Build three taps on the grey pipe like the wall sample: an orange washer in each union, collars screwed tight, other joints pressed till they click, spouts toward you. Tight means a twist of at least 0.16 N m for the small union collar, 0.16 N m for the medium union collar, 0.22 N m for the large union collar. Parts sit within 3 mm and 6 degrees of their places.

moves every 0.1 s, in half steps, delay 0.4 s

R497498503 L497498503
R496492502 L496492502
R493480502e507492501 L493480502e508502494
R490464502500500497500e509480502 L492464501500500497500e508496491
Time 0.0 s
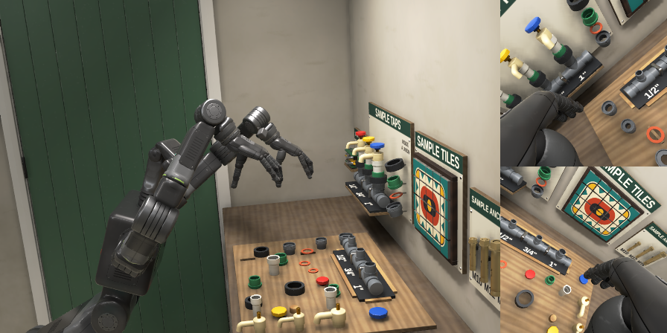C514 R495613641500600500600500497096t515488623i521606624m504606625r487607622l472604602e431621606 L523637741500600500400500503096t515512623i521394624m504394625r487393622l472396602e466623805

R489452504e505466504 L492452501e505484488
R492448504e502458507 L493446502e500474484
R495438503e503448513 L496438502e498466480
R497436503e500446513 L497438503e495462481
R499444502498500499500e495448509 L499446504e492462485
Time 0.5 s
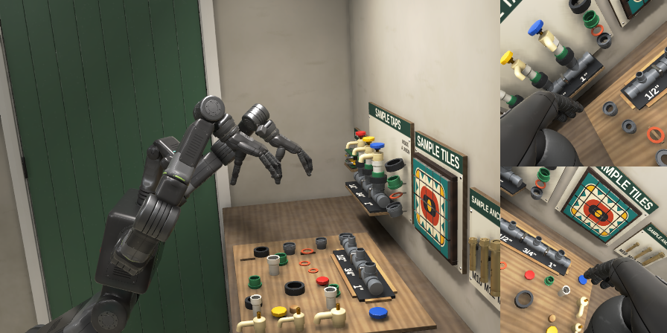C514 R494609641500600500600500497096t515488623i521606624m504606625r487607622l472604602e432619606 L523633741500600500400500503096t515512623i521394624m504394625r487393622l472396602e466622804

R500450503e494452508 L499450502e492464488
R499456502e493456505 L499456502e492466488
R499458502e493456505 L499458502e492466491
R499456502e493456505 L500458503e492466491
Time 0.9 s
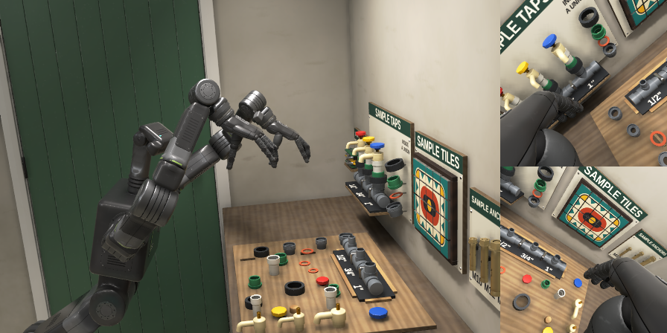C514 R493597641501600500600499497096t515488623i521606624m504606625r487607622l472604602e431607609 L522620741501600500400501503096t515512623i521394624m504394625r487393622l472396602e465614801

R500452503e495454506 L499454502e492464488
R500450503500500500500e494450508 L499452502e490462487
R500454503e495454506 L500454503e492462488
R500456503e495454506 L500456503e492464488
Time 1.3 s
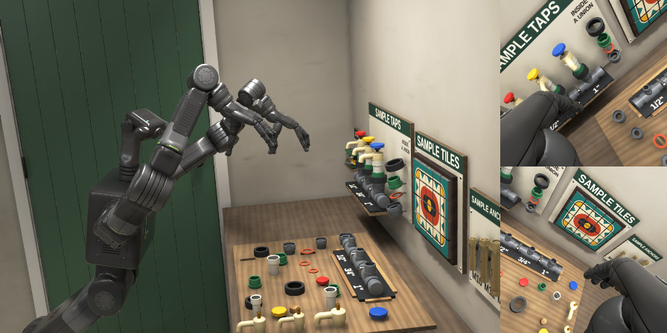C514 R493589641501600500600499497096t515488623i521606624m504606625r487607622l472604602e430601609 L522613741501600500400501503096t515512623i521394624m504394625r487393622l472396602e464609799

R500454503e496454507 L502454501e493464486
R500456503e495456506 L500458503e495466488
R500456503500500500500e496456507 L500456503e493466486
R500460503e498460506 L500462503e495470488
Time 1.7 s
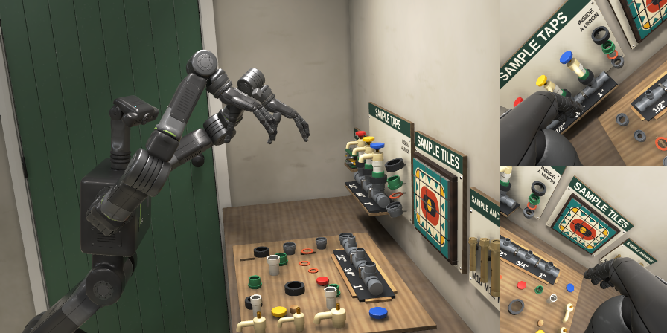C514 R493579641501600500600499497096t515488623i521606624m504606625r487607622l472604602e428589611 L522603741501600500400501503096t515512623i521394624m504394625r487393622l472396602e462599796

R500460503e499460507 L500460500e497472485
R503464503500500500500e501464506 L500466503500500500500e499478486
R503474503e500470500 L500474503e500484487
Re503484497 L500488503499500502500e503498490
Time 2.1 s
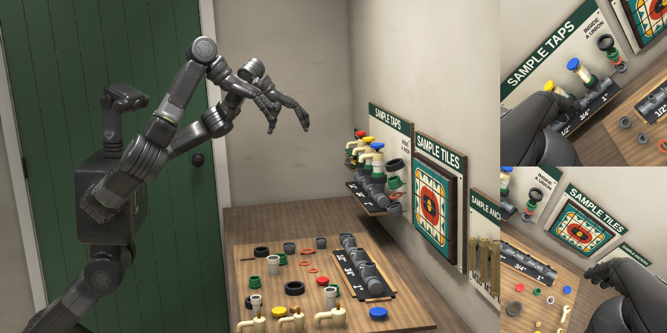C514 R494572641501600500600499497096t515488623i521606624m504606625r487607622l472604602e428582612 L523596741501600500400501503096t515512623i521394624m504394625r487393622l472396602e461594794

Le504504493
hold
hold
R497492503500500500500 L497494503
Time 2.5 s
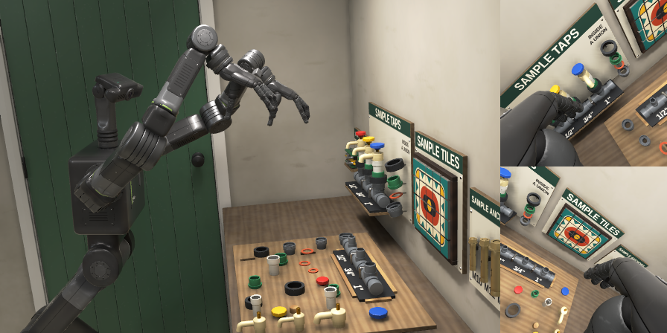C514 R495566641500600500600500497096t515488623i521606624m504606625r487607622l472604602e427575612 L523590741500600500400500503096t515512623i521394624m504394625r487393622l472396602e460589791

hold
B501499502
B503495512
R497498503 B508489529
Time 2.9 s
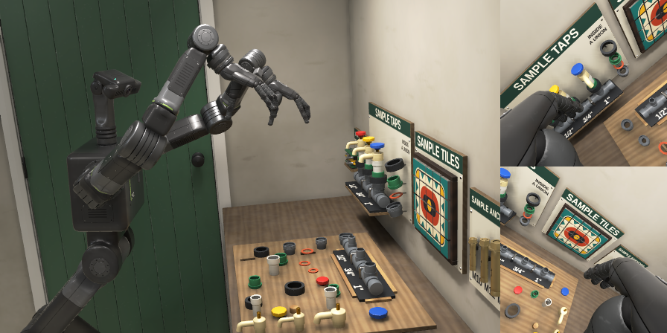C514 R495566641500600500600500497096t515488623i521606624m504606625r487607622l472604602e427575612 L524590741500600500400500503096t515512623i521394624m504394625r487393622l472396602e461590791

B513482546
B518477559
B520474565
B520474566
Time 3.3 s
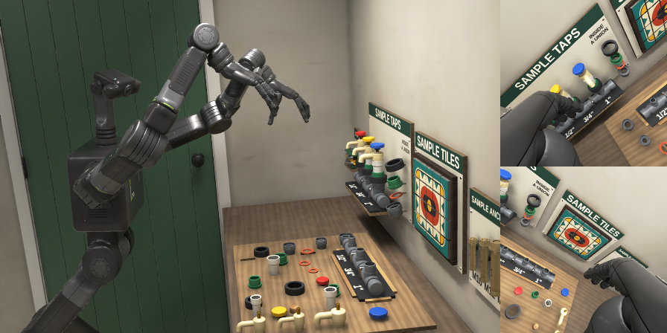C514 R496565642500600500600500498096t515488623i521606624m504606625r487607622l472604602e429575612 L523590742500600499400500502096t515512623i521394624m504394625r487393622l472396602e460590791

B517477560
B513482547
B509488531
B504495513
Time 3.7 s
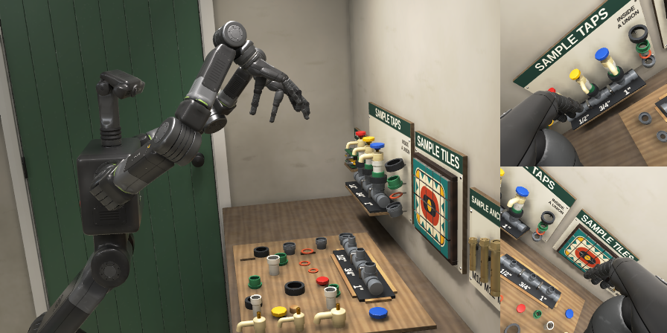C514 R517566655500600500599500516096t515488623i521606624m504606625r487607622l472604602e460575614 L526590759500600500401500483096t515512623i521394624m504394625r487393622l472396602e453590795

R493494502500500500500
hold
hold
hold
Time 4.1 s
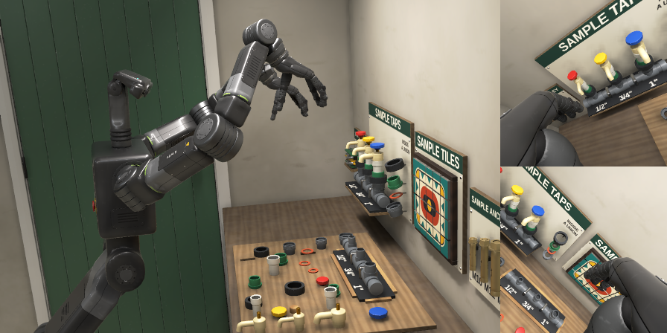C514 R529566666500600500596500528096t515488623i521606624m504606625r487607622l472604602e474575617 L525590770500600499404500472096t515512623i521394624m504394625r487393622l472396602e450590798

hold
hold
hold
hold
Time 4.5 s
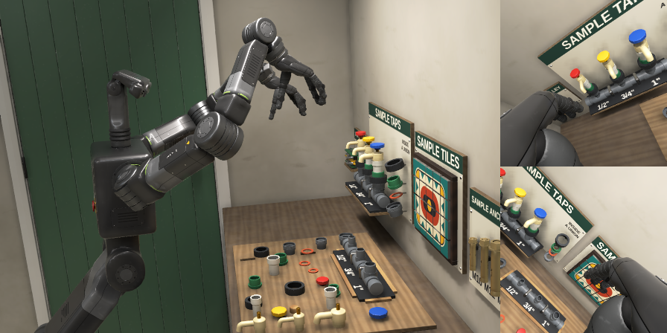C514 R528565667500600500596500529096t515488623i521606624m504606625r487607622l472604602e474575618 L524589770500600499404500471096t515512623i521394624m504394625r487393622l472396602e450590798

R496496502 L496498502
Rr500499500
Ri501500500m501500500r500480501l501492504
Ri502500500m502500500r501448487l503463506
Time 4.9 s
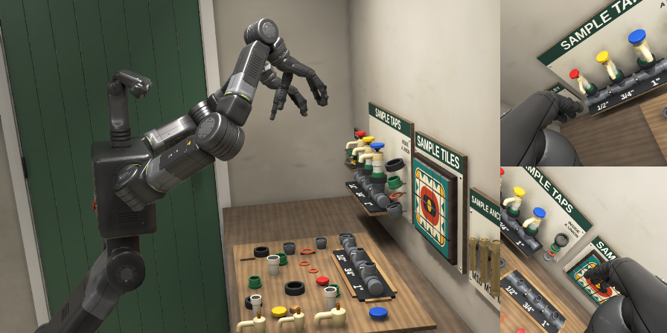C514 R529566666500600500596500528096t515488623i521606624m504606625r487607622l472604602e474575618 L525590770500600500404500471096t515512623i521394624m504394625r487393622l472396602e450590797

Rr502437457l507439486
Ri502500500r502457447l506446461
Rr502485460l505472455
Rr501499486l501496473
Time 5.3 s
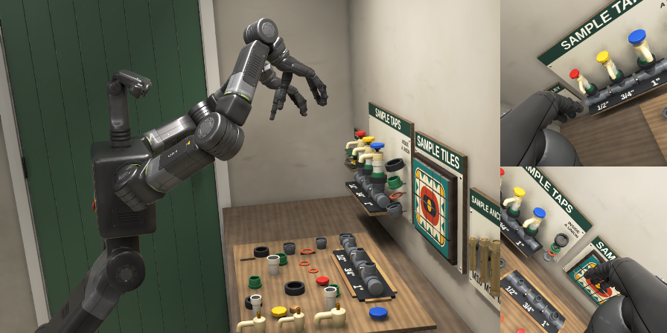C514 R529566666500600500596500528096t515488623i521606624m504606625r487602622l472603603e474575618 L525590770500600499404500471096t515512623i521394624m504394625r487393622l472396602e450590797

R496498502r500500498l500500491
R496502505t500502501i500494501m500497500r500500497l500501495 L496500505
R500522516500504500500t500508501i500489501m500492500l500500496e496504492 L492508522500496500500
R503548531500510500500t500511501i500486501m500488500e500514487 L484518544500494500500
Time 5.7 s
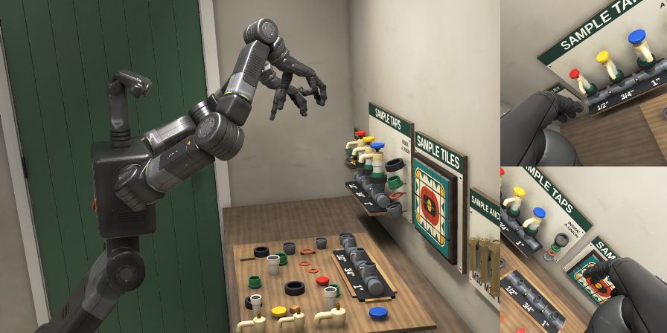C514 R529566666500600500596500528096t515488623i524605624m506606625r490540572l479538572e474575618 L525590770500600499404500471096t515512623i521394624m504394625r487393622l472396602e450590797

R507574548500514500500t500512501i500488500m500488500e507526488 L478532570500490500500
R510592560500516500500t500512500i500489500m500488500 L474540585500488500500
R512600564500518500500t500512500i500490500m500488500 L475546593500486500500
R513602563500518500500t500511500i500496500m501490500 L472546594500486500500
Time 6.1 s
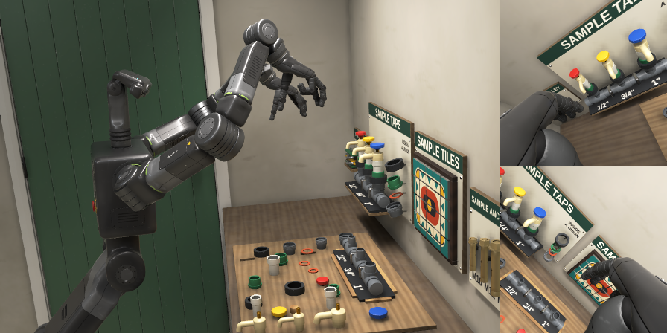C514 R529568668500600500596500527091t515493624i524597626m506601625r490540567l479539560e474576616 L524591772500600500405500470096t515512623i521394624m504394625r487393622l472396602e449592800

R510600560500518500500t500505500i500497500m501495500 L471544591500486500500
R510602560500518500500t500499500i500500499m501500500 L471542588500486500500
R509602562500518500500t500507499i500495499m500497499r500500499l500500499 L477534575500490500500
R511602561500518500500t500501500i500499500m500498500r500501500 L482526556500492500500
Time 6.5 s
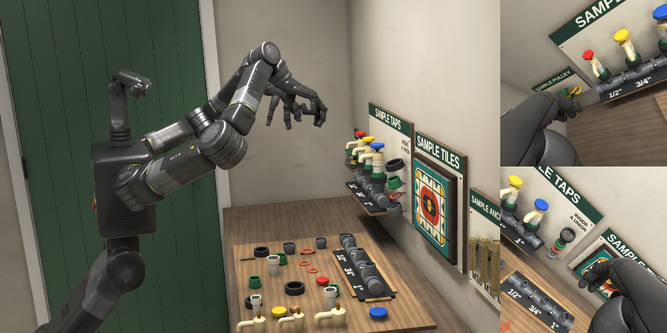C514 R531584677500600500598500518065t515506624i524584626m506587625r490540566l479539560e477581616 L520598786500600500407500463096t515512623i521394624m504394625r487393622l472396602e444598809

R511602561501518498500t500506500i500497501m499496500 L490514531
R513602560501518498500t500499500i500502500m500500501
R511602559500518500500t500499500i500501500l501500501
R511600559500518500500m500501500
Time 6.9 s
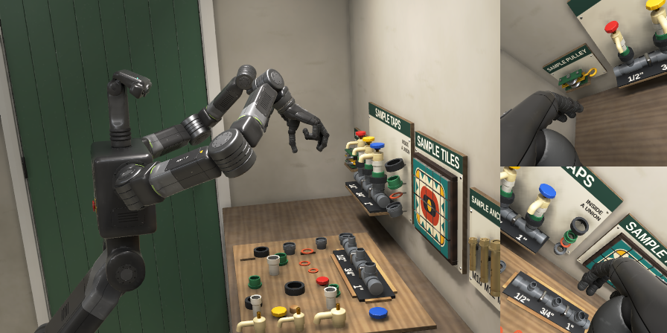C514 R534604689499600500600501505056t515511624i524581625m507583625r490540566l479539560e482587620 L516606802500600500411500455096t515512623i521394624m504394625r487393622l472396602e437605819

R513602560500518500500
R513602560500518497500r500499500
R513602560500518497500
R511600559500518500500
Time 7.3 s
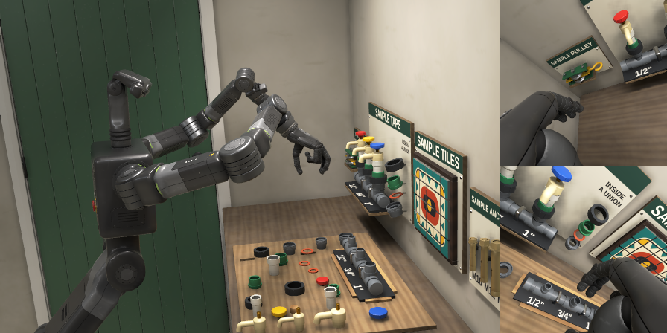C514 R536624701500600500600500493051t515514624i524580625m506580626r490541566l479539559e487594629 L515609806500600500411500454096t515512623i521394624m504394625r487393622l472396602e435607821

R511600559500518500500
R513602560501518498500
R513602560501518498500
R511598559501518498500
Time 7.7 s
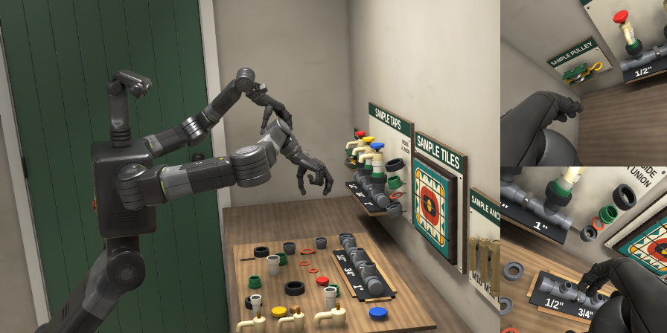C514 R539645713500600500598500481053t515513624i524581625m506581625r490540566l479539560e492601641 L515609806500600500411500454096t515512623i521394624m504394625r487393622l472396602e435607821

R509582549500516500500
R506562536498512499500
R503534518
R501512506501502498500
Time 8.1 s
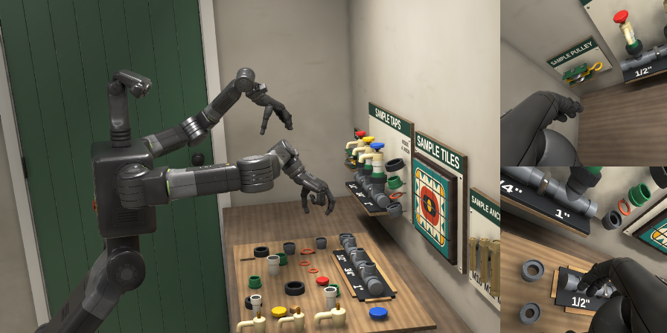C514 R542665725500600500595500469053t515513624i524581625m506581625r490540566l479539560e494611656 L514609806500600500411500454096t515512623i521394624m504394625r487393622l472396602e435607821

hold
R498498496
hold
hold
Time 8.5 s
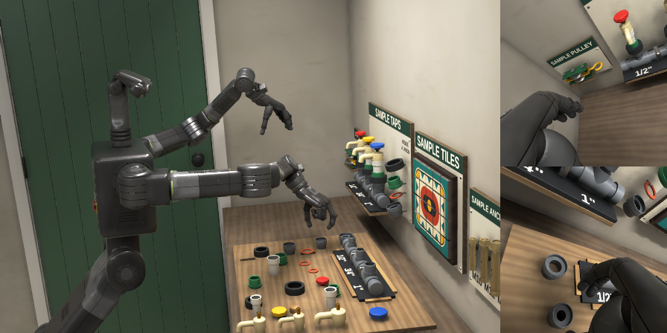C514 R543678733500600499592500461053t515513624i524581625m506581625r490540566l479539560e492619669 L514609807500600500411500454096t515512623i521394624m504394625r487393622l472396602e435607821

hold
R498496496 L498496496
L497496495
hold
L497496497
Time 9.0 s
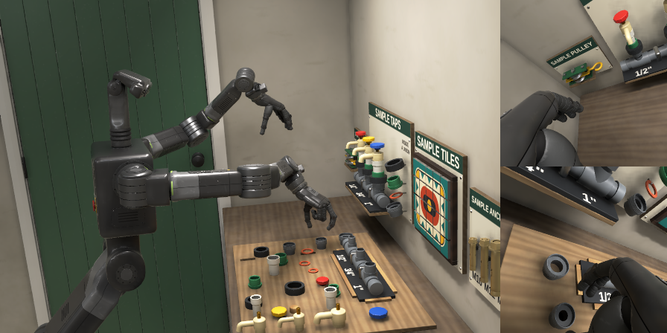C514 R543679733500600500592500461053t515513624i524581625m506581625r490540566l479539560e492619669 L514609807500600500411500454096t515512623i521394624m504394625r487393622l472396602e435607821

hold
hold
R499522494
R501548493
R499566494e495544506
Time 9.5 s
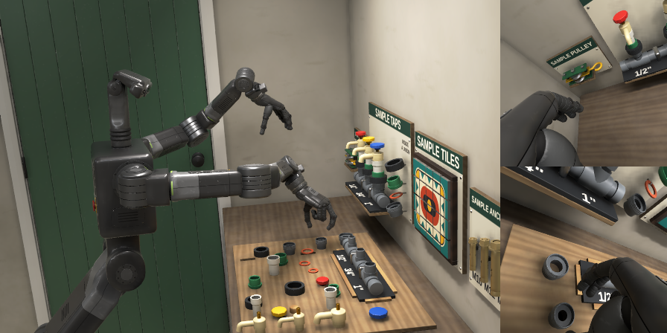C514 R543678733500600500592500461053t515513624i524581625m506581625r490540566l479539560e492619668 L514608806500600500411500454096t515512623i521394624m504394625r487393622l472396602e435607821

R501558498
R498536499
hold
hold
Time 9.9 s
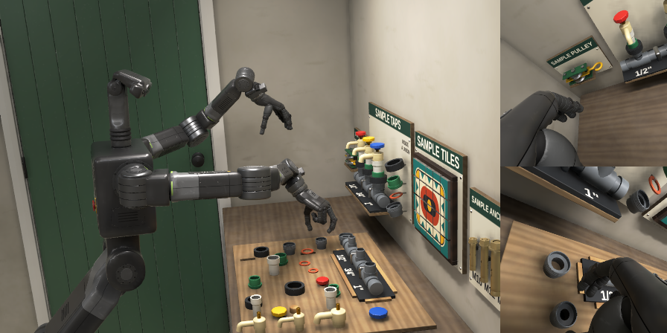C514 R544684732500600500592500461053t515513624i524581625m506581625r490540566l479539560e492623669 L514608806500600500411500454096t515512623i521394624m504394625r487393622l472396602e435607821

hold
hold
Rt500505500i500495500m500495500
hold
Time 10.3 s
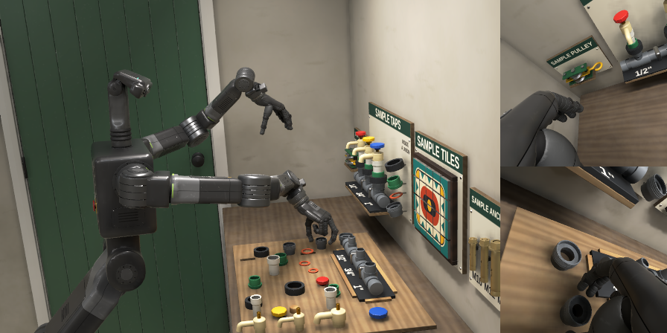C514 R544691732500600500592500461053t515513624i524581625m506581625r490540566l479539560e492626669 L514608807500600500411500454096t515512623i521394624m504394625r487393622l472396602e435607821

Rt500505500i500495500m500495500
Rt500504500i500495500m500495500
Rt500504500i500495500m500495500
Rt500504500i500495500m500495500
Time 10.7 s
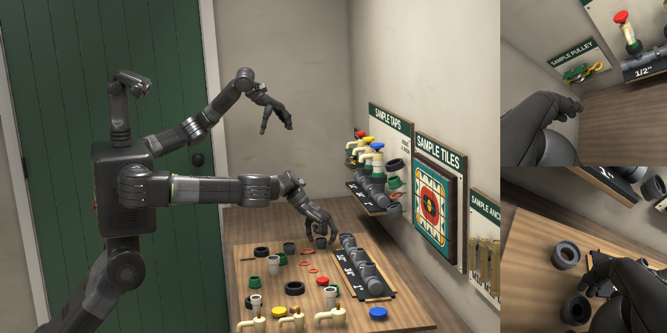C514 R544691732500600500592500461049t515515624i524578625m506578625r490540566l479539560e492626669 L514608807500600500411500454096t515512623i521394624m504394625r487393622l472396602e435607821

Rt500504500i500495500m500495500
Rt500504500i500495500m500495500
Rt500499500i500495500m500499500
Rt500506499i499498499m500498499r500500499l500500499
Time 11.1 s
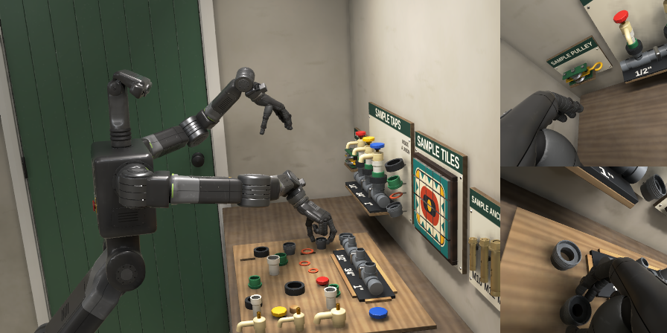C514 R544691732500600500592500461036t515521624i524572625m506571625r490540566l479539560e492626669 L514608806500600500411500454096t515512623i521394624m504394625r487393622l472396602e435607821

Rt501514497i499496499m500495498r500500497l500500497
Rt501517496i499495498m500494497
R504486493t501512498i499495499m500495498r500500497l501500497
R510464482500498500500t501512498i499493499m500493498r500500497l501501497
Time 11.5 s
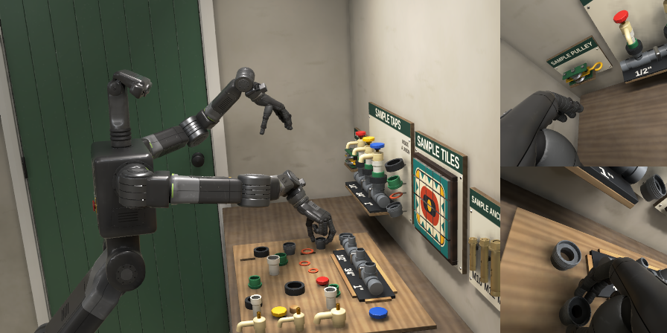C514 R544691732500600500592500461034t515520625i524568626m506569626r490540566l479539560e492626669 L514608806500600500411500454096t515512623i521394624m504394625r487393622l472396602e435607821

R524442462r500500497
R539432441500496500500t501513497r500500497l500500498
R550430424500494500500t501514497r500500497l500500498
R555430418502494501500l500500498
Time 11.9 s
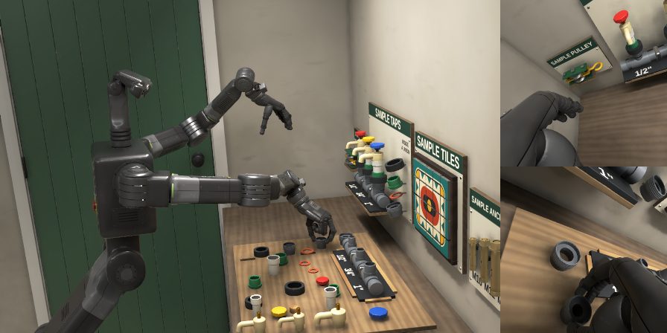C514 R544688731500600500592500462031t515523624i524569625m506569625r490540562l479539556e492625668 L514608807500600499411500454096t515512623i521394624m504394625r487393622l472396602e435607821

R556432417502494501500i499493498r500501498l500501498
R556432420500494500500t501515497m500493498l500501498
R551438426r499501498
R541448438501496498500r499501499l500501499
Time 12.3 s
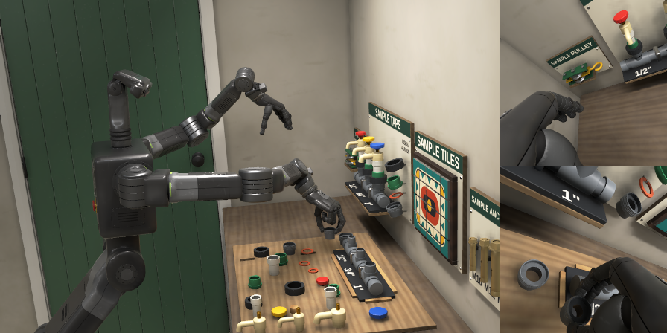C514 R553676719500600500594500465031t515523624i524569626m506568625r491540559l479540553e494617657 L514608806500600500411500454096t515512623i521394624m504394625r487393622l472396602e435607821

R525468461t501516496i499492498
R512482479m500492497r500502499
R501494496498500499500
Rt502516496
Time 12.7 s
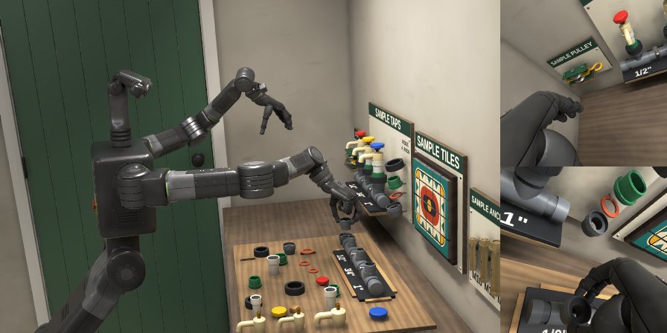C514 R563665706500600500594500467031t515523624i524569625m506569625r490541557l479541552e494613649 L514608806500600500411500454096t515512623i521394624m504394625r487393622l472396602e435607821

R497498500t502517496
hold
Ri499491498
R498510499
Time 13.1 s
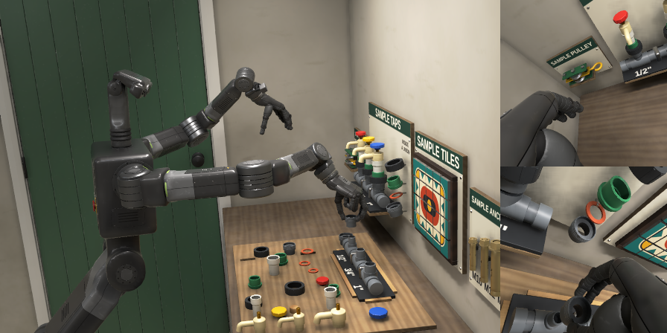C514 R565662702500600500595500468030t515523624i524568625m506568625r490542556l478541551e493611646 L514608806500600500411500454096t515512623i521394624m504394625r487393622l472396602e435607821

R498532499503500500500
R498548499
R498550496
R500540497
R497534497
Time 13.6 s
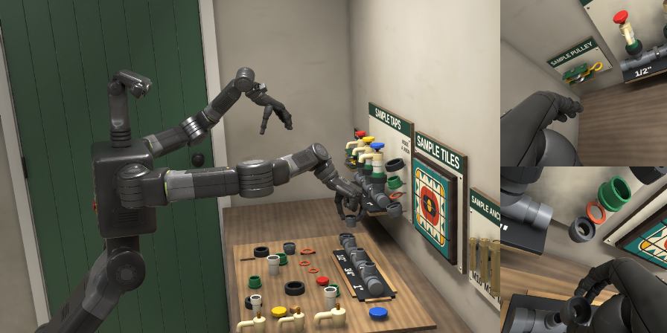C514 R565663702500600500595500468030t515523624i524568625m506568625r490542556l478541551e493611646 L514608806500600500411500454096t515512623i521394624m504394625r487393622l472396602e435607821

R497524500
hold
R498502499
hold
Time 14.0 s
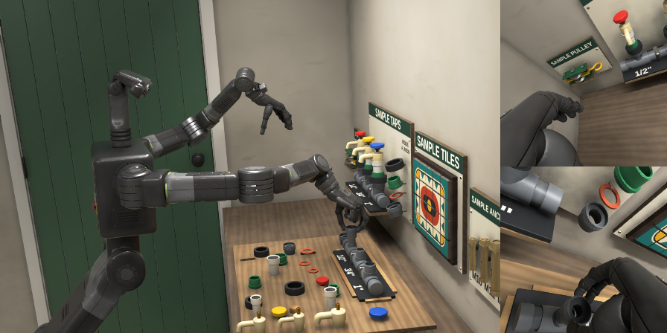C514 R566673702500600501595500468030t515523624i524568625m506568625r490542556l478541551e493616646 L514608806500600500411500454096t515512623i521394624m504394625r487393622l472396602e435607821

hold
Rt501509498i499496499m500496499
R498498499t500501500i500500501m500499500
Rt500499500i500501500m500501500
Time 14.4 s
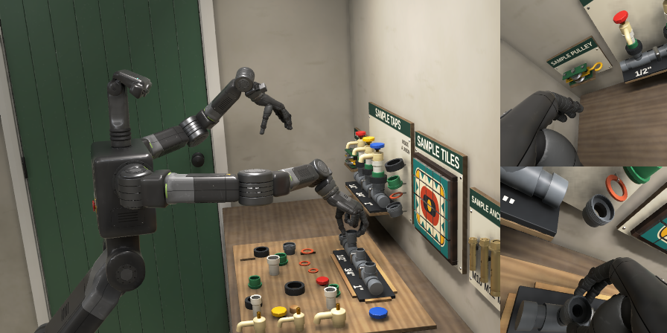C514 R565675702501600501595500468030t515523624i524568625m506568625r490542556l478541551e493617646 L514608806500600500411500454096t515512623i521394624m504394625r487393622l472396602e435607821

Rt500499500i500502500m500502500
R497496497t500498500i500502500m500503500
Rt500498500i500503500m500503500
R498494499t500492500i500509500m500509500r500500503l500499501
R497490500t500490500i499512499m500511500r500499504l500498505
R488470505t500493500r500497504
R473452511m500505500r500498505
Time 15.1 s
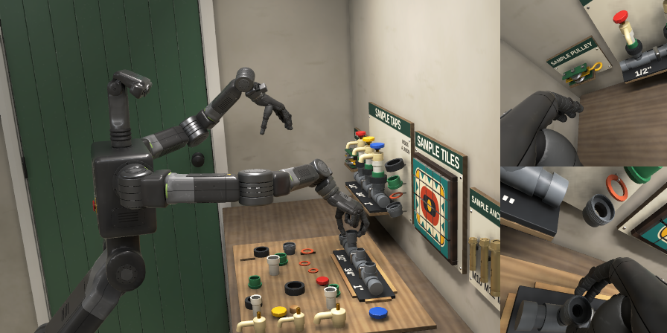C514 R565675702500600501595500468036t515520624i525571626m506571625r490542556l478541551e493617646 L514608806500600500411500454096t515512623i521394624m504394625r487393622l472396602e435607821

R441456527500502500500t500499500r500499505
R410476540500504500500l501500502
R391498550500504500500r500500502
R388510553499506502500r500500502
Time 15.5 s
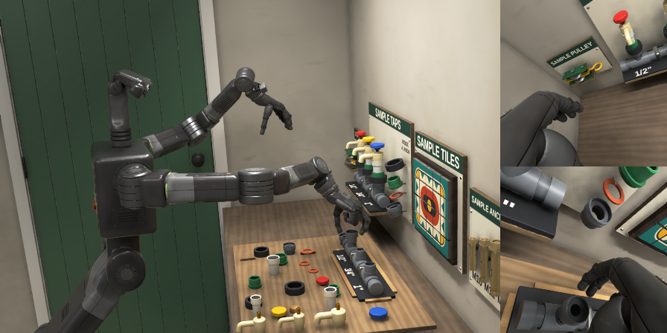C514 R564672703500600501595500468056t515511624i524582625m506582625r490540560l478539556e493616646 L514608806500600500411500454096t515512623i521394624m504394625r487393622l472396602e435607821

R387516554l500500502
R388518553499504502500
R390522551499504502500
R395528548499504502500
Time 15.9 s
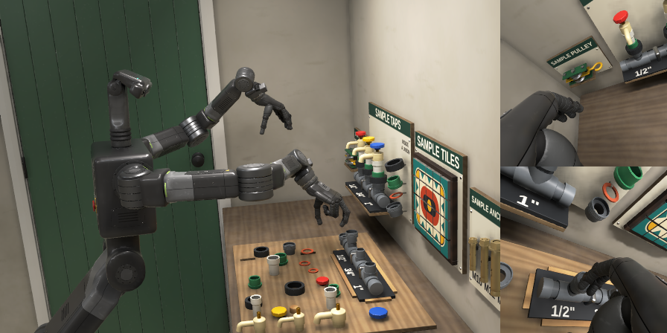C514 R545669712501600501594499466057t515511624i524583625m507583625r490540565l479539558e493613645 L514608806500600500411500454096t515512623i521394624m504394625r487393622l472396602e435607821

R416536539500504503500
R441538527
R470526511
hold
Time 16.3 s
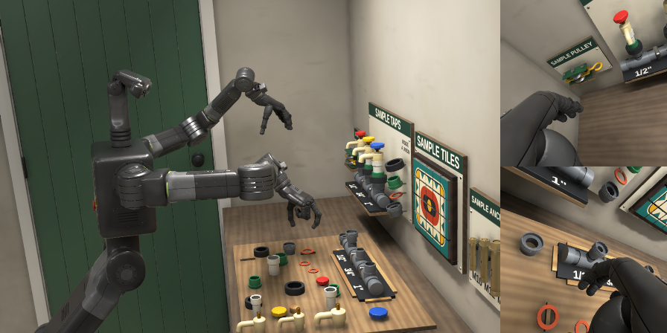C514 R524673722501600500593500463057t515510624i524583625m507583625r490540566l479539559e494615652 L514608806500600500411500454096t515512623i521394624m504394625r487393622l472396602e435607821

R498500499500500500500
hold
hold
hold
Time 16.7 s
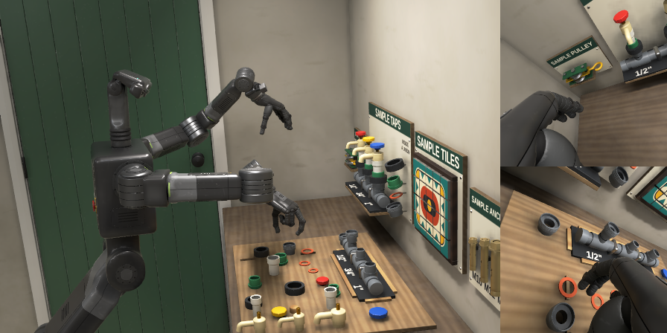C514 R516678725500600500592500462057t515510624i524583625m507583625r490540566l479539559e494619656 L514608807500600500411500454096t515512623i521394624m504394625r487393622l472396602e435607821

R500524497
R500550497e497536503
R498564496500502500500
R498556499
R498534499
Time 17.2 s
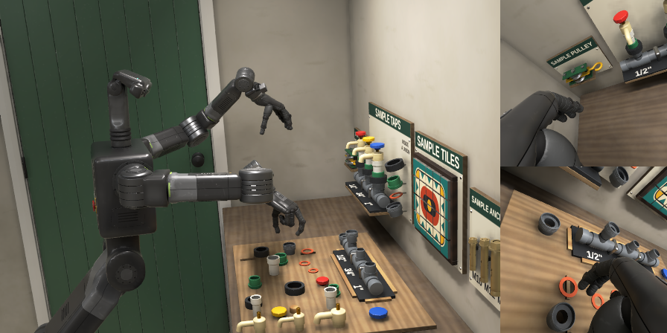C514 R517680726500600500592500462057t515510624i524583625m507583625r490540566l479539559e494619657 L514608806500600500411500454096t515512623i521394624m504394625r487393622l472396602e435607821

hold
hold
hold
hold
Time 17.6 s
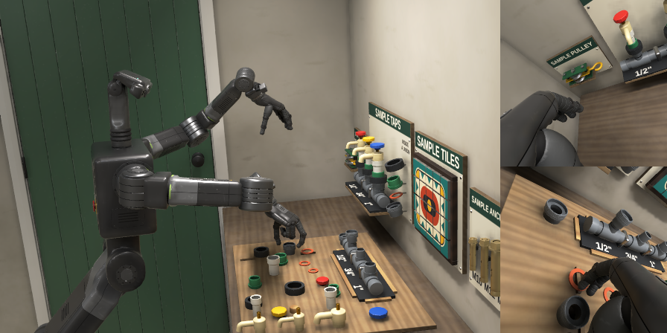C514 R516690725499600500592500461057t515510624i524583625m507583625r490540566l479539559e493625657 L514608806500600500411500454096t515512623i521394624m504394625r487393622l472396602e435607821

Rt500505500i500494500m500495500
hold
Rt500505500m500495500
Rt500504500i500495500m500495500
Rt500504500m500495500
Rt500504500i500496500m500495500
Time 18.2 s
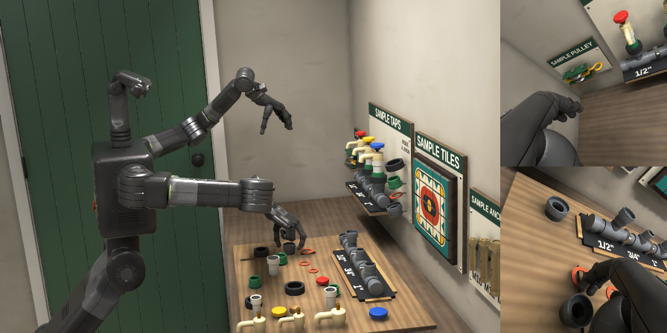C514 R517691725500600500592500461053t515513624i524580625m506580625r490540566l479539559e493626658 L514608806500600500411500454096t515512623i521394624m504394625r487393622l472396602e435607821

Rt500504500i500496500m500495500
Rt500504500i500496500m500495500
Rt500499500i500496500m499500500
Rt500504499i500499500m500499499
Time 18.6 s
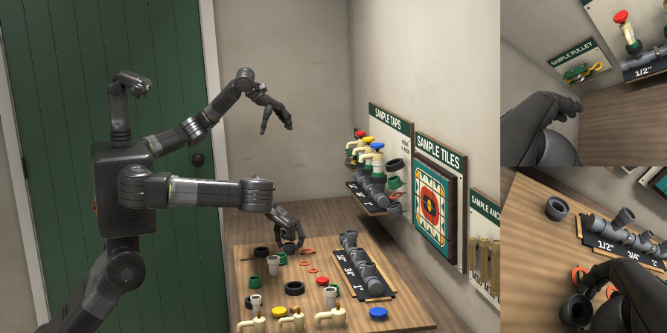C514 R517691725500600500592500461042t515518625i524574625m506574625r490540566l479539559e493626658 L514608806500600500411500454096t515512623i521394624m504394625r487393622l472396602e435607821

Rt501511498i500498499m500496498r500500498l500500499
Rt501518496i499495499m500492498r500500497l501500497
R504488493t501515497m500493498
R514470483500498500500t501514497i499493499m500492498r500500497
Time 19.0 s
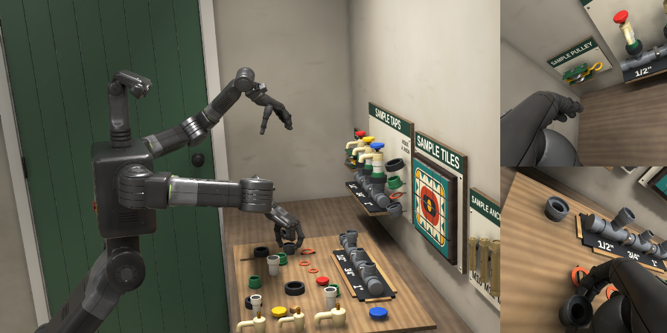C514 R517691725500600500592500461038t515518625i524571625m506572625r490540566l479539559e493626658 L514608806500600500411500454096t515512623i521394624m504394625r487393622l472396602e435607821

R532454464i499492499r500500497l501500498
R552452444501496498500l500500498
R567456428r500500497l500500498
R575458422500496500500r500500497l500500498
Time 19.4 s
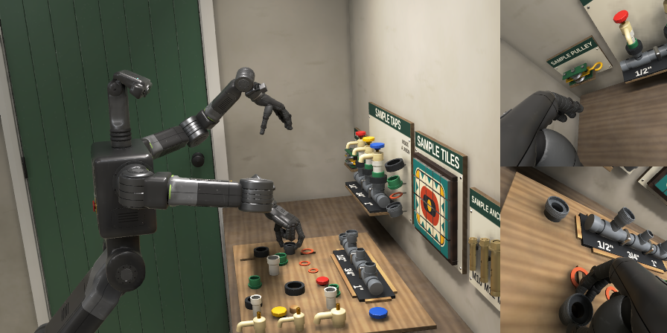C514 R518689724500600500592500461035t516522624i524572625m506571625r490540563l479539557e493625656 L514608807500600499411500454096t515512623i521394624m504394625r487393622l472396602e435607821

R576460421
R575460422500496500500r500501498l500501498
R575460422
R572460422
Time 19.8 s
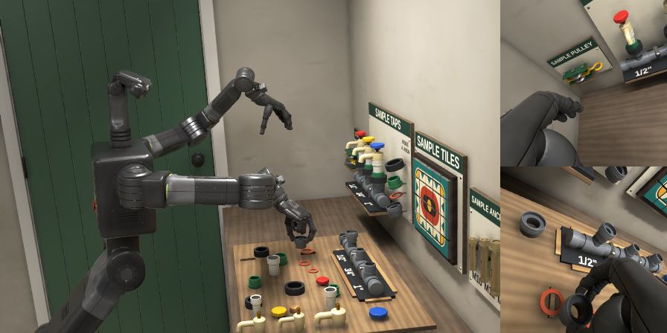C514 R530681713500600500593500463035t516521624i524572626m506571625r490540560l479539554e493619644 L514608806500600500411500454096t515512623i521394624m504394625r487393622l472396602e435607821

R572462422498498499500t500514497r499501499l500501499
R574460424500496497500
R575462422501496498500
R575460422501496498500r500501499l500501499
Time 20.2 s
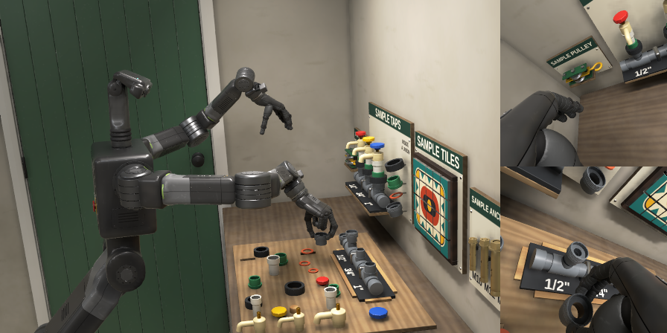C514 R543674700500600500594501465035t516521624i524572626m506571625r490541558l479540552e492616635 L514608806500600500411500454096t515512623i521394624m504394625r487393622l472396602e435607821

R566464430
R554470444
R533480463498498499500
R515488482
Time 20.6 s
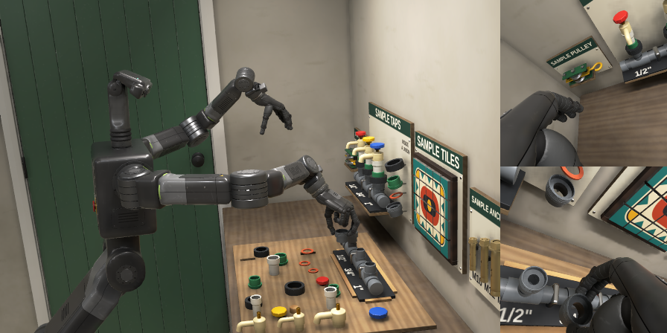C514 R560666683500600500594500467035t515521624i524571626m506571625r490541557l478541551e489612626 L514608806500600500411500454096t515512623i521394624m504394625r487393622l472396602e435607821

hold
Rt501515497i499492498r500501499
hold
hold
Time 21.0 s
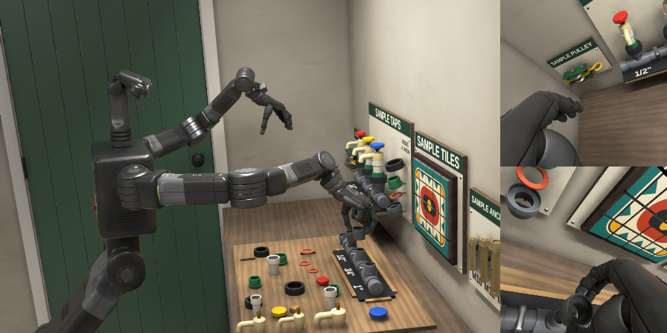C514 R568663675500600500595500469035t515521624i524571626m506571625r490542556l478542551e488611625 L514608806500600500411500454096t515512623i521394624m504394625r487393622l472396602e435607821

hold
R497498503
Rm499492498
Rt501516497
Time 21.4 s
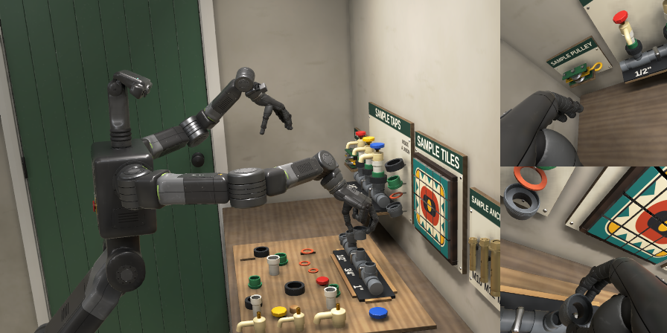C514 R568663675501600500595499469035t515521624i524571625m506571625r490543556l478542551e488611625 L514608806500600500411500454096t515512623i521394624m504394625r487393622l472396602e435607821

hold
hold
R496520499
R496542499501500498500
R496554499
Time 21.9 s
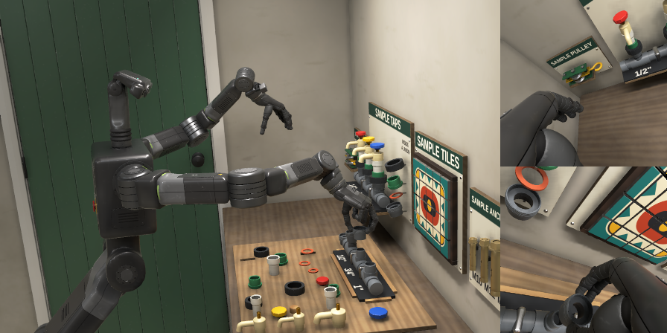C514 R568663675501600500595499469035t515521624i523571625m506570625r490543556l478542551e489611625 L514608806500600500411500454096t515512623i521394624m504394625r487393622l472396602e435607821

R498546499
R498536499
R497530500
R497516500
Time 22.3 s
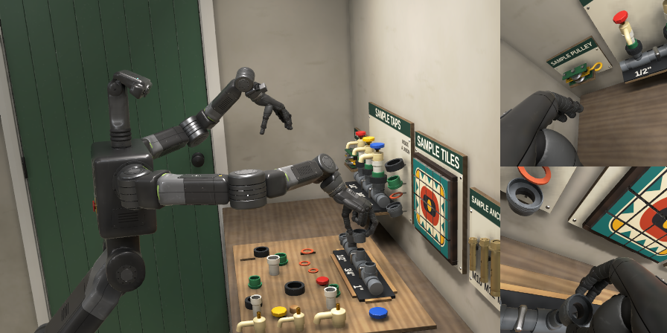C514 R567668675501600500595499469035t515521624i523571625m505570625r490543556l478542551e488614625 L514608806500600500411500454096t515512623i521394624m504394625r487393622l472396602e435607821

hold
hold
hold
Rt500512498i500494499m500494498
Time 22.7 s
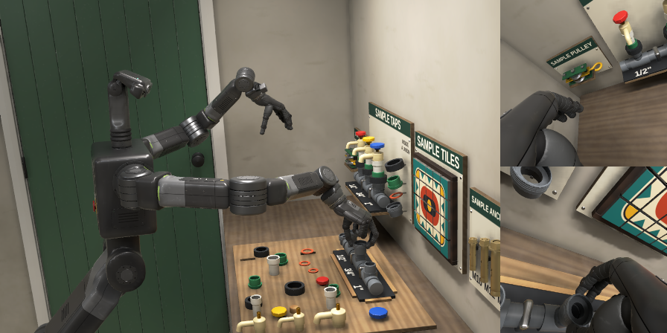C514 R567675675501600500595499468035t515521624i523571625m505570625r490543556l478542551e489616625 L514608806500600500411500454096t515512623i521394624m504394625r487393622l472396602e435607821

Rt500504500i500498500m500498500 L498498499
R497498500t500499500i500501500m500501500
R497496500t500499500i500502500
Rt500499500i500502500m500502500
R498496499t500498500i500502500m500502500
R498494499t500495500i500505500m500507500r500499502l500499501
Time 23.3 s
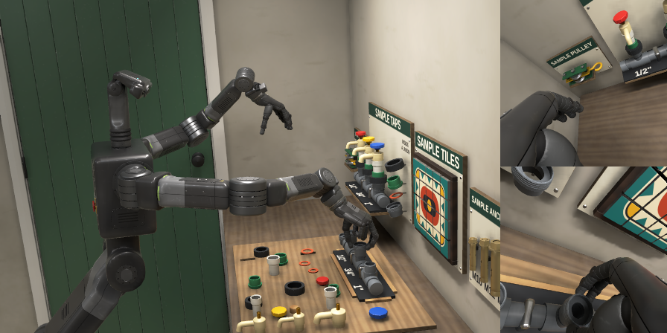C514 R567675675501600500595499468037t515520625i524572625m505571625r490543556l478542551e489616625 L514608806500600500411500454096t515512623i521394624m504394625r487393622l472396602e435607821

R497488500t500490500i500511500m500512500
R497468510500498500500t500490500i500511500m501512500r500499505l501498505
R494450526500496500500r500499504l501499503
R487450562500490500500t500497500r500499507l501498506
R482466594500486500500
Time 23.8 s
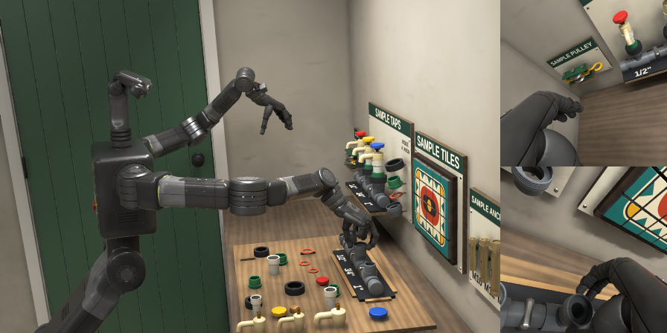C514 R567675675501600500595499469045t515516625i524576625m505576625r490542557l478542551e489616625 L514608806500600500411500454096t515512623i521394624m504394625r487393622l472396602e435607821

R478486617499484502500r500499504l500499504
R480496621500484500500r500500502
R477502624500482500500
R477504621500482500500
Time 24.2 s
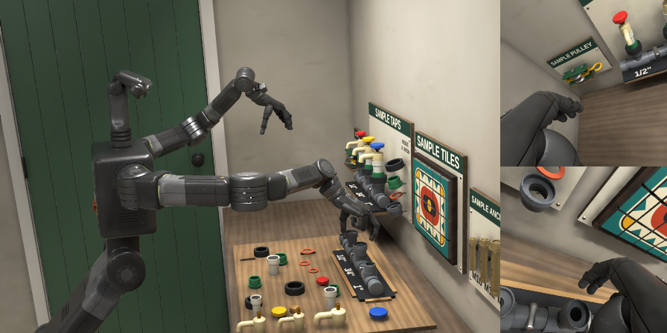C514 R566667683501600501596499473063t515508625i524586625m506586625r490541563l479539556e490613630 L514608806500600500411500454096t515512623i521394624m504394625r487393622l472396602e435607821

R477504619500484500500
R478506620500484500500
R479518616500484500500
R481534604502484501500
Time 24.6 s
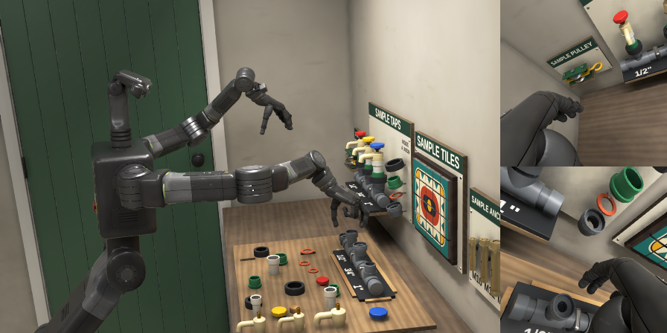C514 R563667703500600500598500482064t515507625i524586625m506586625r490540566l478539559e493613641 L514608806500600500411500454096t515512623i521394624m504394625r487393622l472396602e435607821

R486550574500488500500
R491552542500492500500
R496536515
hold
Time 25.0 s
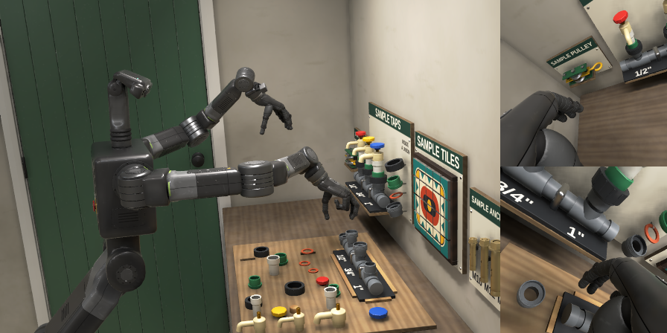C514 R558670729500600500600500494064t515507625i524586625m506586625r490540566l478539559e493615663 L514608806500600500411500454096t515512623i521394624m504394625r487393622l472396602e435607821

hold
hold
hold
hold
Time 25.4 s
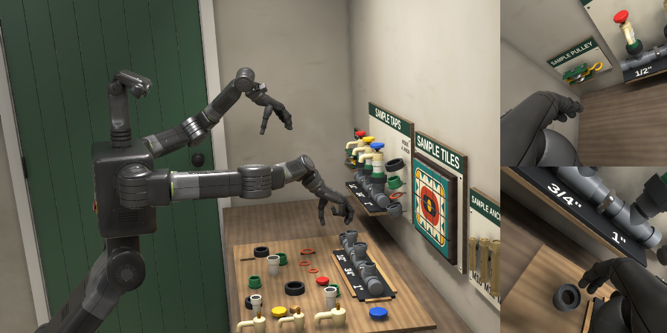C514 R556678737499600499600501499064t515507625i524586625m506586625r490540566l478539559e492619668 L514608806500600500411500454096t515512623i521394624m504394625r487393622l472396602e435607821

hold
R499496494
hold
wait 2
R513510497501500498500
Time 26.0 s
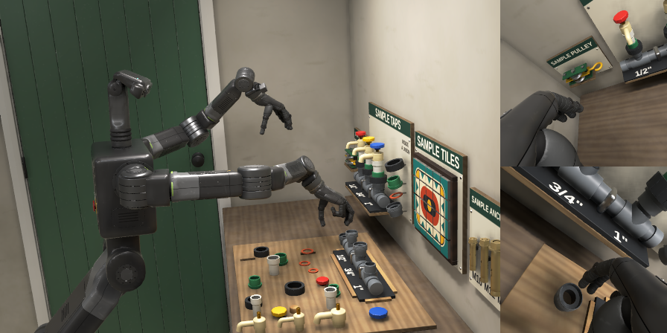C514 R557678737499600500600501499064t515507625i524586625m506586625r490540566l478539559e492619668 L514608806500600500411500454096t515512623i521394624m504394625r487393622l472396602e435607821

R528524500
R541542500
R543548502501498498500
R528550500
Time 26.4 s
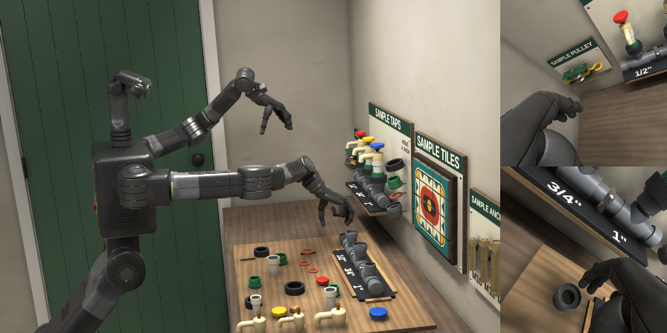C514 R557679737500600500600500499064t515507625i524586625m506586625r490540566l478539559e492620668 L514608806500600500411500454096t515512623i521394624m504394625r487393622l472396602e435607821

R511540499
R500522497
hold
hold
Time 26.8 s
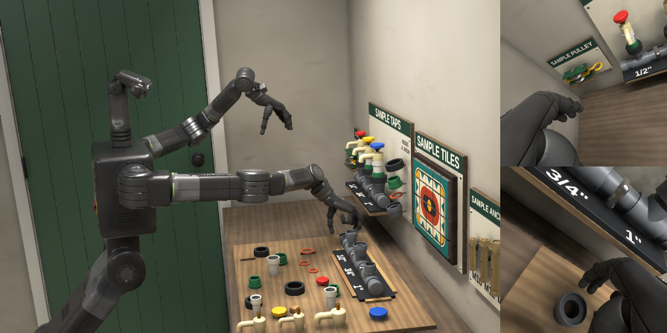C514 R565687737500600500600500500064t515507625i524586625m506586625r490540566l478539559e491624675 L514608806500600500411500454096t515512623i521394624m504394625r487393622l472396602e435607821

hold
Rt500502500i500497500m500497500
R498498499t500504500i500495500m500495500
Rt500504500i500495500m500495500
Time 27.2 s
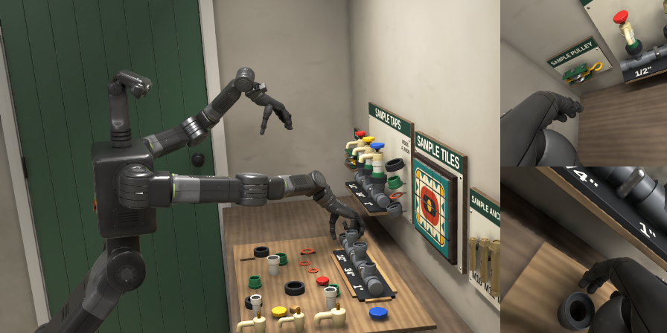C514 R565691737500600500600500500064t515507625i524586625m506586625r490540566l478539559e489627677 L514608806500600500411500454096t515512623i521394624m504394625r487393622l472396602e435607821

Rt500504500i500495500m500495500
Rt500504500i500495500m500495500
Rt500504500i500495500m500495500
Rt500504500i500495500m500495500
Rt500504500i500495500m500495500
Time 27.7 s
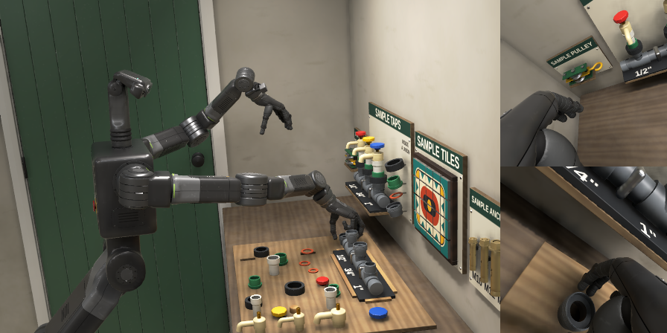C514 R565691738500600500600500500054t515511625i524580625m506581625r490540566l478539559e489627677 L514608806500600500411500454096t515512623i521394624m504394625r487393622l472396602e435607821

Rt500504500i500495500m500495500
Rt500499500i500498500m500499500
Rt500506499i500498499m500498499
Rt501514498i499495499m500495498r500500497l501501498
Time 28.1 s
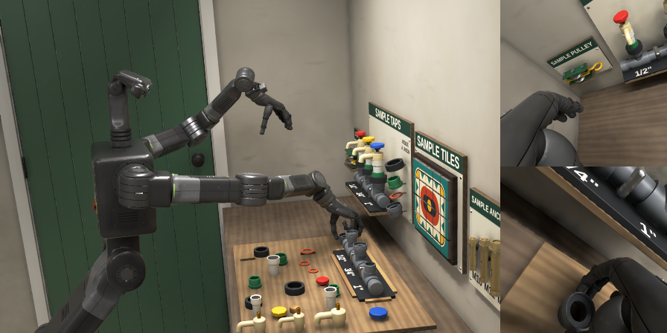C514 R565691738500600500600500500044t515516625i524574625m506575626r490540566l478539559e489627677 L514608806500600500411500454096t515512623i521394624m504394625r487393622l472396602e435607821

R495494496t501519497i499493499m500492498
R481476495m500492498r500500497l501501497
R463452495t501518496i499490498m500490497r500500497
R438428493500502500500r500500497l500500498
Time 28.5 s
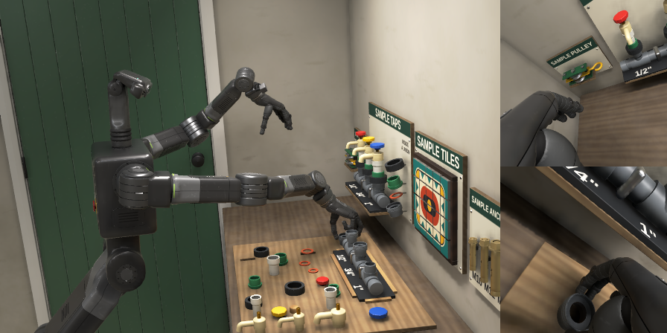C514 R565691738500600500600500500043t515516625i524573625m506574625r490540566l478539559e489627677 L514608806500600500411500454096t515512623i521394624m504394625r487393622l472396602e435607821

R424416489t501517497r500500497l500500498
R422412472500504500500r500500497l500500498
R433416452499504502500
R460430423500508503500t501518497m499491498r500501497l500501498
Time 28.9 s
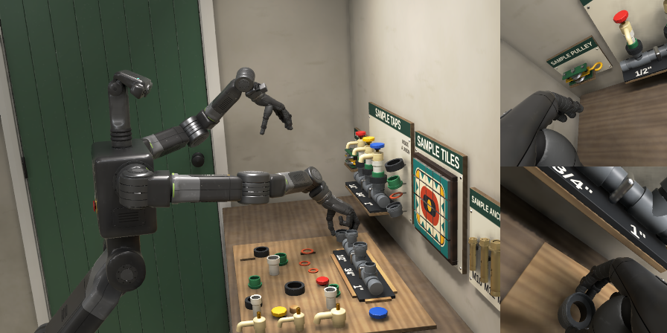C514 R561686737501600501600499500040t515518624i524573625m507574625r490540562l479540556e491625673 L514608806500600499411500454096t515512623i521394624m504394625r487393622l472396602e435607821

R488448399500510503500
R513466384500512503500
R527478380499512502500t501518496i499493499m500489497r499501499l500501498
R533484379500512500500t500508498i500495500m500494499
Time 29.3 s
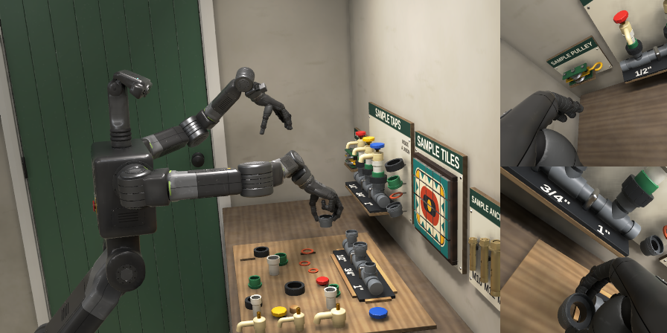C514 R547668729501600500600499497040t515517624i524572625m507573625r490541558l479540553e494613655 L514608806500600499411500454096t515512623i521394624m504394625r487393622l472396602e435607821

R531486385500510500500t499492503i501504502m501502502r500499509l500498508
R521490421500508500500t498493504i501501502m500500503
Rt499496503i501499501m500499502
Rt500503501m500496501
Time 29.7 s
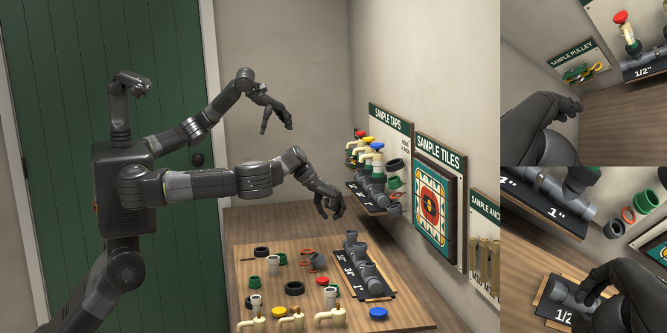C514 R551664707500600500599500489011t517536621i523562624m506562623r490542557l478542551e492610637 L514608806500600500411500454096t515512623i521394624m504394625r487393622l472396602e435607821

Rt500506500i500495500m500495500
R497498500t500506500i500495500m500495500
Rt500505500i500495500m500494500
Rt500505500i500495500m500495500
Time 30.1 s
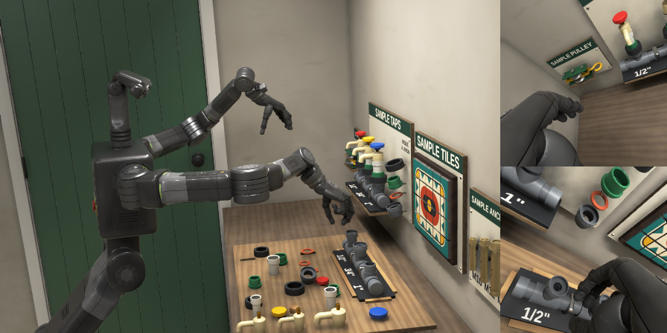C514 R555663697500600501599500485016t515531624i524562625m506562625r490540566l478539560e490610630 L514608806500600500411500454096t515512623i521394624m504394625r487393622l472396602e435607821

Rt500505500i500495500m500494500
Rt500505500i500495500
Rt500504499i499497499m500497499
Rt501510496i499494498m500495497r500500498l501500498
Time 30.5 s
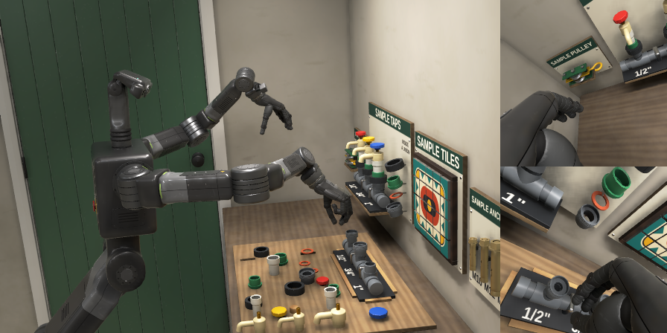C514 R554663697500600500599500485004t515537625i524557625m506556626r490540566l478539560e490610631 L514608806500600500411500454096t515512623i521394624m504394625r487393622l472396602e435607821

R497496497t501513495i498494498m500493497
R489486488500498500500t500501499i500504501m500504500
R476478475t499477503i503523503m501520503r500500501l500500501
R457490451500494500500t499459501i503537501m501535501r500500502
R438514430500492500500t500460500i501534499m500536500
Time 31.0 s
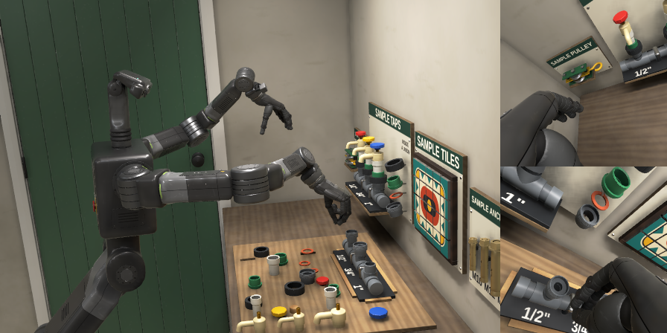C514 R554663697500600500599500485000t516543624i524552625m506551625r490540565l479539559e490610630 L514608806500600500411500454096t515512623i521394624m504394625r487393622l472396602e435607821

R428532417500490500500i498523497m499526498
R424538413500492500500
R424538416502492501500
R426538420500492503500
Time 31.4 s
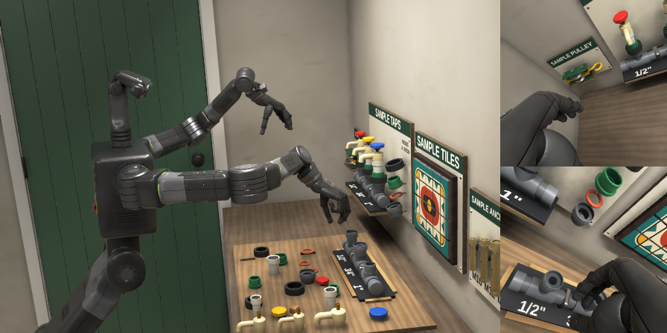C514 R549661691500600500599500488046t515516626i526579628m508576627r490540565l479539559e486609620 L514608806500600500411500454096t515512623i521394624m504394625r487393622l472396602e435607821

R437532432499492502500
R448526447499494502500
R470514470500496500500
hold
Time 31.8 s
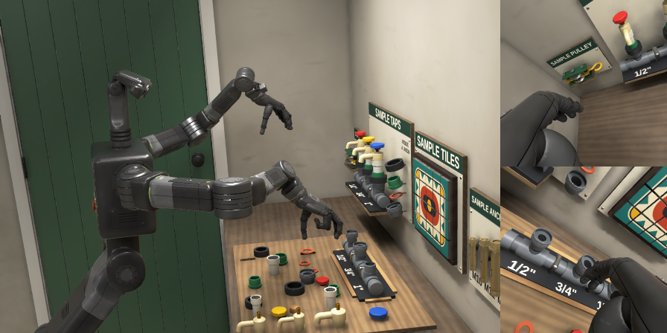C514 R537668676501600501600499493079t515500624i524594625m506594625r490540566l479539559e478612605 L514608806500600500411500454096t515512623i521394624m504394625r487393622l472396602e435607821

R498498499
hold
hold
hold
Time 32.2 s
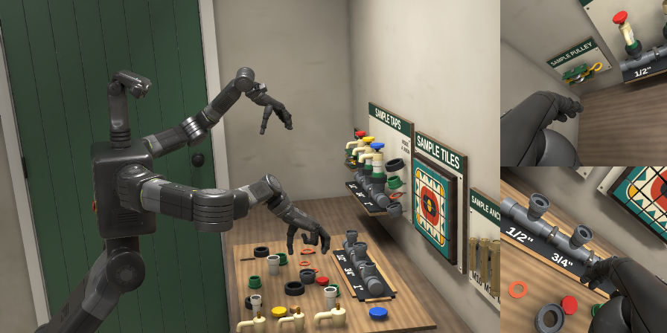C514 R527673665500600501600500497080t515500624i524595625m506594625r490540566l479539559e468615594 L514608806500600500411500454096t515512623i521394624m504394625r487393622l472396602e435607821

hold
R497498503
hold
hold
hold
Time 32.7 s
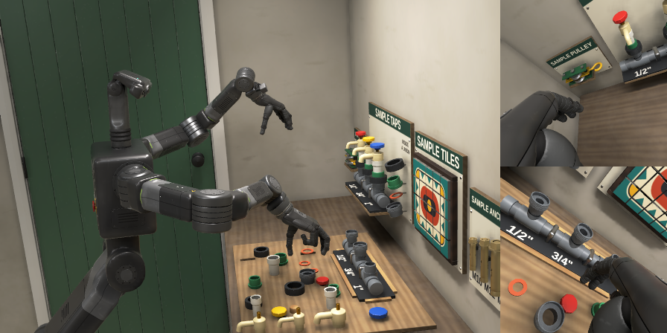C514 R527673665500600500600500497080t515500624i524595625m506594625r490540566l479539559e468615594 L514608806500600500411500454096t515512623i521394624m504394625r487393622l472396602e435607821

R497486500500494500500t500504500i500496500m500498500
R497480503500484500500t500506500i500494500m500495500
R498490506500474500500t500506500i500494500
R498512509498466499500t500505500i500495500m500495500
R497526510498460499500t500502500i500498500m500499500
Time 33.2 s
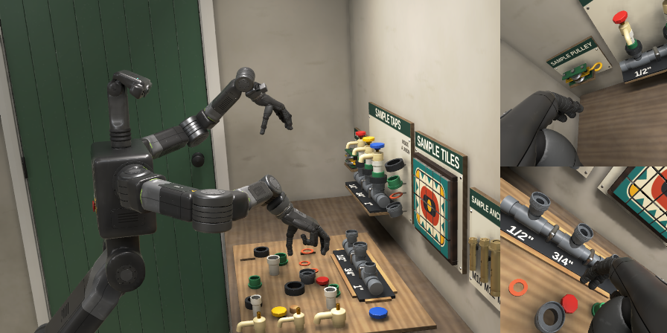C514 R527673665500600500600500498080t515500624i524594625m506594625r490540566l479539559e468615594 L514608806500600500411500454096t515512623i521394624m504394625r487393622l472396602e435607821

R497530510500460500500t500506500i500496500m500497500r500500499
R496526507500466500500t500501500i500499500r499500500
R498520506500474500500m500497500
R496510505500484500500r500500501
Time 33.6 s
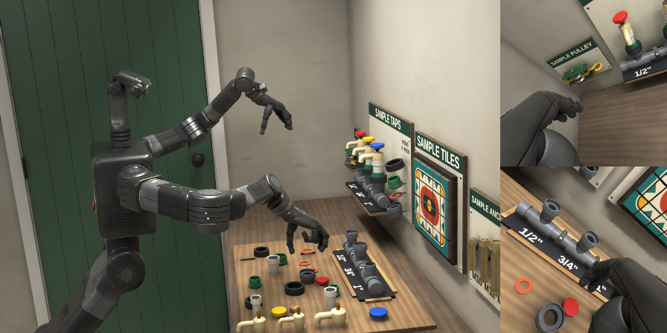C514 R527672666500600500599500512068t515506624i524588625m506589625r490540566l479539559e466614592 L514608806500600500411500454096t515512623i521394624m504394625r487393622l472396602e435607821

R497502503
hold
hold
hold
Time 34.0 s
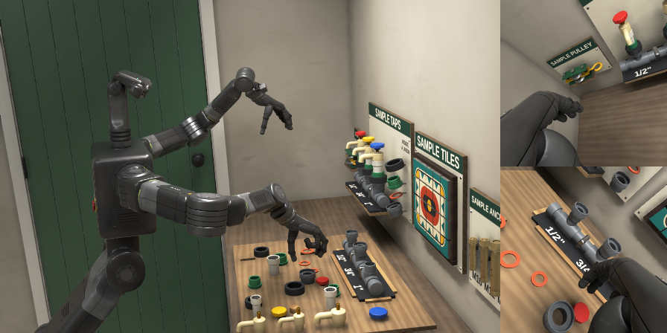C514 R527678668500600500594500535063t515509624i524586625m506587625r490540566l479539559e465616591 L514608806500600500411500454096t515512623i521394624m504394625r487393622l472396602e435607821

hold
hold
R497498503
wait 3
R498524499
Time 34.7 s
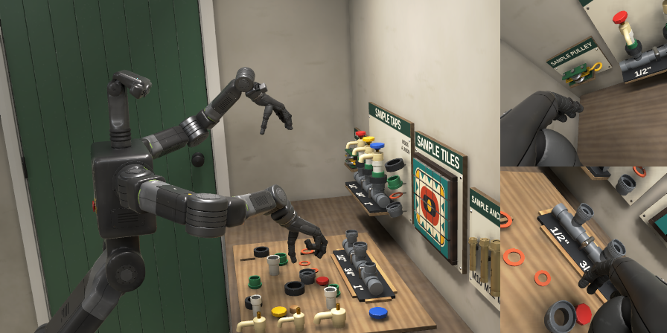C514 R527678668500600500593500538063t515508624i524586625m506586625r490540566l479539559e465616591 L514608806500600500411500454096t515512623i521394624m504394625r487393622l472396602e435607821

R498550499e506508505
R497564497
R498556499
R497536500
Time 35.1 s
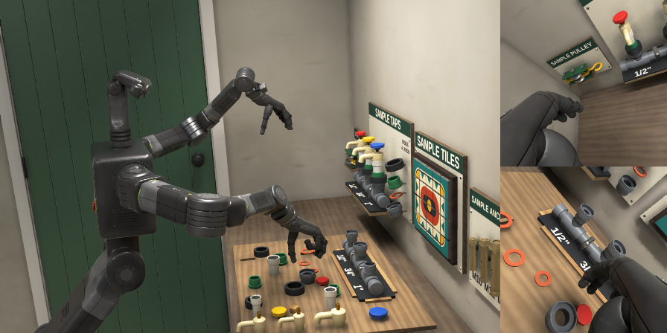C514 R527680668500600500593500538063t515508624i524586625m506586625r490540566l479539559e465617591 L514608806500600500411500454096t515512623i521394624m504394625r487393622l472396602e435607821

R497514500501500498500
hold
hold
hold
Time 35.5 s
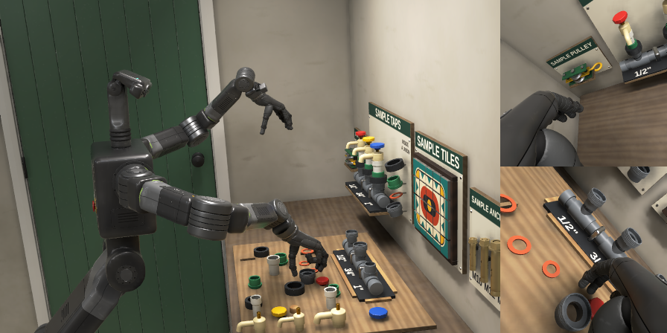C514 R527690668500600500593500538063t515508624i524586625m506586625r490540566l479539559e466618592 L515608806500600500411500454096t515512623i521394624m504394625r487393622l472396602e435607821

R499498502t500506500i500494500m500495500
hold
Rm500495500
Rt499505500i500495500m500495500
Ri500495500m500495500
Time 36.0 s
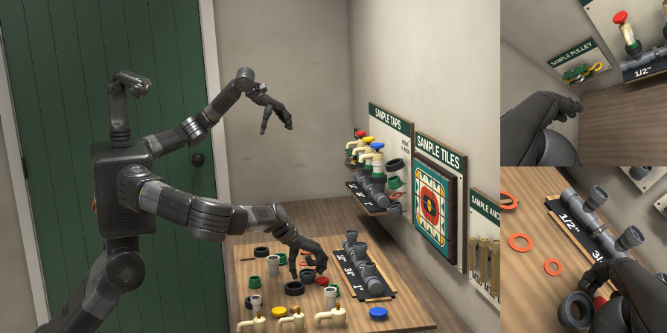C514 R526691668500600500593500538063t515508624i524586625m506586625r490540566l479539559e466619592 L514608806500600500411500454096t515512623i521394624m504394625r487393622l472396602e435607821

Rt500504500i500495500m500495500
Rt500504500i500496500m500495500
Rt500504500i500496500m500495500
Rt500502500i499500500m500499500
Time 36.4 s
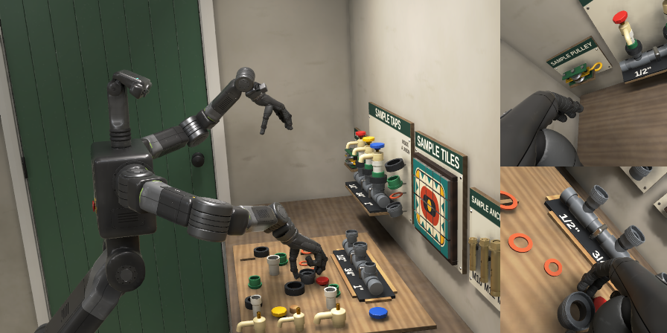C514 R527691668500600500593500538051t515514624i524579625m506580625r490540566l479539559e466619593 L514608806500600500411500454096t515512623i521394624m504394625r487393622l472396602e435607821

Rt501509499i499497500m500497499r500500498l500500499
Rt501516497i499494499m500494498r500500497l501500497
Rt501517497i499492499m500492498
R501484498500502500500t501518496i499490498m500490497r500500497
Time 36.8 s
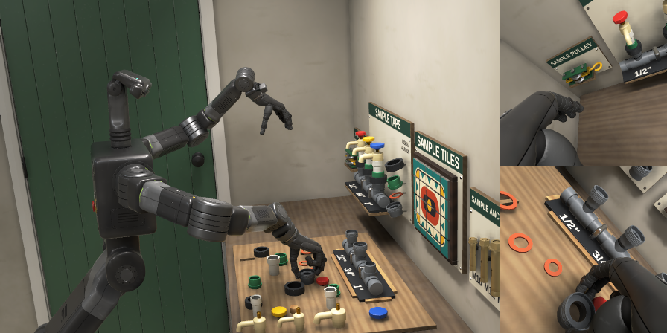C514 R527691668500600500593500538043t515516624i524574625m506575626r490540566l479539559e466619593 L514608806500600500411500454096t515512623i521394624m504394625r487393622l472396602e435607821

R508460496500506500500t501517497r500500497l501500498
R527438486500512500500l500500498
R552430475500522500500r500500497l500500498
R575432463500530500500r500500497l500500498
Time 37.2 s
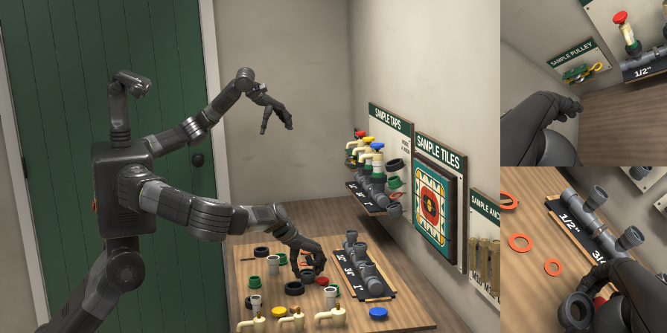C514 R527691668500600500593500538041t515519624i523574625m506575625r490540563l479539557e466619592 L514608806500600500411500454096t515512623i521394624m504394625r487393622l472396602e435607821

R589442459500534500500
R594448456500534500500r500501497l500501498
R595452454498536499500
R594450456498536499500e535482537
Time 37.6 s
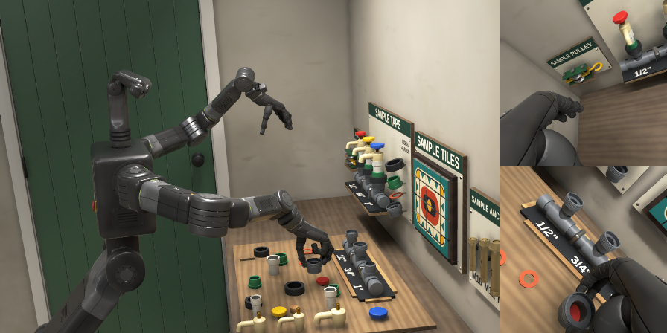C514 R536679663500600500597500525041t515518624i523574625m506574625r490540560l479539554e467616593 L514608806500600500411500454096t515512623i521394624m504394625r487393622l472396602e435607821

R592452455498534499500t500518497r499501499l500501499e539482543
R586454459498532499500e535480545
R568464465498526499500
R544474479500518497500i500492499r500502499l500501499
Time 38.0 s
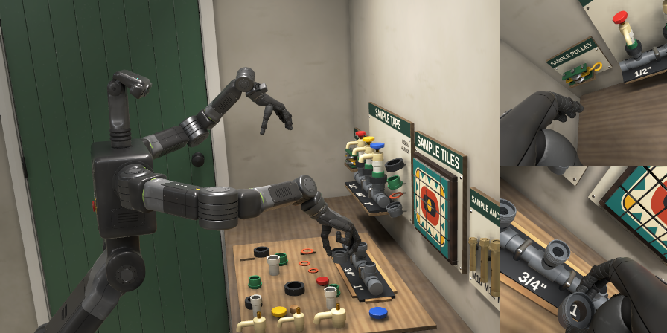C514 R554670655500600500600500502041t515518624i523574625m506574625r491541557l479540552e473613599 L515608806500600500411500454096t515512623i521394624m504394625r487393622l472396602e435607821

R517490488
R504494498
hold
hold
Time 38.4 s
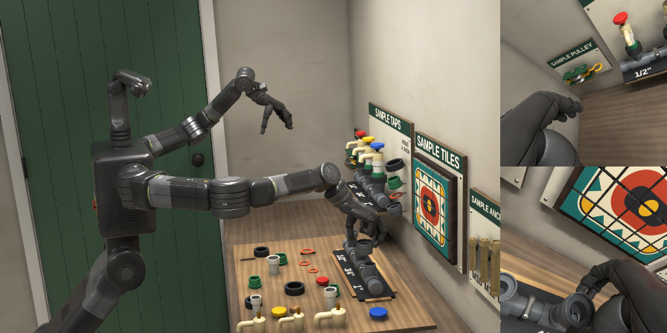C514 R569663648500600500599500484041t514518624i524574625m506574625r490542556l478541551e479610607 L514608806500600500411500454096t515512623i521394624m504394625r487393622l472396602e435607821

R499520502502500501500
R499544502504500501500
R497554500
R497544500
R497536500
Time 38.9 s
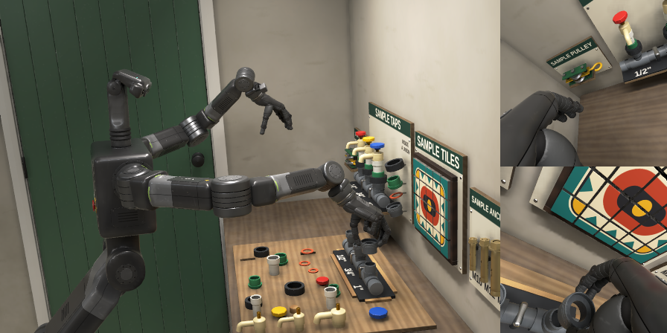C514 R570663648501600500599499483041t514518624i524574625m506574625r490543556l478542551e479611607 L514608806500600500411500454096t515512623i521394624m504394625r487393622l472396602e435607821

R497530500t502518497
R499518502
hold
hold
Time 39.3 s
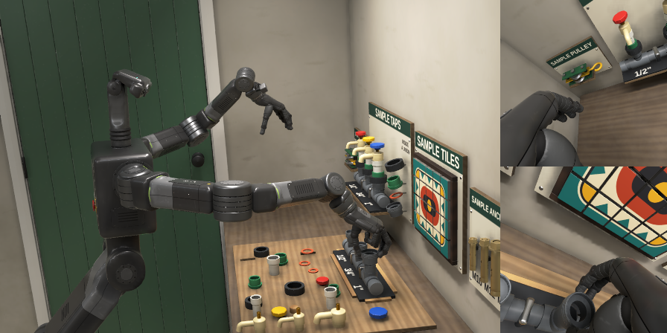C514 R570671648500600502599500483041t514518624i524574625m506574625r490543556l478542551e479614607 L515608806500600500411500454096t515512623i521394624m504394625r487393622l472396602e435607821

hold
R497500500t502514498i499494499m500493499
R497498500t501505500i500498500m500498500
Rt500499500i500501500m500501500
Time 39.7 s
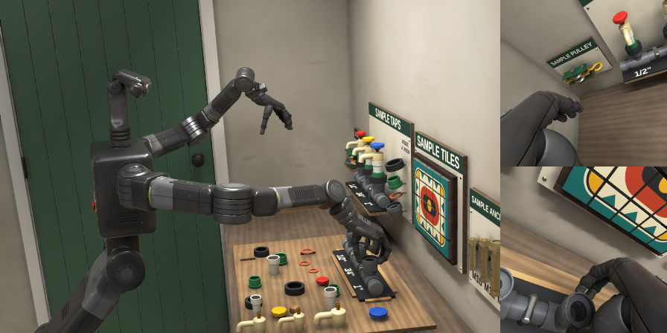C514 R570675648500600502599500483041t515518625i524573625m506574625r490543556l478542551e479615608 L514608806500600500411500454096t515512623i521394624m504394625r487393622l472396602e435607821

R496496502t500499500i500501500m500501500
Rt500499500i500502500m500502500
Rt500498500i500503500m500502500
R497494500t500495500i500506500m500506500r500499501l500499501
R497490500t500492500i500509500m500509500r500499502
R499470502i499508500r500498506l501498505
R499454502r500499504l501499504
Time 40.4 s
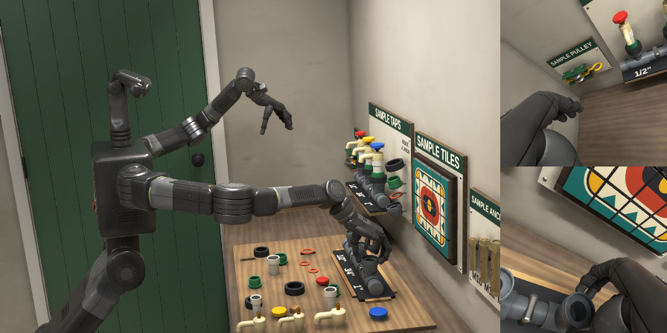C514 R570675648500600502599500483045t515516625i525575625m507576625r490543556l478542551e479615608 L515608806500600500411500454096t515512623i521394624m504394625r487393622l472396602e435607821

R499458502r500499507l501499506
Rr500499505
Rl500499504
Rl500500502
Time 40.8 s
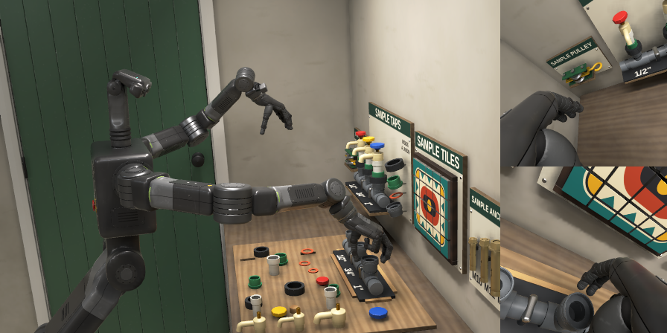C514 R570672648500600502599500483061t514509625i524585626m507585625r490541560l478540554e479614607 L514608806500600500411500454096t515512623i521394624m504394625r487393622l472396602e435607821

Rr500500501l500500501
Ri500501500m500499500
R497496500t500496500i498506501m499488496
Rt500489500i495513500m498470481
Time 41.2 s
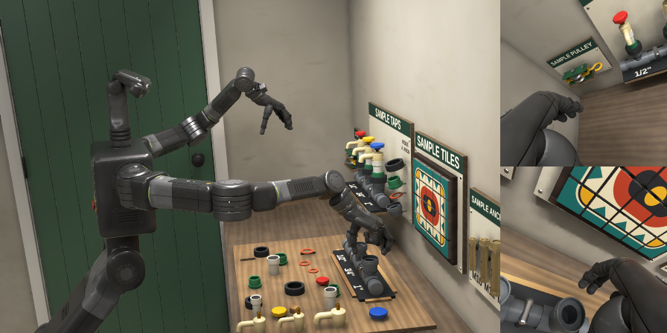C514 R570669648500600502599500483063t514508625i524585625m507585625r490540566l478539559e479613607 L514608806500600500411500454096t515512623i521394624m504394625r487393622l472396602e435607821

Rt501483499i494517499m499464463
Rt501484498i494513497m501472460
Rm501487472
hold
Rm500498493
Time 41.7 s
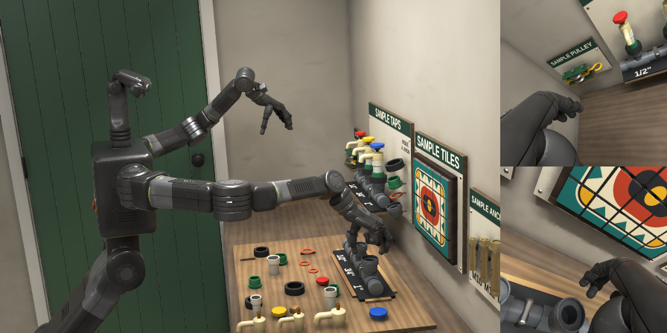C514 R570669648500600502599500483063t514504625i522592626m505571620r490540566l478539560e479613607 L514608806500600500411500454096t515512623i521394624m504394625r487393622l472396602e435607821

Rm500500495
hold
hold
hold
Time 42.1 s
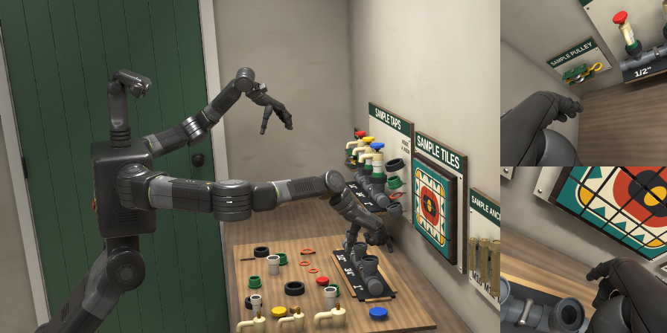C514 R570669648500600502599500483071t515488623i516605623m506543579r490540566l478539560e479613607 L514608806500600500411500454096t515512623i521394624m504394625r487393622l472396602e435607821

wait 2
R487486513500502500500t499507501i499491502
R473478527500506500500t499513501i499484501
R451486550500508500500t500515500i500482494
R432506569498512499500t500512496i500486489
R419522581497512500500t500511490i501488484
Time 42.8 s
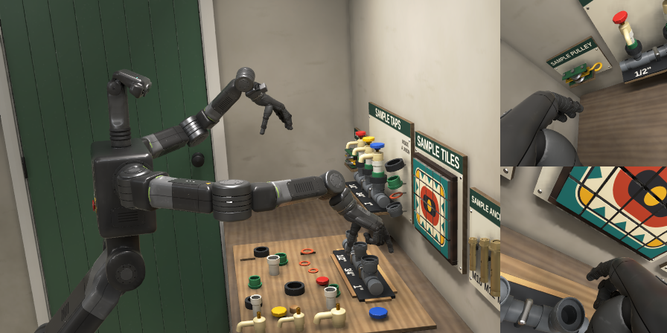C514 R570669648500600502599500483072t516488623i516605623m506543574r490540566l478539560e479613607 L514608806500600500411500454096t515512623i521394624m504394625r487393622l472396602e435607821

R419528581499514502500t501512484i501491489
R419528581499514502500t501509487i501497494e518502525
R419528581499514502500t500504492i500498498
R422526581500512500500t500502498
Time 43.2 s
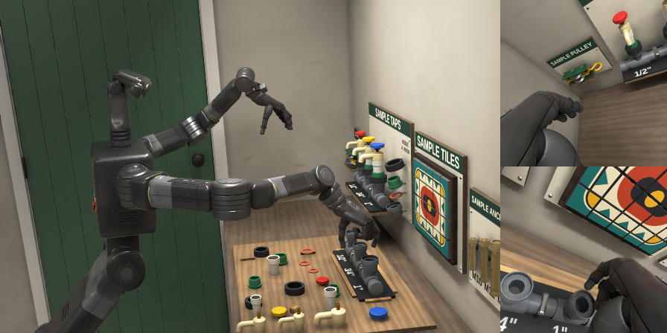C514 R560668658501600502597500477043t515505622i515583616m506543574r490540566l478539560e479612607 L514608806500600500411500454096t515512623i521394624m504394625r487393622l472396602e435607821

R425526578500512500500t499501501i500496499m500500499r500500499
R435522566499510502500t500501499i500499500m501500500r499500500
R448516550499508502500t500502499i500498500r500500499
R471508528t501506498i501495499m500500498r500500498l501500498
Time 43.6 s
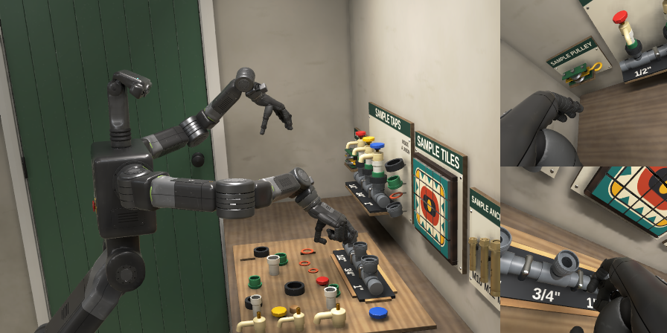C514 R544674673500600501595500468029t516516608i516576608m506543574r490540566l478539560e483614613 L514608806500600500411500454096t515512623i521394624m504394625r487393622l472396602e435607821

R488502511t500501499i500501500m499500500r500500501l501500500
Rr500500501
Rt500498500l500500501
R498498499m500500501
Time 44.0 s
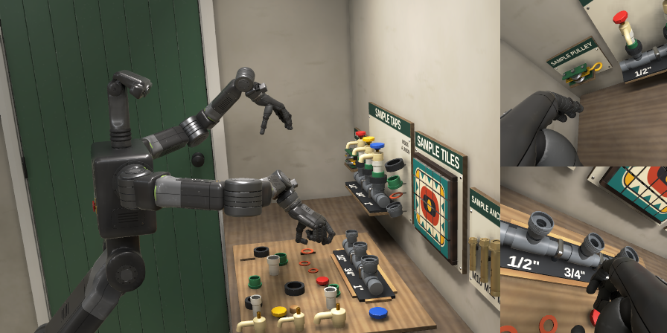C514 R534678684500600500593500462027t516517607i516574607m507543574r490540566l478539560e486615619 L514608806500600500411500454096t515512623i521394624m504394625r487393622l472396602e435607821

hold
R498498499
hold
hold
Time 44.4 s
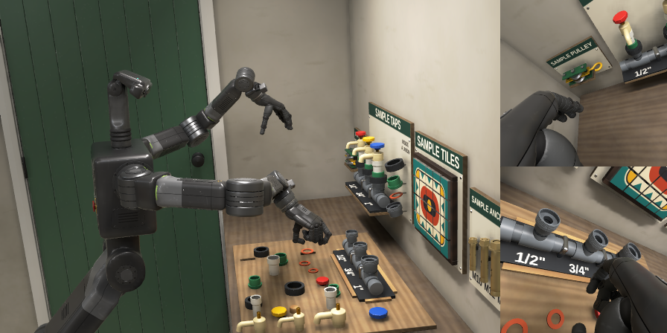C514 R532678686500600500592500462026t516518606i516575607m506543574r490540566l479539560e487616620 L514608806500600500411500454096t515512623i521394624m504394625r487393622l472396602e435607821

R498526499
R498558499
R497590497500502500500
R498596499
R498582499
R498556499
R498526499
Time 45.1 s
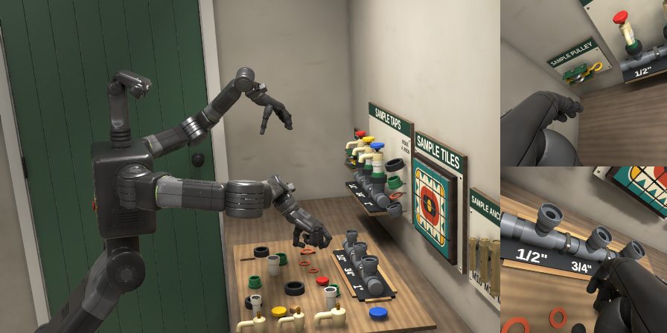C514 R532685686500600500592500462026t516518606i516575607m506543574r490540566l479539560e487620621 L514608806500600500411500454096t515512623i521394624m504394625r487393622l472396602e435607821

hold
hold
Ri500500501
hold
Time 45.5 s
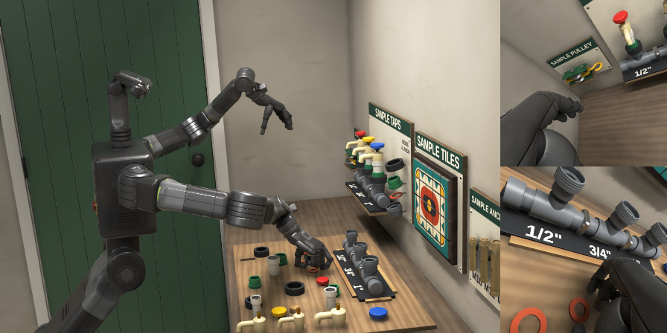C514 R532700685500600500592500461026t516518606i516575607m506543574r490540566l479539560e487626623 L514608806500600500411500454096t515512623i521394624m504394625r487393622l472396602e435607821

Rt501505500i500496501
hold
Ri501495501
Ri500495500
hold
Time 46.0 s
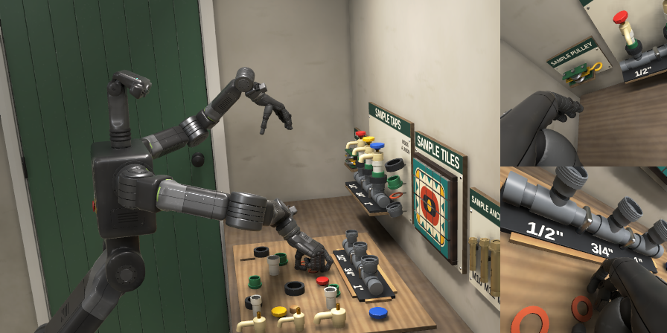C514 R532700685500600500592500461026t516518606i516575607m506543574r490540566l479539560e487626623 L514608806500600500411500454096t515512623i521394624m504394625r487393622l472396602e435607821

Rt500499500i501495500
Rt499495500
Ri500496500
Ri500496501
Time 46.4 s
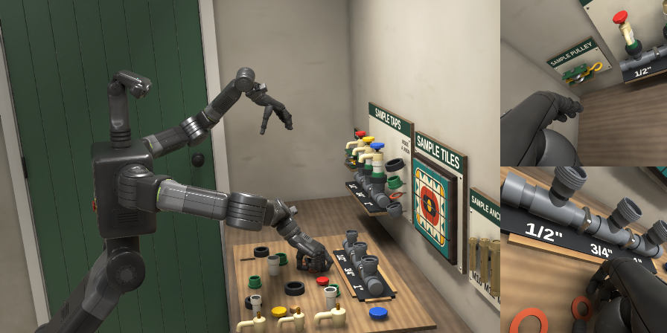C514 R533700685501600500592499461019t517523606i517571607m506543574r490540566l479539560e487626623 L514608806500600500411500454096t515512623i521394624m504394625r487393622l472396602e435607821

Ri500496501
Ri500496501
Ri500495500
hold
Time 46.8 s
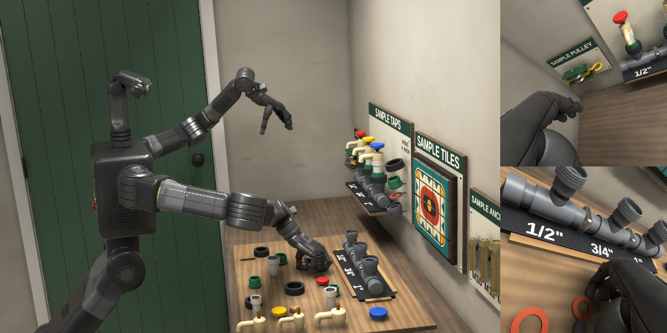C514 R533700685501600500592500461020t516521606i517568607m506543574r490540566l479539560e487626623 L514608806500600500411500454096t515512623i521394624m504394625r487393622l472396602e435607821

Ri500495500
Ri500495500
hold
Ri500495500
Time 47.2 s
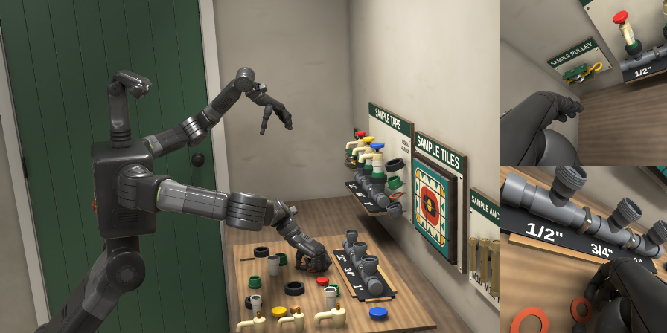C514 R533700685501600500592500461020t516519606i518564607m506543574r490540566l479539560e487626623 L514608806500600500411500454096t515512623i521394624m504394625r487393622l472396602e435607821

hold
Ri500495500
Rt500502500i500499499m500500499
Rt501504499i501497498m500500497r500500497l500500497
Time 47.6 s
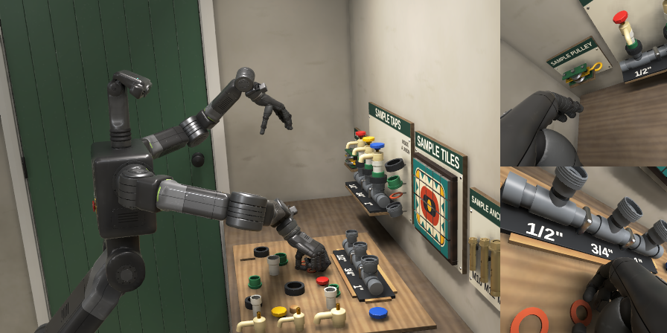C514 R533700685501600500592500461018t516519606i518561607m506543574r490540566l479539560e487626623 L514608806500600500411500454096t515512623i521394624m504394625r487393622l472396602e435607821

hold
R497496500m500500497r500500497l501500497
R502486501t500502499m500500497r500500497l501501498
R503474503m500500497l501501498
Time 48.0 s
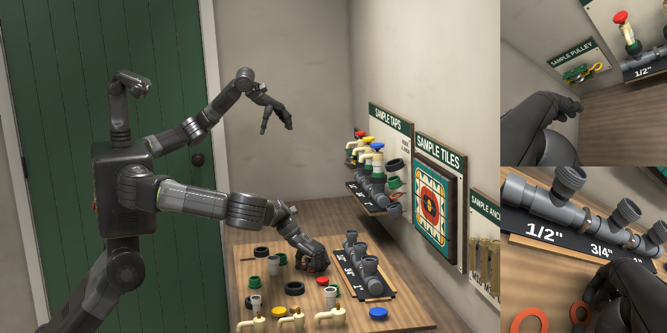C514 R533700685501600500592500461018t516519606i518560608m506543574r490540566l479539559e487626623 L514608806500600500411500454096t515512623i521394624m504394625r487393622l472396602e435607821

R505466504
R516456508500498500500m501500497r500500497l500500498
R539442519
R561428530498496499500
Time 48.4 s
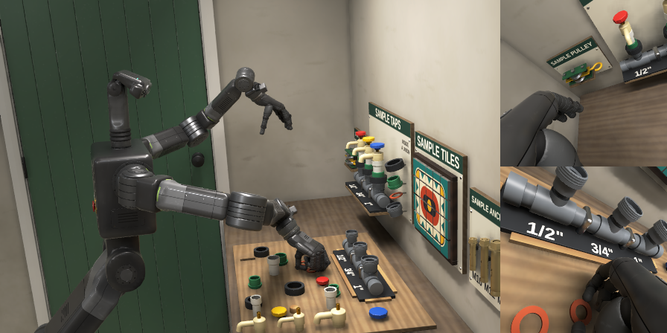C514 R532700685500600500592500461017t517520607i518561608m506543570r490540562l479540556e487626623 L514608806500600500411500454096t515512623i521394624m504394625r487393622l472396602e435607821

R570426535500496500500t499502499m500501498r500501499l500501499
R573428534500494500500
R570428535
R570430535501496498500r500501499l500500499
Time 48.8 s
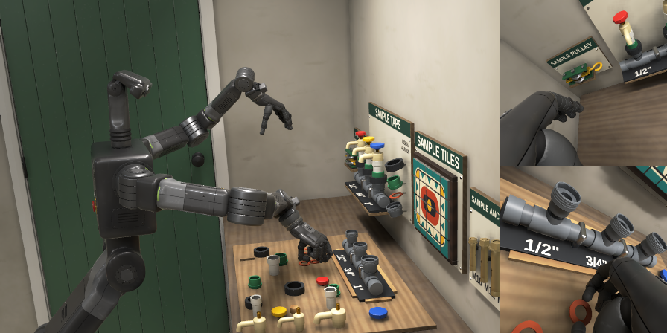C514 R538690688500600500592500462017t517520607i518561608m507543567r490540559l479540554e489621626 L514608806500600500411500454096t515512623i521394624m504394625r487393622l472396602e435607821

R573432537501496498500
R567450532500496497500
R554474526500496497500
R533494514
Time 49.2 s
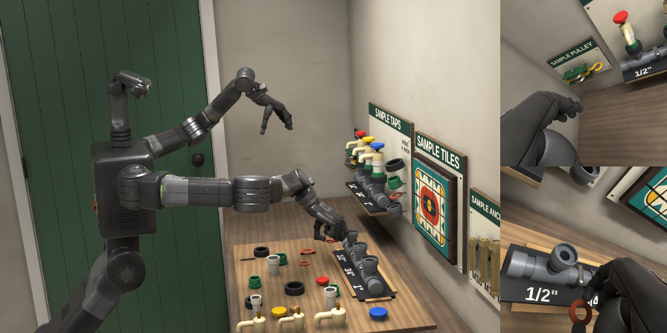C514 R550678694500600500594500465018t516520607i518561608m507544565r490541558l478541553e491616633 L514608806500600500411500454096t515512623i521394624m504394625r487393622l472396602e435607821

R513500506
hold
R498498499
hold
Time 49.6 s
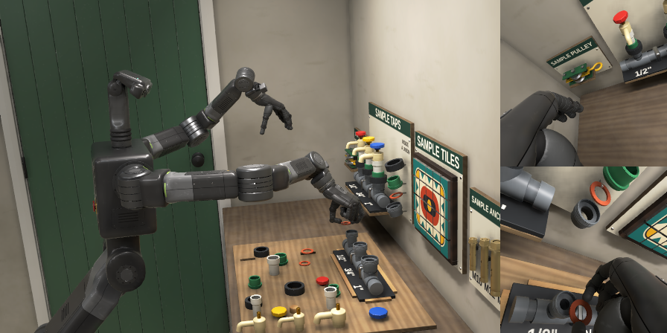C514 R564669701500600500594500467018t516520607i518561608m507544565r490542558l478541552e493613645 L514608806500600500411500454096t515512623i521394624m504394625r487393622l472396602e435607821

hold
R501516498507500498500
R504532495513500497500
R505542494513500497500
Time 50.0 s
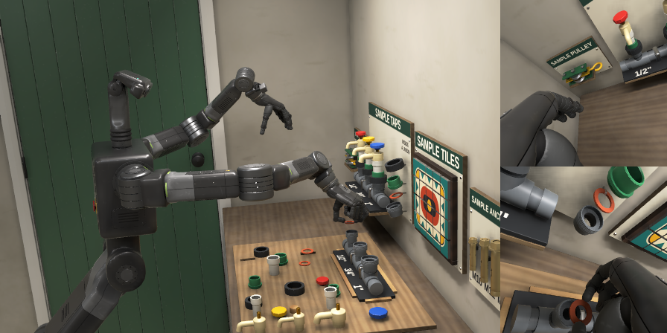C514 R566669702501600500595499467018t516520607i518561608m507544565r490542558l478541552e494613646 L514608806500600500411500454096t515512623i521394624m504394625r487393622l472396602e435607821

R504536495508498499500
R501522498
hold
hold
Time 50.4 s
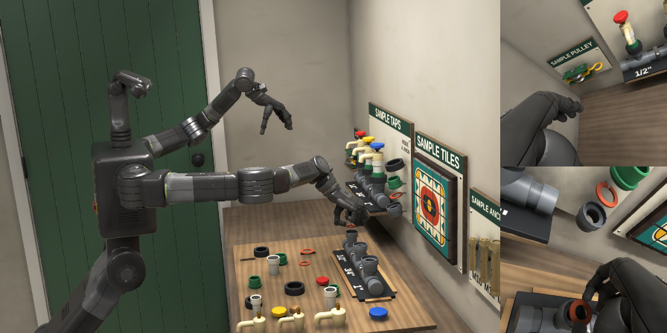C514 R567674702502600506595500467018t516520607i518561608m507544565r490542558l478541552e493616644 L514608806500600500411500454096t515512623i521394624m504394625r487393622l472396602e435607821

hold
hold
Rt500501500i500498499
Rt501500500i500499500
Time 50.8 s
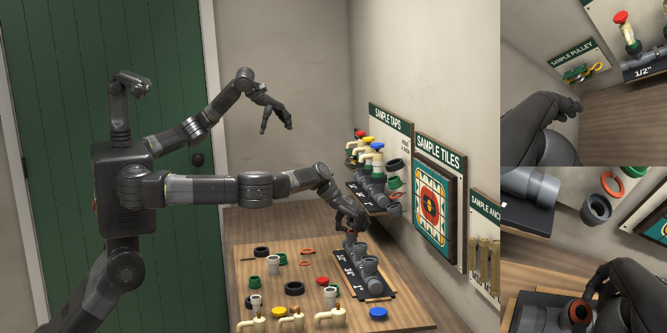C514 R567676702502600508595501468018t516520606i518561608m507544565r490542558l478541552e493618643 L514608806500600500411500454096t515512623i521394624m504394625r487393622l472396602e435607821

Rt500499500i500501500
Rt499498500i500502500
Rt499497500i500503500
Rt499496501i500504501
Rt499495502i499505501
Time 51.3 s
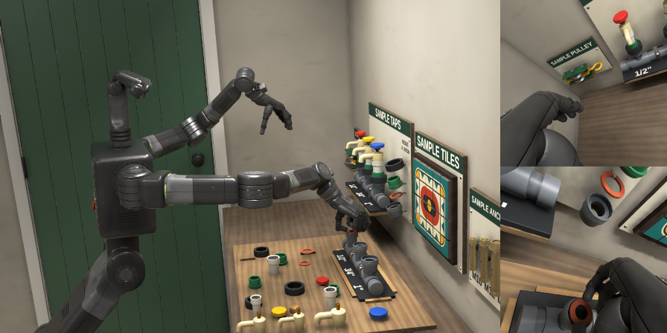C514 R567676702502600508595501468018t517520606i518561608m507544565r490542558l478541552e493618643 L514608806500600500411500454096t515512623i521394624m504394625r487393622l472396602e435607821

Rt499495502
R496502499t500495502i500502500
Rt499495501
R496496499t498494501
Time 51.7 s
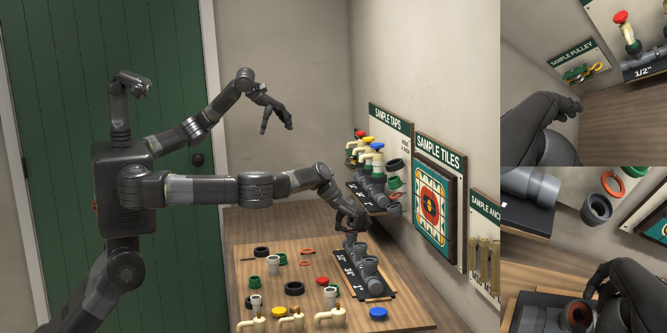C514 R567676702502600508595501468022t516518606i518565608m507544565r490542558l478541552e493618643 L514608806500600500411500454096t515512623i521394624m504394625r487393622l472396602e435607821

R496484499t499494501
R496480499t499496500
R498480499t501503498i499506499m500499504r500498503l500500502
Rt501506498m500500506r500497504l501498505
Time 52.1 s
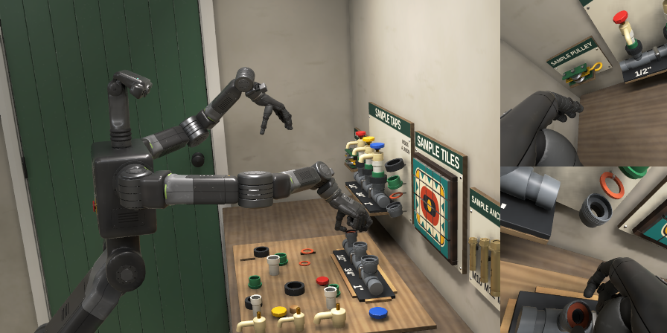C514 R567676702502600508595501468025t516516608i518567608m507544565r490542558l478541552e493618643 L514608806500600500411500454096t515512623i521394624m504394625r487393622l472396602e435607821

Rt502507498m500499507r500499506
Rt501506499i499501500m500500505l500500503
R496498499500502500500t500499500i499504500m499500503r500501503l500500503
R483488499500506500500t500498500l500500502
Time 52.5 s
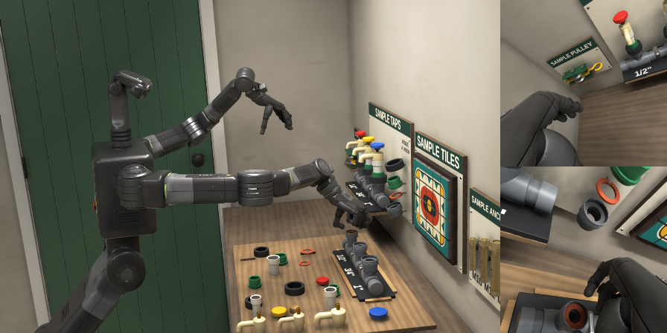C514 R567673702502600508595501468028t515514607i518572607m507543568r490540560l478540554e493616643 L514608806500600500411500454096t515512623i521394624m504394625r487393622l472396602e435607821

R466478500498512499500m500500501r500500502
R436486499497522500500l500500501
R409502500495530503500
R392518499495536503500
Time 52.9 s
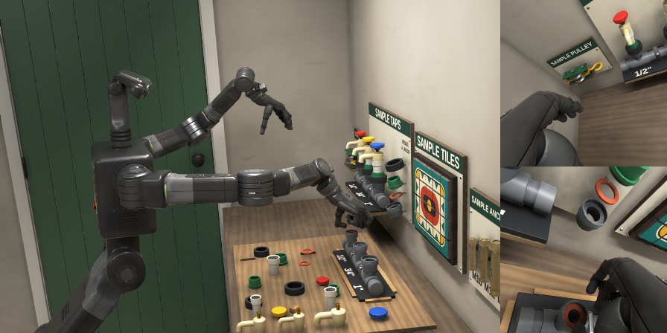C514 R566673702502600508594501467028t516517607i516576607m506544573r490540564l479539558e493616643 L514608806500600500411500454096t515512623i521394624m504394625r487393622l472396602e435607821

R389522499495536503500
R389524499495536503500
R395524498493534505500
R409520500495528503500e503506518
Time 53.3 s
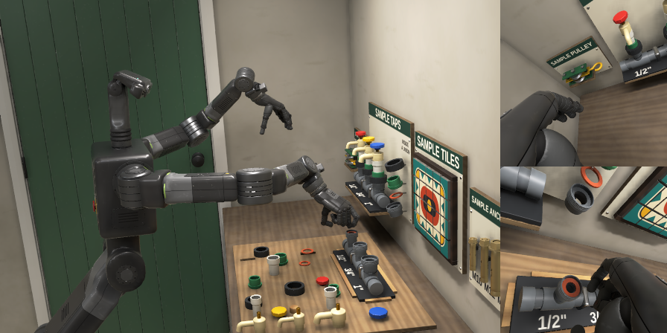C514 R554672701502600505588501453029t516517607i516577607m506543574r490540566l478539559e493615641 L514608806500600500411500454096t515512623i521394624m504394625r487393622l472396602e435607821

R432516501495522503500e503496518
R460506501497512503500e503492515
R483502499
hold
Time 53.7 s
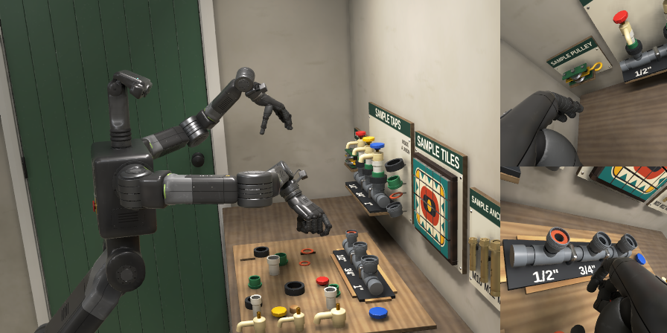C514 R533677701502600501575500434029t516517607i516577607m506543574r490540566l478539559e493617641 L514608806500600500411500454096t515512623i521394624m504394625r487393622l472396602e435607821

hold
hold
R500526500
R500556500
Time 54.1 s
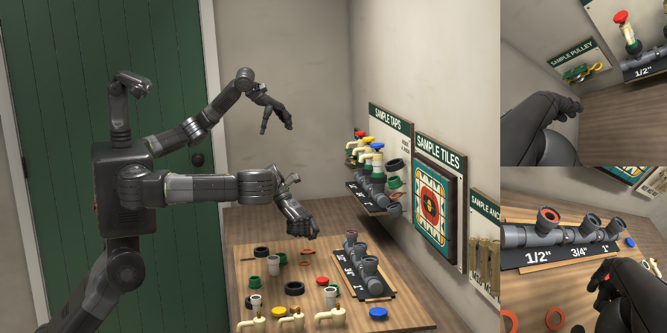C514 R527678701501600500570499429029t516517607i516577607m506543574r490540566l478539559e493616643 L514608806500600500411500454096t515512623i521394624m504394625r487393622l472396602e435607821

R498588499
R500596500
R498584499502500501500
R498556499
R498524499
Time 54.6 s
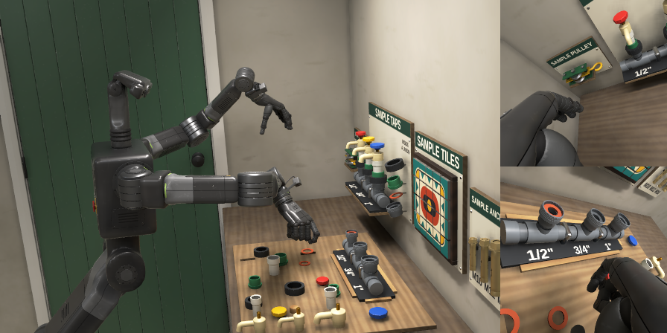C514 R527683701500600500570500429029t516517607i516577607m506543574r490540566l478539559e493619644 L514608806500600500411500454096t515512623i521394624m504394625r487393622l472396602e435607821

hold
hold
hold
Rt500502500i500498501
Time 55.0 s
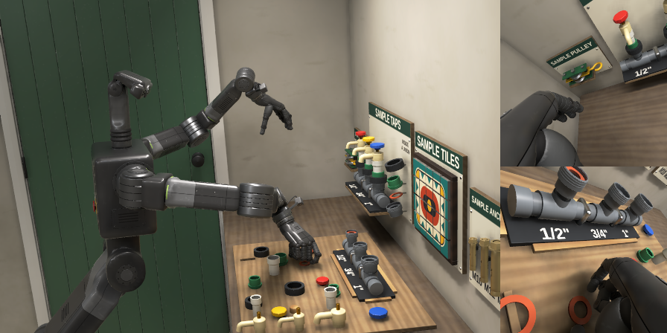C514 R527700701500600500570500429029t516517607i516577607m506543574r490540566l478539559e493627646 L514608806500600500411500454096t515512623i521394624m504394625r487393622l472396602e435607821

Rt500505500i500495501
hold
R496502499t501504500
Ri501495500
Ri501495500
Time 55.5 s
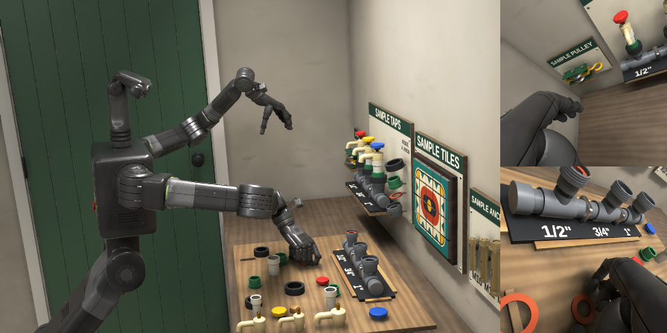C514 R527700701500600500570500429026t516518607i516576607m506543574r490540566l478539559e493627646 L514608806500600500411500454096t515512623i521394624m504394625r487393622l472396602e435607821

Rt500501500
Rt500501500i501495501
Rt500503500
Rt500503500i500495501
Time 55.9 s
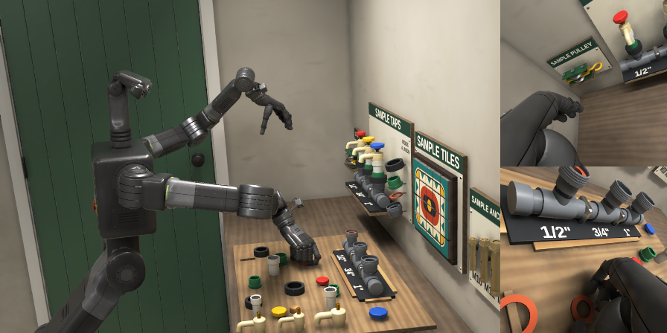C514 R527700701500600500570500429021t517522607i517573607m506543574r490540566l478539559e493627646 L514608806500600500411500454096t515512623i521394624m504394625r487393622l472396602e435607821

Rt500499500i500499500
Rt500502499i500497499m500500499r500500499l500500499
R497500500t500503498i500496498m500500497r500500497l501500497
R498486499t500504499
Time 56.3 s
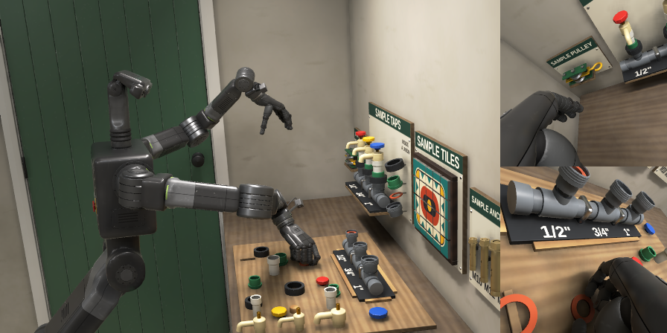C514 R527700701500600500570500429018t517524607i518569608m506543574r490540566l478539559e493627646 L514608806500600500411500454096t515512623i521394624m504394625r487393622l472396602e435607821

R500472497500498500500m500500497r500500497
R503460497m500500497r500500497l500500498
R509454492500496500500m500500497l500500498
R532440477500488500500m500500497r500500497l500500498
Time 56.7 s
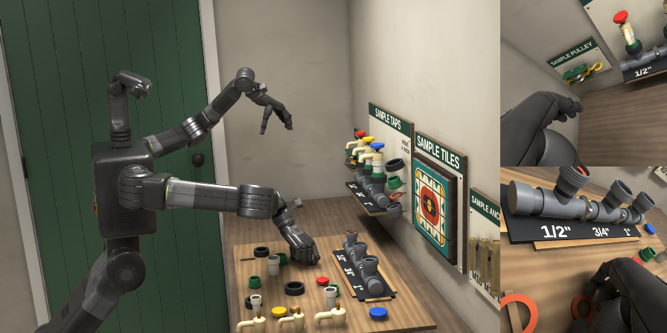C514 R527700701500600500570500429017t517524607i517569607m506543571r491540563l479539557e493627646 L514608806500600500411500454096t515512623i521394624m504394625r487393622l472396602e435607821

R557426459500480500500m500500497l500501498
R579422446500474500500
R585430441500472500500t500504498m500501498r499501499l500501498
R590436439500470500500
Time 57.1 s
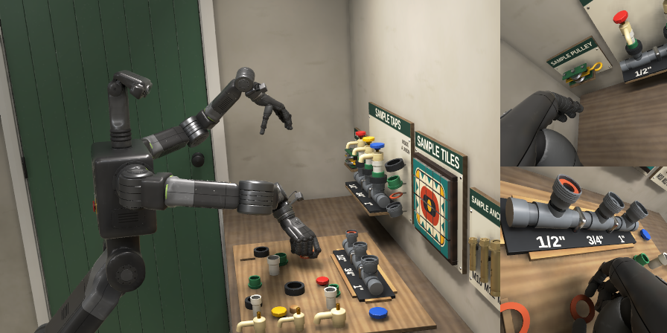C514 R529691699500600500573500431017t517524607i517569607m507543568r491540560l479539555e493622643 L514608806500600500411500454096t515512623i521394624m504394625r487393622l472396602e435607821

R592438439500470500500
R592440439501470498500m500500499r500501499
R590446439501472498500
R575468448501474498500
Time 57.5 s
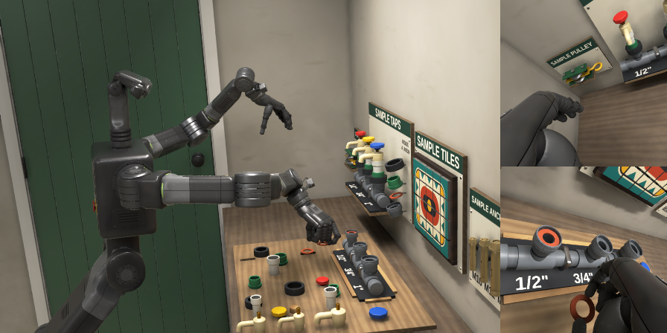C514 R546678689499600500584501446018t517524607i517569607m507544565r490540559l479541553e491614632 L514608806500600500411500454096t515512623i521394624m504394625r487393622l472396602e435607821

R556490461500480500500
R531502479498488499500
hold
hold
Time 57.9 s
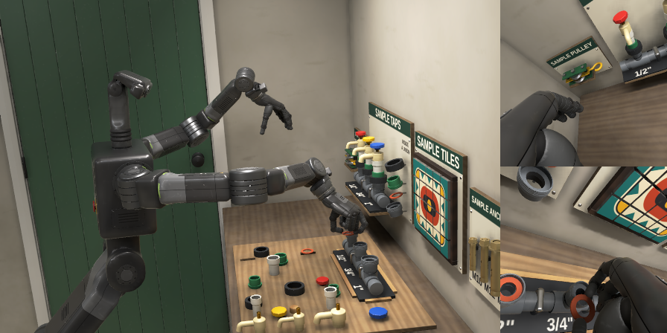C514 R563668678499600501593501462018t517524607i517569607m507544564r490541558l478541552e489610626 L514608806500600500411500454096t515512623i521394624m504394625r487393622l472396602e435607821

R494498501501500498500
hold
hold
hold
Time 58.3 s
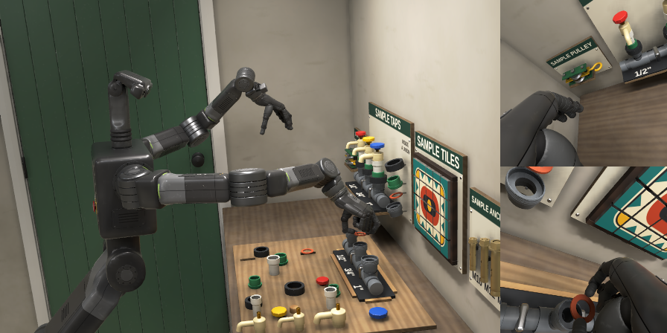C514 R568669675499600500595501468018t517524607i517569607m507544564r490541558l478541552e489611626 L514608806500600500411500454096t515512623i521394624m504394625r487393622l472396602e435607821

R497514500505500497500
R497530500511500493500
R497542497512500492500
R498536499508500494500
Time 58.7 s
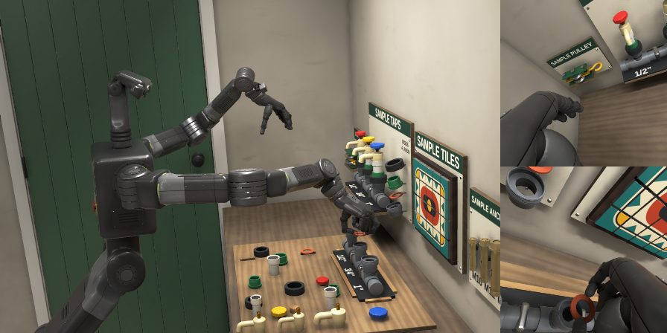C514 R567669675500600500595500468018t517524607i517569607m507544564r490541558l478541552e489611625 L514608806500600500411500454096t515512623i521394624m504394625r487393622l472396602e435607821

R498524499505500497500
hold
hold
hold
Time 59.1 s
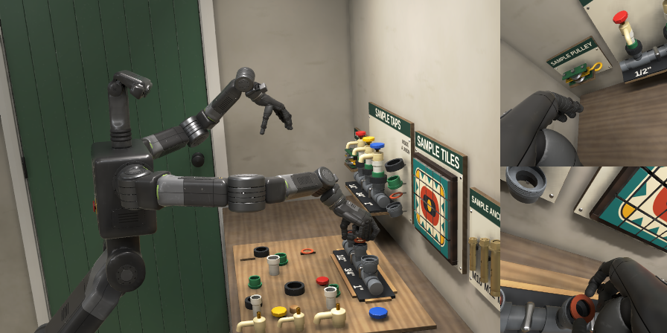C514 R567676675504600507595499468018t517524607i517569607m507544564r490541558l478541552e488615622 L514608806500600500411500454096t515512623i521394624m504394625r487393622l472396602e435607821

hold
Rt500501500i500497500
Rt500500501i500499500
Rt500499500i500501500
Rt500498500i500502500
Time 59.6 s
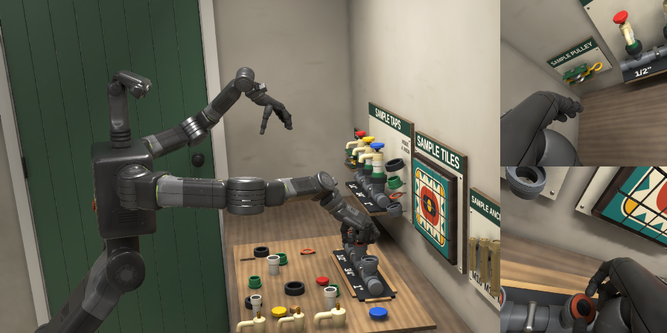C514 R568676675504600508595498468018t517524606i517569608m507544564r490541558l478541552e487615622 L514608806500600500411500454096t515512623i521394624m504394625r487393622l472396602e435607821

Rt500497500i500503500
Rt499496500i499504500
Rt499494501i499506501
hold
Rt500496501i500502500
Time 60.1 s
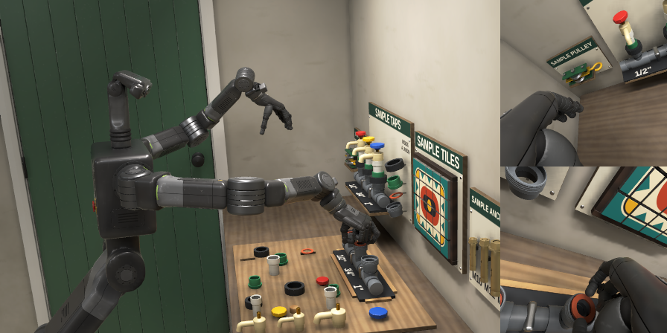C514 R568676675504600508595498468018t517524606i517570607m507544564r490541558l478541552e487615622 L514608806500600500411500454096t515512623i521394624m504394625r487393622l472396602e435607821

hold
R496494499i500499500
R496482499t500497500
R497474500t500499500m500500502r500500502l500500502
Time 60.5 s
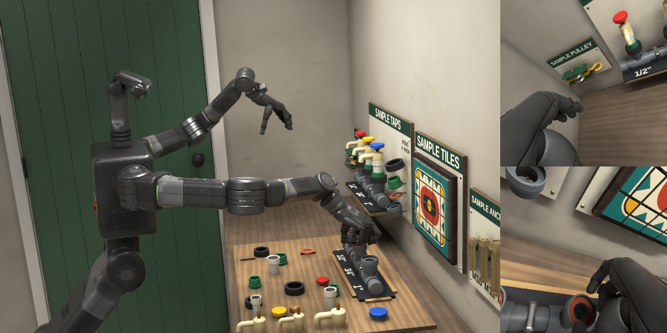C514 R568676675504600508595499468026t516519606i516576608m507544564r490541558l478541552e487615622 L514608806500600500411500454096t515512623i521394624m504394625r487393622l472396602e435607821

Rt500501500m500499506l501498503
Rm500499507r500499506l500499505
Rm500500506
Rt500501500m500500504r500499504l500500503
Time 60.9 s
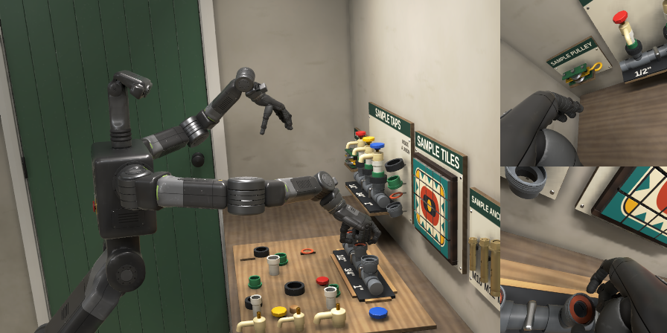C514 R567675675504600508595499468028t517517606i516575608m507544564r490541558l478541552e487614622 L515608806500600500411500454096t515512623i521394624m504394625r487393622l472396602e435607821

R497494503t500498501i500503500m500500503r500500502
R487484515497504500500t499497501r500500502l500500502
R472474534497508500500i500503500
R452482561496512502500
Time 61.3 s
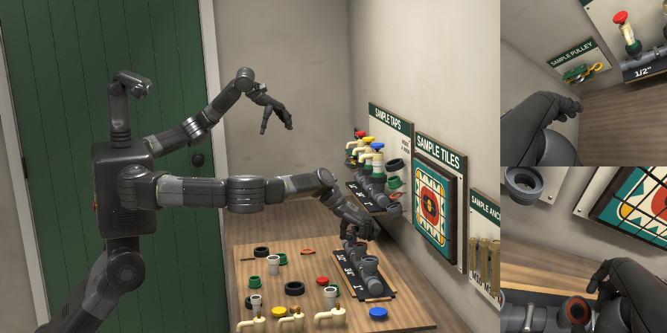C514 R567674675504600508595499468026t516518606i516575608m507543572r490540564l478539557e487614622 L514608806500600500411500454096t515512623i521394624m504394625r487393622l472396602e435607821

R435500581497516503500l501500501
R422514597496518505500
R422518597495520503500
R422518597495520503500
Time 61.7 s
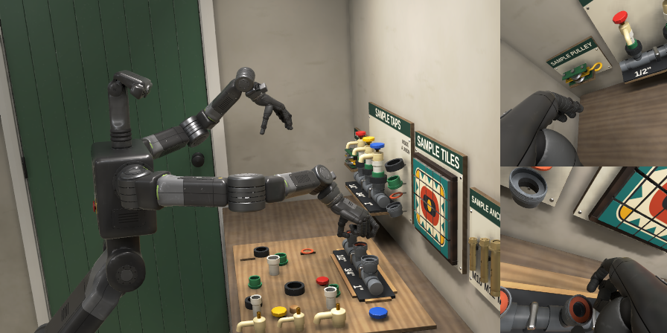C514 R564671679504600507593498464030t516516607i516578608m507543574r490540566l478539559e488612624 L514608806500600500411500454096t515512623i521394624m504394625r487393622l472396602e435607821

R424518595495520503500
R424516595496518505500
R428516593496518505500
R436514580497516503500
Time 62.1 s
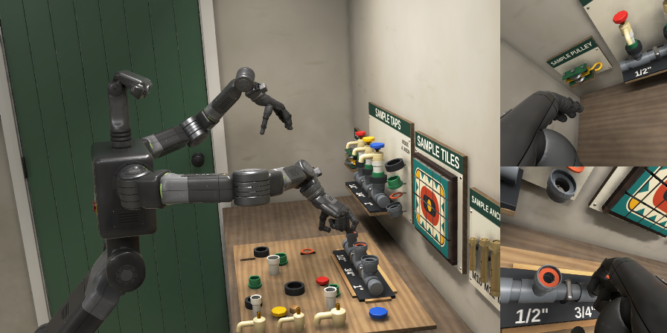C514 R550673697503600503588499453030t515515607i516578608m507543574r490540566l479539560e492613638 L514608806500600500411500454096t515512623i521394624m504394625r487393622l472396602e435607821

R450510560497512503500
R470504533499506502500
hold
R498500499
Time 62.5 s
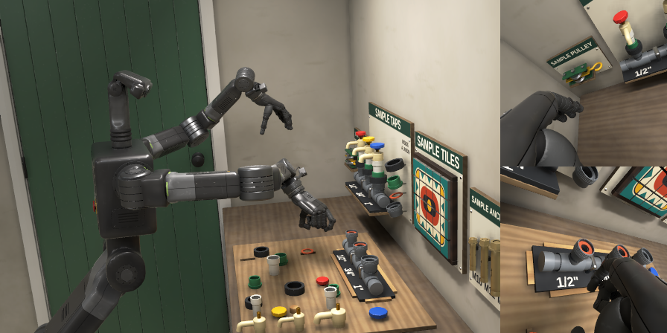C514 R536677715501600500582500442030t515515607i516578608m507543574r490540566l479539560e494616656 L514608806500600500411500454096t515512623i521394624m504394625r487393622l472396602e435607821

hold
hold
hold
R500522497
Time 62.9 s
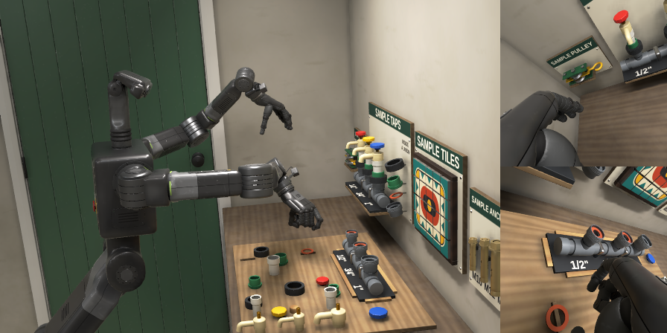C514 R530678721500600499579500439030t515515607i516578608m507543574r490540566l479539560e494617660 L514608807500600500411500454096t515512623i521394624m504394625r487393622l472396602e435607821

R498550496500502500500
R498578496
R500586497
R498572499
R497548497
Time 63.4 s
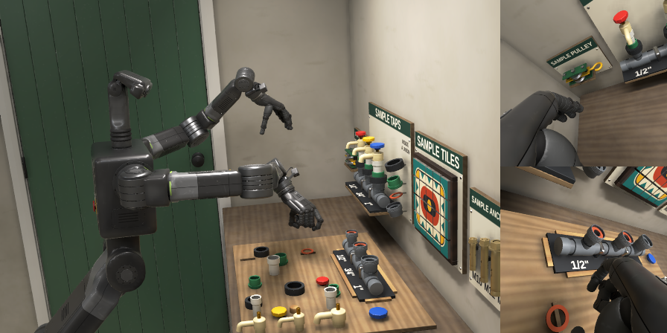C514 R531681721500600499579500439030t515515607i516578608m507543574r490540566l479539560e494619661 L514608806500600500411500454096t515512623i521394624m504394625r487393622l472396602e435607821

R497522497
hold
R498500499
hold
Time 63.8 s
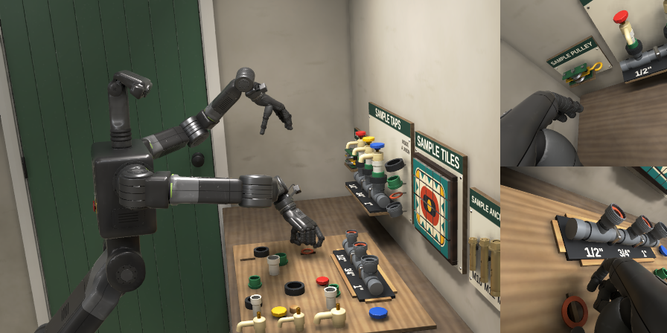C514 R531696721500600499579500439030t515515607i516578608m507543574r490540566l479539560e493626663 L514608806500600500411500454096t515512623i521394624m504394625r487393622l472396602e435607821

hold
Rt501504499i500495500
hold
Ri501495500
Rt501505500i501495500
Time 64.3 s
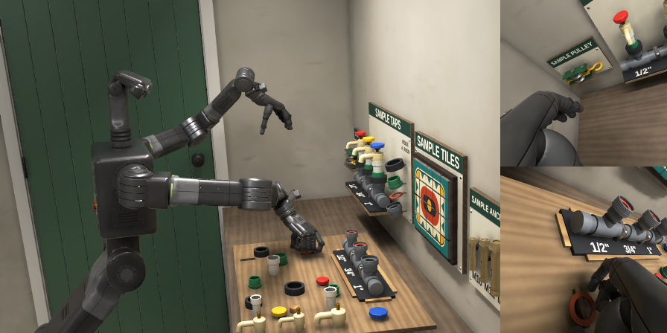C514 R531698721500600499579500439030t515515607i516578608m507543574r490540566l479539560e492627663 L514608806500600500411500454096t515512623i521394624m504394625r487393622l472396602e435607821

Ri501495500
Ri500495500
Rt500500499i500498499l500500499
Rt499502498i500496498m500500497r500500497l500500497
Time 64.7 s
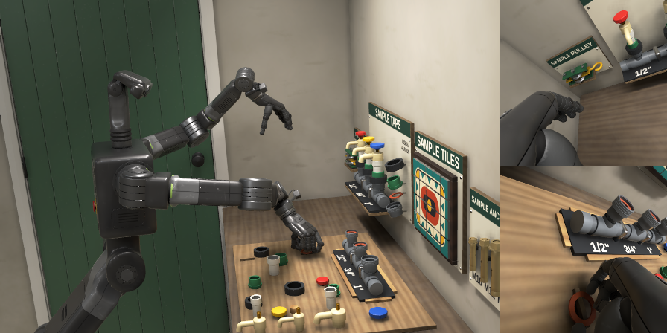C514 R531698721500600499579500439023t516520606i517572608m507543574r490540566l479539560e492627663 L514608806500600500411500454096t515512623i521394624m504394625r487393622l472396602e435607821

R500490497
R500476497t500505499i501495499m500500497r500500497
R500462497t500504499m500500497r500500497l501500498
R498458499m500500497r500500497l501501498
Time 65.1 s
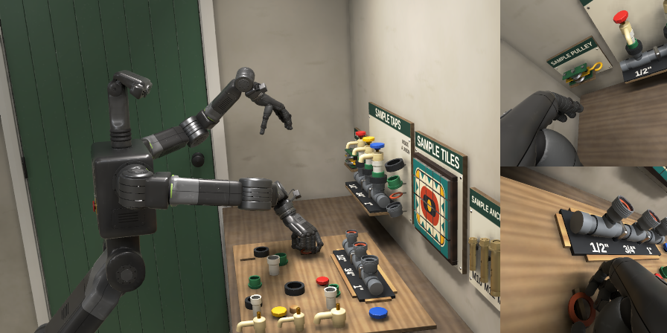C514 R531698721500600499579500439022t517520607i517570608m507543574r490540566l479539559e492627663 L514608806500600500411500454096t515512623i521394624m504394625r487393622l472396602e435607821

R503444487500498500500m500500497r500500497l501501498
R513418472500496500500m500500497r500500497l500500498
R526410446502492501500
R538424420502488501500m500500497r500501498l500500498
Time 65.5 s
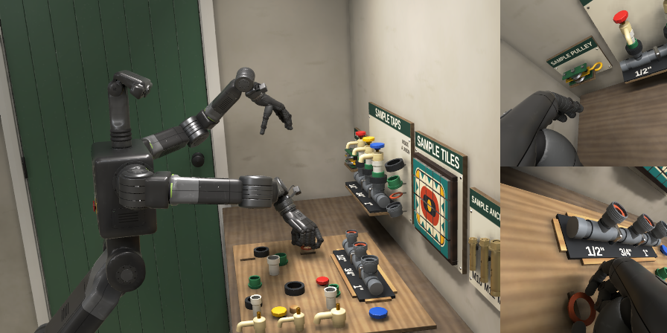C514 R531693721500600500579500439021t517521607i517571608m507543569r490540561l479540556e493624662 L514608806500600500411500454096t515512623i521394624m504394625r487393622l472396602e435607821

R547450399500486500500
R554470391500486500500
R556482388500486500500m500501499r499502499l500501499
R555486390500486500500
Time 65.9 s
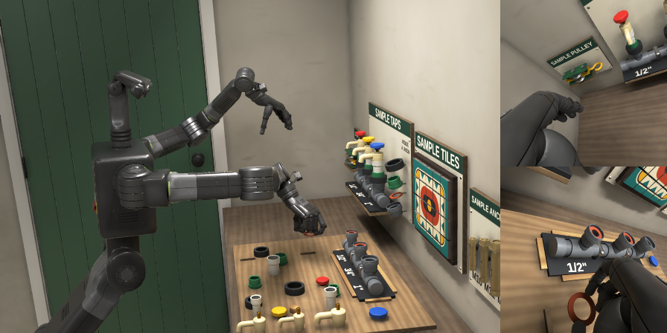C514 R535678712499600500582500442021t517521607i517571608m507543566r490540559l479540553e494615651 L514608807500600499411500454096t515512623i521394624m504394625r487393622l472396602e435607821

R555486387501486498500
R554486389501486498500
R554486389500488500500
R555486390498488499500
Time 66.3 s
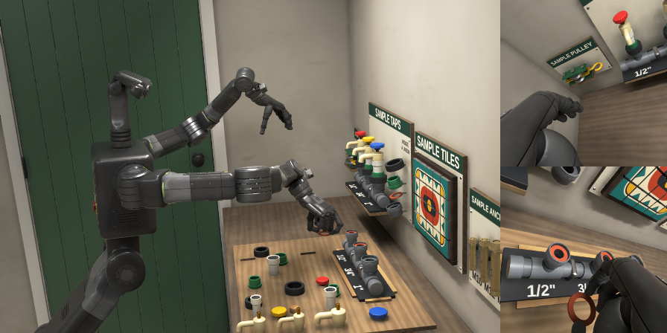C514 R545674694499600500586501450022t517521607i517571608m507544564r490542557l479541552e492612637 L514608806500600500411500454096t515512623i521394624m504394625r487393622l472396602e435607821

R555484390498486499500
R554484391501486498500
R549486400500488500500
R541490417500490500500
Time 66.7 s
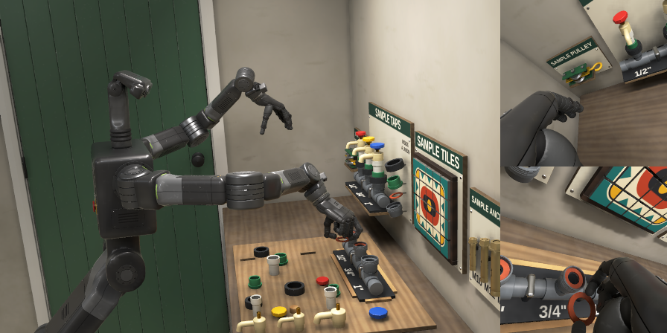C514 R558671670499600500591501458022t517521607i517571608m507544564r490542557l478541552e486611618 L514608806500600500411500454096t515512623i521394624m504394625r487393622l472396602e435607821

R525492445498492499500
R512494473
hold
hold
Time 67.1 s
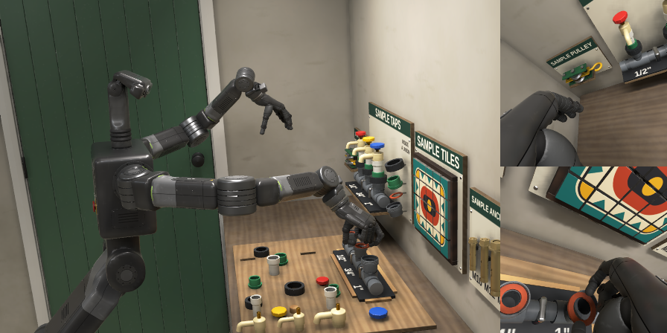C514 R567669652499600500594501466022t517521607i517571608m507544564r490542557l478541552e482611612 L514608806500600500411500454096t515512623i521394624m504394625r487393622l472396602e435607821

hold
hold
hold
R496496502
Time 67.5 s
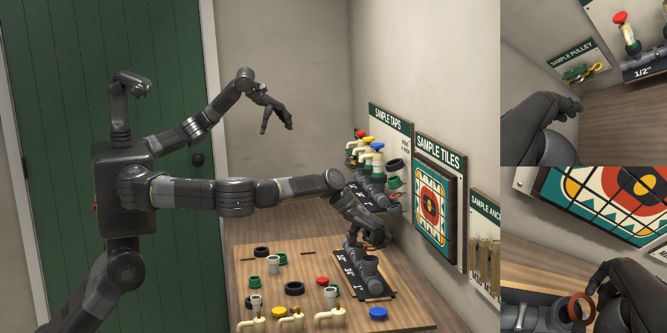C514 R570669647500600500595500468022t517521607i517571608m507544564r490542557l478541552e481612610 L514608806500600500411500454096t515512623i521394624m504394625r487393622l472396602e435607821

hold
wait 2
R499514502503500497500
R499532502507500495500
R497540500507500495500
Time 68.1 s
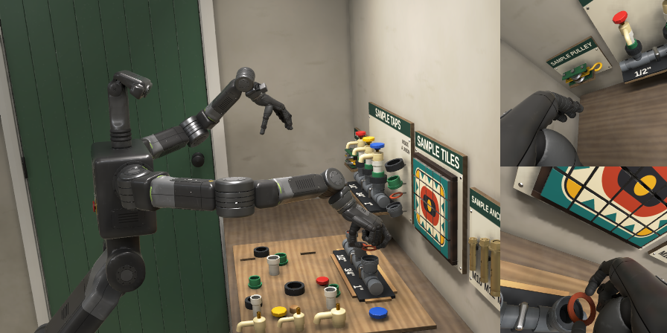C514 R569669647500600500595500468022t517521607i517571608m507544564r490542557l478541552e481612610 L514608806500600500411500454096t515512623i521394624m504394625r487393622l472396602e435607821

R497534500
R497518500503500497500
hold
hold
hold
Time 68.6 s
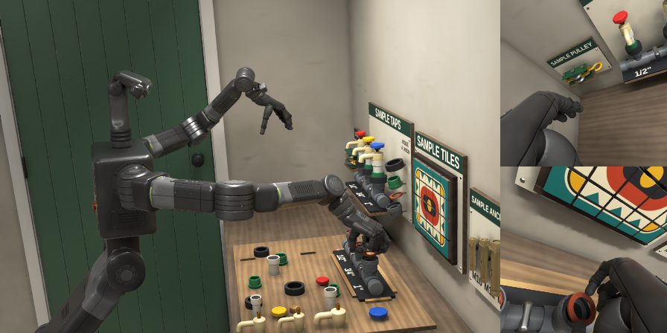C514 R570675647502600503595499468022t517521607i517571608m507544564r490542557l478541552e480615608 L514608806500600500411500454096t515512623i521394624m504394625r487393622l472396602e435607821

Rt500502499i501496498
Rt500501500i500498500
Rt500499500i500501500
Rt500498500
Rt500497500i500503500
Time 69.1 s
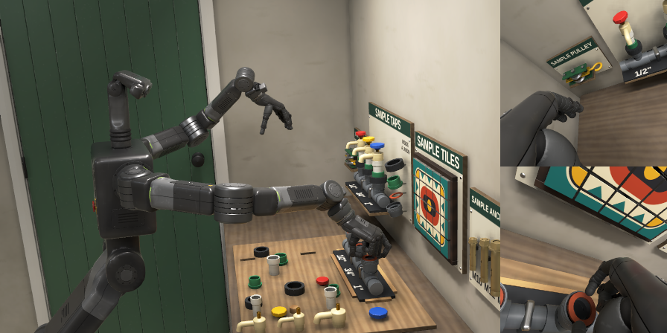C514 R570676647503600504595498468022t517521607i517571608m507544564r490542557l478541552e480615608 L514608806500600500411500454096t515512623i521394624m504394625r487393622l472396602e435607821

Rt498497500
Rt498494502i499508500m500500502r500499501l500500501
Rt498494502i498507500m500499505r500500502
Rt500495502i499504500m500500506r500498506l501498505
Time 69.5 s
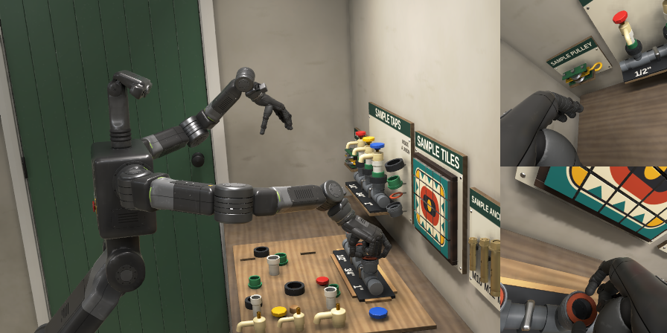C514 R570676647503600504595498468023t517520606i517571608m507544564r490542557l478541552e480615608 L514608806500600500411500454096t515512623i521394624m504394625r487393622l472396602e435607821

Rt500497501m500500506l501498505
R497498503i500499500m500500505r500500504l500500503
R497488503r500500502l500500503
R496476502t501498500m500500502r500500502
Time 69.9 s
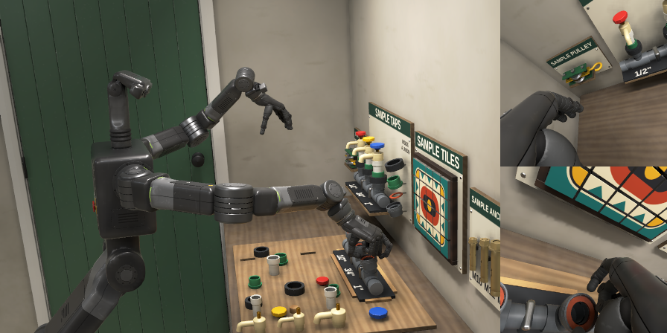C514 R570676647503600504595498468032t515515608i516579608m507544568r490541560l478540554e480615608 L514608806500600500411500454096t515512623i521394624m504394625r487393622l472396602e435607821

R497474500t501500500
Rt501503499m500500501r500500502
hold
Rt500502499
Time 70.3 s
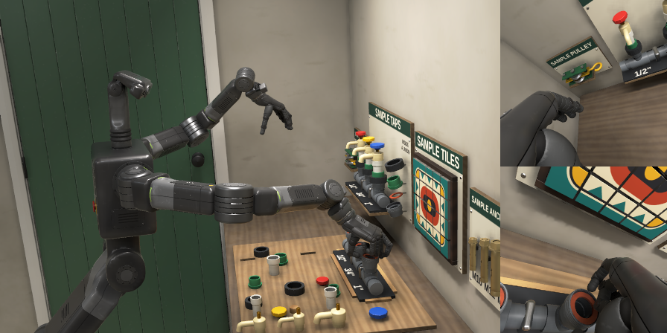C514 R570675648503600504595499468033t515513608i516578608m507544573r490541564l478540558e480615608 L515608806500600500411500454096t515512623i521394624m504394625r487393622l472396602e435607821

hold
Rt500500501i500501502m500500501
Rt501496508i501506510m499501512
Rt502487515i502517516m498513534
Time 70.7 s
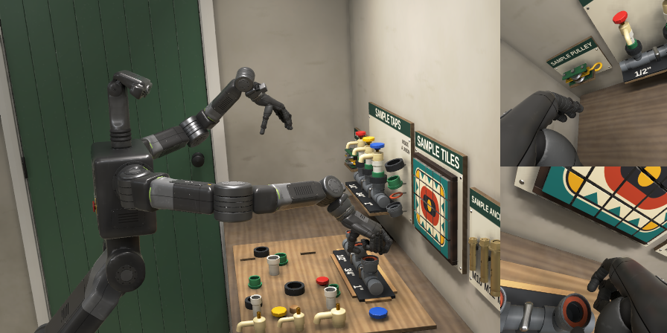C514 R569673647503600504595498468030t516516607i516578608m507544574r490541566l479539559e480614608 L514608806500600500411500454096t515512623i521394624m504394625r487393622l472396602e435607821

Rt499478514i505523513m499543547
Rt498478508i506516506m501557537
Rt501486502i506506501m502548517
Rt499493499i504504499m501527502
hold
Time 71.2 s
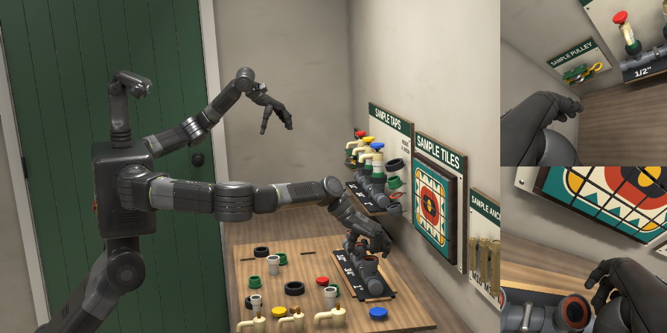C514 R570673648503600504595498468047t517508619i517591622m505548598r490541566l479539559e480614608 L514608806500600500411500454096t515512623i521394624m504394625r487393622l472396602e435607821

Ri500503500
Ri500501500m500501500
hold
hold
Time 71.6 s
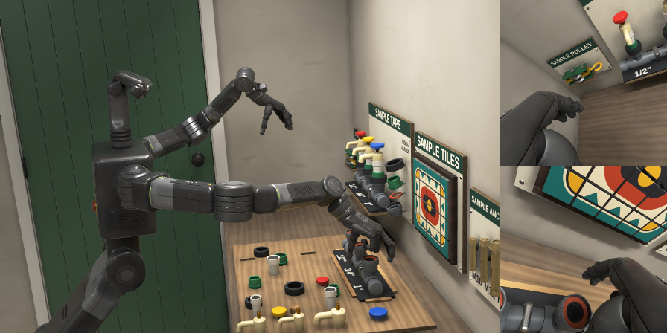C514 R570673648503600504595498468096t516489623i524605624m506605625r490541566l479539559e480614608 L514608806500600500411500454096t515512623i521394624m504394625r487393622l472396602e435607821

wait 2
R487472500t500506502i500495501m500498500
R470450496499502502500t500513502i500488502m500493500
R435454488496506502500t500517501i500484501m500488500e471472463
R402482481495508503500i500487500m500488500e455482447
R387516476495508503500t500509500i500490500m500488500e448500441
R393540479496508505500t500511500i500489500m500488500
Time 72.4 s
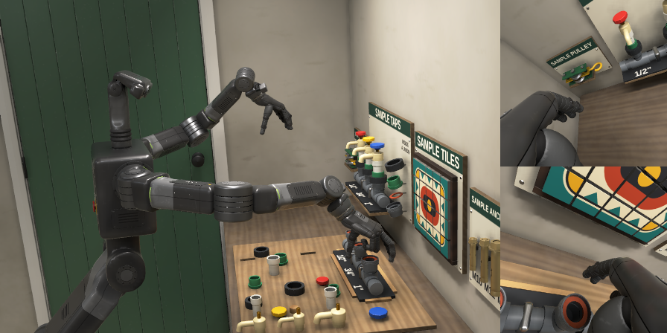C514 R569672648503600504595498468096t515489623i524605624m506606625r490541566l479539559e479614607 L515608806500600500411500454096t515512623i521394624m504394625r487393622l472396602e435607821

R422562484i500489500m500488500
R455560494t500506500i500496500m500488500
R481540497t500503500i500497500m500495500
R493516499499500502500t500499500i500499500m501500500
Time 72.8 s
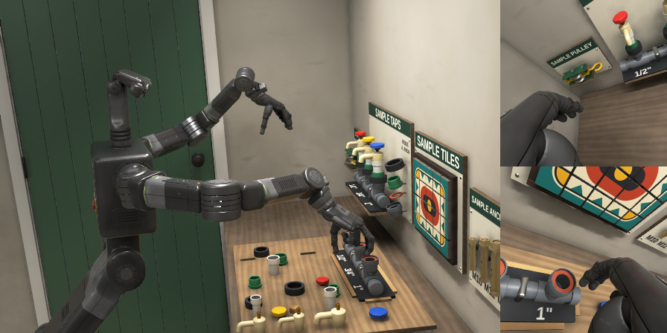C514 R554667644502600501593498464069t515506624i524588625m506592625r490541566l479539559e472610598 L514608806500600500411500454096t515512623i521394624m504394625r487393622l472396602e435607821

Rt500504500i500496500m500499500r500500499l500500499
Rt500501500i500499500m500498500r500499500l501500500
Rt500503500i500498500
R497514503t500501500i500501500r500500501l500500501
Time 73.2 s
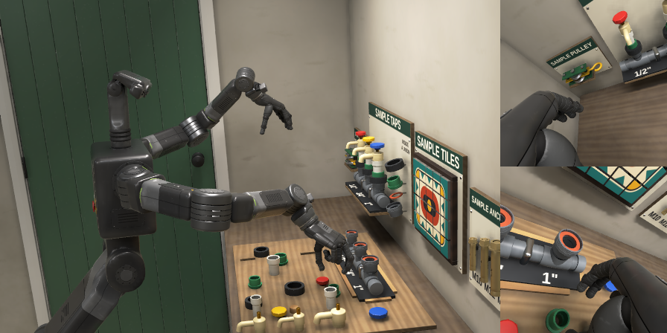C514 R543678642501600500592499462049t515515625i524578626m506579625r490541566l479539559e467614593 L515608806500600500411500454096t515512623i521394624m504394625r487393622l472396602e435607821

R496544502502502501500
R496568502
R497572500
R497554503
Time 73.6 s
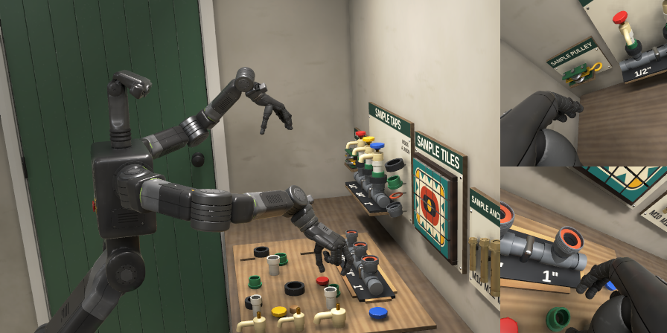C514 R543678642500600499592500462045t515517625i524576626m506577625r490540566l479539559e467614594 L514608806500600500411500454096t515512623i521394624m504394625r487393622l472396602e435607821

R497526500
hold
R497496500
hold
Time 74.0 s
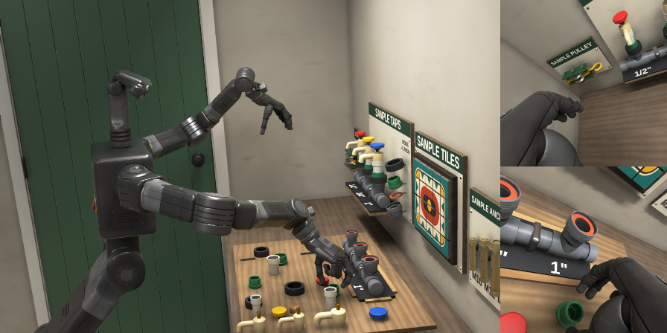C514 R543689642499600500592501461045t515517625i524577626m506577625r490540567l478539560e469617595 L514608806500600500411500454096t515512623i521394624m504394625r487393622l472396602e435607821

Rt500503500i500497500m500497500
Rt500505500i500495500m500495500
Rt500505500i500495500m500495500
Rt500505500i500494500m500495500
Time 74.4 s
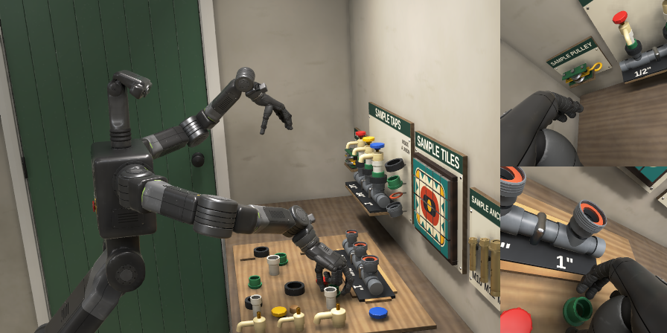C514 R542693642499600500592501461045t515517625i524577626m506577625r490540567l478539560e469619595 L514608806500600500411500454096t515512623i521394624m504394625r487393622l472396602e435607821

Rt500504500i500494500m500495500
Rt500505500i500494500m500495500
Rt500505500i500494500m500495500
Rt500505500i500494500m500495500
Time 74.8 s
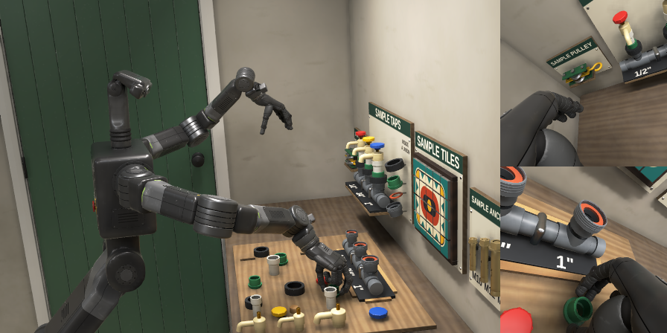C514 R543693642499600500592501461035t515522625i524572626m506572625r490540567l478539560e469619595 L514608806500600500411500454096t515512623i521394624m504394625r487393622l472396602e435607821

Rt500502500i500499500m500499500
Rt501507498i499497499m500497499r500500499l501500499
Rt501513496i499495498m500495497r500500497l501500497
Rt501516496i499493498m500493497
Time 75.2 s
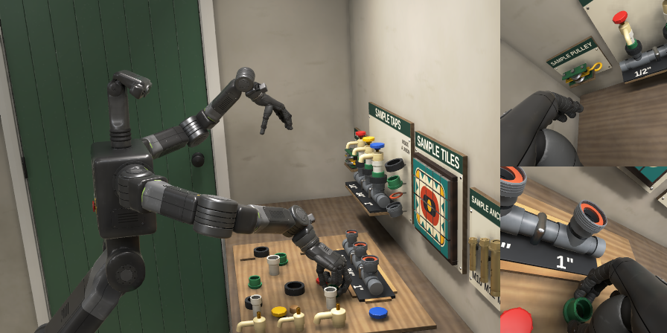C514 R542693642499600500592501461026t515526625i524566626m506567626r490540567l478539560e469619595 L514608806500600500411500454096t515512623i521394624m504394625r487393622l472396602e435607821

R499494502i499493498r500500497
R499470502i499492498m500491497r500500497l501500498
R501442506l501500498
R506414518t502514496r500500497l500500498
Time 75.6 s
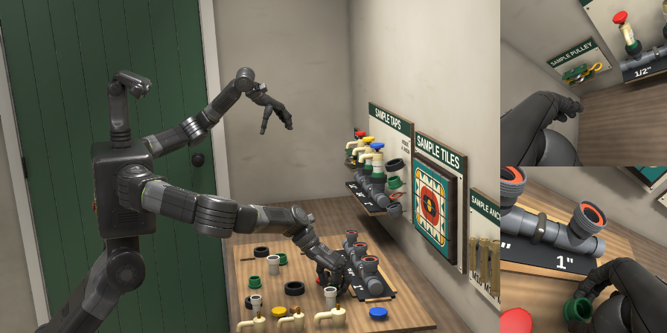C514 R543693642499600500592501461024t515527624i524565626m506567626r490540565l479539558e469619595 L514608806500600500411500454096t515512623i521394624m504394625r487393622l472396602e435607821

R511406537500498500500t502514496m500493497r500500497l500500498e517468517
R522412565
R529432584500496500500m500494498r500501497l500501498
R535454599
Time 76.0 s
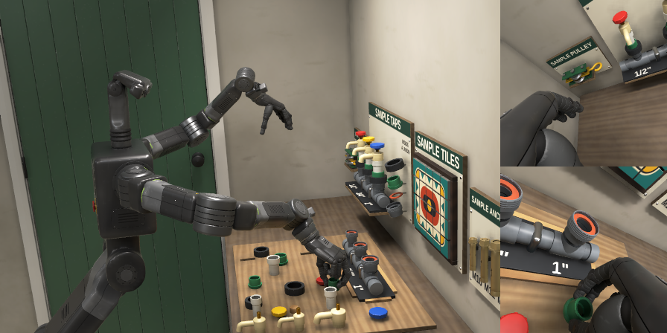C514 R543684643499600500592501461022t515528624i524565626m506565625r490540561l479539555e469616595 L514608806500600500411500454096t515512623i521394624m504394625r487393622l472396602e435607821

R538466604500496500500
R538476607500496500500i498491497r500501498l500501498
R540478606498496499500
R540478609500496497500
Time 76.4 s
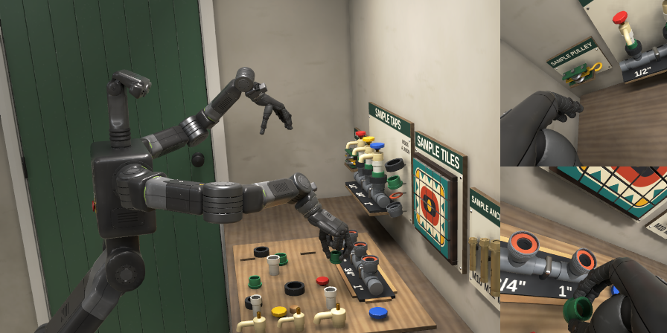C514 R548671658499600500593501463022t515528624i524565626m507565625r490541558l479540553e477611604 L514608806500600500411500454096t515512623i521394624m504394625r487393622l472396602e435607821

R538478607r499502499l500501500
R538478607500496500500
R537478603500496500500
R531482588
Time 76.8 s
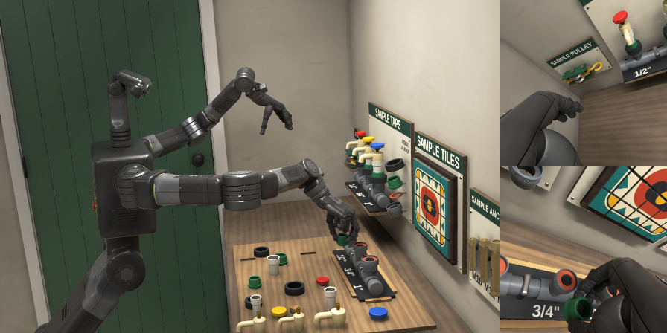C514 R555667676499600500594501465022t515528624i524565625m507565625r490541556l478541551e485610617 L514608806500600500411500454096t515512623i521394624m504394625r487393622l472396602e435607821

R523486566501498498500
R512492536
hold
hold
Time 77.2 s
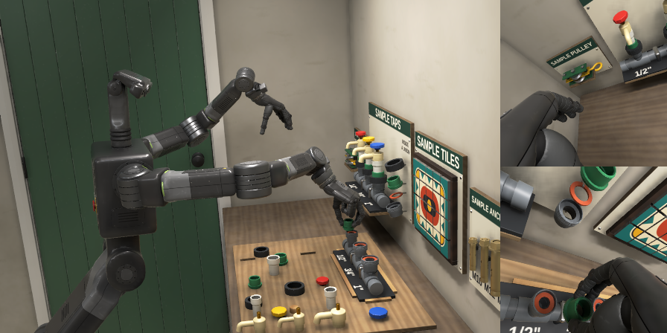C514 R564663698499600500595501467022t515528624i524565625m507565625r490543556l478542551e493609642 L514608806500600500411500454096t515512623i521394624m504394625r487393622l472396602e435607821

hold
hold
hold
hold
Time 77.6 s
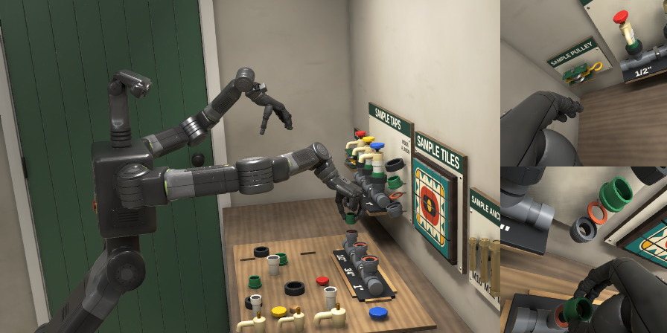C514 R565662703499600500595501468022t515528624i524565625m507565625r490543556l478542551e493609647 L514608806500600500411500454096t515512623i521394624m504394625r487393622l472396602e435607821

R500498497
hold
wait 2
R497518497499500502500
R497540497
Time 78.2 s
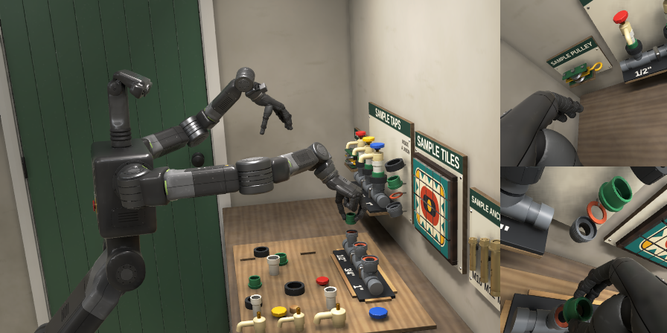C514 R565662703500600500595501468022t515528624i524565625m507565625r490543556l478542551e493609647 L514608806500600500411500454096t515512623i521394624m504394625r487393622l472396602e435607821

R496546499
R498534499
R498516499
R498506499
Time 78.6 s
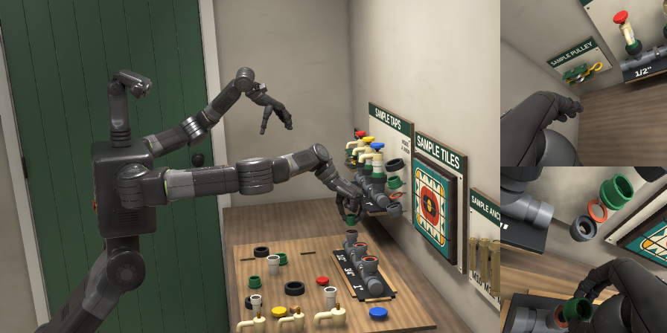C514 R565665702499600500595501468022t515528624i524565625m507565625r490543556l478542551e493609647 L514608806500600500411500454096t515512623i521394624m504394625r487393622l472396602e435607821

hold
hold
hold
hold
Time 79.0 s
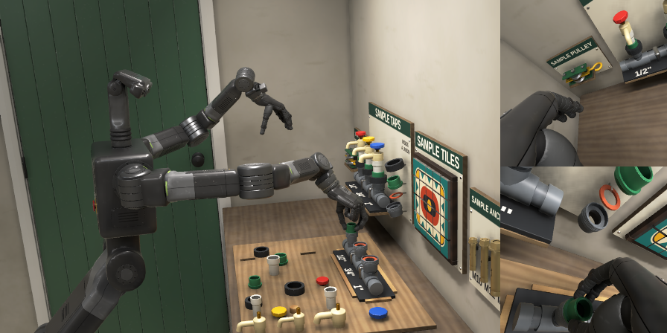C514 R565671703499600500595501468022t515527624i524565625m506565625r490543556l478542551e494613647 L514608806500600500411500454096t515512623i521394624m504394625r487393622l472396602e435607821

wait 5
R497510497t503519494i499491497m499494498
R497520495t504527490i498486496m499490496
R498530493t504529489m499489496
R496538492
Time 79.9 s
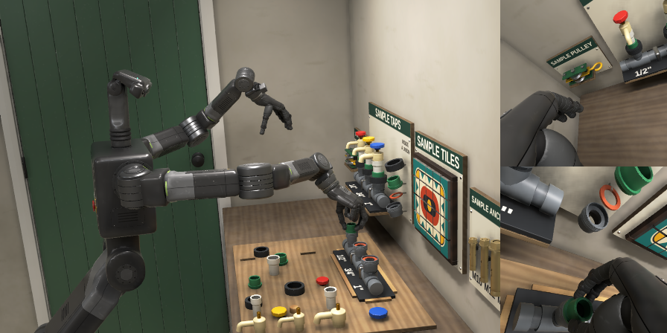C514 R565671703499600499595501468022t515527624i524564625m506564625r490543556l478542551e494613648 L514608806500600500411500454096t515512623i521394624m504394625r487393622l472396602e435607821

R496538492t502528490i498486495m500489496
R498538493
R498540493498500506500
R497538495
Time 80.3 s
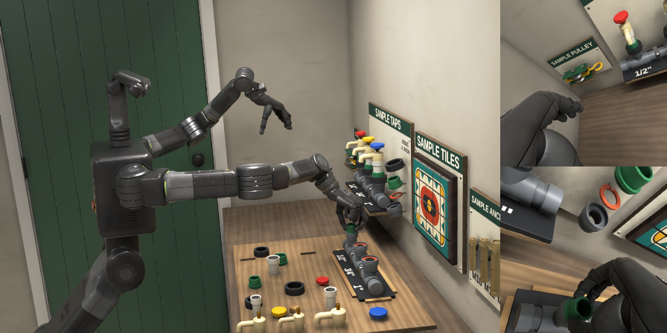C514 R566671703501600500595499468021t516528624i524564625m505563623r490543556l478542551e494614647 L514608806500600500411500454096t515512623i521394624m504394625r487393622l472396602e435607821

R495520496
R496504499
R497502500
hold
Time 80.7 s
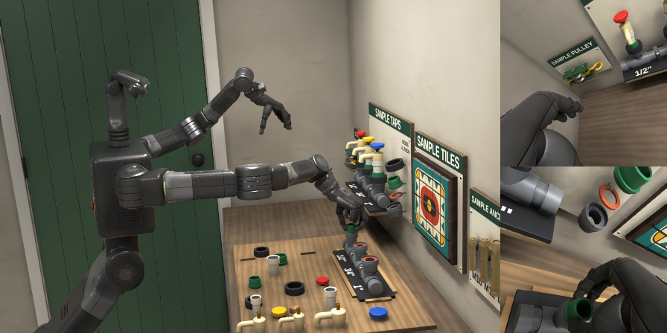C514 R566671702501600500595499468021t516527624i524563625m505563623r490543556l478542551e494614648 L514608806500600500411500454096t515512623i521394624m504394625r487393622l472396602e435607821

hold
R495502496
hold
R497502497t501515496i498493498m500494498
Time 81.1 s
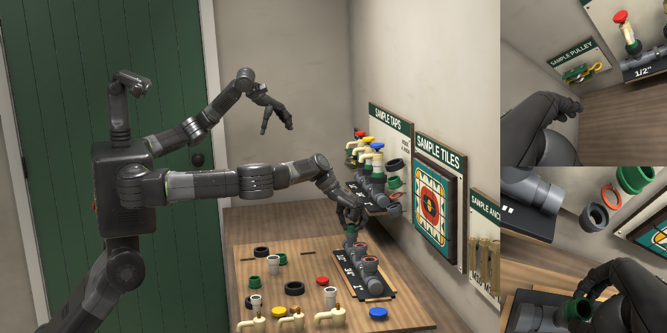C514 R566671703499600499595501468021t515528624i524564625m506564624r490543556l478542551e494613648 L515608806500600500411500454096t515512623i521394624m504394625r487393622l472396602e435607821

Rt500499500i500499500m500499500
R497500497i500501500m500501500
R497498497t500499500i500502500m500502500
Rt500499500i500503500m500503500
R498496499t500498500i500503500m500503500
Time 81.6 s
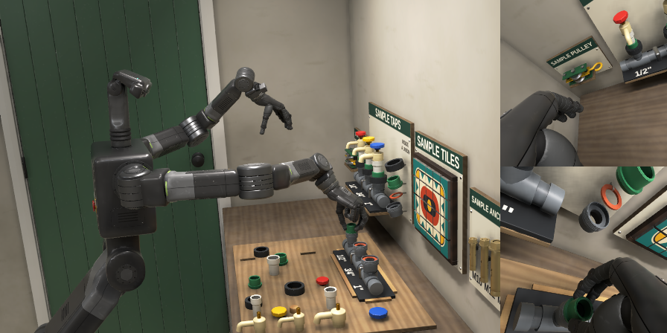C514 R565671703499600499595501468021t515528624i524564625m506564624r490543556l478542551e494613648 L514608806500600500411500454096t515512623i521394624m504394625r487393622l472396602e435607821

R497480497t500491500i500509500m500510501r500499504l501498502
R493454496500504500500t500490499i500511500m500516501l500499503
R470438486500512500500t500492500i499509500m501510501r500498507l501498505
R436444470500522500500l500499503
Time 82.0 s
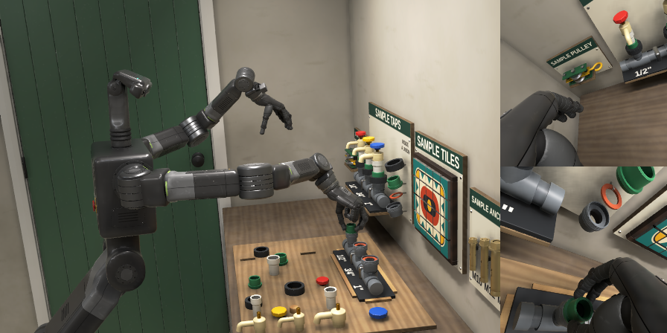C514 R565671703499600499595501468026t515525625i524567625m506566624r490543556l478542551e494613648 L514608806500600500411500454096t515512623i521394624m504394625r487393622l472396602e435607821

R409468456500530500500r500501503
R394498449500534500500r500500502l500500502
R390518448500534500500r500500502
R390528448500534500500r500499503e487504447
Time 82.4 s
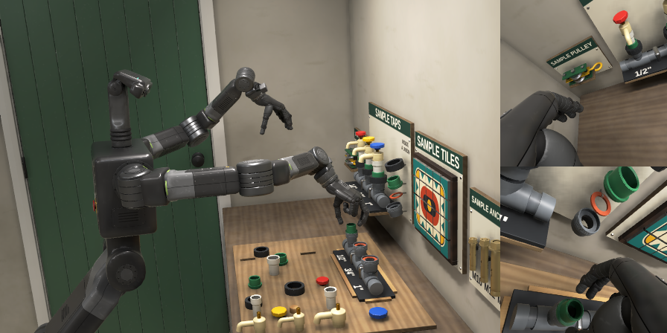C514 R564665702499600499594501465047t515516624i524577625m506579625r490542560l478541554e493610646 L514608806500600500411500454096t515512623i521394624m504394625r487393622l472396602e435607821

R390530448499534502500r500500501l501500502
R390530448499532502500r500499501
R390530448499532502500e487494466
R389530449499532502500l500499501e486470470
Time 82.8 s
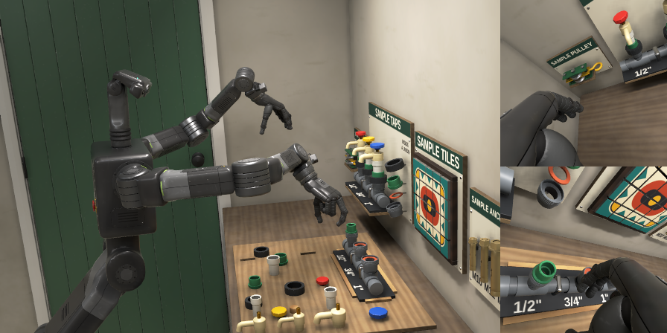C514 R543663692500600500583500444049t515515625i524578625m507579625r490541565l478540557e490607631 L514608806500600500411500454096t515512623i521394624m504394625r487393622l472396602e435607821

R390528448499534502500e487456481
R390528448499534502500e487456484
R390530448499534502500e490466487
R390528448500534500500e490478487 Le500496500
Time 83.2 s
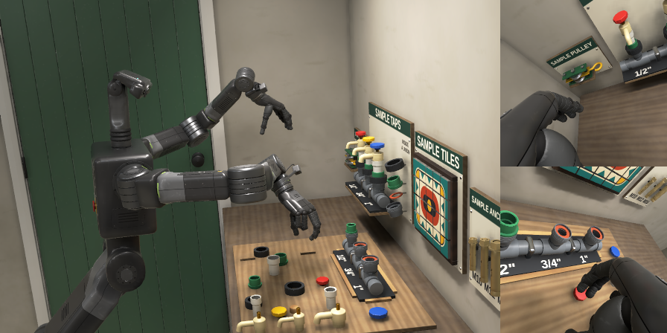C514 R522669682500600500569500428049t515515625i524578625m507579625r490540566l479540559e488606624 L514608806500600500411500454096t515512623i521394624m504394625r487393622l472396602e435607821

R398528451500532500500e493498484
R415522461499526502500e496512486
R444514474500518503500e498508490
R470508486e497504497
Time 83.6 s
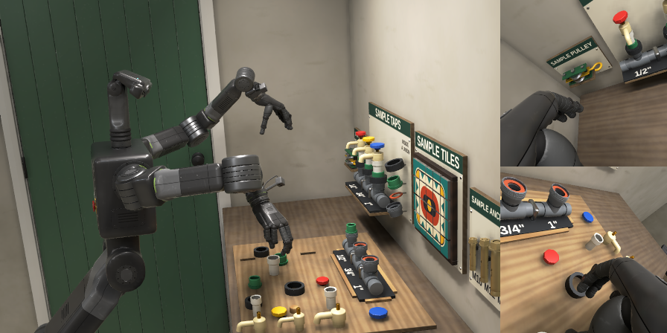C514 R504673673500600500555500416049t515515625i524578625m507579625r490540566l478539560e486600621 L514608806500600500411500454096t515512623i521394624m504394625r487393622l472396602e435607821

Re498504499
hold
hold
R497498500
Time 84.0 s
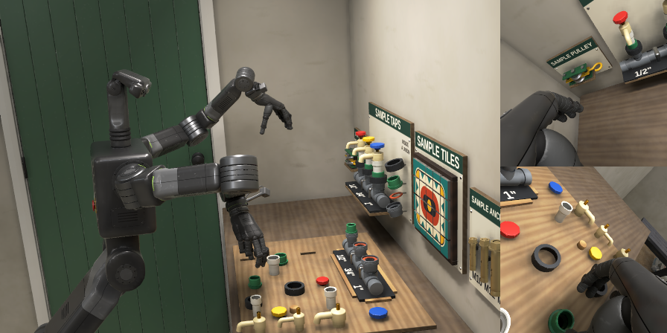C514 R488678665501600500539500408049t515515625i524578625m507579625r490540566l478539560e485600618 L514608806500600500411500454096t515512623i521394624m504394625r487393622l472396602e435606821

hold
hold
R499498502
hold
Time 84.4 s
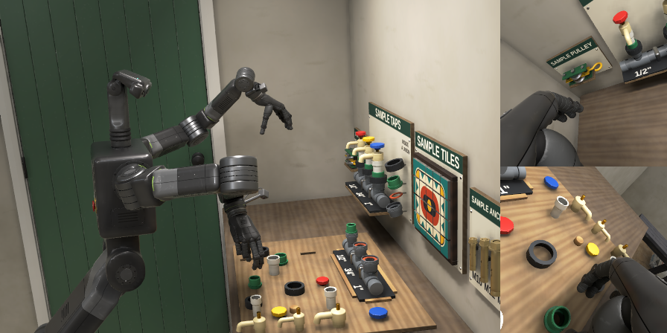C514 R487678665500600500538500408049t515515625i524578625m507579625r490540566l478539560e484601618 L514608806500600500411500454096t515512623i521394624m504394625r487393622l472396602e435607821

hold
R497498500
hold
R497504500
R499530502
R500560500
R500574500
R500566500
R497542500498500499500
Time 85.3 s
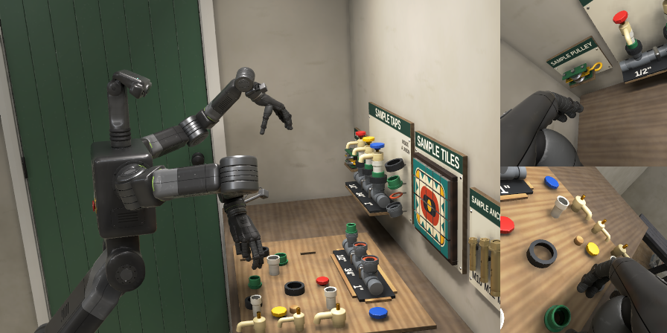C514 R487679665500600500538500408049t515515625i524578625m507579625r490540566l478539560e485602619 L514608806500600500411500454096t515512623i521394624m504394625r487393622l472396602e435606821

R497516500
hold
hold
hold
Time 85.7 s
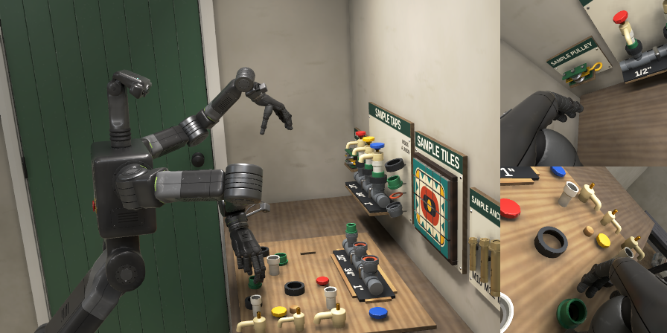C514 R487691665500600500538500407049t515515625i524578625m507579625r490540566l478539560e487608621 L514608806500600500411500454096t515512623i521394624m504394625r487393622l472396602e435607821

hold
hold
R501498498
hold
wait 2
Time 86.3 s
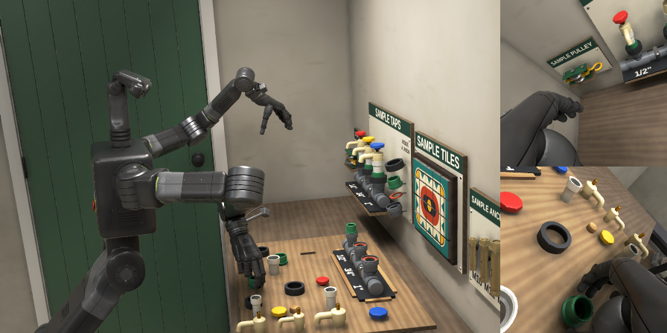C514 R487693665500600499538499408049t515515625i524578625m507579625r490540566l478539560e487610622 L514608806500600500411500454096t515512623i521394624m504394625r487393622l472396602e435606821

Rt500503500i500498500m500498500
Rt500505500i500495500m500496500
Rt500505500m500496500
Rt500505500i500496500m500496500
Rt500504500i500496500m500496500
Rt500504500i500496501m500496501
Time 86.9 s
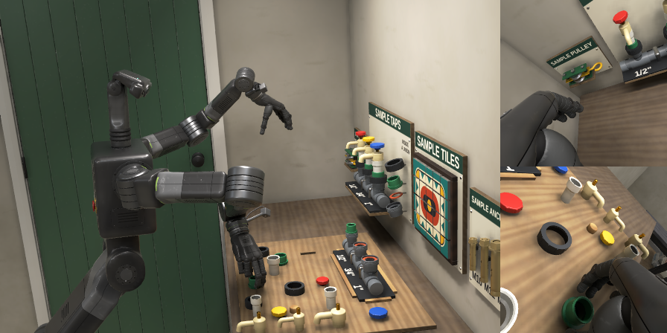C514 R488693665500600499538499408045t515517625i524576625m507577625r490540566l478539560e487610622 L514608806500600500411500454096t515512623i521394624m504394625r487393622l472396602e435607821

Rt500504500i500496501m500496501
Rt500505500i500495500m500495500
Rt500505500i500493500m500494500
Rt499500500i500498500m500497500
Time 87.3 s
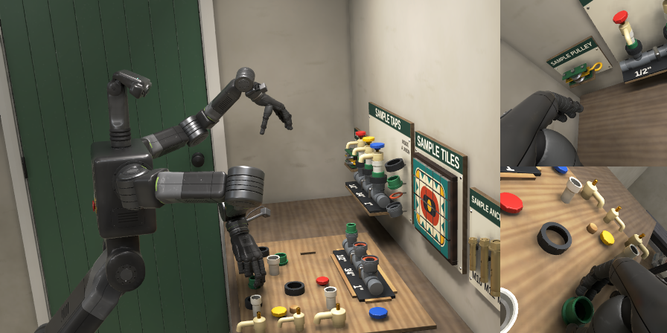C514 R488693665500600499538499408035t515522625i524571625m507572625r490540566l478539560e487610622 L514608806500600500411500454096t515512623i521394624m504394625r487393622l472396602e435607821

Rt500506499i500497499m500497499l501500499
Rt501513497i499495498m499496498r500500497l501501498
R500494500t502518496i499493498m499494497l501501497
R507470501500496500500t502516496r500500497
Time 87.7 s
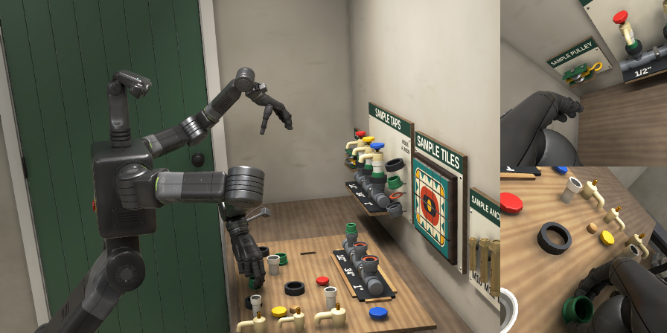C514 R488693665500600499538499408029t515523625i524567626m507568626r490540566l478539560e487610622 L514608806500600500411500454096t515512623i521394624m504394625r487393622l472396602e435606821

R524446502500488500500t502516496i499491498m500491497r500500497l501500498
R557434506500478500500r500500497l500500498
R589438512501470498500t501513497i499492498m500492497l500500498e486450483
R612450512501466498500t501511497i499494498m500493497r500500497l500500498
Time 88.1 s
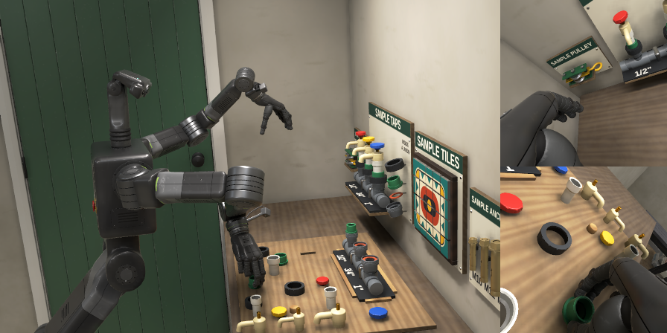C514 R488693665500600499538499408028t515525625i524567626m506569626r490540564l479540557e487609622 L514608806500600500411500454096t515512623i521394624m504394625r487393622l472396602e435607821

R619458513500464500500l500501498
R621462514500462500500t502513497i499493498r500501497l500501498
R621464514500462500500t502515497m500492498l500501498
R621464514500462497500t502516496i499492498m500491497r500501498l500501498
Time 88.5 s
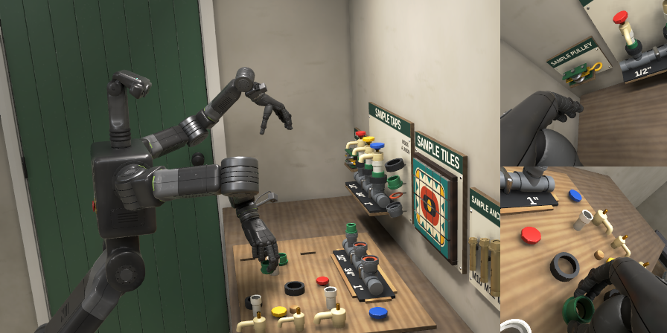C514 R503680667500600500554500416028t515525625i524567626m506569626r490540560l479540554e484600618 L514608806500600500411500454096t515512623i521394624m504394625r487393622l472396602e435607821

R621464514500462497500r500501499
R621464514500464497500r500501499l500501499e506488518
R621464514501464498500r500501499
R621464514501464498500
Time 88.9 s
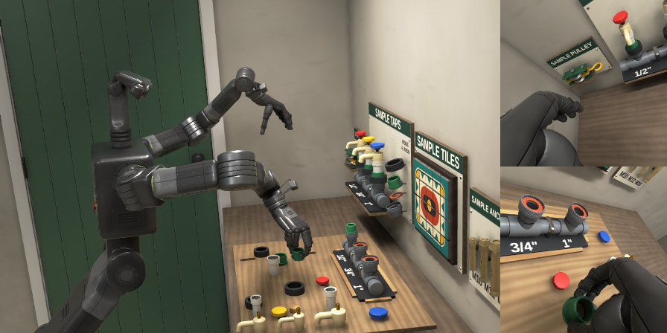C514 R527673670499600499573500432027t515525624i524566625m506569626r490541557l478541552e484597618 L514608806500600500411500454096t515512623i521394624m504394625r487393622l472396602e435607821

R617466516501464498500
R601470513501468498500t503516496r499502499
R579476511501474498500
R543486507
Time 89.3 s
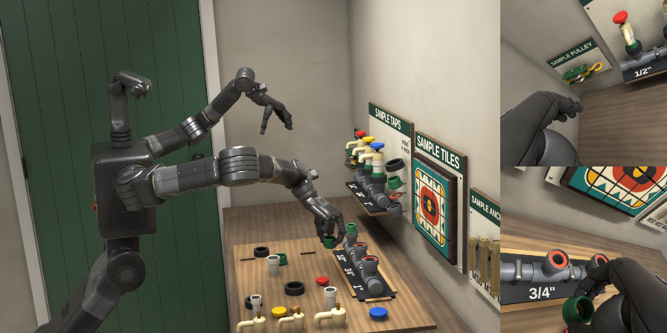C514 R551667673500600499588500452027t515525624i524566625m507569626r490542556l478542551e485596622 L514608806500600500411500454096t515512623i521394624m504394625r487393622l472396602e435607821

R516494503
Rt502514497i498493499m500492497
Rt502512498i499494499m500493498
hold
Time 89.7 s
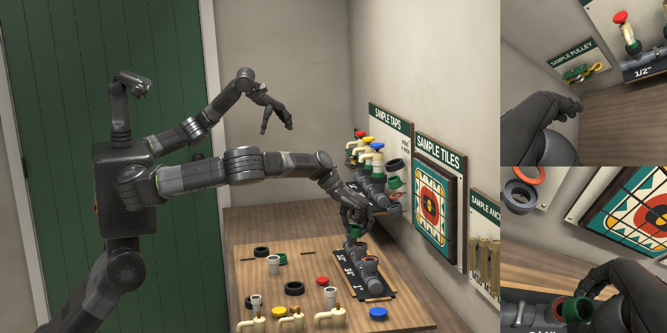C514 R567662675500600500595500467027t515525624i524566625m507568626r490543556l478542551e488597628 L515608806500600500411500454096t515512623i521394624m504394625r487393622l472396602e435607821

Ri499493498
Rt501512497m499495498
hold
R496498502
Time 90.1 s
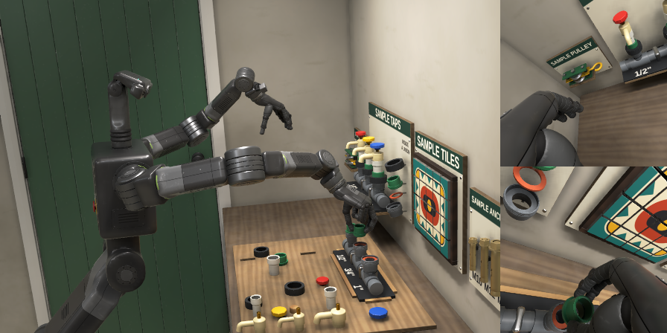C514 R567662675500600500595500468027t516525625i524567626m507567626r489543556l478542551e488597628 L514608806500600500411500454096t515512623i521394624m504394625r487393622l472396602e435607822

hold
R497498500
hold
hold
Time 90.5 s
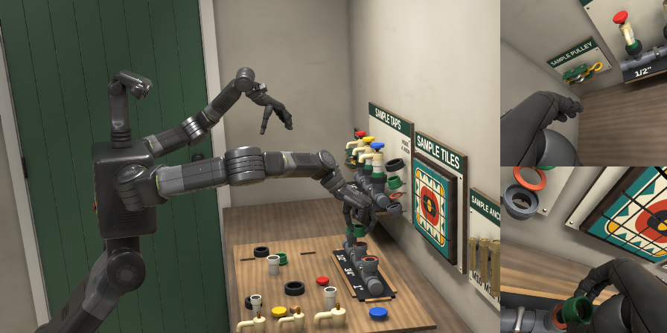C514 R567662675500600500595500467027t516525625i524567626m506567625r489543556l478542551e488598628 L514608806500600500411500454096t515512623i521394624m504394625r487393622l472396602e435607821

R500520500
R500540500497498500500
R500546500
R498534499
R498518499
hold
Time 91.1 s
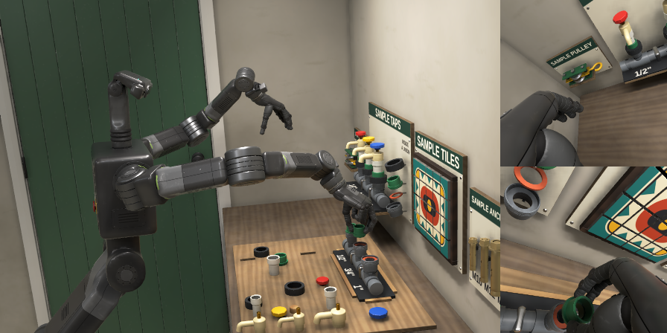C514 R567665675500600500595500468027t516525625i524567626m506567625r489543556l478542551e488599629 L514608806500600500411500454096t515512623i521394624m504394625r487393622l472396602e435607821

Rt500513497
Rt500515496i499493498
Rt500516496i499492498m500494499
R497506497t502524493i498488497m500490497r500500501
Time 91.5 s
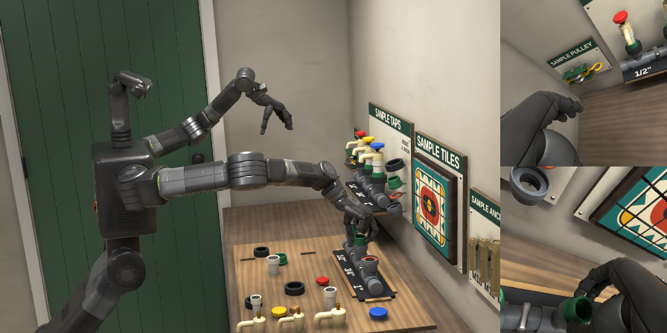C514 R568671675500600499595499468027t516525625i524567626m506567625r489543556l478542551e489601629 L514608806500600500411500454096t515512623i521394624m504394625r487393622l472396602e435607821

R497516495t503529490i498485496m500487496
R497526495t503530489i498485495m500487495
R495536493
R496540492i498485495r500500499
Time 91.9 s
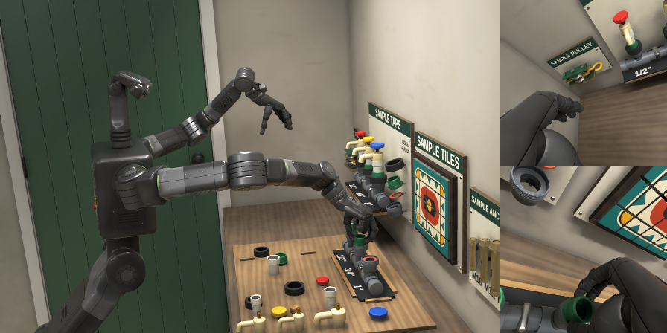C514 R568671675500600499595499468027t515525624i524567626m506567625r489543556l478542551e489601629 L514608806500600500411500454096t515512623i521394624m504394625r487393622l472396602e435607821

R496540492
R496540492
hold
R495530493
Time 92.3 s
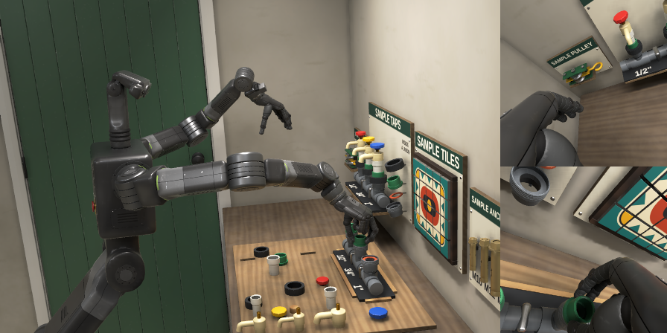C514 R568671675502600499595498469026t515525624i524565625m506566624r490543556l478542551e489602629 L514608806500600500411500454096t515512623i521394624m504394625r487393622l472396602e435607821

R495512496
R497502497
hold
R496502499
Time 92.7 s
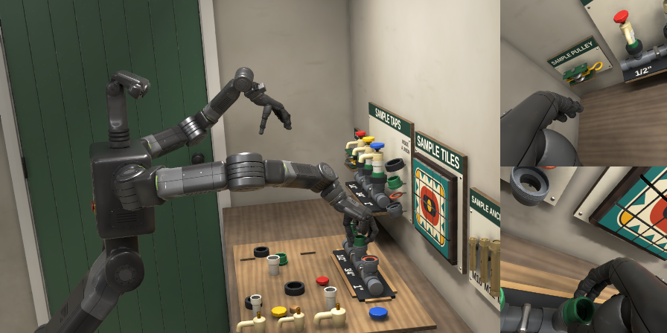C514 R568671675502600499595498468026t515525624i524565625m506566623r490543556l478542551e489602629 L513608806500600499411500454096t515512623i521394624m504394625r487393622l472396602e435607821

hold
hold
Rt502523494i498489497m500490497
R497502497t501508498i499496499m500497499
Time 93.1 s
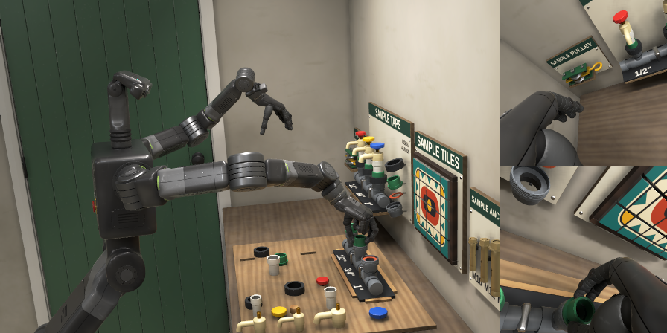C514 R568671675500600499595499468026t515525624i524565625m506566624r490543556l478542551e489602629 L515608806500600500411500454096t515512623i521394624m504394625r487393622l472396602e435607821

R497500497t500499500i500501500m500501500
Rt500499500i500501500
R497498497t500499500i500502500m500502500
R496492499t500499500i500502500m500503500
R493468502t500495500i500507500m500507501r500499501l500499501e497482500
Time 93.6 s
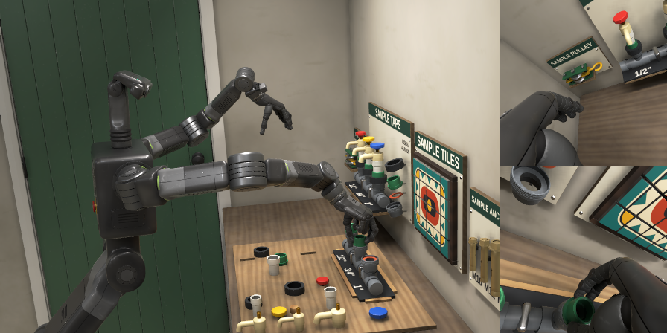C514 R568671675500600499595499468028t515523624i524566625m506567624r490543556l478542551e489602629 L514608806500600500411500454096t515512623i521394624m504394625r487393622l472396602e435607821

R484442507501502498500t500490500i500512500m500513501r500499502l500500503e491468495
R451440524t500490500i500512500r500498506l500499504e488460490
R417462540500504500500t500494500r500499504l501498506
R394498552r500499506
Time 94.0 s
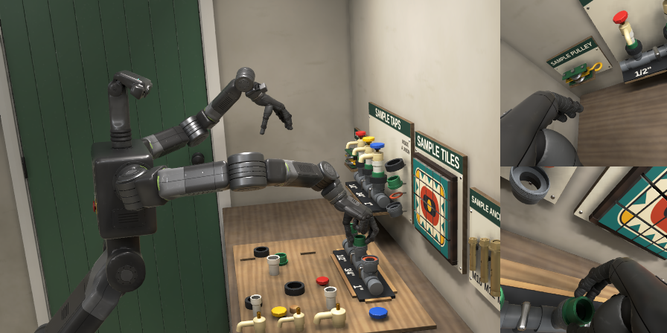C514 R567671675500600499595500468032t515522624i524568625m506569624r490543556l478542551e489602629 L514608806500600500411500454096t515512623i521394624m504394625r487393622l472396602e435607821

R392520555500504500500r500499505l501500502
R389536556502504501500l500500502
R392538555r500500502
R392538555500502503500r500500501l501499502
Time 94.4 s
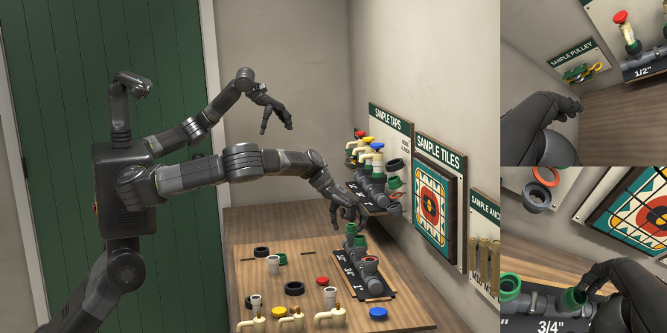C514 R555662682501600499594499466054t515512624i524581625m506581625r490541562l478540557e487594627 L514608806500600500411500454096t515512623i521394624m504394625r487393622l472396602e435607821

R392538555499504502500
R393536554500504500500
R394536552
R409532544502502501500
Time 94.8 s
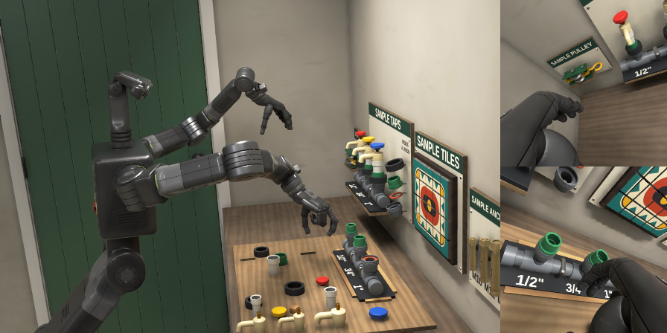C514 R536668691501600500594499465054t515512624i524581625m506581625r490540566l478540559e487594628 L514608806500600500411500454096t515512623i521394624m504394625r487393622l472396602e435607821

R427526535e511508553
R458514520e506502531
hold
hold
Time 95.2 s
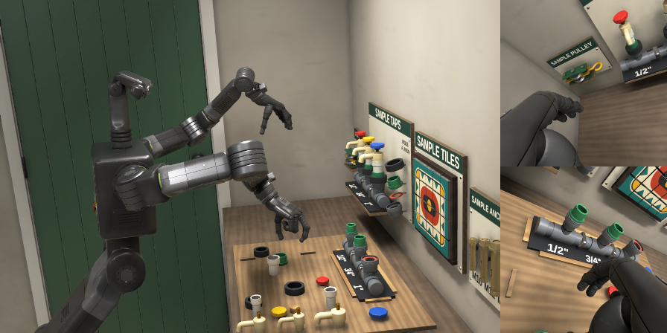C514 R514676702501600500593499463054t515512624i524581625m506581625r490540566l479539560e491597639 L514608806500600500411500454096t515512623i521394624m504394625r487393622l472396602e435607821

hold
hold
hold
hold
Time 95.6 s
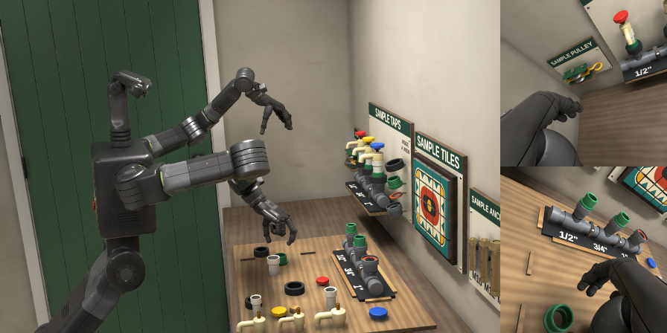C514 R508678705500600500593500462054t515512624i524581625m506581625r490540566l479539560e491597643 L514608806500600500411500454096t515512623i521394624m504394625r487393622l472396602e435607821

R500496497500502500500
hold
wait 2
R497530500
R494562501
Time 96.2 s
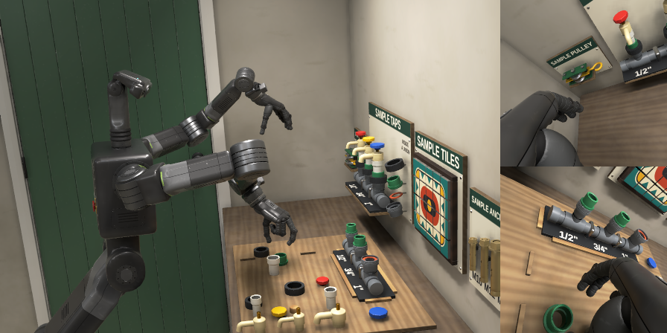C514 R509678705500600500592500462054t515512624i524581625m506581625r490540566l479539560e491597643 L514608806500600500411500454096t515512623i521394624m504394625r487393622l472396602e435607821

R494578501
R497566500
R497542500
hold
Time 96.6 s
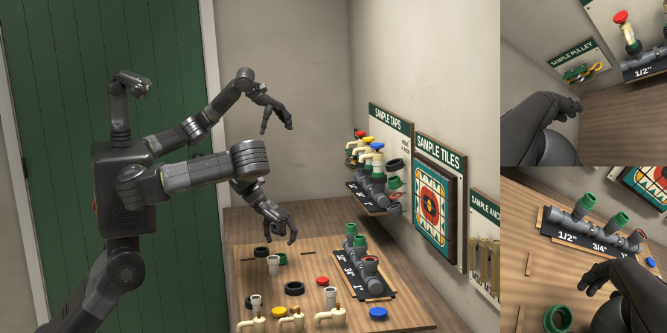C514 R509680705500600500592500461054t515512624i524581625m506581625r490540566l479539560e492598643 L514608806500600500411500454096t515512623i521394624m504394625r487393622l472396602e435607821

R498500499
hold
hold
Rt500505500i500495500m500495500
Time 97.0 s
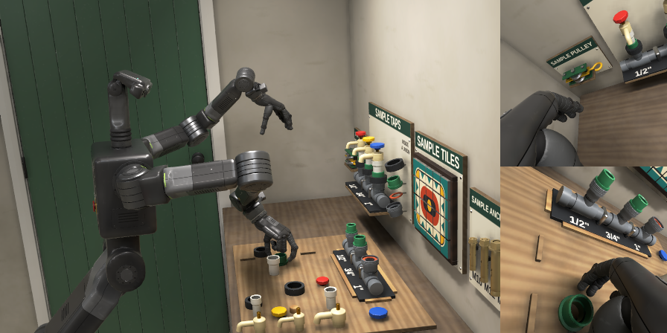C514 R508693705500600500592500461054t515512624i524581625m506581625r490540566l479539560e493606647 L514608806500600500411500454096t515512623i521394624m504394625r487393622l472396602e435607821

hold
Rt500505500i500495500
Rt500504500i500495500m500496500
Rt500504500i500495500m500496500
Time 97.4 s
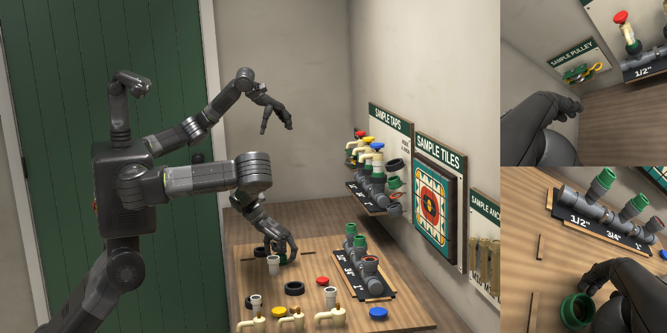C514 R508693705500600500592500461054t515512624i524581625m506581625r490540566l479539560e493606647 L514608806500600500411500454096t515512623i521394624m504394625r487393622l472396602e435607821

Rt500504500i500495500m500496500
Rt500504500i500495500m500496500
Rt500504500i500495500m500496500
Rt501500500i499500500m500496500
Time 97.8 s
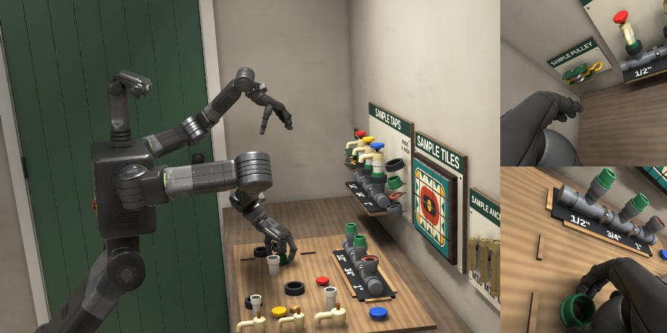C514 R508693705500600500592500461042t515518624i524574625m506575625r490540566l479539560e493606647 L514608806500600500411500454096t515512623i521394624m504394625r487393622l472396602e435607821

Rt500502500i499499500m500501500
Rt501508498i499497499m500498499r500500499l500500499
Rt501514498i500493499m500496499r500500497l500500497
Rt501516497i499492498m500493498
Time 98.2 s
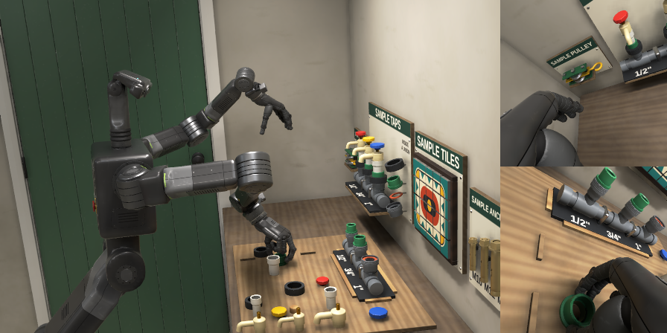C514 R508693705500600500592500461036t515520625i524570626m506571625r490540566l479539560e493606647 L514608806500600500411500454096t515512623i521394624m504394625r487393622l472396602e435607821

Rt501514497i499492498r500500497
R501486496t501515497i499491498m500491498r500500497l501501498
R508462491l501501498
R526442475500498500500r500500497l501501498
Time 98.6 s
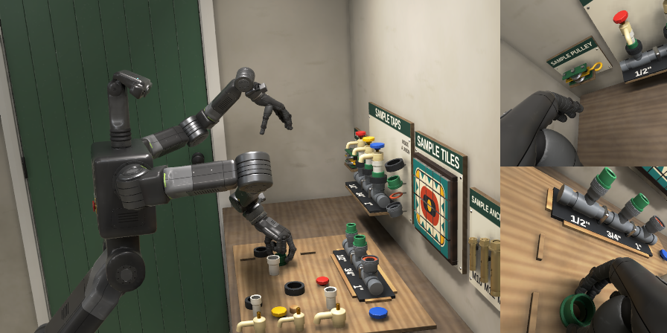C514 R508693705500600500592500461034t515522624i524570626m506571625r490540564l479539557e493606647 L514608806500600500411500454096t515512623i521394624m504394625r487393622l472396602e435607821

R547436453m499492497r500500497l500500498
R566444433500498500500
R577454423500498500500i499492498r500501497l500500498
R581464419500496500500
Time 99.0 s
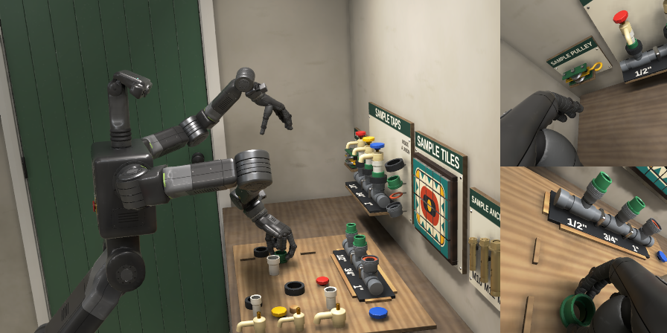C514 R509689704500600500592500462033t514522624i524569625m507571626r490540561l479540555e493605645 L514608806500600500411500454096t515512623i521394624m504394625r487393622l472396602e435607821

R582468420
R581468422r500501499l500501499e473488441
R580468423501498498500e476492451
R581466422501496498500e478494458
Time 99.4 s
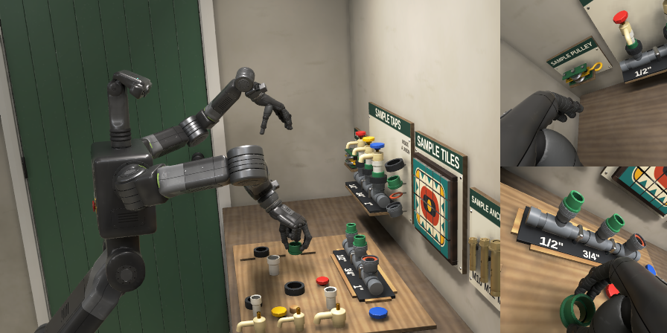C514 R522679692500600500593500463033t514522624i524569625m506570625r490540558l479540553e489598632 L514608806500600500411500454096t515512623i521394624m504394625r487393622l472396602e435607821

R582466420r499501499l500501499
R579468420498498499500
R578470422498498499500
R581468422
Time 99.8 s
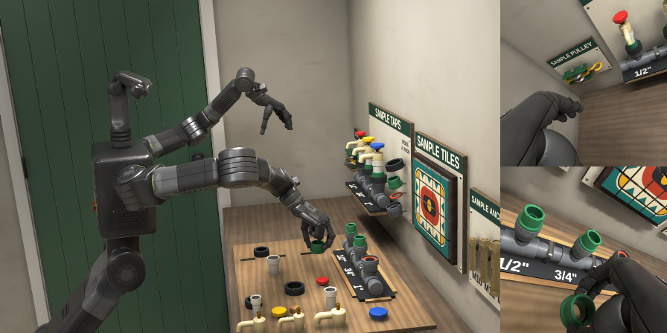C514 R538674677500600500594500465033t514522624i524569625m506570625r490541557l478541552e484596619 L514608806500600500411500454096t515512623i521394624m504394625r487393622l472396602e435607821

R581466422500496500500
R572470429
R557474444
R536482463
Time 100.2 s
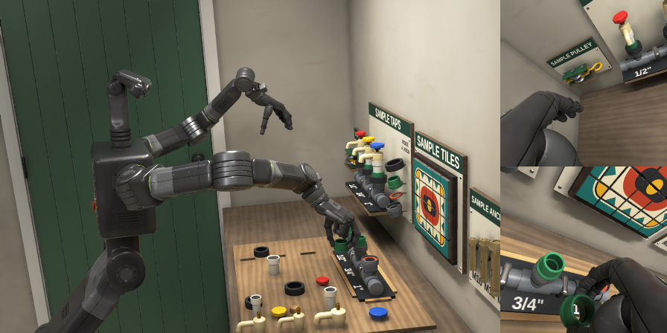C514 R557667660500600500594500467033t514522624i524569625m506570625r490542556l478542551e480597612 L514608806500600500411500454096t515512623i521394624m504394625r487393622l472396602e435607822

R517490483500500497500
hold
R497496500
hold
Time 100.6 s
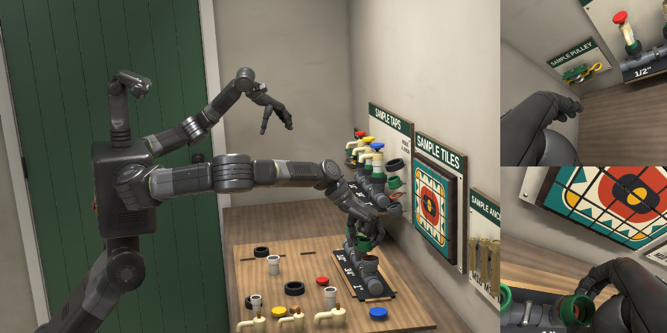C514 R569663648499600500595501468033t514522624i524569625m506570625r490542556l478542551e481598612 L515608806500600500411500454096t515512623i521394624m504394625r487393622l472396602e435607822

hold
hold
R497496503
hold
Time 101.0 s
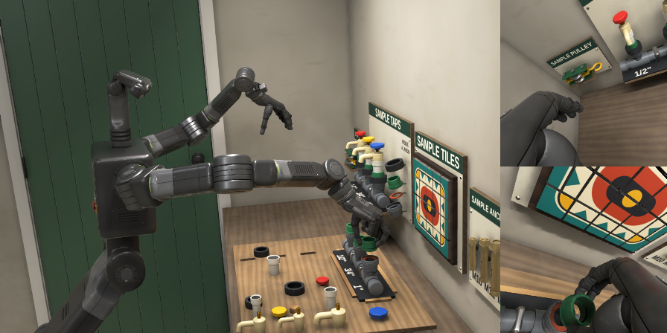C514 R570662648500600500595500468033t514522624i524569625m506570625r490542556l478542551e481598612 L514608806500600500411500454096t515512623i521394624m504394625r487393622l472396602e435606822

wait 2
R497520500
R497540500501500498500
R497548500
R499534502
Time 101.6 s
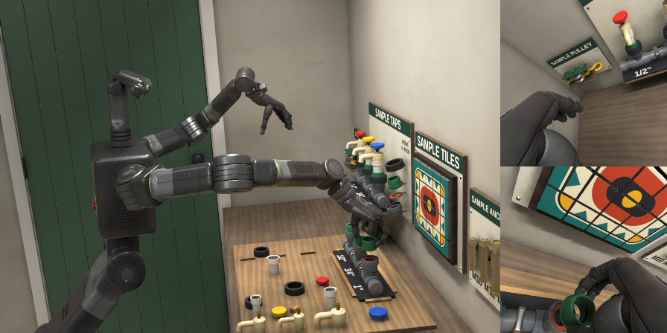C514 R569662648500600500595500468033t514522624i524569625m506570625r490542556l478542551e481598612 L514608806500600500411500454096t515512623i521394624m504394625r487393622l472396602e435606822

R499516502
R497504500
hold
hold
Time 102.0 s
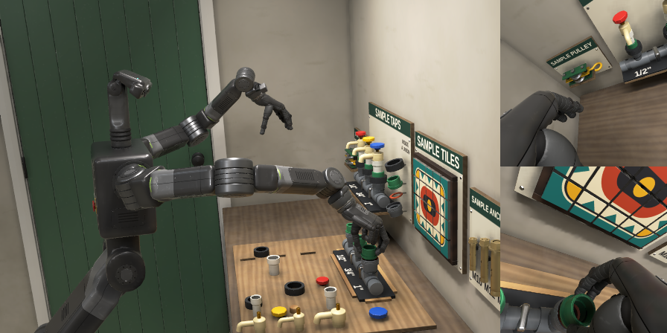C514 R570669648500600501595500468033t514522624i524569625m506570625r490542556l478542551e481600612 L514608806500600500411500454096t515512623i521394624m504394625r487393622l472396602e435607822

hold
R498510499t502523494i498488497m500490497r500501500
R497520497t503529491i498485496m500487496e503502505
R497530495
R497538495t503530491
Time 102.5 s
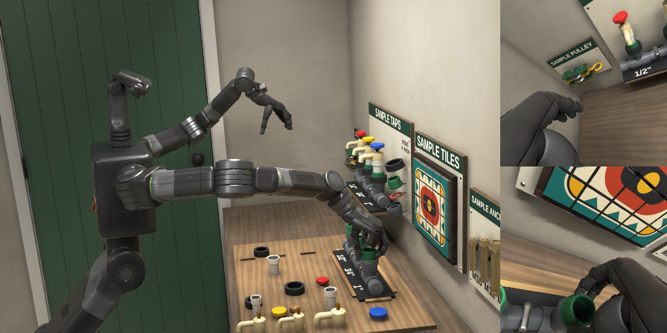C514 R570671648501600501595499468033t514522624i524569625m506570625r490542556l478542551e482601613 L514608806500600500411500454096t515512623i521394624m504394625r487393622l472396602e435606822

R497540495i498485496
R497540495
R495540493501500506500
R495538493
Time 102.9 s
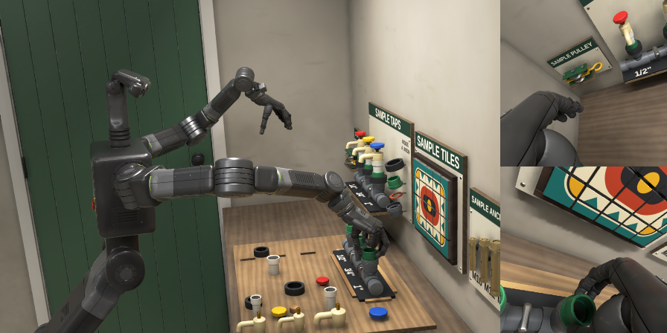C514 R570671648502600501595498468032t514522624i524568625m506569624r490543556l478542551e482601613 L514608806501600500411500454096t515512623i521394624m504394625r487393622l472396602e435606821

R495522496
R496506499
R494502501
hold
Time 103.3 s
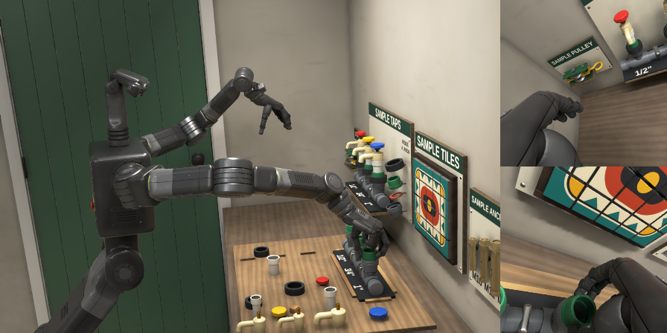C514 R570671648503600501595498468032t513522624i524568625m506569623r490543556l478542551e482602613 L513608806500600499411500454096t515512623i521394624m504394625r487393622l472396602e435606821

hold
hold
hold
R497502500t502515496i499493498m500493498
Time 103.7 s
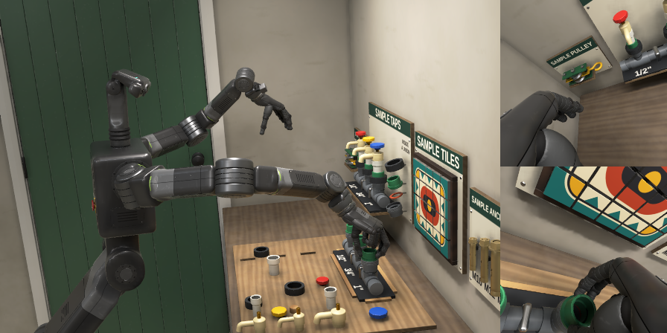C514 R570671648501600501595500468032t513522624i524568625m506569624r490543556l478542551e482601613 L515608806500600500411500454096t515512623i521394624m504394625r487393622l472396602e435606821

Rt500499500i500499500m500499500
R497500500i500501500m500501500
Rt500499500i500502500m500502500
R496498502t500499500i500502500m500503500
R496492502t500498500i500503500m500503500
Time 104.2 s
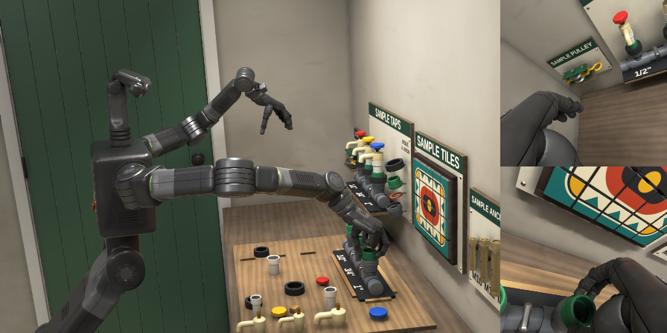C514 R570671648501600501595500468032t513521624i524568625m506569624r490543556l478542551e482601613 L514608806500600500411500454096t515512623i521394624m504394625r487393622l472396602e435606822

R495468503t501493500i500510500m500510501r500499502l500499503
R488444511500498500500t501489500i499514500m500515501r500498506
R463436535500496500500t501489500i499514500m500514501r500499505l501498506
R439450561500494500500t501493500m500507501r500499503l500499503
R424476579500494500500m500502500r500500502l500500503
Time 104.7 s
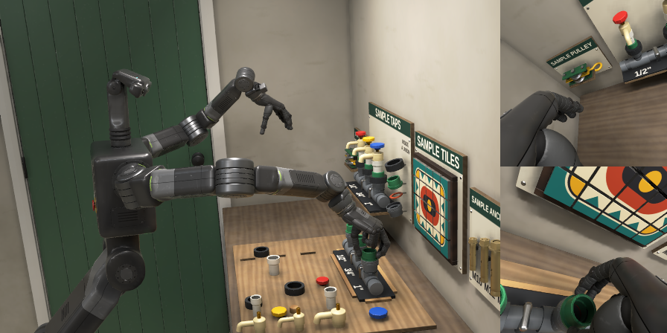C514 R569671648500600501595500468039t513518624i525572626m506573624r490543556l478542551e481600613 L514608806500600500411500454096t515512623i521394624m504394625r487393622l472396602e435606822

R418500586500494500500r500500502l500500502e500478510
R416516586499494502500r500500502e507486519
R414522587499494502500r500500502e512490526
R414520587500494500500r500500502l501500501
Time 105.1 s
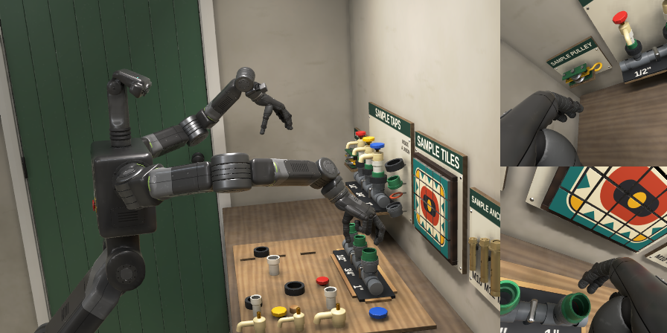C514 R562660656501600501596500471065t514507625i524587626m506587625r490541561l478540556e479595611 L514608806500600500411500454096t515512623i521394624m504394625r487393622l472396602e435606822

R414522587500494500500
R414522587500494500500
R416522586500494503500r500499501l500499501
R414522587500494503500
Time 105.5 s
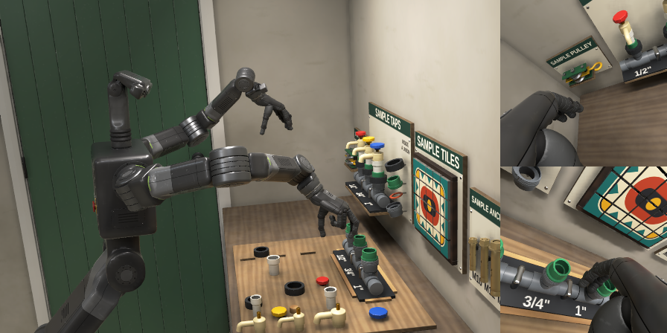C514 R548663670500600500597500474066t515506624i524587626m506587625r490541564l478540558e480593613 L514608806500600500411500454096t515512623i521394624m504394625r487393622l472396602e435607821

R416520586500494500500e526494569
R416522589500494500500
R416520586500494500500
R416522586
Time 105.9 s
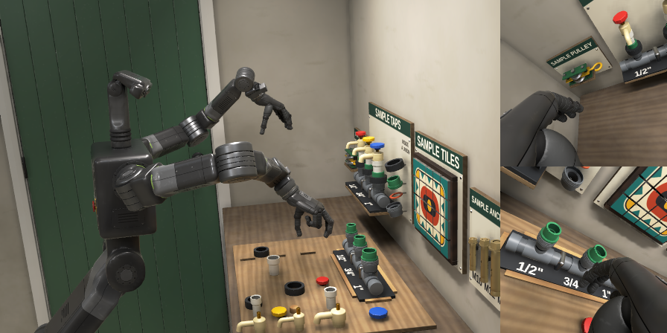C514 R532667687501600500597499478066t515506624i524587626m506587625r490541565l479540559e484593621 L514608806500600500411500454096t515512623i521394624m504394625r487393622l472396602e435607821

R417522584500494500500
R417522584499494502500
R418520583499494502500
R428518571502494501500
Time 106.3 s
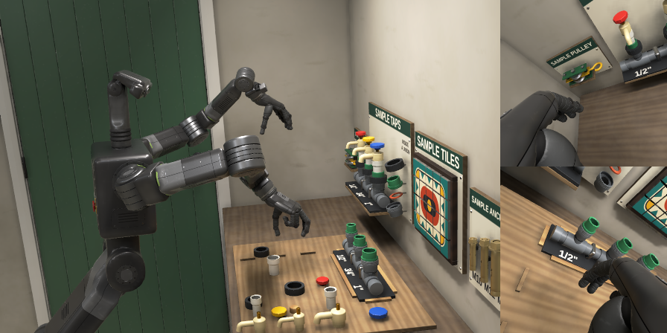C514 R515672704501600500598499481066t515506624i524587626m506587625r490540566l478539559e489592635 L514608806500600500411500454096t515512623i521394624m504394625r487393622l472396602e435607821

R445512553
R469506528
R488502511500500500500
hold
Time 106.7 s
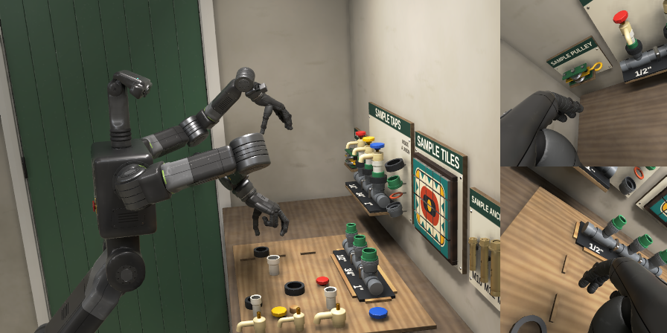C514 R498677722500600499599500485066t515506624i524587626m506587625r490540566l478539559e492596659 L514608806500600500411500454096t515512623i521394624m504394625r487393622l472396602e435607821

hold
hold
hold
hold
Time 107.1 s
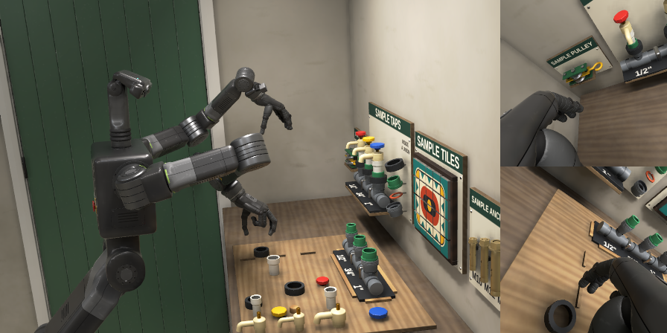C514 R492678728500600500599500487066t515506624i524587626m506587625r490540566l478539559e492597664 L514608806500600500411500454096t515512623i521394624m504394625r487393622l472396602e435607821

R499498494
hold
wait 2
R501530496
R504562495e508548506
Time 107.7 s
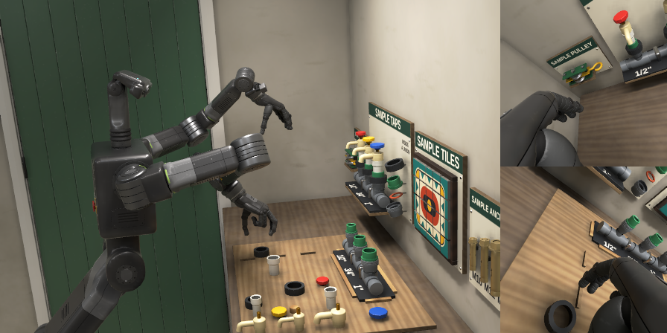C514 R492678727500600500599500487066t515506624i524587626m506587625r490540566l478539559e492597663 L514608806500600500411500454096t515512623i521394624m504394625r487393622l472396602e435607821

R502582494e510574503
R501572496e506568505
R501548496
hold
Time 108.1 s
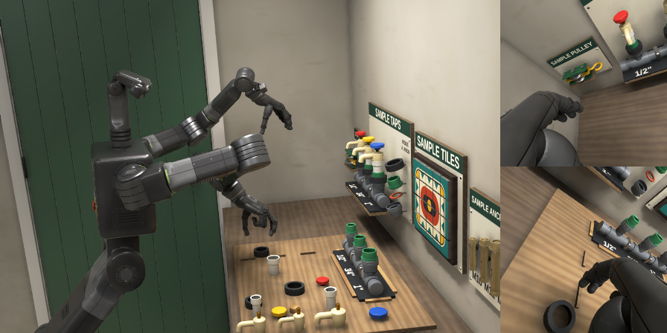C514 R493680727500600500599500487066t515506624i524587626m506587625r490540566l478539559e492598663 L514608806500600500411500454096t515512623i521394624m504394625r487393622l472396602e435607821

R498500499
hold
hold
Rt500505500i500496500m500495500
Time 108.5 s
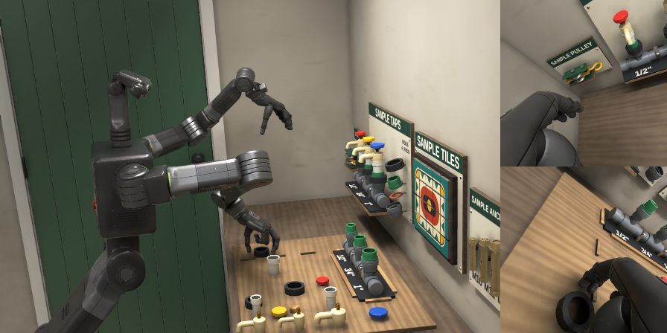C514 R493694727500600500599500487066t515506624i524587626m506587625r490540566l478539559e493610664 L514608806500600500411500454096t515512623i521394624m504394625r487393622l472396602e435607821

hold
Ri500496500m500495500
Rt500504500i500496500m500495500
Rt500504500i500495500m500495500
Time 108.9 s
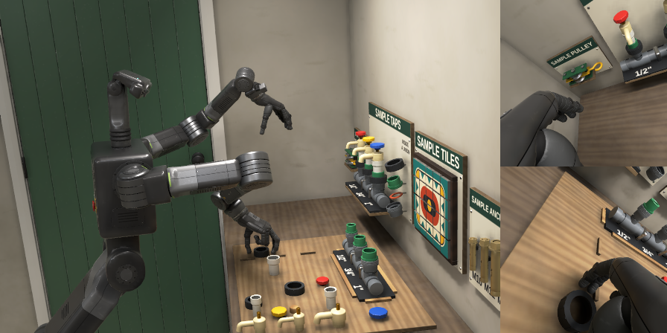C514 R493694727500600500599500487065t515507624i524587626m506586625r490540566l478539559e493610664 L514608806500600500411500454096t515512623i521394624m504394625r487393622l472396602e435607822

Rt500504500m500495500
Rt500504500i500495500m500495500
Rt500504500i500495500m500495500
Rt500504500i500494500m500498500
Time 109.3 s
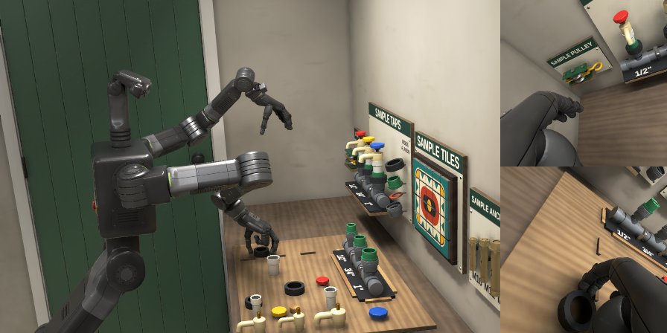C514 R493694727500600500599500487053t515513624i524581626m506579625r490540566l478539559e493610664 L514608806500600500411500454096t515512623i521394624m504394625r487393622l472396602e435607821

Rt500499500i500498500m500501500
Rt500505499i500498499m500498499
Rt501511499i500496499m500495499r500500497l501501498
Rt501515498i499494499m500493499
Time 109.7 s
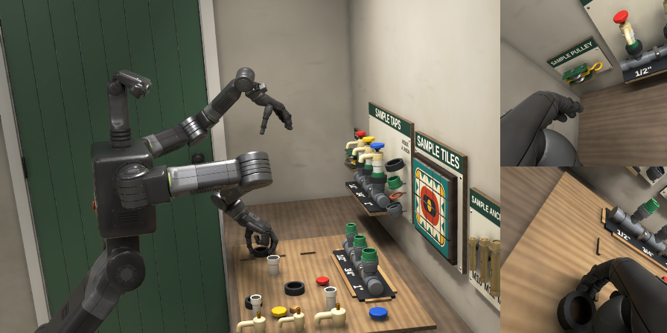C514 R493694727500600500599500487046t515515625i524576626m506575625r490540566l478539559e493610664 L514608806500600500411500454096t515512623i521394624m504394625r487393622l472396602e435607821

Rr500500497l501501497
R506486492500498500500t501514498i499492499m500493498r500500497
R520466483500494500500l501500498
R544448466500492500500r500500497l500500498
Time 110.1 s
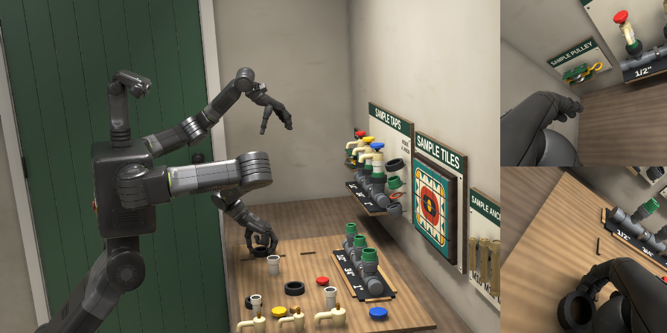C514 R493694727500600500599500487045t515516624i524576625m506575625r490540564l479539558e493610664 L514608806500600500411500454096t515512623i521394624m504394625r487393622l472396602e435607821

R569444448500490500500
R588446435502488501500r500501497l500500498
R594448430502486501500
R596450429501486498500r500501498l500501498
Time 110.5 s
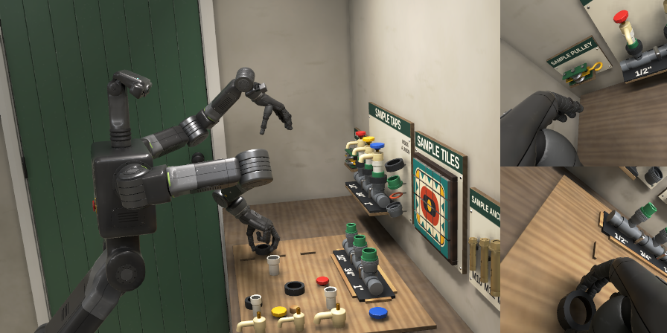C514 R496691725500600500599500489044t515516624i524575625m507574625r490540561l479540556e493608662 L514608807500600499411500454096t515512623i521394624m504394625r487393622l472396602e435607821

R597450430500486497500
R594452430500486500500
R596450431500486500500r500501499l500501498
R594452430500486500500
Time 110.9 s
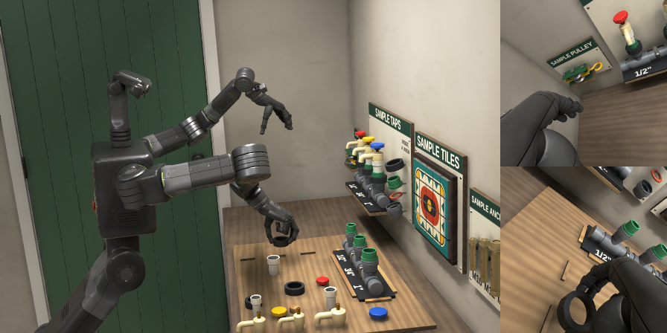C514 R515679711499600500600501498044t515516624i524575625m507574625r490541558l478540553e491599639 L514608806500600500411500454096t515512623i521394624m504394625r487393622l472396602e435607821

R593452432500486497500
R593452432501486498500r500501499
R595450433501486498500e486492476
R596452431500486500500
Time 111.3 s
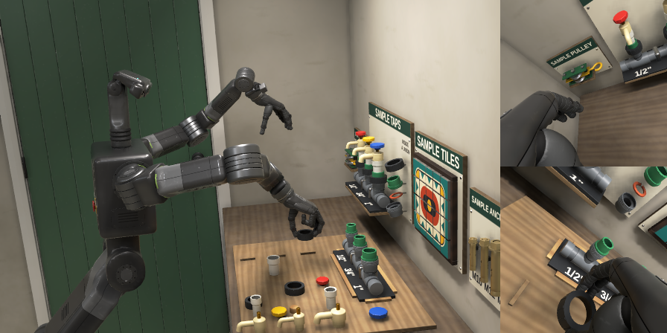C514 R534670698499600500600501508044t515516624i524575625m507574625r490542557l478542551e486596625 L514608806500600500411500454096t515512623i521394624m504394625r487393622l472396602e435607822

R596454431498486499500
R586468437498488499500
R568492450500488497500
R542508468
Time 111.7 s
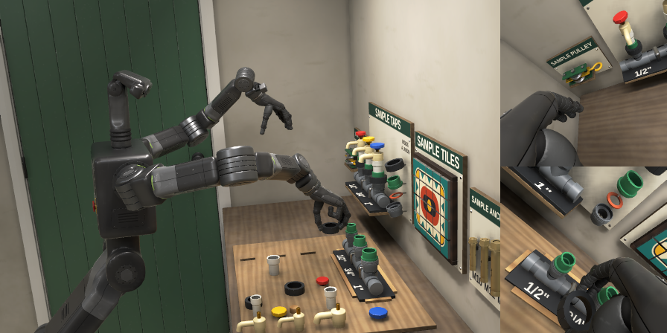C514 R553662686499600501599501517044t515516624i524575625m507574625r490543556l478542551e483594618 L514608806500600500411500454096t515512623i521394624m504394625r487393622l472396602e435607821

R518506484
R503500497498498499500
hold
hold
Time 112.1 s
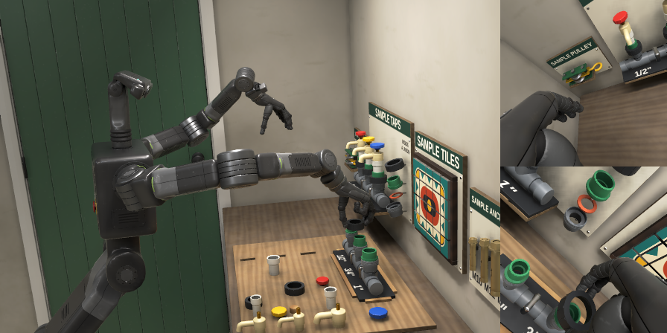C514 R567659675500600501597500524044t515516624i524575625m507574625r490543556l478542551e484598618 L514608806500600500411500454096t515512623i521394624m504394625r487393622l472396602e435607821

R496516502
R495536503
R495548503499500502500
R497546503
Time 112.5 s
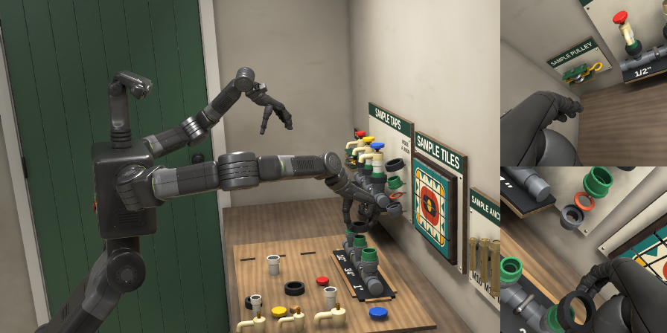C514 R568659675500600500597500525044t515516624i524575625m507574625r490543556l478542551e484598618 L514608806500600500411500454096t515512623i521394624m504394625r487393622l472396602e435607821

R499536502
R497526500500506500500
R497512500500536500500e507512514
R496504502500568500500e514516527
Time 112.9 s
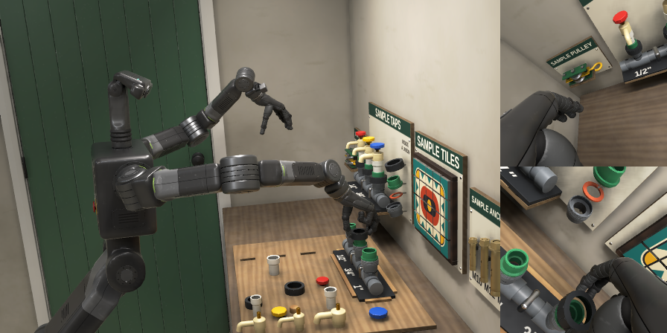C514 R567667675499600499597501525044t515516624i524575625m507574625r490543556l478542551e485601619 L514608806500600500411500454096t515512623i521394624m504394625r487393622l472396602e435607821

R496502502498596499500
R496502502498608499500
R496500502498586499500t503513498
R496500502498548499500
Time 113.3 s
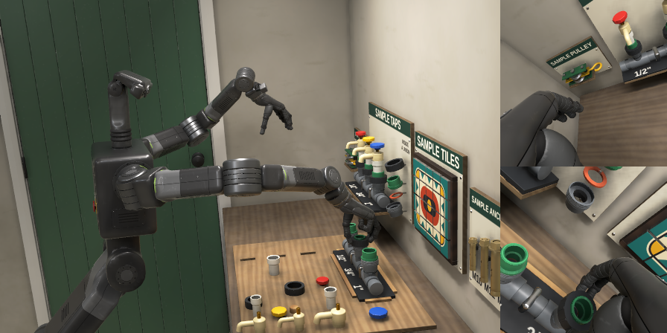C514 R568671675499600500599501511044t514516624i524575625m507575625r490543556l478542551e486603620 L514608806500600500411500454096t515512623i521394624m504394625r487393622l472396602e435607821

hold
hold
Rt504513498
Rt503509499i499495499m500495499
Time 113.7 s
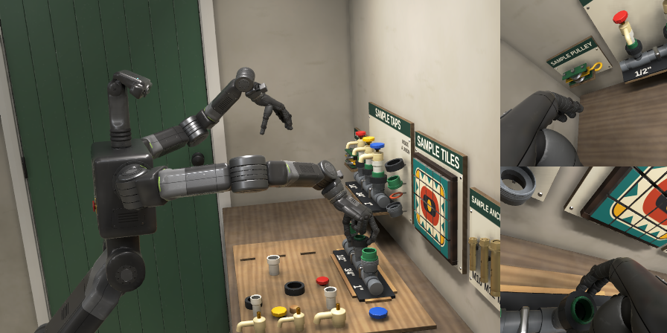C514 R568671675500600499589500454044t513517624i524575625m507575625r490543556l478542551e490604631 L514608806500600500411500454096t515512623i521394624m504394625r487393622l472396602e435607821

R500498500502500501500t500503500i500498500m500498500
R501494498t499499500i500501500m500501500
R504492498t499499500i500501500m500502500
R508492499t500499500i500502500m500503500
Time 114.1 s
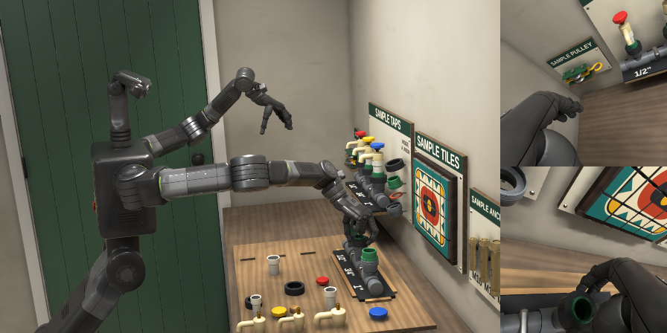C514 R568671675500600499587499451044t515516624i524575625m507575625r490543556l478542551e490604633 L514608806500600500411500454096t515512623i521394624m504394625r487393622l472396602e435607821

R519492505t500499500i500503500m500503500
R534494510t501496500i500507500m500506500r500499502l500499501
R552496509t503496500i500509500m500508500r500499504l500498504
R562496497t503499500m500507500l501498506
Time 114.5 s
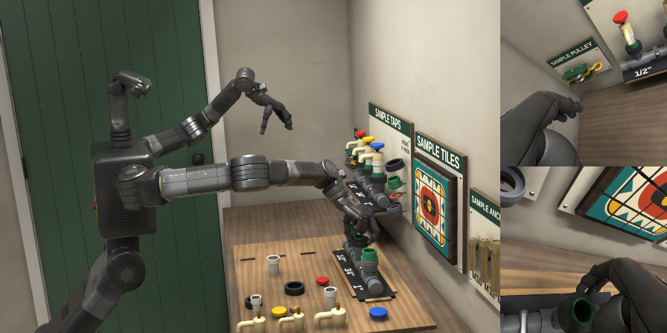C514 R568671675499600500587500451050t513512624i524576625m507577625r490543556l478542551e491604633 L514608806500600500411500454096t515512623i521394624m504394625r487393622l472396602e435607822

R557496472t502503500r500499506l500500504
R539498447t500505500l501500502
R508498431t498506500r500499505l500500502
R475500430t493506500r500500502
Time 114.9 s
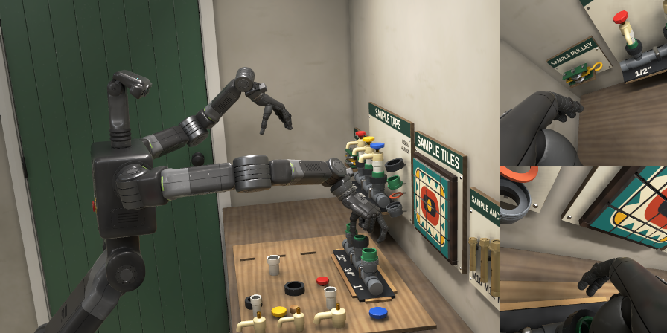C514 R575670677499600500587501451067t515502624i524584626m507584625r490542559l478540553e492606639 L514608806500600500411500454096t515512623i521394624m504394625r487393622l472396602e435607822

R445502447t489502500r500500502l500500502
R430504481t487494500
R433502525t490489500
R454500555t495487500l501500501
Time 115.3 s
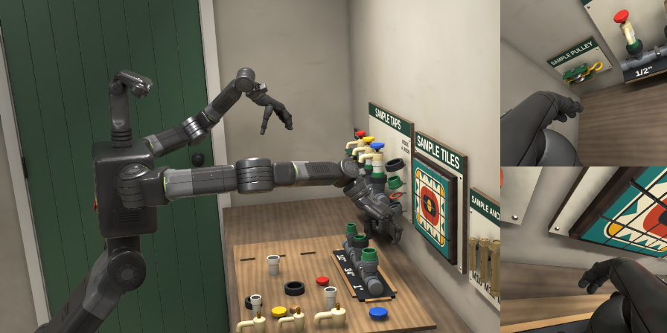C514 R582670668500600500587500450057t525514624i524586625m507586625r490540565l478540557e492607638 L515608807500600499411500454096t515512623i521394624m504394625r487393622l472396602e435607822

R488500568t499489500
R519500565t503492500l500499501
R546500541t506497500l500499501
R561500511t508502501
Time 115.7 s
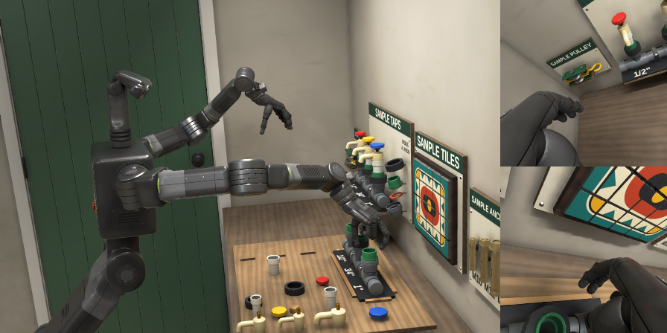C514 R571670666500600500587500450060t510512624i524586625m507586625r490541566l478540558e489605629 L514608805500600500411500454096t515512623i521394624m504394625r487393622l472396602e435607822

R556500474t507505501
R539500447t503507501
R506500430t500509501
R475500430t494509500
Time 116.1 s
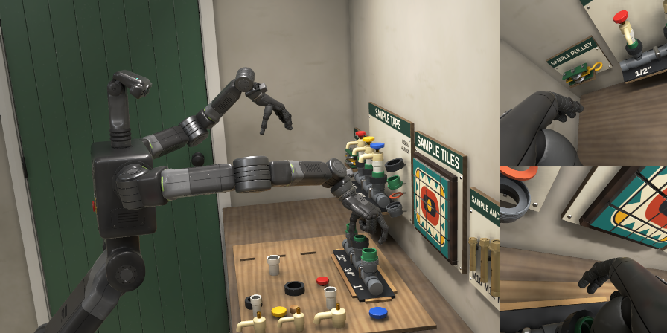C514 R577671677499600500587501451073t514498624i524586625m507586625r490540566l479539560e493607642 L514608807500600500411500454096t515512623i521394624m504394625r487393622l472396602e435607821

R445502447t490505500
R429504480t488495500
R432504522t488489500
R452502554t492485500
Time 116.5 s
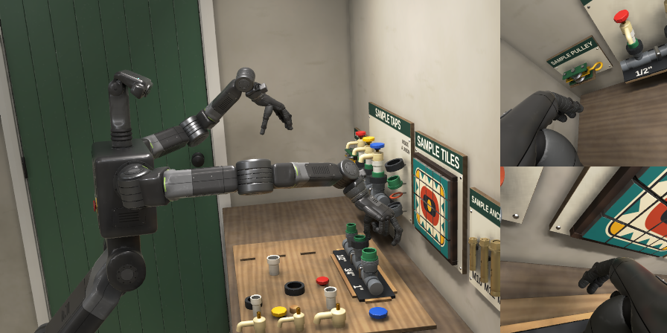C514 R582671668500600500587500450058t528513624i524586625m507586625r490540566l479539560e492608638 L515609807500600499411500454096t515512623i521394624m504394625r487393622l472396602e435607822

R488500571t496487499
R519500568t502490500
R547498544t506495500
R561498511t508501501
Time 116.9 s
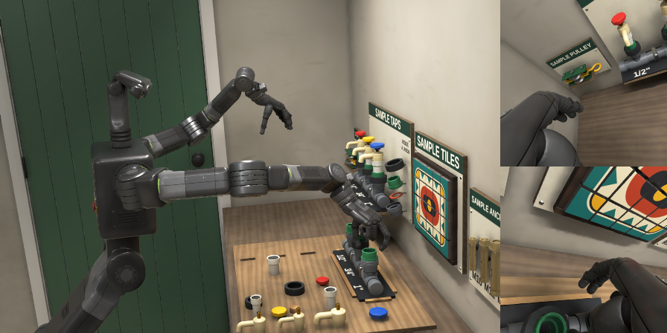C514 R570671667500600500587500450060t508511624i524586625m507586625r490540566l479539560e490605629 L514608805500600500411500454096t515512623i521394624m504394625r487393622l472396602e435607821

R556498474t507505501
R538500445t503507501
R506500430t500509500
R475500427t494509500
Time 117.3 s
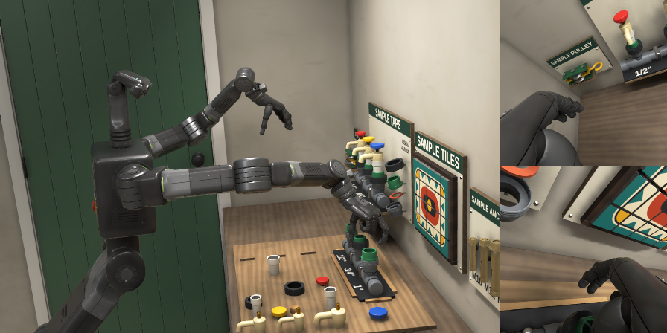C514 R577672677499600500587501451074t513498624i524586625m507586625r490540566l479539560e493608642 L514608807500600500411500454096t515512623i521394624m504394625r487393622l472396602e435607821

R445502444t491506500
R427504476t485496500
R428504524t488490500
R448500556t492487500
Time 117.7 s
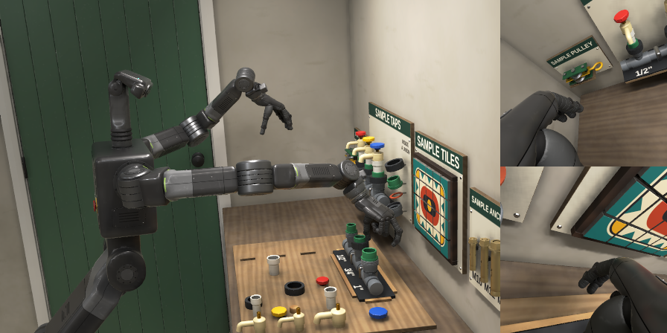C514 R582671668500600500587500450058t529513624i524586625m507586625r490540566l479539560e492609638 L515609807500600499411500454096t515512623i521394624m504394625r487393622l472396602e435607822

R487500575t497489500
R521500572t501492500
R551500545t504496500
R565500510t506500501
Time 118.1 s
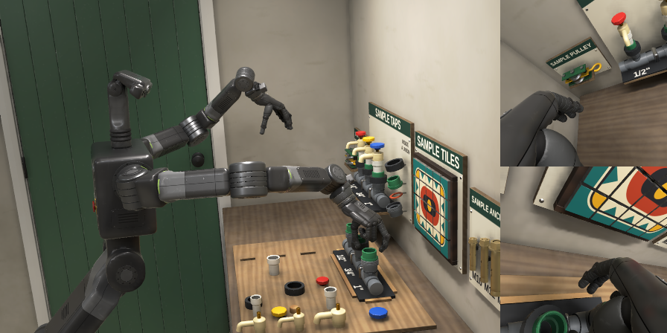C514 R571672666500600500587500450059t511512624i524586625m507586625r490540566l479539560e489606628 L514608805500600500411500454096t515512623i521394624m504394625r487393622l472396602e435607822

R561498470t505503501
R541498441t503505501
R506498424t501507501
R473500423t496508500
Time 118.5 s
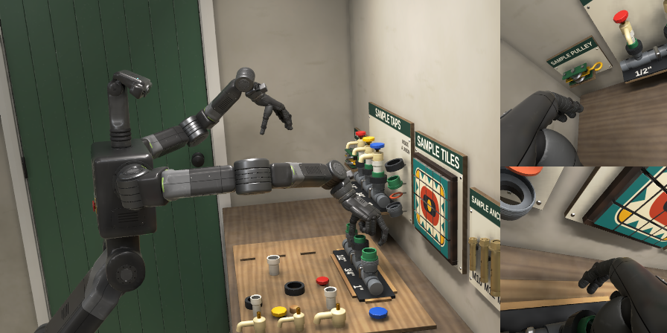C514 R577672678499600500587501451072t512500624i524586625m507586625r490540566l479539560e493609642 L514608807500600500411500454096t515512623i521394624m504394625r487393622l472396602e435607821

R441502443t490504500
R424502476500494500500t488496500e476474420
R426498511500480500500t488490500
R443494541500466500500t493488499
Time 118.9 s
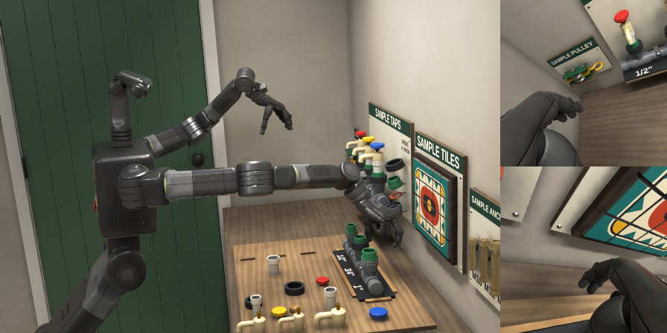C514 R582672667500600500587500450059t526512625i524586625m507586625r490540566l479539560e492610638 L515608807500600499411500454096t515512623i521394624m504394625r487393622l472396602e435607822

R466500560499458502500t498493499
R481508567499454502500t503499500
R490508546500446500500
R495502519502436501500
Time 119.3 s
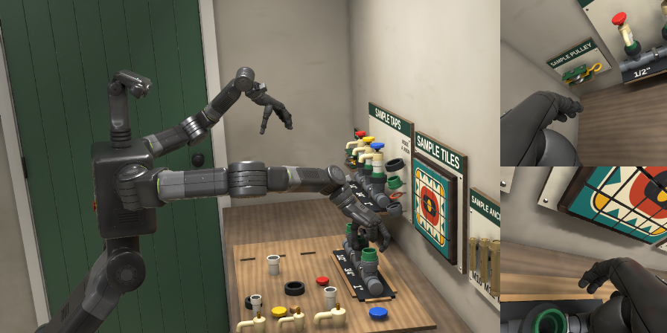C514 R571672665500600500590500457062t512510625i524586625m507586625r490540566l479539560e489606627 L514608805500600500411500454096t515512623i521394624m504394625r487393622l472396602e435606822

R497496497503430500500t502501500
R498494496501434498500
R497496497501458498500
hold
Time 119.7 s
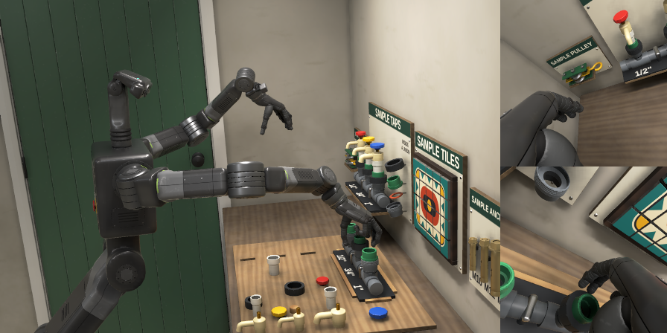C514 R567674676499600499600501494064t514507624i524586625m507586625r490540566l479539560e487606623 L515608806500600500411500454096t515512623i521394624m504394625r487393622l472396602e435607821

hold
hold
hold
hold
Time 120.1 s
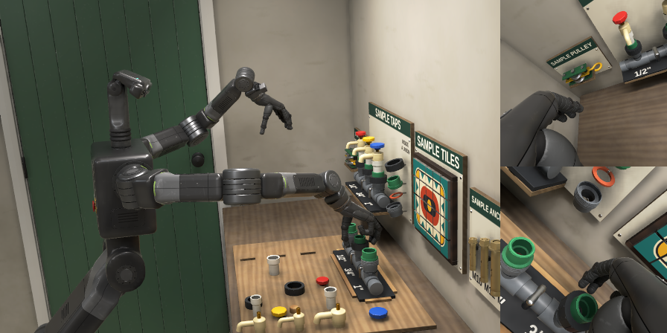C514 R567673675500600500597500525064t515507624i524586625m507586625r490540566l479539560e485608618 L514608806500600500411500454096t515512623i521394624m504394625r487393622l472396602e435607822

hold
R497498500
R496498502
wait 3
R500496497t500504500i500497500m500497500
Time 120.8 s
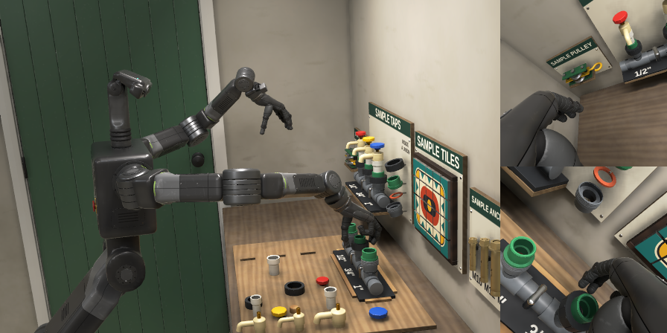C514 R567673676500600500597500525064t515507624i524586625m507586625r490540566l479539560e485608618 L514608806500600500411500454096t515512623i521394624m504394625r487393622l472396602e435607822

R502496494t500506500i500495500m500495500
hold
Rt500505500i500495500m500495500
R497498500t500504500i500495500m500495500
Rt500504500i500495500m500495500
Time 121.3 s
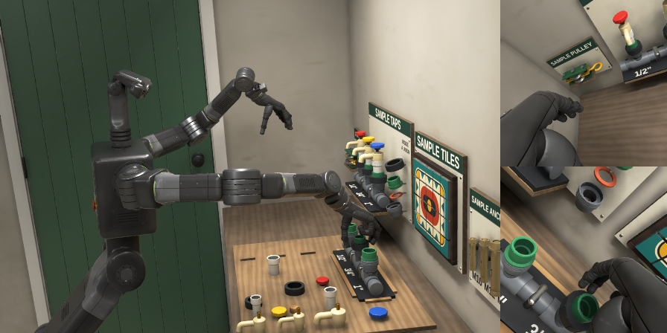C514 R567673675500600500597500525061t515509624i524585625m507585625r490540566l479539560e485608618 L514608806500600500411500454096t515512623i521394624m504394625r487393622l472396602e435607822

Rt500504500i500495500m500495500
Ri500499500m500495500
Rt500502500i500498500m500499500
R497498500500502500500t500508499i499496499m500497499r500500498l500501498
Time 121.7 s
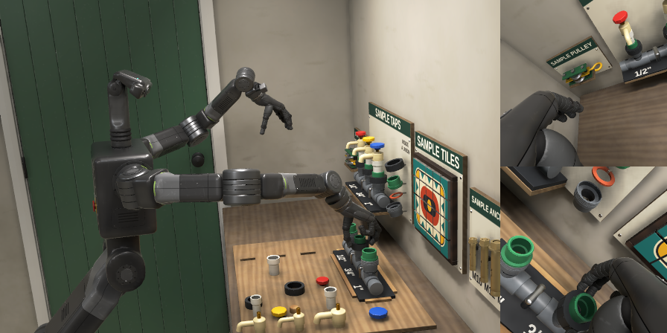C514 R568673675500600500597500525048t515515624i524578625m507578625r490540566l479539560e485608618 L514608806500600500411500454096t515512623i521394624m504394625r487393622l472396602e435607822

R497498500500514500500t501514498i499492499m500494498r500500497l501500497
R497498500500532500500t501516498m500493498l501500497
R497498500499556502500t502516498i499491499m499492498r500500497l501501497
R497498500499574502500i499491499m499491498r500500497l501500497
R499498502498584499500t506515498l500500498
R498498499498588499500t509516498r499500497l500500498e523490569
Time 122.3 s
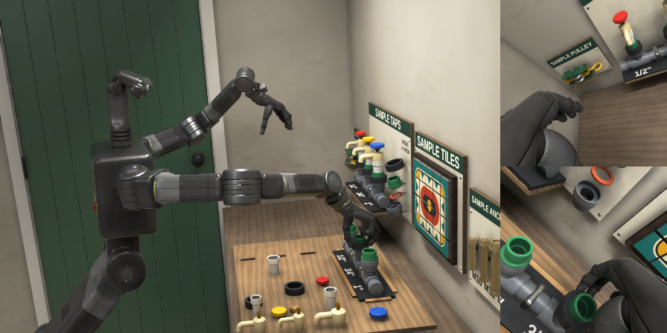C514 R567673675500600501598500522044t515517624i524577625m507576625r490541564l479539558e485608618 L514608806500600500411500454096t515512623i521394624m504394625r487393622l472396602e435607822

R497496500500588500500t512516498l500500498
R499496502500584500500t515516497r500501497l500501498
R499496507500556500500t516516497i498491498m500496499l500501498
hold
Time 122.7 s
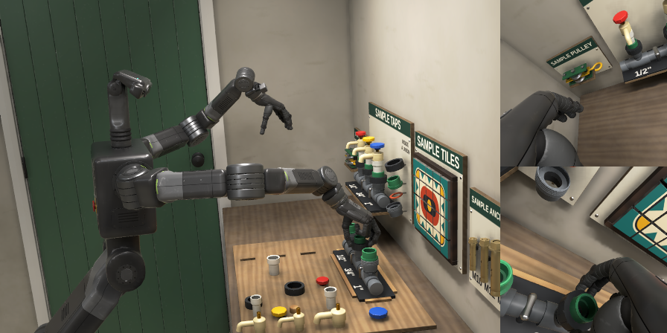C514 R567673675499600500598501479042t508518624i525575625m506576625r491540561l479539555e488606625 L514608806500600500411500454096t515512623i521394624m504394625r487393622l472396602e435607822

Ri498491498m500499500r499501499l500501499
R505496512501502498500r499501499l500501499
hold
Rr500501499
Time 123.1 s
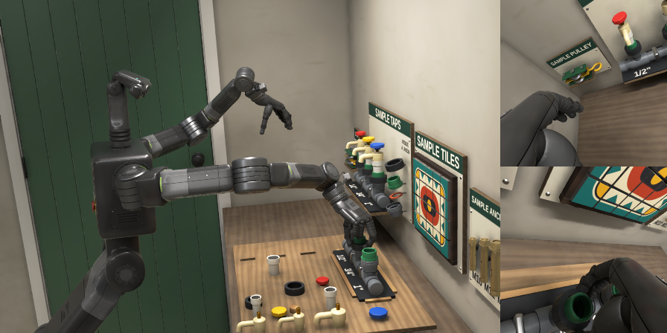C514 R566673673499600499574500433036t506520623i524574625m506569624r490541558l479541552e492606638 L514608806500600500411500454096t515512623i521394624m504394625r487393622l472396602e435607821

R504494514t509507500i499496499
Rt501500500i501500500r500500501
R504492514t501499500i500501500m500501500r500499501
Rt502498500i500501500m500502500
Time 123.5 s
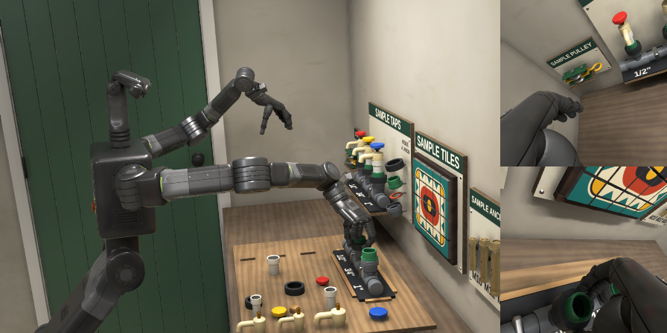C514 R567673673499600499573500432036t505520623i524574625m506569624r490542556l478542551e492606638 L514608806500600500411500454096t515512623i521394624m504394625r487393622l472396602e435607821

R501490511t504498501i500502500m500503500
Rt503498501i500503500m501502500
R498478506t506493501i500509500m501510500r500500502l500500502
R493458502t510486501i500513500m501517500r500499504l500499503
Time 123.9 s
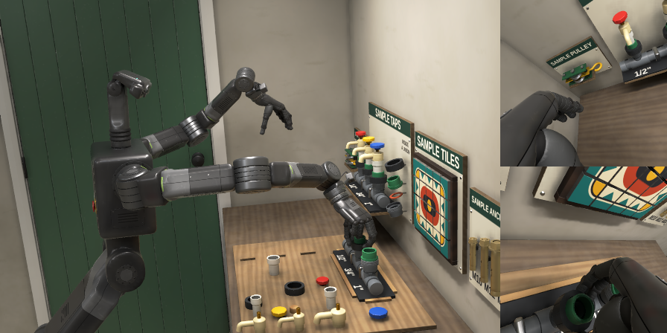C514 R567673674499600499573500432040t502518623i524575625m506570624r490542557l478542551e492606638 L515608806500600500411500454096t515512623i521394624m504394625r487393622l472396602e435607821

R475444492500494500500i500511500m501520499r500499503l501497504
R445448478500486500500t505493500m500510500r500499506l501498505
R419470463500482500500t502498500m500501500l500500503
R405500458502482501500r500500504l500500503
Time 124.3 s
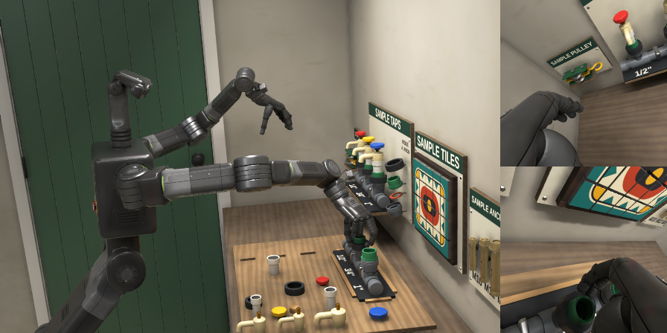C514 R567671675500600500573500432052t507513624i524582625m506579625r490541558l478542552e492606639 L514608806500600500411500454096t515512623i521394624m504394625r487393622l472396602e435607822

R401524457502482501500m500498501r500500502
R401536457500480503500l500500502
R402536458499480502500r500500501
R401536459500482500500
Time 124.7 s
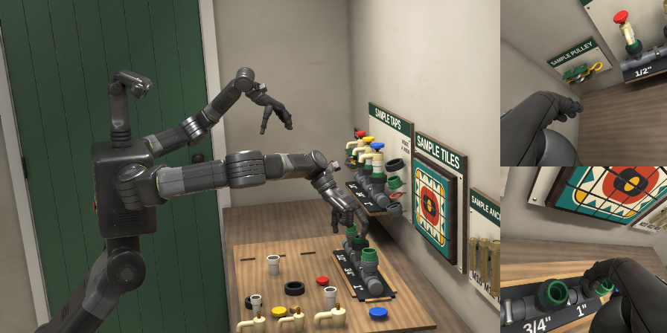C514 R554663669500600500579500439073t514503624i524590625m507591625r490540565l478540557e486599623 L514608806500600500411500454096t515512623i521394624m504394625r487393622l472396602e435607822

R398536460500482500500l501500501e448518425
R401534459500482500500e444520430
R413530464499484502500e448518441
R428526471500486503500e455520454
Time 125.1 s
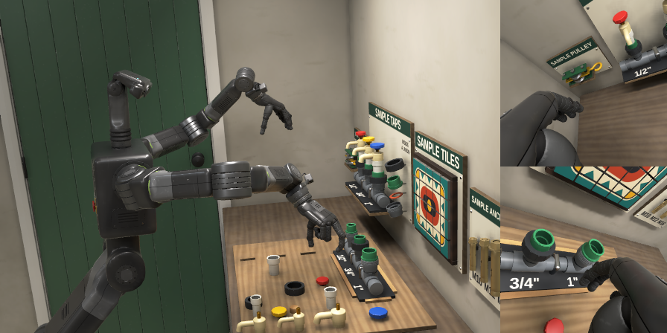C514 R536671661500600500587500450073t515503624i524590625m507591625r490540566l478540559e477602606 L514608806500600500411500454096t515512623i521394624m504394625r487393622l472396602e435607821

R453516482502490501500
R476508491
R493500499
hold
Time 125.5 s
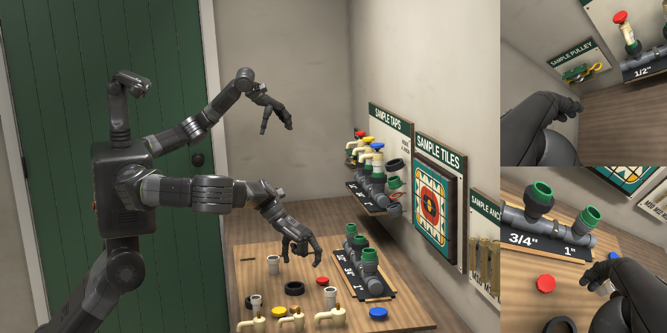C514 R520677654500600500591500459073t515503624i524590625m507591625r490540566l479539560e469605596 L514608806500600500411500454096t515512623i521394624m504394625r487393622l472396602e435607821

hold
hold
hold
R496532499
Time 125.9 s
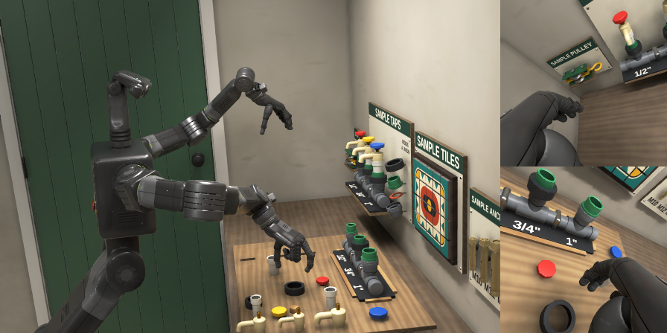C514 R516678653500600500592500462073t515503624i524590625m507591625r490540566l479539560e464607591 L514608806500600500411500454096t515512623i521394624m504394625r487393622l472396602e435607821

R497564497498500499500
R496584499
R499570502
R497544500
R497518500
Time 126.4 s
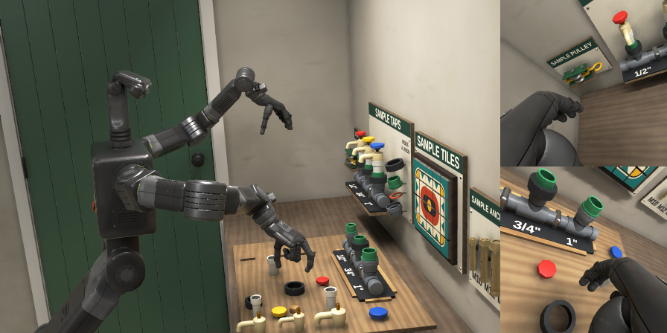C514 R516682652500600500592500462073t515503624i524590625m507591625r490540566l479539560e466609592 L514608806500600500411500454096t515512623i521394624m504394625r487393622l472396602e435607821

hold
hold
hold
hold
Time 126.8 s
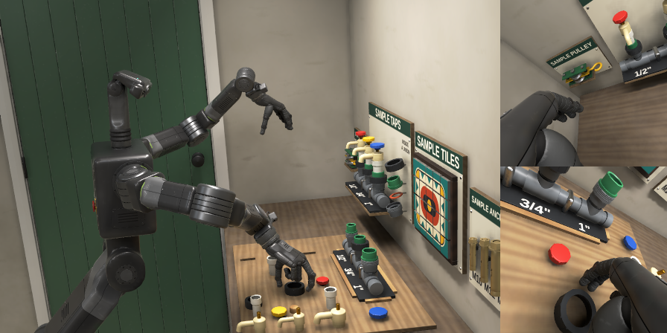C514 R516694652500600500592500462073t515503624i524590625m507591625r490540566l479539560e468612594 L515608806500600500411500454096t515512623i521394624m504394625r487393622l472396602e435607821

hold
R502496501
hold
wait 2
Rt500503500i500497500m500497500
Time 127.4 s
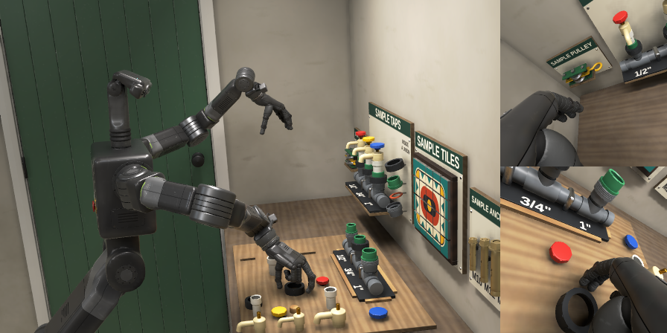C514 R516694652500600500592500462073t515503624i524590625m507591625r490540566l479539560e468612594 L514608806500600500411500454096t515512623i521394624m504394625r487393622l472396602e435607821

Rt500506500i500494500m500495500
Rm500495500
Rt500505500i500494500m500495500
Rt500505500i500495500m500495500
Rt500505500i500495500m500495500
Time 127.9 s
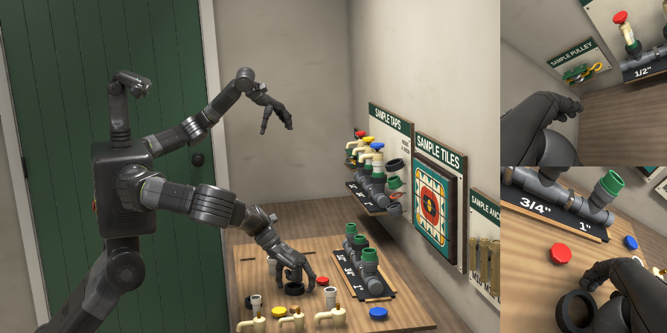C514 R516694652500600500592500462068t515505624i524587625m507588625r490540566l479539560e469612595 L514608806500600500411500454096t515512623i521394624m504394625r487393622l472396602e435607821

Rt500504500i500495500m500495500
Rt500504500i500495500m500495500
Rt500499500i499500500m500495500
Rt500503500i500499500m500499499
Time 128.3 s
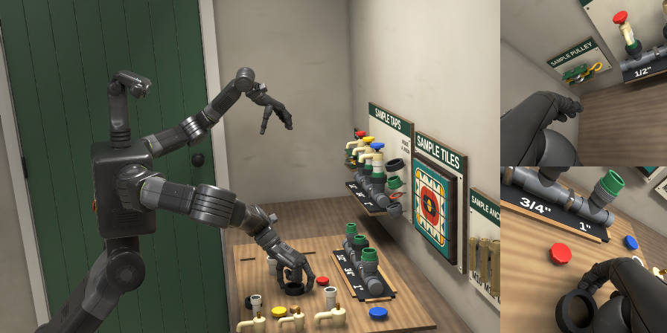C514 R516694652500600500592500462055t515511624i524581625m506582626r490540566l479539560e468612595 L514608806500600500411500454096t515512623i521394624m504394625r487393622l472396602e435607821

Rt501509500i500497500m500498499r500500498l500500498
Rt501515499i500494500m500496499r500500497
R497492500m500494499l500500497
R500470500t501514498i499492499m500492499r500500497
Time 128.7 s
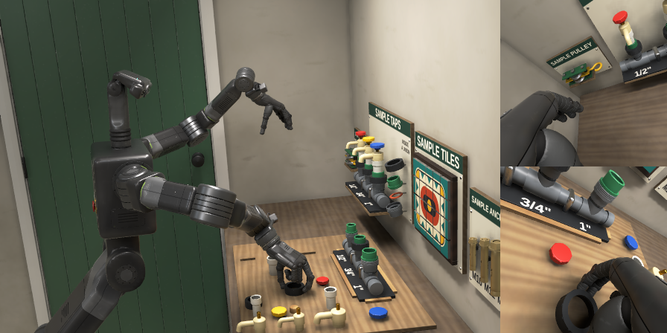C514 R516694652500600500592500462053t515511624i523579625m506578626r490540566l479539560e468612595 L514608806500600500411500454096t515512623i521394624m504394625r487393622l472396602e435607821

R507442501500496500500r500500497l501500498e488476490
R530420499500488500500r500500497l501501498
R554410495500480500500r500500497l501501498
R577416491500472500500
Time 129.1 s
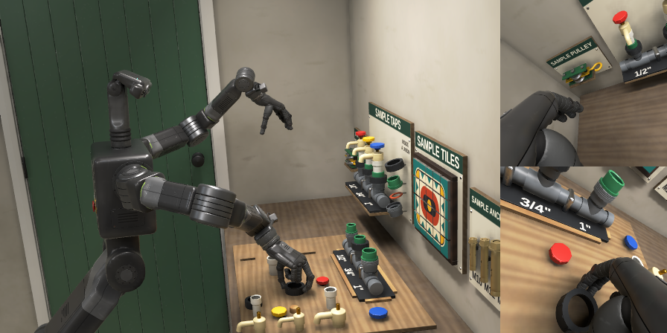C514 R516692652500600500592500462050t515514625i524579626m507579625r490540563l479540557e468612594 L514608806500600500411500454096t515512623i521394624m504394625r487393622l472396602e435607821

R592426493500468500500r500501497l500500498
R601438491500466500500
R606442492500466500500t500514498r500501498l500500498
R606444492498464499500e522478524
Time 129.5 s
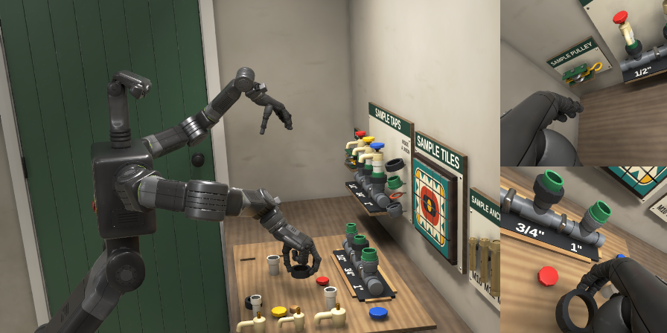C514 R523679652500600500595500470050t515513624i524578625m507578626r490540560l479540555e465608592 L514608806500600500411500454096t515512623i521394624m504394625r487393622l472396602e435607821

R604444490500464497500r499501499l500501498e530476533
R607446490500464497500
R604454490500464497500
R586476493500468497500r500501499
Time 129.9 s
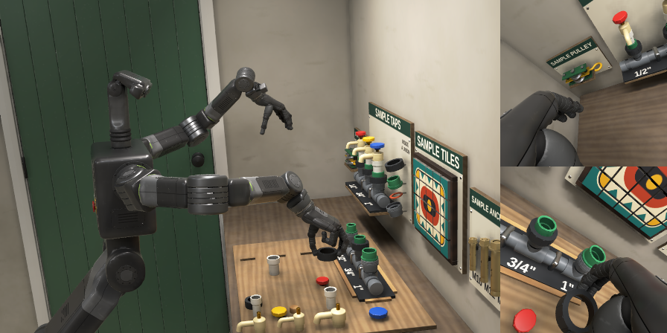C514 R546666650499600500600501495050t515513624i524578625m507578626r490541558l479540552e467603595 L515608806500600500411500454096t515512623i521394624m504394625r487393622l472396602e435607821

R559500495498476499500
R529508496498486499500
hold
hold
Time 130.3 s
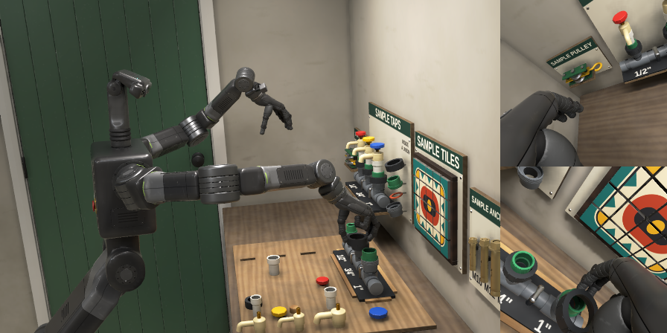C514 R566658649500600500598500518050t515513624i524578625m507578626r490542557l478541551e475601603 L514608806500600500411500454096t515512623i521394624m504394625r487393622l472396602e435607821

hold
hold
hold
hold
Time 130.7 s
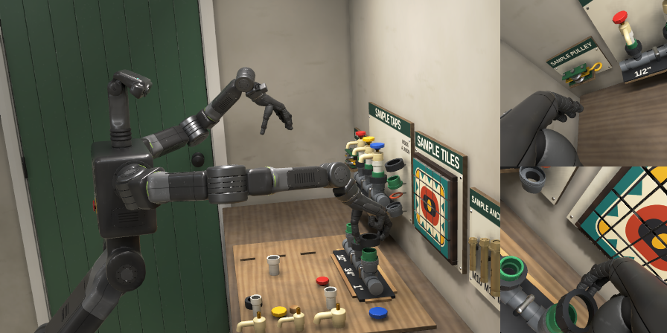C514 R570659648500600499597500525050t515513624i524578625m507578626r490542556l478541551e477602605 L514608806500600500411500454096t515512623i521394624m504394625r487393622l472396602e435606822

R496498502
hold
hold
hold
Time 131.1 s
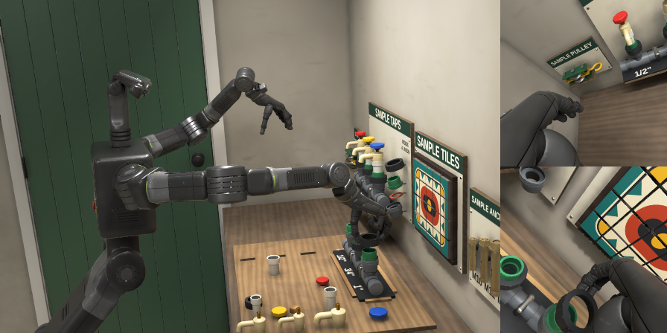C514 R570659648501600499597500524050t515513624i524578625m507578626r490542556l478541551e477602605 L514608806500600500411500454096t515512623i521394624m504394625r487393622l472396602e435606822

R497516503
R497536503
R496548502501500498500
R497544500
R497534500
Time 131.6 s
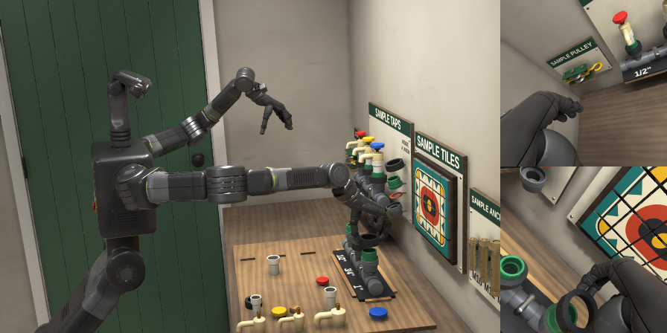C514 R570660648501600499597499524050t515513624i524578625m507578626r490542556l478541551e477602605 L514608806500600500411500454096t515512623i521394624m504394625r487393622l472396602e435606822

R496526502500504500500
R497512503500528500500
R497504503500556500500e510506513
R496500502500576500500
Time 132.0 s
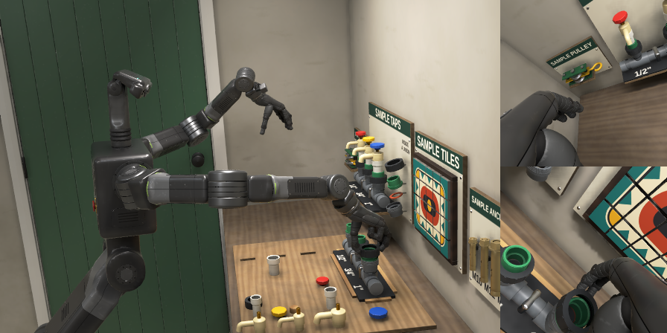C514 R570669648501600500597499524050t515513624i524578625m507578626r490542556l478541551e477606605 L515608806500600500411500454096t515512623i521394624m504394625r487393622l472396602e435606822

R496500502502594501500
R496500502501598498500t503513499r500501499
R496500502501570498500
hold
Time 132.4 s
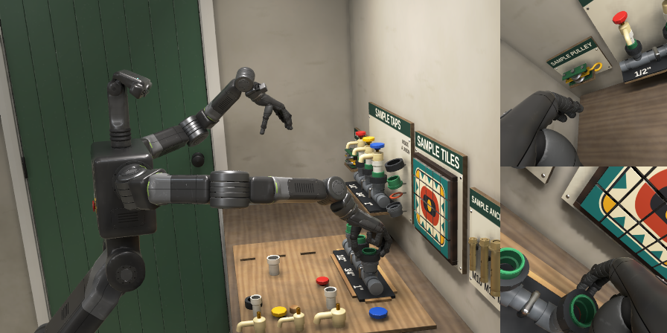C514 R570671648501600500600499495050t513514624i524578625m507579626r490542556l478541551e479607607 L514608806500600500411500454096t515512623i521394624m504394625r487393622l472396602e435607821

hold
hold
R497498503499500502500t503513499
R499498502t501506500i499496500m500496500
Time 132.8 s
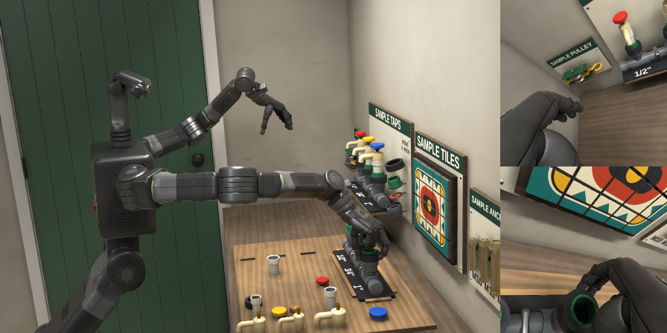C514 R570671648502600501587499451050t514514624i524578625m507579626r490543556l478541551e483606614 L515608806500600500411500454096t515512623i521394624m504394625r487393622l472396602e435607821

R501496498500500503500t499500500i500501500m500501500
R504494495t500499500
R508492496t500499500i500502500m500502500
R520492504t500499500i500503500m500503500
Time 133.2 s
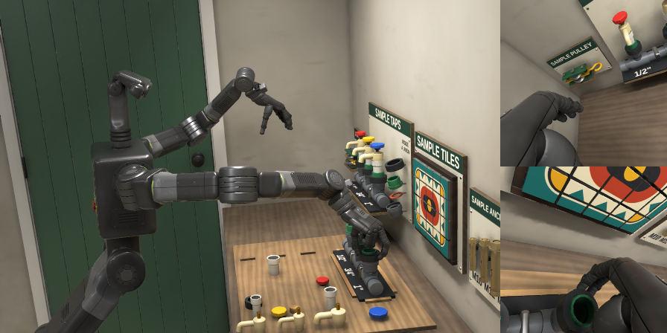C514 R570671648501600500587499451050t514513624i524578625m507579626r490543556l478541551e484606615 L514608806500600500411500454096t515512623i521394624m504394625r487393622l472396602e435607821

R534494512t500499500i500504500m500504500
R555494512t502496500i500509500m500509500r500499502l501498502
R570496501t503499500r500498506l500498505
R566496471r500499505
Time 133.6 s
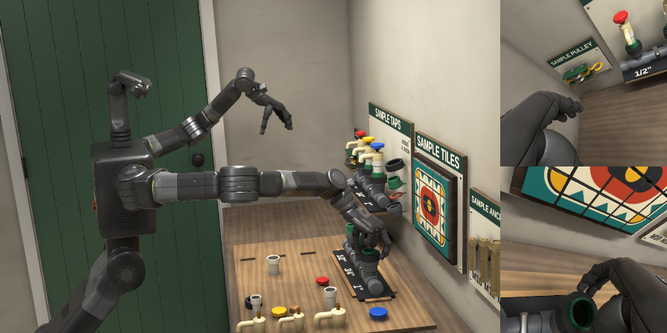C514 R572671648500600500587500451059t513507624i524580626m507581626r490543556l478541551e484606616 L514608806500600500411500454096t515512623i521394624m504394625r487393622l472396602e435607822

R546498445t498505501r500499503
R510498425t497506501r500498504l500500502
R475498424t492506501
R442500444t488501500l501500502
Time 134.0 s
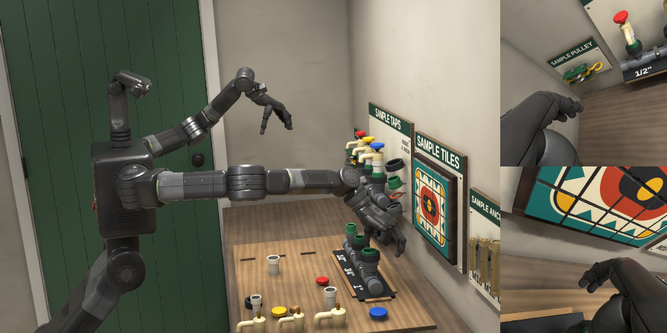C514 R583671649500600501587500451075t518500624i524589626m507589626r490541560l478539555e489609628 L515608807500600500411500454096t515512623i521394624m504394625r487393622l472396602e435607821

R424502479t488493499r500500502
R430502525t493490499l500500502
R448500556t497489499r500501501l500500502
R486498574t500492499r500501501
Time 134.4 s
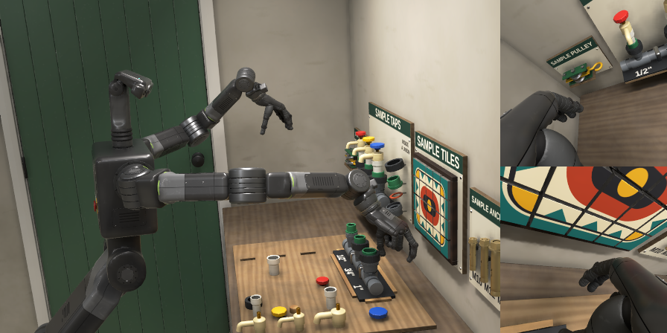C514 R582670636500600500587500450061t517514625i524589626m507590626r490539564l478539557e486609619 L515608806500600500411500454096t515512623i521394624m504394625r487393622l472396602e435607822

R520498573t504494499
R552498551t507498500
R568498518t508502501
R564498473t506505501
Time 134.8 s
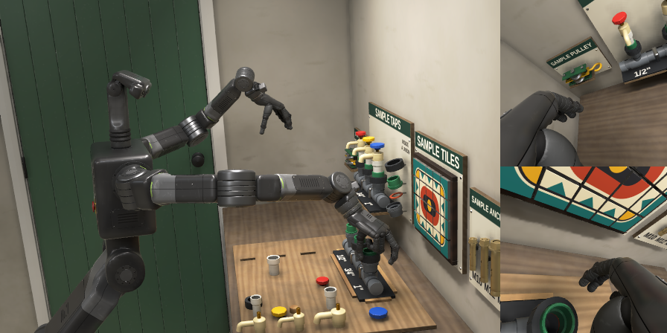C514 R572671643501600500587500451072t507502624i524589626m507590626r490540566l478539559e483607614 L514608806500600500411500454096t515512623i521394624m504394625r487393622l472396602e435607821

R546498442t502507500
R510498425t499507500
R477498424t493507500
R442500444
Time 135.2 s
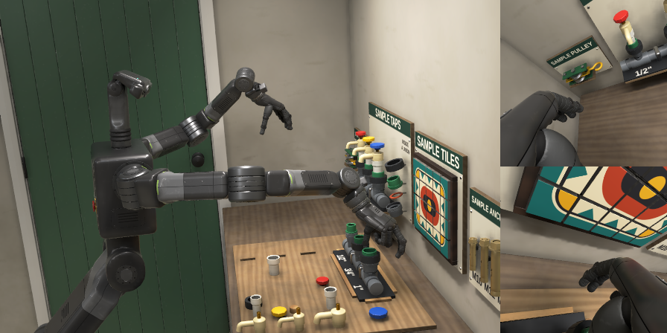C514 R582671650500600500587500451077t516497624i524589626m507590626r490540566l479539559e488609625 L514608807500600500411500454096t515512623i521394624m504394625r487393622l472396602e435607821

R424502479t487494500
R427502522t490488500
R447502557t496486500
R484500575t499489500
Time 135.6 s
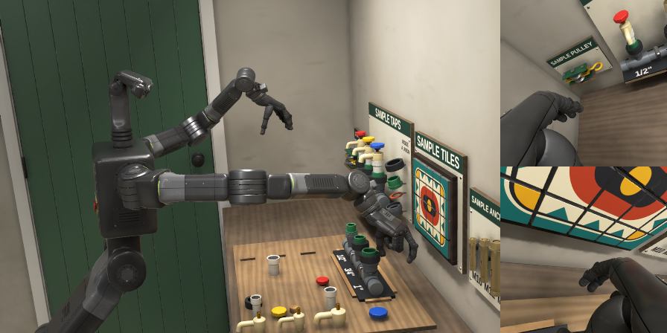C514 R582671636501600501587500450059t520515624i524589626m507590626r490540566l479539559e486609620 L515608806500600500411500454096t515512623i521394624m504394625r487393622l472396602e435607822

R520500573t503492500
R551498548t506497500
R568498518t507501501
R564498476t506505501
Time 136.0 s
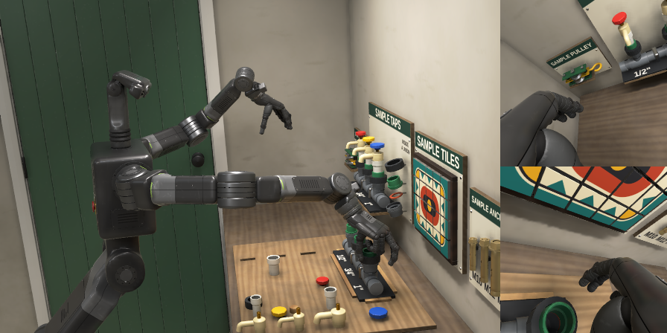C514 R572672643501600500587500451073t508502623i524589626m507590626r490540566l479539559e483608614 L514608806500600500411500454096t515512623i521394624m504394625r487393622l472396602e435607821

R547498443t502507501
R511498424t499509501
R477500421t494508501
R441502440t490504500
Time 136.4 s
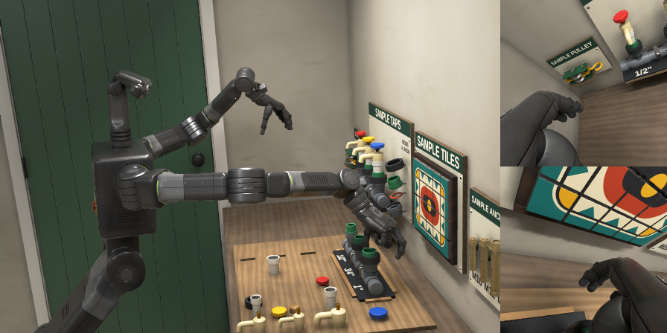C514 R583672649500600501587500451079t517495624i524589626m507590626r490540566l479539559e489611628 L514608807500600500411500454096t515512623i521394624m504394625r487393622l472396602e435607822

R421504473t487495499
R424502523t490490499
R445500561t494488499
R483498580t498491499e518492531
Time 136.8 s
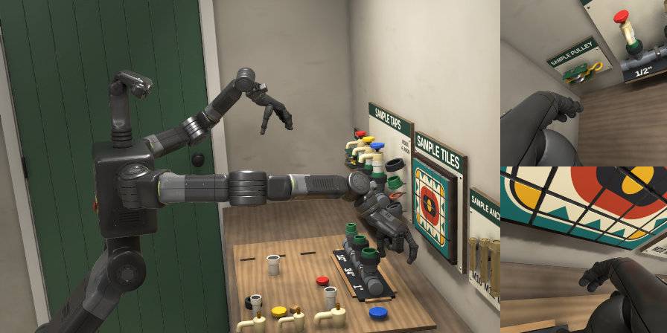C514 R584671638501600501587500450062t523512625i524589626m507590626r490540566l479539559e488611624 L515608806500600500411500454096t515512623i521394624m504394625r487393622l472396602e435607822

R521498578t502493500e534498562
R556498552t505496500e542508581
R574498517t506500501e538518586
R567498473t506504501
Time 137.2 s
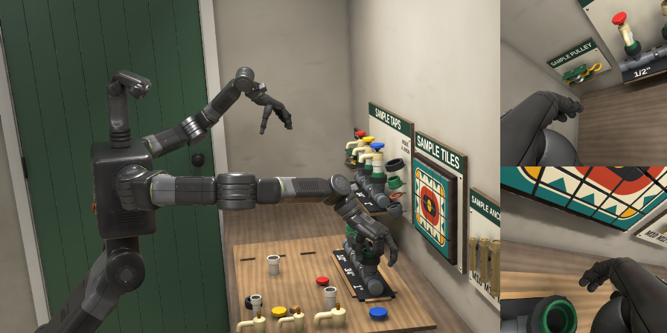C514 R571672643501600500587500451071t508503623i524589626m507590626r490540566l479539559e483608614 L514608806500600500411500454096t515512623i521394624m504394625r487393622l472396602e435607821

R547498440t503506501
R510498420t501507501
R474498419t495508501
R439498436t491507500
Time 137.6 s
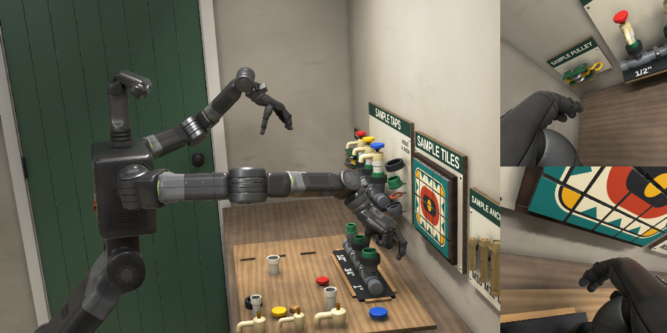C514 R582672650500600501587500451078t514497624i524589626m507590626r490540566l479539559e489610626 L514608806500600500411500454096t515512623i521394624m504394625r487393622l472396602e435607821

R418498458497496500500t481507501
R416496485497482503500t469502501
R425498505496466505500t462493502
R442514532496454505500t457486502
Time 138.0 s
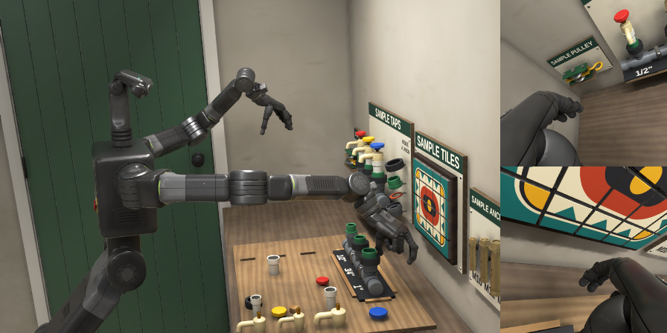C514 R585673641501600502587500450072t538502623i524589626m507590626r490540566l479539559e489611625 L515609807500600499411500454096t515512623i521394624m504394625r487393622l472396602e435607822

R458526548496448505500t455477501
R471538535495438506500t457469499
R477542509492430506500t463460497
R480542486492426504500t469452496
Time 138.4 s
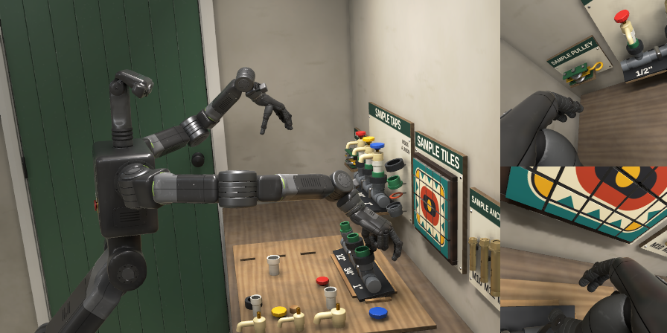C514 R574669643503600502592499460048t541527620i524589626m507590626r490540566l479539559e482608611 L514608807500600499411500454096t515512623i521394624m504394625r487393622l472396602e434606822

R481542473493432502500t472447493
R478542466495454503500t474446491
Rt477448490
R479546456t480449490
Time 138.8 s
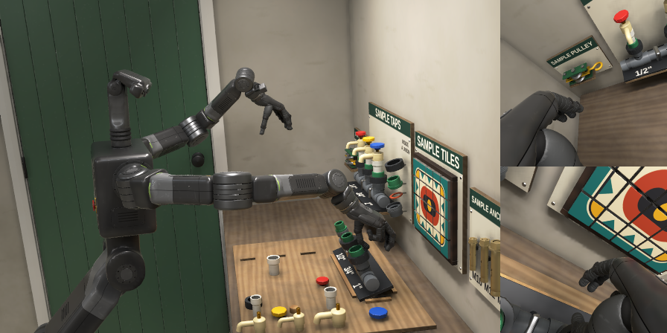C514 R572668653502600503600498505042t513533621i524589626m507590626r490540566l479539559e480609608 L514609807500600499411500454096t515512623i521394624m504394625r487393622l472396602e435607822

Rt484449491
Rt485450492
R479546456t486451492
R482544462496506505500t486452493
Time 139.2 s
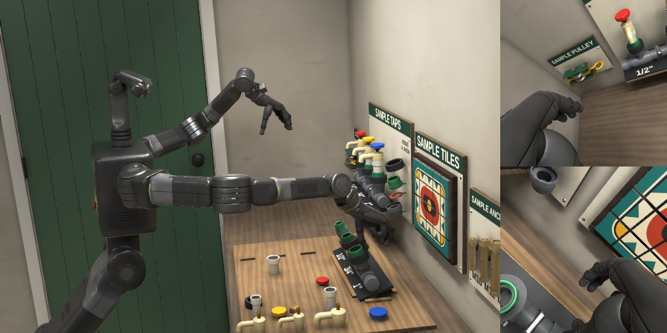C514 R572667654502600502597497526045t511529624i524589626m507590626r490540566l479539559e479610607 L514609807500600499411500454096t515512623i521394624m504394625r487393622l472396602e435606822

R487542466495508506500t486453493
R492540470496510505500t486454494
R496536473496512505500t486456494
R498532475496514505500t486460495
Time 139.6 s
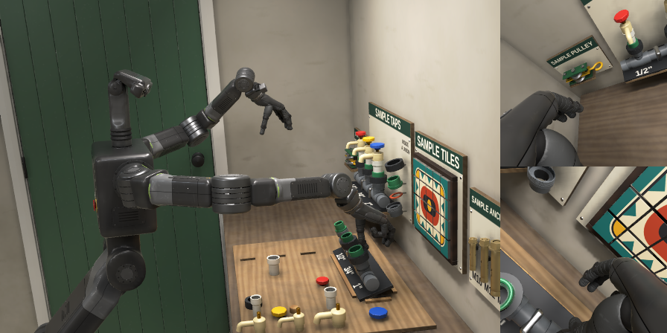C514 R572667653502600502597497525045t515529624i524589626m507590626r490540566l479539559e479610607 L514608807500600499411500454096t515512623i521394624m504394625r487393622l472396602e435606821

R501528477495514503500t486463495
R501522480496512502500t487468495
R501518483496512502500t487472495
R502514486497512500500t488477496
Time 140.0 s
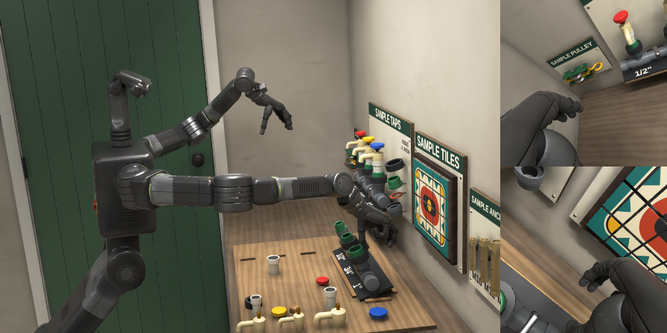C514 R574667653501600502598499518051t517523624i524589626m507590626r490540566l479539559e480610609 L514608806500600499411500454096t515512623i521394624m504394625r487393622l472396602e435606821

R502510488497512500500
R503506490497512500500
R504502493497510500500
R504498493498508499500t491485497
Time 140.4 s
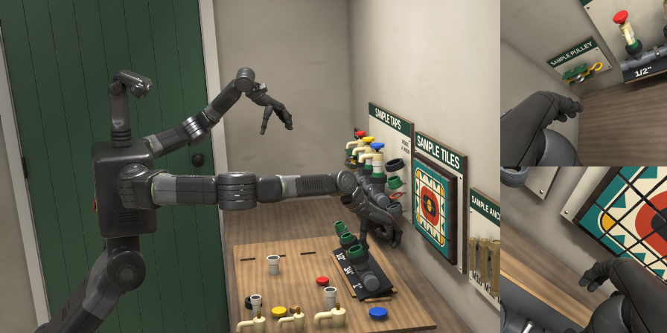C514 R577667652500600501600500508062t516512623i524589626m507590626r490540566l479539559e483609613 L515608806500600499411500454096t515512623i521394624m504394625r487393622l472396602e435606822

R499496494500506500500
hold
R491496495t493485498
R491496495
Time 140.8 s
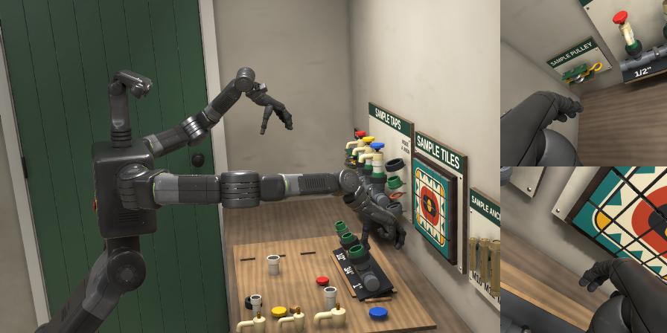C514 R580668652500600501600500500066t513508623i524589626m507590626r490540566l479539559e484609616 L515608806500600500411500454096t515512623i521394624m504394625r487393622l472396602e435606822

Rt495485498
R491498495499500502500
R495500493499506502500e505494509
R501500493499512502500t496485498
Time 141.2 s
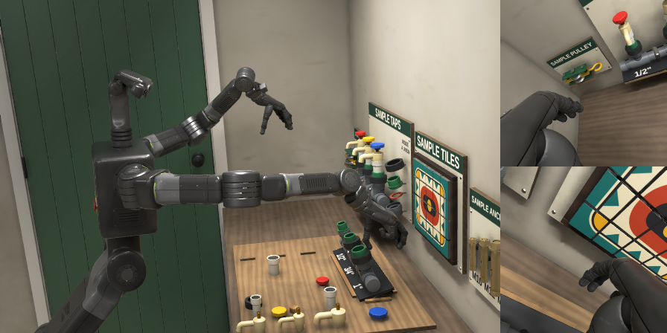C514 R580668652501600501600500499066t513508623i524589626m507590626r490540566l479539559e484609616 L515608806500600500411500454096t515512623i521394624m504394625r487393622l472396602e435606822

R506504492499518502500
R508504491499520502500t497485498
R509512489499522502500t499489499
R512510486499522502500
R512510489499522502500t496497499
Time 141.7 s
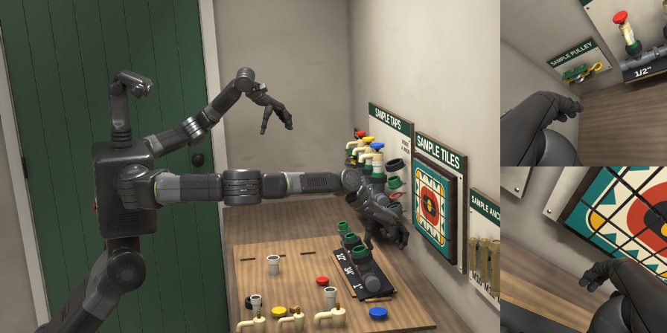C514 R582668652501600501600499494067t513508623i524589626m507590626r490540566l479539559e485608618 L515608806500600500411500454096t515512623i521394624m504394625r487393622l472396602e435607822

R510508491500522500500
R511510493498520499500
R512512492498518499500t499503500
R511514493498516499500t500505501
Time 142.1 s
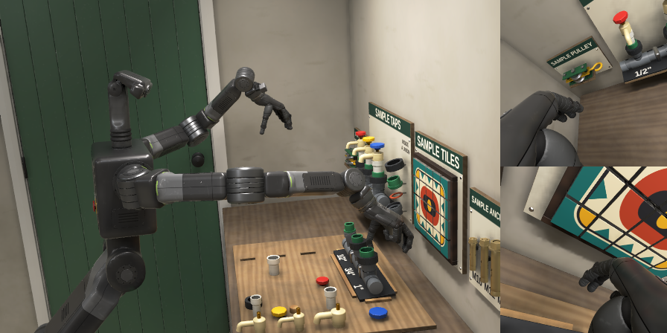C514 R584669650500600501597501477080t514495622i524589626m507590626r490540566l479539559e488609624 L514608806500600500411500454096t515512623i521394624m504394625r487393622l472396602e435607822

R511516493498516499500t502507501
R511518493498516499500t504507501
R511518493498514496500t505508501
R511518496498510496500t507508502
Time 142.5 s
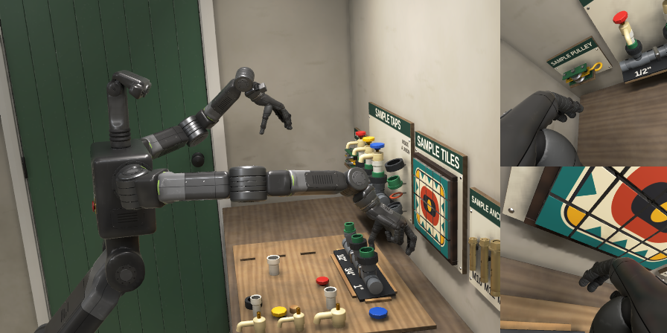C514 R586670649499600501594501465084t510491621i524589626m507590626r490540566l479539559e490610630 L514608806500600500411500454096t515512623i521394624m504394625r487393622l472396602e435607821

R513516497t508509502
R513510500t510509502
R511494499t504506502
R502482501t500505502
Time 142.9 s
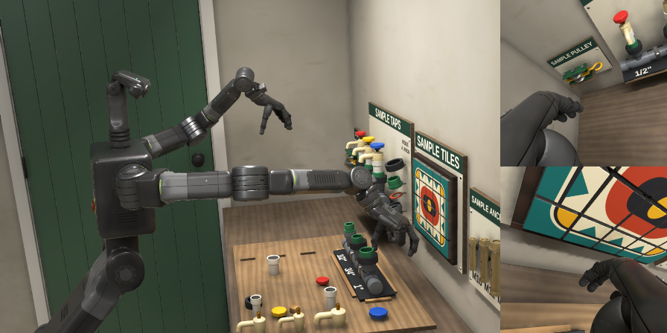C514 R588670649498600502591502458083t508491621i524589626m507590626r490540566l479539559e491611634 L514608806500600500411500454096t515512623i521394624m504394625r487393622l472396602e435607821

Rt498504501
hold
hold
hold
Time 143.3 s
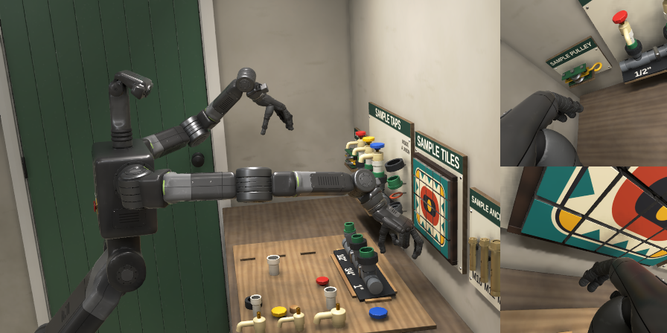C514 R591671649499600501590501457073t516502624i524589626m507590626r490540566l479539559e492612636 L515608806500600500411500454096t515512623i521394624m504394625r487393622l472396602e435607821

hold
R490470500500498500500
R480446499500494500500
R468442497500482500500
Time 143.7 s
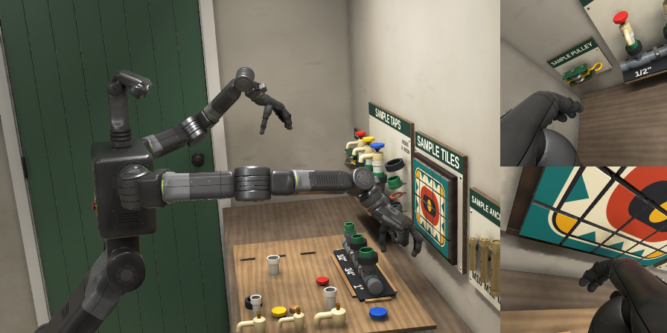C514 R590671648500600501590500457070t515504624i524589626m507590626r490540566l479539559e492612636 L514608806500600500411500454096t515512623i521394624m504394625r487393622l472396602e435607822

R460464498500472500500
R459482500500466500500
R462492499500464500500
R463498501500464500500
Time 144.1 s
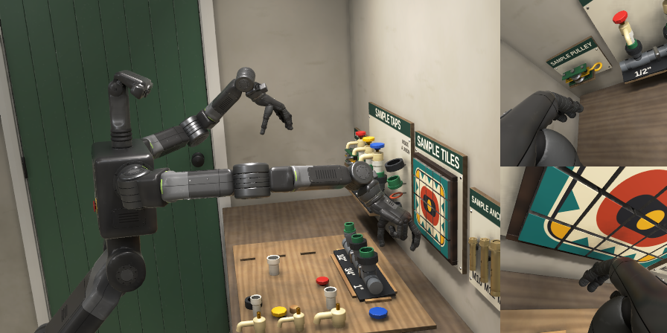C514 R588664648500600500592500461070t515504624i524589626m507590626r490540566l479539559e490607630 L514608806500600500411500454096t515512623i521394624m504394625r487393622l472396602e435607822

R463498501500464500500
R462496502500464500500
R462498499500464500500
R462498499500464500500
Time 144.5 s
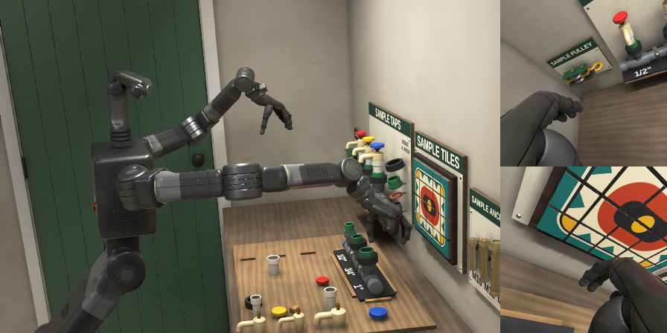C514 R580662648500600500599500483070t515504624i524589626m507590626r490540566l479539559e485605617 L514608806500600500411500454096t515512623i521394624m504394625r487393622l472396602e435607821

R464500499500466500500
R472508500500468500500
R479516501500474500500
R489514501502484501500
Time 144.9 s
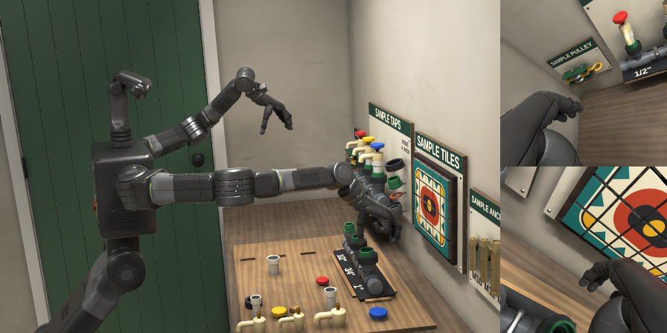C514 R574662648500600500600500504070t515504624i524589626m507590626r490540566l479539559e481606610 L514608806500600500411500454096t515512623i521394624m504394625r487393622l472396602e435607821

hold
hold
hold
hold
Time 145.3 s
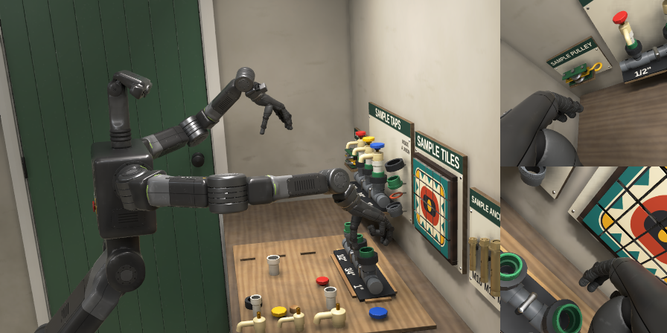C514 R570664648501600500597500524070t515504624i524589626m507590626r490540566l479539559e477607605 L514608806500600500411500454096t515512623i521394624m504394625r487393622l472396602e435607821

hold
R497496500
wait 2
R496480515495500503500
R496464536491502508500
R495464574483502514500e539462566
R494480601478504521500
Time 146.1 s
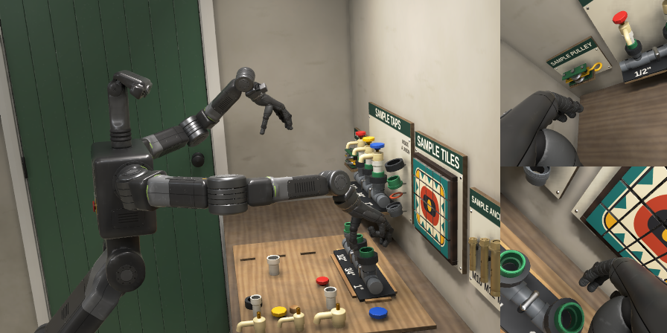C514 R570664648500600500597500525070t515504624i524589626m507590626r490540566l479539559e477608604 L514608806500600500411500454096t515512623i521394624m504394625r487393622l472396602e435607821

R493490621474504525500
R491498623473504527500
R493502621474504525500
R491510614475504524500
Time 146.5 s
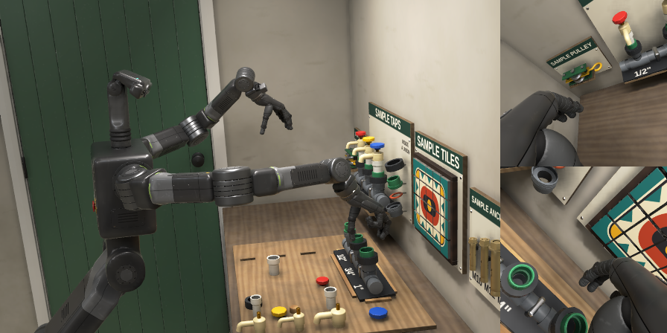C514 R569659659491599491597511523070t515504624i524589626m507590626r490540566l479539559e483602615 L514608806500600500411500454096t515512623i521394624m504394625r487393622l472396602e435606822

R491520592479504519500
R493530562484502513500
R494544529
R495554509497500503500
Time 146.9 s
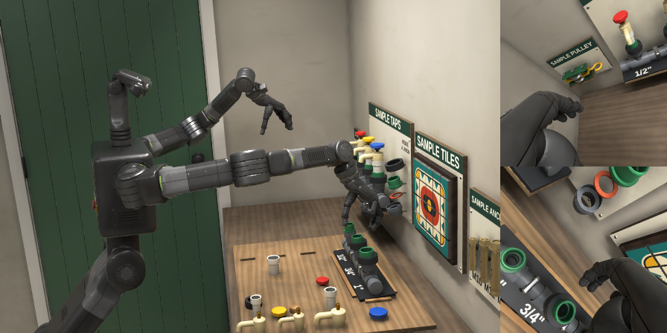C514 R567660679476594476594528518070t515504624i524589626m507590626r490540566l479539559e491601636 L515608806500600500411500454096t515512623i521394624m504394625r487393622l472396602e435606822

R497562497
R498564496
R498560499
R497550500
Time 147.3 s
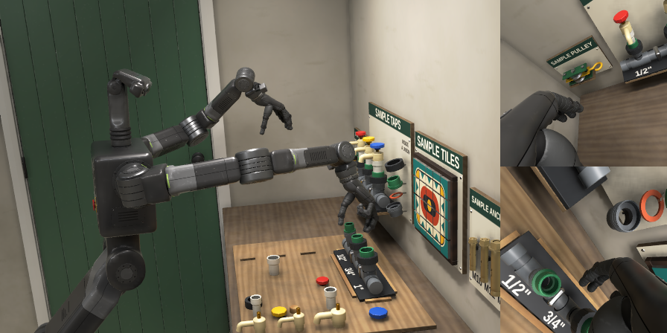C514 R566668690468589468592538513070t515504624i524589626m507590626r490540566l479539559e493607658 L514608806500600500411500454096t515512623i521394624m504394625r487393622l472396602e435606822

R497540500
R497530497
R497518497
hold
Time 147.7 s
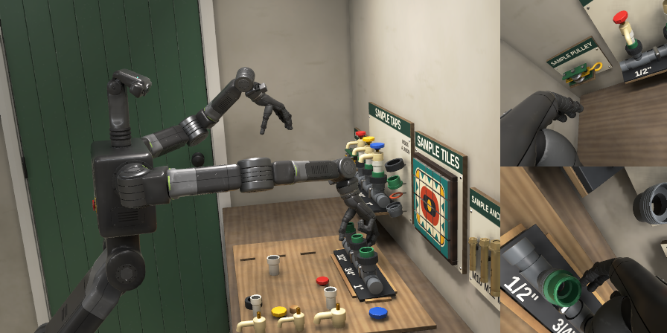C514 R566679690467589468591538513070t515504624i524589626m507590626r490540566l479539559e494612659 L514608806500600500411500454096t515512623i521394624m504394625r487393622l472396602e435606822

hold
hold
hold
hold
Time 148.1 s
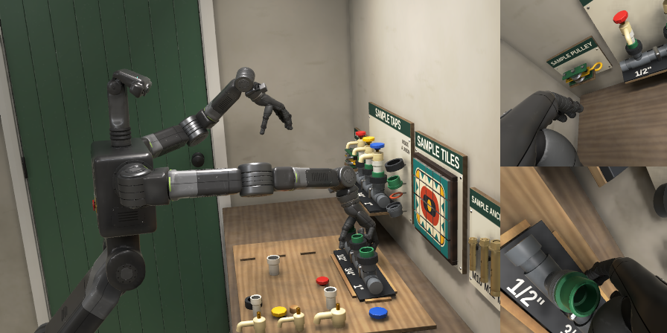C514 R566684690468589468592538514070t515504624i524589626m507590626r490540566l479539559e493616660 L514608806500600500411500454096t515512623i521394624m504394625r487393622l472396602e435606822

R498498496
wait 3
R493498499
R488498498
R487496497
R487496497
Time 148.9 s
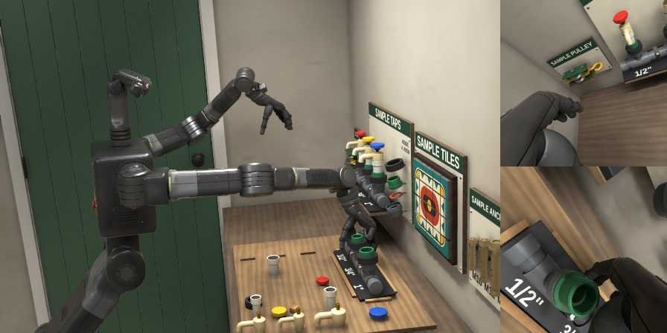C514 R566684689468589468592538514070t515504624i524589626m507590626r490540566l479539559e493616660 L514608806500600500411500454096t515512623i521394624m504394625r487393622l472396602e435606822

R488496498
R488498498
R490498500
R491498498
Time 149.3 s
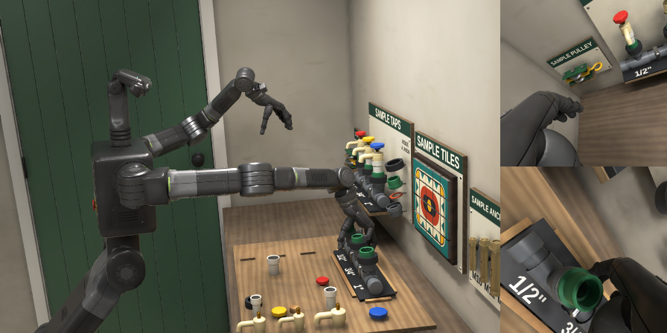C514 R564684689468589468592538514070t515504624i524589626m507590626r490540566l479539559e494615658 L514608806500600500411500454096t515512623i521394624m504394625r487393622l472396602e435606822

hold
R493498496m500498499
Ri500498500
hold
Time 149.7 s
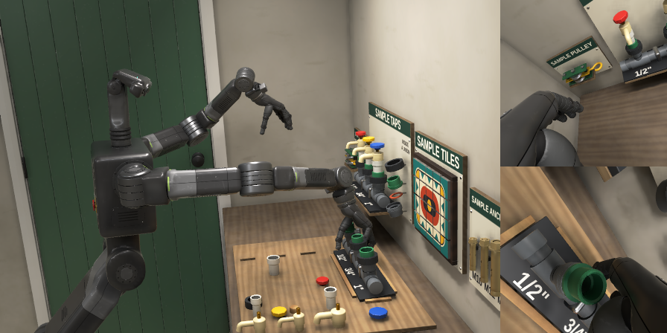C514 R563684689468589468592538514071t515504624i524590625m506591626r490540566l479539559e494614655 L514608806500600500411500454096t515512623i521394624m504394625r487393622l472396602e435606822

R496498499i499497500m500497500
Ri499496500m500496500
hold
Ri499496500m500495500
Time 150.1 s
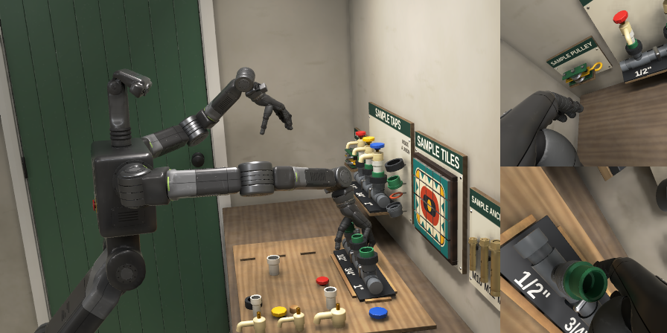C514 R562684689468589468592538514072t515504624i524591625m506591625r490540566l479539559e494613654 L514608806500600500411500454096t515512623i521394624m504394625r487393622l472396602e435606822

R493498499i499496500
R491498498i499495500
hold
R490498497i499495501m500494500
R488498498i499494501
hold
Rm500492500
Ri500492501
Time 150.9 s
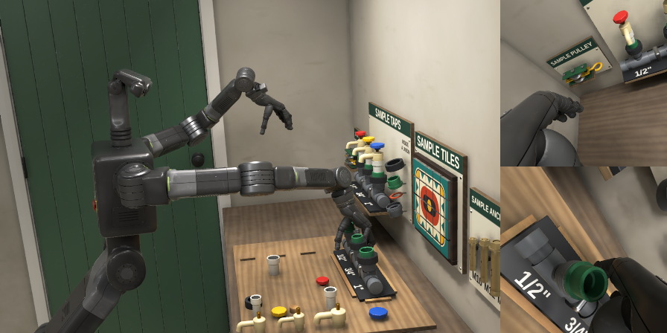C514 R562684689468589468592537514072t515504624i524591625m506591625r490540566l479539559e494613653 L515608806500600500411500454096t515512623i521394624m504394625r487393622l472396602e435606822

Rm500491500
Ri500491501
Ri499491500m500490500
R488500498i499491500m500490499
R487500497i499490500m500489499
R484498497
R483498496
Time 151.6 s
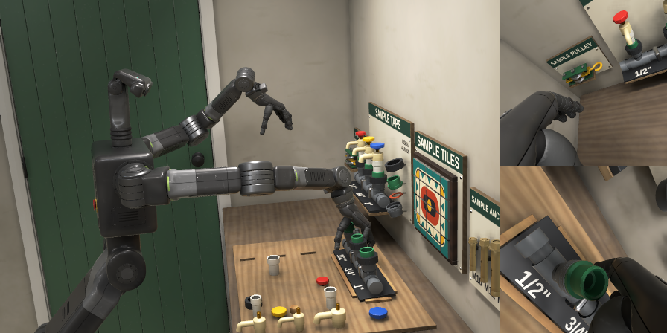C514 R562684689469590468592537514072t515504624i524591626m506592625r490540566l479539559e494613653 L515608806500600500411500454096t515512623i521394624m504394625r487393622l472396602e434606822

R484496497i499489500m500487499
R483496496m501486499
R481496497i499488500m501485499
Ri499487500m500484499
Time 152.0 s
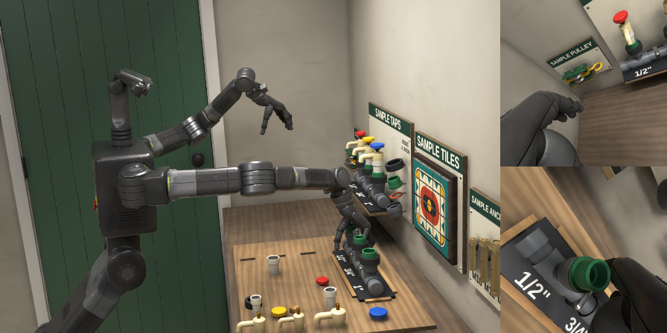C514 R562684689469590468592537514073t515504624i524592625m506593625r490540566l479539559e494613652 L515608806500600500411500454096t515512623i521394624m504394625r487393622l472396602e434606822

Rm500483498
Ri498486500m500482498
Ri498485500m500481498
Rm500481498
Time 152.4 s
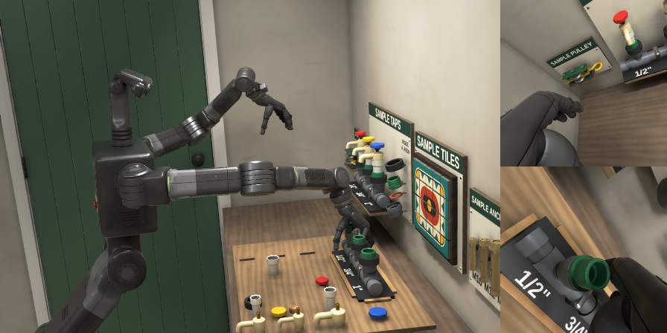C514 R561684689469590468592537514074t515504624i524592625m507594625r490540566l479539559e494612651 L515608806500600500411500454096t515512623i521394624m504394625r487393622l472396602e434606822

R486496498i498485500m500480498
Ri498485500m500480497
Ri498485500
Ri498485500m500480497
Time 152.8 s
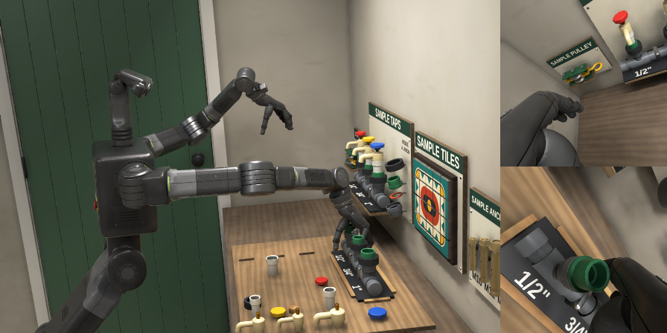C514 R561684689469590468592537514073t515505624i524591625m507593625r490540566l479539559e494612651 L515608806500600500411500454096t515512623i521394624m504394625r487393622l472396602e434606822

Ri498485500m499480497
hold
Rm500480497
hold
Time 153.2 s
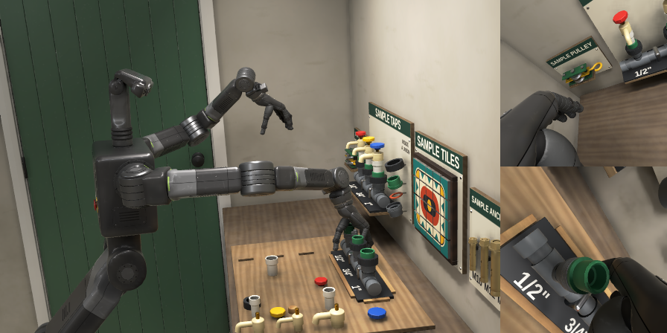C514 R561685689469590468592537514071t515505624i524590625m507591625r490540566l479539559e494612651 L515608806500600500411500454096t515512623i521394624m504394625r487393622l472396602e434606822

hold
hold
hold
Ri498488500
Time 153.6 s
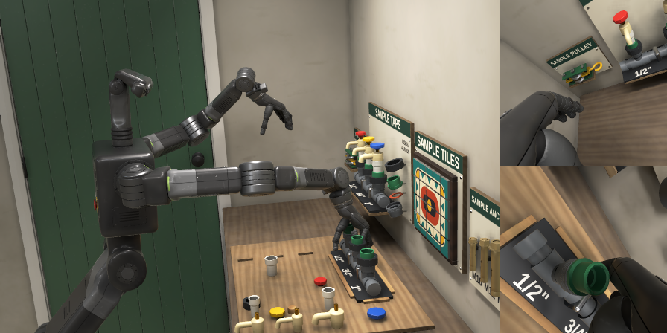C514 R561685689469590468592537514070t515505624i524588625m506590625r490540566l479539559e494612651 L515608806500600500411500454096t515512623i521394624m504394625r487393622l472396602e434606822

hold
Ri498489500
Ri498490500
hold
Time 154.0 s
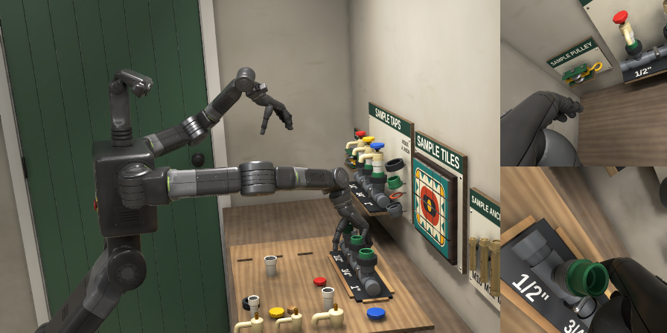C514 R561685689468589468592537514069t515505624i524587626m506589625r490540566l479539559e494612651 L515608806500600500411500454096t515512623i521394624m504394625r487393622l472396602e434606822

Ri498491500
Rm500483496
Ri498492500m500484496
Ri498493500
hold
R493492499i499494500m500486497
R503492500i499495500
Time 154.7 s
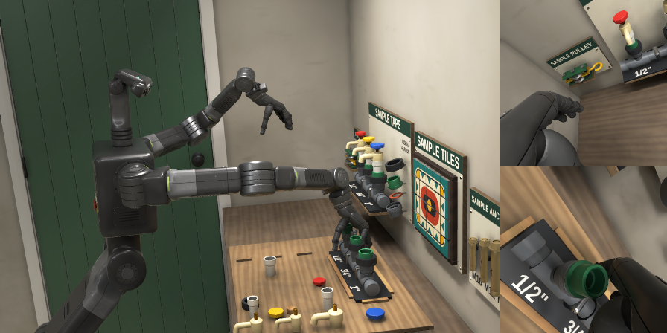C514 R560685689468589468592538514067t515505624i524586626m506587625r490540566l479539559e494612651 L515608806500600500411500454096t515512623i521394624m504394625r487393622l472396602e434606822

R513484500i499496499m500487497
R511458499
R506430499i499501500m499494499
R500410500i500503500m499499500
R499406494503500497500i501506500m500511503
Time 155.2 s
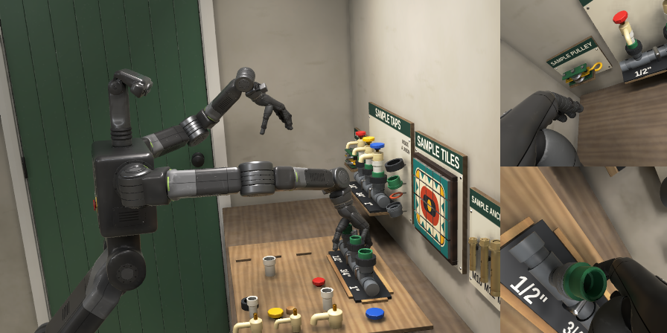C514 R561684689468589468591538514063t515505624i523583626m507582624r490540566l479539559e494613653 L514608806500600500411500454096t515512623i521394624m504394625r487393622l472396602e434606822

R500410474506498492500i501505500m501513503
R501422446513498487500i501504500
R502452416520498483500m500505500
R503478393522496479500e466486365
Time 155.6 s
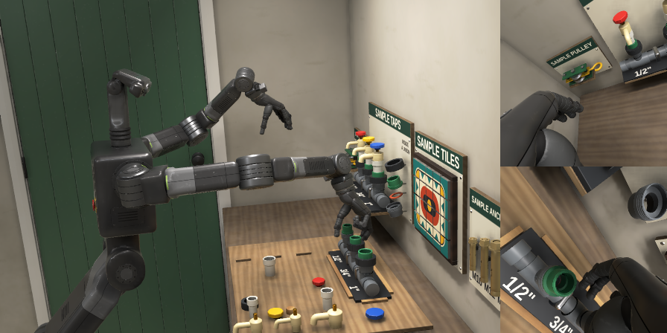C514 R562669689468590468592537514063t515505624i523585625m506579624r490540566l479539559e493606652 L514608806500600500411500454096t515512623i521394624m504394625r487393622l472396602e435606822

R503496380524496478500
R504500379524496478500
R506500380525496476500
R505502390524496478500
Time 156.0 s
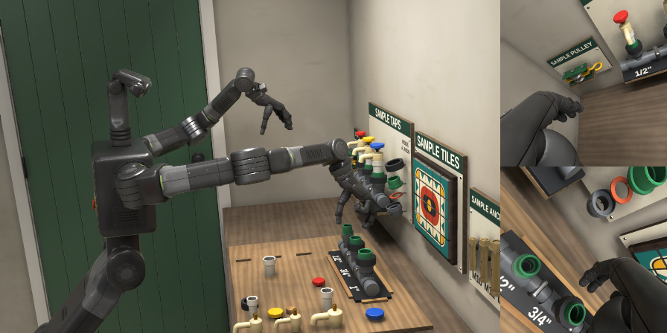C514 R564659675479595478595525519070t515504624i524589625m506589625r490540566l479539559e489600631 L514608806500600500411500454096t515512623i521394624m504394625r487393622l472396602e435606822

R501516418518498481500
R499528448513498487500
R498522480506498492500
hold
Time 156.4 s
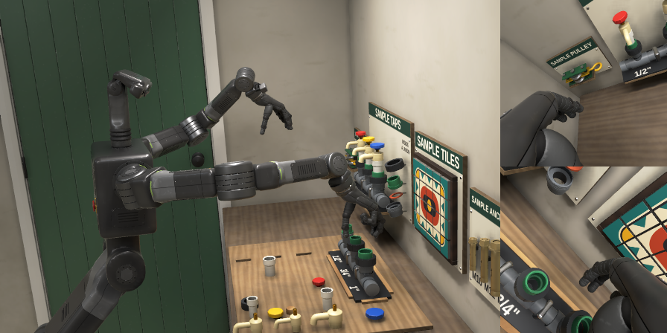C514 R566660653494600494597507524070t515504624i524589625m506589625r490540566l479539559e479604608 L514608806500600500411500454096t515512623i521394624m504394625r487393622l472396602e435606822

R497498503
hold
R497498500
hold
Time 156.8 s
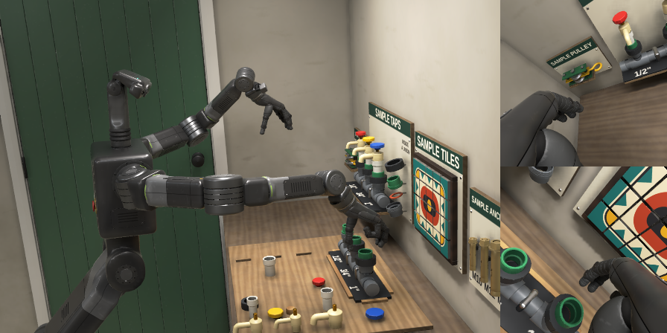C514 R567664647500600500597500526070t515504624i524589625m506589625r490540566l479539559e475607602 L515608806500600500411500454096t515512623i521394624m504394625r487393622l472396602e435606822

R499502502
R499518502
R497534503
R497544503
R499538502
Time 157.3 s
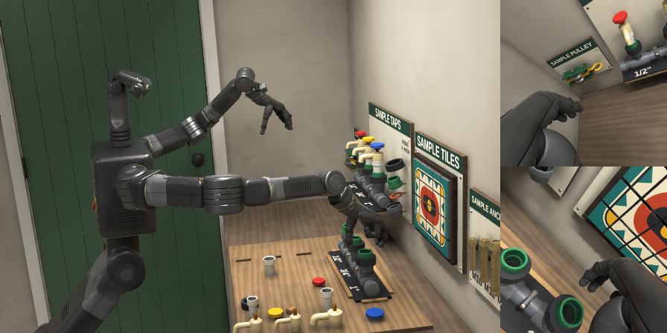C514 R566664647500600499597500526070t515504624i524589625m506589625r490540566l479539559e475607602 L514608806500600500411500454096t515512623i521394624m504394625r487393622l472396602e435606822

R499524502
hold
hold
hold
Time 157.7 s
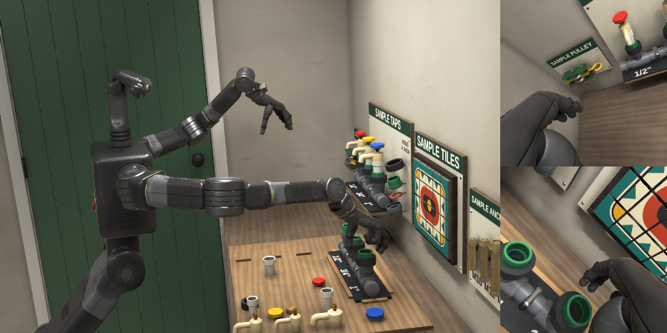C514 R567671647500600499597500526070t515504624i524589625m506589625r490540566l479539559e476610602 L514608806500600500411500454096t515512623i521394624m504394625r487393622l472396602e435606822

R497496500
hold
hold
R497496503
hold
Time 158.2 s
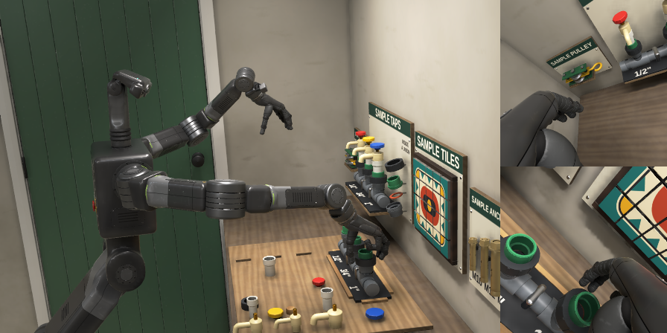C514 R567674647500600499597500526070t515504624i524589625m506589625r490540566l479539559e476611603 L514608806500600500411500454096t515512623i521394624m504394625r487393622l472396602e435606822

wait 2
Rt500504500i500496500m500497500
Rt500505500i500494500m500495500
Rt500505500m500495500
Rt500505500i500495500m500495500
Rt500504500i500495500m500495500
Rt500504500i500495500m500495500
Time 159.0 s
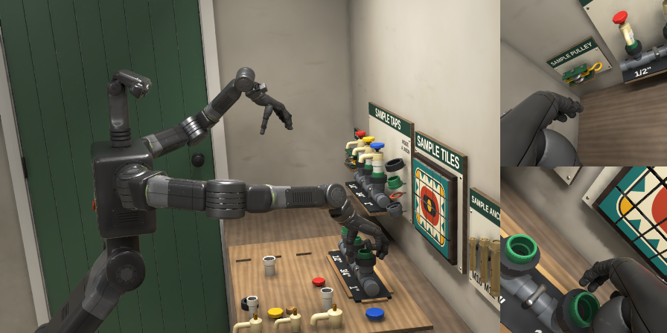C514 R567673647500600499597500526067t515506624i524587625m506588625r490540566l479539559e476610603 L514608806500600500411500454096t515512623i521394624m504394625r487393622l472396602e435606822

Rt500504500i500495500m500495500
Rt500499500i500500501m500495500
Rt500504500i500498500m500498500
Rt501512499i499495499m500496499r500500498l500500498
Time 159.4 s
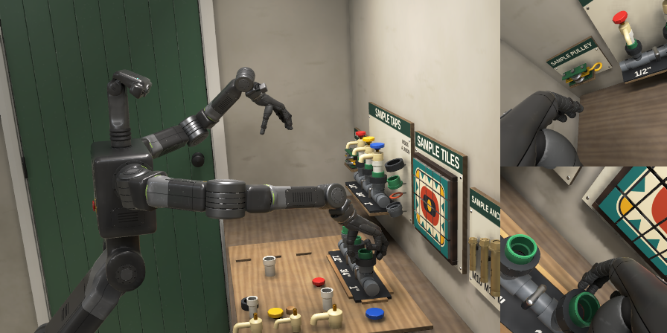C514 R567673647500600499597500526055t515512624i524581625m506581625r490540566l479539559e476610603 L514608806500600500411500454096t515512623i521394624m504394625r487393622l472396602e435606822

Rt501519497i499491498m500493498r500500497l501500497
Rt501519497m500492498
R497496500500504500500t501520497i499489499m500490498r500500497l501501497
R498496499500518500500r500500497
R497496497500534500500l500500498
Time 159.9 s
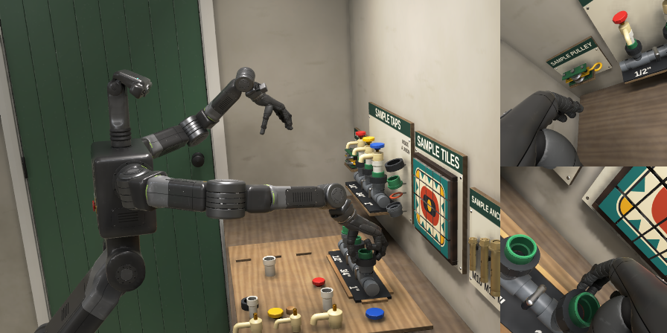C514 R567673647500600499597500526051t515513624i524579625m506579625r490540565l478539558e476610603 L514608806500600500411500454096t515512623i521394624m504394625r487393622l472396602e435606822

R497496497500556500500r500500497l500500498e513486516
R498496496500572500500t505519497l500500498
R500496497498582499500
R498496499498582499500t510519498r500501498l500501498
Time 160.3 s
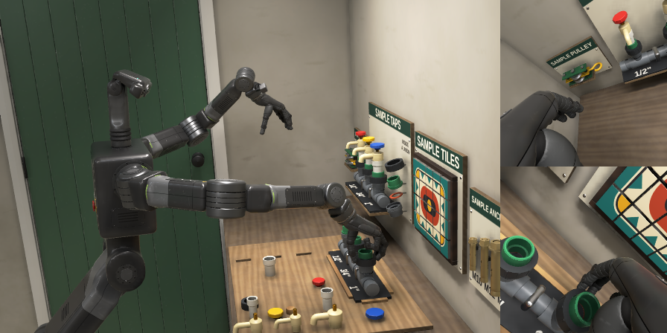C514 R567673647500600500598500519049t513514624i524578625m506579625r490540561l479540555e476610603 L514608806500600500411500454096t515512623i521394624m504394625r487393622l472396602e435606821

R499496502501584498500t512519498
R497496500501578498500t516519498r499501498
R498496506501550498500t518520497l500501499
R501496511500522500500
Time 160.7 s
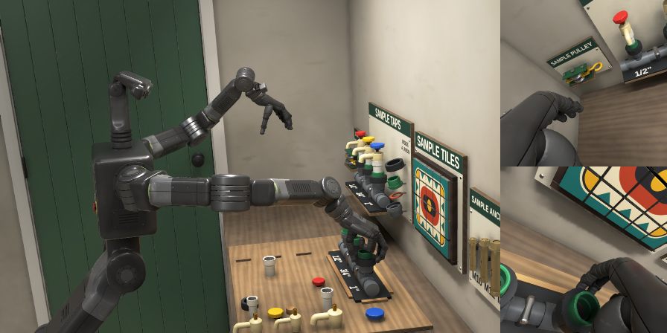C514 R567674647500600500597500474048t507515624i525578625m507578625r491540559l479540553e479608607 L514608806500600500411500454096t515512623i521394624m504394625r487393622l472396602e435607821

Rt519519497i497490498m499496499r500501499
hold
Rt516518498
R504494511t509508500i499495500m500498500
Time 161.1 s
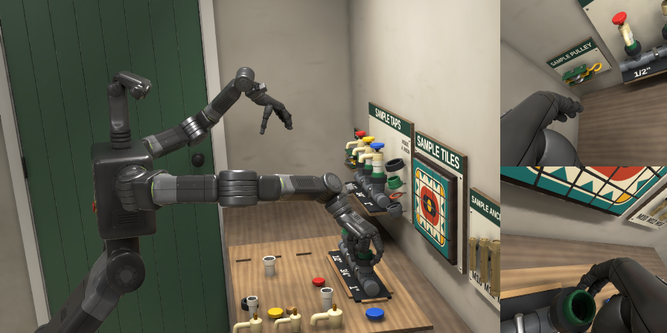C514 R566674645500600499578499437044t506516623i525577625m506574624r490541557l478542551e484608615 L514608805500600500411500454096t515512623i521394624m504394625r487393622l472396602e435607821

Rt501500500i501500500m501500500r500499500
R503492513t501499500i501501500m501501500
R501492511t502498500i500502500m500502500
R500490510t504498501i500503500m500502500
R498492506t503498500i500504500m500503500
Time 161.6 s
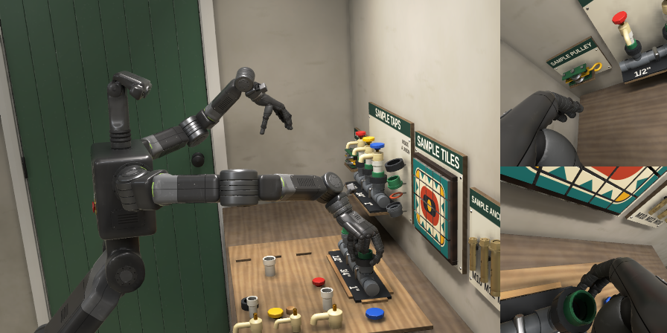C514 R566674645500600499577499437045t504516623i524577625m505574625r490542556l478542551e484608616 L514608806500600500411500454096t515512623i521394624m504394625r487393622l472396602e435607821

R495474503t507493501i500508500m501510500r500500503l500499501
R489448501499500502500t508490501i499510500m501515500r500499503l501498505
R460436498495500503500t507493501m500512500r500499507l500498504e486464483
R421450494492498506500t504497500m500504500l501498504
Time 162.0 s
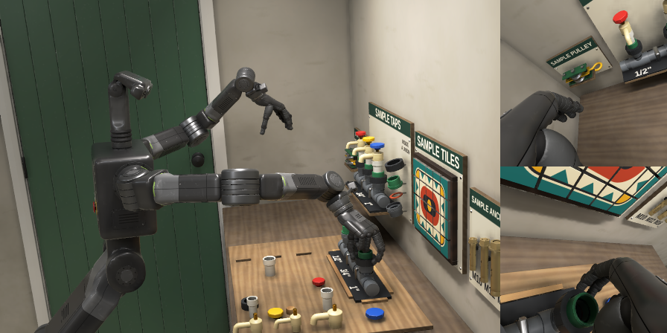C514 R567673647500600499577499436051t504512623i525579625m506577625r490541556l478542551e484608616 L515608806500600500411500454096t515512623i521394624m504394625r487393622l472396602e435607821

R391478490490498509500t503500500i500501500l501498503
R380506488488498511500r500500502
R377524489488498511500r500500502l500500502
R377530491488498511500
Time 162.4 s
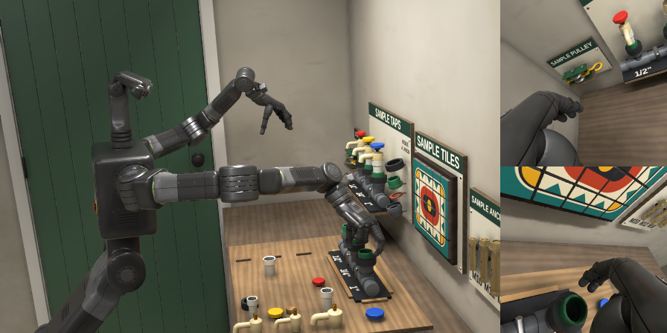C514 R564665647500600498577499436071t512504624i524589626m507591625r490540560l479540555e483604614 L514608806500600500411500454096t515512623i521394624m504394625r487393622l472396602e435607822

R376532490488498511500
R376532490488498511500l500501501
R374532489487498513500e475508471 Le500502500
R374532489487498513500
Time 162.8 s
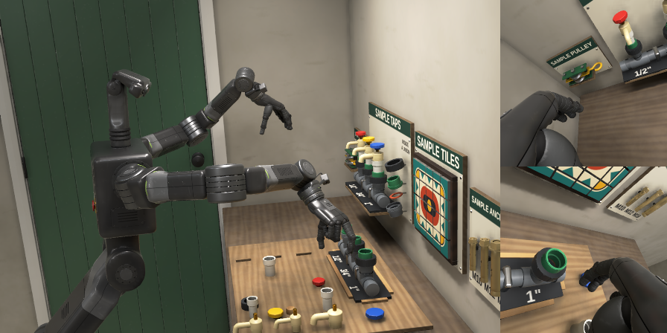C514 R540665644493599490578499437072t515504624i524590625m506590625r490540565l479538558e474602602 L514608806500600500411500454096t515512623i521394624m504394625r487393622l472396602e435606821

R377532491490498512500
R377532491490500512500
R386530491490500512500
R405522492490500509500
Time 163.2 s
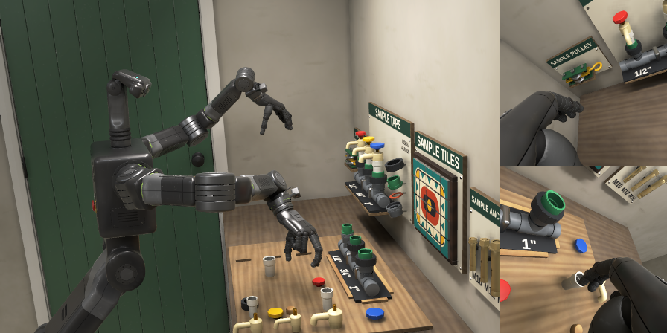C514 R516671641487597482579499439072t515504624i524590625m506590625r490540565l479539559e469604595 L514608806500600500411500454096t515512623i521394624m504394625r487393622l472396602e435607821

R439514496
R470506499
hold
hold
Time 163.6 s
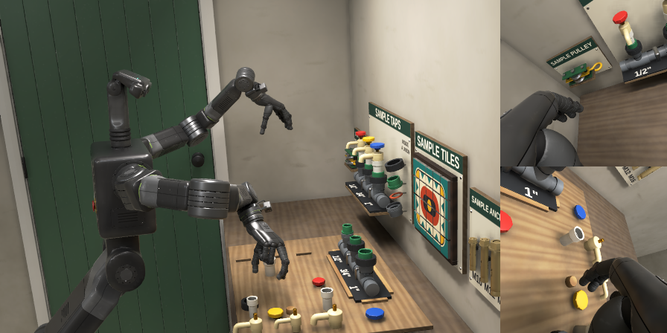C514 R496677639482595476579500439072t515504624i524590625m506590625r490540565l479539559e466607593 L514608806500600500411500454096t515512623i521394624m504394625r487393622l472396602e435606821

hold
hold
hold
R499500502
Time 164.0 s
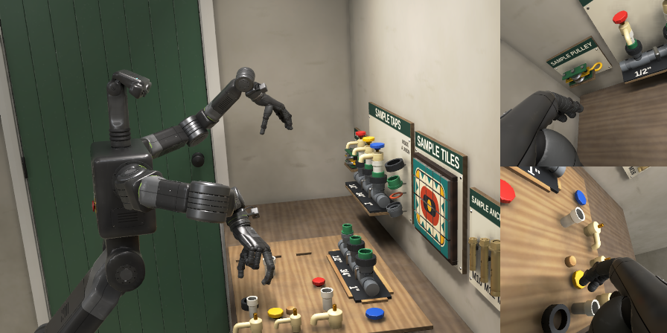C514 R488679638480594473579500439071t515504624i524590625m506590625r490540565l479539559e466609593 L514608806500600500411500454096t515512623i521394624m504394625r487393622l472396602e435606821

hold
hold
R497498500
hold
Rt500501500
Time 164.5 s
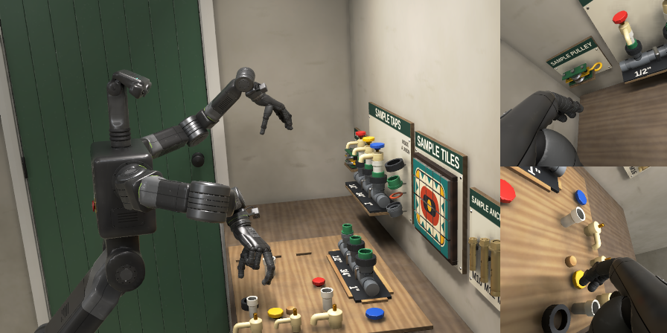C514 R488679638479594473579500439071t515504624i524590625m506590625r490540565l479539559e466609593 L514608806500600500411500454096t515512623i521394624m504394625r487393622l472396602e435606821

R494508498500504500500t500505500i500495500m500495500
R491524492500510500500
R486544486499514502500t500501500i499500500m500499500e508510506
R483560480499518502500t500506500i500498500m500497500
R483560480500514500500t500501500i500499500m500499500
R486550486500508500500
R489530491t500498500
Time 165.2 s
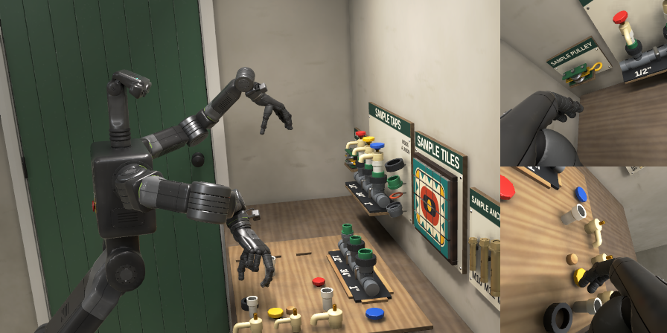C514 R487682637478594474577500436063t515508624i524586625m506586625r490540565l479539559e467610593 L514608806500600500411500454096t515512623i521394624m504394625r487393622l472396602e435607821

hold
R497502500
hold
hold
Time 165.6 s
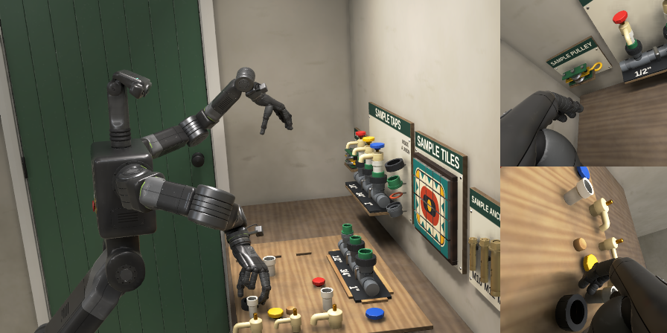C514 R484693634475594475571500430061t515509624i524586626m506585625r490540565l479539559e468614594 L514608806500600500411500454096t515512623i521394624m504394625r487393622l472396602e435607821

Rt500503500i500497500m500497500
Rt500505500i500495500m500495500
Rm500495500
Rt500504500i500495500m500495500
Rt500504500i500495500m500495500
Rt500504500i500495500m500495500
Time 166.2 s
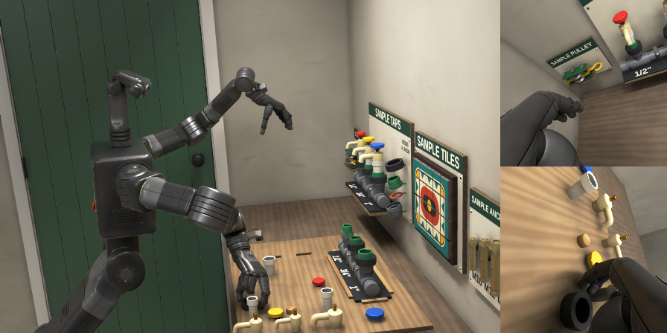C514 R484694634475594475572500430059t515510624i524584626m506584625r490540565l479539559e468614594 L514608806500600500411500454096t515512623i521394624m504394625r487393622l472396602e435606821

Rt500504500i500495500m500495500
Rt500504500i500495500m500495500
Rt500504500i500495500m500495500
Rt500502500i500499500m500499500
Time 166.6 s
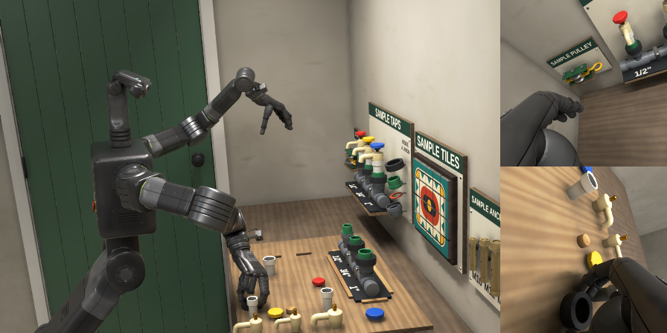C514 R484694634475594475572500430048t515515624i524578626m506577625r490540565l479539559e468614594 L514608806500600500411500454096t515512623i521394624m504394625r487393622l472396602e435607821

Rt501508499i500498499m500498499r500501499l500500499
Rt501513498i499496499m500496498r500500497l500500497
R500494503t501514498i499494499m500495498l501500497
R508476512500494500500t501514498i499492499m500493499r500500497
R525458526500486500500m500493499r500500497l501501498
R547452547500476500500l500500498
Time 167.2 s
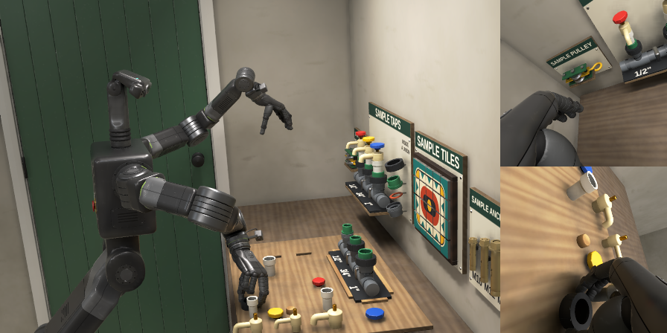C514 R484694634475594475572500430041t515517625i524574625m506573625r490540565l479539559e468614594 L514608806500600500411500454096t515512623i521394624m504394625r487393622l472396602e435607821

R566454565500472500500r500500497l500500498
R575458575500470500500l500500498
R578458578501470498500r500501497l500501498e545468558
R577460577501470498500
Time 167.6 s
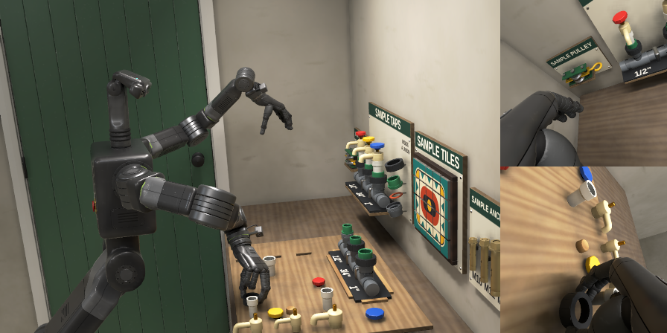C514 R487689637477594474576500434040t515518624i524574626m506573626r490540561l479540555e470611596 L514608806500600500411500454096t515512623i521394624m504394625r487393622l472396602e435606821

R578458578501470498500
R578458578501470498500r499501499l500501498
R578460575500470497500
R578462575498470499500
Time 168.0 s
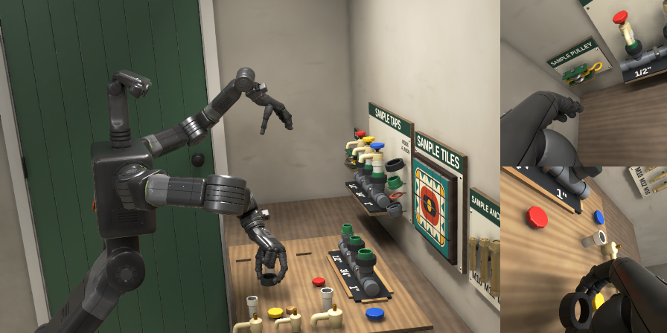C514 R502682651482594470587501451040t515518625i524573626m506573626r490540558l479540553e479606607 L515608806500600500411500454096t515512623i521394624m504394625r487393622l472396602e435607821

R579460576500470500500t500513498r500501499
R579460576501470498500
R578460575501470498500
R576462574501472498500
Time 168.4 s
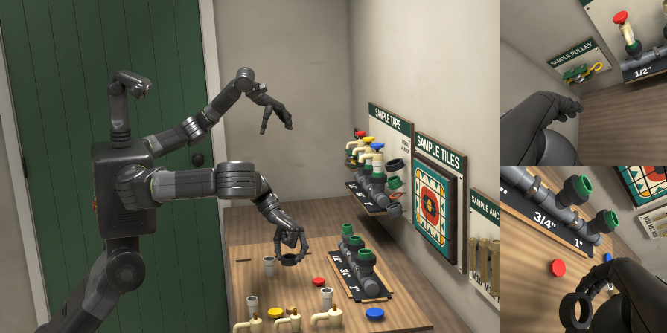C514 R518674666489594467595500469040t515518625i524573626m506573626r490541557l478541551e484601618 L514608806500600500411500454096t515512623i521394624m504394625r487393622l472396602e435607821

R576460574501472498500
R576460574501470498500
R578462575501470498500
R578466575501470498500
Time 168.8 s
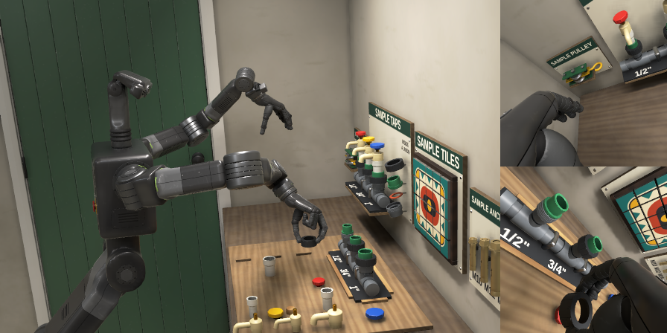C514 R534667681495594465599501489040t515518625i524573626m506573626r490542556l478541551e488598629 L514608806500600500411500454096t515512623i521394624m504394625r487393622l472396602e435607821

R575474573501470498500
R559492557501472498500
R542508537501478498500
R520512517501486498500
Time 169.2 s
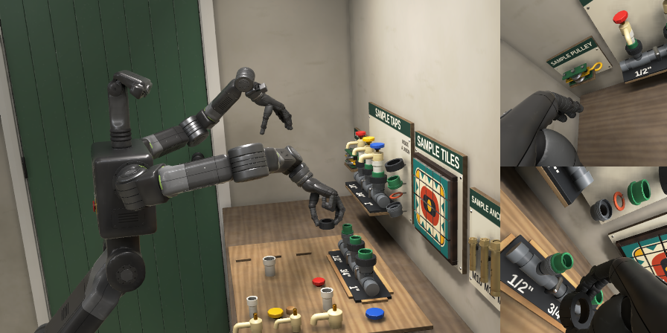C514 R547660694501594465600501505040t515518625i524573625m506573626r490542556l478541551e491597638 L514608806500600500411500454096t515512623i521394624m504394625r487393622l472396602e435607821

hold
R498500499
hold
hold
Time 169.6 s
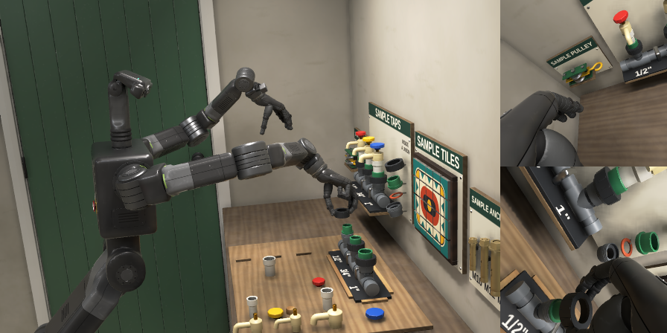C514 R560658706507594466597501523040t515518625i524573626m506573626r490542556l478541551e492599648 L514608806500600500411500454096t515512623i521394624m504394625r487393622l472396602e435607822

hold
hold
R498498496
hold
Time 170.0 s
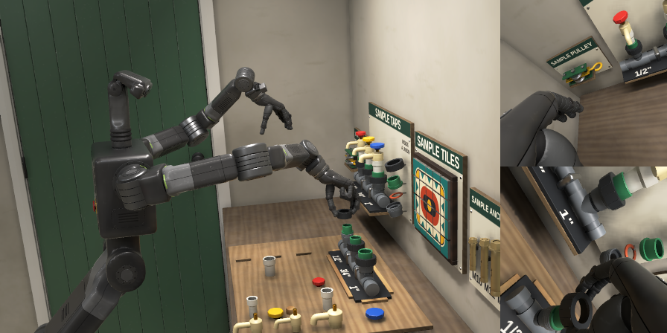C514 R561659707509594467597500526040t515518625i524573626m506573626r490542556l478541551e493600649 L514608806500600500411500454096t515512623i521394624m504394625r487393622l472396602e435607822

hold
hold
R500516487
R502534478
R503548474
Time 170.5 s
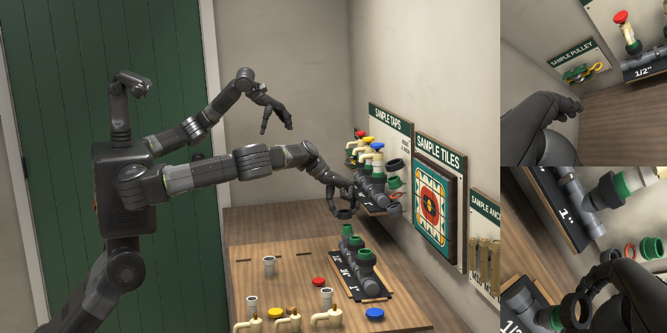C514 R561660707509594467597500526040t515518625i524573626m506573626r490542556l478541551e493600649 L514608806500600500411500454096t515512623i521394624m504394625r487393622l472396602e435607822

R502544478
R502538486t502514498m500493498r500501500
R499532494500502500500
R500514500500514500500
R500504500498528499500
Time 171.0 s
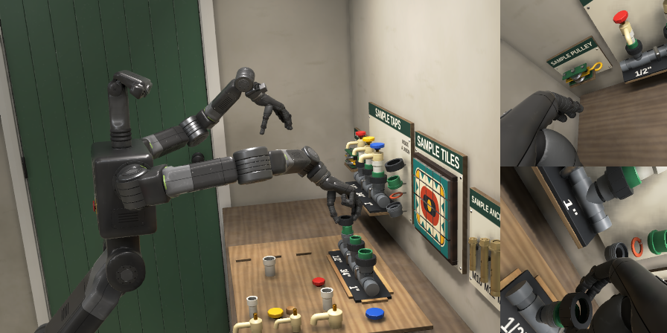C514 R562666703509594467597500526040t515518624i524573626m506573625r490542556l478541551e493604646 L514608806500600500411500454096t515512623i521394624m504394625r487393622l472396602e435607822

R500502500500538500500
R500500500500540500500
R500500500500538500500
R498500499500538500500
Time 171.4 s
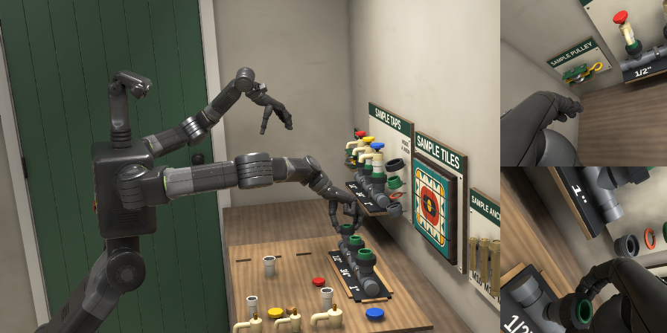C514 R562671702507594466598500521040t515518625i524573625m506572625r490543556l478541551e493606649 L514608806500600500411500454096t515512623i521394624m504394625r487393622l472396602e435607822

R498500499500538500500
R498500499500540500500
R498500499500540500500
R500500500500538500500
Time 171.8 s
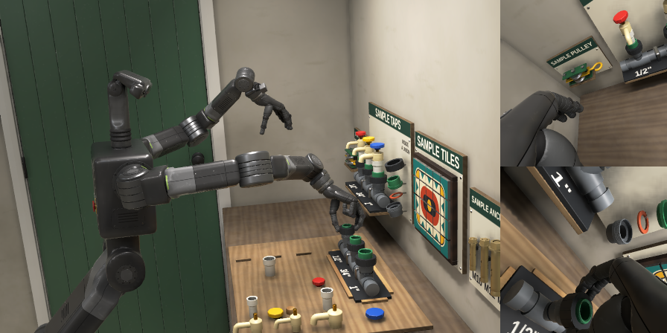C514 R562671702498594466600500495040t514518625i524573625m506572625r490543556l478541551e494607657 L514608806500600500411500454096t515512623i521394624m504394625r487393622l472396602e435607821

R500500500499538502500t504514498
R498500499500536500500
R498500499500524500500
hold
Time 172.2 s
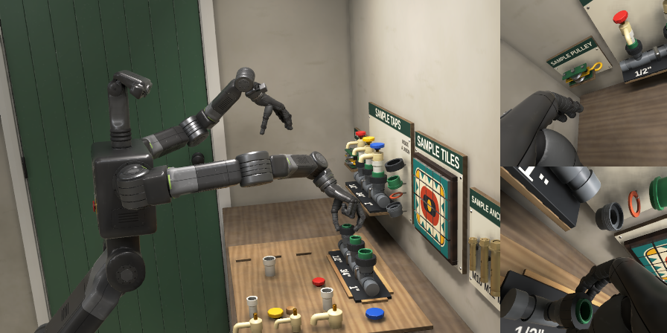C514 R562671702491594467596500473040t514518625i524573625m506572625r490543556l478541551e493609664 L514608806500600500411500454096t515512623i521394624m504394625r487393622l472396602e435607821

R497500500
hold
hold
R498498496511500493500t502507499i500497500m500497499
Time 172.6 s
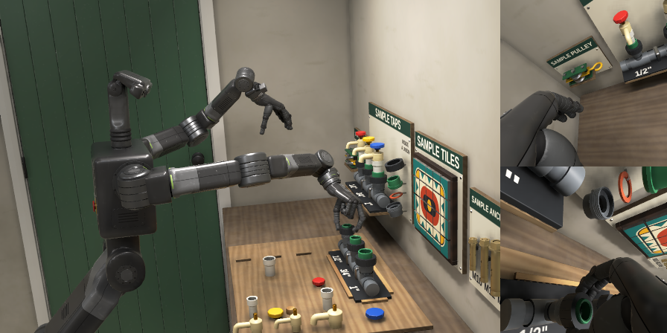C514 R562671702483594470587500452040t514518625i524573625m506572625r490543556l478541551e491612674 L514608806500600500411500454096t515512623i521394624m504394625r487393622l472396602e435607821

R499496494521500487500t500501500i500500501m500499500
R500494490530500483500t500499500i500501500m500501500
R500494490532500483500t500499500i500502500m500502500
R500494487532500483500t501499500i500503499m500503500
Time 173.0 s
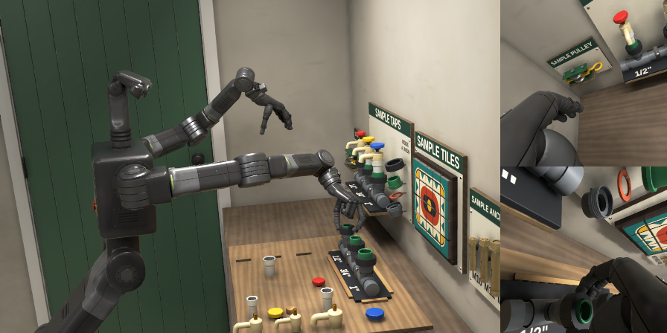C514 R562671702483594470587500451040t514518625i524573625m506572625r490543556l478541551e491612674 L514608806500600500411500454096t515512623i521394624m504394625r487393622l472396602e435607821

R503492490530500483500t501499500i500504500m500504500
R514492499520500488500t501494500i500508500m500509500r500499502l500500502
R529494506t502494500i500508500m500509500r500498506l500499503
R548496508r500499505l501498506
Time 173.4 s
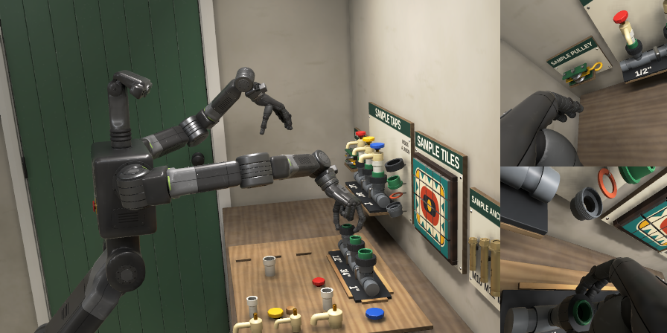C514 R563671701495599491587500451046t513514625i524575626m506574626r490543556l478541551e494609657 L514608806500600499411500454096t515512623i521394624m504394625r487393622l472396602e435607822

R558498502t503501500r500499503l500499503
R555498478t502506500r500500502
R540498452t500508500r500500502l500500502
R510498435t498509500r500500502
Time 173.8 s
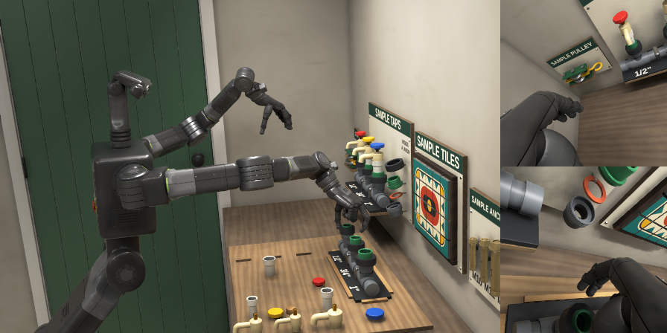C514 R568670702500600500587500451067t514502624i524583626m506584626r490541561l478540554e494610656 L514608806500600500411500454096t515512623i521394624m504394625r487393622l472396602e435607821

R481498432t493508500r500500502
R450500451t490504500r500500502l500500502
R436502480t488497500
R438502519t492493500r500499501
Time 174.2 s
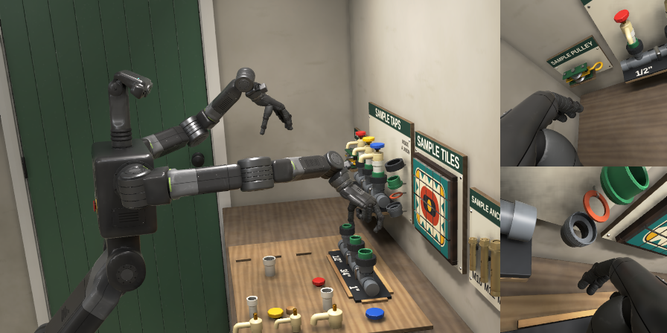C514 R576670699500600500587500451064t524505624i524584625m506584626r490541563l478540557e494612660 L514609807500600499411500454096t515512623i521394624m504394625r487393622l472396602e435607822

R453502547t495491500r500499501
R486500561t499492500l501499501
R514500561t504493500
R541500542t508497500
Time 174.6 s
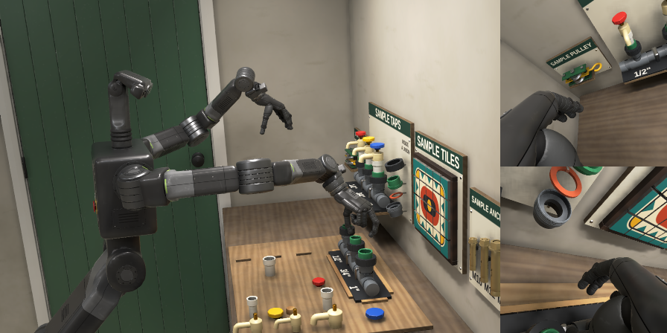C514 R567671691500600500587500451055t511515624i524584625m506584626r490541565l478540559e493609645 L514608805500600500411500454096t515512623i521394624m504394625r487393622l472396602e435607822

R555500515t511504501
R556500476t508507501
R542500449t503508500
R511498434t500509500
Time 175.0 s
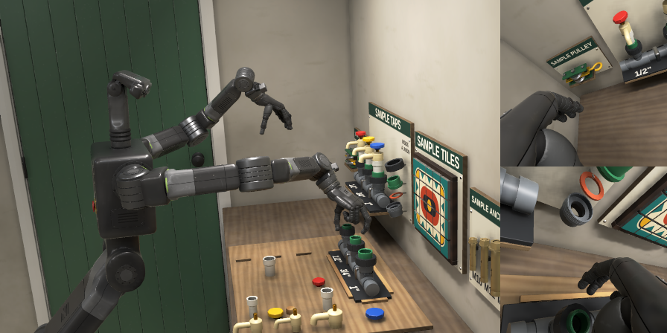C514 R568671703500600500588500452068t509501623i524584625m506584626r490540566l479539560e494610655 L514608806500600500411500454096t515512623i521394624m504394625r487393622l472396602e435607821

R481500432t495508500
R452500452
R434502482t489497501
R438502519t492493500
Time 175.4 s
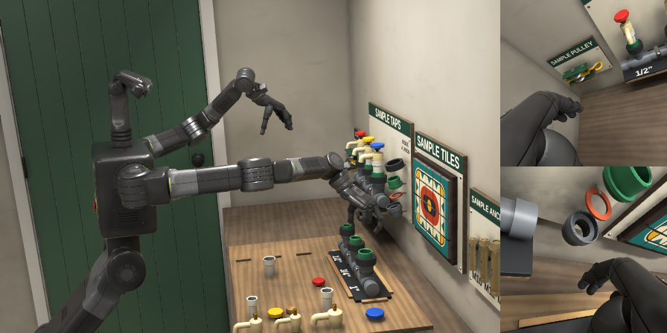C514 R576671698500600500587500451061t525509624i524584625m506584626r490540566l479539560e494612657 L515609807500600499411500454096t515512623i521394624m504394625r487393622l472396602e435607822

R453502547t495490500e500490513
R484500563t499490500
R513500563t503492501
R541500544t508496501
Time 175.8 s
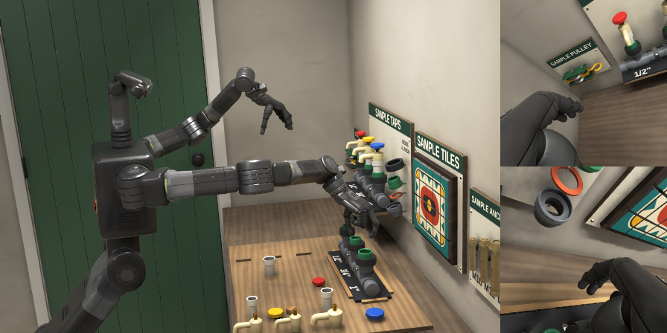C514 R567672691500600500587500451053t512517624i524584625m506584626r490540566l479539560e493609645 L514608805500600500411500454096t515512623i521394624m504394625r487393622l472396602e435607822

R557500516t510503501
R556498479t508507501
R544500451t504509501
R513498431t501510501
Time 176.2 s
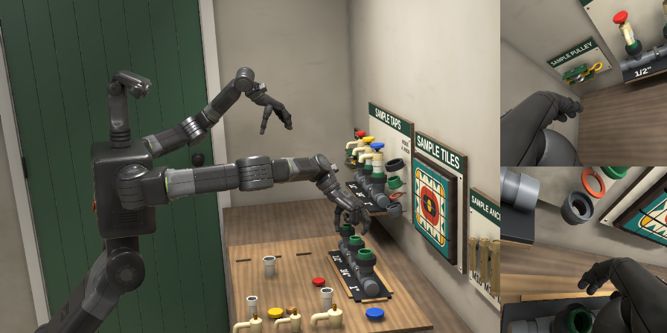C514 R567672701500600500588500452068t507501623i524584625m506584626r490540566l479539560e494609652 L514608806500600500411500454096t515512623i521394624m504394625r487393622l472396602e435607821

R482500428t496509500
R449502445t492506500
R430502475500496500500t490499500
R430500509500482500500t492495500
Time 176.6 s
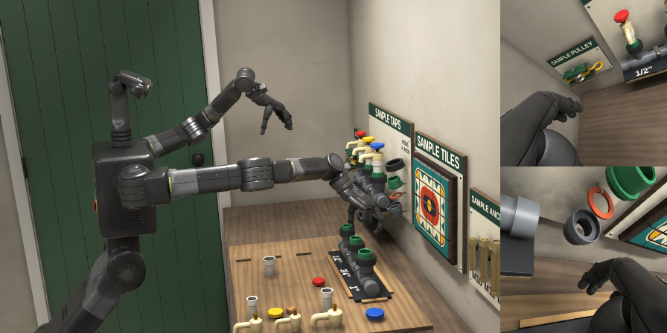C514 R577672699500600500587500451065t523504624i524584625m506584626r490540566l479539560e494612661 L514609807500600499411500454096t515512623i521394624m504394625r487393622l472396602e435607822

R445496535500468500500t494492500
R465500554499458502500t498494500
R479506563499454502500t501497500
R490506546500446500500t503499500
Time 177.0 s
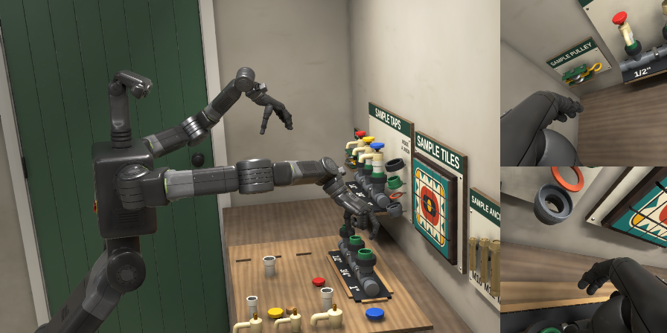C514 R567672691501600500589500454055t515514625i524584625m506584626r490540566l479539560e493608643 L514608806500600500411500454096t515512623i521394624m504394625r487393622l472396602e435607822

R495502519502436501500
R498498499502430501500
R498498496502432501500
R497498497501456498500
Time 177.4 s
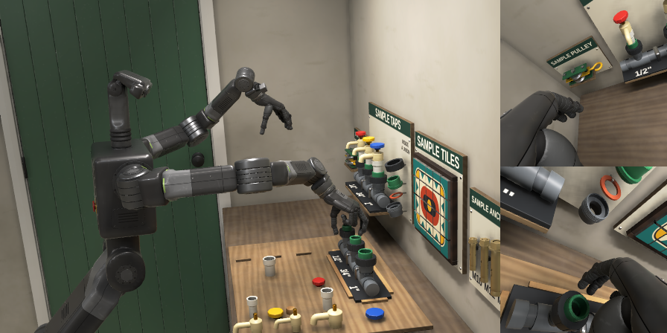C514 R562673702500600499599500483060t514509624i524584625m506584626r490540566l479539560e493608642 L514608806500600500411500454096t515512623i521394624m504394625r487393622l472396602e435607821

R498496499501482498500
hold
hold
R498498499
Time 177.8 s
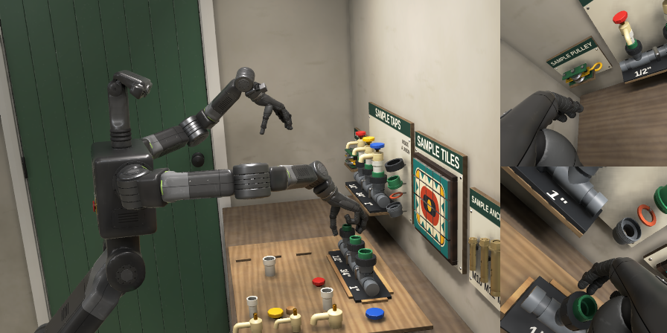C514 R562673702500600500597500524060t515509624i524584625m506584626r490540566l479539560e491610633 L514608806500600500411500454096t515512623i521394624m504394625r487393622l472396602e435607822

Rt500505500i500495500m500495500
hold
Rt500505500i500495500m500495500
Rt500504500i500495500m500495500
Rt500504500i500495500m500495500
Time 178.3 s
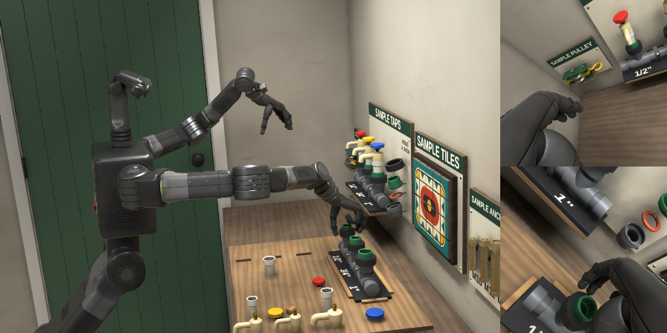C514 R562673702500600500597500525060t515509624i524584625m506584626r490540566l479539560e491610633 L514608806500600500411500454096t515512623i521394624m504394625r487393622l472396602e435607822

Rt500504500i500495500m500494500
Rt500504500i500495500m500494500
Rt499500500i500498500m500499500
Rt500505499i499497499m500497498l500500499
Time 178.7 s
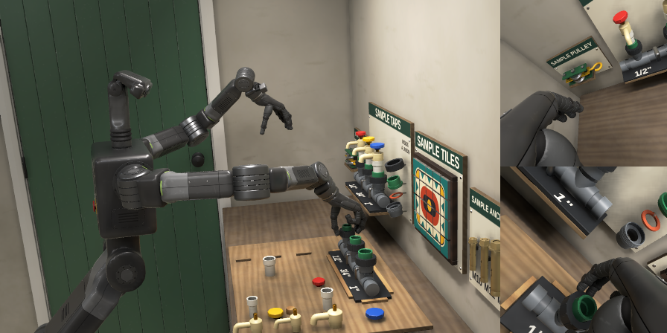C514 R562673702500600500597500525047t515515624i524577625m506577626r490540566l479539560e491610633 L514608806500600500411500454096t515512623i521394624m504394625r487393622l472396602e435607822

Rt501512498i499495499m500495498r500500497l500500498
Rt501517497i499493499m500492498l501500497
Rt501515497r500500497
R498496499500508500500t501516497i499491498m500491497r500500497l501501497
R500496497500522500500m499491497r500500497
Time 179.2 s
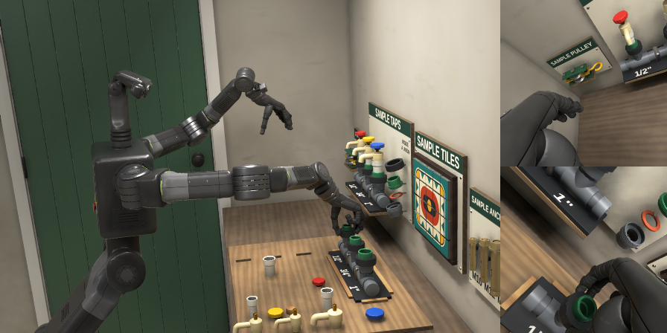C514 R562673702500600500597500525042t515517624i524574625m506574625r490540566l479539559e491610633 L514608806500600500411500454096t515512623i521394624m504394625r487393622l472396602e435607822

R498496496500544500500r500500497l500500498
R498496496500566500500r500500497l500500498
R497496497498580499500
R498496499498586499500m500492498r500501497l500501498
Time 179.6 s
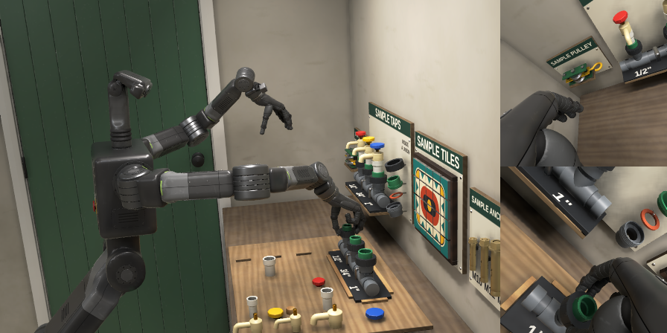C514 R562673702500600500598500520040t515519624i524573625m506574625r490540561l479540555e491610634 L514608806500600500411500454096t515512623i521394624m504394625r487393622l472396602e435607822

R498496499498586499500
R498496499500586500500
R497496497500568500500i499492499r499501499l500501499
R497496497500538500500
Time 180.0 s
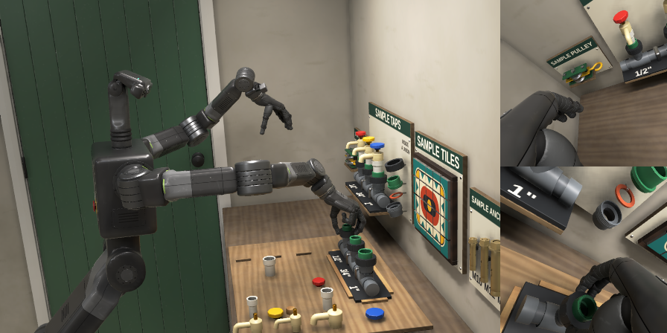C514 R562673702500600500596500472040t515519624i524573625m506573625r491540558l479540553e493609644 L514608806500600500411500454096t515512623i521394624m504394625r487393622l472396602e435607822

hold
Rr500502499l500501499
hold
R498496499500504500500
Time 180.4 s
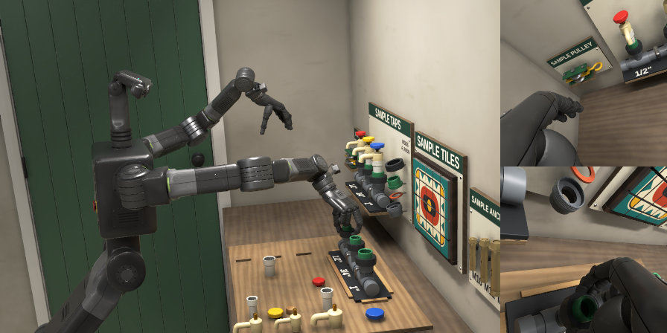C514 R562673702500600500574500433040t515518624i524573625m506573625r490541557l478541552e494611657 L514608806500600500411500454096t515512623i521394624m504394625r487393622l472396602e435607822

R498496499500524500500
R498496499500544500500
R500496497500558500500
R500496497498558499500
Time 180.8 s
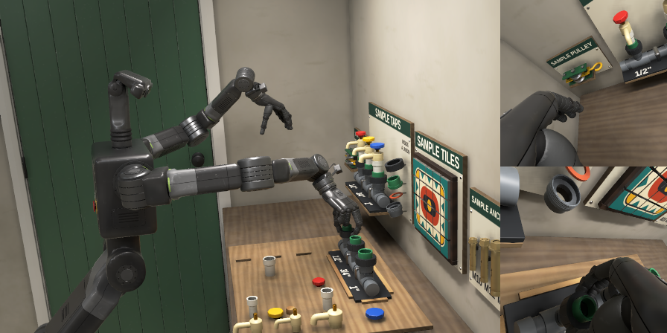C514 R562673702500600500574500433040t515518624i524573625m506573625r490543556l478542551e494611657 L514608806500600500411500454096t515512623i521394624m504394625r487393622l472396602e435607822

R497496497498538499500
R497496497500516500500
hold
hold
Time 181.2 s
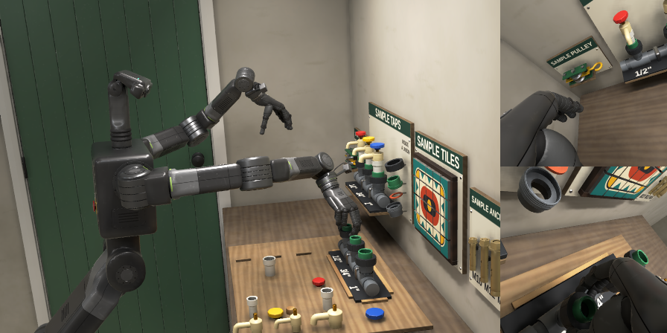C514 R562674702500600500547500412040t514518624i524572625m506573625r490543556l478542551e492614670 L514608806500600500411500454096t515512623i521394624m504394625r487393622l472396602e435607822

hold
hold
hold
R498494496
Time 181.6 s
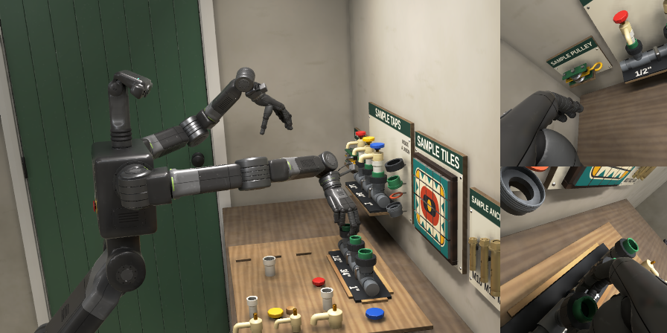C514 R562674702500600500541500409040t514518624i524572625m506573625r490543556l478542551e492614673 L514608806500600500411500454096t515512623i521394624m504394625r487393622l472396602e435607822

hold
Rt503517497
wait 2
Rt502509499i499496499m500496499
R497492497t499500500i500499500m500500501
Rt500499500i500501500m500501500
R497496497t500499500i500502500m500502500
R497498497t500499500i500503500m500502499
R497500497500496500500t500498500i500503500m500503500
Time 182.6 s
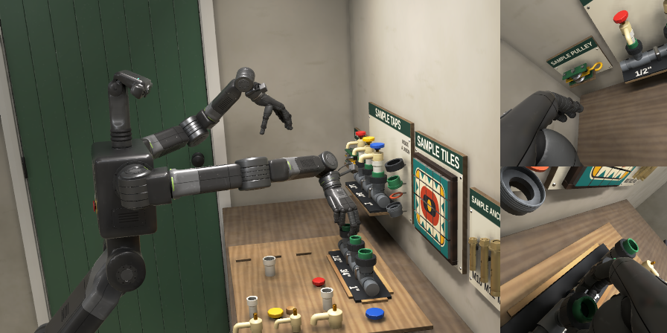C514 R562673701500600500541500409041t514517624i524573625m506574626r490543556l478542551e492614673 L514608806500600500411500454096t515512623i521394624m504394625r487393622l472396602e435607822

R498498499500468500500t500495500i500507500m500506500r500499504l500499503
R497498497500438500500t501496500
R497498495500418500500t501498500r500498507l501498506
R495500496502408501500l500499503
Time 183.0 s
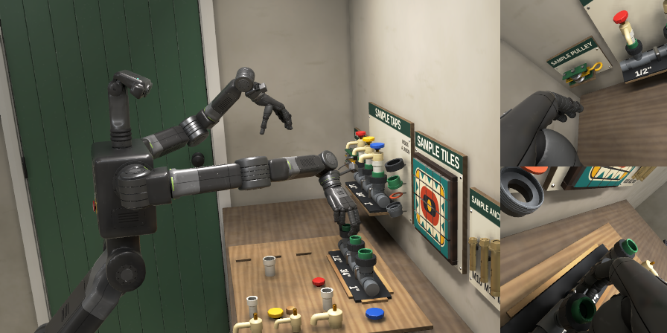C514 R562673701500600500541500409046t514515625i524575626m506576625r490543556l478542551e492614673 L514608806500600500411500454096t515512623i521394624m504394625r487393622l472396602e435607822

R497498497502404501500t500501500r500501503l500500503
R497498500503402500500r500500502l500500502
R498496499501404498500r500500502
R498496499501406498500
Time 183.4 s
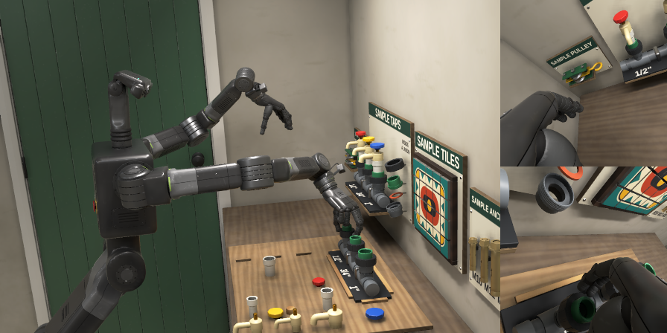C514 R562673701500600499579500439055t515512624i524581626m506581625r490541563l478540556e494610655 L514608806500600500411500454096t515512623i521394624m504394625r487393622l472396602e435607822

R498496499500428500500l501500501
Rr500499501
R500498500502490501500l500499501
Rl500499501
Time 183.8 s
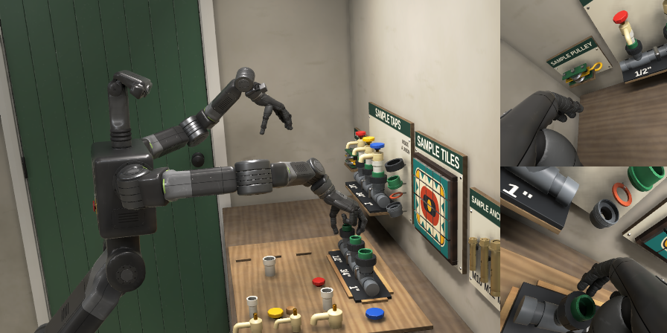C514 R562673701500600499600500499054t515512625i524581626m506581625r490541565l478540558e492609637 L514608806500600500411500454096t515512623i521394624m504394625r487393622l472396602e435607822

hold
Rt500504500i500496500m500496500
Rt500505500i500495500m500495500
Rt500505500i500495500m500495500
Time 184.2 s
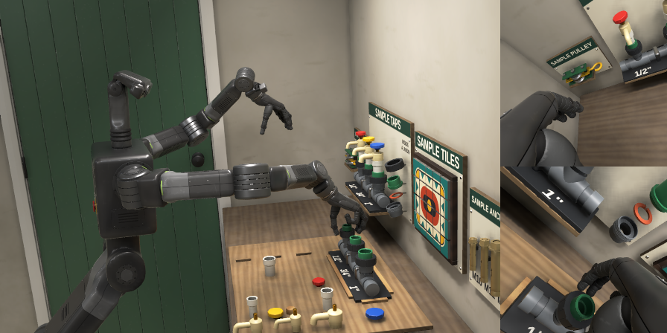C514 R562673701500600500599500515054t515512625i524581626m506581625r490540566l478539559e491609634 L514608806500600500411500454096t515512623i521394624m504394625r487393622l472396602e435607822

Rt500504500i500495500m500495500
R497498500t500504500i500495500m500495500
Rt500499500i500494500m500495500
Ri499500500m500495500
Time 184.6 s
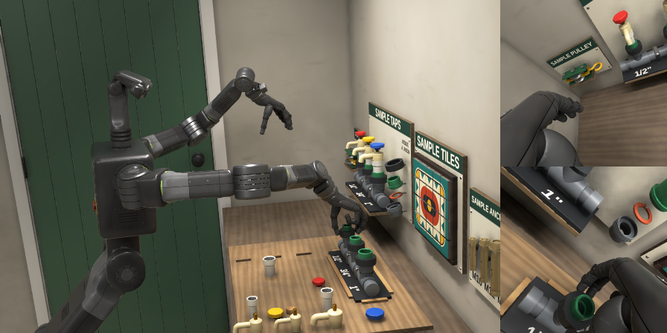C514 R562673701500600500599500515045t515516625i524577626m506577625r490540566l478539560e491609634 L514608806500600500411500454096t515512623i521394624m504394625r487393622l472396602e435607822

Rt500505499i499497499m500498499
Rt501512498i499494499m500496498r500500498l500501498
Rt501516497i499492498m500494497r500500497l501500497
R497496500501504498500t501513498l501501497
R497496500501518498500t501510499i500494499m500495499r500500497l501501498
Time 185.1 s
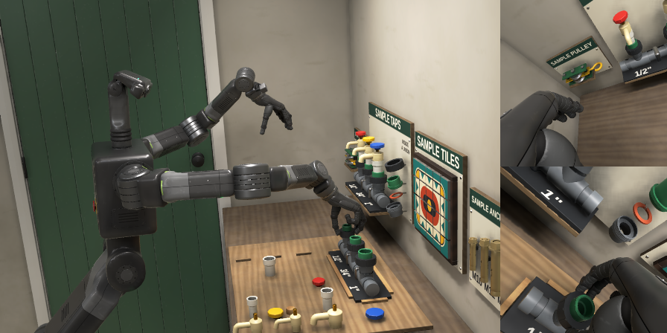C514 R562673701500600500599500515042t515516625i524574626m506572626r490540566l478539560e491609634 L514608806500600500411500454096t515512623i521394624m504394625r487393622l472396602e435607822

R497496503500538500500r500500497l501500498
R497496503497560500500l500500498
R497498503498576499500t502512498i499493499m500494498r500500497l500500498
R499498502498584499500t503513498m500493498l500500498
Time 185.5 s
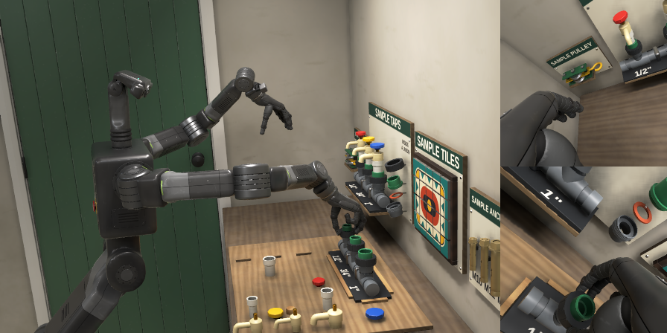C514 R562673701500600500599500511040t514518624i524574625m506572625r490540563l479540556e491609635 L514608806500600500411500454096t515512623i521394624m504394625r487393622l472396602e435607822

R499496502500586500500t504515498i499492499m500492498r500501497l500501498
R499496502500588500500t504516497l500501498
R499496502498578499500m500493498l500501498
R499496502498548499500t505516497r499501499
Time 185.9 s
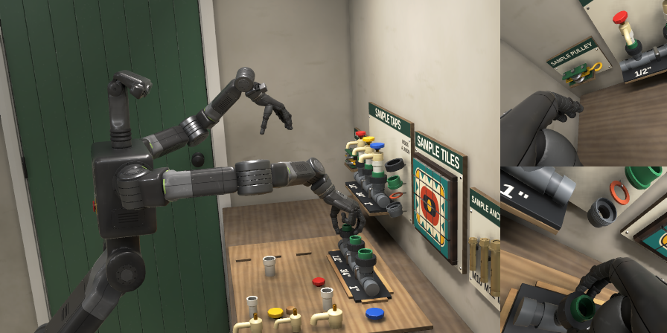C514 R562673701500600500594500466039t513518624i524573625m506572625r490540559l479540554e493609646 L514608806500600500411500454096t515512623i521394624m504394625r487393622l472396602e435607821

R499496502
R499496502501504498500
Rr500501499l500501499
hold
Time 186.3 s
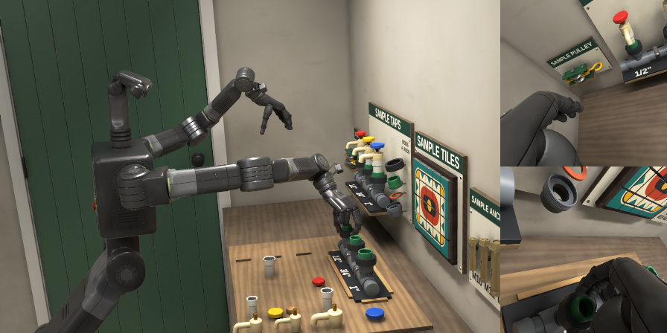C514 R562673701500600499567500426039t513518624i524573626m506572625r490541557l478541552e494611661 L514608806500600500411500454096t515512623i521394624m504394625r487393622l472396602e435607821

R500496500500500500500
R502496501500522500500
R502496501500552500500
R500496503498558499500
R499496502500536497500t506516497r500501500
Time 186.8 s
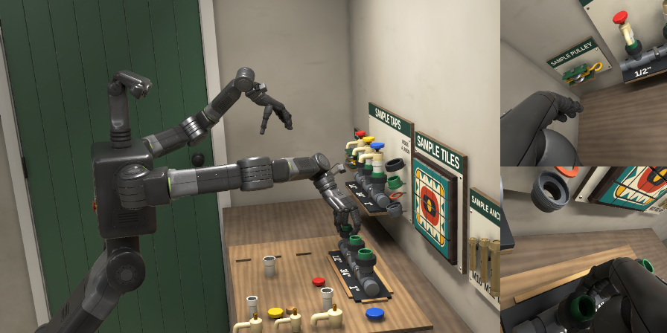C514 R562673701500600500566500425039t514518624i524573626m506572625r490542556l478542551e494611661 L514608806500600500411500454096t515512623i521394624m504394625r487393622l472396602e435607821

R500496500501512498500
hold
hold
Rt505512498i499494498m500494498
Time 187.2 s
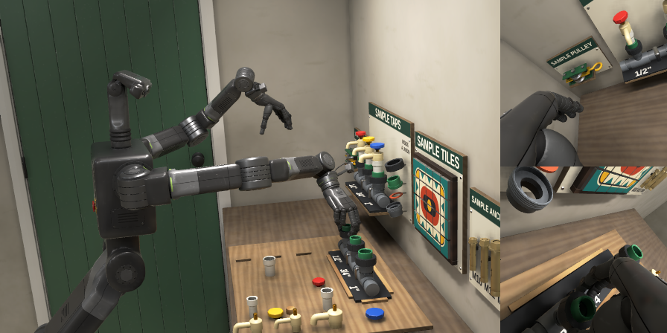C514 R562673701500600499545499411039t513518624i524573626m506572625r490542556l478542551e492614671 L514608806500600500411500454096t515512623i521394624m504394625r487393622l472396602e435607821

R502494501t501504500i500498500m500498500
Rt500499500i500501500m500501500
R500496500t500499500i500501500m500501500
Rt501498500i500502500m500502500
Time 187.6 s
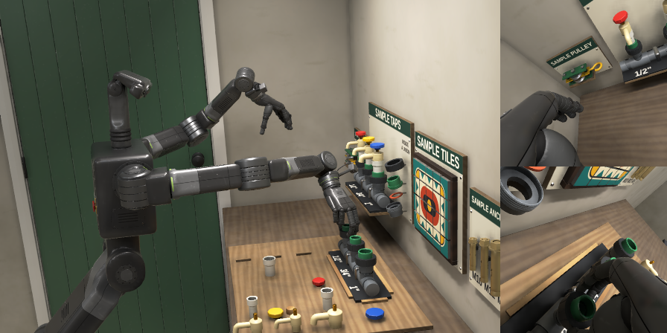C514 R561673701500600500540500409039t514519624i524573626m506572625r490543556l478542551e492614673 L514608806500600500411500454096t515512623i521394624m504394625r487393622l472396602e435607821

R500498497500496500500t501498500i500502500m500502500
R500498497500470500500t501494500i500506500m500506500r500499501l500499501
R500498497500442500500t501495500i500506500m501508499r500500503l501497503
R497498495500420500500t501497500m501505499r500499504l500499504
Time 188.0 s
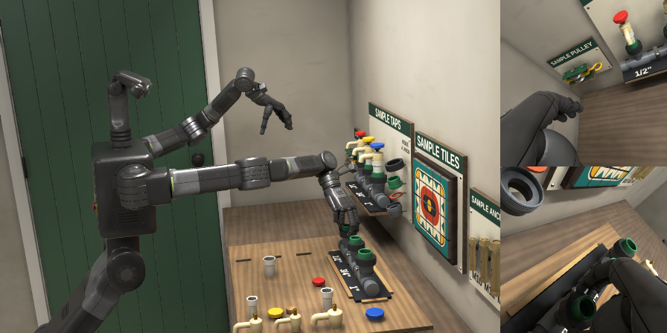C514 R562673702500600500540500409043t513517624i524575626m506574626r490543556l478542551e492614673 L514608806500600500411500454096t515512623i521394624m504394625r487393622l472396602e435607822

R495498496502410501500t501500500i500501500r500497505l501498504
R497498497502404501500r500498506l500499505
R498498499502402501500
R498498499500402500500r500501503l500500504
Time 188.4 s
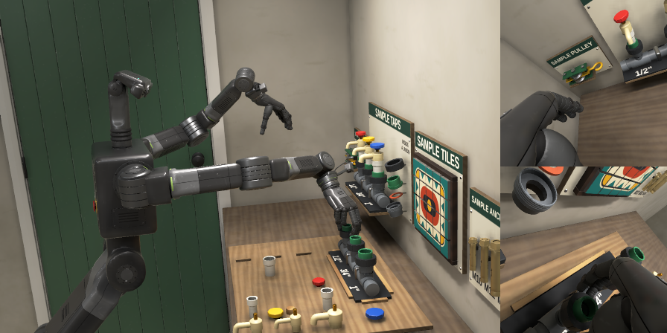C514 R562673702500600499561499421054t514512624i524581626m506581625r490542558l478540552e494611661 L514608807500600499411500454096t515512623i521394624m504394625r487393622l472396602e435607822

R498496499500404500500r500500502l501500502
R498496499501426498500e488500443
R498496499503462500500
hold
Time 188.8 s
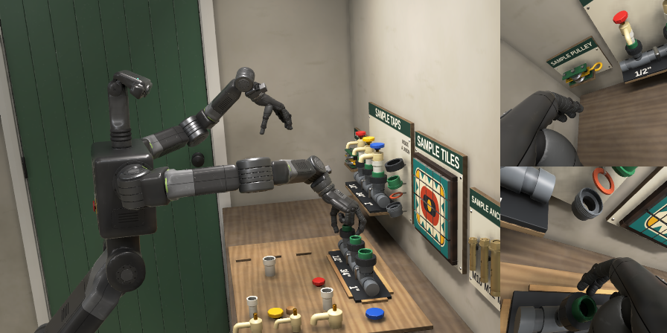C514 R562673702500600499596500473054t515512624i524581626m507582625r490540564l478539558e493609642 L514608806500600500411500454096t515512623i521394624m504394625r487393622l472396602e435607822

hold
hold
hold
hold
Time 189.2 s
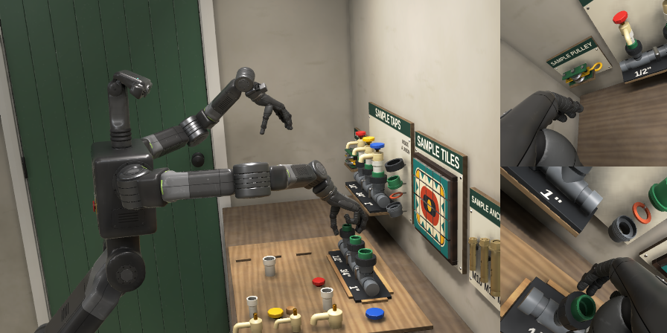C514 R562673701500600500599500514054t515512624i524581626m507582625r490540566l479539559e491609635 L514608806500600500411500454096t515512623i521394624m504394625r487393622l472396602e435607822

R498500499
hold
hold
hold
Rt500504500i500497499m500497500
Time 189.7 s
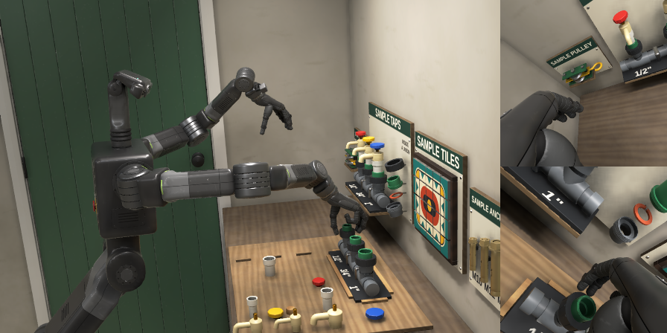C514 R562673702500600500599500514054t515512624i524581626m507582625r490540566l479539559e491609635 L514608806500600500411500454096t515512623i521394624m504394625r487393622l472396602e435607822

Rt500505500i500495499m500495500
Rt500505500i500495500
Rt500504500i500495500m500496500
Rt500504500i500496500m500496500
Rt500499500i500495500m500496500
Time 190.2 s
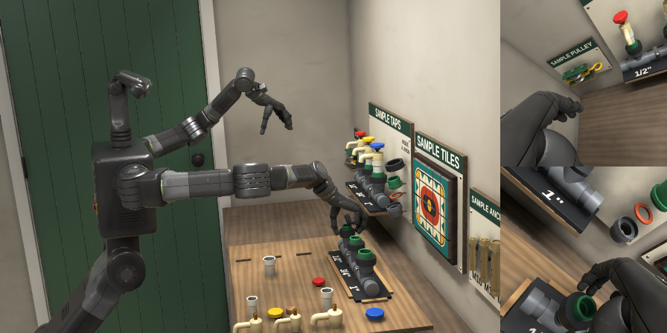C514 R562673702500600500599500514049t515515624i524579625m507579625r490540566l479539559e491609635 L514608806500600500411500454096t515512623i521394624m504394625r487393622l472396602e435607822

Ri500501500m500496500
Rt500504500i499499500m500499500
Rt501511499i499496499m500497499r500500498l500500498
Rt501516497i499493499m499494498r500500497
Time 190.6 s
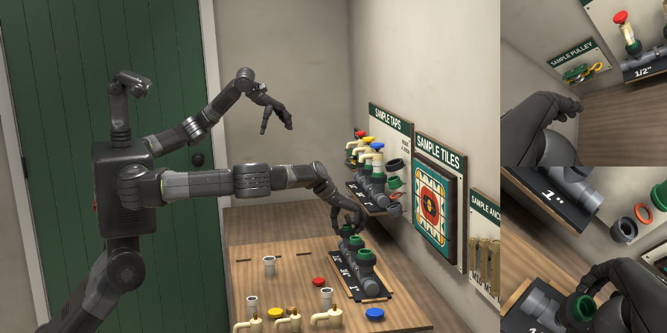C514 R562673702500600500599500514043t515517624i524574625m507575625r490540566l479539559e491609635 L514608806500600500411500454096t515512623i521394624m504394625r487393622l472396602e435607822

R498498499500502500500t501516497i499492499m499493498l501500497
R498498499500516500500t501516497i499491499m500492498r500500497
R498498499500536500500m500492498r500500497l501501497
R498498499500558500500
R498498499498574499500r500500497l500500498
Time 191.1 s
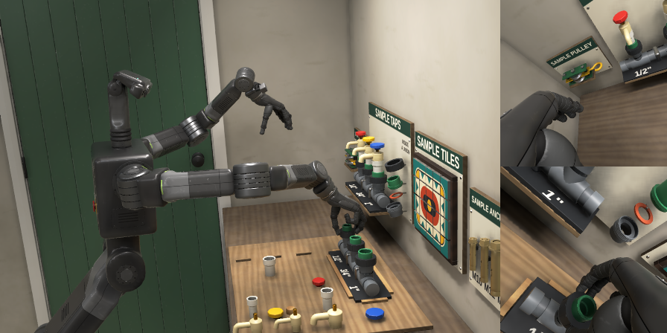C514 R562673702500600500599500514040t515519624i524574625m506574625r490540564l479539558e491609635 L514608806500600500411500454096t515512623i521394624m504394625r487393622l472396602e435607822

R498498499498584499500l500500498
R498498499500588500500r500501497l500500498
R497498497500588500500
R497498497499580502500
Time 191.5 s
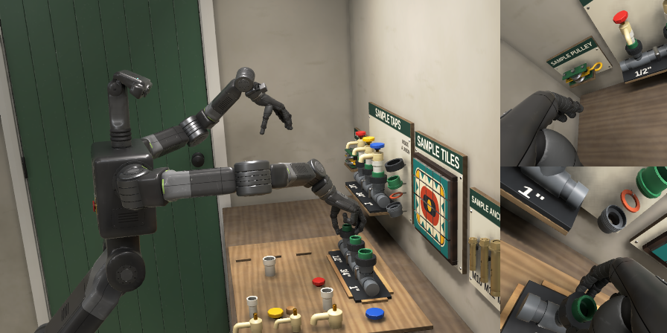C514 R562673702500600500599500487040t515519624i524574625m506573625r490540561l479540555e492609639 L514608806500600500411500454096t515512623i521394624m504394625r487393622l472396602e435607822

R497498497499550502500t508516497r499501499l500501499
R498496499500522500500
R498496499
Rt508516497r500501499l500501499
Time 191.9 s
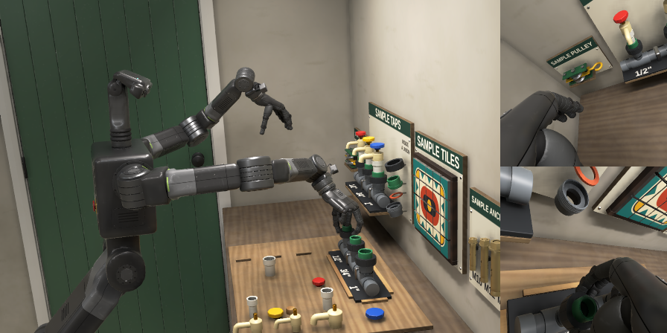C514 R562673702500600500573500431039t509519624i524573625m506573625r491541558l479540552e494610658 L514608806500600500411500454096t515512623i521394624m504394625r487393622l472396602e435607822

hold
R500496500500518500500
R500496500500546500500
R500496500500558500500
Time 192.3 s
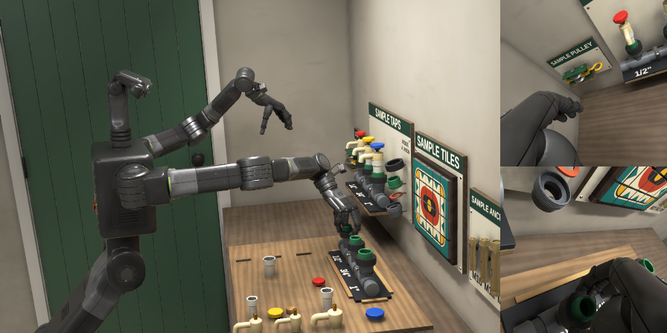C514 R562673701500600500566500425039t512519624i524573626m506572625r490542557l478541552e494611661 L514608806500600500411500454096t515512623i521394624m504394625r487393622l472396602e435607822

R498498499500540500500t512517497r500501499
R498496499500518500500t516517497
hold
R498496499
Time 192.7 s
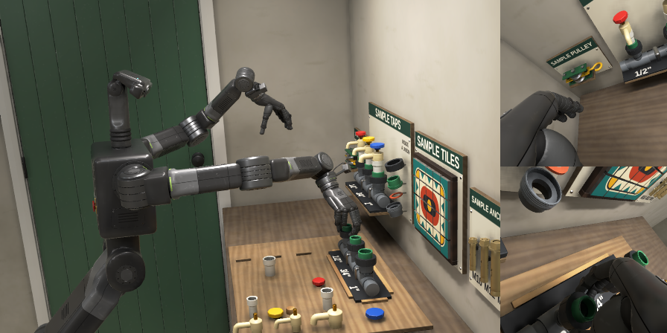C514 R562673702500600500552500414038t508519624i524572625m506573625r490542556l478542551e493612666 L514608806500600500411500454096t515512623i521394624m504394625r487393622l472396602e435607822

Rt514514498m499493498
Rt506506500i499497500m500497500
Rt500499500i500501500m500501500
Rt500499500m501502500
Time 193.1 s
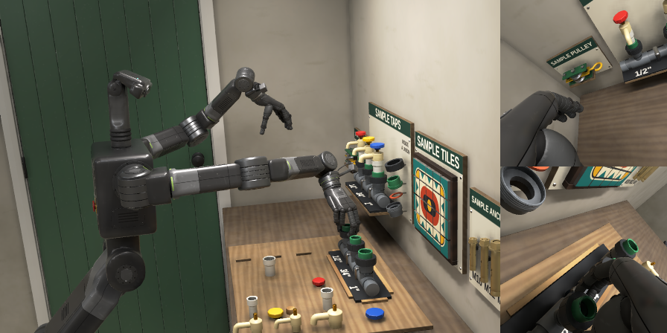C514 R562673701499600499542500409038t507520623i525572625m506573625r490543556l478542551e492614673 L514608806500600500411500454096t515512623i521394624m504394625r487393622l472396602e435607821

Rt501498500i500502500m500502500
Rt501498500i500502500m500502500
R498498499500498500500t502496500i500505500m500504500r500500501
R498498499500476500500t505494501i499507500m500507500r500499502l501498503
R497498497501446498500t507495501m500505500r500498506l500498505
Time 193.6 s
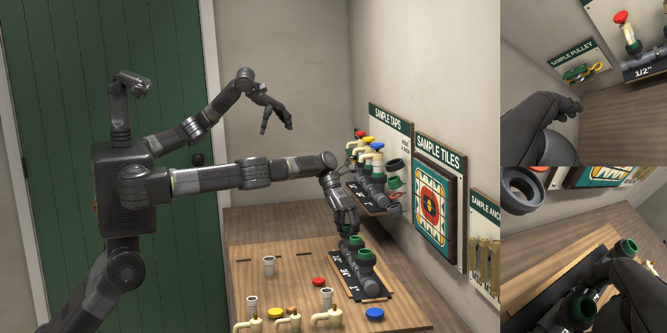C514 R562673702500600500541500409041t505518623i525574626m506575625r490543556l478542551e492614674 L514608806500600500411500454096t515512623i521394624m504394625r487393622l472396602e435607822

R497498495501424498500t506498501m500502500r500499504l500499504
R497498495500408500500t504500500r500499506l500499502
R497498497502410501500r500499505l500500502
R497496497502442501500t502500500
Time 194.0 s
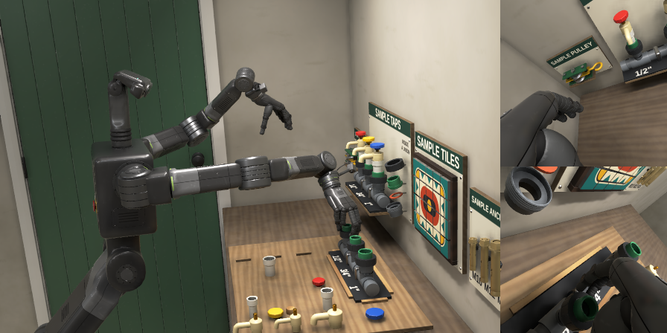C514 R562673702500600499554500416054t510512624i524581626m506581625r490542558l479540553e493612667 L514608807500600499411500454096t515512623i521394624m504394625r487393622l472396602e435607822

Rt501500500
R499498502500496500500r500500501l501500502
R499498502
hold
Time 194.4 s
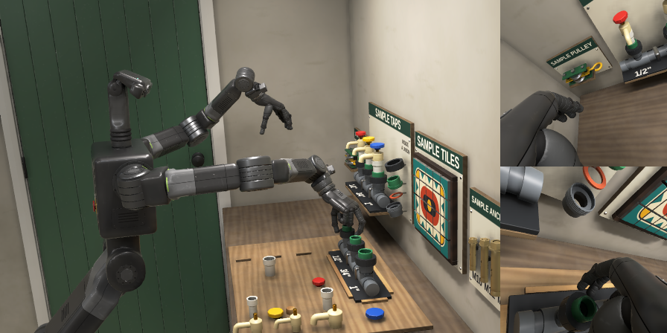C514 R562673701500600500590500456054t514512624i524582626m506581625r490540565l478539557e494609649 L514608806500600500411500454096t515512623i521394624m504394625r487393622l472396602e435607822

Rt500501500i500499500m500499500l500500502
Rt500505500i500495500m500495500
hold
Rt500505500i500495500m500495500
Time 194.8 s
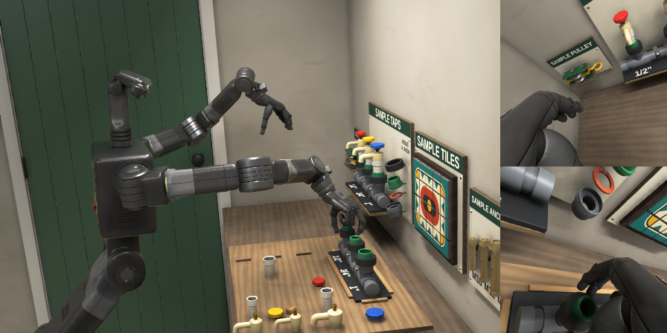C514 R562673702500600500590500457054t515512624i524582626m506581625r490540566l479539558e494609649 L514608806500600500411500454096t515512623i521394624m504394625r487393622l472396602e435607822

Rt500504500i500494500m500495500
Rt500499500i500494500m500495500
Ri500494500m500495500
Rt501505499i499498499m500499499l500500499
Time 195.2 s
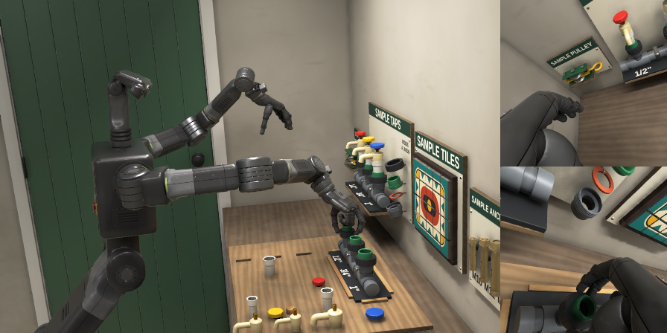C514 R562673702500600500590500457045t515516624i524577626m506576625r490540566l479539560e494609649 L514608806500600500411500454096t515512623i521394624m504394625r487393622l472396602e435607822

Rt501513499i499496499m500497499r500500498l500500498
Rt501519497i499494498m500495498r500500497l501500497
Rt501517497i499492498m500494498
R497498497500512500500t501517497i499490498m500492498r500500497l501501497
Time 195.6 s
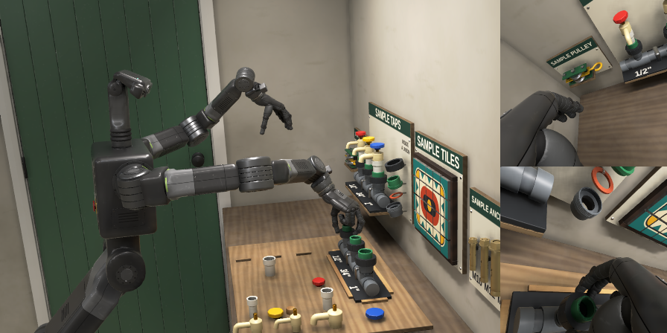C514 R562673701500600500590500457042t515515624i524573626m506573625r490540566l479539560e494609649 L514608806500600500411500454096t515512623i521394624m504394625r487393622l472396602e435607822

R498498496500528500500t501516497r500500497
R498498496500548500500l500500498
R498498496498564499500t503516497m499491498r500500497l500500498
R495498496498556499500
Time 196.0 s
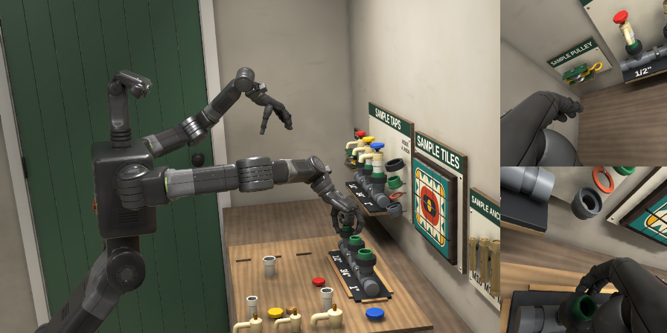C514 R562673702500600500590500456040t515518624i524573625m506574625r490540563l479540557e494609649 L514608806500600500411500454096t515512623i521394624m504394625r487393622l472396602e435607822

Rt510516498i498493499r500501497l500501498
R494496495500510500500t512516498i497492499l500501498
hold
Rt514515498m500490497r499501499l500501498
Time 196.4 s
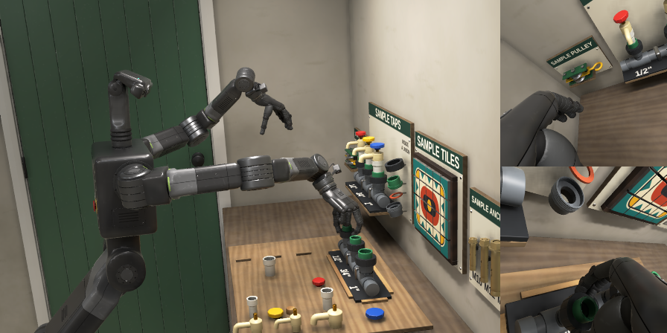C514 R562673702500600500570500428038t508519624i526572625m506574625r491540559l479540554e494611660 L514608807500600500411500454096t515512623i521394624m504394625r487393622l472396602e435607822

Rt508510499i498493499m500494499l500500499
Rt499503500i500498500m500501500r500500501l500500501
R500496500t496500500i501500500m500503501r501499501
Rt497500499i501501499m500503500
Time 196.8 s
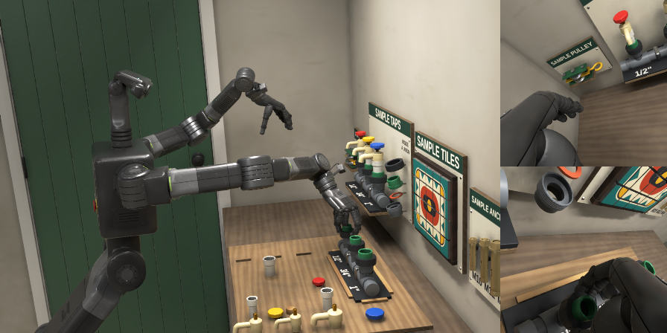C514 R562673701500600500567500426038t512519624i525573626m506572625r490541557l479541552e494611660 L514608806500600500411500454096t515512623i521394624m504394625r487393622l472396602e435607822

R498494499500502500500t499499499i501502499m500503500
Rt499498500i500502500m500504500
R494488495t501494500i500507500m500507500r500500502l500499501
R478474489501496498500t504491501i499510500m500509500r500499503l500498503
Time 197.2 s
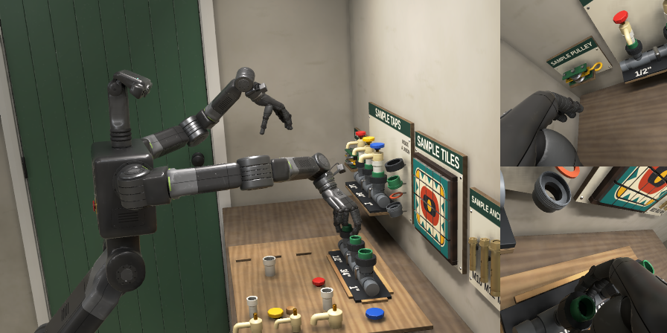C514 R562673701500600499566500425042t509518624i526574626m506575626r491541558l478541553e493611661 L514608806500600500411500454096t515512623i521394624m504394625r487393622l472396602e435607822

R458464475503490500500t505493501i498508500r499501504l500499503
R434466451504484498500t504496500m500503500r499500504l500500503
R421480429506478499500t503499500l500500503
R417492413507476498500r500499503l500500502
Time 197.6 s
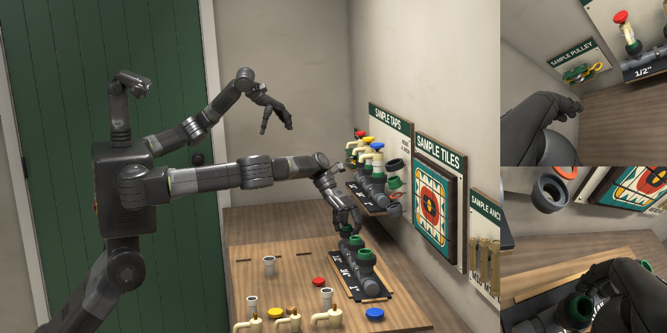C514 R561672701500600499566500425050t509514624i526579626m506580626r491540559l478541553e494610661 L514608806500600500411500454096t515512623i521394624m504394625r487393622l472396602e435607822

R416502407506474499500r500500502l500500502
R419506407506474499500r500500502
R420506408506474499500l501500501
R422506409507474498500
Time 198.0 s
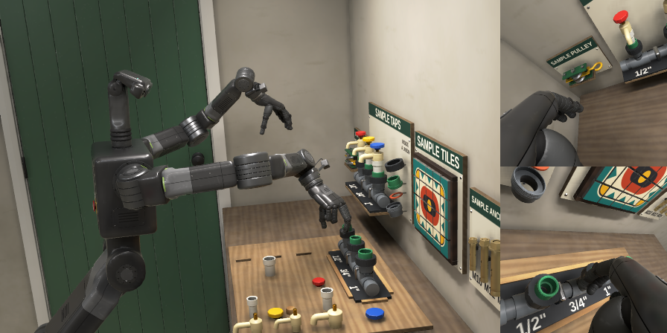C514 R547667689502600503576501435061t514508624i524585626m506585626r490540564l478540558e491604635 L514608806500600499411500454096t515512623i521394624m504394625r487393622l472396602e435607822

R420508408507474498500l501499501
R420506408504474498500
R420506408504476498500
R422506409506476499500
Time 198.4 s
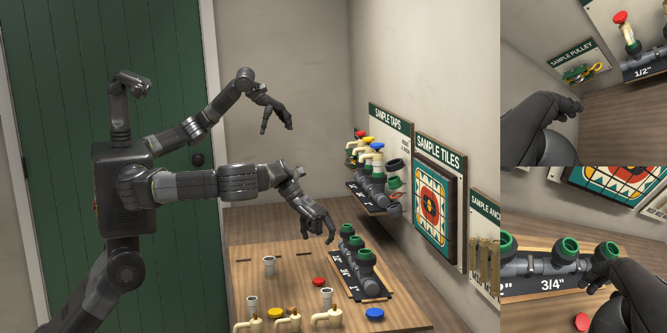C514 R532668672502600507586502449061t515508625i524585626m506585626r490540566l479540559e480605609 L514608806500600500411500454096t515512623i521394624m504394625r487393622l472396602e435607821

R422508406507474498500
R423506408505474497500
R420506408504476498500
R422506409506476499500e320550460
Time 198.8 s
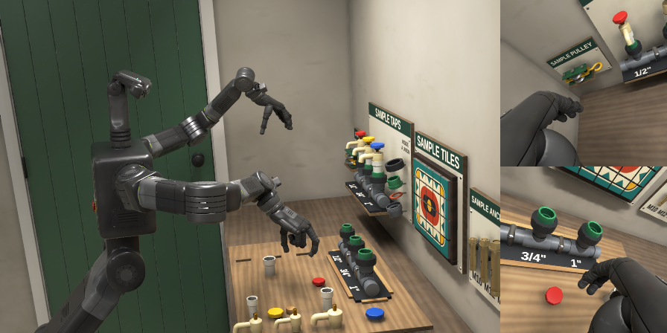C514 R517670654502599511593502464061t515508625i524585626m506585626r490540566l479539560e458610586 L514608806500600500411500454096t515512623i521394624m504394625r487393622l472396602e435607821

R422506409507474498500e314552480
R424506410505474497500e323544501
R427506413505476497500e339524515
R438506428504480498500e378510521
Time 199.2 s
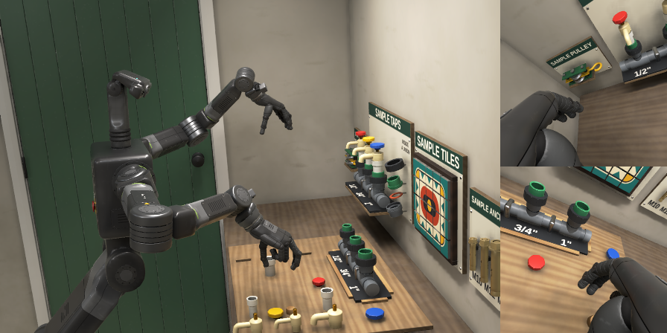C514 R503671636501599515598502480061t515508625i524585626m506585626r490540566l479539560e425618573 L514608806500600500411500454096t515512623i521394624m504394625r487393622l472396602e435607821

R455502447503484500500e413504517
R476500472
hold
hold
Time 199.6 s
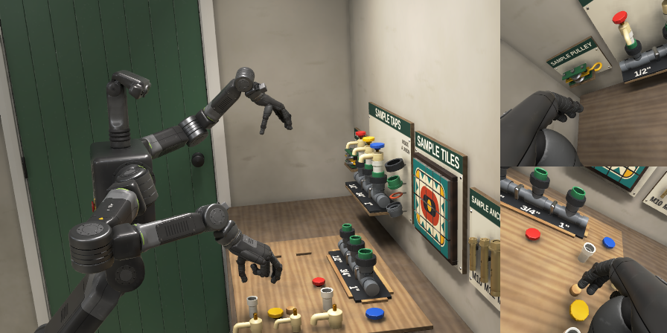C514 R489673619501598520600500496061t515508625i524585626m506585626r490540566l479539560e394625574 L514608806500600500411500454096t515512623i521394624m504394625r487393622l472396602e435607821

hold
hold
hold
hold
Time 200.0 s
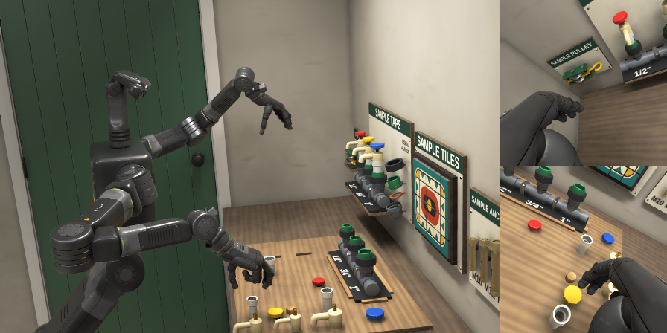C514 R486673616500598520600500500061t515508625i524585626m506585626r490540566l479539560e389625576 L514608806500600500411500454096t515512623i521394624m504394625r487393622l472396602e435607821

R501498506
hold
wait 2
R501524508t500503500i499497500m500496500
R501550514498500499500t500505500i499496500m500495500
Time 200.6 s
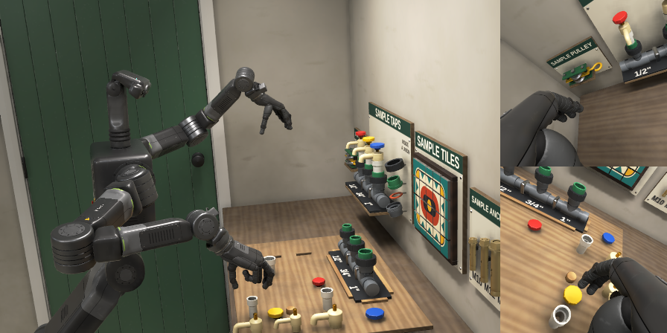C514 R486673616500598520600500500061t515508625i524585626m506585626r490540566l479539560e389625576 L514608806500600500411500454096t515512623i521394624m504394625r487393622l472396602e435607821

R502564517i500496500m500495500e513508497 Le500500500
R501558514t500504500i500495500m500495500e511510499
R501534508t500504500i500495500e506510499
R499514504t500504500
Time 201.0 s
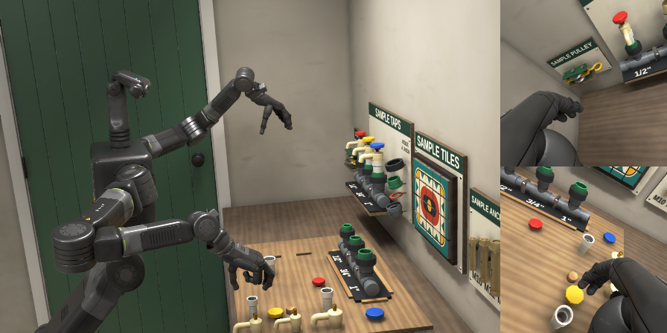C514 R486678617500598520600500500057t515511625i523583626m506582626r490540566l479539560e390624575 L514608806500600500411500454096t515512623i521394624m504394625r487393622l472396602e435607821

Rm500497499
Rt501508499i500496499m500495499r500501498l500500498
Rt500501500i500499500m500499500r500501500l500500499
Rm500502500r500500501l500500501
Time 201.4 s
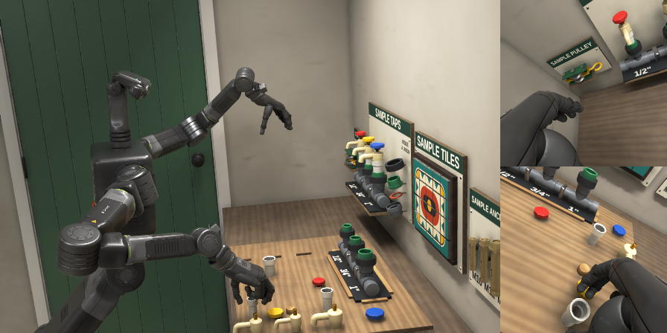C514 R487686619500598520600500500047t515516625i523577626m506577626r490540566l479539560e392626575 L514608806500600500411500454096t515512623i521394624m504394625r487393622l472396602e435607821

Ri500502500l500500501
R502498501
hold
hold
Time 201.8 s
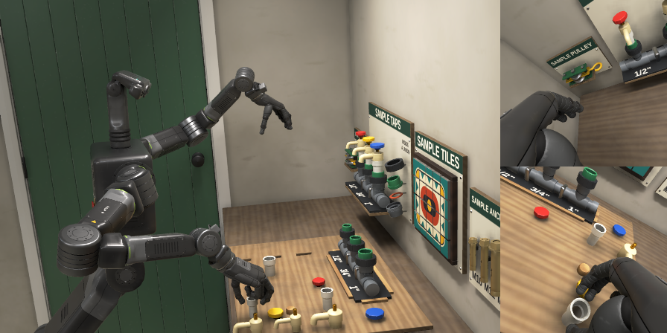C514 R486686619500598520600500500041t515519624i523575625m506575625r490541566l479539559e392626575 L514608806500600500411500454096t515512623i521394624m504394625r487393622l472396602e435607821

hold
Rt500506500i500496500m500495500
hold
Ri500496500
Rt500505500i500496500m500495500
Rt500505500i500496500
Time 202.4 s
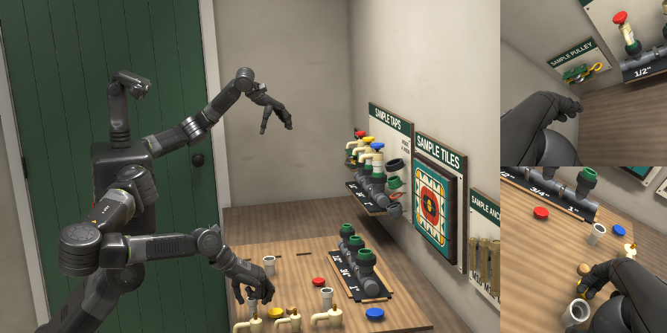C514 R487686619500598520600500500044t515518625i523576625m506577625r490540566l479539560e392626575 L514608806500600500411500454096t515512623i521394624m504394625r487393622l472396602e435607821

Ri500496500m500495500
Rt500505500i500496500m500495500
Rt500500499i500496500m500495500
Ri500496500m500498500
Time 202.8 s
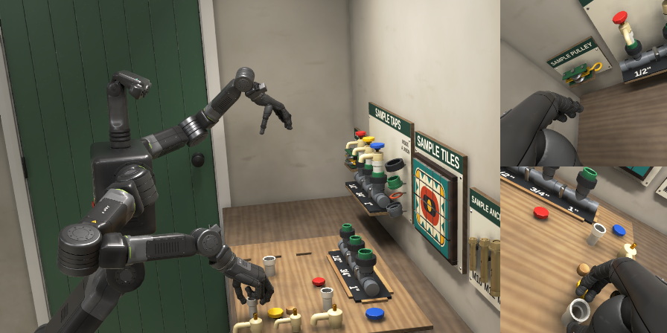C514 R487686619500598520600500500033t515524625i523572625m506571625r490540566l479539560e392626575 L514608806500600500411500454096t515512623i521394624m504394625r487393622l472396602e435607821

Ri500496500m500501500
Ri500495500
Rt500504499i500499499m500498499r500500499
Rt501509499i500498499m500495499r500500497l500500498
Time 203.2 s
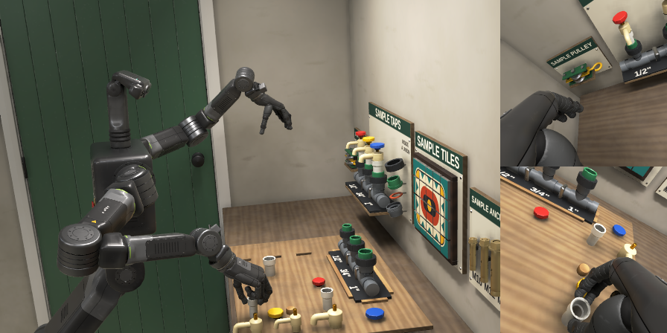C514 R487686619500598520600500500025t515526625i523566625m506566626r490540566l479539560e392626575 L514608806500600500411500454096t515512623i521394624m504394625r487393622l472396602e435607821

Rt501512498i499497499m500494498l501500497
R499484502t501510498i499496499r500500497
R499460502i499495499m500494498r500500497l501501497
R514442517500502500500r500500497
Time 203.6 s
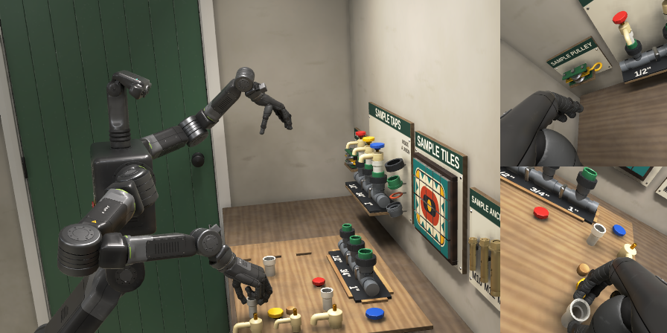C514 R487686619500598520600500500025t515525624i524564626m506566625r490540566l479539560e392626575 L514608806500600500411500454096t515512623i521394624m504394625r487393622l472396602e435607821

R543442546500506500500r500500497l500500498
R568452572500508500500r500500497l500500498e615494481
R580460585500510500500e642486485
R584466590500510500500r500501497l500501498e652476496
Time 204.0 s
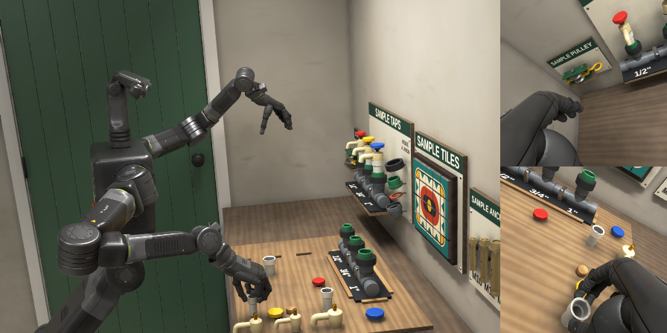C514 R487681619500598520600500500022t515527624i524565625m506564625r490540562l479540556e393625575 L514608806500600500411500454096t515512623i521394624m504394625r487393622l472396602e435607821

R581468591500510500500
R581468591498510499500
R579470589498510499500r499501499l500501499
R581468588501510498500
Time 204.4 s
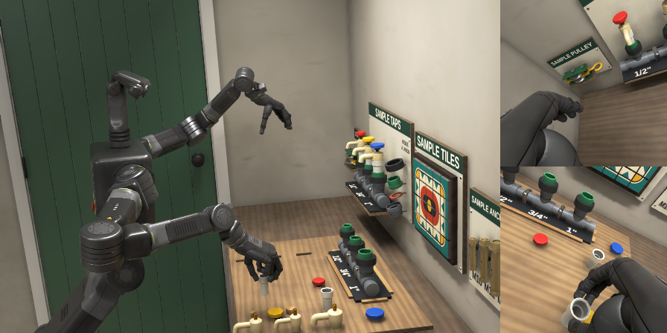C514 R497673630501598520600500495022t515527624i524565625m506564625r490540559l479540554e410624572 L514608806500600500411500454096t515512623i521394624m504394625r487393622l472396602e435607821

R581468588501510498500
R579468589500510500500r500501499l500501499
R579466589500508500500
R578468588500510500500
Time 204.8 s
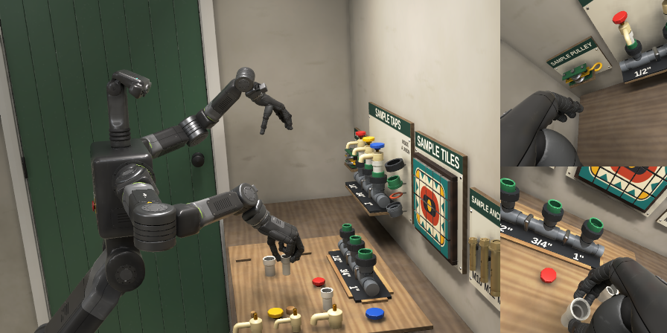C514 R515667649503598519599500488022t515527624i524565625m506564625r490541557l478541552e447612580 L514608806500600500411500454096t515512623i521394624m504394625r487393622l472396602e435606821

R578468588500510497500e586466590
R578468588500510497500t502511497i499494498r500501500e578466596
R581466588500510497500t502512497m500494498e570472600
R581466588501510498500t502514497i499493498m499493498e562476604
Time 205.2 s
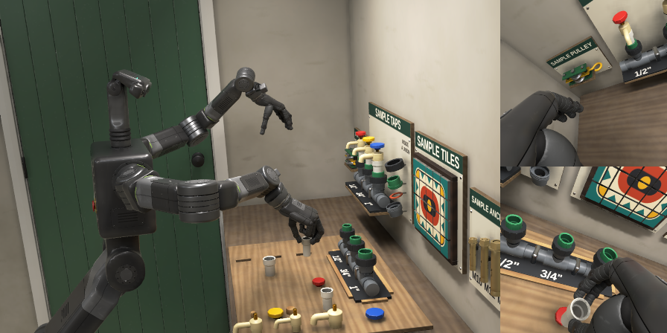C514 R531661666503598519598500482022t515527624i524565625m506564625r490542556l478542551e468604595 L515608806500600500411500454096t515512623i521394624m504394625r487393622l472396602e435606821

R581468588500510500500
R573470579500508500500
R557476566500506497500
R538482542500504497500
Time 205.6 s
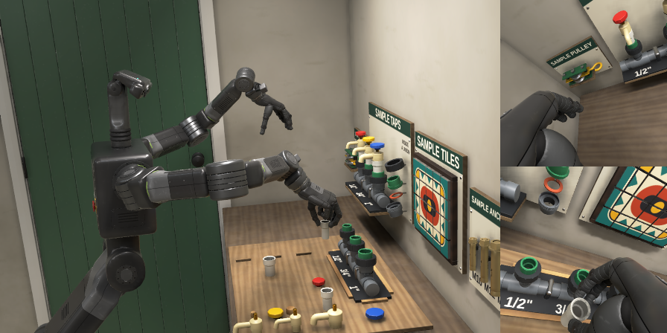C514 R547656683505598519597500475022t516527624i524564625m507564625r490543556l478542551e482598614 L514608806500600500411500454096t515512623i521394624m504394625r487393622l472396602e435606821

R516490518
Rt500509498i499495499m501495498
R497498497501502498500
hold
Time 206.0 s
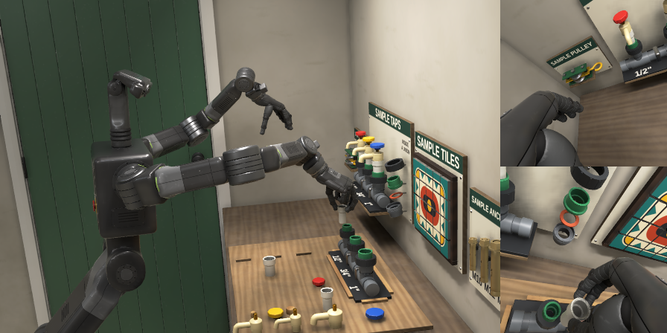C514 R560651698506598519595500470022t516528624i524564625m506564625r490543556l478542551e489596632 L515608806500600500411500454096t515512623i521394624m504394625r487393622l472396602e435606822

hold
R499514507496500499500
R500530513491500498500
R500538513
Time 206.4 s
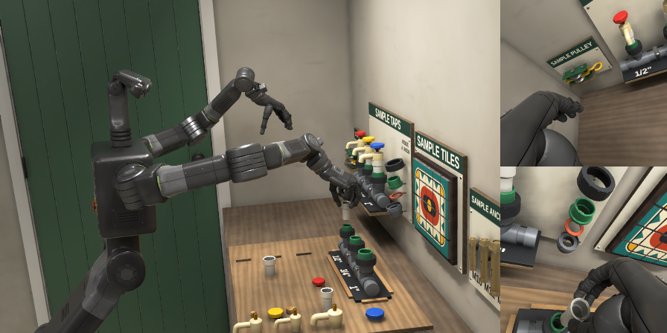C514 R561650699507598519595499469022t515527624i524564625m507564625r490543556l478542551e489596633 L514608806500600500411500454096t515512623i521394624m504394625r487393622l472396602e435606822

R499532504
R497526500
R497522497
R498516499
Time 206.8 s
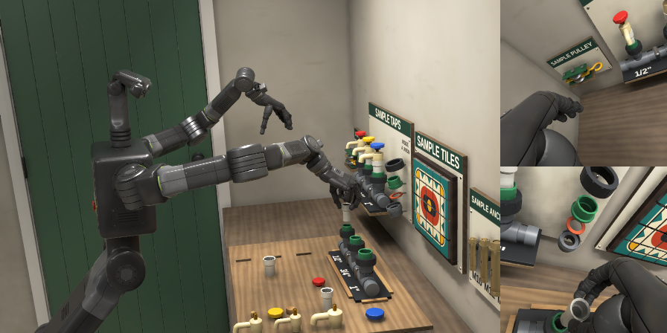C514 R562653701507598516595498469022t515527624i524564625m507564625r490543556l478542551e490597635 L514608806500600500411500454096t515512623i521394624m504394625r487393622l472396602e435606822

hold
hold
Rt501512497m499494498
Rt501513496i499494498
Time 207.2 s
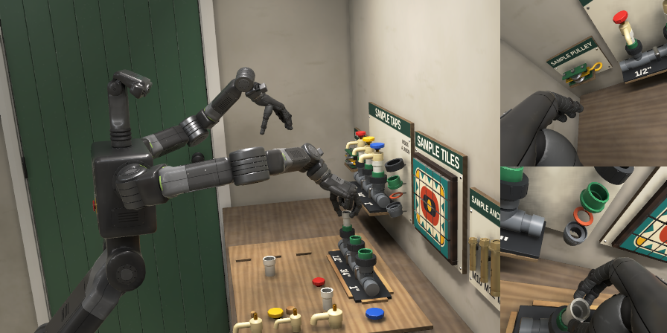C514 R562659701508599515595497469022t515527624i524564625m507564625r490543556l478542551e491600636 L514608806500600500411500454096t515512623i521394624m504394625r487393622l472396602e435606822

Rt501507498i500497499m500497499
R498500499t500499500i500499500m501500500
R497498500i500501500m501501500
R497496500t500498500i500502500m500502500
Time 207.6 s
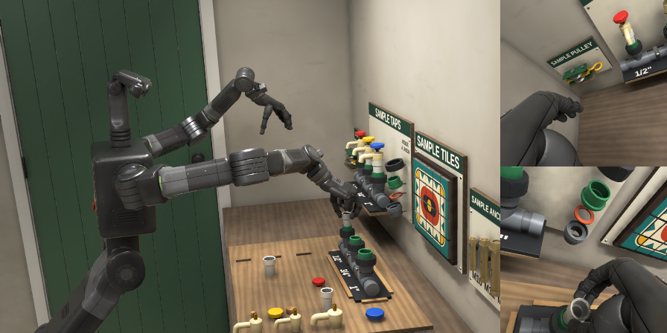C514 R562660701508599515595497469022t515527624i524564625m506564625r490543556l478542551e491600636 L514608806500600500411500454096t515512623i521394624m504394625r487393622l472396602e435606822

Rt500498500i500503500m500503500
R498494499t500497500i500503500m500503500
R493488489499500502500t500493500i500508500m500509500r500498503l501498502
R487478471t500491500i500511500m500511500r500497504l500499502
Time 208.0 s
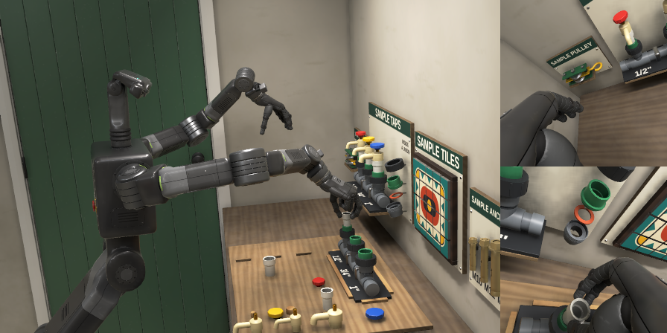C514 R562660701508599515595497469025t515525624i524565625m507565625r490543556l478542551e491600636 L514608806500600500411500454096t515512623i521394624m504394625r487393622l472396602e435606822

R479480444496502502500t500493500r500498506l500499504
R469496412495504503500l500499503
R463514391495504503500l501497504
R462524383495502503500r500500502l501498503
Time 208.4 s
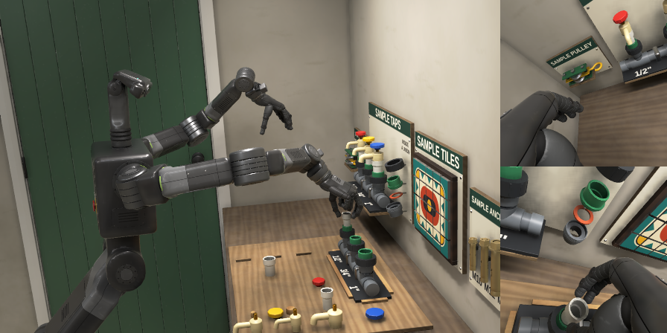C514 R561659700507599514595498469036t515520624i524571625m507571625r490542558l478541552e491600636 L514608806500600500411500454096t515512623i521394624m504394625r487393622l472396602e435606822

R461526384493502505500r500500502l501499504e455506413
R460524386493502505500r500500502
R458524387493504505500r500500502
R460524389495504503500r500500502
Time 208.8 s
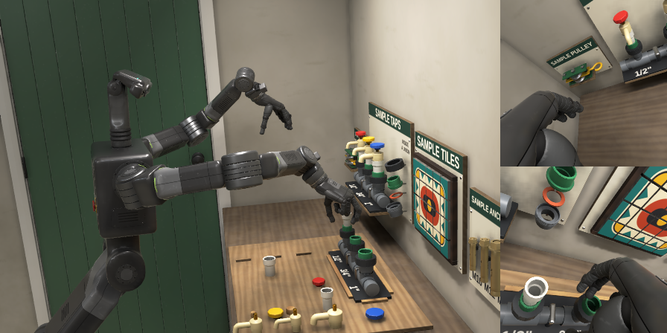C514 R555660681506599511594498467048t515515624i524578625m507578625r490540563l479539557e484599618 L514608806500600500411500454096t515512623i521394624m504394625r487393622l472396602e435606822

R461524387493504502500
R461524387492502504500
R460524386493502505500
R461524387495502503500
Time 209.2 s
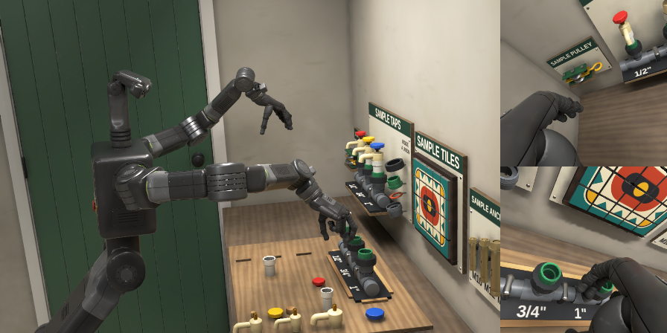C514 R549664661503600507594499465048t515515624i524578625m507578625r490540565l479539559e477601606 L514608806500600500411500454096t515512623i521394624m504394625r487393622l472396602e435607821

R463522397495504503500
R468518416495504503500
R478512445
R489504475
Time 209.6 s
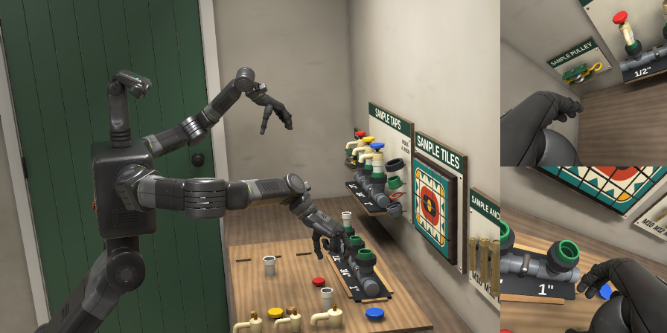C514 R541670636501600503593500464048t515515624i524578625m507578625r490540566l479539560e461607588 L514608806500600500411500454096t515512623i521394624m504394625r487393622l472396602e435607821

hold
R499496502
hold
hold
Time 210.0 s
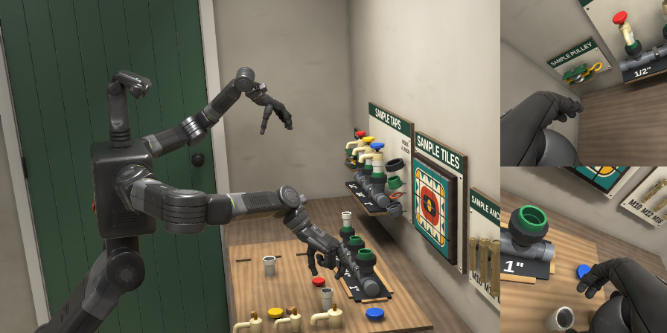C514 R536673623500600501593500462048t515515624i524578625m507578625r490540566l479539560e453610583 L514608806500600500411500454096t515512623i521394624m504394625r487393622l472396602e435607821

hold
R496496502
R494496501
hold
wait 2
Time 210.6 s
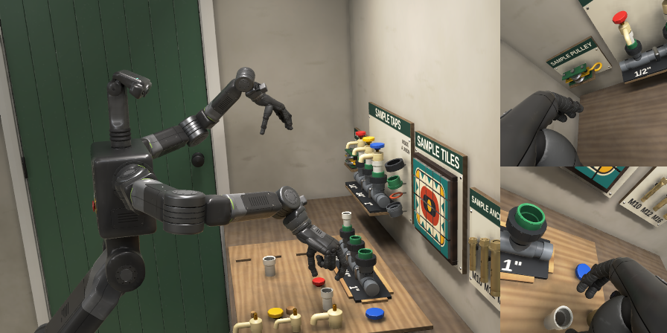C514 R537673623500600500593500462048t515515624i524578625m507578625r490540566l479539560e453610583 L514608806500600500411500454096t515512623i521394624m504394625r487393622l472396602e435607821

R497524503
R497548503498500499500
R497564503
R497554503e516502508
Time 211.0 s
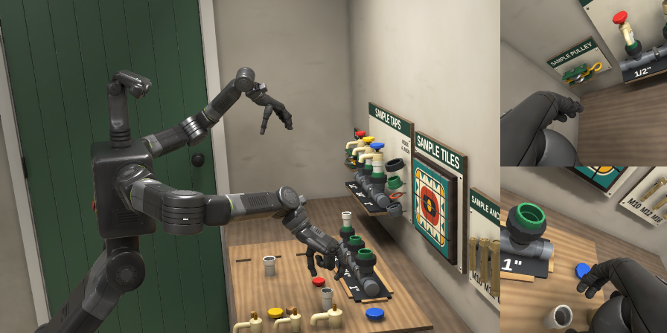C514 R536673623500600500593500462048t515515624i524578625m507578625r490540566l479539560e452611583 L514608806500600500411500454096t515512623i521394624m504394625r487393622l472396602e435607821

R497534503
hold
R497498500500500500500
R497498500
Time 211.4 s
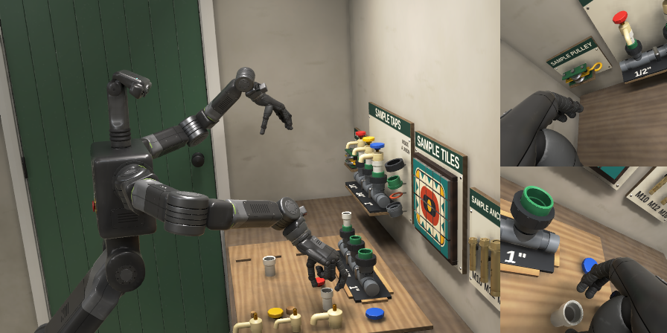C514 R536683624500600500593500462048t515515624i524578625m507578625r490540566l479539560e455612584 L515608806500600500411500454096t515512623i521394624m504394625r487393622l472396602e435607821

hold
Rt500505500i500495500m500495500
hold
Rt500505500i500495500m500495500
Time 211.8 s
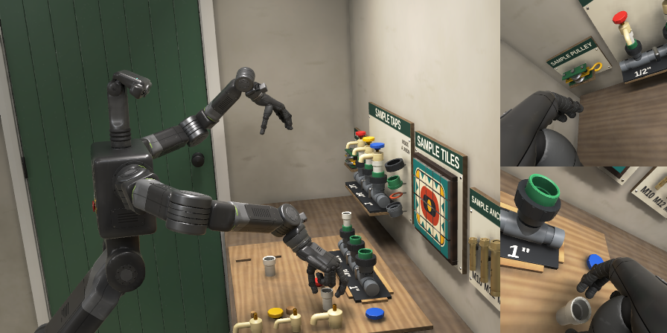C514 R536685623500600500593500462048t515515624i524578625m507578625r490540566l479539560e455611584 L514608806500600500411500454096t515512623i521394624m504394625r487393622l472396602e435607821

Rt500504500i500495500m500495500
Rt500504500i500495500m500495500
Rt500504500i500495500m500495500
Rt500504500i500495500m500495500
Rt500504500i500495500m500495500
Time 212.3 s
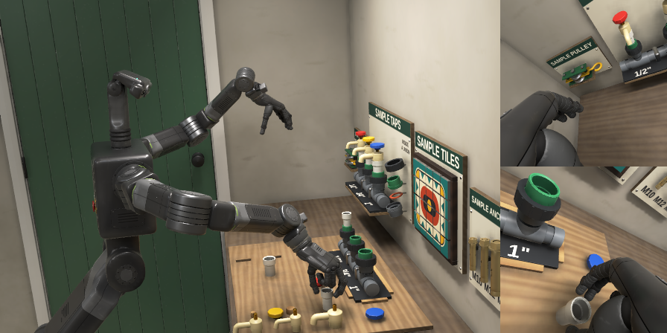C514 R536686623500600500593500462039t515519624i524573625m507573625r490540566l479539560e455611584 L514608806500600500411500454096t515512623i521394624m504394625r487393622l472396602e435607821

Rt499500500i500495500m500497500
Rt500505499i499498499m499498499r500500499
Rt501511498i499497499m499496498r500500497l500501498
Rt502517496i499495498m499494497l501500497
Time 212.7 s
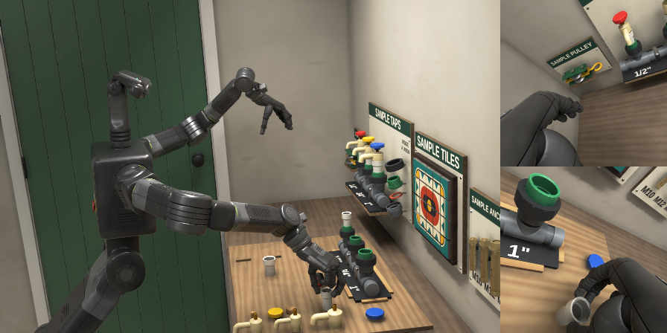C514 R536685624500600500593500462029t515523625i524567626m507567626r490540566l479539560e455611584 L514608806500600500411500454096t515512623i521394624m504394625r487393622l472396602e435607821

R497482503t501515496i499494498r500500497l501500497
R499458502t501515496i499492498m500493498r500500497l501500497
R509436518r500500497
R524426549500498500500r500500497l500500498
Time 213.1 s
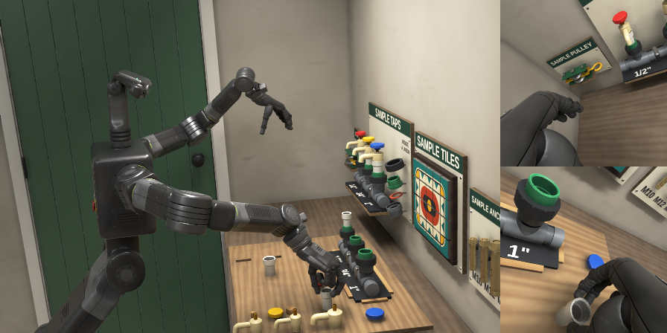C514 R536685623500600500593500462027t515524624i524566625m506566625r490540564l479539558e455611584 L514608806500600500411500454096t515512623i521394624m504394625r487393622l472396602e435607821

R541426579500496500500r500500497l500500498
R550430593500494500500
R552436597t500514497r500501497l500501498e570460563
R550436596498496499500e571454574
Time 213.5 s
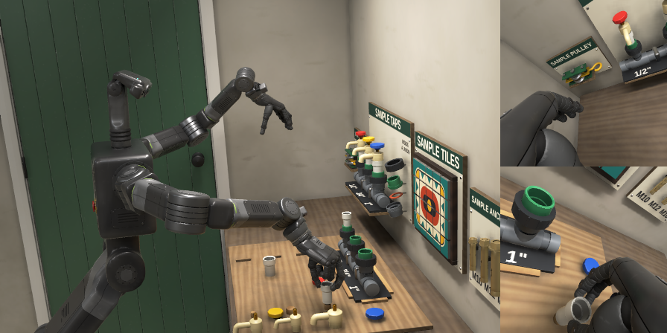C514 R537679624500600500593500462026t516526624i524567625m506566625r490540561l480539555e455611584 L514608806500600500411500454096t515512623i521394624m504394625r487393622l472396602e435607821

R550436596498496499500
R550436596r499501499l500501499
R552438597500496500500
R553440599501496498500
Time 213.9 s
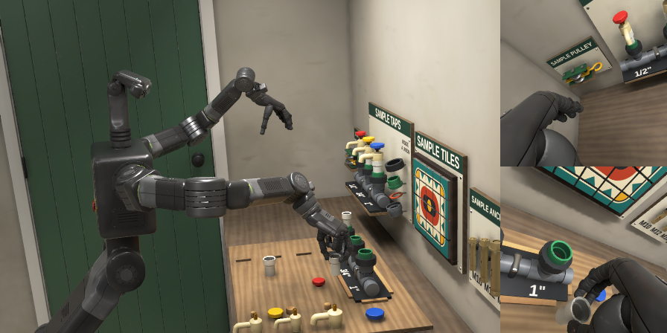C514 R547665643500600500594500465026t515525624i524566625m506566625r491541558l479540553e470602597 L515608806500600500411500454096t515512623i521394624m504394625r487393622l472396602e435606821

R548456589501496498500r500502499l500501499
R538480573
R523500548500498500500
hold
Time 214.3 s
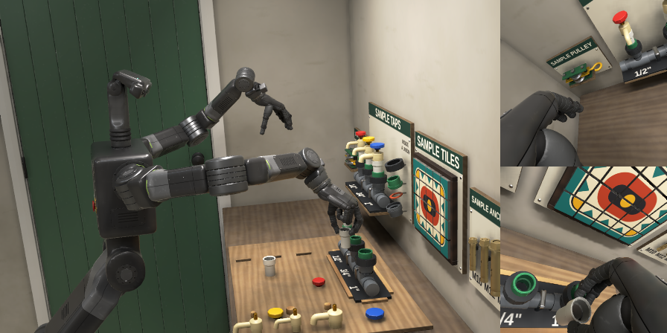C514 R557653662500600499595500467026t515525624i524566625m506566625r490541557l478541552e481595614 L514608806500600500411500454096t515512623i521394624m504394625r487393622l472396602e435606821

hold
hold
hold
hold
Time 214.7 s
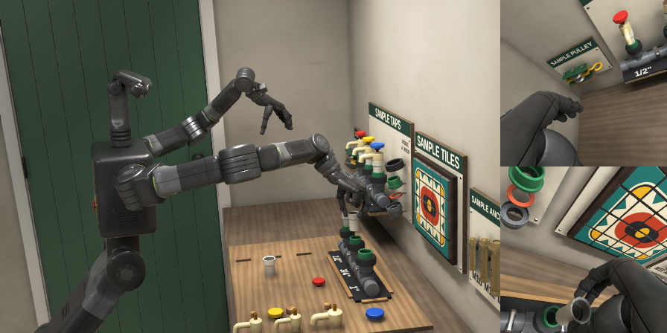C514 R564650674499600500595500469026t515525624i524566625m506566625r490543556l478542551e485595624 L514608806500600500411500454096t515512623i521394624m504394625r487393622l472396602e435606822

R499498502
R500508500
R500524500498500499500
R498536499
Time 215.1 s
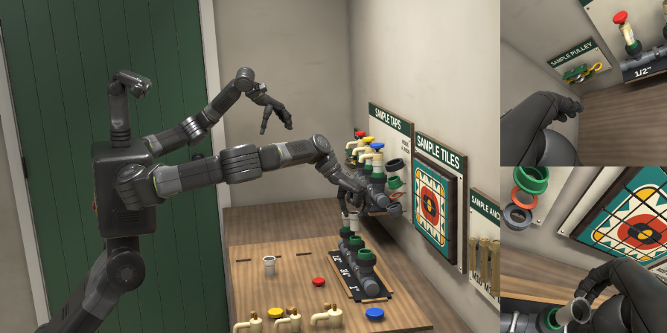C514 R564650674500600500595500469026t515525624i524566625m506566625r490543556l478542551e486595624 L514608806500600500411500454096t515512623i521394624m504394625r487393622l472396602e435606822

R497532500498500499500
R497526500
R498524499
R498518499
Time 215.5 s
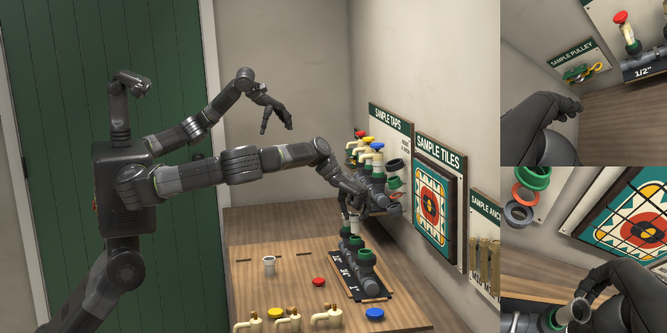C514 R564654675500600499595500469026t515525624i524566625m506566625r490543556l478542551e486596624 L514608806500600500411500454096t515512623i521394624m504394625r487393622l472396602e435606822

R498508499
hold
hold
Rt500507499i500496499m500496499
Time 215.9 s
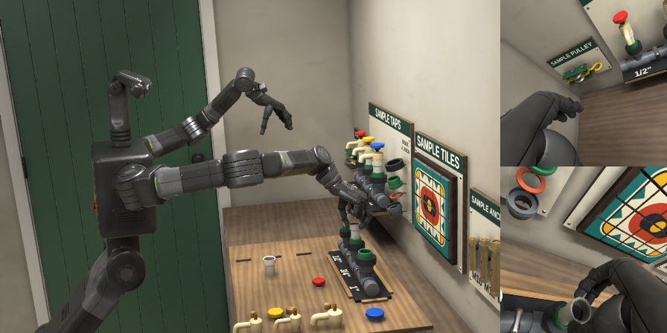C514 R564660675500600499595499469026t515525624i524566625m506566625r490543556l478542551e487599624 L514608806500600500411500454096t515512623i521394624m504394625r487393622l472396602e435606822

R499498502t500499500i500499500m500499500
Ri500501500m500501500
R497496500t500499500i500502500m500502500
Rt500499500i500503500m500503500
R497490500t500498500i500503500m500503500
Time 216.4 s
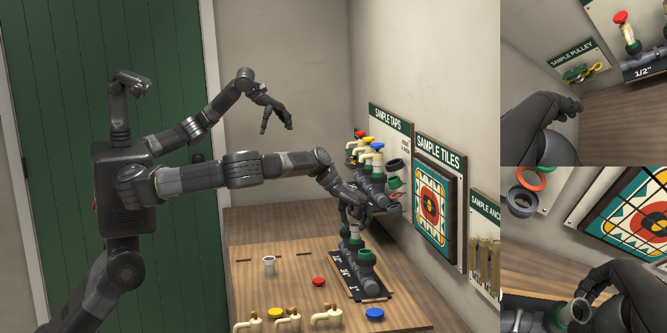C514 R564660675500600499595499469027t515524625i524566625m506566626r490543556l478542551e487599625 L514608806500600500411500454096t515512623i521394624m504394625r487393622l472396602e435606822

R496470499t500492500i500508500m500509500r500498504l500499503
R486448501t500489500i500512500m500513500r500499503
R458446507500502500500t500492500r500498507l501498506
R424462513r500500504l500499504
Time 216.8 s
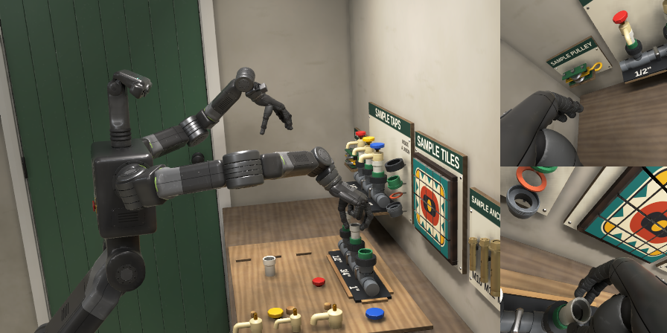C514 R564659675500600499595499469032t514522625i524569625m506569626r490543556l478542551e487599624 L514608806500600500411500454096t515512623i521394624m504394625r487393622l472396602e435606822

R402492518500504500500r500500504l500500503e478480466
R395518517r500500502l500500502
R395538517500504500500t501500500r500500502
R395542517
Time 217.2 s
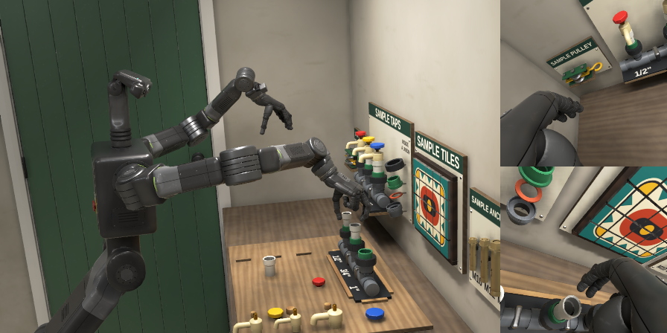C514 R557651676500600499595499468053t514513625i524581625m506581626r490541562l478540556e484594621 L514608806500600500411500454096t515512623i521394624m504394625r487393622l472396602e435606822

R397544518502504501500r500500502l501500501
R395542517r500499501
R395542517500504503500r500499501
R395542517l500499501e508508512
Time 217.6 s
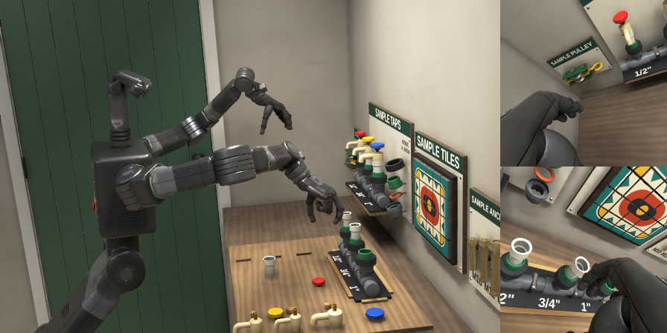C514 R538656679501600499594498466054t515512625i524581625m506582626r490541564l478540558e482594616 L514608806500600500411500454096t515512623i521394624m504394625r487393622l472396602e435606822

R397542518499504502500e513504519
R399540518
R415536515502502501500
R434526510502502501500
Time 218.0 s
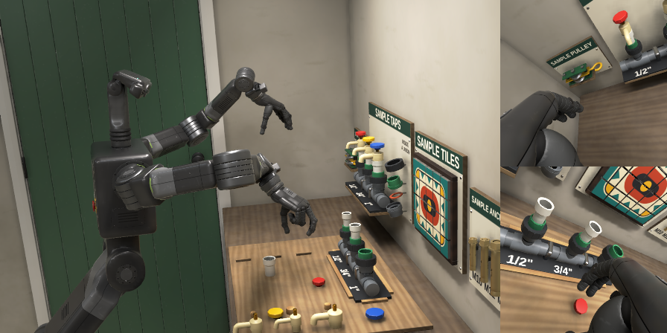C514 R518665682501600500593499464054t515512625i524581625m506582626r490540566l479539559e482596615 L514608806500600500411500454096t515512623i521394624m504394625r487393622l472396602e435606821

R463512503
R483504502
hold
hold
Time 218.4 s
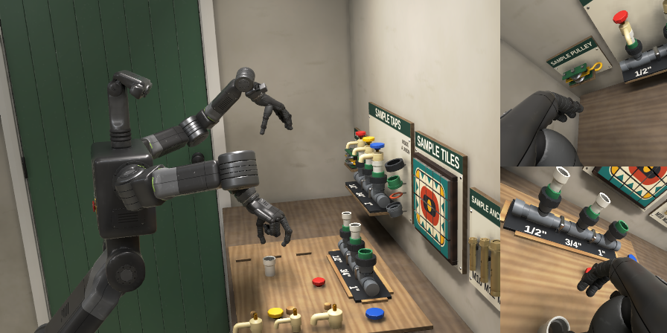C514 R502671685501600500593499463054t515512625i524581625m506582626r490540566l478539560e484598619 L514608806500600500411500454096t515512623i521394624m504394625r487393622l472396602e435607821

hold
hold
hold
R500498497
hold
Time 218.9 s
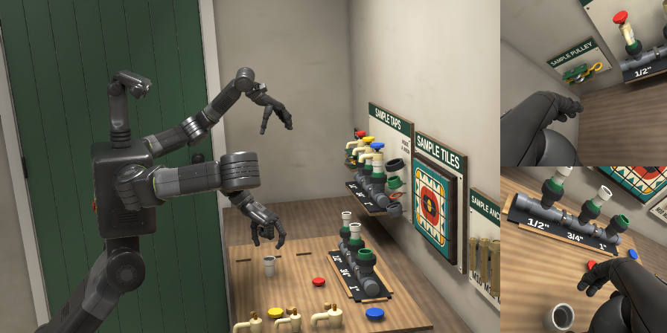C514 R499673685500600500593500462054t515512625i524581625m506582626r490540566l478539560e485599621 L514608806500600500411500454096t515512623i521394624m504394625r487393622l472396602e435607821

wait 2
R499526502
R499552502
R497566500
R497556500
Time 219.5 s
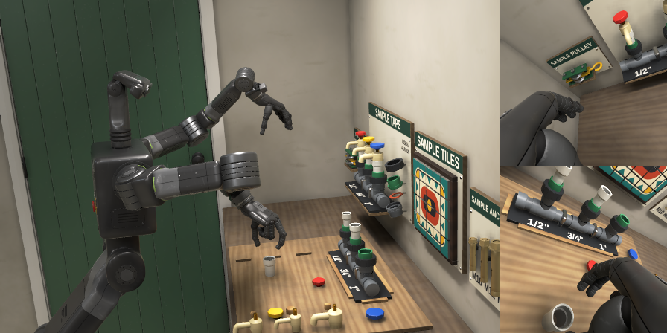C514 R499673685500600500593500462054t515512625i524581625m506582626r490540566l478539560e485599621 L514608806500600500411500454096t515512623i521394624m504394625r487393622l472396602e435607821

R497536500
hold
hold
hold
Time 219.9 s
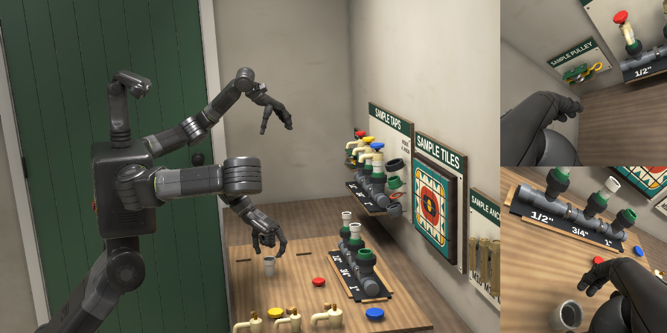C514 R500682685500600500593500462054t515512625i524581625m506582626r490540566l478539560e487605623 L514608806500600500411500454096t515512623i521394624m504394625r487393622l472396602e435607821

Rt500505500i500495500m500494500
hold
Ri500495500m500494500
Rt500504500i500495500m500494500
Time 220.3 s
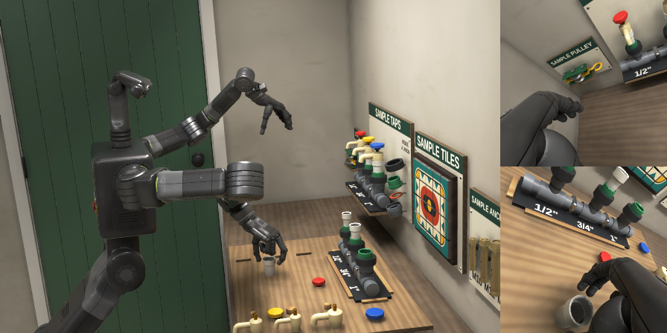C514 R499686685500600500593500462054t515512625i524581625m506582626r490540566l478539560e488606624 L514608806500600500411500454096t515512623i521394624m504394625r487393622l472396602e435607821

Rt500504500i500495500m500494500
Rt500504500i500495500m500494500
Rt500505500i500495500m500494500
Rt500505500i500495500m500497500
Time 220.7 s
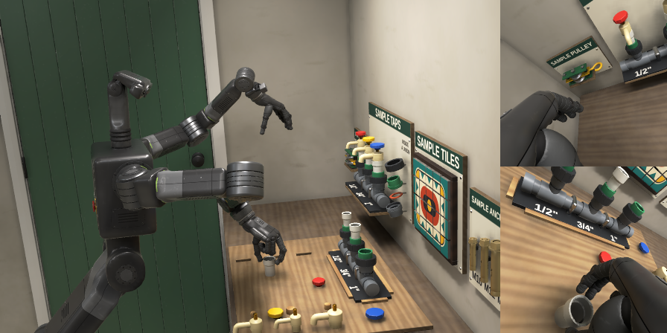C514 R499686685500600500593500462044t515517625i524576625m506575626r490540566l478539560e488606624 L514608806500600500411500454096t515512623i521394624m504394625r487393622l472396602e435607821

Rt499500500i500495500m500500499
Rt500503499i500499500m500497499
Rt500508498i499497499m500494498l500501499
Rt501515497i499496499m500492498r500500497l501500497
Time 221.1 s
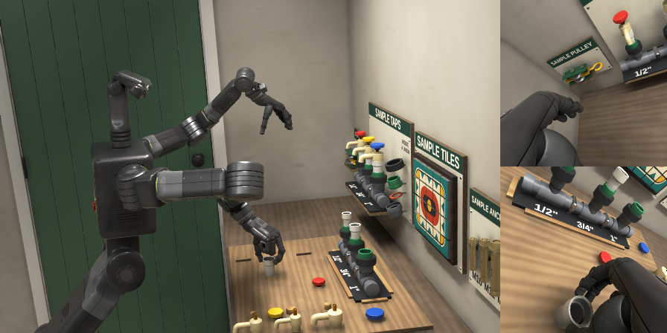C514 R499685685500600500593500462034t515520625i524569626m506569626r490540566l478539560e488606624 L514608806500600500411500454096t515512623i521394624m504394625r487393622l472396602e435607821

R498486499t501513498m500494498l501501497
R498462499m500493498r500500497
R513442490i499495499r500500497l501501497
R542436475500498500500
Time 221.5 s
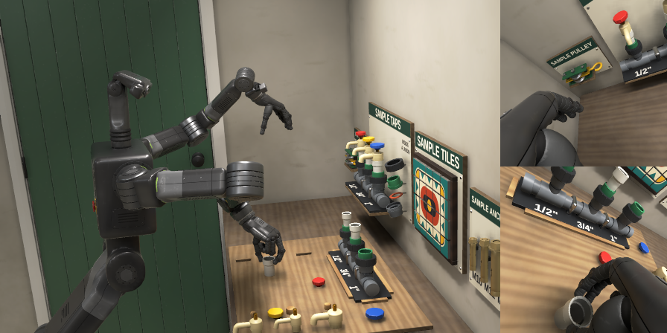C514 R499685685500600500593500462033t515521624i524568625m506569626r490540566l478539559e488606624 L514608806500600500411500454096t515512623i521394624m504394625r487393622l472396602e435607821

R569440458t501513498r500500497l500500498e463462441
R588444448500496500500r500500497l500500498
R590450445t501513497i500494498l500500498
R591454443r500501497l500501498
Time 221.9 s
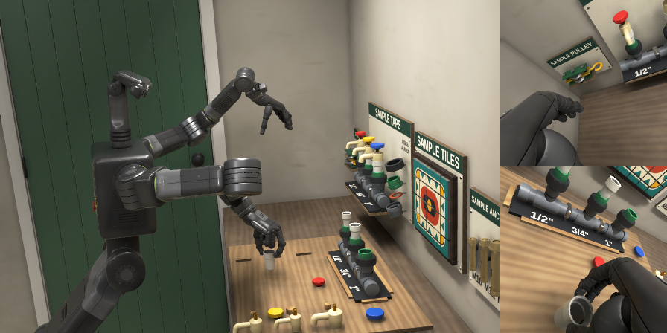C514 R503677683500600500593500463032t515521625i524568626m506569626r490540561l479540555e485602619 L514608806500600500411500454096t515512623i521394624m504394625r487393622l472396602e435607821

R590454445500498500500
R593452445501496498500l500501499
R593452445t501514497m500492497r499501499l500501499
R593452445500498497500t501515497
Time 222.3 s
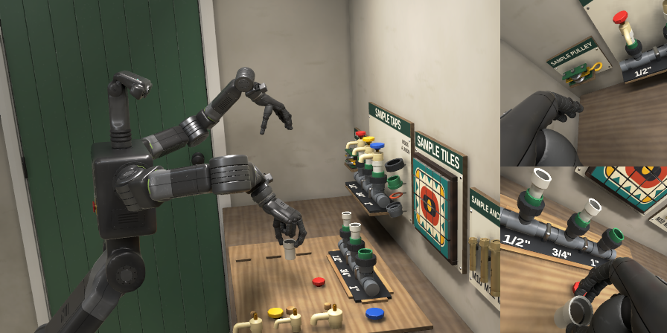C514 R520667673500600500593500464032t516522624i524568625m506569626r490540558l479540553e478598608 L514608806500600500411500454096t515512623i521394624m504394625r487393622l472396602e435607821

R592454446498498499500t501516497i499494499m500491497r499501499
R592454446498496499500r500502499e504488508
R592454446
R592456446
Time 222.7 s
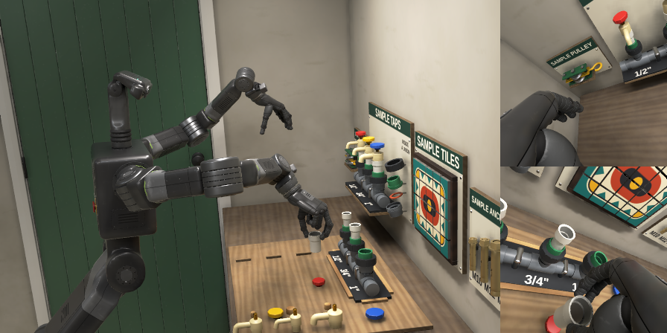C514 R539659663500600500594500466032t516522624i524568625m507569626r490542557l478542551e474597604 L514608806500600500411500454096t515512623i521394624m504394625r487393622l472396602e435607821

R582472451501498498500
R566494461
R538508477498498499500
R516506490
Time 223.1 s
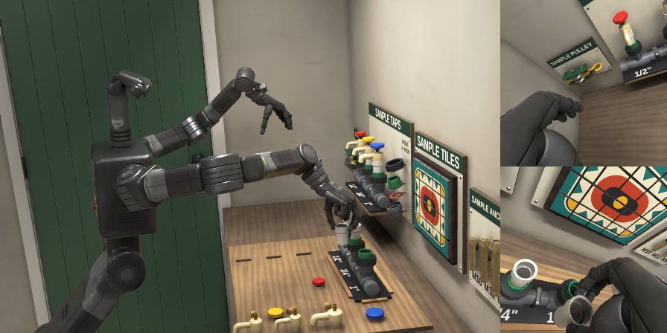C514 R557650652500600500595500468032t516522624i524568625m507569626r490543556l478542551e475595606 L514608806500600500411500454096t515512623i521394624m504394625r487393622l472396602e435607821

hold
hold
hold
hold
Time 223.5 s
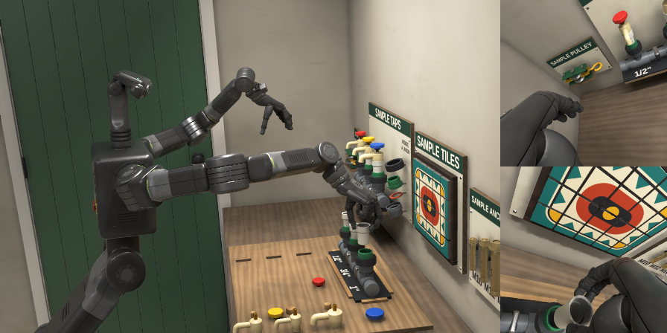C514 R566650647499600500595500469032t516522624i524568625m507569626r490543556l478542551e478596608 L515608806500600500411500454096t515512623i521394624m504394625r487393622l472396602e435607821

hold
hold
R496496502
hold
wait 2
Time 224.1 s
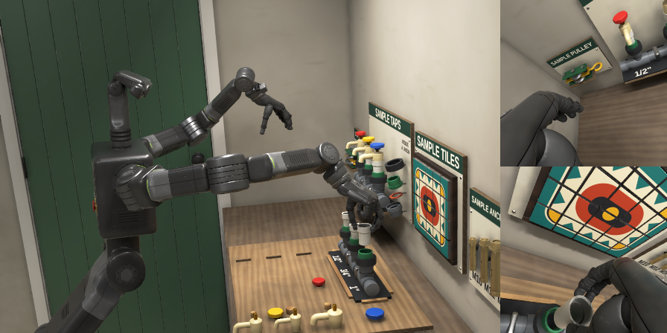C514 R567651647500600500595500469032t516522624i524568625m507569626r490543556l478542551e478596609 L514608806500600500411500454096t515512623i521394624m504394625r487393622l472396602e435607821

R499516502
R499532502
R499538502
R499528502501500498500
R497524500
R497522500
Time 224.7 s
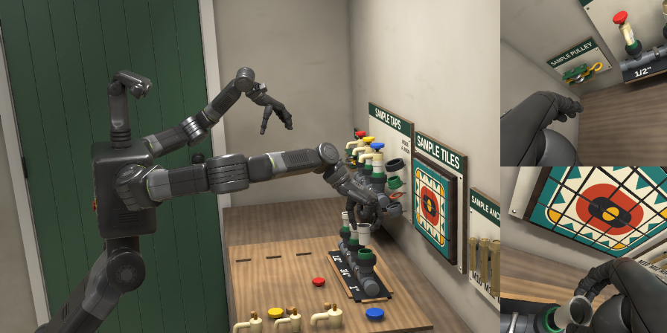C514 R567651647500600500595500469032t516522624i524568625m507569626r490543556l478542551e478597608 L514608806500600500411500454096t515512623i521394624m504394625r487393622l472396602e435607821

R497514500
hold
hold
hold
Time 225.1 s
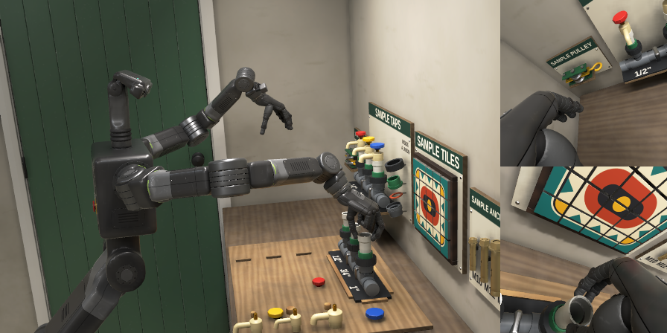C514 R567659647501600500595499469032t516522624i524568625m507569626r490543556l478542551e479600608 L514608806500600500411500454096t515512623i521394624m504394625r487393622l472396602e435607821

Rt501508499i499497499m500496499
R497498500t500501500i500500501m500499500
Rt500499500i500501500m500501500
R497496500t500499500i500502500m500502500
Rt500498500i500502500m500502500
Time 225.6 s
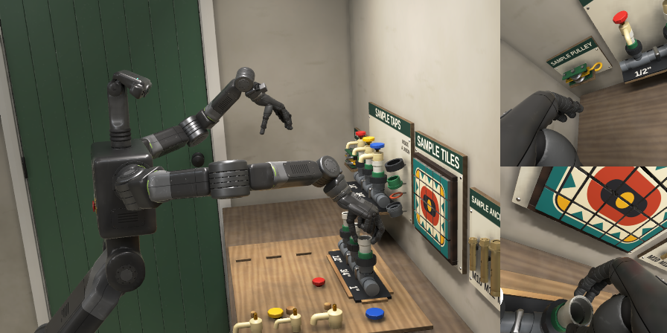C514 R567660647501600500595499469032t516521625i524568625m507569626r490543556l478542551e479600608 L514608806500600500411500454096t515512623i521394624m504394625r487393622l472396602e435607821

R496492499t500497500i500503500m500503500
R489472494500502500500t500492500i500509500m500509500r500498504l500498502
R479456485500508500500i500510500m500510500r500499503l501497503
R454466462500514500500t500496500r500498507l501498505
R431492440500520500500r500500504e450500441
R415516424500524500500i499501500r500500504l500500503e440508432
R415528424500524500500r500500502
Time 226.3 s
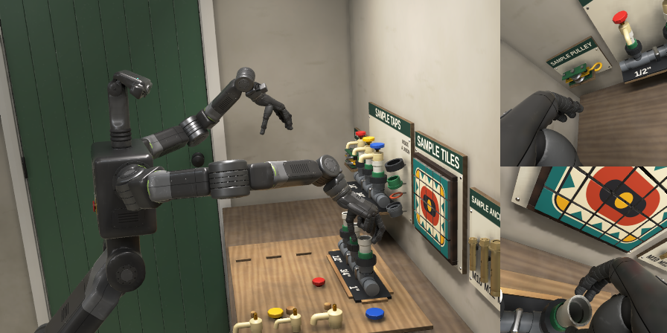C514 R566657646501600500595500468046t515515625i524575626m507576626r490542558l478541552e477599607 L515608806500600500411500454096t515512623i521394624m504394625r487393622l472396602e435607821

R416534425500524500500r500500502l500500502
R418534427499524502500
R416534425500524503500r500500502l500500502
R416534425500522503500r500499501
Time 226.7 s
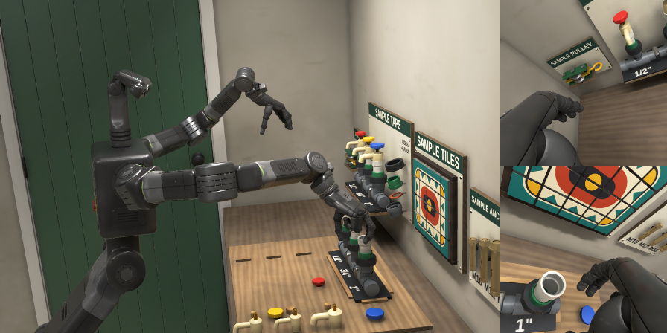C514 R553656634501600500590499456054t515512625i524580626m507582626r490542563l479539557e466600594 L514608806500600500411500454096t515512623i521394624m504394625r487393622l472396602e435607821

R416534425500522500500r500499501
R415534427500522500500r500499501
R417534428500524500500
R420534431499522502500
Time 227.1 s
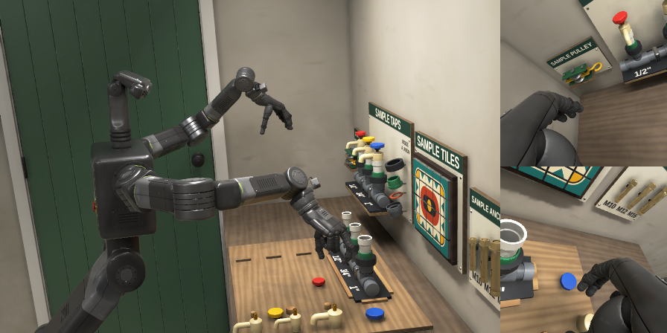C514 R540662622501600500583499444054t515512625i523581626m507582626r490541565l478539558e457605586 L514608806500600500411500454096t515512623i521394624m504394625r487393622l472396602e435607821

R432528441499518502500
R447520454499514502500
R469508474500508500500
hold
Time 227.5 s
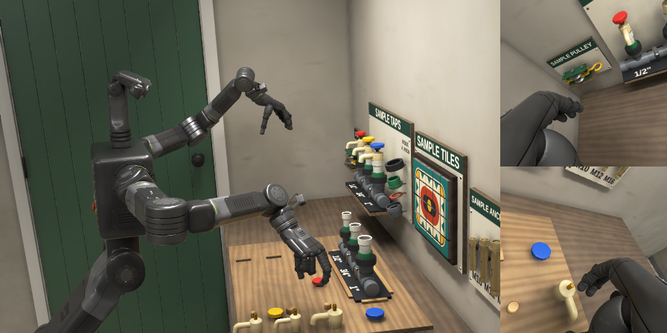C514 R522670605501600500572500430054t515513625i523581626m507582626r490540566l478539559e437616576 L514608806500600500411500454096t515512623i521394624m504394625r487393622l472396602e435607821

hold
hold
hold
R499498502
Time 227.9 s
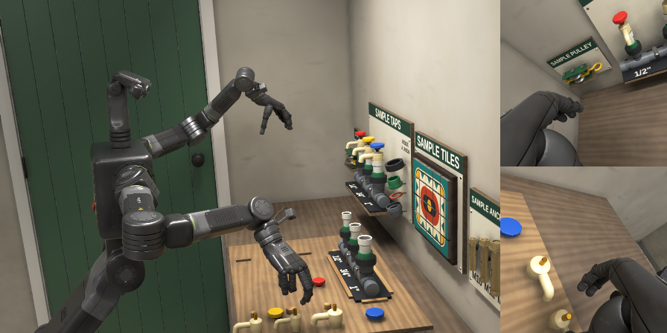C514 R513674597501600500566500425054t515513625i523581626m507582626r490540566l478539559e429620574 L514608806500600500411500454096t515512623i521394624m504394625r487393622l472396602e435607821

R497508503t500505500i500495500m500494500
R497526503
R499542502t500500499i500499500m500498500
R499552502499502502500t500505499i500497499m499497499r500500499
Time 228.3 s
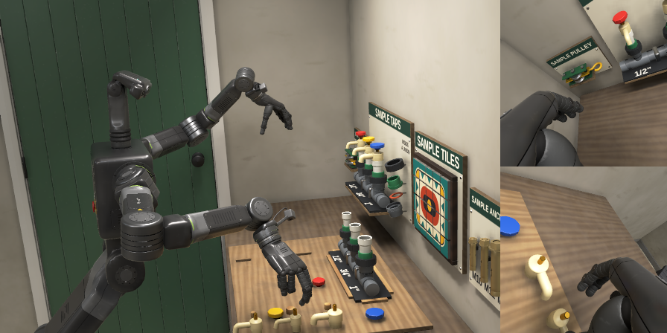C514 R513674597500600500566500425054t515513625i523581626m507582626r490540566l478539559e429620574 L514608806500600500411500454096t515512623i521394624m504394625r487393622l472396602e435607821

R499554502t500502500i500499500m500499500r499500500
R499546502500500500500m500499500r499500500
R499532502r500500501
hold
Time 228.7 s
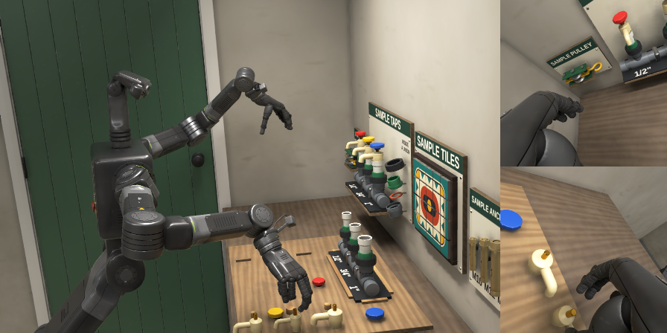C514 R513682597500600500565500424046t515516624i523577626m507577626r490540566l478539559e431619574 L514608806500600500411500454096t515512623i521394624m504394625r487393622l472396602e435607821

hold
hold
hold
hold
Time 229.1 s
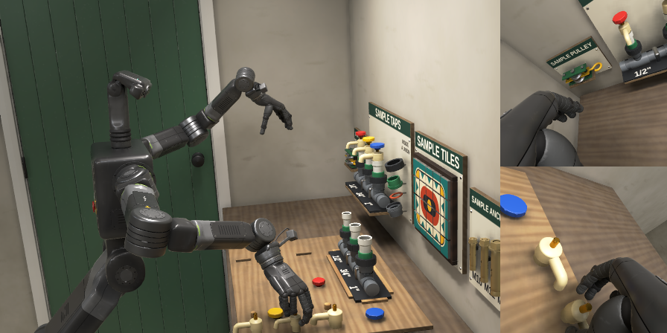C514 R513689597500600500565500424043t515518625i523576626m507576626r490540566l478539559e433618575 L514608806500600500411500454096t515512623i521394624m504394625r487393622l472396602e435607821

Rt500505500i500494500m500494500
hold
Rt500505500i500494500m500494500
Rt499505500i500493500m500494500
Rt499505500i500494500m500494500
Rt500505500i500493500m500494500
Rt500505500i500493500m500494500
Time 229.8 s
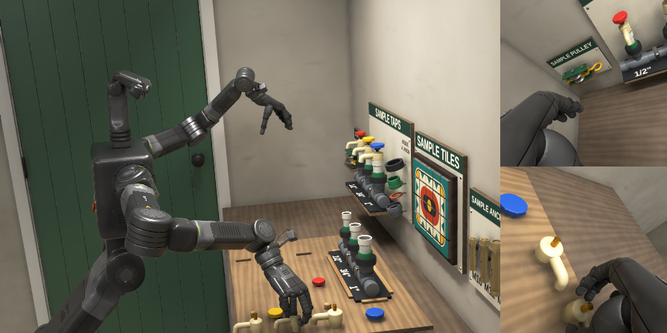C514 R513689597500600500565500424034t516522625i523570626m507571626r490540567l478539559e433618575 L514608806500600500411500454096t515512623i521394624m504394625r487393622l472396602e435607821

Rt500500499i500498499m500496499
Rt501506498i500497498r500500499
Rt501511497i499496498m500496498r500500497l501500498
Rt501514497i499494499m499495498
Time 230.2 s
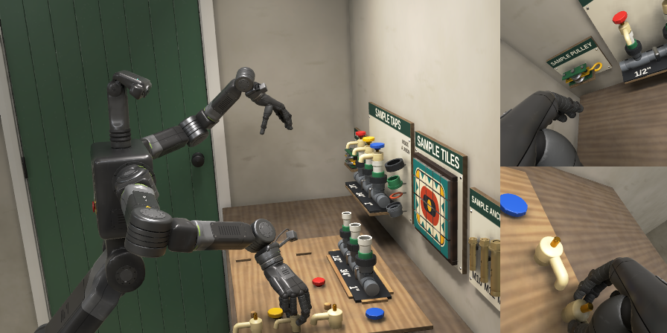C514 R513689597500600500565500424023t515526625i524564626m507564626r490540567l478539559e433618575 L514608806500600500411500454096t515512623i521394624m504394625r487393622l472396602e435607821

Rr500500497l501501497
R499484502i499493498r500500497
R499460502m500494497r500500497l501501498
R507440519r500500497l500500498
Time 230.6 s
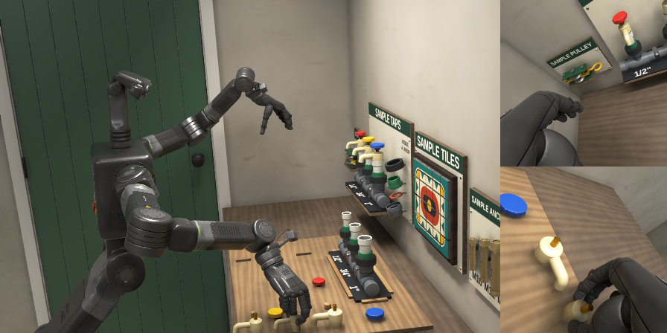C514 R513689597500600500565500424021t515527624i524563625m507563626r490540565l479539558e433618575 L514608806500600500411500454096t515512623i521394624m504394625r487393622l472396602e435607821

R522436552
R538442583t501512497m500495498r500500497l500500498
R546448601
R548454605r500501497l500501498
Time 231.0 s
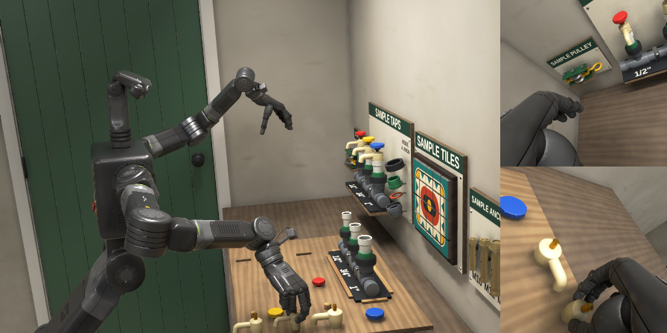C514 R514685597500600500565500424020t515527624i524563626m506563625r490540561l479540555e432618575 L514608806500600500411500454096t515512623i521394624m504394625r487393622l472396602e435607821

R550454606
R547456606
R547454606r500501499l500501499
R545456605500502500500
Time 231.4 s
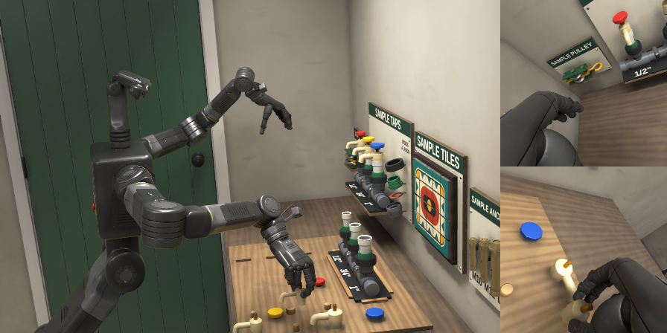C514 R519675610500600500566500424020t515527624i524563626m506563625r490540559l479540553e443614578 L514608806500600500411500454096t515512623i521394624m504394625r487393622l472396602e435607821

R548454605
R548456605r499501499l500500499e573460584
R548456605e570466592
R546454604e561472592
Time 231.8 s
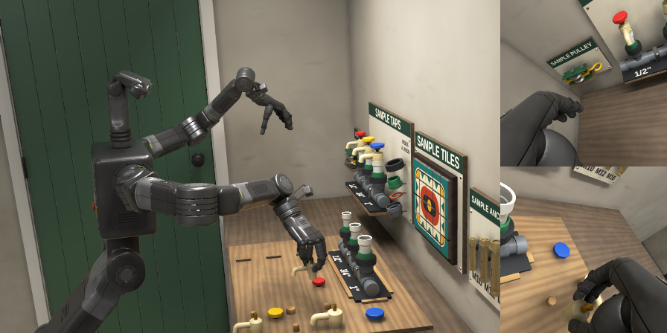C514 R530666633500600500565500424020t515527624i524563626m506563625r490541557l478541552e466605593 L515608806500600500411500454096t515512623i521394624m504394625r487393622l472396602e435607821

R545456602e554478594
R546456604e549478601
R546456604e541476604
R546458604e537484612
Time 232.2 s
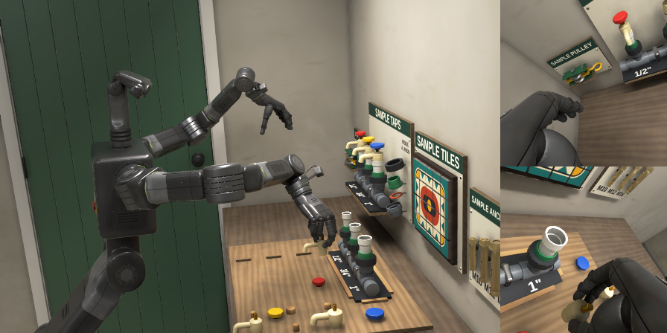C514 R539659651500600500565500424020t515527624i524563626m506563625r490542556l478542551e477600606 L515608806500600500411500454096t515512623i521394624m504394625r487393622l472396602e435606821

R546456604e529484615
R546458604e524490624
R548458605
R543476593
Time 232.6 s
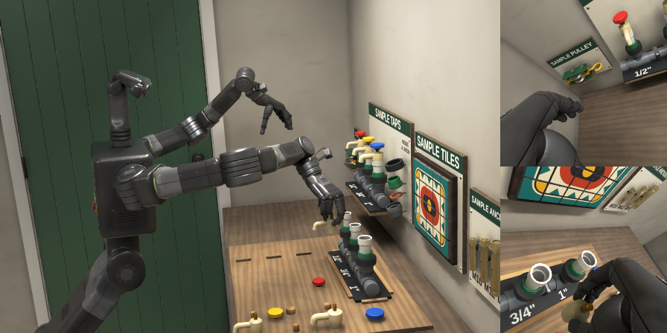C514 R548651671499600500565500424020t515527624i524563626m506563625r490542556l478542551e487596625 L514608806500600500411500454096t515512623i521394624m504394625r487393622l472396602e435606821

R534494572
R520510542
R507506516
hold
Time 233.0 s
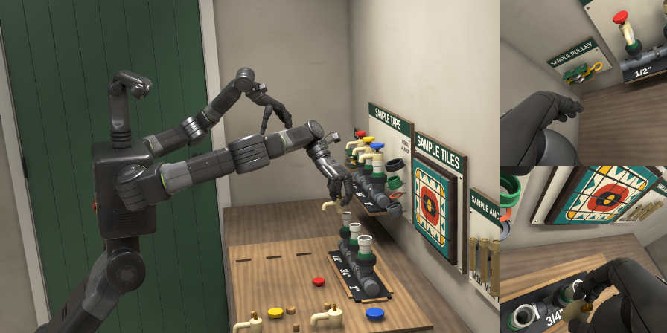C514 R558643694499600500565501424020t515527624i524563626m506563625r490542556l478542551e491594655 L514608806500600500411500454096t515512623i521394624m504394625r487393622l472396602e435607821

R498498496
hold
hold
hold
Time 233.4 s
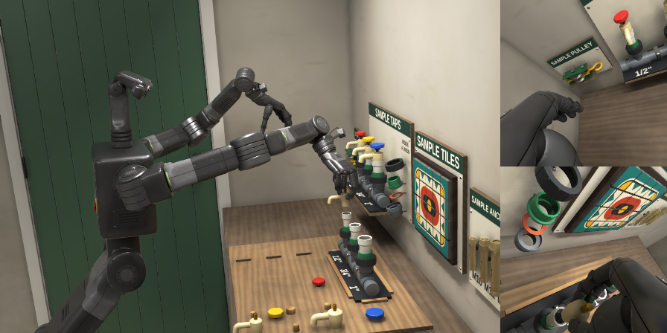C514 R562644702499600500565500424020t515527624i524563626m506563625r490542556l478542551e491596663 L514608807500600500411500454096t515512623i521394624m504394625r487393622l472396602e435607821

R500498497
R499498494
hold
hold
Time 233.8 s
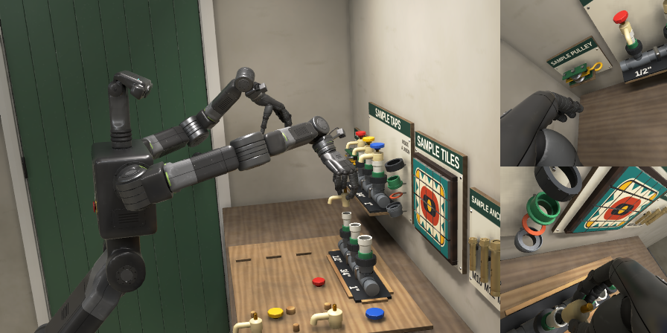C514 R562644702500600500565500424020t515527624i524563626m506563625r490542556l478542551e491596663 L514608806500600500411500454096t515512623i521394624m504394625r487393622l472396602e435607821

hold
R497514497
R497532497503502500500
R497538497
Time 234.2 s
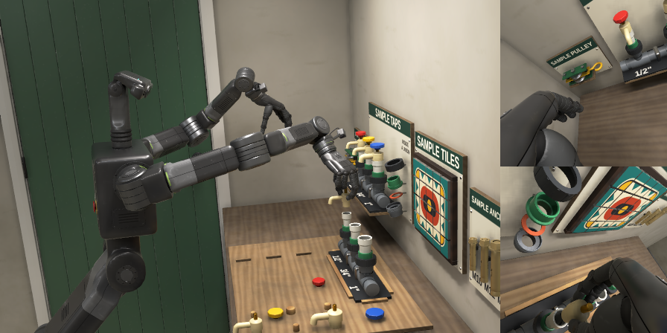C514 R562644702500600500565500424020t515527624i524563626m506563625r490542556l478542551e491596663 L514608806500600500411500454096t515512623i521394624m504394625r487393622l472396602e435607821

R498530499501500498500
R498524499
R497522497
R497512497
hold
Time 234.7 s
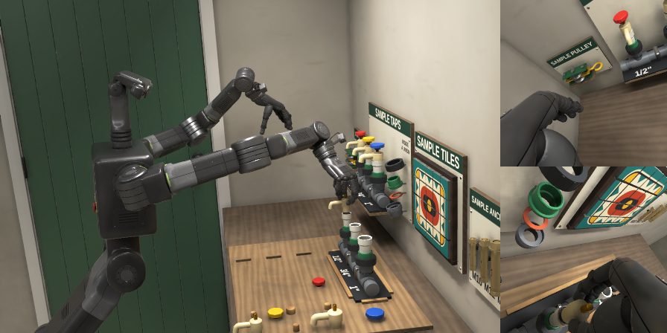C514 R562650702500600501564501423020t515527624i524563626m506563625r490542556l478542551e492599662 L514608806500600500411500454096t515512623i521394624m504394625r487393622l472396602e435607821

hold
R498502499t502522493i498489496m500491496r500500501l501500501
Rt504535485i497482493m499484493
R498502499t505540481i497479491m499482491
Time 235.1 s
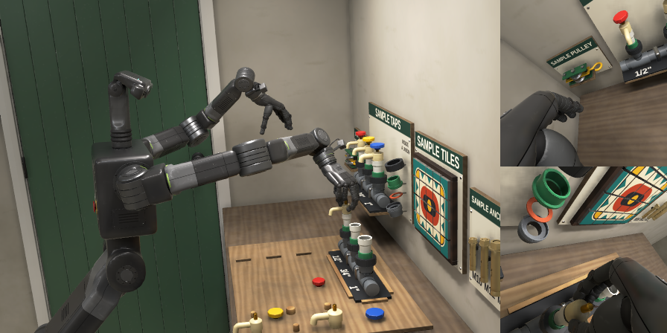C514 R562653702500600501565500424020t515527624i524563626m506563625r490542556l478542551e492600661 L514608806500600500411500454096t515512623i521394624m504394625r487393622l472396602e435607821

R498504499t505540481i497478491m499481491r500501500
R498506499i496478491r500501499
R497508497m499480490l500500499
R497516497
R497526497
R497534497t508540481
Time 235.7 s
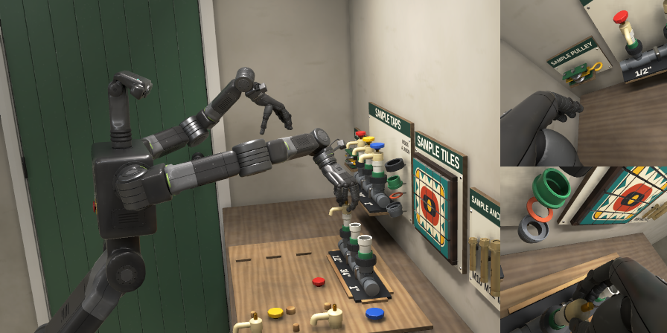C514 R562654702500600501564500424018t514529624i526561625m507563625r490543557l478542552e492600661 L514608806500600500411500454096t515512623i521394624m504394625r487393622l472396602e435607821

R498540496
R498538496
R498538496
hold
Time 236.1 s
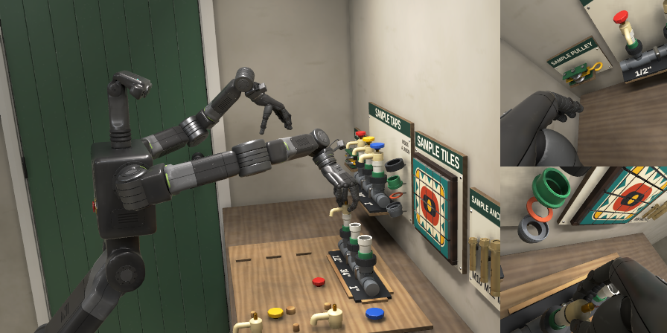C514 R562654702501600501564500424019t512529624i524561625m510563625r490543556l478542551e492601661 L514608806500600500411500454096t515512623i521394624m504394625r487393622l472396602e435607821

hold
R498516499
R498496499
R500492500
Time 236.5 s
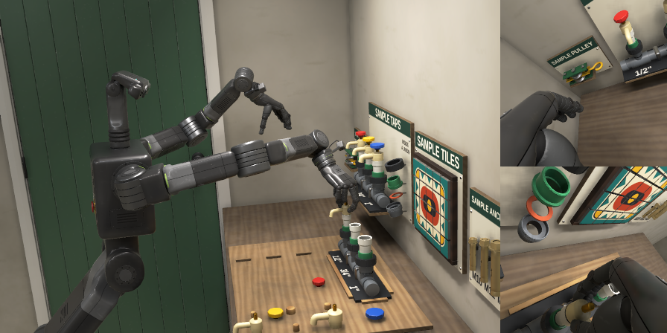C514 R562654702502600501564500423019t512529624i524561625m510563625r490543556l478542551e493601661 L514608806500600500411500454096t515512623i521394624m504394625r487393622l472396602e435607821

R498490499
hold
hold
hold
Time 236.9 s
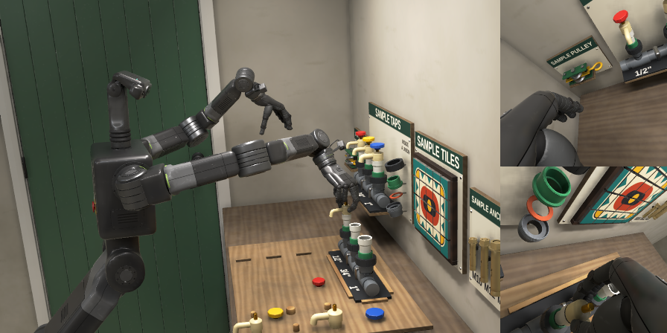C514 R562654702500600501564501424019t513529624i524561625m510563625r490543556l478542551e492600662 L515609806500600500411500454096t515512623i521394624m504394625r487393622l472396602e435607821

hold
hold
Rt503522493i498489496m497489496
R498494499t500501500i500499500m500499500
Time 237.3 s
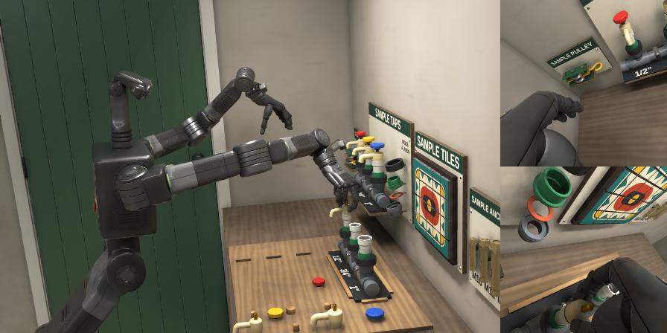C514 R562654702500600501565500424019t513529624i524561625m510563625r490543556l478542551e492600661 L514608806500600500411500454096t515512623i521394624m504394625r487393622l472396602e435607821

R498496499t500499500i500501500m500501500
Rt500499500i500502500m501502500
R496500499t501499499i499502499m501502499
R494498498t501498499i500503499m501502499
R489478488t502493500i499509500m499508500r500498503l500499503
R481456473t502489500i500514500m500512500r500497504
R460460441t501491500m497509500r500500505l501498506
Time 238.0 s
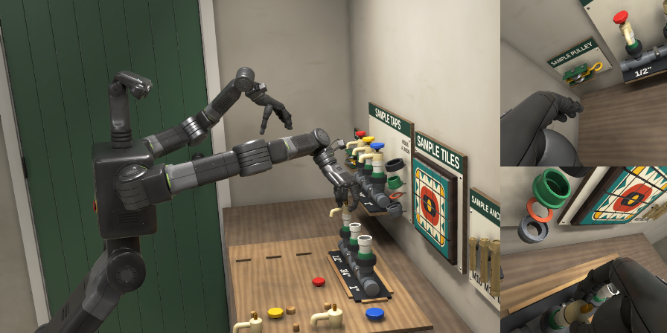C514 R562653702500600501565500424024t512526624i524563625m510566626r490543556l478542551e492600661 L514608806500600500411500454096t515512623i521394624m504394625r487393622l472396602e435607822

R439482413t501496500i500506500m497505500r500500503l501499504
R426506395r500500502l500500503
R423516392r500500502l500500502
R425524393r500500502
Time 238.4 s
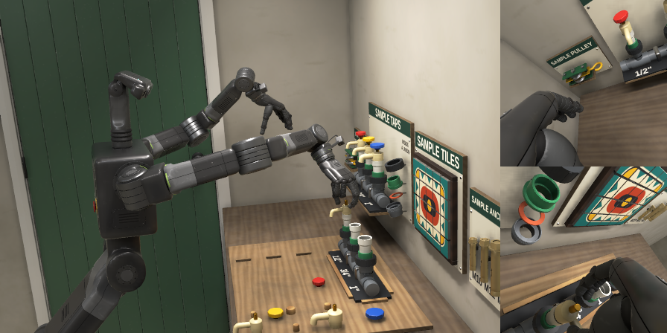C514 R559648697501600501565500424045t514516624i524576625m510577625r490541560l478540554e492596654 L514608807500600499411500454096t515512623i521394624m504394625r487393622l472396602e435607821

R426524395r500500502l501500502
R425524396r500500502
R424524395r500500502
R425522396l500499501
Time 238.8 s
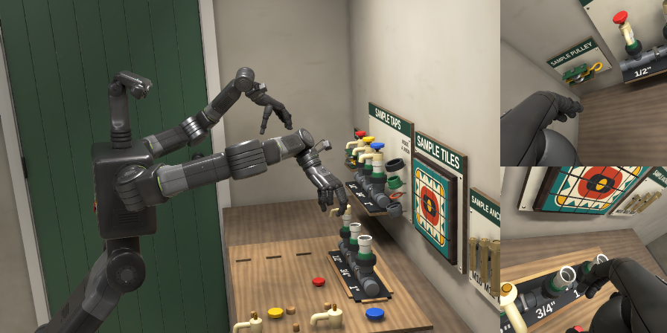C514 R545650677501600501565500424047t515516624i524578625m507578625r490541563l478540558e487595628 L514608806500600500411500454096t515512623i521394624m504394625r487393622l472396602e435607821

R425522396r500499501
R427522397r500499501
R427522397
R425522396
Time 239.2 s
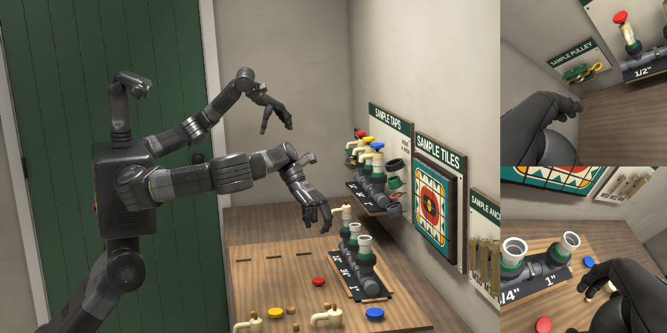C514 R531655657501600501565500424047t515516624i524578625m507578625r490541565l479540559e477598606 L514608806500600500411500454096t515512623i521394624m504394625r487393622l472396602e435607821

R425522396
R425522396
R425522399
R425522399
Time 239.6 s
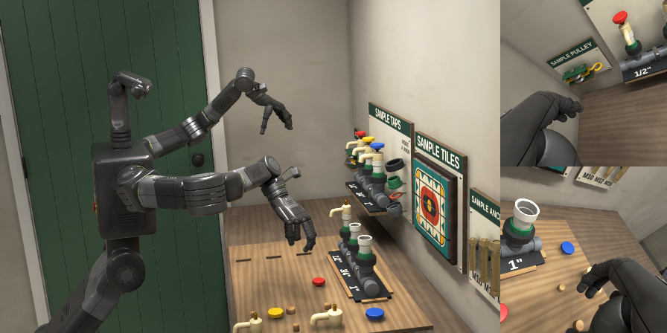C514 R518660637501600501565500424047t515516624i524578625m507578625r490540566l478539560e460606588 L514608806500600500411500454096t515512623i521394624m504394625r487393622l472396602e435607821

R425522399
R425526396e349560481
R428530402e353556495
R443538424e388540506
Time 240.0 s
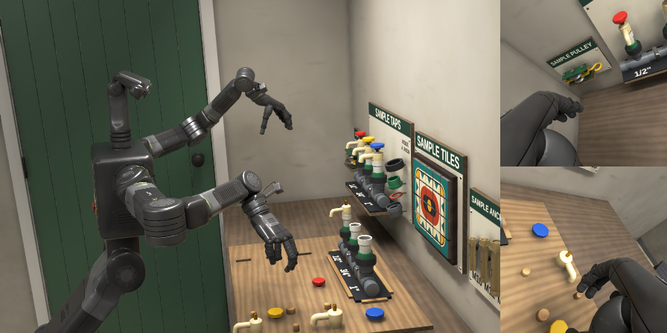C514 R505664619500600501565501424047t515516624i524578625m507578625r490540566l478539560e442614578 L514608806500600500411500454096t515512623i521394624m504394625r487393622l472396602e435607821

R458542447497502500500e420522506
R481526473e462510505
hold
hold
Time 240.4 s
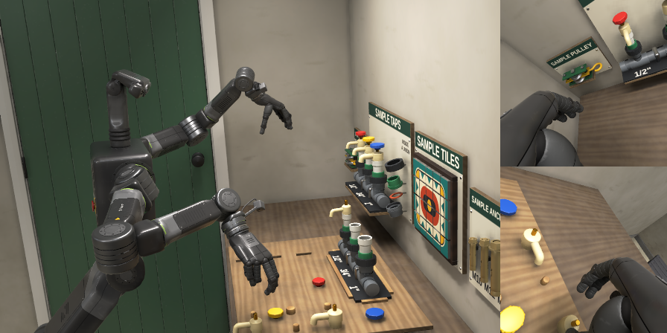C514 R491671598500600501565501424047t515516624i524578625m507578625r490540566l478539560e408627573 L514608806500600500411500454096t515512623i521394624m504394625r487393622l472396602e435607821

R500498503
hold
hold
hold
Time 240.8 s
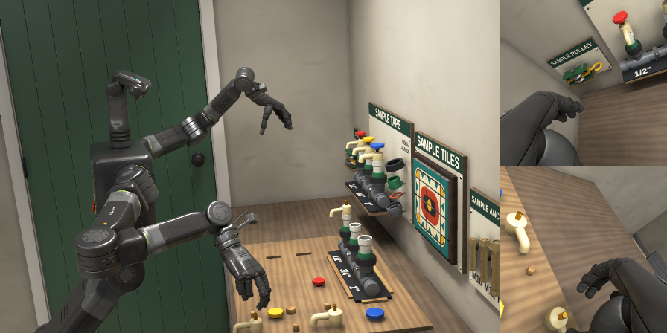C514 R488674594500600500564500423047t515516624i524578625m507578625r490540566l478539560e403628574 L514608806500600500411500454096t515512623i521394624m504394625r487393622l472396602e435607821

R499498504
R501498506
hold
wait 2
R500516503500498500500
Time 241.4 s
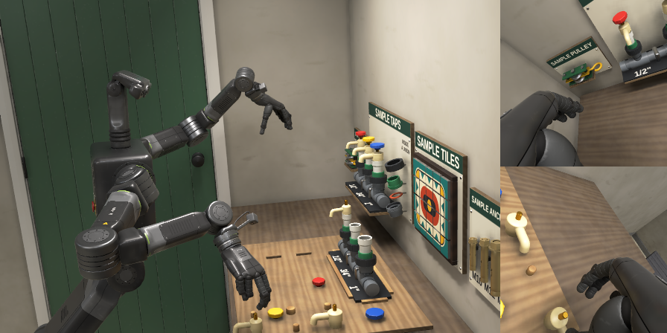C514 R488674595500600500564500423047t515516624i524578625m507578625r490540566l478539560e403628573 L514608806500600500411500454096t515512623i521394624m504394625r487393622l472396602e435607821

R499536504
R499552504
R500554503e506498499
R500550503e508498499
R499540502500500500500e508496499
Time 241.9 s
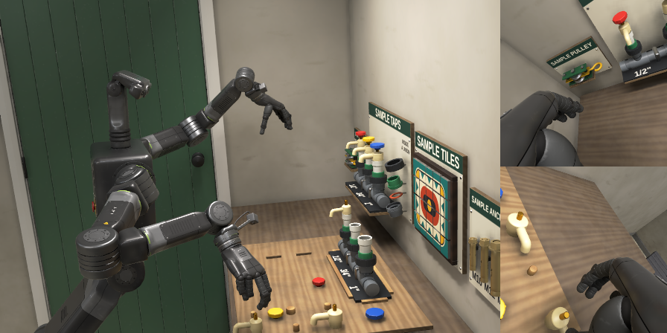C514 R488676595500600500565500424047t515516624i524578625m507578625r490540566l478539560e404627573 L514608806500600500411500454096t515512623i521394624m504394625r487393622l472396602e435607821

R499524502e505490497
hold
hold
R499498502
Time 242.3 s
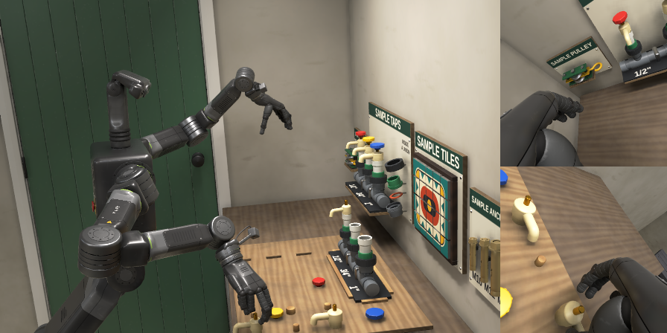C514 R489687595500600500565500424047t515516624i524578625m507578625r490540566l478539560e405627573 L514608806500600500411500454096t515512623i521394624m504394625r487393622l472396602e435607821

hold
R499498502t500505500i500495500m500495500
hold
Rm500495500
Rt500503500i500496500m500495500
Rt500503500i500496500m500495500
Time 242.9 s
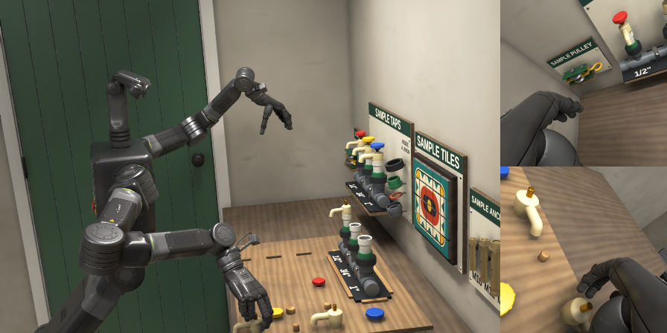C514 R488689595500600500565500424047t515516624i524578625m507578625r490540566l478539560e406626573 L514608806500600500411500454096t515512623i521394624m504394625r487393622l472396602e435607821

Rt500503500i500496500m500495500
Rt500503500i500496500m500495500
Rt500503500i500496500m500495500
Rt500503500i500496500m500495500
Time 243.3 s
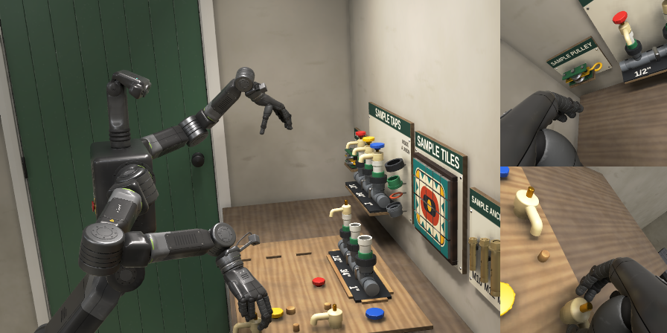C514 R488689595500600500565500424037t515521624i524572625m507572625r490540566l478539560e406626573 L514608806500600500411500454096t515512623i521394624m504394625r487393622l472396602e435607821

Rt500499500i500496500m499500500
Rt500502500i499500500m499498499
Rt500507499i499499499m500496498r500500499l501500499
Rt501509498i499498499r500500497l501500497
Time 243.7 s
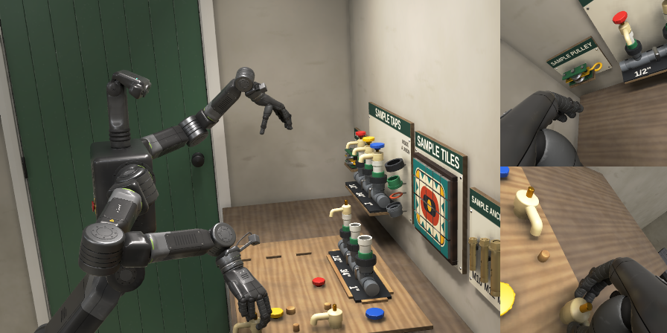C514 R488689595500600500565500424028t515524624i524567625m507566626r490540566l478539560e406626573 L514608806500600500411500454096t515512623i521394624m504394625r487393622l472396602e435607821

Ri500497499
R500484503i500496500m500495499r500500497l501500497
R500458503t500507499r500500497l501501497
R516438518i500496499
R541432547t500508499r500500497l500500498e568492497
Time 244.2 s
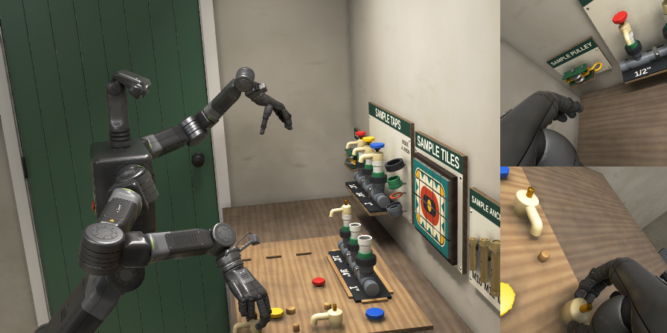C514 R488689595500600500565500424026t515525624i523567625m507565625r490540564l479539557e406626573 L514608806500600500411500454096t515512623i521394624m504394625r487393622l472396602e435607821

R568438572t500509498i499496499r500501497l500500498
R583444585t500511498m499494498l500500498
R583452587i499495499r500501498l500501498
R585452589r500501498
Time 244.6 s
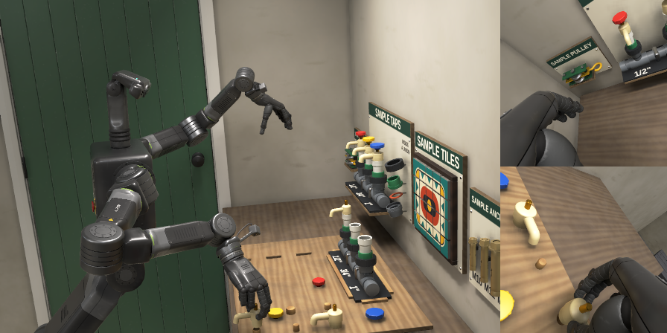C514 R491680598500600500565500424026t515524624i524566625m507565626r490540560l479540555e410625573 L514608806500600500411500454096t515512623i521394624m504394625r487393622l472396602e435607821

R581452588l500501499
R581450588t500511497r499501499l500501499
R582450589500502500500
R581452588e603448570
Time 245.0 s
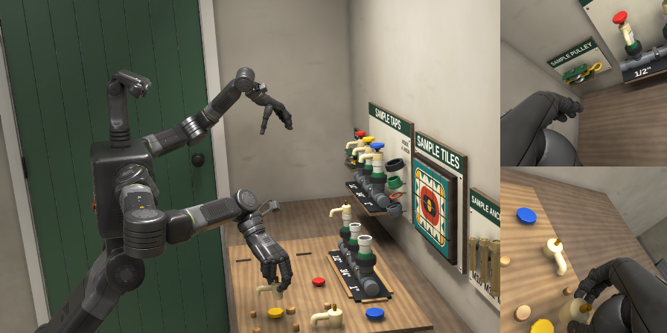C514 R508670615500600500565500424025t515525624i523566625m506565626r490541558l479540552e437615576 L515608806500600500411500454096t515512623i521394624m504394625r487393622l472396602e435606821

R581452588r500501499l500501499e595448579
R580450585
R582450586
R581450588
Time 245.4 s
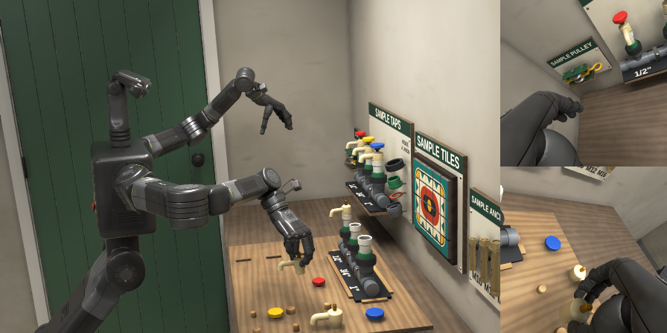C514 R522662630499600500564500423025t515525624i524566625m506565626r490542557l478541551e455608584 L514608806500600500411500454096t515512623i521394624m504394625r487393622l472396602e435606821

R581452588
R579452586
R580454585
R582456586501502498500
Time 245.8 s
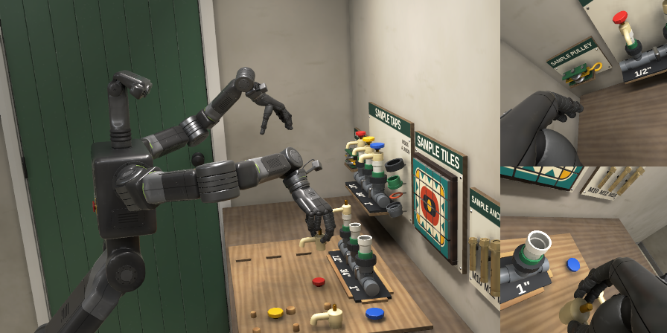C514 R540652648499600500564500423025t515525624i524566625m506565626r490543556l478542551e476597605 L514608806500600500411500454096t515512623i521394624m504394625r487393622l472396602e435607821

R573470579
R557492563
R536506538500500497500
R516506516
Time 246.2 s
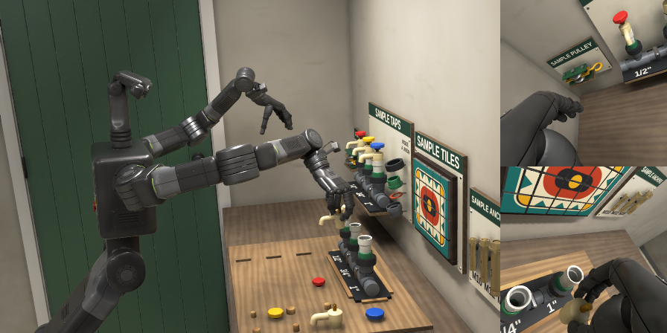C514 R556644665499600500564501423025t515525624i524566625m506565626r490543556l478542551e486593626 L514608806500600500411500454096t515512623i521394624m504394625r487393622l472396602e435607821

hold
hold
hold
R498498499
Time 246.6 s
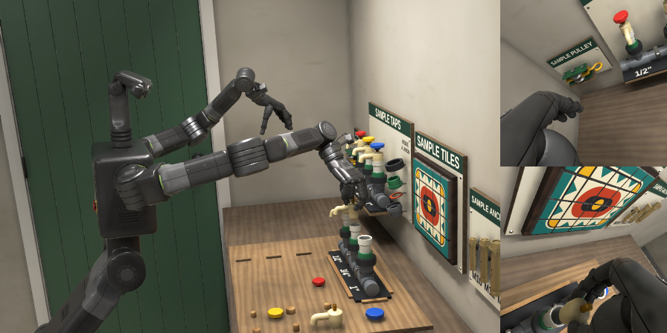C514 R564644675499600500563501422025t515525624i524566625m506565626r490543556l478542551e490594639 L514608806500600500411500454096t515512623i521394624m504394625r487393622l472396602e435607822

hold
R500498497
R498498496
hold
hold
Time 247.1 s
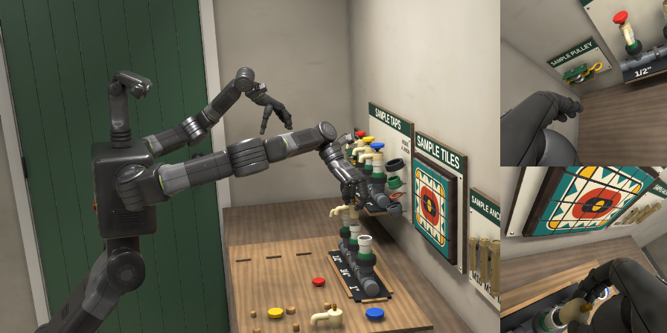C514 R564644675500600500563500423025t515525624i524566625m506565626r490543556l478542551e490594639 L514608806500600500411500454096t515512623i521394624m504394625r487393622l472396602e435607822

hold
R497514500498498499500
R497532500496496499500
R497538500t499510498
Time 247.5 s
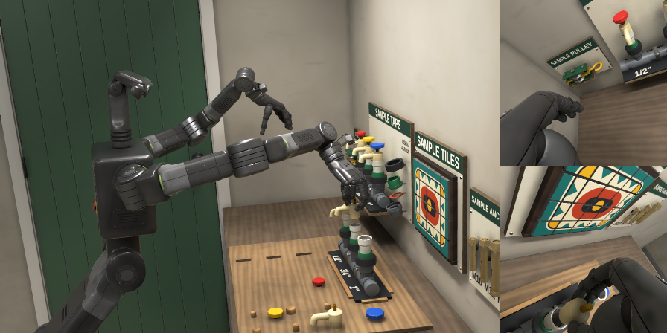C514 R564644674500600500563500423025t515525624i524566625m506565626r490543556l478542551e490594639 L514608806500600500411500454096t515512623i521394624m504394625r487393622l472396602e435607822

R497530500498498499500
R497522500
R496522499
R496514499
hold
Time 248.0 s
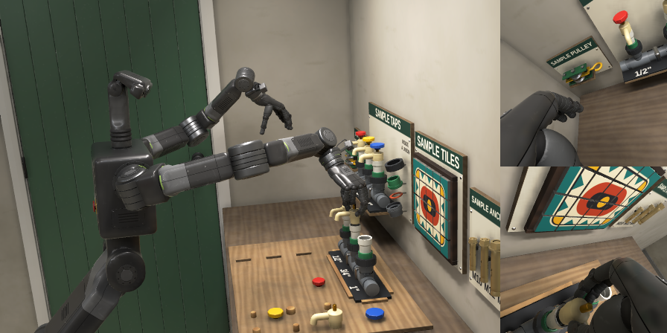C514 R564650674500600498565499424025t514525624i524566625m506565626r490543556l478542551e491597639 L514608806500600500411500454096t515512623i521394624m504394625r487393622l472396602e435607822

hold
R498502499t502521494i499490497m500490495r500500501l501499501
Rt504534487i498484494m500483492
R498504499t505540483i497481493m499480491
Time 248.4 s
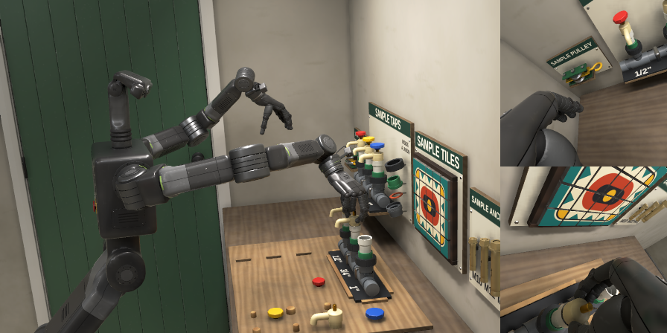C514 R564653674501600498565498424025t514525624i523565625m506565626r490543556l478542551e491598638 L514608806500600500411500454096t515512623i521394624m504394625r487393622l472396602e435607822

Ri497480493m499480491
R497506500t505540483r500501499l500501500
R497510500
R498518499i497480492
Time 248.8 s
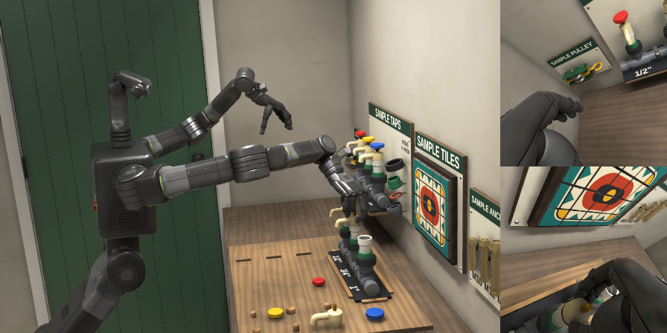C514 R564653674501600498565498424023t514526624i524564625m507564625r490542557l478541551e491598638 L514608806500600500411500454096t515512623i521394624m504394625r487393622l472396602e435607821

R498526499
R498534496
R498540496
R498542496
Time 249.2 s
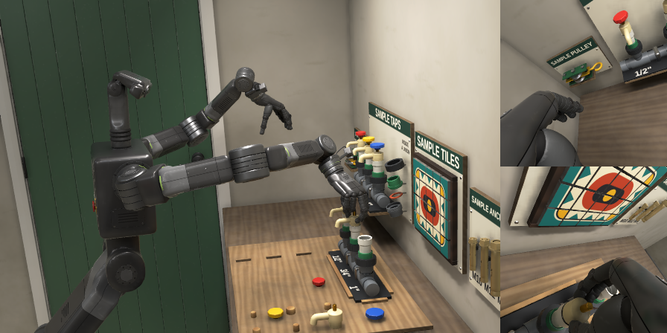C514 R564653674501600498565498424023t514526624i524564625m506564625r490543556l478542551e491599638 L514608806500600500411500454096t515512623i521394624m504394625r487393622l472396602e435607821

R498540496
hold
hold
R500516497
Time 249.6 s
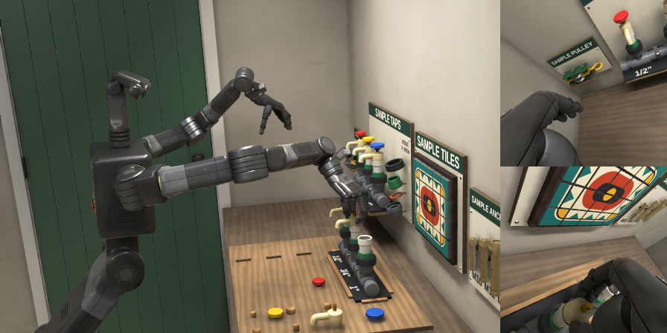C514 R564654674502600499565498424023t513526624i524564625m506564625r490543556l478542551e491599638 L514608806500600499411500454096t515512623i521394624m504394625r487393622l472396602e435607821

R498498499
R500492500
R497490500
Rt506540482i497481493m499480490
hold
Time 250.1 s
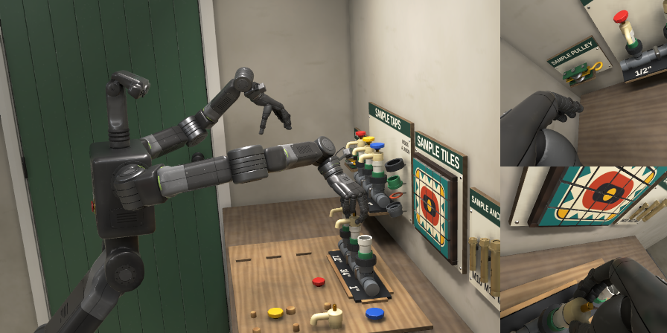C514 R564654674502600499565498424023t514526624i524564625m506564625r490543556l478542551e491599638 L514608806500600500411500454096t515512623i521394624m504394625r487393622l472396602e435607821

hold
hold
hold
Rt502522494i498490497m498489496
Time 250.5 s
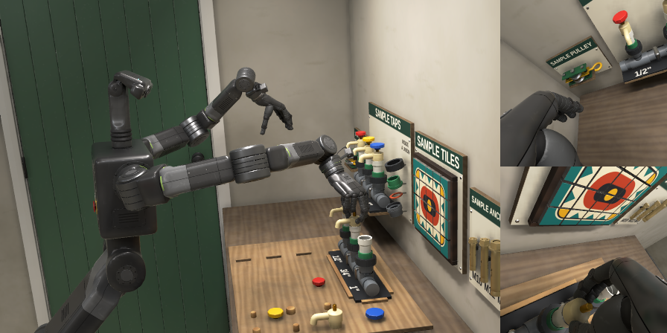C514 R564654674500600498565499424023t514526624i524564625m507564625r490543556l478542551e491599638 L515608806500600500411500454096t515512623i521394624m504394625r487393622l472396602e435607821

R497494500t500500499i500499500m500499500
R497496500t500499500i500501500m500501500
R497498500t500499500i500502500m501502500
Rt500499500i500502500m500502500
R498496499t500498500i500502500m500502500
R498474496t501494500i499508500m500509499r500498503l501498502
R493450486t501490500i499513500m499513499r500499503l500499503
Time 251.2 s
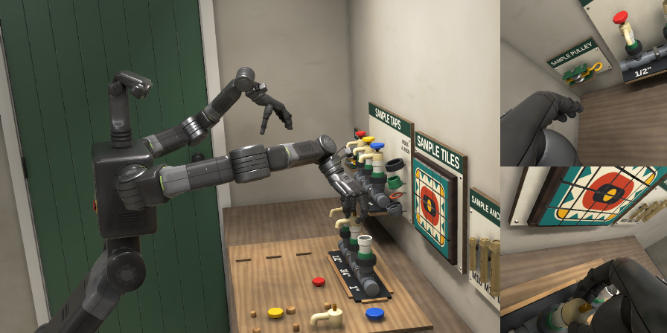C514 R564653674501600498565498424027t514524624i525565625m507565626r490543556l478542551e491598638 L514608806500600500411500454096t515512623i521394624m504394625r487393622l472396602e435607822

R482446456t501491500m499512499r500498507l501498505e482466462
R469466422l500499503e472478424
R462496396502500501500r500500504e467494405
R460522391r500500502l500500502
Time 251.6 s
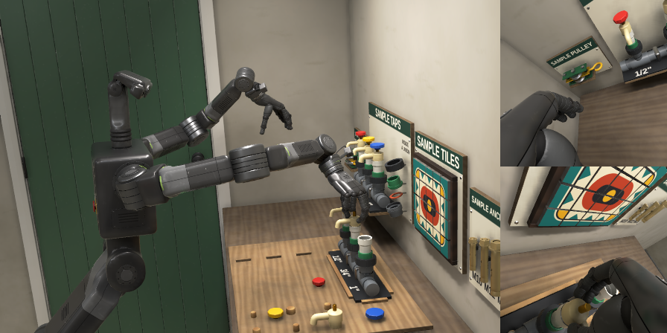C514 R564652674501600498565498424033t514521624i525569625m508569626r490543557l478542552e491598638 L514608806500600500411500454096t515512623i521394624m504394625r487393622l472396602e435607822

R462536393r500500502
R462540396
R460540394l500500502
R459540396r500499501
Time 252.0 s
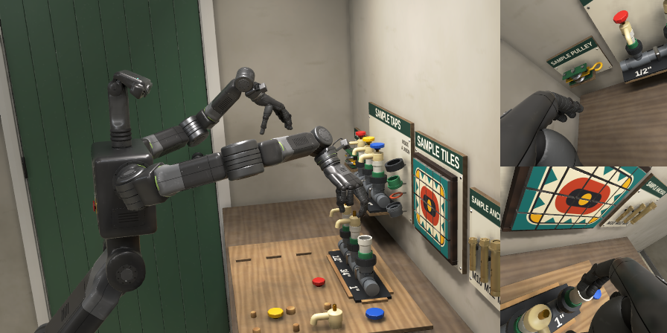C514 R559646659501600499565499424053t515513624i524580625m507581625r490541563l478540556e484594620 L514608806500600500411500454096t515512623i521394624m504394625r487393622l472396602e435607822

R459538396
R460540394l501499501
R462540396
R461540397
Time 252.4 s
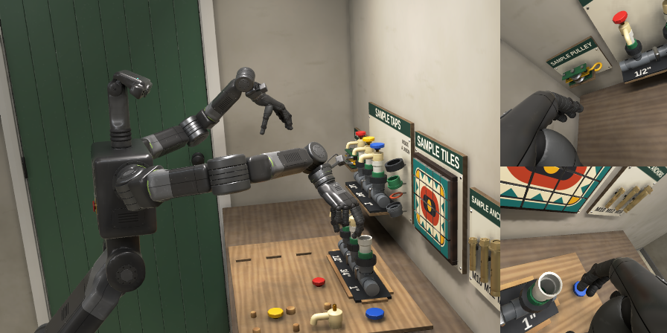C514 R552654638500600499565499424053t515512624i524580625m507581625r490541565l478540559e474599603 L514608806500600500411500454096t515512623i521394624m504394625r487393622l472396602e435607821

R461544397502500501500
R463548404
R470550426
R480544452
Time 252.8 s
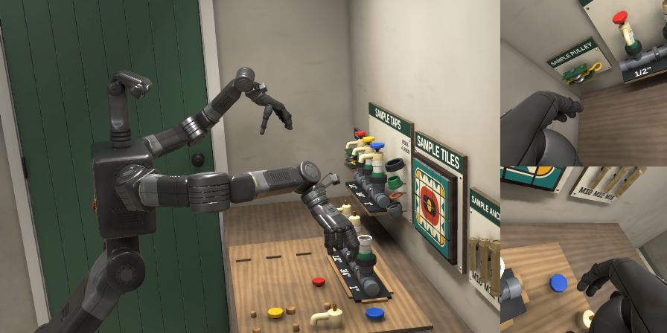C514 R545662618500600499565499424053t515512624i524580625m507581625r490540566l479539560e462606590 L514608806500600500411500454096t515512623i521394624m504394625r487393622l472396602e435607821

R489528478
hold
hold
hold
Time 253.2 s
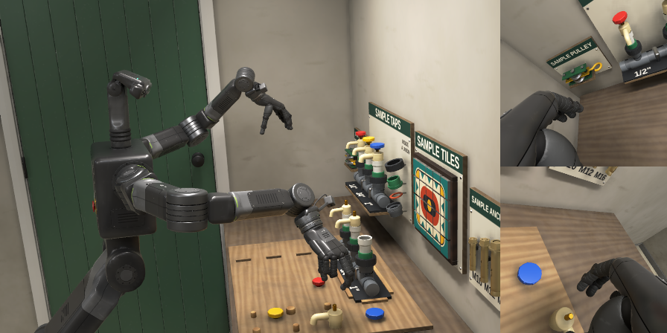C514 R539671602500600500565500424053t515512624i524580625m507581625r490540566l479539560e454610583 L514608806500600500411500454096t515512623i521394624m504394625r487393622l472396602e435607821

hold
hold
hold
R497494503
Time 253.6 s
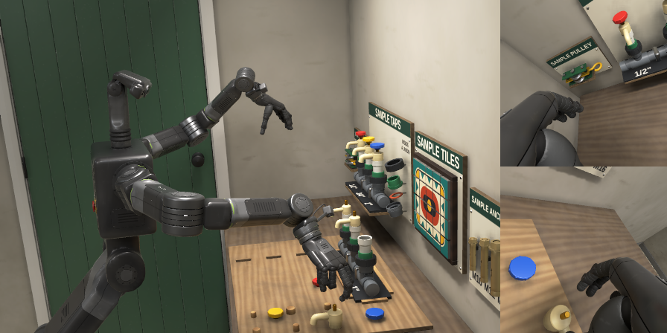C514 R538675599500600500565500424053t515512624i524580625m507581625r490540566l479539560e452611582 L515608806500600500411500454096t515512623i521394624m504394625r487393622l472396602e435607821

hold
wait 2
R499516502
R499536502
R499552502
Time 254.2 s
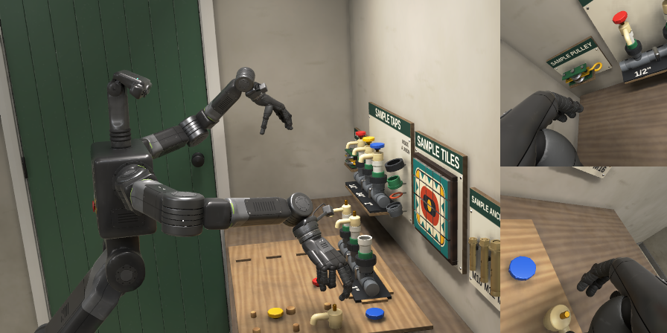C514 R538674599500600500565500424053t515512624i524580625m507581625r490540566l479539560e452611582 L514608806500600500411500454096t515512623i521394624m504394625r487393622l472396602e435607821

R499554502
R499550502e516500508
R496540502
R496522502
hold
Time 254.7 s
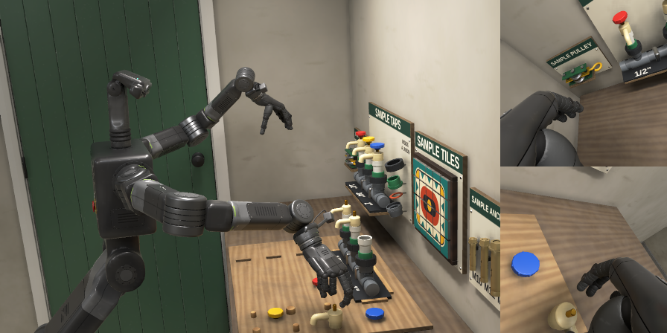C514 R538682599500600500565500424053t515512624i524580625m507581625r490540566l479539560e454612583 L515608806500600500411500454096t515512623i521394624m504394625r487393622l472396602e435607821

hold
hold
Rt500505500i500495500m500495500
hold
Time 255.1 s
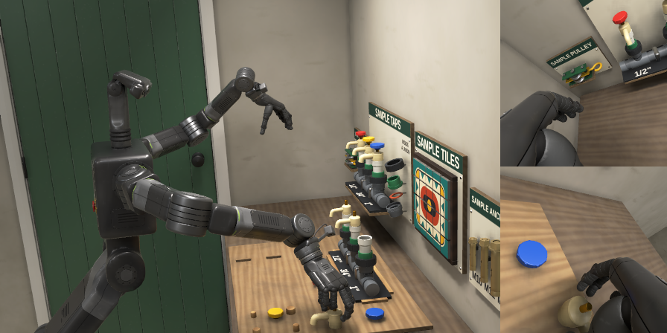C514 R538689600500600500565500424053t515512624i524580625m507581625r490540566l479539560e455612584 L514608806500600500411500454096t515512623i521394624m504394625r487393622l472396602e435607821

Rt500505500i500495500
Rt500504500i500495500m500496500
Rt500504500i500495500m500496500
Rt500504500i500495500m500496500
Rt500504500i500494500m500496500
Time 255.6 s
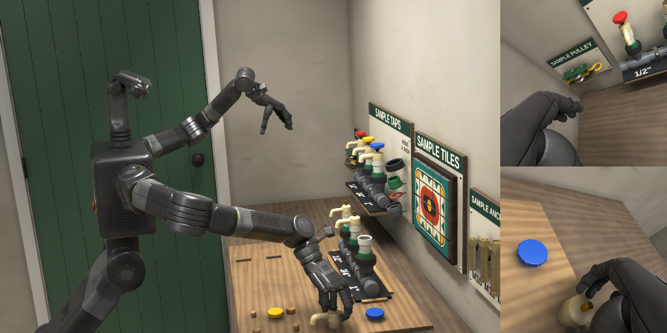C514 R538689599500600500565500424044t515517624i524575625m507577625r490540566l479539560e455612584 L514608806500600500411500454096t515512623i521394624m504394625r487393622l472396602e435607821

Rt500504500i500494500m500496500
Rt500504500i499499500m500496500
Rt500499500m500496500
Rt500502500i499496499m499500500
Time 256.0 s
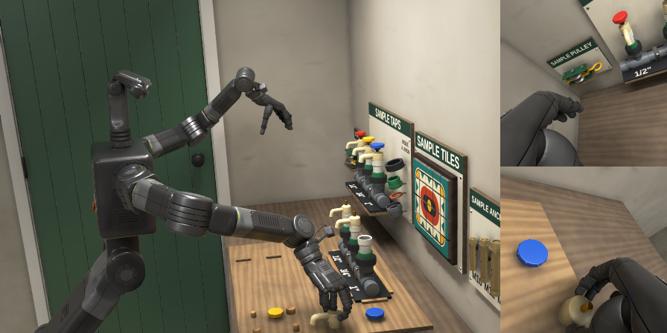C514 R538689600500600500565500424036t515521624i524570626m507572625r490540566l479539560e455612584 L514608806500600500411500454096t515512623i521394624m504394625r487393622l472396602e435607821

Rt500506499i499493499m500498499r500500499l500501499
Rt500510498i500493499m500498499r500500497l500500497
Rm500497499l501500497
R499486502r500500497l501500497
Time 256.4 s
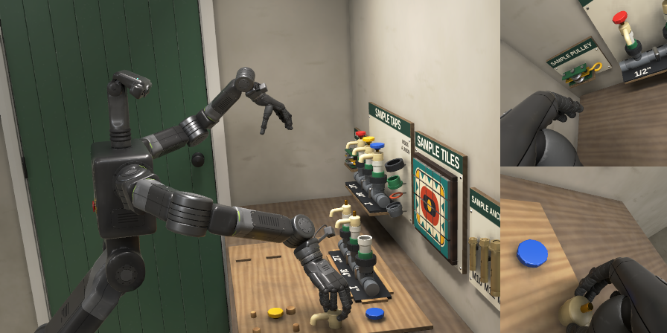C514 R538689599500600500565500424033t515521625i524569626m507570625r490540566l479539560e455612584 L514608806500600500411500454096t515512623i521394624m504394625r487393622l472396602e435607821

R499464502i499493498m500496499r500500497l501501497
R505436509r500500497
R511414525t501509498r500500497l500500498
R523410545t502511498r500500497l500500498
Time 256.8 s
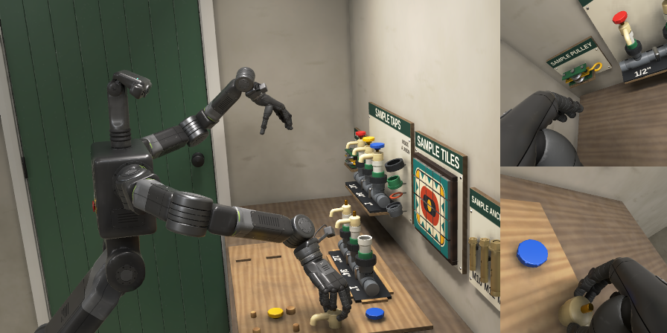C514 R538689599500600500565500424031t515523624i525568626m506570625r490540563l479539557e455612584 L514608806500600500411500454096t515512623i521394624m504394625r487393622l472396602e435607821

R534416562t502513498i499493499m500496499l500500498
R544424575r500501498l500501498
R549428582500502500500
R547430584i498492498r499501499l500501499e562458560
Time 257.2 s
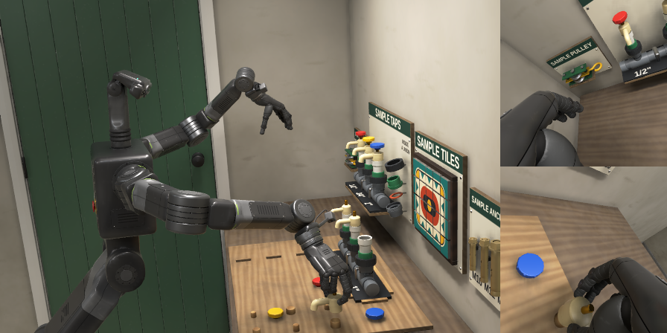C514 R540675603500600500565500424031t514522624i524567625m506569625r491540559l479540554e456610585 L514608806500600500411500454096t515512623i521394624m504394625r487393622l472396602e435607821

R546432582
R546430582r499501499l500501499
R546434582
R547434584498502499500
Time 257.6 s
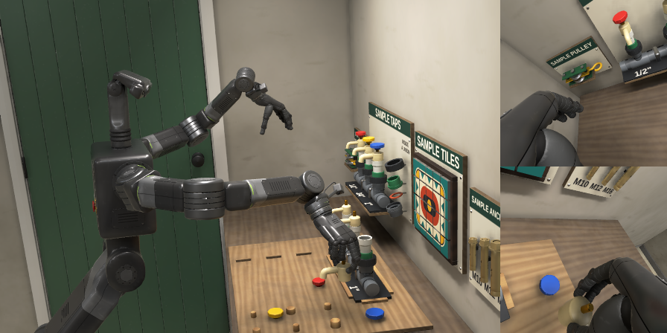C514 R550662618500600500564500423030t515523624i525567626m507569625r490541558l479541552e467604594 L515608806500600500411500454096t515512623i521394624m504394625r487393622l472396602e435607821

R547438584r500502499
R544452578
R534478562
R519496539
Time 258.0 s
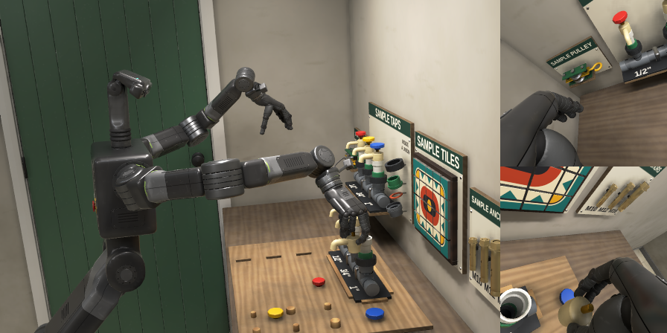C514 R558650632500600500564500423031t515523624i524567626m507569625r490541557l478542551e475598604 L514608806500600500411500454096t515512623i521394624m504394625r487393622l472396602e435607821

R507502516
R500498503501500498500
hold
hold
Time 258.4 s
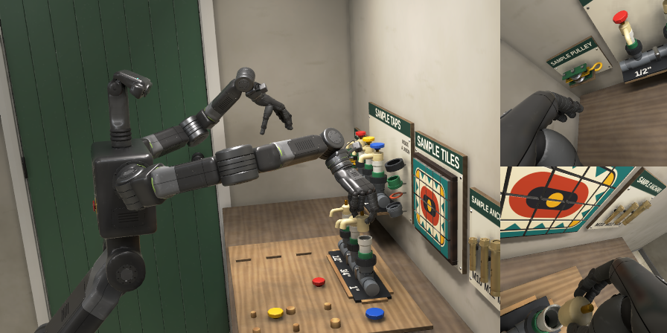C514 R566643646500600499564500423031t515523624i524567626m507569625r490543556l478542551e483594619 L514608806500600500411500454096t515512623i521394624m504394625r487393622l472396602e435607821

hold
hold
R499516502499502502500
R499532502497502503500
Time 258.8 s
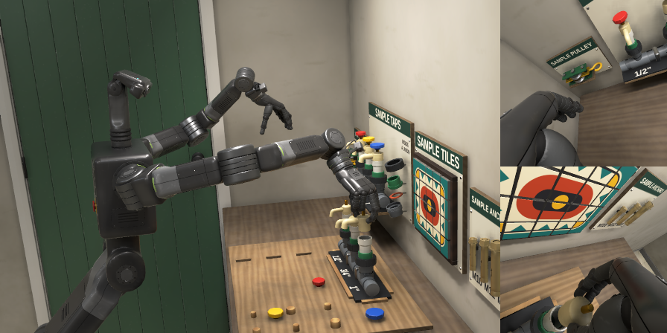C514 R567644647500600500564500423031t515523624i524567626m507569625r490543556l478542551e484594621 L514608806500600500411500454096t515512623i521394624m504394625r487393622l472396602e435607822

R499538502
R498528499
R497524500
R496522499
R497514500
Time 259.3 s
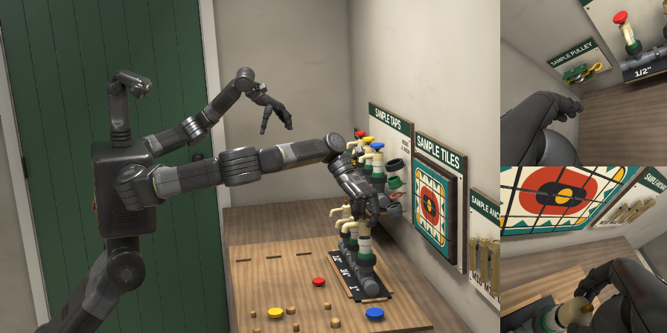C514 R567648647499600499563500422031t515523624i524567626m507569625r490543556l478542551e485596622 L514608806500600500411500454096t515512623i521394624m504394625r487393622l472396602e435607822

hold
R497500500t503512497m499495498
hold
hold
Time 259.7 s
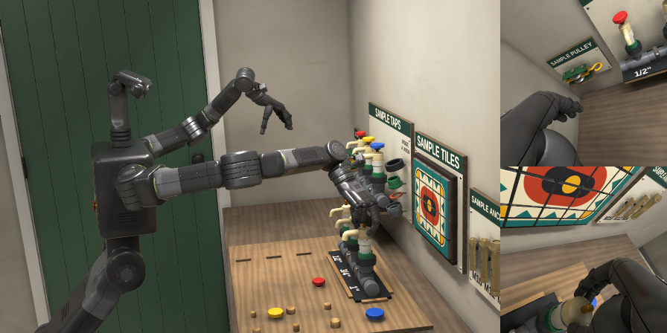C514 R567653647499600499563500422030t515523624i524567626m507569625r490543556l478542551e486598622 L514608806500600500411500454096t515512623i521394624m504394625r487393622l472396602e435607822

hold
hold
R497502500t502522494i499487496m500491497r500500501l500500501
Rt504535487i498481493m500485494
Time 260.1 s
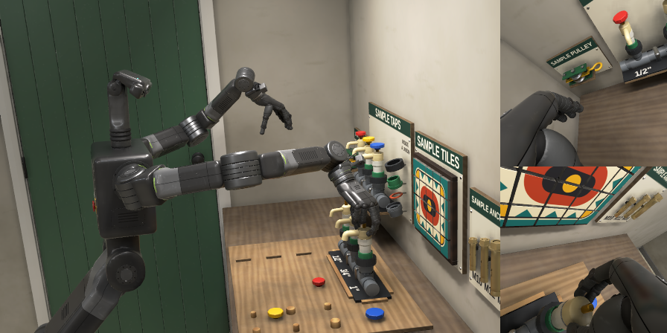C514 R567653647499600499563500422030t515523624i524567626m506568625r490543556l478542551e486598622 L514608806500600500411500454096t515512623i521394624m504394625r487393622l472396602e435607822

Rt505541483i497478492m500482493
R498504499t505541483i496478492r500500499
R498506499m499482493l500500499
R498510499
R497516497i497477492
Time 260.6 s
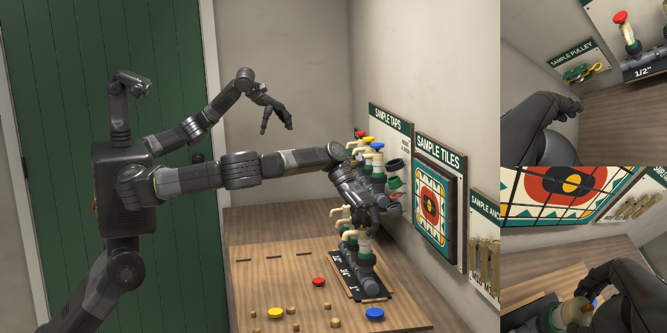C514 R567653647499600499563500422028t515524624i525566625m506568624r490543557l478542552e486598622 L514608806500600500411500454096t515512623i521394624m504394625r487393622l472396602e435607821

R498526496
R497534495
R498540493
R498540493
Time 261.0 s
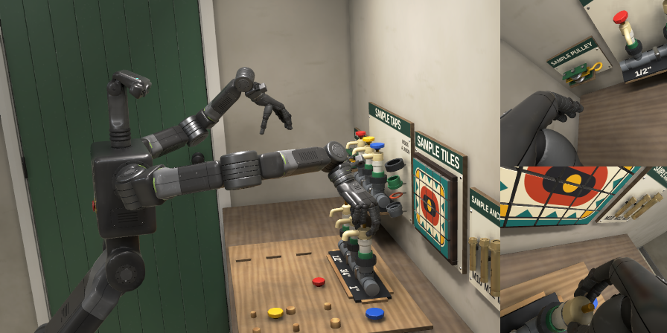C514 R567654647499600499563500422028t515524624i524567626m505568624r490543556l478542551e486599622 L514608806500600500411500454096t515512623i521394624m504394625r487393622l472396602e435607821

R499540494
hold
hold
R497516497
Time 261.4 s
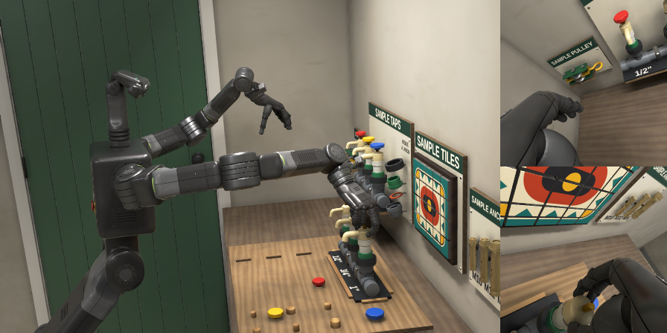C514 R567654647501600499563499422028t515524624i525566625m505568624r490543556l478542551e486599622 L513608806500600499411500454096t515512623i521394624m504394625r487393622l472396602e435607821

R497498500
R500492500
R499492502
R497492500500500500500
hold
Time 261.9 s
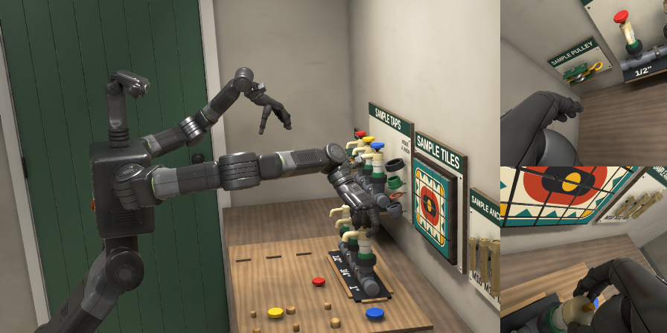C514 R567654647500600499563499422028t515525624i526566626m505568624r490543556l478542551e486599622 L514608806500600500411500454096t515512623i521394624m504394625r487393622l472396602e435607821

hold
hold
R497494500t502522494i497489497m500491497
Rt501500500i500499500m500499500
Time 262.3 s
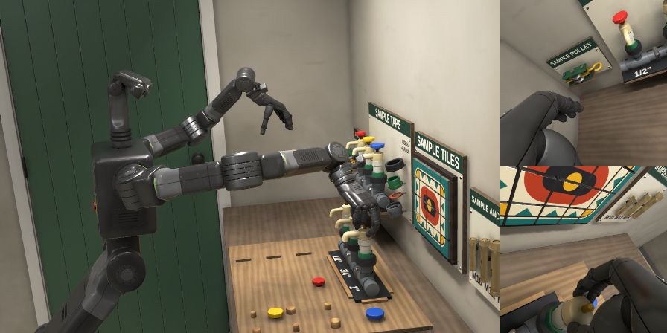C514 R567654647498600499563500422028t515524624i526566626m505568625r490543556l478542551e486599622 L515608806500600500411500454096t515512623i521394624m504394625r487393622l472396602e435607821

R497496500t500499500i500501500m500501500
R496498502t500499500i501501500m500502500
R496500502t500499500i500502500m500502500
R496496502t500498500i500502500m500502500
R494472501500498500500t500494500i499509499m500508500r500500503l501499503
R486446504500496500500t500491500i499512499m501512500r500499504l500499503
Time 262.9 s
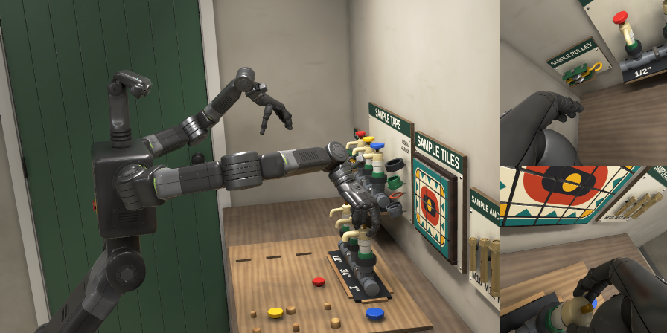C514 R567654647499600499563500422033t515521624i526568626m505570625r490543556l478542551e486599622 L514608806500600500411500454096t515512623i521394624m504394625r487393622l472396602e435606822

R458432517500486500500t500493500m501509500r500498507l501498506
R425440531500476500500t500497500i499504500m501503500l500499503
R399466541501468498500r500500504l500500503e459480437
R389496543501466498500r500500502l500500502e457492436
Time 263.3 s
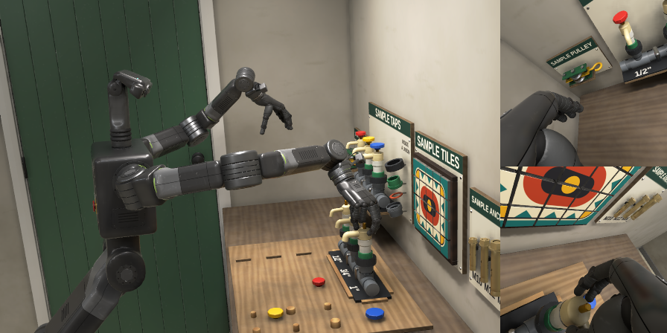C514 R566649647499600499564500423046t515516624i525576625m505577625r490542558l478541553e485597621 L515608806500600500411500454096t515512623i521394624m504394625r487393622l472396602e435607822

R392530543502468501500r500500502e465508445
R406556539502470501500e476520460
R429584529502478501500r500500502l501500501
R453604519502484501500
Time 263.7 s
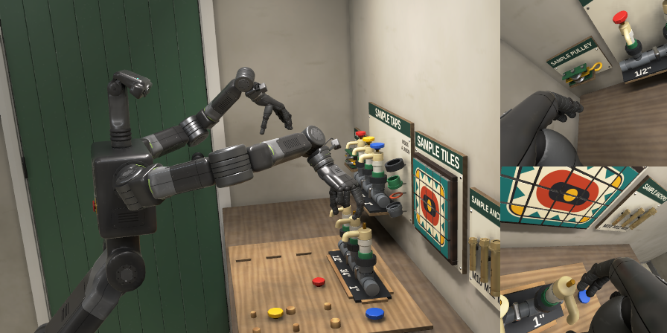C514 R549642654500600499577499436052t515513624i524580625m506581625r490541564l478540557e478593610 L514608806500600500411500454096t515512623i521394624m504394625r487393622l472396602e435607822

R475616508
R489614504l500499501
R496598502
R497574500
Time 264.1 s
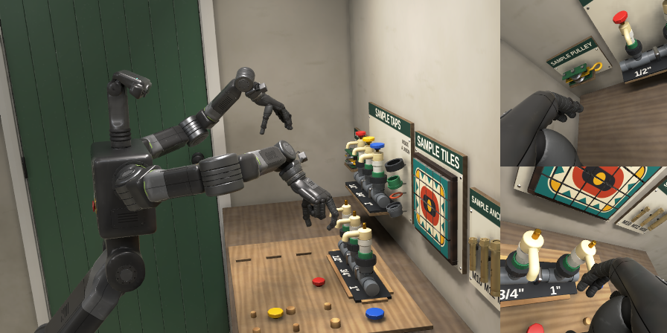C514 R536654659501600500585499448052t515513624i524580625m506580625r490541566l478540559e475596604 L514608806500600500411500454096t515512623i521394624m504394625r487393622l472396602e435607821

R497540500
R497516500
hold
hold
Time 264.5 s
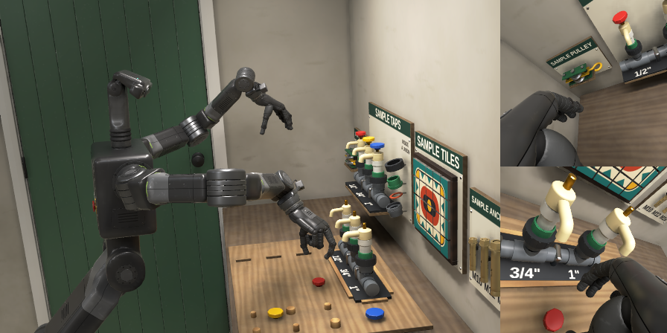C514 R534676660500600500587500450052t515513624i524580625m506580625r490541566l478539560e477605605 L515608806500600500411500454096t515512623i521394624m504394625r487393622l472396602e435607821

hold
R498530499500498500500t500501500i500499500m500499500e506508508
R498562499e509518510
R498580499e514528517
R500570500
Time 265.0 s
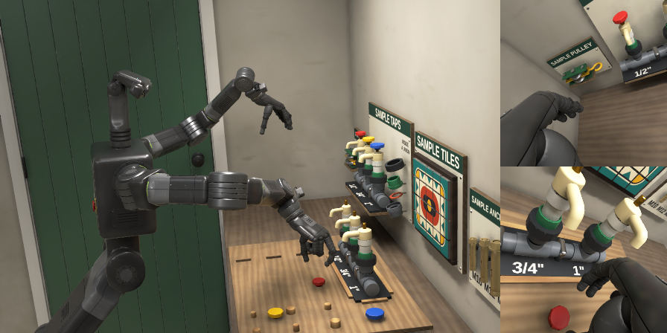C514 R534678660500600500587500450052t515513624i524580625m506580625r490541566l478539560e477606605 L514608806500600500411500454096t515512623i521394624m504394625r487393622l472396602e435607821

R498546499
hold
hold
hold
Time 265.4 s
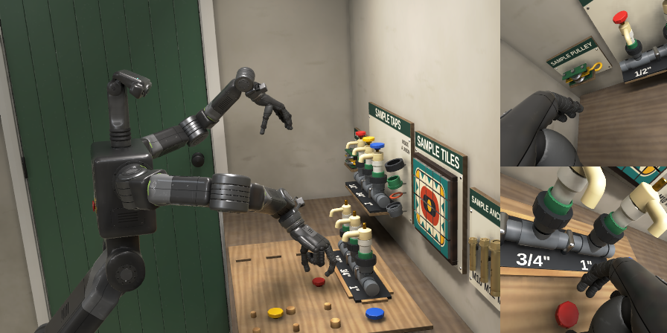C514 R534688660500600500587500451051t515514624i524579625m506580625r490541566l478539560e479609607 L514608806500600500411500454096t515512623i521394624m504394625r487393622l472396602e435606821

hold
Rt500505500i500495500m500495500
hold
Rt500505500i500495500m500495500
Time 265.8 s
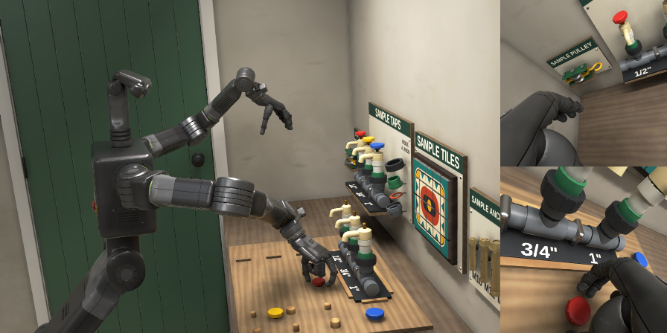C514 R534694660500600500587500451051t515514624i524579625m506580625r490541566l478539560e480612608 L514608806500600500411500454096t515512623i521394624m504394625r487393622l472396602e435606822

Rt500504500i500495500m500495500
Rt500504500i500495500m500495500
Rt500504500i500495500m500495500
Rt500504500i500495500m500495500
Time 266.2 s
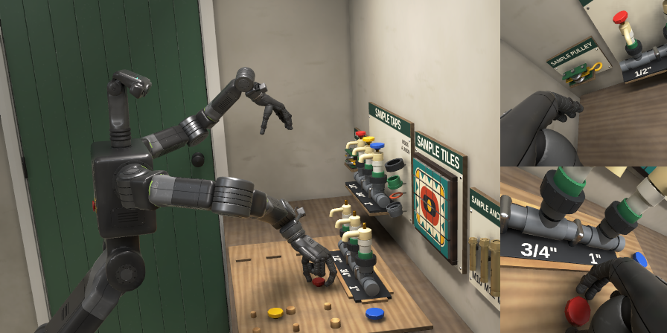C514 R534694660500600500587500451042t515518624i524575625m506575625r490541566l478539560e480612608 L514608806500600500411500454096t515512623i521394624m504394625r487393622l472396602e435606822

Rt500504500i500495500m500495500
Rt500500499i500494500m500495500
Rt500504499i499498499m500498499
Rt501511498i499497499m500497498r500500497l501501498
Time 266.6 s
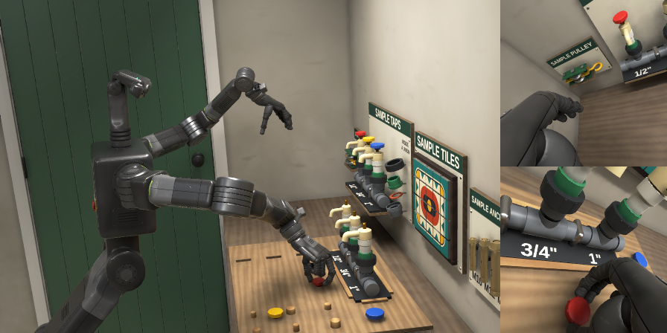C514 R534694660500600500587500451032t515522625i524569626m506569626r490541566l478539560e480612608 L514608806500600500411500454096t515512623i521394624m504394625r487393622l472396602e435606821

Rt501518496i499496498m500496497
R497484500i499494499m500495498r500500497l501500497
R497458500t501515497i499492498m500493498r500500497l501500497
R499426502r500500497
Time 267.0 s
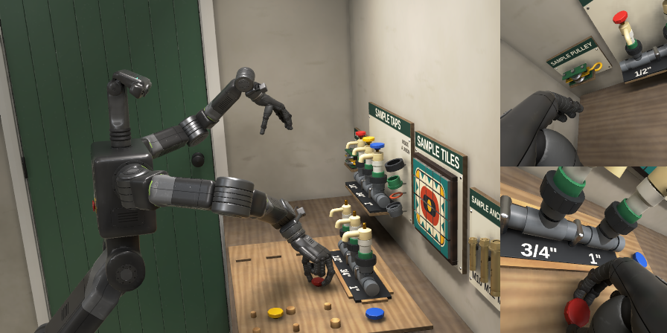C514 R534694660500600500587500451030t515522624i524567625m506567625r490541566l479539559e480612608 L514608806500600500411500454096t515512623i521394624m504394625r487393622l472396602e435606821

R497400500t501513497r500500497l500500498
R499386502t501514497r500500497l500500498
R500380503500498500500
R505384512r500501497l500501498e492452501
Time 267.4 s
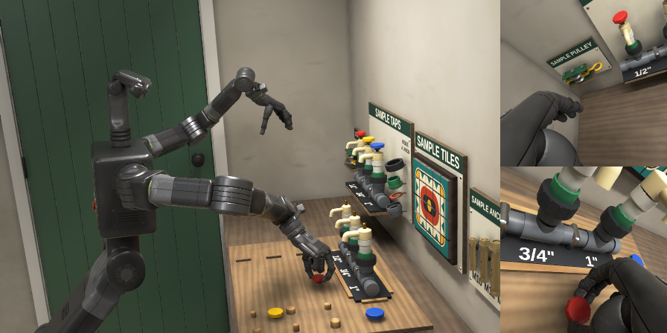C514 R534689660500600500587500451028t515525624i524568626m506568625r490541562l479539556e479611607 L515608806500600500411500454096t515512623i521394624m504394625r487393622l472396602e435606821

R514390524500496500500
R527398543498494499500
R540412559498492499500r499501498l500501499
R548428574500490500500
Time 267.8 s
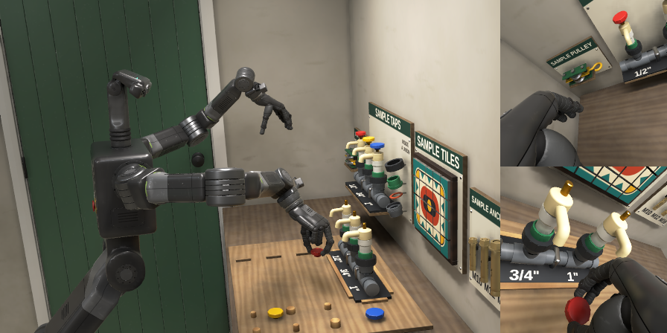C514 R535666661500600500587500451028t515524624i524567625m506567625r490541559l479540553e476601604 L514608806500600500411500454096t515512623i521394624m504394625r487393622l472396602e435607822

R553444583500490500500
R558452590500488500500
R560458591500488500500
R560460591500488500500
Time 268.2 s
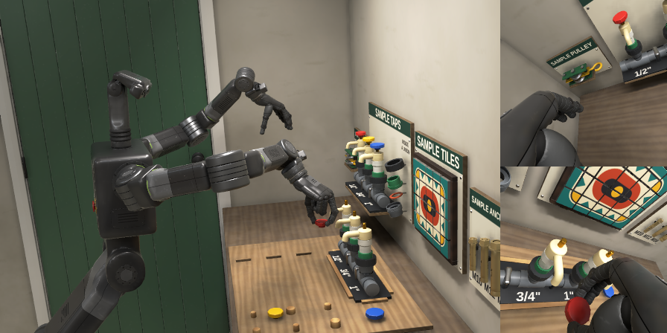C514 R542648671500600500590500456028t515524624i524567625m506567625r490542556l478541552e480594613 L514608806500600500411500454096t515512623i521394624m504394625r487393622l472396602e435607821

R560464591501488498500
R553476580500488497500
R540498562500490497500
R523510538
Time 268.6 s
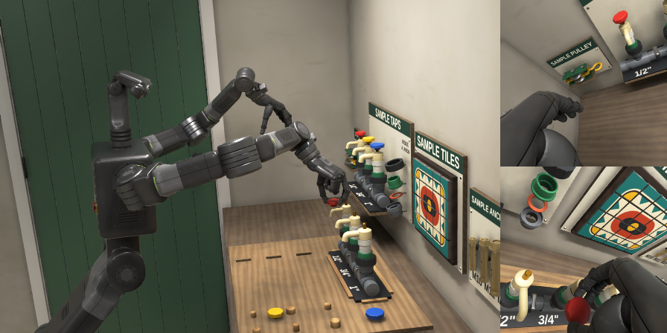C514 R553640688499600500593501463028t515524624i524567625m506567625r490542556l478541552e487590630 L514608806500600500411500454096t515512623i521394624m504394625r487393622l472396602e435607821

R508508515501498498500
R502500501
hold
hold
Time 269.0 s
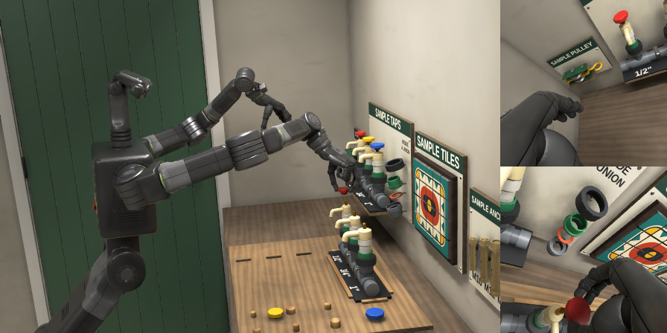C514 R562639702500600499595500469028t515524624i524567625m506567625r490542556l478541552e490591645 L514608806500600500411500454096t515512623i521394624m504394625r487393622l472396602e435607822

hold
hold
R497498497
R498500496
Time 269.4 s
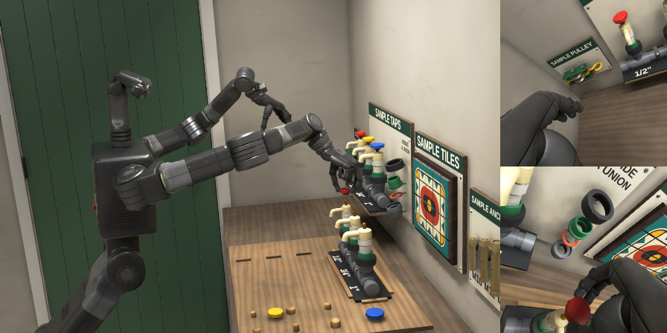C514 R562639702500600500595500469028t515524624i524567625m506567625r490542556l478541552e490591646 L514608806500600500411500454096t515512623i521394624m504394625r487393622l472396602e435607822

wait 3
R497514497
R495528496
R495534496502500501500
R498524499
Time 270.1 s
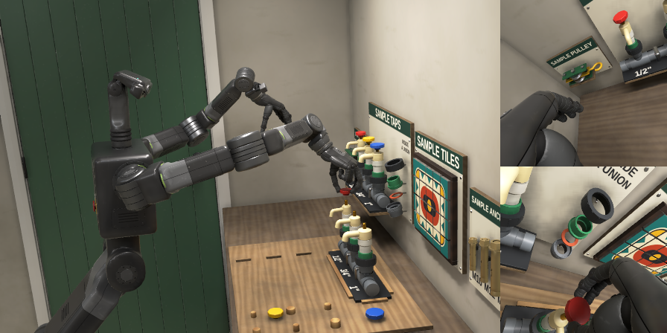C514 R562639702500600500595500469028t515524624i524567625m506567625r490542556l478541552e490591645 L514608806500600500411500454096t515512623i521394624m504394625r487393622l472396602e435607822

R498514499
hold
hold
hold
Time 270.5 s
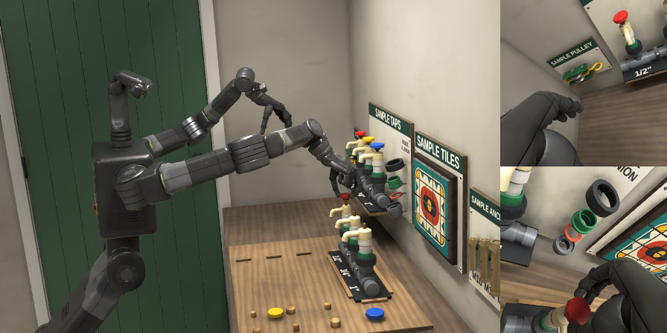C514 R562644701500600500595500469028t515524624i524567625m506567625r490542556l478541552e491594644 L514608806500600500411500454096t515512623i521394624m504394625r487393622l472396602e435607822

R498502499t503524492i498487496m499488495r500501500
R498504499t505537485i497481493m499482492
Rt505540482i497479492m499480491
R497504497t505540483
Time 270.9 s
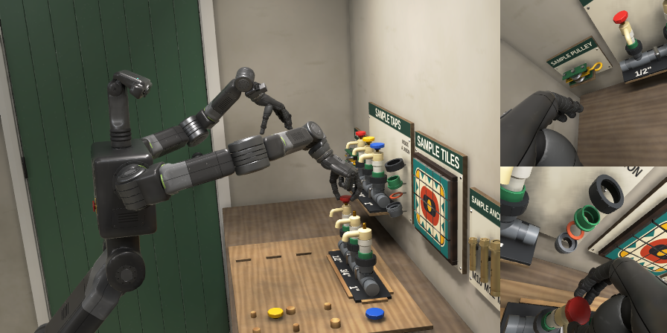C514 R562645702500600500595500469028t515524624i524567625m506567625r490542556l478541552e491594644 L514608806500600500411500454096t515512623i521394624m504394625r487393622l472396602e435607822

R497508497i497478493
R497510497l500501499
R498518496
R498526496
R498532493
R498538493
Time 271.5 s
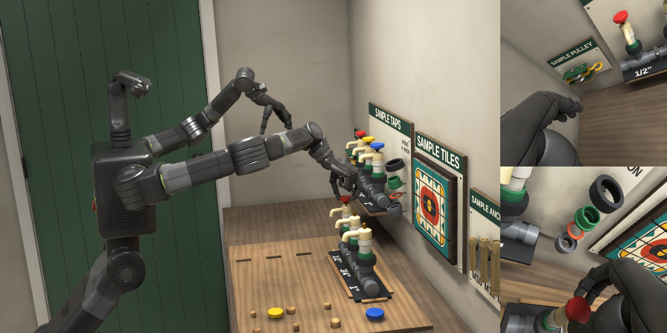C514 R562646702500600501595500469026t515525624i525567625m506566625r490543556l478542551e491594644 L514608806500600500411500454096t515512623i521394624m504394625r487393622l472396602e435607821

R498538493
hold
R499538494
hold
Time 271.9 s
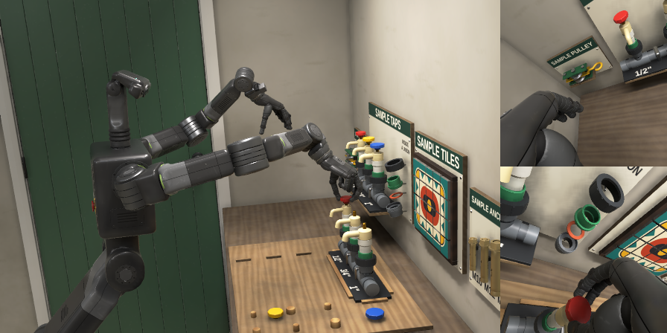C514 R562646701501600501595499469026t515525624i525567625m506566624r490543556l478542551e491595644 L514608806500600500411500454096t515512623i521394624m504394625r487393622l472396602e435607821

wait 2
R498526496497508503500
R498516496497516503500
R498504499497522503500
R498496499497522503500
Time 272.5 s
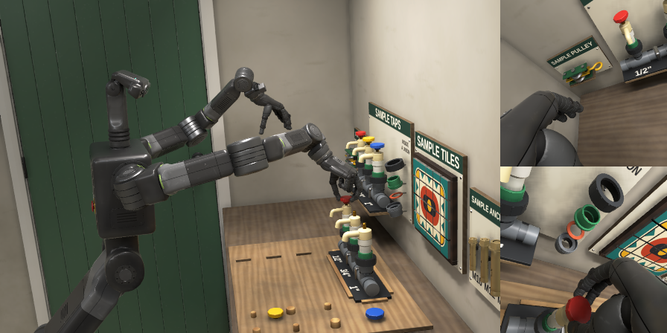C514 R562646702502600502595499469026t515525624i525567625m506566624r490543556l478542551e491595644 L514608806500600500411500454096t515512623i521394624m504394625r487393622l472396602e435607821

R497494500499514502500
R497492497
hold
hold
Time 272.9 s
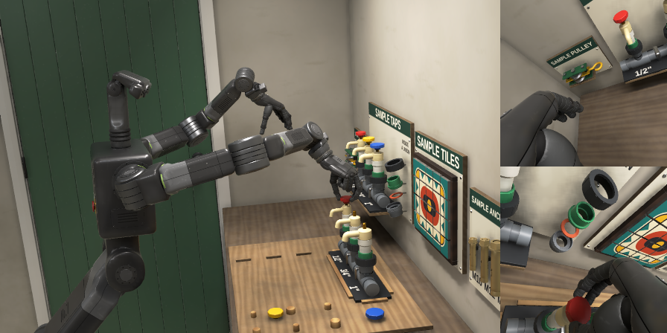C514 R562646702500600500591500458026t514525624i525566626m506567625r490543556l478542551e491594648 L514608806500600500411500454096t515512623i521394624m504394625r487393622l472396602e435607821

hold
hold
Rt504531489i497484495m500485494
Rt501511497i499495498m500495498
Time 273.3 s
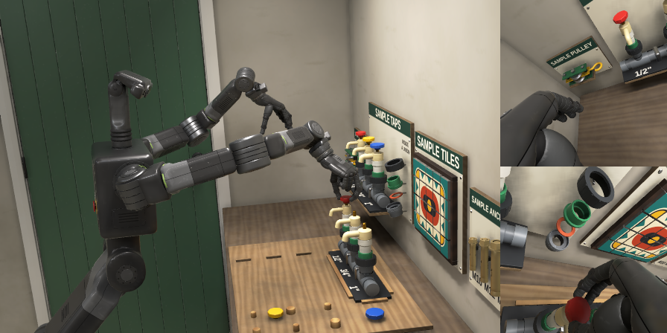C514 R562645702500600500590500456026t514525624i525566626m506566625r490543556l478542551e491594648 L514608806500600500411500454096t515512623i521394624m504394625r487393622l472396602e435607822

R497496497t500499500i500501500m500501500
R497498497t500499500i500501500
R497500500t500499500i500502500m500501500
R496498499t500499500i500502500m500502500
R483480496t500495500i500506500m500506500r500499501l500499501
R463462488500502500500t501491500i499510500m500511500r500498504l500500503e491472480
R439462467500504500500t501489500i499511500m500512500r500499504l500499504e482466446
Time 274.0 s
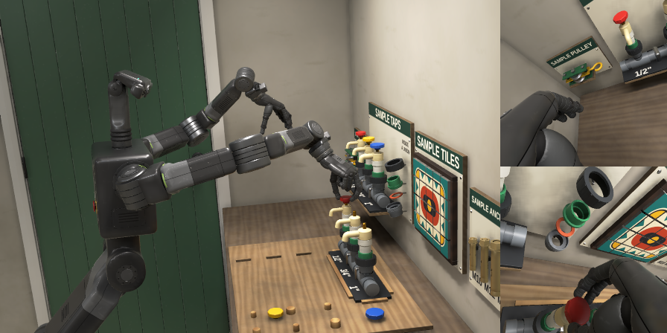C514 R562645701500600500590500456031t514523624i525568626m506568625r490543556l478542551e491594648 L514608806500600500411500454096t515512623i521394624m504394625r487393622l472396602e435607822

R422478440t501493500m500507500r500498504l501498506
R420504421502506501500r500499505
R426528410500506503500r500499505l500499502
R435542407500506503500r500501503l500500502
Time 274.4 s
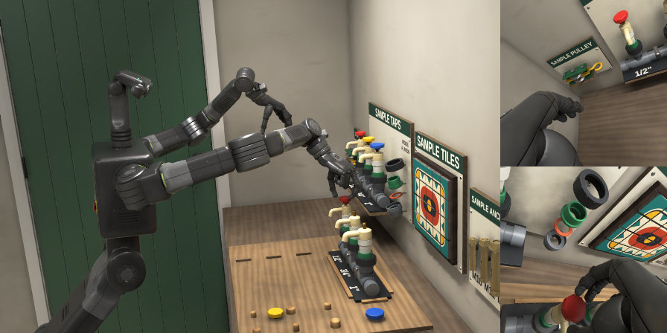C514 R559642701500600500590500456041t514518624i525574626m506574625r490542558l478542552e490592646 L514608806500600500411500454096t515512623i521394624m504394625r487393622l472396602e435607822

R439546405499506502500t500501500r500500502
R440546406500506500500
R440546406500506500500
R439546408499506502500l501499501
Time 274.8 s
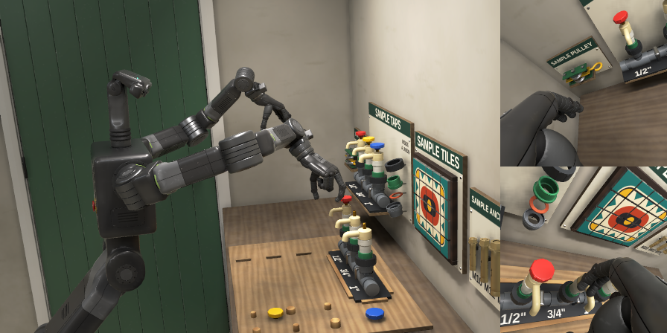C514 R543643685500600501588500452055t515511624i524581626m506581626r490540564l478540557e484590624 L514608806500600500411500454096t515512623i521394624m504394625r487393622l472396602e435607822

R439548408499506502500
R439548408499506502500
R440546409500506500500
R440546409500506500500
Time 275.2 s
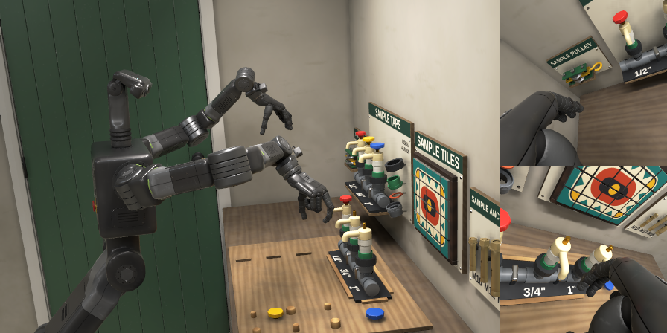C514 R532652667501600501586500449054t515512624i524581626m506581626r490540566l478540559e476596606 L514608806500600500411500454096t515512623i521394624m504394625r487393622l472396602e435606822

R439546408499506502500
R439544408499506502500
R439546408499506502500
R439546408500506500500
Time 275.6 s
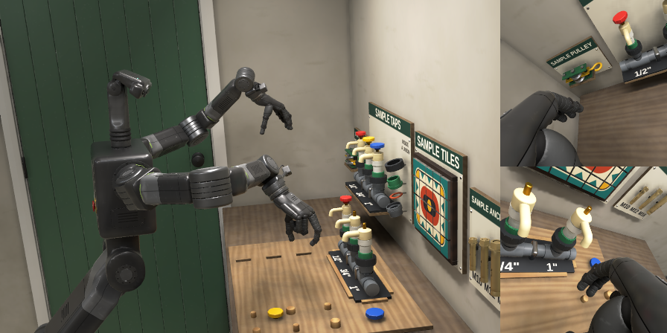C514 R523660651501600500584500446054t515512624i524581626m506581626r490540566l479539560e466602594 L514608806500600500411500454096t515512623i521394624m504394625r487393622l472396602e435606821

R441546412500506500500
R450536425500506500500e399542471
R459528443e419536482
R477514468
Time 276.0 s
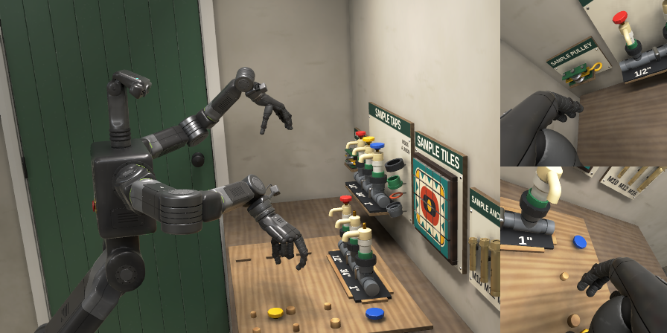C514 R511669633500600500582500443054t515512624i524581626m506581626r490540566l479539560e449611581 L514608806500600500411500454096t515512623i521394624m504394625r487393622l472396602e435606821

hold
hold
hold
hold
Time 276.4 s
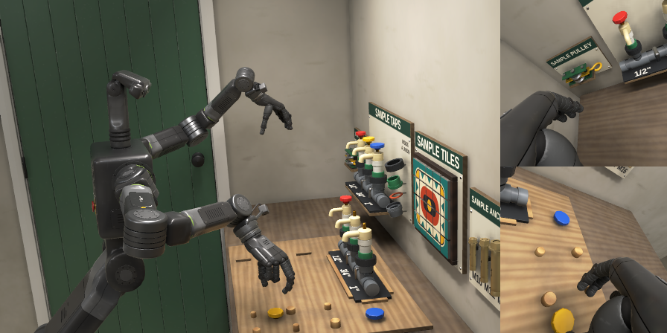C514 R501678617500600501580500440054t515512624i524581626m506581626r490540566l479539560e427620574 L514608806500600500411500454096t515512623i521394624m504394625r487393622l472396602e435606821

hold
hold
hold
R499496504
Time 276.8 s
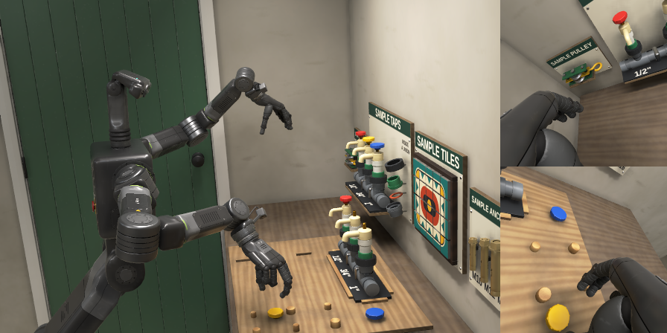C514 R501678616500600500580500440054t515512624i524581626m506581626r490540566l479539560e427620574 L514608806500600500411500454096t515512623i521394624m504394625r487393622l472396602e435607821

hold
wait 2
R500532500
R500564500498502499500
R500582500
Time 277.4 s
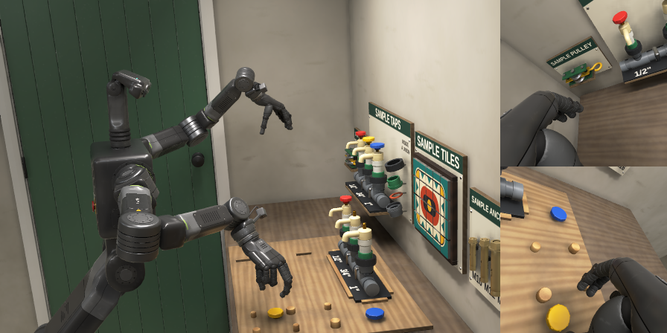C514 R501678617500600500580500440054t515512624i524581626m506581626r490540566l479539560e427620574 L514608806500600500411500454096t515512623i521394624m504394625r487393622l472396602e435607821

R499572502
R499544502
hold
R499500502
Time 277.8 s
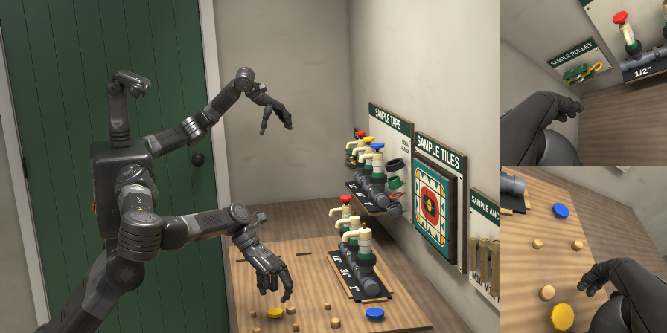C514 R501686617500600500579500439054t515512624i524581626m506581626r490540566l479539560e431619574 L514608806500600500411500454096t515512623i521394624m504394625r487393622l472396602e435607821

hold
hold
Rt500505500i500495500m500495500
hold
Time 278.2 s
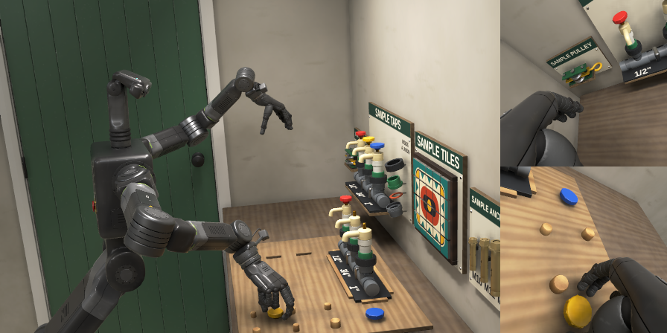C514 R501694617500600500579500439054t515512624i524581626m506581626r490540566l479539560e433618575 L514608806500600500411500454096t515512623i521394624m504394625r487393622l472396602e435607821

Rt500505500i500495500m500495500
Rt500504500i500494500m500495500
Rt500504500i500494500m500495500
Rt500504500i500493500m500495500
Rt500504500i500493500m500495500
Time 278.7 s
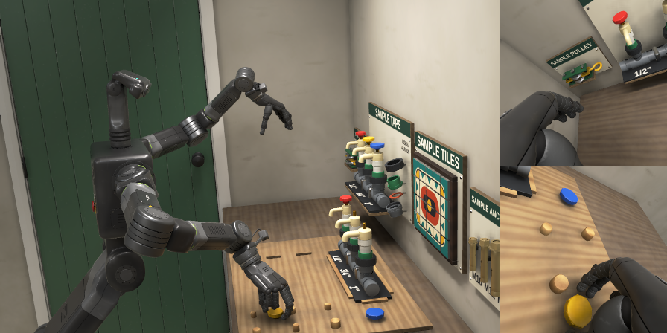C514 R501694617500600500579500439048t515515624i524578626m506578626r490540566l479539560e433618575 L514608806500600500411500454096t515512623i521394624m504394625r487393622l472396602e435607821

Rt500504500i500493500m500495500
Rt500499500i500499500m500495500
Rt500502499i499496499m500499499
Rt501509499i499494499m500498499r500500499l500500499
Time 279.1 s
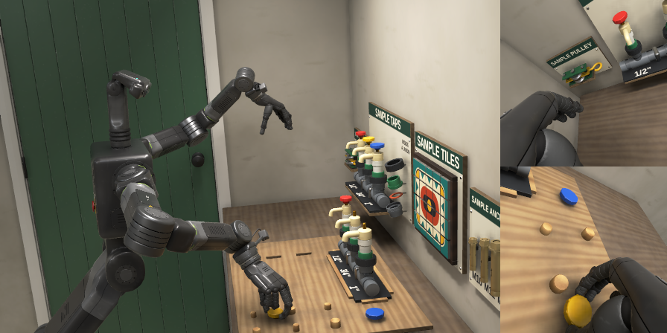C514 R501694617500600500579500439037t515520625i524571626m506572626r490540566l479539560e433618575 L514608806500600500411500454096t515512623i521394624m504394625r487393622l472396602e435607821

Rt501515497i499492498m500496498r500500497l500500497
Rt501518497i499491498m500494498l501500497
Rr500500497
R499482502i499490497m500493498r500500497l501501497
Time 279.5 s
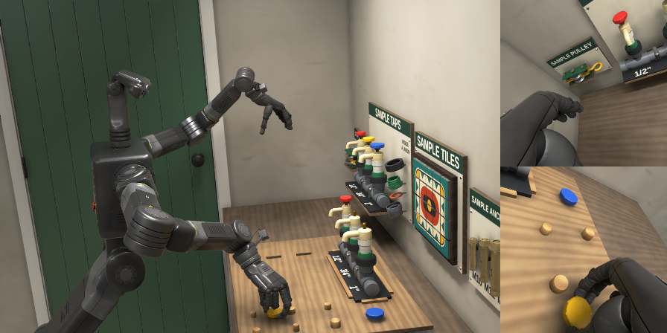C514 R501694617500600500579500439035t515518625i524568626m506568626r490540566l479539560e433618575 L514608806500600500411500454096t515512623i521394624m504394625r487393622l472396602e435607821

R500452503500498500500t502516497
R508420509r500500497
R519398521500496500500r500501497l500500498
R537394536500492500500
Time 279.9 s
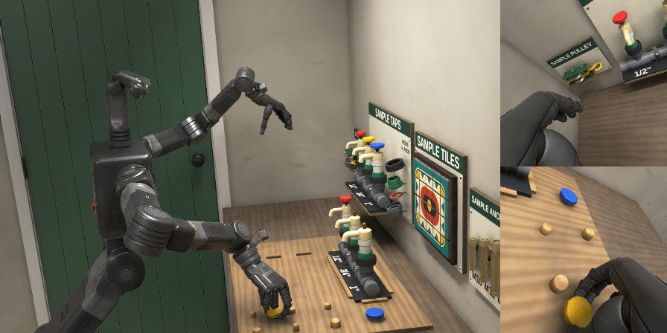C514 R501694617500600500579500439032t514521624i524568626m506568625r490540563l479539557e433618575 L514608806500600500411500454096t515512623i521394624m504394625r487393622l472396602e435607821

R555402553500490500500t503516497i498491498r500501498l500500498
R568418565499490502500
R578432572499488502500r500501498l500501499
R582440576500488500500
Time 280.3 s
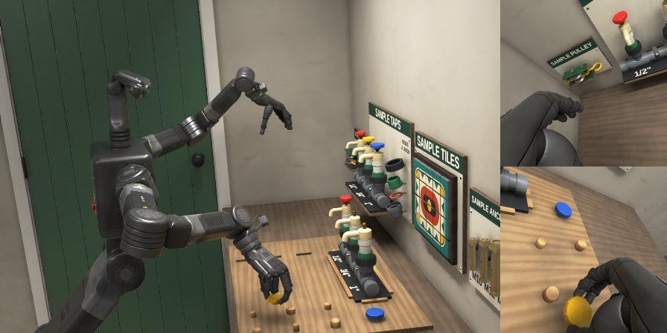C514 R504679619500600500580500440032t514521625i525567626m506568625r490540559l479540554e433617575 L514608806500600500411500454096t515512623i521394624m504394625r487393622l472396602e435607821

R584446577501488498500
R583444579501488498500t502517496m500494498r499501499l500501499
R581444578498488499500
R581444578498488499500
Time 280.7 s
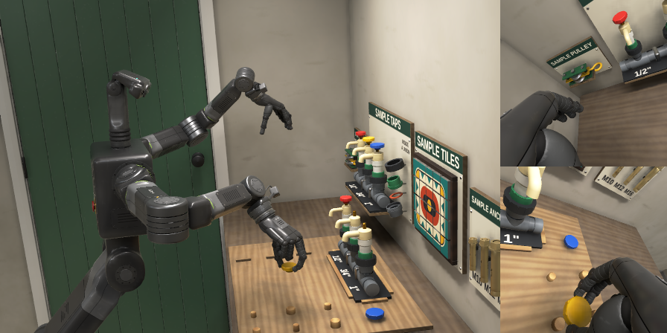C514 R517664631500600500585500447032t515520625i524568626m506568625r490541557l479540552e451610582 L514608806500600500411500454096t515512623i521394624m504394625r487393622l472396602e435607821

R582444576501488498500
R582446576501488498500
R579446574501488498500
R579446576500488497500
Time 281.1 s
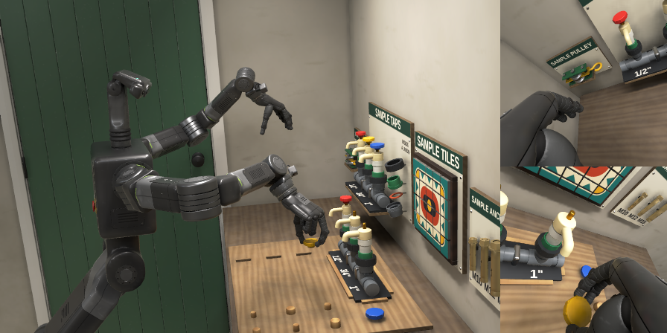C514 R533654646500600499589500454032t516521624i524568626m506568625r490542556l478541551e467602594 L515608806500600500411500454096t515512623i521394624m504394625r487393622l472396602e435607821

R582448576500486497500
R575464570498488499500
R558488556500490500500
R536502535501492498500
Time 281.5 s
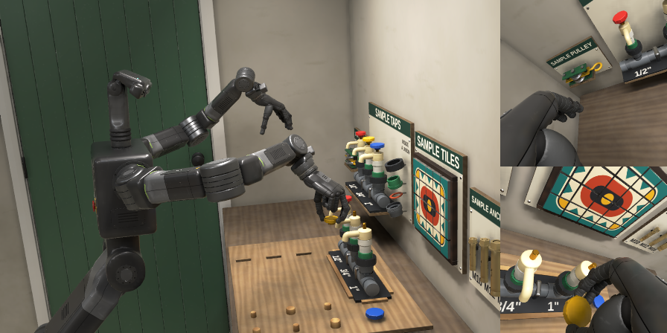C514 R548645659500600500592500460032t516521624i524568626m506568625r490542556l478542551e476598606 L514608806500600500411500454096t515512623i521394624m504394625r487393622l472396602e435607821

R516504516
hold
hold
hold
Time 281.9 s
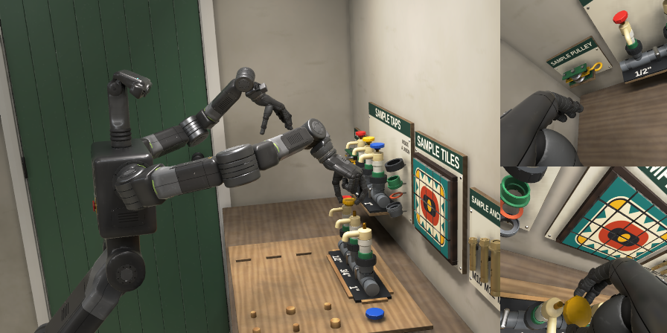C514 R563639674499600499595501468032t516521624i524568626m506568625r490542556l478542551e486595624 L514608806500600500411500454096t515512623i521394624m504394625r487393622l472396602e435607822

hold
hold
R500514497500500497500
R500530497
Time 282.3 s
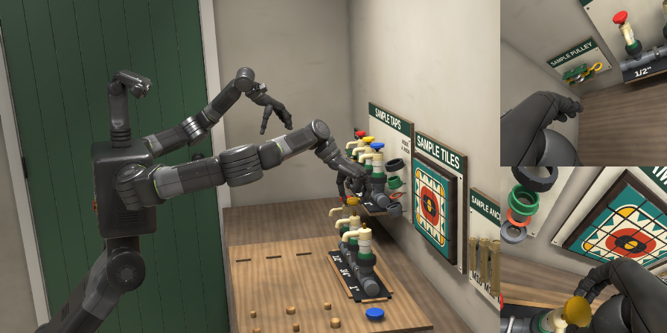C514 R564639675500600500595500470032t516521624i524568626m506568625r490542556l478542551e486595624 L514608806500600500411500454096t515512623i521394624m504394625r487393622l472396602e435606822

R498534496500500497500
R498526499t501516496i498490497r500501500
R498512499
R497504500
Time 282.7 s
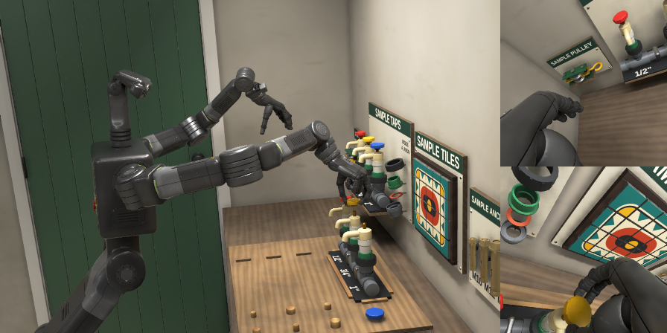C514 R565641674501600500595499470032t516521624i524568626m506568625r490542556l478542551e486596623 L514608806500600500411500454096t515512623i521394624m504394625r487393622l472396602e435606822

hold
hold
R498500499
Rt502527493i498485496m499489496l500500501
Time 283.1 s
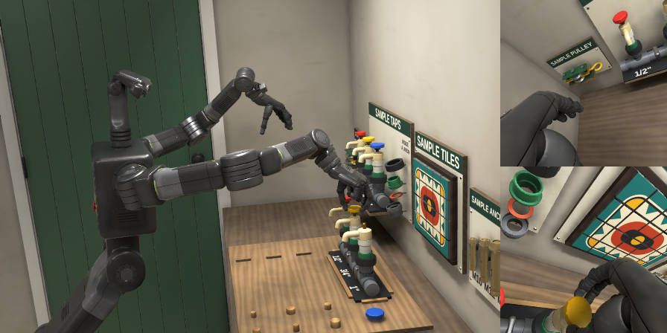C514 R565646674502600500595498470032t515521624i524567626m506568625r490543556l478542551e486598623 L514608806500600500411500454096t515512623i521394624m504394625r487393622l472396602e435606822

R498502499t504540486i497479493m499483493r500500501
Rt505543483i497477492m499481492
R498504499r500500499l501500500
R498506499i497476492
R498508499
R498514499
R500522497
R498530496
R498538493
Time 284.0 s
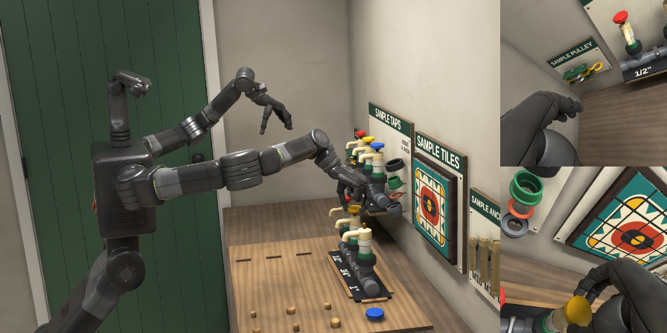C514 R565646674502600500595498470030t515522624i525567626m505567625r490543556l478542551e486598623 L514608806500600500411500454096t515512623i521394624m504394625r487393622l472396602e435607821

R498540493
R501540493
R501540493
hold
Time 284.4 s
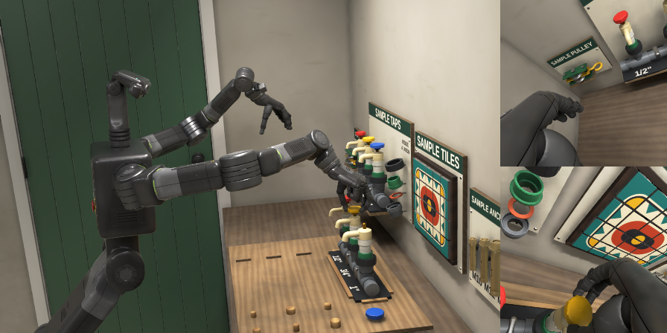C514 R564646674503600501595497470030t515522624i526567626m505567625r490543556l478542551e486599622 L514608806500600500411500454096t515512623i521394624m504394625r487393622l472396602e435607821

hold
R501518496
R500498497
R500492500
R500492500
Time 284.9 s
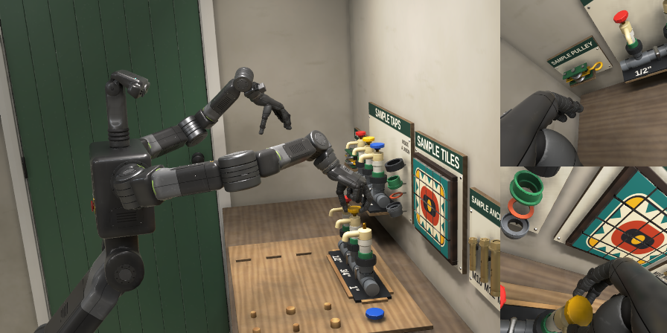C514 R564646674504600501595497470030t515522624i526567626m505567625r490543556l478542551e486599622 L513608806500600500411500454096t515512623i521394624m504394625r487393622l472396602e435607821

hold
hold
hold
hold
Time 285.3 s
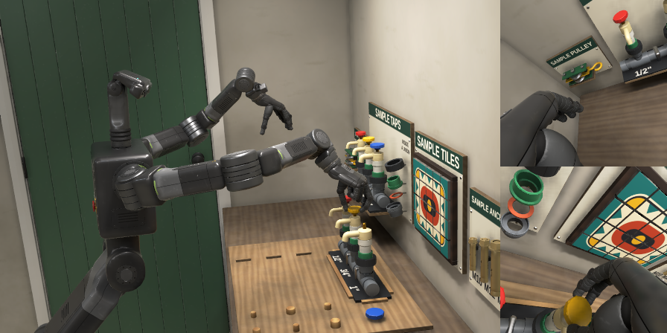C514 R565646674501600500595499469030t514521624i526566626m505567625r490543556l478542551e486598623 L515608806500600500411500454096t515512623i521394624m504394625r487393622l472396602e435607821

Rt504533489i496483494m500485494
R498496499t501512498i499494499m500495499
Rt500499500i500501500m500501500
R498498499t500499500i501501500m500501500
R497500500t500499500i500502500m500502500
R497498497t500499500i500502500m500502500
R498478490t500497499i500506499m500505499r500499501l500499501
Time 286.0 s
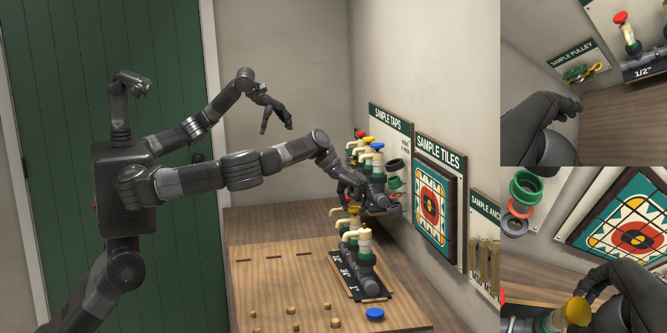C514 R565646674502600500595498470032t515520625i525567626m506567626r490543556l478542551e486598623 L514608806500600500411500454096t515512623i521394624m504394625r487393622l472396602e435606822

R498458475500502500500t500493499i499511499m500510499r500497503l500498504
R497462441t500490499i499514499m500515500r500498506l500499503
R497484407500504500500t501493500i498511500m501511500r500499504l501498503
R497508385r500500503l501499505
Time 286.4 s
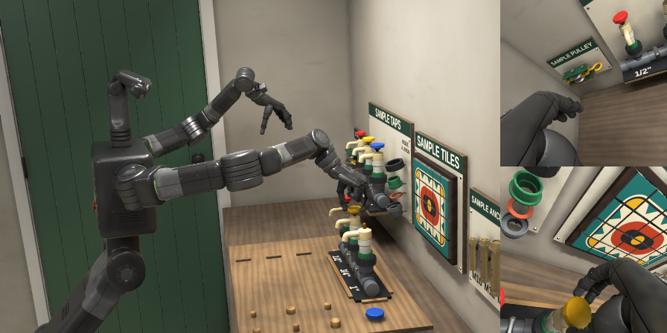C514 R565645674502600500595498470037t515518625i526569626m506570626r490543556l478542551e486598622 L514608806500600500411500454096t515512623i521394624m504394625r487393622l472396602e435606822

R496520382500504500500r500500502e464514437
R496526382499504502500r500500502e463516441
R497526385499504502500r500500502e464518447
R498526387499504502500r500500502e464518452
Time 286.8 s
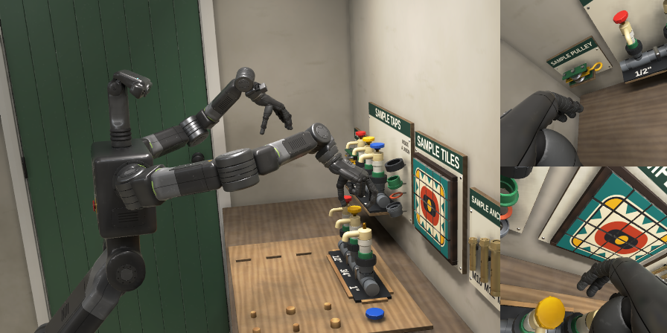C514 R565640664502600500595498468059t515509624i525583625m506583625r490540561l478540555e483597616 L514608806500600500411500454096t515512623i521394624m504394625r487393622l472396602e435606822

R497528385r500500502
R497530385500504500500r500500502
R495536390500504500500
R497554404500504500500
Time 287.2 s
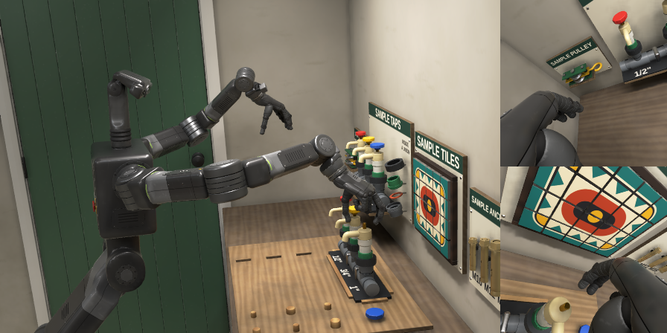C514 R565645641501600500594499466061t515508624i524585626m507585625r490540563l479539559e476600604 L514608806500600500411500454096t515512623i521394624m504394625r487393622l472396602e435607821

R497574419
R498594443500502500500
R498602467
R497592487
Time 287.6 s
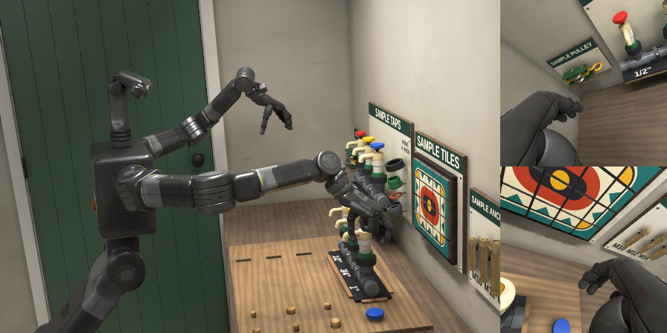C514 R565652617500600500593499463061t515508624i524585626m507585625r490540566l479539559e467606594 L514608806500600500411500454096t515512623i521394624m504394625r487393622l472396602e435607821

R496572499
R497540503
hold
hold
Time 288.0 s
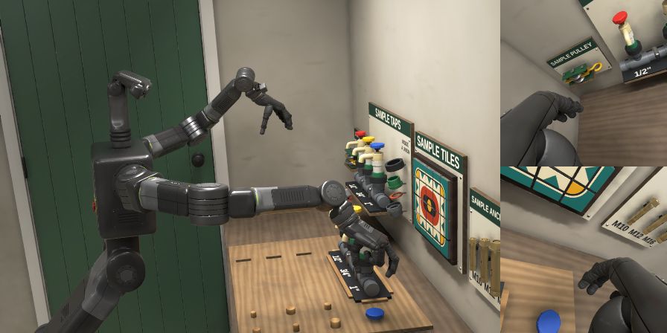C514 R565668607500600500593500462061t515508624i524585626m507585625r490540566l479539559e466611593 L514608806500600500411500454096t515512623i521394624m504394625r487393622l472396602e435607821

hold
R497496500
hold
R497496500
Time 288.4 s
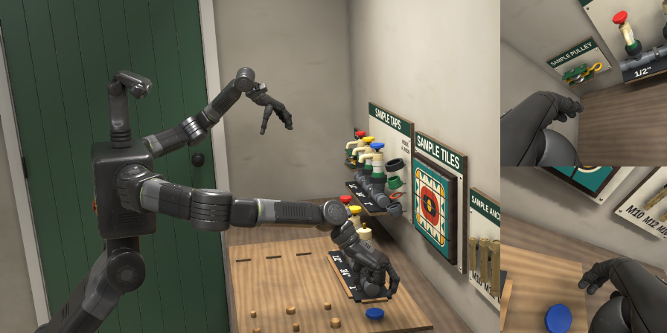C514 R565679606500600500593500462061t515508624i524585626m507585625r490540566l479539559e467614593 L514608806500600500411500454096t515512623i521394624m504394625r487393622l472396602e435607821

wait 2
R496528502
R496558502
R495578503499500502500
R497570503e517518517
R496542502
R497516500
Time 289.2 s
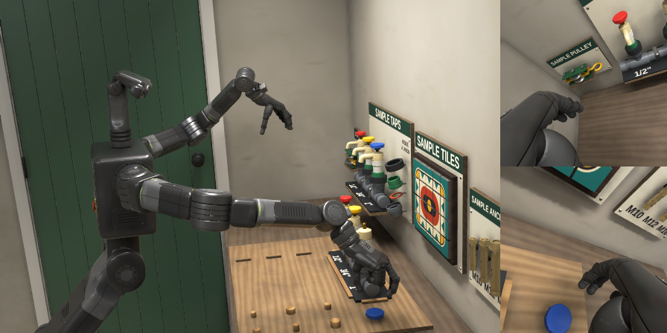C514 R565682606500600500593500462061t515508624i524585626m507585625r490540566l479539559e468615594 L514608806500600500411500454096t515512623i521394624m504394625r487393622l472396602e435607821

hold
hold
hold
hold
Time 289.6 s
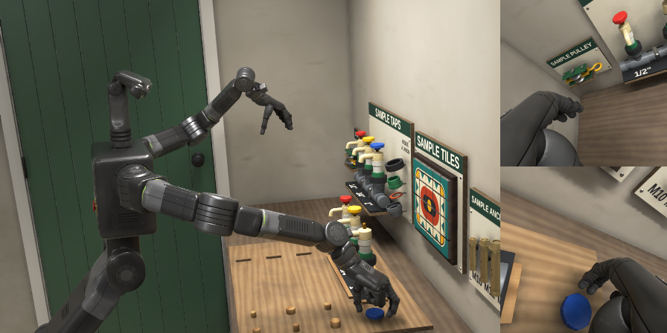C514 R564694606499600500593500462061t515508624i524585626m507585625r490540566l479539559e470617596 L515608806500600500411500454096t515512623i521394624m504394625r487393622l472396602e435607821

hold
R497496503
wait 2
R499496502
hold
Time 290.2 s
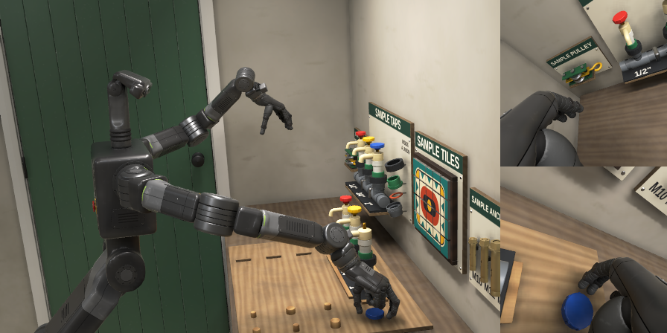C514 R564694606500600499593500462061t515508624i524585626m507585625r490540566l479539559e470618596 L514608806500600500411500454096t515512623i521394624m504394625r487393622l472396602e435607821

hold
Rt500506501i500496500m500495501
hold
Ri500496500m500495500
Rt500504500i500495500m500494500
Rt499503500i500495500m500494500
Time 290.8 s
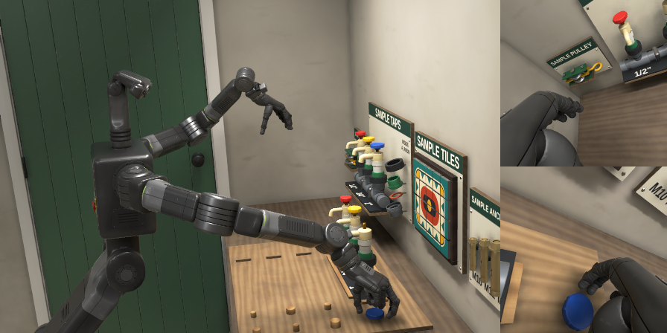C514 R565694607500600499593500462060t515509624i524584626m507584625r490540566l479539559e470618596 L514608806500600500411500454096t515512623i521394624m504394625r487393622l472396602e435607821

Rt499503500i500495500m500495500
Rt500504500i500495500m500494500
Rt500505500i500494500m500494500
Rt500500499i500494500m500499500
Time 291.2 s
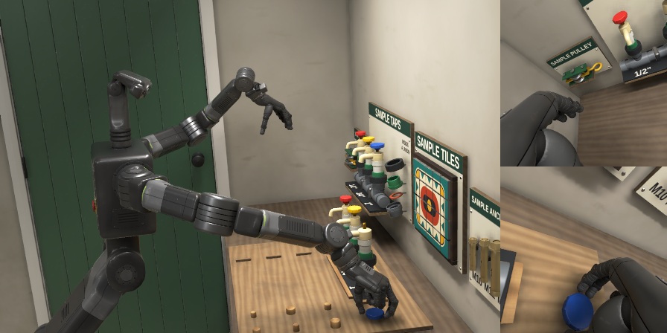C514 R565694607500600499593500462047t515515625i524578626m506576626r490540566l479539559e470618596 L514608806500600500411500454096t515512623i521394624m504394625r487393622l472396602e435607821

Ri500497499
Rt501508498m500496498
Rt501515498i500497499m500493498r500500497l500501498
Rt501518498i499494499m500492498l501500497
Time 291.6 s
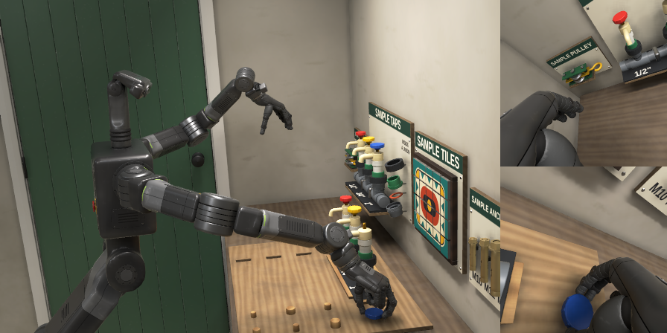C514 R565694607500600499593500462042t515516625i524572626m506573626r490540566l479539559e470618596 L514608806500600500411500454096t515512623i521394624m504394625r487393622l472396602e435607821

Ri499493499r500500497l501500497
R499480502m499491498r500500497l501501498
R497452503m499491497r500500497l501500498
R498418509l500500498
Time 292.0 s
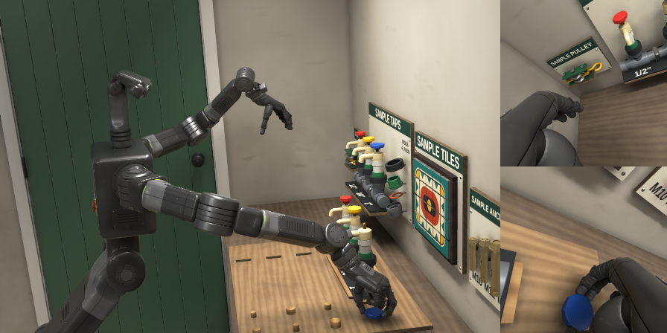C514 R565694607500600499593500462040t515517624i524572625m507572625r490540564l479539558e470618596 L514608806500600500411500454096t515512623i521394624m504394625r487393622l472396602e435607821

R498394522r500500497l500500498
R499384536500498500500
R501386552500496500500r500501497l500501498
R502394567
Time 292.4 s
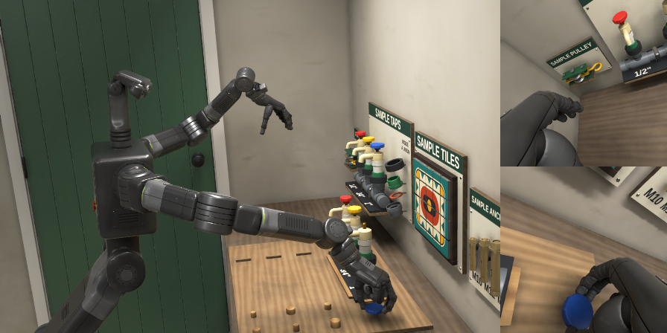C514 R565687607500600499593500462039t515518625i524572625m506572625r490540561l479539555e469615595 L515608806500600500411500454096t515512623i521394624m504394625r487393622l472396602e435607821

R503402581500496500500
R502408588500496500500r500501499l500501499e525462529
R503410591500496500500
R503408591500496500500
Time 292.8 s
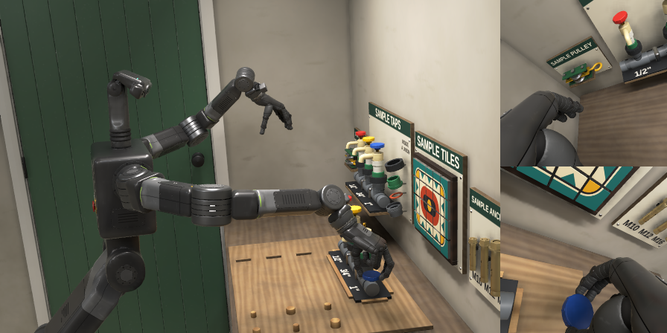C514 R565665616500600499593500463039t515518625i524572625m506572625r490541558l479540552e468609595 L514608806500600500411500454096t515512623i521394624m504394625r487393622l472396602e435607822

R503412591500494500500r499501499l500501499
R502430582
R502458569500496500500
R502482548
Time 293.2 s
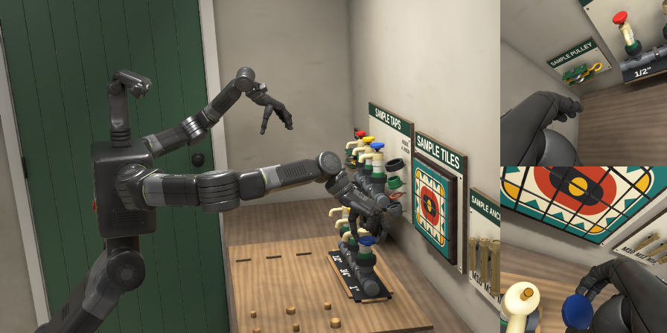C514 R566648633500600499594500466039t515518625i524572625m506572625r490541557l478541552e473602601 L514608806500600500411500454096t515512623i521394624m504394625r487393622l472396602e435606821

R499494523
hold
hold
R497498500
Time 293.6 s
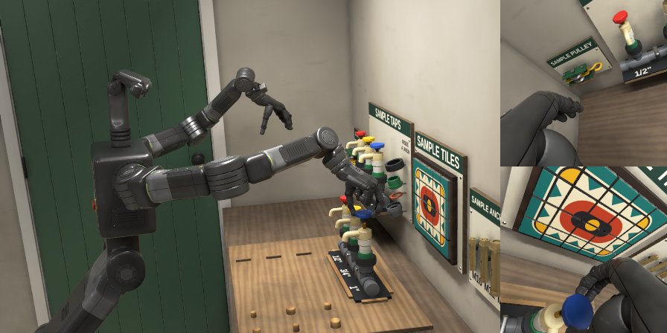C514 R566639646500600499595500468039t515518625i524572625m506572625r490542556l478542551e477598607 L514608806500600500411500454096t515512623i521394624m504394625r487393622l472396602e435606821

hold
hold
R496498502
hold
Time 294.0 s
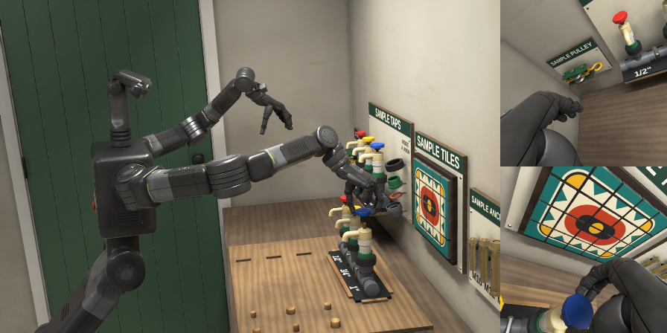C514 R567639647500600500595500469039t515518625i524572625m506572625r490542556l478542551e478598609 L514608806500600500411500454096t515512623i521394624m504394625r487393622l472396602e435606822

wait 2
R500514497
R503528497499500502500
R500534497
R500524500
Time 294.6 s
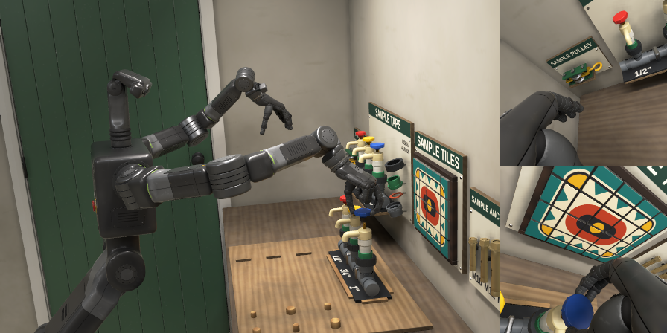C514 R566639647500600500595500469039t515518625i524572625m506572625r490542556l478542551e478598609 L514608806500600500411500454096t515512623i521394624m504394625r487393622l472396602e435606822

R497514500
hold
hold
hold
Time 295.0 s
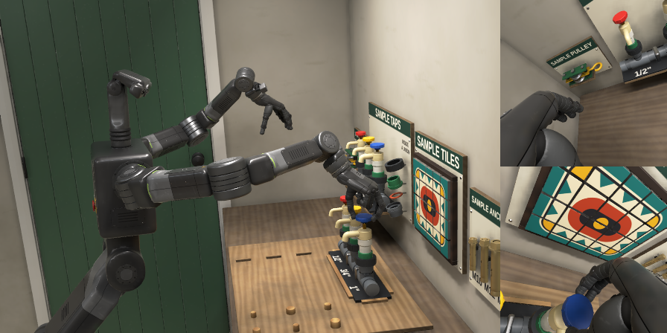C514 R567644647499600499595500469039t515518625i524572625m506572625r490542556l478542551e479600608 L514608806500600500411500454096t515512623i521394624m504394625r487393622l472396602e435606822

hold
Rt501526493i498488497m500487496r500501501l501499501
R497502500t503539487i498481495m500481493
Rt503542484i498479494m500479492r500501500
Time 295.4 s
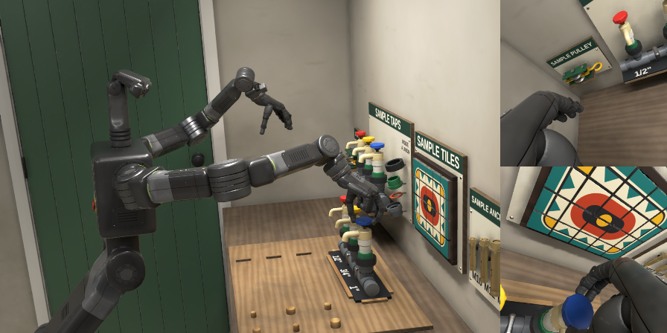C514 R567645647499600499595500469039t515518625i524572625m506572625r490542556l478542551e479600608 L514608806500600500411500454096t515512623i521394624m504394625r487393622l472396602e435606822

R497502500t504543484i498478494m500478492
R497504500t504542484l500500499
R497508500
R498516499
R498524496
R498532496
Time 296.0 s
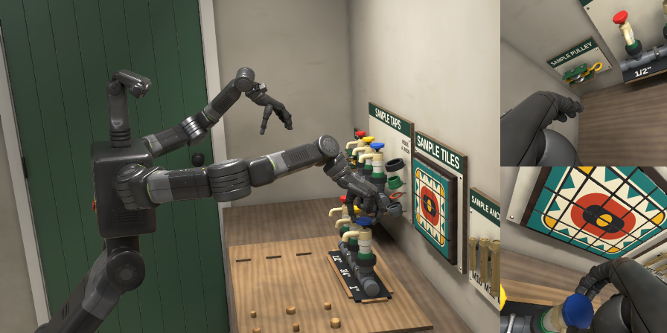C514 R567646647500600499595500469038t514519624i524572625m507572625r490543557l478541552e479601608 L514608806500600500411500454096t515512623i521394624m504394625r487393622l472396602e435606821

R498538496
R498540493
hold
hold
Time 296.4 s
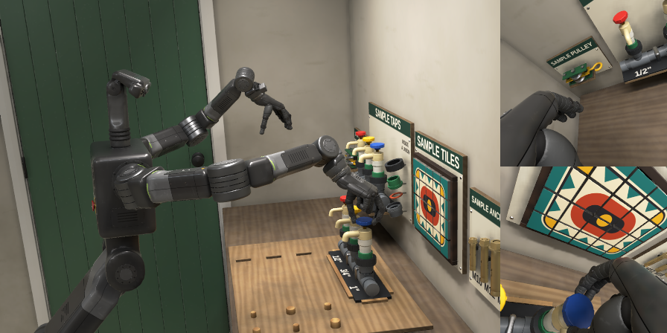C514 R567646647500600499595499469038t514519624i525571625m508572625r490543556l478541551e479601608 L514608806500600500411500454096t515512623i521394624m504394625r487393622l472396602e435606821

hold
R500516497
R498496499
R500492500
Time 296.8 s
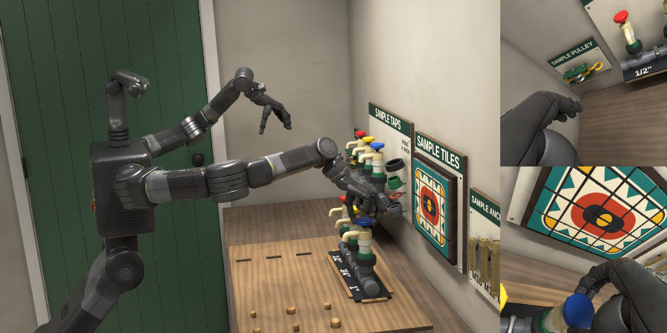C514 R567646647502600500595498469037t513519624i525571625m508572625r490543556l478541551e479601608 L513608806500600499411500454096t515512623i521394624m504394625r487393622l472396602e435606821

R498492499
hold
hold
R497492500
hold
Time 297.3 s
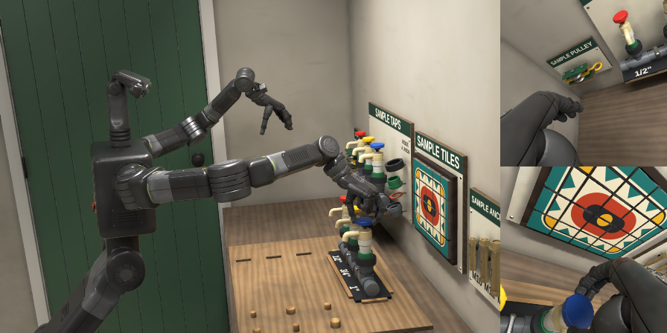C514 R567646647499600499595500468038t513518624i525570625m508571625r490543556l478541551e479601609 L515608806500600500411500454096t515512623i521394624m504394625r487393622l472396602e435606821

hold
R497494500t502523495i498490498m499489497
R497496500t501500500i500499500m500499500
Rt500499500i500501500m500501500
R497498500t500499500i500502500m500502500
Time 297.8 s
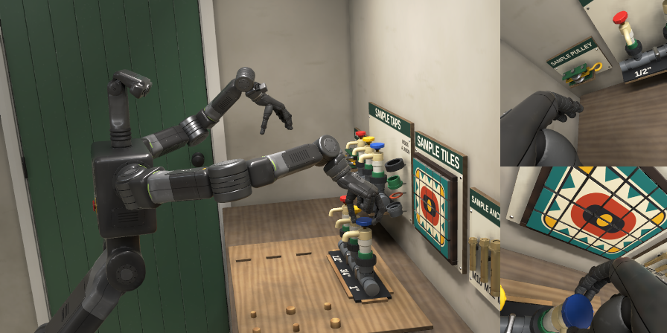C514 R567646647499600499595500469038t514519624i525571625m508572626r490543556l478541551e479601608 L515608806500600500411500454096t515512623i521394624m504394625r487393622l472396602e435606822

R497500500t500499500i500502500m500502500
R496496502t500499500i500503500m500502500e500492503 Le500500500
R491474505t500494499i500507499m500507499r500498503l500500502
R481448513500498500500t501491499i499512499m499512499r500497504l500499503
R454436530500496500500t501487500i499516500m499516500r500498507l501498506
R426442548500494500500t501486500i499517500m499517500l500499504
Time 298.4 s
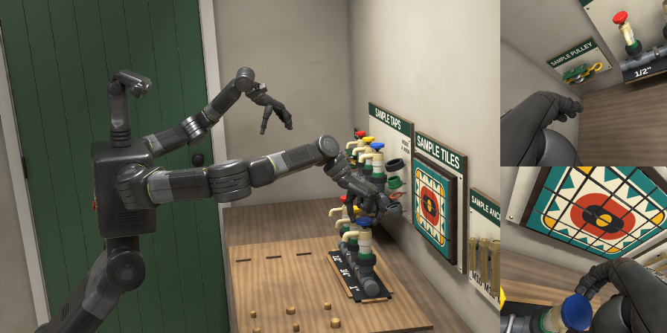C514 R567646647500600499595500469044t514515625i525574626m508574626r490543556l478541551e479600608 L514608806500600500411500454096t515512623i521394624m504394625r487393622l472396602e435606822

R406456560500494500500t500484500i499514501m499517500r500500504l500500502
R398466563500494500500t500485499i500512500m500515500r500500502l500500502
R395474566502494501500r500500502
R397476568502492501500i500506499r500500502
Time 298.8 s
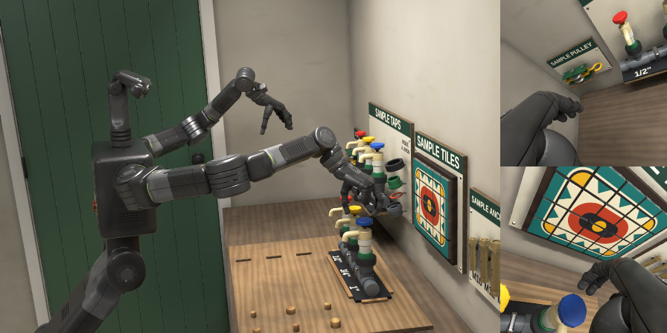C514 R562637650500600499595500470069t515504624i524588625m507589626r490540562l478540555e476596606 L515608806500600500411500454096t515512623i521394624m504394625r487393622l472396602e435606822

R397478568502492501500l501500502
R399476565502494501500e496474507
R411480556500494503500
R430484543
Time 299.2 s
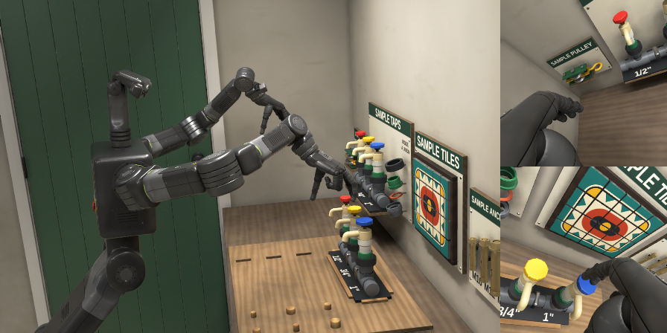C514 R542631662500600500597500474096t515488623i524603625m507606626r490540565l478540558e473594604 L514608806500600500411500454096t515512623i521394624m504394625r487393622l472396602e435606822

R458492525
hold
R496498502
hold
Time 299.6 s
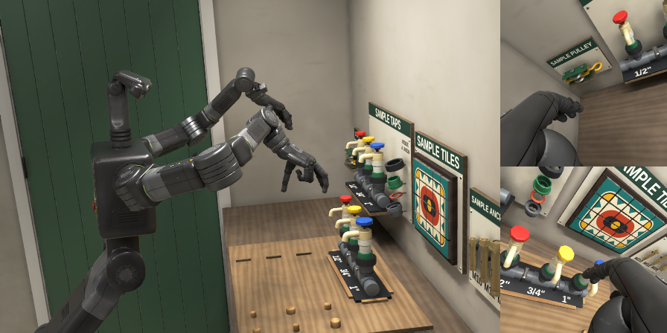C514 R526627672500600500597500478096t515487623i524605625m507606626r490540566l479540559e473590605 L514608806500600500411500454096t515512623i521394624m504394625r487393622l472396602e435606822

hold
hold
hold
hold
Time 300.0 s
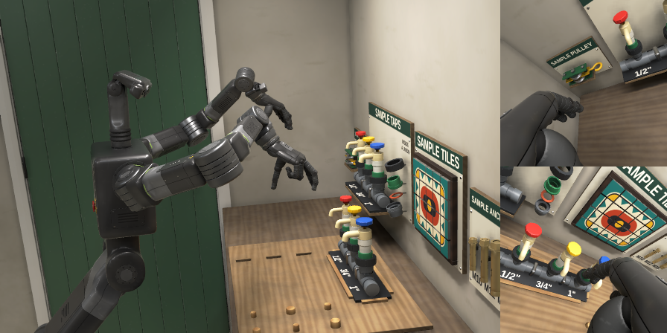C514 R521626676499600500598501479096t515487623i524605625m507606626r490540566l479540559e473589606 L514608806500600500411500454096t515512623i521394624m504394625r487393622l472396602e435606822

hold
hold
hold
hold
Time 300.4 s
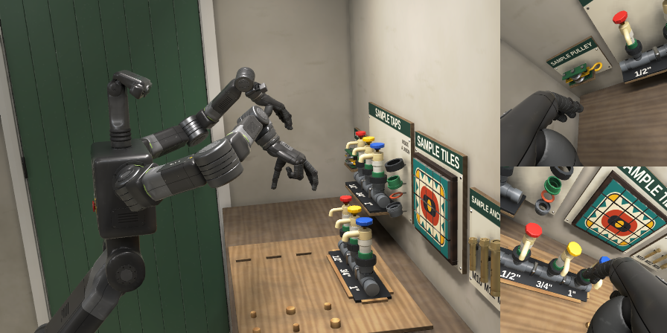C514 R521626676499600500598501479096t515487623i524605625m507606626r490540566l479540559e473589606 L514608806500600500411500454096t515512623i521394624m504394625r487393622l472396602e435606822

hold
hold
hold
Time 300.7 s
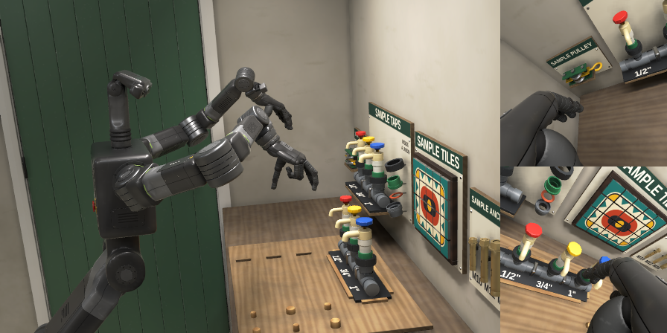C514 R521626676499600500598501479096t515487623i524605625m507606626r490540566l479540559e473589606 L514608806500600500411500454096t515512623i521394624m504394625r487393622l472396602e435606822

hold
hold
hold
hold
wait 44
done
